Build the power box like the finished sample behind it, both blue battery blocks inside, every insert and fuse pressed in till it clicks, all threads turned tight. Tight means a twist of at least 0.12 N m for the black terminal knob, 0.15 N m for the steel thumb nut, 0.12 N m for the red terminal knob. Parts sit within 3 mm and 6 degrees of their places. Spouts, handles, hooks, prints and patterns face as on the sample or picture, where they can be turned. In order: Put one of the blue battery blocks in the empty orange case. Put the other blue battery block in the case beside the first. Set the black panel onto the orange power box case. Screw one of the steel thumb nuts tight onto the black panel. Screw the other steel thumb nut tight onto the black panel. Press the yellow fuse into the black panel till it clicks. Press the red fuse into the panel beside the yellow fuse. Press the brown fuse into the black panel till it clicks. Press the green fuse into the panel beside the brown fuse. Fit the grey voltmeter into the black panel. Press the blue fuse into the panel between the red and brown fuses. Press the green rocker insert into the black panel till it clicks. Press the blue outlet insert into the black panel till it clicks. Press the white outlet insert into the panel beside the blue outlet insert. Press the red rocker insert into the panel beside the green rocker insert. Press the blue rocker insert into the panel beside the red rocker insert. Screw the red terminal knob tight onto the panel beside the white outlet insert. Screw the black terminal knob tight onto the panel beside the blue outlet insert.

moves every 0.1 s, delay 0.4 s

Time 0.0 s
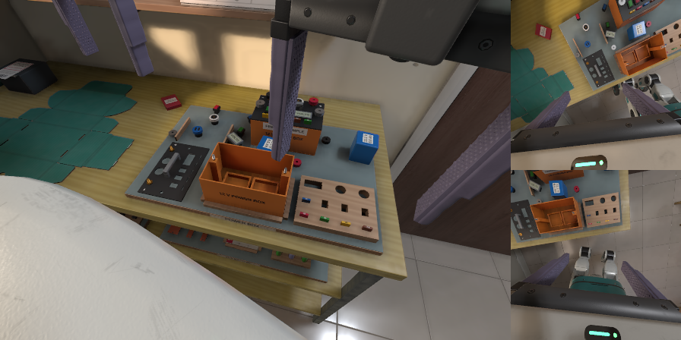C549 R524545286500600500586500449128e588491248 L444544345500600500586500449128e393496293

hold
B500500503
B500500509
B500500519
B500500529
R499500500 L499500500 B500500537
B500500545
L499500500 B500500553
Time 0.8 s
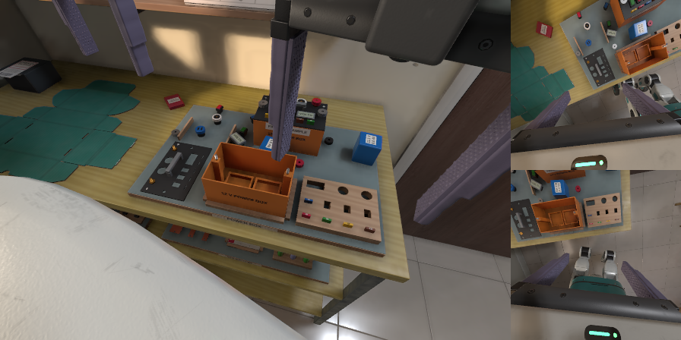C549 R524545286500600500586500449128e588491248 L444544345500600500586500449128e393496294

B500500560
L499500499 B500500566
B500500571
B500500575
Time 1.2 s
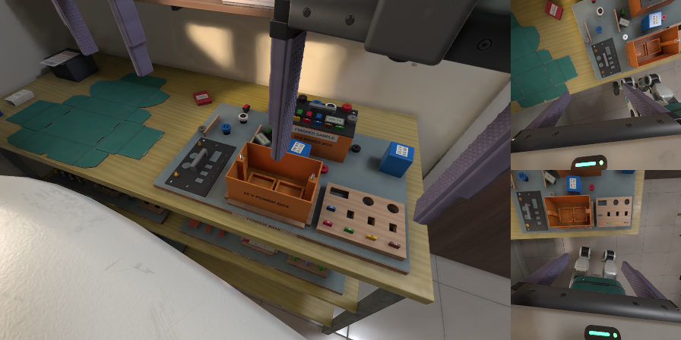C549 R524545286500600500586500449128e588491246 L444544345500600500586500449128e394496295

R499500500 B500500577
B500500578
B500500579
B500500579
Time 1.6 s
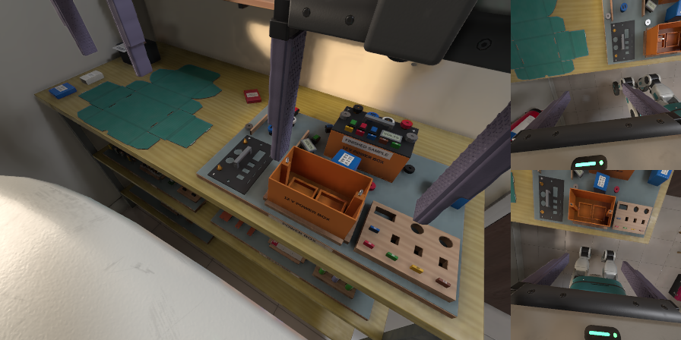C549 R524545286500600500586500449128e588491246 L444544345500600500586500449128e395497296

B500500577
B500500574
L500500500 B500500570
B500500565
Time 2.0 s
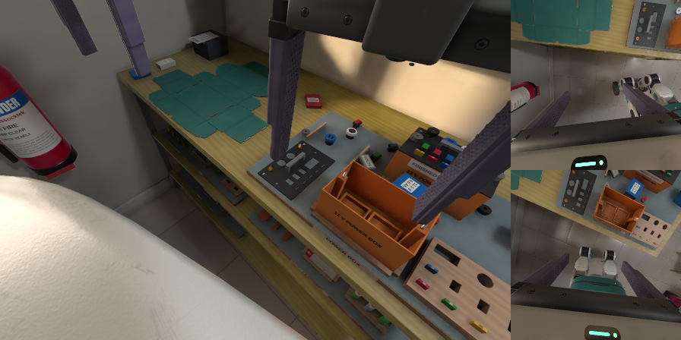C549 R523545286500600500586500449128e588491246 L444544345500600500586500449128e395497296

B500500559
R501500500 B500500552
B500500544
L501500500 B500500535
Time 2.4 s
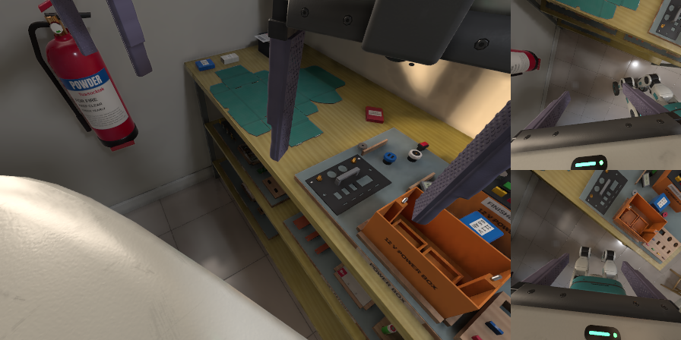C549 R523545286500600500586500449128e588491246 L444544345501600500586500449128e394497296

B500500527
B500500518
R501500500 L501500501 B500500508
B506500502
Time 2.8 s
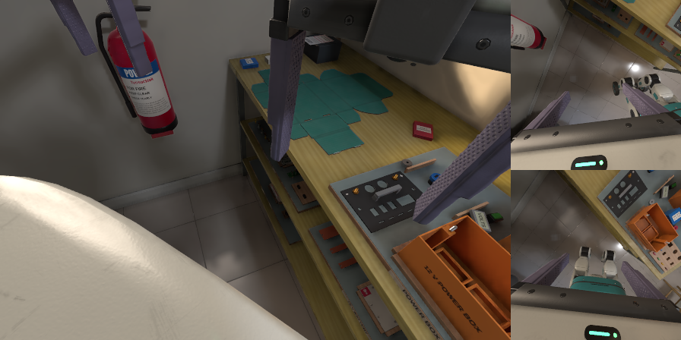C549 R524545286500600500586500449128e588491247 L444544345500600500586500449128e393497294

B519500501
B535500503
B546500505
B549500505
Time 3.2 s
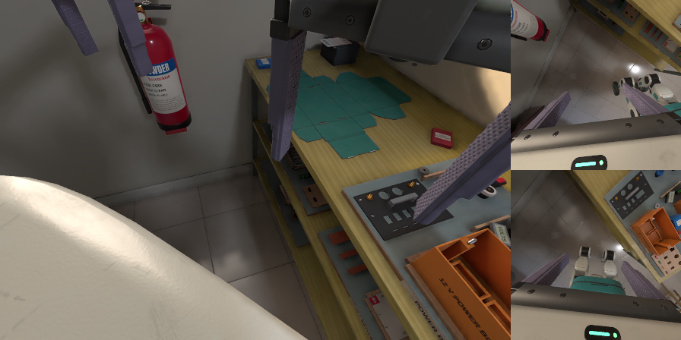C549 R524545286500600500586500449128e588491248 L444544345500600500586500449128e393497293

B543500504
B530500503
L499499498 B513500501
B501500495
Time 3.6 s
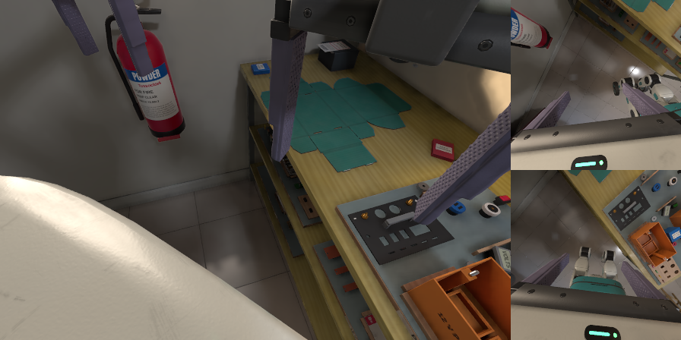C549 R524545286500600500586500449128e586491245 L444544345500600500586500449128e391496291

B497500484
B498500472
L502500501 B500500461
R501500500 L502500501 B501500451
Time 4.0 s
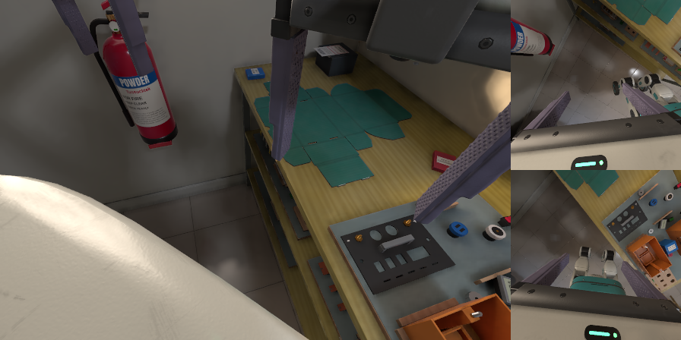C549 R524546286500600500586500449128e587491248 L444544345500600500586500449128e392496293

B500501442
B500500435
L500500500 B500500430
R501500500 L501500500 B500500426
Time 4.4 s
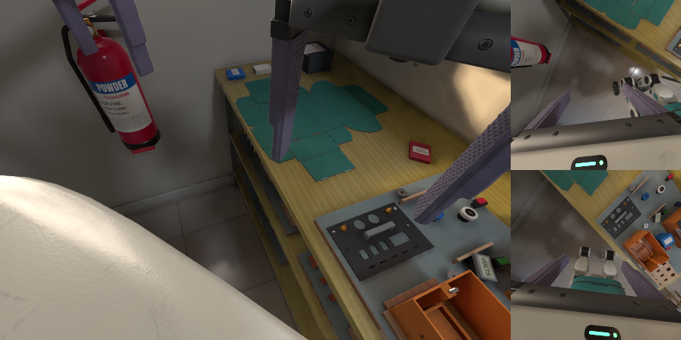C549 R524545286500600500586500449128e587491250 L444544345500600500586500449128e391496291

B500500424
B500500425
B500500427
B500500431
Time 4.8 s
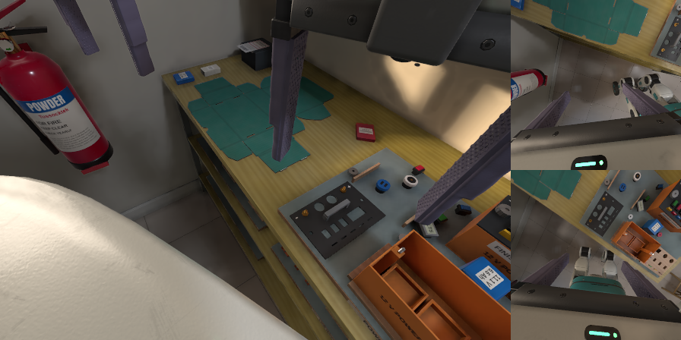C549 R524545286500600500586500449128e587491251 L444544345500600500586500449128e391496290

B500500437
B500500445
B500500453
B500500464
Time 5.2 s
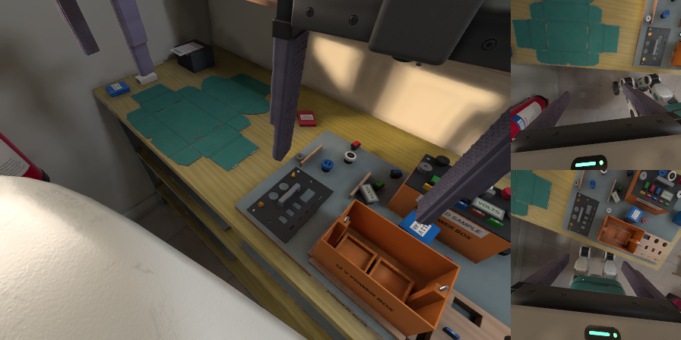C549 R524545286500600500586500449128e587491251 L444544345500600500586500449128e391496291

L499500500 B500500475
R499500500 B500500487
L498500500
hold
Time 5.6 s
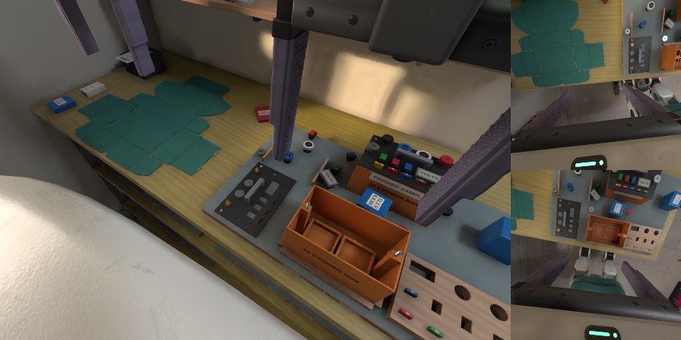C549 R524545286500600500586500449128e587491250 L444544345500600500586500449128e392496292

hold
hold
R500500500
hold
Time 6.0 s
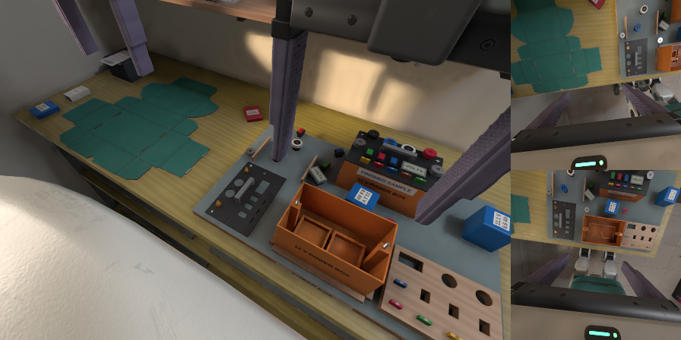C549 R524545286500600500586500449128e588491248 L444544345500600500586500449128e393496293

hold
R506503505500503500500 L502500495
R512507512500510500460 L505503489500500500460
R518516517500526500460 L509514481500500500460
R521523520500542500460 L512525473500500500460
R520524519500550500500e505499495 L513532469500500500460
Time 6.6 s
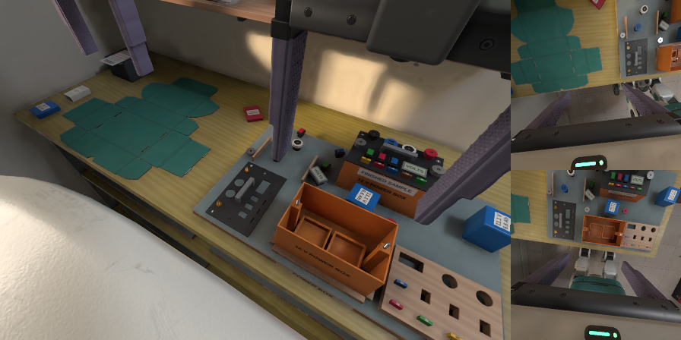C549 R524545286500600500586500449128e588491248 L444544345500600500586500449128e393496293

R518522517501551500469e502496495 L513536469499500500460
R516520515501551500500e501497497 L512537471499500500472
R515520515500551500500e499497498 L511535474
R514519514500552500500 L508527482
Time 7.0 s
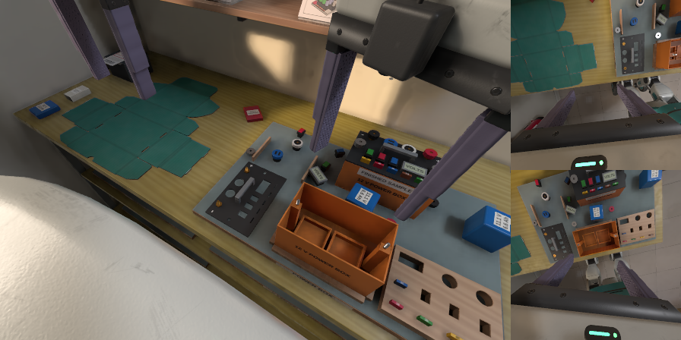C549 R532553294500600499553499415096e590493248 L448552335500600501586501449091e390500292

R513518513501552499500 L504518491
R513518513501551499500 L501509497
R514519513500551500500
R514519513500551500500e494497502
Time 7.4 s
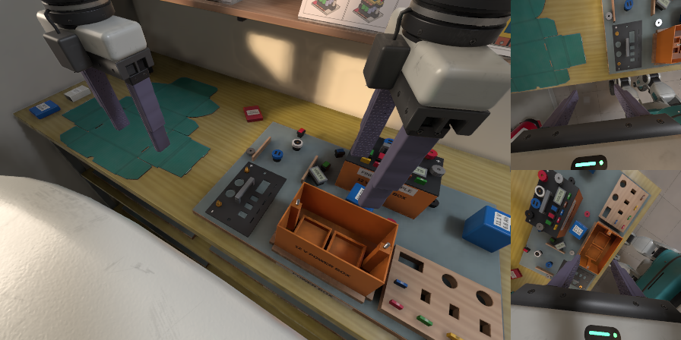C549 R539562301500600499477499403076e591491247 L454568323499600500586501449088e386508293

R514520513501552500500e492497503
R515521514501552500500e493499505 L500500500
R516523515500551500500
R517527517500550500500
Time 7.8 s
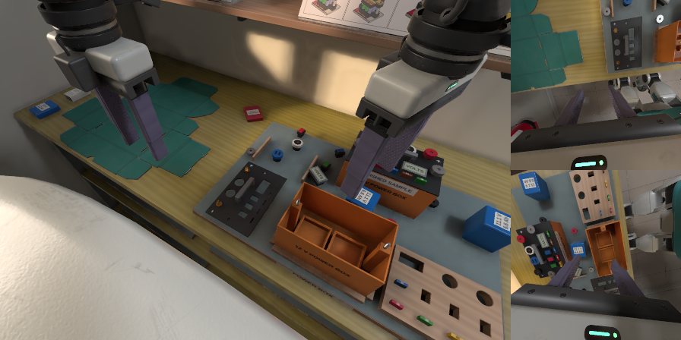C549 R545571307500600499414500448076e589491247 L454571322500600500586500449060e385510293

R517530517500547499500
R512527511500531499500
R506520505501513500500
R502511502501504500500
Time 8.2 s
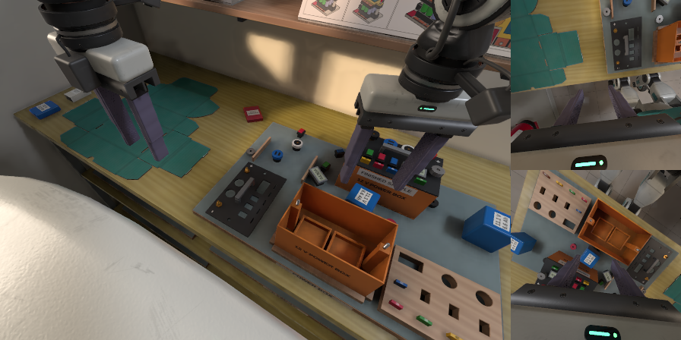C549 R551581313500600499403500524076e586491250 L454571322500600500586500449060e385510293

hold
hold
hold
hold
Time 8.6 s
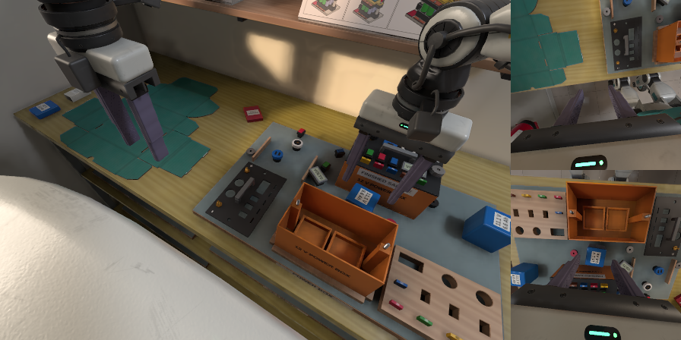C549 R556592317500600499420500560076e584496254 L454571322500600500586500449060e385510293

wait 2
R500506498
R499514497
R499519497e506512504
R499521498e506514505
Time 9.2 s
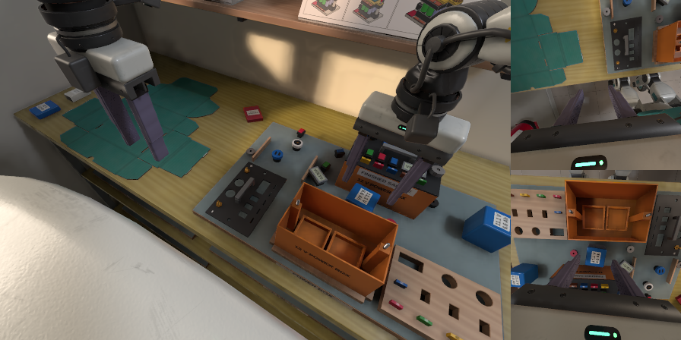C549 R556592318500600500420500560076e584496254 L454571322500600500586500449060e385510293

R500519499e503510504
R500515500e501507504
R500508500
hold
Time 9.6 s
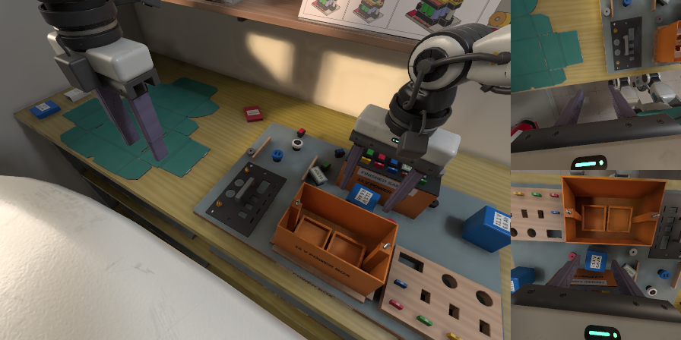C549 R555598317500600500420500560076e585498255 L454571322500600500586500449060e385510293

R500500500
R500500500500500500460
R500500500500500500460
R500500500500500500460
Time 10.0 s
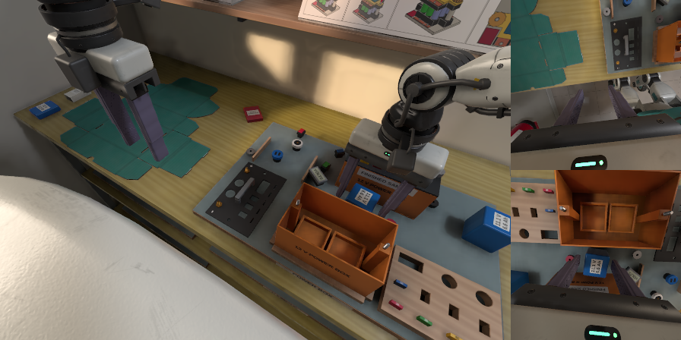C549 R555604316500600500420500560076e586502257 L454571322500600500586500449060e385510293

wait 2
R500500500500500500460
R500500500500500500490
R500500500500500500490
R500500500500500500490
hold
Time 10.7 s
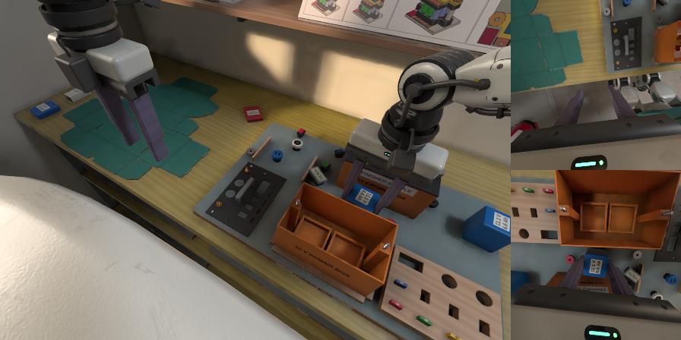C549 R555604316500600500420500560052e586502257 L454571322500600500586500449060e385510293

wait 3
R500488500500499500500
R500475500500496500500
R500458501501487500500
R500446500500476500500
R499441500500467500500
R498443499500462500500
R498447499500462500500
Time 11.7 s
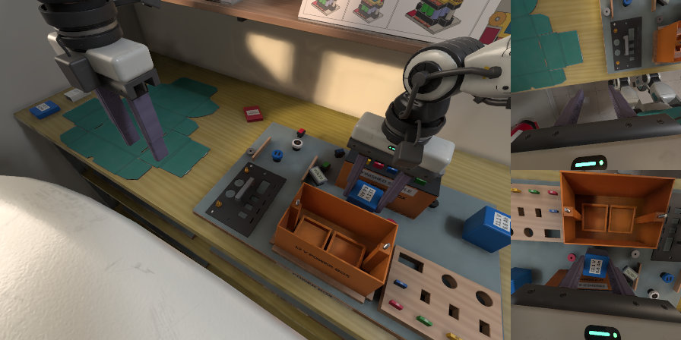C549 R555598316500600500418500557052e586500255 L454571322500600500586500449060e385510293

R495454497500463500500
R487471493500467500500e495492496
R477488488500471500500
R463497481500467500500
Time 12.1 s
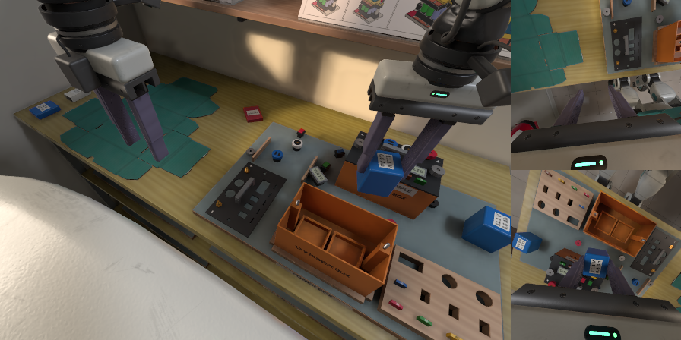C549 R555574316500600500401500514052e588493250 L454571322500600500586500449060e385510293

R455499477500463500500
R459501478499468500500
R468505483499475500500
R481520490500479501500
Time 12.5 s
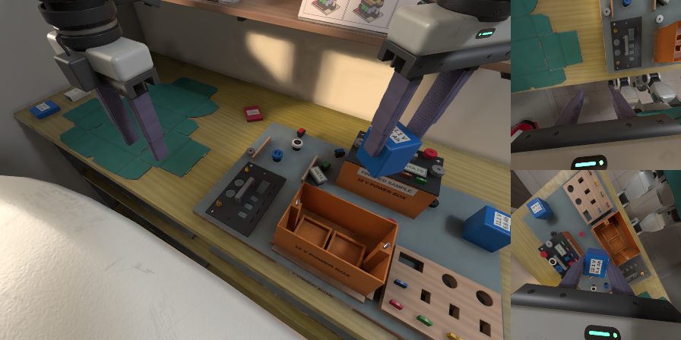C549 R549561313500600500407500464052e587490248 L454571322500600500586500449060e385510293

R492532496500482501500
R498531499499489501500e503512508
R499523499500495500500
R500511500
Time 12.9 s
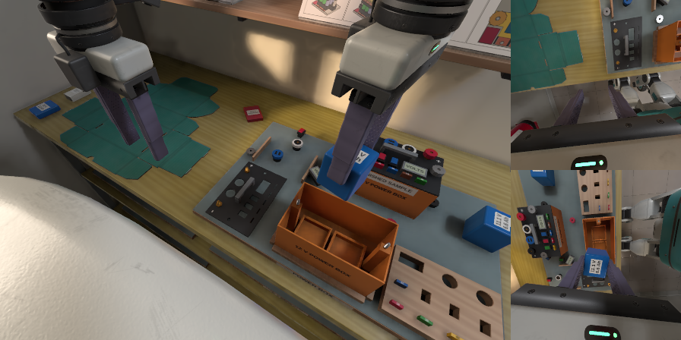C549 R533561304501600500434501425052e584490250 L454571322500600500586500449060e385510293

R500503500500500500500
R500499500
hold
hold
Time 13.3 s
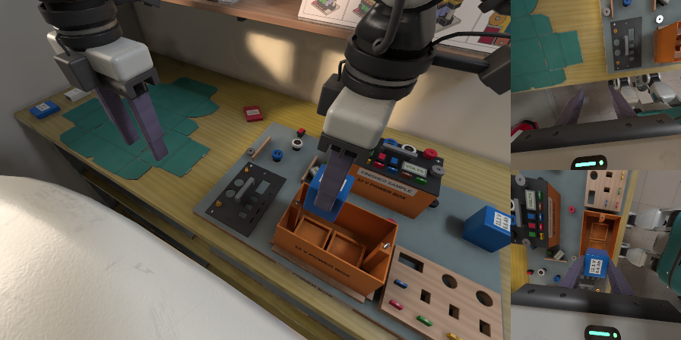C549 R530574302500600500450500414052e585494253 L454571322500600500586500449060e385510293

hold
hold
R500505499
R500512498
R500521498
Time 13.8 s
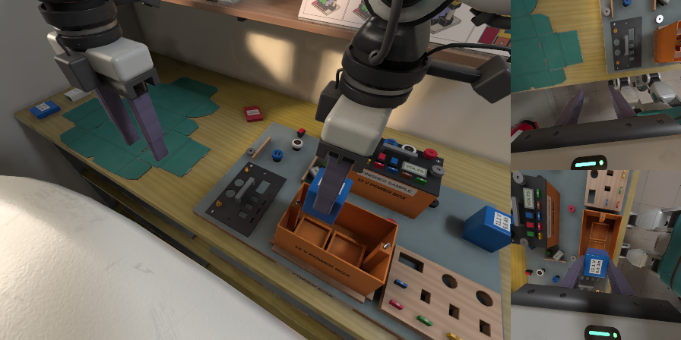C549 R530575302500600500450500413052e585495253 L454571322500600500586500449060e385510293

R500528499
R500533500
R500533500
R500528500
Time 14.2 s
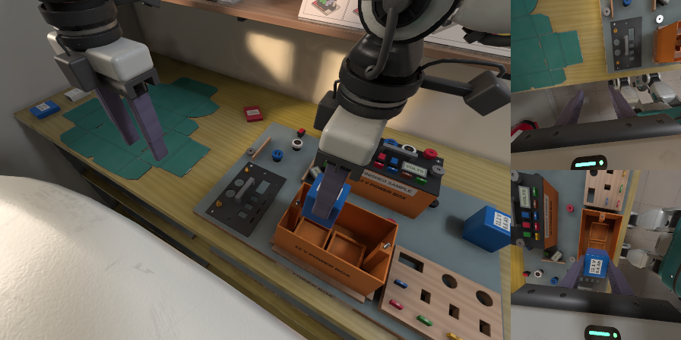C549 R530579302500600500450500414052e586496253 L454571322500600500586500449060e385510293

R500522500
R500516500
R499512500
R500509500
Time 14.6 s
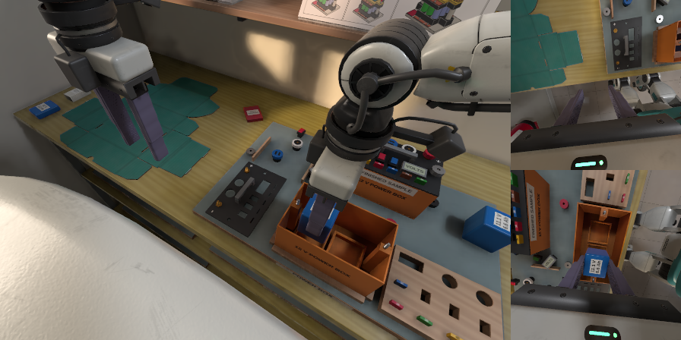C549 R530594302500600500450500414052e586502257 L454571322500600500586500449060e385510293

R500508500
R500505500
hold
hold
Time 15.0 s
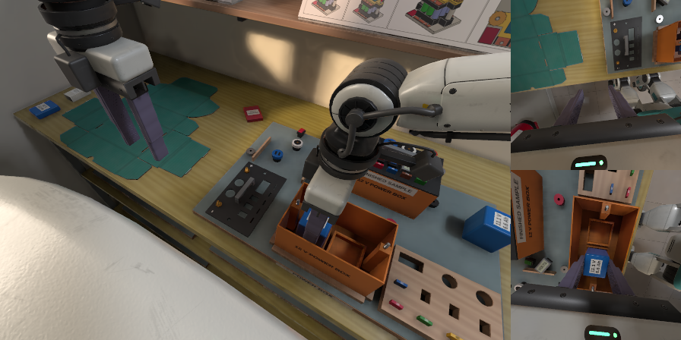C549 R530601302500600500450500414052e586506259 L454571322500600500586500449060e385510293

R500501500500500500510
R500500500
hold
hold
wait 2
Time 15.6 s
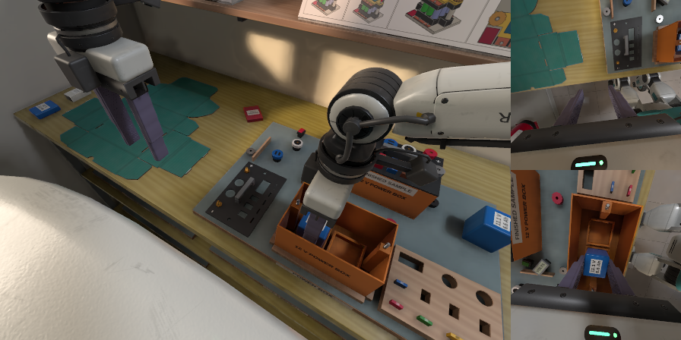C549 R530603302500600500450500414052e586507260 L454571322500600500586500449060e385510293

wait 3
L500500500500499500500
L499500500
L498500500500499499500
L497500500500498499500e496505497
L496500500500498499500e496503495
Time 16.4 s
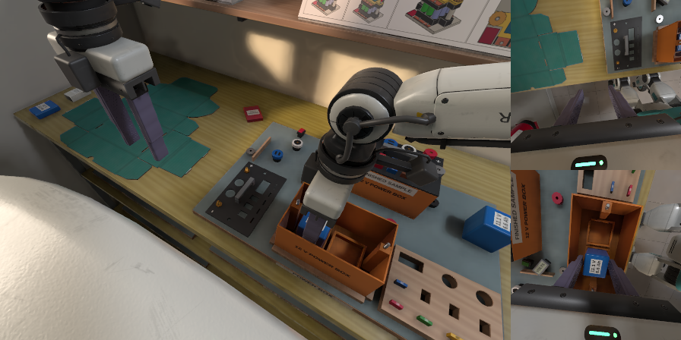C549 R530603302500600500450500414062e586507260 L454571322500600500586500450060e385510293

Re499497499 L496500500499498499500
L495501500499497499500
L495501499499497498500
L496501499500497498500e494512496
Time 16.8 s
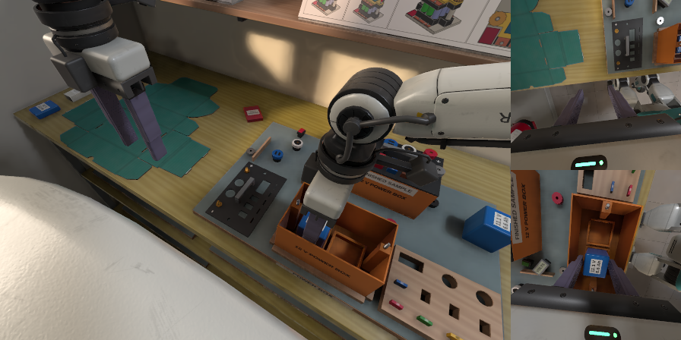C549 R530603302500600500450500414062e586507260 L454571322501600500588499452060e384512293

L497502499499497498500e495513498
L497503499499498498500e496512498
L497503499499498498500e496513498
L499502498499498498500e498514501
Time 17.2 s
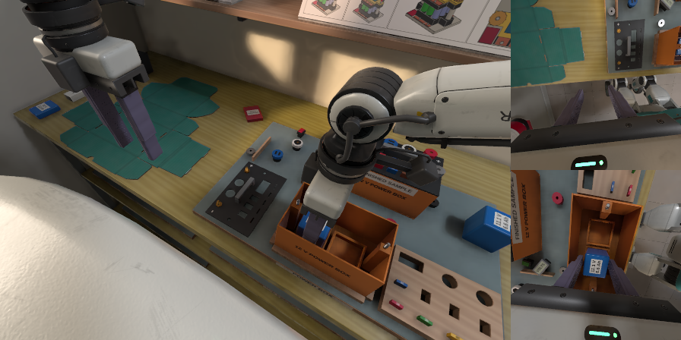C549 R530603302500600500450500414062e585506260 L452571322504600499589496455060e382515291

L500502498498499498500e499515503
L501503498498500498500e499514503
L502503498e499515504
L503502498499500499500e501514506
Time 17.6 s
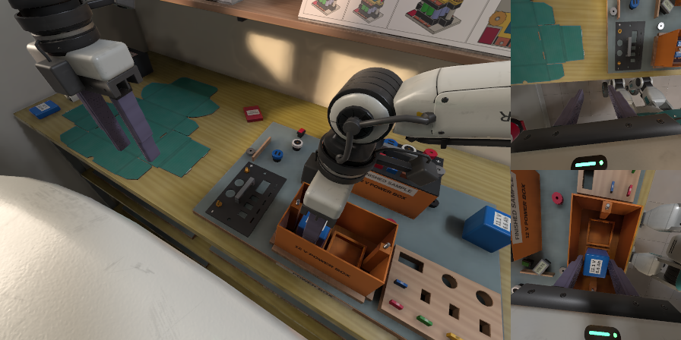C549 R530603302500600500450500414062e585506260 L450572321507600498591492459060e380521289

L504502499499501499500e502512507
L504502499e503510508
L504501499500502500500e503508508
L504500499500503500500e504507509
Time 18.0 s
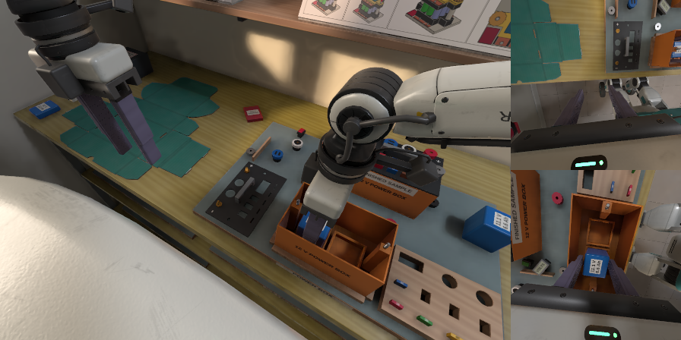C549 R530603302500600500450500414062e585506260 L451574320510599496591489459060e380527291

L504500500500503501500e504506510
L504499501500502501500e505504510
L504498501501502501500e505502509
L502498501501502502500
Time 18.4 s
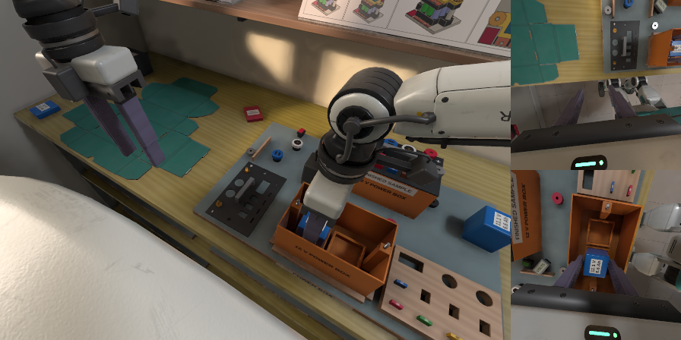C549 R530603302500600500450500414062e585506260 L453574320511599495590488457060e381532294

L501498501501502503500
L502498502502502503500
L501497502502502502500
L500497502502501502500e503496504
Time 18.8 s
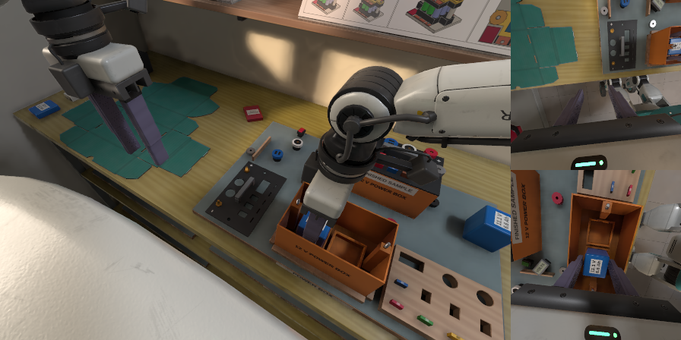C549 R530602302500600500450500414062e585506260 L455573320509599495588490454060e383533298

L499497502501501502500e504497505
L499498501501501503500e505499505
L499498502502501502500e504500504
Re500500499 L500498502502501502500e501493500
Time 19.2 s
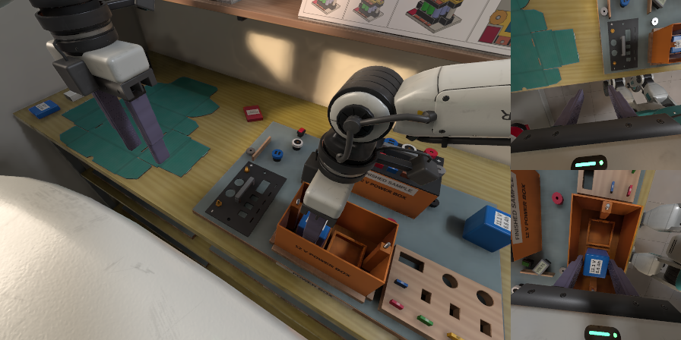C549 R530602302500600500450500414062e585506260 L455572321505600497587494451060e385534301

L499498501e501493500
Le501495500
hold
hold
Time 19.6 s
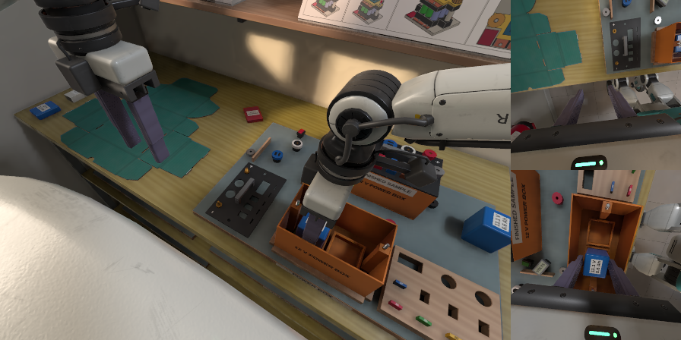C549 R530603302500600500450500414062e585507260 L455572322501600499587498450060e387534303

hold
R500491500
R500482500
R500475499
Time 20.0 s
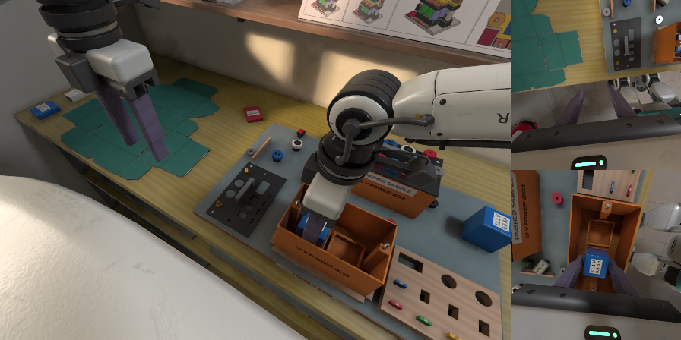C549 R530603302500600500450500414062e585507260 L454572322500600500586500450060e387532303

R501472500
R505471500500499500500
R513472500500497500513
R528478500500490500500
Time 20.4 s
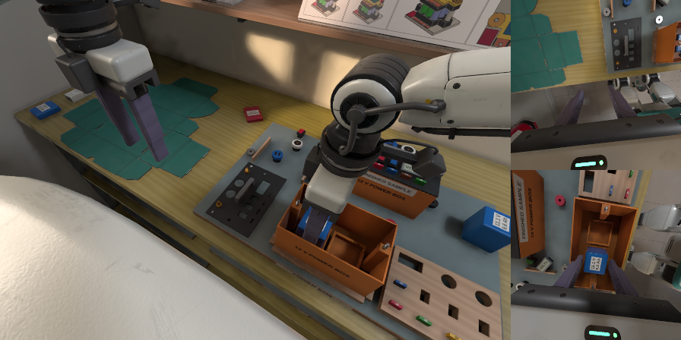C549 R530598302500600500450500413062e585505259 L454572322500600500586500450060e387532303

R543485501500483500500
R552493501499478500500
R555498500499474500500e531510478
R556500501500470500500e528511478
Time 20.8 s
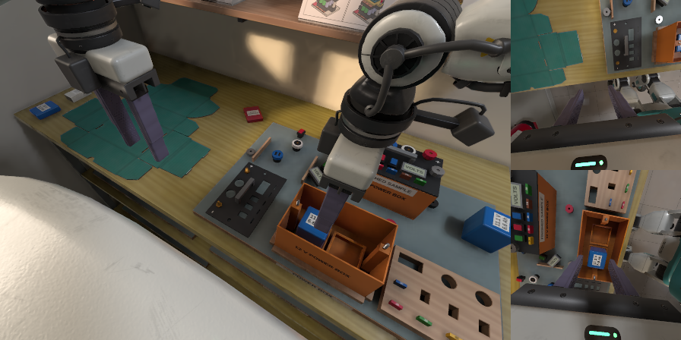C549 R535585302500600501453501411062e588500255 L454572322501600500586499450060e387532303

R556501501500468499500e526513479
R556501500500467499500e523513480
R556500500500466499500 L500500500
R556500501500467499500
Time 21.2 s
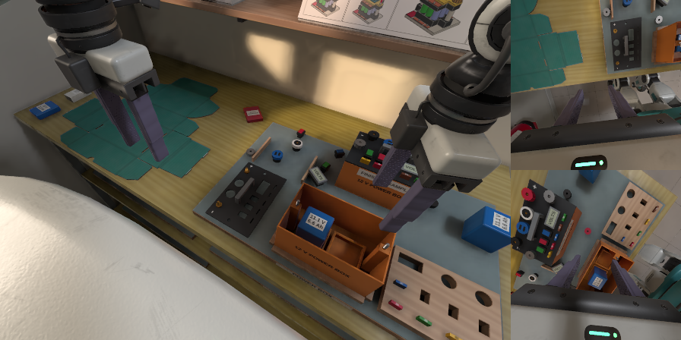C549 R557582303499600500488500401075e602503246 L454572322501600500586499450060e387532303

R555501501500468499500
R555502501500470499500
R554504500500473499500
R549510501500477500500
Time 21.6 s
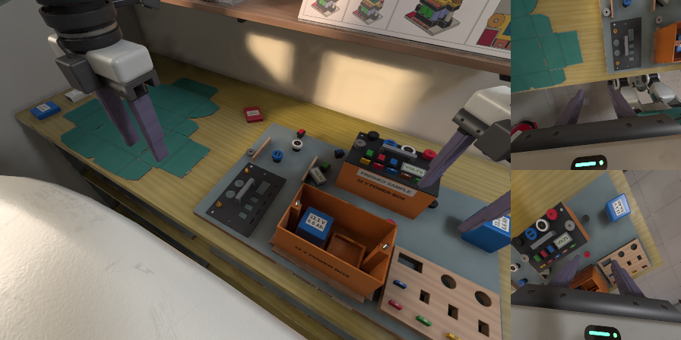C549 R582583304500600500537500407075e613509236 L454572322501600500586499450060e387532303

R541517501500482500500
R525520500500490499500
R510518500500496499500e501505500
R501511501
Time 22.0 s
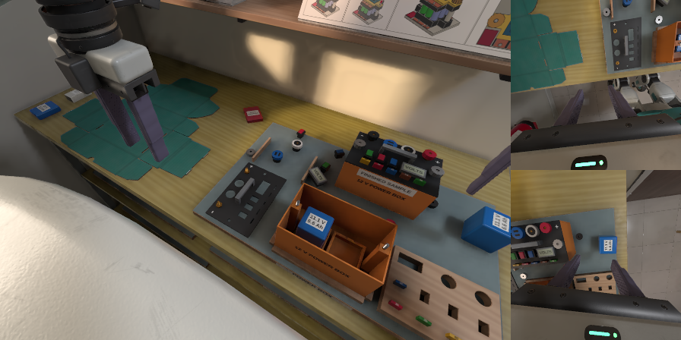C549 R606584304499600500573501431075e619515231 L454572322501600500586499450060e387532303

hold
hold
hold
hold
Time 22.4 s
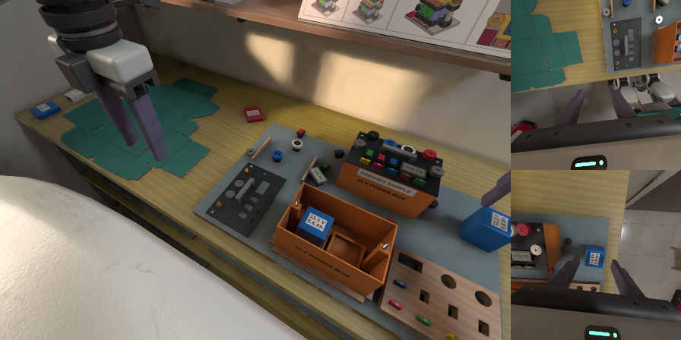C549 R616592305499600500581500442075e621520230 L454572322500600500586500450060e387532303

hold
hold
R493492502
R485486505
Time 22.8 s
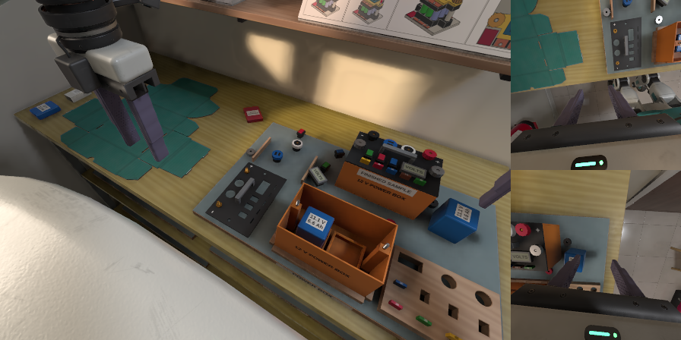C549 R615592305500600500581500442075e620520230 L454572322500600500586499450060e387532303

R472489509
R464498511
R474508508
R489514503
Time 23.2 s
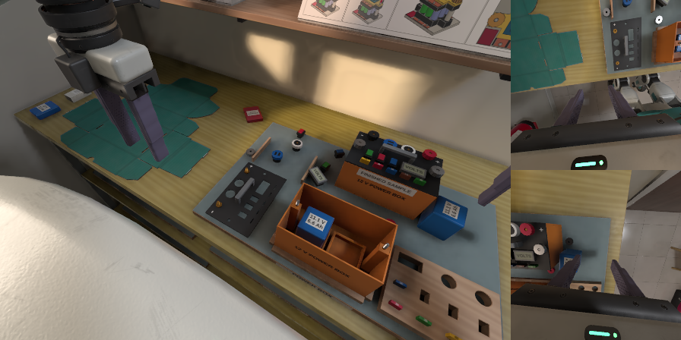C549 R613590305499600500581500442075e620519230 L454571322500600500586500450060e387532303

R498511501
hold
hold
hold
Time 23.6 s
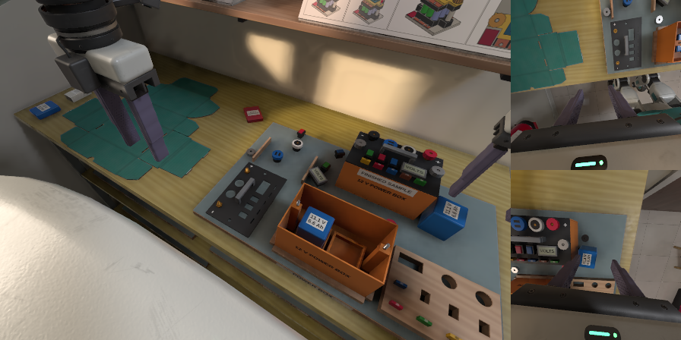C549 R602591309500600500581500442075e617518235 L455572322500600500586499450060e387532303

hold
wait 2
R500490499500503500500
R500477499500507500500
R499462499500521499500
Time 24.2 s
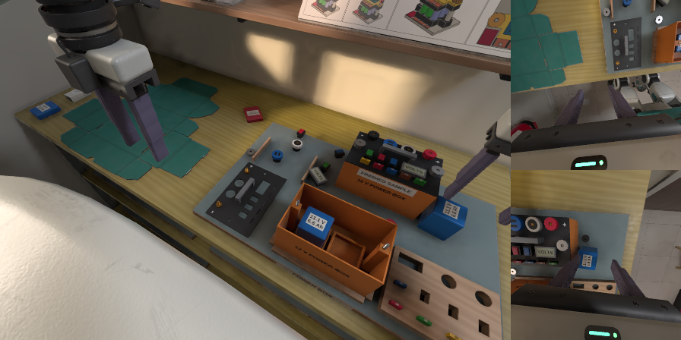C549 R601592309500600500581500442075e617519236 L454572322500600500586499450060e387532303

R497452498500535499500e492473497
R495451495500543500500e492471495
R492458491500546501500e494475492
R488475486500541500500
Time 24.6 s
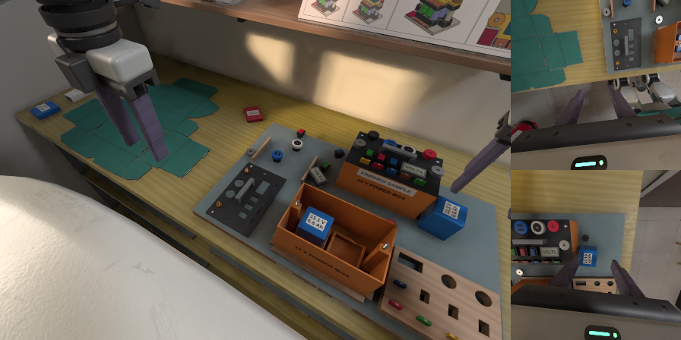C549 R601586309500600500575500434075e617517235 L454572322500600500586500450060e387532303

R484494482500537500500
R479513479500540500500
R477525479500543501500
R484527491500536501500e501500497
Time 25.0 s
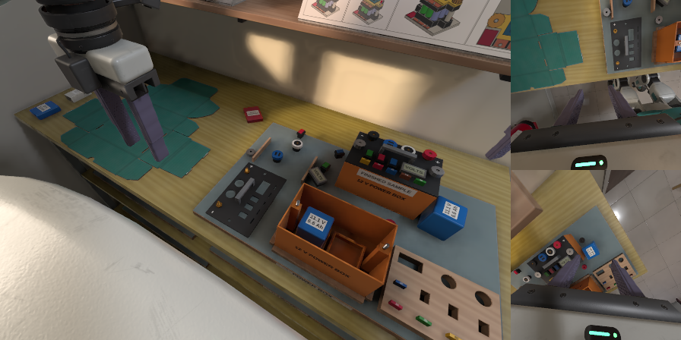C549 R599566306500600501520501402075e614506233 L454572322500600500586500450060e387532303

R495524506499526501500e496501508
R508517522499517501500
R517514531500511500500
R516523527
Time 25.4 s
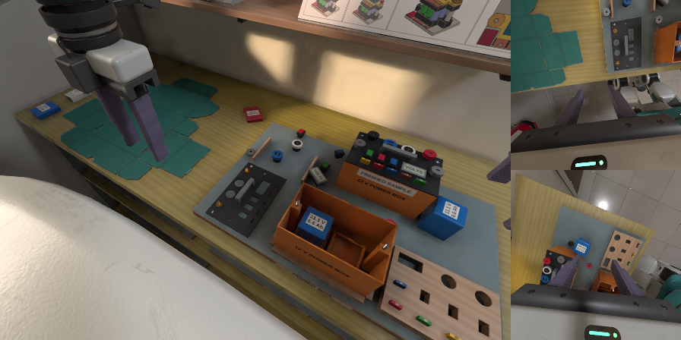C549 R590573297500600501462501408075e616503227 L454572322500600500586499450060e387532303

R511533519500501500500
R507531510
R502522504501500500500
R500511500
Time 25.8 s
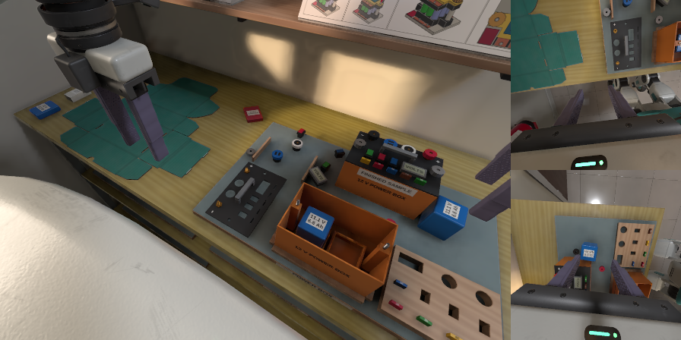C549 R594580307500600500441500420075e613505233 L454571322500600500586500450060e387532303

hold
hold
hold
hold
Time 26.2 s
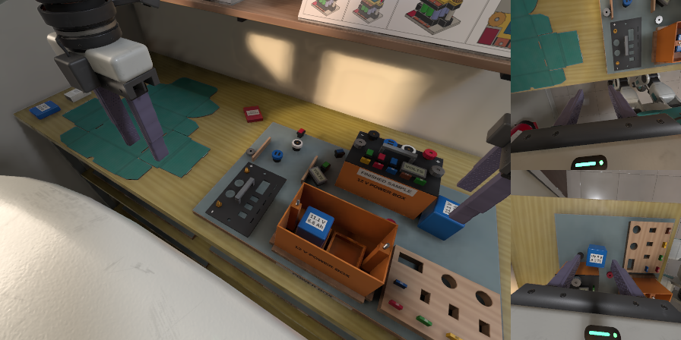C549 R596592311500600500440499420075e613512239 L454571322500600500586500450060e387532303

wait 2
R501506500
R501514499
R501520499
R500521499
R500519500
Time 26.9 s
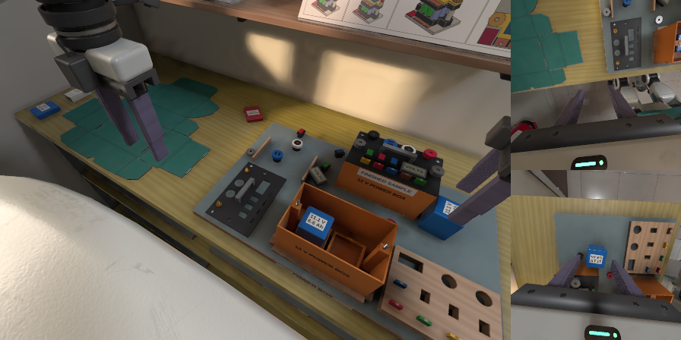C549 R596592310500600500440500420075e613512238 L454571322500600500586499450060e387532303

R500515500
R500508500
hold
hold
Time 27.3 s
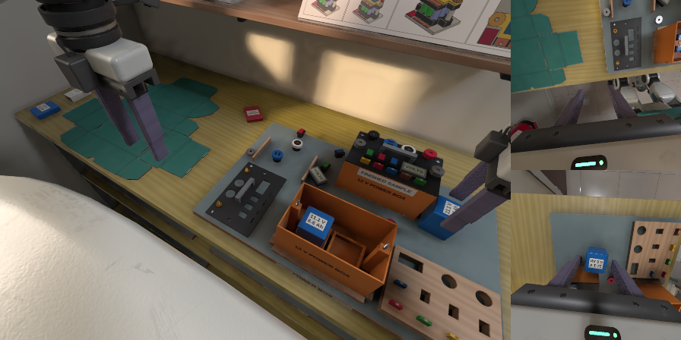C549 R596600310500600500440500420075e614516239 L454571322500600500586499450060e387532303

R500500500500500500460
R500500500500500500460
R500500500500500500460
hold
R500500500500500500460
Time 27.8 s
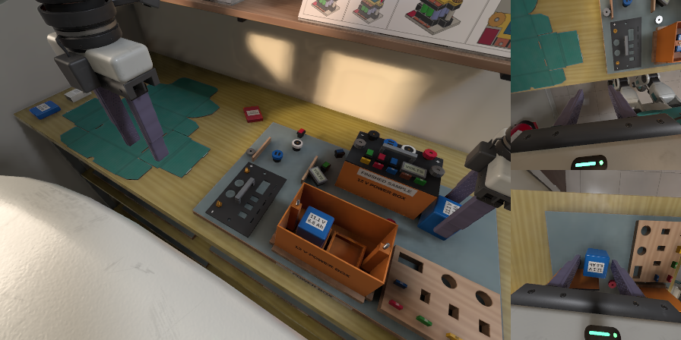C549 R596604310500600500440500420075e614518240 L454571322500600500586499450060e387532303

R500500500500500500490
R500500500500500500490
R500500500500500500490
hold
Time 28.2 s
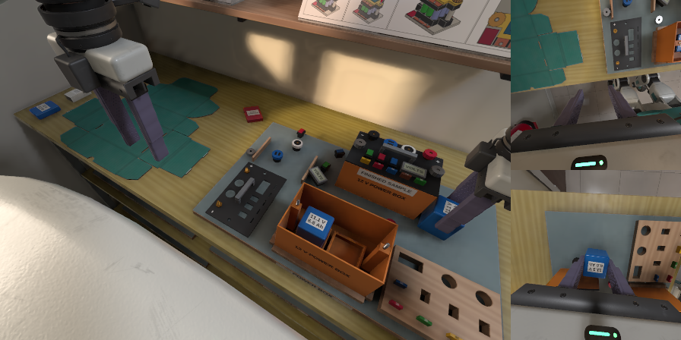C549 R596604310500600500440500420052e614518240 L454571322500600500586499450060e387532303

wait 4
R501490498e500492497
R503482494e501486492
R506482485e507488483
R508490476
R507501482
R503511493
R500513499
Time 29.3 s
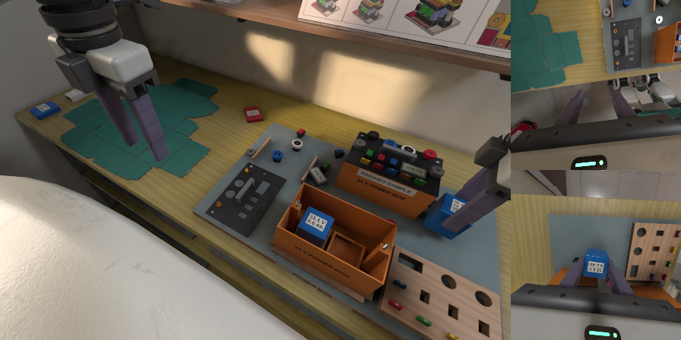C549 R597600308500600500440500420052e614515238 L454572322500600500586499450060e387532303

R500510500500500500510
R500505500500500500508
R500501500
hold
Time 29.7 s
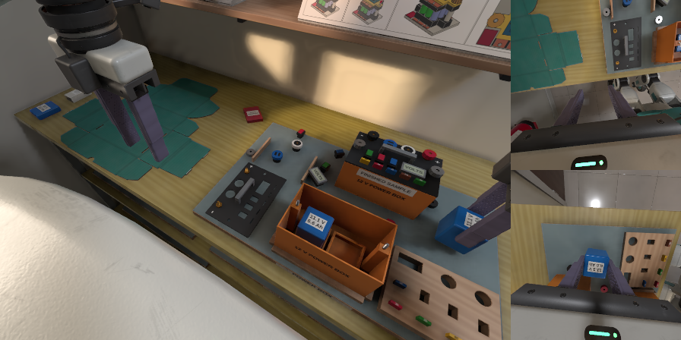C549 R599602302500600500440500420052e618515232 L454572322500600500586499450060e387532303

hold
hold
hold
hold
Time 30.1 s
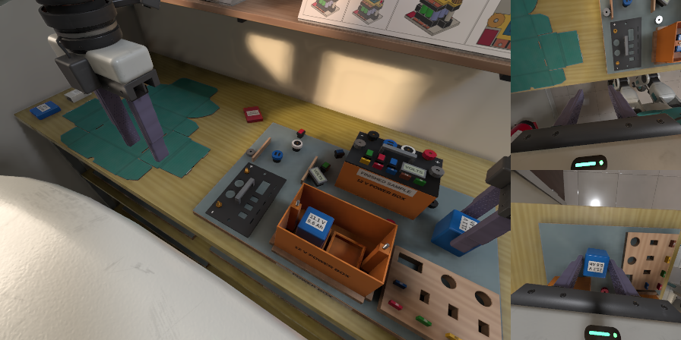C549 R600604302500600500440500420060e618516232 L454572322500600500586499450060e387532303

R500491500
R500481499500498500515
R497467496500489500500
R494458491500478500500
R489457483500467500500
R486461477500460500500e502485480
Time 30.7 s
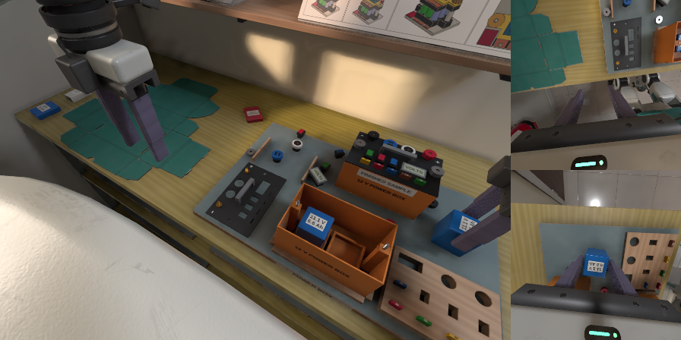C549 R600602302500600500440500420060e618515232 L454572322500600500586500450060e387532303

R491465484500460500500e500487486
R498469496499463500500
R505477510499465500500
R510488518499466500500
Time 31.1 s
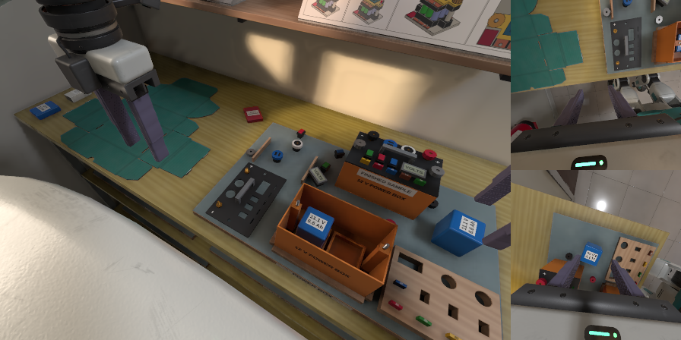C549 R597586298500600500468500405075e619509226 L454572322500600500586499450060e387532303

R511509518499467500500
R509527514500467500500
R505540508501468500500e504518507
R502543504501471500500
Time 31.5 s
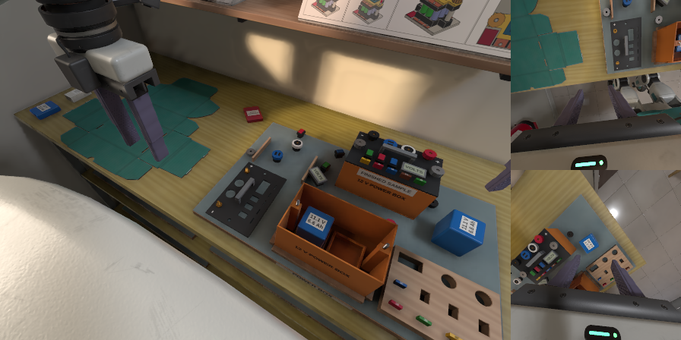C549 R596572295500600501526501403075e619506224 L455571322501600500586499450060e387532303

R501534502500482499500
R501522501500493499500
R500510500
hold
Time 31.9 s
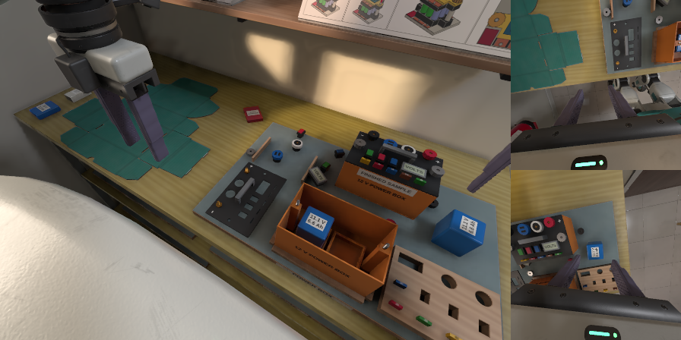C549 R599582302499600500569500428075e619512229 L454572322500600500586500450060e387532303

hold
hold
hold
hold
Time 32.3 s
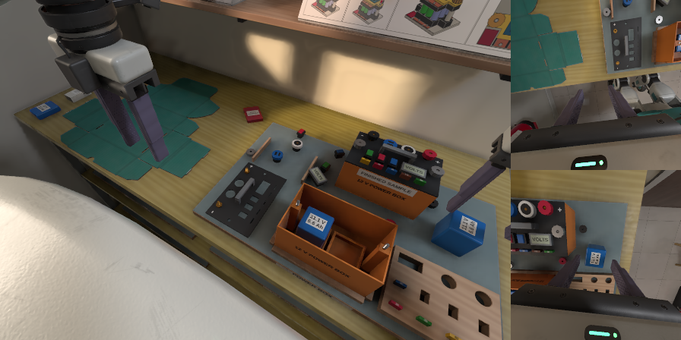C549 R599593302500600500580500441075e620517230 L454572322500600500586500450060e387532303

hold
R500507501
R500514501
R500519501
R500520501
R500518500
R500515500
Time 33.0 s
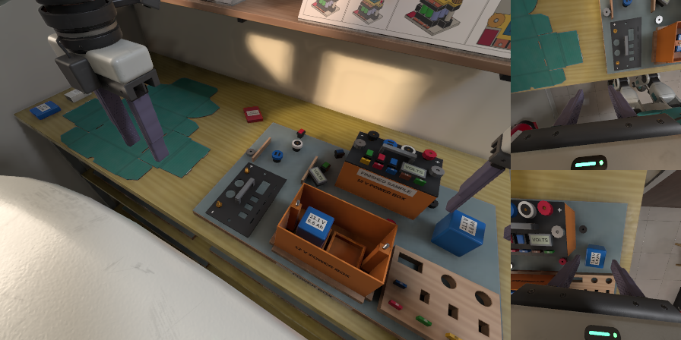C549 R599593302500600500580500440075e620518230 L454572322501600500586499450060e387532303

R500508500
R500502500
hold
R500500500500500500460
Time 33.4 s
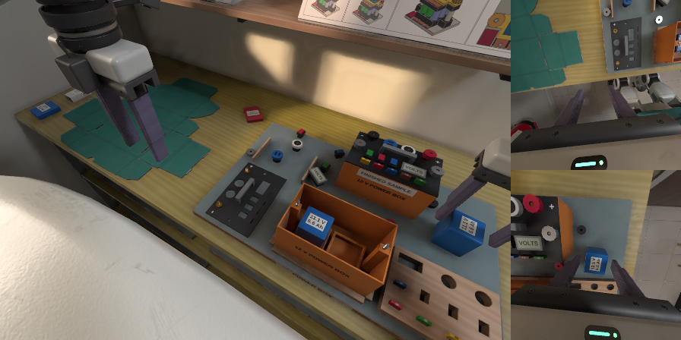C549 R599602302500600500580500440075e620521232 L454572322500600500586499450060e387532303

R500500500500500500460
R500500500500500500460
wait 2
R500500500500500500460
R500500500500500500490
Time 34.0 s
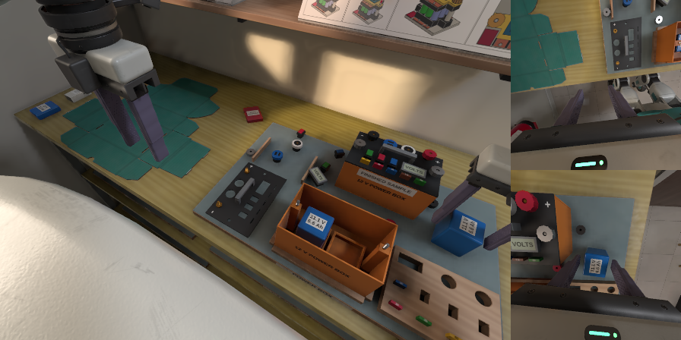C549 R599604302500600500580500440075e620522232 L454572322500600500586499450060e387532303

R500500500500500501490
R500500500500500500490
hold
hold
hold
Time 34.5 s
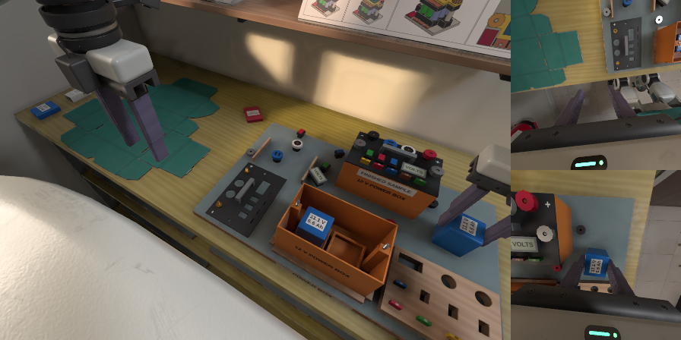C549 R599604302500600500580500440052e620522232 L454572322500600500586499450060e387532303

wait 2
R499491500
R497481499500501500500
R488469499501509500500e497482498
R477462497500519500500e494477499
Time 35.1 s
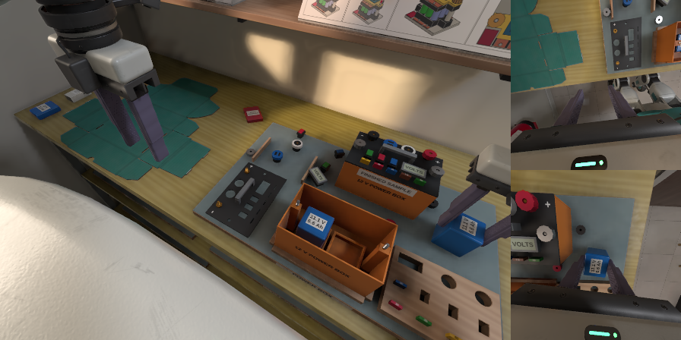C549 R599604302500600500580500440052e620522232 L454572322500600500586499450060e387532303

R467463495500528500500e491476503
R461467495500533501500e490477504
R457472494500538501500e487477507
R454475493500541500500e484477509
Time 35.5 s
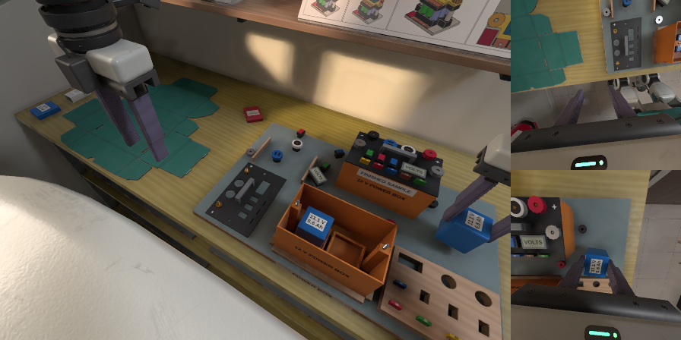C549 R597597302500600500577500436052e620519231 L454572322500600500586500450060e387532303

R453478493500541500500e482476510
R452479493500541501500e480475510
R451482493500538501500e477476511
R452485493500534500500e475478511
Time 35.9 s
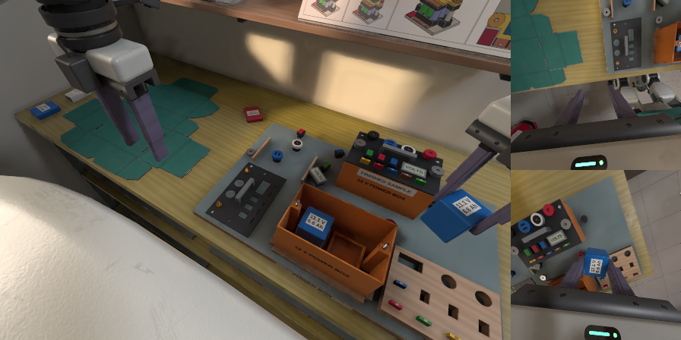C549 R581582299500600500537500407052e615508233 L454571322500600500586500450060e387532303

R458493494500526500500e478483511
R467501495500518501500e483490510
R482509498500510501500e491497507
R494512499
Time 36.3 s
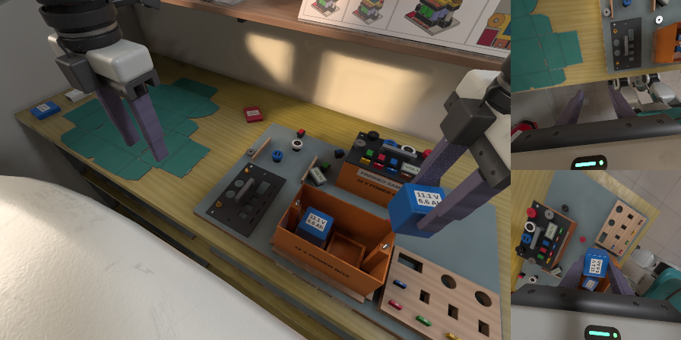C549 R559573296500600500477500403052e606497237 L454572322500600500586500450060e387532303

R499508500
hold
hold
hold
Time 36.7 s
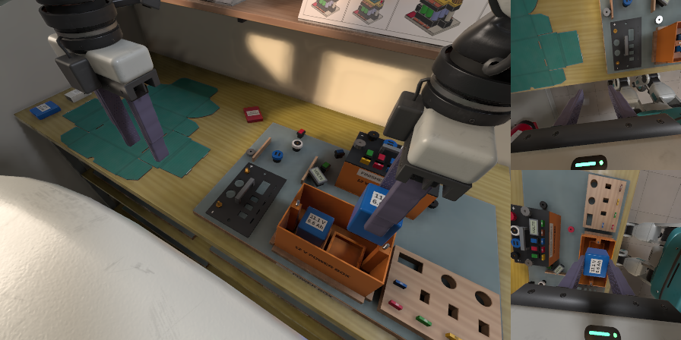C549 R545574293501600500450500413052e598492242 L455572322500600500586500450060e387532303

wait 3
R500505500
R500512500
R500521500
R500529500
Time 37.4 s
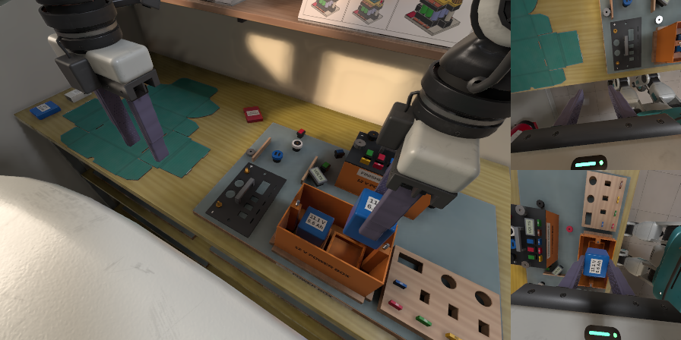C549 R545576293500600500450500413052e598493242 L454572322500600500586499450060e387532303

R500533500
R500533499
R500528499
R500522500e498507506
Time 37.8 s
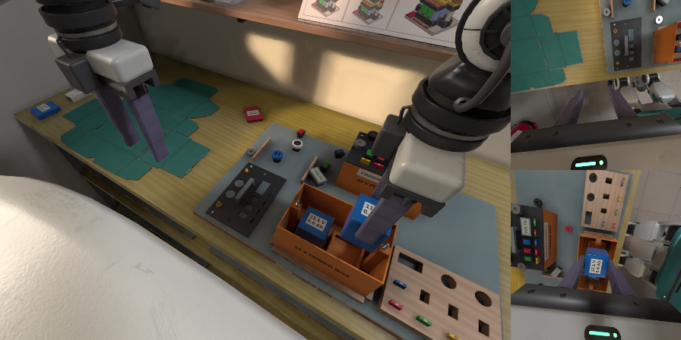C549 R545581293500600500450500413052e598495244 L454572322500600500586499450060e387532303

R500516500
R500511500
R500509500
R500508500
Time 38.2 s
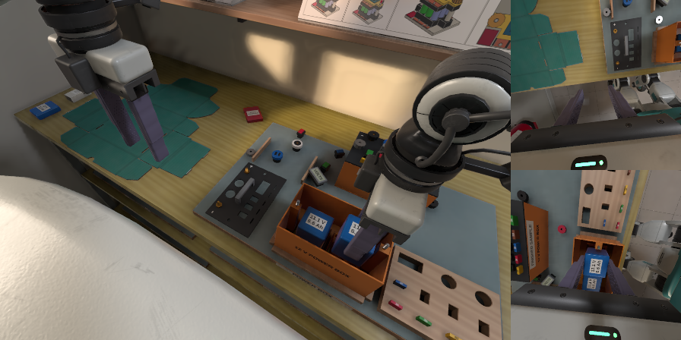C549 R545596293500600500450500413052e598501248 L454572322500600500586500450060e387532303

R500504500
hold
hold
R500501500500500500510
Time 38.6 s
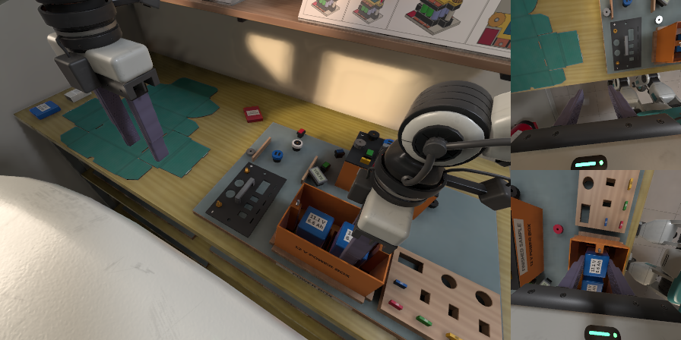C549 R545602293500600500450500413052e598503250 L454571322500600500586499450060e387532303

R500500500
hold
hold
hold
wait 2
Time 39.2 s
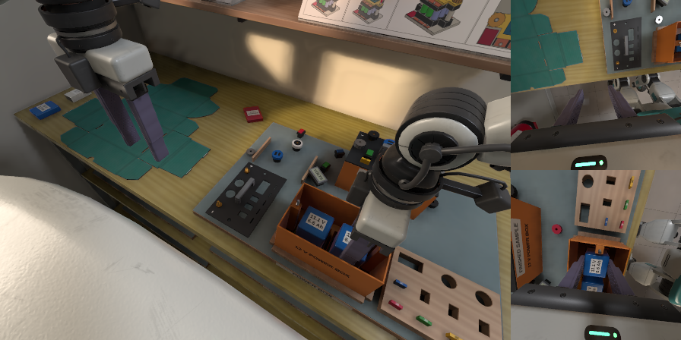C549 R545603293500600500450500413059e598504250 L454571322500600500586500450060e387532303

R500491500 L507500501
R500482500 L516502502500500501473
R500476500 L529510503
R501474499 L539520504
R504475496500499500500 L544527505
R510478490500497500497 L544529505
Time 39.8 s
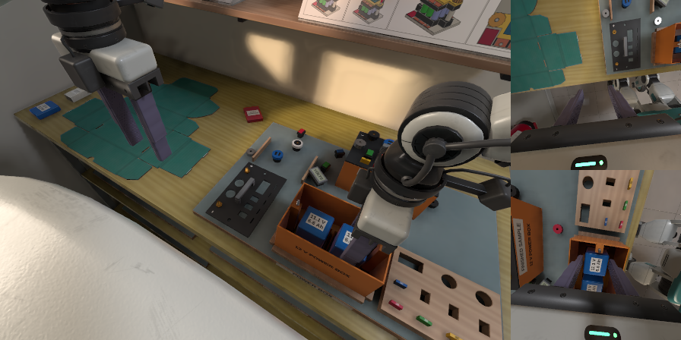C549 R545600293500600500450500413062e598503250 L457572322500600500586500450060e388531304

R520480478500489500500e519491472 L544530505
R530482467500480500500e528495461 L544531505
R535484462500473500500e532502454 L541532504501499499500
R537485461499468500500e531508451 L535531504
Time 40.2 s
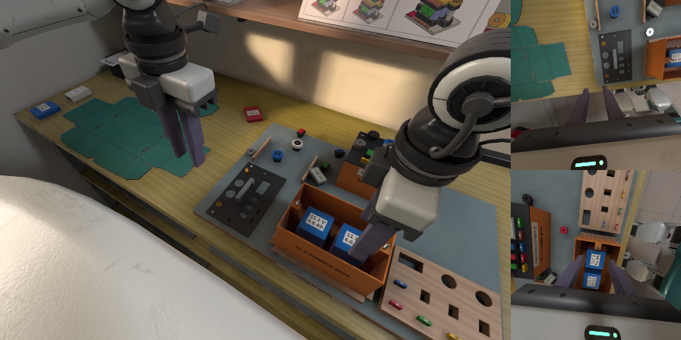C549 R546589292500600500451500413062e599499246 L474581324499600499586501450033e399528316

R537486461499463499500e528513449 L522526503
R537487461499461499500e525517448 L509519501e506504503
R537487460499460499500e521520446 L502510500
R537488459498460499500e516522445
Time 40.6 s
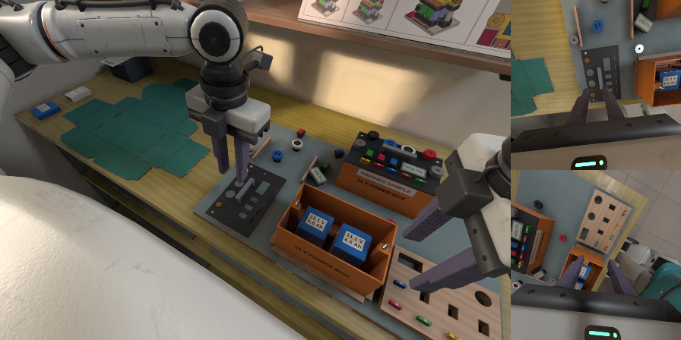C549 R560582278500600501482501402059e611497229 L492595327499600500587501450033e416530327

R537489460498462499500e511525446
R537489460499464499500e506529446
R537490461499469499500e501529448
R535493463498474499500e498529454
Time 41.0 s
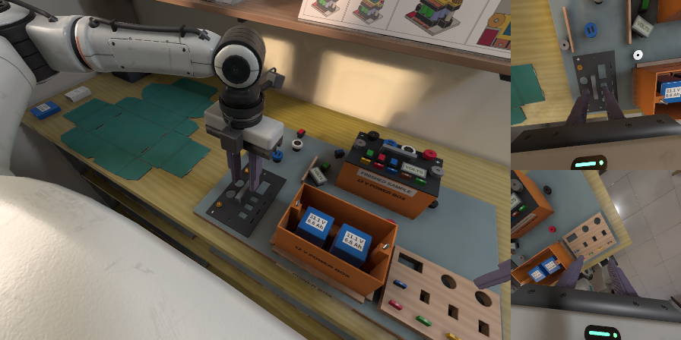C549 R576576261500600501540501408059e623505205 L496602327499600500587501450033e421532329

R526498472498483499500e496521468
R517503482499492500500
R509503492499497500500
R503501498
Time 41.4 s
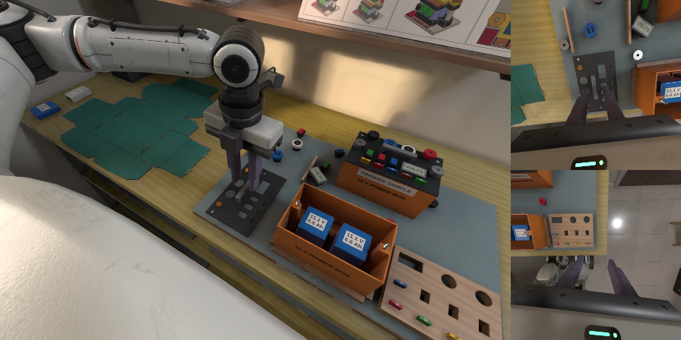C549 R593571244500600501580501440059e627517180 L496602327500600500587500451033e421532329

R500500500499500499500
hold
L500501500
L501507502
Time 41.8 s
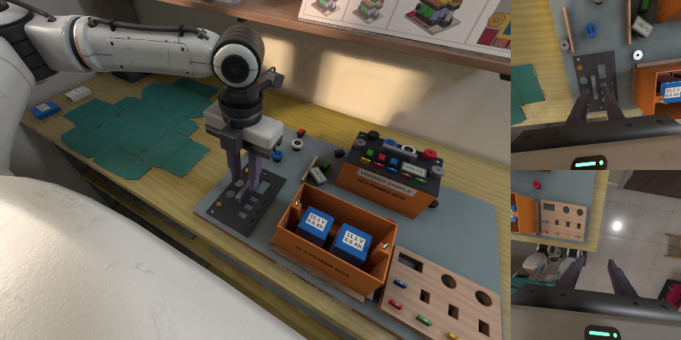C549 R599572238499600501587501450059e625525170 L496602327500600500587500451033e421532329

L501514504
L500518504
L499519502500501500500
L500517500
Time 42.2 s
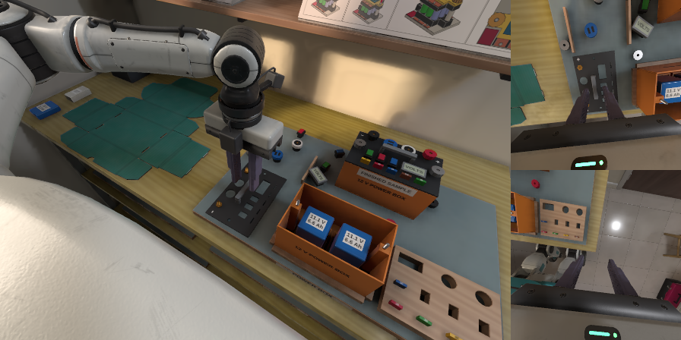C549 R599572238500600500587500450059e625524170 L496602327500600500587500450033e421532329

L500514500
L500508500
hold
hold
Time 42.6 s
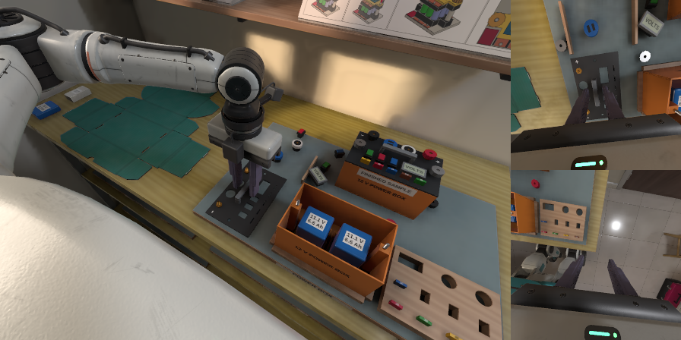C549 R599572238500600500587500450059e625524170 L496610329499600500586500450033e421535329

L500502500500500500467
hold
hold
hold
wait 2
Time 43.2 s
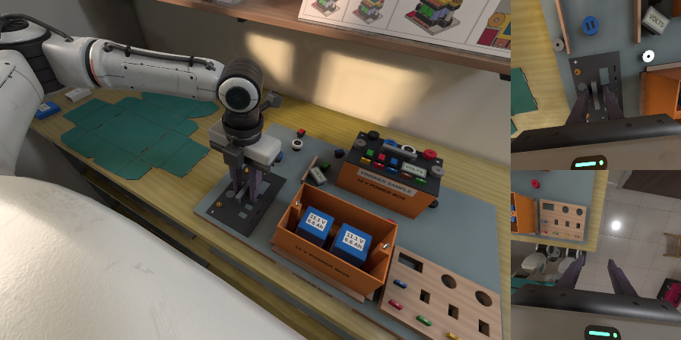C549 R599572238500600500587500450059e625524170 L496612329500600500586500450033e421537329

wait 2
L500491499
L500478497500501500500
L502461491500506500500
L503452482500513500500e503477500
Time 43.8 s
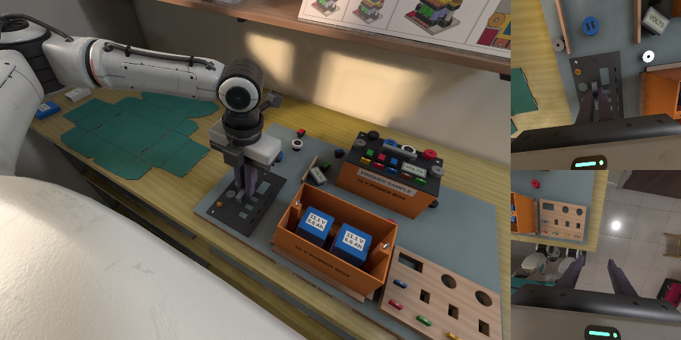C549 R599572238500600500587500450059e625524170 L496612329500600500586500450010e421537330

L505452472500517500500
L506458463499519501500
L507465457499522501500
L508469454499524500500
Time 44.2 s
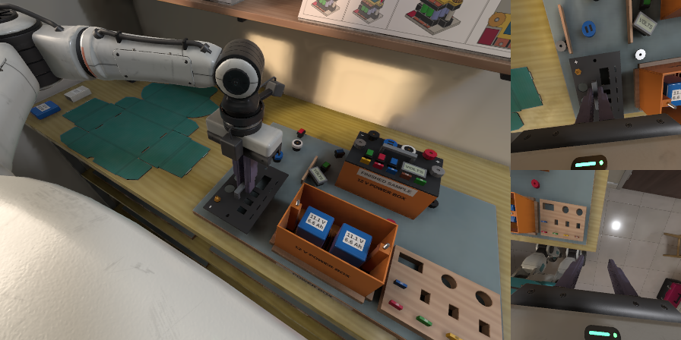C549 R599571238500600500587500450059e625524170 L496603327500600500584500446010e421533329

L511471453499525500500
L517472455499526500500
L524472463499525500500
L530471473499524500500
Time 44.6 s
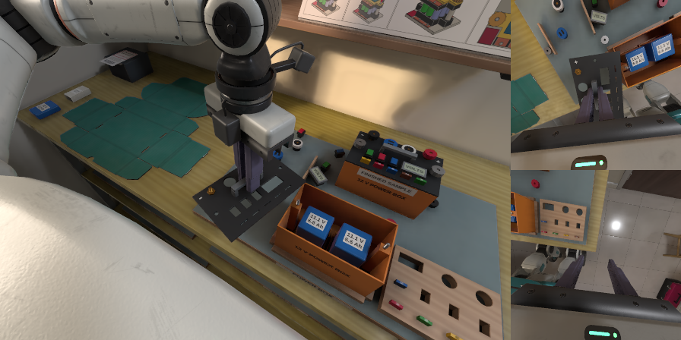C549 R599571238500600500587500450059e625524170 L499584312500600501565500424010e427524330

L537470484500525500500e545481494
L542471494500525500500e542485492
L545475502500524500500e539489490
L546480508500523499500e532487488
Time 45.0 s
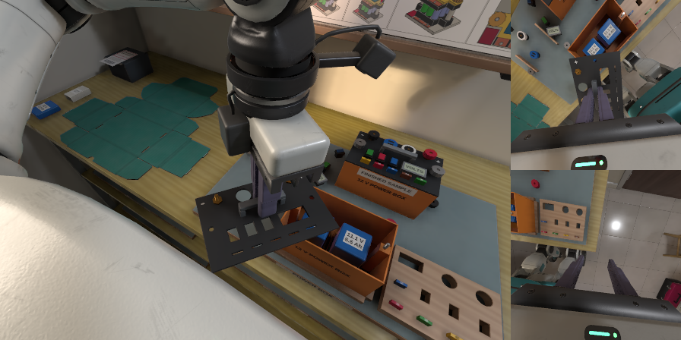C549 R599571238500600500587500450059e625524170 L507571293500600500532500405010e443515331

L542491511500520499500e527490489
L537504511500516499500
L529520509500515499500
L522533507501514499500
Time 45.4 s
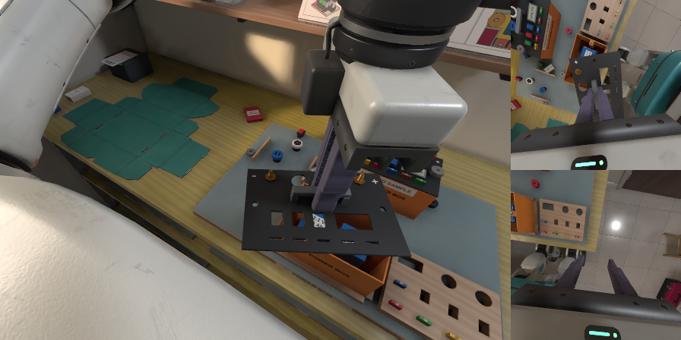C549 R599572238500600500587500450059e625524170 L525559290499600500494500400010e463508328

L514543504501514499500
L508548502500513499500
L504539501500508499500e501520505
L501525501500503500500e499511503
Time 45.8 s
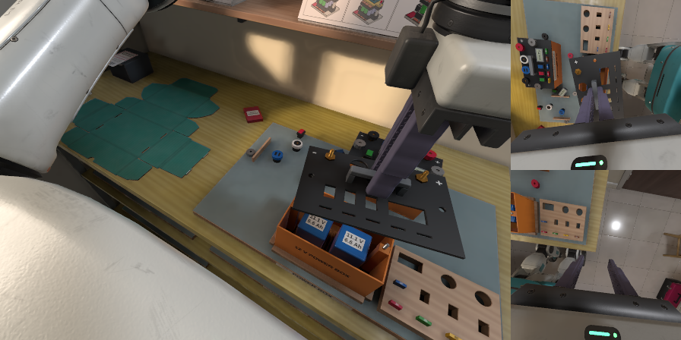C549 R599572238500600500587500450059e625524170 L541560294499600499467499406010e474509325

L500512500500501500500e499503501
Le500500500
hold
hold
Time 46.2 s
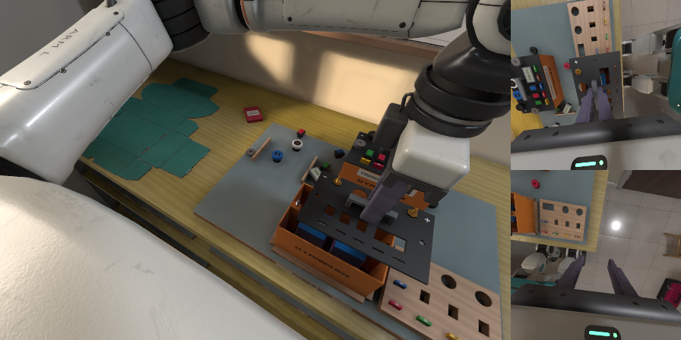C549 R599572238500600500587500450059e625524170 L545579295500600500451500413010e478519327

hold
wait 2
L492501505
L484504510
L485509509500501500500
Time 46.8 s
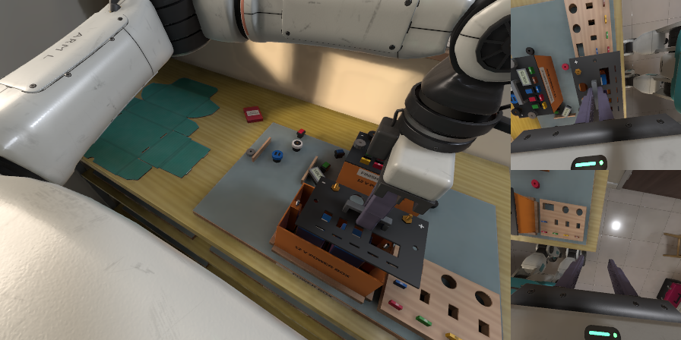C549 R599572238500600500587500450059e625524170 L545582296500600500450500413010e477520327

L491512505
L496508502
hold
hold
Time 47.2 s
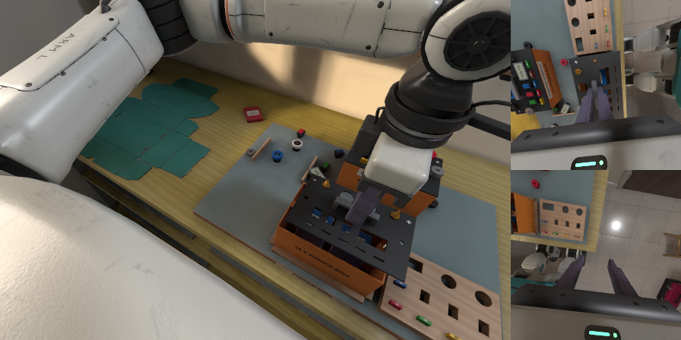C549 R599572238500600500587500450059e625524170 L541583298500600500450500414010e474521329

L500500500
L500501500
L500505500
L500510500
L499512500
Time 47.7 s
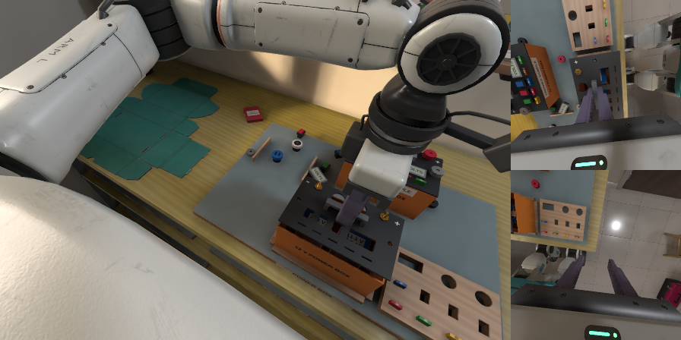C549 R599572238500600500587500450059e625524170 L539586299500600500449500414010e471523330

L499511500
L500506500
L500504500
hold
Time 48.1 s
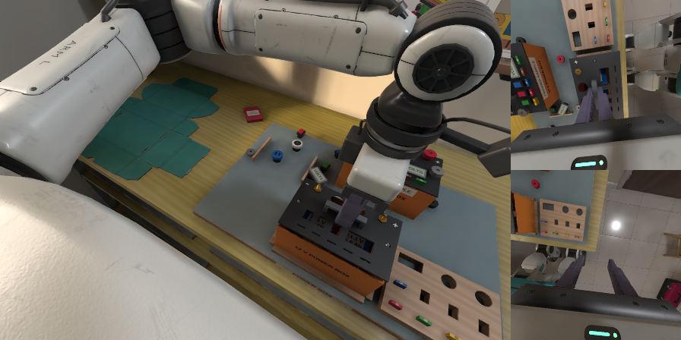C549 R599572238500600500587500450059e625524170 L539589299500600500449500414010e471524330

hold
L500502500500500500510
L500501500
L500500500
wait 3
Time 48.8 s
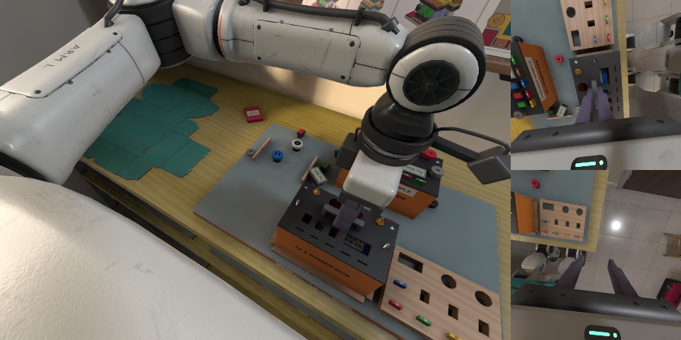C549 R599572238500600500587500450059e625524170 L539591299500600500449500414010e471526331

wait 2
L500492500
L500482500
L500472501500497500500
L499468503500494500525
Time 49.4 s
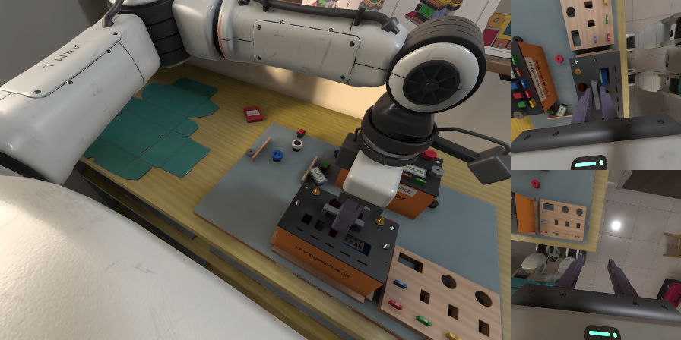C549 R599572238500600500587500450059e625524170 L539591299500600500449500414020e471525331

L497475511500490500500e492484499
L494484521500485500500
L490488535500474500500
L487489545500464500500
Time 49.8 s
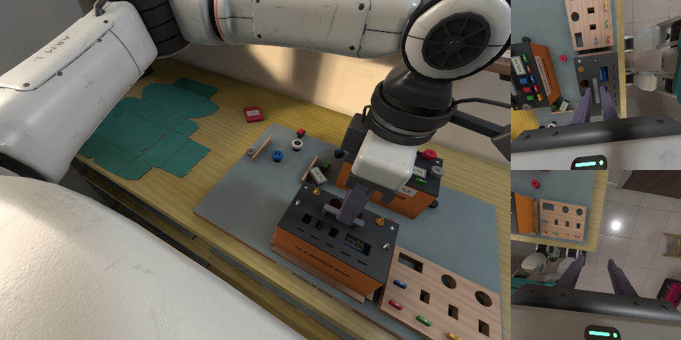C549 R599572238500600500587500450059e625524170 L539582299500600500452500412020e471522330

L486490546500461501500
L488494540500462501500
L492507527500466500500e487500502
L496523514501469500500e492504502
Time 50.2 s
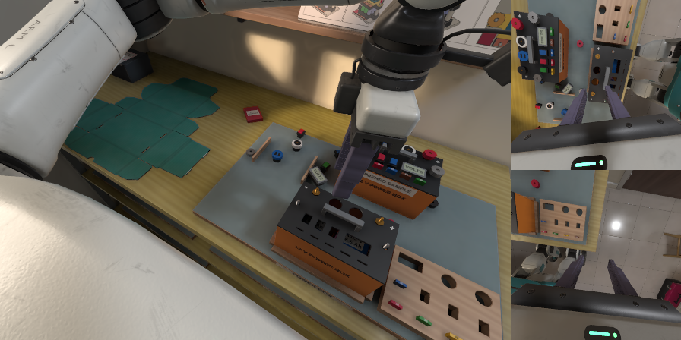C549 R599572238500600500587500450059e625524170 L535574311501600500482500402045e465517331

L498539506501465500500
L499550503500460500500
L500553502500463500500
L500549501500470500500
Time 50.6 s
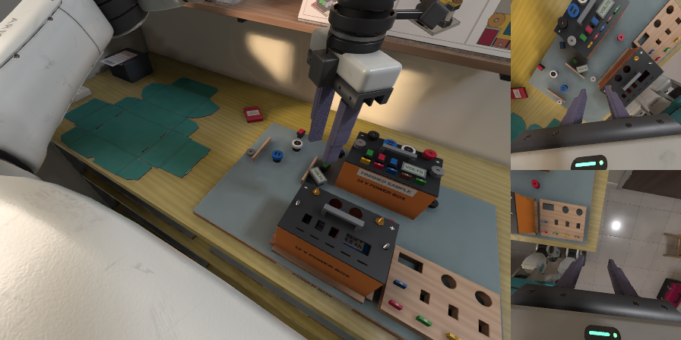C549 R599572238500600500587500450059e625524170 L531575326500600499537499407045e457517332

L500537499500482500500e500515502
L500524499501493500500e499508501
L500511500e501502500
L500503500500500500500
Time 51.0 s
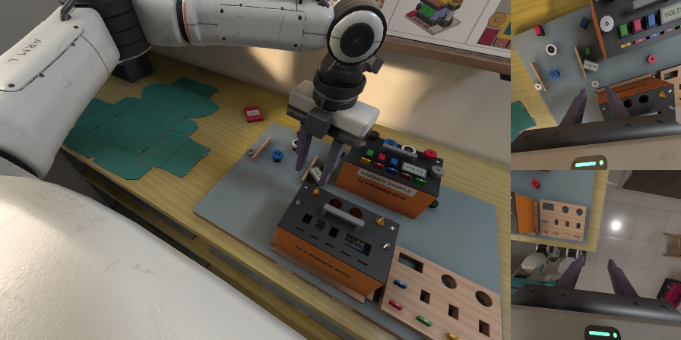C549 R599571238500600500587500450059e625524170 L530596327500600500580500440045e456525333

hold
hold
hold
hold
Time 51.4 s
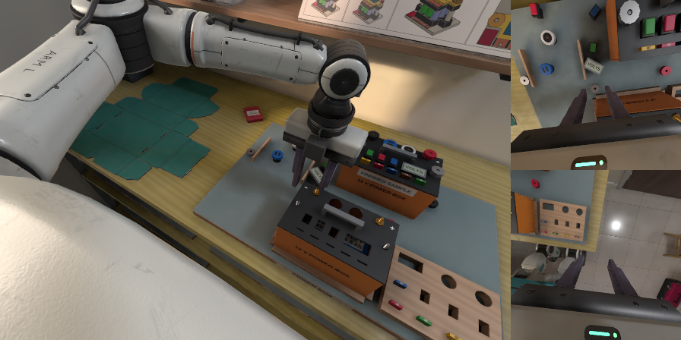C549 R599572238500600500587500450059e625524170 L530605327499600500586501450045e456529334

hold
L500507502
L500513503
L500515502
L501513501
L500508500
hold
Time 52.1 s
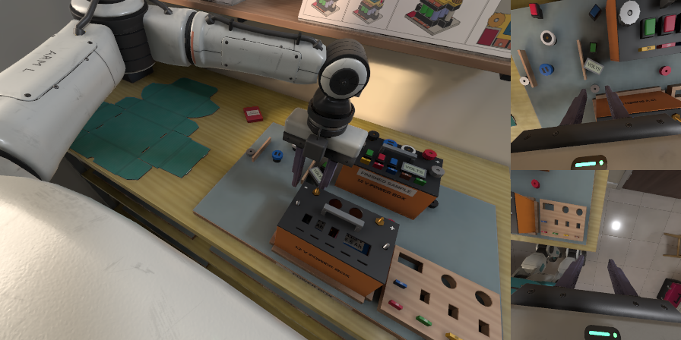C549 R599572238500600500587500450059e625524170 L530606328500600500586500450045e456530334

L500500500
L500500500500500499460
L500500500500500499460
L500500500500500500460
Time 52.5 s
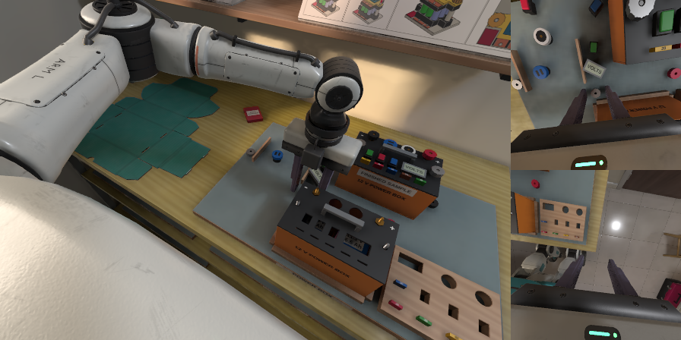C549 R599572238500600500587500450059e625524170 L530612328499600500586500450045e456532334

L500500500500500500461
hold
hold
hold
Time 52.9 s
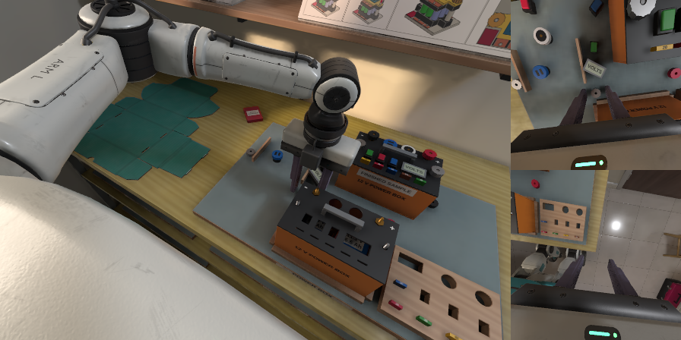C549 R599572238500600500587500450059e625524170 L530612328500600500586500450038e456533334

hold
L500489500500499500500
L500476500500495500500
L500462499500479500500
L499454497500462501500e499473497
L498453495500453501500
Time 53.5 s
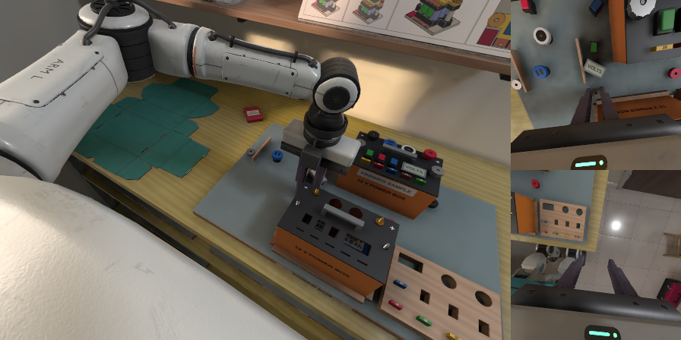C549 R599572238500600500587500450059e625524170 L530612328500600500586500450020e456533334

L496458491500450500500
L492468483499451500500
L489476476499452500500e492480496
L486480469500452500500e492477494
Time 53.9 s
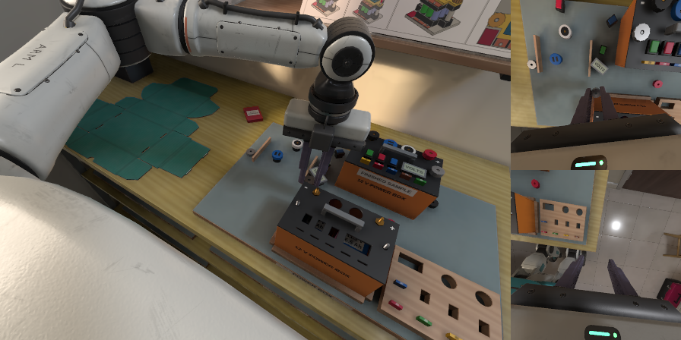C549 R599572238500600500587500450059e625524170 L530596327500600500598500479020e455525333

L485483467500454500500
L489493475499467500500
L494502486499482500500
L497506490499489501500e500489496
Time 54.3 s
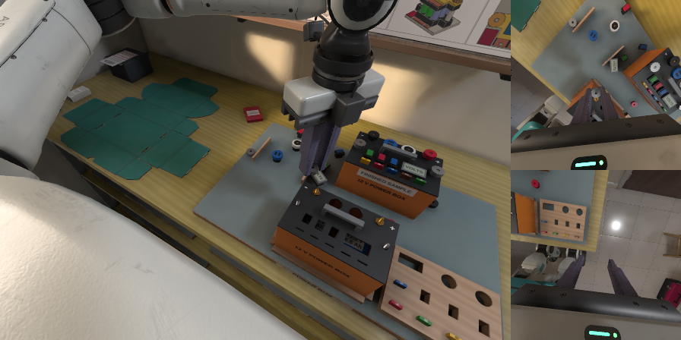C549 R599572238500600500587500450059e625524170 L527581320500600500586500551020e453515332

L497506490499491501500e500460483
L497510494500492500500e500455478
L499515499501494499500e502471484
L499514501e503487492
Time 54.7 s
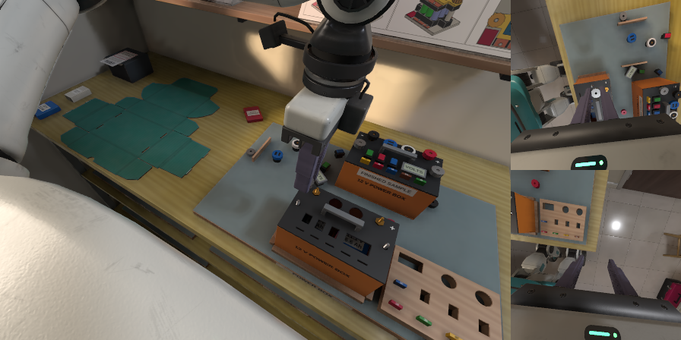C549 R599572238500600500587500450059e625524170 L522578309500600500551500586020e450510330

hold
L500500500500500500500
hold
hold
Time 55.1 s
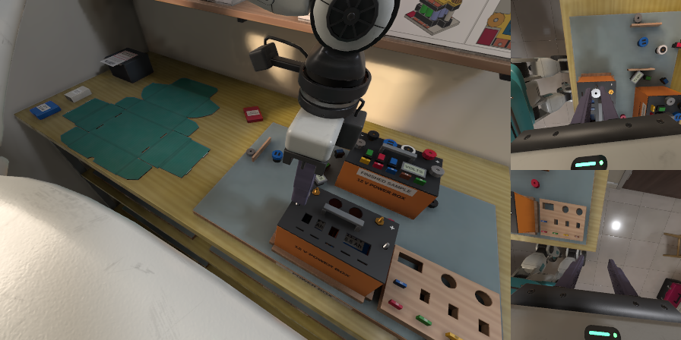C549 R599572238500600500587500450059e625524170 L521582307500600500540500592020e451495323

hold
hold
L499502502
L498505503
L498507503
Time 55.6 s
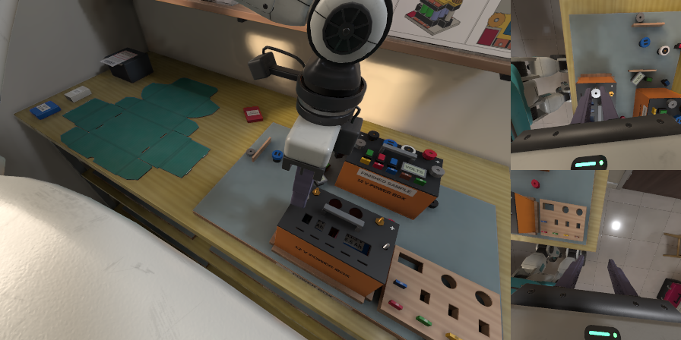C549 R599572238500600500587500450059e625524170 L521584307500600500540500592020e451494322

L499507501
L500507500
L500509500e503500500
L500510500e503499499
hold
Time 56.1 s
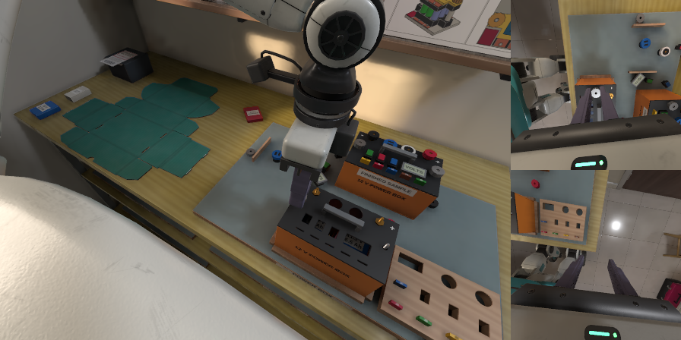C549 R599572238500600500587500450059e625524170 L521586308500600500540500592020e451495323

hold
hold
L500505500
L500501499
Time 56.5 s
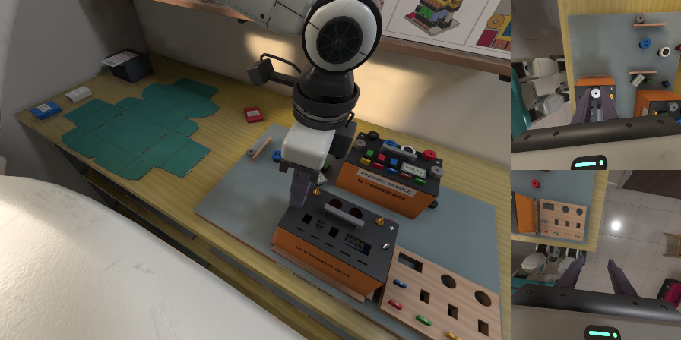C549 R599572238500600500587500450059e626524171 L521586308500600500540499592020e451494323

L501496497
L502493496
L502494497
L501498499
hold
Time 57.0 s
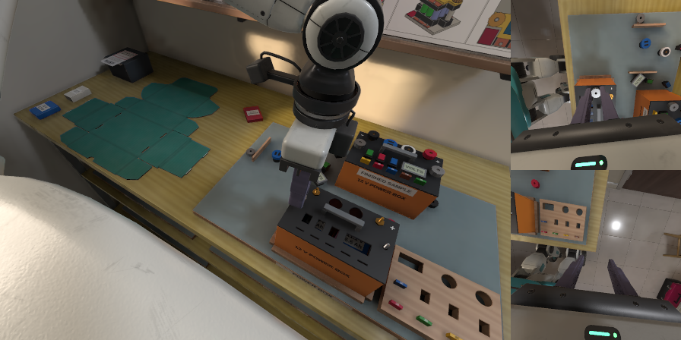C549 R599572238500600500587500450059e625524170 L521586308500600500540500592020e451494322

hold
hold
hold
hold
L499502502
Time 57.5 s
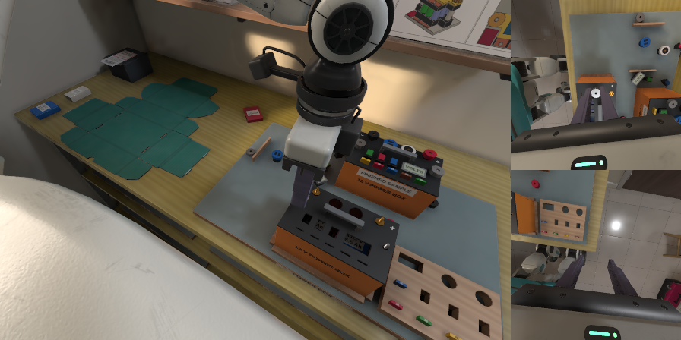C549 R599571238500600500587500450059e625524170 L521584307500600500540500592020e452493322

L499504504
L499506503
L500508501
L500508500
L500509500
L500510500
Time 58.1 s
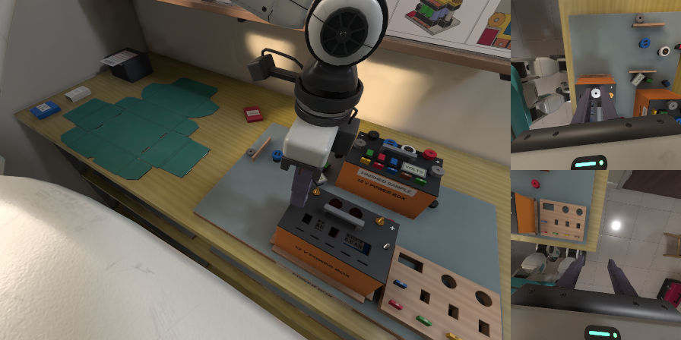C549 R599572238500600500587500450059e625524170 L521585308500600500540500592020e451494322

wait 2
L500505500
L500501499
L500497498
L501493496
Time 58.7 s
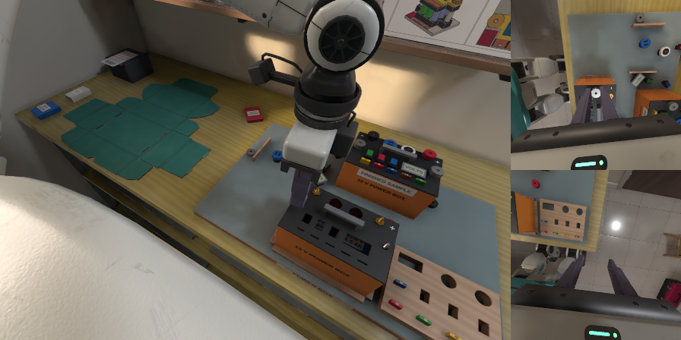C549 R599572238500600500587500450059e626524171 L521586308500600500540499592020e452494323

L501494497
L501498499
hold
hold
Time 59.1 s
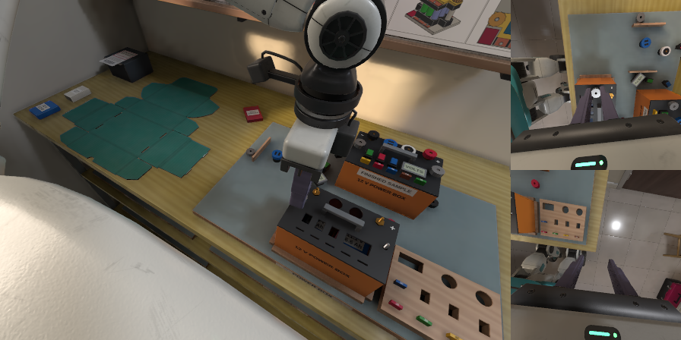C549 R599571238500600500587500450059e625524170 L521585307500600500540500592020e451494322

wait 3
L498502503
L496504505
L497506503
L499507501
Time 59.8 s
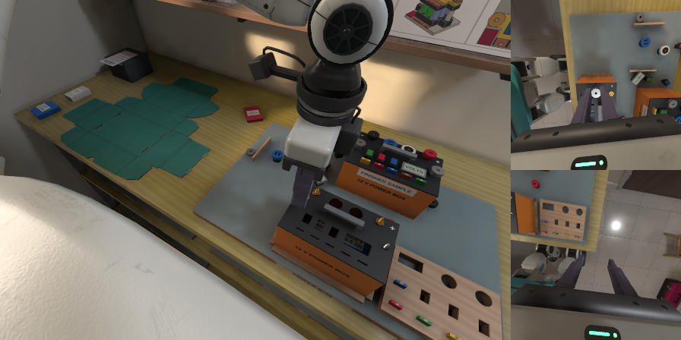C549 R599571238500600500587500450059e625524170 L521584307500600500540500592020e451493322

L500507500
L500509500
L500510500
hold
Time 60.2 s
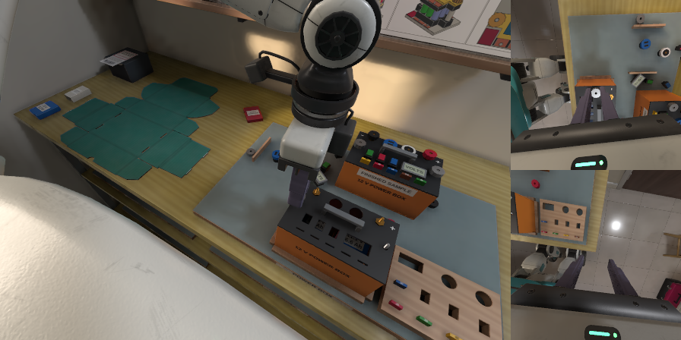C549 R599571238500600500587500450059e625524170 L520586308500600500540500592020e450494323

hold
L500505500
L500500499
L502496497
L504493496e504494496
L503494497e503494497
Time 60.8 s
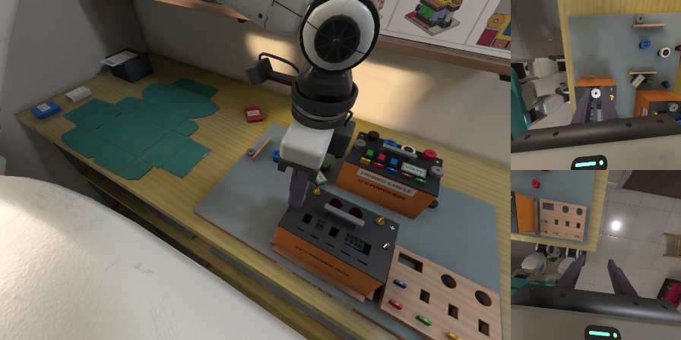C549 R599572238500600500587500450059e626524171 L520586308500600501540499592020e451495323

Le501498499
hold
hold
hold
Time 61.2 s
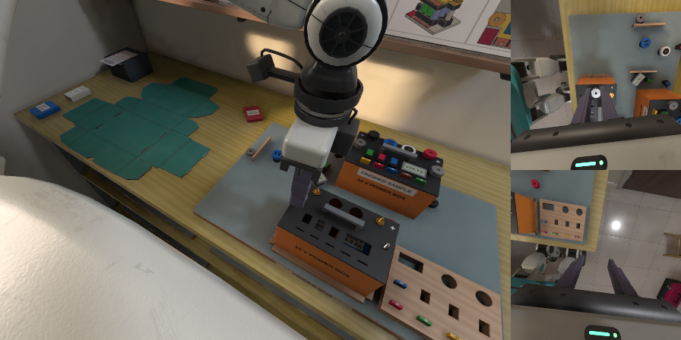C549 R599571238500600500587500450059e625524170 L521584307500600500540500592020e451493322

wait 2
L498503502
L497505503
L498506502
L499507501
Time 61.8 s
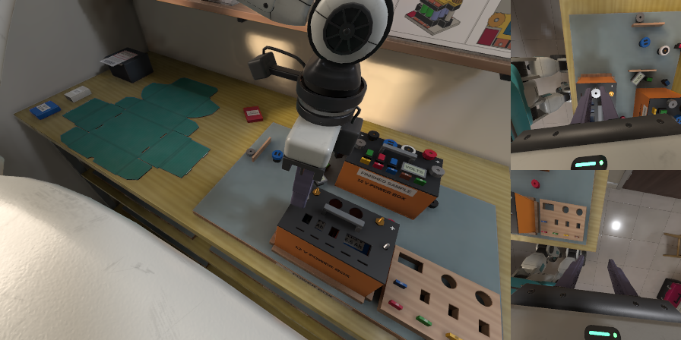C549 R599572238500600500587500450059e625524170 L521584307500600500540500592020e451493322

L500508500
L500508500
hold
hold
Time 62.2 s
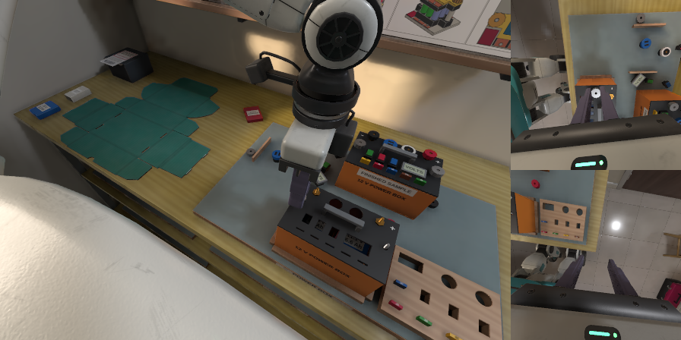C549 R599572238500600500587500450059e625524170 L520586308500600500540500592020e451494322

hold
L500502500500524500500e499505503
L500502500500548500500
L500502500499557500500
L499502500500558500500e498513507
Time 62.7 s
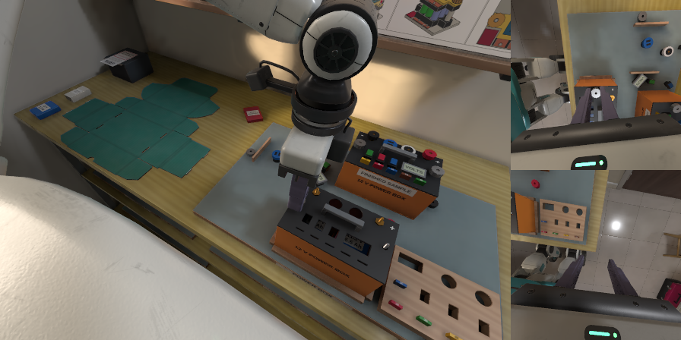C549 R599572238500600500587500450059e625524170 L520588308500600500540500592020e452495323

L499502500500558500500
L499502500500558501500
L498502500500558501500e499512506
L498502500500558501500
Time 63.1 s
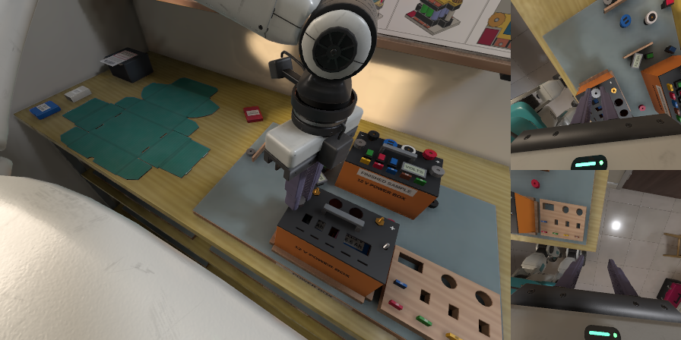C549 R599572238500600500587500450059e625524170 L521588308500600500583500556020e451499325

L498502500500558501500e500511504
L498502500500558501500
L497502500500558501500
L497502500500558501500e499509504
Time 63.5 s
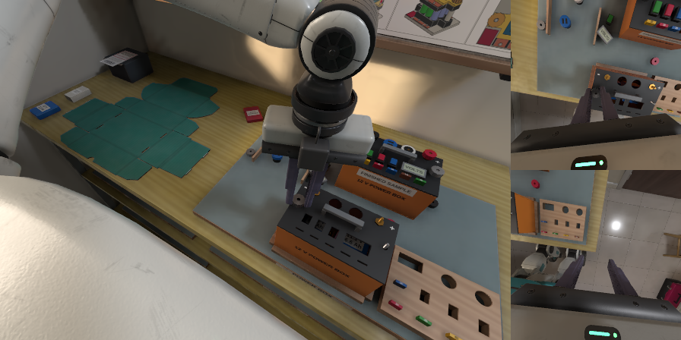C549 R599572238500600500587500450059e625524170 L521588308501600500596499472020e450504328

L497502501500558501500
L497502501501558501500
L497502501501558501500e499508503
L497502502501558501500
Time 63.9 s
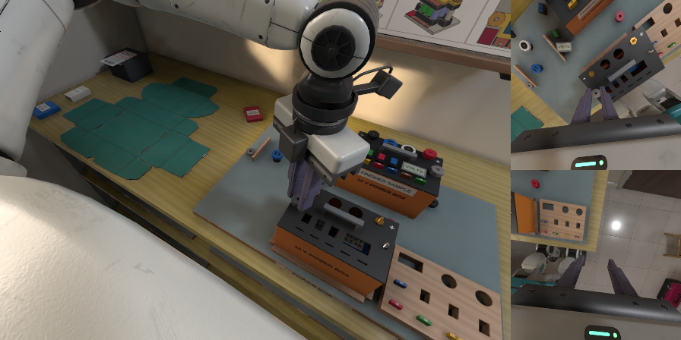C549 R599571238500600500587500450059e625524170 L521588308501600500540499408020e449509330

L497502502501558500500
L497502502501558500500e499508502
L498502503501558500500
L498502503501558500500e498508502
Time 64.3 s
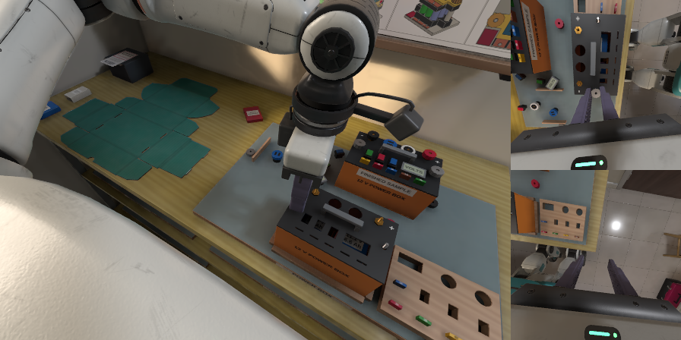C549 R599572238500600500587500450059e625524170 L521588307501600499455500411020e450513331

L498502503501557500500
L499502503501557500500e500505501
L499502503500558500500
L499502503500558500500
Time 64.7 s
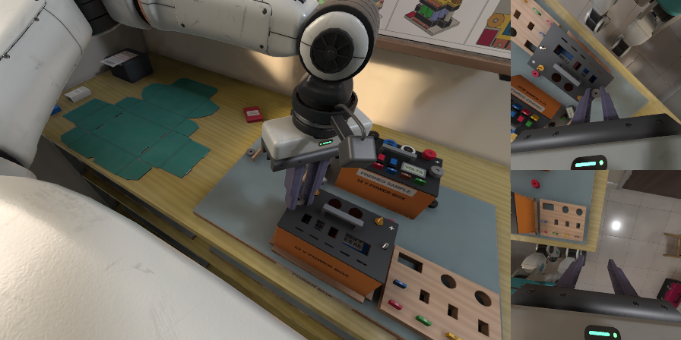C549 R599572238500600500587500450059e625524170 L521588307500600499403500477020e450517332

L500502503500558500500e498507502
L500502502500558500500
L500502502500558500500
L500503502500554500511e499505501
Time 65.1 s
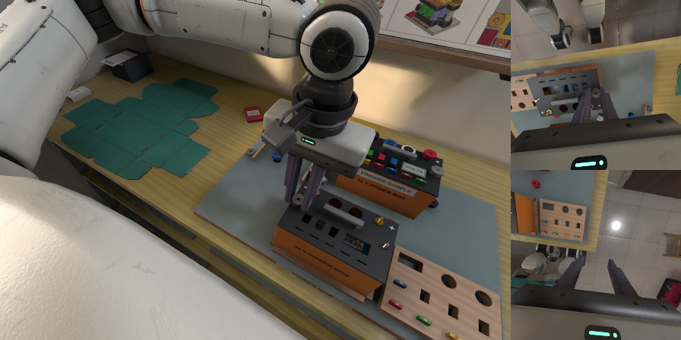C549 R599572238500600500587500450059e625524170 L520588307500600500420500560020e450520333

L500503501500533500500
L500502501500512500500
hold
hold
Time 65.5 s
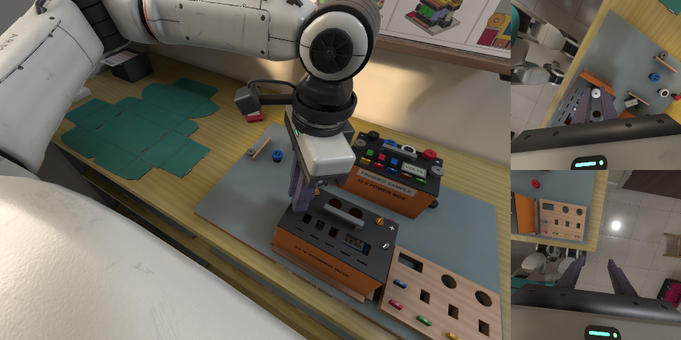C549 R599572238500600500587500450059e625524170 L520588308500600500495500600020e450523334

L500500500
hold
hold
L500499500500476500500
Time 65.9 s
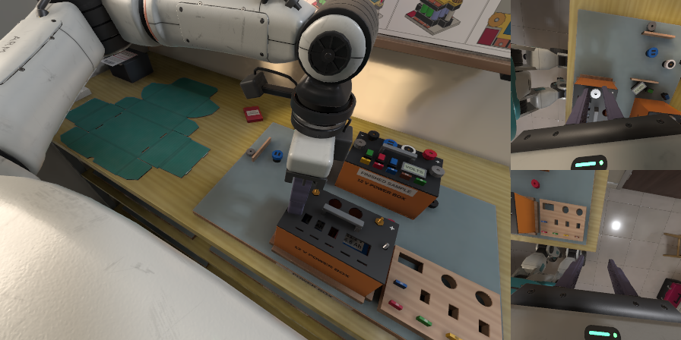C549 R599572238500600500587500450059e625524170 L520589308500600500525500597031e450523333

L500498500500452500500
L501499500500444500500e499493499
L501500500500443500500
L500500500500443500500
L500500500500443500500e498492499
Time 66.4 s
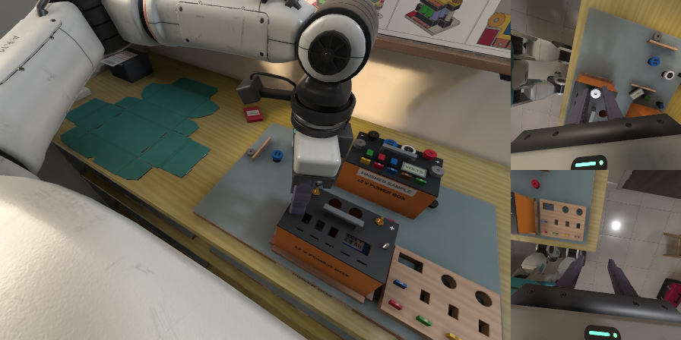C549 R599572238500600500587500450059e625524170 L520589308500600500499500600031e450523334

L500500500500443500500
L500500500500443500500
L500500500500443500500e499492498
L500500500501443500500
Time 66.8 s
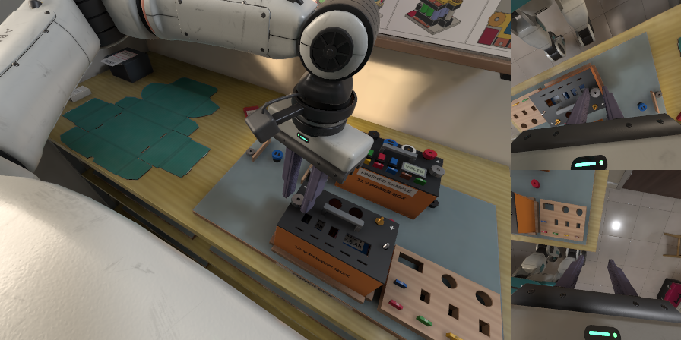C549 R599571238500600500587500450059e625524170 L520588308500600500424500564031e450521333

L500500500501444500500
L500500500500444500500e500492498
L500500500500443500500
L500500500500443500500e500490497
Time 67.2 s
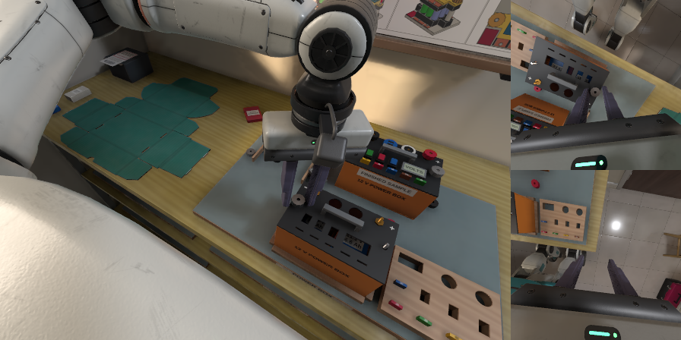C549 R599572238500600500587500450059e625524170 L520588308500600500401500483031e449517332

L500500500500443500500
L501499500500443500500
L500500500500443500500e500490497
L500500500500443500500
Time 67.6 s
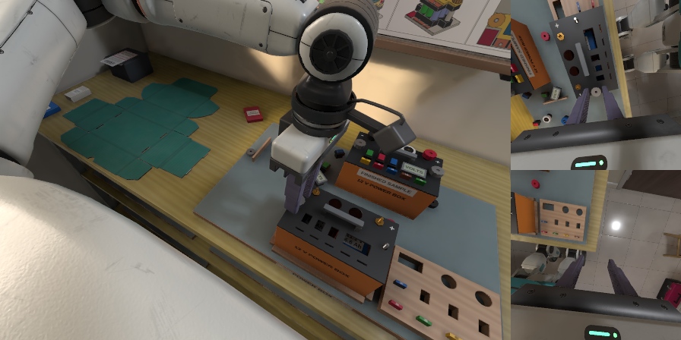C549 R599572238500600500587500450059e625524170 L520589308500600500449500414031e450514331

L500500500500443500500e500489496
L500500500500443500500
L500500500500444500500
L500500500500444499500e500489495
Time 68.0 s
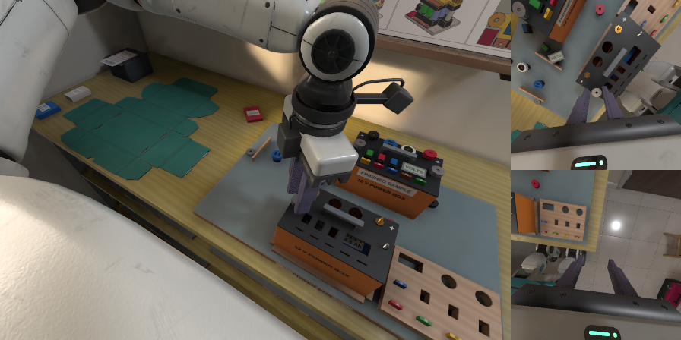C549 R599572238500600500587500450059e625524170 L520589308500600500533500406031e450510330

L500500500500443499500
L500500500500443500500
L500500500500443500500e503487493
L500500500500443500500
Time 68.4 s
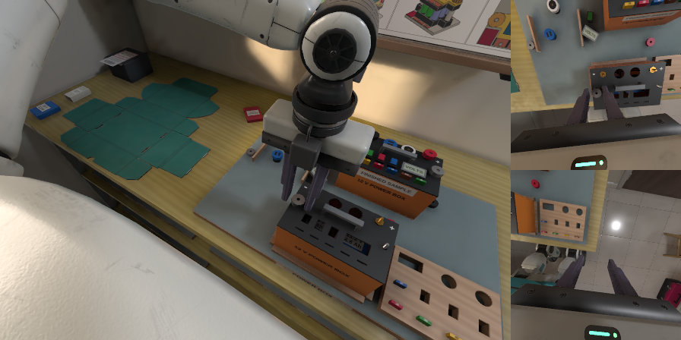C549 R599572238500600500587500450059e625524170 L521589308500600500593500464031e450506328

L500500500500444500500
L500501500500447500469e503487493
L500500500500467500500
L500500500500489500500
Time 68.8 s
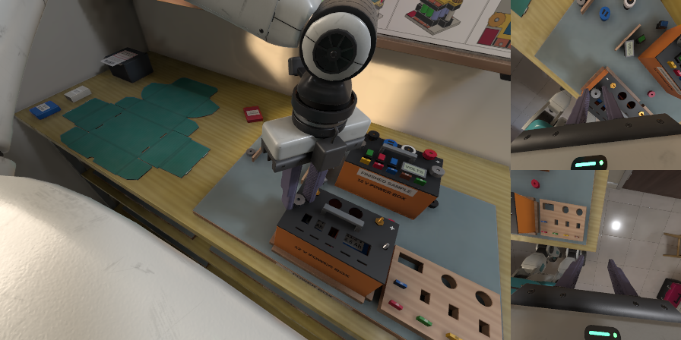C549 R599572238500600500587500450059e625524170 L520588308500600500588500548031e451500326

hold
hold
hold
hold
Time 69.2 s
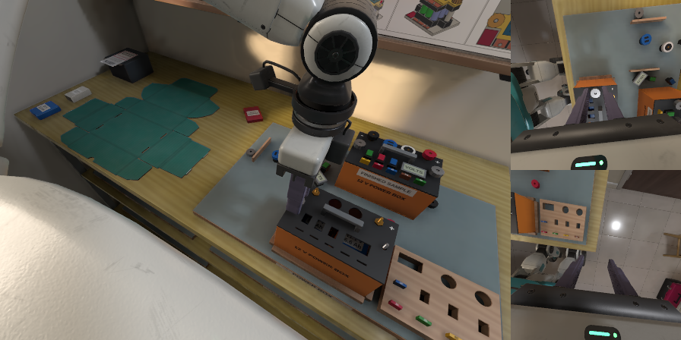C549 R599572238500600500587500450059e625524170 L521589308500600500544500590030e452495323

hold
L501501501500524500500
L501501501500548499500e497512507
L500501501500557499500
L500501501500558500500
L500501501500557500500e498512506
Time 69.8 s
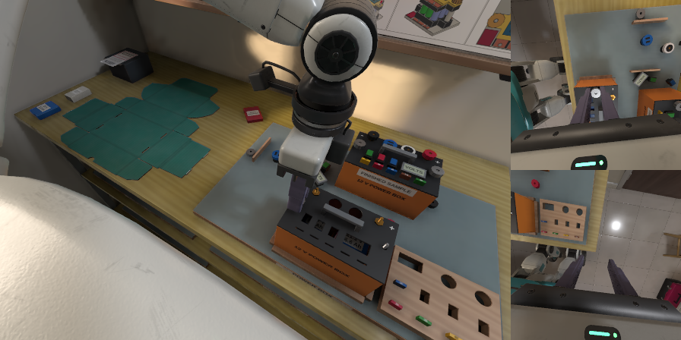C549 R599572238500600500587500450059e625524170 L520589308500600500548500588021e452495323

L500501501500557500500
L500501501500557500500
L499501501500557500500e498511505
L499501501500557500500
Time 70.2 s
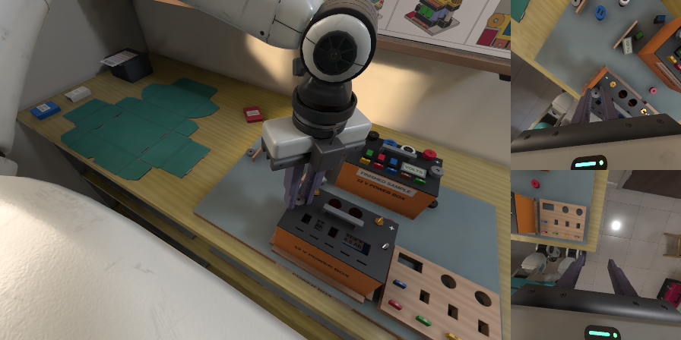C549 R599572238500600500587500450059e625524170 L521589308500600500598500522021e451501326

L499501501500557500500
L499501501500557500500e500510503
L499501501500557500500
L498501501500557500500
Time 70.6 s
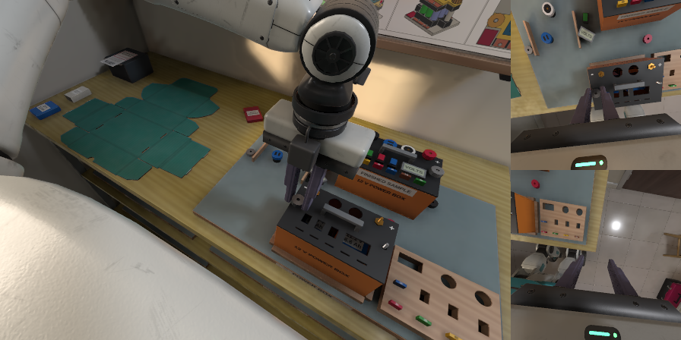C549 R599572238500600500587500450059e625524170 L521589308500600500580500439021e450506329

L498501502500557501500e499509503
L498501502500556501500
L498501502500556501500e498508503
L499501502500557501500
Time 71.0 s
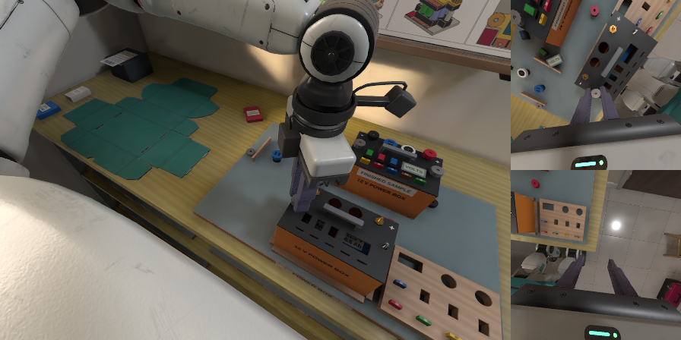C549 R599572238500600500587500450059e625524170 L521589308501600500505500400021e450510330

L499501503500557501500e500507502
L499501503500557501500
L499501503501557501500
L499501503501557500500e499507502
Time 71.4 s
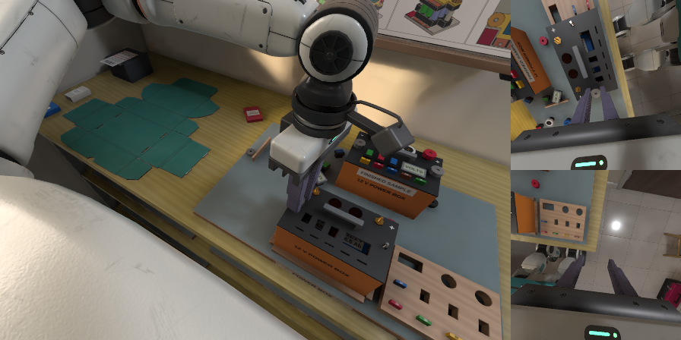C549 R599572238500600500587500450059e625524170 L521589307501600500427500431021e450514332

L499501503501556500500
L500501503501556500500
L500501503501557500500e501505501
L500501503501557500500
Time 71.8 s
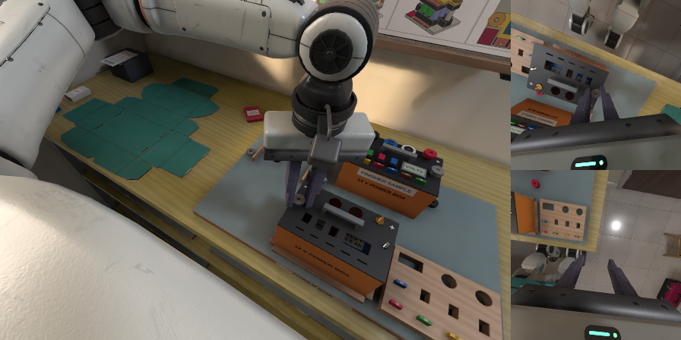C549 R599571238500600500587500450059e625524170 L521589307500600499401501511021e450518333

L500501503501557500500
L501501502501557500500e501506501
L501501502501552500510
L501501502500532500500
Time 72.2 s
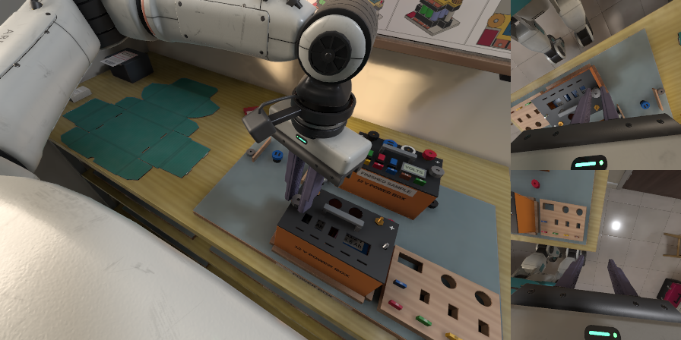C549 R599572238500600500587500450059e625524170 L521589307500600499444501583021e450521333

L501501502500512500500
hold
L500501500
hold
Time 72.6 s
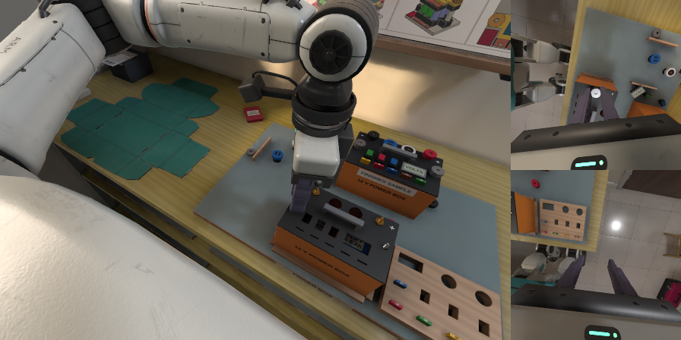C549 R599572238500600500587500450059e625524170 L521589308500600499520501598021e450524334

hold
hold
L500498500501476500500e500493499
L500497500501451500500
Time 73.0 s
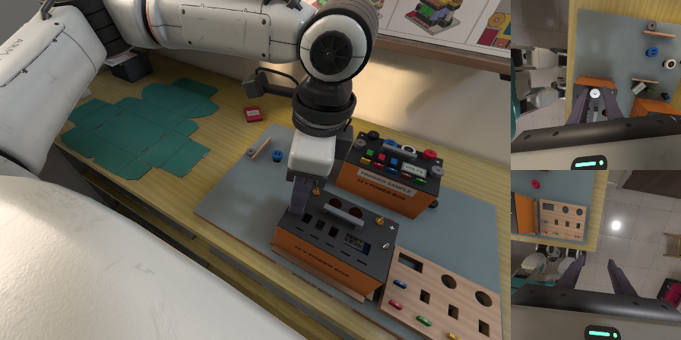C549 R599572238500600500587500450059e625524170 L521589308500600500524500597031e450524334

L500498500500443500500
L500500500500443500500e498493499
L500500500500443500500
L500499500500444500500
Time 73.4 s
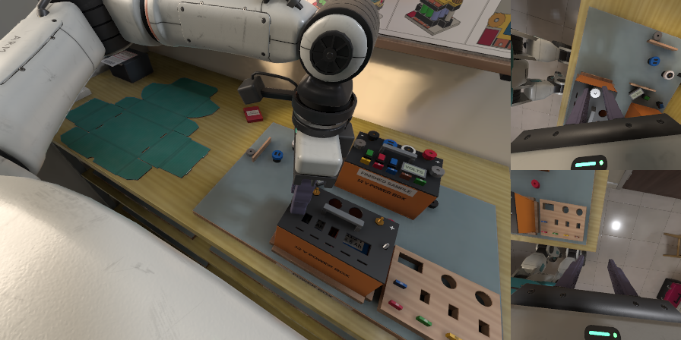C549 R599572238500600500587500450059e625524170 L521589308500600500499500600031e450523333

L500500500500443500500e500491498
L500500500500443500500
L500500500500443500500
L500500500501443500500e501493498
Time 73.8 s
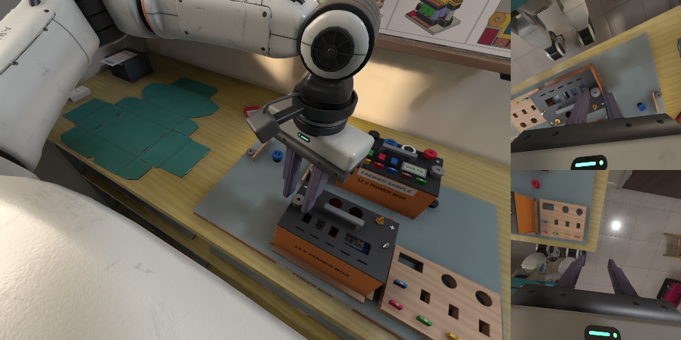C549 R599571238500600500587500450059e625524170 L521588308500600500423500564031e450520333

L500500500501443500500
L500500500500444500500e499492498
L500500500500443500500
L500500500500443500500e500490497
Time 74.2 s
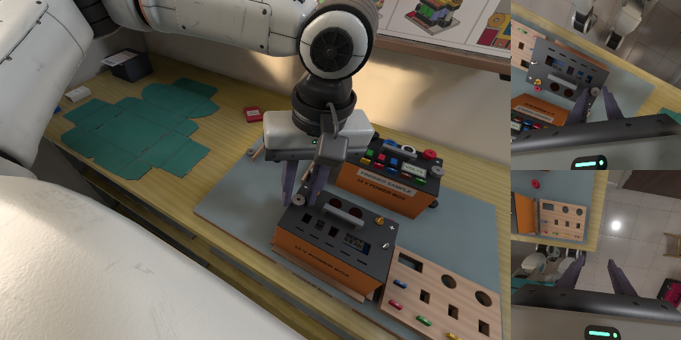C549 R599572238500600500587500450059e625524170 L521588308500600500402500482031e450518332

L500500500500443500500
L500500500500443500500
L500500500500443500500e500490497
L500500500500443500500
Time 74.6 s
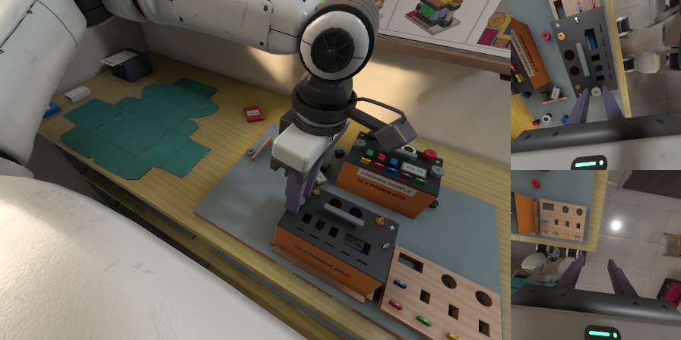C549 R599572238500600500587500450059e625524170 L521588308500600500450500413031e450514331

L500500500500444500500e500489496
L500500500500444500500
L500499500500443500500
L500500500500443500500e500488495
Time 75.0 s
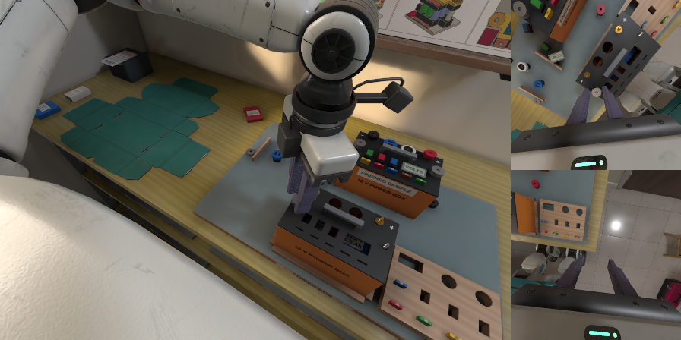C549 R599572238500600500587500450059e625524170 L521588308500600500534500406031e450510330

L500500500500443500500
L500500500500443500500
L500500500500443500500e501487494
L500500500500443500500
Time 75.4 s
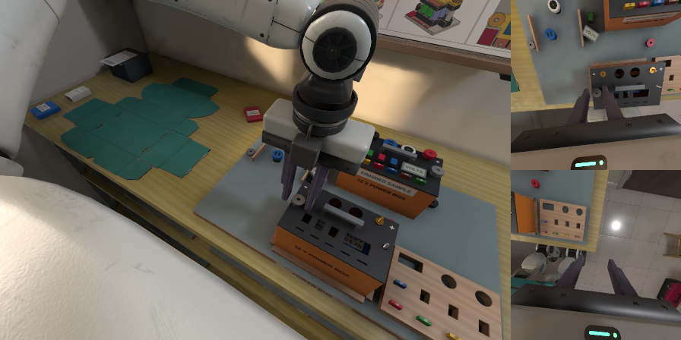C549 R599572238500600500587500450059e625524170 L521588308500600500594500465031e450506328

L500500500501443500500
L500501500501447500469e502487492
L500501500500468499500
L500500500500489500500
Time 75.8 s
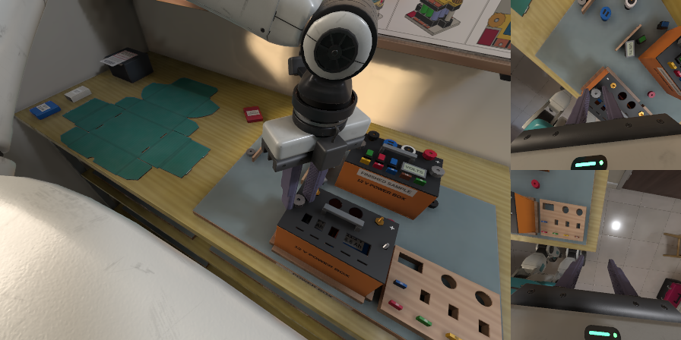C549 R599572238500600500587500450059e625524170 L521588308500600500587500549031e451500326

L500500500500498500500
hold
hold
hold
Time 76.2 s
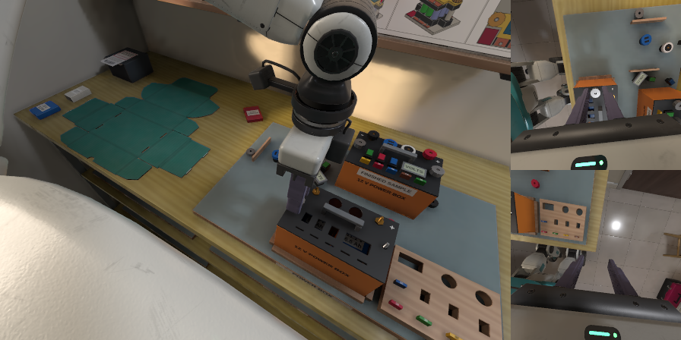C549 R599571238500600500587500450059e625524170 L520589308500600500543500590023e452495323

hold
L500500501500525500500
L500500501500549500500e499510506
L500500501500556500500
L500500500500556500500
L500500500500557500500e498512506
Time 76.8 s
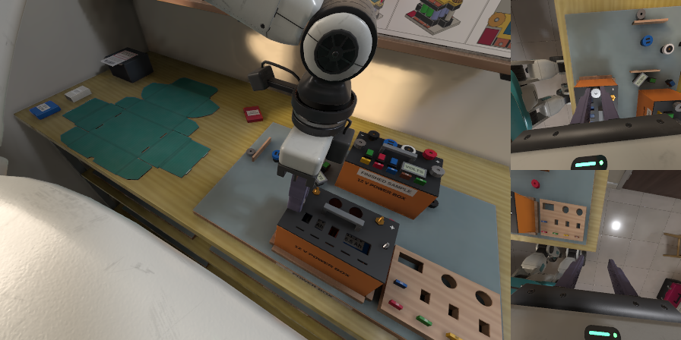C549 R599571238500600500587500450059e625524170 L521589308500600500547500588021e452495323

L500500500500557500500
L499500500500557500500
L499500500500557500500e498511505
L499500500500557500500
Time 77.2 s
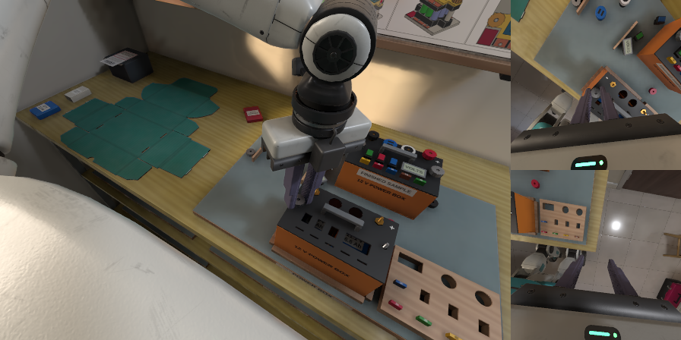C549 R599572238500600500587500450059e625524170 L521589308500600500597500522021e451501326

L499500500500557500500e499510504
L498500500500557500500
L498500501500557500500e499509503
L498500501500557501500
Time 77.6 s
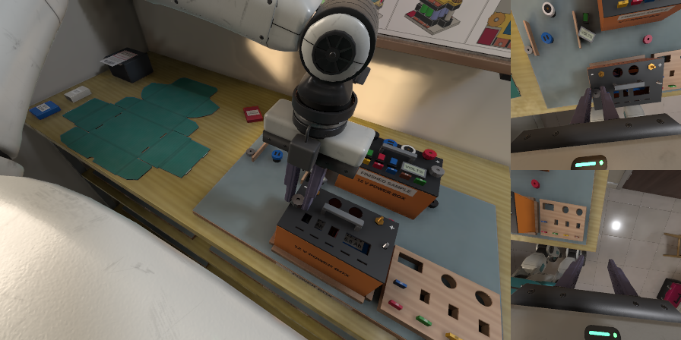C549 R599572238500600500587500450059e625524170 L521589308500600500580500440021e450506329

L498500501500556501500
L498500501500556501500e499506502
L498500502500557501500
L498500502500557501500
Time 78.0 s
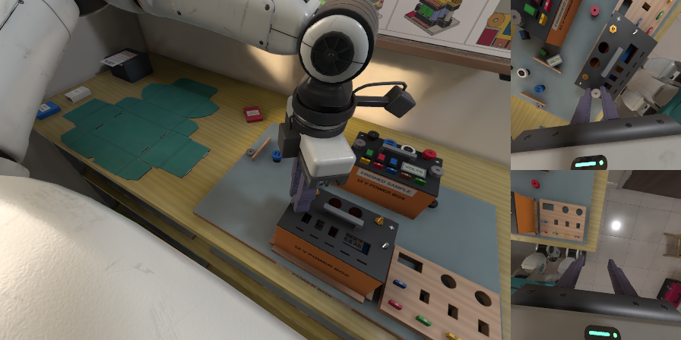C549 R599572238500600500587500450059e625524170 L521589308500600500505500400021e450510330

L498500502500557501500e500507502
L498500502500557500500
L499500503500557500500
L499500503501557500500e501505501
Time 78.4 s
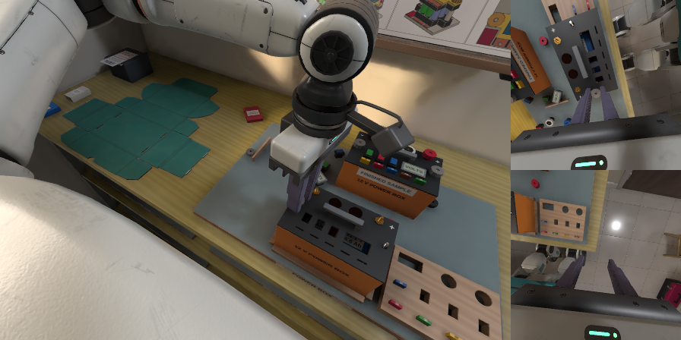C549 R599572238500600500587500450059e625524170 L521589308500600500427500431021e450514332

L499500503501556500500
L500500503501556500500
L500500502501557500500e501505501
L500500502501557500500
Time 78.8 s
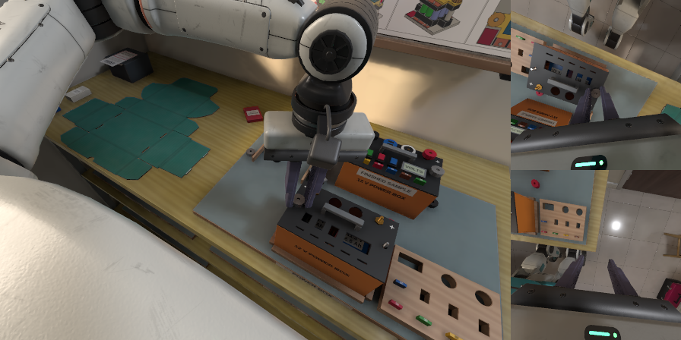C549 R599571238500600500587500450059e625524170 L521589307500600499401500511021e450518333

L500500502501557500500
L500500502500557500500e500506501
L501500502500553500510
L501500501500533500500
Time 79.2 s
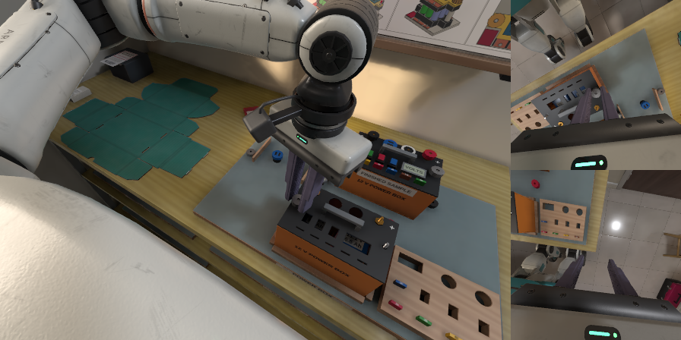C549 R599572238500600500587500450059e625524170 L521589308500600499444500583021e450521333

hold
hold
L500500500500500500500
hold
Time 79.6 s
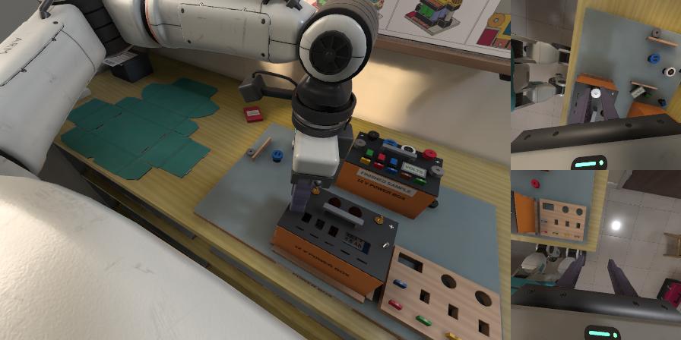C549 R599572238500600500587500450059e625524170 L520589308500600500520500598021e450524334

hold
L500499499500476500500e500494499
L500498499500452500500
L500499500500444500500
L500500500500443500500e498493499
L500500500500443500500
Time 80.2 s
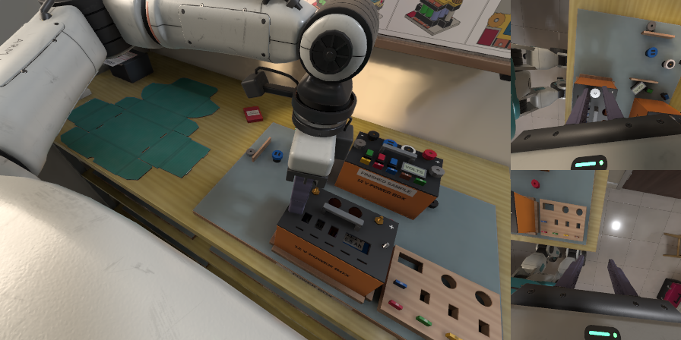C549 R599572238500600500587500450059e625524170 L521589308500600500524500597031e450524334

L500499500501443500500e500490498
L500500500500443500500
L500500500500443500500
L500500500500443500500e500492498
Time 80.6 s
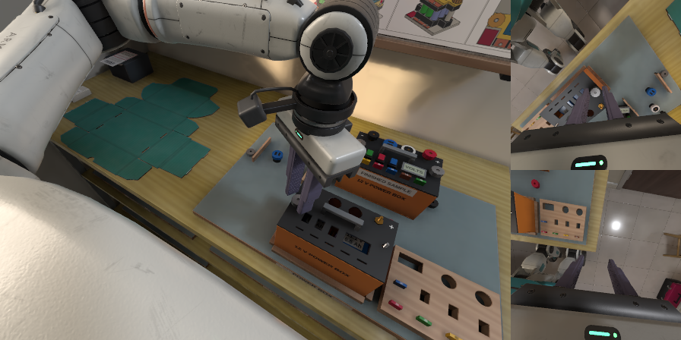C549 R599572238500600500587500450059e625524170 L521589308500600500448500585031e450521333

L500500500500443500500
L500500500500443500500
L500500500500443500500e500492498
L500500500500443500500
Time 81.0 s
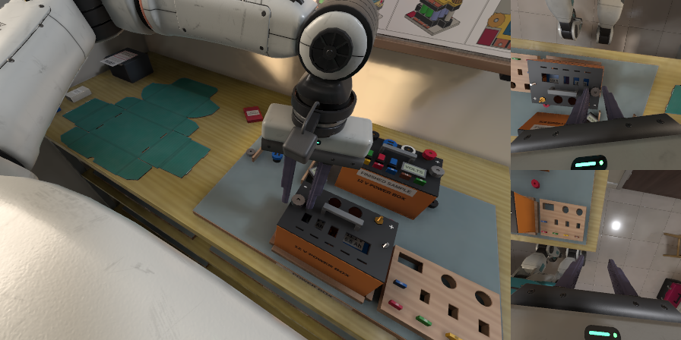C549 R599572238500600500587500450059e625524170 L521588308500600500401500515031e450518333

L500500500500444500500e501490497
L500500500500444500500
L500500500500443500500e501490496
L500500500500443500500
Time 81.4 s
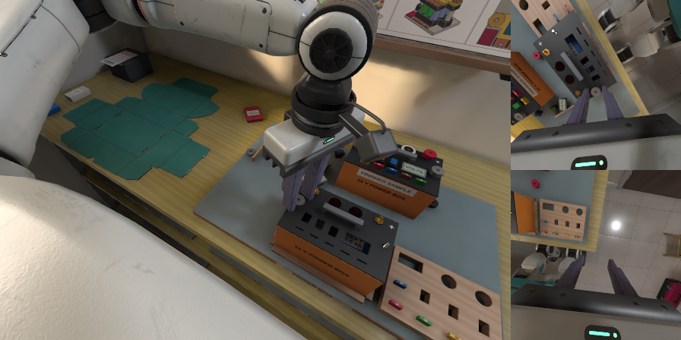C549 R599572238500600500587500450059e625524170 L521589308500600500425500434031e449515332

L500499500500443500500
L500499500500443500500e501489496
L500500500500443500500
L500500500500443500500e500489496
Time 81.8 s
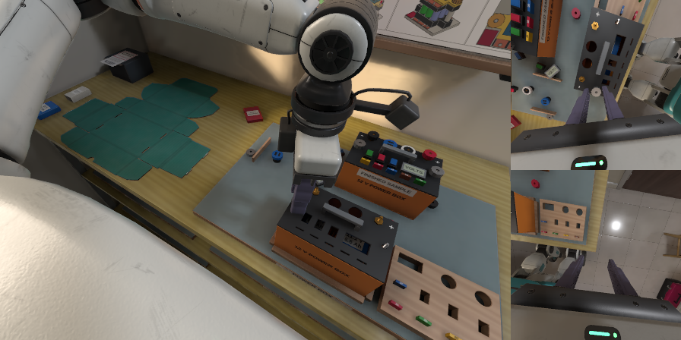C549 R599572238500600500587500450059e625524170 L521589308500600500501500400031e450511330

L500500500500443500500
L500500500500443500500e502487494
L500500500500444499500
L500500500500444499500
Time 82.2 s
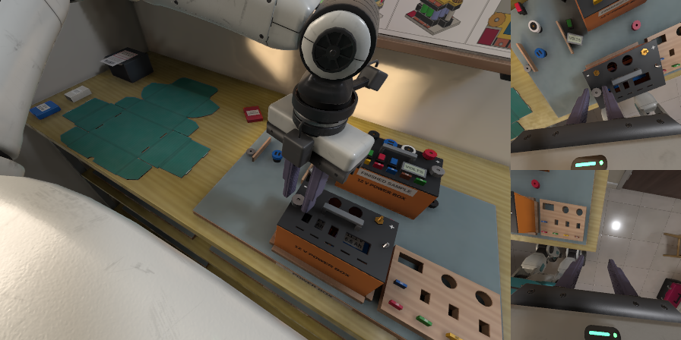C549 R599571238500600500587500450059e625524170 L521588308500600500577500436031e450506329

L500500499500443500500e502487493
L500500500500443500500
L500501500500447500469e502486492
L500501500500467500500
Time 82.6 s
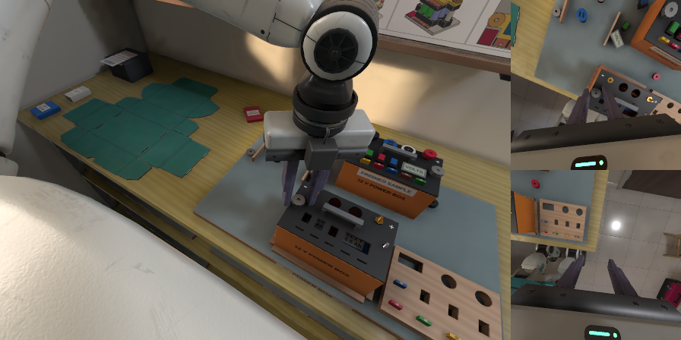C549 R599572238500600500587500450059e625524170 L521588308500600500598500517031e451501326

L500500500500489500500
hold
hold
hold
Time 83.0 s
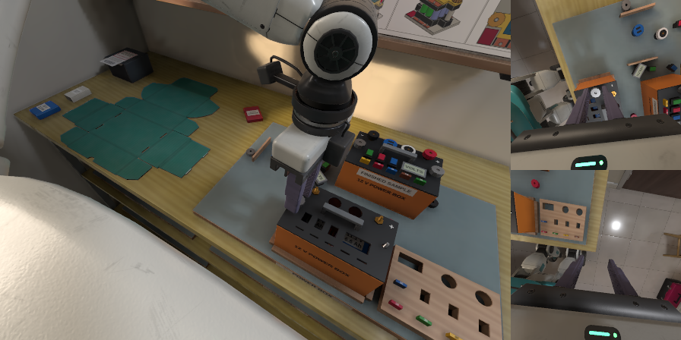C549 R599572238500600500587500450059e625524170 L521589308500600500552500585031e452495323

L500500501500524500500
L500500501500548500500
L500500501500556500500e497513508
L500500500500557500500
L500500500500557500500e497512506
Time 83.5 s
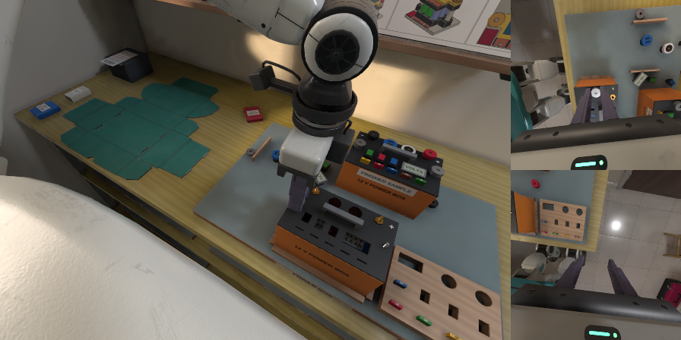C549 R599572238500600500587500450059e625524170 L521589308500600500544500590020e452495323

L500500500499557500500
L499500500499557500500e498511505
L499500500500556500500
L499500500500556500500
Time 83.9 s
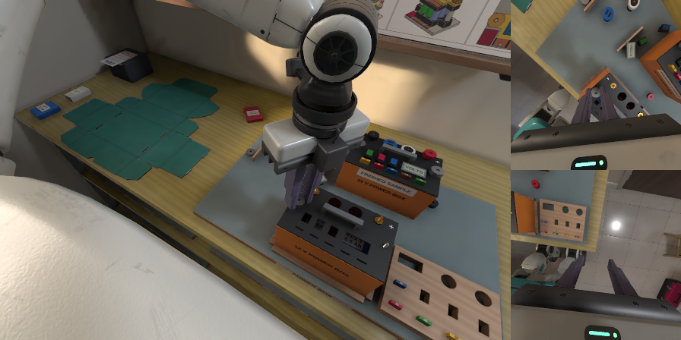C549 R599572238500600500587500450059e625524170 L521589308500600500595500532020e451501326

L499500500500557500500e499511504
L499500501500557501500
L498500501500557501500e500508503
L498500501500557501500
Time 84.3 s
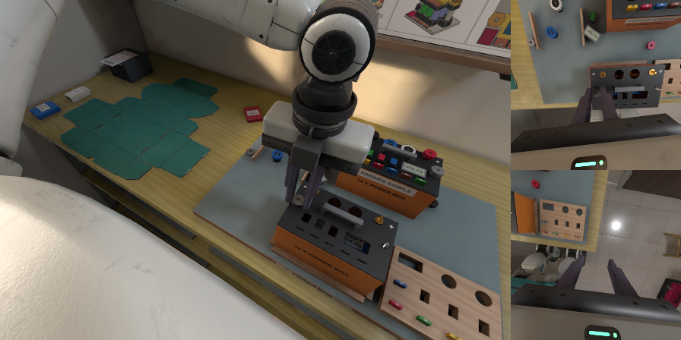C549 R599572238500600500587500450059e625524170 L521589308500600500586500449020e450505328

L498500501500557501500
L498500501500556501500e500509503
L498500502500556501500
L498500502500557501500e500506502
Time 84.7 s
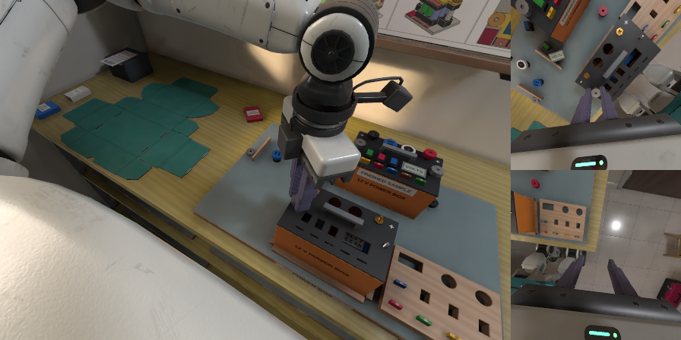C549 R599571238500600500587500450059e625524170 L521589308501600500516500401020e450510330

L499500502500557501500
L499500502500557500500
L499500502501557500500e500506501
L499500502501556500500
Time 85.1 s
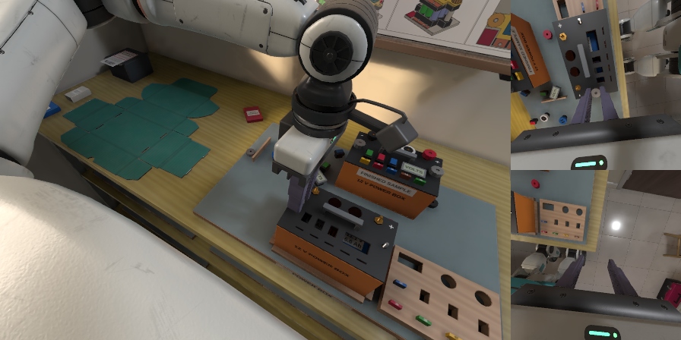C549 R599572238500600500587500450059e625524170 L521589308501600500436500424020e449515332

L499500502501556500500
L500500502501557500500e501505501
L500500502501557500500
L500500502500557500500
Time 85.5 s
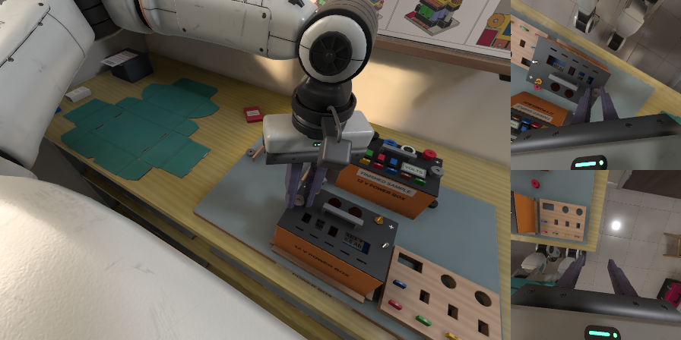C549 R599572238500600500587500450059e625524170 L521589307500600500400500500020e450518333

L500500502500557500500e500504501
L500500502500556500500
L500500502500552500511
L500500501500533500500
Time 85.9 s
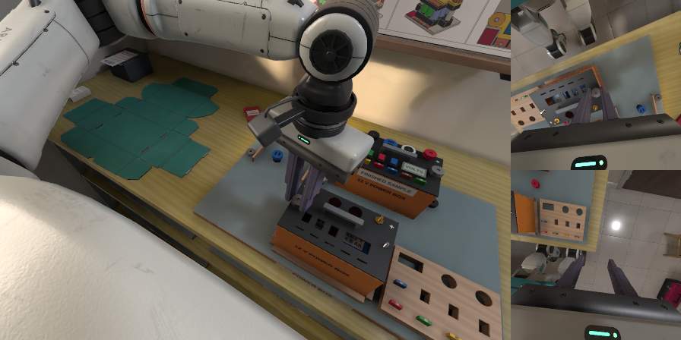C549 R599571238500600500587500450059e625524170 L521589308500600500435500576020e450521333

hold
hold
L500500500500500500500
hold
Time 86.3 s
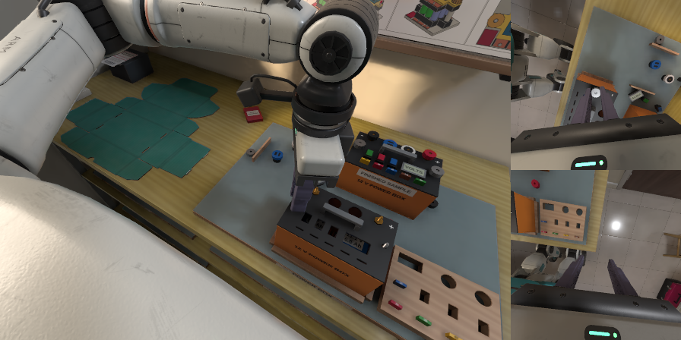C549 R599572238500600500587500450059e625524170 L520589308500600500514500599020e450524334

hold
L501501500
hold
L500500500
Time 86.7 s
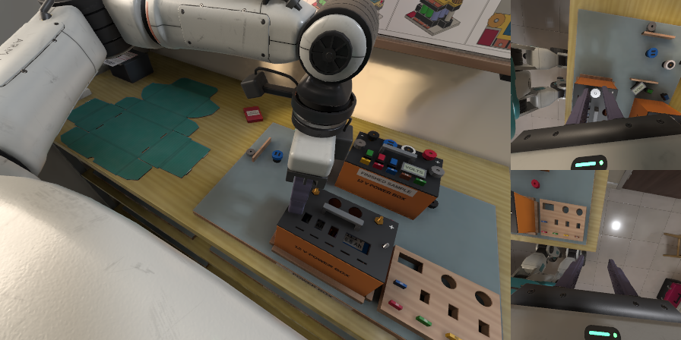C549 R599572238500600500587500450059e625524170 L520589308500600500524500597031e450524334

hold
L500500500500496500500
L500499500500476500500e499494499
L500498500500455500500
L500498500500445500500
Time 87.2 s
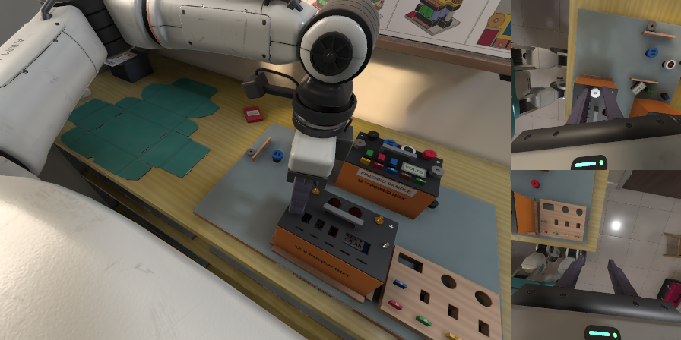C549 R599572238500600500587500450059e625524170 L521589308500600500524500597031e450524334

L500499500500443500500e498492499
L500500500500443500500
L500500500501444500500
L500500500501444500500e500491498
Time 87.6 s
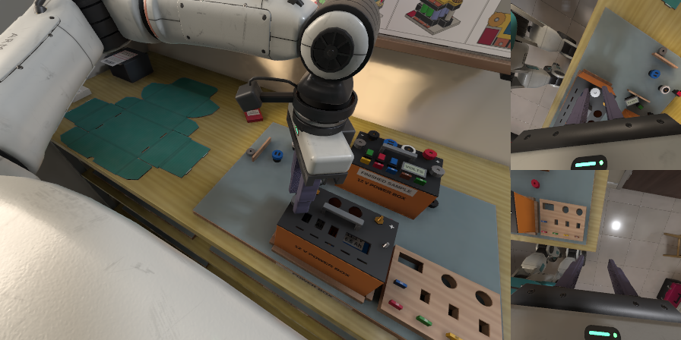C549 R599571238500600500587500450059e625524170 L521588308500600500478500598031e450522333

L500500500500444500500
L500500500500443500500
L500500500500443500500e499492498
L500499500500444500500
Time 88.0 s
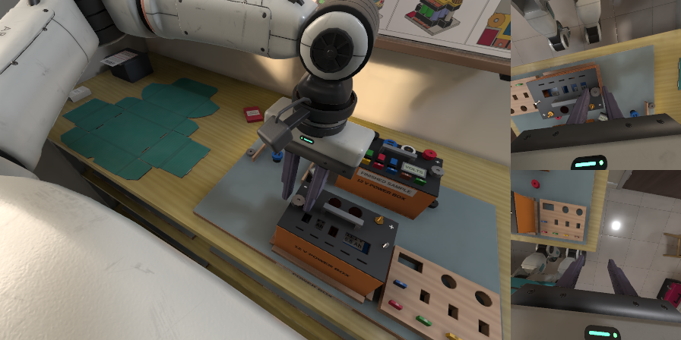C549 R599572238500600500587500450059e625524170 L521589308500600500412500547031e450520333

L500500500500444500500
L500500500500443500500e500491498
L500500499500443500500
L500500500500444500500e501491497
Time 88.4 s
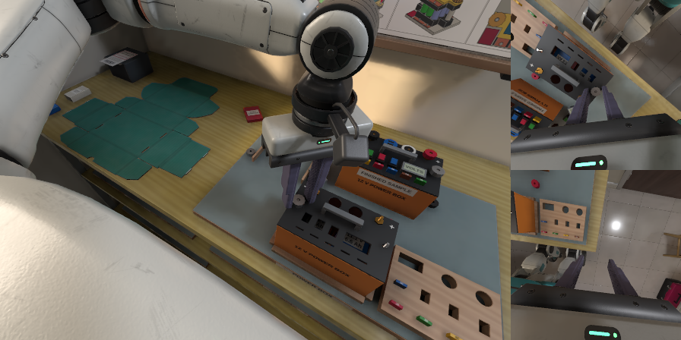C549 R599571238500600500587500450059e625524170 L521588308500600500407500463031e450516332

L500501500500444500500
L500499500500443500500e500490496
L500500500500443500500
L500500501500444500500e501489496
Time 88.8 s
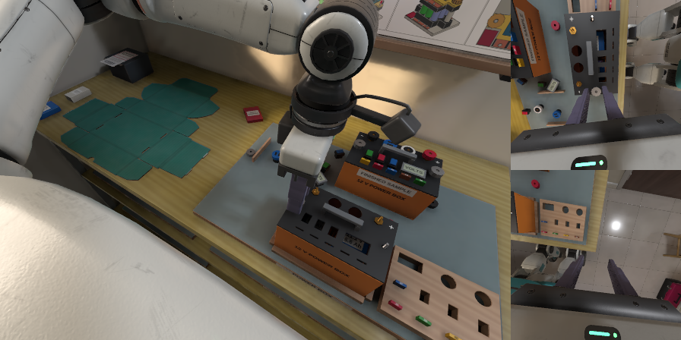C549 R599572238500600500587500450059e625524170 L521589308500600500468500405031e450513331

L500501500500448500469
L500500500500467500500
hold
L500500500
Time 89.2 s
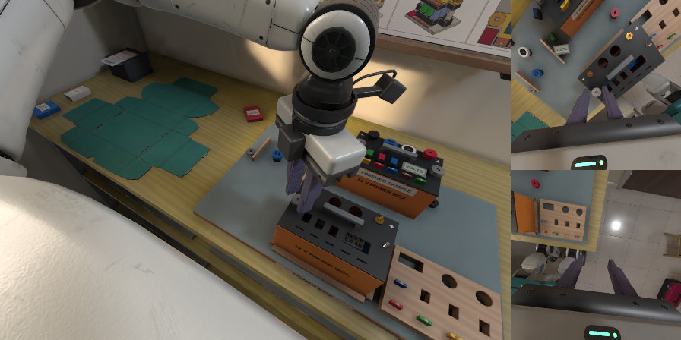C549 R599571238500600500587500450059e625524170 L521588308500600500551500414031e450509330

L499500501500500500500
hold
hold
hold
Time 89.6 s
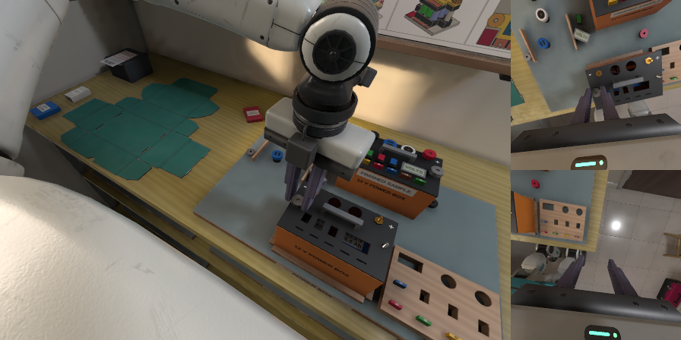C549 R599572238500600500587500450059e625524170 L521589308500600500580500441021e450506329

L499500501500525500500
L499500501500549500500e499508503
L499500501500557500500
L499500501500558500500
L499500501500558500500e499509503
L499500501500559500500
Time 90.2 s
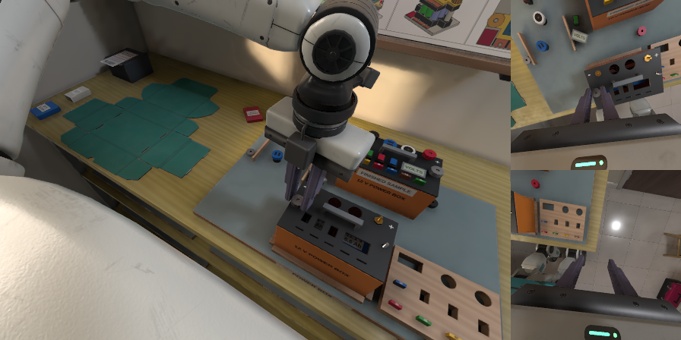C549 R599572238500600500587500450059e625524170 L521589308500600500571500430021e450507329

L498501501500560500500
L498501502500560500500e499508502
L499501502500560500500
L500501501500560500500
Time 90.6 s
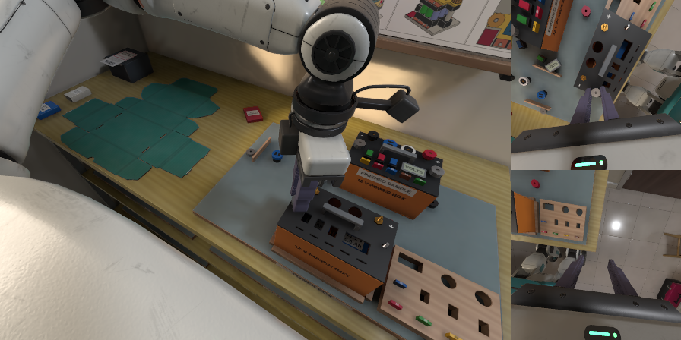C549 R599572238500600500587500450059e625524170 L521589308500600500494500400021e450511331

L500501500500560500500e502508502
L500501500501560500500
L499501500501561500500
L499501499500557500500e501507501
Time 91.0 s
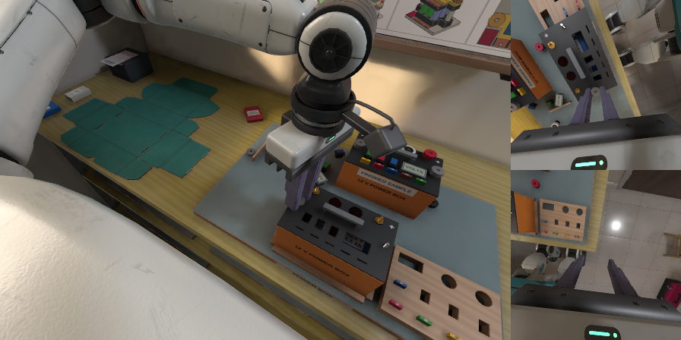C549 R599572238500600500587500450059e625524170 L521589308500600500420500440021e449515332

L498501499500537501500
L498501499500515501500
hold
hold
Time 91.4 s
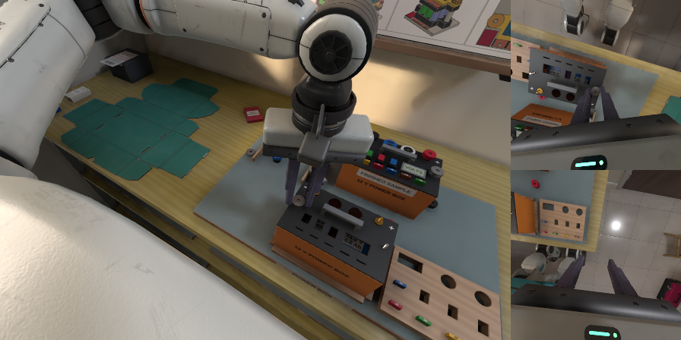C549 R599572238500600500587500450059e625524170 L521589308501600500402501522022e449519333

L498501500500520501500
L498501500500537501500
L498501500500527500500
hold
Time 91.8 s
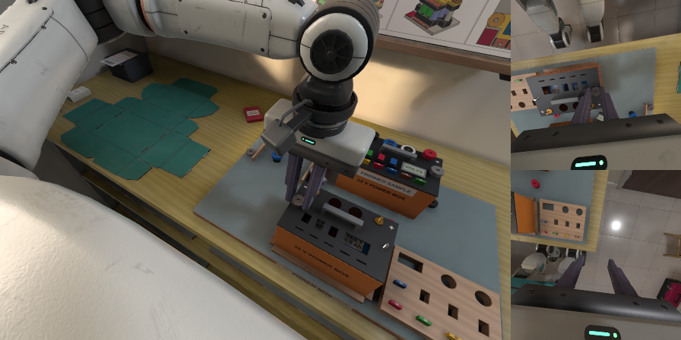C549 R599572238500600500587500450059e625524170 L521589308500600500414500552021e450519333

L497501500500505501500
hold
L497501500500504501510
hold
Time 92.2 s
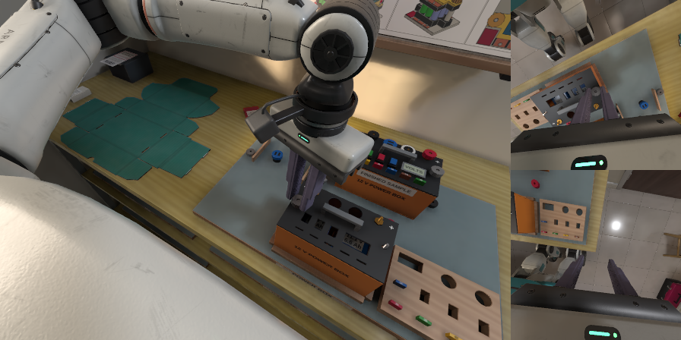C549 R599572238500600500587500450059e625524170 L521589308501600500434500575021e450521333

hold
hold
hold
hold
L500492502
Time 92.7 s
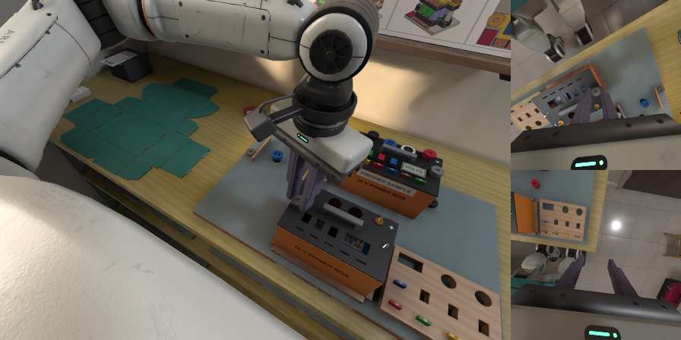C549 R599572238500600500587500450059e625524170 L521589308500600500436500577025e450521333

L498485506500498500515e496491498
L493488518500489500500e486493499
L487496531500478500500e479498499
L484504540500466500500e475502499
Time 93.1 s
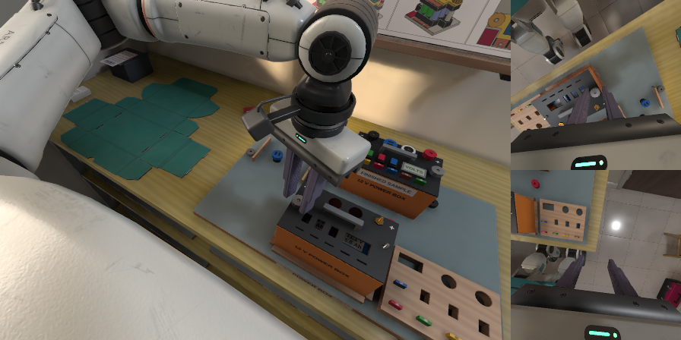C549 R599572238500600500587500450059e625524170 L520589308500600500438500578031e450521333

L483510543500457500500
L483512542500452500500
L484514539500451500500
L485514537501451500500e484503498
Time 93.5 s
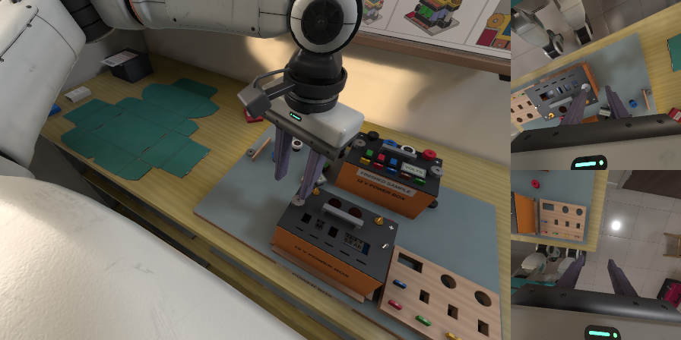C549 R599572238500600500587500450059e625524170 L517585316500600500425500567046e444519333

L485514537501451501500
L485515539501452501500
L484518540501453500500
L484521539501458500500
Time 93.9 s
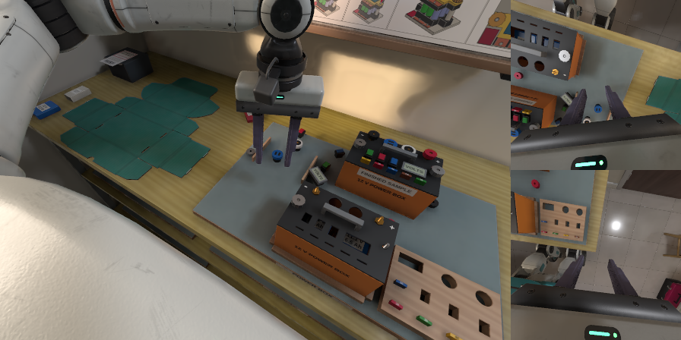C549 R599571238500600500587500450059e625524170 L510589334500600499400500502046e434523332

L485522535500467500500e497506500
L491519522500481500500e498506500
L497514509e499504500
L499509502501499500500e499503500
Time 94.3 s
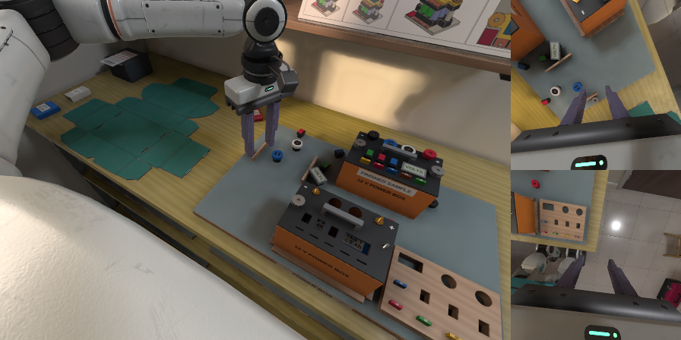C549 R599572238500600500587500450059e625524170 L502597351500600500425500434046e430525331

hold
hold
hold
hold
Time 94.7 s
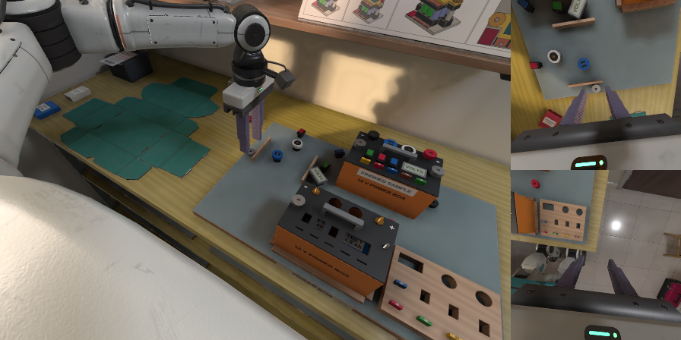C549 R599572238500600500587500450059e625524170 L497605361500600499450499413046e429528332

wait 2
L501494499500496500500
L501488499500490500500
L501490499500475500500
L500495499500460500500
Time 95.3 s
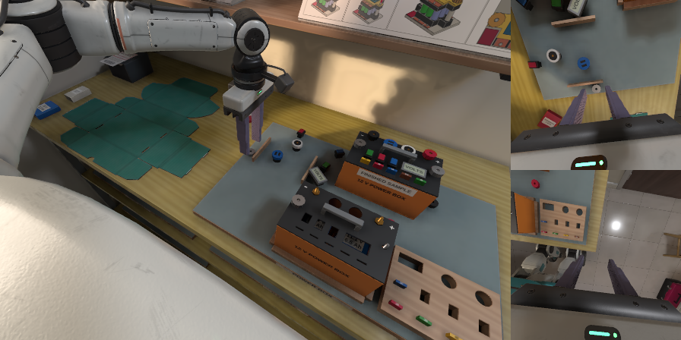C549 R599572238500600500587500450059e625524170 L497606361500600500450500413046e429529332

L500498499500453500500e501496500
L500499499500452500500
L501500499500452500500
L500502500500452500500e501498500
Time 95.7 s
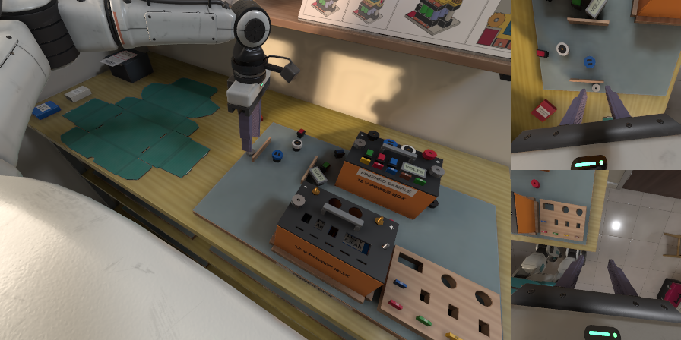C549 R599572238500600500587500450059e625524170 L498602361500600500476500403046e429528331

L500502500500453500500
L500503500500456500500
L500508500500471500500
L500511500500487500500
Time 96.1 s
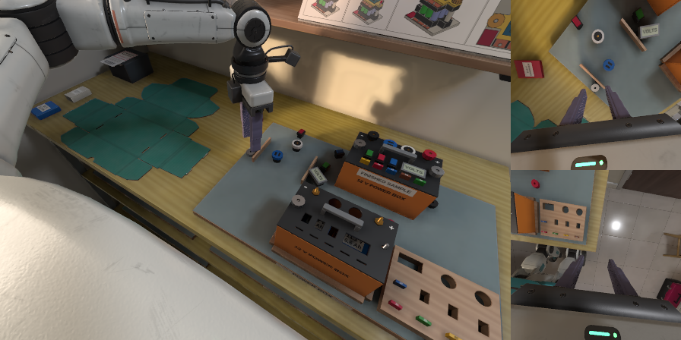C549 R599572238500600500587500450059e625524170 L498602360500600500547500412046e429527331

L500508500500496500500
hold
hold
hold
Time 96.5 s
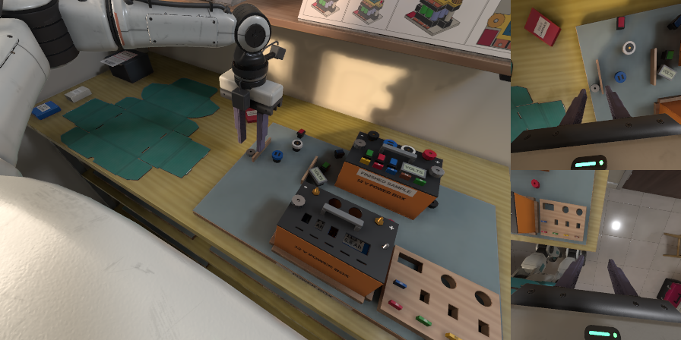C549 R599572238500600500587500450059e625524170 L498605360500600500585500448046e429527331

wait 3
L500506501
L500511502
L500513502
L500512501e504500501
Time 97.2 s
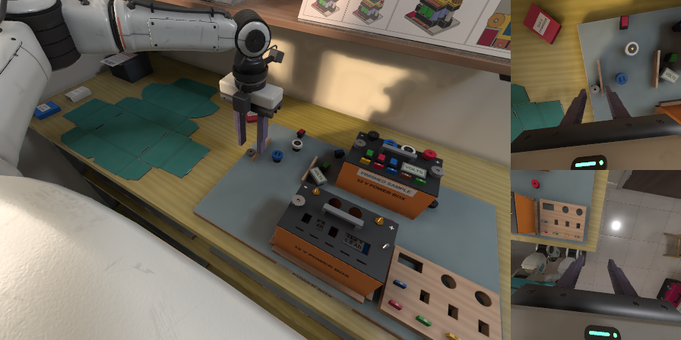C549 R599572238500600500587500450059e625524170 L498606360500600500586500449046e429528332

L500508500e501499500
hold
hold
L500500500500500500460
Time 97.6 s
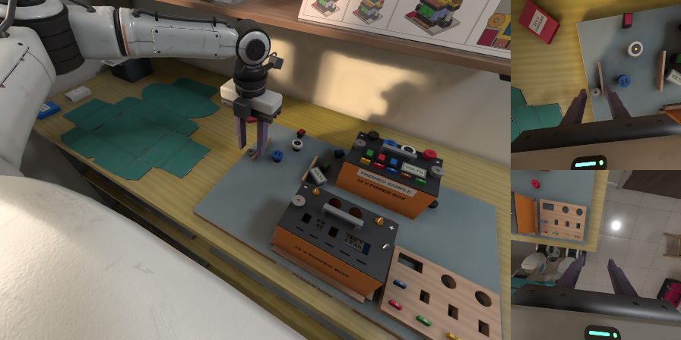C549 R599572238500600500587500450059e625524170 L498610361500600500586500449046e430529332

L500500500500500500460
L500500500500500500460
hold
L495500504500499501474
hold
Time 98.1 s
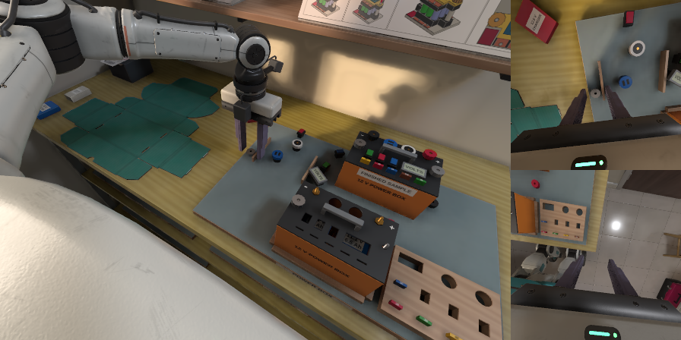C549 R599572238500600500587500450059e625524170 L498612361500600500586500449046e430529332

hold
hold
hold
hold
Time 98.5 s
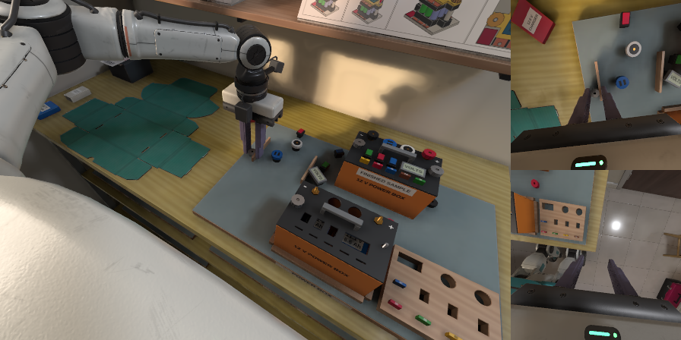C549 R599572238500600500587500450059e625524170 L499612360501600500586499450026e430529332

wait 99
L494500504500500501519
hold
hold
hold
hold
hold
hold
hold
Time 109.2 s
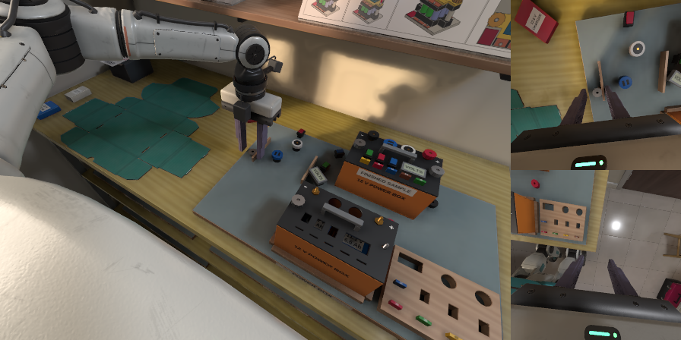C549 R599571238500600500587500450059e625524170 L498612361500600500586500450045e430529332

L500491500
L501482500500496500500
L501483500500480500500
L500488500500463500500
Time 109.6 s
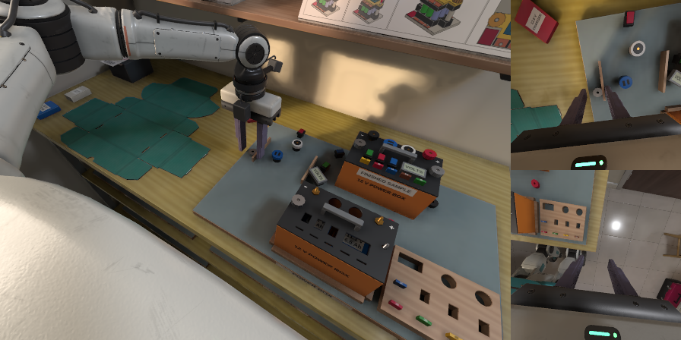C549 R599572238500600500587500450059e625524170 L498612361500600500586500450045e430529332

L500492500500454500500e500492499
L500494500500450500500
L500496500500449500500
L500496501500449500500
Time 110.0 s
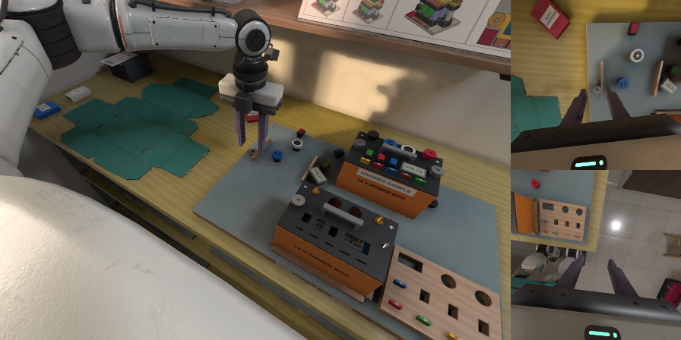C549 R599572238500600500587500450059e625524170 L498606361500600500595500469045e430527332

L500497501500450500500e502496500
L500499500500453500500
L500506500500468500500
L500511500500484500500
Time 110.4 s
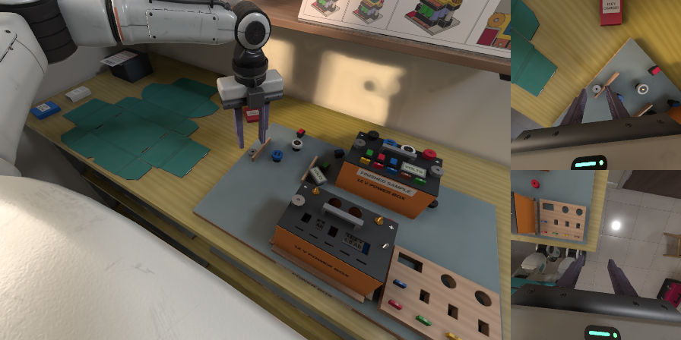C549 R599572238500600500587500450059e625524170 L498603361500600500591500543045e430525331

L500509500
L500504500500499500500
hold
hold
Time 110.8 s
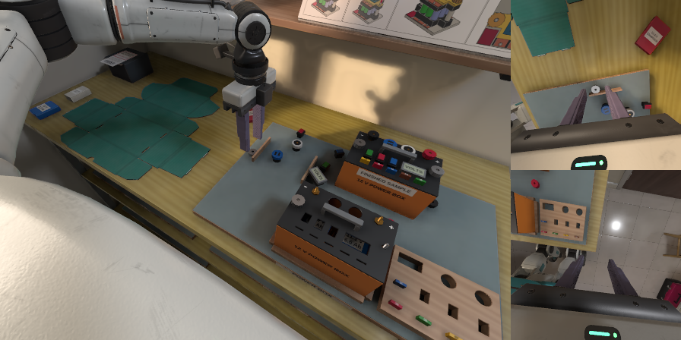C549 R599572238500600500587500450059e625524170 L498604361500600500553500585045e430525331

hold
hold
hold
L500499500500500500487
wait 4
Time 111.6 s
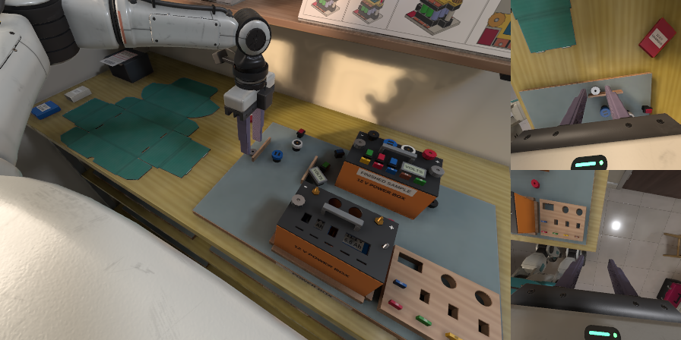C549 R599572238500600500587500450059e625524170 L498606361500600500550500586045e430526332

hold
L499506500
L498511501
L498513501
L499512500
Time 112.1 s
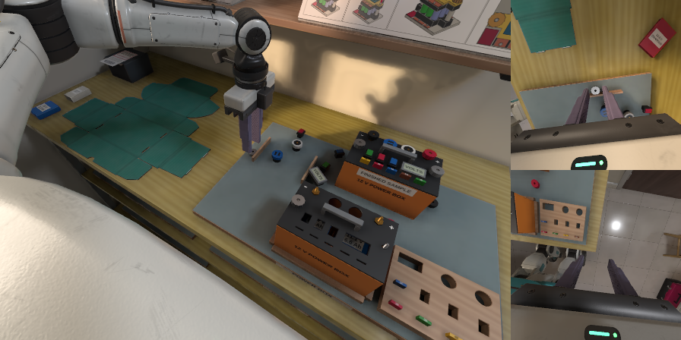C549 R599572238500600500587500450059e625524170 L498606361500600500550500586032e430526331

L500508499
hold
hold
L500500500500500500468
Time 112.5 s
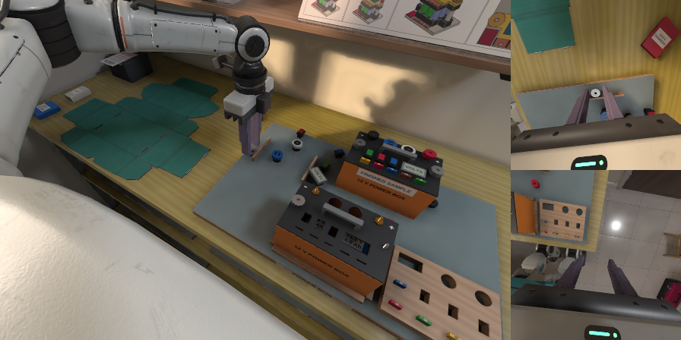C549 R599572238500600500587500450059e625524170 L497609362500600500550500586032e430527332

hold
hold
hold
hold
hold
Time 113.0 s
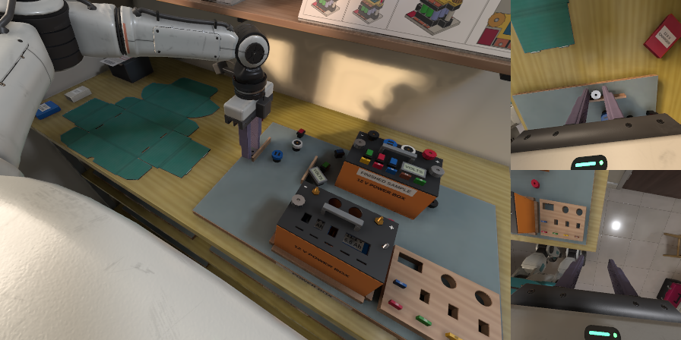C549 R599572238500600500587500450059e625524170 L497611361500600500550500587032e430528332

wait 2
L500491500
L501482499e500490499
L505476493e502487499
L511474485e504487499
L519474474500501500500
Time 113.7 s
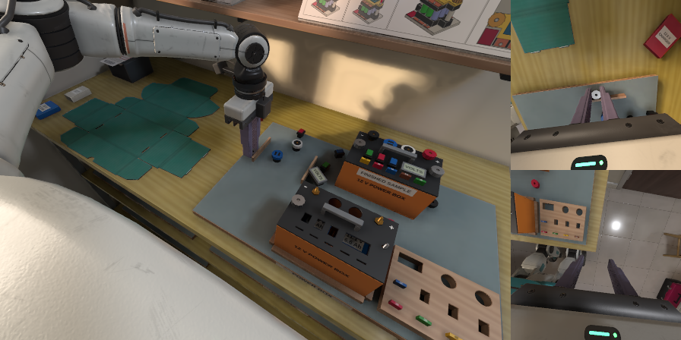C549 R599572238500600500587500450059e625524170 L497611361500600500550500587020e430528332

L525475465500502500500
L529477461500502500500
L530479459499502500500
L530481458499502500500e526485499
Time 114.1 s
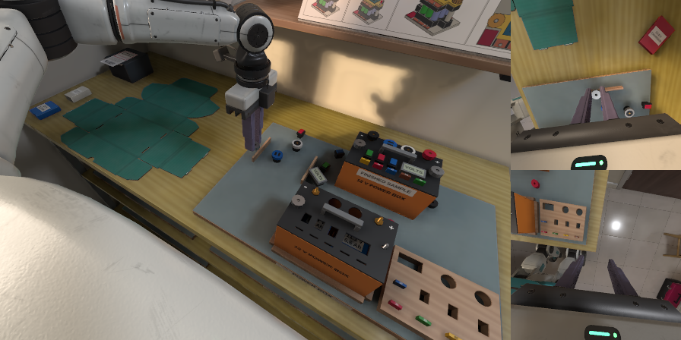C549 R599572238500600500587500450059e625524170 L500602358500600500550500587020e431523331

L530482459500502500500e528482497
L530482459500502500500
L530483458499503500500
L530485458
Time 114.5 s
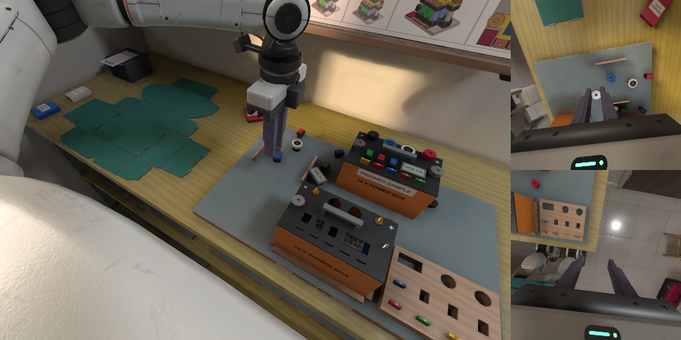C549 R599572238500600500587500450059e625524170 L512592342500600500553500585020e438518332

L531485458499502499500
L531486458500503499500
L530489458e538488486
L531493458500502500500e537489484
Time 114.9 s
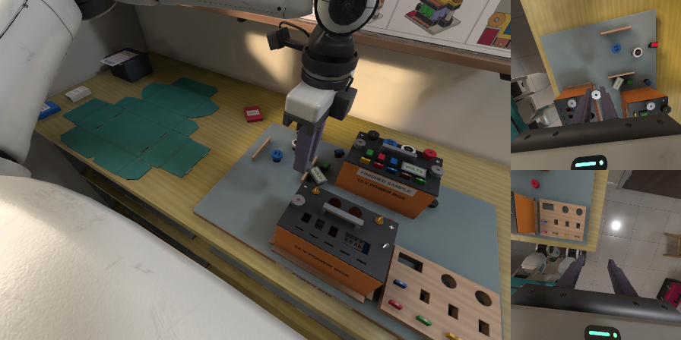C549 R599571238500600500587500450059e625524170 L526584324499600500556500583020e452511330

L530497459e537494483
L525505466499501499500e531500486
L519512475499501499500
L510517486
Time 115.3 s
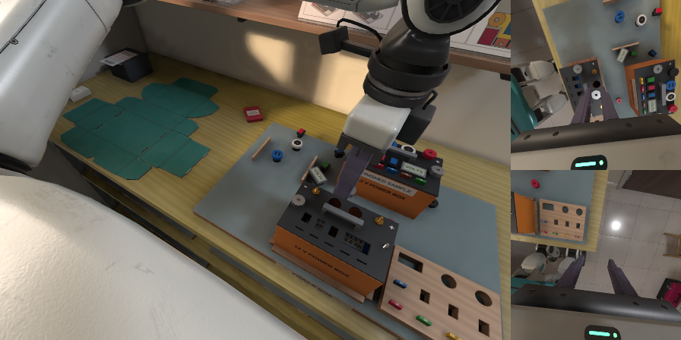C549 R599571238500600500587500450059e625524170 L540578305500600501558500581020e468506326

L504517495
L501510499
hold
hold
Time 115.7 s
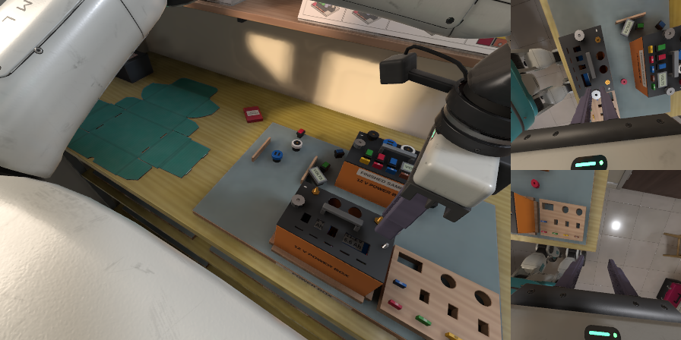C549 R599572238500600500587500450059e625524170 L551580290500600500560500580020e483505320

hold
hold
hold
hold
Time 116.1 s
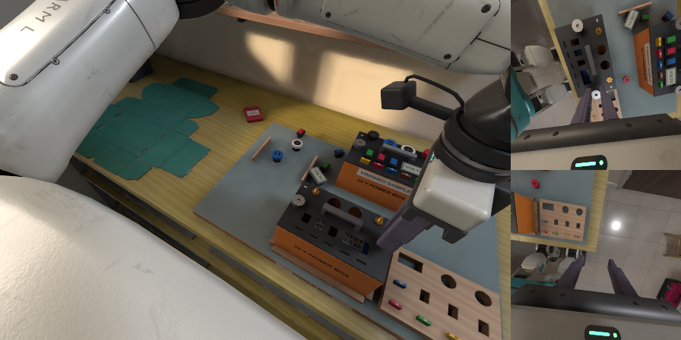C549 R599572238500600500587500450059e625524170 L553584289500600500560500580020e485508320

L499502501
L498503502
L499505502
L500507501
L500508500
L500510499
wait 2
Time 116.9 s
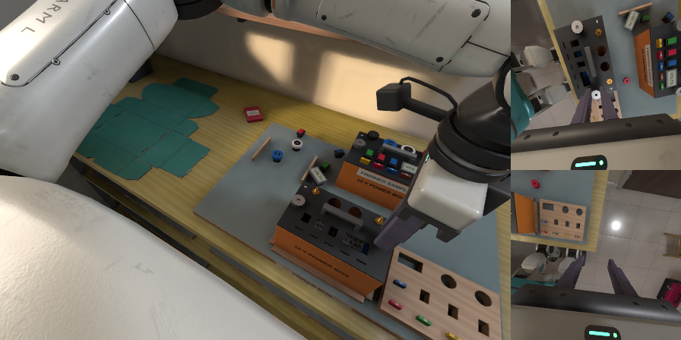C549 R599572238500600500587500450059e625524170 L552586290500600500560500580020e484508320

L500506500
L500502499
L501499499
L502495498
L501495498
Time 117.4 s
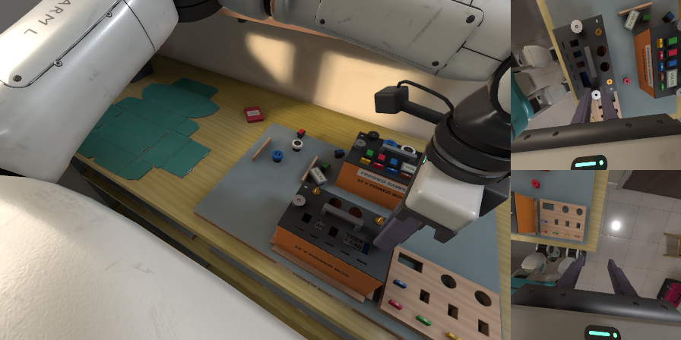C549 R599572238500600500587500450059e626524170 L552586290501600500560500580020e484509321

hold
hold
hold
hold
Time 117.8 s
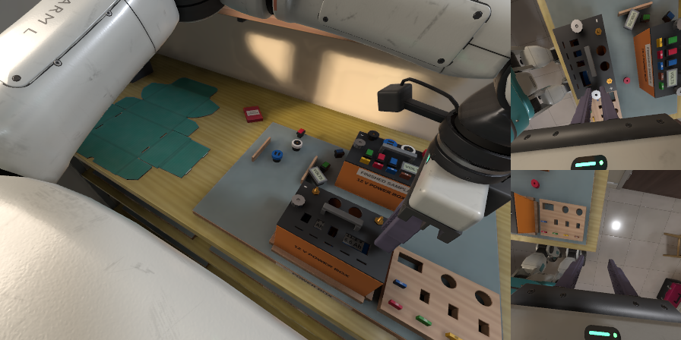C549 R599572238500600500587500450059e625524170 L552585289500600500560500580020e484508320

hold
hold
L500501501
L500502501
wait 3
L499503500
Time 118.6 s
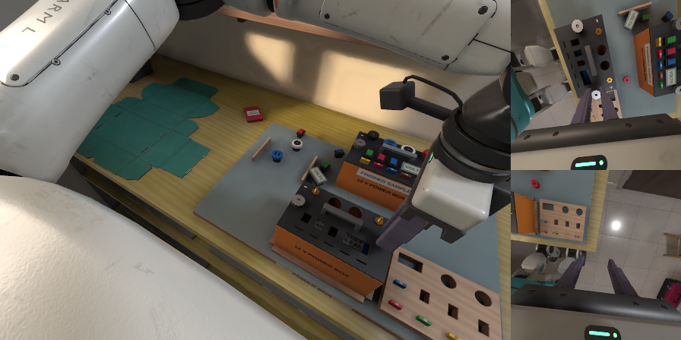C549 R599572238500600500587500450059e625524170 L552585289500600500560500580020e485508320

L499506500
L499508500
L500508501
L500505501
hold
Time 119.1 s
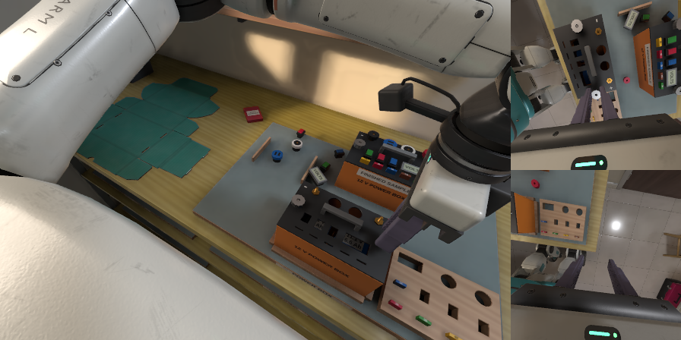C549 R599572238500600500587500450059e625524170 L552585289500600500560500580020e484509320

hold
L500501501501500500513
hold
hold
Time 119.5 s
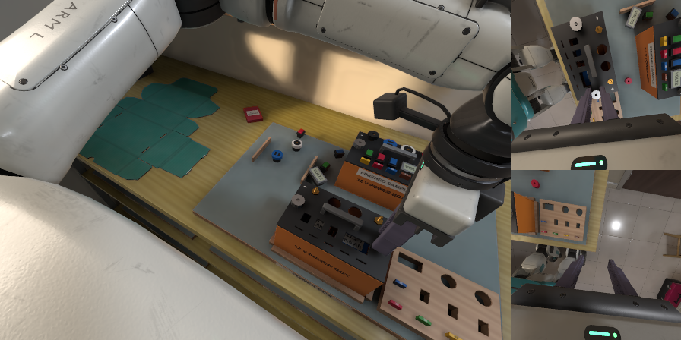C549 R599572238500600500587500450059e625524170 L552588289500600499560501580020e485510321

L500500501
hold
hold
hold
hold
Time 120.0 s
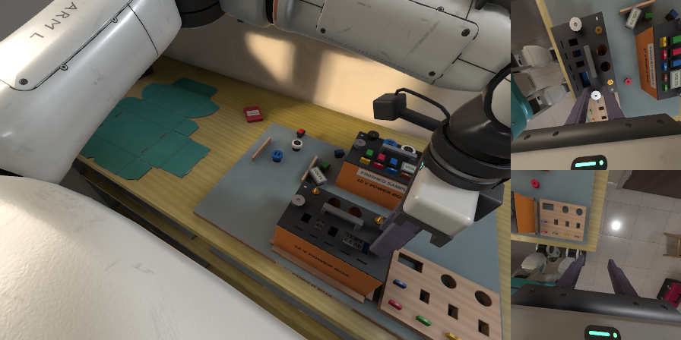C549 R599572238500600500587500450059e625524170 L552588290500600500560500580033e485510321

L501500499
L502500498
hold
L501501499500500500467
hold
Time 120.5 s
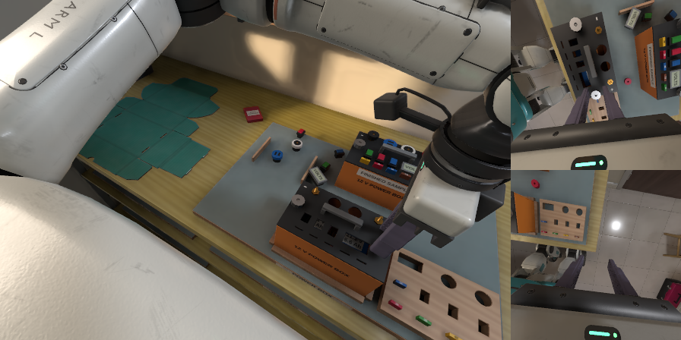C549 R599572238500600500587500450059e625524170 L552588289500600500560500580033e485510321

hold
hold
hold
hold
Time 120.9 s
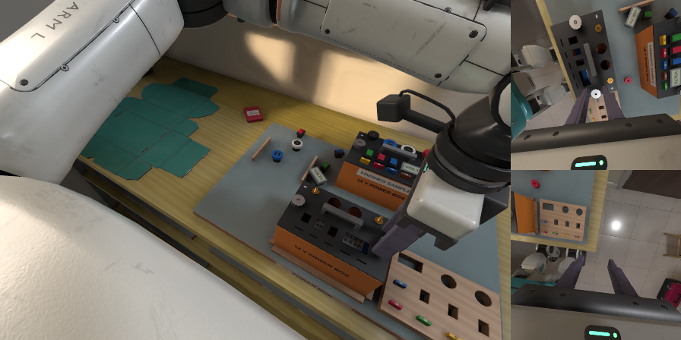C549 R599572238500600500587500450059e625524170 L553588289500600500560500580033e486510320

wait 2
L500500501500524500500e500502501
L500500501500549500500
L500500500500557500500
L499500500500557500500e499510504
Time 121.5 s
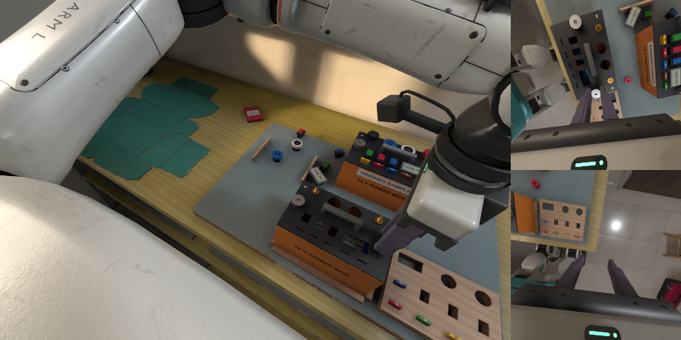C549 R599572238500600500587500450059e625524170 L553588289500600500560500580020e486510320

L499500500500557500500
L498500500500557500500
L498500500500557501500e499508503
L498500500500557501500
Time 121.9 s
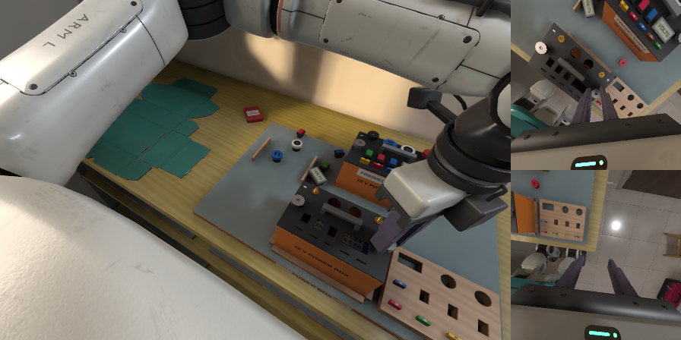C549 R599572238500600500587500450059e625524170 L553588289500600500597500523020e486513321

L497501501500557501500
L496501501500557501500e500507502
L496501502500557501500e500505501
L496501502501557501500e500505501
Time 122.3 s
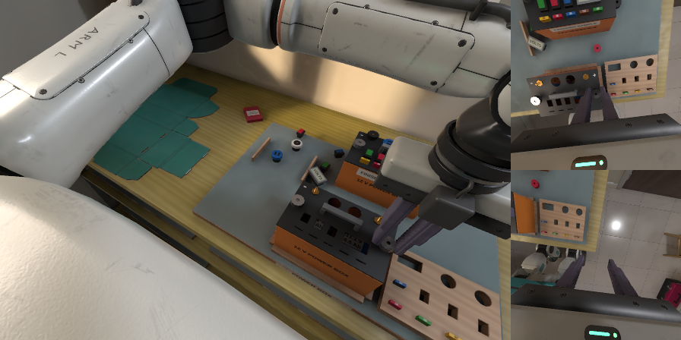C549 R599572238500600500587500450059e625524170 L554588289501600500581499441020e486517322

L496501502501557501500
L496501502501557501500
L496501503501557501500
L496501503501557501500e500505501
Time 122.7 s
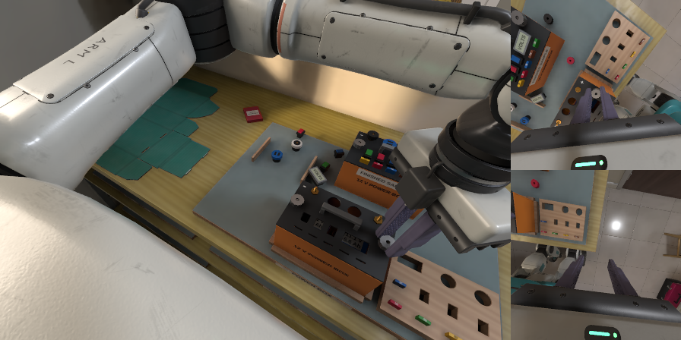C549 R599572238500600500587500450059e625524170 L554588289501600500507499400020e486520323

L496502504501557501500e501503500
L497501504501557501500e499503501
L497501505501557501500e500506501
L498501505501557500500e500506501
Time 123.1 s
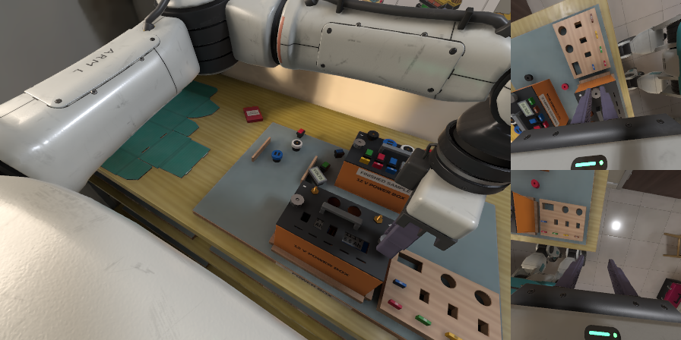C549 R599572238500600500587500450059e625524170 L554588288501600499428500431020e486524324

L498501505501556500500e499503501
L499501505501556500500e499504501
L499501504501557500500e499504501
L499501504501557499500e499503501
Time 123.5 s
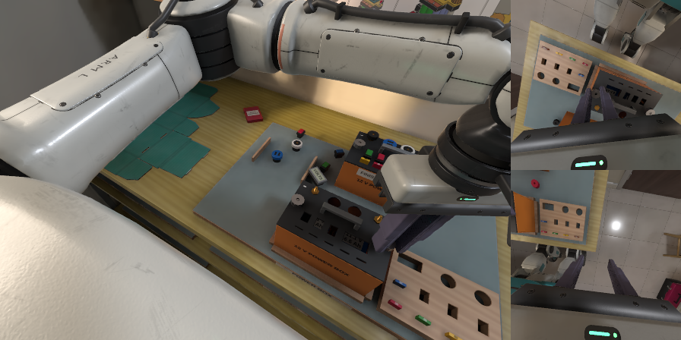C549 R599572238500600500587500450059e625524170 L553588288500600499401500511020e487526324

L500500504501557499500e499503501
L500500504500554500500e499504501
L501500503500541500500e500501500
L501500502500528500500
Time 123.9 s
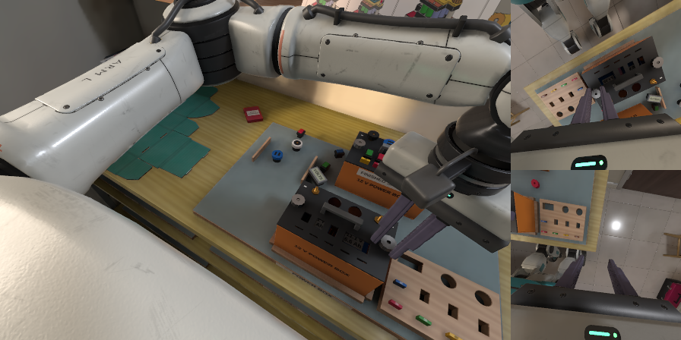C549 R599572238500600500587500450059e625524170 L553588288500600499445500583020e487528324

L501500502500522500500
L501500502500521500500
L501500501500519500511e502520500
Re500500499 L500500501500511500500e504532498
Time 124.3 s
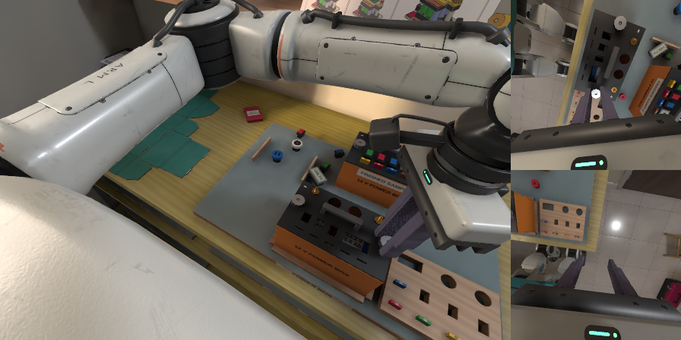C549 R599572238500600500587500450059e625524170 L553588289500600500512500599020e487529324

hold
L500500500500501500500
hold
hold
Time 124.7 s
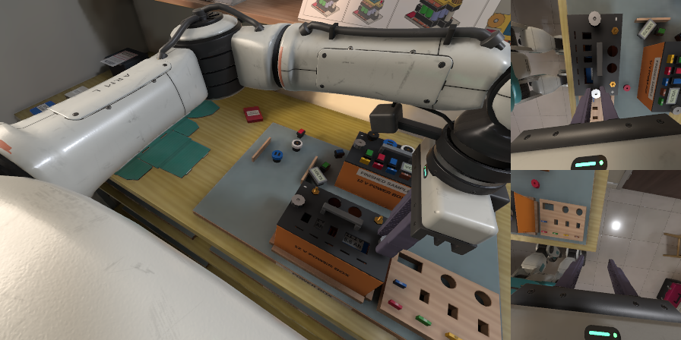C549 R599572238500600500587500450059e625524170 L553588289500600500541500591020e488533324

L500500500500495500500
L500500500500475500500e498490502
L500501500500454500500
L500501500500445500500e499494500
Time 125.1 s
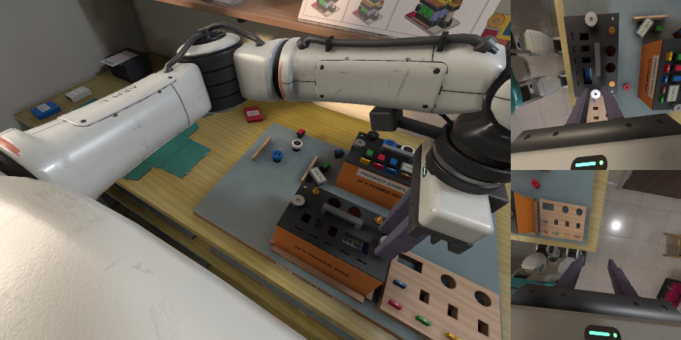C549 R599572238500600500587500450059e625524170 L553589289500600500542500591031e488538324

L500500499500443500500
L500499500500443500500
L500500500500443500500
L500500501500442500500e498498501
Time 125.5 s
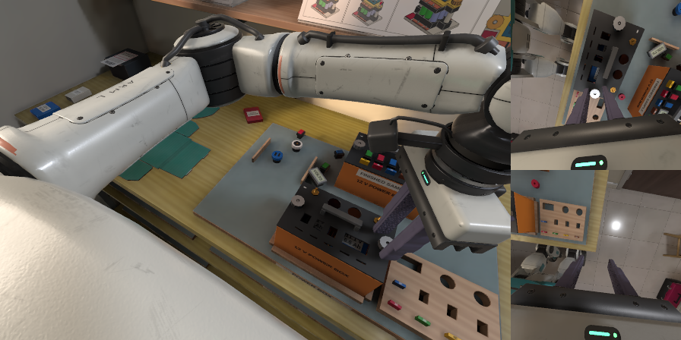C549 R599572238500600500587500450059e625524170 L553589289500600500496500600031e488536324

L500500500500442500500
L500500500501443500500
L500500500501443500500
L500500500500443500500e500498500
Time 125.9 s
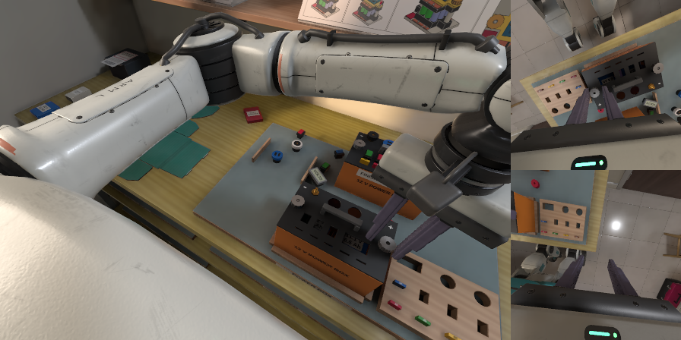C549 R599572238500600500587500450059e625524170 L553589289500600500421500561031e488535324

L500500500500443500500
L500500500500443500500
L500500500500443500500e498498501
L500500500500442500500
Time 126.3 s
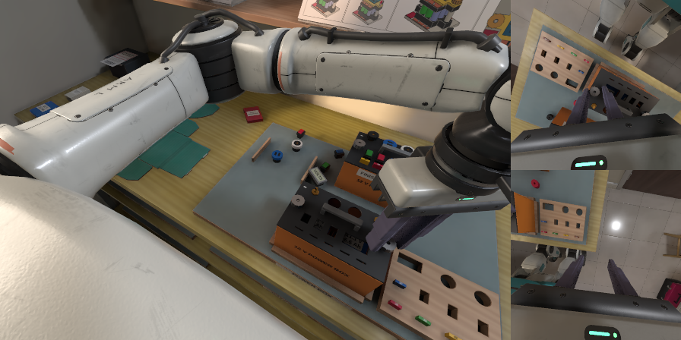C549 R599572238500600500587500450059e625524170 L553589289500600500402500479031e488535324

L500500500500442500500
L500500499500443500500
L500500500500443500500e498496501
L500500500500443500500
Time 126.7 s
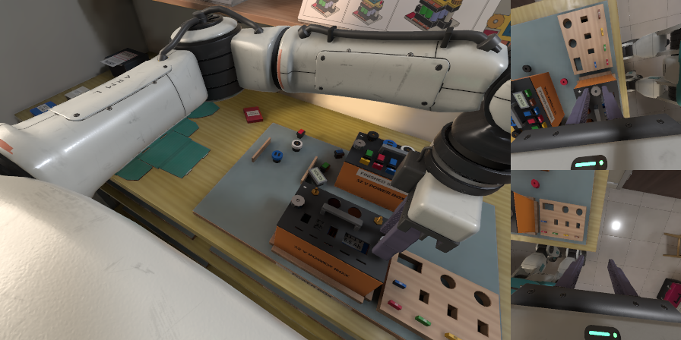C549 R599572238500600500587500450059e625524170 L553589289500600500454500411031e488534324

L500500500500443500500
L500500500500443500500
L500500500500442500500e498498501
L500500500500442500500
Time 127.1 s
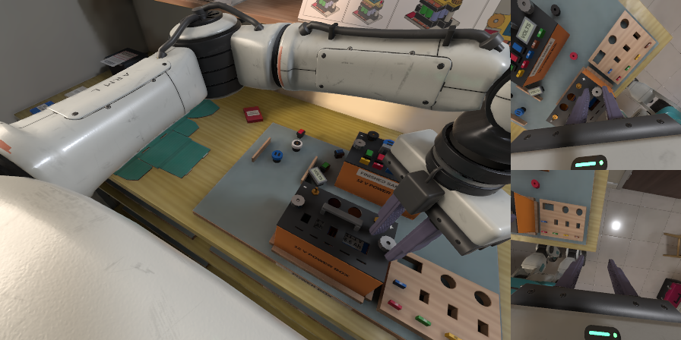C549 R599572238500600500587500450059e625524170 L553589289500600500538500408031e488533324

L500500500500443500500
L500500500500443499500e498497501
L500500500500446499500
L500500500500463500500
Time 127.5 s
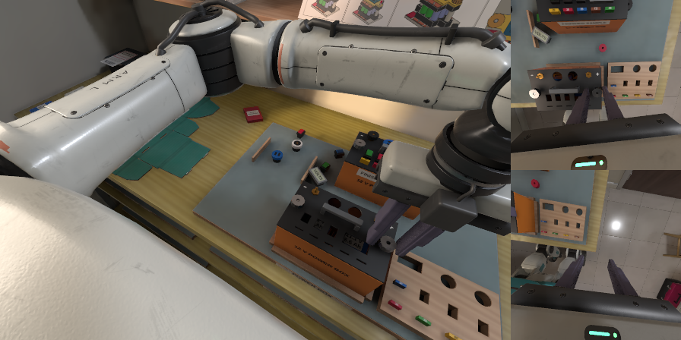C549 R599572238500600500587500450059e625524170 L553589289500600500596500471031e488532324

L500500500500482500500
L500500500500490500500
L500500500500492500500
L500500500500492500500
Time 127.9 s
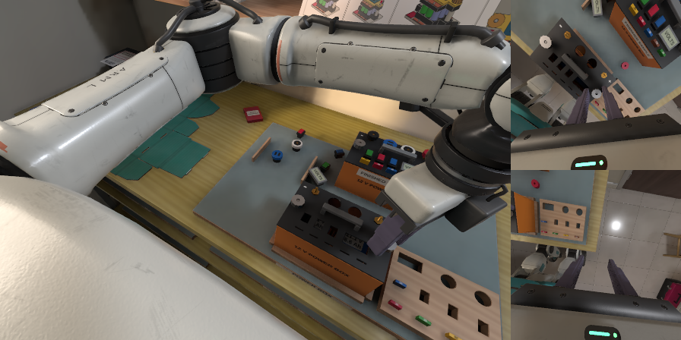C549 R599572238500600500587500450059e625524170 L553589289500600500587500549031e487531324

L500500500500491500500
L500500500500491500500
L500500500500492500500
L500501500500492500500e499495500
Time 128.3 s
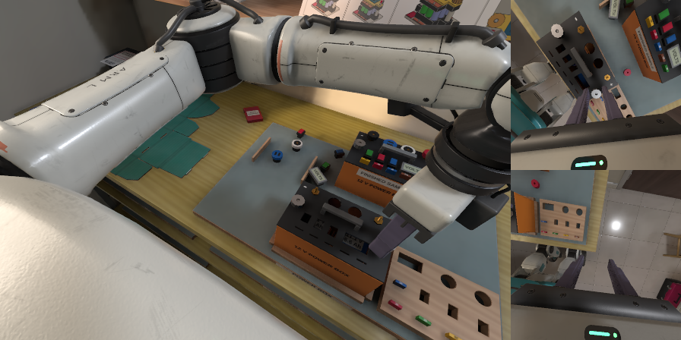C549 R599572238500600500587500450059e625524170 L553589289500600500578500563031e487531324

L500501496500494500500e498469497
L499500497500493500500e495433488
L499499501500490500500e494430482
L500499504499490500469e496453483
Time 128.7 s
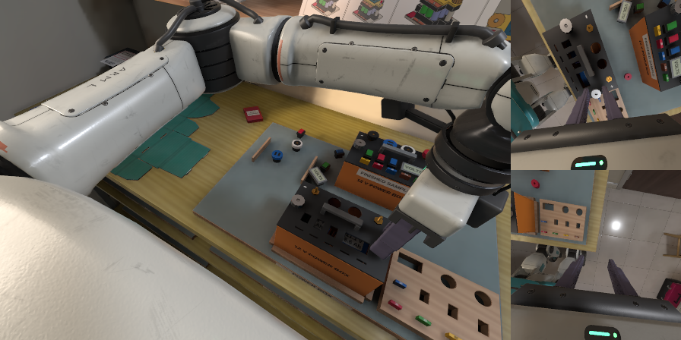C549 R599572238500600500587500450059e625524170 L553589289500600500569500573031e487531324

L501500502499494500500e499478490
hold
hold
hold
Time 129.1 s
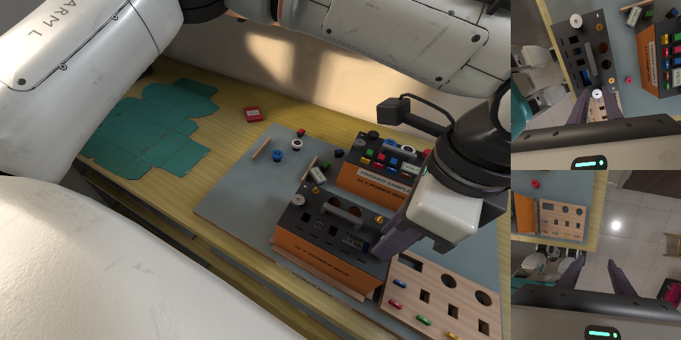C549 R599571238500600500587500450059e625524170 L553589289500600501559500581031e486509320

hold
hold
hold
L500500500500524500500
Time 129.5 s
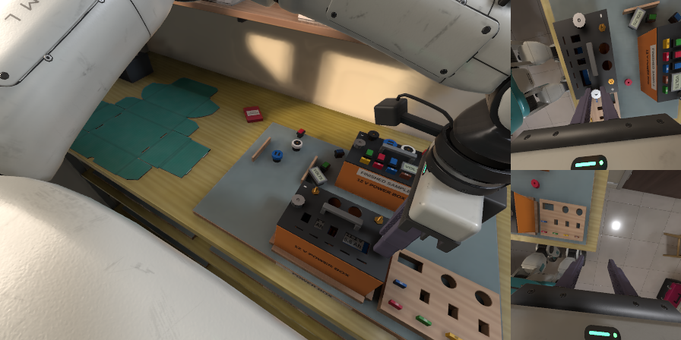C549 R599572238500600500587500450059e625524170 L553589289500600500556500583021e486503317

L500500500500548500500
L500500500500557500500e500512506
L499500500500557500500
L499500500500557500500
L498500500500557500500e499511505
L498500500500557500500
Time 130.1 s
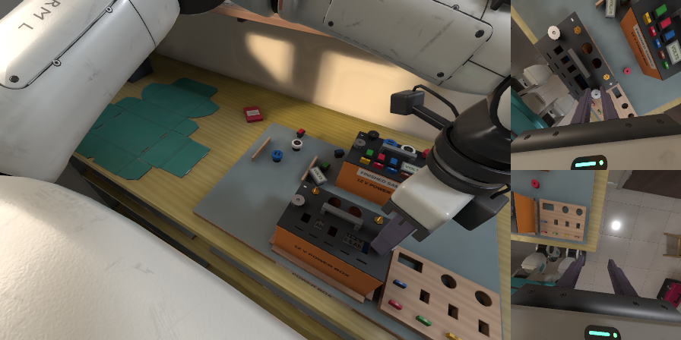C549 R599572238500600500587500450059e625524170 L553589289500600500587500549021e486506318

L497500500500558500500e499510504
L497501500500558501500
L497501501500557501500
L496501501500557501500e500508503
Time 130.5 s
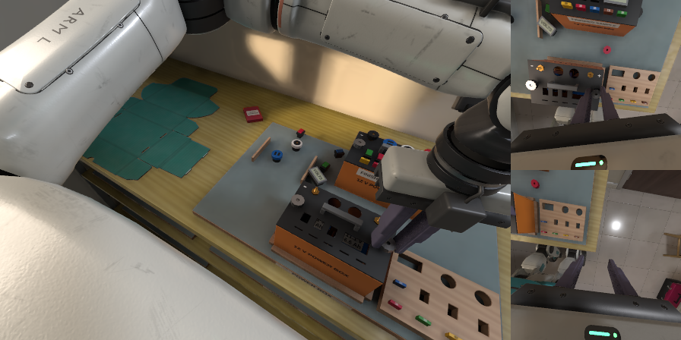C549 R599572238500600500587500450059e625524170 L553589289501600500594500465021e486511321

L496501502500557501500e500506502
L496502502501557501500e500508502
L495502502501557502500e502509501
L495501502501557502500e500508502
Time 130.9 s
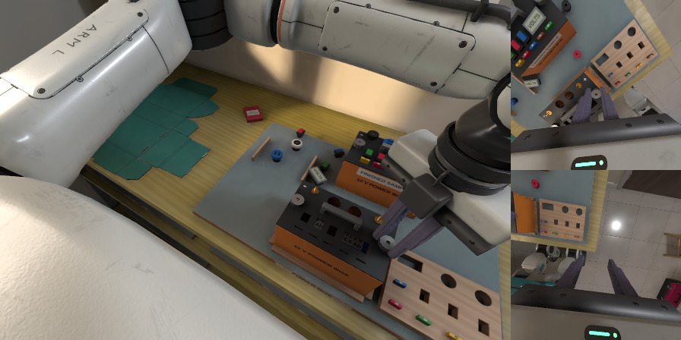C549 R599572238500600500587500450059e625524170 L554588289501600500533499406021e486516322

L495501503501557501500e500508502
L496501504501557501500e501507501
L496502504501557501500e500505501
L497502504501557501500e500505501
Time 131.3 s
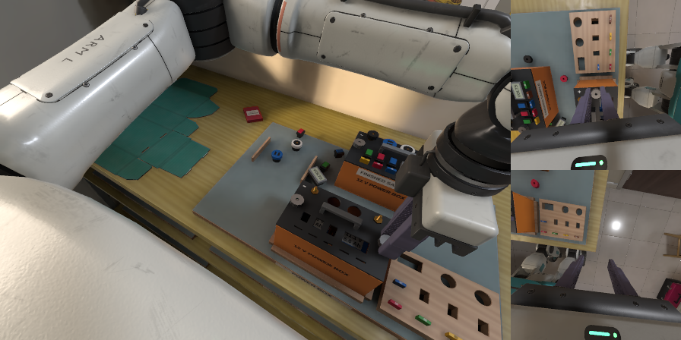C549 R599572238500600500587500450059e625524170 L554589288501600500449500414021e486519323

L497501505501557501500e502506500
L498501505501557501500e500506501
L498501505501557500500e500505501
L499501505501557500500e499503501
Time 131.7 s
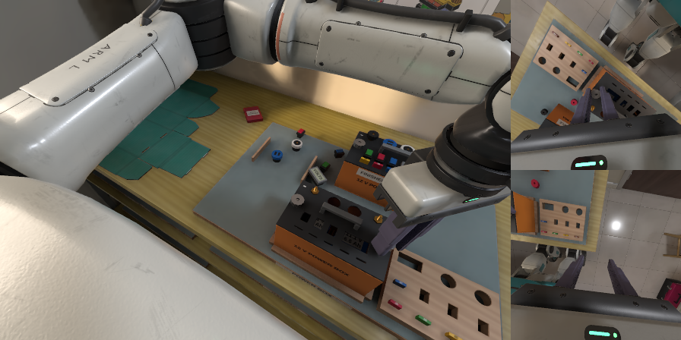C549 R599572238500600500587500450059e625524170 L553589288501600499401501484021e486523324

L499500504501557500500
L500500504501557499500
L500500503501557499500
L500500503501556500500e499503501
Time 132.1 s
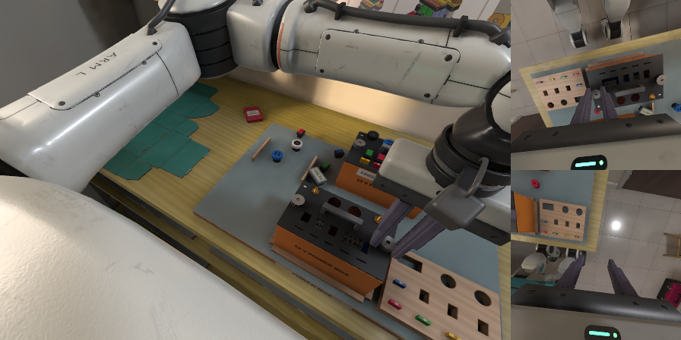C549 R599572238500600500587500450059e625524170 L553589288500600499425501566021e487525324

L501500502500553500510
L501500502500533500500
L500500501500511499500
hold
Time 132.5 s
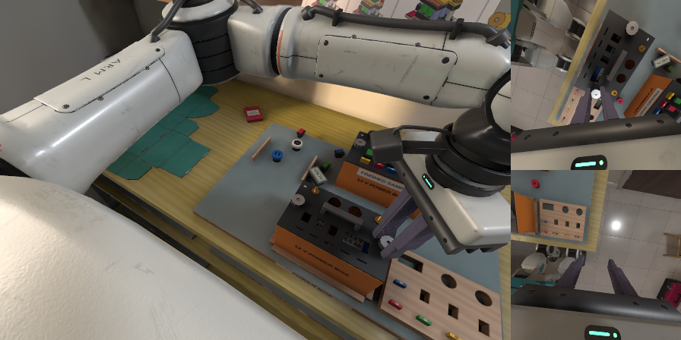C549 R599571238500600500587500450059e625524170 L553589288500600500502500600021e487528324

L500500500500500500500
hold
hold
hold
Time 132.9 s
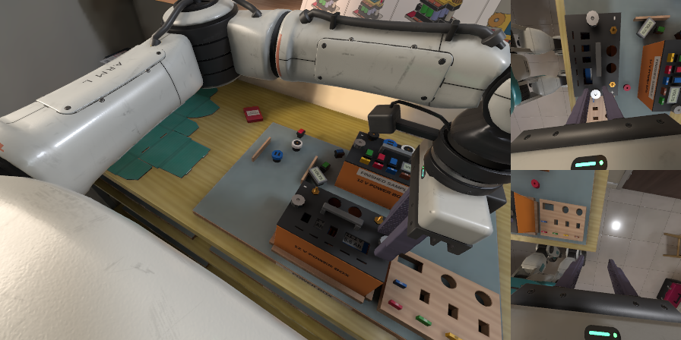C549 R599572238500600500587500450059e625524170 L553589289500600500541500591031e487529324

L500499500500476500500
L500498500500451500500e500492499
L500498500500443500500
L500499500500443500500
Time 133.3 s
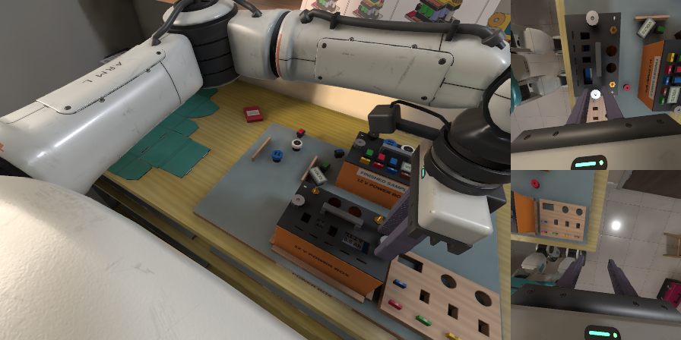C549 R599572238500600500587500450059e625524170 L553589289500600500541500591031e487529324

L500500500500443500500
L500500500500443500500e500493499
L500500500500443500500
L500500500500443500500
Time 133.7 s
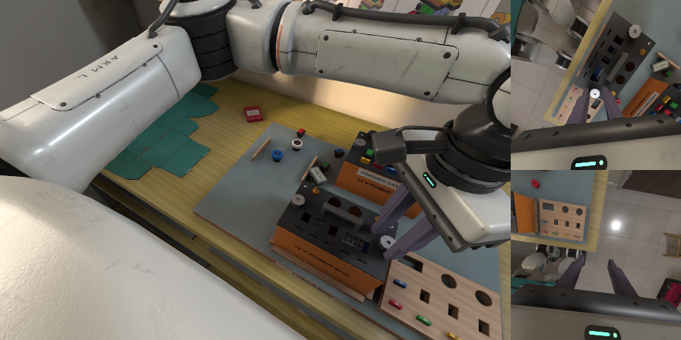C549 R599571238500600500587500450059e625524170 L553588289500600500473500596031e487526324

L500500500500443500500e500494499
L500500500500443500500
L500500500500443500500
L500500500500443500500e501493498
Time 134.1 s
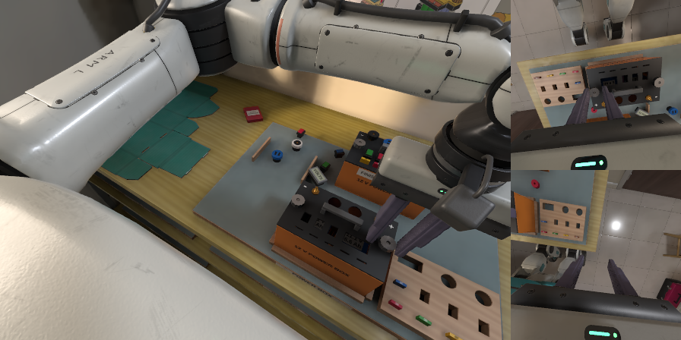C549 R599571238500600500587500450059e625524170 L553588289500600500409500542031e486525324

L500500500500443500500
L500500500500443500500e500491498
L500500500500442500500
L500500500500442500500
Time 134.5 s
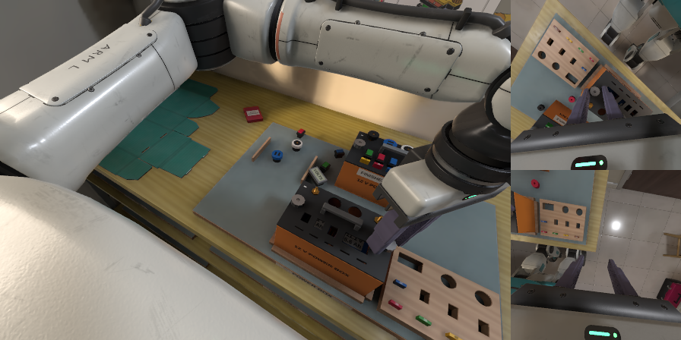C549 R599572238500600500587500450059e625524170 L553588289500600500410500457031e486523324

L500500500500443500500e500492498
L500500500500443500500
L500500500500443500500e499489497
L500500500499443500500
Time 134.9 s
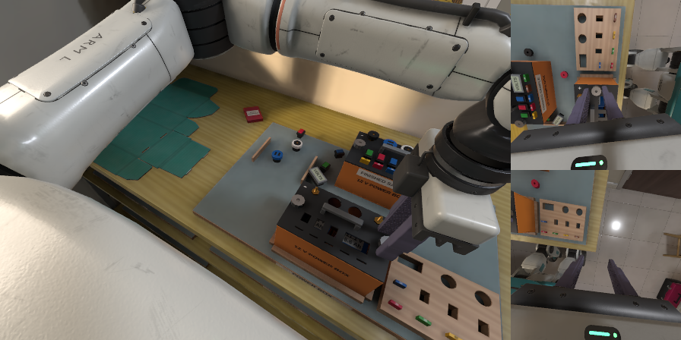C549 R599572238500600500587500450059e625524170 L553588289500600500475500403031e486519323

L500500500499443500500
L500500500500443500500e500489496
L500500500500443500500
L500500500500443500500
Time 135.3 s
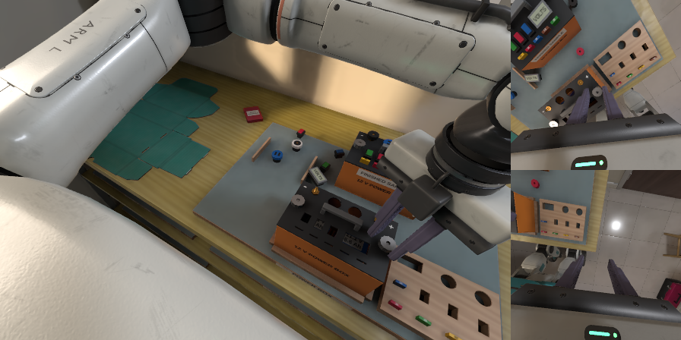C549 R599572238500600500587500450059e625524170 L553589289500600500558500418031e486515322

L500500500500443500500e499487495
L500500500500443500500
L500500500500443500500
L500501500500447500469e500487493
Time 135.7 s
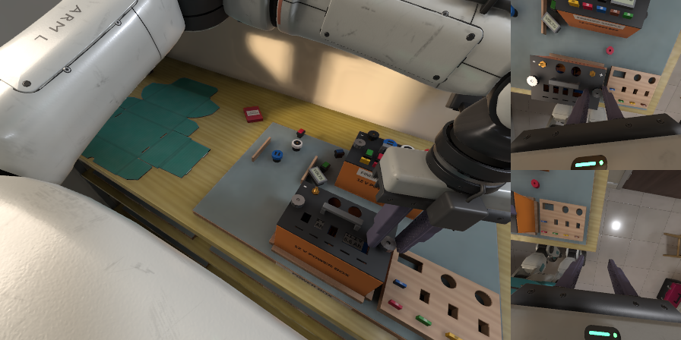C549 R599572238500600500587500450059e625524170 L553589289500600500600500492031e486511321

L500500500500467500500
hold
L500500500500498500500
hold
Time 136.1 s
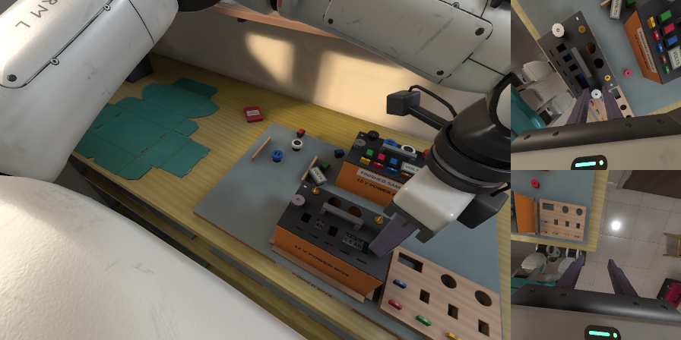C549 R599572238500600500587500450059e625524170 L553589289500600500571500570031e486506318

hold
hold
hold
L500500500500525500500
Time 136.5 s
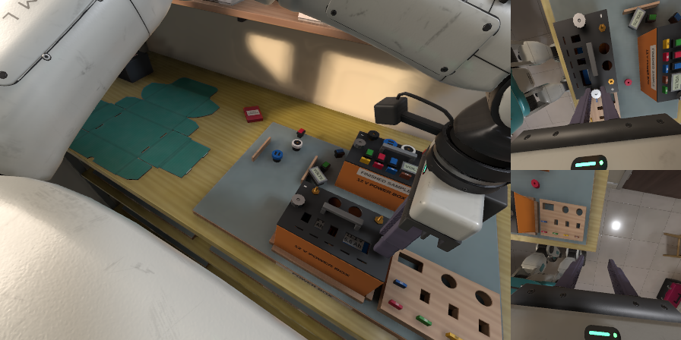C549 R599571238500600500587500450059e625524170 L553588289500600500556500583022e486503317

L500501500500549500500
L500501500500556500500e500512506
L499501500500557500500
L499501499500557500500
L498501499500557500500e499510505
L498501500500557500500
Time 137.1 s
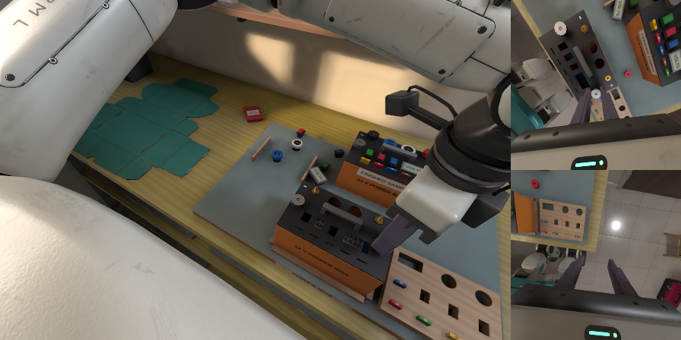C549 R599571238500600500587500450059e625524170 L553588289500600500582500558021e486506318

L497501500500557500500
L497501500500558500500
L496501501500558501500e498509504
L496501501500557501500e499507503
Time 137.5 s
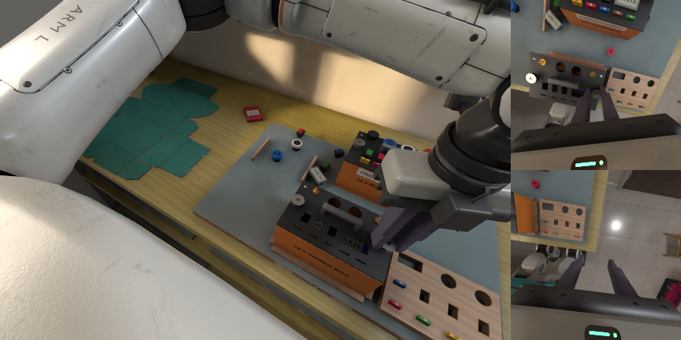C549 R599572238500600500587500450059e625524170 L553589289500600500597500475021e486511320

L495502502500557501500e499508503
L495502502500557501500e499509503
L495502502500557501500e500508502
L495502502501557501500
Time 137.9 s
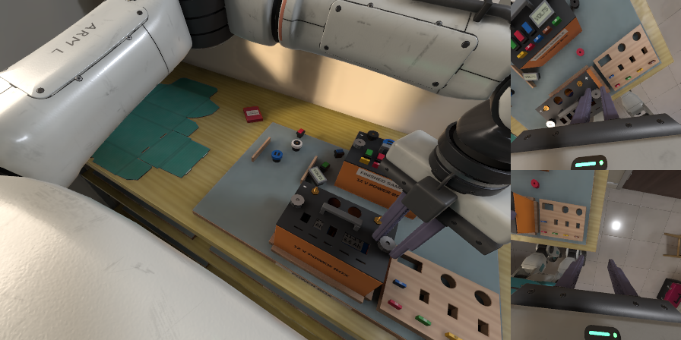C549 R599572238500600500587500450059e625524170 L554588289501600500543500410021e486516322

L495502503501557501500
L496502504501557502500
L496502504501557501500e500505501
L496502505501557501500e500505501
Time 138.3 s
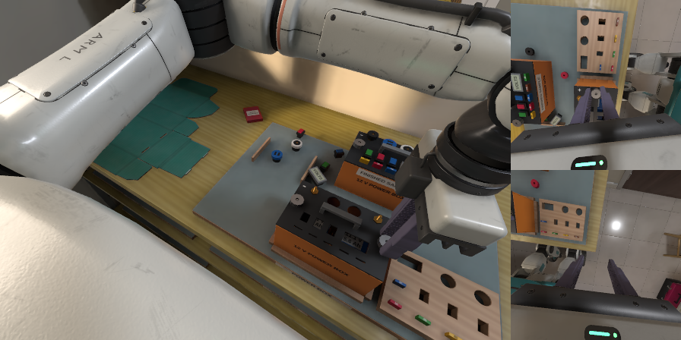C549 R599572238500600500587500450059e625524170 L554588288501600500458500409021e486519323

L497501505501557501500e500505501
L498501505501557501500e500505501
L498501505501556500500e498505502
L499501505501556500500e500506501
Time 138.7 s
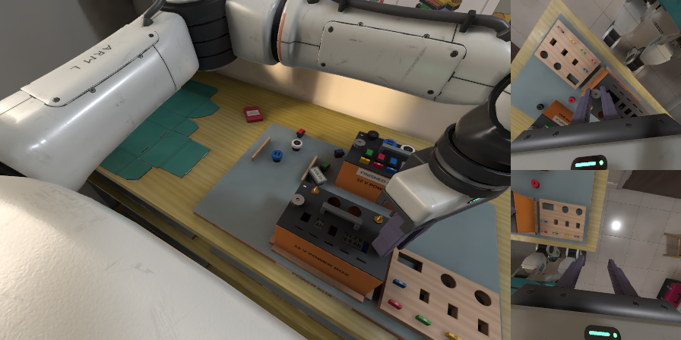C549 R599572238500600500587500450059e625524170 L554589288501600499404501474021e486523324

L499501505501557500500e500506501
L500501504501557500500e499503501
L500501504501557500500e499504501
L501501503501557499500e499504501
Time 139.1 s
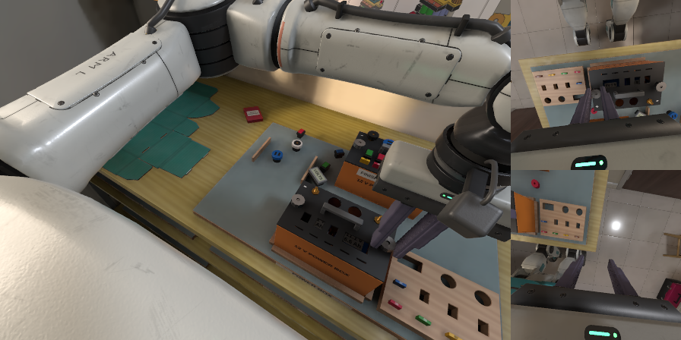C549 R599572238500600500587500450059e625524170 L553589288500600499418501557021e487525324

L501501502500553499510
L501501502500533500500
hold
hold
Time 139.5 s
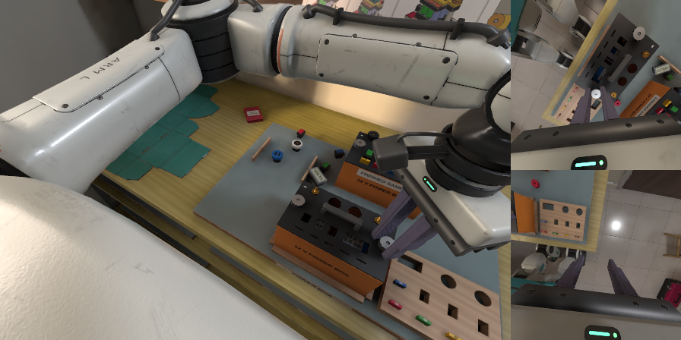C549 R599572238500600500587500450059e625524170 L553589288500600499491500600021e487528324

L500500500500500499500
hold
hold
hold
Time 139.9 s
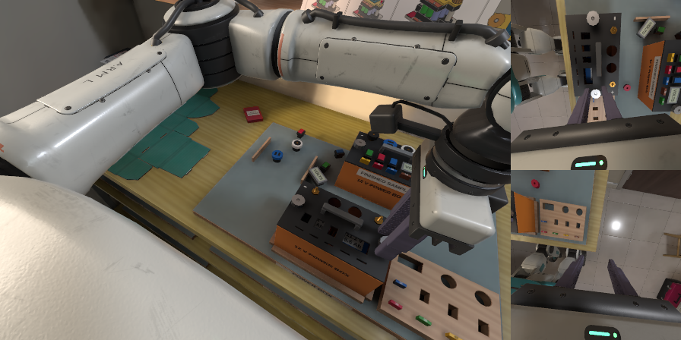C549 R599572238500600500587500450059e625524170 L553589289500600500541500591031e487529324

L500499500500476501500
L500498500500451501500e500493499
L500499500500443500500
L500499500500443500500
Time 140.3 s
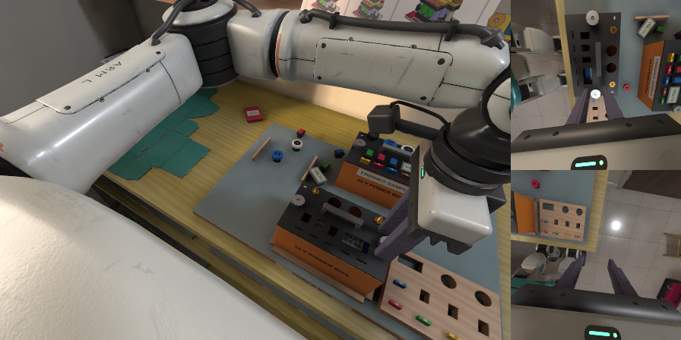C549 R599572238500600500587500450059e625524170 L553589289501600500541500591031e487529324

L500500500500443500500
L500500500501443500500e500493499
L500500500501443500500
L500500499500443500500
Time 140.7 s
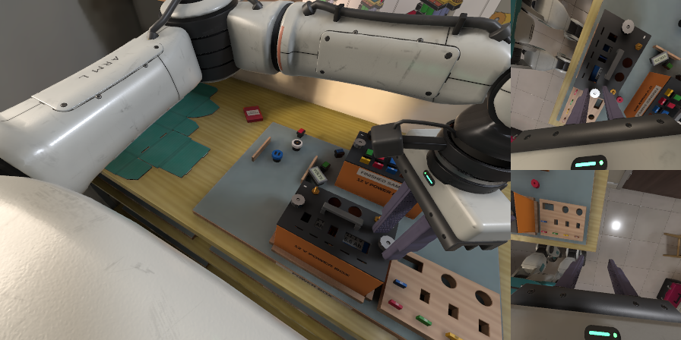C549 R599571238500600500587500450059e625524170 L553588289500600500484500599031e487527324

L500500500500443500500e498493500
L500500501500443500500
L500500500500443500500
L500500500500443500500e499493499
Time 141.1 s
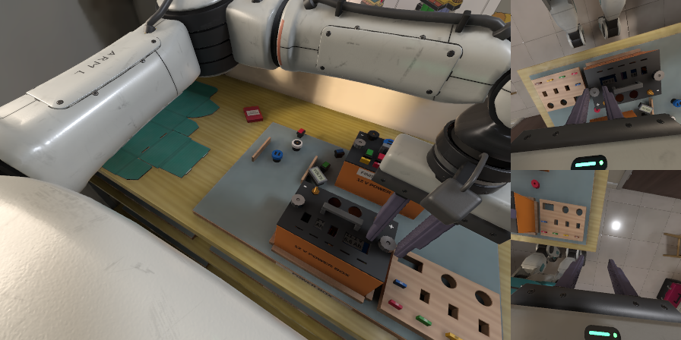C549 R599571238500600500587500450059e625524170 L553588289500600500414500551031e487525324

L500500500500443500500
L500500500500443500500
L499500500500443500500e498491499
L500500500500442500500
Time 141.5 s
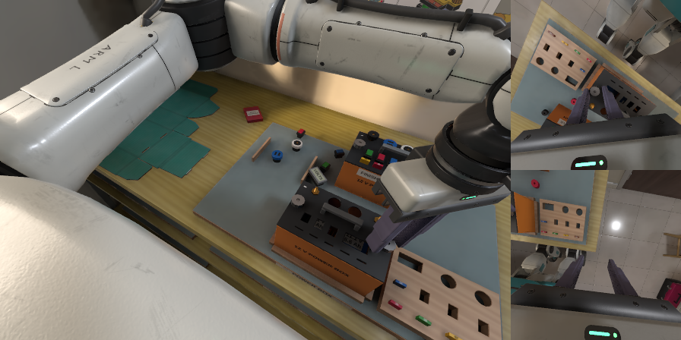C549 R599572238500600500587500450059e625524170 L553589289500600500405500467031e486523324

L500500500500442500500
L500500499500443500500e500490497
L500500500500443500500
L500500500500443500500
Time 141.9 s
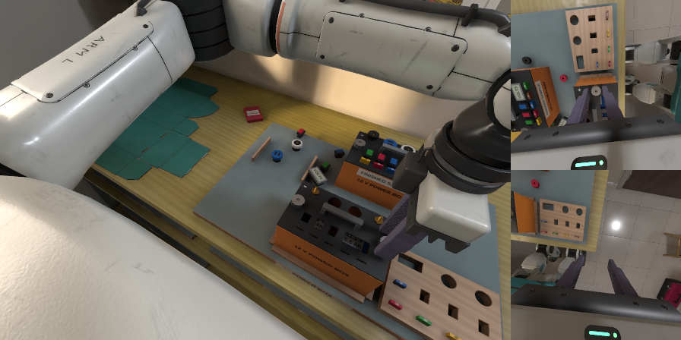C549 R599572238500600500587500450059e625524170 L553588289500600500464500407031e486519323

L500500500500443500500e499490497
L500500500500443500500
L500500500500443500500
L500500500500443500500e499488496
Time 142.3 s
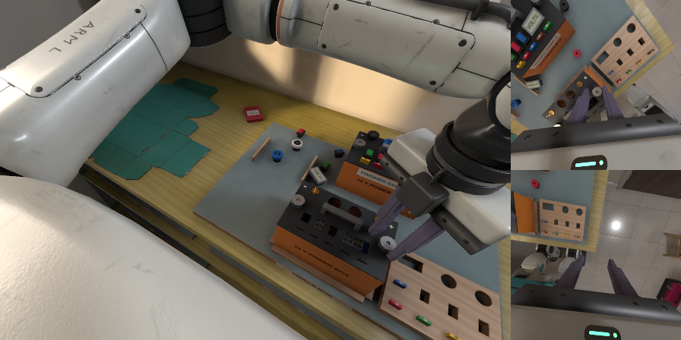C549 R599572238500600500587500450059e625524170 L553588289500600500549500413031e486515322

L500500500500443500500
L500500500500443500500e499486494
L500500500500443499500
L500500500500447499469
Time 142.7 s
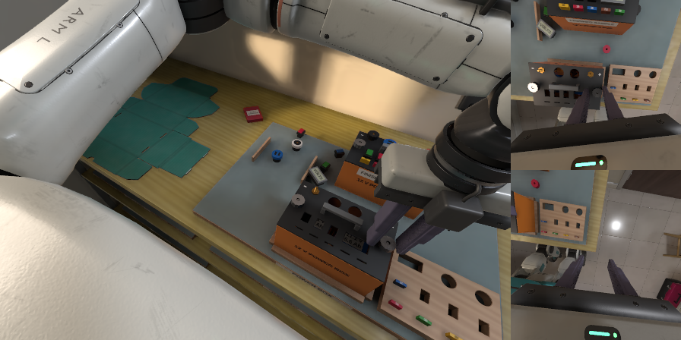C549 R599571238500600500587500450059e625524170 L553588289500600500598500481031e486511321

L500501499500467500500
hold
L500500500
L500499501500500500500
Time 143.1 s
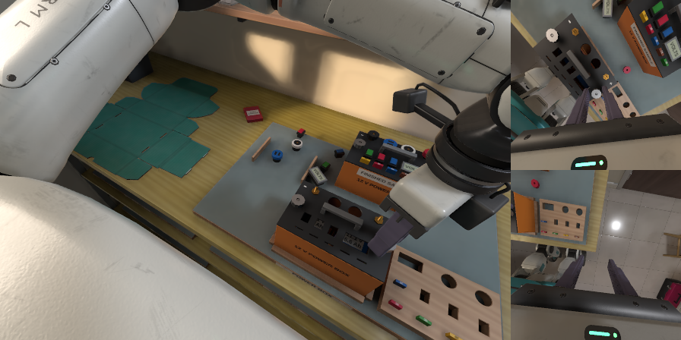C549 R599572238500600500587500450059e625524170 L553588289500600500578500563031e485505318

hold
hold
hold
L500500501500524500500
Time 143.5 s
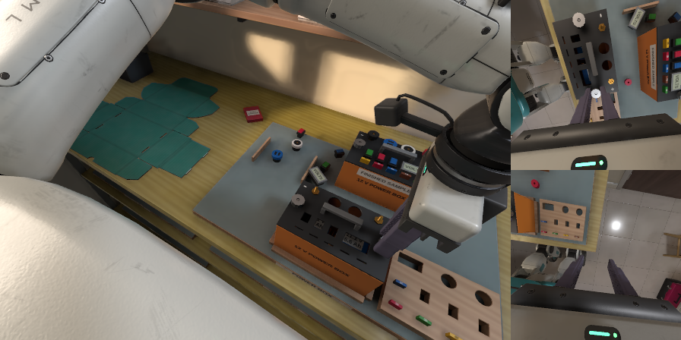C549 R599571238500600500587500450059e625524170 L553589289500600500556500583021e486503317

L500500501500548500500e499509506
L499500500500557500500
L499500500500557500500
L499500500500557500500e499512505
L498500500500557500500
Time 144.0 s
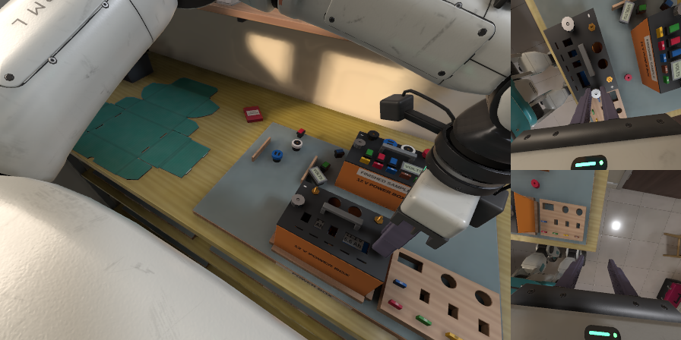C549 R599571238500600500587500450059e625524170 L553589289500600500575500566021e486505318

L498500500500558501500
L497500500500558501500e500509504
L497500500500557501500
L497500501500557501500
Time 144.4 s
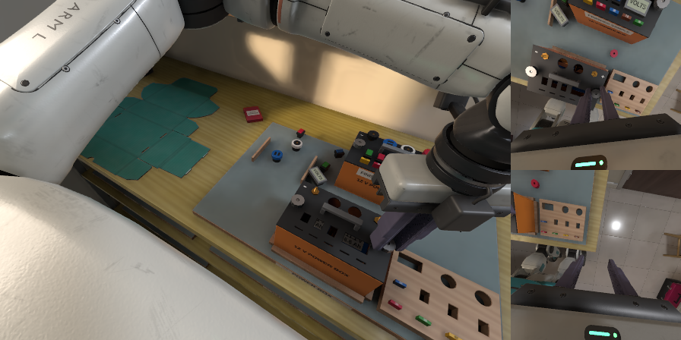C549 R599572238500600500587500450059e625524170 L553589289501600500599500486021e486510320

L496501501501557501500e500508502
L496501501501557501500e499506502
L496501501501558501500e502508501
L496501502501558501500e502508501
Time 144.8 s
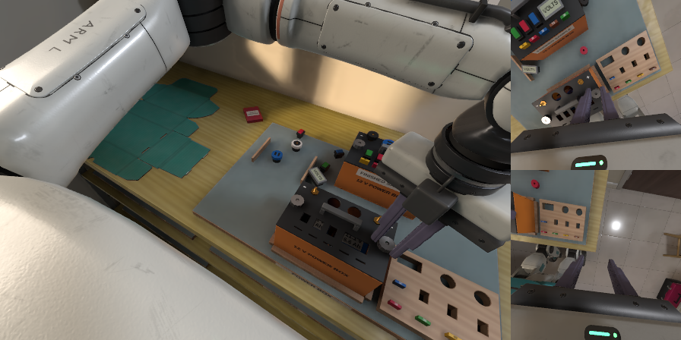C549 R599572238500600500587500450059e625524170 L554589289501600500553499415021e486515322

L496501502501557501500e501507501
L496501503501557501500e501507501
L496501503501557501500e501507501
L497501504501557501500e501507501
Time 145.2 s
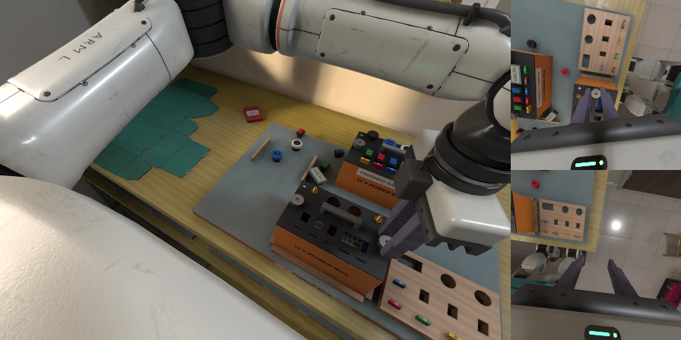C549 R599572238500600500587500450059e625524170 L554589288501600499468500405021e486519323

L497501504501557501500e500505501
L498501504501557501500e500505501
L498501504502557500500e500505501
L498501504501557500500e500506501
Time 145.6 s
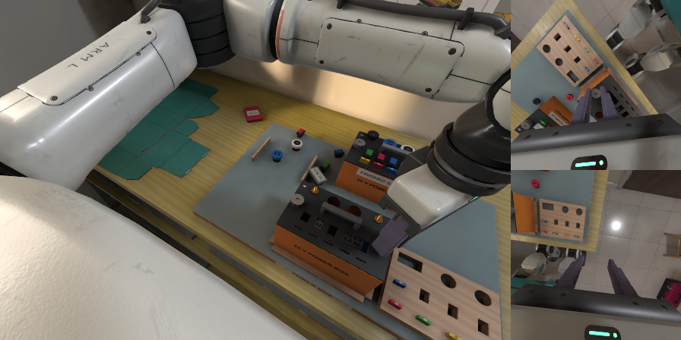C549 R599572238500600500587500450059e625524170 L553589288501600499407501464021e486522324

L499501504501557500500e499504501
L499501504501557500500
L500500504501557500500
L500500503500557500500
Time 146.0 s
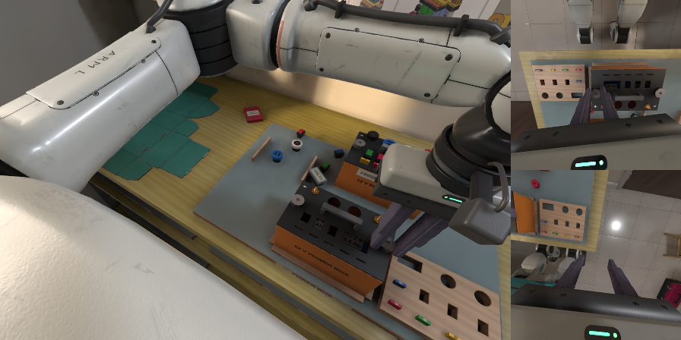C549 R599572238500600500587500450059e625524170 L553589288500600499412501548021e487525324

L500500503500557499500e499502501
L500500502500553499510
L500500502500533500500
hold
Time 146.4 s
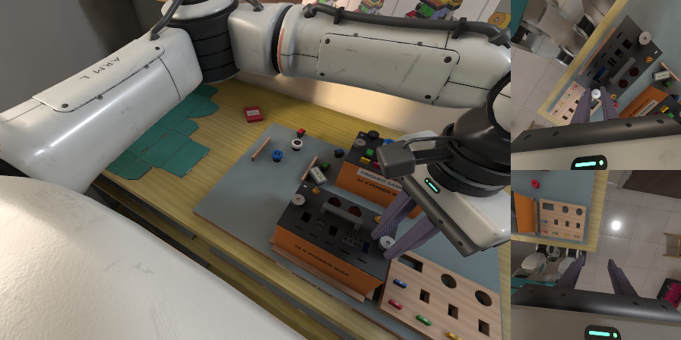C549 R599571238500600500587500450059e625524170 L553589288500600500481500598021e487527324

hold
hold
hold
L500499499500477500500
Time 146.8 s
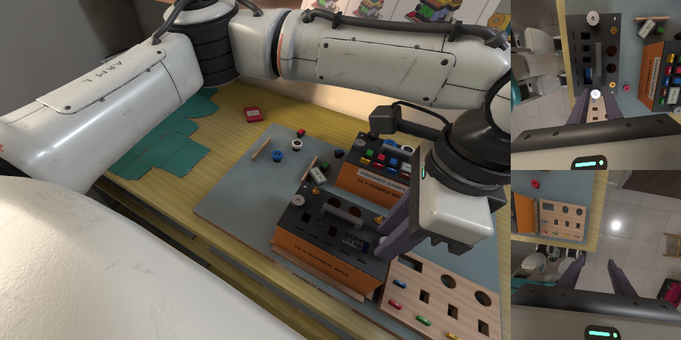C549 R599572238500600500587500450059e625524170 L553589289500600500541500591031e487528324

L500498500500453500500
L500498500500445500500e498492500
L500499500500445500500
L500500500501445500500
L500500500500444500500
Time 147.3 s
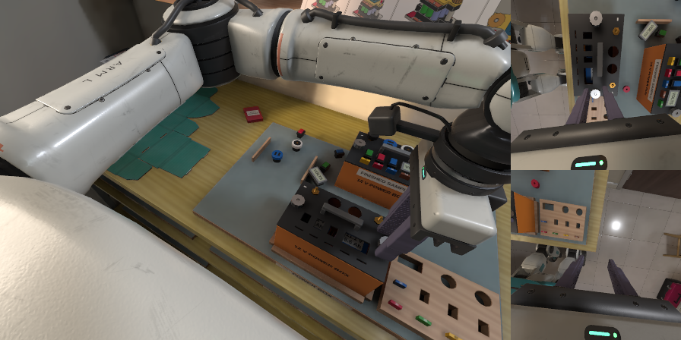C549 R599572238500600500587500450059e625524170 L553589289500600500528500596031e487528324

L500500500500444500500e499495500
L500500500500445500500
L500500500500445500500
L500500500500445500500e499492499
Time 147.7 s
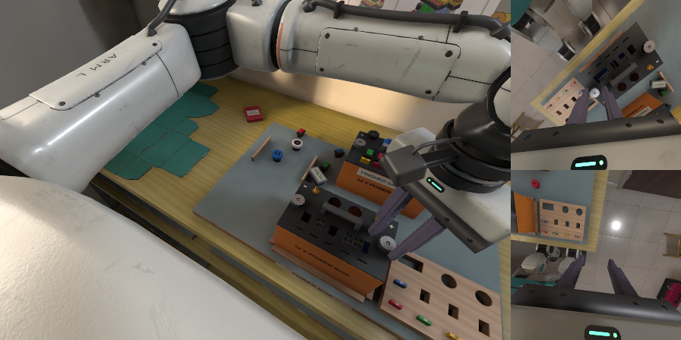C549 R599571238500600500587500450059e625524170 L553588289500600500447500585031e487526324

L500500500500445500500
L500500500500445500500
L500500500500444500500
L500500500500444500500e500491498
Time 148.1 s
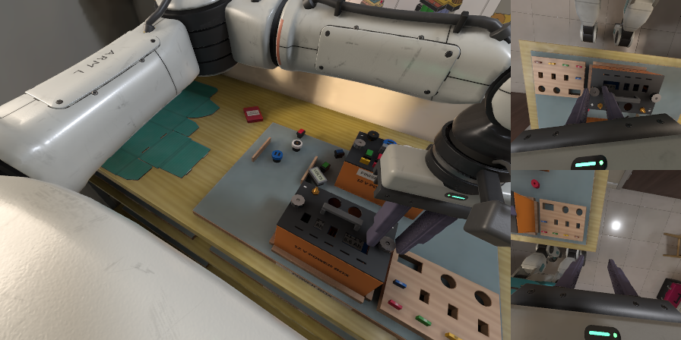C549 R599572238500600500587500450059e625524170 L553589289500600500401500516031e486524324

L500500500500445501500
L500500499500445500500
L500500500500445500500e500492498
L500500500500445500500
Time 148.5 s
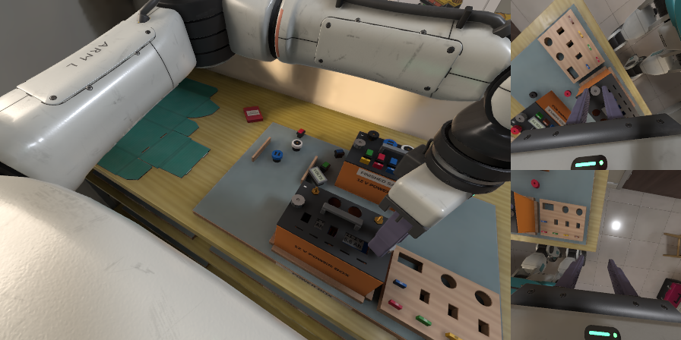C549 R599572238500600500587500450059e625524170 L553588289500600500422500437031e486522324

L500500500500444500500
L500501500500448500469e499492498
L500501500500468500500
hold
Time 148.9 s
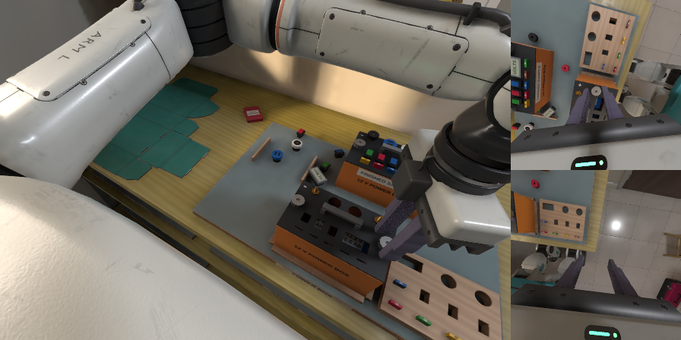C549 R599572238500600500587500450059e625524170 L553589289500600500495500400031e486518323

hold
L498500503500500500500
hold
hold
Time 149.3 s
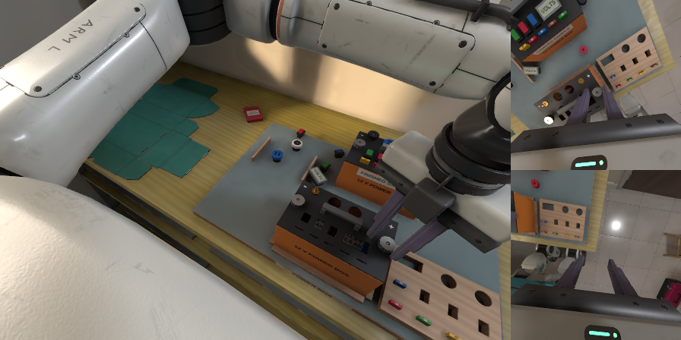C549 R599572238500600500587500450059e625524170 L553589288500600500561500420023e486515322

L498500502500524501500
L498500502500547501500e500506502
L498500502500556500500
L498500502500557500500
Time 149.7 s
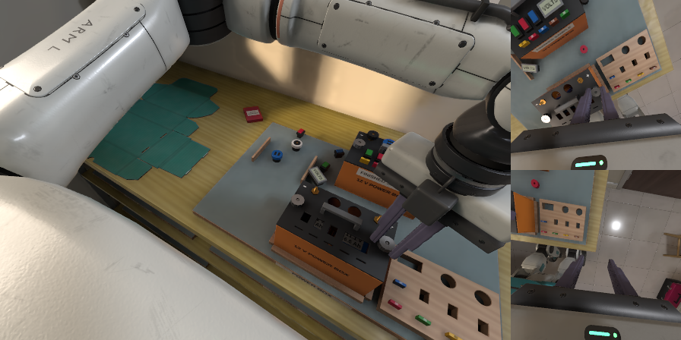C549 R599572238500600500587500450059e625524170 L553589288501600500562499421021e486515322

L499500502500557500500e500508502
L498500502500557500500
L498500502501558500500
L498500502501559500500e501506501
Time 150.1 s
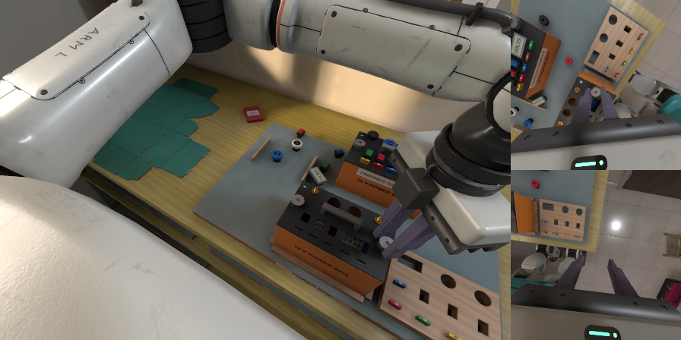C549 R599572238500600500587500450059e625524170 L553589289500600500501500400021e486517323

L498500502501559500500
L499500502501560500500
L500500500500559500500
L499500498500558501500e501504500
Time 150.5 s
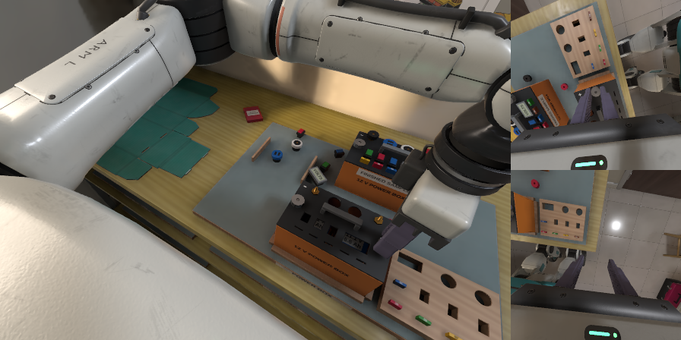C549 R599572238500600500587500450059e625524170 L553589289500600499427500432021e486521324

L498500498500559501500
L497500498500556501500
L496500499500536501500
L495500500500515501500
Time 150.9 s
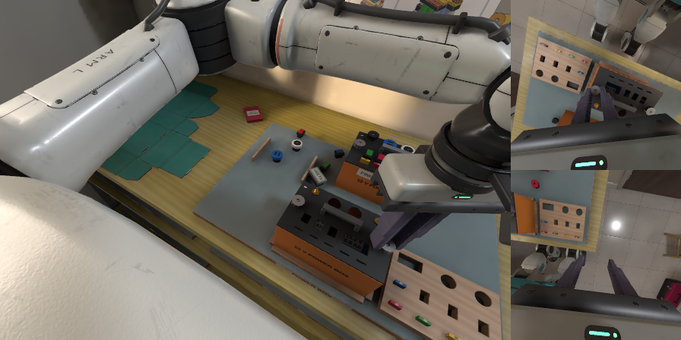C549 R599572238500600500587500450059e625524170 L553589289501600500401501510020e486524324

hold
hold
L496501500500503502510
hold
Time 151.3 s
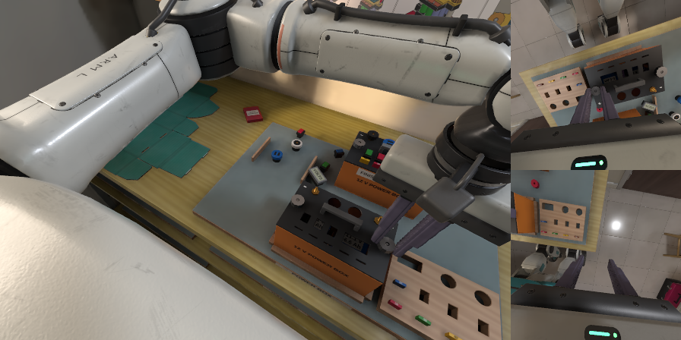C549 R599572238500600500587500450059e625524170 L554589289501600500424501565022e487526324

hold
hold
hold
L500500500
hold
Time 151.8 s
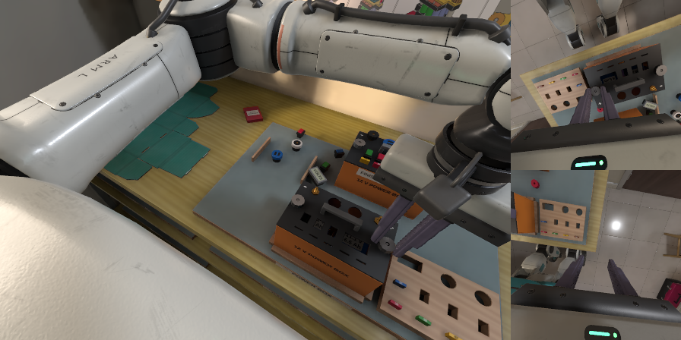C549 R599572238500600500587500450059e625524170 L553589289500600500425500566031e487526324

hold
R498501509 L498492501
R496504519502501499468 L493485503500498500500
R493513533507503496500 L479485508501488500500e480488509
R491522543511505492500 L465487512500477500500e467488514
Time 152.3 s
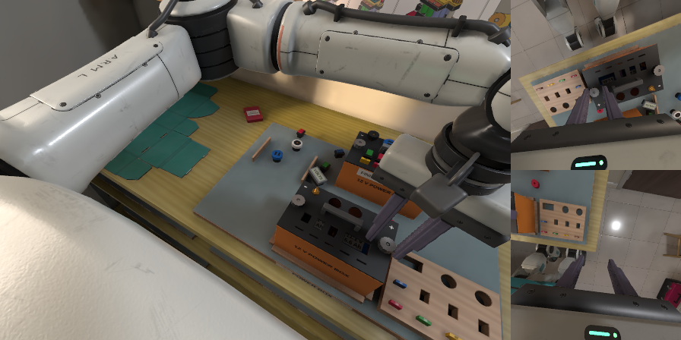C549 R599572238500600500587500450059e625524170 L553589289500600500426500567031e487526324

R491525546513507490500 L456489516500467500500e456491517
R492525544515507490500 L453492518500460500500e452493515
R493524541516507490500 L453493517500455500500e452493511
R494523539515507489500 L455494516500452501500e452493508
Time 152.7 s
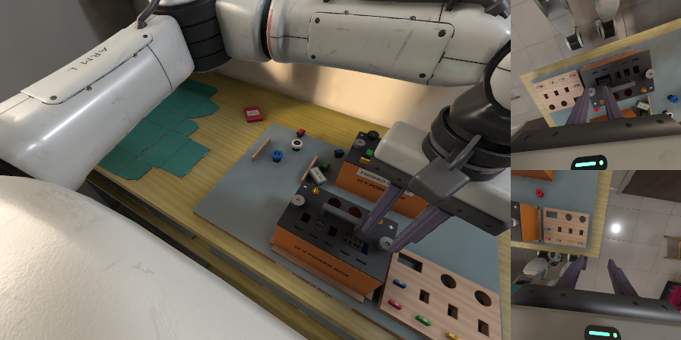C549 R597574246503600504585500448059e626521176 L548584290500600500421500561031e482523326

R494524540515506488500 L457494516499452501500e452493504
R494525541515506488500 L459494515499452501500
R495527542513506489500 L461494514500452501500
R496528542511506490500 L461494514500452501500
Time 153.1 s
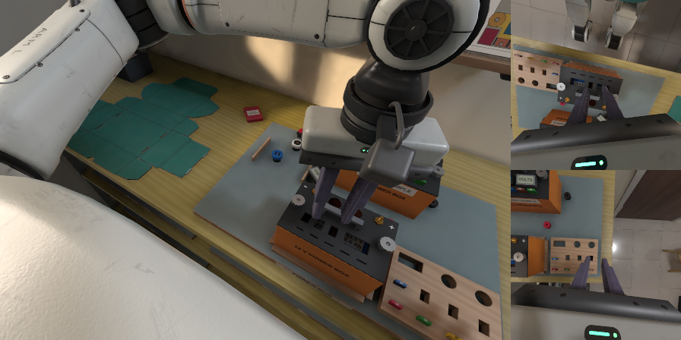C549 R594585265519595523579499439027e628517191 L528580297501600500400501508031e462520332

R500525531508503494500 L461494514500452501500e455498492
R503518518504501498500 L461494514500452501500e455497488
R504509507 L462494513500452501500e455500486
L461494514500452501500
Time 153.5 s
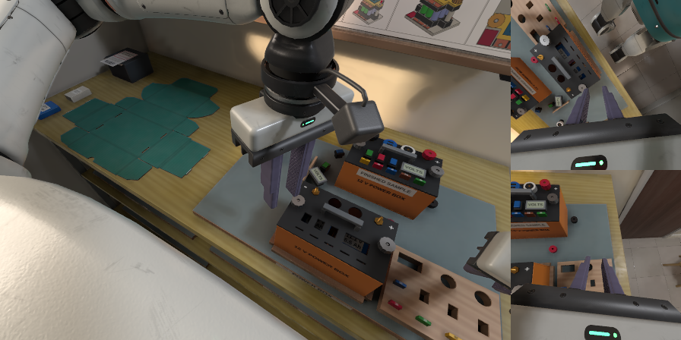C549 R591597283538584539573499432027e625517217 L510578303501600500421501439031e441517332

L459494514500452501500
L458494515500453500500
L455493516500454500500
L453493517500455501500
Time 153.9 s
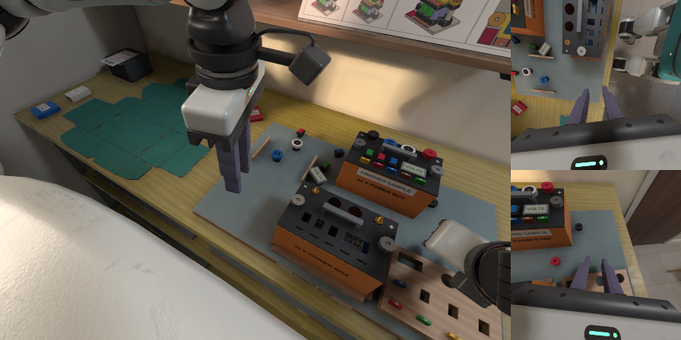C549 R591605292543579543570500429027e622523228 L493575309501600500483500401031e420517326

L454494517500460501500
L458497516500468501500
L470503511500480501500
L485508506500490501500
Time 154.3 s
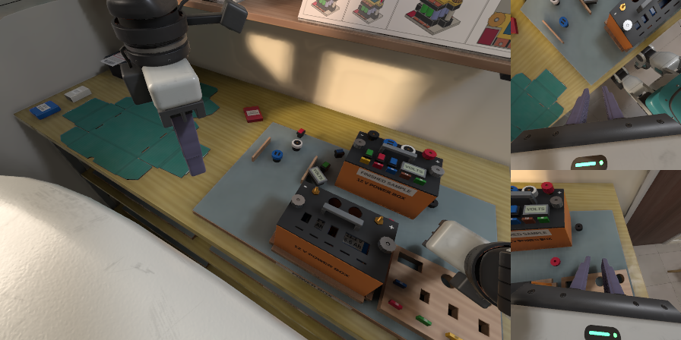C549 R591605292543579543571500429027e622523228 L474572315501600500553500415031e400523316

L495507503500496501500
hold
L500500500
hold
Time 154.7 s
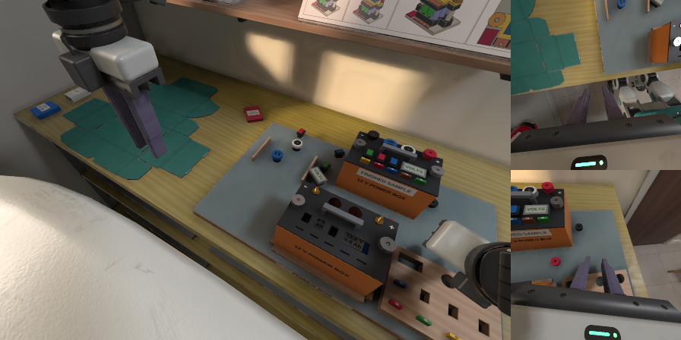C549 R591605292543579543571500429027e622523228 L456571321501600500586499450031e388531304

R499499499
R496495492499503501500
R493490484497509503500
R491490475494523509500
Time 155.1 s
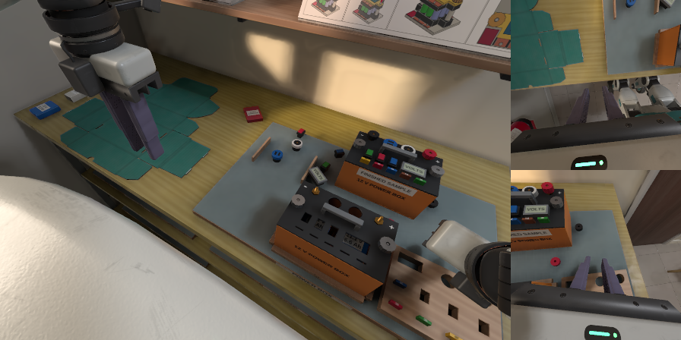C549 R591605292543579543571500429027e622523228 L455573322500600500588500453031e387532303

R489492467491536516500
R487493466491542520500e501497497
R486494468494544522500e506501487
R486495471498544522500e512505474
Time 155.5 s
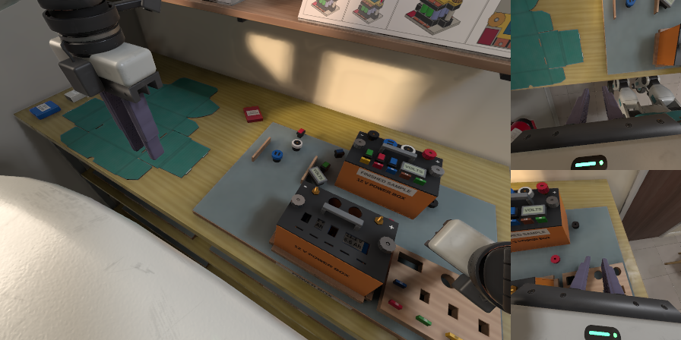C549 R589602287544582536562501422027e622521228 L455573322500600500588500453031e387532303

R486496472501542522500e514507463
R485498473504538519500
R486501475506533515500
R491507483504520509500
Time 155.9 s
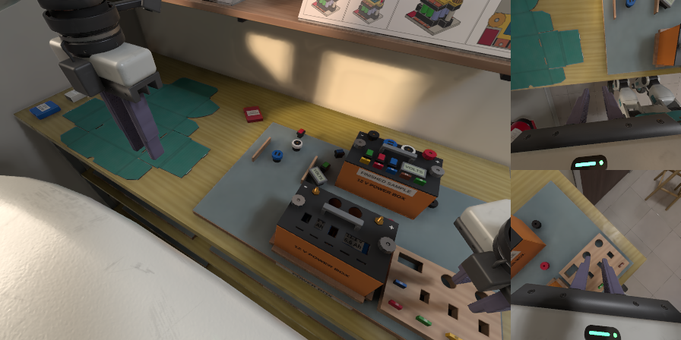C549 R584599272528596502503501400027e622521227 L455573322500600500588500453031e387532303

R497511493
R499509499
hold
R500500500500500500500
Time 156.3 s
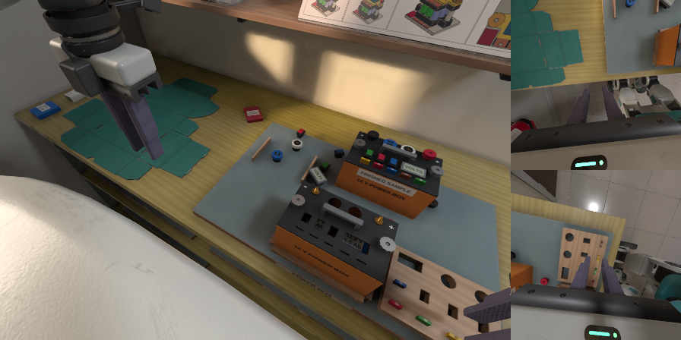C549 R578598261502600500451501413027e628525209 L455573322500600500588500453031e387532303

hold
hold
hold
hold
R501507500
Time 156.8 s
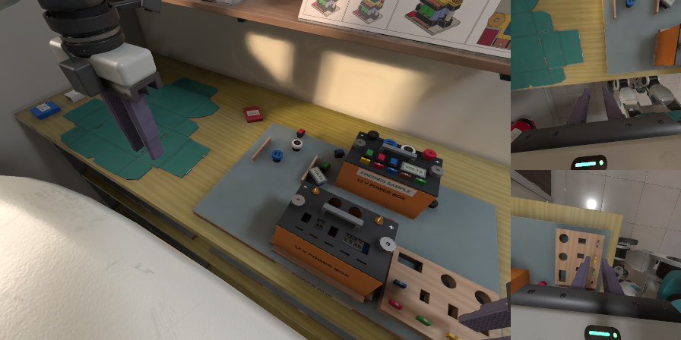C549 R578601260500600500449500414027e629527206 L455573322500600500588500453031e387532303

R501514500500499500500
R500516500
R500514501
R500509500
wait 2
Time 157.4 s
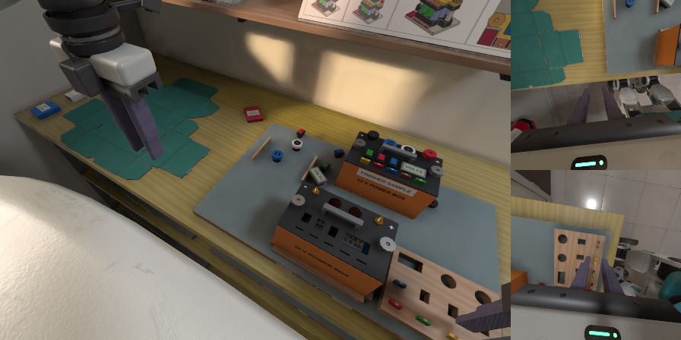C549 R578604260500600500450500414027e629528206 L455573322500600500588500453031e387532303

R500500500500500500473
hold
hold
hold
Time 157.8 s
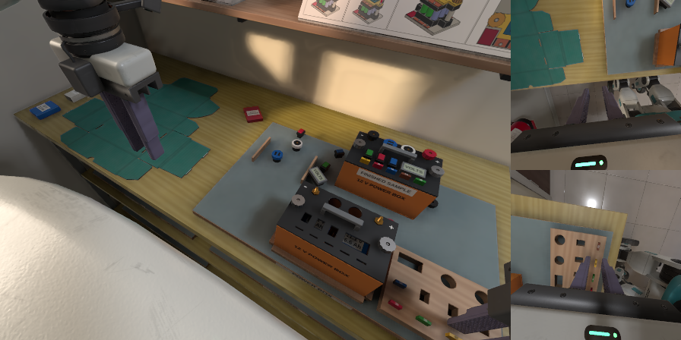C549 R578608260500600500450500413027e629530207 L455573322500600500588500453031e387532303

hold
hold
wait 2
R500491500
R498481501500502500500
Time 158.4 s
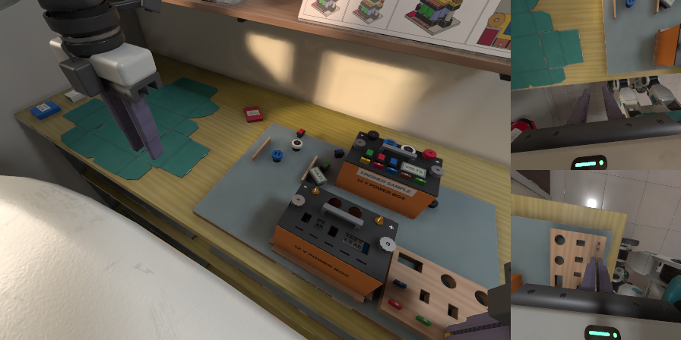C549 R578608260500600500450500413004e629530207 L455573322500600500588500453031e387532303

R491473506500513500500
R483469511500525500500e494480521
R477471516500536500500e491477529
R472477519500545500500e488479535
R470482519500549501500e485482535
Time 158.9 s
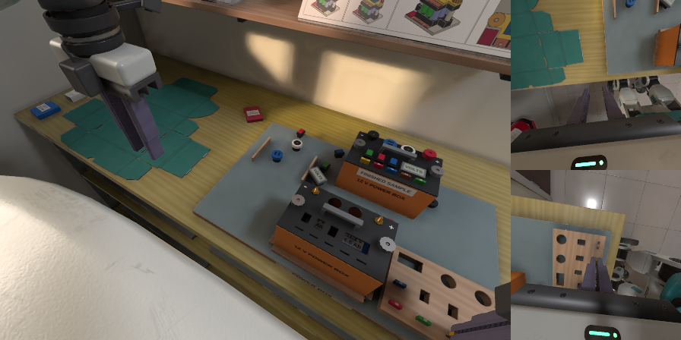C549 R577604260500600500449500414003e629529207 L455573322500600500588500453031e387532303

R472486518500550501500e484483531
R473489517500550500500e483483529
R473490517500550500500e482483527
R474491516501549500500e481483524
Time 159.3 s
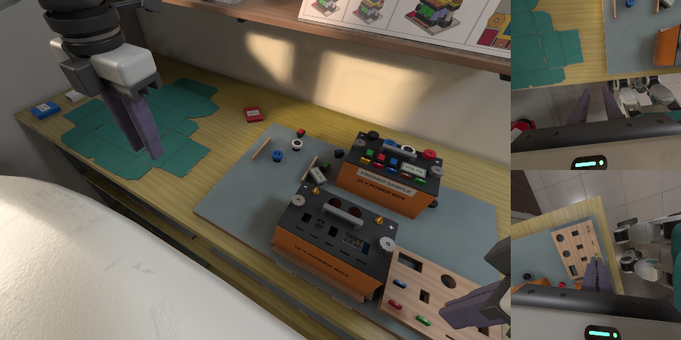C549 R568592267501600500413501451003e625520219 L455573322500600500588500453031e387532303

R475492516501549500500e480483522
R474493516500550501500e478483521
R473493517500550501500
R473493518500549500500
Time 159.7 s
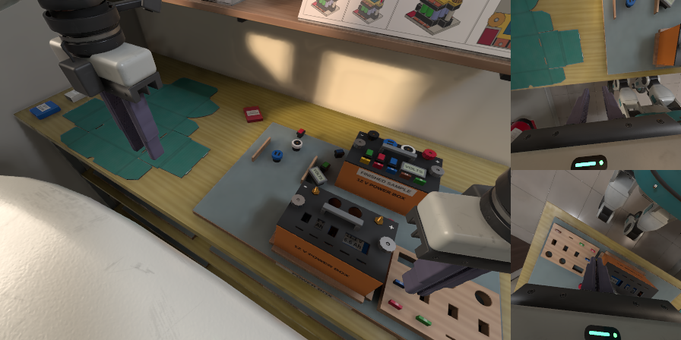C549 R555586274500600499403501525003e617512232 L455573322500600500588500453031e387531303

R472494518500549500500
R469494520501550500500
R467496521501548500500
R471500518500539500500e466486515
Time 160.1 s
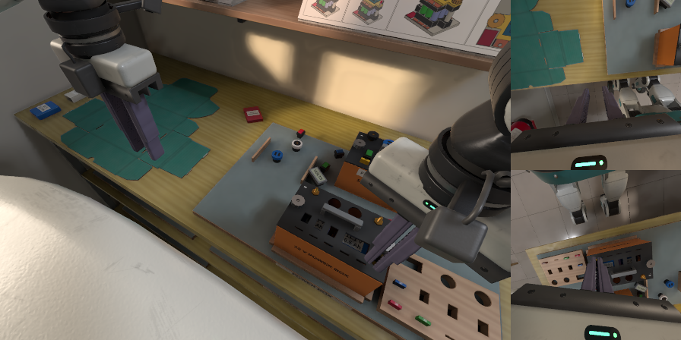C549 R543583281500600499446500584003e606504242 L455573322500600500588500453031e387532303

R474504515500529500500e456469504
R479507512500522501500e445457494
R489511509501513501500e458470493
R497512505501505500500e479489497
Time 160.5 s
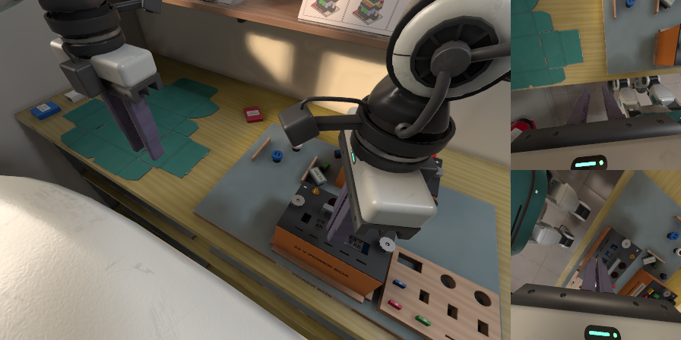C549 R530581289500600500518500598003e592497251 L455573322500600500588500453031e387532303

R500508501e493498500
hold
hold
hold
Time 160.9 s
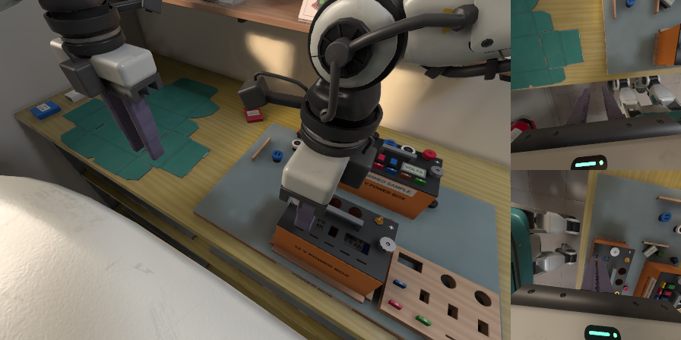C549 R521584295500600500550500587003e572484250 L455573322500600500588500453031e387532303

hold
hold
hold
R499503501
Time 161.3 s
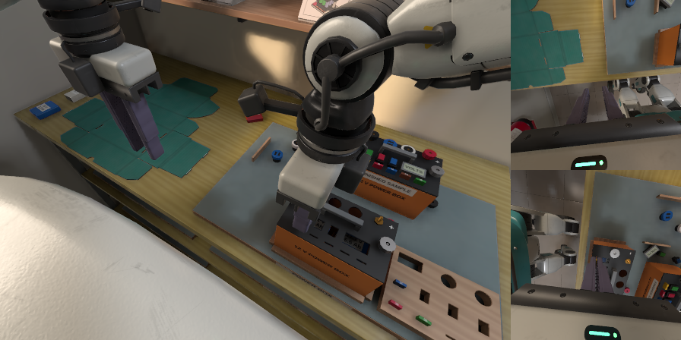C549 R521586295500600500551500586003e570483250 L455573322500600500588500453031e387532303

R498506502
R499508502
R500509500
R500511500
R500516500
R500520500500500501500
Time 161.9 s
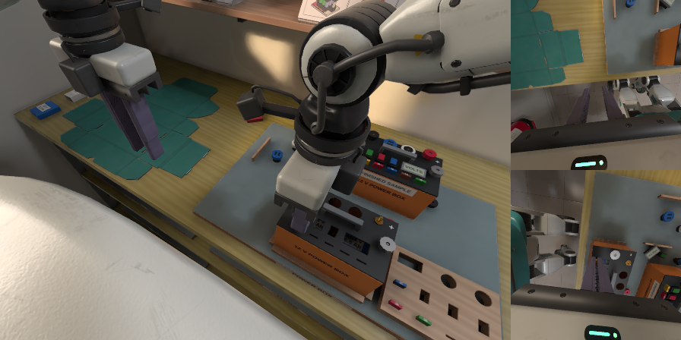C549 R520588295500600500551500586003e569484251 L455573322500600500588500453031e387532303

R500524499
R500525499
hold
hold
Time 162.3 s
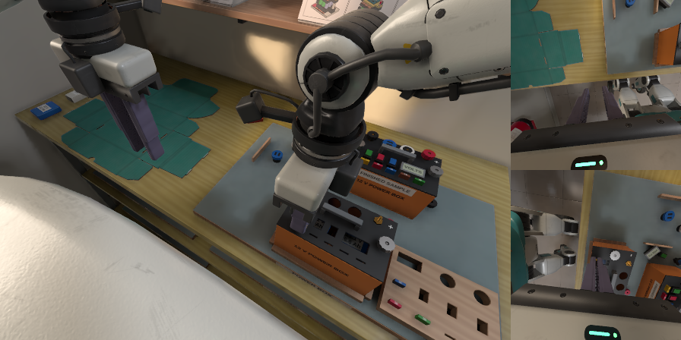C549 R520589296501600500551499586003e569485253 L455573322500600500588500453031e387532304

hold
R500520499
R500515499
R500508499
R500501499
R501496498
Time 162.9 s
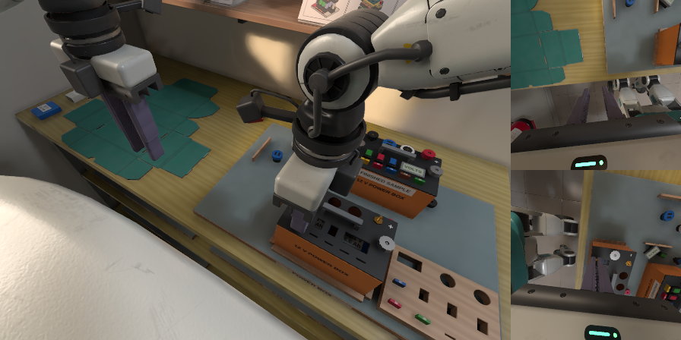C549 R520589297501600500551499586003e568485253 L455573322500600500588500453031e387532304

R501492498e497491494
R501493499
hold
R500500500
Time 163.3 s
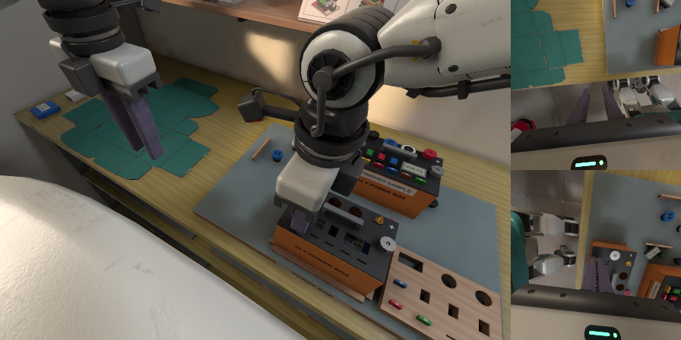C549 R520588296500600500551500586003e569484251 L455573322500600500588500453031e387531303

hold
hold
hold
hold
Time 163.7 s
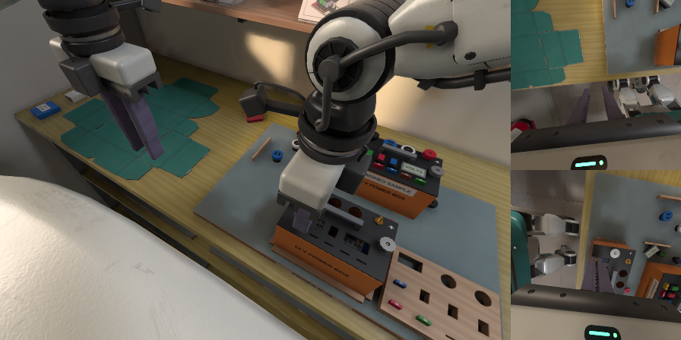C549 R521586295500600500551500586003e569482250 L455573322500600500588500453031e387532303

R499503501
R498506502
R498509502
R499510501
R500511500
R500515500
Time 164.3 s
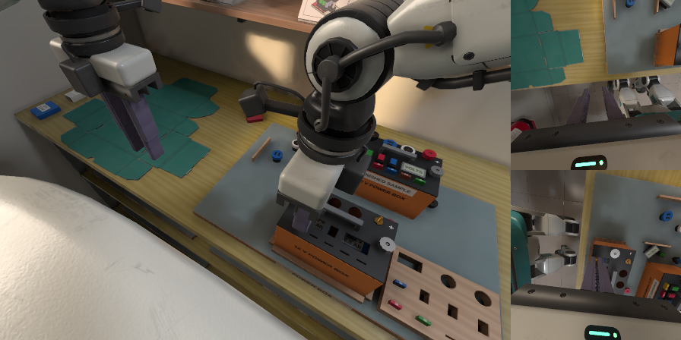C549 R520586295500600500551500586003e568482250 L455573322500600500588500453031e387532303

R501519499
R501521499
R501521499
hold
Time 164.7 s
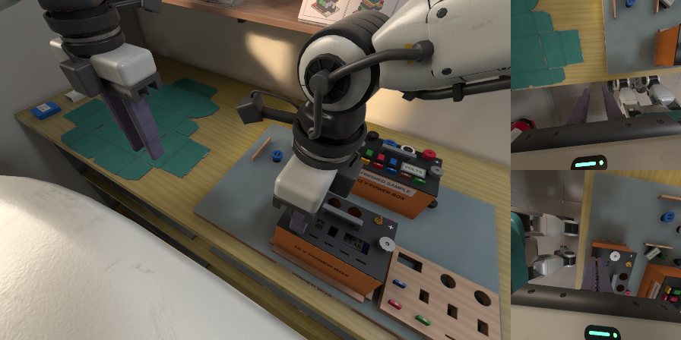C549 R520589296500600500551500586003e567484252 L455573322500600500588500453031e387532303

hold
R501512499
R501505500499500500510
R500503500
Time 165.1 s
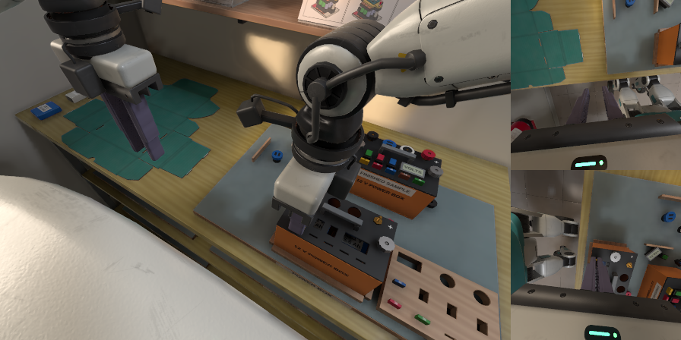C549 R520590297500600501551500586003e567484253 L455573322500600500588500453031e387532304

R500501500
hold
hold
R500500500
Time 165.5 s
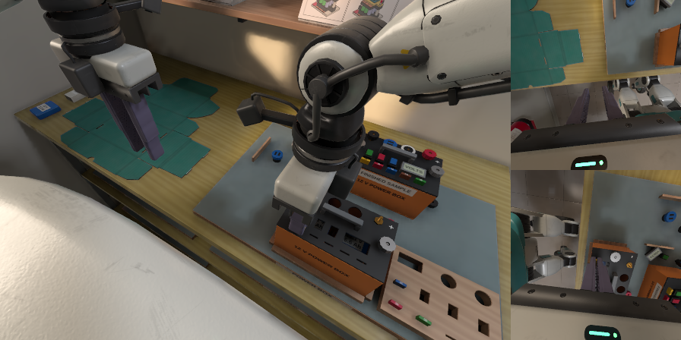C549 R520590296500600500551500586003e567484252 L455573322500600500588500453031e387532303

hold
hold
hold
R501492499
R503485497500500500514
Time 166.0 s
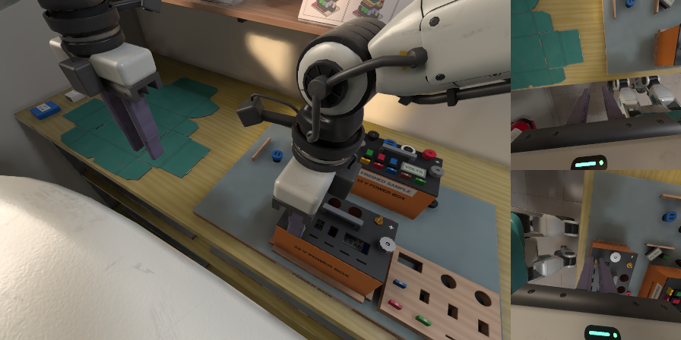C549 R520590296500600500551500586013e567484252 L455573322500600500588500453031e387532303

R514484490e507485482
R528487482e514481474
R538490476e526484470
R545494471e534489467
R547499469e535493466
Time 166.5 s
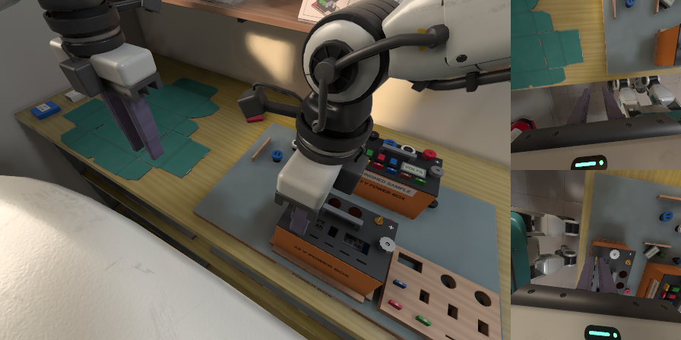C549 R521586295500600500551500586017e568482250 L455573322500600500588500453031e387532303

R546503470e533497467
R542512473e528501474
R536521477e521505483
R526531484e512507498
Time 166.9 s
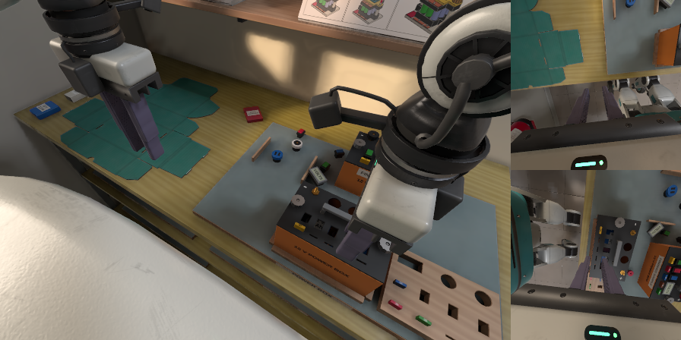C549 R539582284499600500551500586027e579475237 L455573322500600500588500453031e387532303

R516536490e504508511
R508532495e499507516
R503523498e496506515
R500512499e497503509
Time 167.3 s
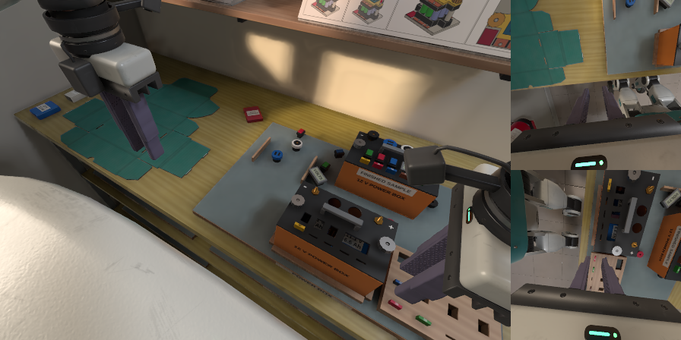C549 R556589273499600500551500586027e592476225 L455573322500600500588500453031e387531303

hold
hold
hold
hold
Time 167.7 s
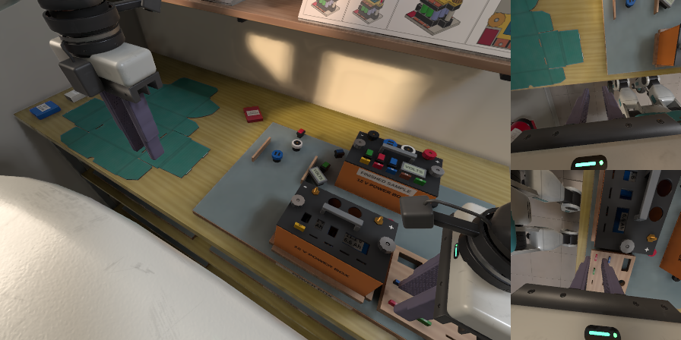C549 R559601271499600500551501586027e593479231 L455573322500600500588500453031e387532303

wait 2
R501507500
R501514501500499500500
R501517501
R500515500
R500509500
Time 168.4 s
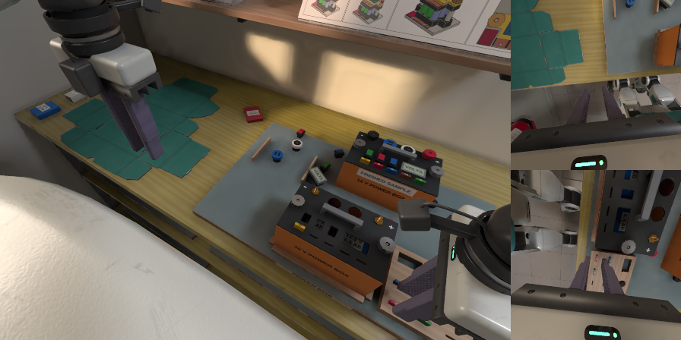C549 R559602271500600500551500586027e592479231 L455573322500600500588500453031e387532303

hold
hold
R500500500500500500473
hold
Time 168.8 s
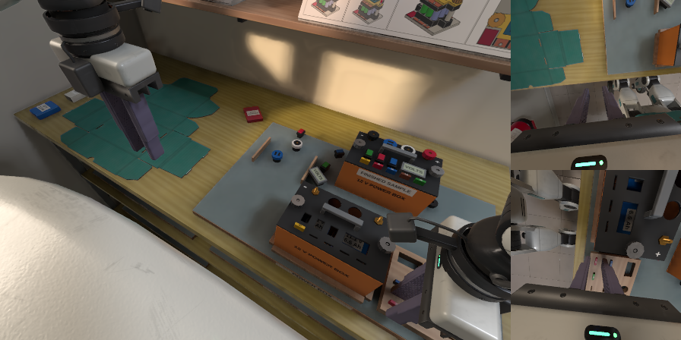C549 R560608271500600499550501586027e591482236 L455573322500600500588500453031e387532303

hold
hold
hold
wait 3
R500490500
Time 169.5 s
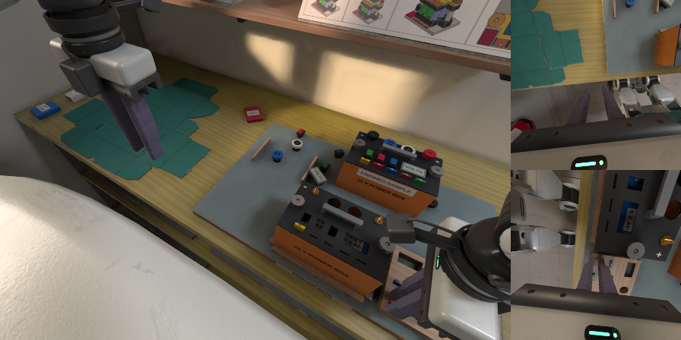C549 R560609271500600500550501586004e591482237 L455573322500600500588500453031e387532303

R499479500
R497466502
R494456504
R487458508
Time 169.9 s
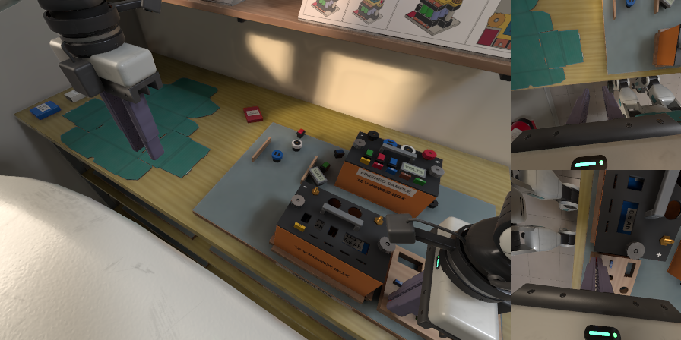C549 R560608271500600499550501586003e591482237 L455573322500600500588500453031e387532303

R478467514500500500500
R468479521
R460488526
R457492528
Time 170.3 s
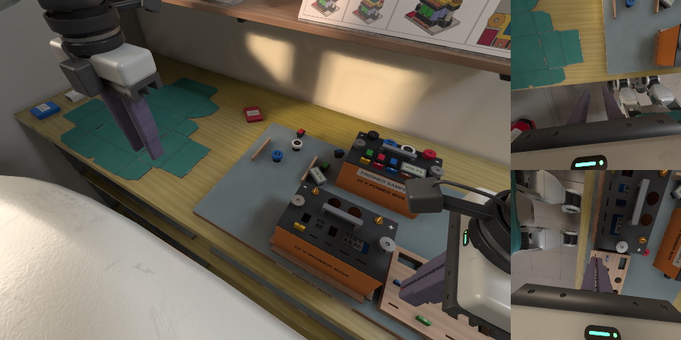C549 R557592273500600500550500586003e593477227 L455573322500600500588500453031e387532303

R457493528
R461498525
R469504520
R482509512
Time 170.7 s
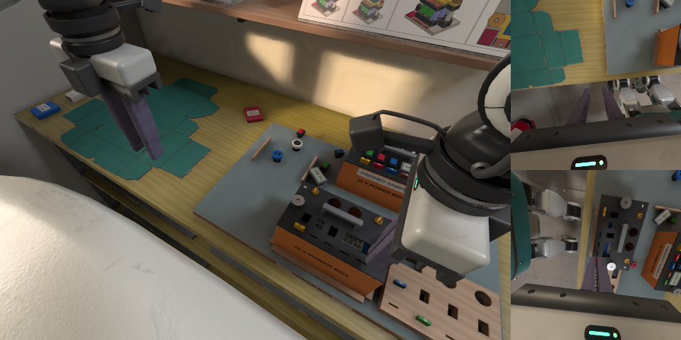C549 R542583282500600500550500586003e584475232 L455573322500600500588500453031e387532303

R494512505
R499509501
R500503500500501500500
hold
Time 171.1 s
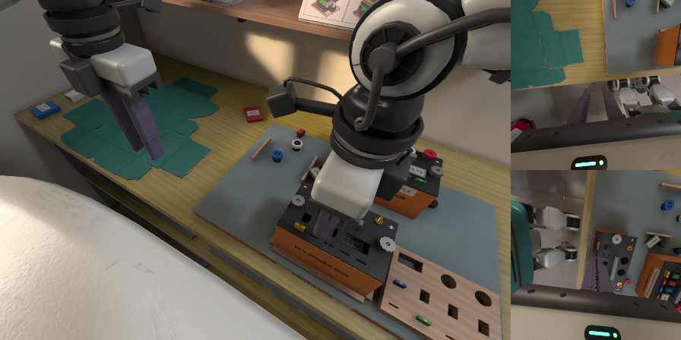C549 R527583291500600500550500586003e571477243 L455573322500600500588500453031e387532303

hold
hold
hold
hold
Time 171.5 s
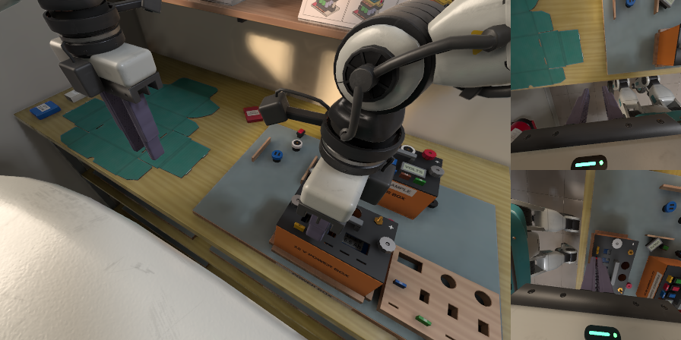C549 R526586292500600500551500586003e569479246 L455573322500600500588500453031e387532303

R501503500
R501506500500499500500
R501508500
R501509500
R500511500
R500515499
R500519499
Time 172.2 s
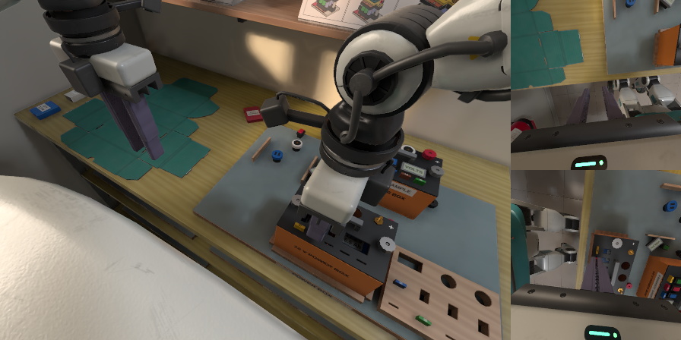C549 R526587292500600500551500586003e569479246 L455573322500600500588500453031e387532303

R501521499
R501520499
R501519499
hold
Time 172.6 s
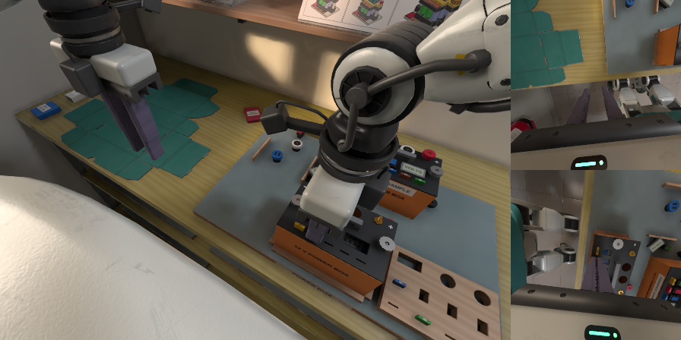C549 R526590293500600501551500586003e569480247 L455573322500600500588500453031e387532304

hold
R501512499
R501505499499500500510
R500502500
R500500500
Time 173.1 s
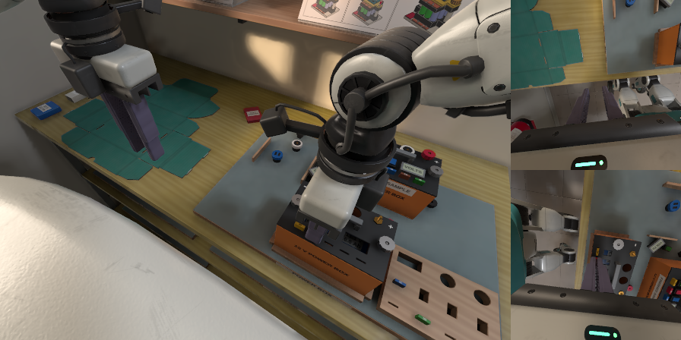C549 R526590293500600501551499586003e569480248 L455573322500600500588500453031e387532304

hold
hold
hold
hold
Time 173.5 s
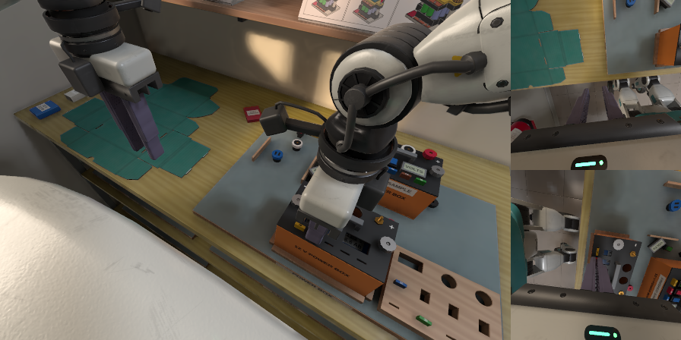C549 R526590292500600500551500586003e569480247 L455573322500600500588500453031e387532303

hold
R501491499e506498496
R504483497500500500514
R515483491
R527487483
R539494475
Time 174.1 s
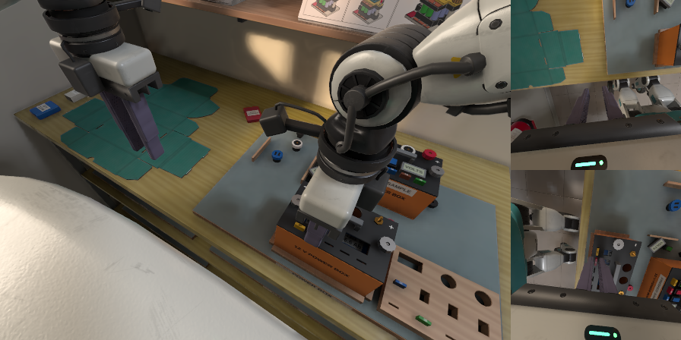C549 R526590292500600500551500586013e569480247 L455573322500600500588500453031e387532303

R546502471500500500500
R548506470
R548508469
R548510469
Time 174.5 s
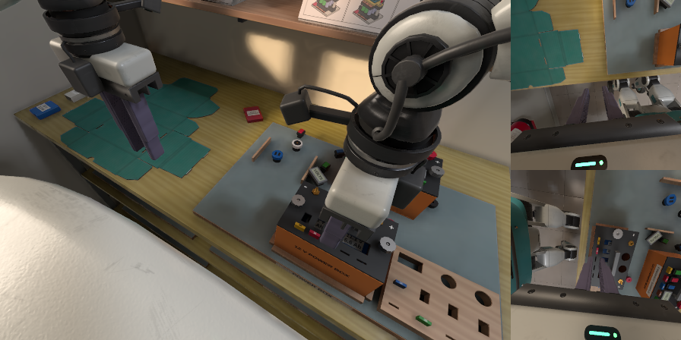C549 R533583288500600500551500586026e576477240 L455573322500600500588500453031e387532303

R548511470
R547513470e537518462
R546516470e548534460
R544521472e548545460
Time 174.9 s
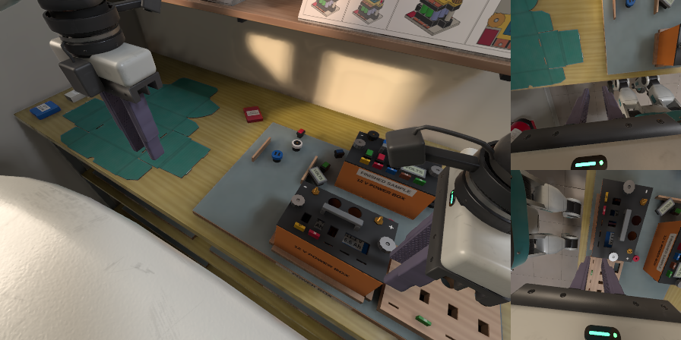C549 R554585275499600500551500586027e591475225 L455573322500600500588500453031e387532303

R539524476e539547464
R525523485e525538480
R512519494e514525496
R504511499e506512503
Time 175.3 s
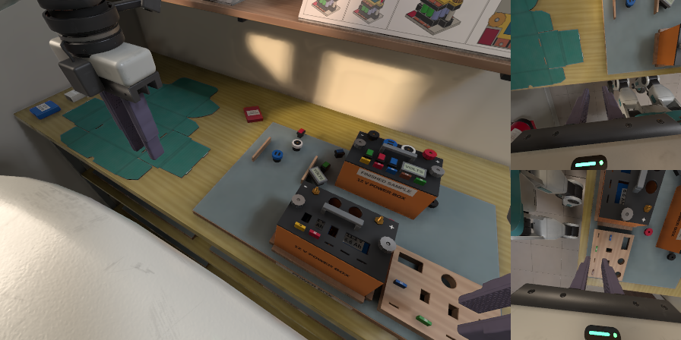C549 R574591262499600501550500586027e610484208 L455573322500600500588500453031e387532303

hold
hold
hold
hold
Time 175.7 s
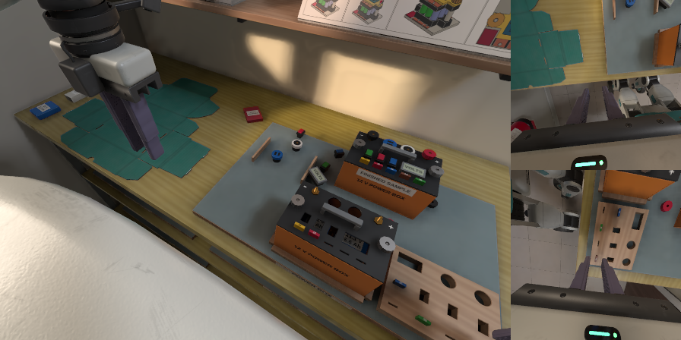C549 R586600256499600500550500586027e622501198 L455573322500600500588500453031e387532303

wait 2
R501508500e503507502
R501515500e507517503
R500517500e509521503
R500515500e507518503
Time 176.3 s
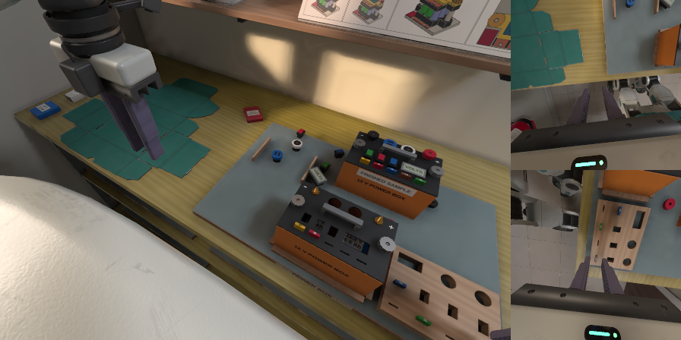C549 R586601256500600500551500586027e623502198 L455573322500600500588500453031e387532303

R500509500e504510501
hold
R500500500
R500500500500500500473
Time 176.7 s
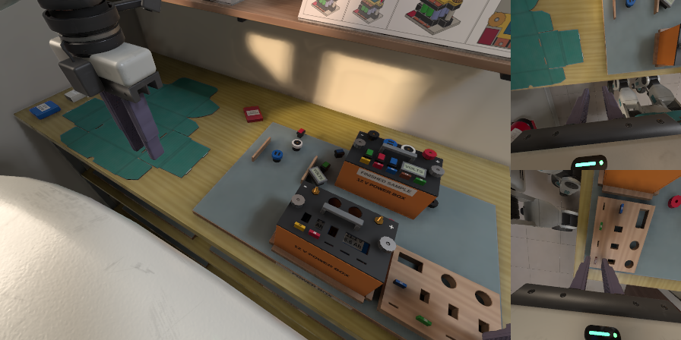C549 R586606256500600500551500586027e625507200 L455573322500600500588500453031e387532303

hold
hold
hold
hold
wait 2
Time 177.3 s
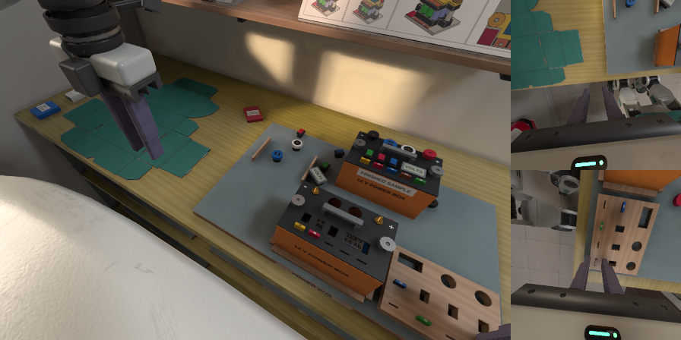C549 R586609256500600500551500586027e626510200 L455573322500600500588500453031e387532303

hold
R500492500e501503495
R498483501e502506493
R489477507e501503504
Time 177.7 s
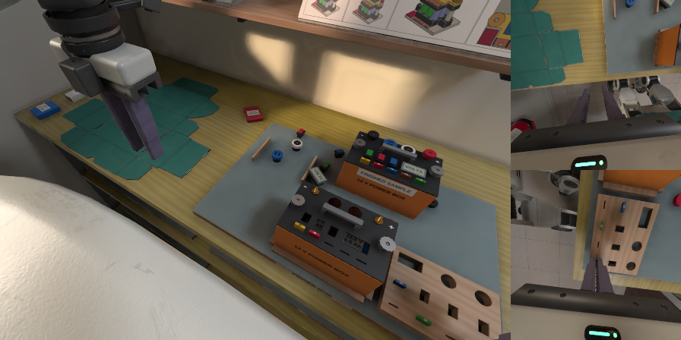C549 R586609256500600500551500586003e626510200 L455573322500600500588500453031e387532303

R479474513e497494519
R470475520e491483532
R463478524e485476541
R460481526e479473543
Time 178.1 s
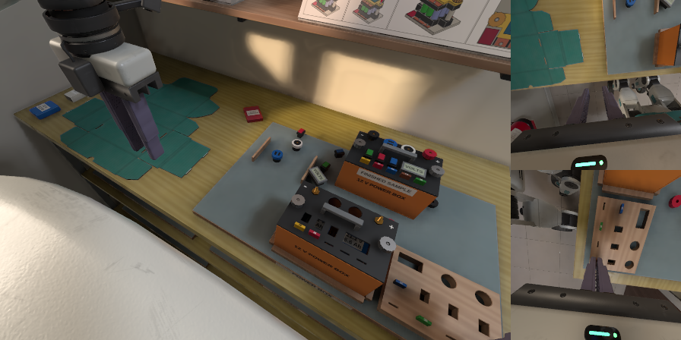C549 R586605256500600500551500586003e626511198 L455573322500600500588500453031e387532303

R460483526e475475542
R459484526e468471538
R459485527e459466535
R459487527e456469531
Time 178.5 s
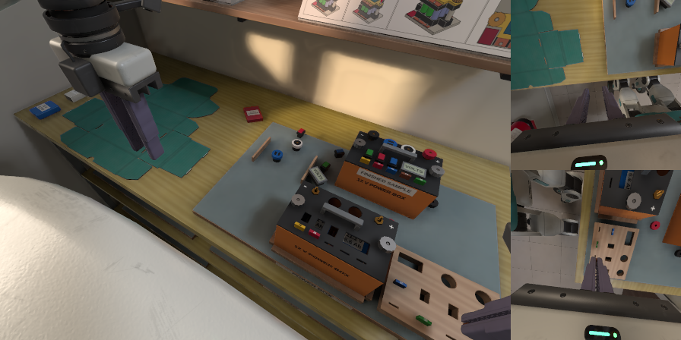C549 R573594263501600500551500586003e622504211 L455573322500600500588500453031e387531303

R459489526e458477528
R464493523e463486524
R471497519e471492519
R483504511e482497512
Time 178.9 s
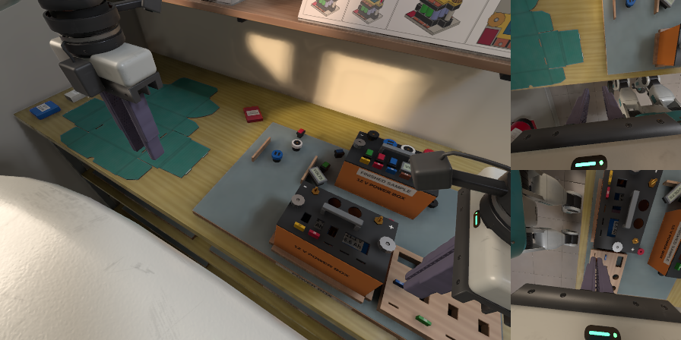C549 R555587275501600499551500586003e607491229 L455573322500600500588500453031e387531303

R494509504e491499506
R499507501
hold
hold
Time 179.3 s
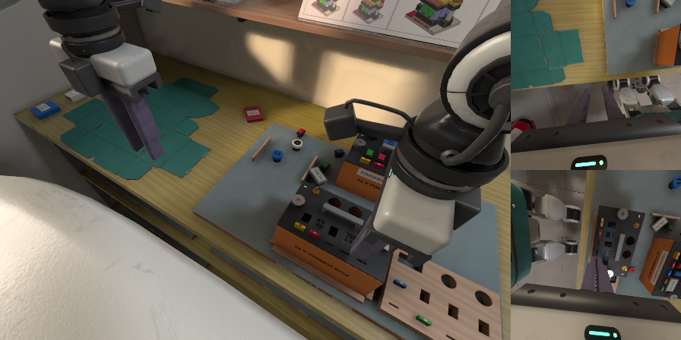C549 R538584285500600499551500586003e588483241 L455573322500600500588500453031e387532303

hold
hold
hold
hold
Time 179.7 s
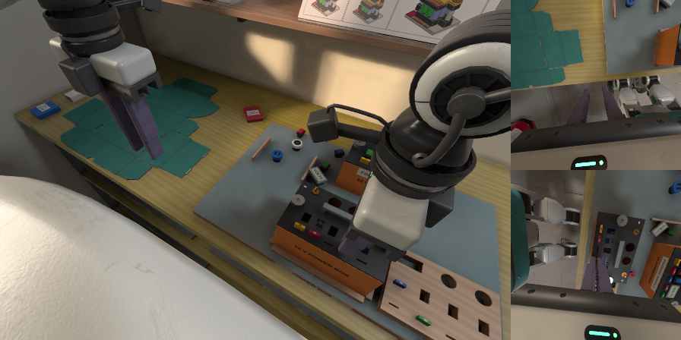C549 R537586285500600500551500586003e587483242 L455573322500600500588500453031e387531303

R500506501
R500511501e495500504
R500514500e492499505
R500515500e493499505
R500519500e493502507
R500523500e493505509
R500521500
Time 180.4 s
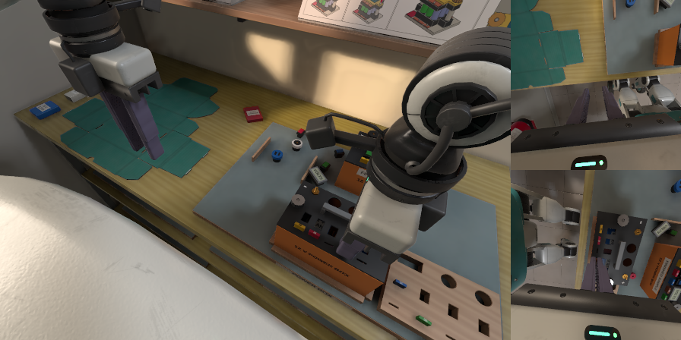C549 R537589286500600500551500586003e586484243 L455573322500600500588500453031e387532303

hold
hold
R500512500
R500506500499500500510
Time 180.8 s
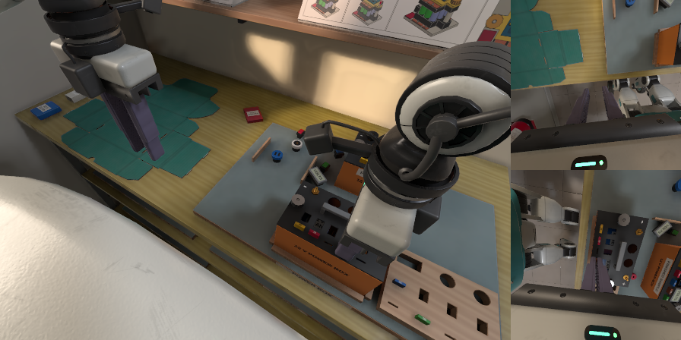C549 R537590286500600501551499586003e584483244 L455573322500600500588500453031e387532304

R500503500
R500501500500500500500
hold
hold
R500499500
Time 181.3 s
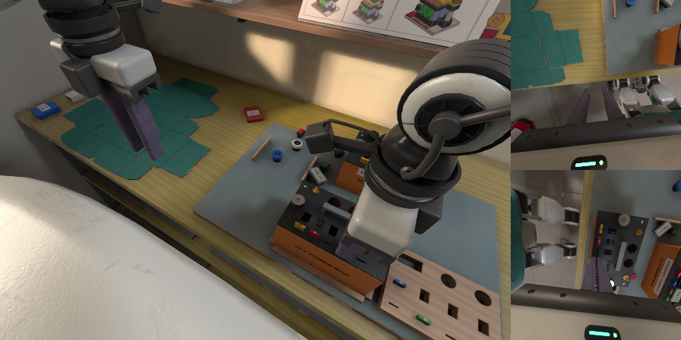C549 R537590286500600500551500586003e584482243 L455573322500600500588500453031e387532303

hold
hold
hold
R500491500
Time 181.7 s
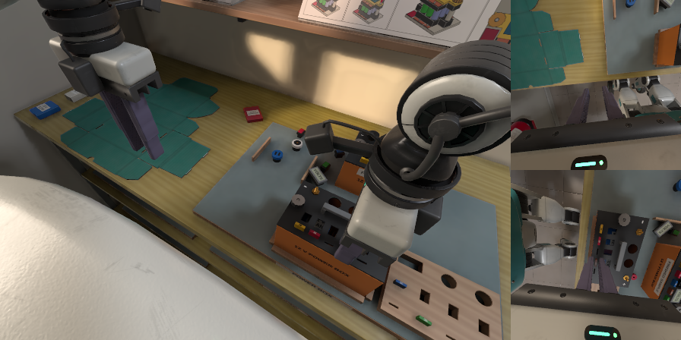C549 R537590286500600500551500586013e584482243 L455573322500600500588500453031e387532303

R503482498500500500514
R512480492
R524485484
R536495476
R544504471
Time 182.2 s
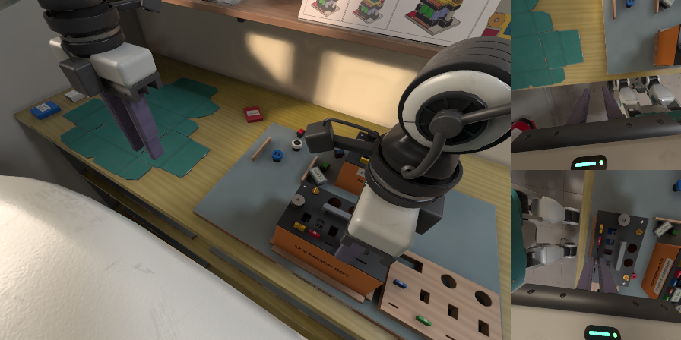C549 R537589286500600500551500586013e584482242 L455573322500600500588500453031e387531303

R545513470
R542521472
R533529478
R523534484
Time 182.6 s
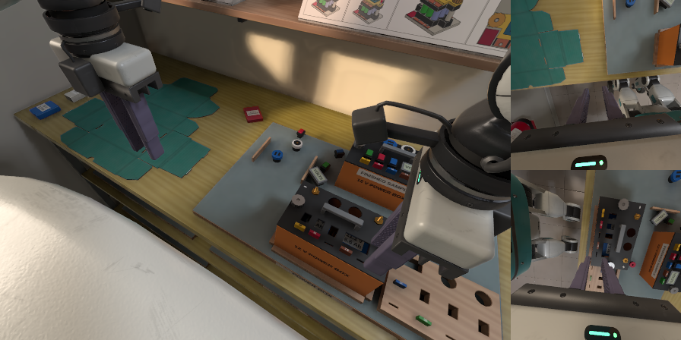C549 R547582279500600500551500586027e593479231 L455573322500600500588500453031e387532303

R512531492
R504523497
R500512500
R500503500
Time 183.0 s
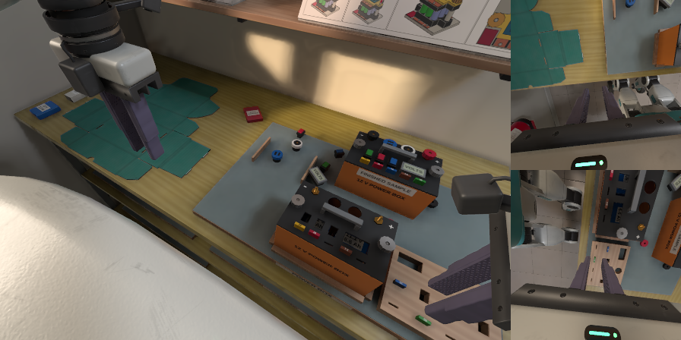C549 R565591268499600500551500586027e605484219 L455573322500600500588500453031e387532303

hold
hold
hold
hold
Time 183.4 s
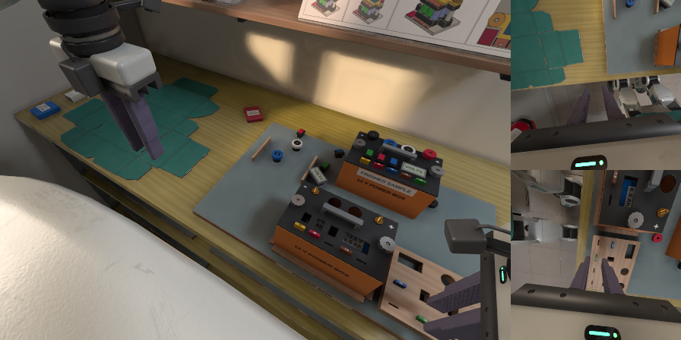C549 R568601266500600500551500586027e607487222 L455573322500600500588500453031e387532303

hold
R500507500
R501515500
R501517500500499500500
R500515500
R500509500
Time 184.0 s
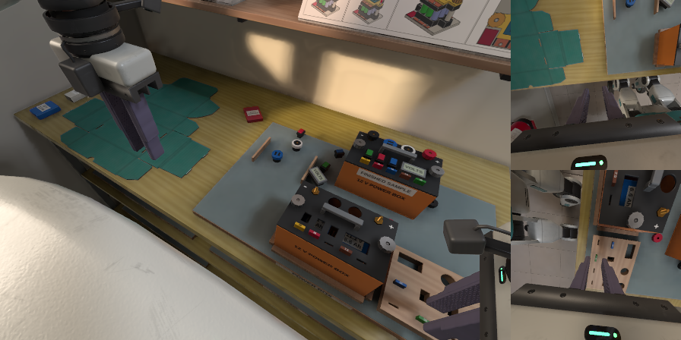C549 R568602266500600500551500586027e607487222 L455573322500600500588500453031e387532303

hold
hold
R499500500500500500473
hold
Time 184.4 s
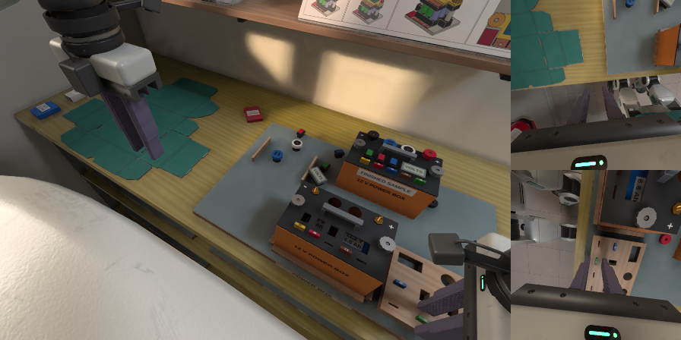C549 R568608266500600500550500587027e607489227 L455573322500600500588500453031e387532303

R500500500
hold
hold
hold
hold
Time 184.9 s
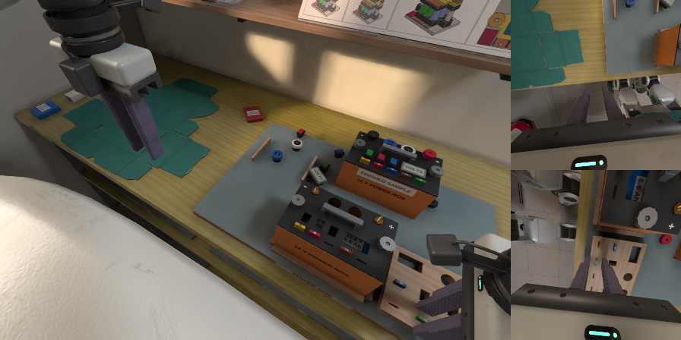C549 R568609266500600500550500586027e607489227 L455573322500600500588500453031e387532303

hold
R500492500
R499482501
R494471504
R488463507
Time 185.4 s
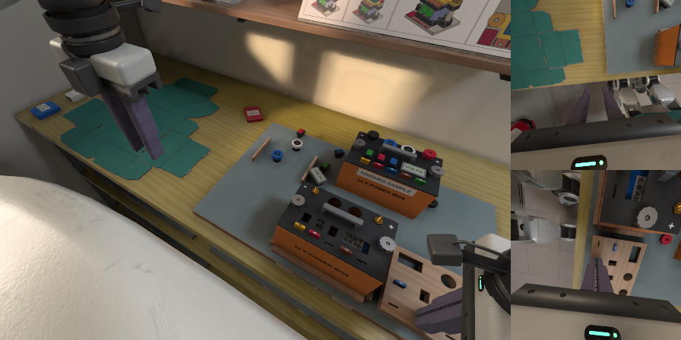C549 R568609266500600500550500587003e607489227 L455573322500600500588500453031e387532303

R479463514
R471468520
R464474524500501500500
R462480525
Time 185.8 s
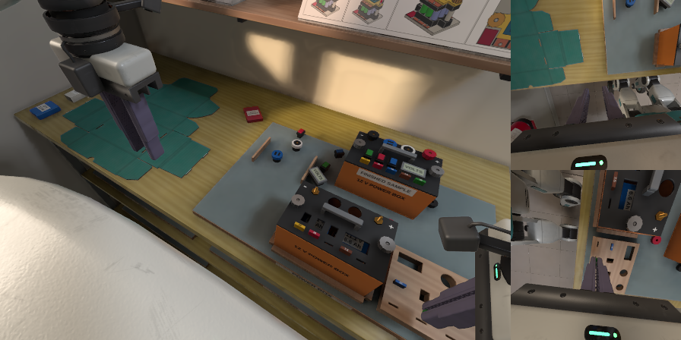C549 R567599267500600500550500586003e606487223 L455573322500600500588500453031e387532303

R466488522
R472496518
R484505511
R494510504
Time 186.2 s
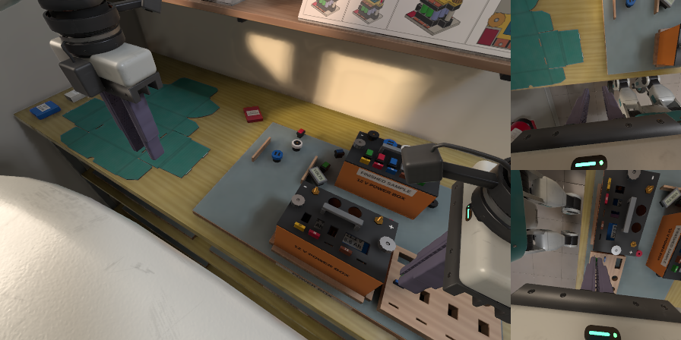C549 R553585276501600500551500586003e598481227 L455573322500600500588500453031e387532303

R500507501
hold
R500500500
hold
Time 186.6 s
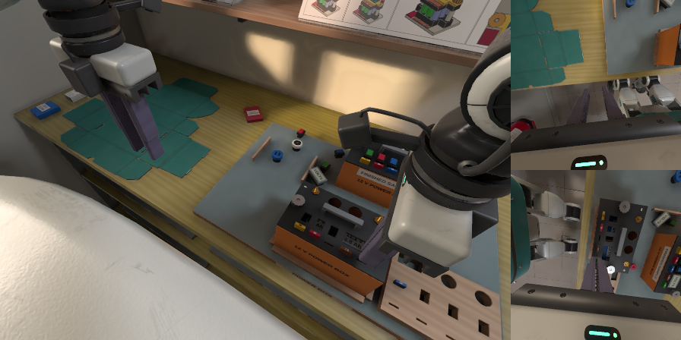C549 R543585282501600500551500586003e589480236 L455573322500600500588500453031e387531303

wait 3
R500506500
R500511500
R501514500
R500515500
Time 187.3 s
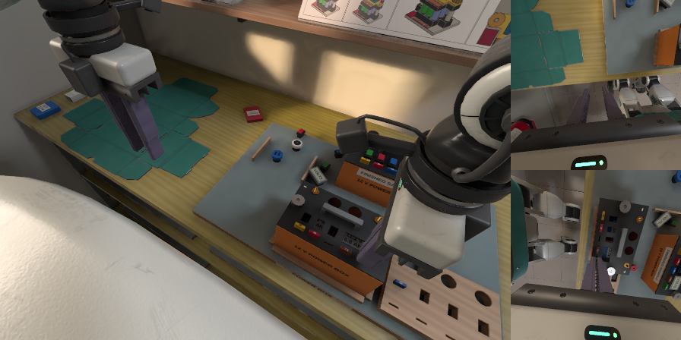C549 R543586282500600500551500586003e589481237 L455573322500600500588500453031e387532303

R501519500
R501523500
R501521500
hold
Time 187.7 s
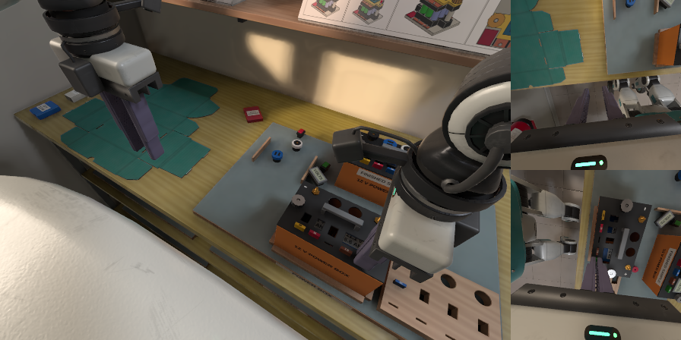C549 R543589282500600500551499586003e589482238 L455573322500600500588500453031e387532303

hold
R500512500
R500506500499500501510
R500503500
R500501500500500500500
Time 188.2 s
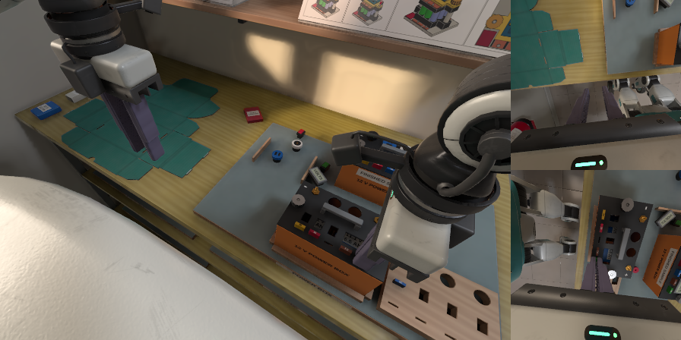C549 R543590283500600501551499586003e589482240 L455573322500600500588500453031e387532304

hold
hold
hold
hold
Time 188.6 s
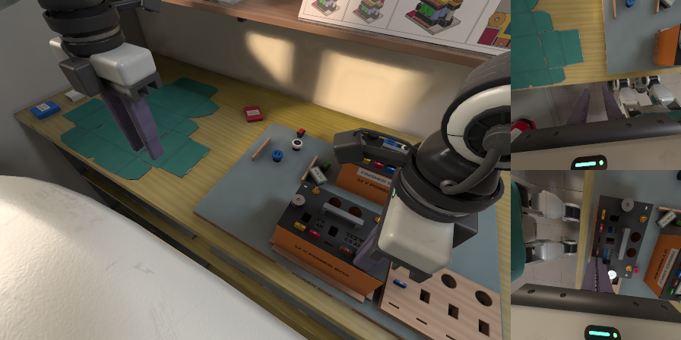C549 R543590282500600500551500586003e589482239 L455573322500600500588500453031e387532303

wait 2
R501492499 L508499501
R503484498500498500500 L519498503500498500503
R511482491500487500500 L534501506500494500500
R520485484500474500500 L547507509500490500500e534478530
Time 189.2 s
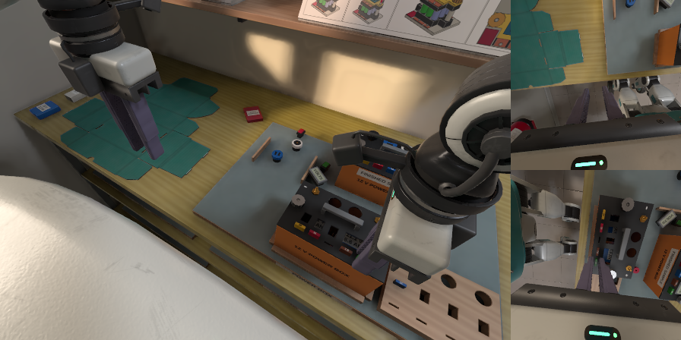C549 R543590282500600500551500586013e589482239 L455573322500600500588500453031e387531303

R524488481500461500500 L553510509500486500500
R524490480500452500500 L554511509501483500500
R522492481500449500500 L554514510500481499500
R520494483499448499500 L554514510500480499500
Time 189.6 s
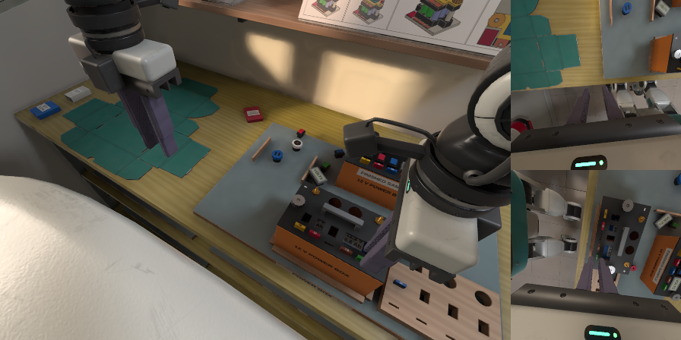C549 R545585280500600500544500590013e593481234 L463572324500600500590500457031e393528310

R519494485499448499500e521516481 L554514510501480499500
R518494486500448500500e519516480 L554514509501479499500
R517495485500448500500e518518480 L554515509501479499500
R517496486500448500500e516518481 L553516510501480499500
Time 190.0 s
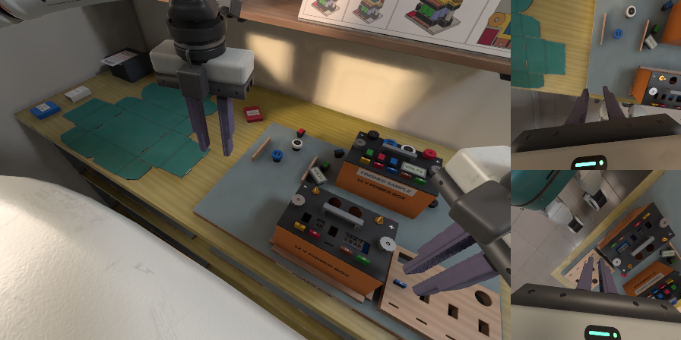C549 R555580272499600501478499597013e607487223 L486577328499600499598501480034e412519323

R517496487500448500500e514518481 L553516510500482499500
R516495487500448499500e513517481 L552516510500484499500
R516496486500448499500e511517481 L548518509501486499500
R516496486499448500500e510516481 L542519508501489499500
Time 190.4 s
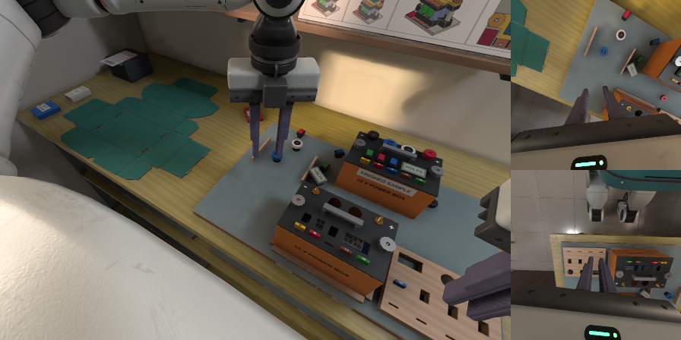C549 R564577266500600500415500552013e616495214 L510584333499600500599501511034e436517331

R516496486499448500500e508515480 L527517506501494498500
R516496487500448500500 L511514504
R516495486500448500500 L502508502
R517495486499448499500
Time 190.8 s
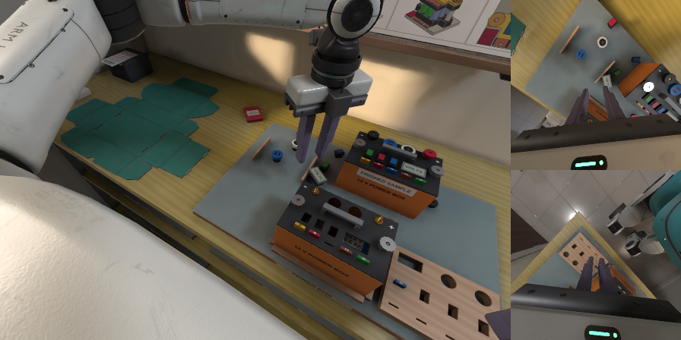C549 R571575260500600501403500476013e623503205 L532591337499600499594502535034e458519332

R518496486500448499500e503513479
R518496485500448500500e501513478
R520496483499448500500e501514476
R521496483499448499500
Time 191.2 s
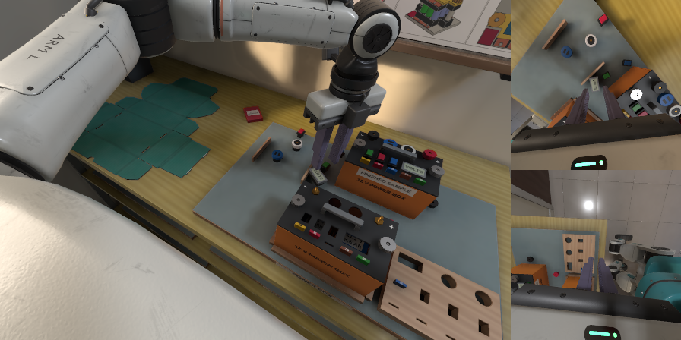C549 R579573254499600500449500414013e626511195 L540597339500600500592500540034e465522332

R523496481500448499500
R524498479500451500500
R521501482499463500500
R516504487499477499500
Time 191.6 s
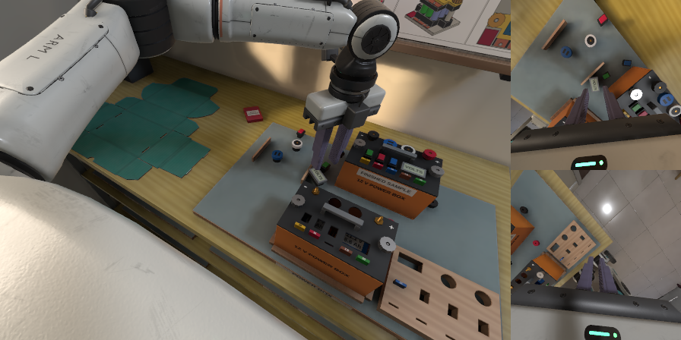C549 R587571247499600500525500403013e628518185 L539597339501600500592500540034e465523332

R508503494500489499500
hold
hold
hold
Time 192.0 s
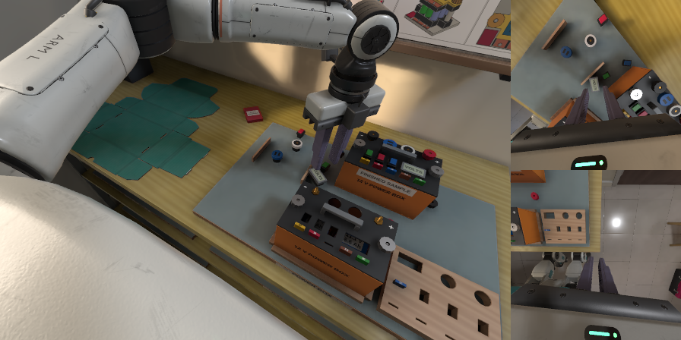C549 R597571239499600500581501442013e626525174 L539597339501600500592500540034e465523332

hold
L501507498500497500500
L501515496500494500500
L500520497
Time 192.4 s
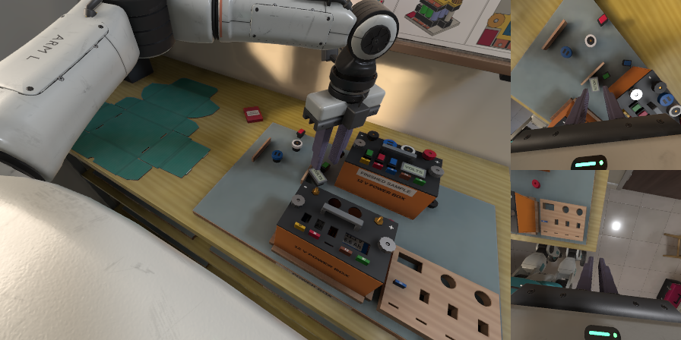C549 R599571238500600500587500450013e626527171 L539597339500600500592500540034e465523332

L500522499
L500521500
L500516500
L500509500
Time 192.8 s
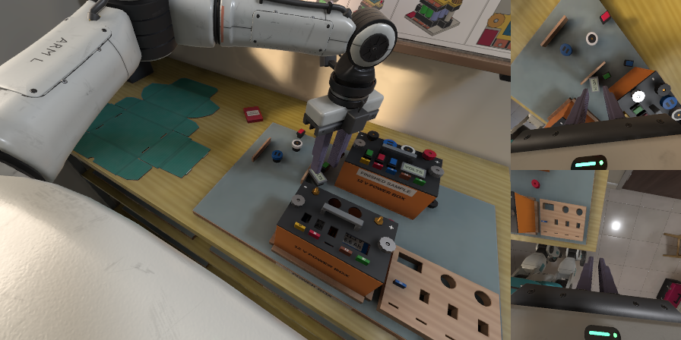C549 R599571238500600500587500450013e626527171 L540600338500600500590500544034e465524332

hold
hold
L500500500500500500465
hold
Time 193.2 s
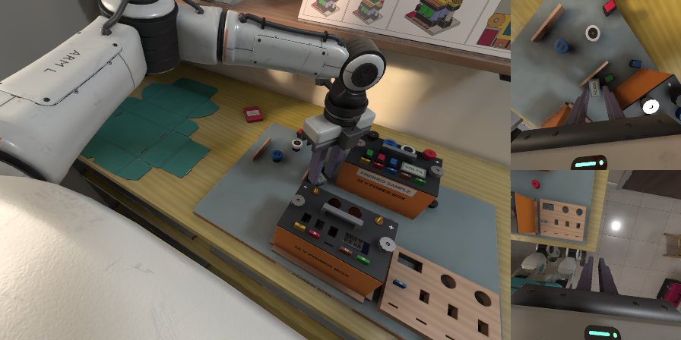C549 R599571238500600500587500450013e626527171 L540609338500600500589500545034e466529332

hold
hold
hold
hold
hold
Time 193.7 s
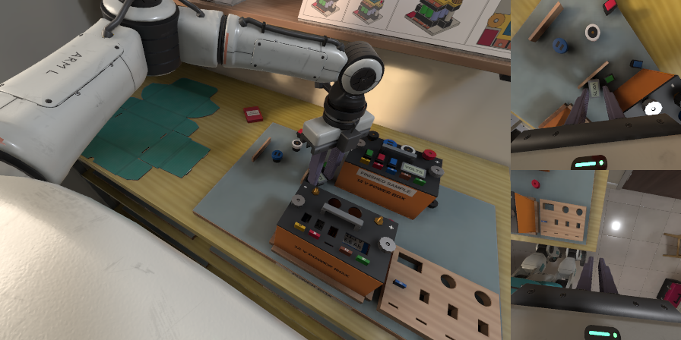C549 R599571238500600500587500450013e626527171 L540610338500600500589500545028e466529332

hold
L497492499e497493500
L490485498e491488501
L473486495500501501500e473487503
R500500500 L453491494500502502500
L449498491500503500500
L454504491499503500500
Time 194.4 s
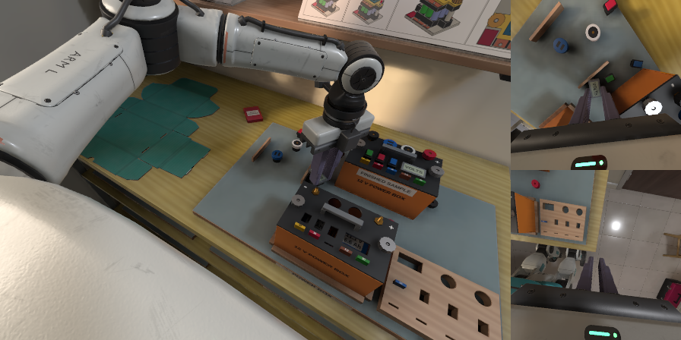C549 R599571238500600500587500450013e626527171 L539609337500600500589500545024e465528332

L470511494499502501500
L487515497
L496514499
L500510500500500500510
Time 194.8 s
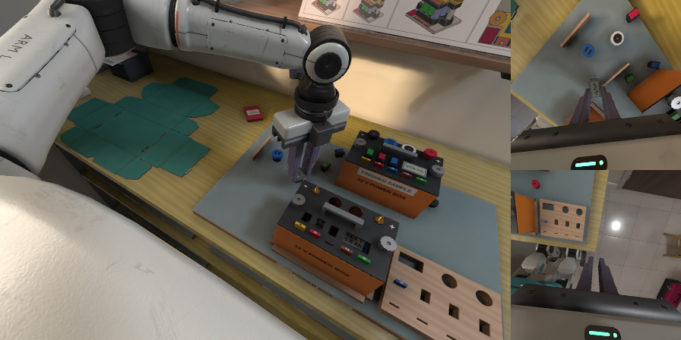C549 R599571238500600500587500450013e626527171 L523604334501600501591499542024e449523334

L501506500500500500508
hold
hold
hold
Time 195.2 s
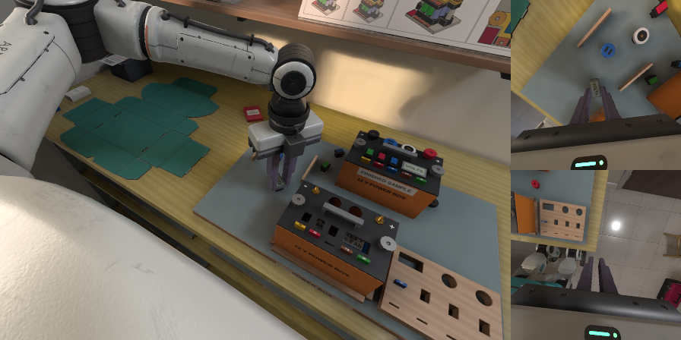C549 R599571238500600500587500450013e626527171 L515609332500600500591500540024e441526333

hold
hold
hold
L499491501
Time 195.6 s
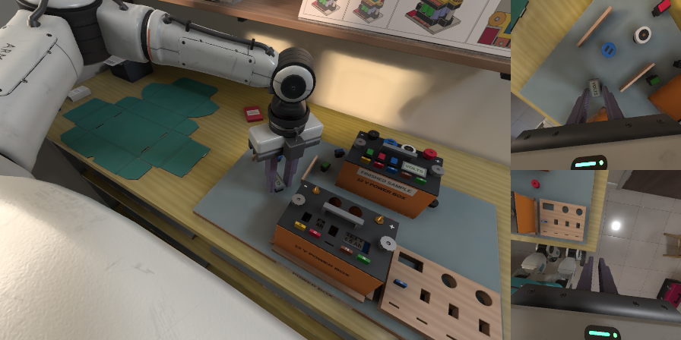C549 R599571238500600500587500450013e626527171 L515611332500600500591501540032e442527334

L498482502500504500535
L498482502500519500500e495492499
L497487502500536500500e495493499
L497491502500546500500e496496499
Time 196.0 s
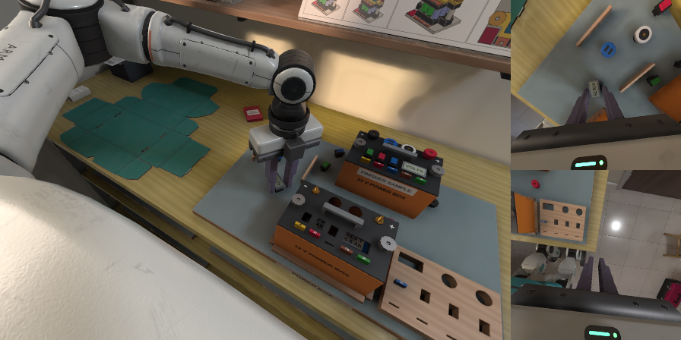C549 R599571238500600500587500450013e626527171 L515611332500600500591500540032e442527334

L497494501500550500500e497499499
L498494501500552500500
L498494502500552500500
L498496502500550500500
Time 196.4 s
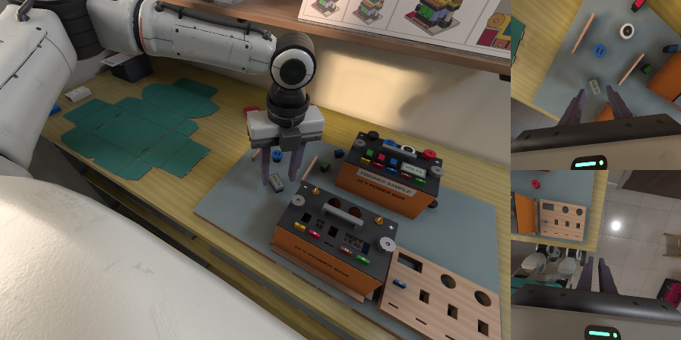C549 R599571238500600500587500450013e626527171 L514605333500600500599500513062e440524333

L497499502500545500500e498500500
L498506501500529500500
L499511501500513500500
L499509501
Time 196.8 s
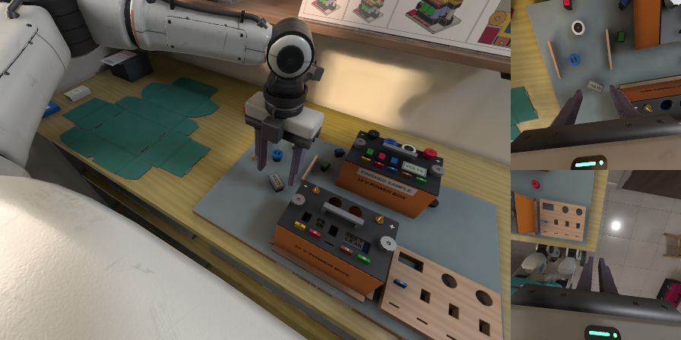C549 R599571238500600500587500450013e626527171 L513601334500600500580500439067e438524333

hold
L500500500500500500500
hold
hold
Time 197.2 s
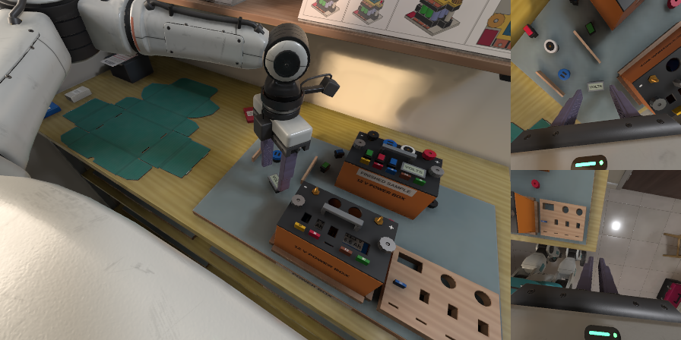C549 R599571238500600500587500450013e626527171 L512604334500600500544500410067e437526333

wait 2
L501505499
L502510498500499500500
L502512498
L501511499
L500507500
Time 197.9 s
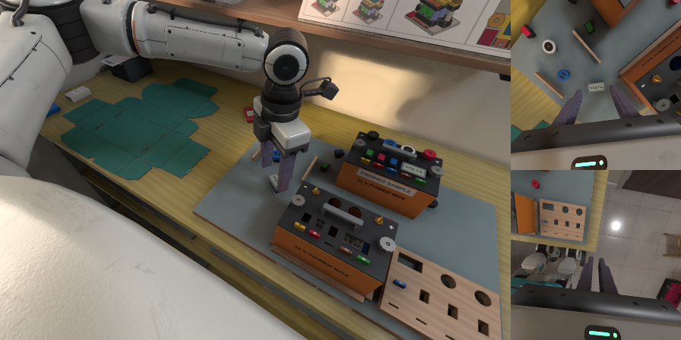C549 R599571238500600500587500450013e626527171 L512604334500600500543500410067e437526333

hold
hold
L500500500500500500460
L500500500500500500460
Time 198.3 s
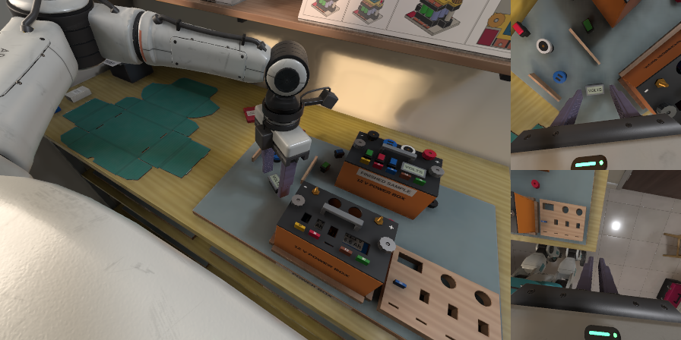C549 R599571238500600500587500450013e626527171 L513609334500600500544500410067e439529333

L500500500500500500460
hold
L500500500500500500460
L500500500500500500460
L500500500500500500490
L500500500500500500490
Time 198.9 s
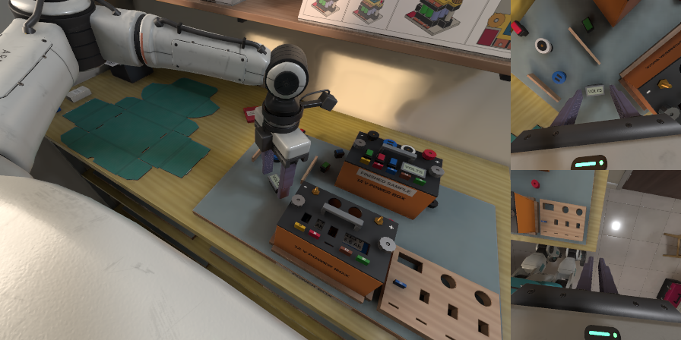C549 R599571238500600500587500450013e626527171 L513610334500600500544500410062e439529333

L500500500500500500490
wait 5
L500489500
L501476498500499500500
L503463494500495500500
L507455489500491500500e506477497
L512454481500489501500e513473496
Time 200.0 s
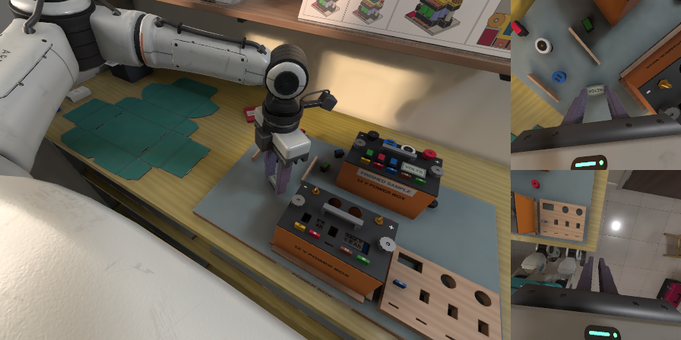C549 R599571238500600500587500450013e626527171 L512609334500600500544500410043e439529333

L516459473500487501500
L521467465500485500500
L525474460500484500500
L527481456499484500500
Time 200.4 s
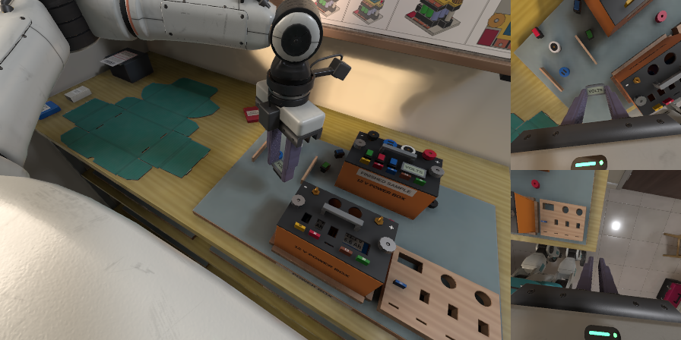C549 R599571238500600500587500450013e626527171 L515592330501600500553500415043e439522333

L528487454499484500500e537482490
L529493453500485499500e539482487
L528500454500486499500
L524511462499488499500
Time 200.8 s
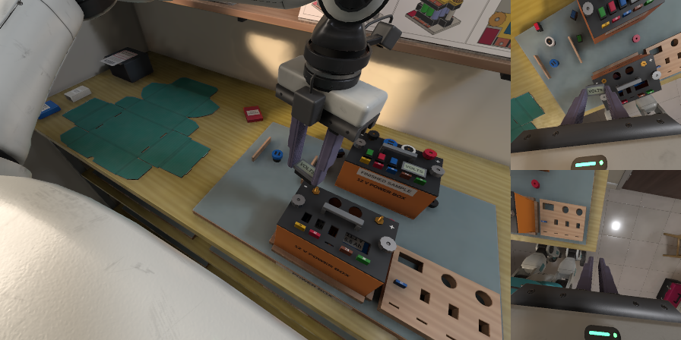C549 R599571238500600500587500450013e626527171 L525578314500600501571501429043e450512331

L518520472499491499500
L510523485
L503520494
L501511499500499500500
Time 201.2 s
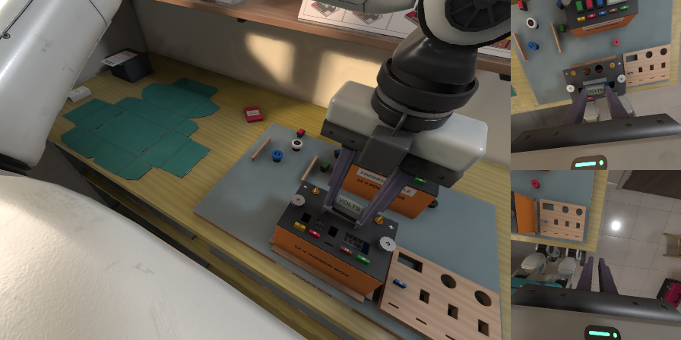C549 R599571238500600500587500450013e626527171 L538577294500600501584501447043e468505326

L500504500
L500500501500500500500
hold
hold
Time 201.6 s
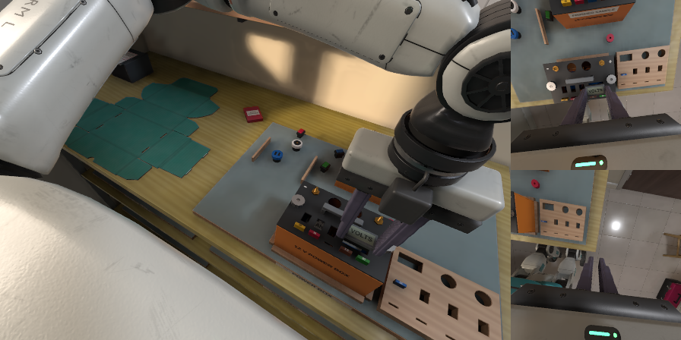C549 R599571238500600500587500450013e626527171 L541585288500600500588500452043e476508324

hold
hold
L502500500
L503501500
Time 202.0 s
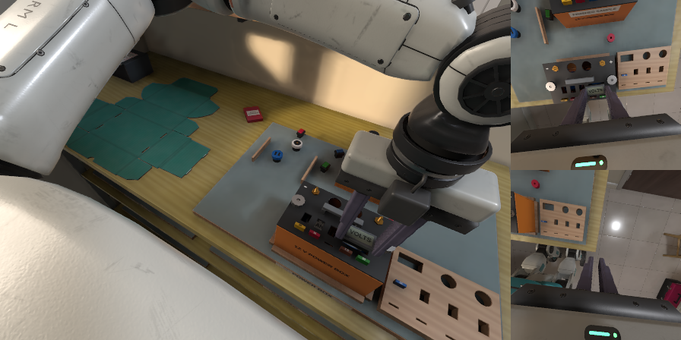C549 R599571238500600500587500450013e626527171 L542586289500600500588500452043e476508324

L502505499
L501509499
L500510500
L501511500
L501512500
L500506500
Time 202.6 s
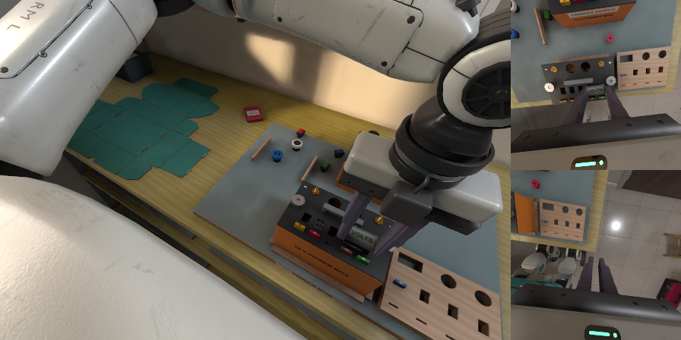C549 R599571238500600500587500450013e626527171 L542587288500600500588500452043e477509324

hold
L500502500500499500500
hold
L500503500
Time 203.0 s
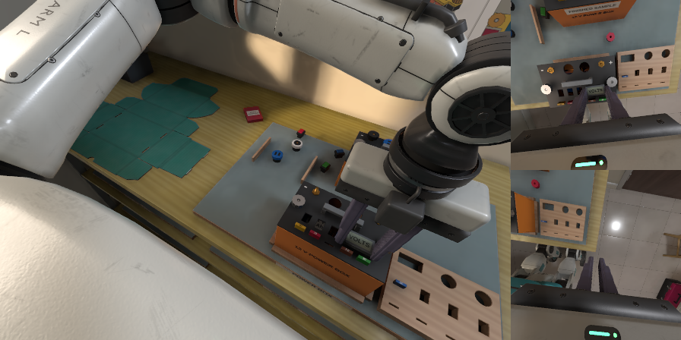C549 R599571238500600500587500450013e626527171 L542590288500600500588500452043e478510324

L500507500
L500513500e501501500
L500518500e502505501
L500523500e503510502
hold
L500523500
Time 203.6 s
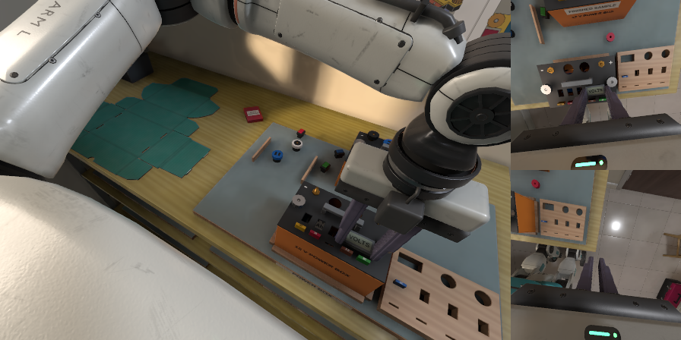C549 R599571238500600500587500450013e626527171 L543590289500600500588500452043e478511325

hold
hold
L500514500
L500506500499499501510
L500503500499499500505
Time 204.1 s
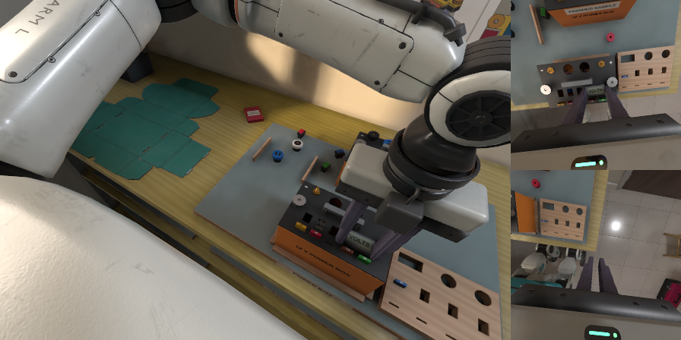C549 R599571238500600500587500450013e627527172 L543590289500600501588500452043e478510325

L500501500
L500500500
hold
hold
hold
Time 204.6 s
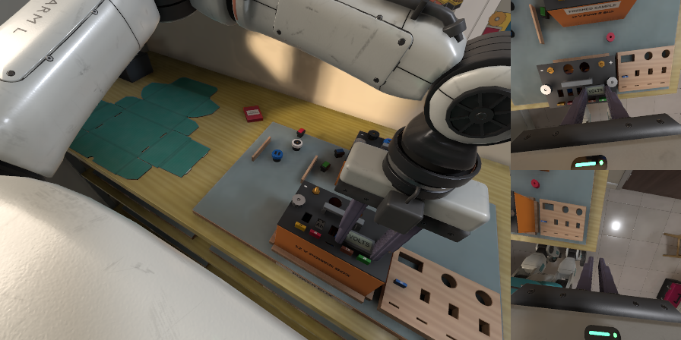C549 R599571238500600500587500450013e626527171 L542590288501600500588500452043e477510324

hold
L501500500500500500500
hold
hold
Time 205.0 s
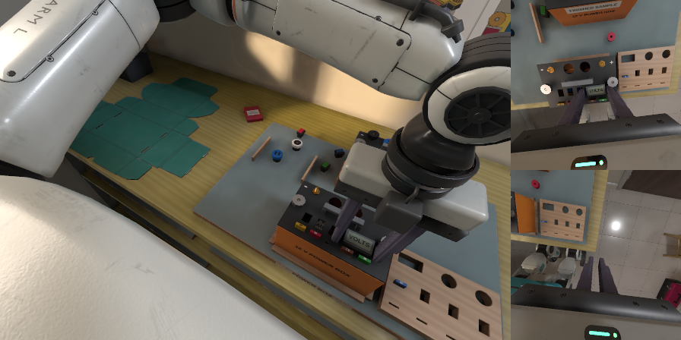C549 R599571238500600500587500450013e626527171 L542590288500600500588500453053e477510324

R495500506500501500500 L497495500
R489501514500504500514 L493489502
R481507524500515500500e505483529 L480486509
R474515533500528500500 L466486515
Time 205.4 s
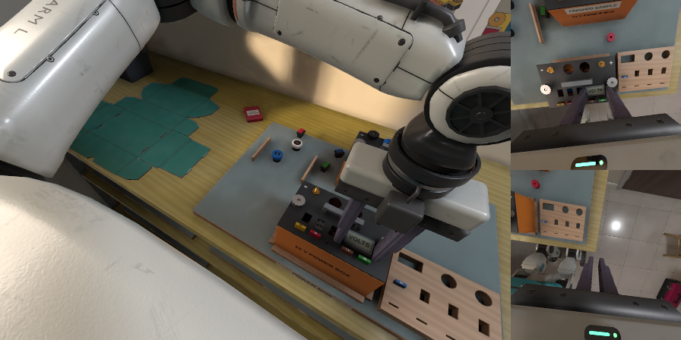C549 R599571238500600500587500450013e626527171 L542590288500600500588500453048e478510324

R470520537500538500500 L458487518
R470523538501544500500 L454489519e449496508
R471524537501547500500e498486550 L452490519
R470524536501548501500e494488550 L452490519
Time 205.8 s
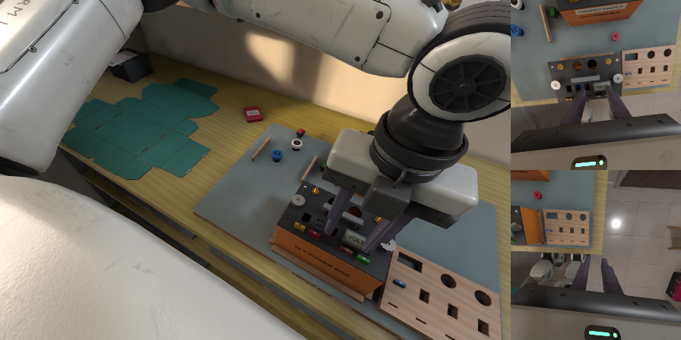C549 R593573245500600500577500436027e627523179 L536585291500600500588500453048e472508326

R471524537501548501500e490492551 L452490520
R472526536501546500500 L452491520
R473527534501539500500 L451491520
R476527530501530500500 L451492520
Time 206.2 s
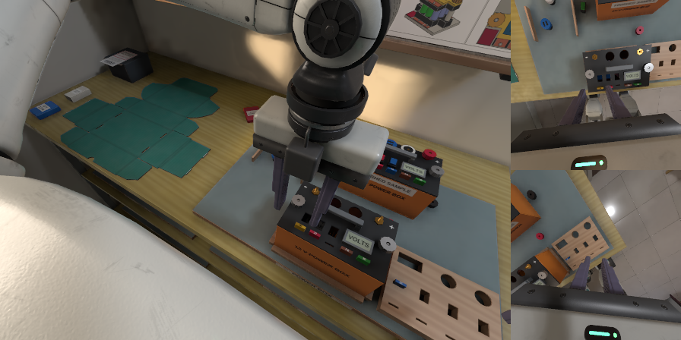C549 R579584261501600499521499402027e628516201 L516580299501600500588499453048e450507329

R485523519501517500500 L452492519
R494518508 L452492519
R499509503502501501500 L452492520
R500503501 L451493520
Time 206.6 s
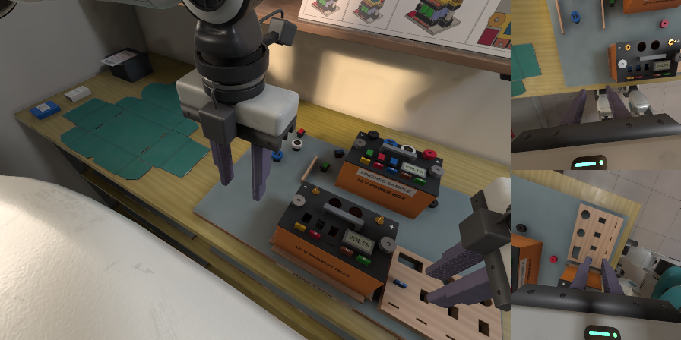C549 R567595276501600499459499409027e622514224 L494576307501600500588499453048e424511326

R500500500 L452495520
L456497519
L468501514
L480504509
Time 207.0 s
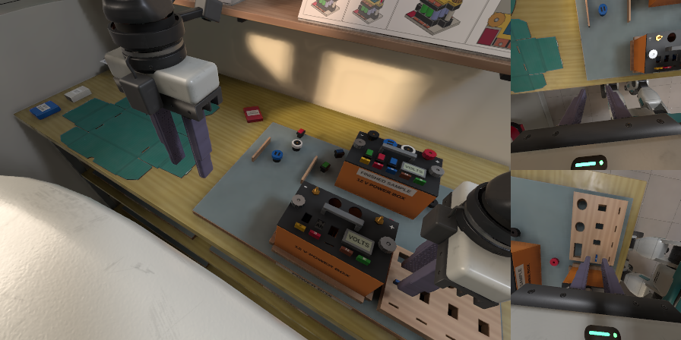C549 R564601280500600500450500414027e619517232 L473573315501600500588499452048e401521316

L491503505
hold
hold
hold
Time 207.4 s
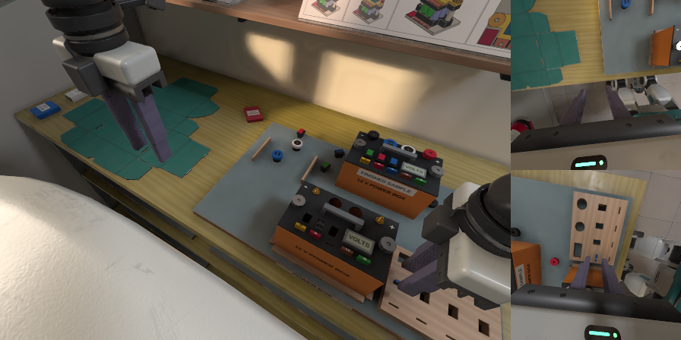C549 R564601279500600500450500414027e619517231 L456572321501600500588499452048e388530304

R501507499
R502514498
R502517498
R501516498
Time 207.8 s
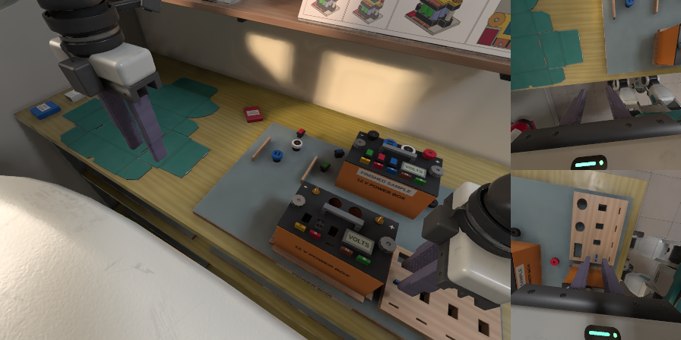C549 R564601279500600500450500413027e619517231 L455573322500600500588500452048e387531303

R500509499e499501502
R500503500
hold
R500500500500500500473
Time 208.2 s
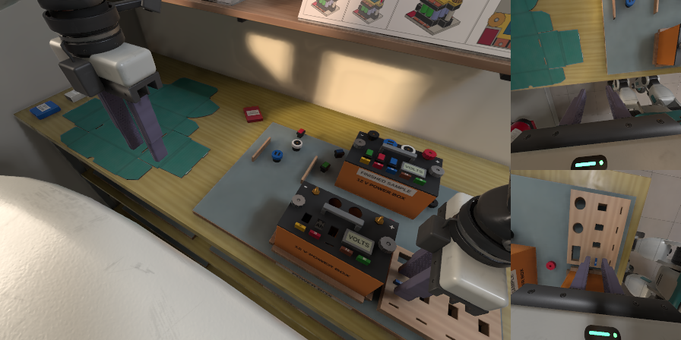C549 R565607279500600500450500414027e620519231 L455573322500600500588500452048e387531303

hold
hold
hold
hold
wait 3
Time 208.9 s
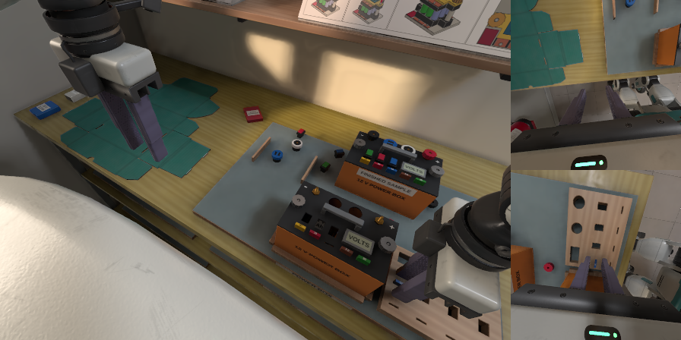C549 R565609279500600500450500413027e620520232 L455573322500600500588500452048e387531303

hold
hold
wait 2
R500490500
R500479500500503500500
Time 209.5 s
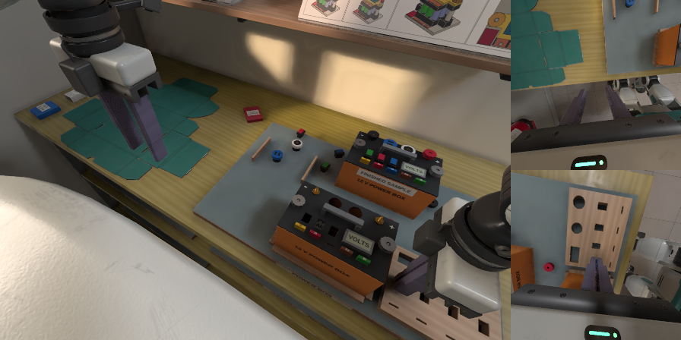C549 R565609279500600500450500413003e620520232 L455573322500600500588500453048e387531303

R498469501500520500500
R496464502499538500500
R494466502499548500500e492477500
R491472502500551500500e490475501
R489477503500552500500e488477503
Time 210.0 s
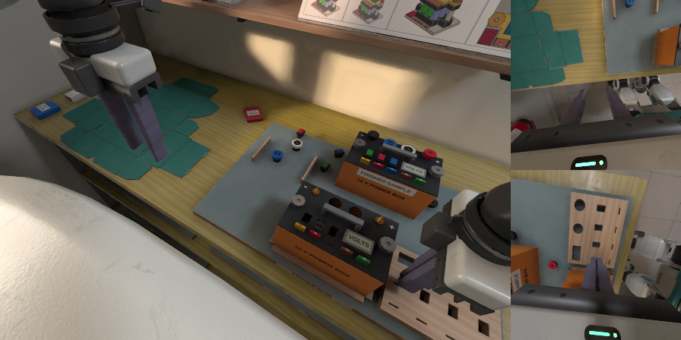C549 R565602279500600500445500417003e620518231 L455573322500600500588500453048e387531303

R487481505500552500500e487479505
R484484506500552500500e485480508
R482487506500552500500e483480509
R481491506500552500500e481481510
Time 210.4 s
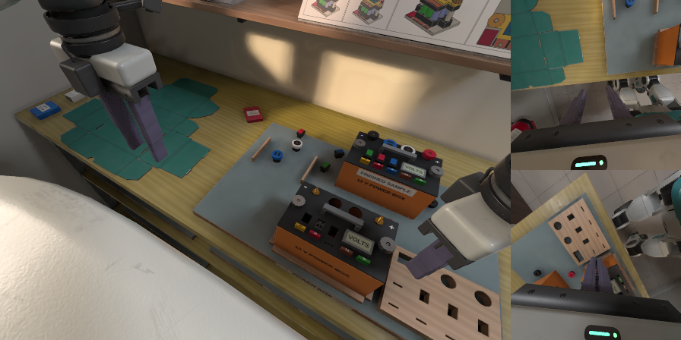C549 R561588280500600500403500475003e617508230 L455573322500600500588500453048e387531303

R479494507500553501500e480481510
R478497507500553501500
R477499508500552500500
R476500508500552500500
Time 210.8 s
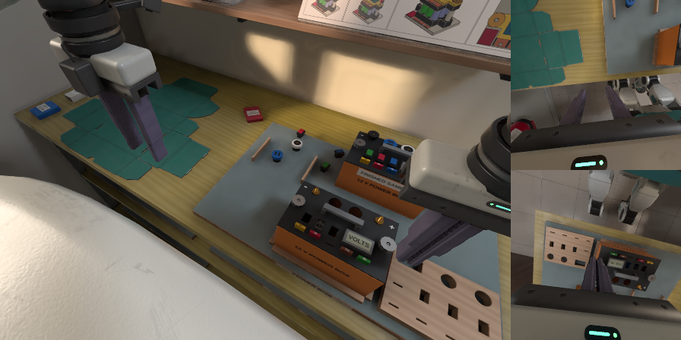C549 R554582282500600500414500551003e610499233 L455573322500600500588500453048e387531303

R474501509500552500500
R472504509500551500500
R471508509500545500500e459482511
R480512506500528500500e464484507
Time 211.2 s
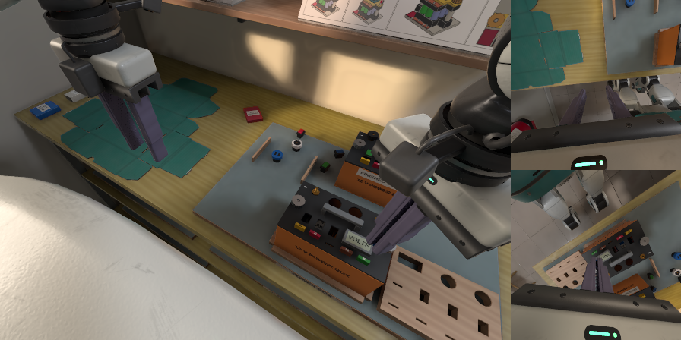C549 R544581285500600500477500597003e600491238 L455573322500600500588500453048e387531303

R491513503501512500500e477490503
R498508501e491496501
R500503500e498499500 L500500500
hold
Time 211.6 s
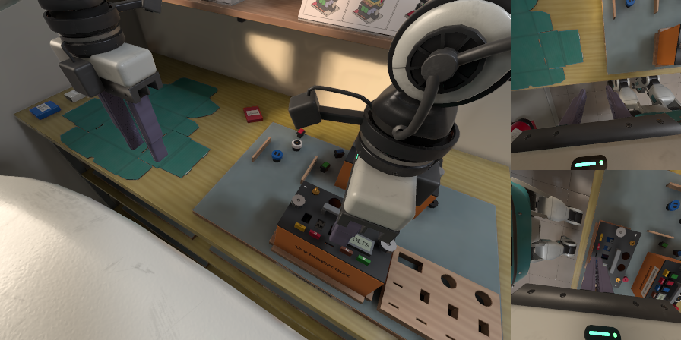C549 R532583289501600499545500589003e584483243 L455573322500600500588500452048e387531303

hold
hold
hold
hold
R500503500
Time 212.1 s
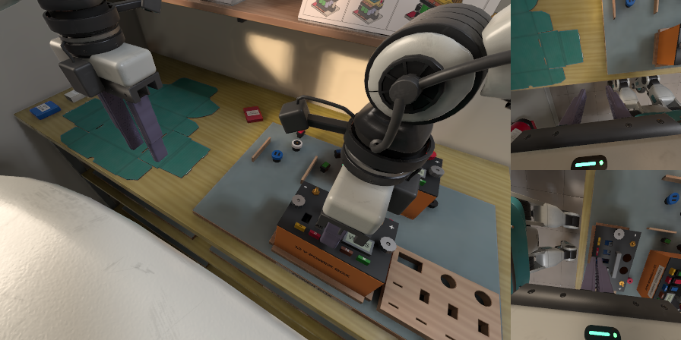C549 R531586289500600500550500586003e577480244 L455573322500600500588500452048e387531303

R501506500
R501508500
R501510500
R500511500
R500515500
R500519500
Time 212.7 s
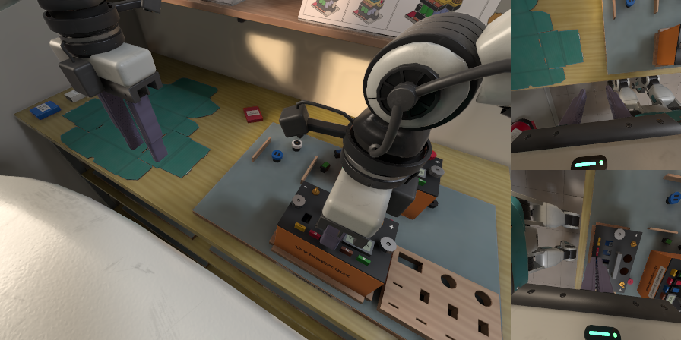C549 R531588289500600500550500586003e577481245 L455573322500600500588500453048e387531303

R501521500
R501520499
hold
hold
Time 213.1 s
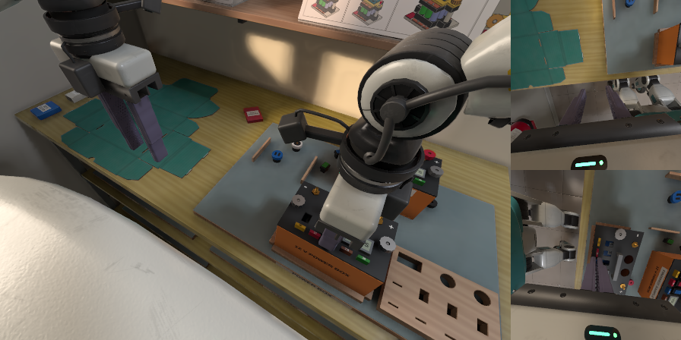C549 R531590290501600501550499586003e577482246 L455573322500600500588500453048e387532303

hold
R500511500
R500505500499500501510
R500502500
R500500500
hold
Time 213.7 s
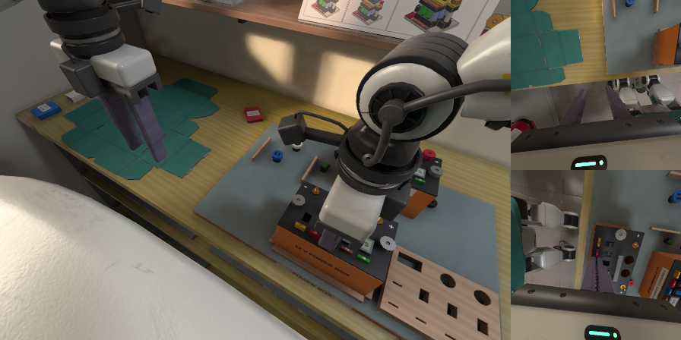C549 R531590290501600501550499586003e576482247 L455573322500600500588500453048e387532303

hold
hold
hold
hold
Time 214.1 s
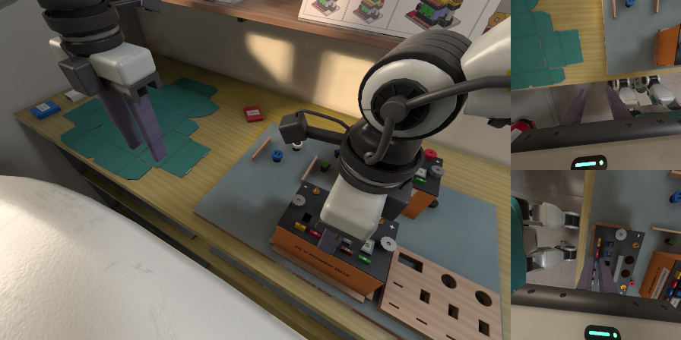C549 R531590289500600500550500586013e577482246 L455573322500600500588500453048e387531303

R500492500 L508499502
R502485498500498500500 L517499504500500500473
R511484491500490500500 L531504508500501500500
R521486483500480500500 L543510511500502500500e530478527
R527488480500467500500 L549514512500503500500
R528490479500457500500 L549515513501503500500
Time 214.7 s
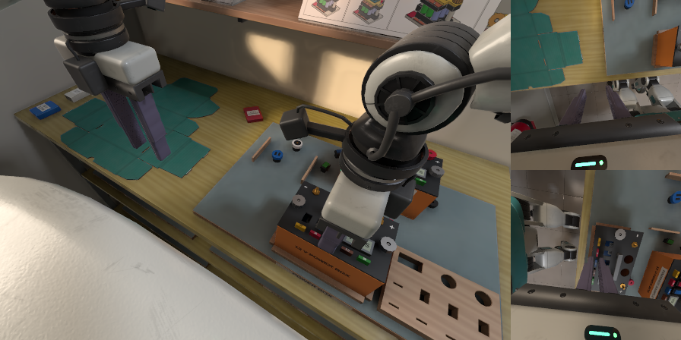C549 R531588289500600500550500587013e577481245 L457572323500600500588500453048e388531304

R526492479500453500500 L549517513500504499500
R523494481500452500500 L549517513500504499500
R522494483500451499500 L549517513501505499500
R521495483499451499500 L549518513501505499500
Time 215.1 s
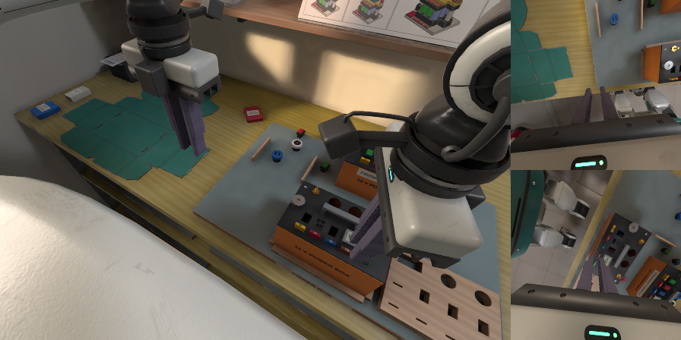C549 R540581282500600500513500599013e588480237 L475577328499600499586500450021e400522316

R520495484499451499500 L549518512500504499500e547499514
R520496484500452500500 L549518513501504499500e547499510
R520496485500452500500 L549517513501505499500
R519496485499451500500e517516480 L549518513501505499500
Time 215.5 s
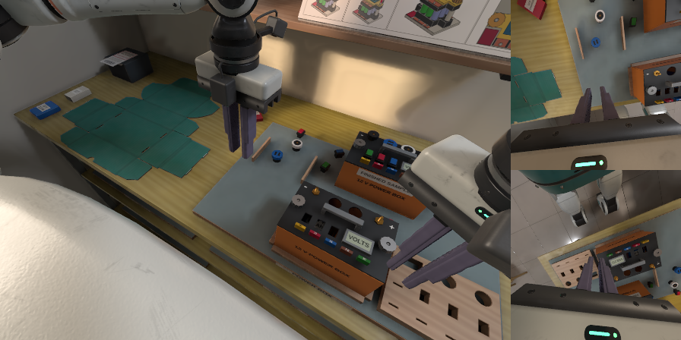C549 R551578274500600501443499582013e604487228 L497584334499600499583500444021e420519327

R518496485499451499500e515514480 L549518514501504499500
R518496485500451499500e515516480 L548518513500503499500
R518496485500451500500e514517479 L545517512500503499500
R519496486499452500500e512517478 L539516511501502499500
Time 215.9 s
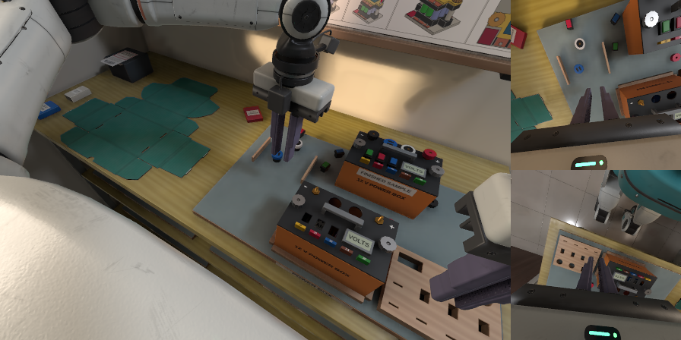C549 R560576267500600500403500522013e615496219 L518592340499600499579500438021e441519332

R519496485499452500500e510517478 L525514508
R519496485500451500500e508516477 L511511504501501499500
R519496485500451500500 L503506502
R519496484500451499500
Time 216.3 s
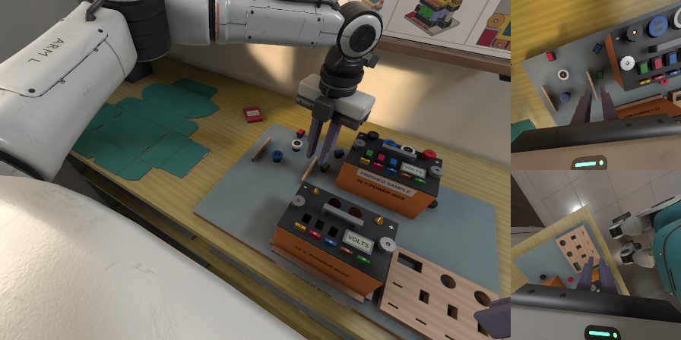C549 R568575261500600500413500450013e622503210 L538600345499600499576500435021e463524332

R520496484500451499500
R522496483499451499500
R523496482499451499500e502514471
R524497481500452500500e499514469
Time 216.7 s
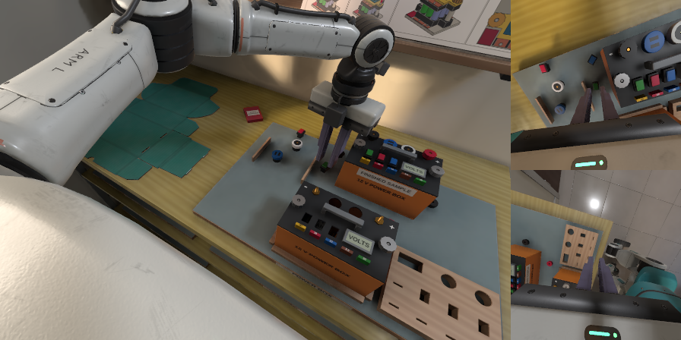C549 R577573254499600501470500405013e626510199 L543604347500600500575500434021e471527331

R527497478499452500500e498517467 L500500500
R529498477499455499500e496518468
R523501482500467499500
R515504488500482499500
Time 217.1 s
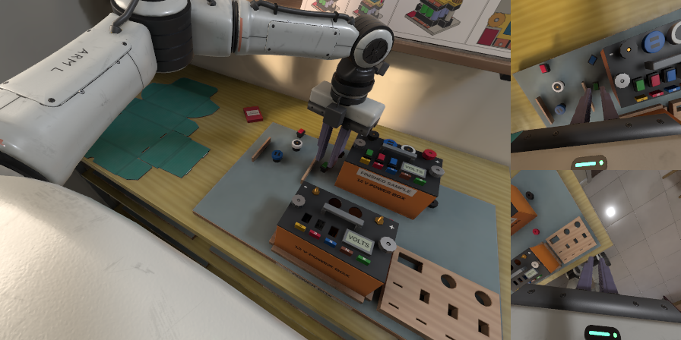C549 R587571247500600501542501409013e628518187 L543604347500600500575500434021e470527331

R508503494499492499500
hold
hold
hold
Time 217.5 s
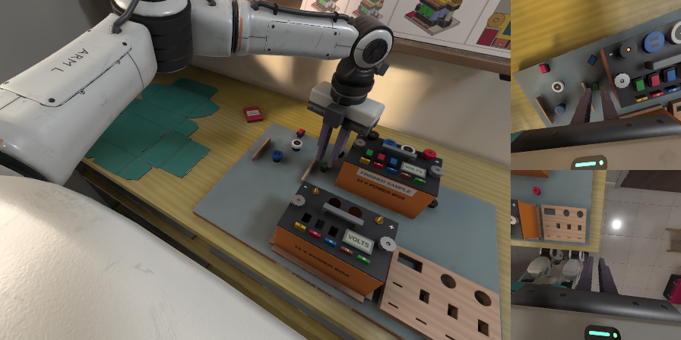C549 R598571239499600501584501446013e626526173 L543604347500600500575500434021e470527331

L501504500
L502509499
L501511499
L500509500
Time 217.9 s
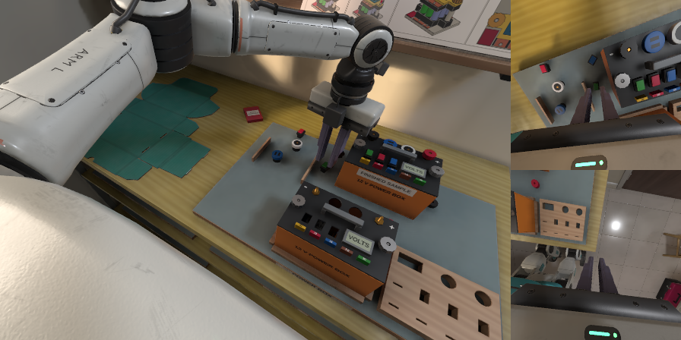C549 R599571238500600500587500450013e626527171 L543604347500600500575500434021e470527331

L500505501
L500502500
hold
L500500500500500500479
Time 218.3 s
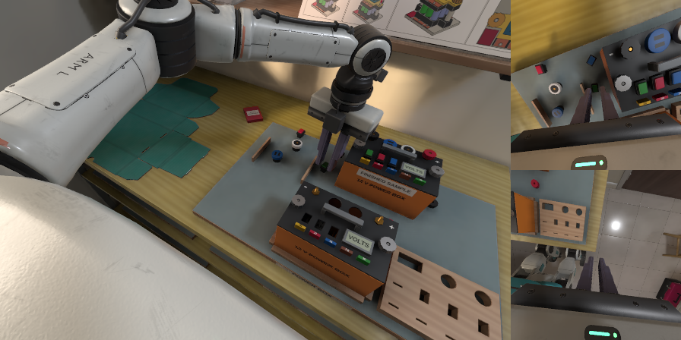C549 R599571238500600500587500450013e626527172 L544607347500600500575500434021e471529331

hold
hold
hold
hold
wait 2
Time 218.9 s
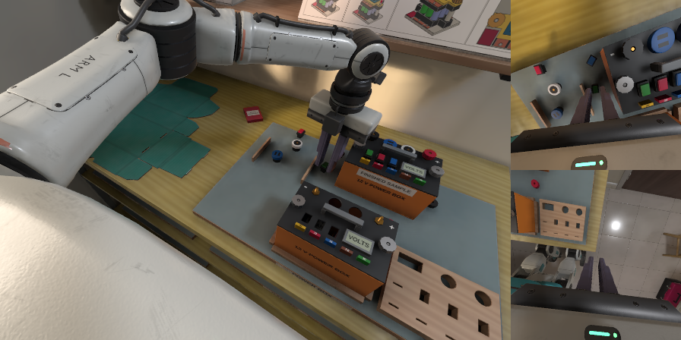C549 R599571238500600500587500450013e626527172 L544608347500600500575500434021e471529331

hold
L500491500
L499481498
L497469493500498500500
L494462487500497500500
L490462479500496500500e487475499
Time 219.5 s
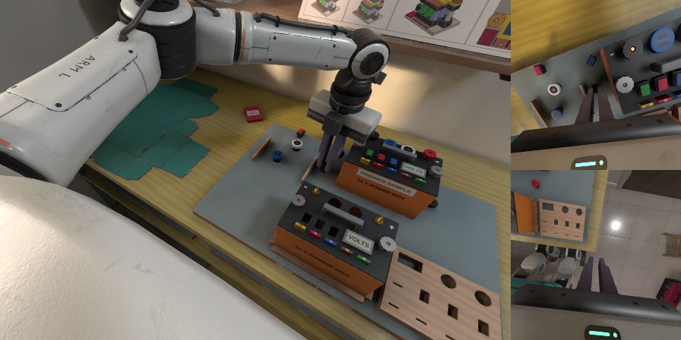C549 R599571238500600500587500450013e626527172 L544608347500600500575500434011e471529331

L486468471499495501500
L483474464499495501500
R500500500 L482478460499494500500
L480483457499493500500
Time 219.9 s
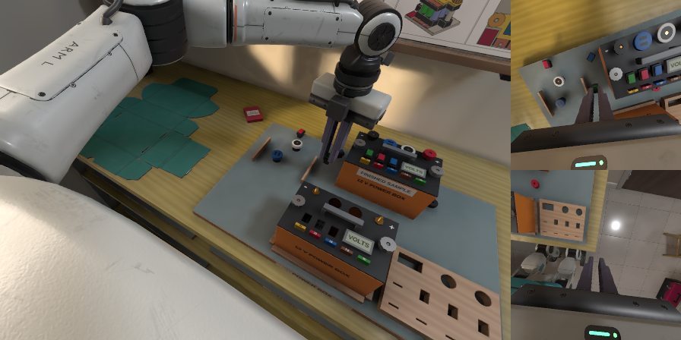C549 R599571238500600500587500450013e626527172 L542596344501600500577500436011e468523331

L480487455499494501500e487486498
L479490454499494501500e490486497
L480494455499494501500e492488497
L482502460499496500500
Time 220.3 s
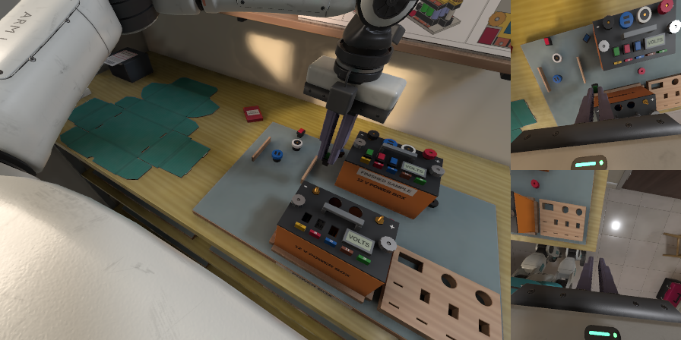C549 R599571238500600500586500450013e626527172 L536583328501600500582500442010e460514331

L486509468499498500500
L492513482
L498514493499499501500
L500509499
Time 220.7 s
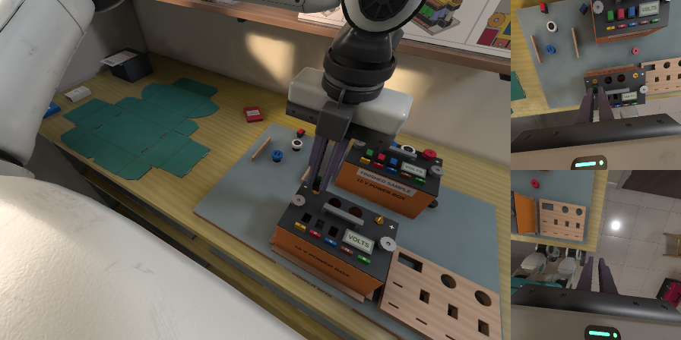C549 R599571238500600500587500450013e626527172 L527579308500600501587500450010e455509329

hold
L500500500
hold
hold
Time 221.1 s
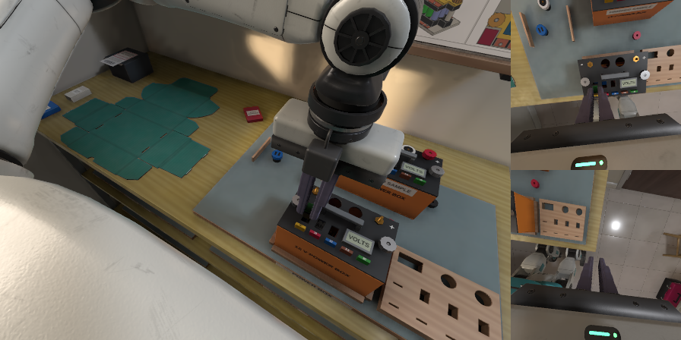C549 R599571238500600500586500450013e626527172 L523584299500600500588500452010e455509330

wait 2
L500506500
L501511500
L501508499
L500506500500500499500
hold
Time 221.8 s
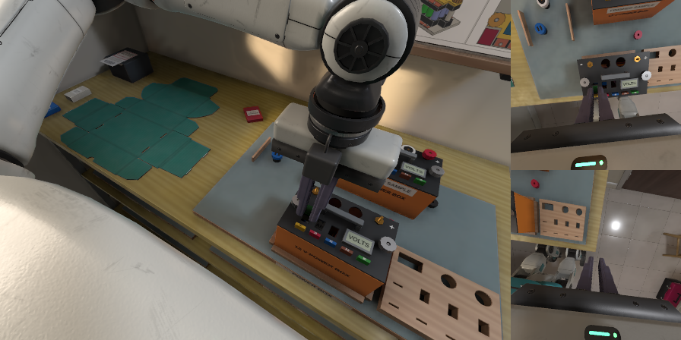C549 R599571238500600500587500450013e626527172 L523584299500600500588500453010e455510330

hold
L500500500500500500510
hold
hold
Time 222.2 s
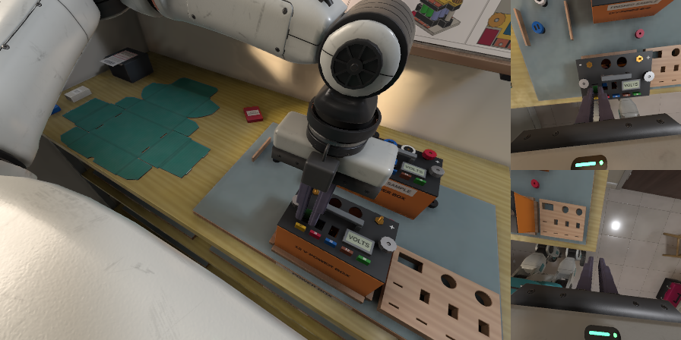C549 R599571238500600500587500450013e626527171 L524588299500600500588500452010e456511330

hold
hold
hold
hold
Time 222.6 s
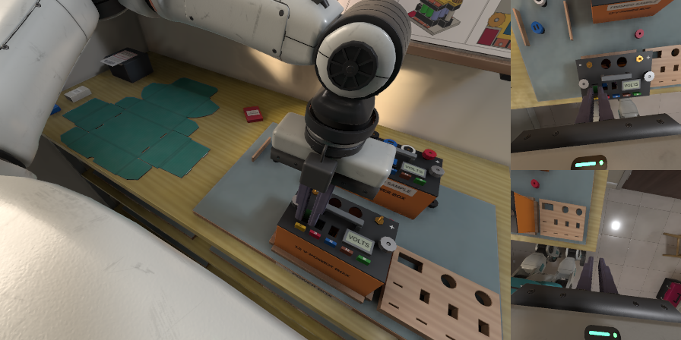C549 R599571238500600500586500450013e626527171 L524588299500600500588500452019e455511330

L500498500
L501496500
L509497500
L516500499
L512506499
L504511499
L500515500500500500500
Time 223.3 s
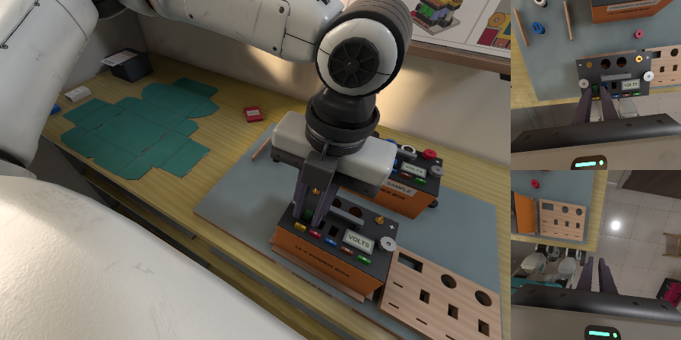C549 R599571238500600500587500450013e626527172 L524587299500600500588500452020e455511330

L500521500
L500523500
hold
hold
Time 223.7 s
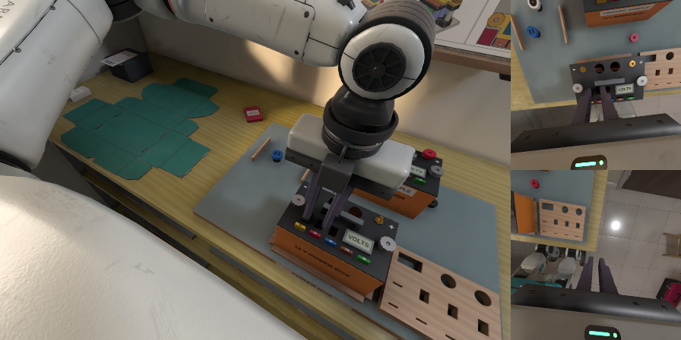C549 R599571238500600500587500450013e626527172 L528588299500600500588500452021e460512330

hold
L500515500
L500506500e495500501
L500495502
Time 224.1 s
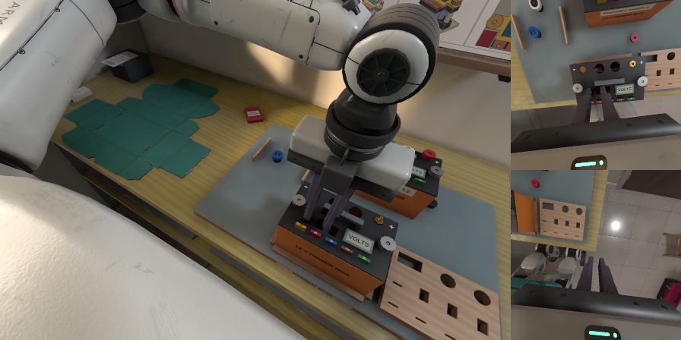C549 R599572238500600500587500450013e627527172 L529588300499600501588501452021e462512330

L499485506499501498530
L497482519500507498500
L494487533500515499500
L492496544500523500500
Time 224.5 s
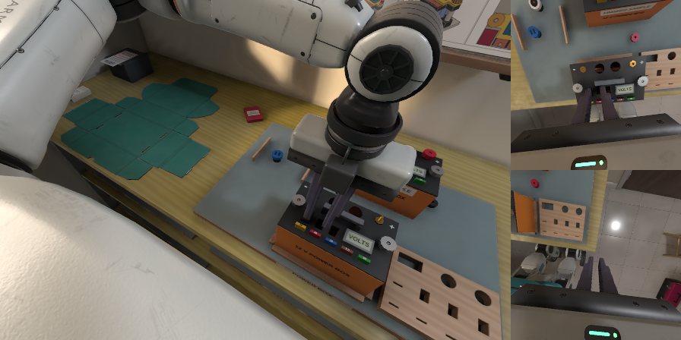C549 R599571238500600500587500450013e626527172 L528588299498600501588502452021e461511330

L490503549500530500500
L490506550500535500500e482512504
L490508550500538500500
L490511550501540500500
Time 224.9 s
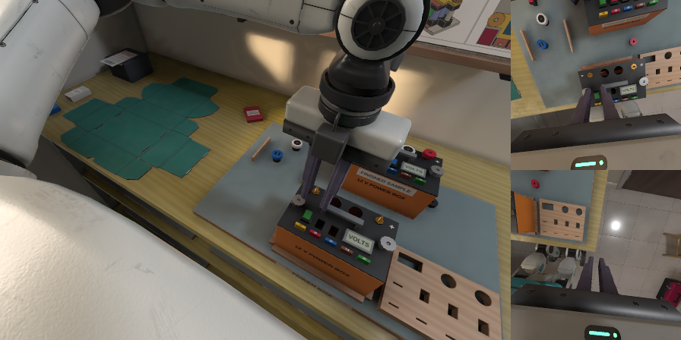C549 R599571238500600500586500450013e626527172 L527582307500600500582500442033e455511330

L491514549501540500500
L492517547501537500500
L492522544501533500500e498512502
L493527535501527500500
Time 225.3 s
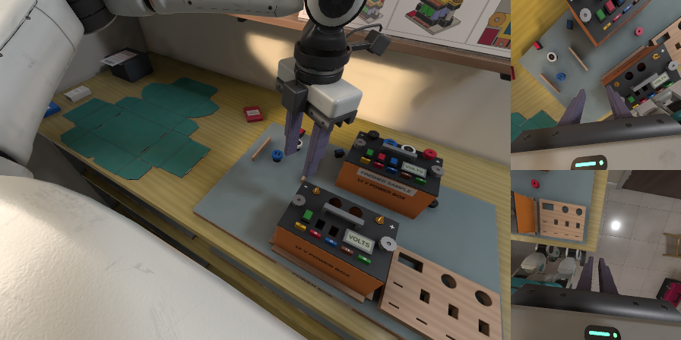C549 R599571238500600500587500450013e626527172 L522584329500600499543499410051e446517332

L495530525501521500500
L498527514501512500500
L500520505501504500500
L501510500
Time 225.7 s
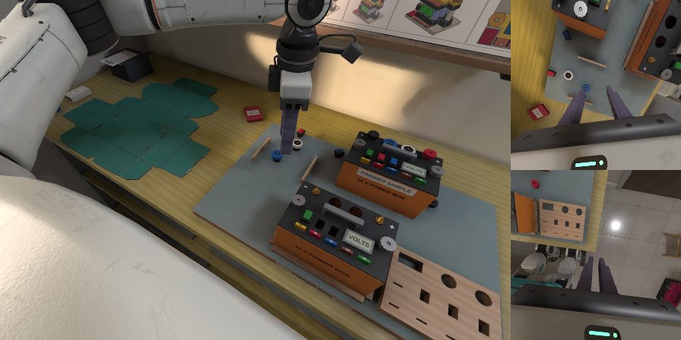C549 R599571238500600500586500450013e626527171 L517592350500600499489499401051e444524333

hold
hold
hold
hold
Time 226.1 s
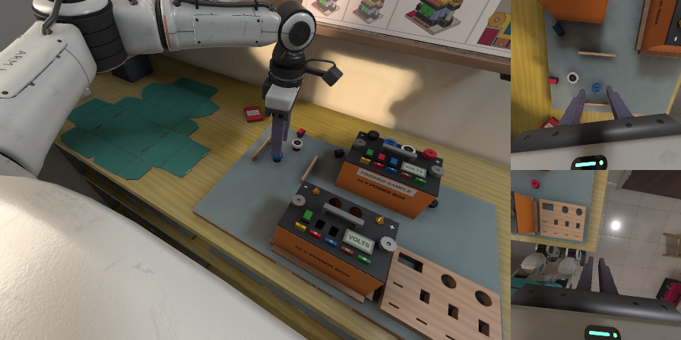C549 R599571238500600500587500450013e626527171 L515603357500600499470499405051e445530334

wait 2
L499505499
L499510497
L499513498
L499511499
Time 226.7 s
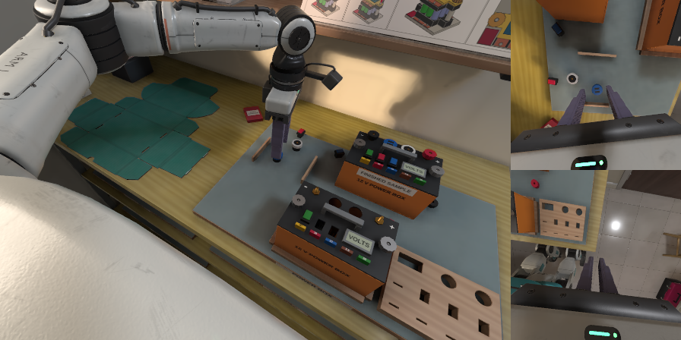C549 R599571238500600500586500450013e626527172 L516604357500600500470500405051e445530334

L500507500
hold
hold
L500500500500500500460
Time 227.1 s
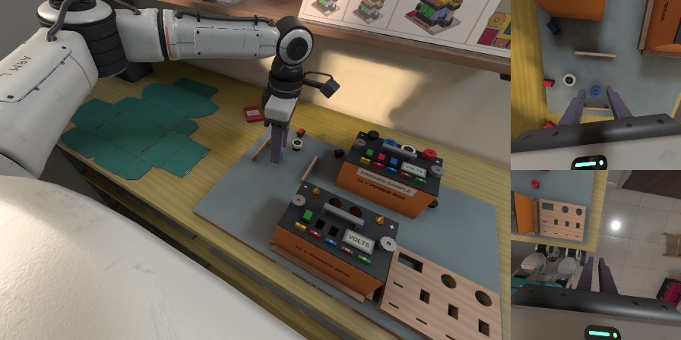C549 R599571238500600500587500450013e626527172 L515608356500600500470500405051e444531334

L500500500500500500460
L500500500500500500460
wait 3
L500500500500500500460
L500500500500500500472
hold
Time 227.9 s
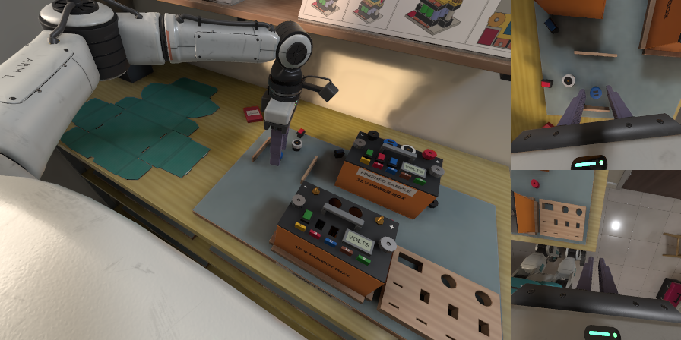C549 R599571238500600500587500450013e626527172 L515609356500600500470500405051e444532334

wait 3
L500489499500499500500
L502478496500496500500e499487499
L507468486500487500500e503483499
L512464474500477500500e505481498
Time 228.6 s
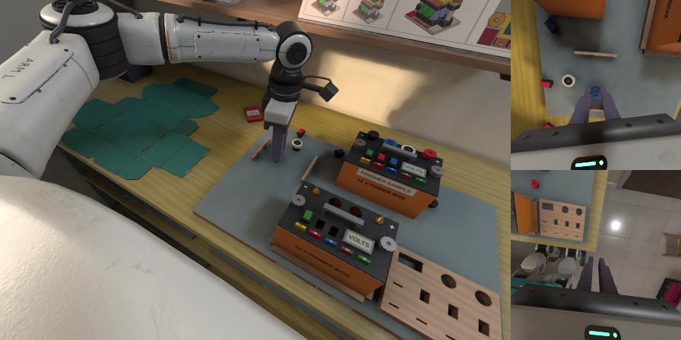C549 R599571238500600500587500450013e626527172 L515609356500600500470500405025e444532334

L516465465500468500500e511481498
L519470458500460500500e515481497
L522475454499455500500e520481496
L523479453499454500500e523482495
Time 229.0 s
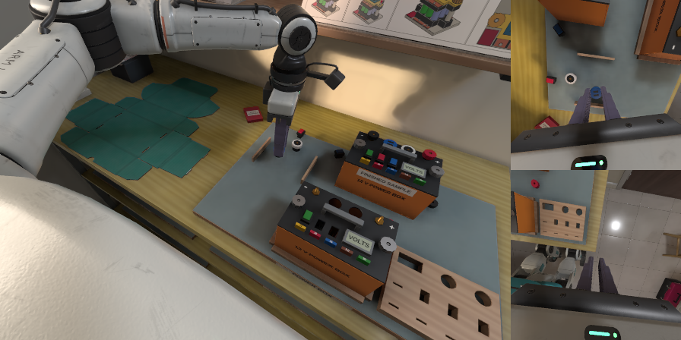C549 R599571238500600500587500450013e626527171 L517601353500600500479500402024e444528334

L523482452499455500500e526481493
L523485451499458500500
L521493455499466500500
L517502463500476500500
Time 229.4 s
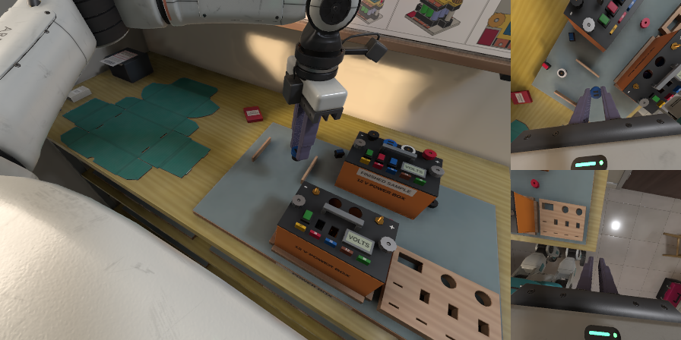C549 R599571238500600500587500450013e626527172 L525587336500600501536501407024e450519333

L511510478500486499500
L504514492
L501510498
hold
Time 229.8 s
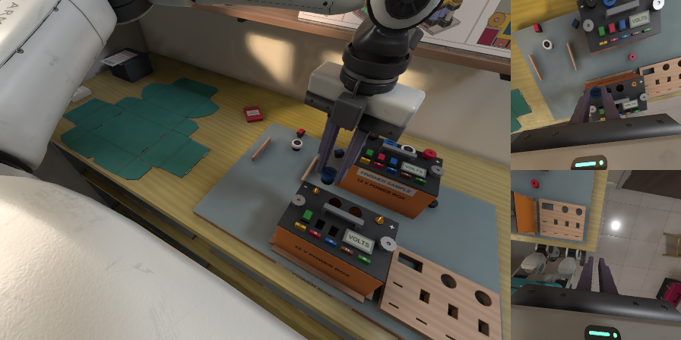C549 R599571238500600500587500450013e626527172 L536581315499600500583501444024e462512330

L500500500
hold
hold
hold
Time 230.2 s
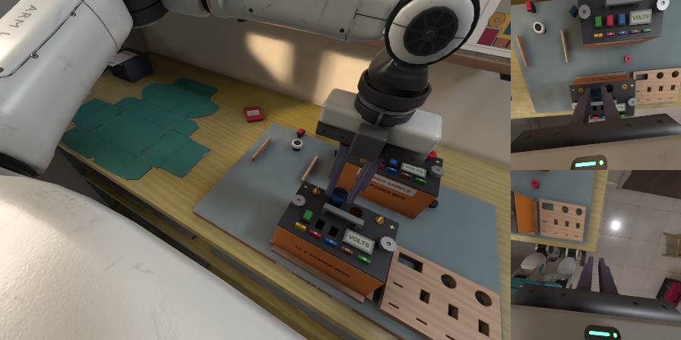C549 R599571238500600500587500450013e626527171 L539585309500600500589500454024e467513329

hold
L500501500500499500500
L499502501500498500500
L499505500
L500509500
L500511500
L500511500
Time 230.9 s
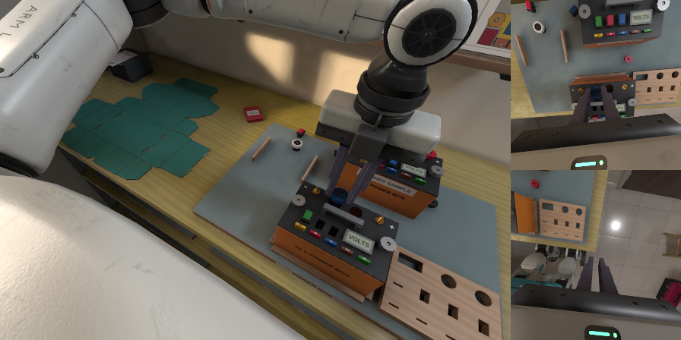C549 R599571238500600500587500450013e626527172 L539585309500600500589500455024e466513329

L500507500
hold
hold
L500507500
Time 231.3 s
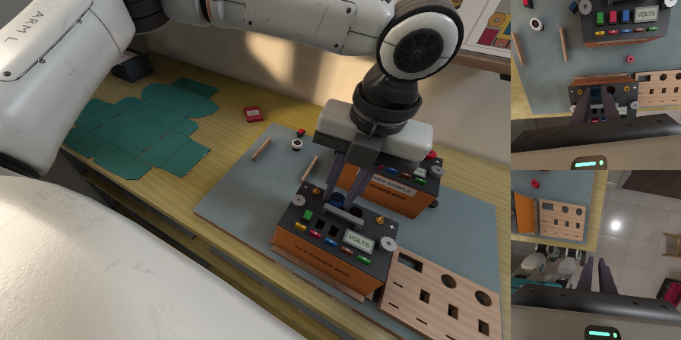C549 R599571238500600500586500450013e626527172 L538589309500600500590500456024e466515330

L500513500
L500518500
L500523500
L500524500
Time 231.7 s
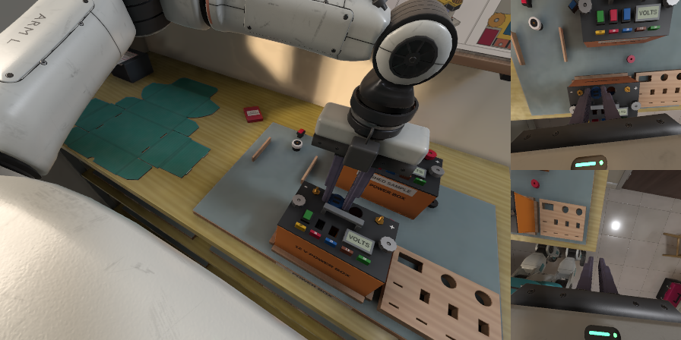C549 R599571238500600500587500450013e626527172 L538590309500600500590500456024e466515330

hold
hold
L500515500e502503500
L500507500499500501510e502499499
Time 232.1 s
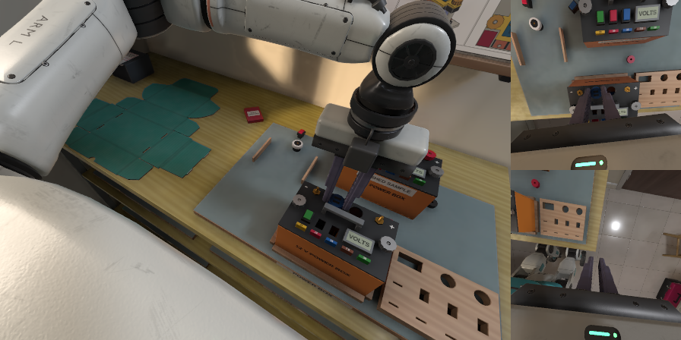C549 R599571238501600500587500450013e627527172 L539590310501600501590499456024e467516331

L500503500
L500501500
hold
hold
hold
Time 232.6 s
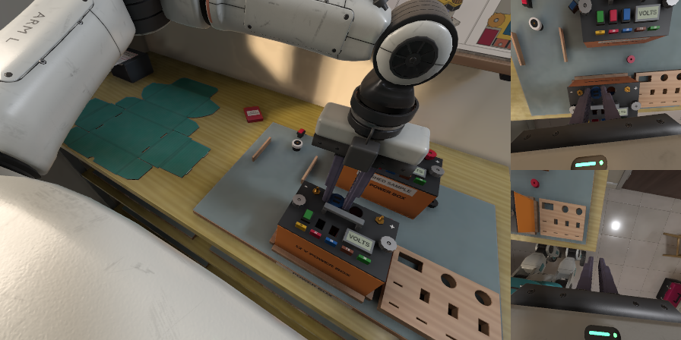C549 R599571238500600500586500450013e626527172 L539590309500600500590500456024e467515330

L500499500
hold
hold
hold
L500493502
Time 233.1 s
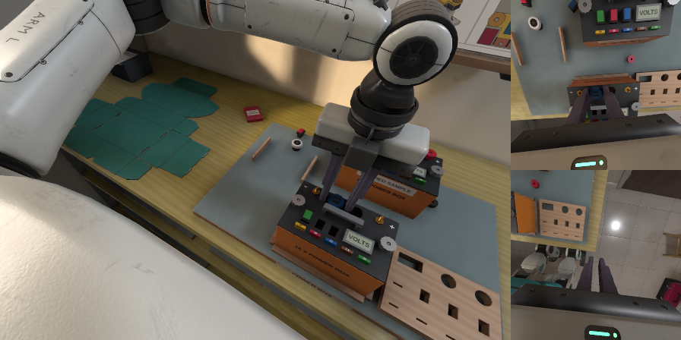C549 R599571238500600500586500450013e626527172 L538590309500600500590500456034e466515330

L499486508500500500516
L497488524501500499500
L495495540502501499500
L493503550503501499500
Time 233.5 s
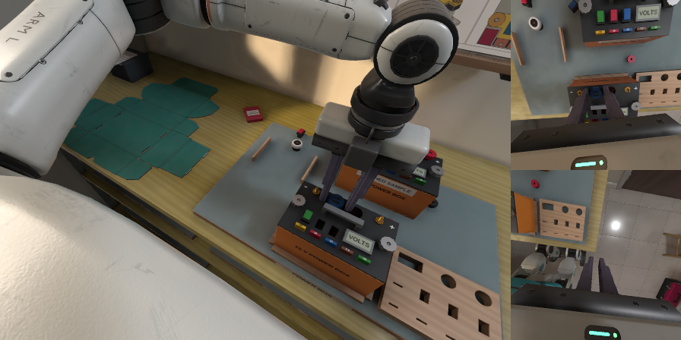C549 R599571238500600500587500450013e626527172 L538590309500600500590500456034e466515330

L493509554505501498500e483507505
L493513555505501497500e484506504
L493515555505501497500
L494517555506501497500
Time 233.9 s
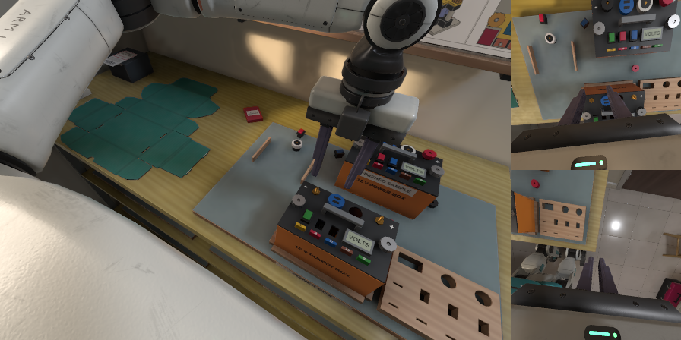C549 R599571238500600500587500450013e626527171 L537586322501600502589500455050e462514330

L494517555506501497500
L494518551504501497500
L495520545503500498500
L498519530503500499500
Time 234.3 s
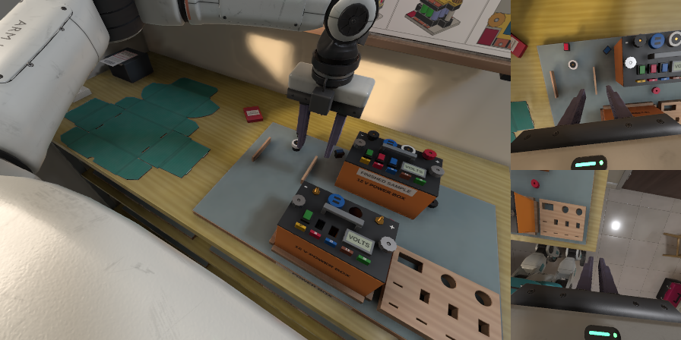C549 R599571238500600500587500450013e626527171 L533592346505599509589499454050e455518332

L501516513
L502509504
hold
hold
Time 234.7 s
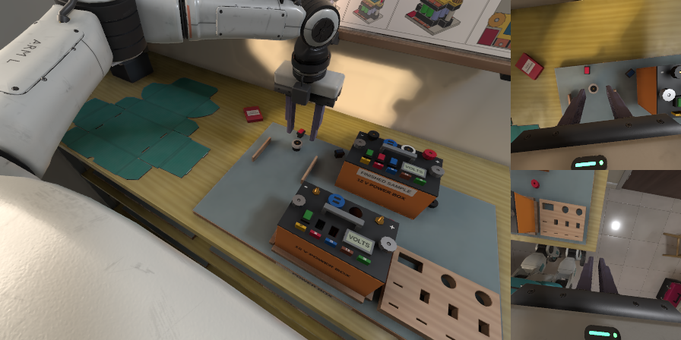C549 R599571238500600500586500450013e626527171 L530600367508599514588499453050e453525334

hold
hold
hold
hold
L499505499e500499500
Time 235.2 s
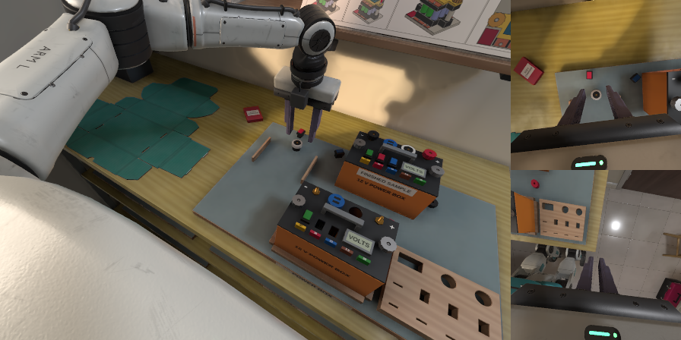C549 R599571238500600500586500450013e626527172 L530603369509598515588500453050e454527334

L499511499e500501500
L499513500
L500512500
L500507500
hold
L500500500
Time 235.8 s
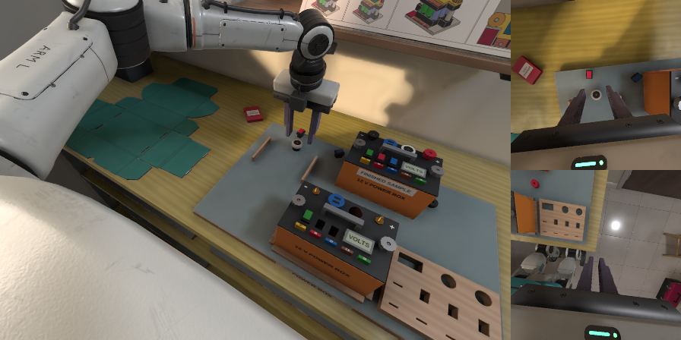C549 R599571238500600500587500450013e626527172 L530605369509598515588500453050e454527334

L500500500500500500460
L500500500500500500460
L500500500500500500460
hold
L500500500500500500460
L500500500500500500473
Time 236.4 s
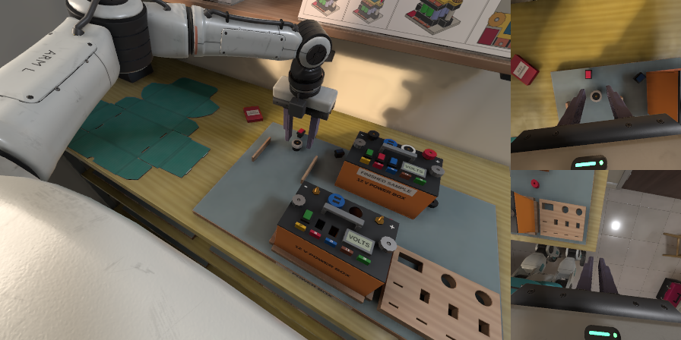C549 R599571238500600500587500450013e626527172 L530609369509598515588500453050e455529334

hold
hold
hold
hold
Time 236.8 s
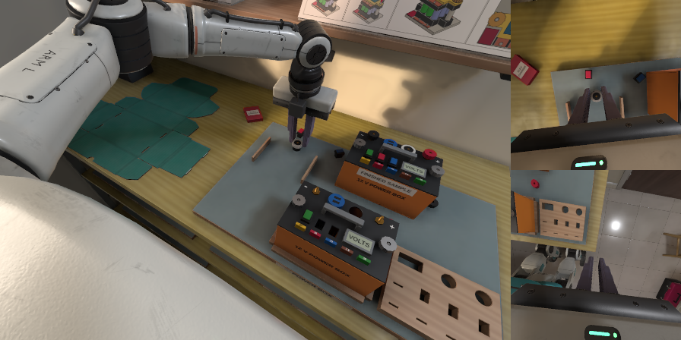C549 R599571238500600500587500450013e626527172 L530609369509598515588500453026e455529334

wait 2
L500492497
L501484491500501500500
L505477476500504500500
L509475461500508500500
L511475453500512500500e499484498
L512477450499514500500e503483497
L512478449499515501500
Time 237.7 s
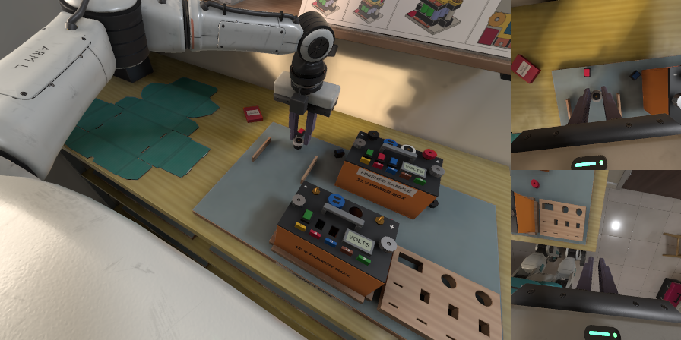C549 R599571238500600500586500450013e626527172 L530604366509598515587500452026e454527334

L513479449499517501500
L513479449499517500500
L512479450499516500500
L512479450499515500500e516485493
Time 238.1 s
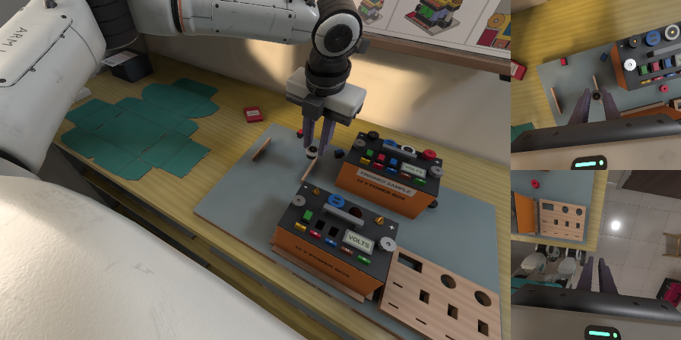C549 R599571238500600500587500450013e626527171 L536593345512598514577500436026e453521333

L513481450499514500500
L513491456500511500500
L511502466500508500500
L508511481
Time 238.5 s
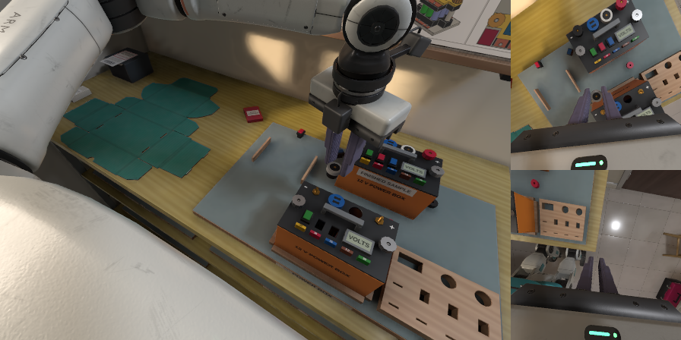C549 R599571238500600500587500450013e626527171 L542584323514598510559500419026e458515331

L505515494499502500500
L502511500
hold
hold
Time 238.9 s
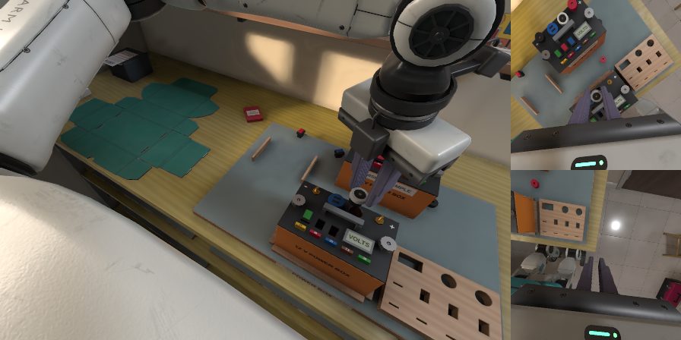C549 R599571238500600500586500450013e626527172 L547581306515598508546500411026e467511328

hold
hold
hold
hold
L501500500
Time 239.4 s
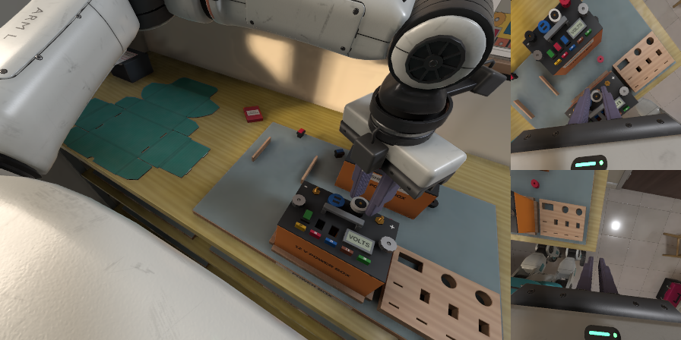C549 R599571238500600500587500450013e626527172 L548585305515599507545499411026e468513329

L501501499
L501506499
L500510499
L500511500
L500514500
L501512500
hold
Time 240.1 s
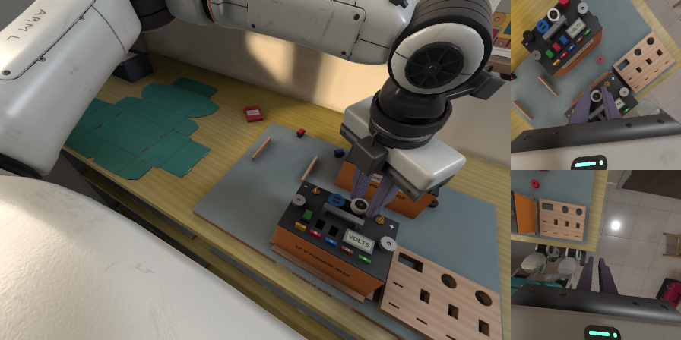C549 R599571238500600500586500450013e626527172 L549586305515599507545500411026e469514329

hold
hold
L501507500
L501512500
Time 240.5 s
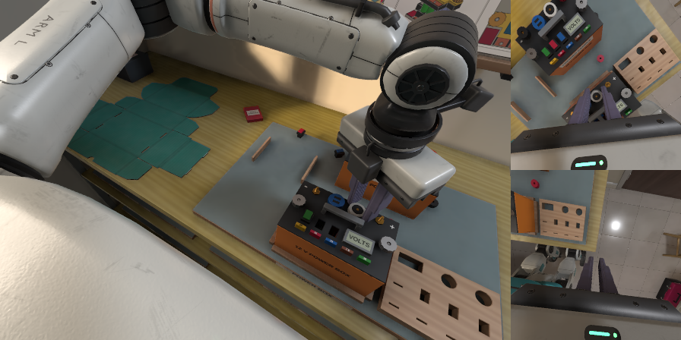C549 R599571238500600500586500450013e626527172 L549590305516599507545500411026e469516329

L502518500e502505501
L502522500
L502524501
hold
hold
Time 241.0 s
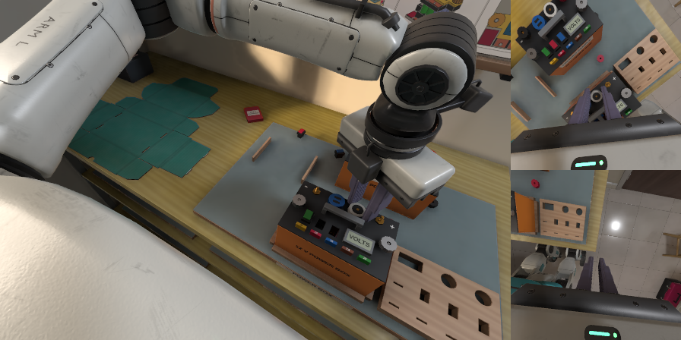C549 R599571238500600500587500450013e627527172 L549590305516599507545500411026e470516330

L501515500
L501507500500500500510
L501503500
L501501500
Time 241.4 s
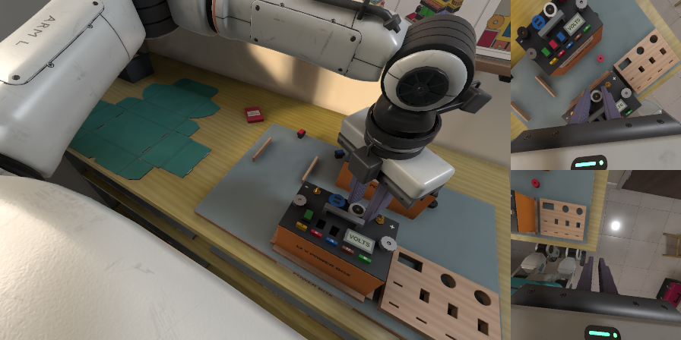C549 R599571238501600500587500450013e627527172 L549590306515599507545500411026e470516330

L501500500
hold
hold
hold
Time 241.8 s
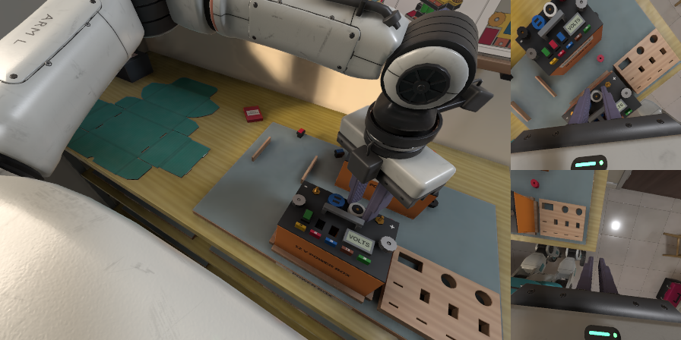C549 R599571238500600500586500450013e626527172 L549590305515599507545500411034e469515329

hold
L499494503
L497489509500499499503
L492491526501497497503
L487497542502495496503
L485501552503492494503e462505508
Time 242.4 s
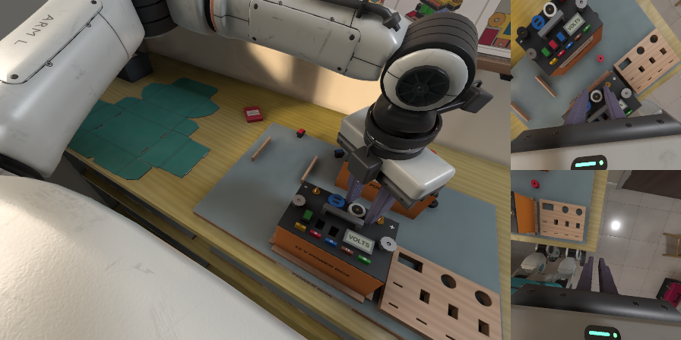C549 R599571238500600500587500450013e626527172 L549590305515599507545500411036e469515329

L486503556504489492500e461505506
L487504557506488490500e463507504
L486506558507487490500
L487506558508487490500
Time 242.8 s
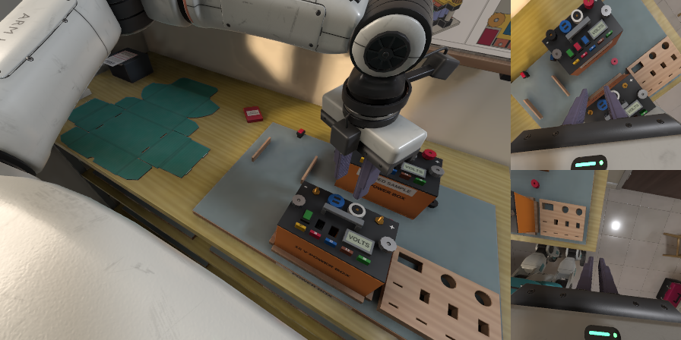C549 R599571238500600500587500450013e626527171 L544586319520597510550499413039e461516331

L488507558508487491500
L489510558508487492500
L491514557508488492500e488512500
L496519552508490493500
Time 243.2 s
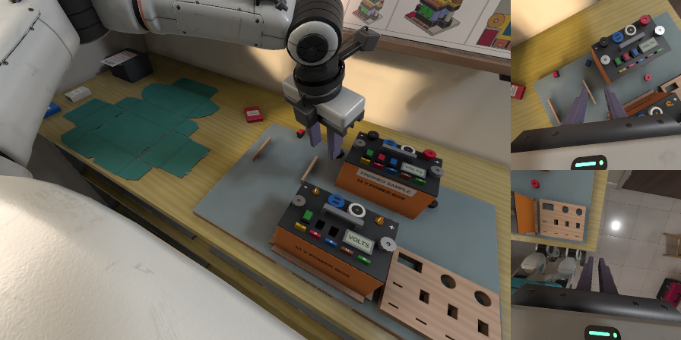C549 R599571238500600500587500450013e626527171 L538589344530592524565498424039e444519333

L501522545506492495500
L505521531504495497500
L506517516
L505510506
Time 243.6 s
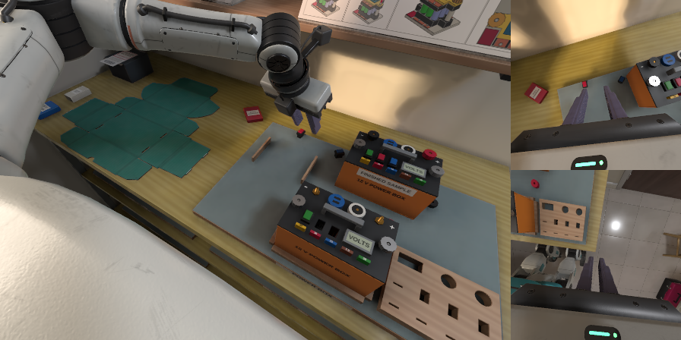C549 R599571238500600500587500450013e626527171 L533594369535584541578498437039e435525333

hold
hold
hold
hold
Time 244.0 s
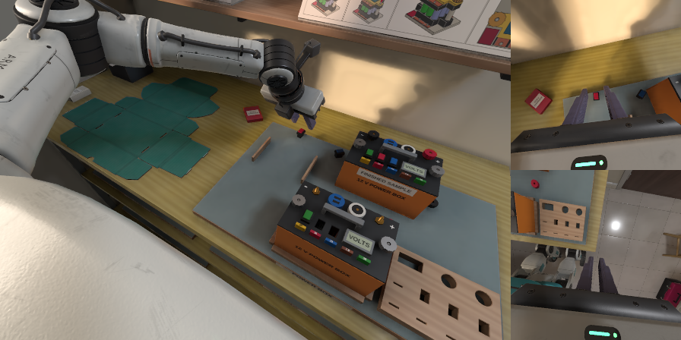C549 R599571238500600500586500450013e626527172 L534602381535581547581498442039e438531334

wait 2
L499503499500506500500
L499508499500512500500
L498514500500510500500
L499516500500505500500e499503500
L500511500500502500500e500501500
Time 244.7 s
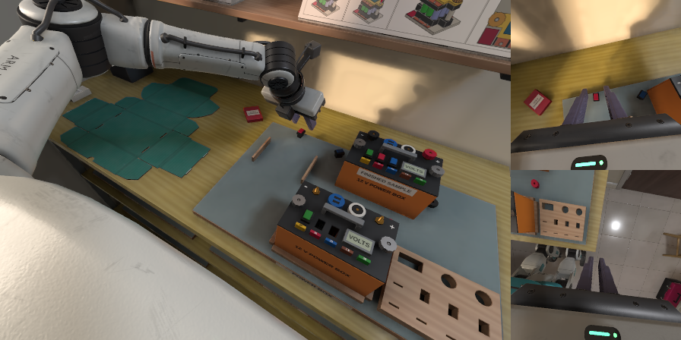C549 R599571238500600500587500450013e626527172 L534602381536581547581498442039e439531334

L501503500
hold
L500500500500500500460
hold
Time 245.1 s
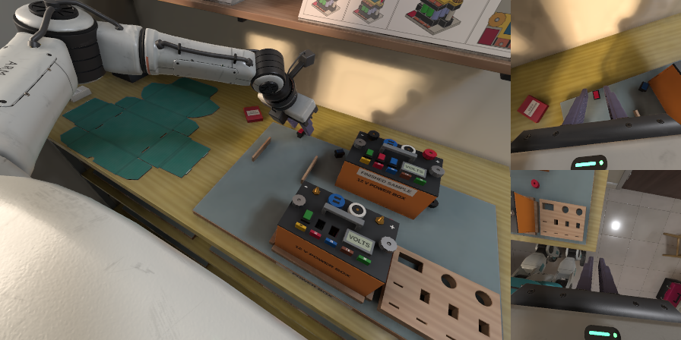C549 R599571238500600500587500450013e626527171 L534608381541581542573498432039e436533333

hold
hold
hold
L500500500
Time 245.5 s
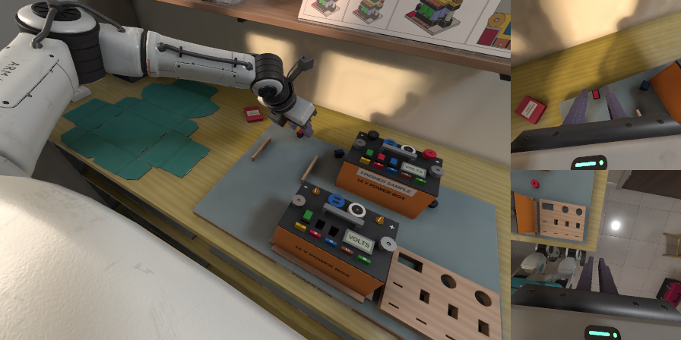C549 R599571238500600500587500450013e626527171 L534608381542581542573498431039e436534333

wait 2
L498495497
L495490493
L489488481500498500500
L482491467500495500500
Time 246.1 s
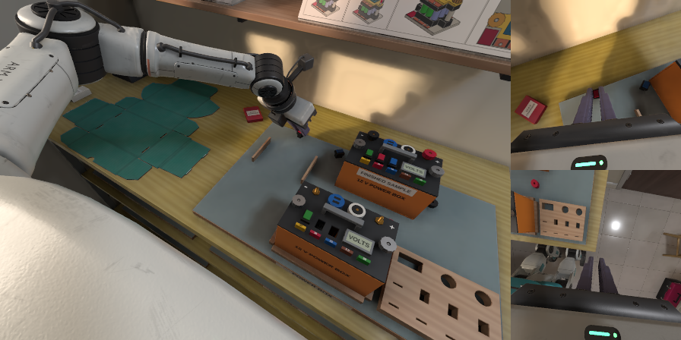C549 R599571238500600500586500450013e626527171 L534608381542581542573498431015e436534333

L478494459500493500500
L478498457500492500500e484498496
L482503462499493500500e490500497
L487507471499495500500e496501499
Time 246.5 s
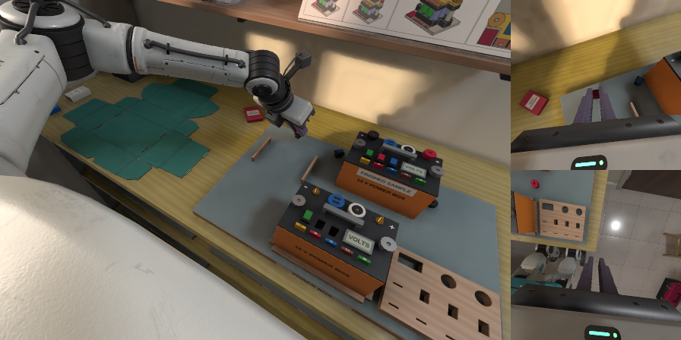C549 R599571238500600500587500450013e626527171 L530604375541581543574498433015e432532333

Re500500499 L495511486e501504500
L501512498
L502512501
L501508501500500500510
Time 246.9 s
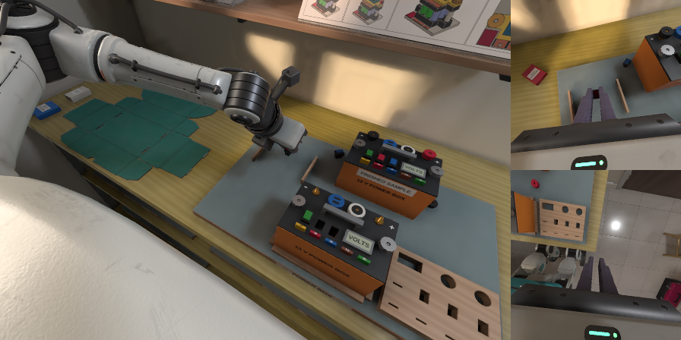C549 R599572238500600500586500450013e626527172 L522604357536581547581498441015e425532331

L500505500500500500508
hold
hold
hold
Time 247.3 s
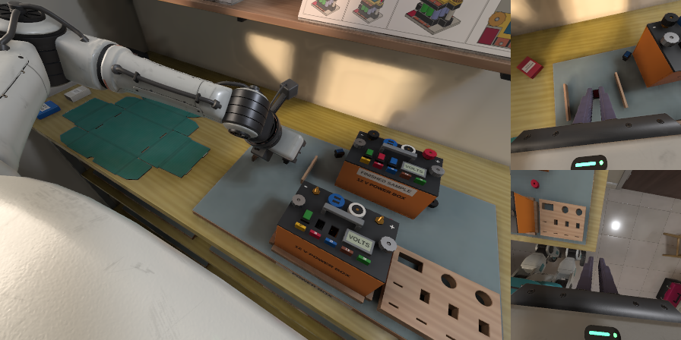C549 R599571238500600500586500450013e626527171 L522608356536581547581498442015e426534331

L500500500
hold
hold
hold
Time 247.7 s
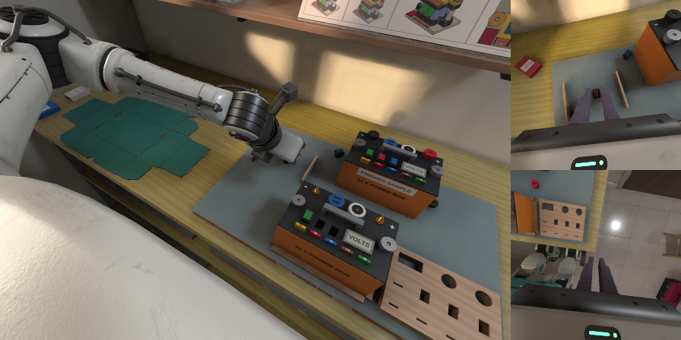C549 R599571238500600500586500450013e626527171 L522610355536581547581498442023e426534331

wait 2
L500492499
L499485499498500502511
L497483499490499509500e510490502
L497484498481498516500e523487505
L499488497475499519500
L501492498474499520500
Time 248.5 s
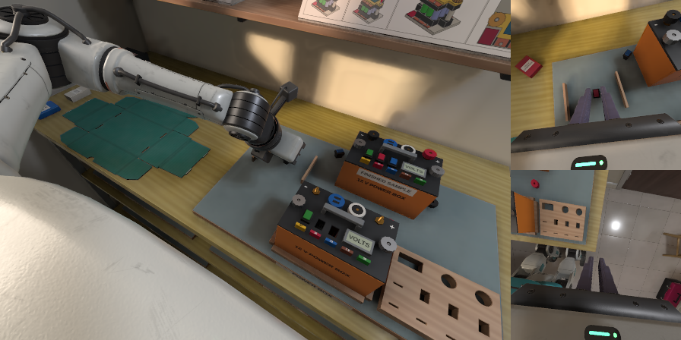C549 R599571238500600500587500450013e626527171 L522608355536581547581498442023e426534331

L502496498475499518500
L501505498484499511500
L500511500494500504500
L499509501499500501500
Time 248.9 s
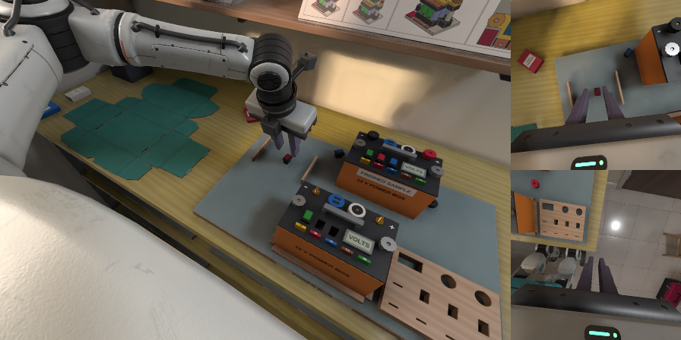C549 R599571238500600500586500450013e626527171 L521602355518595525583499444034e435529333

hold
hold
hold
hold
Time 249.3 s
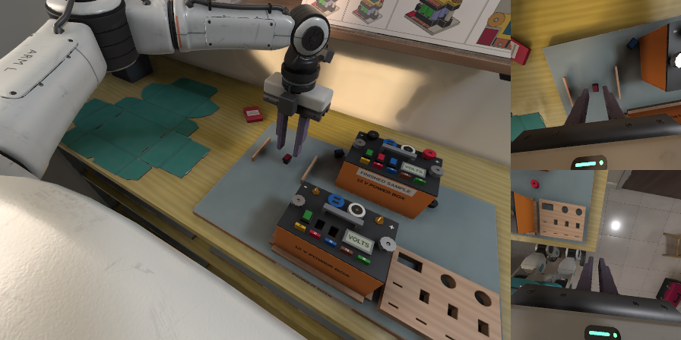C549 R599571238500600500587500450013e626527171 L521603354500600500583500444034e449529334

hold
hold
L501504501500501500500
L501508501500502500500
L501511500
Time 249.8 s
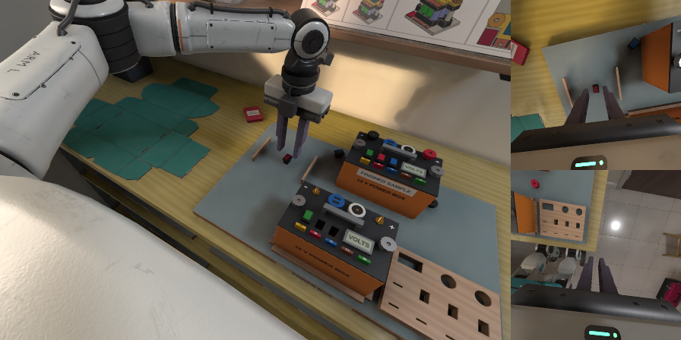C549 R599571238500600500587500450013e626527171 L521604355500600500583500445034e449530334

L500510500
hold
hold
L500500500500500500466
hold
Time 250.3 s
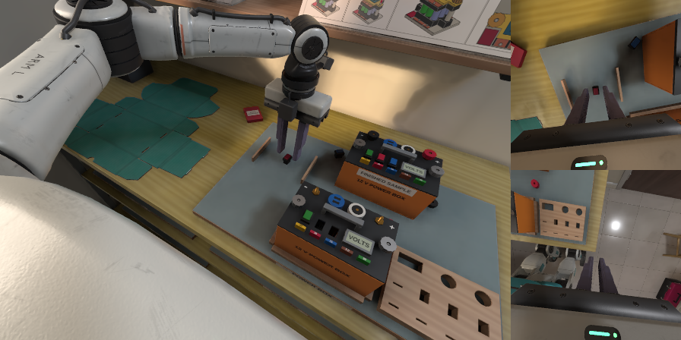C549 R599571238500600500586500450013e626527171 L522607355500600500582500443034e450531334

hold
hold
hold
hold
hold
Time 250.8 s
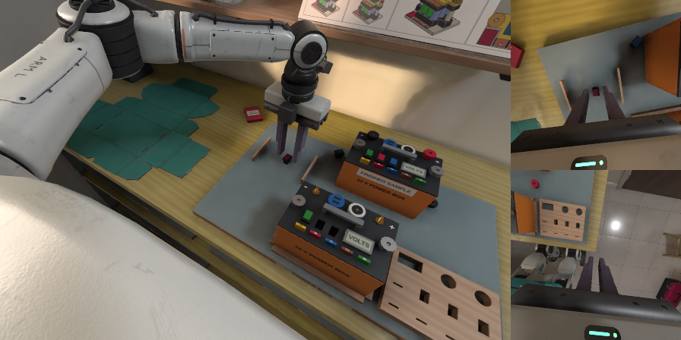C549 R599571238500600500586500450013e626527171 L522608355500600500582500443034e450532334

hold
L500490499
L501479496
L502469486e498481498
L503464474500499501500e499480498
L504464464500498501500e499480497
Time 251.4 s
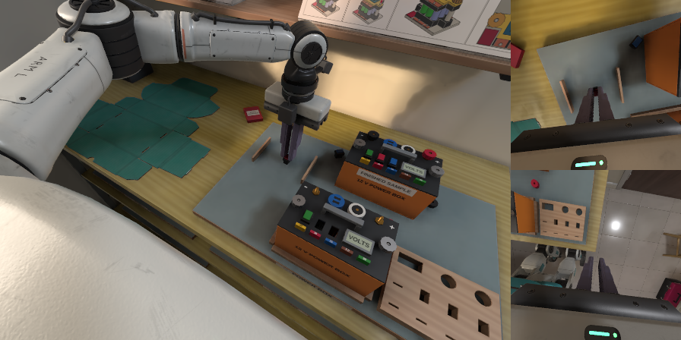C549 R599571238500600500587500450013e626527171 L522608355500600500582500443010e450532334

L505468457499497500500
L506473452499497500500
L506475451499497500500
L506478450499497500500
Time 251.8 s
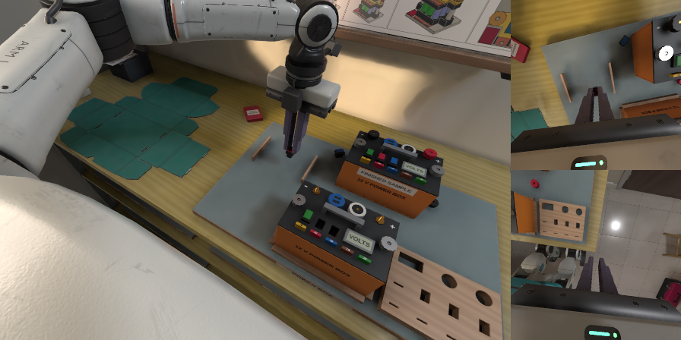C549 R599571238500600500586500450013e626527171 L523596349500600500583500444010e449525334

L507481449499497500500
L507486448499497501500
L506492450e519486494
L505503460499498500500
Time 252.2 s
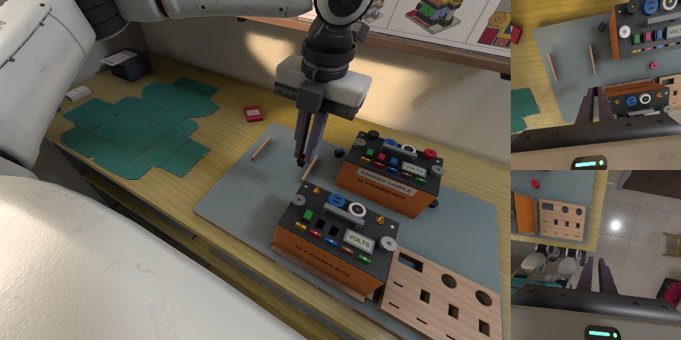C549 R599571238500600500586500450013e626527171 L525583328500600501585500447010e450517332

L503514471
L502519484
L501518494
L500511499
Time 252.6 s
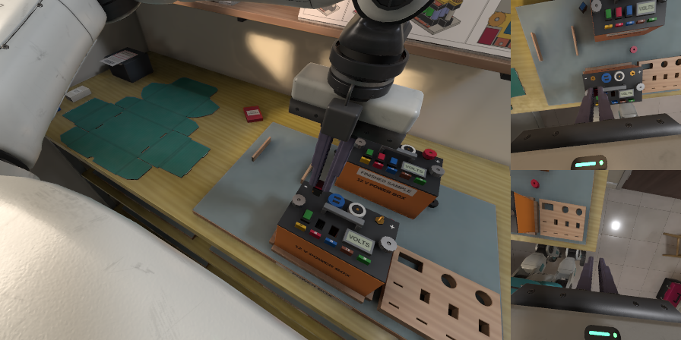C549 R599571238500600500587500450013e626527171 L529577306500600500587501451010e458511330

hold
hold
L501500500
hold
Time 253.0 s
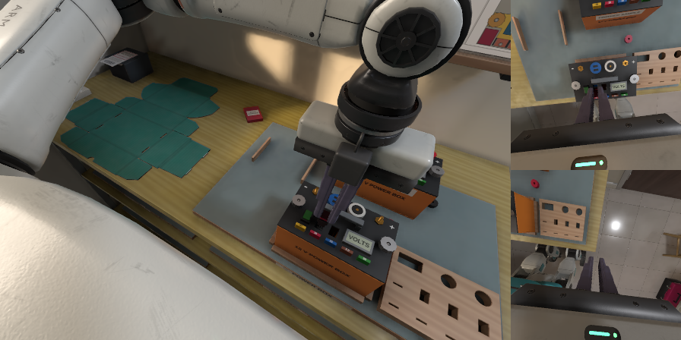C549 R599571238500600500587500450013e626527171 L530584298500600500588500452010e462513330

L500500500
hold
hold
hold
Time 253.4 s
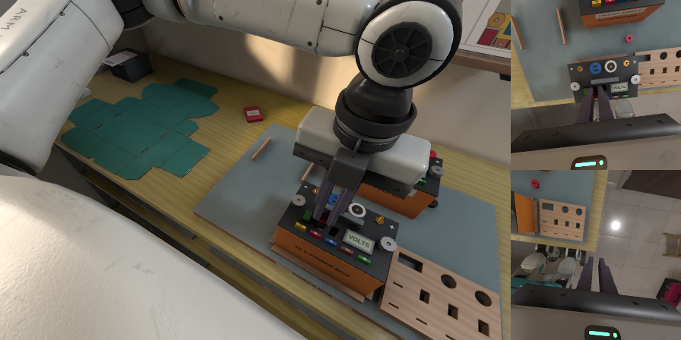C549 R599571238500600500587500450013e626527171 L530585298500600499588500452010e462514330

L500500501
L499501501
L499506501
L500510500
L500507500
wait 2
L500500500500500500510
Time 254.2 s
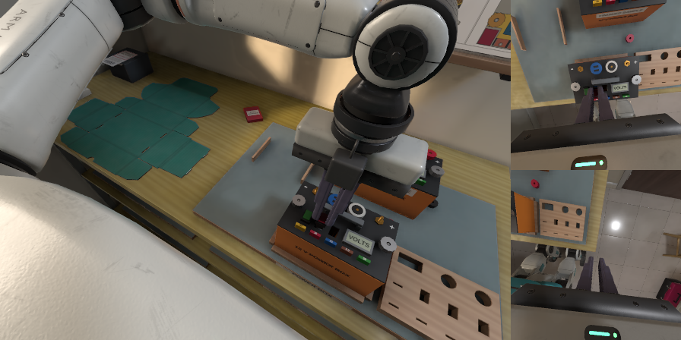C549 R599571238500600500586500450013e626527171 L530586298500600499588500452010e462514330

hold
hold
hold
hold
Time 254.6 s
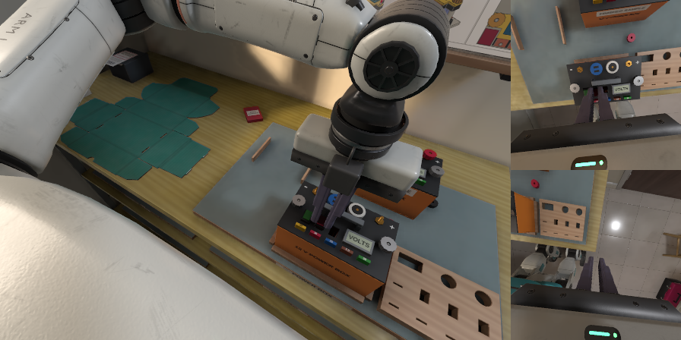C549 R599571238500600500586500450013e626527171 L530587298500600500588500452010e462515331

hold
L500497500
L501496500
L507498496
L512501492
L509506494
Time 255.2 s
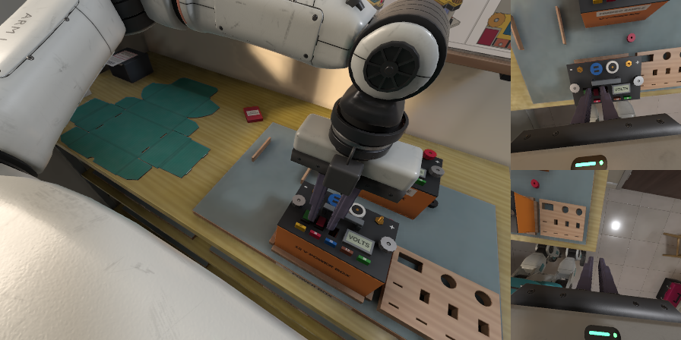C549 R599571238500600500587500450013e626527171 L530587298500600500588500452020e462515331

L503511498
L500516500
L500521501
L500522501
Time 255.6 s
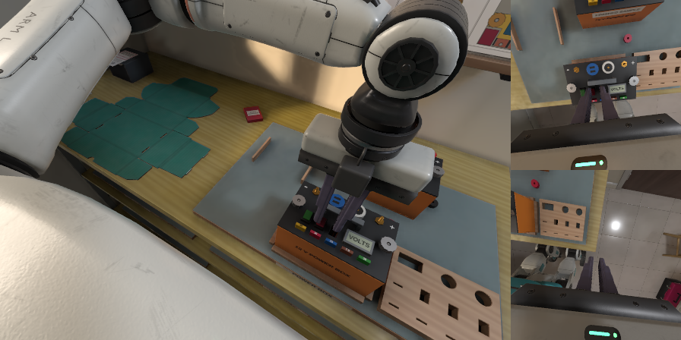C549 R599571238500600500586500450013e626527171 L532587296500600500588500452020e465515330

hold
hold
L500522501499500499500
hold
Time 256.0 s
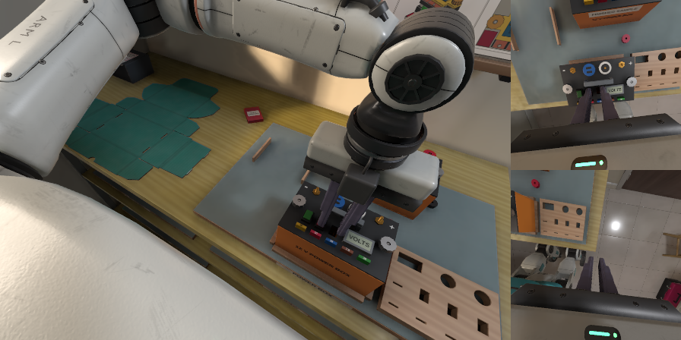C549 R599571238500600500587500450013e626527172 L534588297500600501588500452021e467516330

L500520501e497505502
L500513501e496503502
L500503501
L500488501
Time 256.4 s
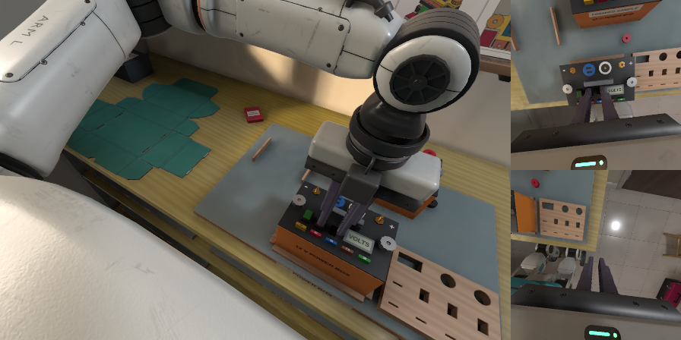C549 R599572238500600500587500450013e626527172 L534588297499600501588502452021e468516330

L500471501500501498505
L499455501502505497500
L497449502503509497500
L494456503504509497500e488478494
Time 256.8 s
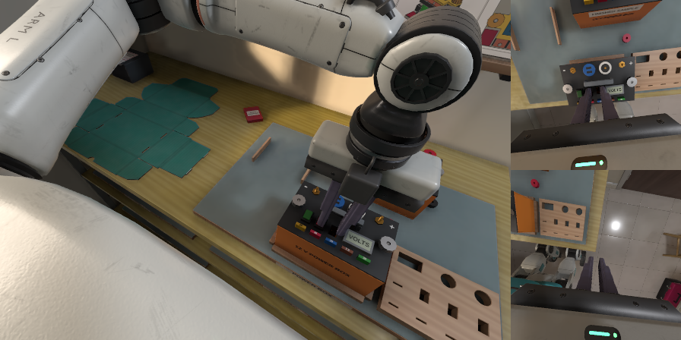C549 R599571238500600500586500450013e626527171 L533588296498600500588502452021e467515329

L492470504504508497500e486484496
L489494506503508498500
L488517510503509498500
L493530520504511496500
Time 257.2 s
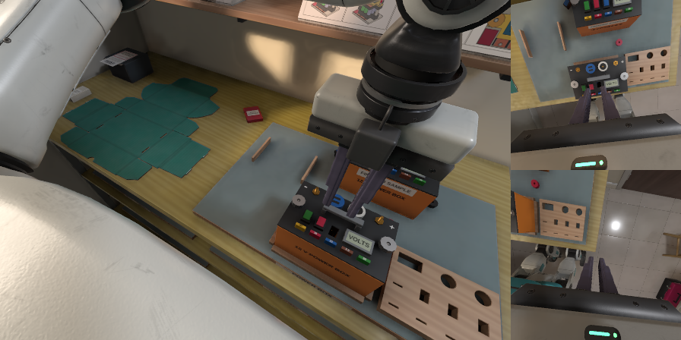C549 R599571238500600500587500450013e626527171 L533571297502600503584500446026e464508328

L499534530505513495500
L507532539505515494500
L513528544505516493500e480524507
L518524547505516493500e483520505
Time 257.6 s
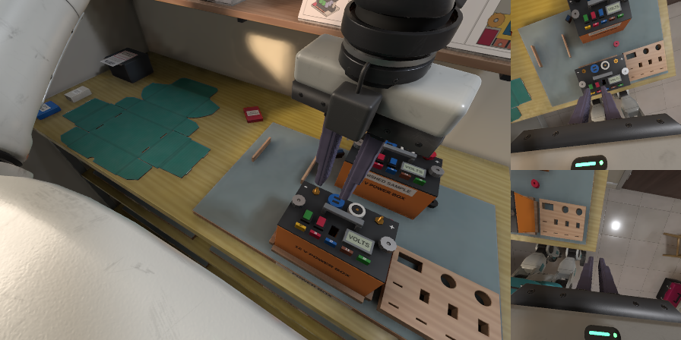C549 R599571238500600500587500450013e626527171 L528567299507599508576500435026e457506328

L520521548504516492500
L521519548504516492500
L522518548504515492500
L524518548503514492500
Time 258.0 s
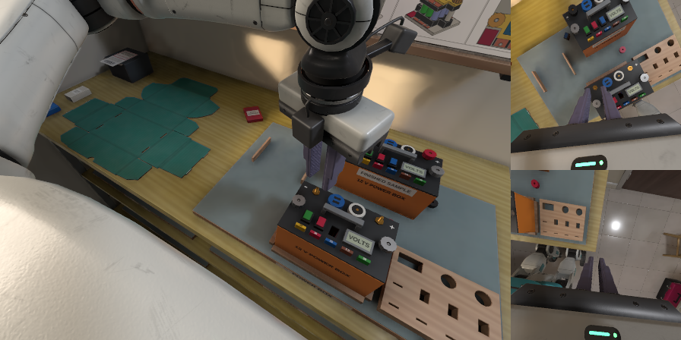C549 R599571238500600500587500450013e626527171 L530580316518598512560499420026e447517332

L524519548503513493500e505519502
L523520545502511494500e510515501
L522520540501508494500
L518518526501505496500
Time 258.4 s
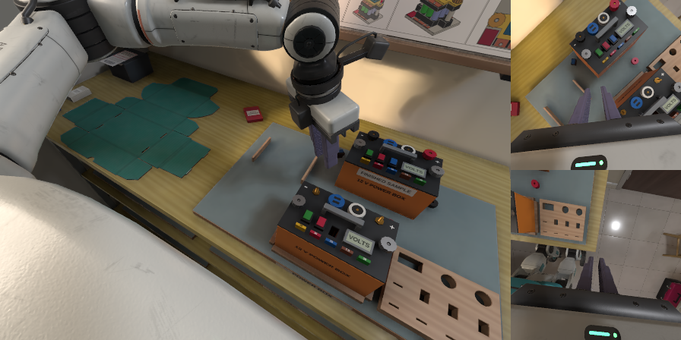C549 R599571238500600500586500450013e626527171 L539589337532594512538498408026e443527334

L512514512
L506507503
L503502500
hold
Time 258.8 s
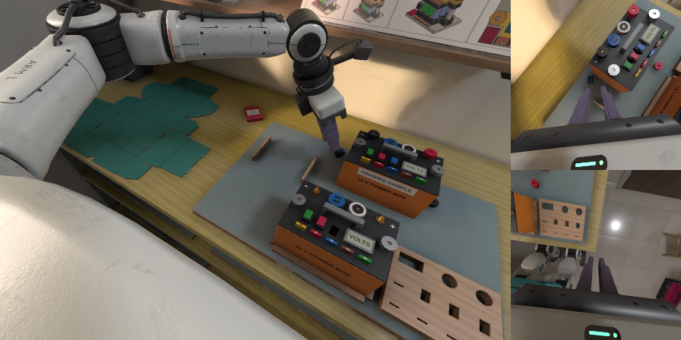C549 R599571238500600500586500450013e626526171 L548598357542591507522498402026e447534334

hold
hold
hold
hold
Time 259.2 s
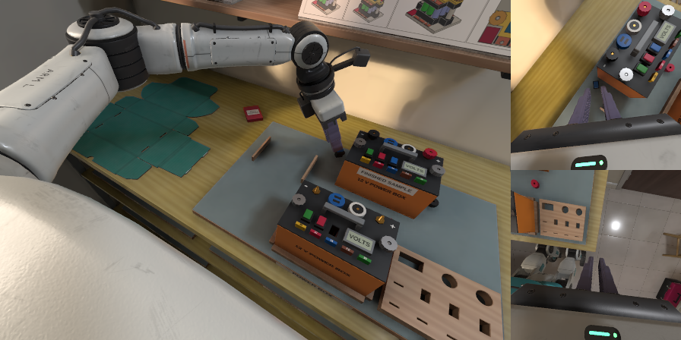C549 R599571238500600500586500450013e626526172 L551602360543590507520498402026e450537335

L504507501
L508515501
L509519501
L508516501
L504509501
hold
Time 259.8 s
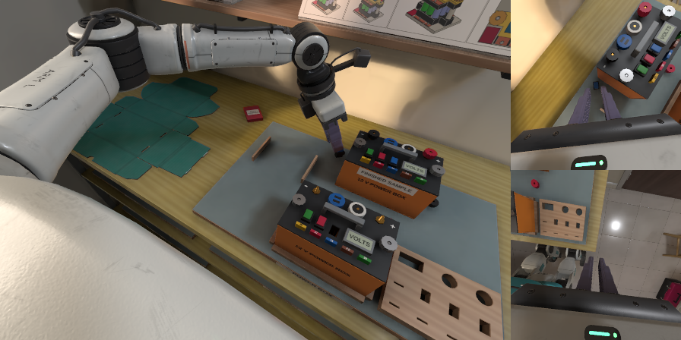C549 R599571238500600500587500450013e626526172 L552603360543590508520499402026e451537335

L500500500
L500500500500500500474
hold
hold
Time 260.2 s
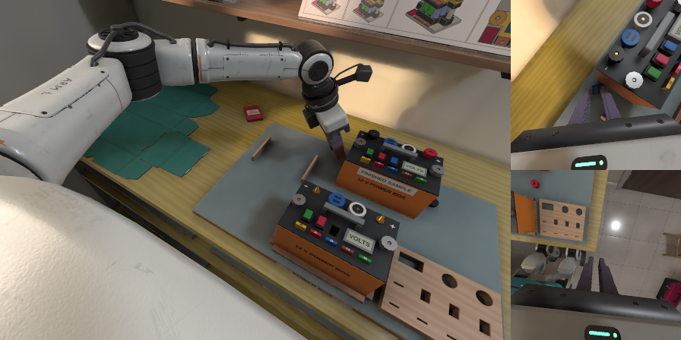C549 R599571238500600500587500450013e626526172 L555609360543590507520498402026e454541334

hold
hold
hold
hold
hold
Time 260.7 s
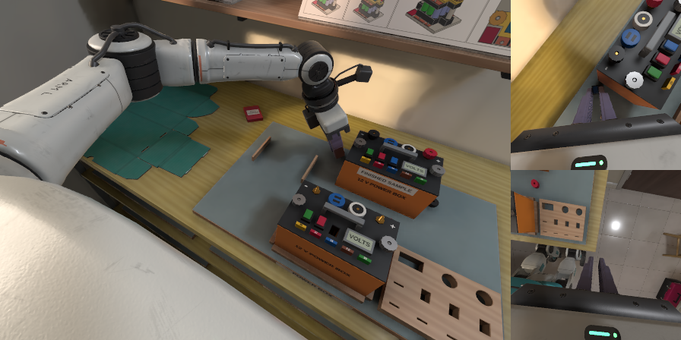C549 R599571238500600500587500450013e626526172 L555609360543590507520498402015e454541334

L498493499
L493487499500498500500
L479483497500485500500
L465485494500471500500
Re500499500 L459492492500463500500e469499499
L459500492499458500500e478512498
L461507494499460500500
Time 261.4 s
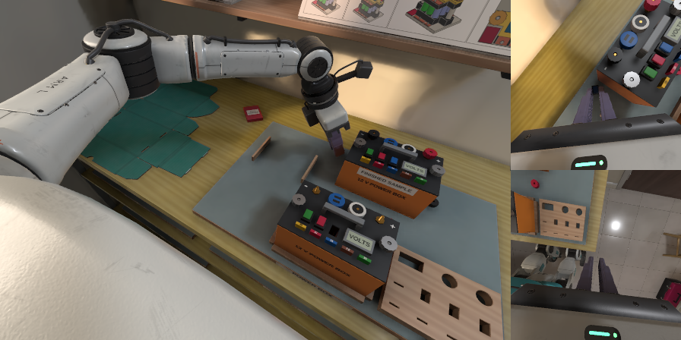C549 R599571238500600500587500450013e626526172 L553607360543590508522499402015e452539334

L463511495500467501500
L475514498500479501500
L491514502
L500513503
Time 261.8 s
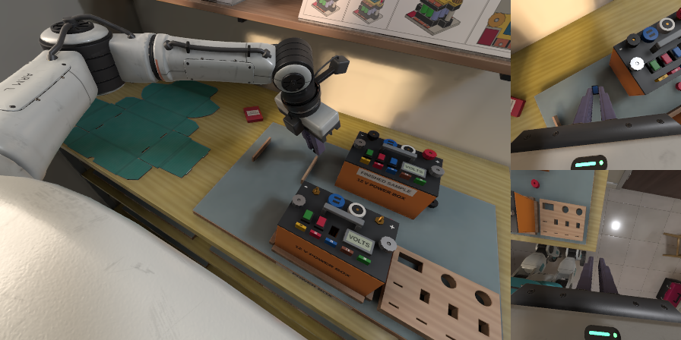C549 R599571238500600500587500450013e626527171 L537603356534590529568498426015e439539334

L501510501499500500510
L500506500500500500508
hold
hold
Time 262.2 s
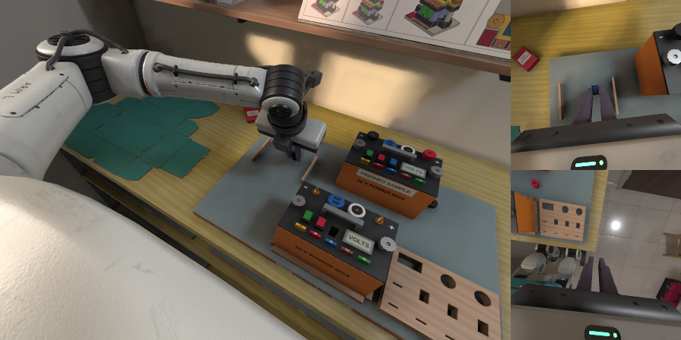C549 R599572238500600500587500450013e626527171 L526609355522590538588499452015e437543333

hold
L501502500
hold
hold
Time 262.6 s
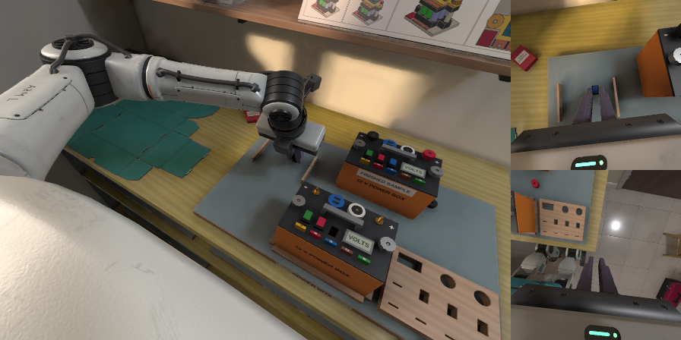C549 R599572238500600500587500450013e626527172 L527611356522590539588499452015e437544333

L500492500
L499484499498500501511
L499479500489499507500
L500479502479498513500
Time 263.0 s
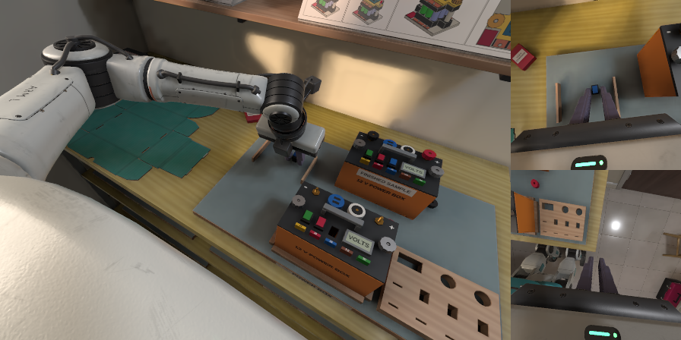C549 R599572238500600500586500450013e626527171 L527612356522590538588499452023e437544333

L503483503475498514500
L504491503477498513500
L503501502486499508500
L501509501495500503500
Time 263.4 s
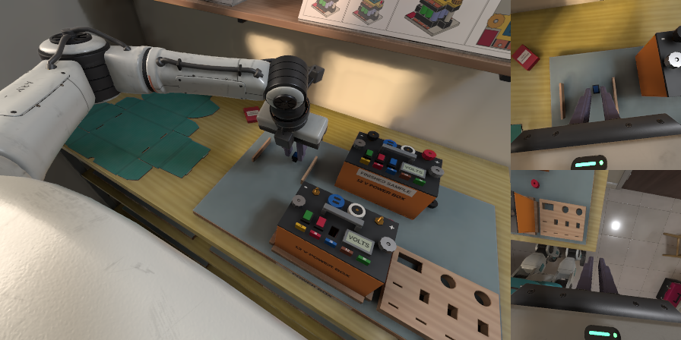C549 R599571238500600500586500450013e626527171 L526606356518593532588499453023e439541334

L499509501
hold
hold
hold
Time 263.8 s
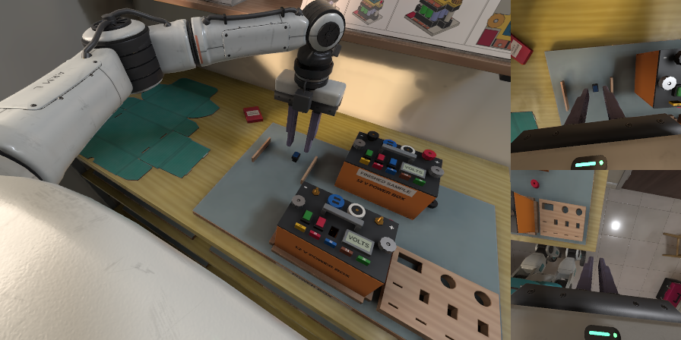C549 R599572238500600500586500450013e626527171 L528602357501600500589500455034e455538334

hold
hold
hold
L500504501
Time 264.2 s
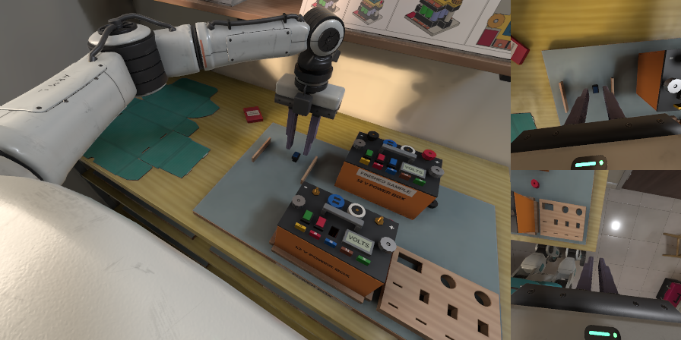C549 R599572238500600500587500450013e626527171 L527604357500600500589500455034e456539334

L500509501e500501500
L500511500e500502500
L500509500e500502500
L500506500
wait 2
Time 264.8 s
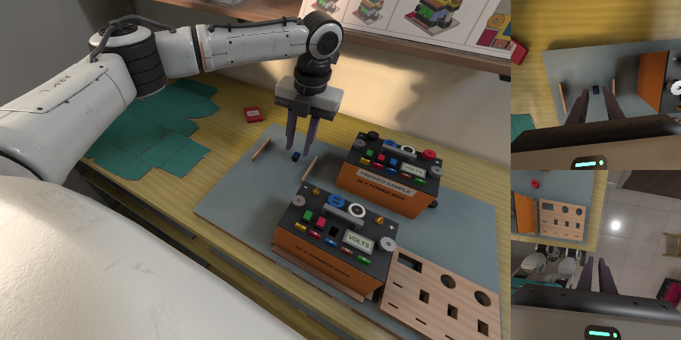C549 R599572238500600500587500450013e626527171 L527606357500600500589500455034e456539334

L500500500500500500466
hold
hold
hold
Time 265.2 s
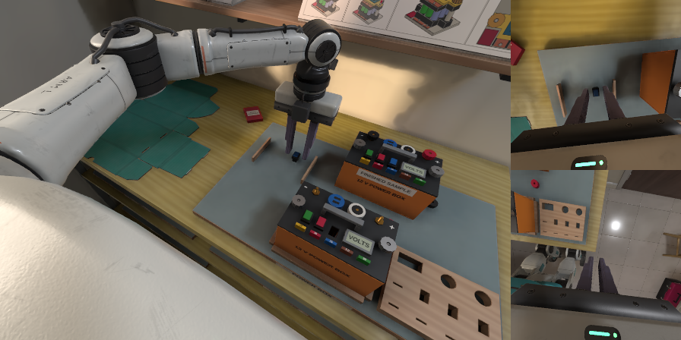C549 R599571238500600500586500450013e626527171 L527609357500600500589500455034e456540334

hold
hold
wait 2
L500489499
L500478495
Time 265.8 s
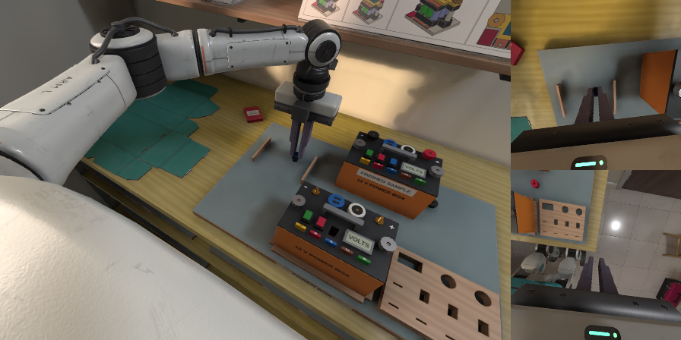C549 R599571238500600500587500450013e626527171 L527609357500600500589500455011e456540334

L502468484
L503463471
L504465460
L504469454499501501500
L505473450e507484498
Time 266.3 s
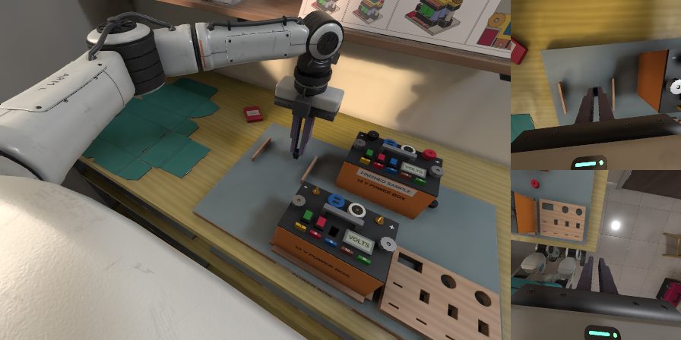C549 R599571238500600500587500450013e626527171 L528604356500600500589500455010e456538334

L506476448499501500500
L505479446
L505482445499501500500
L506486445
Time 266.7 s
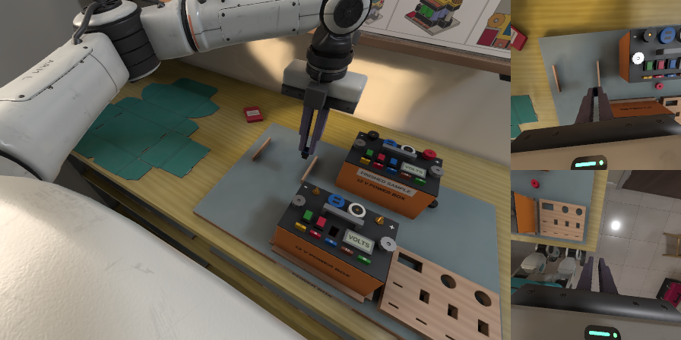C549 R599571238500600500586500450013e626527171 L530589340500600501589500455010e455532334

L506491447499501500500
L505502455499501500500
L504513465
L502519480
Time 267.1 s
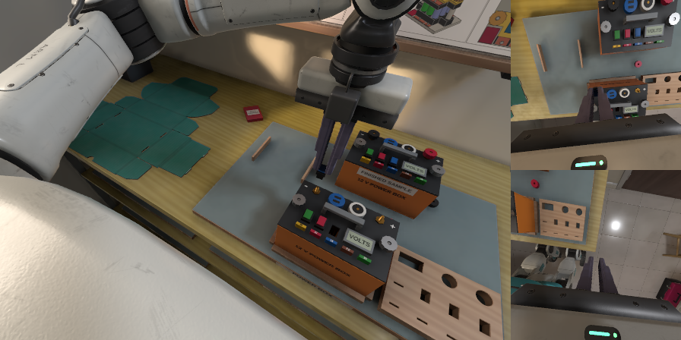C549 R599571238500600500586500450013e626527172 L532578317500600501588500453010e460525333

L501518493
L500512499
hold
hold
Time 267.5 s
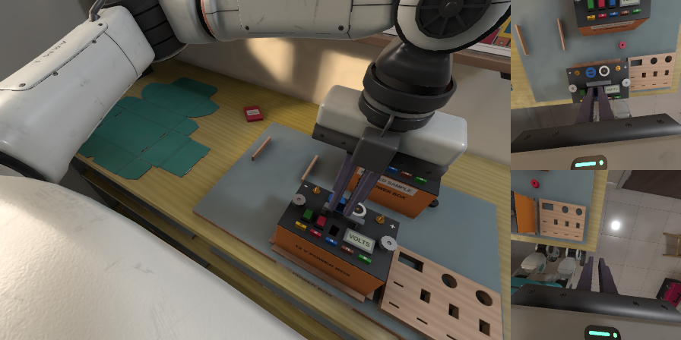C549 R599571238500600500586500450013e626527172 L535579297500600500588500452010e469524331

hold
hold
L500500500
hold
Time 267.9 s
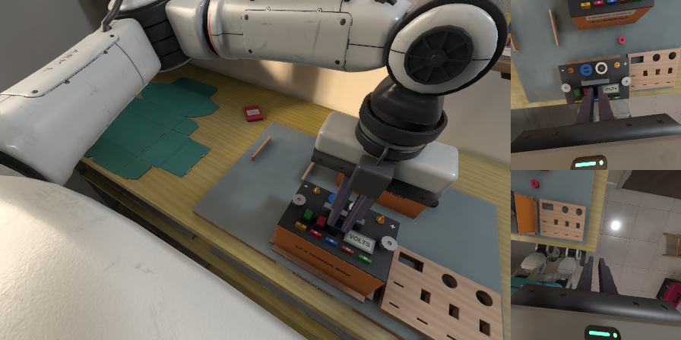C549 R599571238500600500587500450013e626527172 L535584295500600500588500452010e470527331

hold
L500505500e500499500
L500510500
L500508500
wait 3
L501500500500500500510
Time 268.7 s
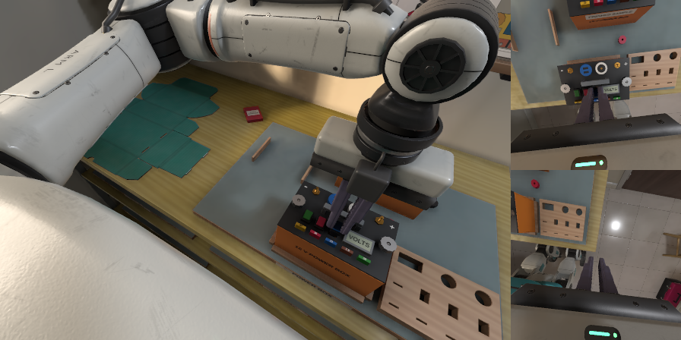C549 R599571238500600500587500450013e626527172 L535586295500600500588500452010e470528331

hold
L500500500
hold
hold
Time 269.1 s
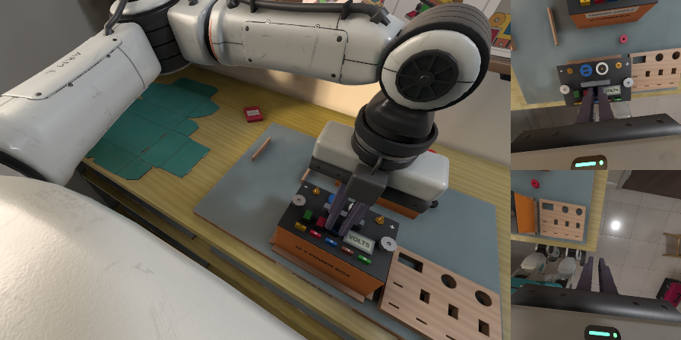C549 R599571238500600500586500450013e626527171 L535588295500600500588500452010e470528331

hold
L500498500
L501496499
L507496496
L512500493
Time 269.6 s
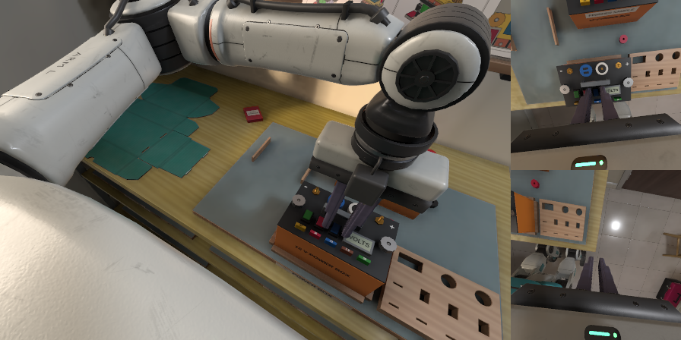C549 R599571238500600500587500450013e626527171 L535588295500600500588500452020e470528331

L509506495
L503512498
L500516500
L500521500
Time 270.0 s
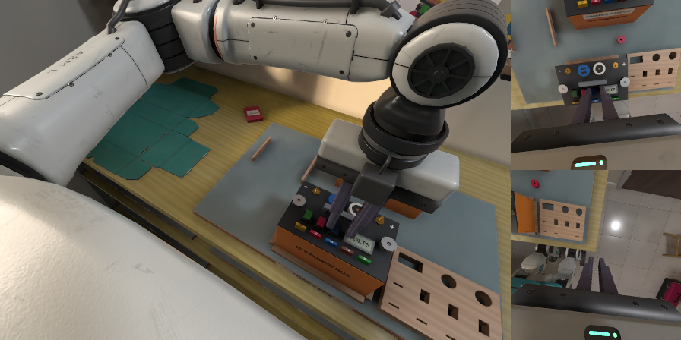C549 R599571238500600500586500450013e626527171 L537586294500600500588500452020e471528331

L500522500
hold
L500522500
hold
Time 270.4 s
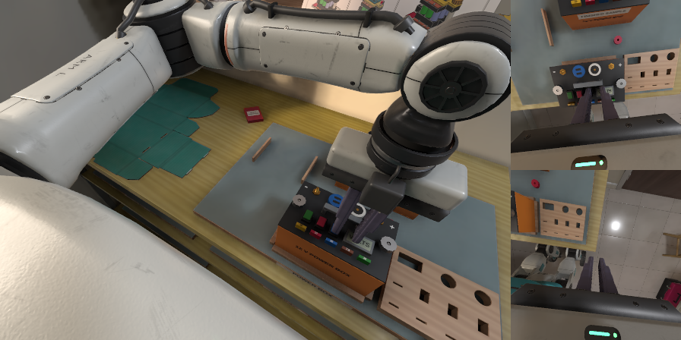C549 R599571238500600500587500450013e627527172 L539588293500600501588500452021e475529331

R501500503 L500521500
R499499509 L500513500
R496500517500500501532 L499504500
R490505530 L497495501
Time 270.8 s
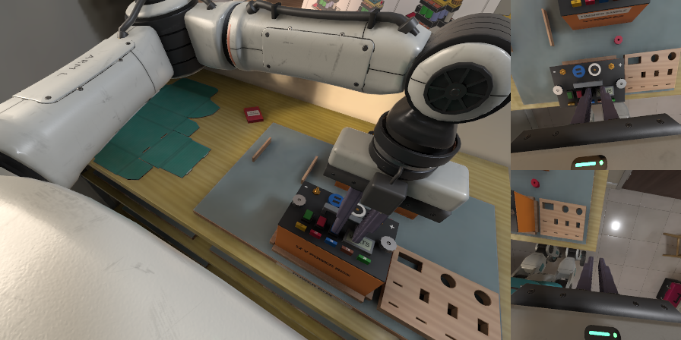C549 R599571238500600500587500450013e627527172 L539588294499600501588502452021e475529330

R485511540500500500500 L491487503
R483515545 L476482509
R483517546e502488549 L462484515
R483519547e499491549 L454487518
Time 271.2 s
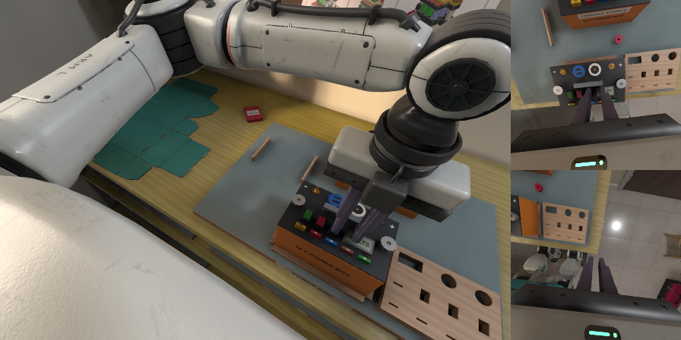C549 R597571243500600500586500450013e627525175 L538588293498600500588501452020e475528330

R484520547e496496549 L450489518500500500500
R484521546e493500548 L449490519
R483521546e490501547 L448491519
R483520546 L448491519
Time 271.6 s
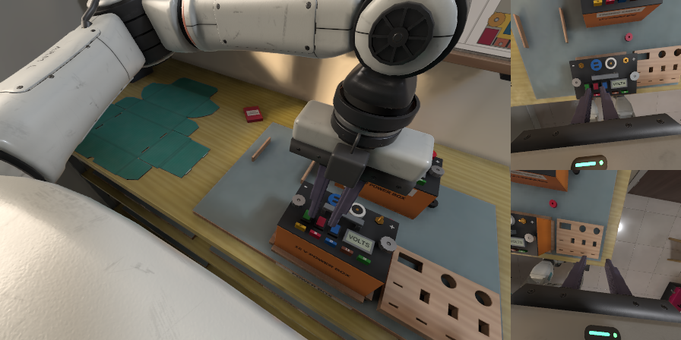C549 R590578262500600499586500450045e629520196 L526581297500600500588500452020e464526332

R484521546 L448492519
R484522545 L448492519e440503482
R485523544 L448493519e441502476
R486523541 L448493519
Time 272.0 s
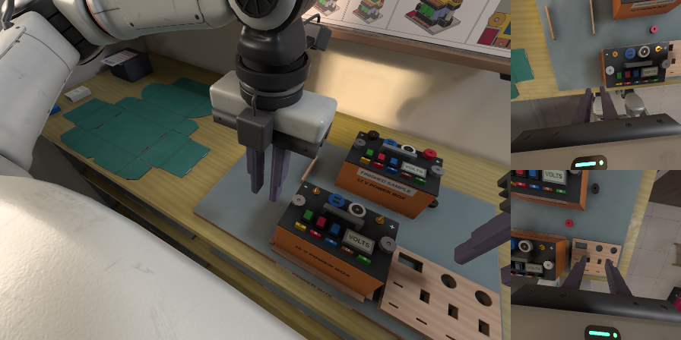C549 R582587282500600499587500450045e625519218 L503577305501600500588499452020e438527333

R488523535 L448494519
R493520522 L449496519
R498516509 L453498518
R500509503 L465501513
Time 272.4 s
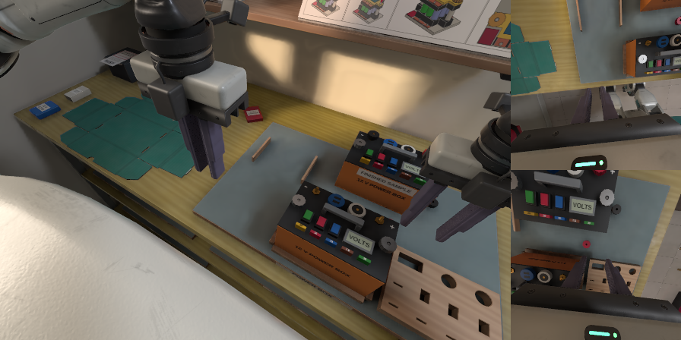C549 R574597301500600499586500450045e617522237 L480573313501600500588499452020e412528325

L478504508
L490503505
L497501502
hold
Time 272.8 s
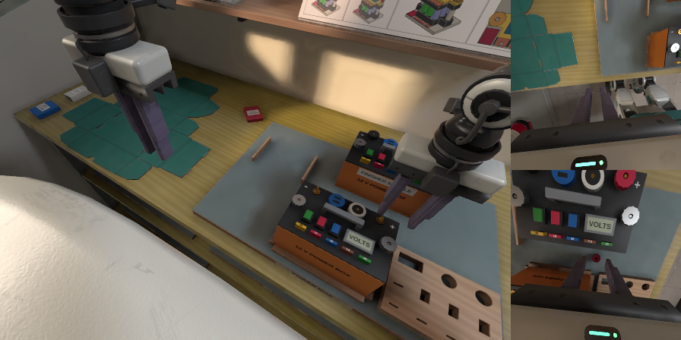C549 R571605309500600500587500450045e611527246 L459571320501600500588499452020e391532309

hold
hold
R501506500
R502513500
R502516499
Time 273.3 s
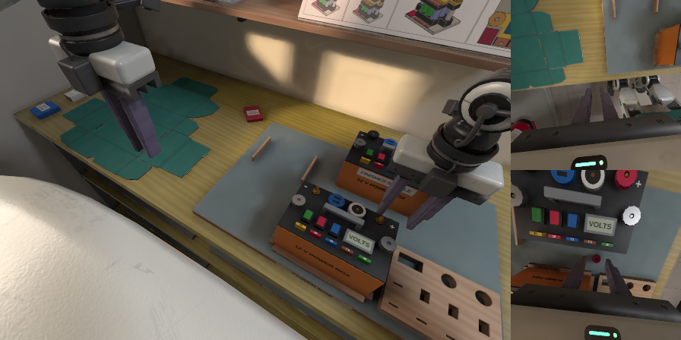C549 R571605310500600500587500450045e611528246 L455572322500600500588500452020e387533304

R501514499
R500509500
hold
hold
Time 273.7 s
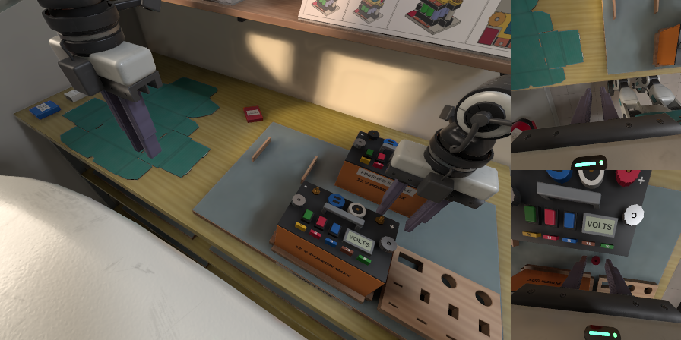C549 R572608310500600500587500450045e611529246 L455572322500600500588500452020e387533304

R500499500500500500460
R500500500500500500460
R500500500500500500460
hold
R500500500500500500472
hold
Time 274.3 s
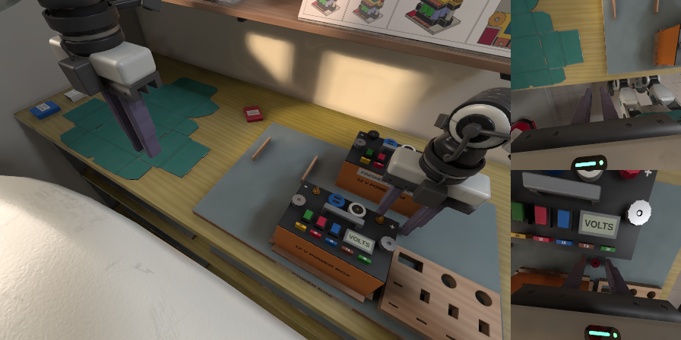C549 R572611309500600500586500450045e611531247 L455572322500600500588500452020e387533304

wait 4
R500492500
R499481499500498500500
R497468498500487500500
R494459497500475500500
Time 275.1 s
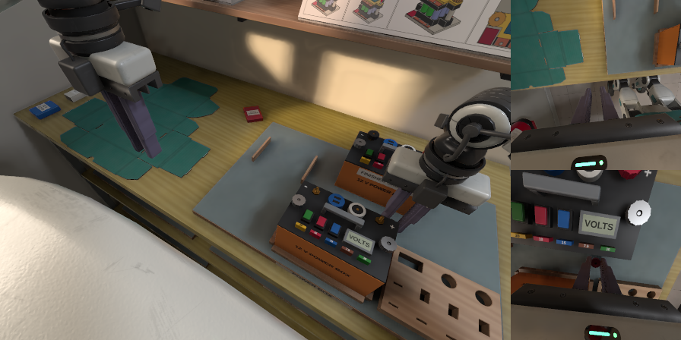C549 R572611309500600500586500450022e611531247 L455572322500600500588500452020e387533304

R489456494500465500500
R483459491499459500500e496478499
R476464487499458500500e494481502
R471471484500460500500
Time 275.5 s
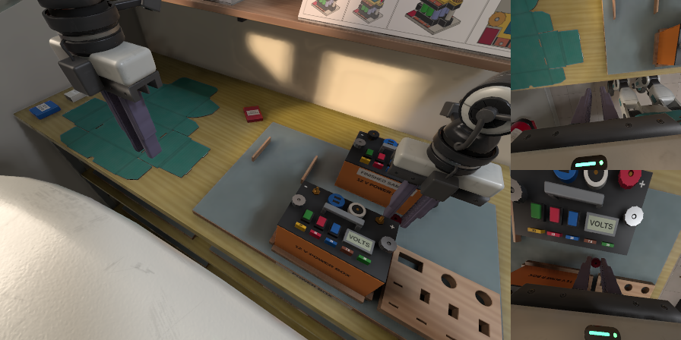C549 R571603309500600500590500457022e611528246 L455572322500600500588500452020e387533304

R472482485500470500500
R477492488499482500500
R487502494499491500500
R495509498
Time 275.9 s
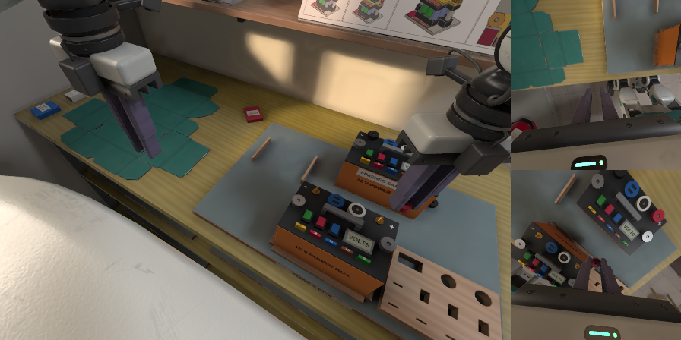C549 R564586305500600500599500514021e610519245 L455573322500600500588500452020e387533304

R499508499
hold
hold
hold
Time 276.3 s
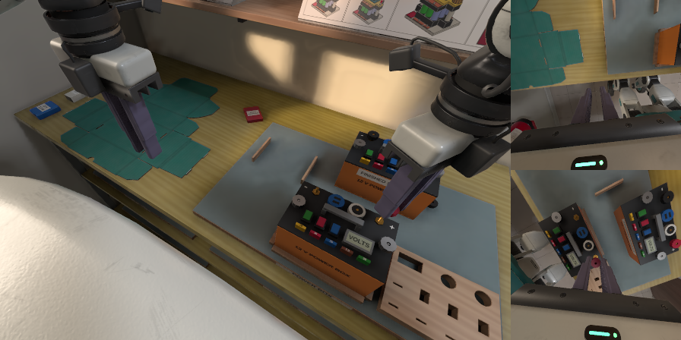C549 R555581300500600500589500545022e608517247 L455573322500600500588500452020e387533304

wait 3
R501503501
R502505502
R501507501
R500508500
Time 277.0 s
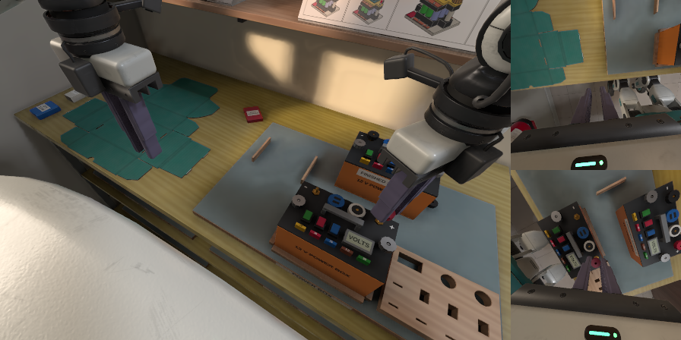C549 R554583300500600500589500545022e608518247 L455573322500600500588500452020e387533304

R500509500
R500508500
R500504500
hold
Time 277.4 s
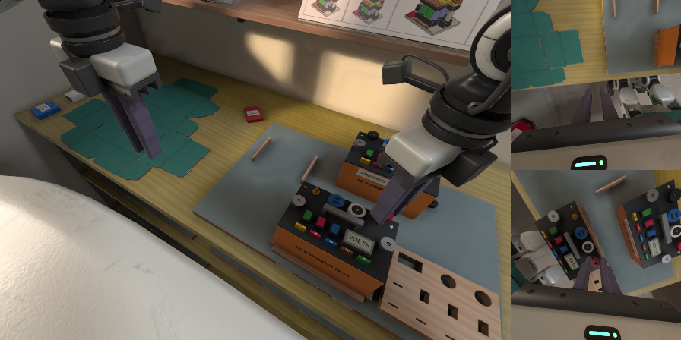C549 R555585300500600500589500545022e608519247 L455573322500600500588500452020e387533304

hold
R501501500500523500500
R501501500500546500500e500494498
R501501500500554500500
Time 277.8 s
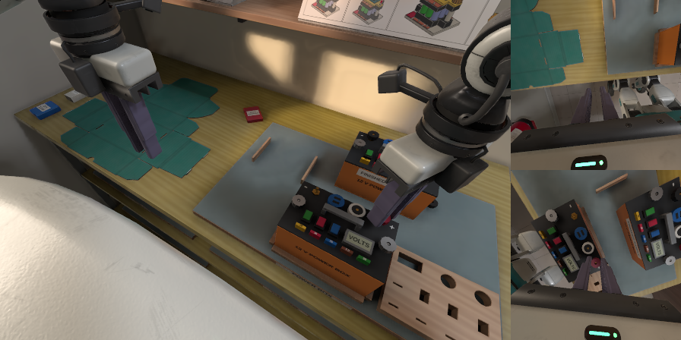C549 R555588300500600500589500545022e609521248 L455573322500600500588500452020e387533304

R500501500500555500500
R500501500500555500500e498491499
R499502500500555500500
R499502500500555500500
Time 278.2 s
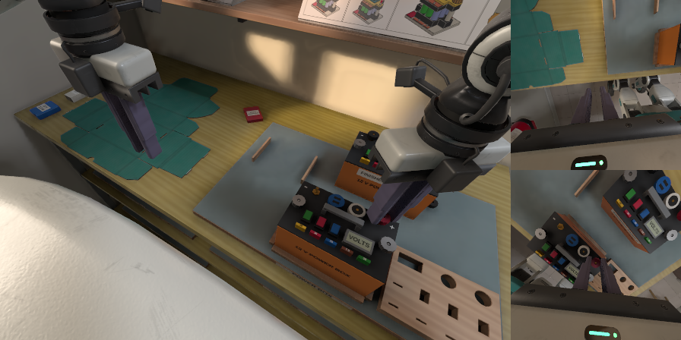C549 R555588300500600500600500503022e608519247 L455573322500600500588500452020e387533304

R499502500500555500500
R498502501500554500500e497490499
R498502501500554500500
R498502501500555500500
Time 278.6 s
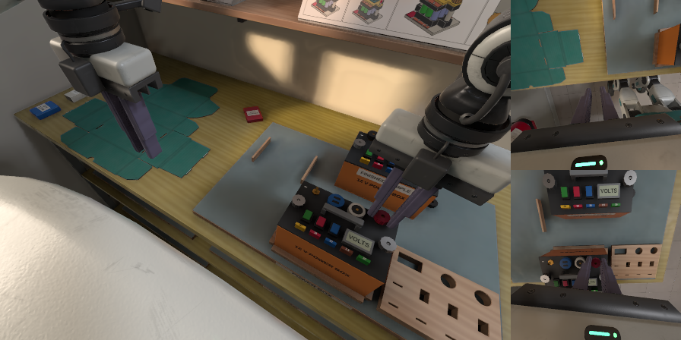C549 R555588300500600500569500427022e608516247 L455573322500600500588500452020e387533304

R498502502500555500500
R498502502500554500500e495490500
R498502502500554500500
R498502503500555500500
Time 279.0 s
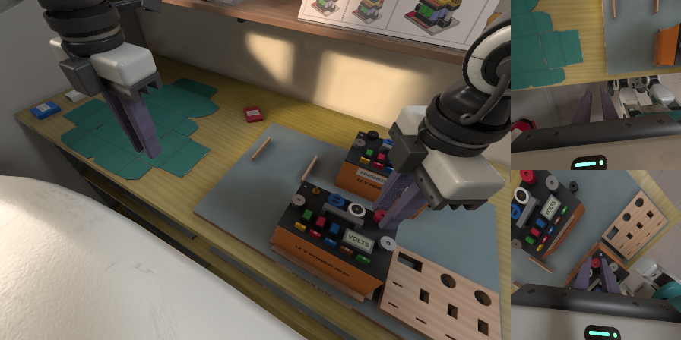C549 R555588300500600500492500400022e607512246 L455573322500600500588500452020e387533304

R499502503500555500500
R499502503501555500500e494488500
R499502503501555500500
R500502503501554500500 L500501500
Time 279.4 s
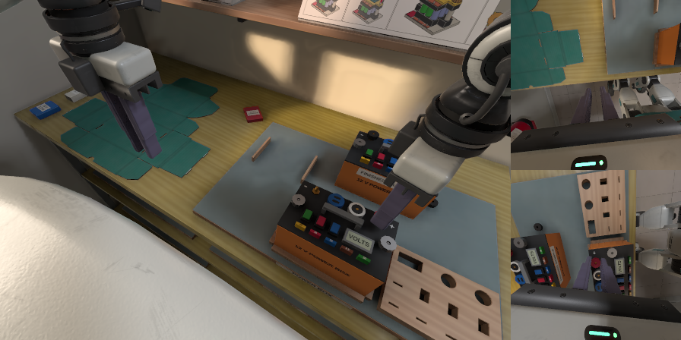C549 R555588299500600500421500439022e605508246 L455572322500600500588500452020e387533304

R500502504500554500500e491487499
R500502503500555500500
R501502503501555499500
R501502503501555499500
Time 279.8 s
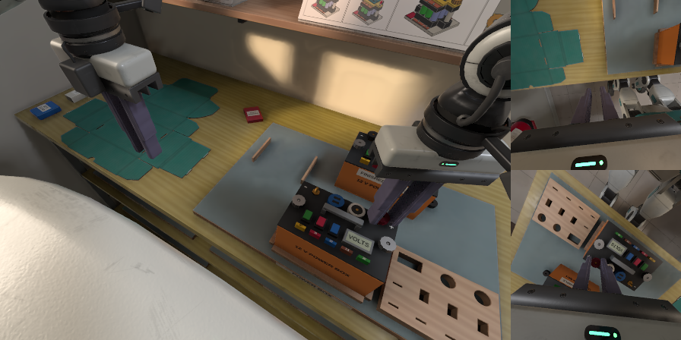C549 R555588299500600500402500518021e603503245 L455573322500600500588500452020e387533304

R501502503500555500500
R502502502500555500500
R502502502500554499500
R502502502500554499500e484483499
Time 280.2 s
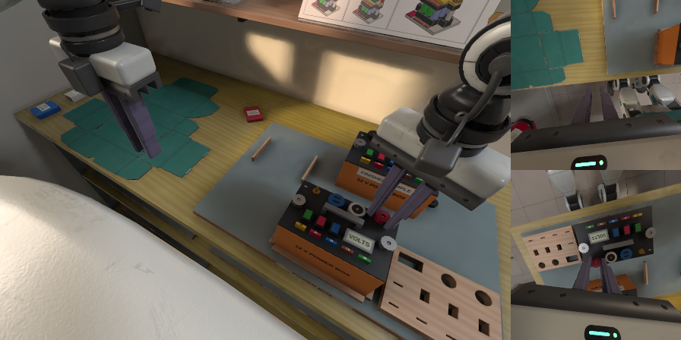C549 R555588300500600500447500585021e600497244 L455572322500600500588500452020e387533304

R502502501500551500510
R502502501500532500500
R502502501500511499500
hold
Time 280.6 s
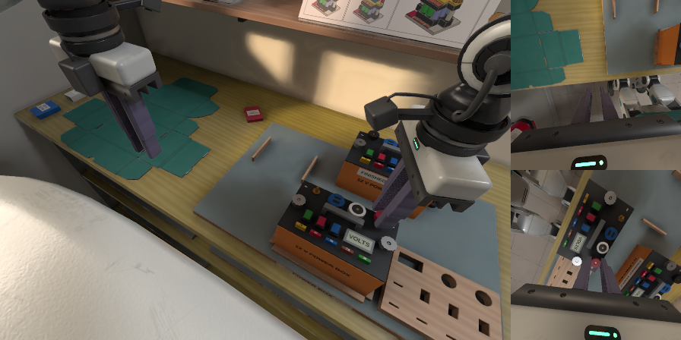C549 R555588300500600500527500596021e595492244 L455572322500600500588500452020e387533304

hold
hold
hold
hold
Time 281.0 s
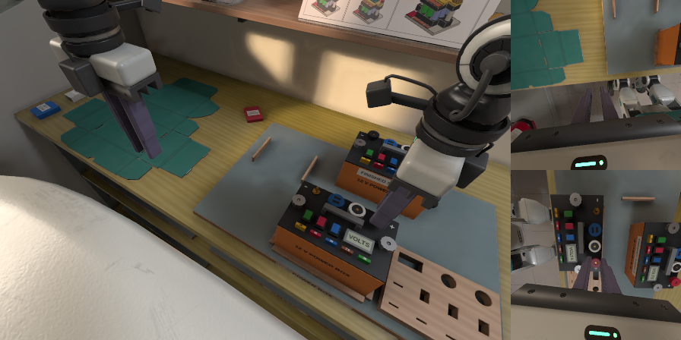C549 R555588300500600500562500579028e591487243 L455573322500600500588500452020e387533304

hold
R499498500500476500500
R499497499500453500500
R500499500500446501500
R501500500500445500500
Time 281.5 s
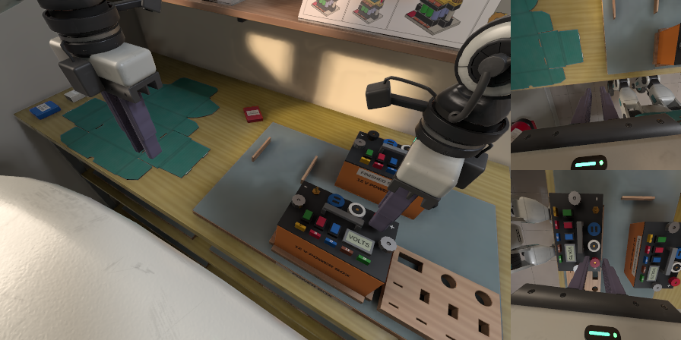C549 R555588300500600500561500579031e590487243 L455573322500600500588500452020e387533304

R501500500500444500500
R500500500500444500500
R500500500500445500500
R500500500500445500500e507511502
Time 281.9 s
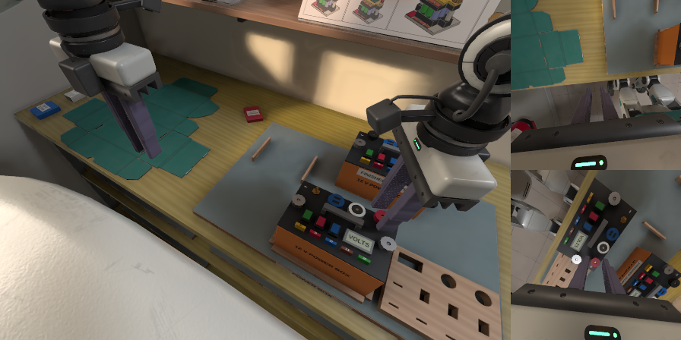C549 R555588300500600500500500600032e595492243 L455573322500600500588500452020e387533304

R500500500500444500500
R500501500500444500500
R500501500500445500500
R500500500500445500500
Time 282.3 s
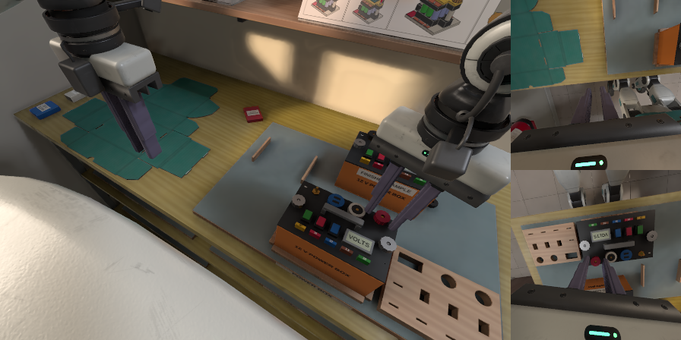C549 R555587300500600500425500566032e601499244 L455573322500600500588500452020e387533304

R500500500500444500500e504510501
R500500500500444500500
R500500500500445500500
R500500500500445500500
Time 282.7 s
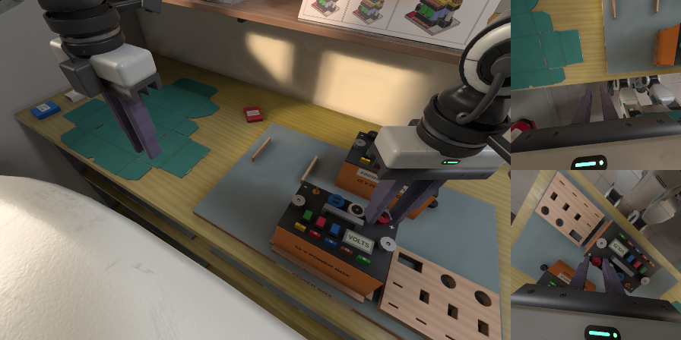C549 R555588300500600500401500487032e604504245 L455573322500600500588500452020e387533304

R500500500500444500500e502507502
R500500500500444500500
R499500500500444500500
R500501500500445500500
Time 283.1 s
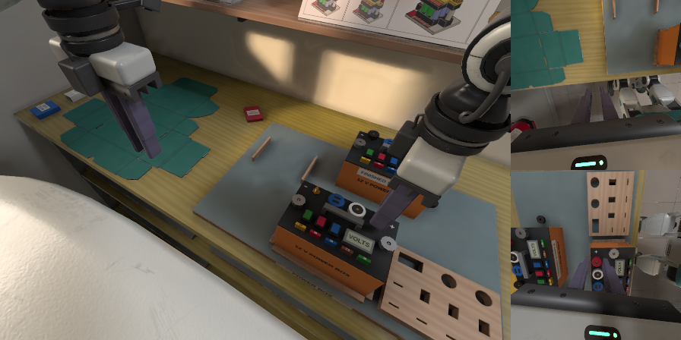C549 R555587300500600500444500417032e606509246 L455572322500600500588500452020e387533304

R500500500500445500500
R500500500500444500500e500505502
R500501500499444500500
R500500500500445500500
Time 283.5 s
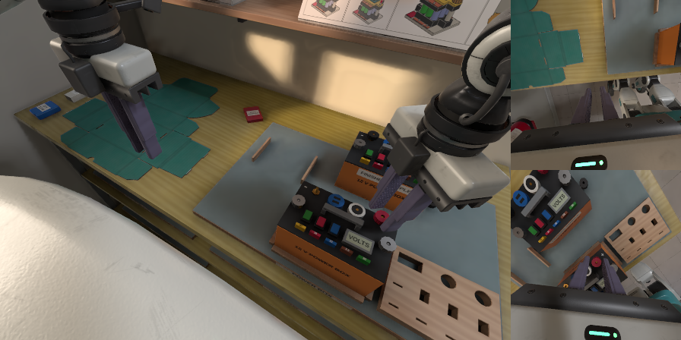C549 R555588300500600501526501404032e607513246 L455573322500600500588500452020e387533304

R500500500500445500500
R500500500500444499500
R500500500500444500500
R500501500500448500469e501504500
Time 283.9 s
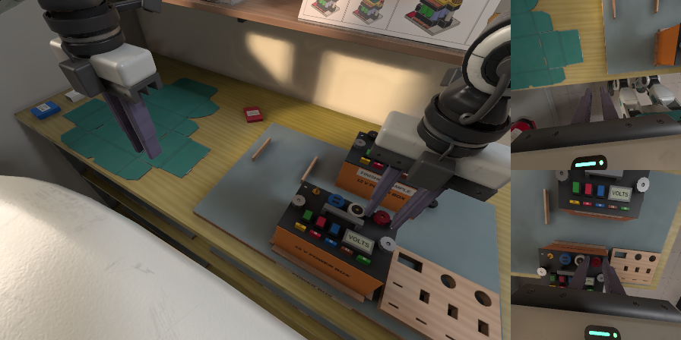C549 R555588300500600500590500456032e608517247 L455573322500600500588500452020e387533304

R500501500500468500500
R499500500500489500500
R500500500
hold
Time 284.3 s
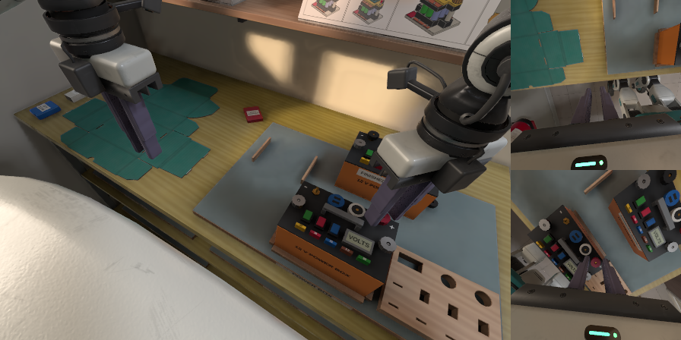C549 R555588300500600500593501537032e609521247 L455573322500600500588500452020e387533304

hold
hold
hold
R501500500500524500500
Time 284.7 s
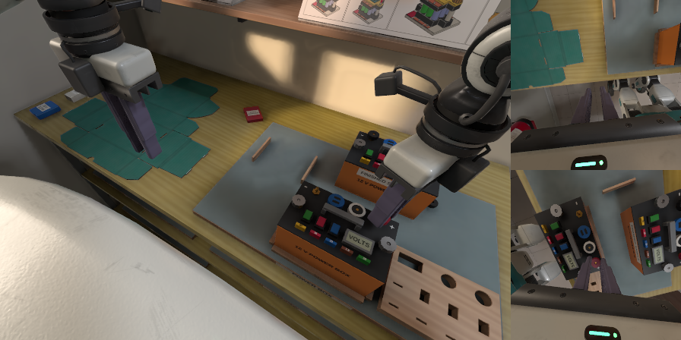C549 R555588300500600500584500554020e609521248 L455573322500600500588500452020e387533304

R501500500500547500500
R501500500500555500500
R500500500500556500500e498491499
R500500500500556500500
R500500500500555500500
R499501500500555500500
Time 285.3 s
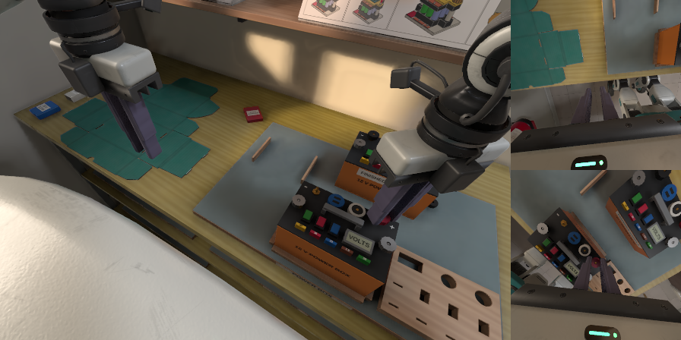C549 R555588300500600500599500512020e609520247 L455573322500600500588500452020e387533304

R499501500500556500500e497491500
R499501500500556500500
R499501501500556500500
R499501501500555500500
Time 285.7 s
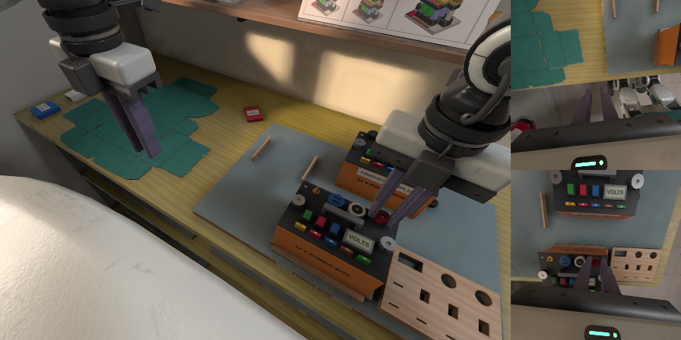C549 R555588300500600500574500433020e608517247 L455572322500600500588500452020e387533304

R498501501500555500500e496490500
R498501502500556500500
R499501502500556500500
R499501502500556500500e495488499
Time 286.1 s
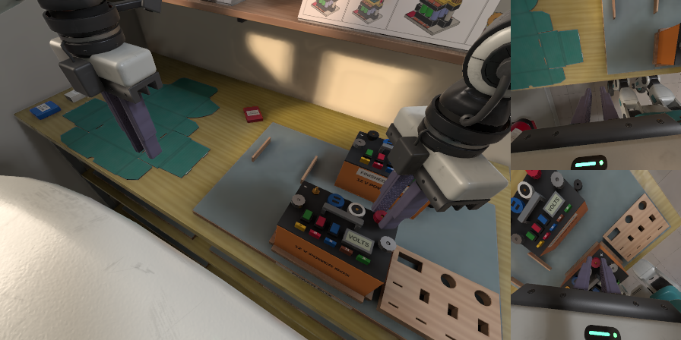C549 R555588300500600500498500400020e607514246 L455573322500600500588500452020e387533304

R499501503500556500500
R499501503500556500500
R499501503501555500500
R500501503501555500500e493487499
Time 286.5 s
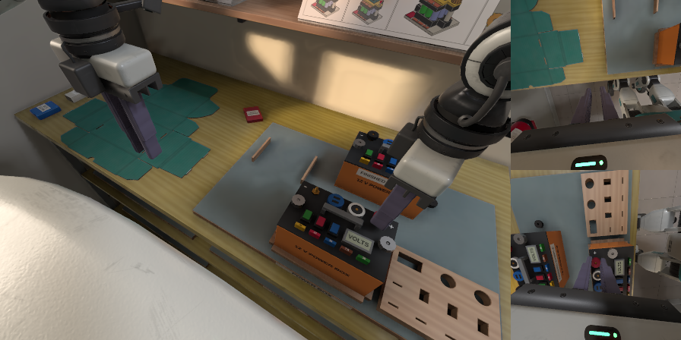C549 R555588300500600500424500435020e606510246 L455573322500600500588500452020e387533304

R500501503501556500500
R500501503501556500500
R501501503501556500500
R501501503500556500500e490485498
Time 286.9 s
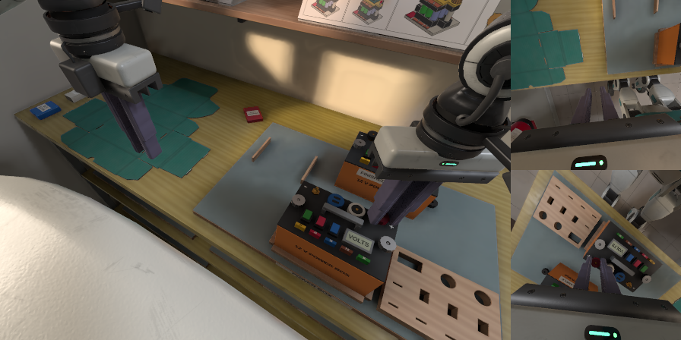C549 R555588299500600500401500514020e604505245 L455573322500600500588500452020e387533304

R501501503500556500500
R501501502501556500500
R502501502501555499500
R502501502500555500500
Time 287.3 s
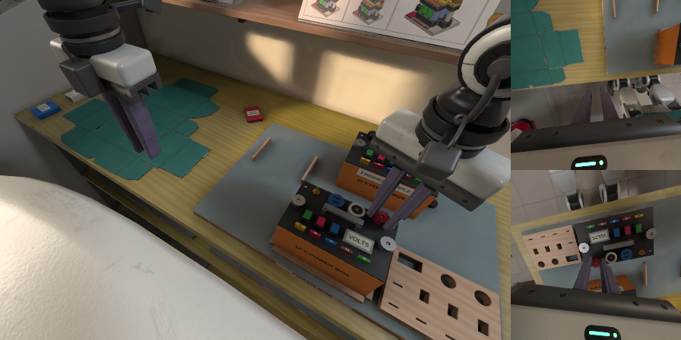C549 R555588300500600499445500584020e601499245 L455573322500600500588500452020e387533304

R502501501500552500511
R502501501500533499500
hold
hold
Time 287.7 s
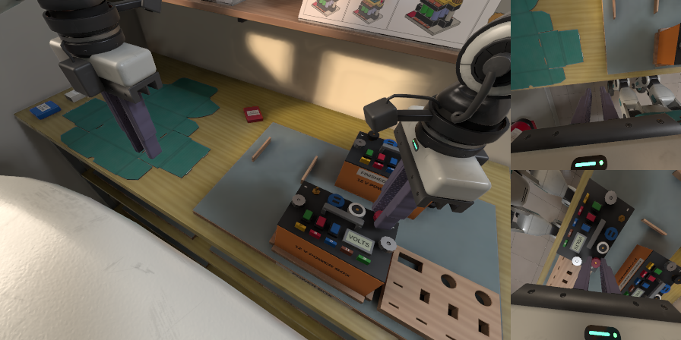C549 R555588300500600500527500596020e596492244 L455573322500600500588500452020e387533304

R502501501500500500500
R500500500
hold
hold
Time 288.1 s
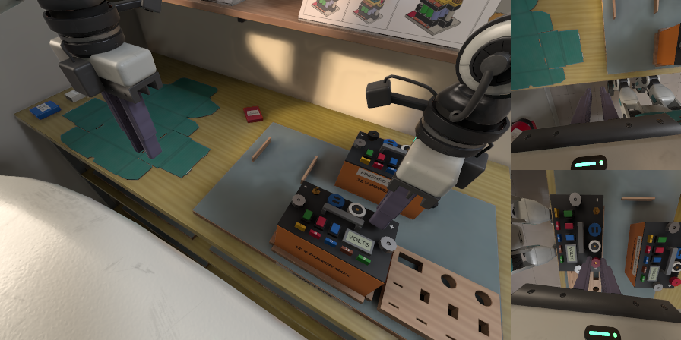C549 R555588300500600500562500578031e592489243 L455573322500600500588500452020e387533304

hold
R500499500500476500500
R500499500500452500500
R500499500500445500500
R500500500500445500500
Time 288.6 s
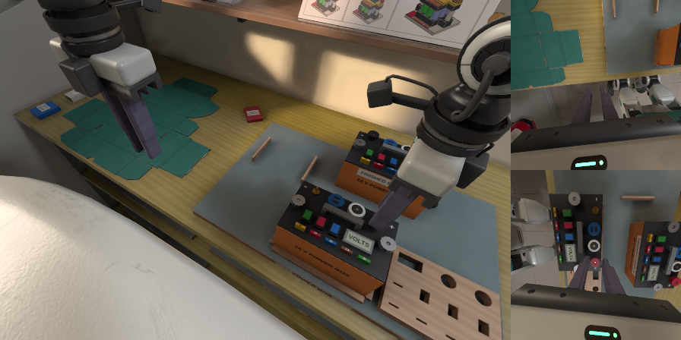C549 R555588300500600500562500578031e592489243 L455573322500600500588500452020e387533304

R500500500500444500500
R500500500500444500500e509512501
R500500500500444500500
R500500500500444500500
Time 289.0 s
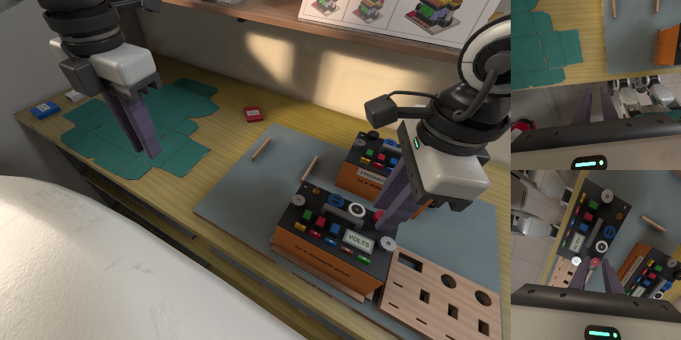C549 R555588300500600500510500599031e596493244 L455573322500600500588500452020e387533304

R500500500500445500500
R500500500500445500500
R500500500500444501500e506510500
R500501500500444501500
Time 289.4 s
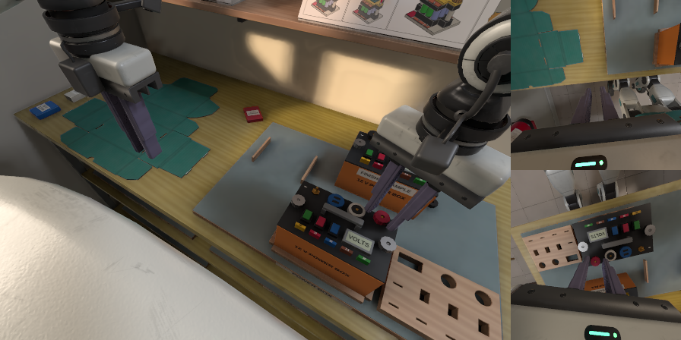C549 R555588300500600500432500573031e601499245 L455573322500600500588500452020e387533304

R500501500500444500500
R500500500500444500500
R500500500500444500500
R500500500500444500500e503508501
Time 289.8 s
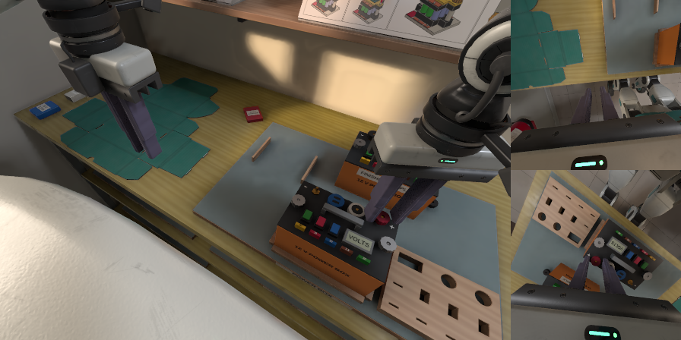C549 R555587300500600500400500497031e604505245 L455573322500600500588500452020e387533304

R500500500500445500500
R500500500500445500500
R500500500500444500500
R500500500500444500500e502507501
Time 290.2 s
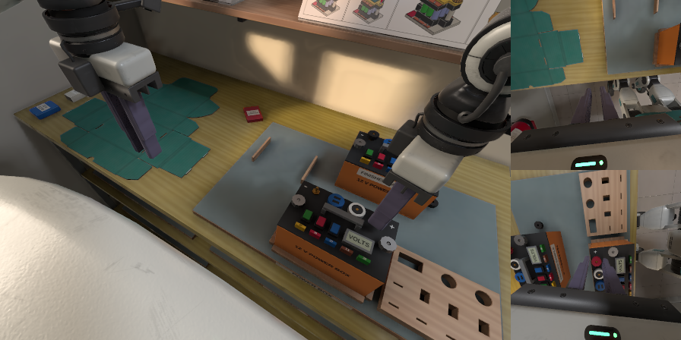C549 R555588300500600500437500422031e606510246 L455573322500600500588500452020e387533304

R500500500500444500500
R500500500500444500500
R500501500500444500500
R500500500500444500500e501506501
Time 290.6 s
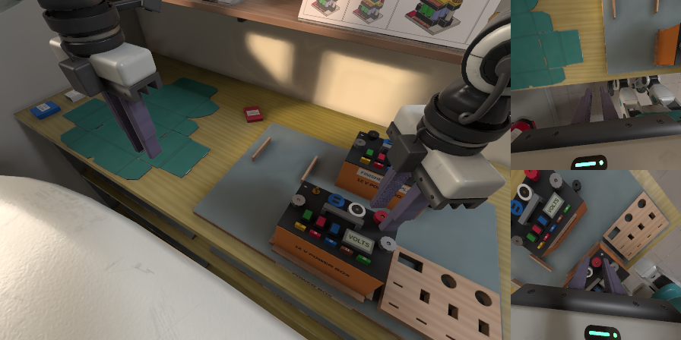C549 R555588300500600500517500401031e607514247 L455573322500600500588500452020e387533304

R500500500500445500500
R500500500500445500500
R500501500500444499500
R500501500500448499469e500503501
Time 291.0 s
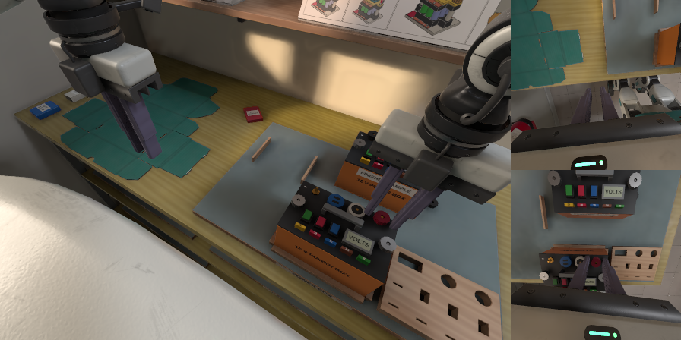C549 R555588300500600500585500448031e608518247 L455573322500600500588500452020e387533304

R500501499500468500500
R500500500500489500500
R500500500500498500500
hold
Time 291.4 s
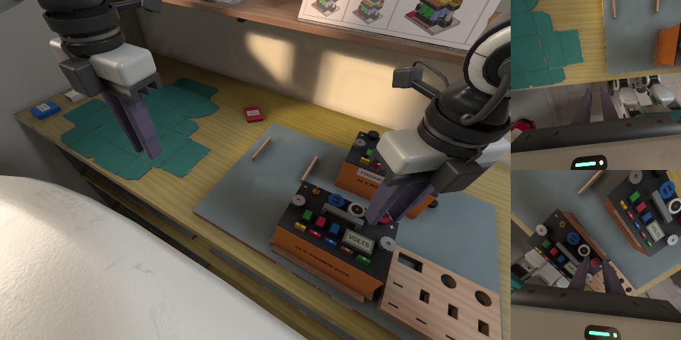C549 R555588300500600500596500530031e609521247 L455573322500600500588500452020e387533304

hold
hold
hold
R501500501500524500500
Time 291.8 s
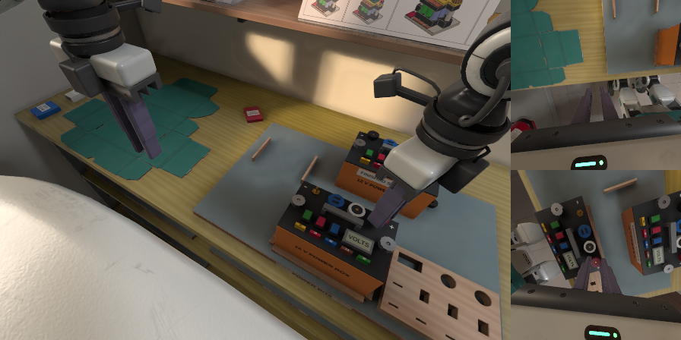C549 R555588300500600500583500556022e609522247 L455573322500600500588500452020e387533304

R501500501500548500500
R500500501500556500500
R500500501500556500500e498491499
R500500501500556500500
R500500501500556500500
R500500501500556500500
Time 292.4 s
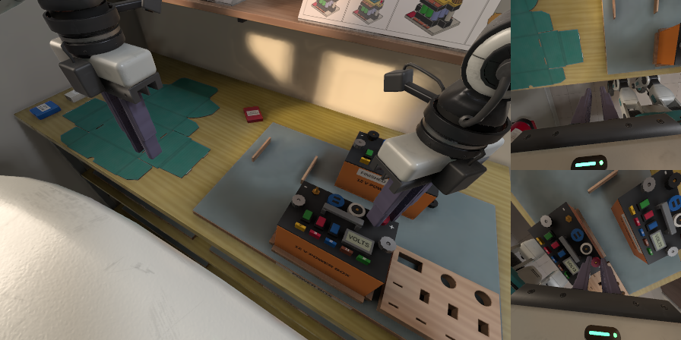C549 R555588300500600500597500524022e609521247 L455573322500600500588500452020e387533304

R500500501500556500500e498491499
R500500501500556500500
R500500501500556500500
R500500501500556500500
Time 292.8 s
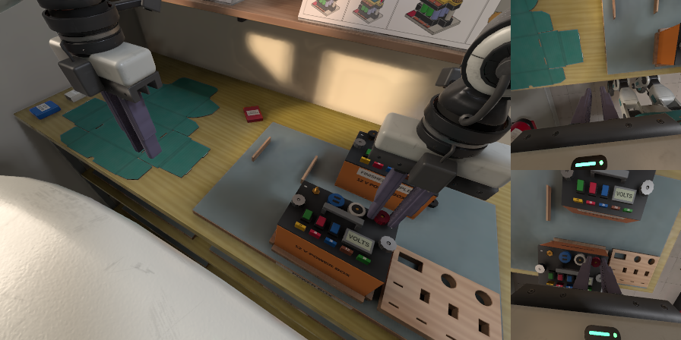C549 R555588300500600500582500443022e608517247 L455572322500600500588500452020e387533304

R500500501500556500500e496488499
R500500502500556500500
R500500502500556500500
R500500502500556500500
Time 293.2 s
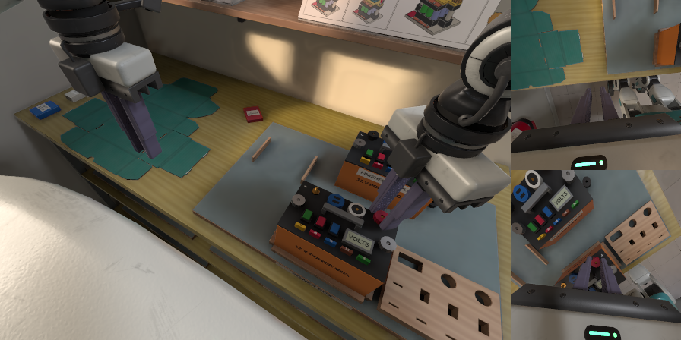C549 R555588300500600500511500401022e607514247 L455573322500600500588500452020e387533304

R500500502501556500500
R500500502501556500500e495487498
R500500502500556500500
R500500502500556500500
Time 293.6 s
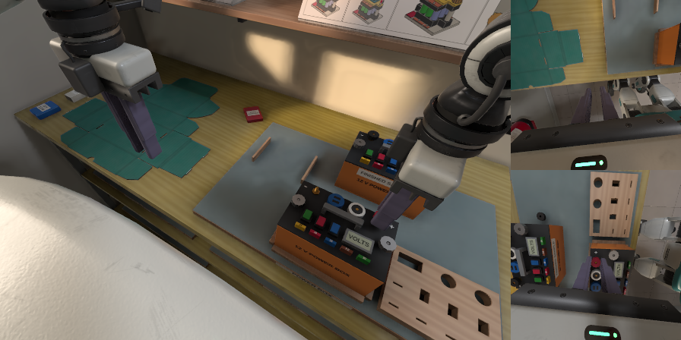C549 R555588300500600500432500427022e606510246 L455573322500600500588500452020e387533304

R500500502501556500500
R500500502501556500500e492485498
R501500502500556500500
R501500502500556500500
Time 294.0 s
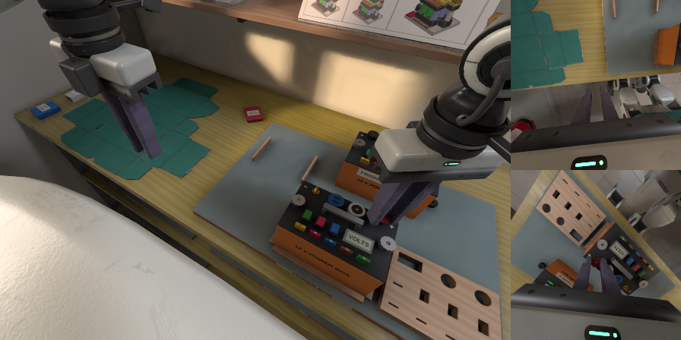C549 R555588300500600499400500503022e604505245 L455573322500600500588500452020e387533304

R501500502500557500500
R501500502500557500500
R500500502500558499500
R498500502500558499500e483482500
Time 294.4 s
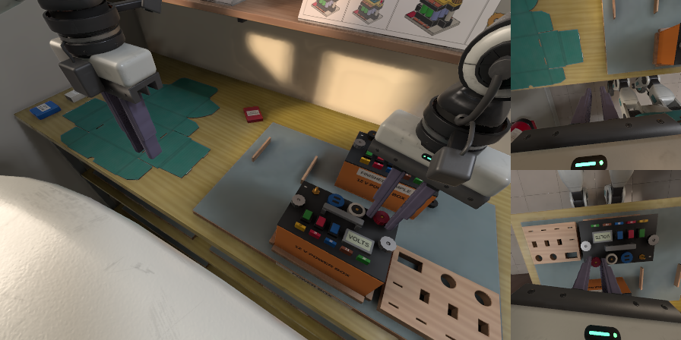C549 R555588300500600500436500577022e601500245 L455573322500600500588500452020e387533304

R498500503501556500500
R499500503501537501500
R500500503501516501500
R500500503501505500500
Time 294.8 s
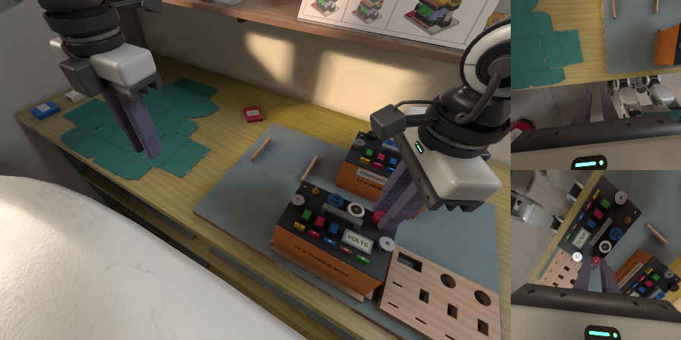C549 R555588300500600499512501599022e597494244 L455573322500600500588500452020e387533304

hold
R500500503501502500510
hold
R500500503501501500500
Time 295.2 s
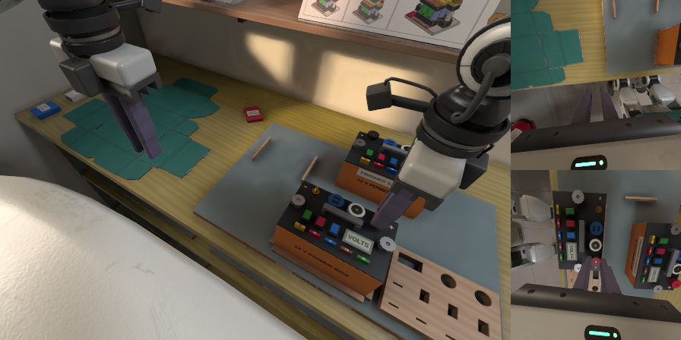C549 R555588299500600499560501580021e593490243 L455573322500600500588500452020e387533304

hold
hold
hold
R500490499
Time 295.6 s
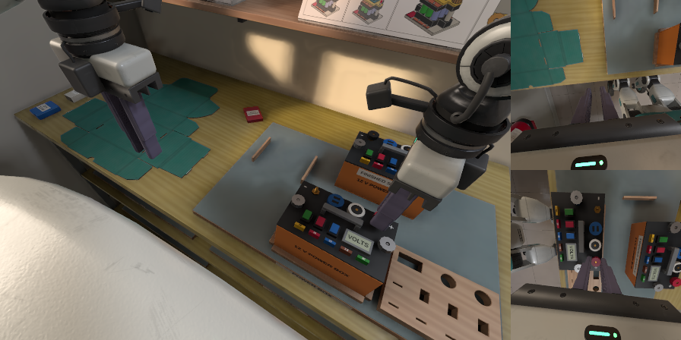C549 R555588300500600500561500579031e593490243 L455573322500600500588500452020e387533304

R502478499500497500515
R507466499499483498500
R513461497497468495500
R523473494497461494500
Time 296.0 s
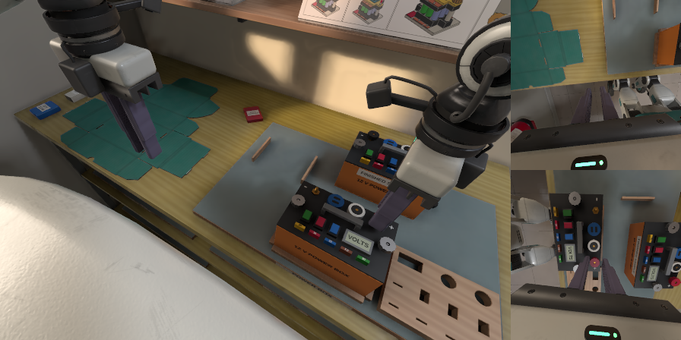C549 R555588300500600500562500579031e593489243 L455573322500600500588500452020e387533304

R533492493498458494500
R538506496499454493500
R538512501501451492500
R536513507502450492500e521512485
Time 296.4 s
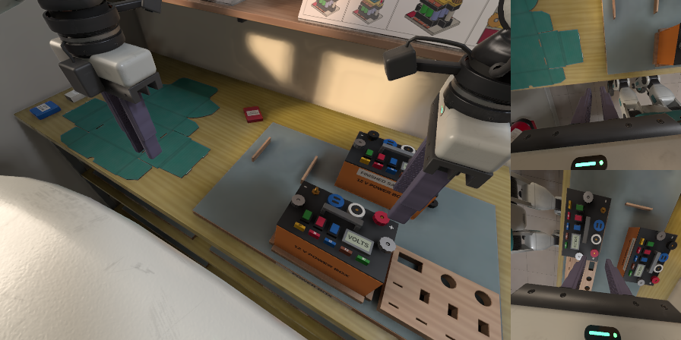C549 R558575299504600499540500592046e594486239 L455573322500600500588500452020e387533304

R534512511503449492500
R531510515505449493500
R529510517506449495500
R527509519507450497500
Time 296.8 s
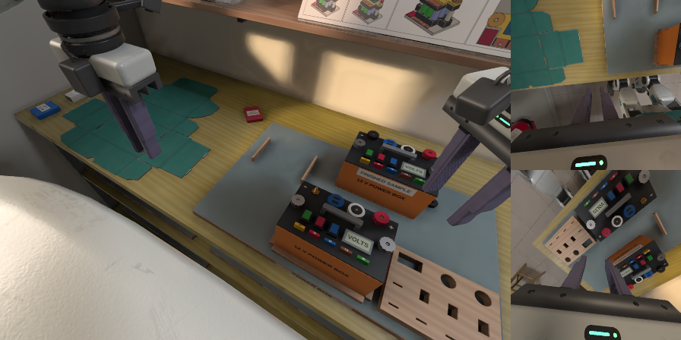C549 R573575298513599505472499596046e604491234 L455573322500600500588500452020e387533304

R525508519508451498500
R523508518508454498500e522536480
R521509518507457499500
R518513518506458501500e512540497
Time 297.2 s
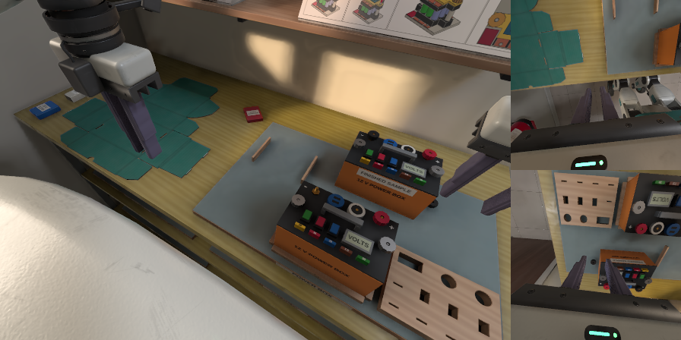C549 R587580305512597523413500549046e615499225 L455573322500600500588500452020e387533304

R515518519507458502500e508550509
R512525519506458503500e501555519
R502533518506459503500e492548530 Le500500499
R493538515505463503500
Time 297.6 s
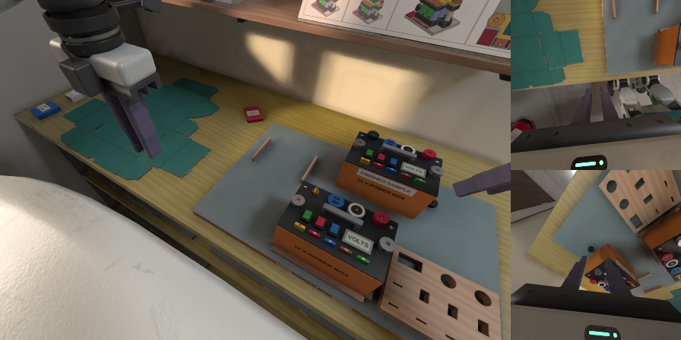C549 R597584313493593535402500481046e624514218 L455573322500600500588500452020e387533304

R490531511503477502500
R492520507502491501500
R496509502501497500500
hold
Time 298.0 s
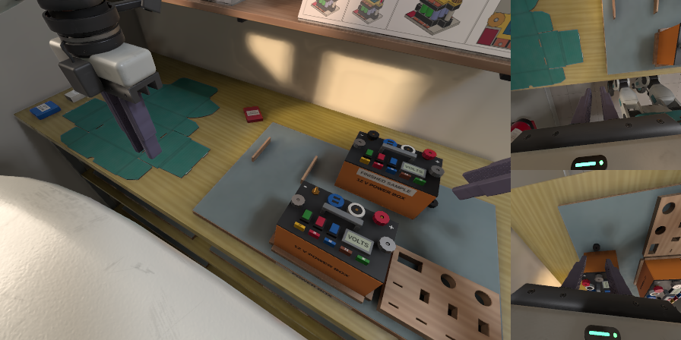C549 R602594321466589530432499426046e624536226 L455573322500600500588500452020e387533304

hold
hold
hold
hold
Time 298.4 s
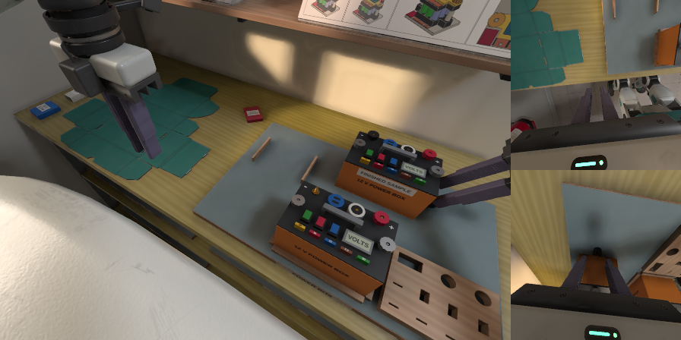C549 R598604324457587524450500413046e620543233 L455573322500600500588500452020e387533304

hold
R501506500
R502513499
R501516498
R501514499
R500508500
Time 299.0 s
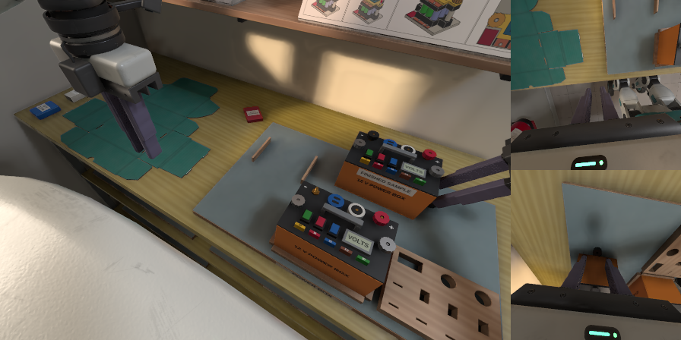C549 R598604324458587524450500413046e620542233 L455573322500600500588500452020e387533304

hold
hold
R501500500500500500460
R501500500500500500460
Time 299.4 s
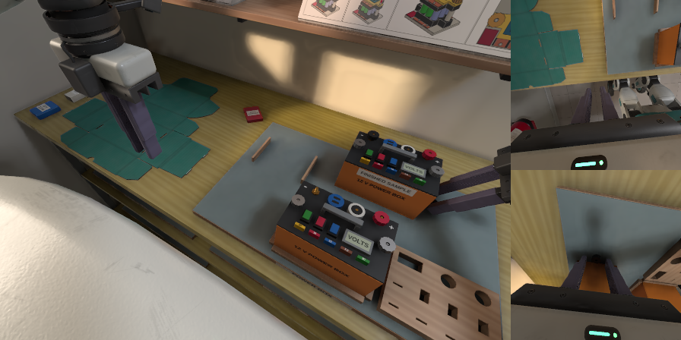C549 R599610324458587524450500413046e620545233 L455573322500600500588500452020e387533304

R500500500500500500460
hold
R500500500500501500476
hold
hold
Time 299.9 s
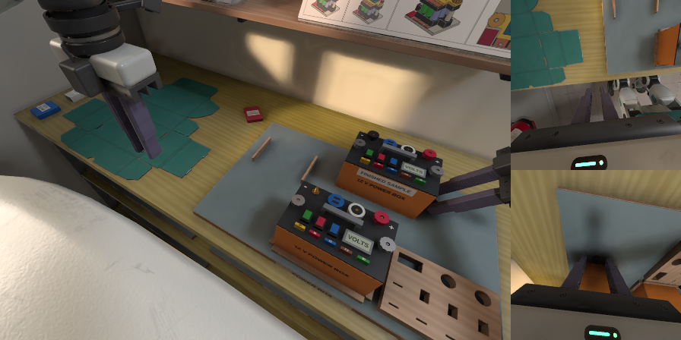C549 R599610324458587524450500413046e620545233 L455573322500600500588500452020e387533304

hold
hold
hold
hold
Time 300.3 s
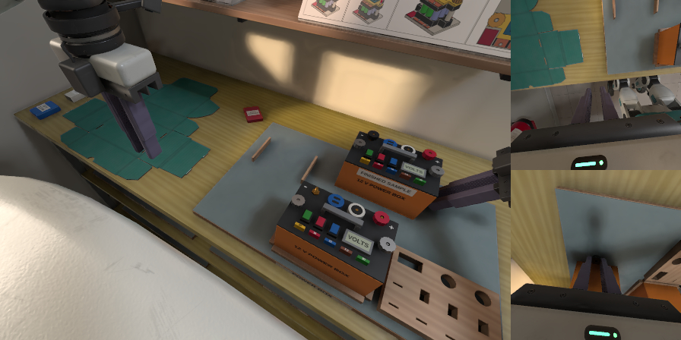C549 R599610324458587525449500414021e620545233 L455573322500600500588500452020e387533304

R502493498
R504484496500499500500
R506471491500496500500
R505463485500493500500
R497462479500491500500
R486466476499489500500
R473471474499487500500
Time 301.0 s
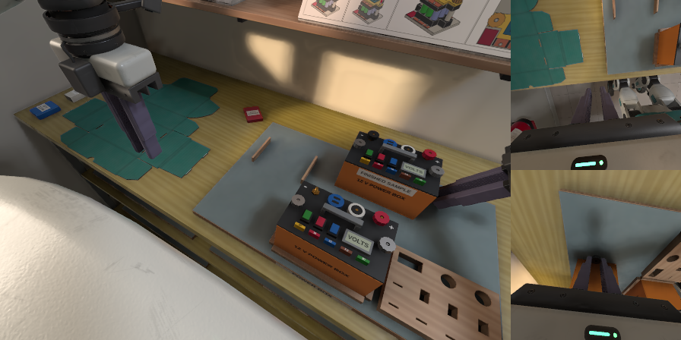C549 R600606323458587524451500413021e621544232 L455573322500600500588500452020e387533304

R462477472500485500500
R455485472500483501500
R452489473499481501500e500495499
R449492477499481501500e497493507
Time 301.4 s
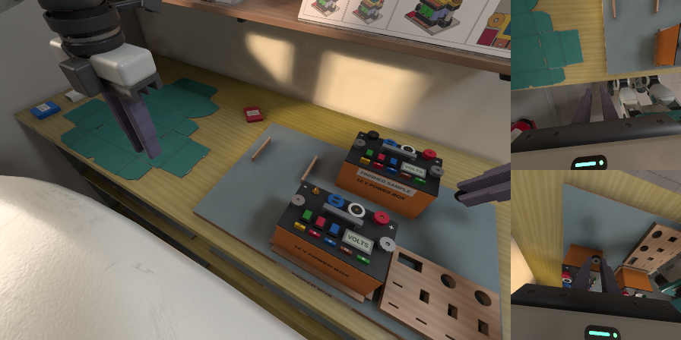C549 R597590313455588518464500407021e624537227 L455573322500600500588500452020e387533304

R448493481499481500500e495495512
R447493487499481500500
R448491494500481501500
R451491506500482501500
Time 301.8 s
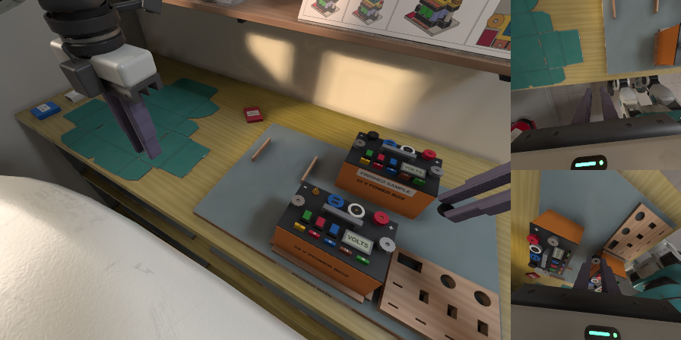C549 R577583301452588505490501401021e625535224 L455573322500600500588500452020e387533304

R456491517500484501500
R461491528500486500500
R466493536501487500500
R467500535501489500500
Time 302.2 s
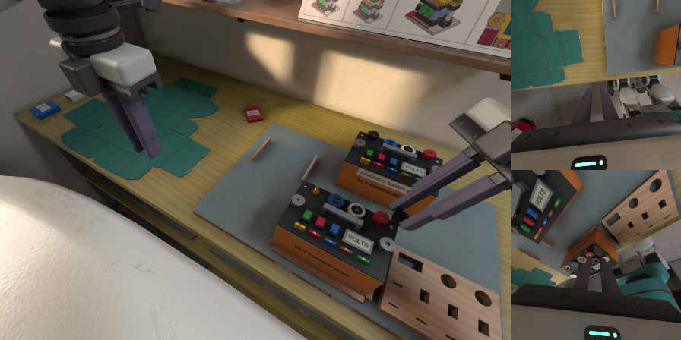C549 R555580296453588491519500402021e621533233 L455573322500600500588500452020e387533304

R469508529501491500500
R478514516501495500500
R487516504
R495510500
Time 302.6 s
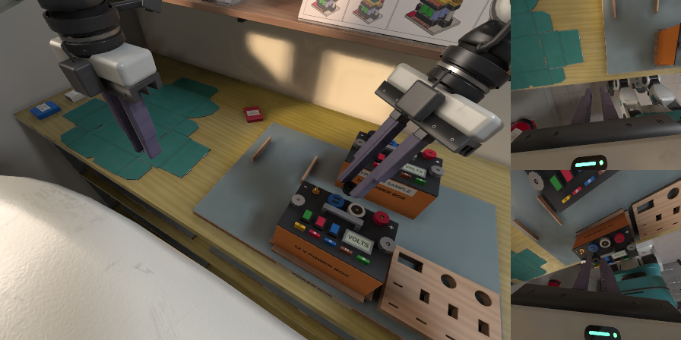C549 R537576308455587480540500408021e604530254 L455573322500600500588500452020e387533304

R499504500500500500500
hold
hold
hold
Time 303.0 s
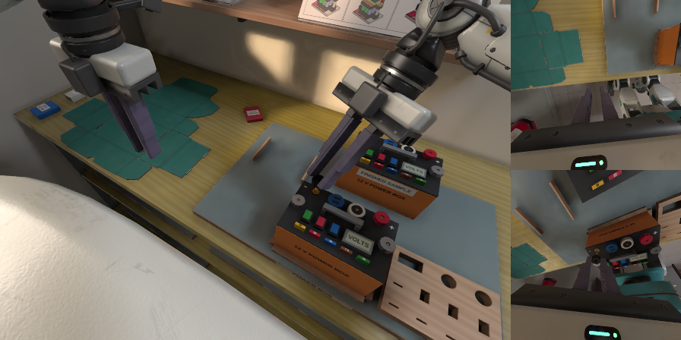C549 R528582313457587478546500411021e592532262 L455573322500600500588500452020e387533304

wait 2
R503501499
R504503499
R503506500
R501508500
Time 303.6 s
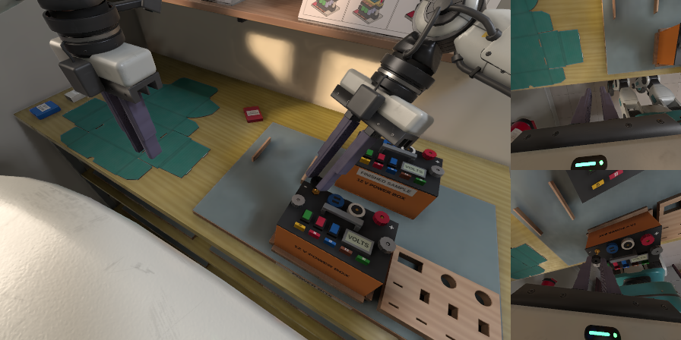C549 R528582314457587478546500411021e592533263 L455573322500600500588500452020e387533304

R500508500
R500509500
R500510500
hold
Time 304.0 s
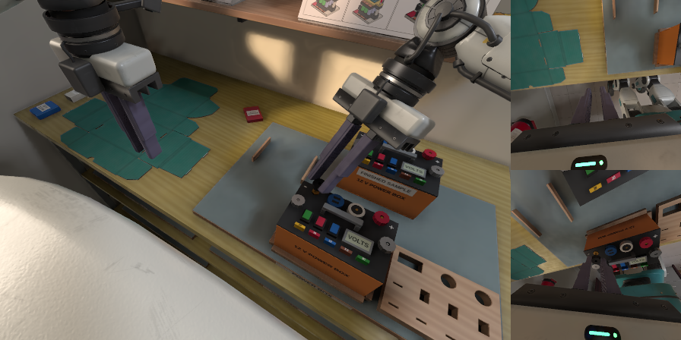C549 R529584313457587478546500411021e593534262 L455573322500600500588500452020e387533304

hold
R500506500
R500501500
R498497500
R496493500
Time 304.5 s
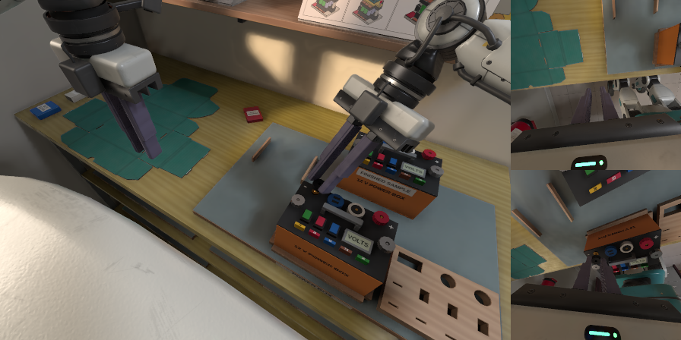C549 R530584314456587478546501411021e593534262 L455573322500600500588500452020e387533304

hold
hold
hold
hold
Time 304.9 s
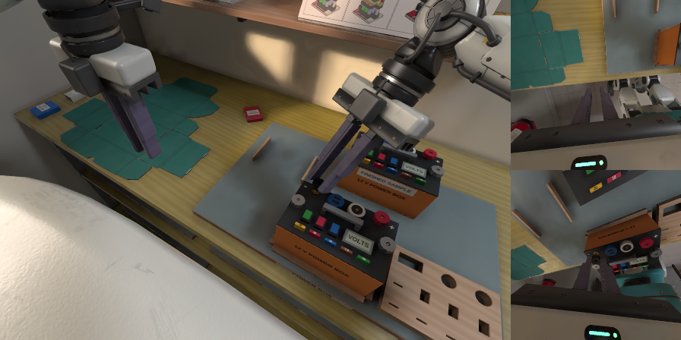C549 R529583313457587478546500411021e592534262 L455573322500600500588500452020e387533304

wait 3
R501501501
R502503502
R501506501
R500508500
R500508500
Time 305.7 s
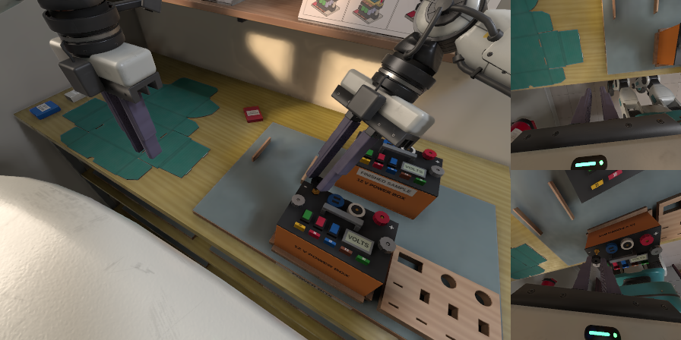C549 R529582313457587478546500411021e592533262 L455573322500600500588500452020e387533304

R500508500
R500505500
hold
hold
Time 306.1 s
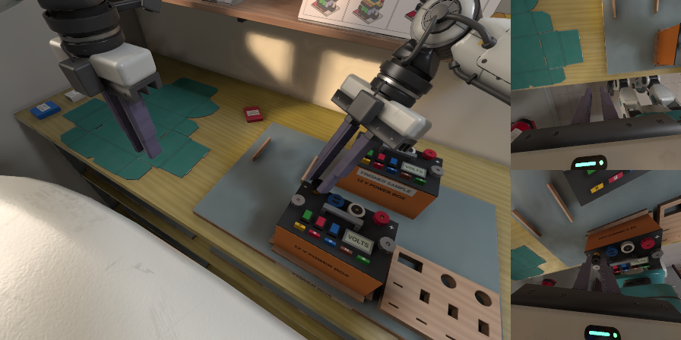C549 R529585314457587478546500411021e592534263 L455573322500600500588500452020e387533304

R500500500500500500512
hold
R500499500
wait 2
R500500500
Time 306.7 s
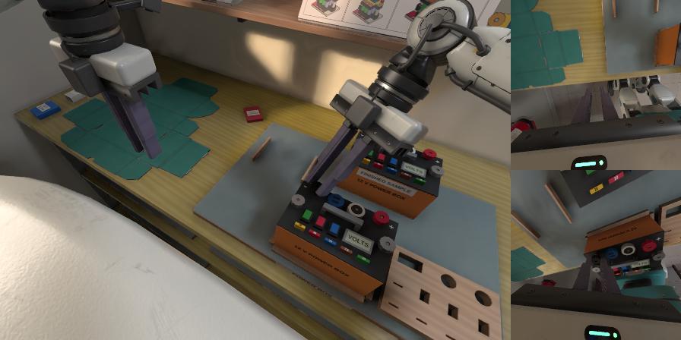C549 R529586314457587477546500411021e592535262 L455573322500600500588500452020e387533304

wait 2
R500501500502500496500e500492500
R500501500504500492500
R501501500506500489500
R501501501506500487500
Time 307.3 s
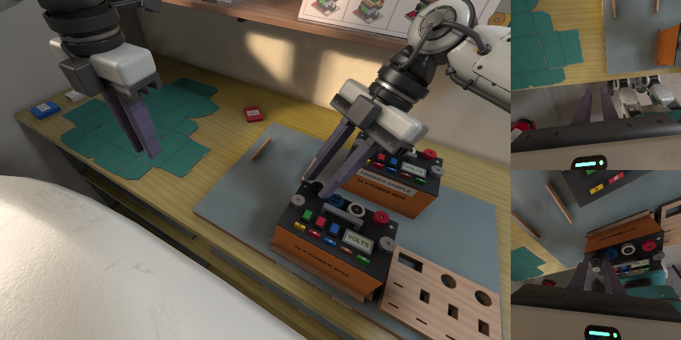C549 R529586314457587478546500411033e592535262 L455573322500600500588500452020e387533304

R502500501507500487500
R502501501507500487500
R502501501507500486500
R501500500506500486500
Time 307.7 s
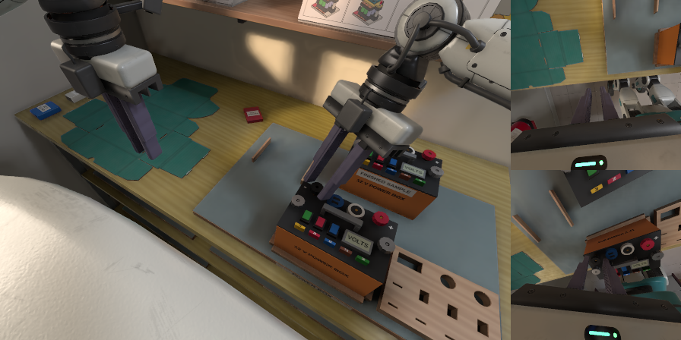C549 R529587314469594484546500411033e592531262 L455573322500600500588500452020e387533304

R501500500505500488500
R502500500505496491500
R501500500503477496500
R500500500501456499500
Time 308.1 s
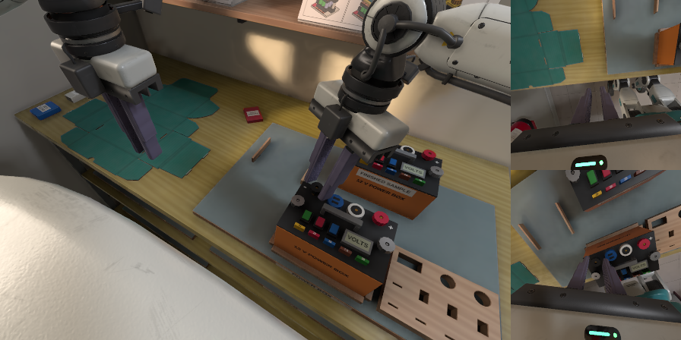C549 R530587314489599495546500411033e589524263 L455573322500600500588500452020e387533304

R500501501500447500500
R500500500500446500500
R500500500500445500500
R500500500500445500500
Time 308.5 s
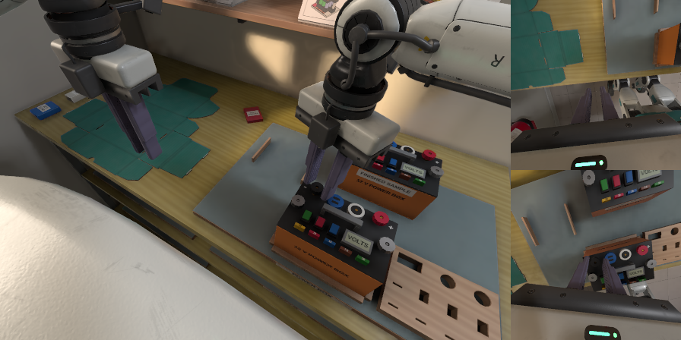C549 R530587314500600500566500425033e586521264 L455573322500600500588500452020e387533304

R499500500500445500500
R500500500500449500467
R500500500500469500500
R500500500500489500500
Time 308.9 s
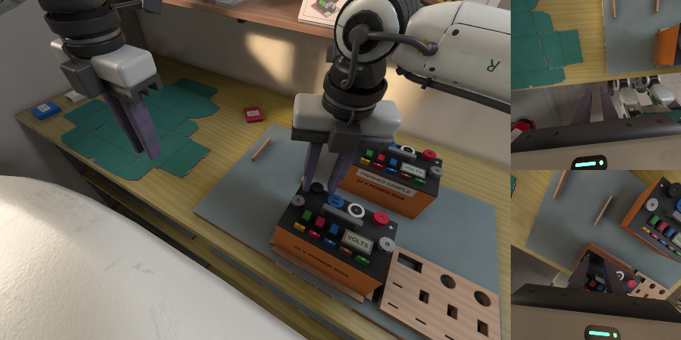C549 R530587314500600500600500499033e587523264 L455573322500600500588500452020e387533304

hold
hold
hold
hold
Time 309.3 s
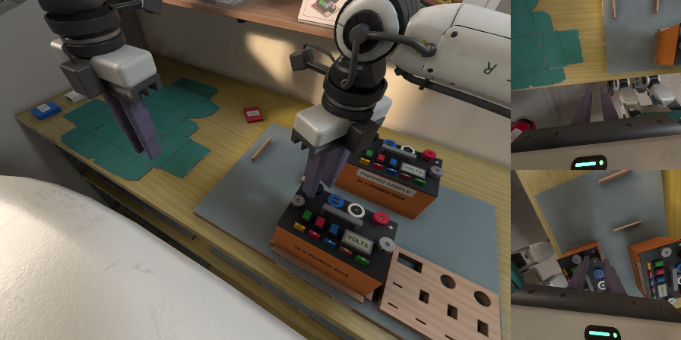C549 R530587314499600500584501555024e587525265 L455573322500600500588500452020e387533304

hold
R502500501500524499500
R502500501500548499500e499493499
R502500501500556500500
R502500501500556500500
R502500501500556499500
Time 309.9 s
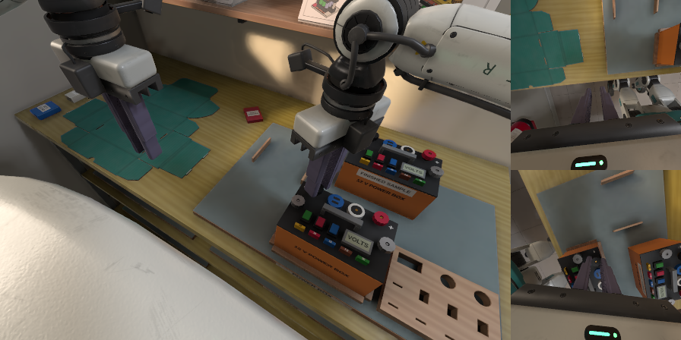C549 R530587314500600500586500552021e587525265 L455573322500600500588500452020e387533304

R502501501500557499500
R502501501500557500500
R502501500500556500500
R502501500500556500500e499492499
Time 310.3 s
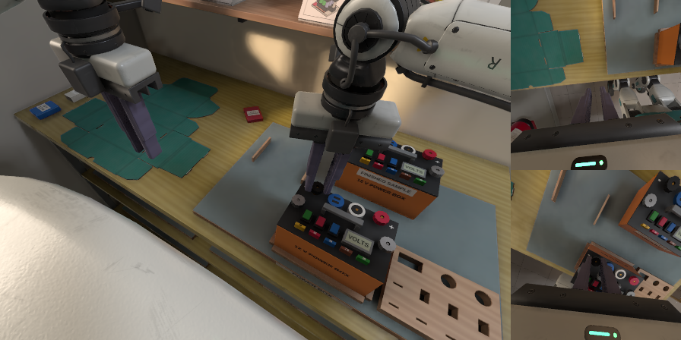C549 R530587314500600500596500472021e586523264 L455573322500600500588500452020e387533304

R502501500500557500500
R502501500500557500500
R502501500499557500500
R502501500499557500500
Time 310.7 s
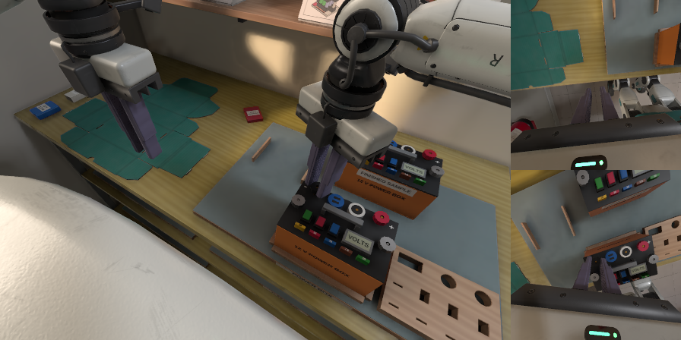C549 R530587314500600500543500410021e586521264 L455573322500600500588500452020e387533304

R502501500500556500500e498489498
R502501500499556500500
R502501500499557500500
R502501500499557500500
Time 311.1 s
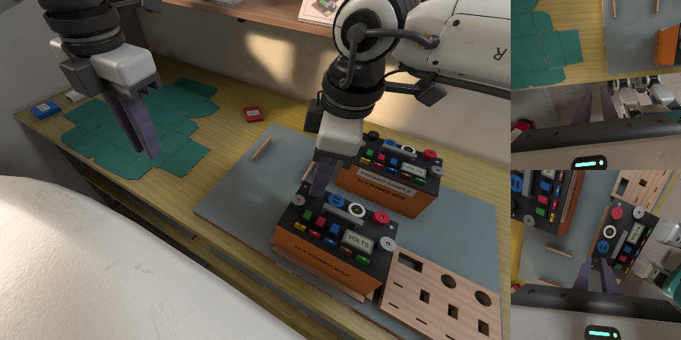C549 R530587314500600500461500408021e586517264 L455573322500600500588500452020e387533304

R501501500499556500500
R501501500499556500500
R501501500500557500500
R501501500500556500500
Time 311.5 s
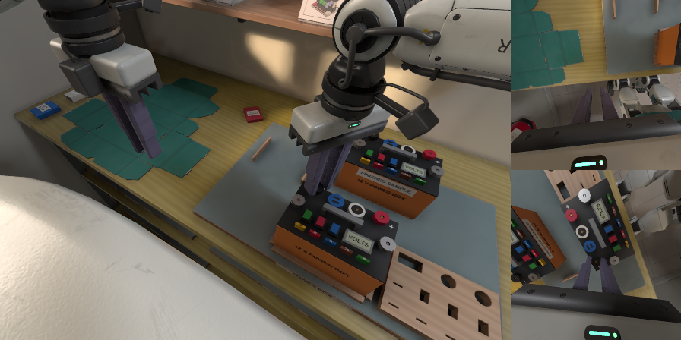C549 R530587314500600500405500468021e585513263 L455573322500600500588500452020e387533304

R501501500500556500500
R501501500500556500500e494486496
R501501500500555500500
R501501500500555500500
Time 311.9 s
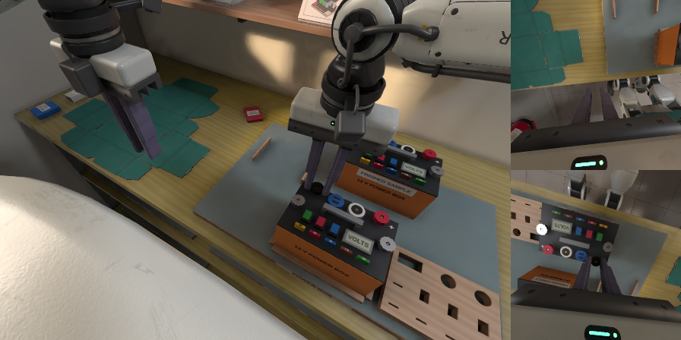C549 R530587314500600500414500550021e583510262 L455573322500600500588500452020e387533304

R501501500500555500500
R501501500500555499500
R501501500500552499510
R501501501500532500500
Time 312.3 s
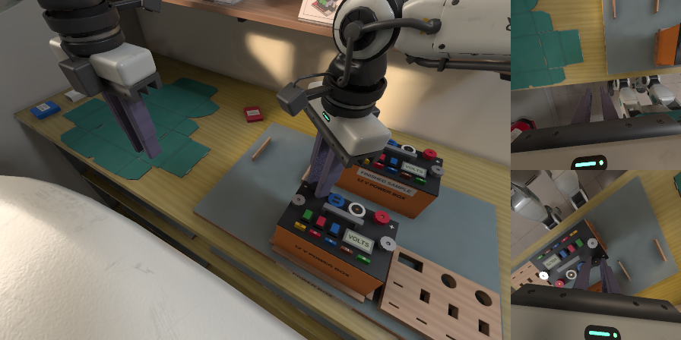C549 R530587314500600500480500598021e581504261 L455573322500600500588500452020e387533304

R501501501500511500500
hold
hold
hold
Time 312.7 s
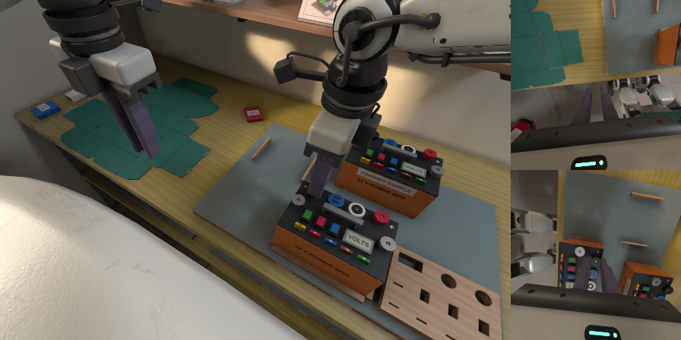C549 R530587314500600500555500584021e577499259 L455573322500600500588500452020e387533304

hold
R500500500500476500500
R500500499500452500500
R500501500500444500500
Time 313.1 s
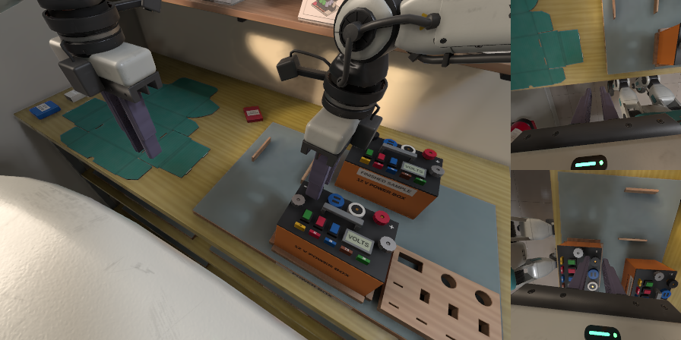C549 R530587314500600500558500581031e577498259 L455573322500600500588500452020e387533304

R500501500500444500500
R500500500500444500500
R500500500501443500500
R500500500501443500500
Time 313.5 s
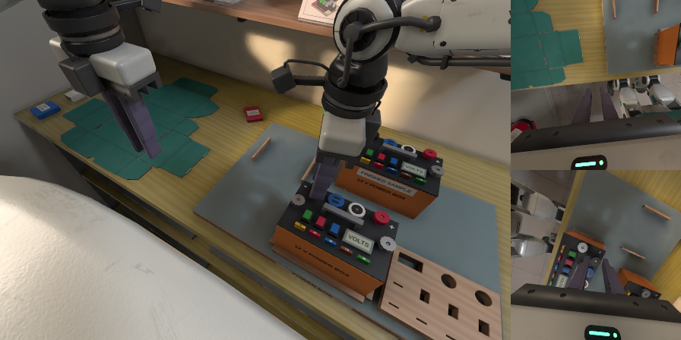C549 R530587314500600500515500599031e579501260 L455573322500600500588500452020e387533304

R500500500500444500500
R500500500500444500500
R500500500500443500500
R500500500500443500500
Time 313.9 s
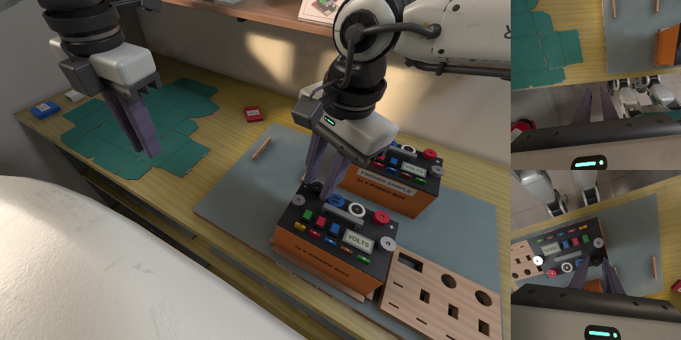C549 R530588314500600500435500576031e582507261 L455573322500600500588500452020e387533304

R500500500500444500500e502506501
R500500500500444500500
R500500500500443500500
R500500500500443500500
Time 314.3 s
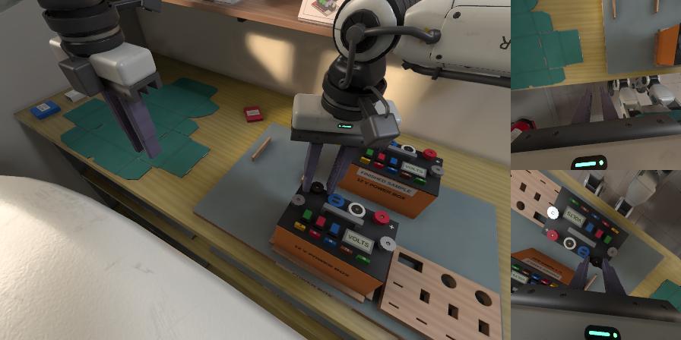C549 R530587314500600500400500499031e584512262 L455573322500600500588500452020e387533304

R500501500500444500500
R500500500500444500500
R500500500500444500500
R500500500500443500500
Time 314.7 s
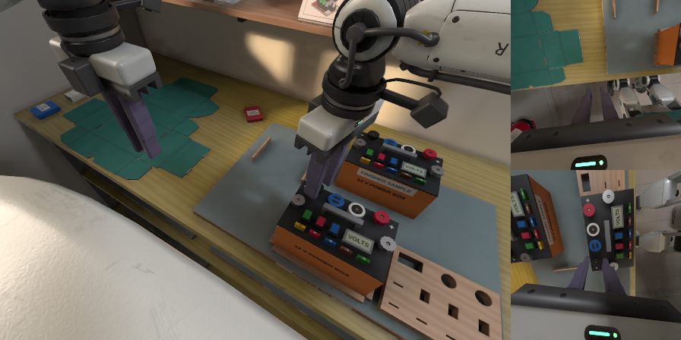C549 R530587314500600500435500424031e585515263 L455573322500600500588500452020e387533304

R501500500500443500500
R500500500500444500500
R500500500500444500500
R499500500500443500500e499501501
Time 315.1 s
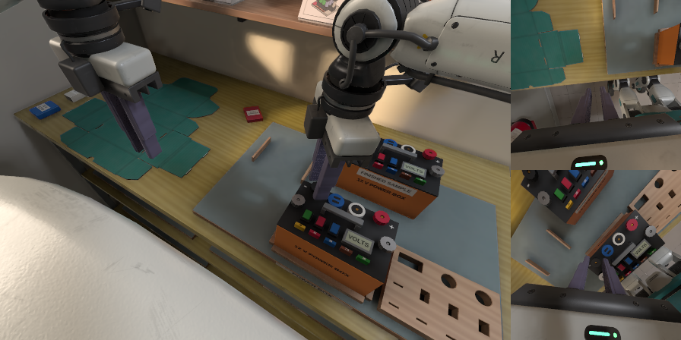C549 R530587314500600500516500401031e586519264 L455573322500600500588500452020e387533304

R500500500500443500500
R500500500500444500500
R500501500500444500500
R500501500500443500500
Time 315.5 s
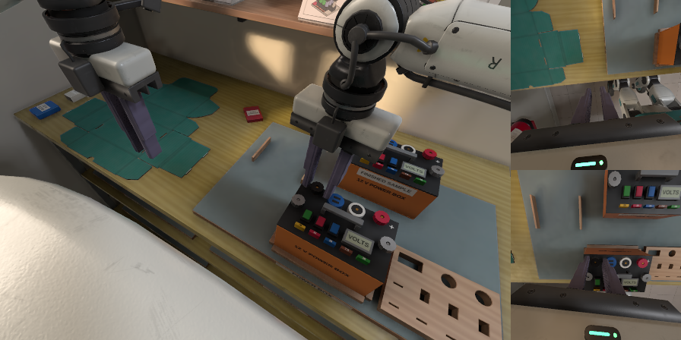C549 R530587314500600500585500448031e586522264 L455573322500600500588500452020e387533304

R500501500500447500469
R500500500500468500500
R500500500500489499500
hold
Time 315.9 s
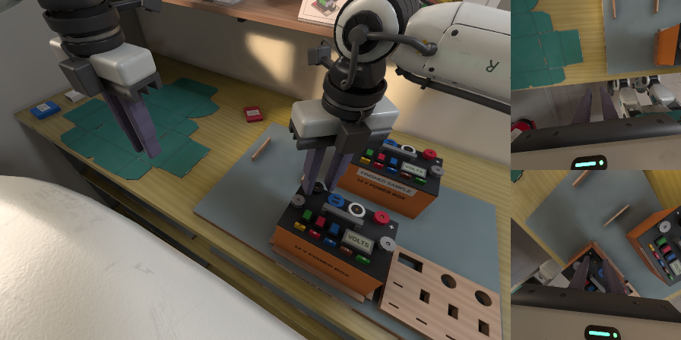C549 R530588314500600500595500531031e587523264 L455573322500600500588500452020e387533304

hold
hold
hold
hold
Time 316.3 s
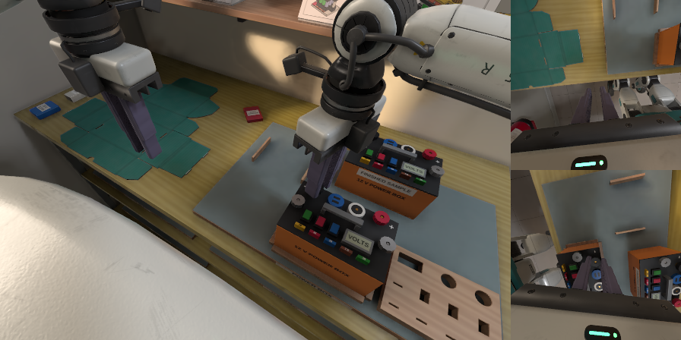C549 R530588314500600500575500566021e586525265 L455573322500600500588500452020e387533304

R501500501501524500500
R501500501501548500500
R501500501500557500500
R501500501500557500500
R501500501500557500500
R502500501500558500500
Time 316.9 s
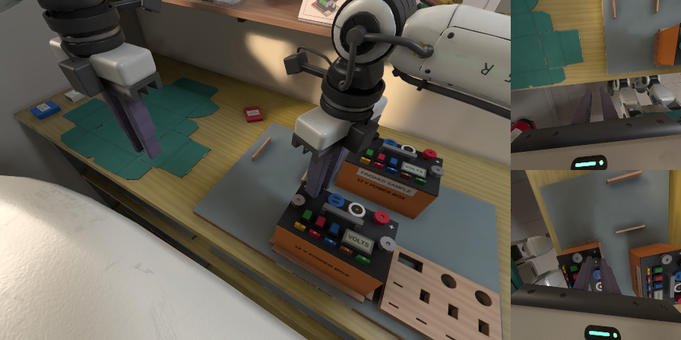C549 R530588314500600500584500554020e586525265 L455573322500600500588500452020e387533304

R502500501500558499500
R502500501500558499500e498490499
R502500501500558500500
R502500501500557499500
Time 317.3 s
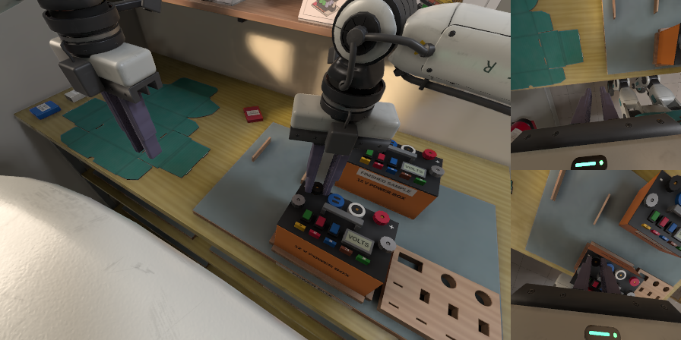C549 R530588314500600500596500473020e586523265 L455573322500600500588500452020e387533304

R502500501500557499500
R502500500500558500500
R502500500500558500500
R502500500500558500500
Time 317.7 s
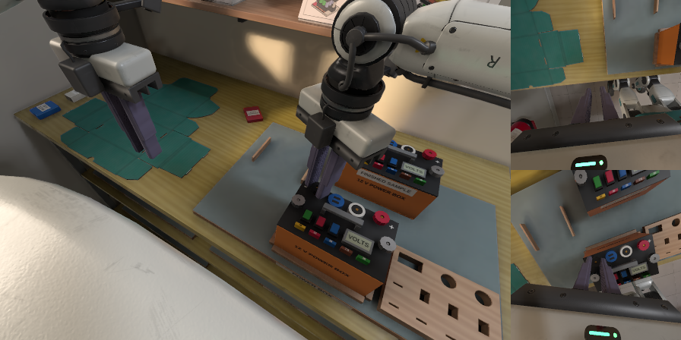C549 R530588314500600500541500409020e586520264 L455573322500600500588500452020e387533304

R502500500499558500500
R502500500499557500500e497489498
R502500500500557500500
R502500499500558500500
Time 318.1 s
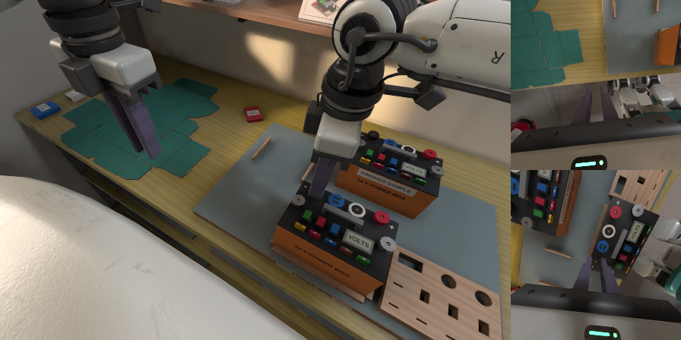C549 R530588314500600500458500409020e586517263 L455573322500600500588500452020e387533304

R502500499499558500500
R501500499499557500500
R501500500500557500500
R501500500500558500500
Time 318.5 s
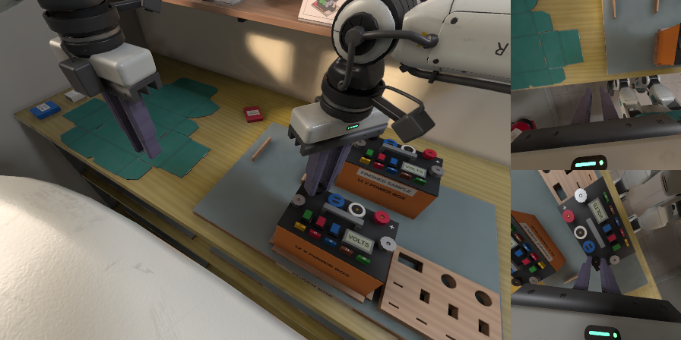C549 R530588314500600500404500473020e585513263 L455573322500600500588500452020e387533304

R501500500500557500500
R501501500500557500500
R501501500500557500500
R500501500500557500500e492485496
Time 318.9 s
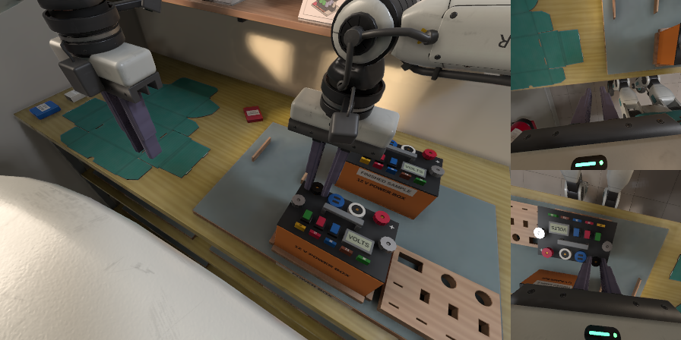C549 R530588314500600500417500556020e583509262 L455573322500600500588500452020e387533304

R500501500500556500500
R500501500500552500511
R501501501500533500500
hold
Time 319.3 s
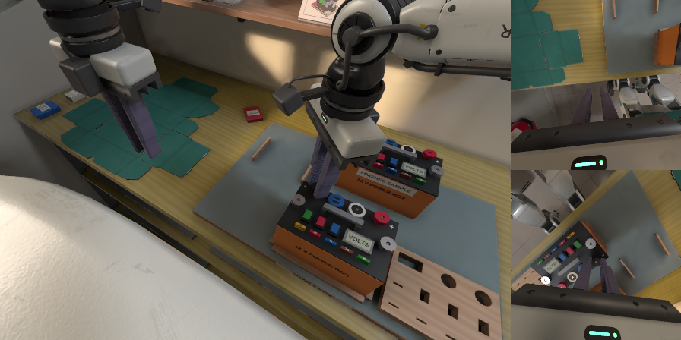C549 R530588314500600500490500599020e581505261 L455573322500600500588500452020e387533304

hold
hold
R499499499
R499499499500500500500
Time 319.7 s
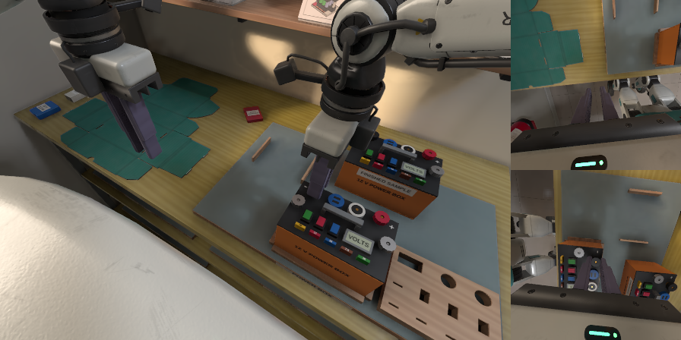C549 R530588314500600500557500582025e577499260 L455573322500600500588500452020e387533304

R500500500
hold
R500500500500496500500
R500499500500476500500
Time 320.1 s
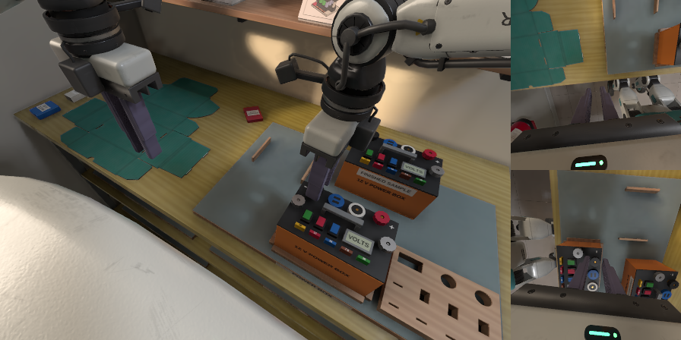C549 R530588314500600500558500582031e577499260 L455573322500600500588500452020e387533304

R500498500500455500500
R500499500500445500500
R500500500500443500500
R500500500500443500500
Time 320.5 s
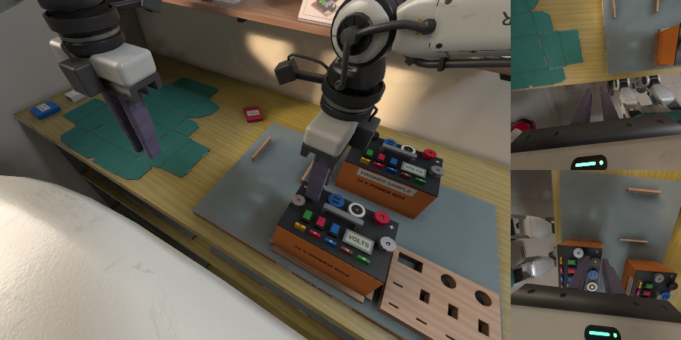C549 R530588314500600500552500586031e577499260 L455573322500600500588500452020e387533304

R500500500500444500500
R500500500500444500500
R500500500500443501500
R500500500500443500500
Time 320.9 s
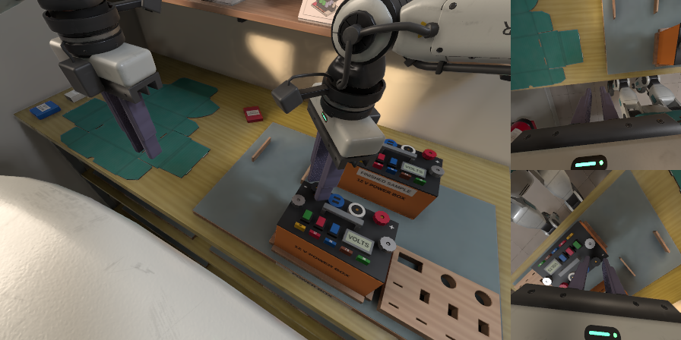C549 R530588314500600500472500596031e581504261 L455573322500600500588500452020e387533304

R500500500500444500500
R499500500500444500500
R500500500500443500500
R500501500500443500500
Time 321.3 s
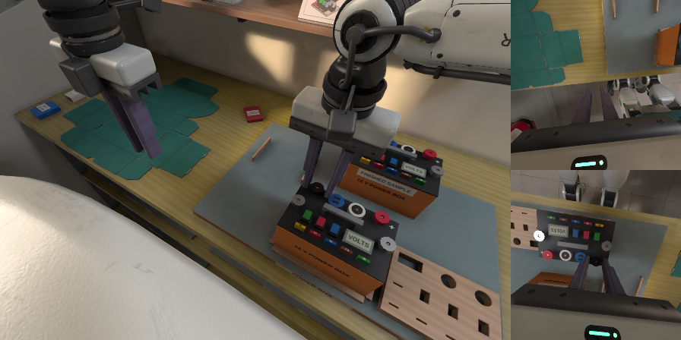C549 R530588314500600500409500541031e583510262 L455573322500600500588500452020e387533304

R500500500500443500500
R501500500500443500500e502504500
R500500500500444500500
R500500500500444500500
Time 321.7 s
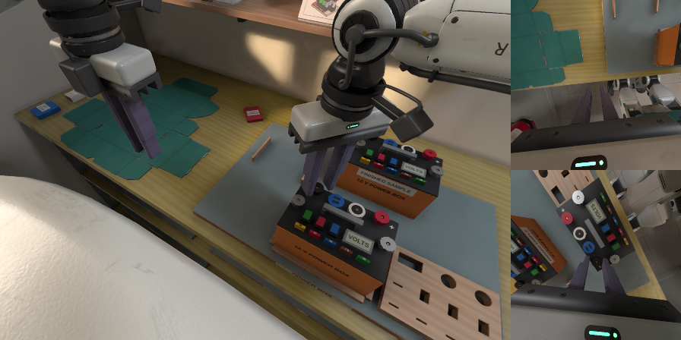C549 R530588314500600500410500457031e585514263 L455573322500600500588500452020e387533304

R500500500500443500500
R500500500500443500500
R500501500500444500500
R500500500500444500500
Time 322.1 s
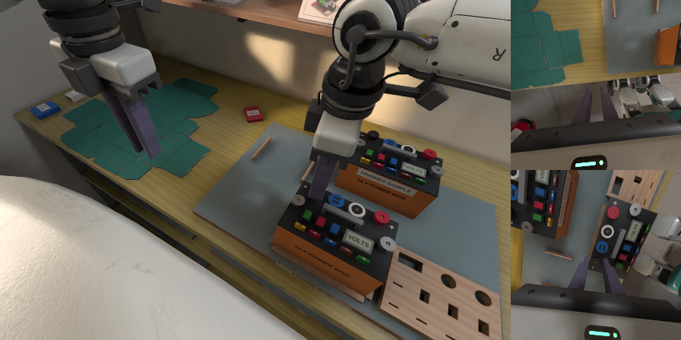C549 R530588314500600500474500404031e585517264 L455573322500600500588500452020e387533304

R500500500500443500500
R500500500500443500500
R500500500500443500500
R500500500500443499500
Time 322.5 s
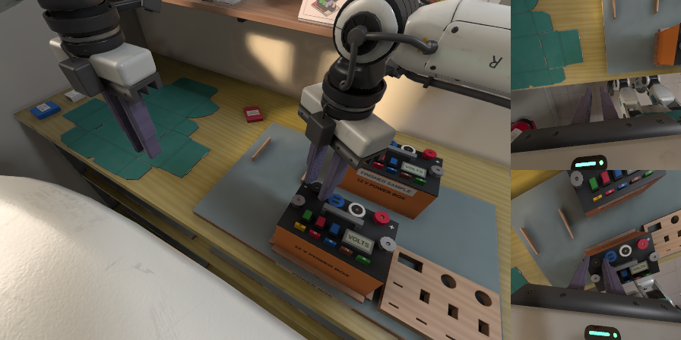C549 R530588314500600500556500417031e586521264 L455573322500600500588500452020e387533304

R500500500500444499500
R500501500500444500500
R500501500500447500469
R500500500500467500500
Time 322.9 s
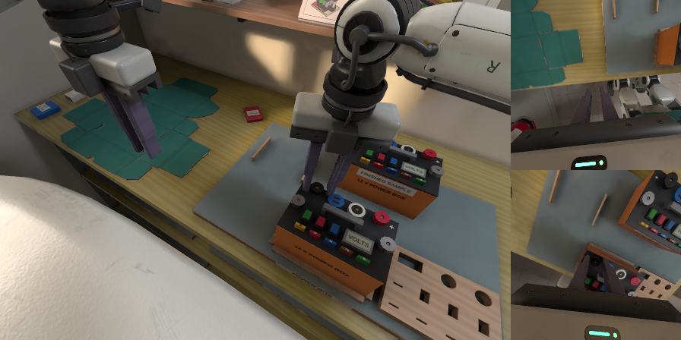C549 R530588314500600500599500490031e587523264 L455573322500600500588500452020e387533304

R500500500500489500500
hold
R501500501500500500500
hold
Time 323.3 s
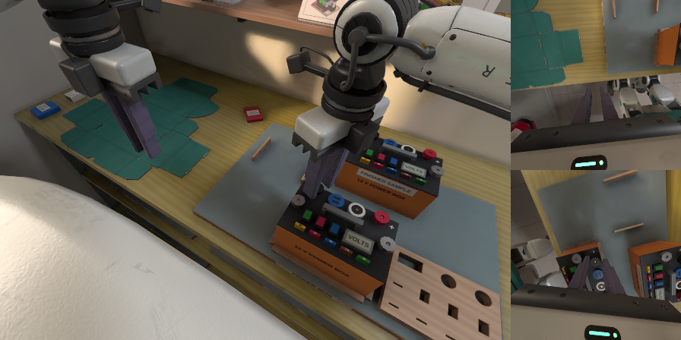C549 R530588314500600500577500563029e587526265 L455573322500600500588500452020e387533304

hold
R501500501500525500500
R501500501500549500500e500493499
R501500501500557500500
R501500501500557500500
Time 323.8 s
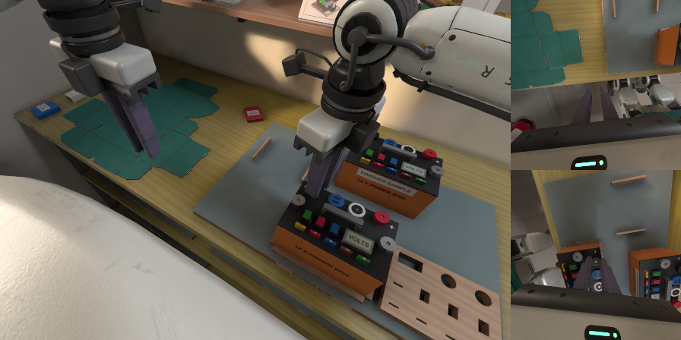C549 R530588314500600500574500567021e587526265 L455573322500600500588500452020e387533304

R501500501500558500500
R501500501500558500500
R502500501500558500500
R502500501500558500500
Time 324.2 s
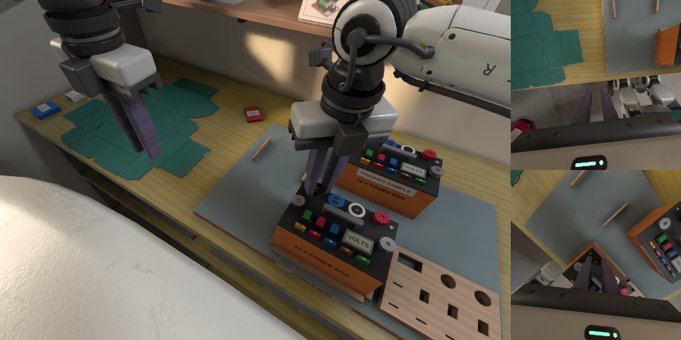C549 R530588314500600500600500506021e587524265 L455573322500600500588500452020e387533304

R502500501500558500500
R502501501500558500500
R502501501500558500500e499490498
R502501500500558500500
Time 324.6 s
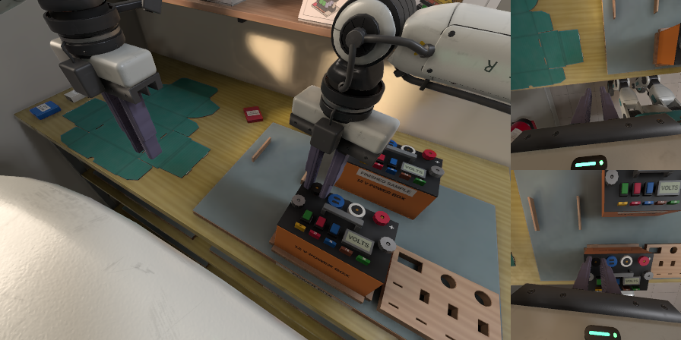C549 R530588314500600500569500428021e586522264 L455573322500600500588500452020e387533304

R502501500500558500500
R502501500500558500500
R502501500500558500500
R502501500500558500500
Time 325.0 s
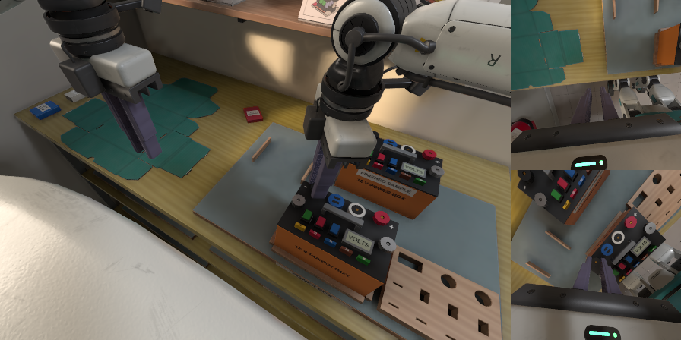C549 R530588314500600500490500401021e586519264 L455573322500600500588500452020e387533304

R502501500500558500500
R501501500500558500500
R501501500500558500500
R501501500500558500500
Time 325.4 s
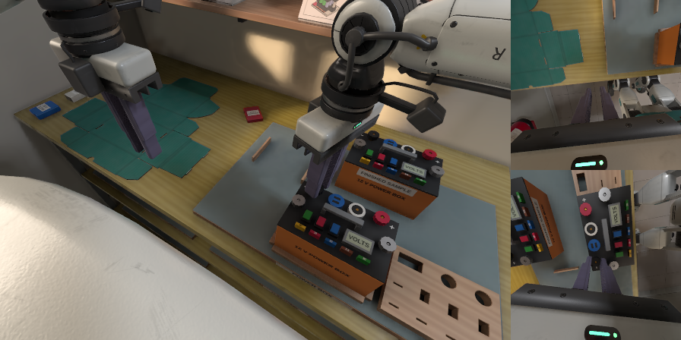C549 R530588314500600500418500443021e585516263 L455573322500600500588500452020e387533304

R501501500500557500500e496487497
R501501500500557500500
R501501500500557500500
R501501500500557500500
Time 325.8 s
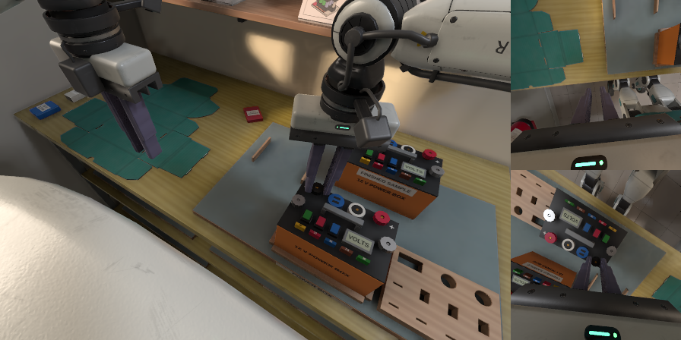C549 R530588314500600500404500527021e584513263 L455573322500600500588500452020e387533304

R501501500500559500500
R500501500500560500500
R499501500500559500500
R500501501500556500500
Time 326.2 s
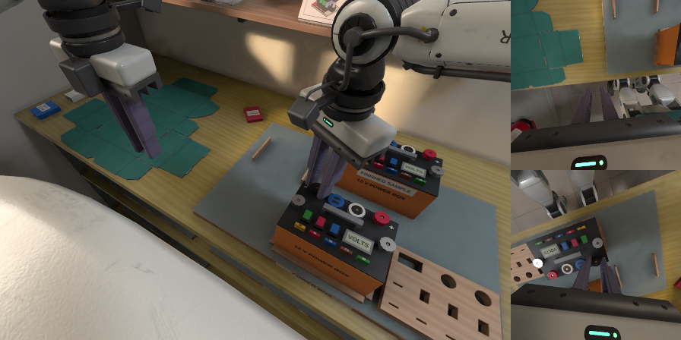C549 R530588314500600500456500590023e582507262 L455573322500600500588500452020e387533304

R500501501500537500500
hold
hold
hold
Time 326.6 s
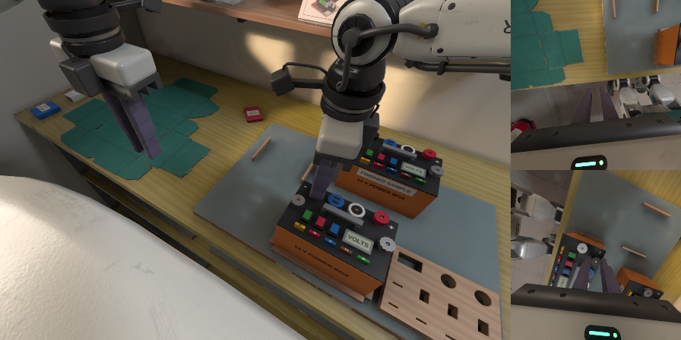C549 R530588314500600500538500592023e580502261 L455573322500600500588500452020e387533304

R500500501500501500510
hold
hold
hold
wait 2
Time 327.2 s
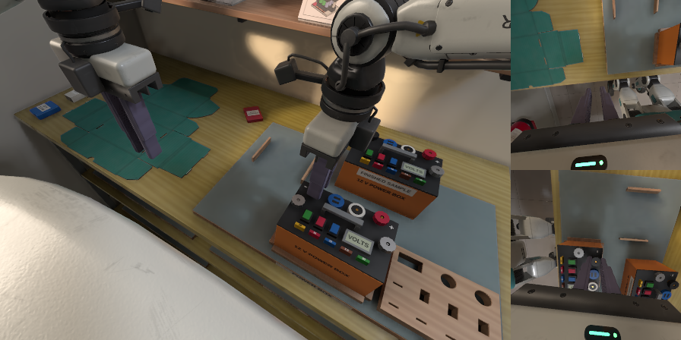C549 R530588314500600500557500582021e578501260 L455573322500600500588500452020e387533304

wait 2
R500491498
R500480494500500500530
R499470483
R499464471e509472476
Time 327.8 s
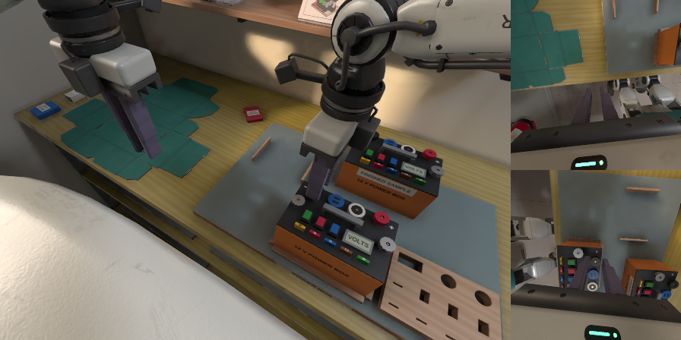C549 R530588314500600500558500582031e578501260 L455573322500600500588500452020e387533304

R499463464e505464469
R498469463e501464467
R498482472e499474475
R500495483e498486485
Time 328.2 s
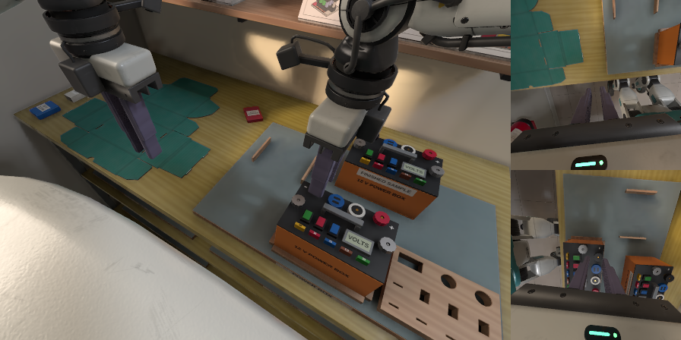C549 R530580311500600500558500582031e579496257 L455573322500600500588500452020e387533304

R500501492e499494493
hold
hold
hold
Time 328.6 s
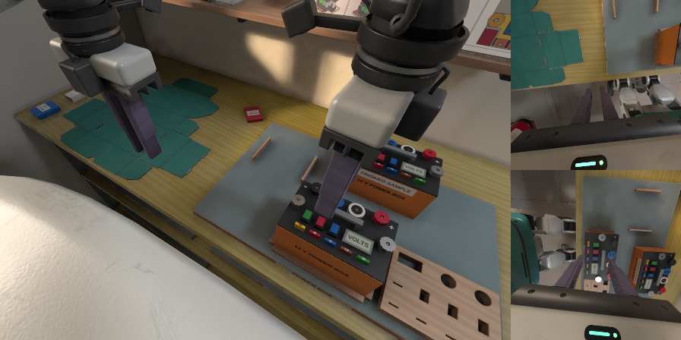C549 R530568296500600501558499582061e581482244 L455573322500600500588500452020e387533304

hold
R500500500
hold
hold
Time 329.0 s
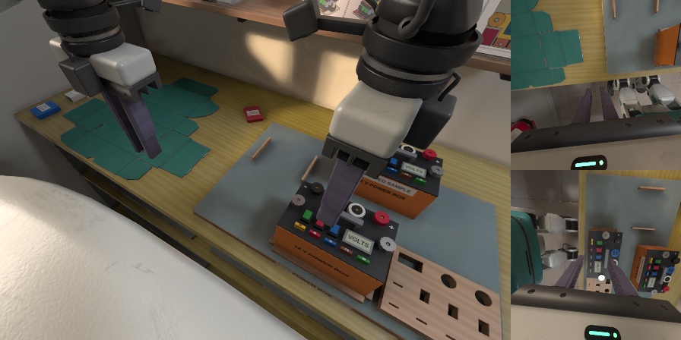C549 R530568294500600500558500582061e580480242 L455573322500600500588500452020e387533304

hold
hold
hold
hold
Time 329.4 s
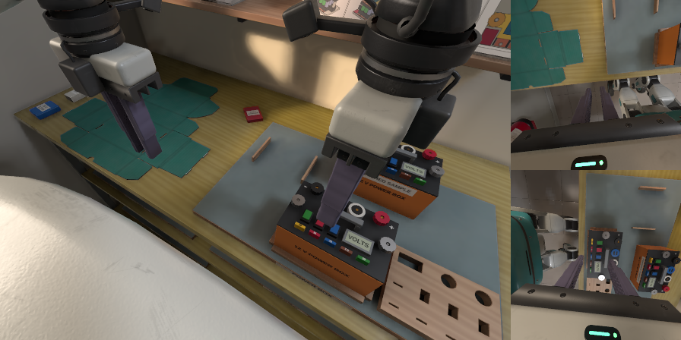C549 R530568294500600500558500582061e580480242 L455573322500600500588500452020e387533304

hold
hold
hold
hold
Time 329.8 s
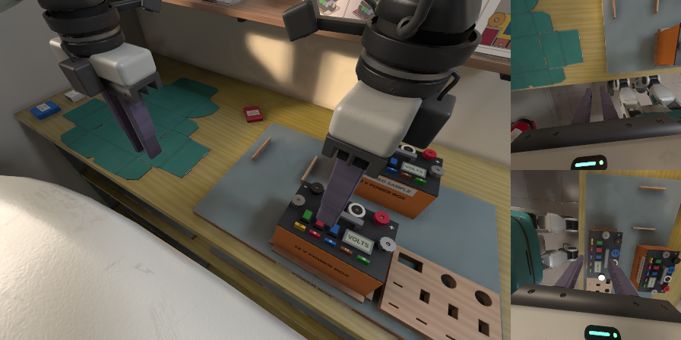C549 R530568294500600500558500582061e580480242 L455573322500600500588500452020e387533304

done
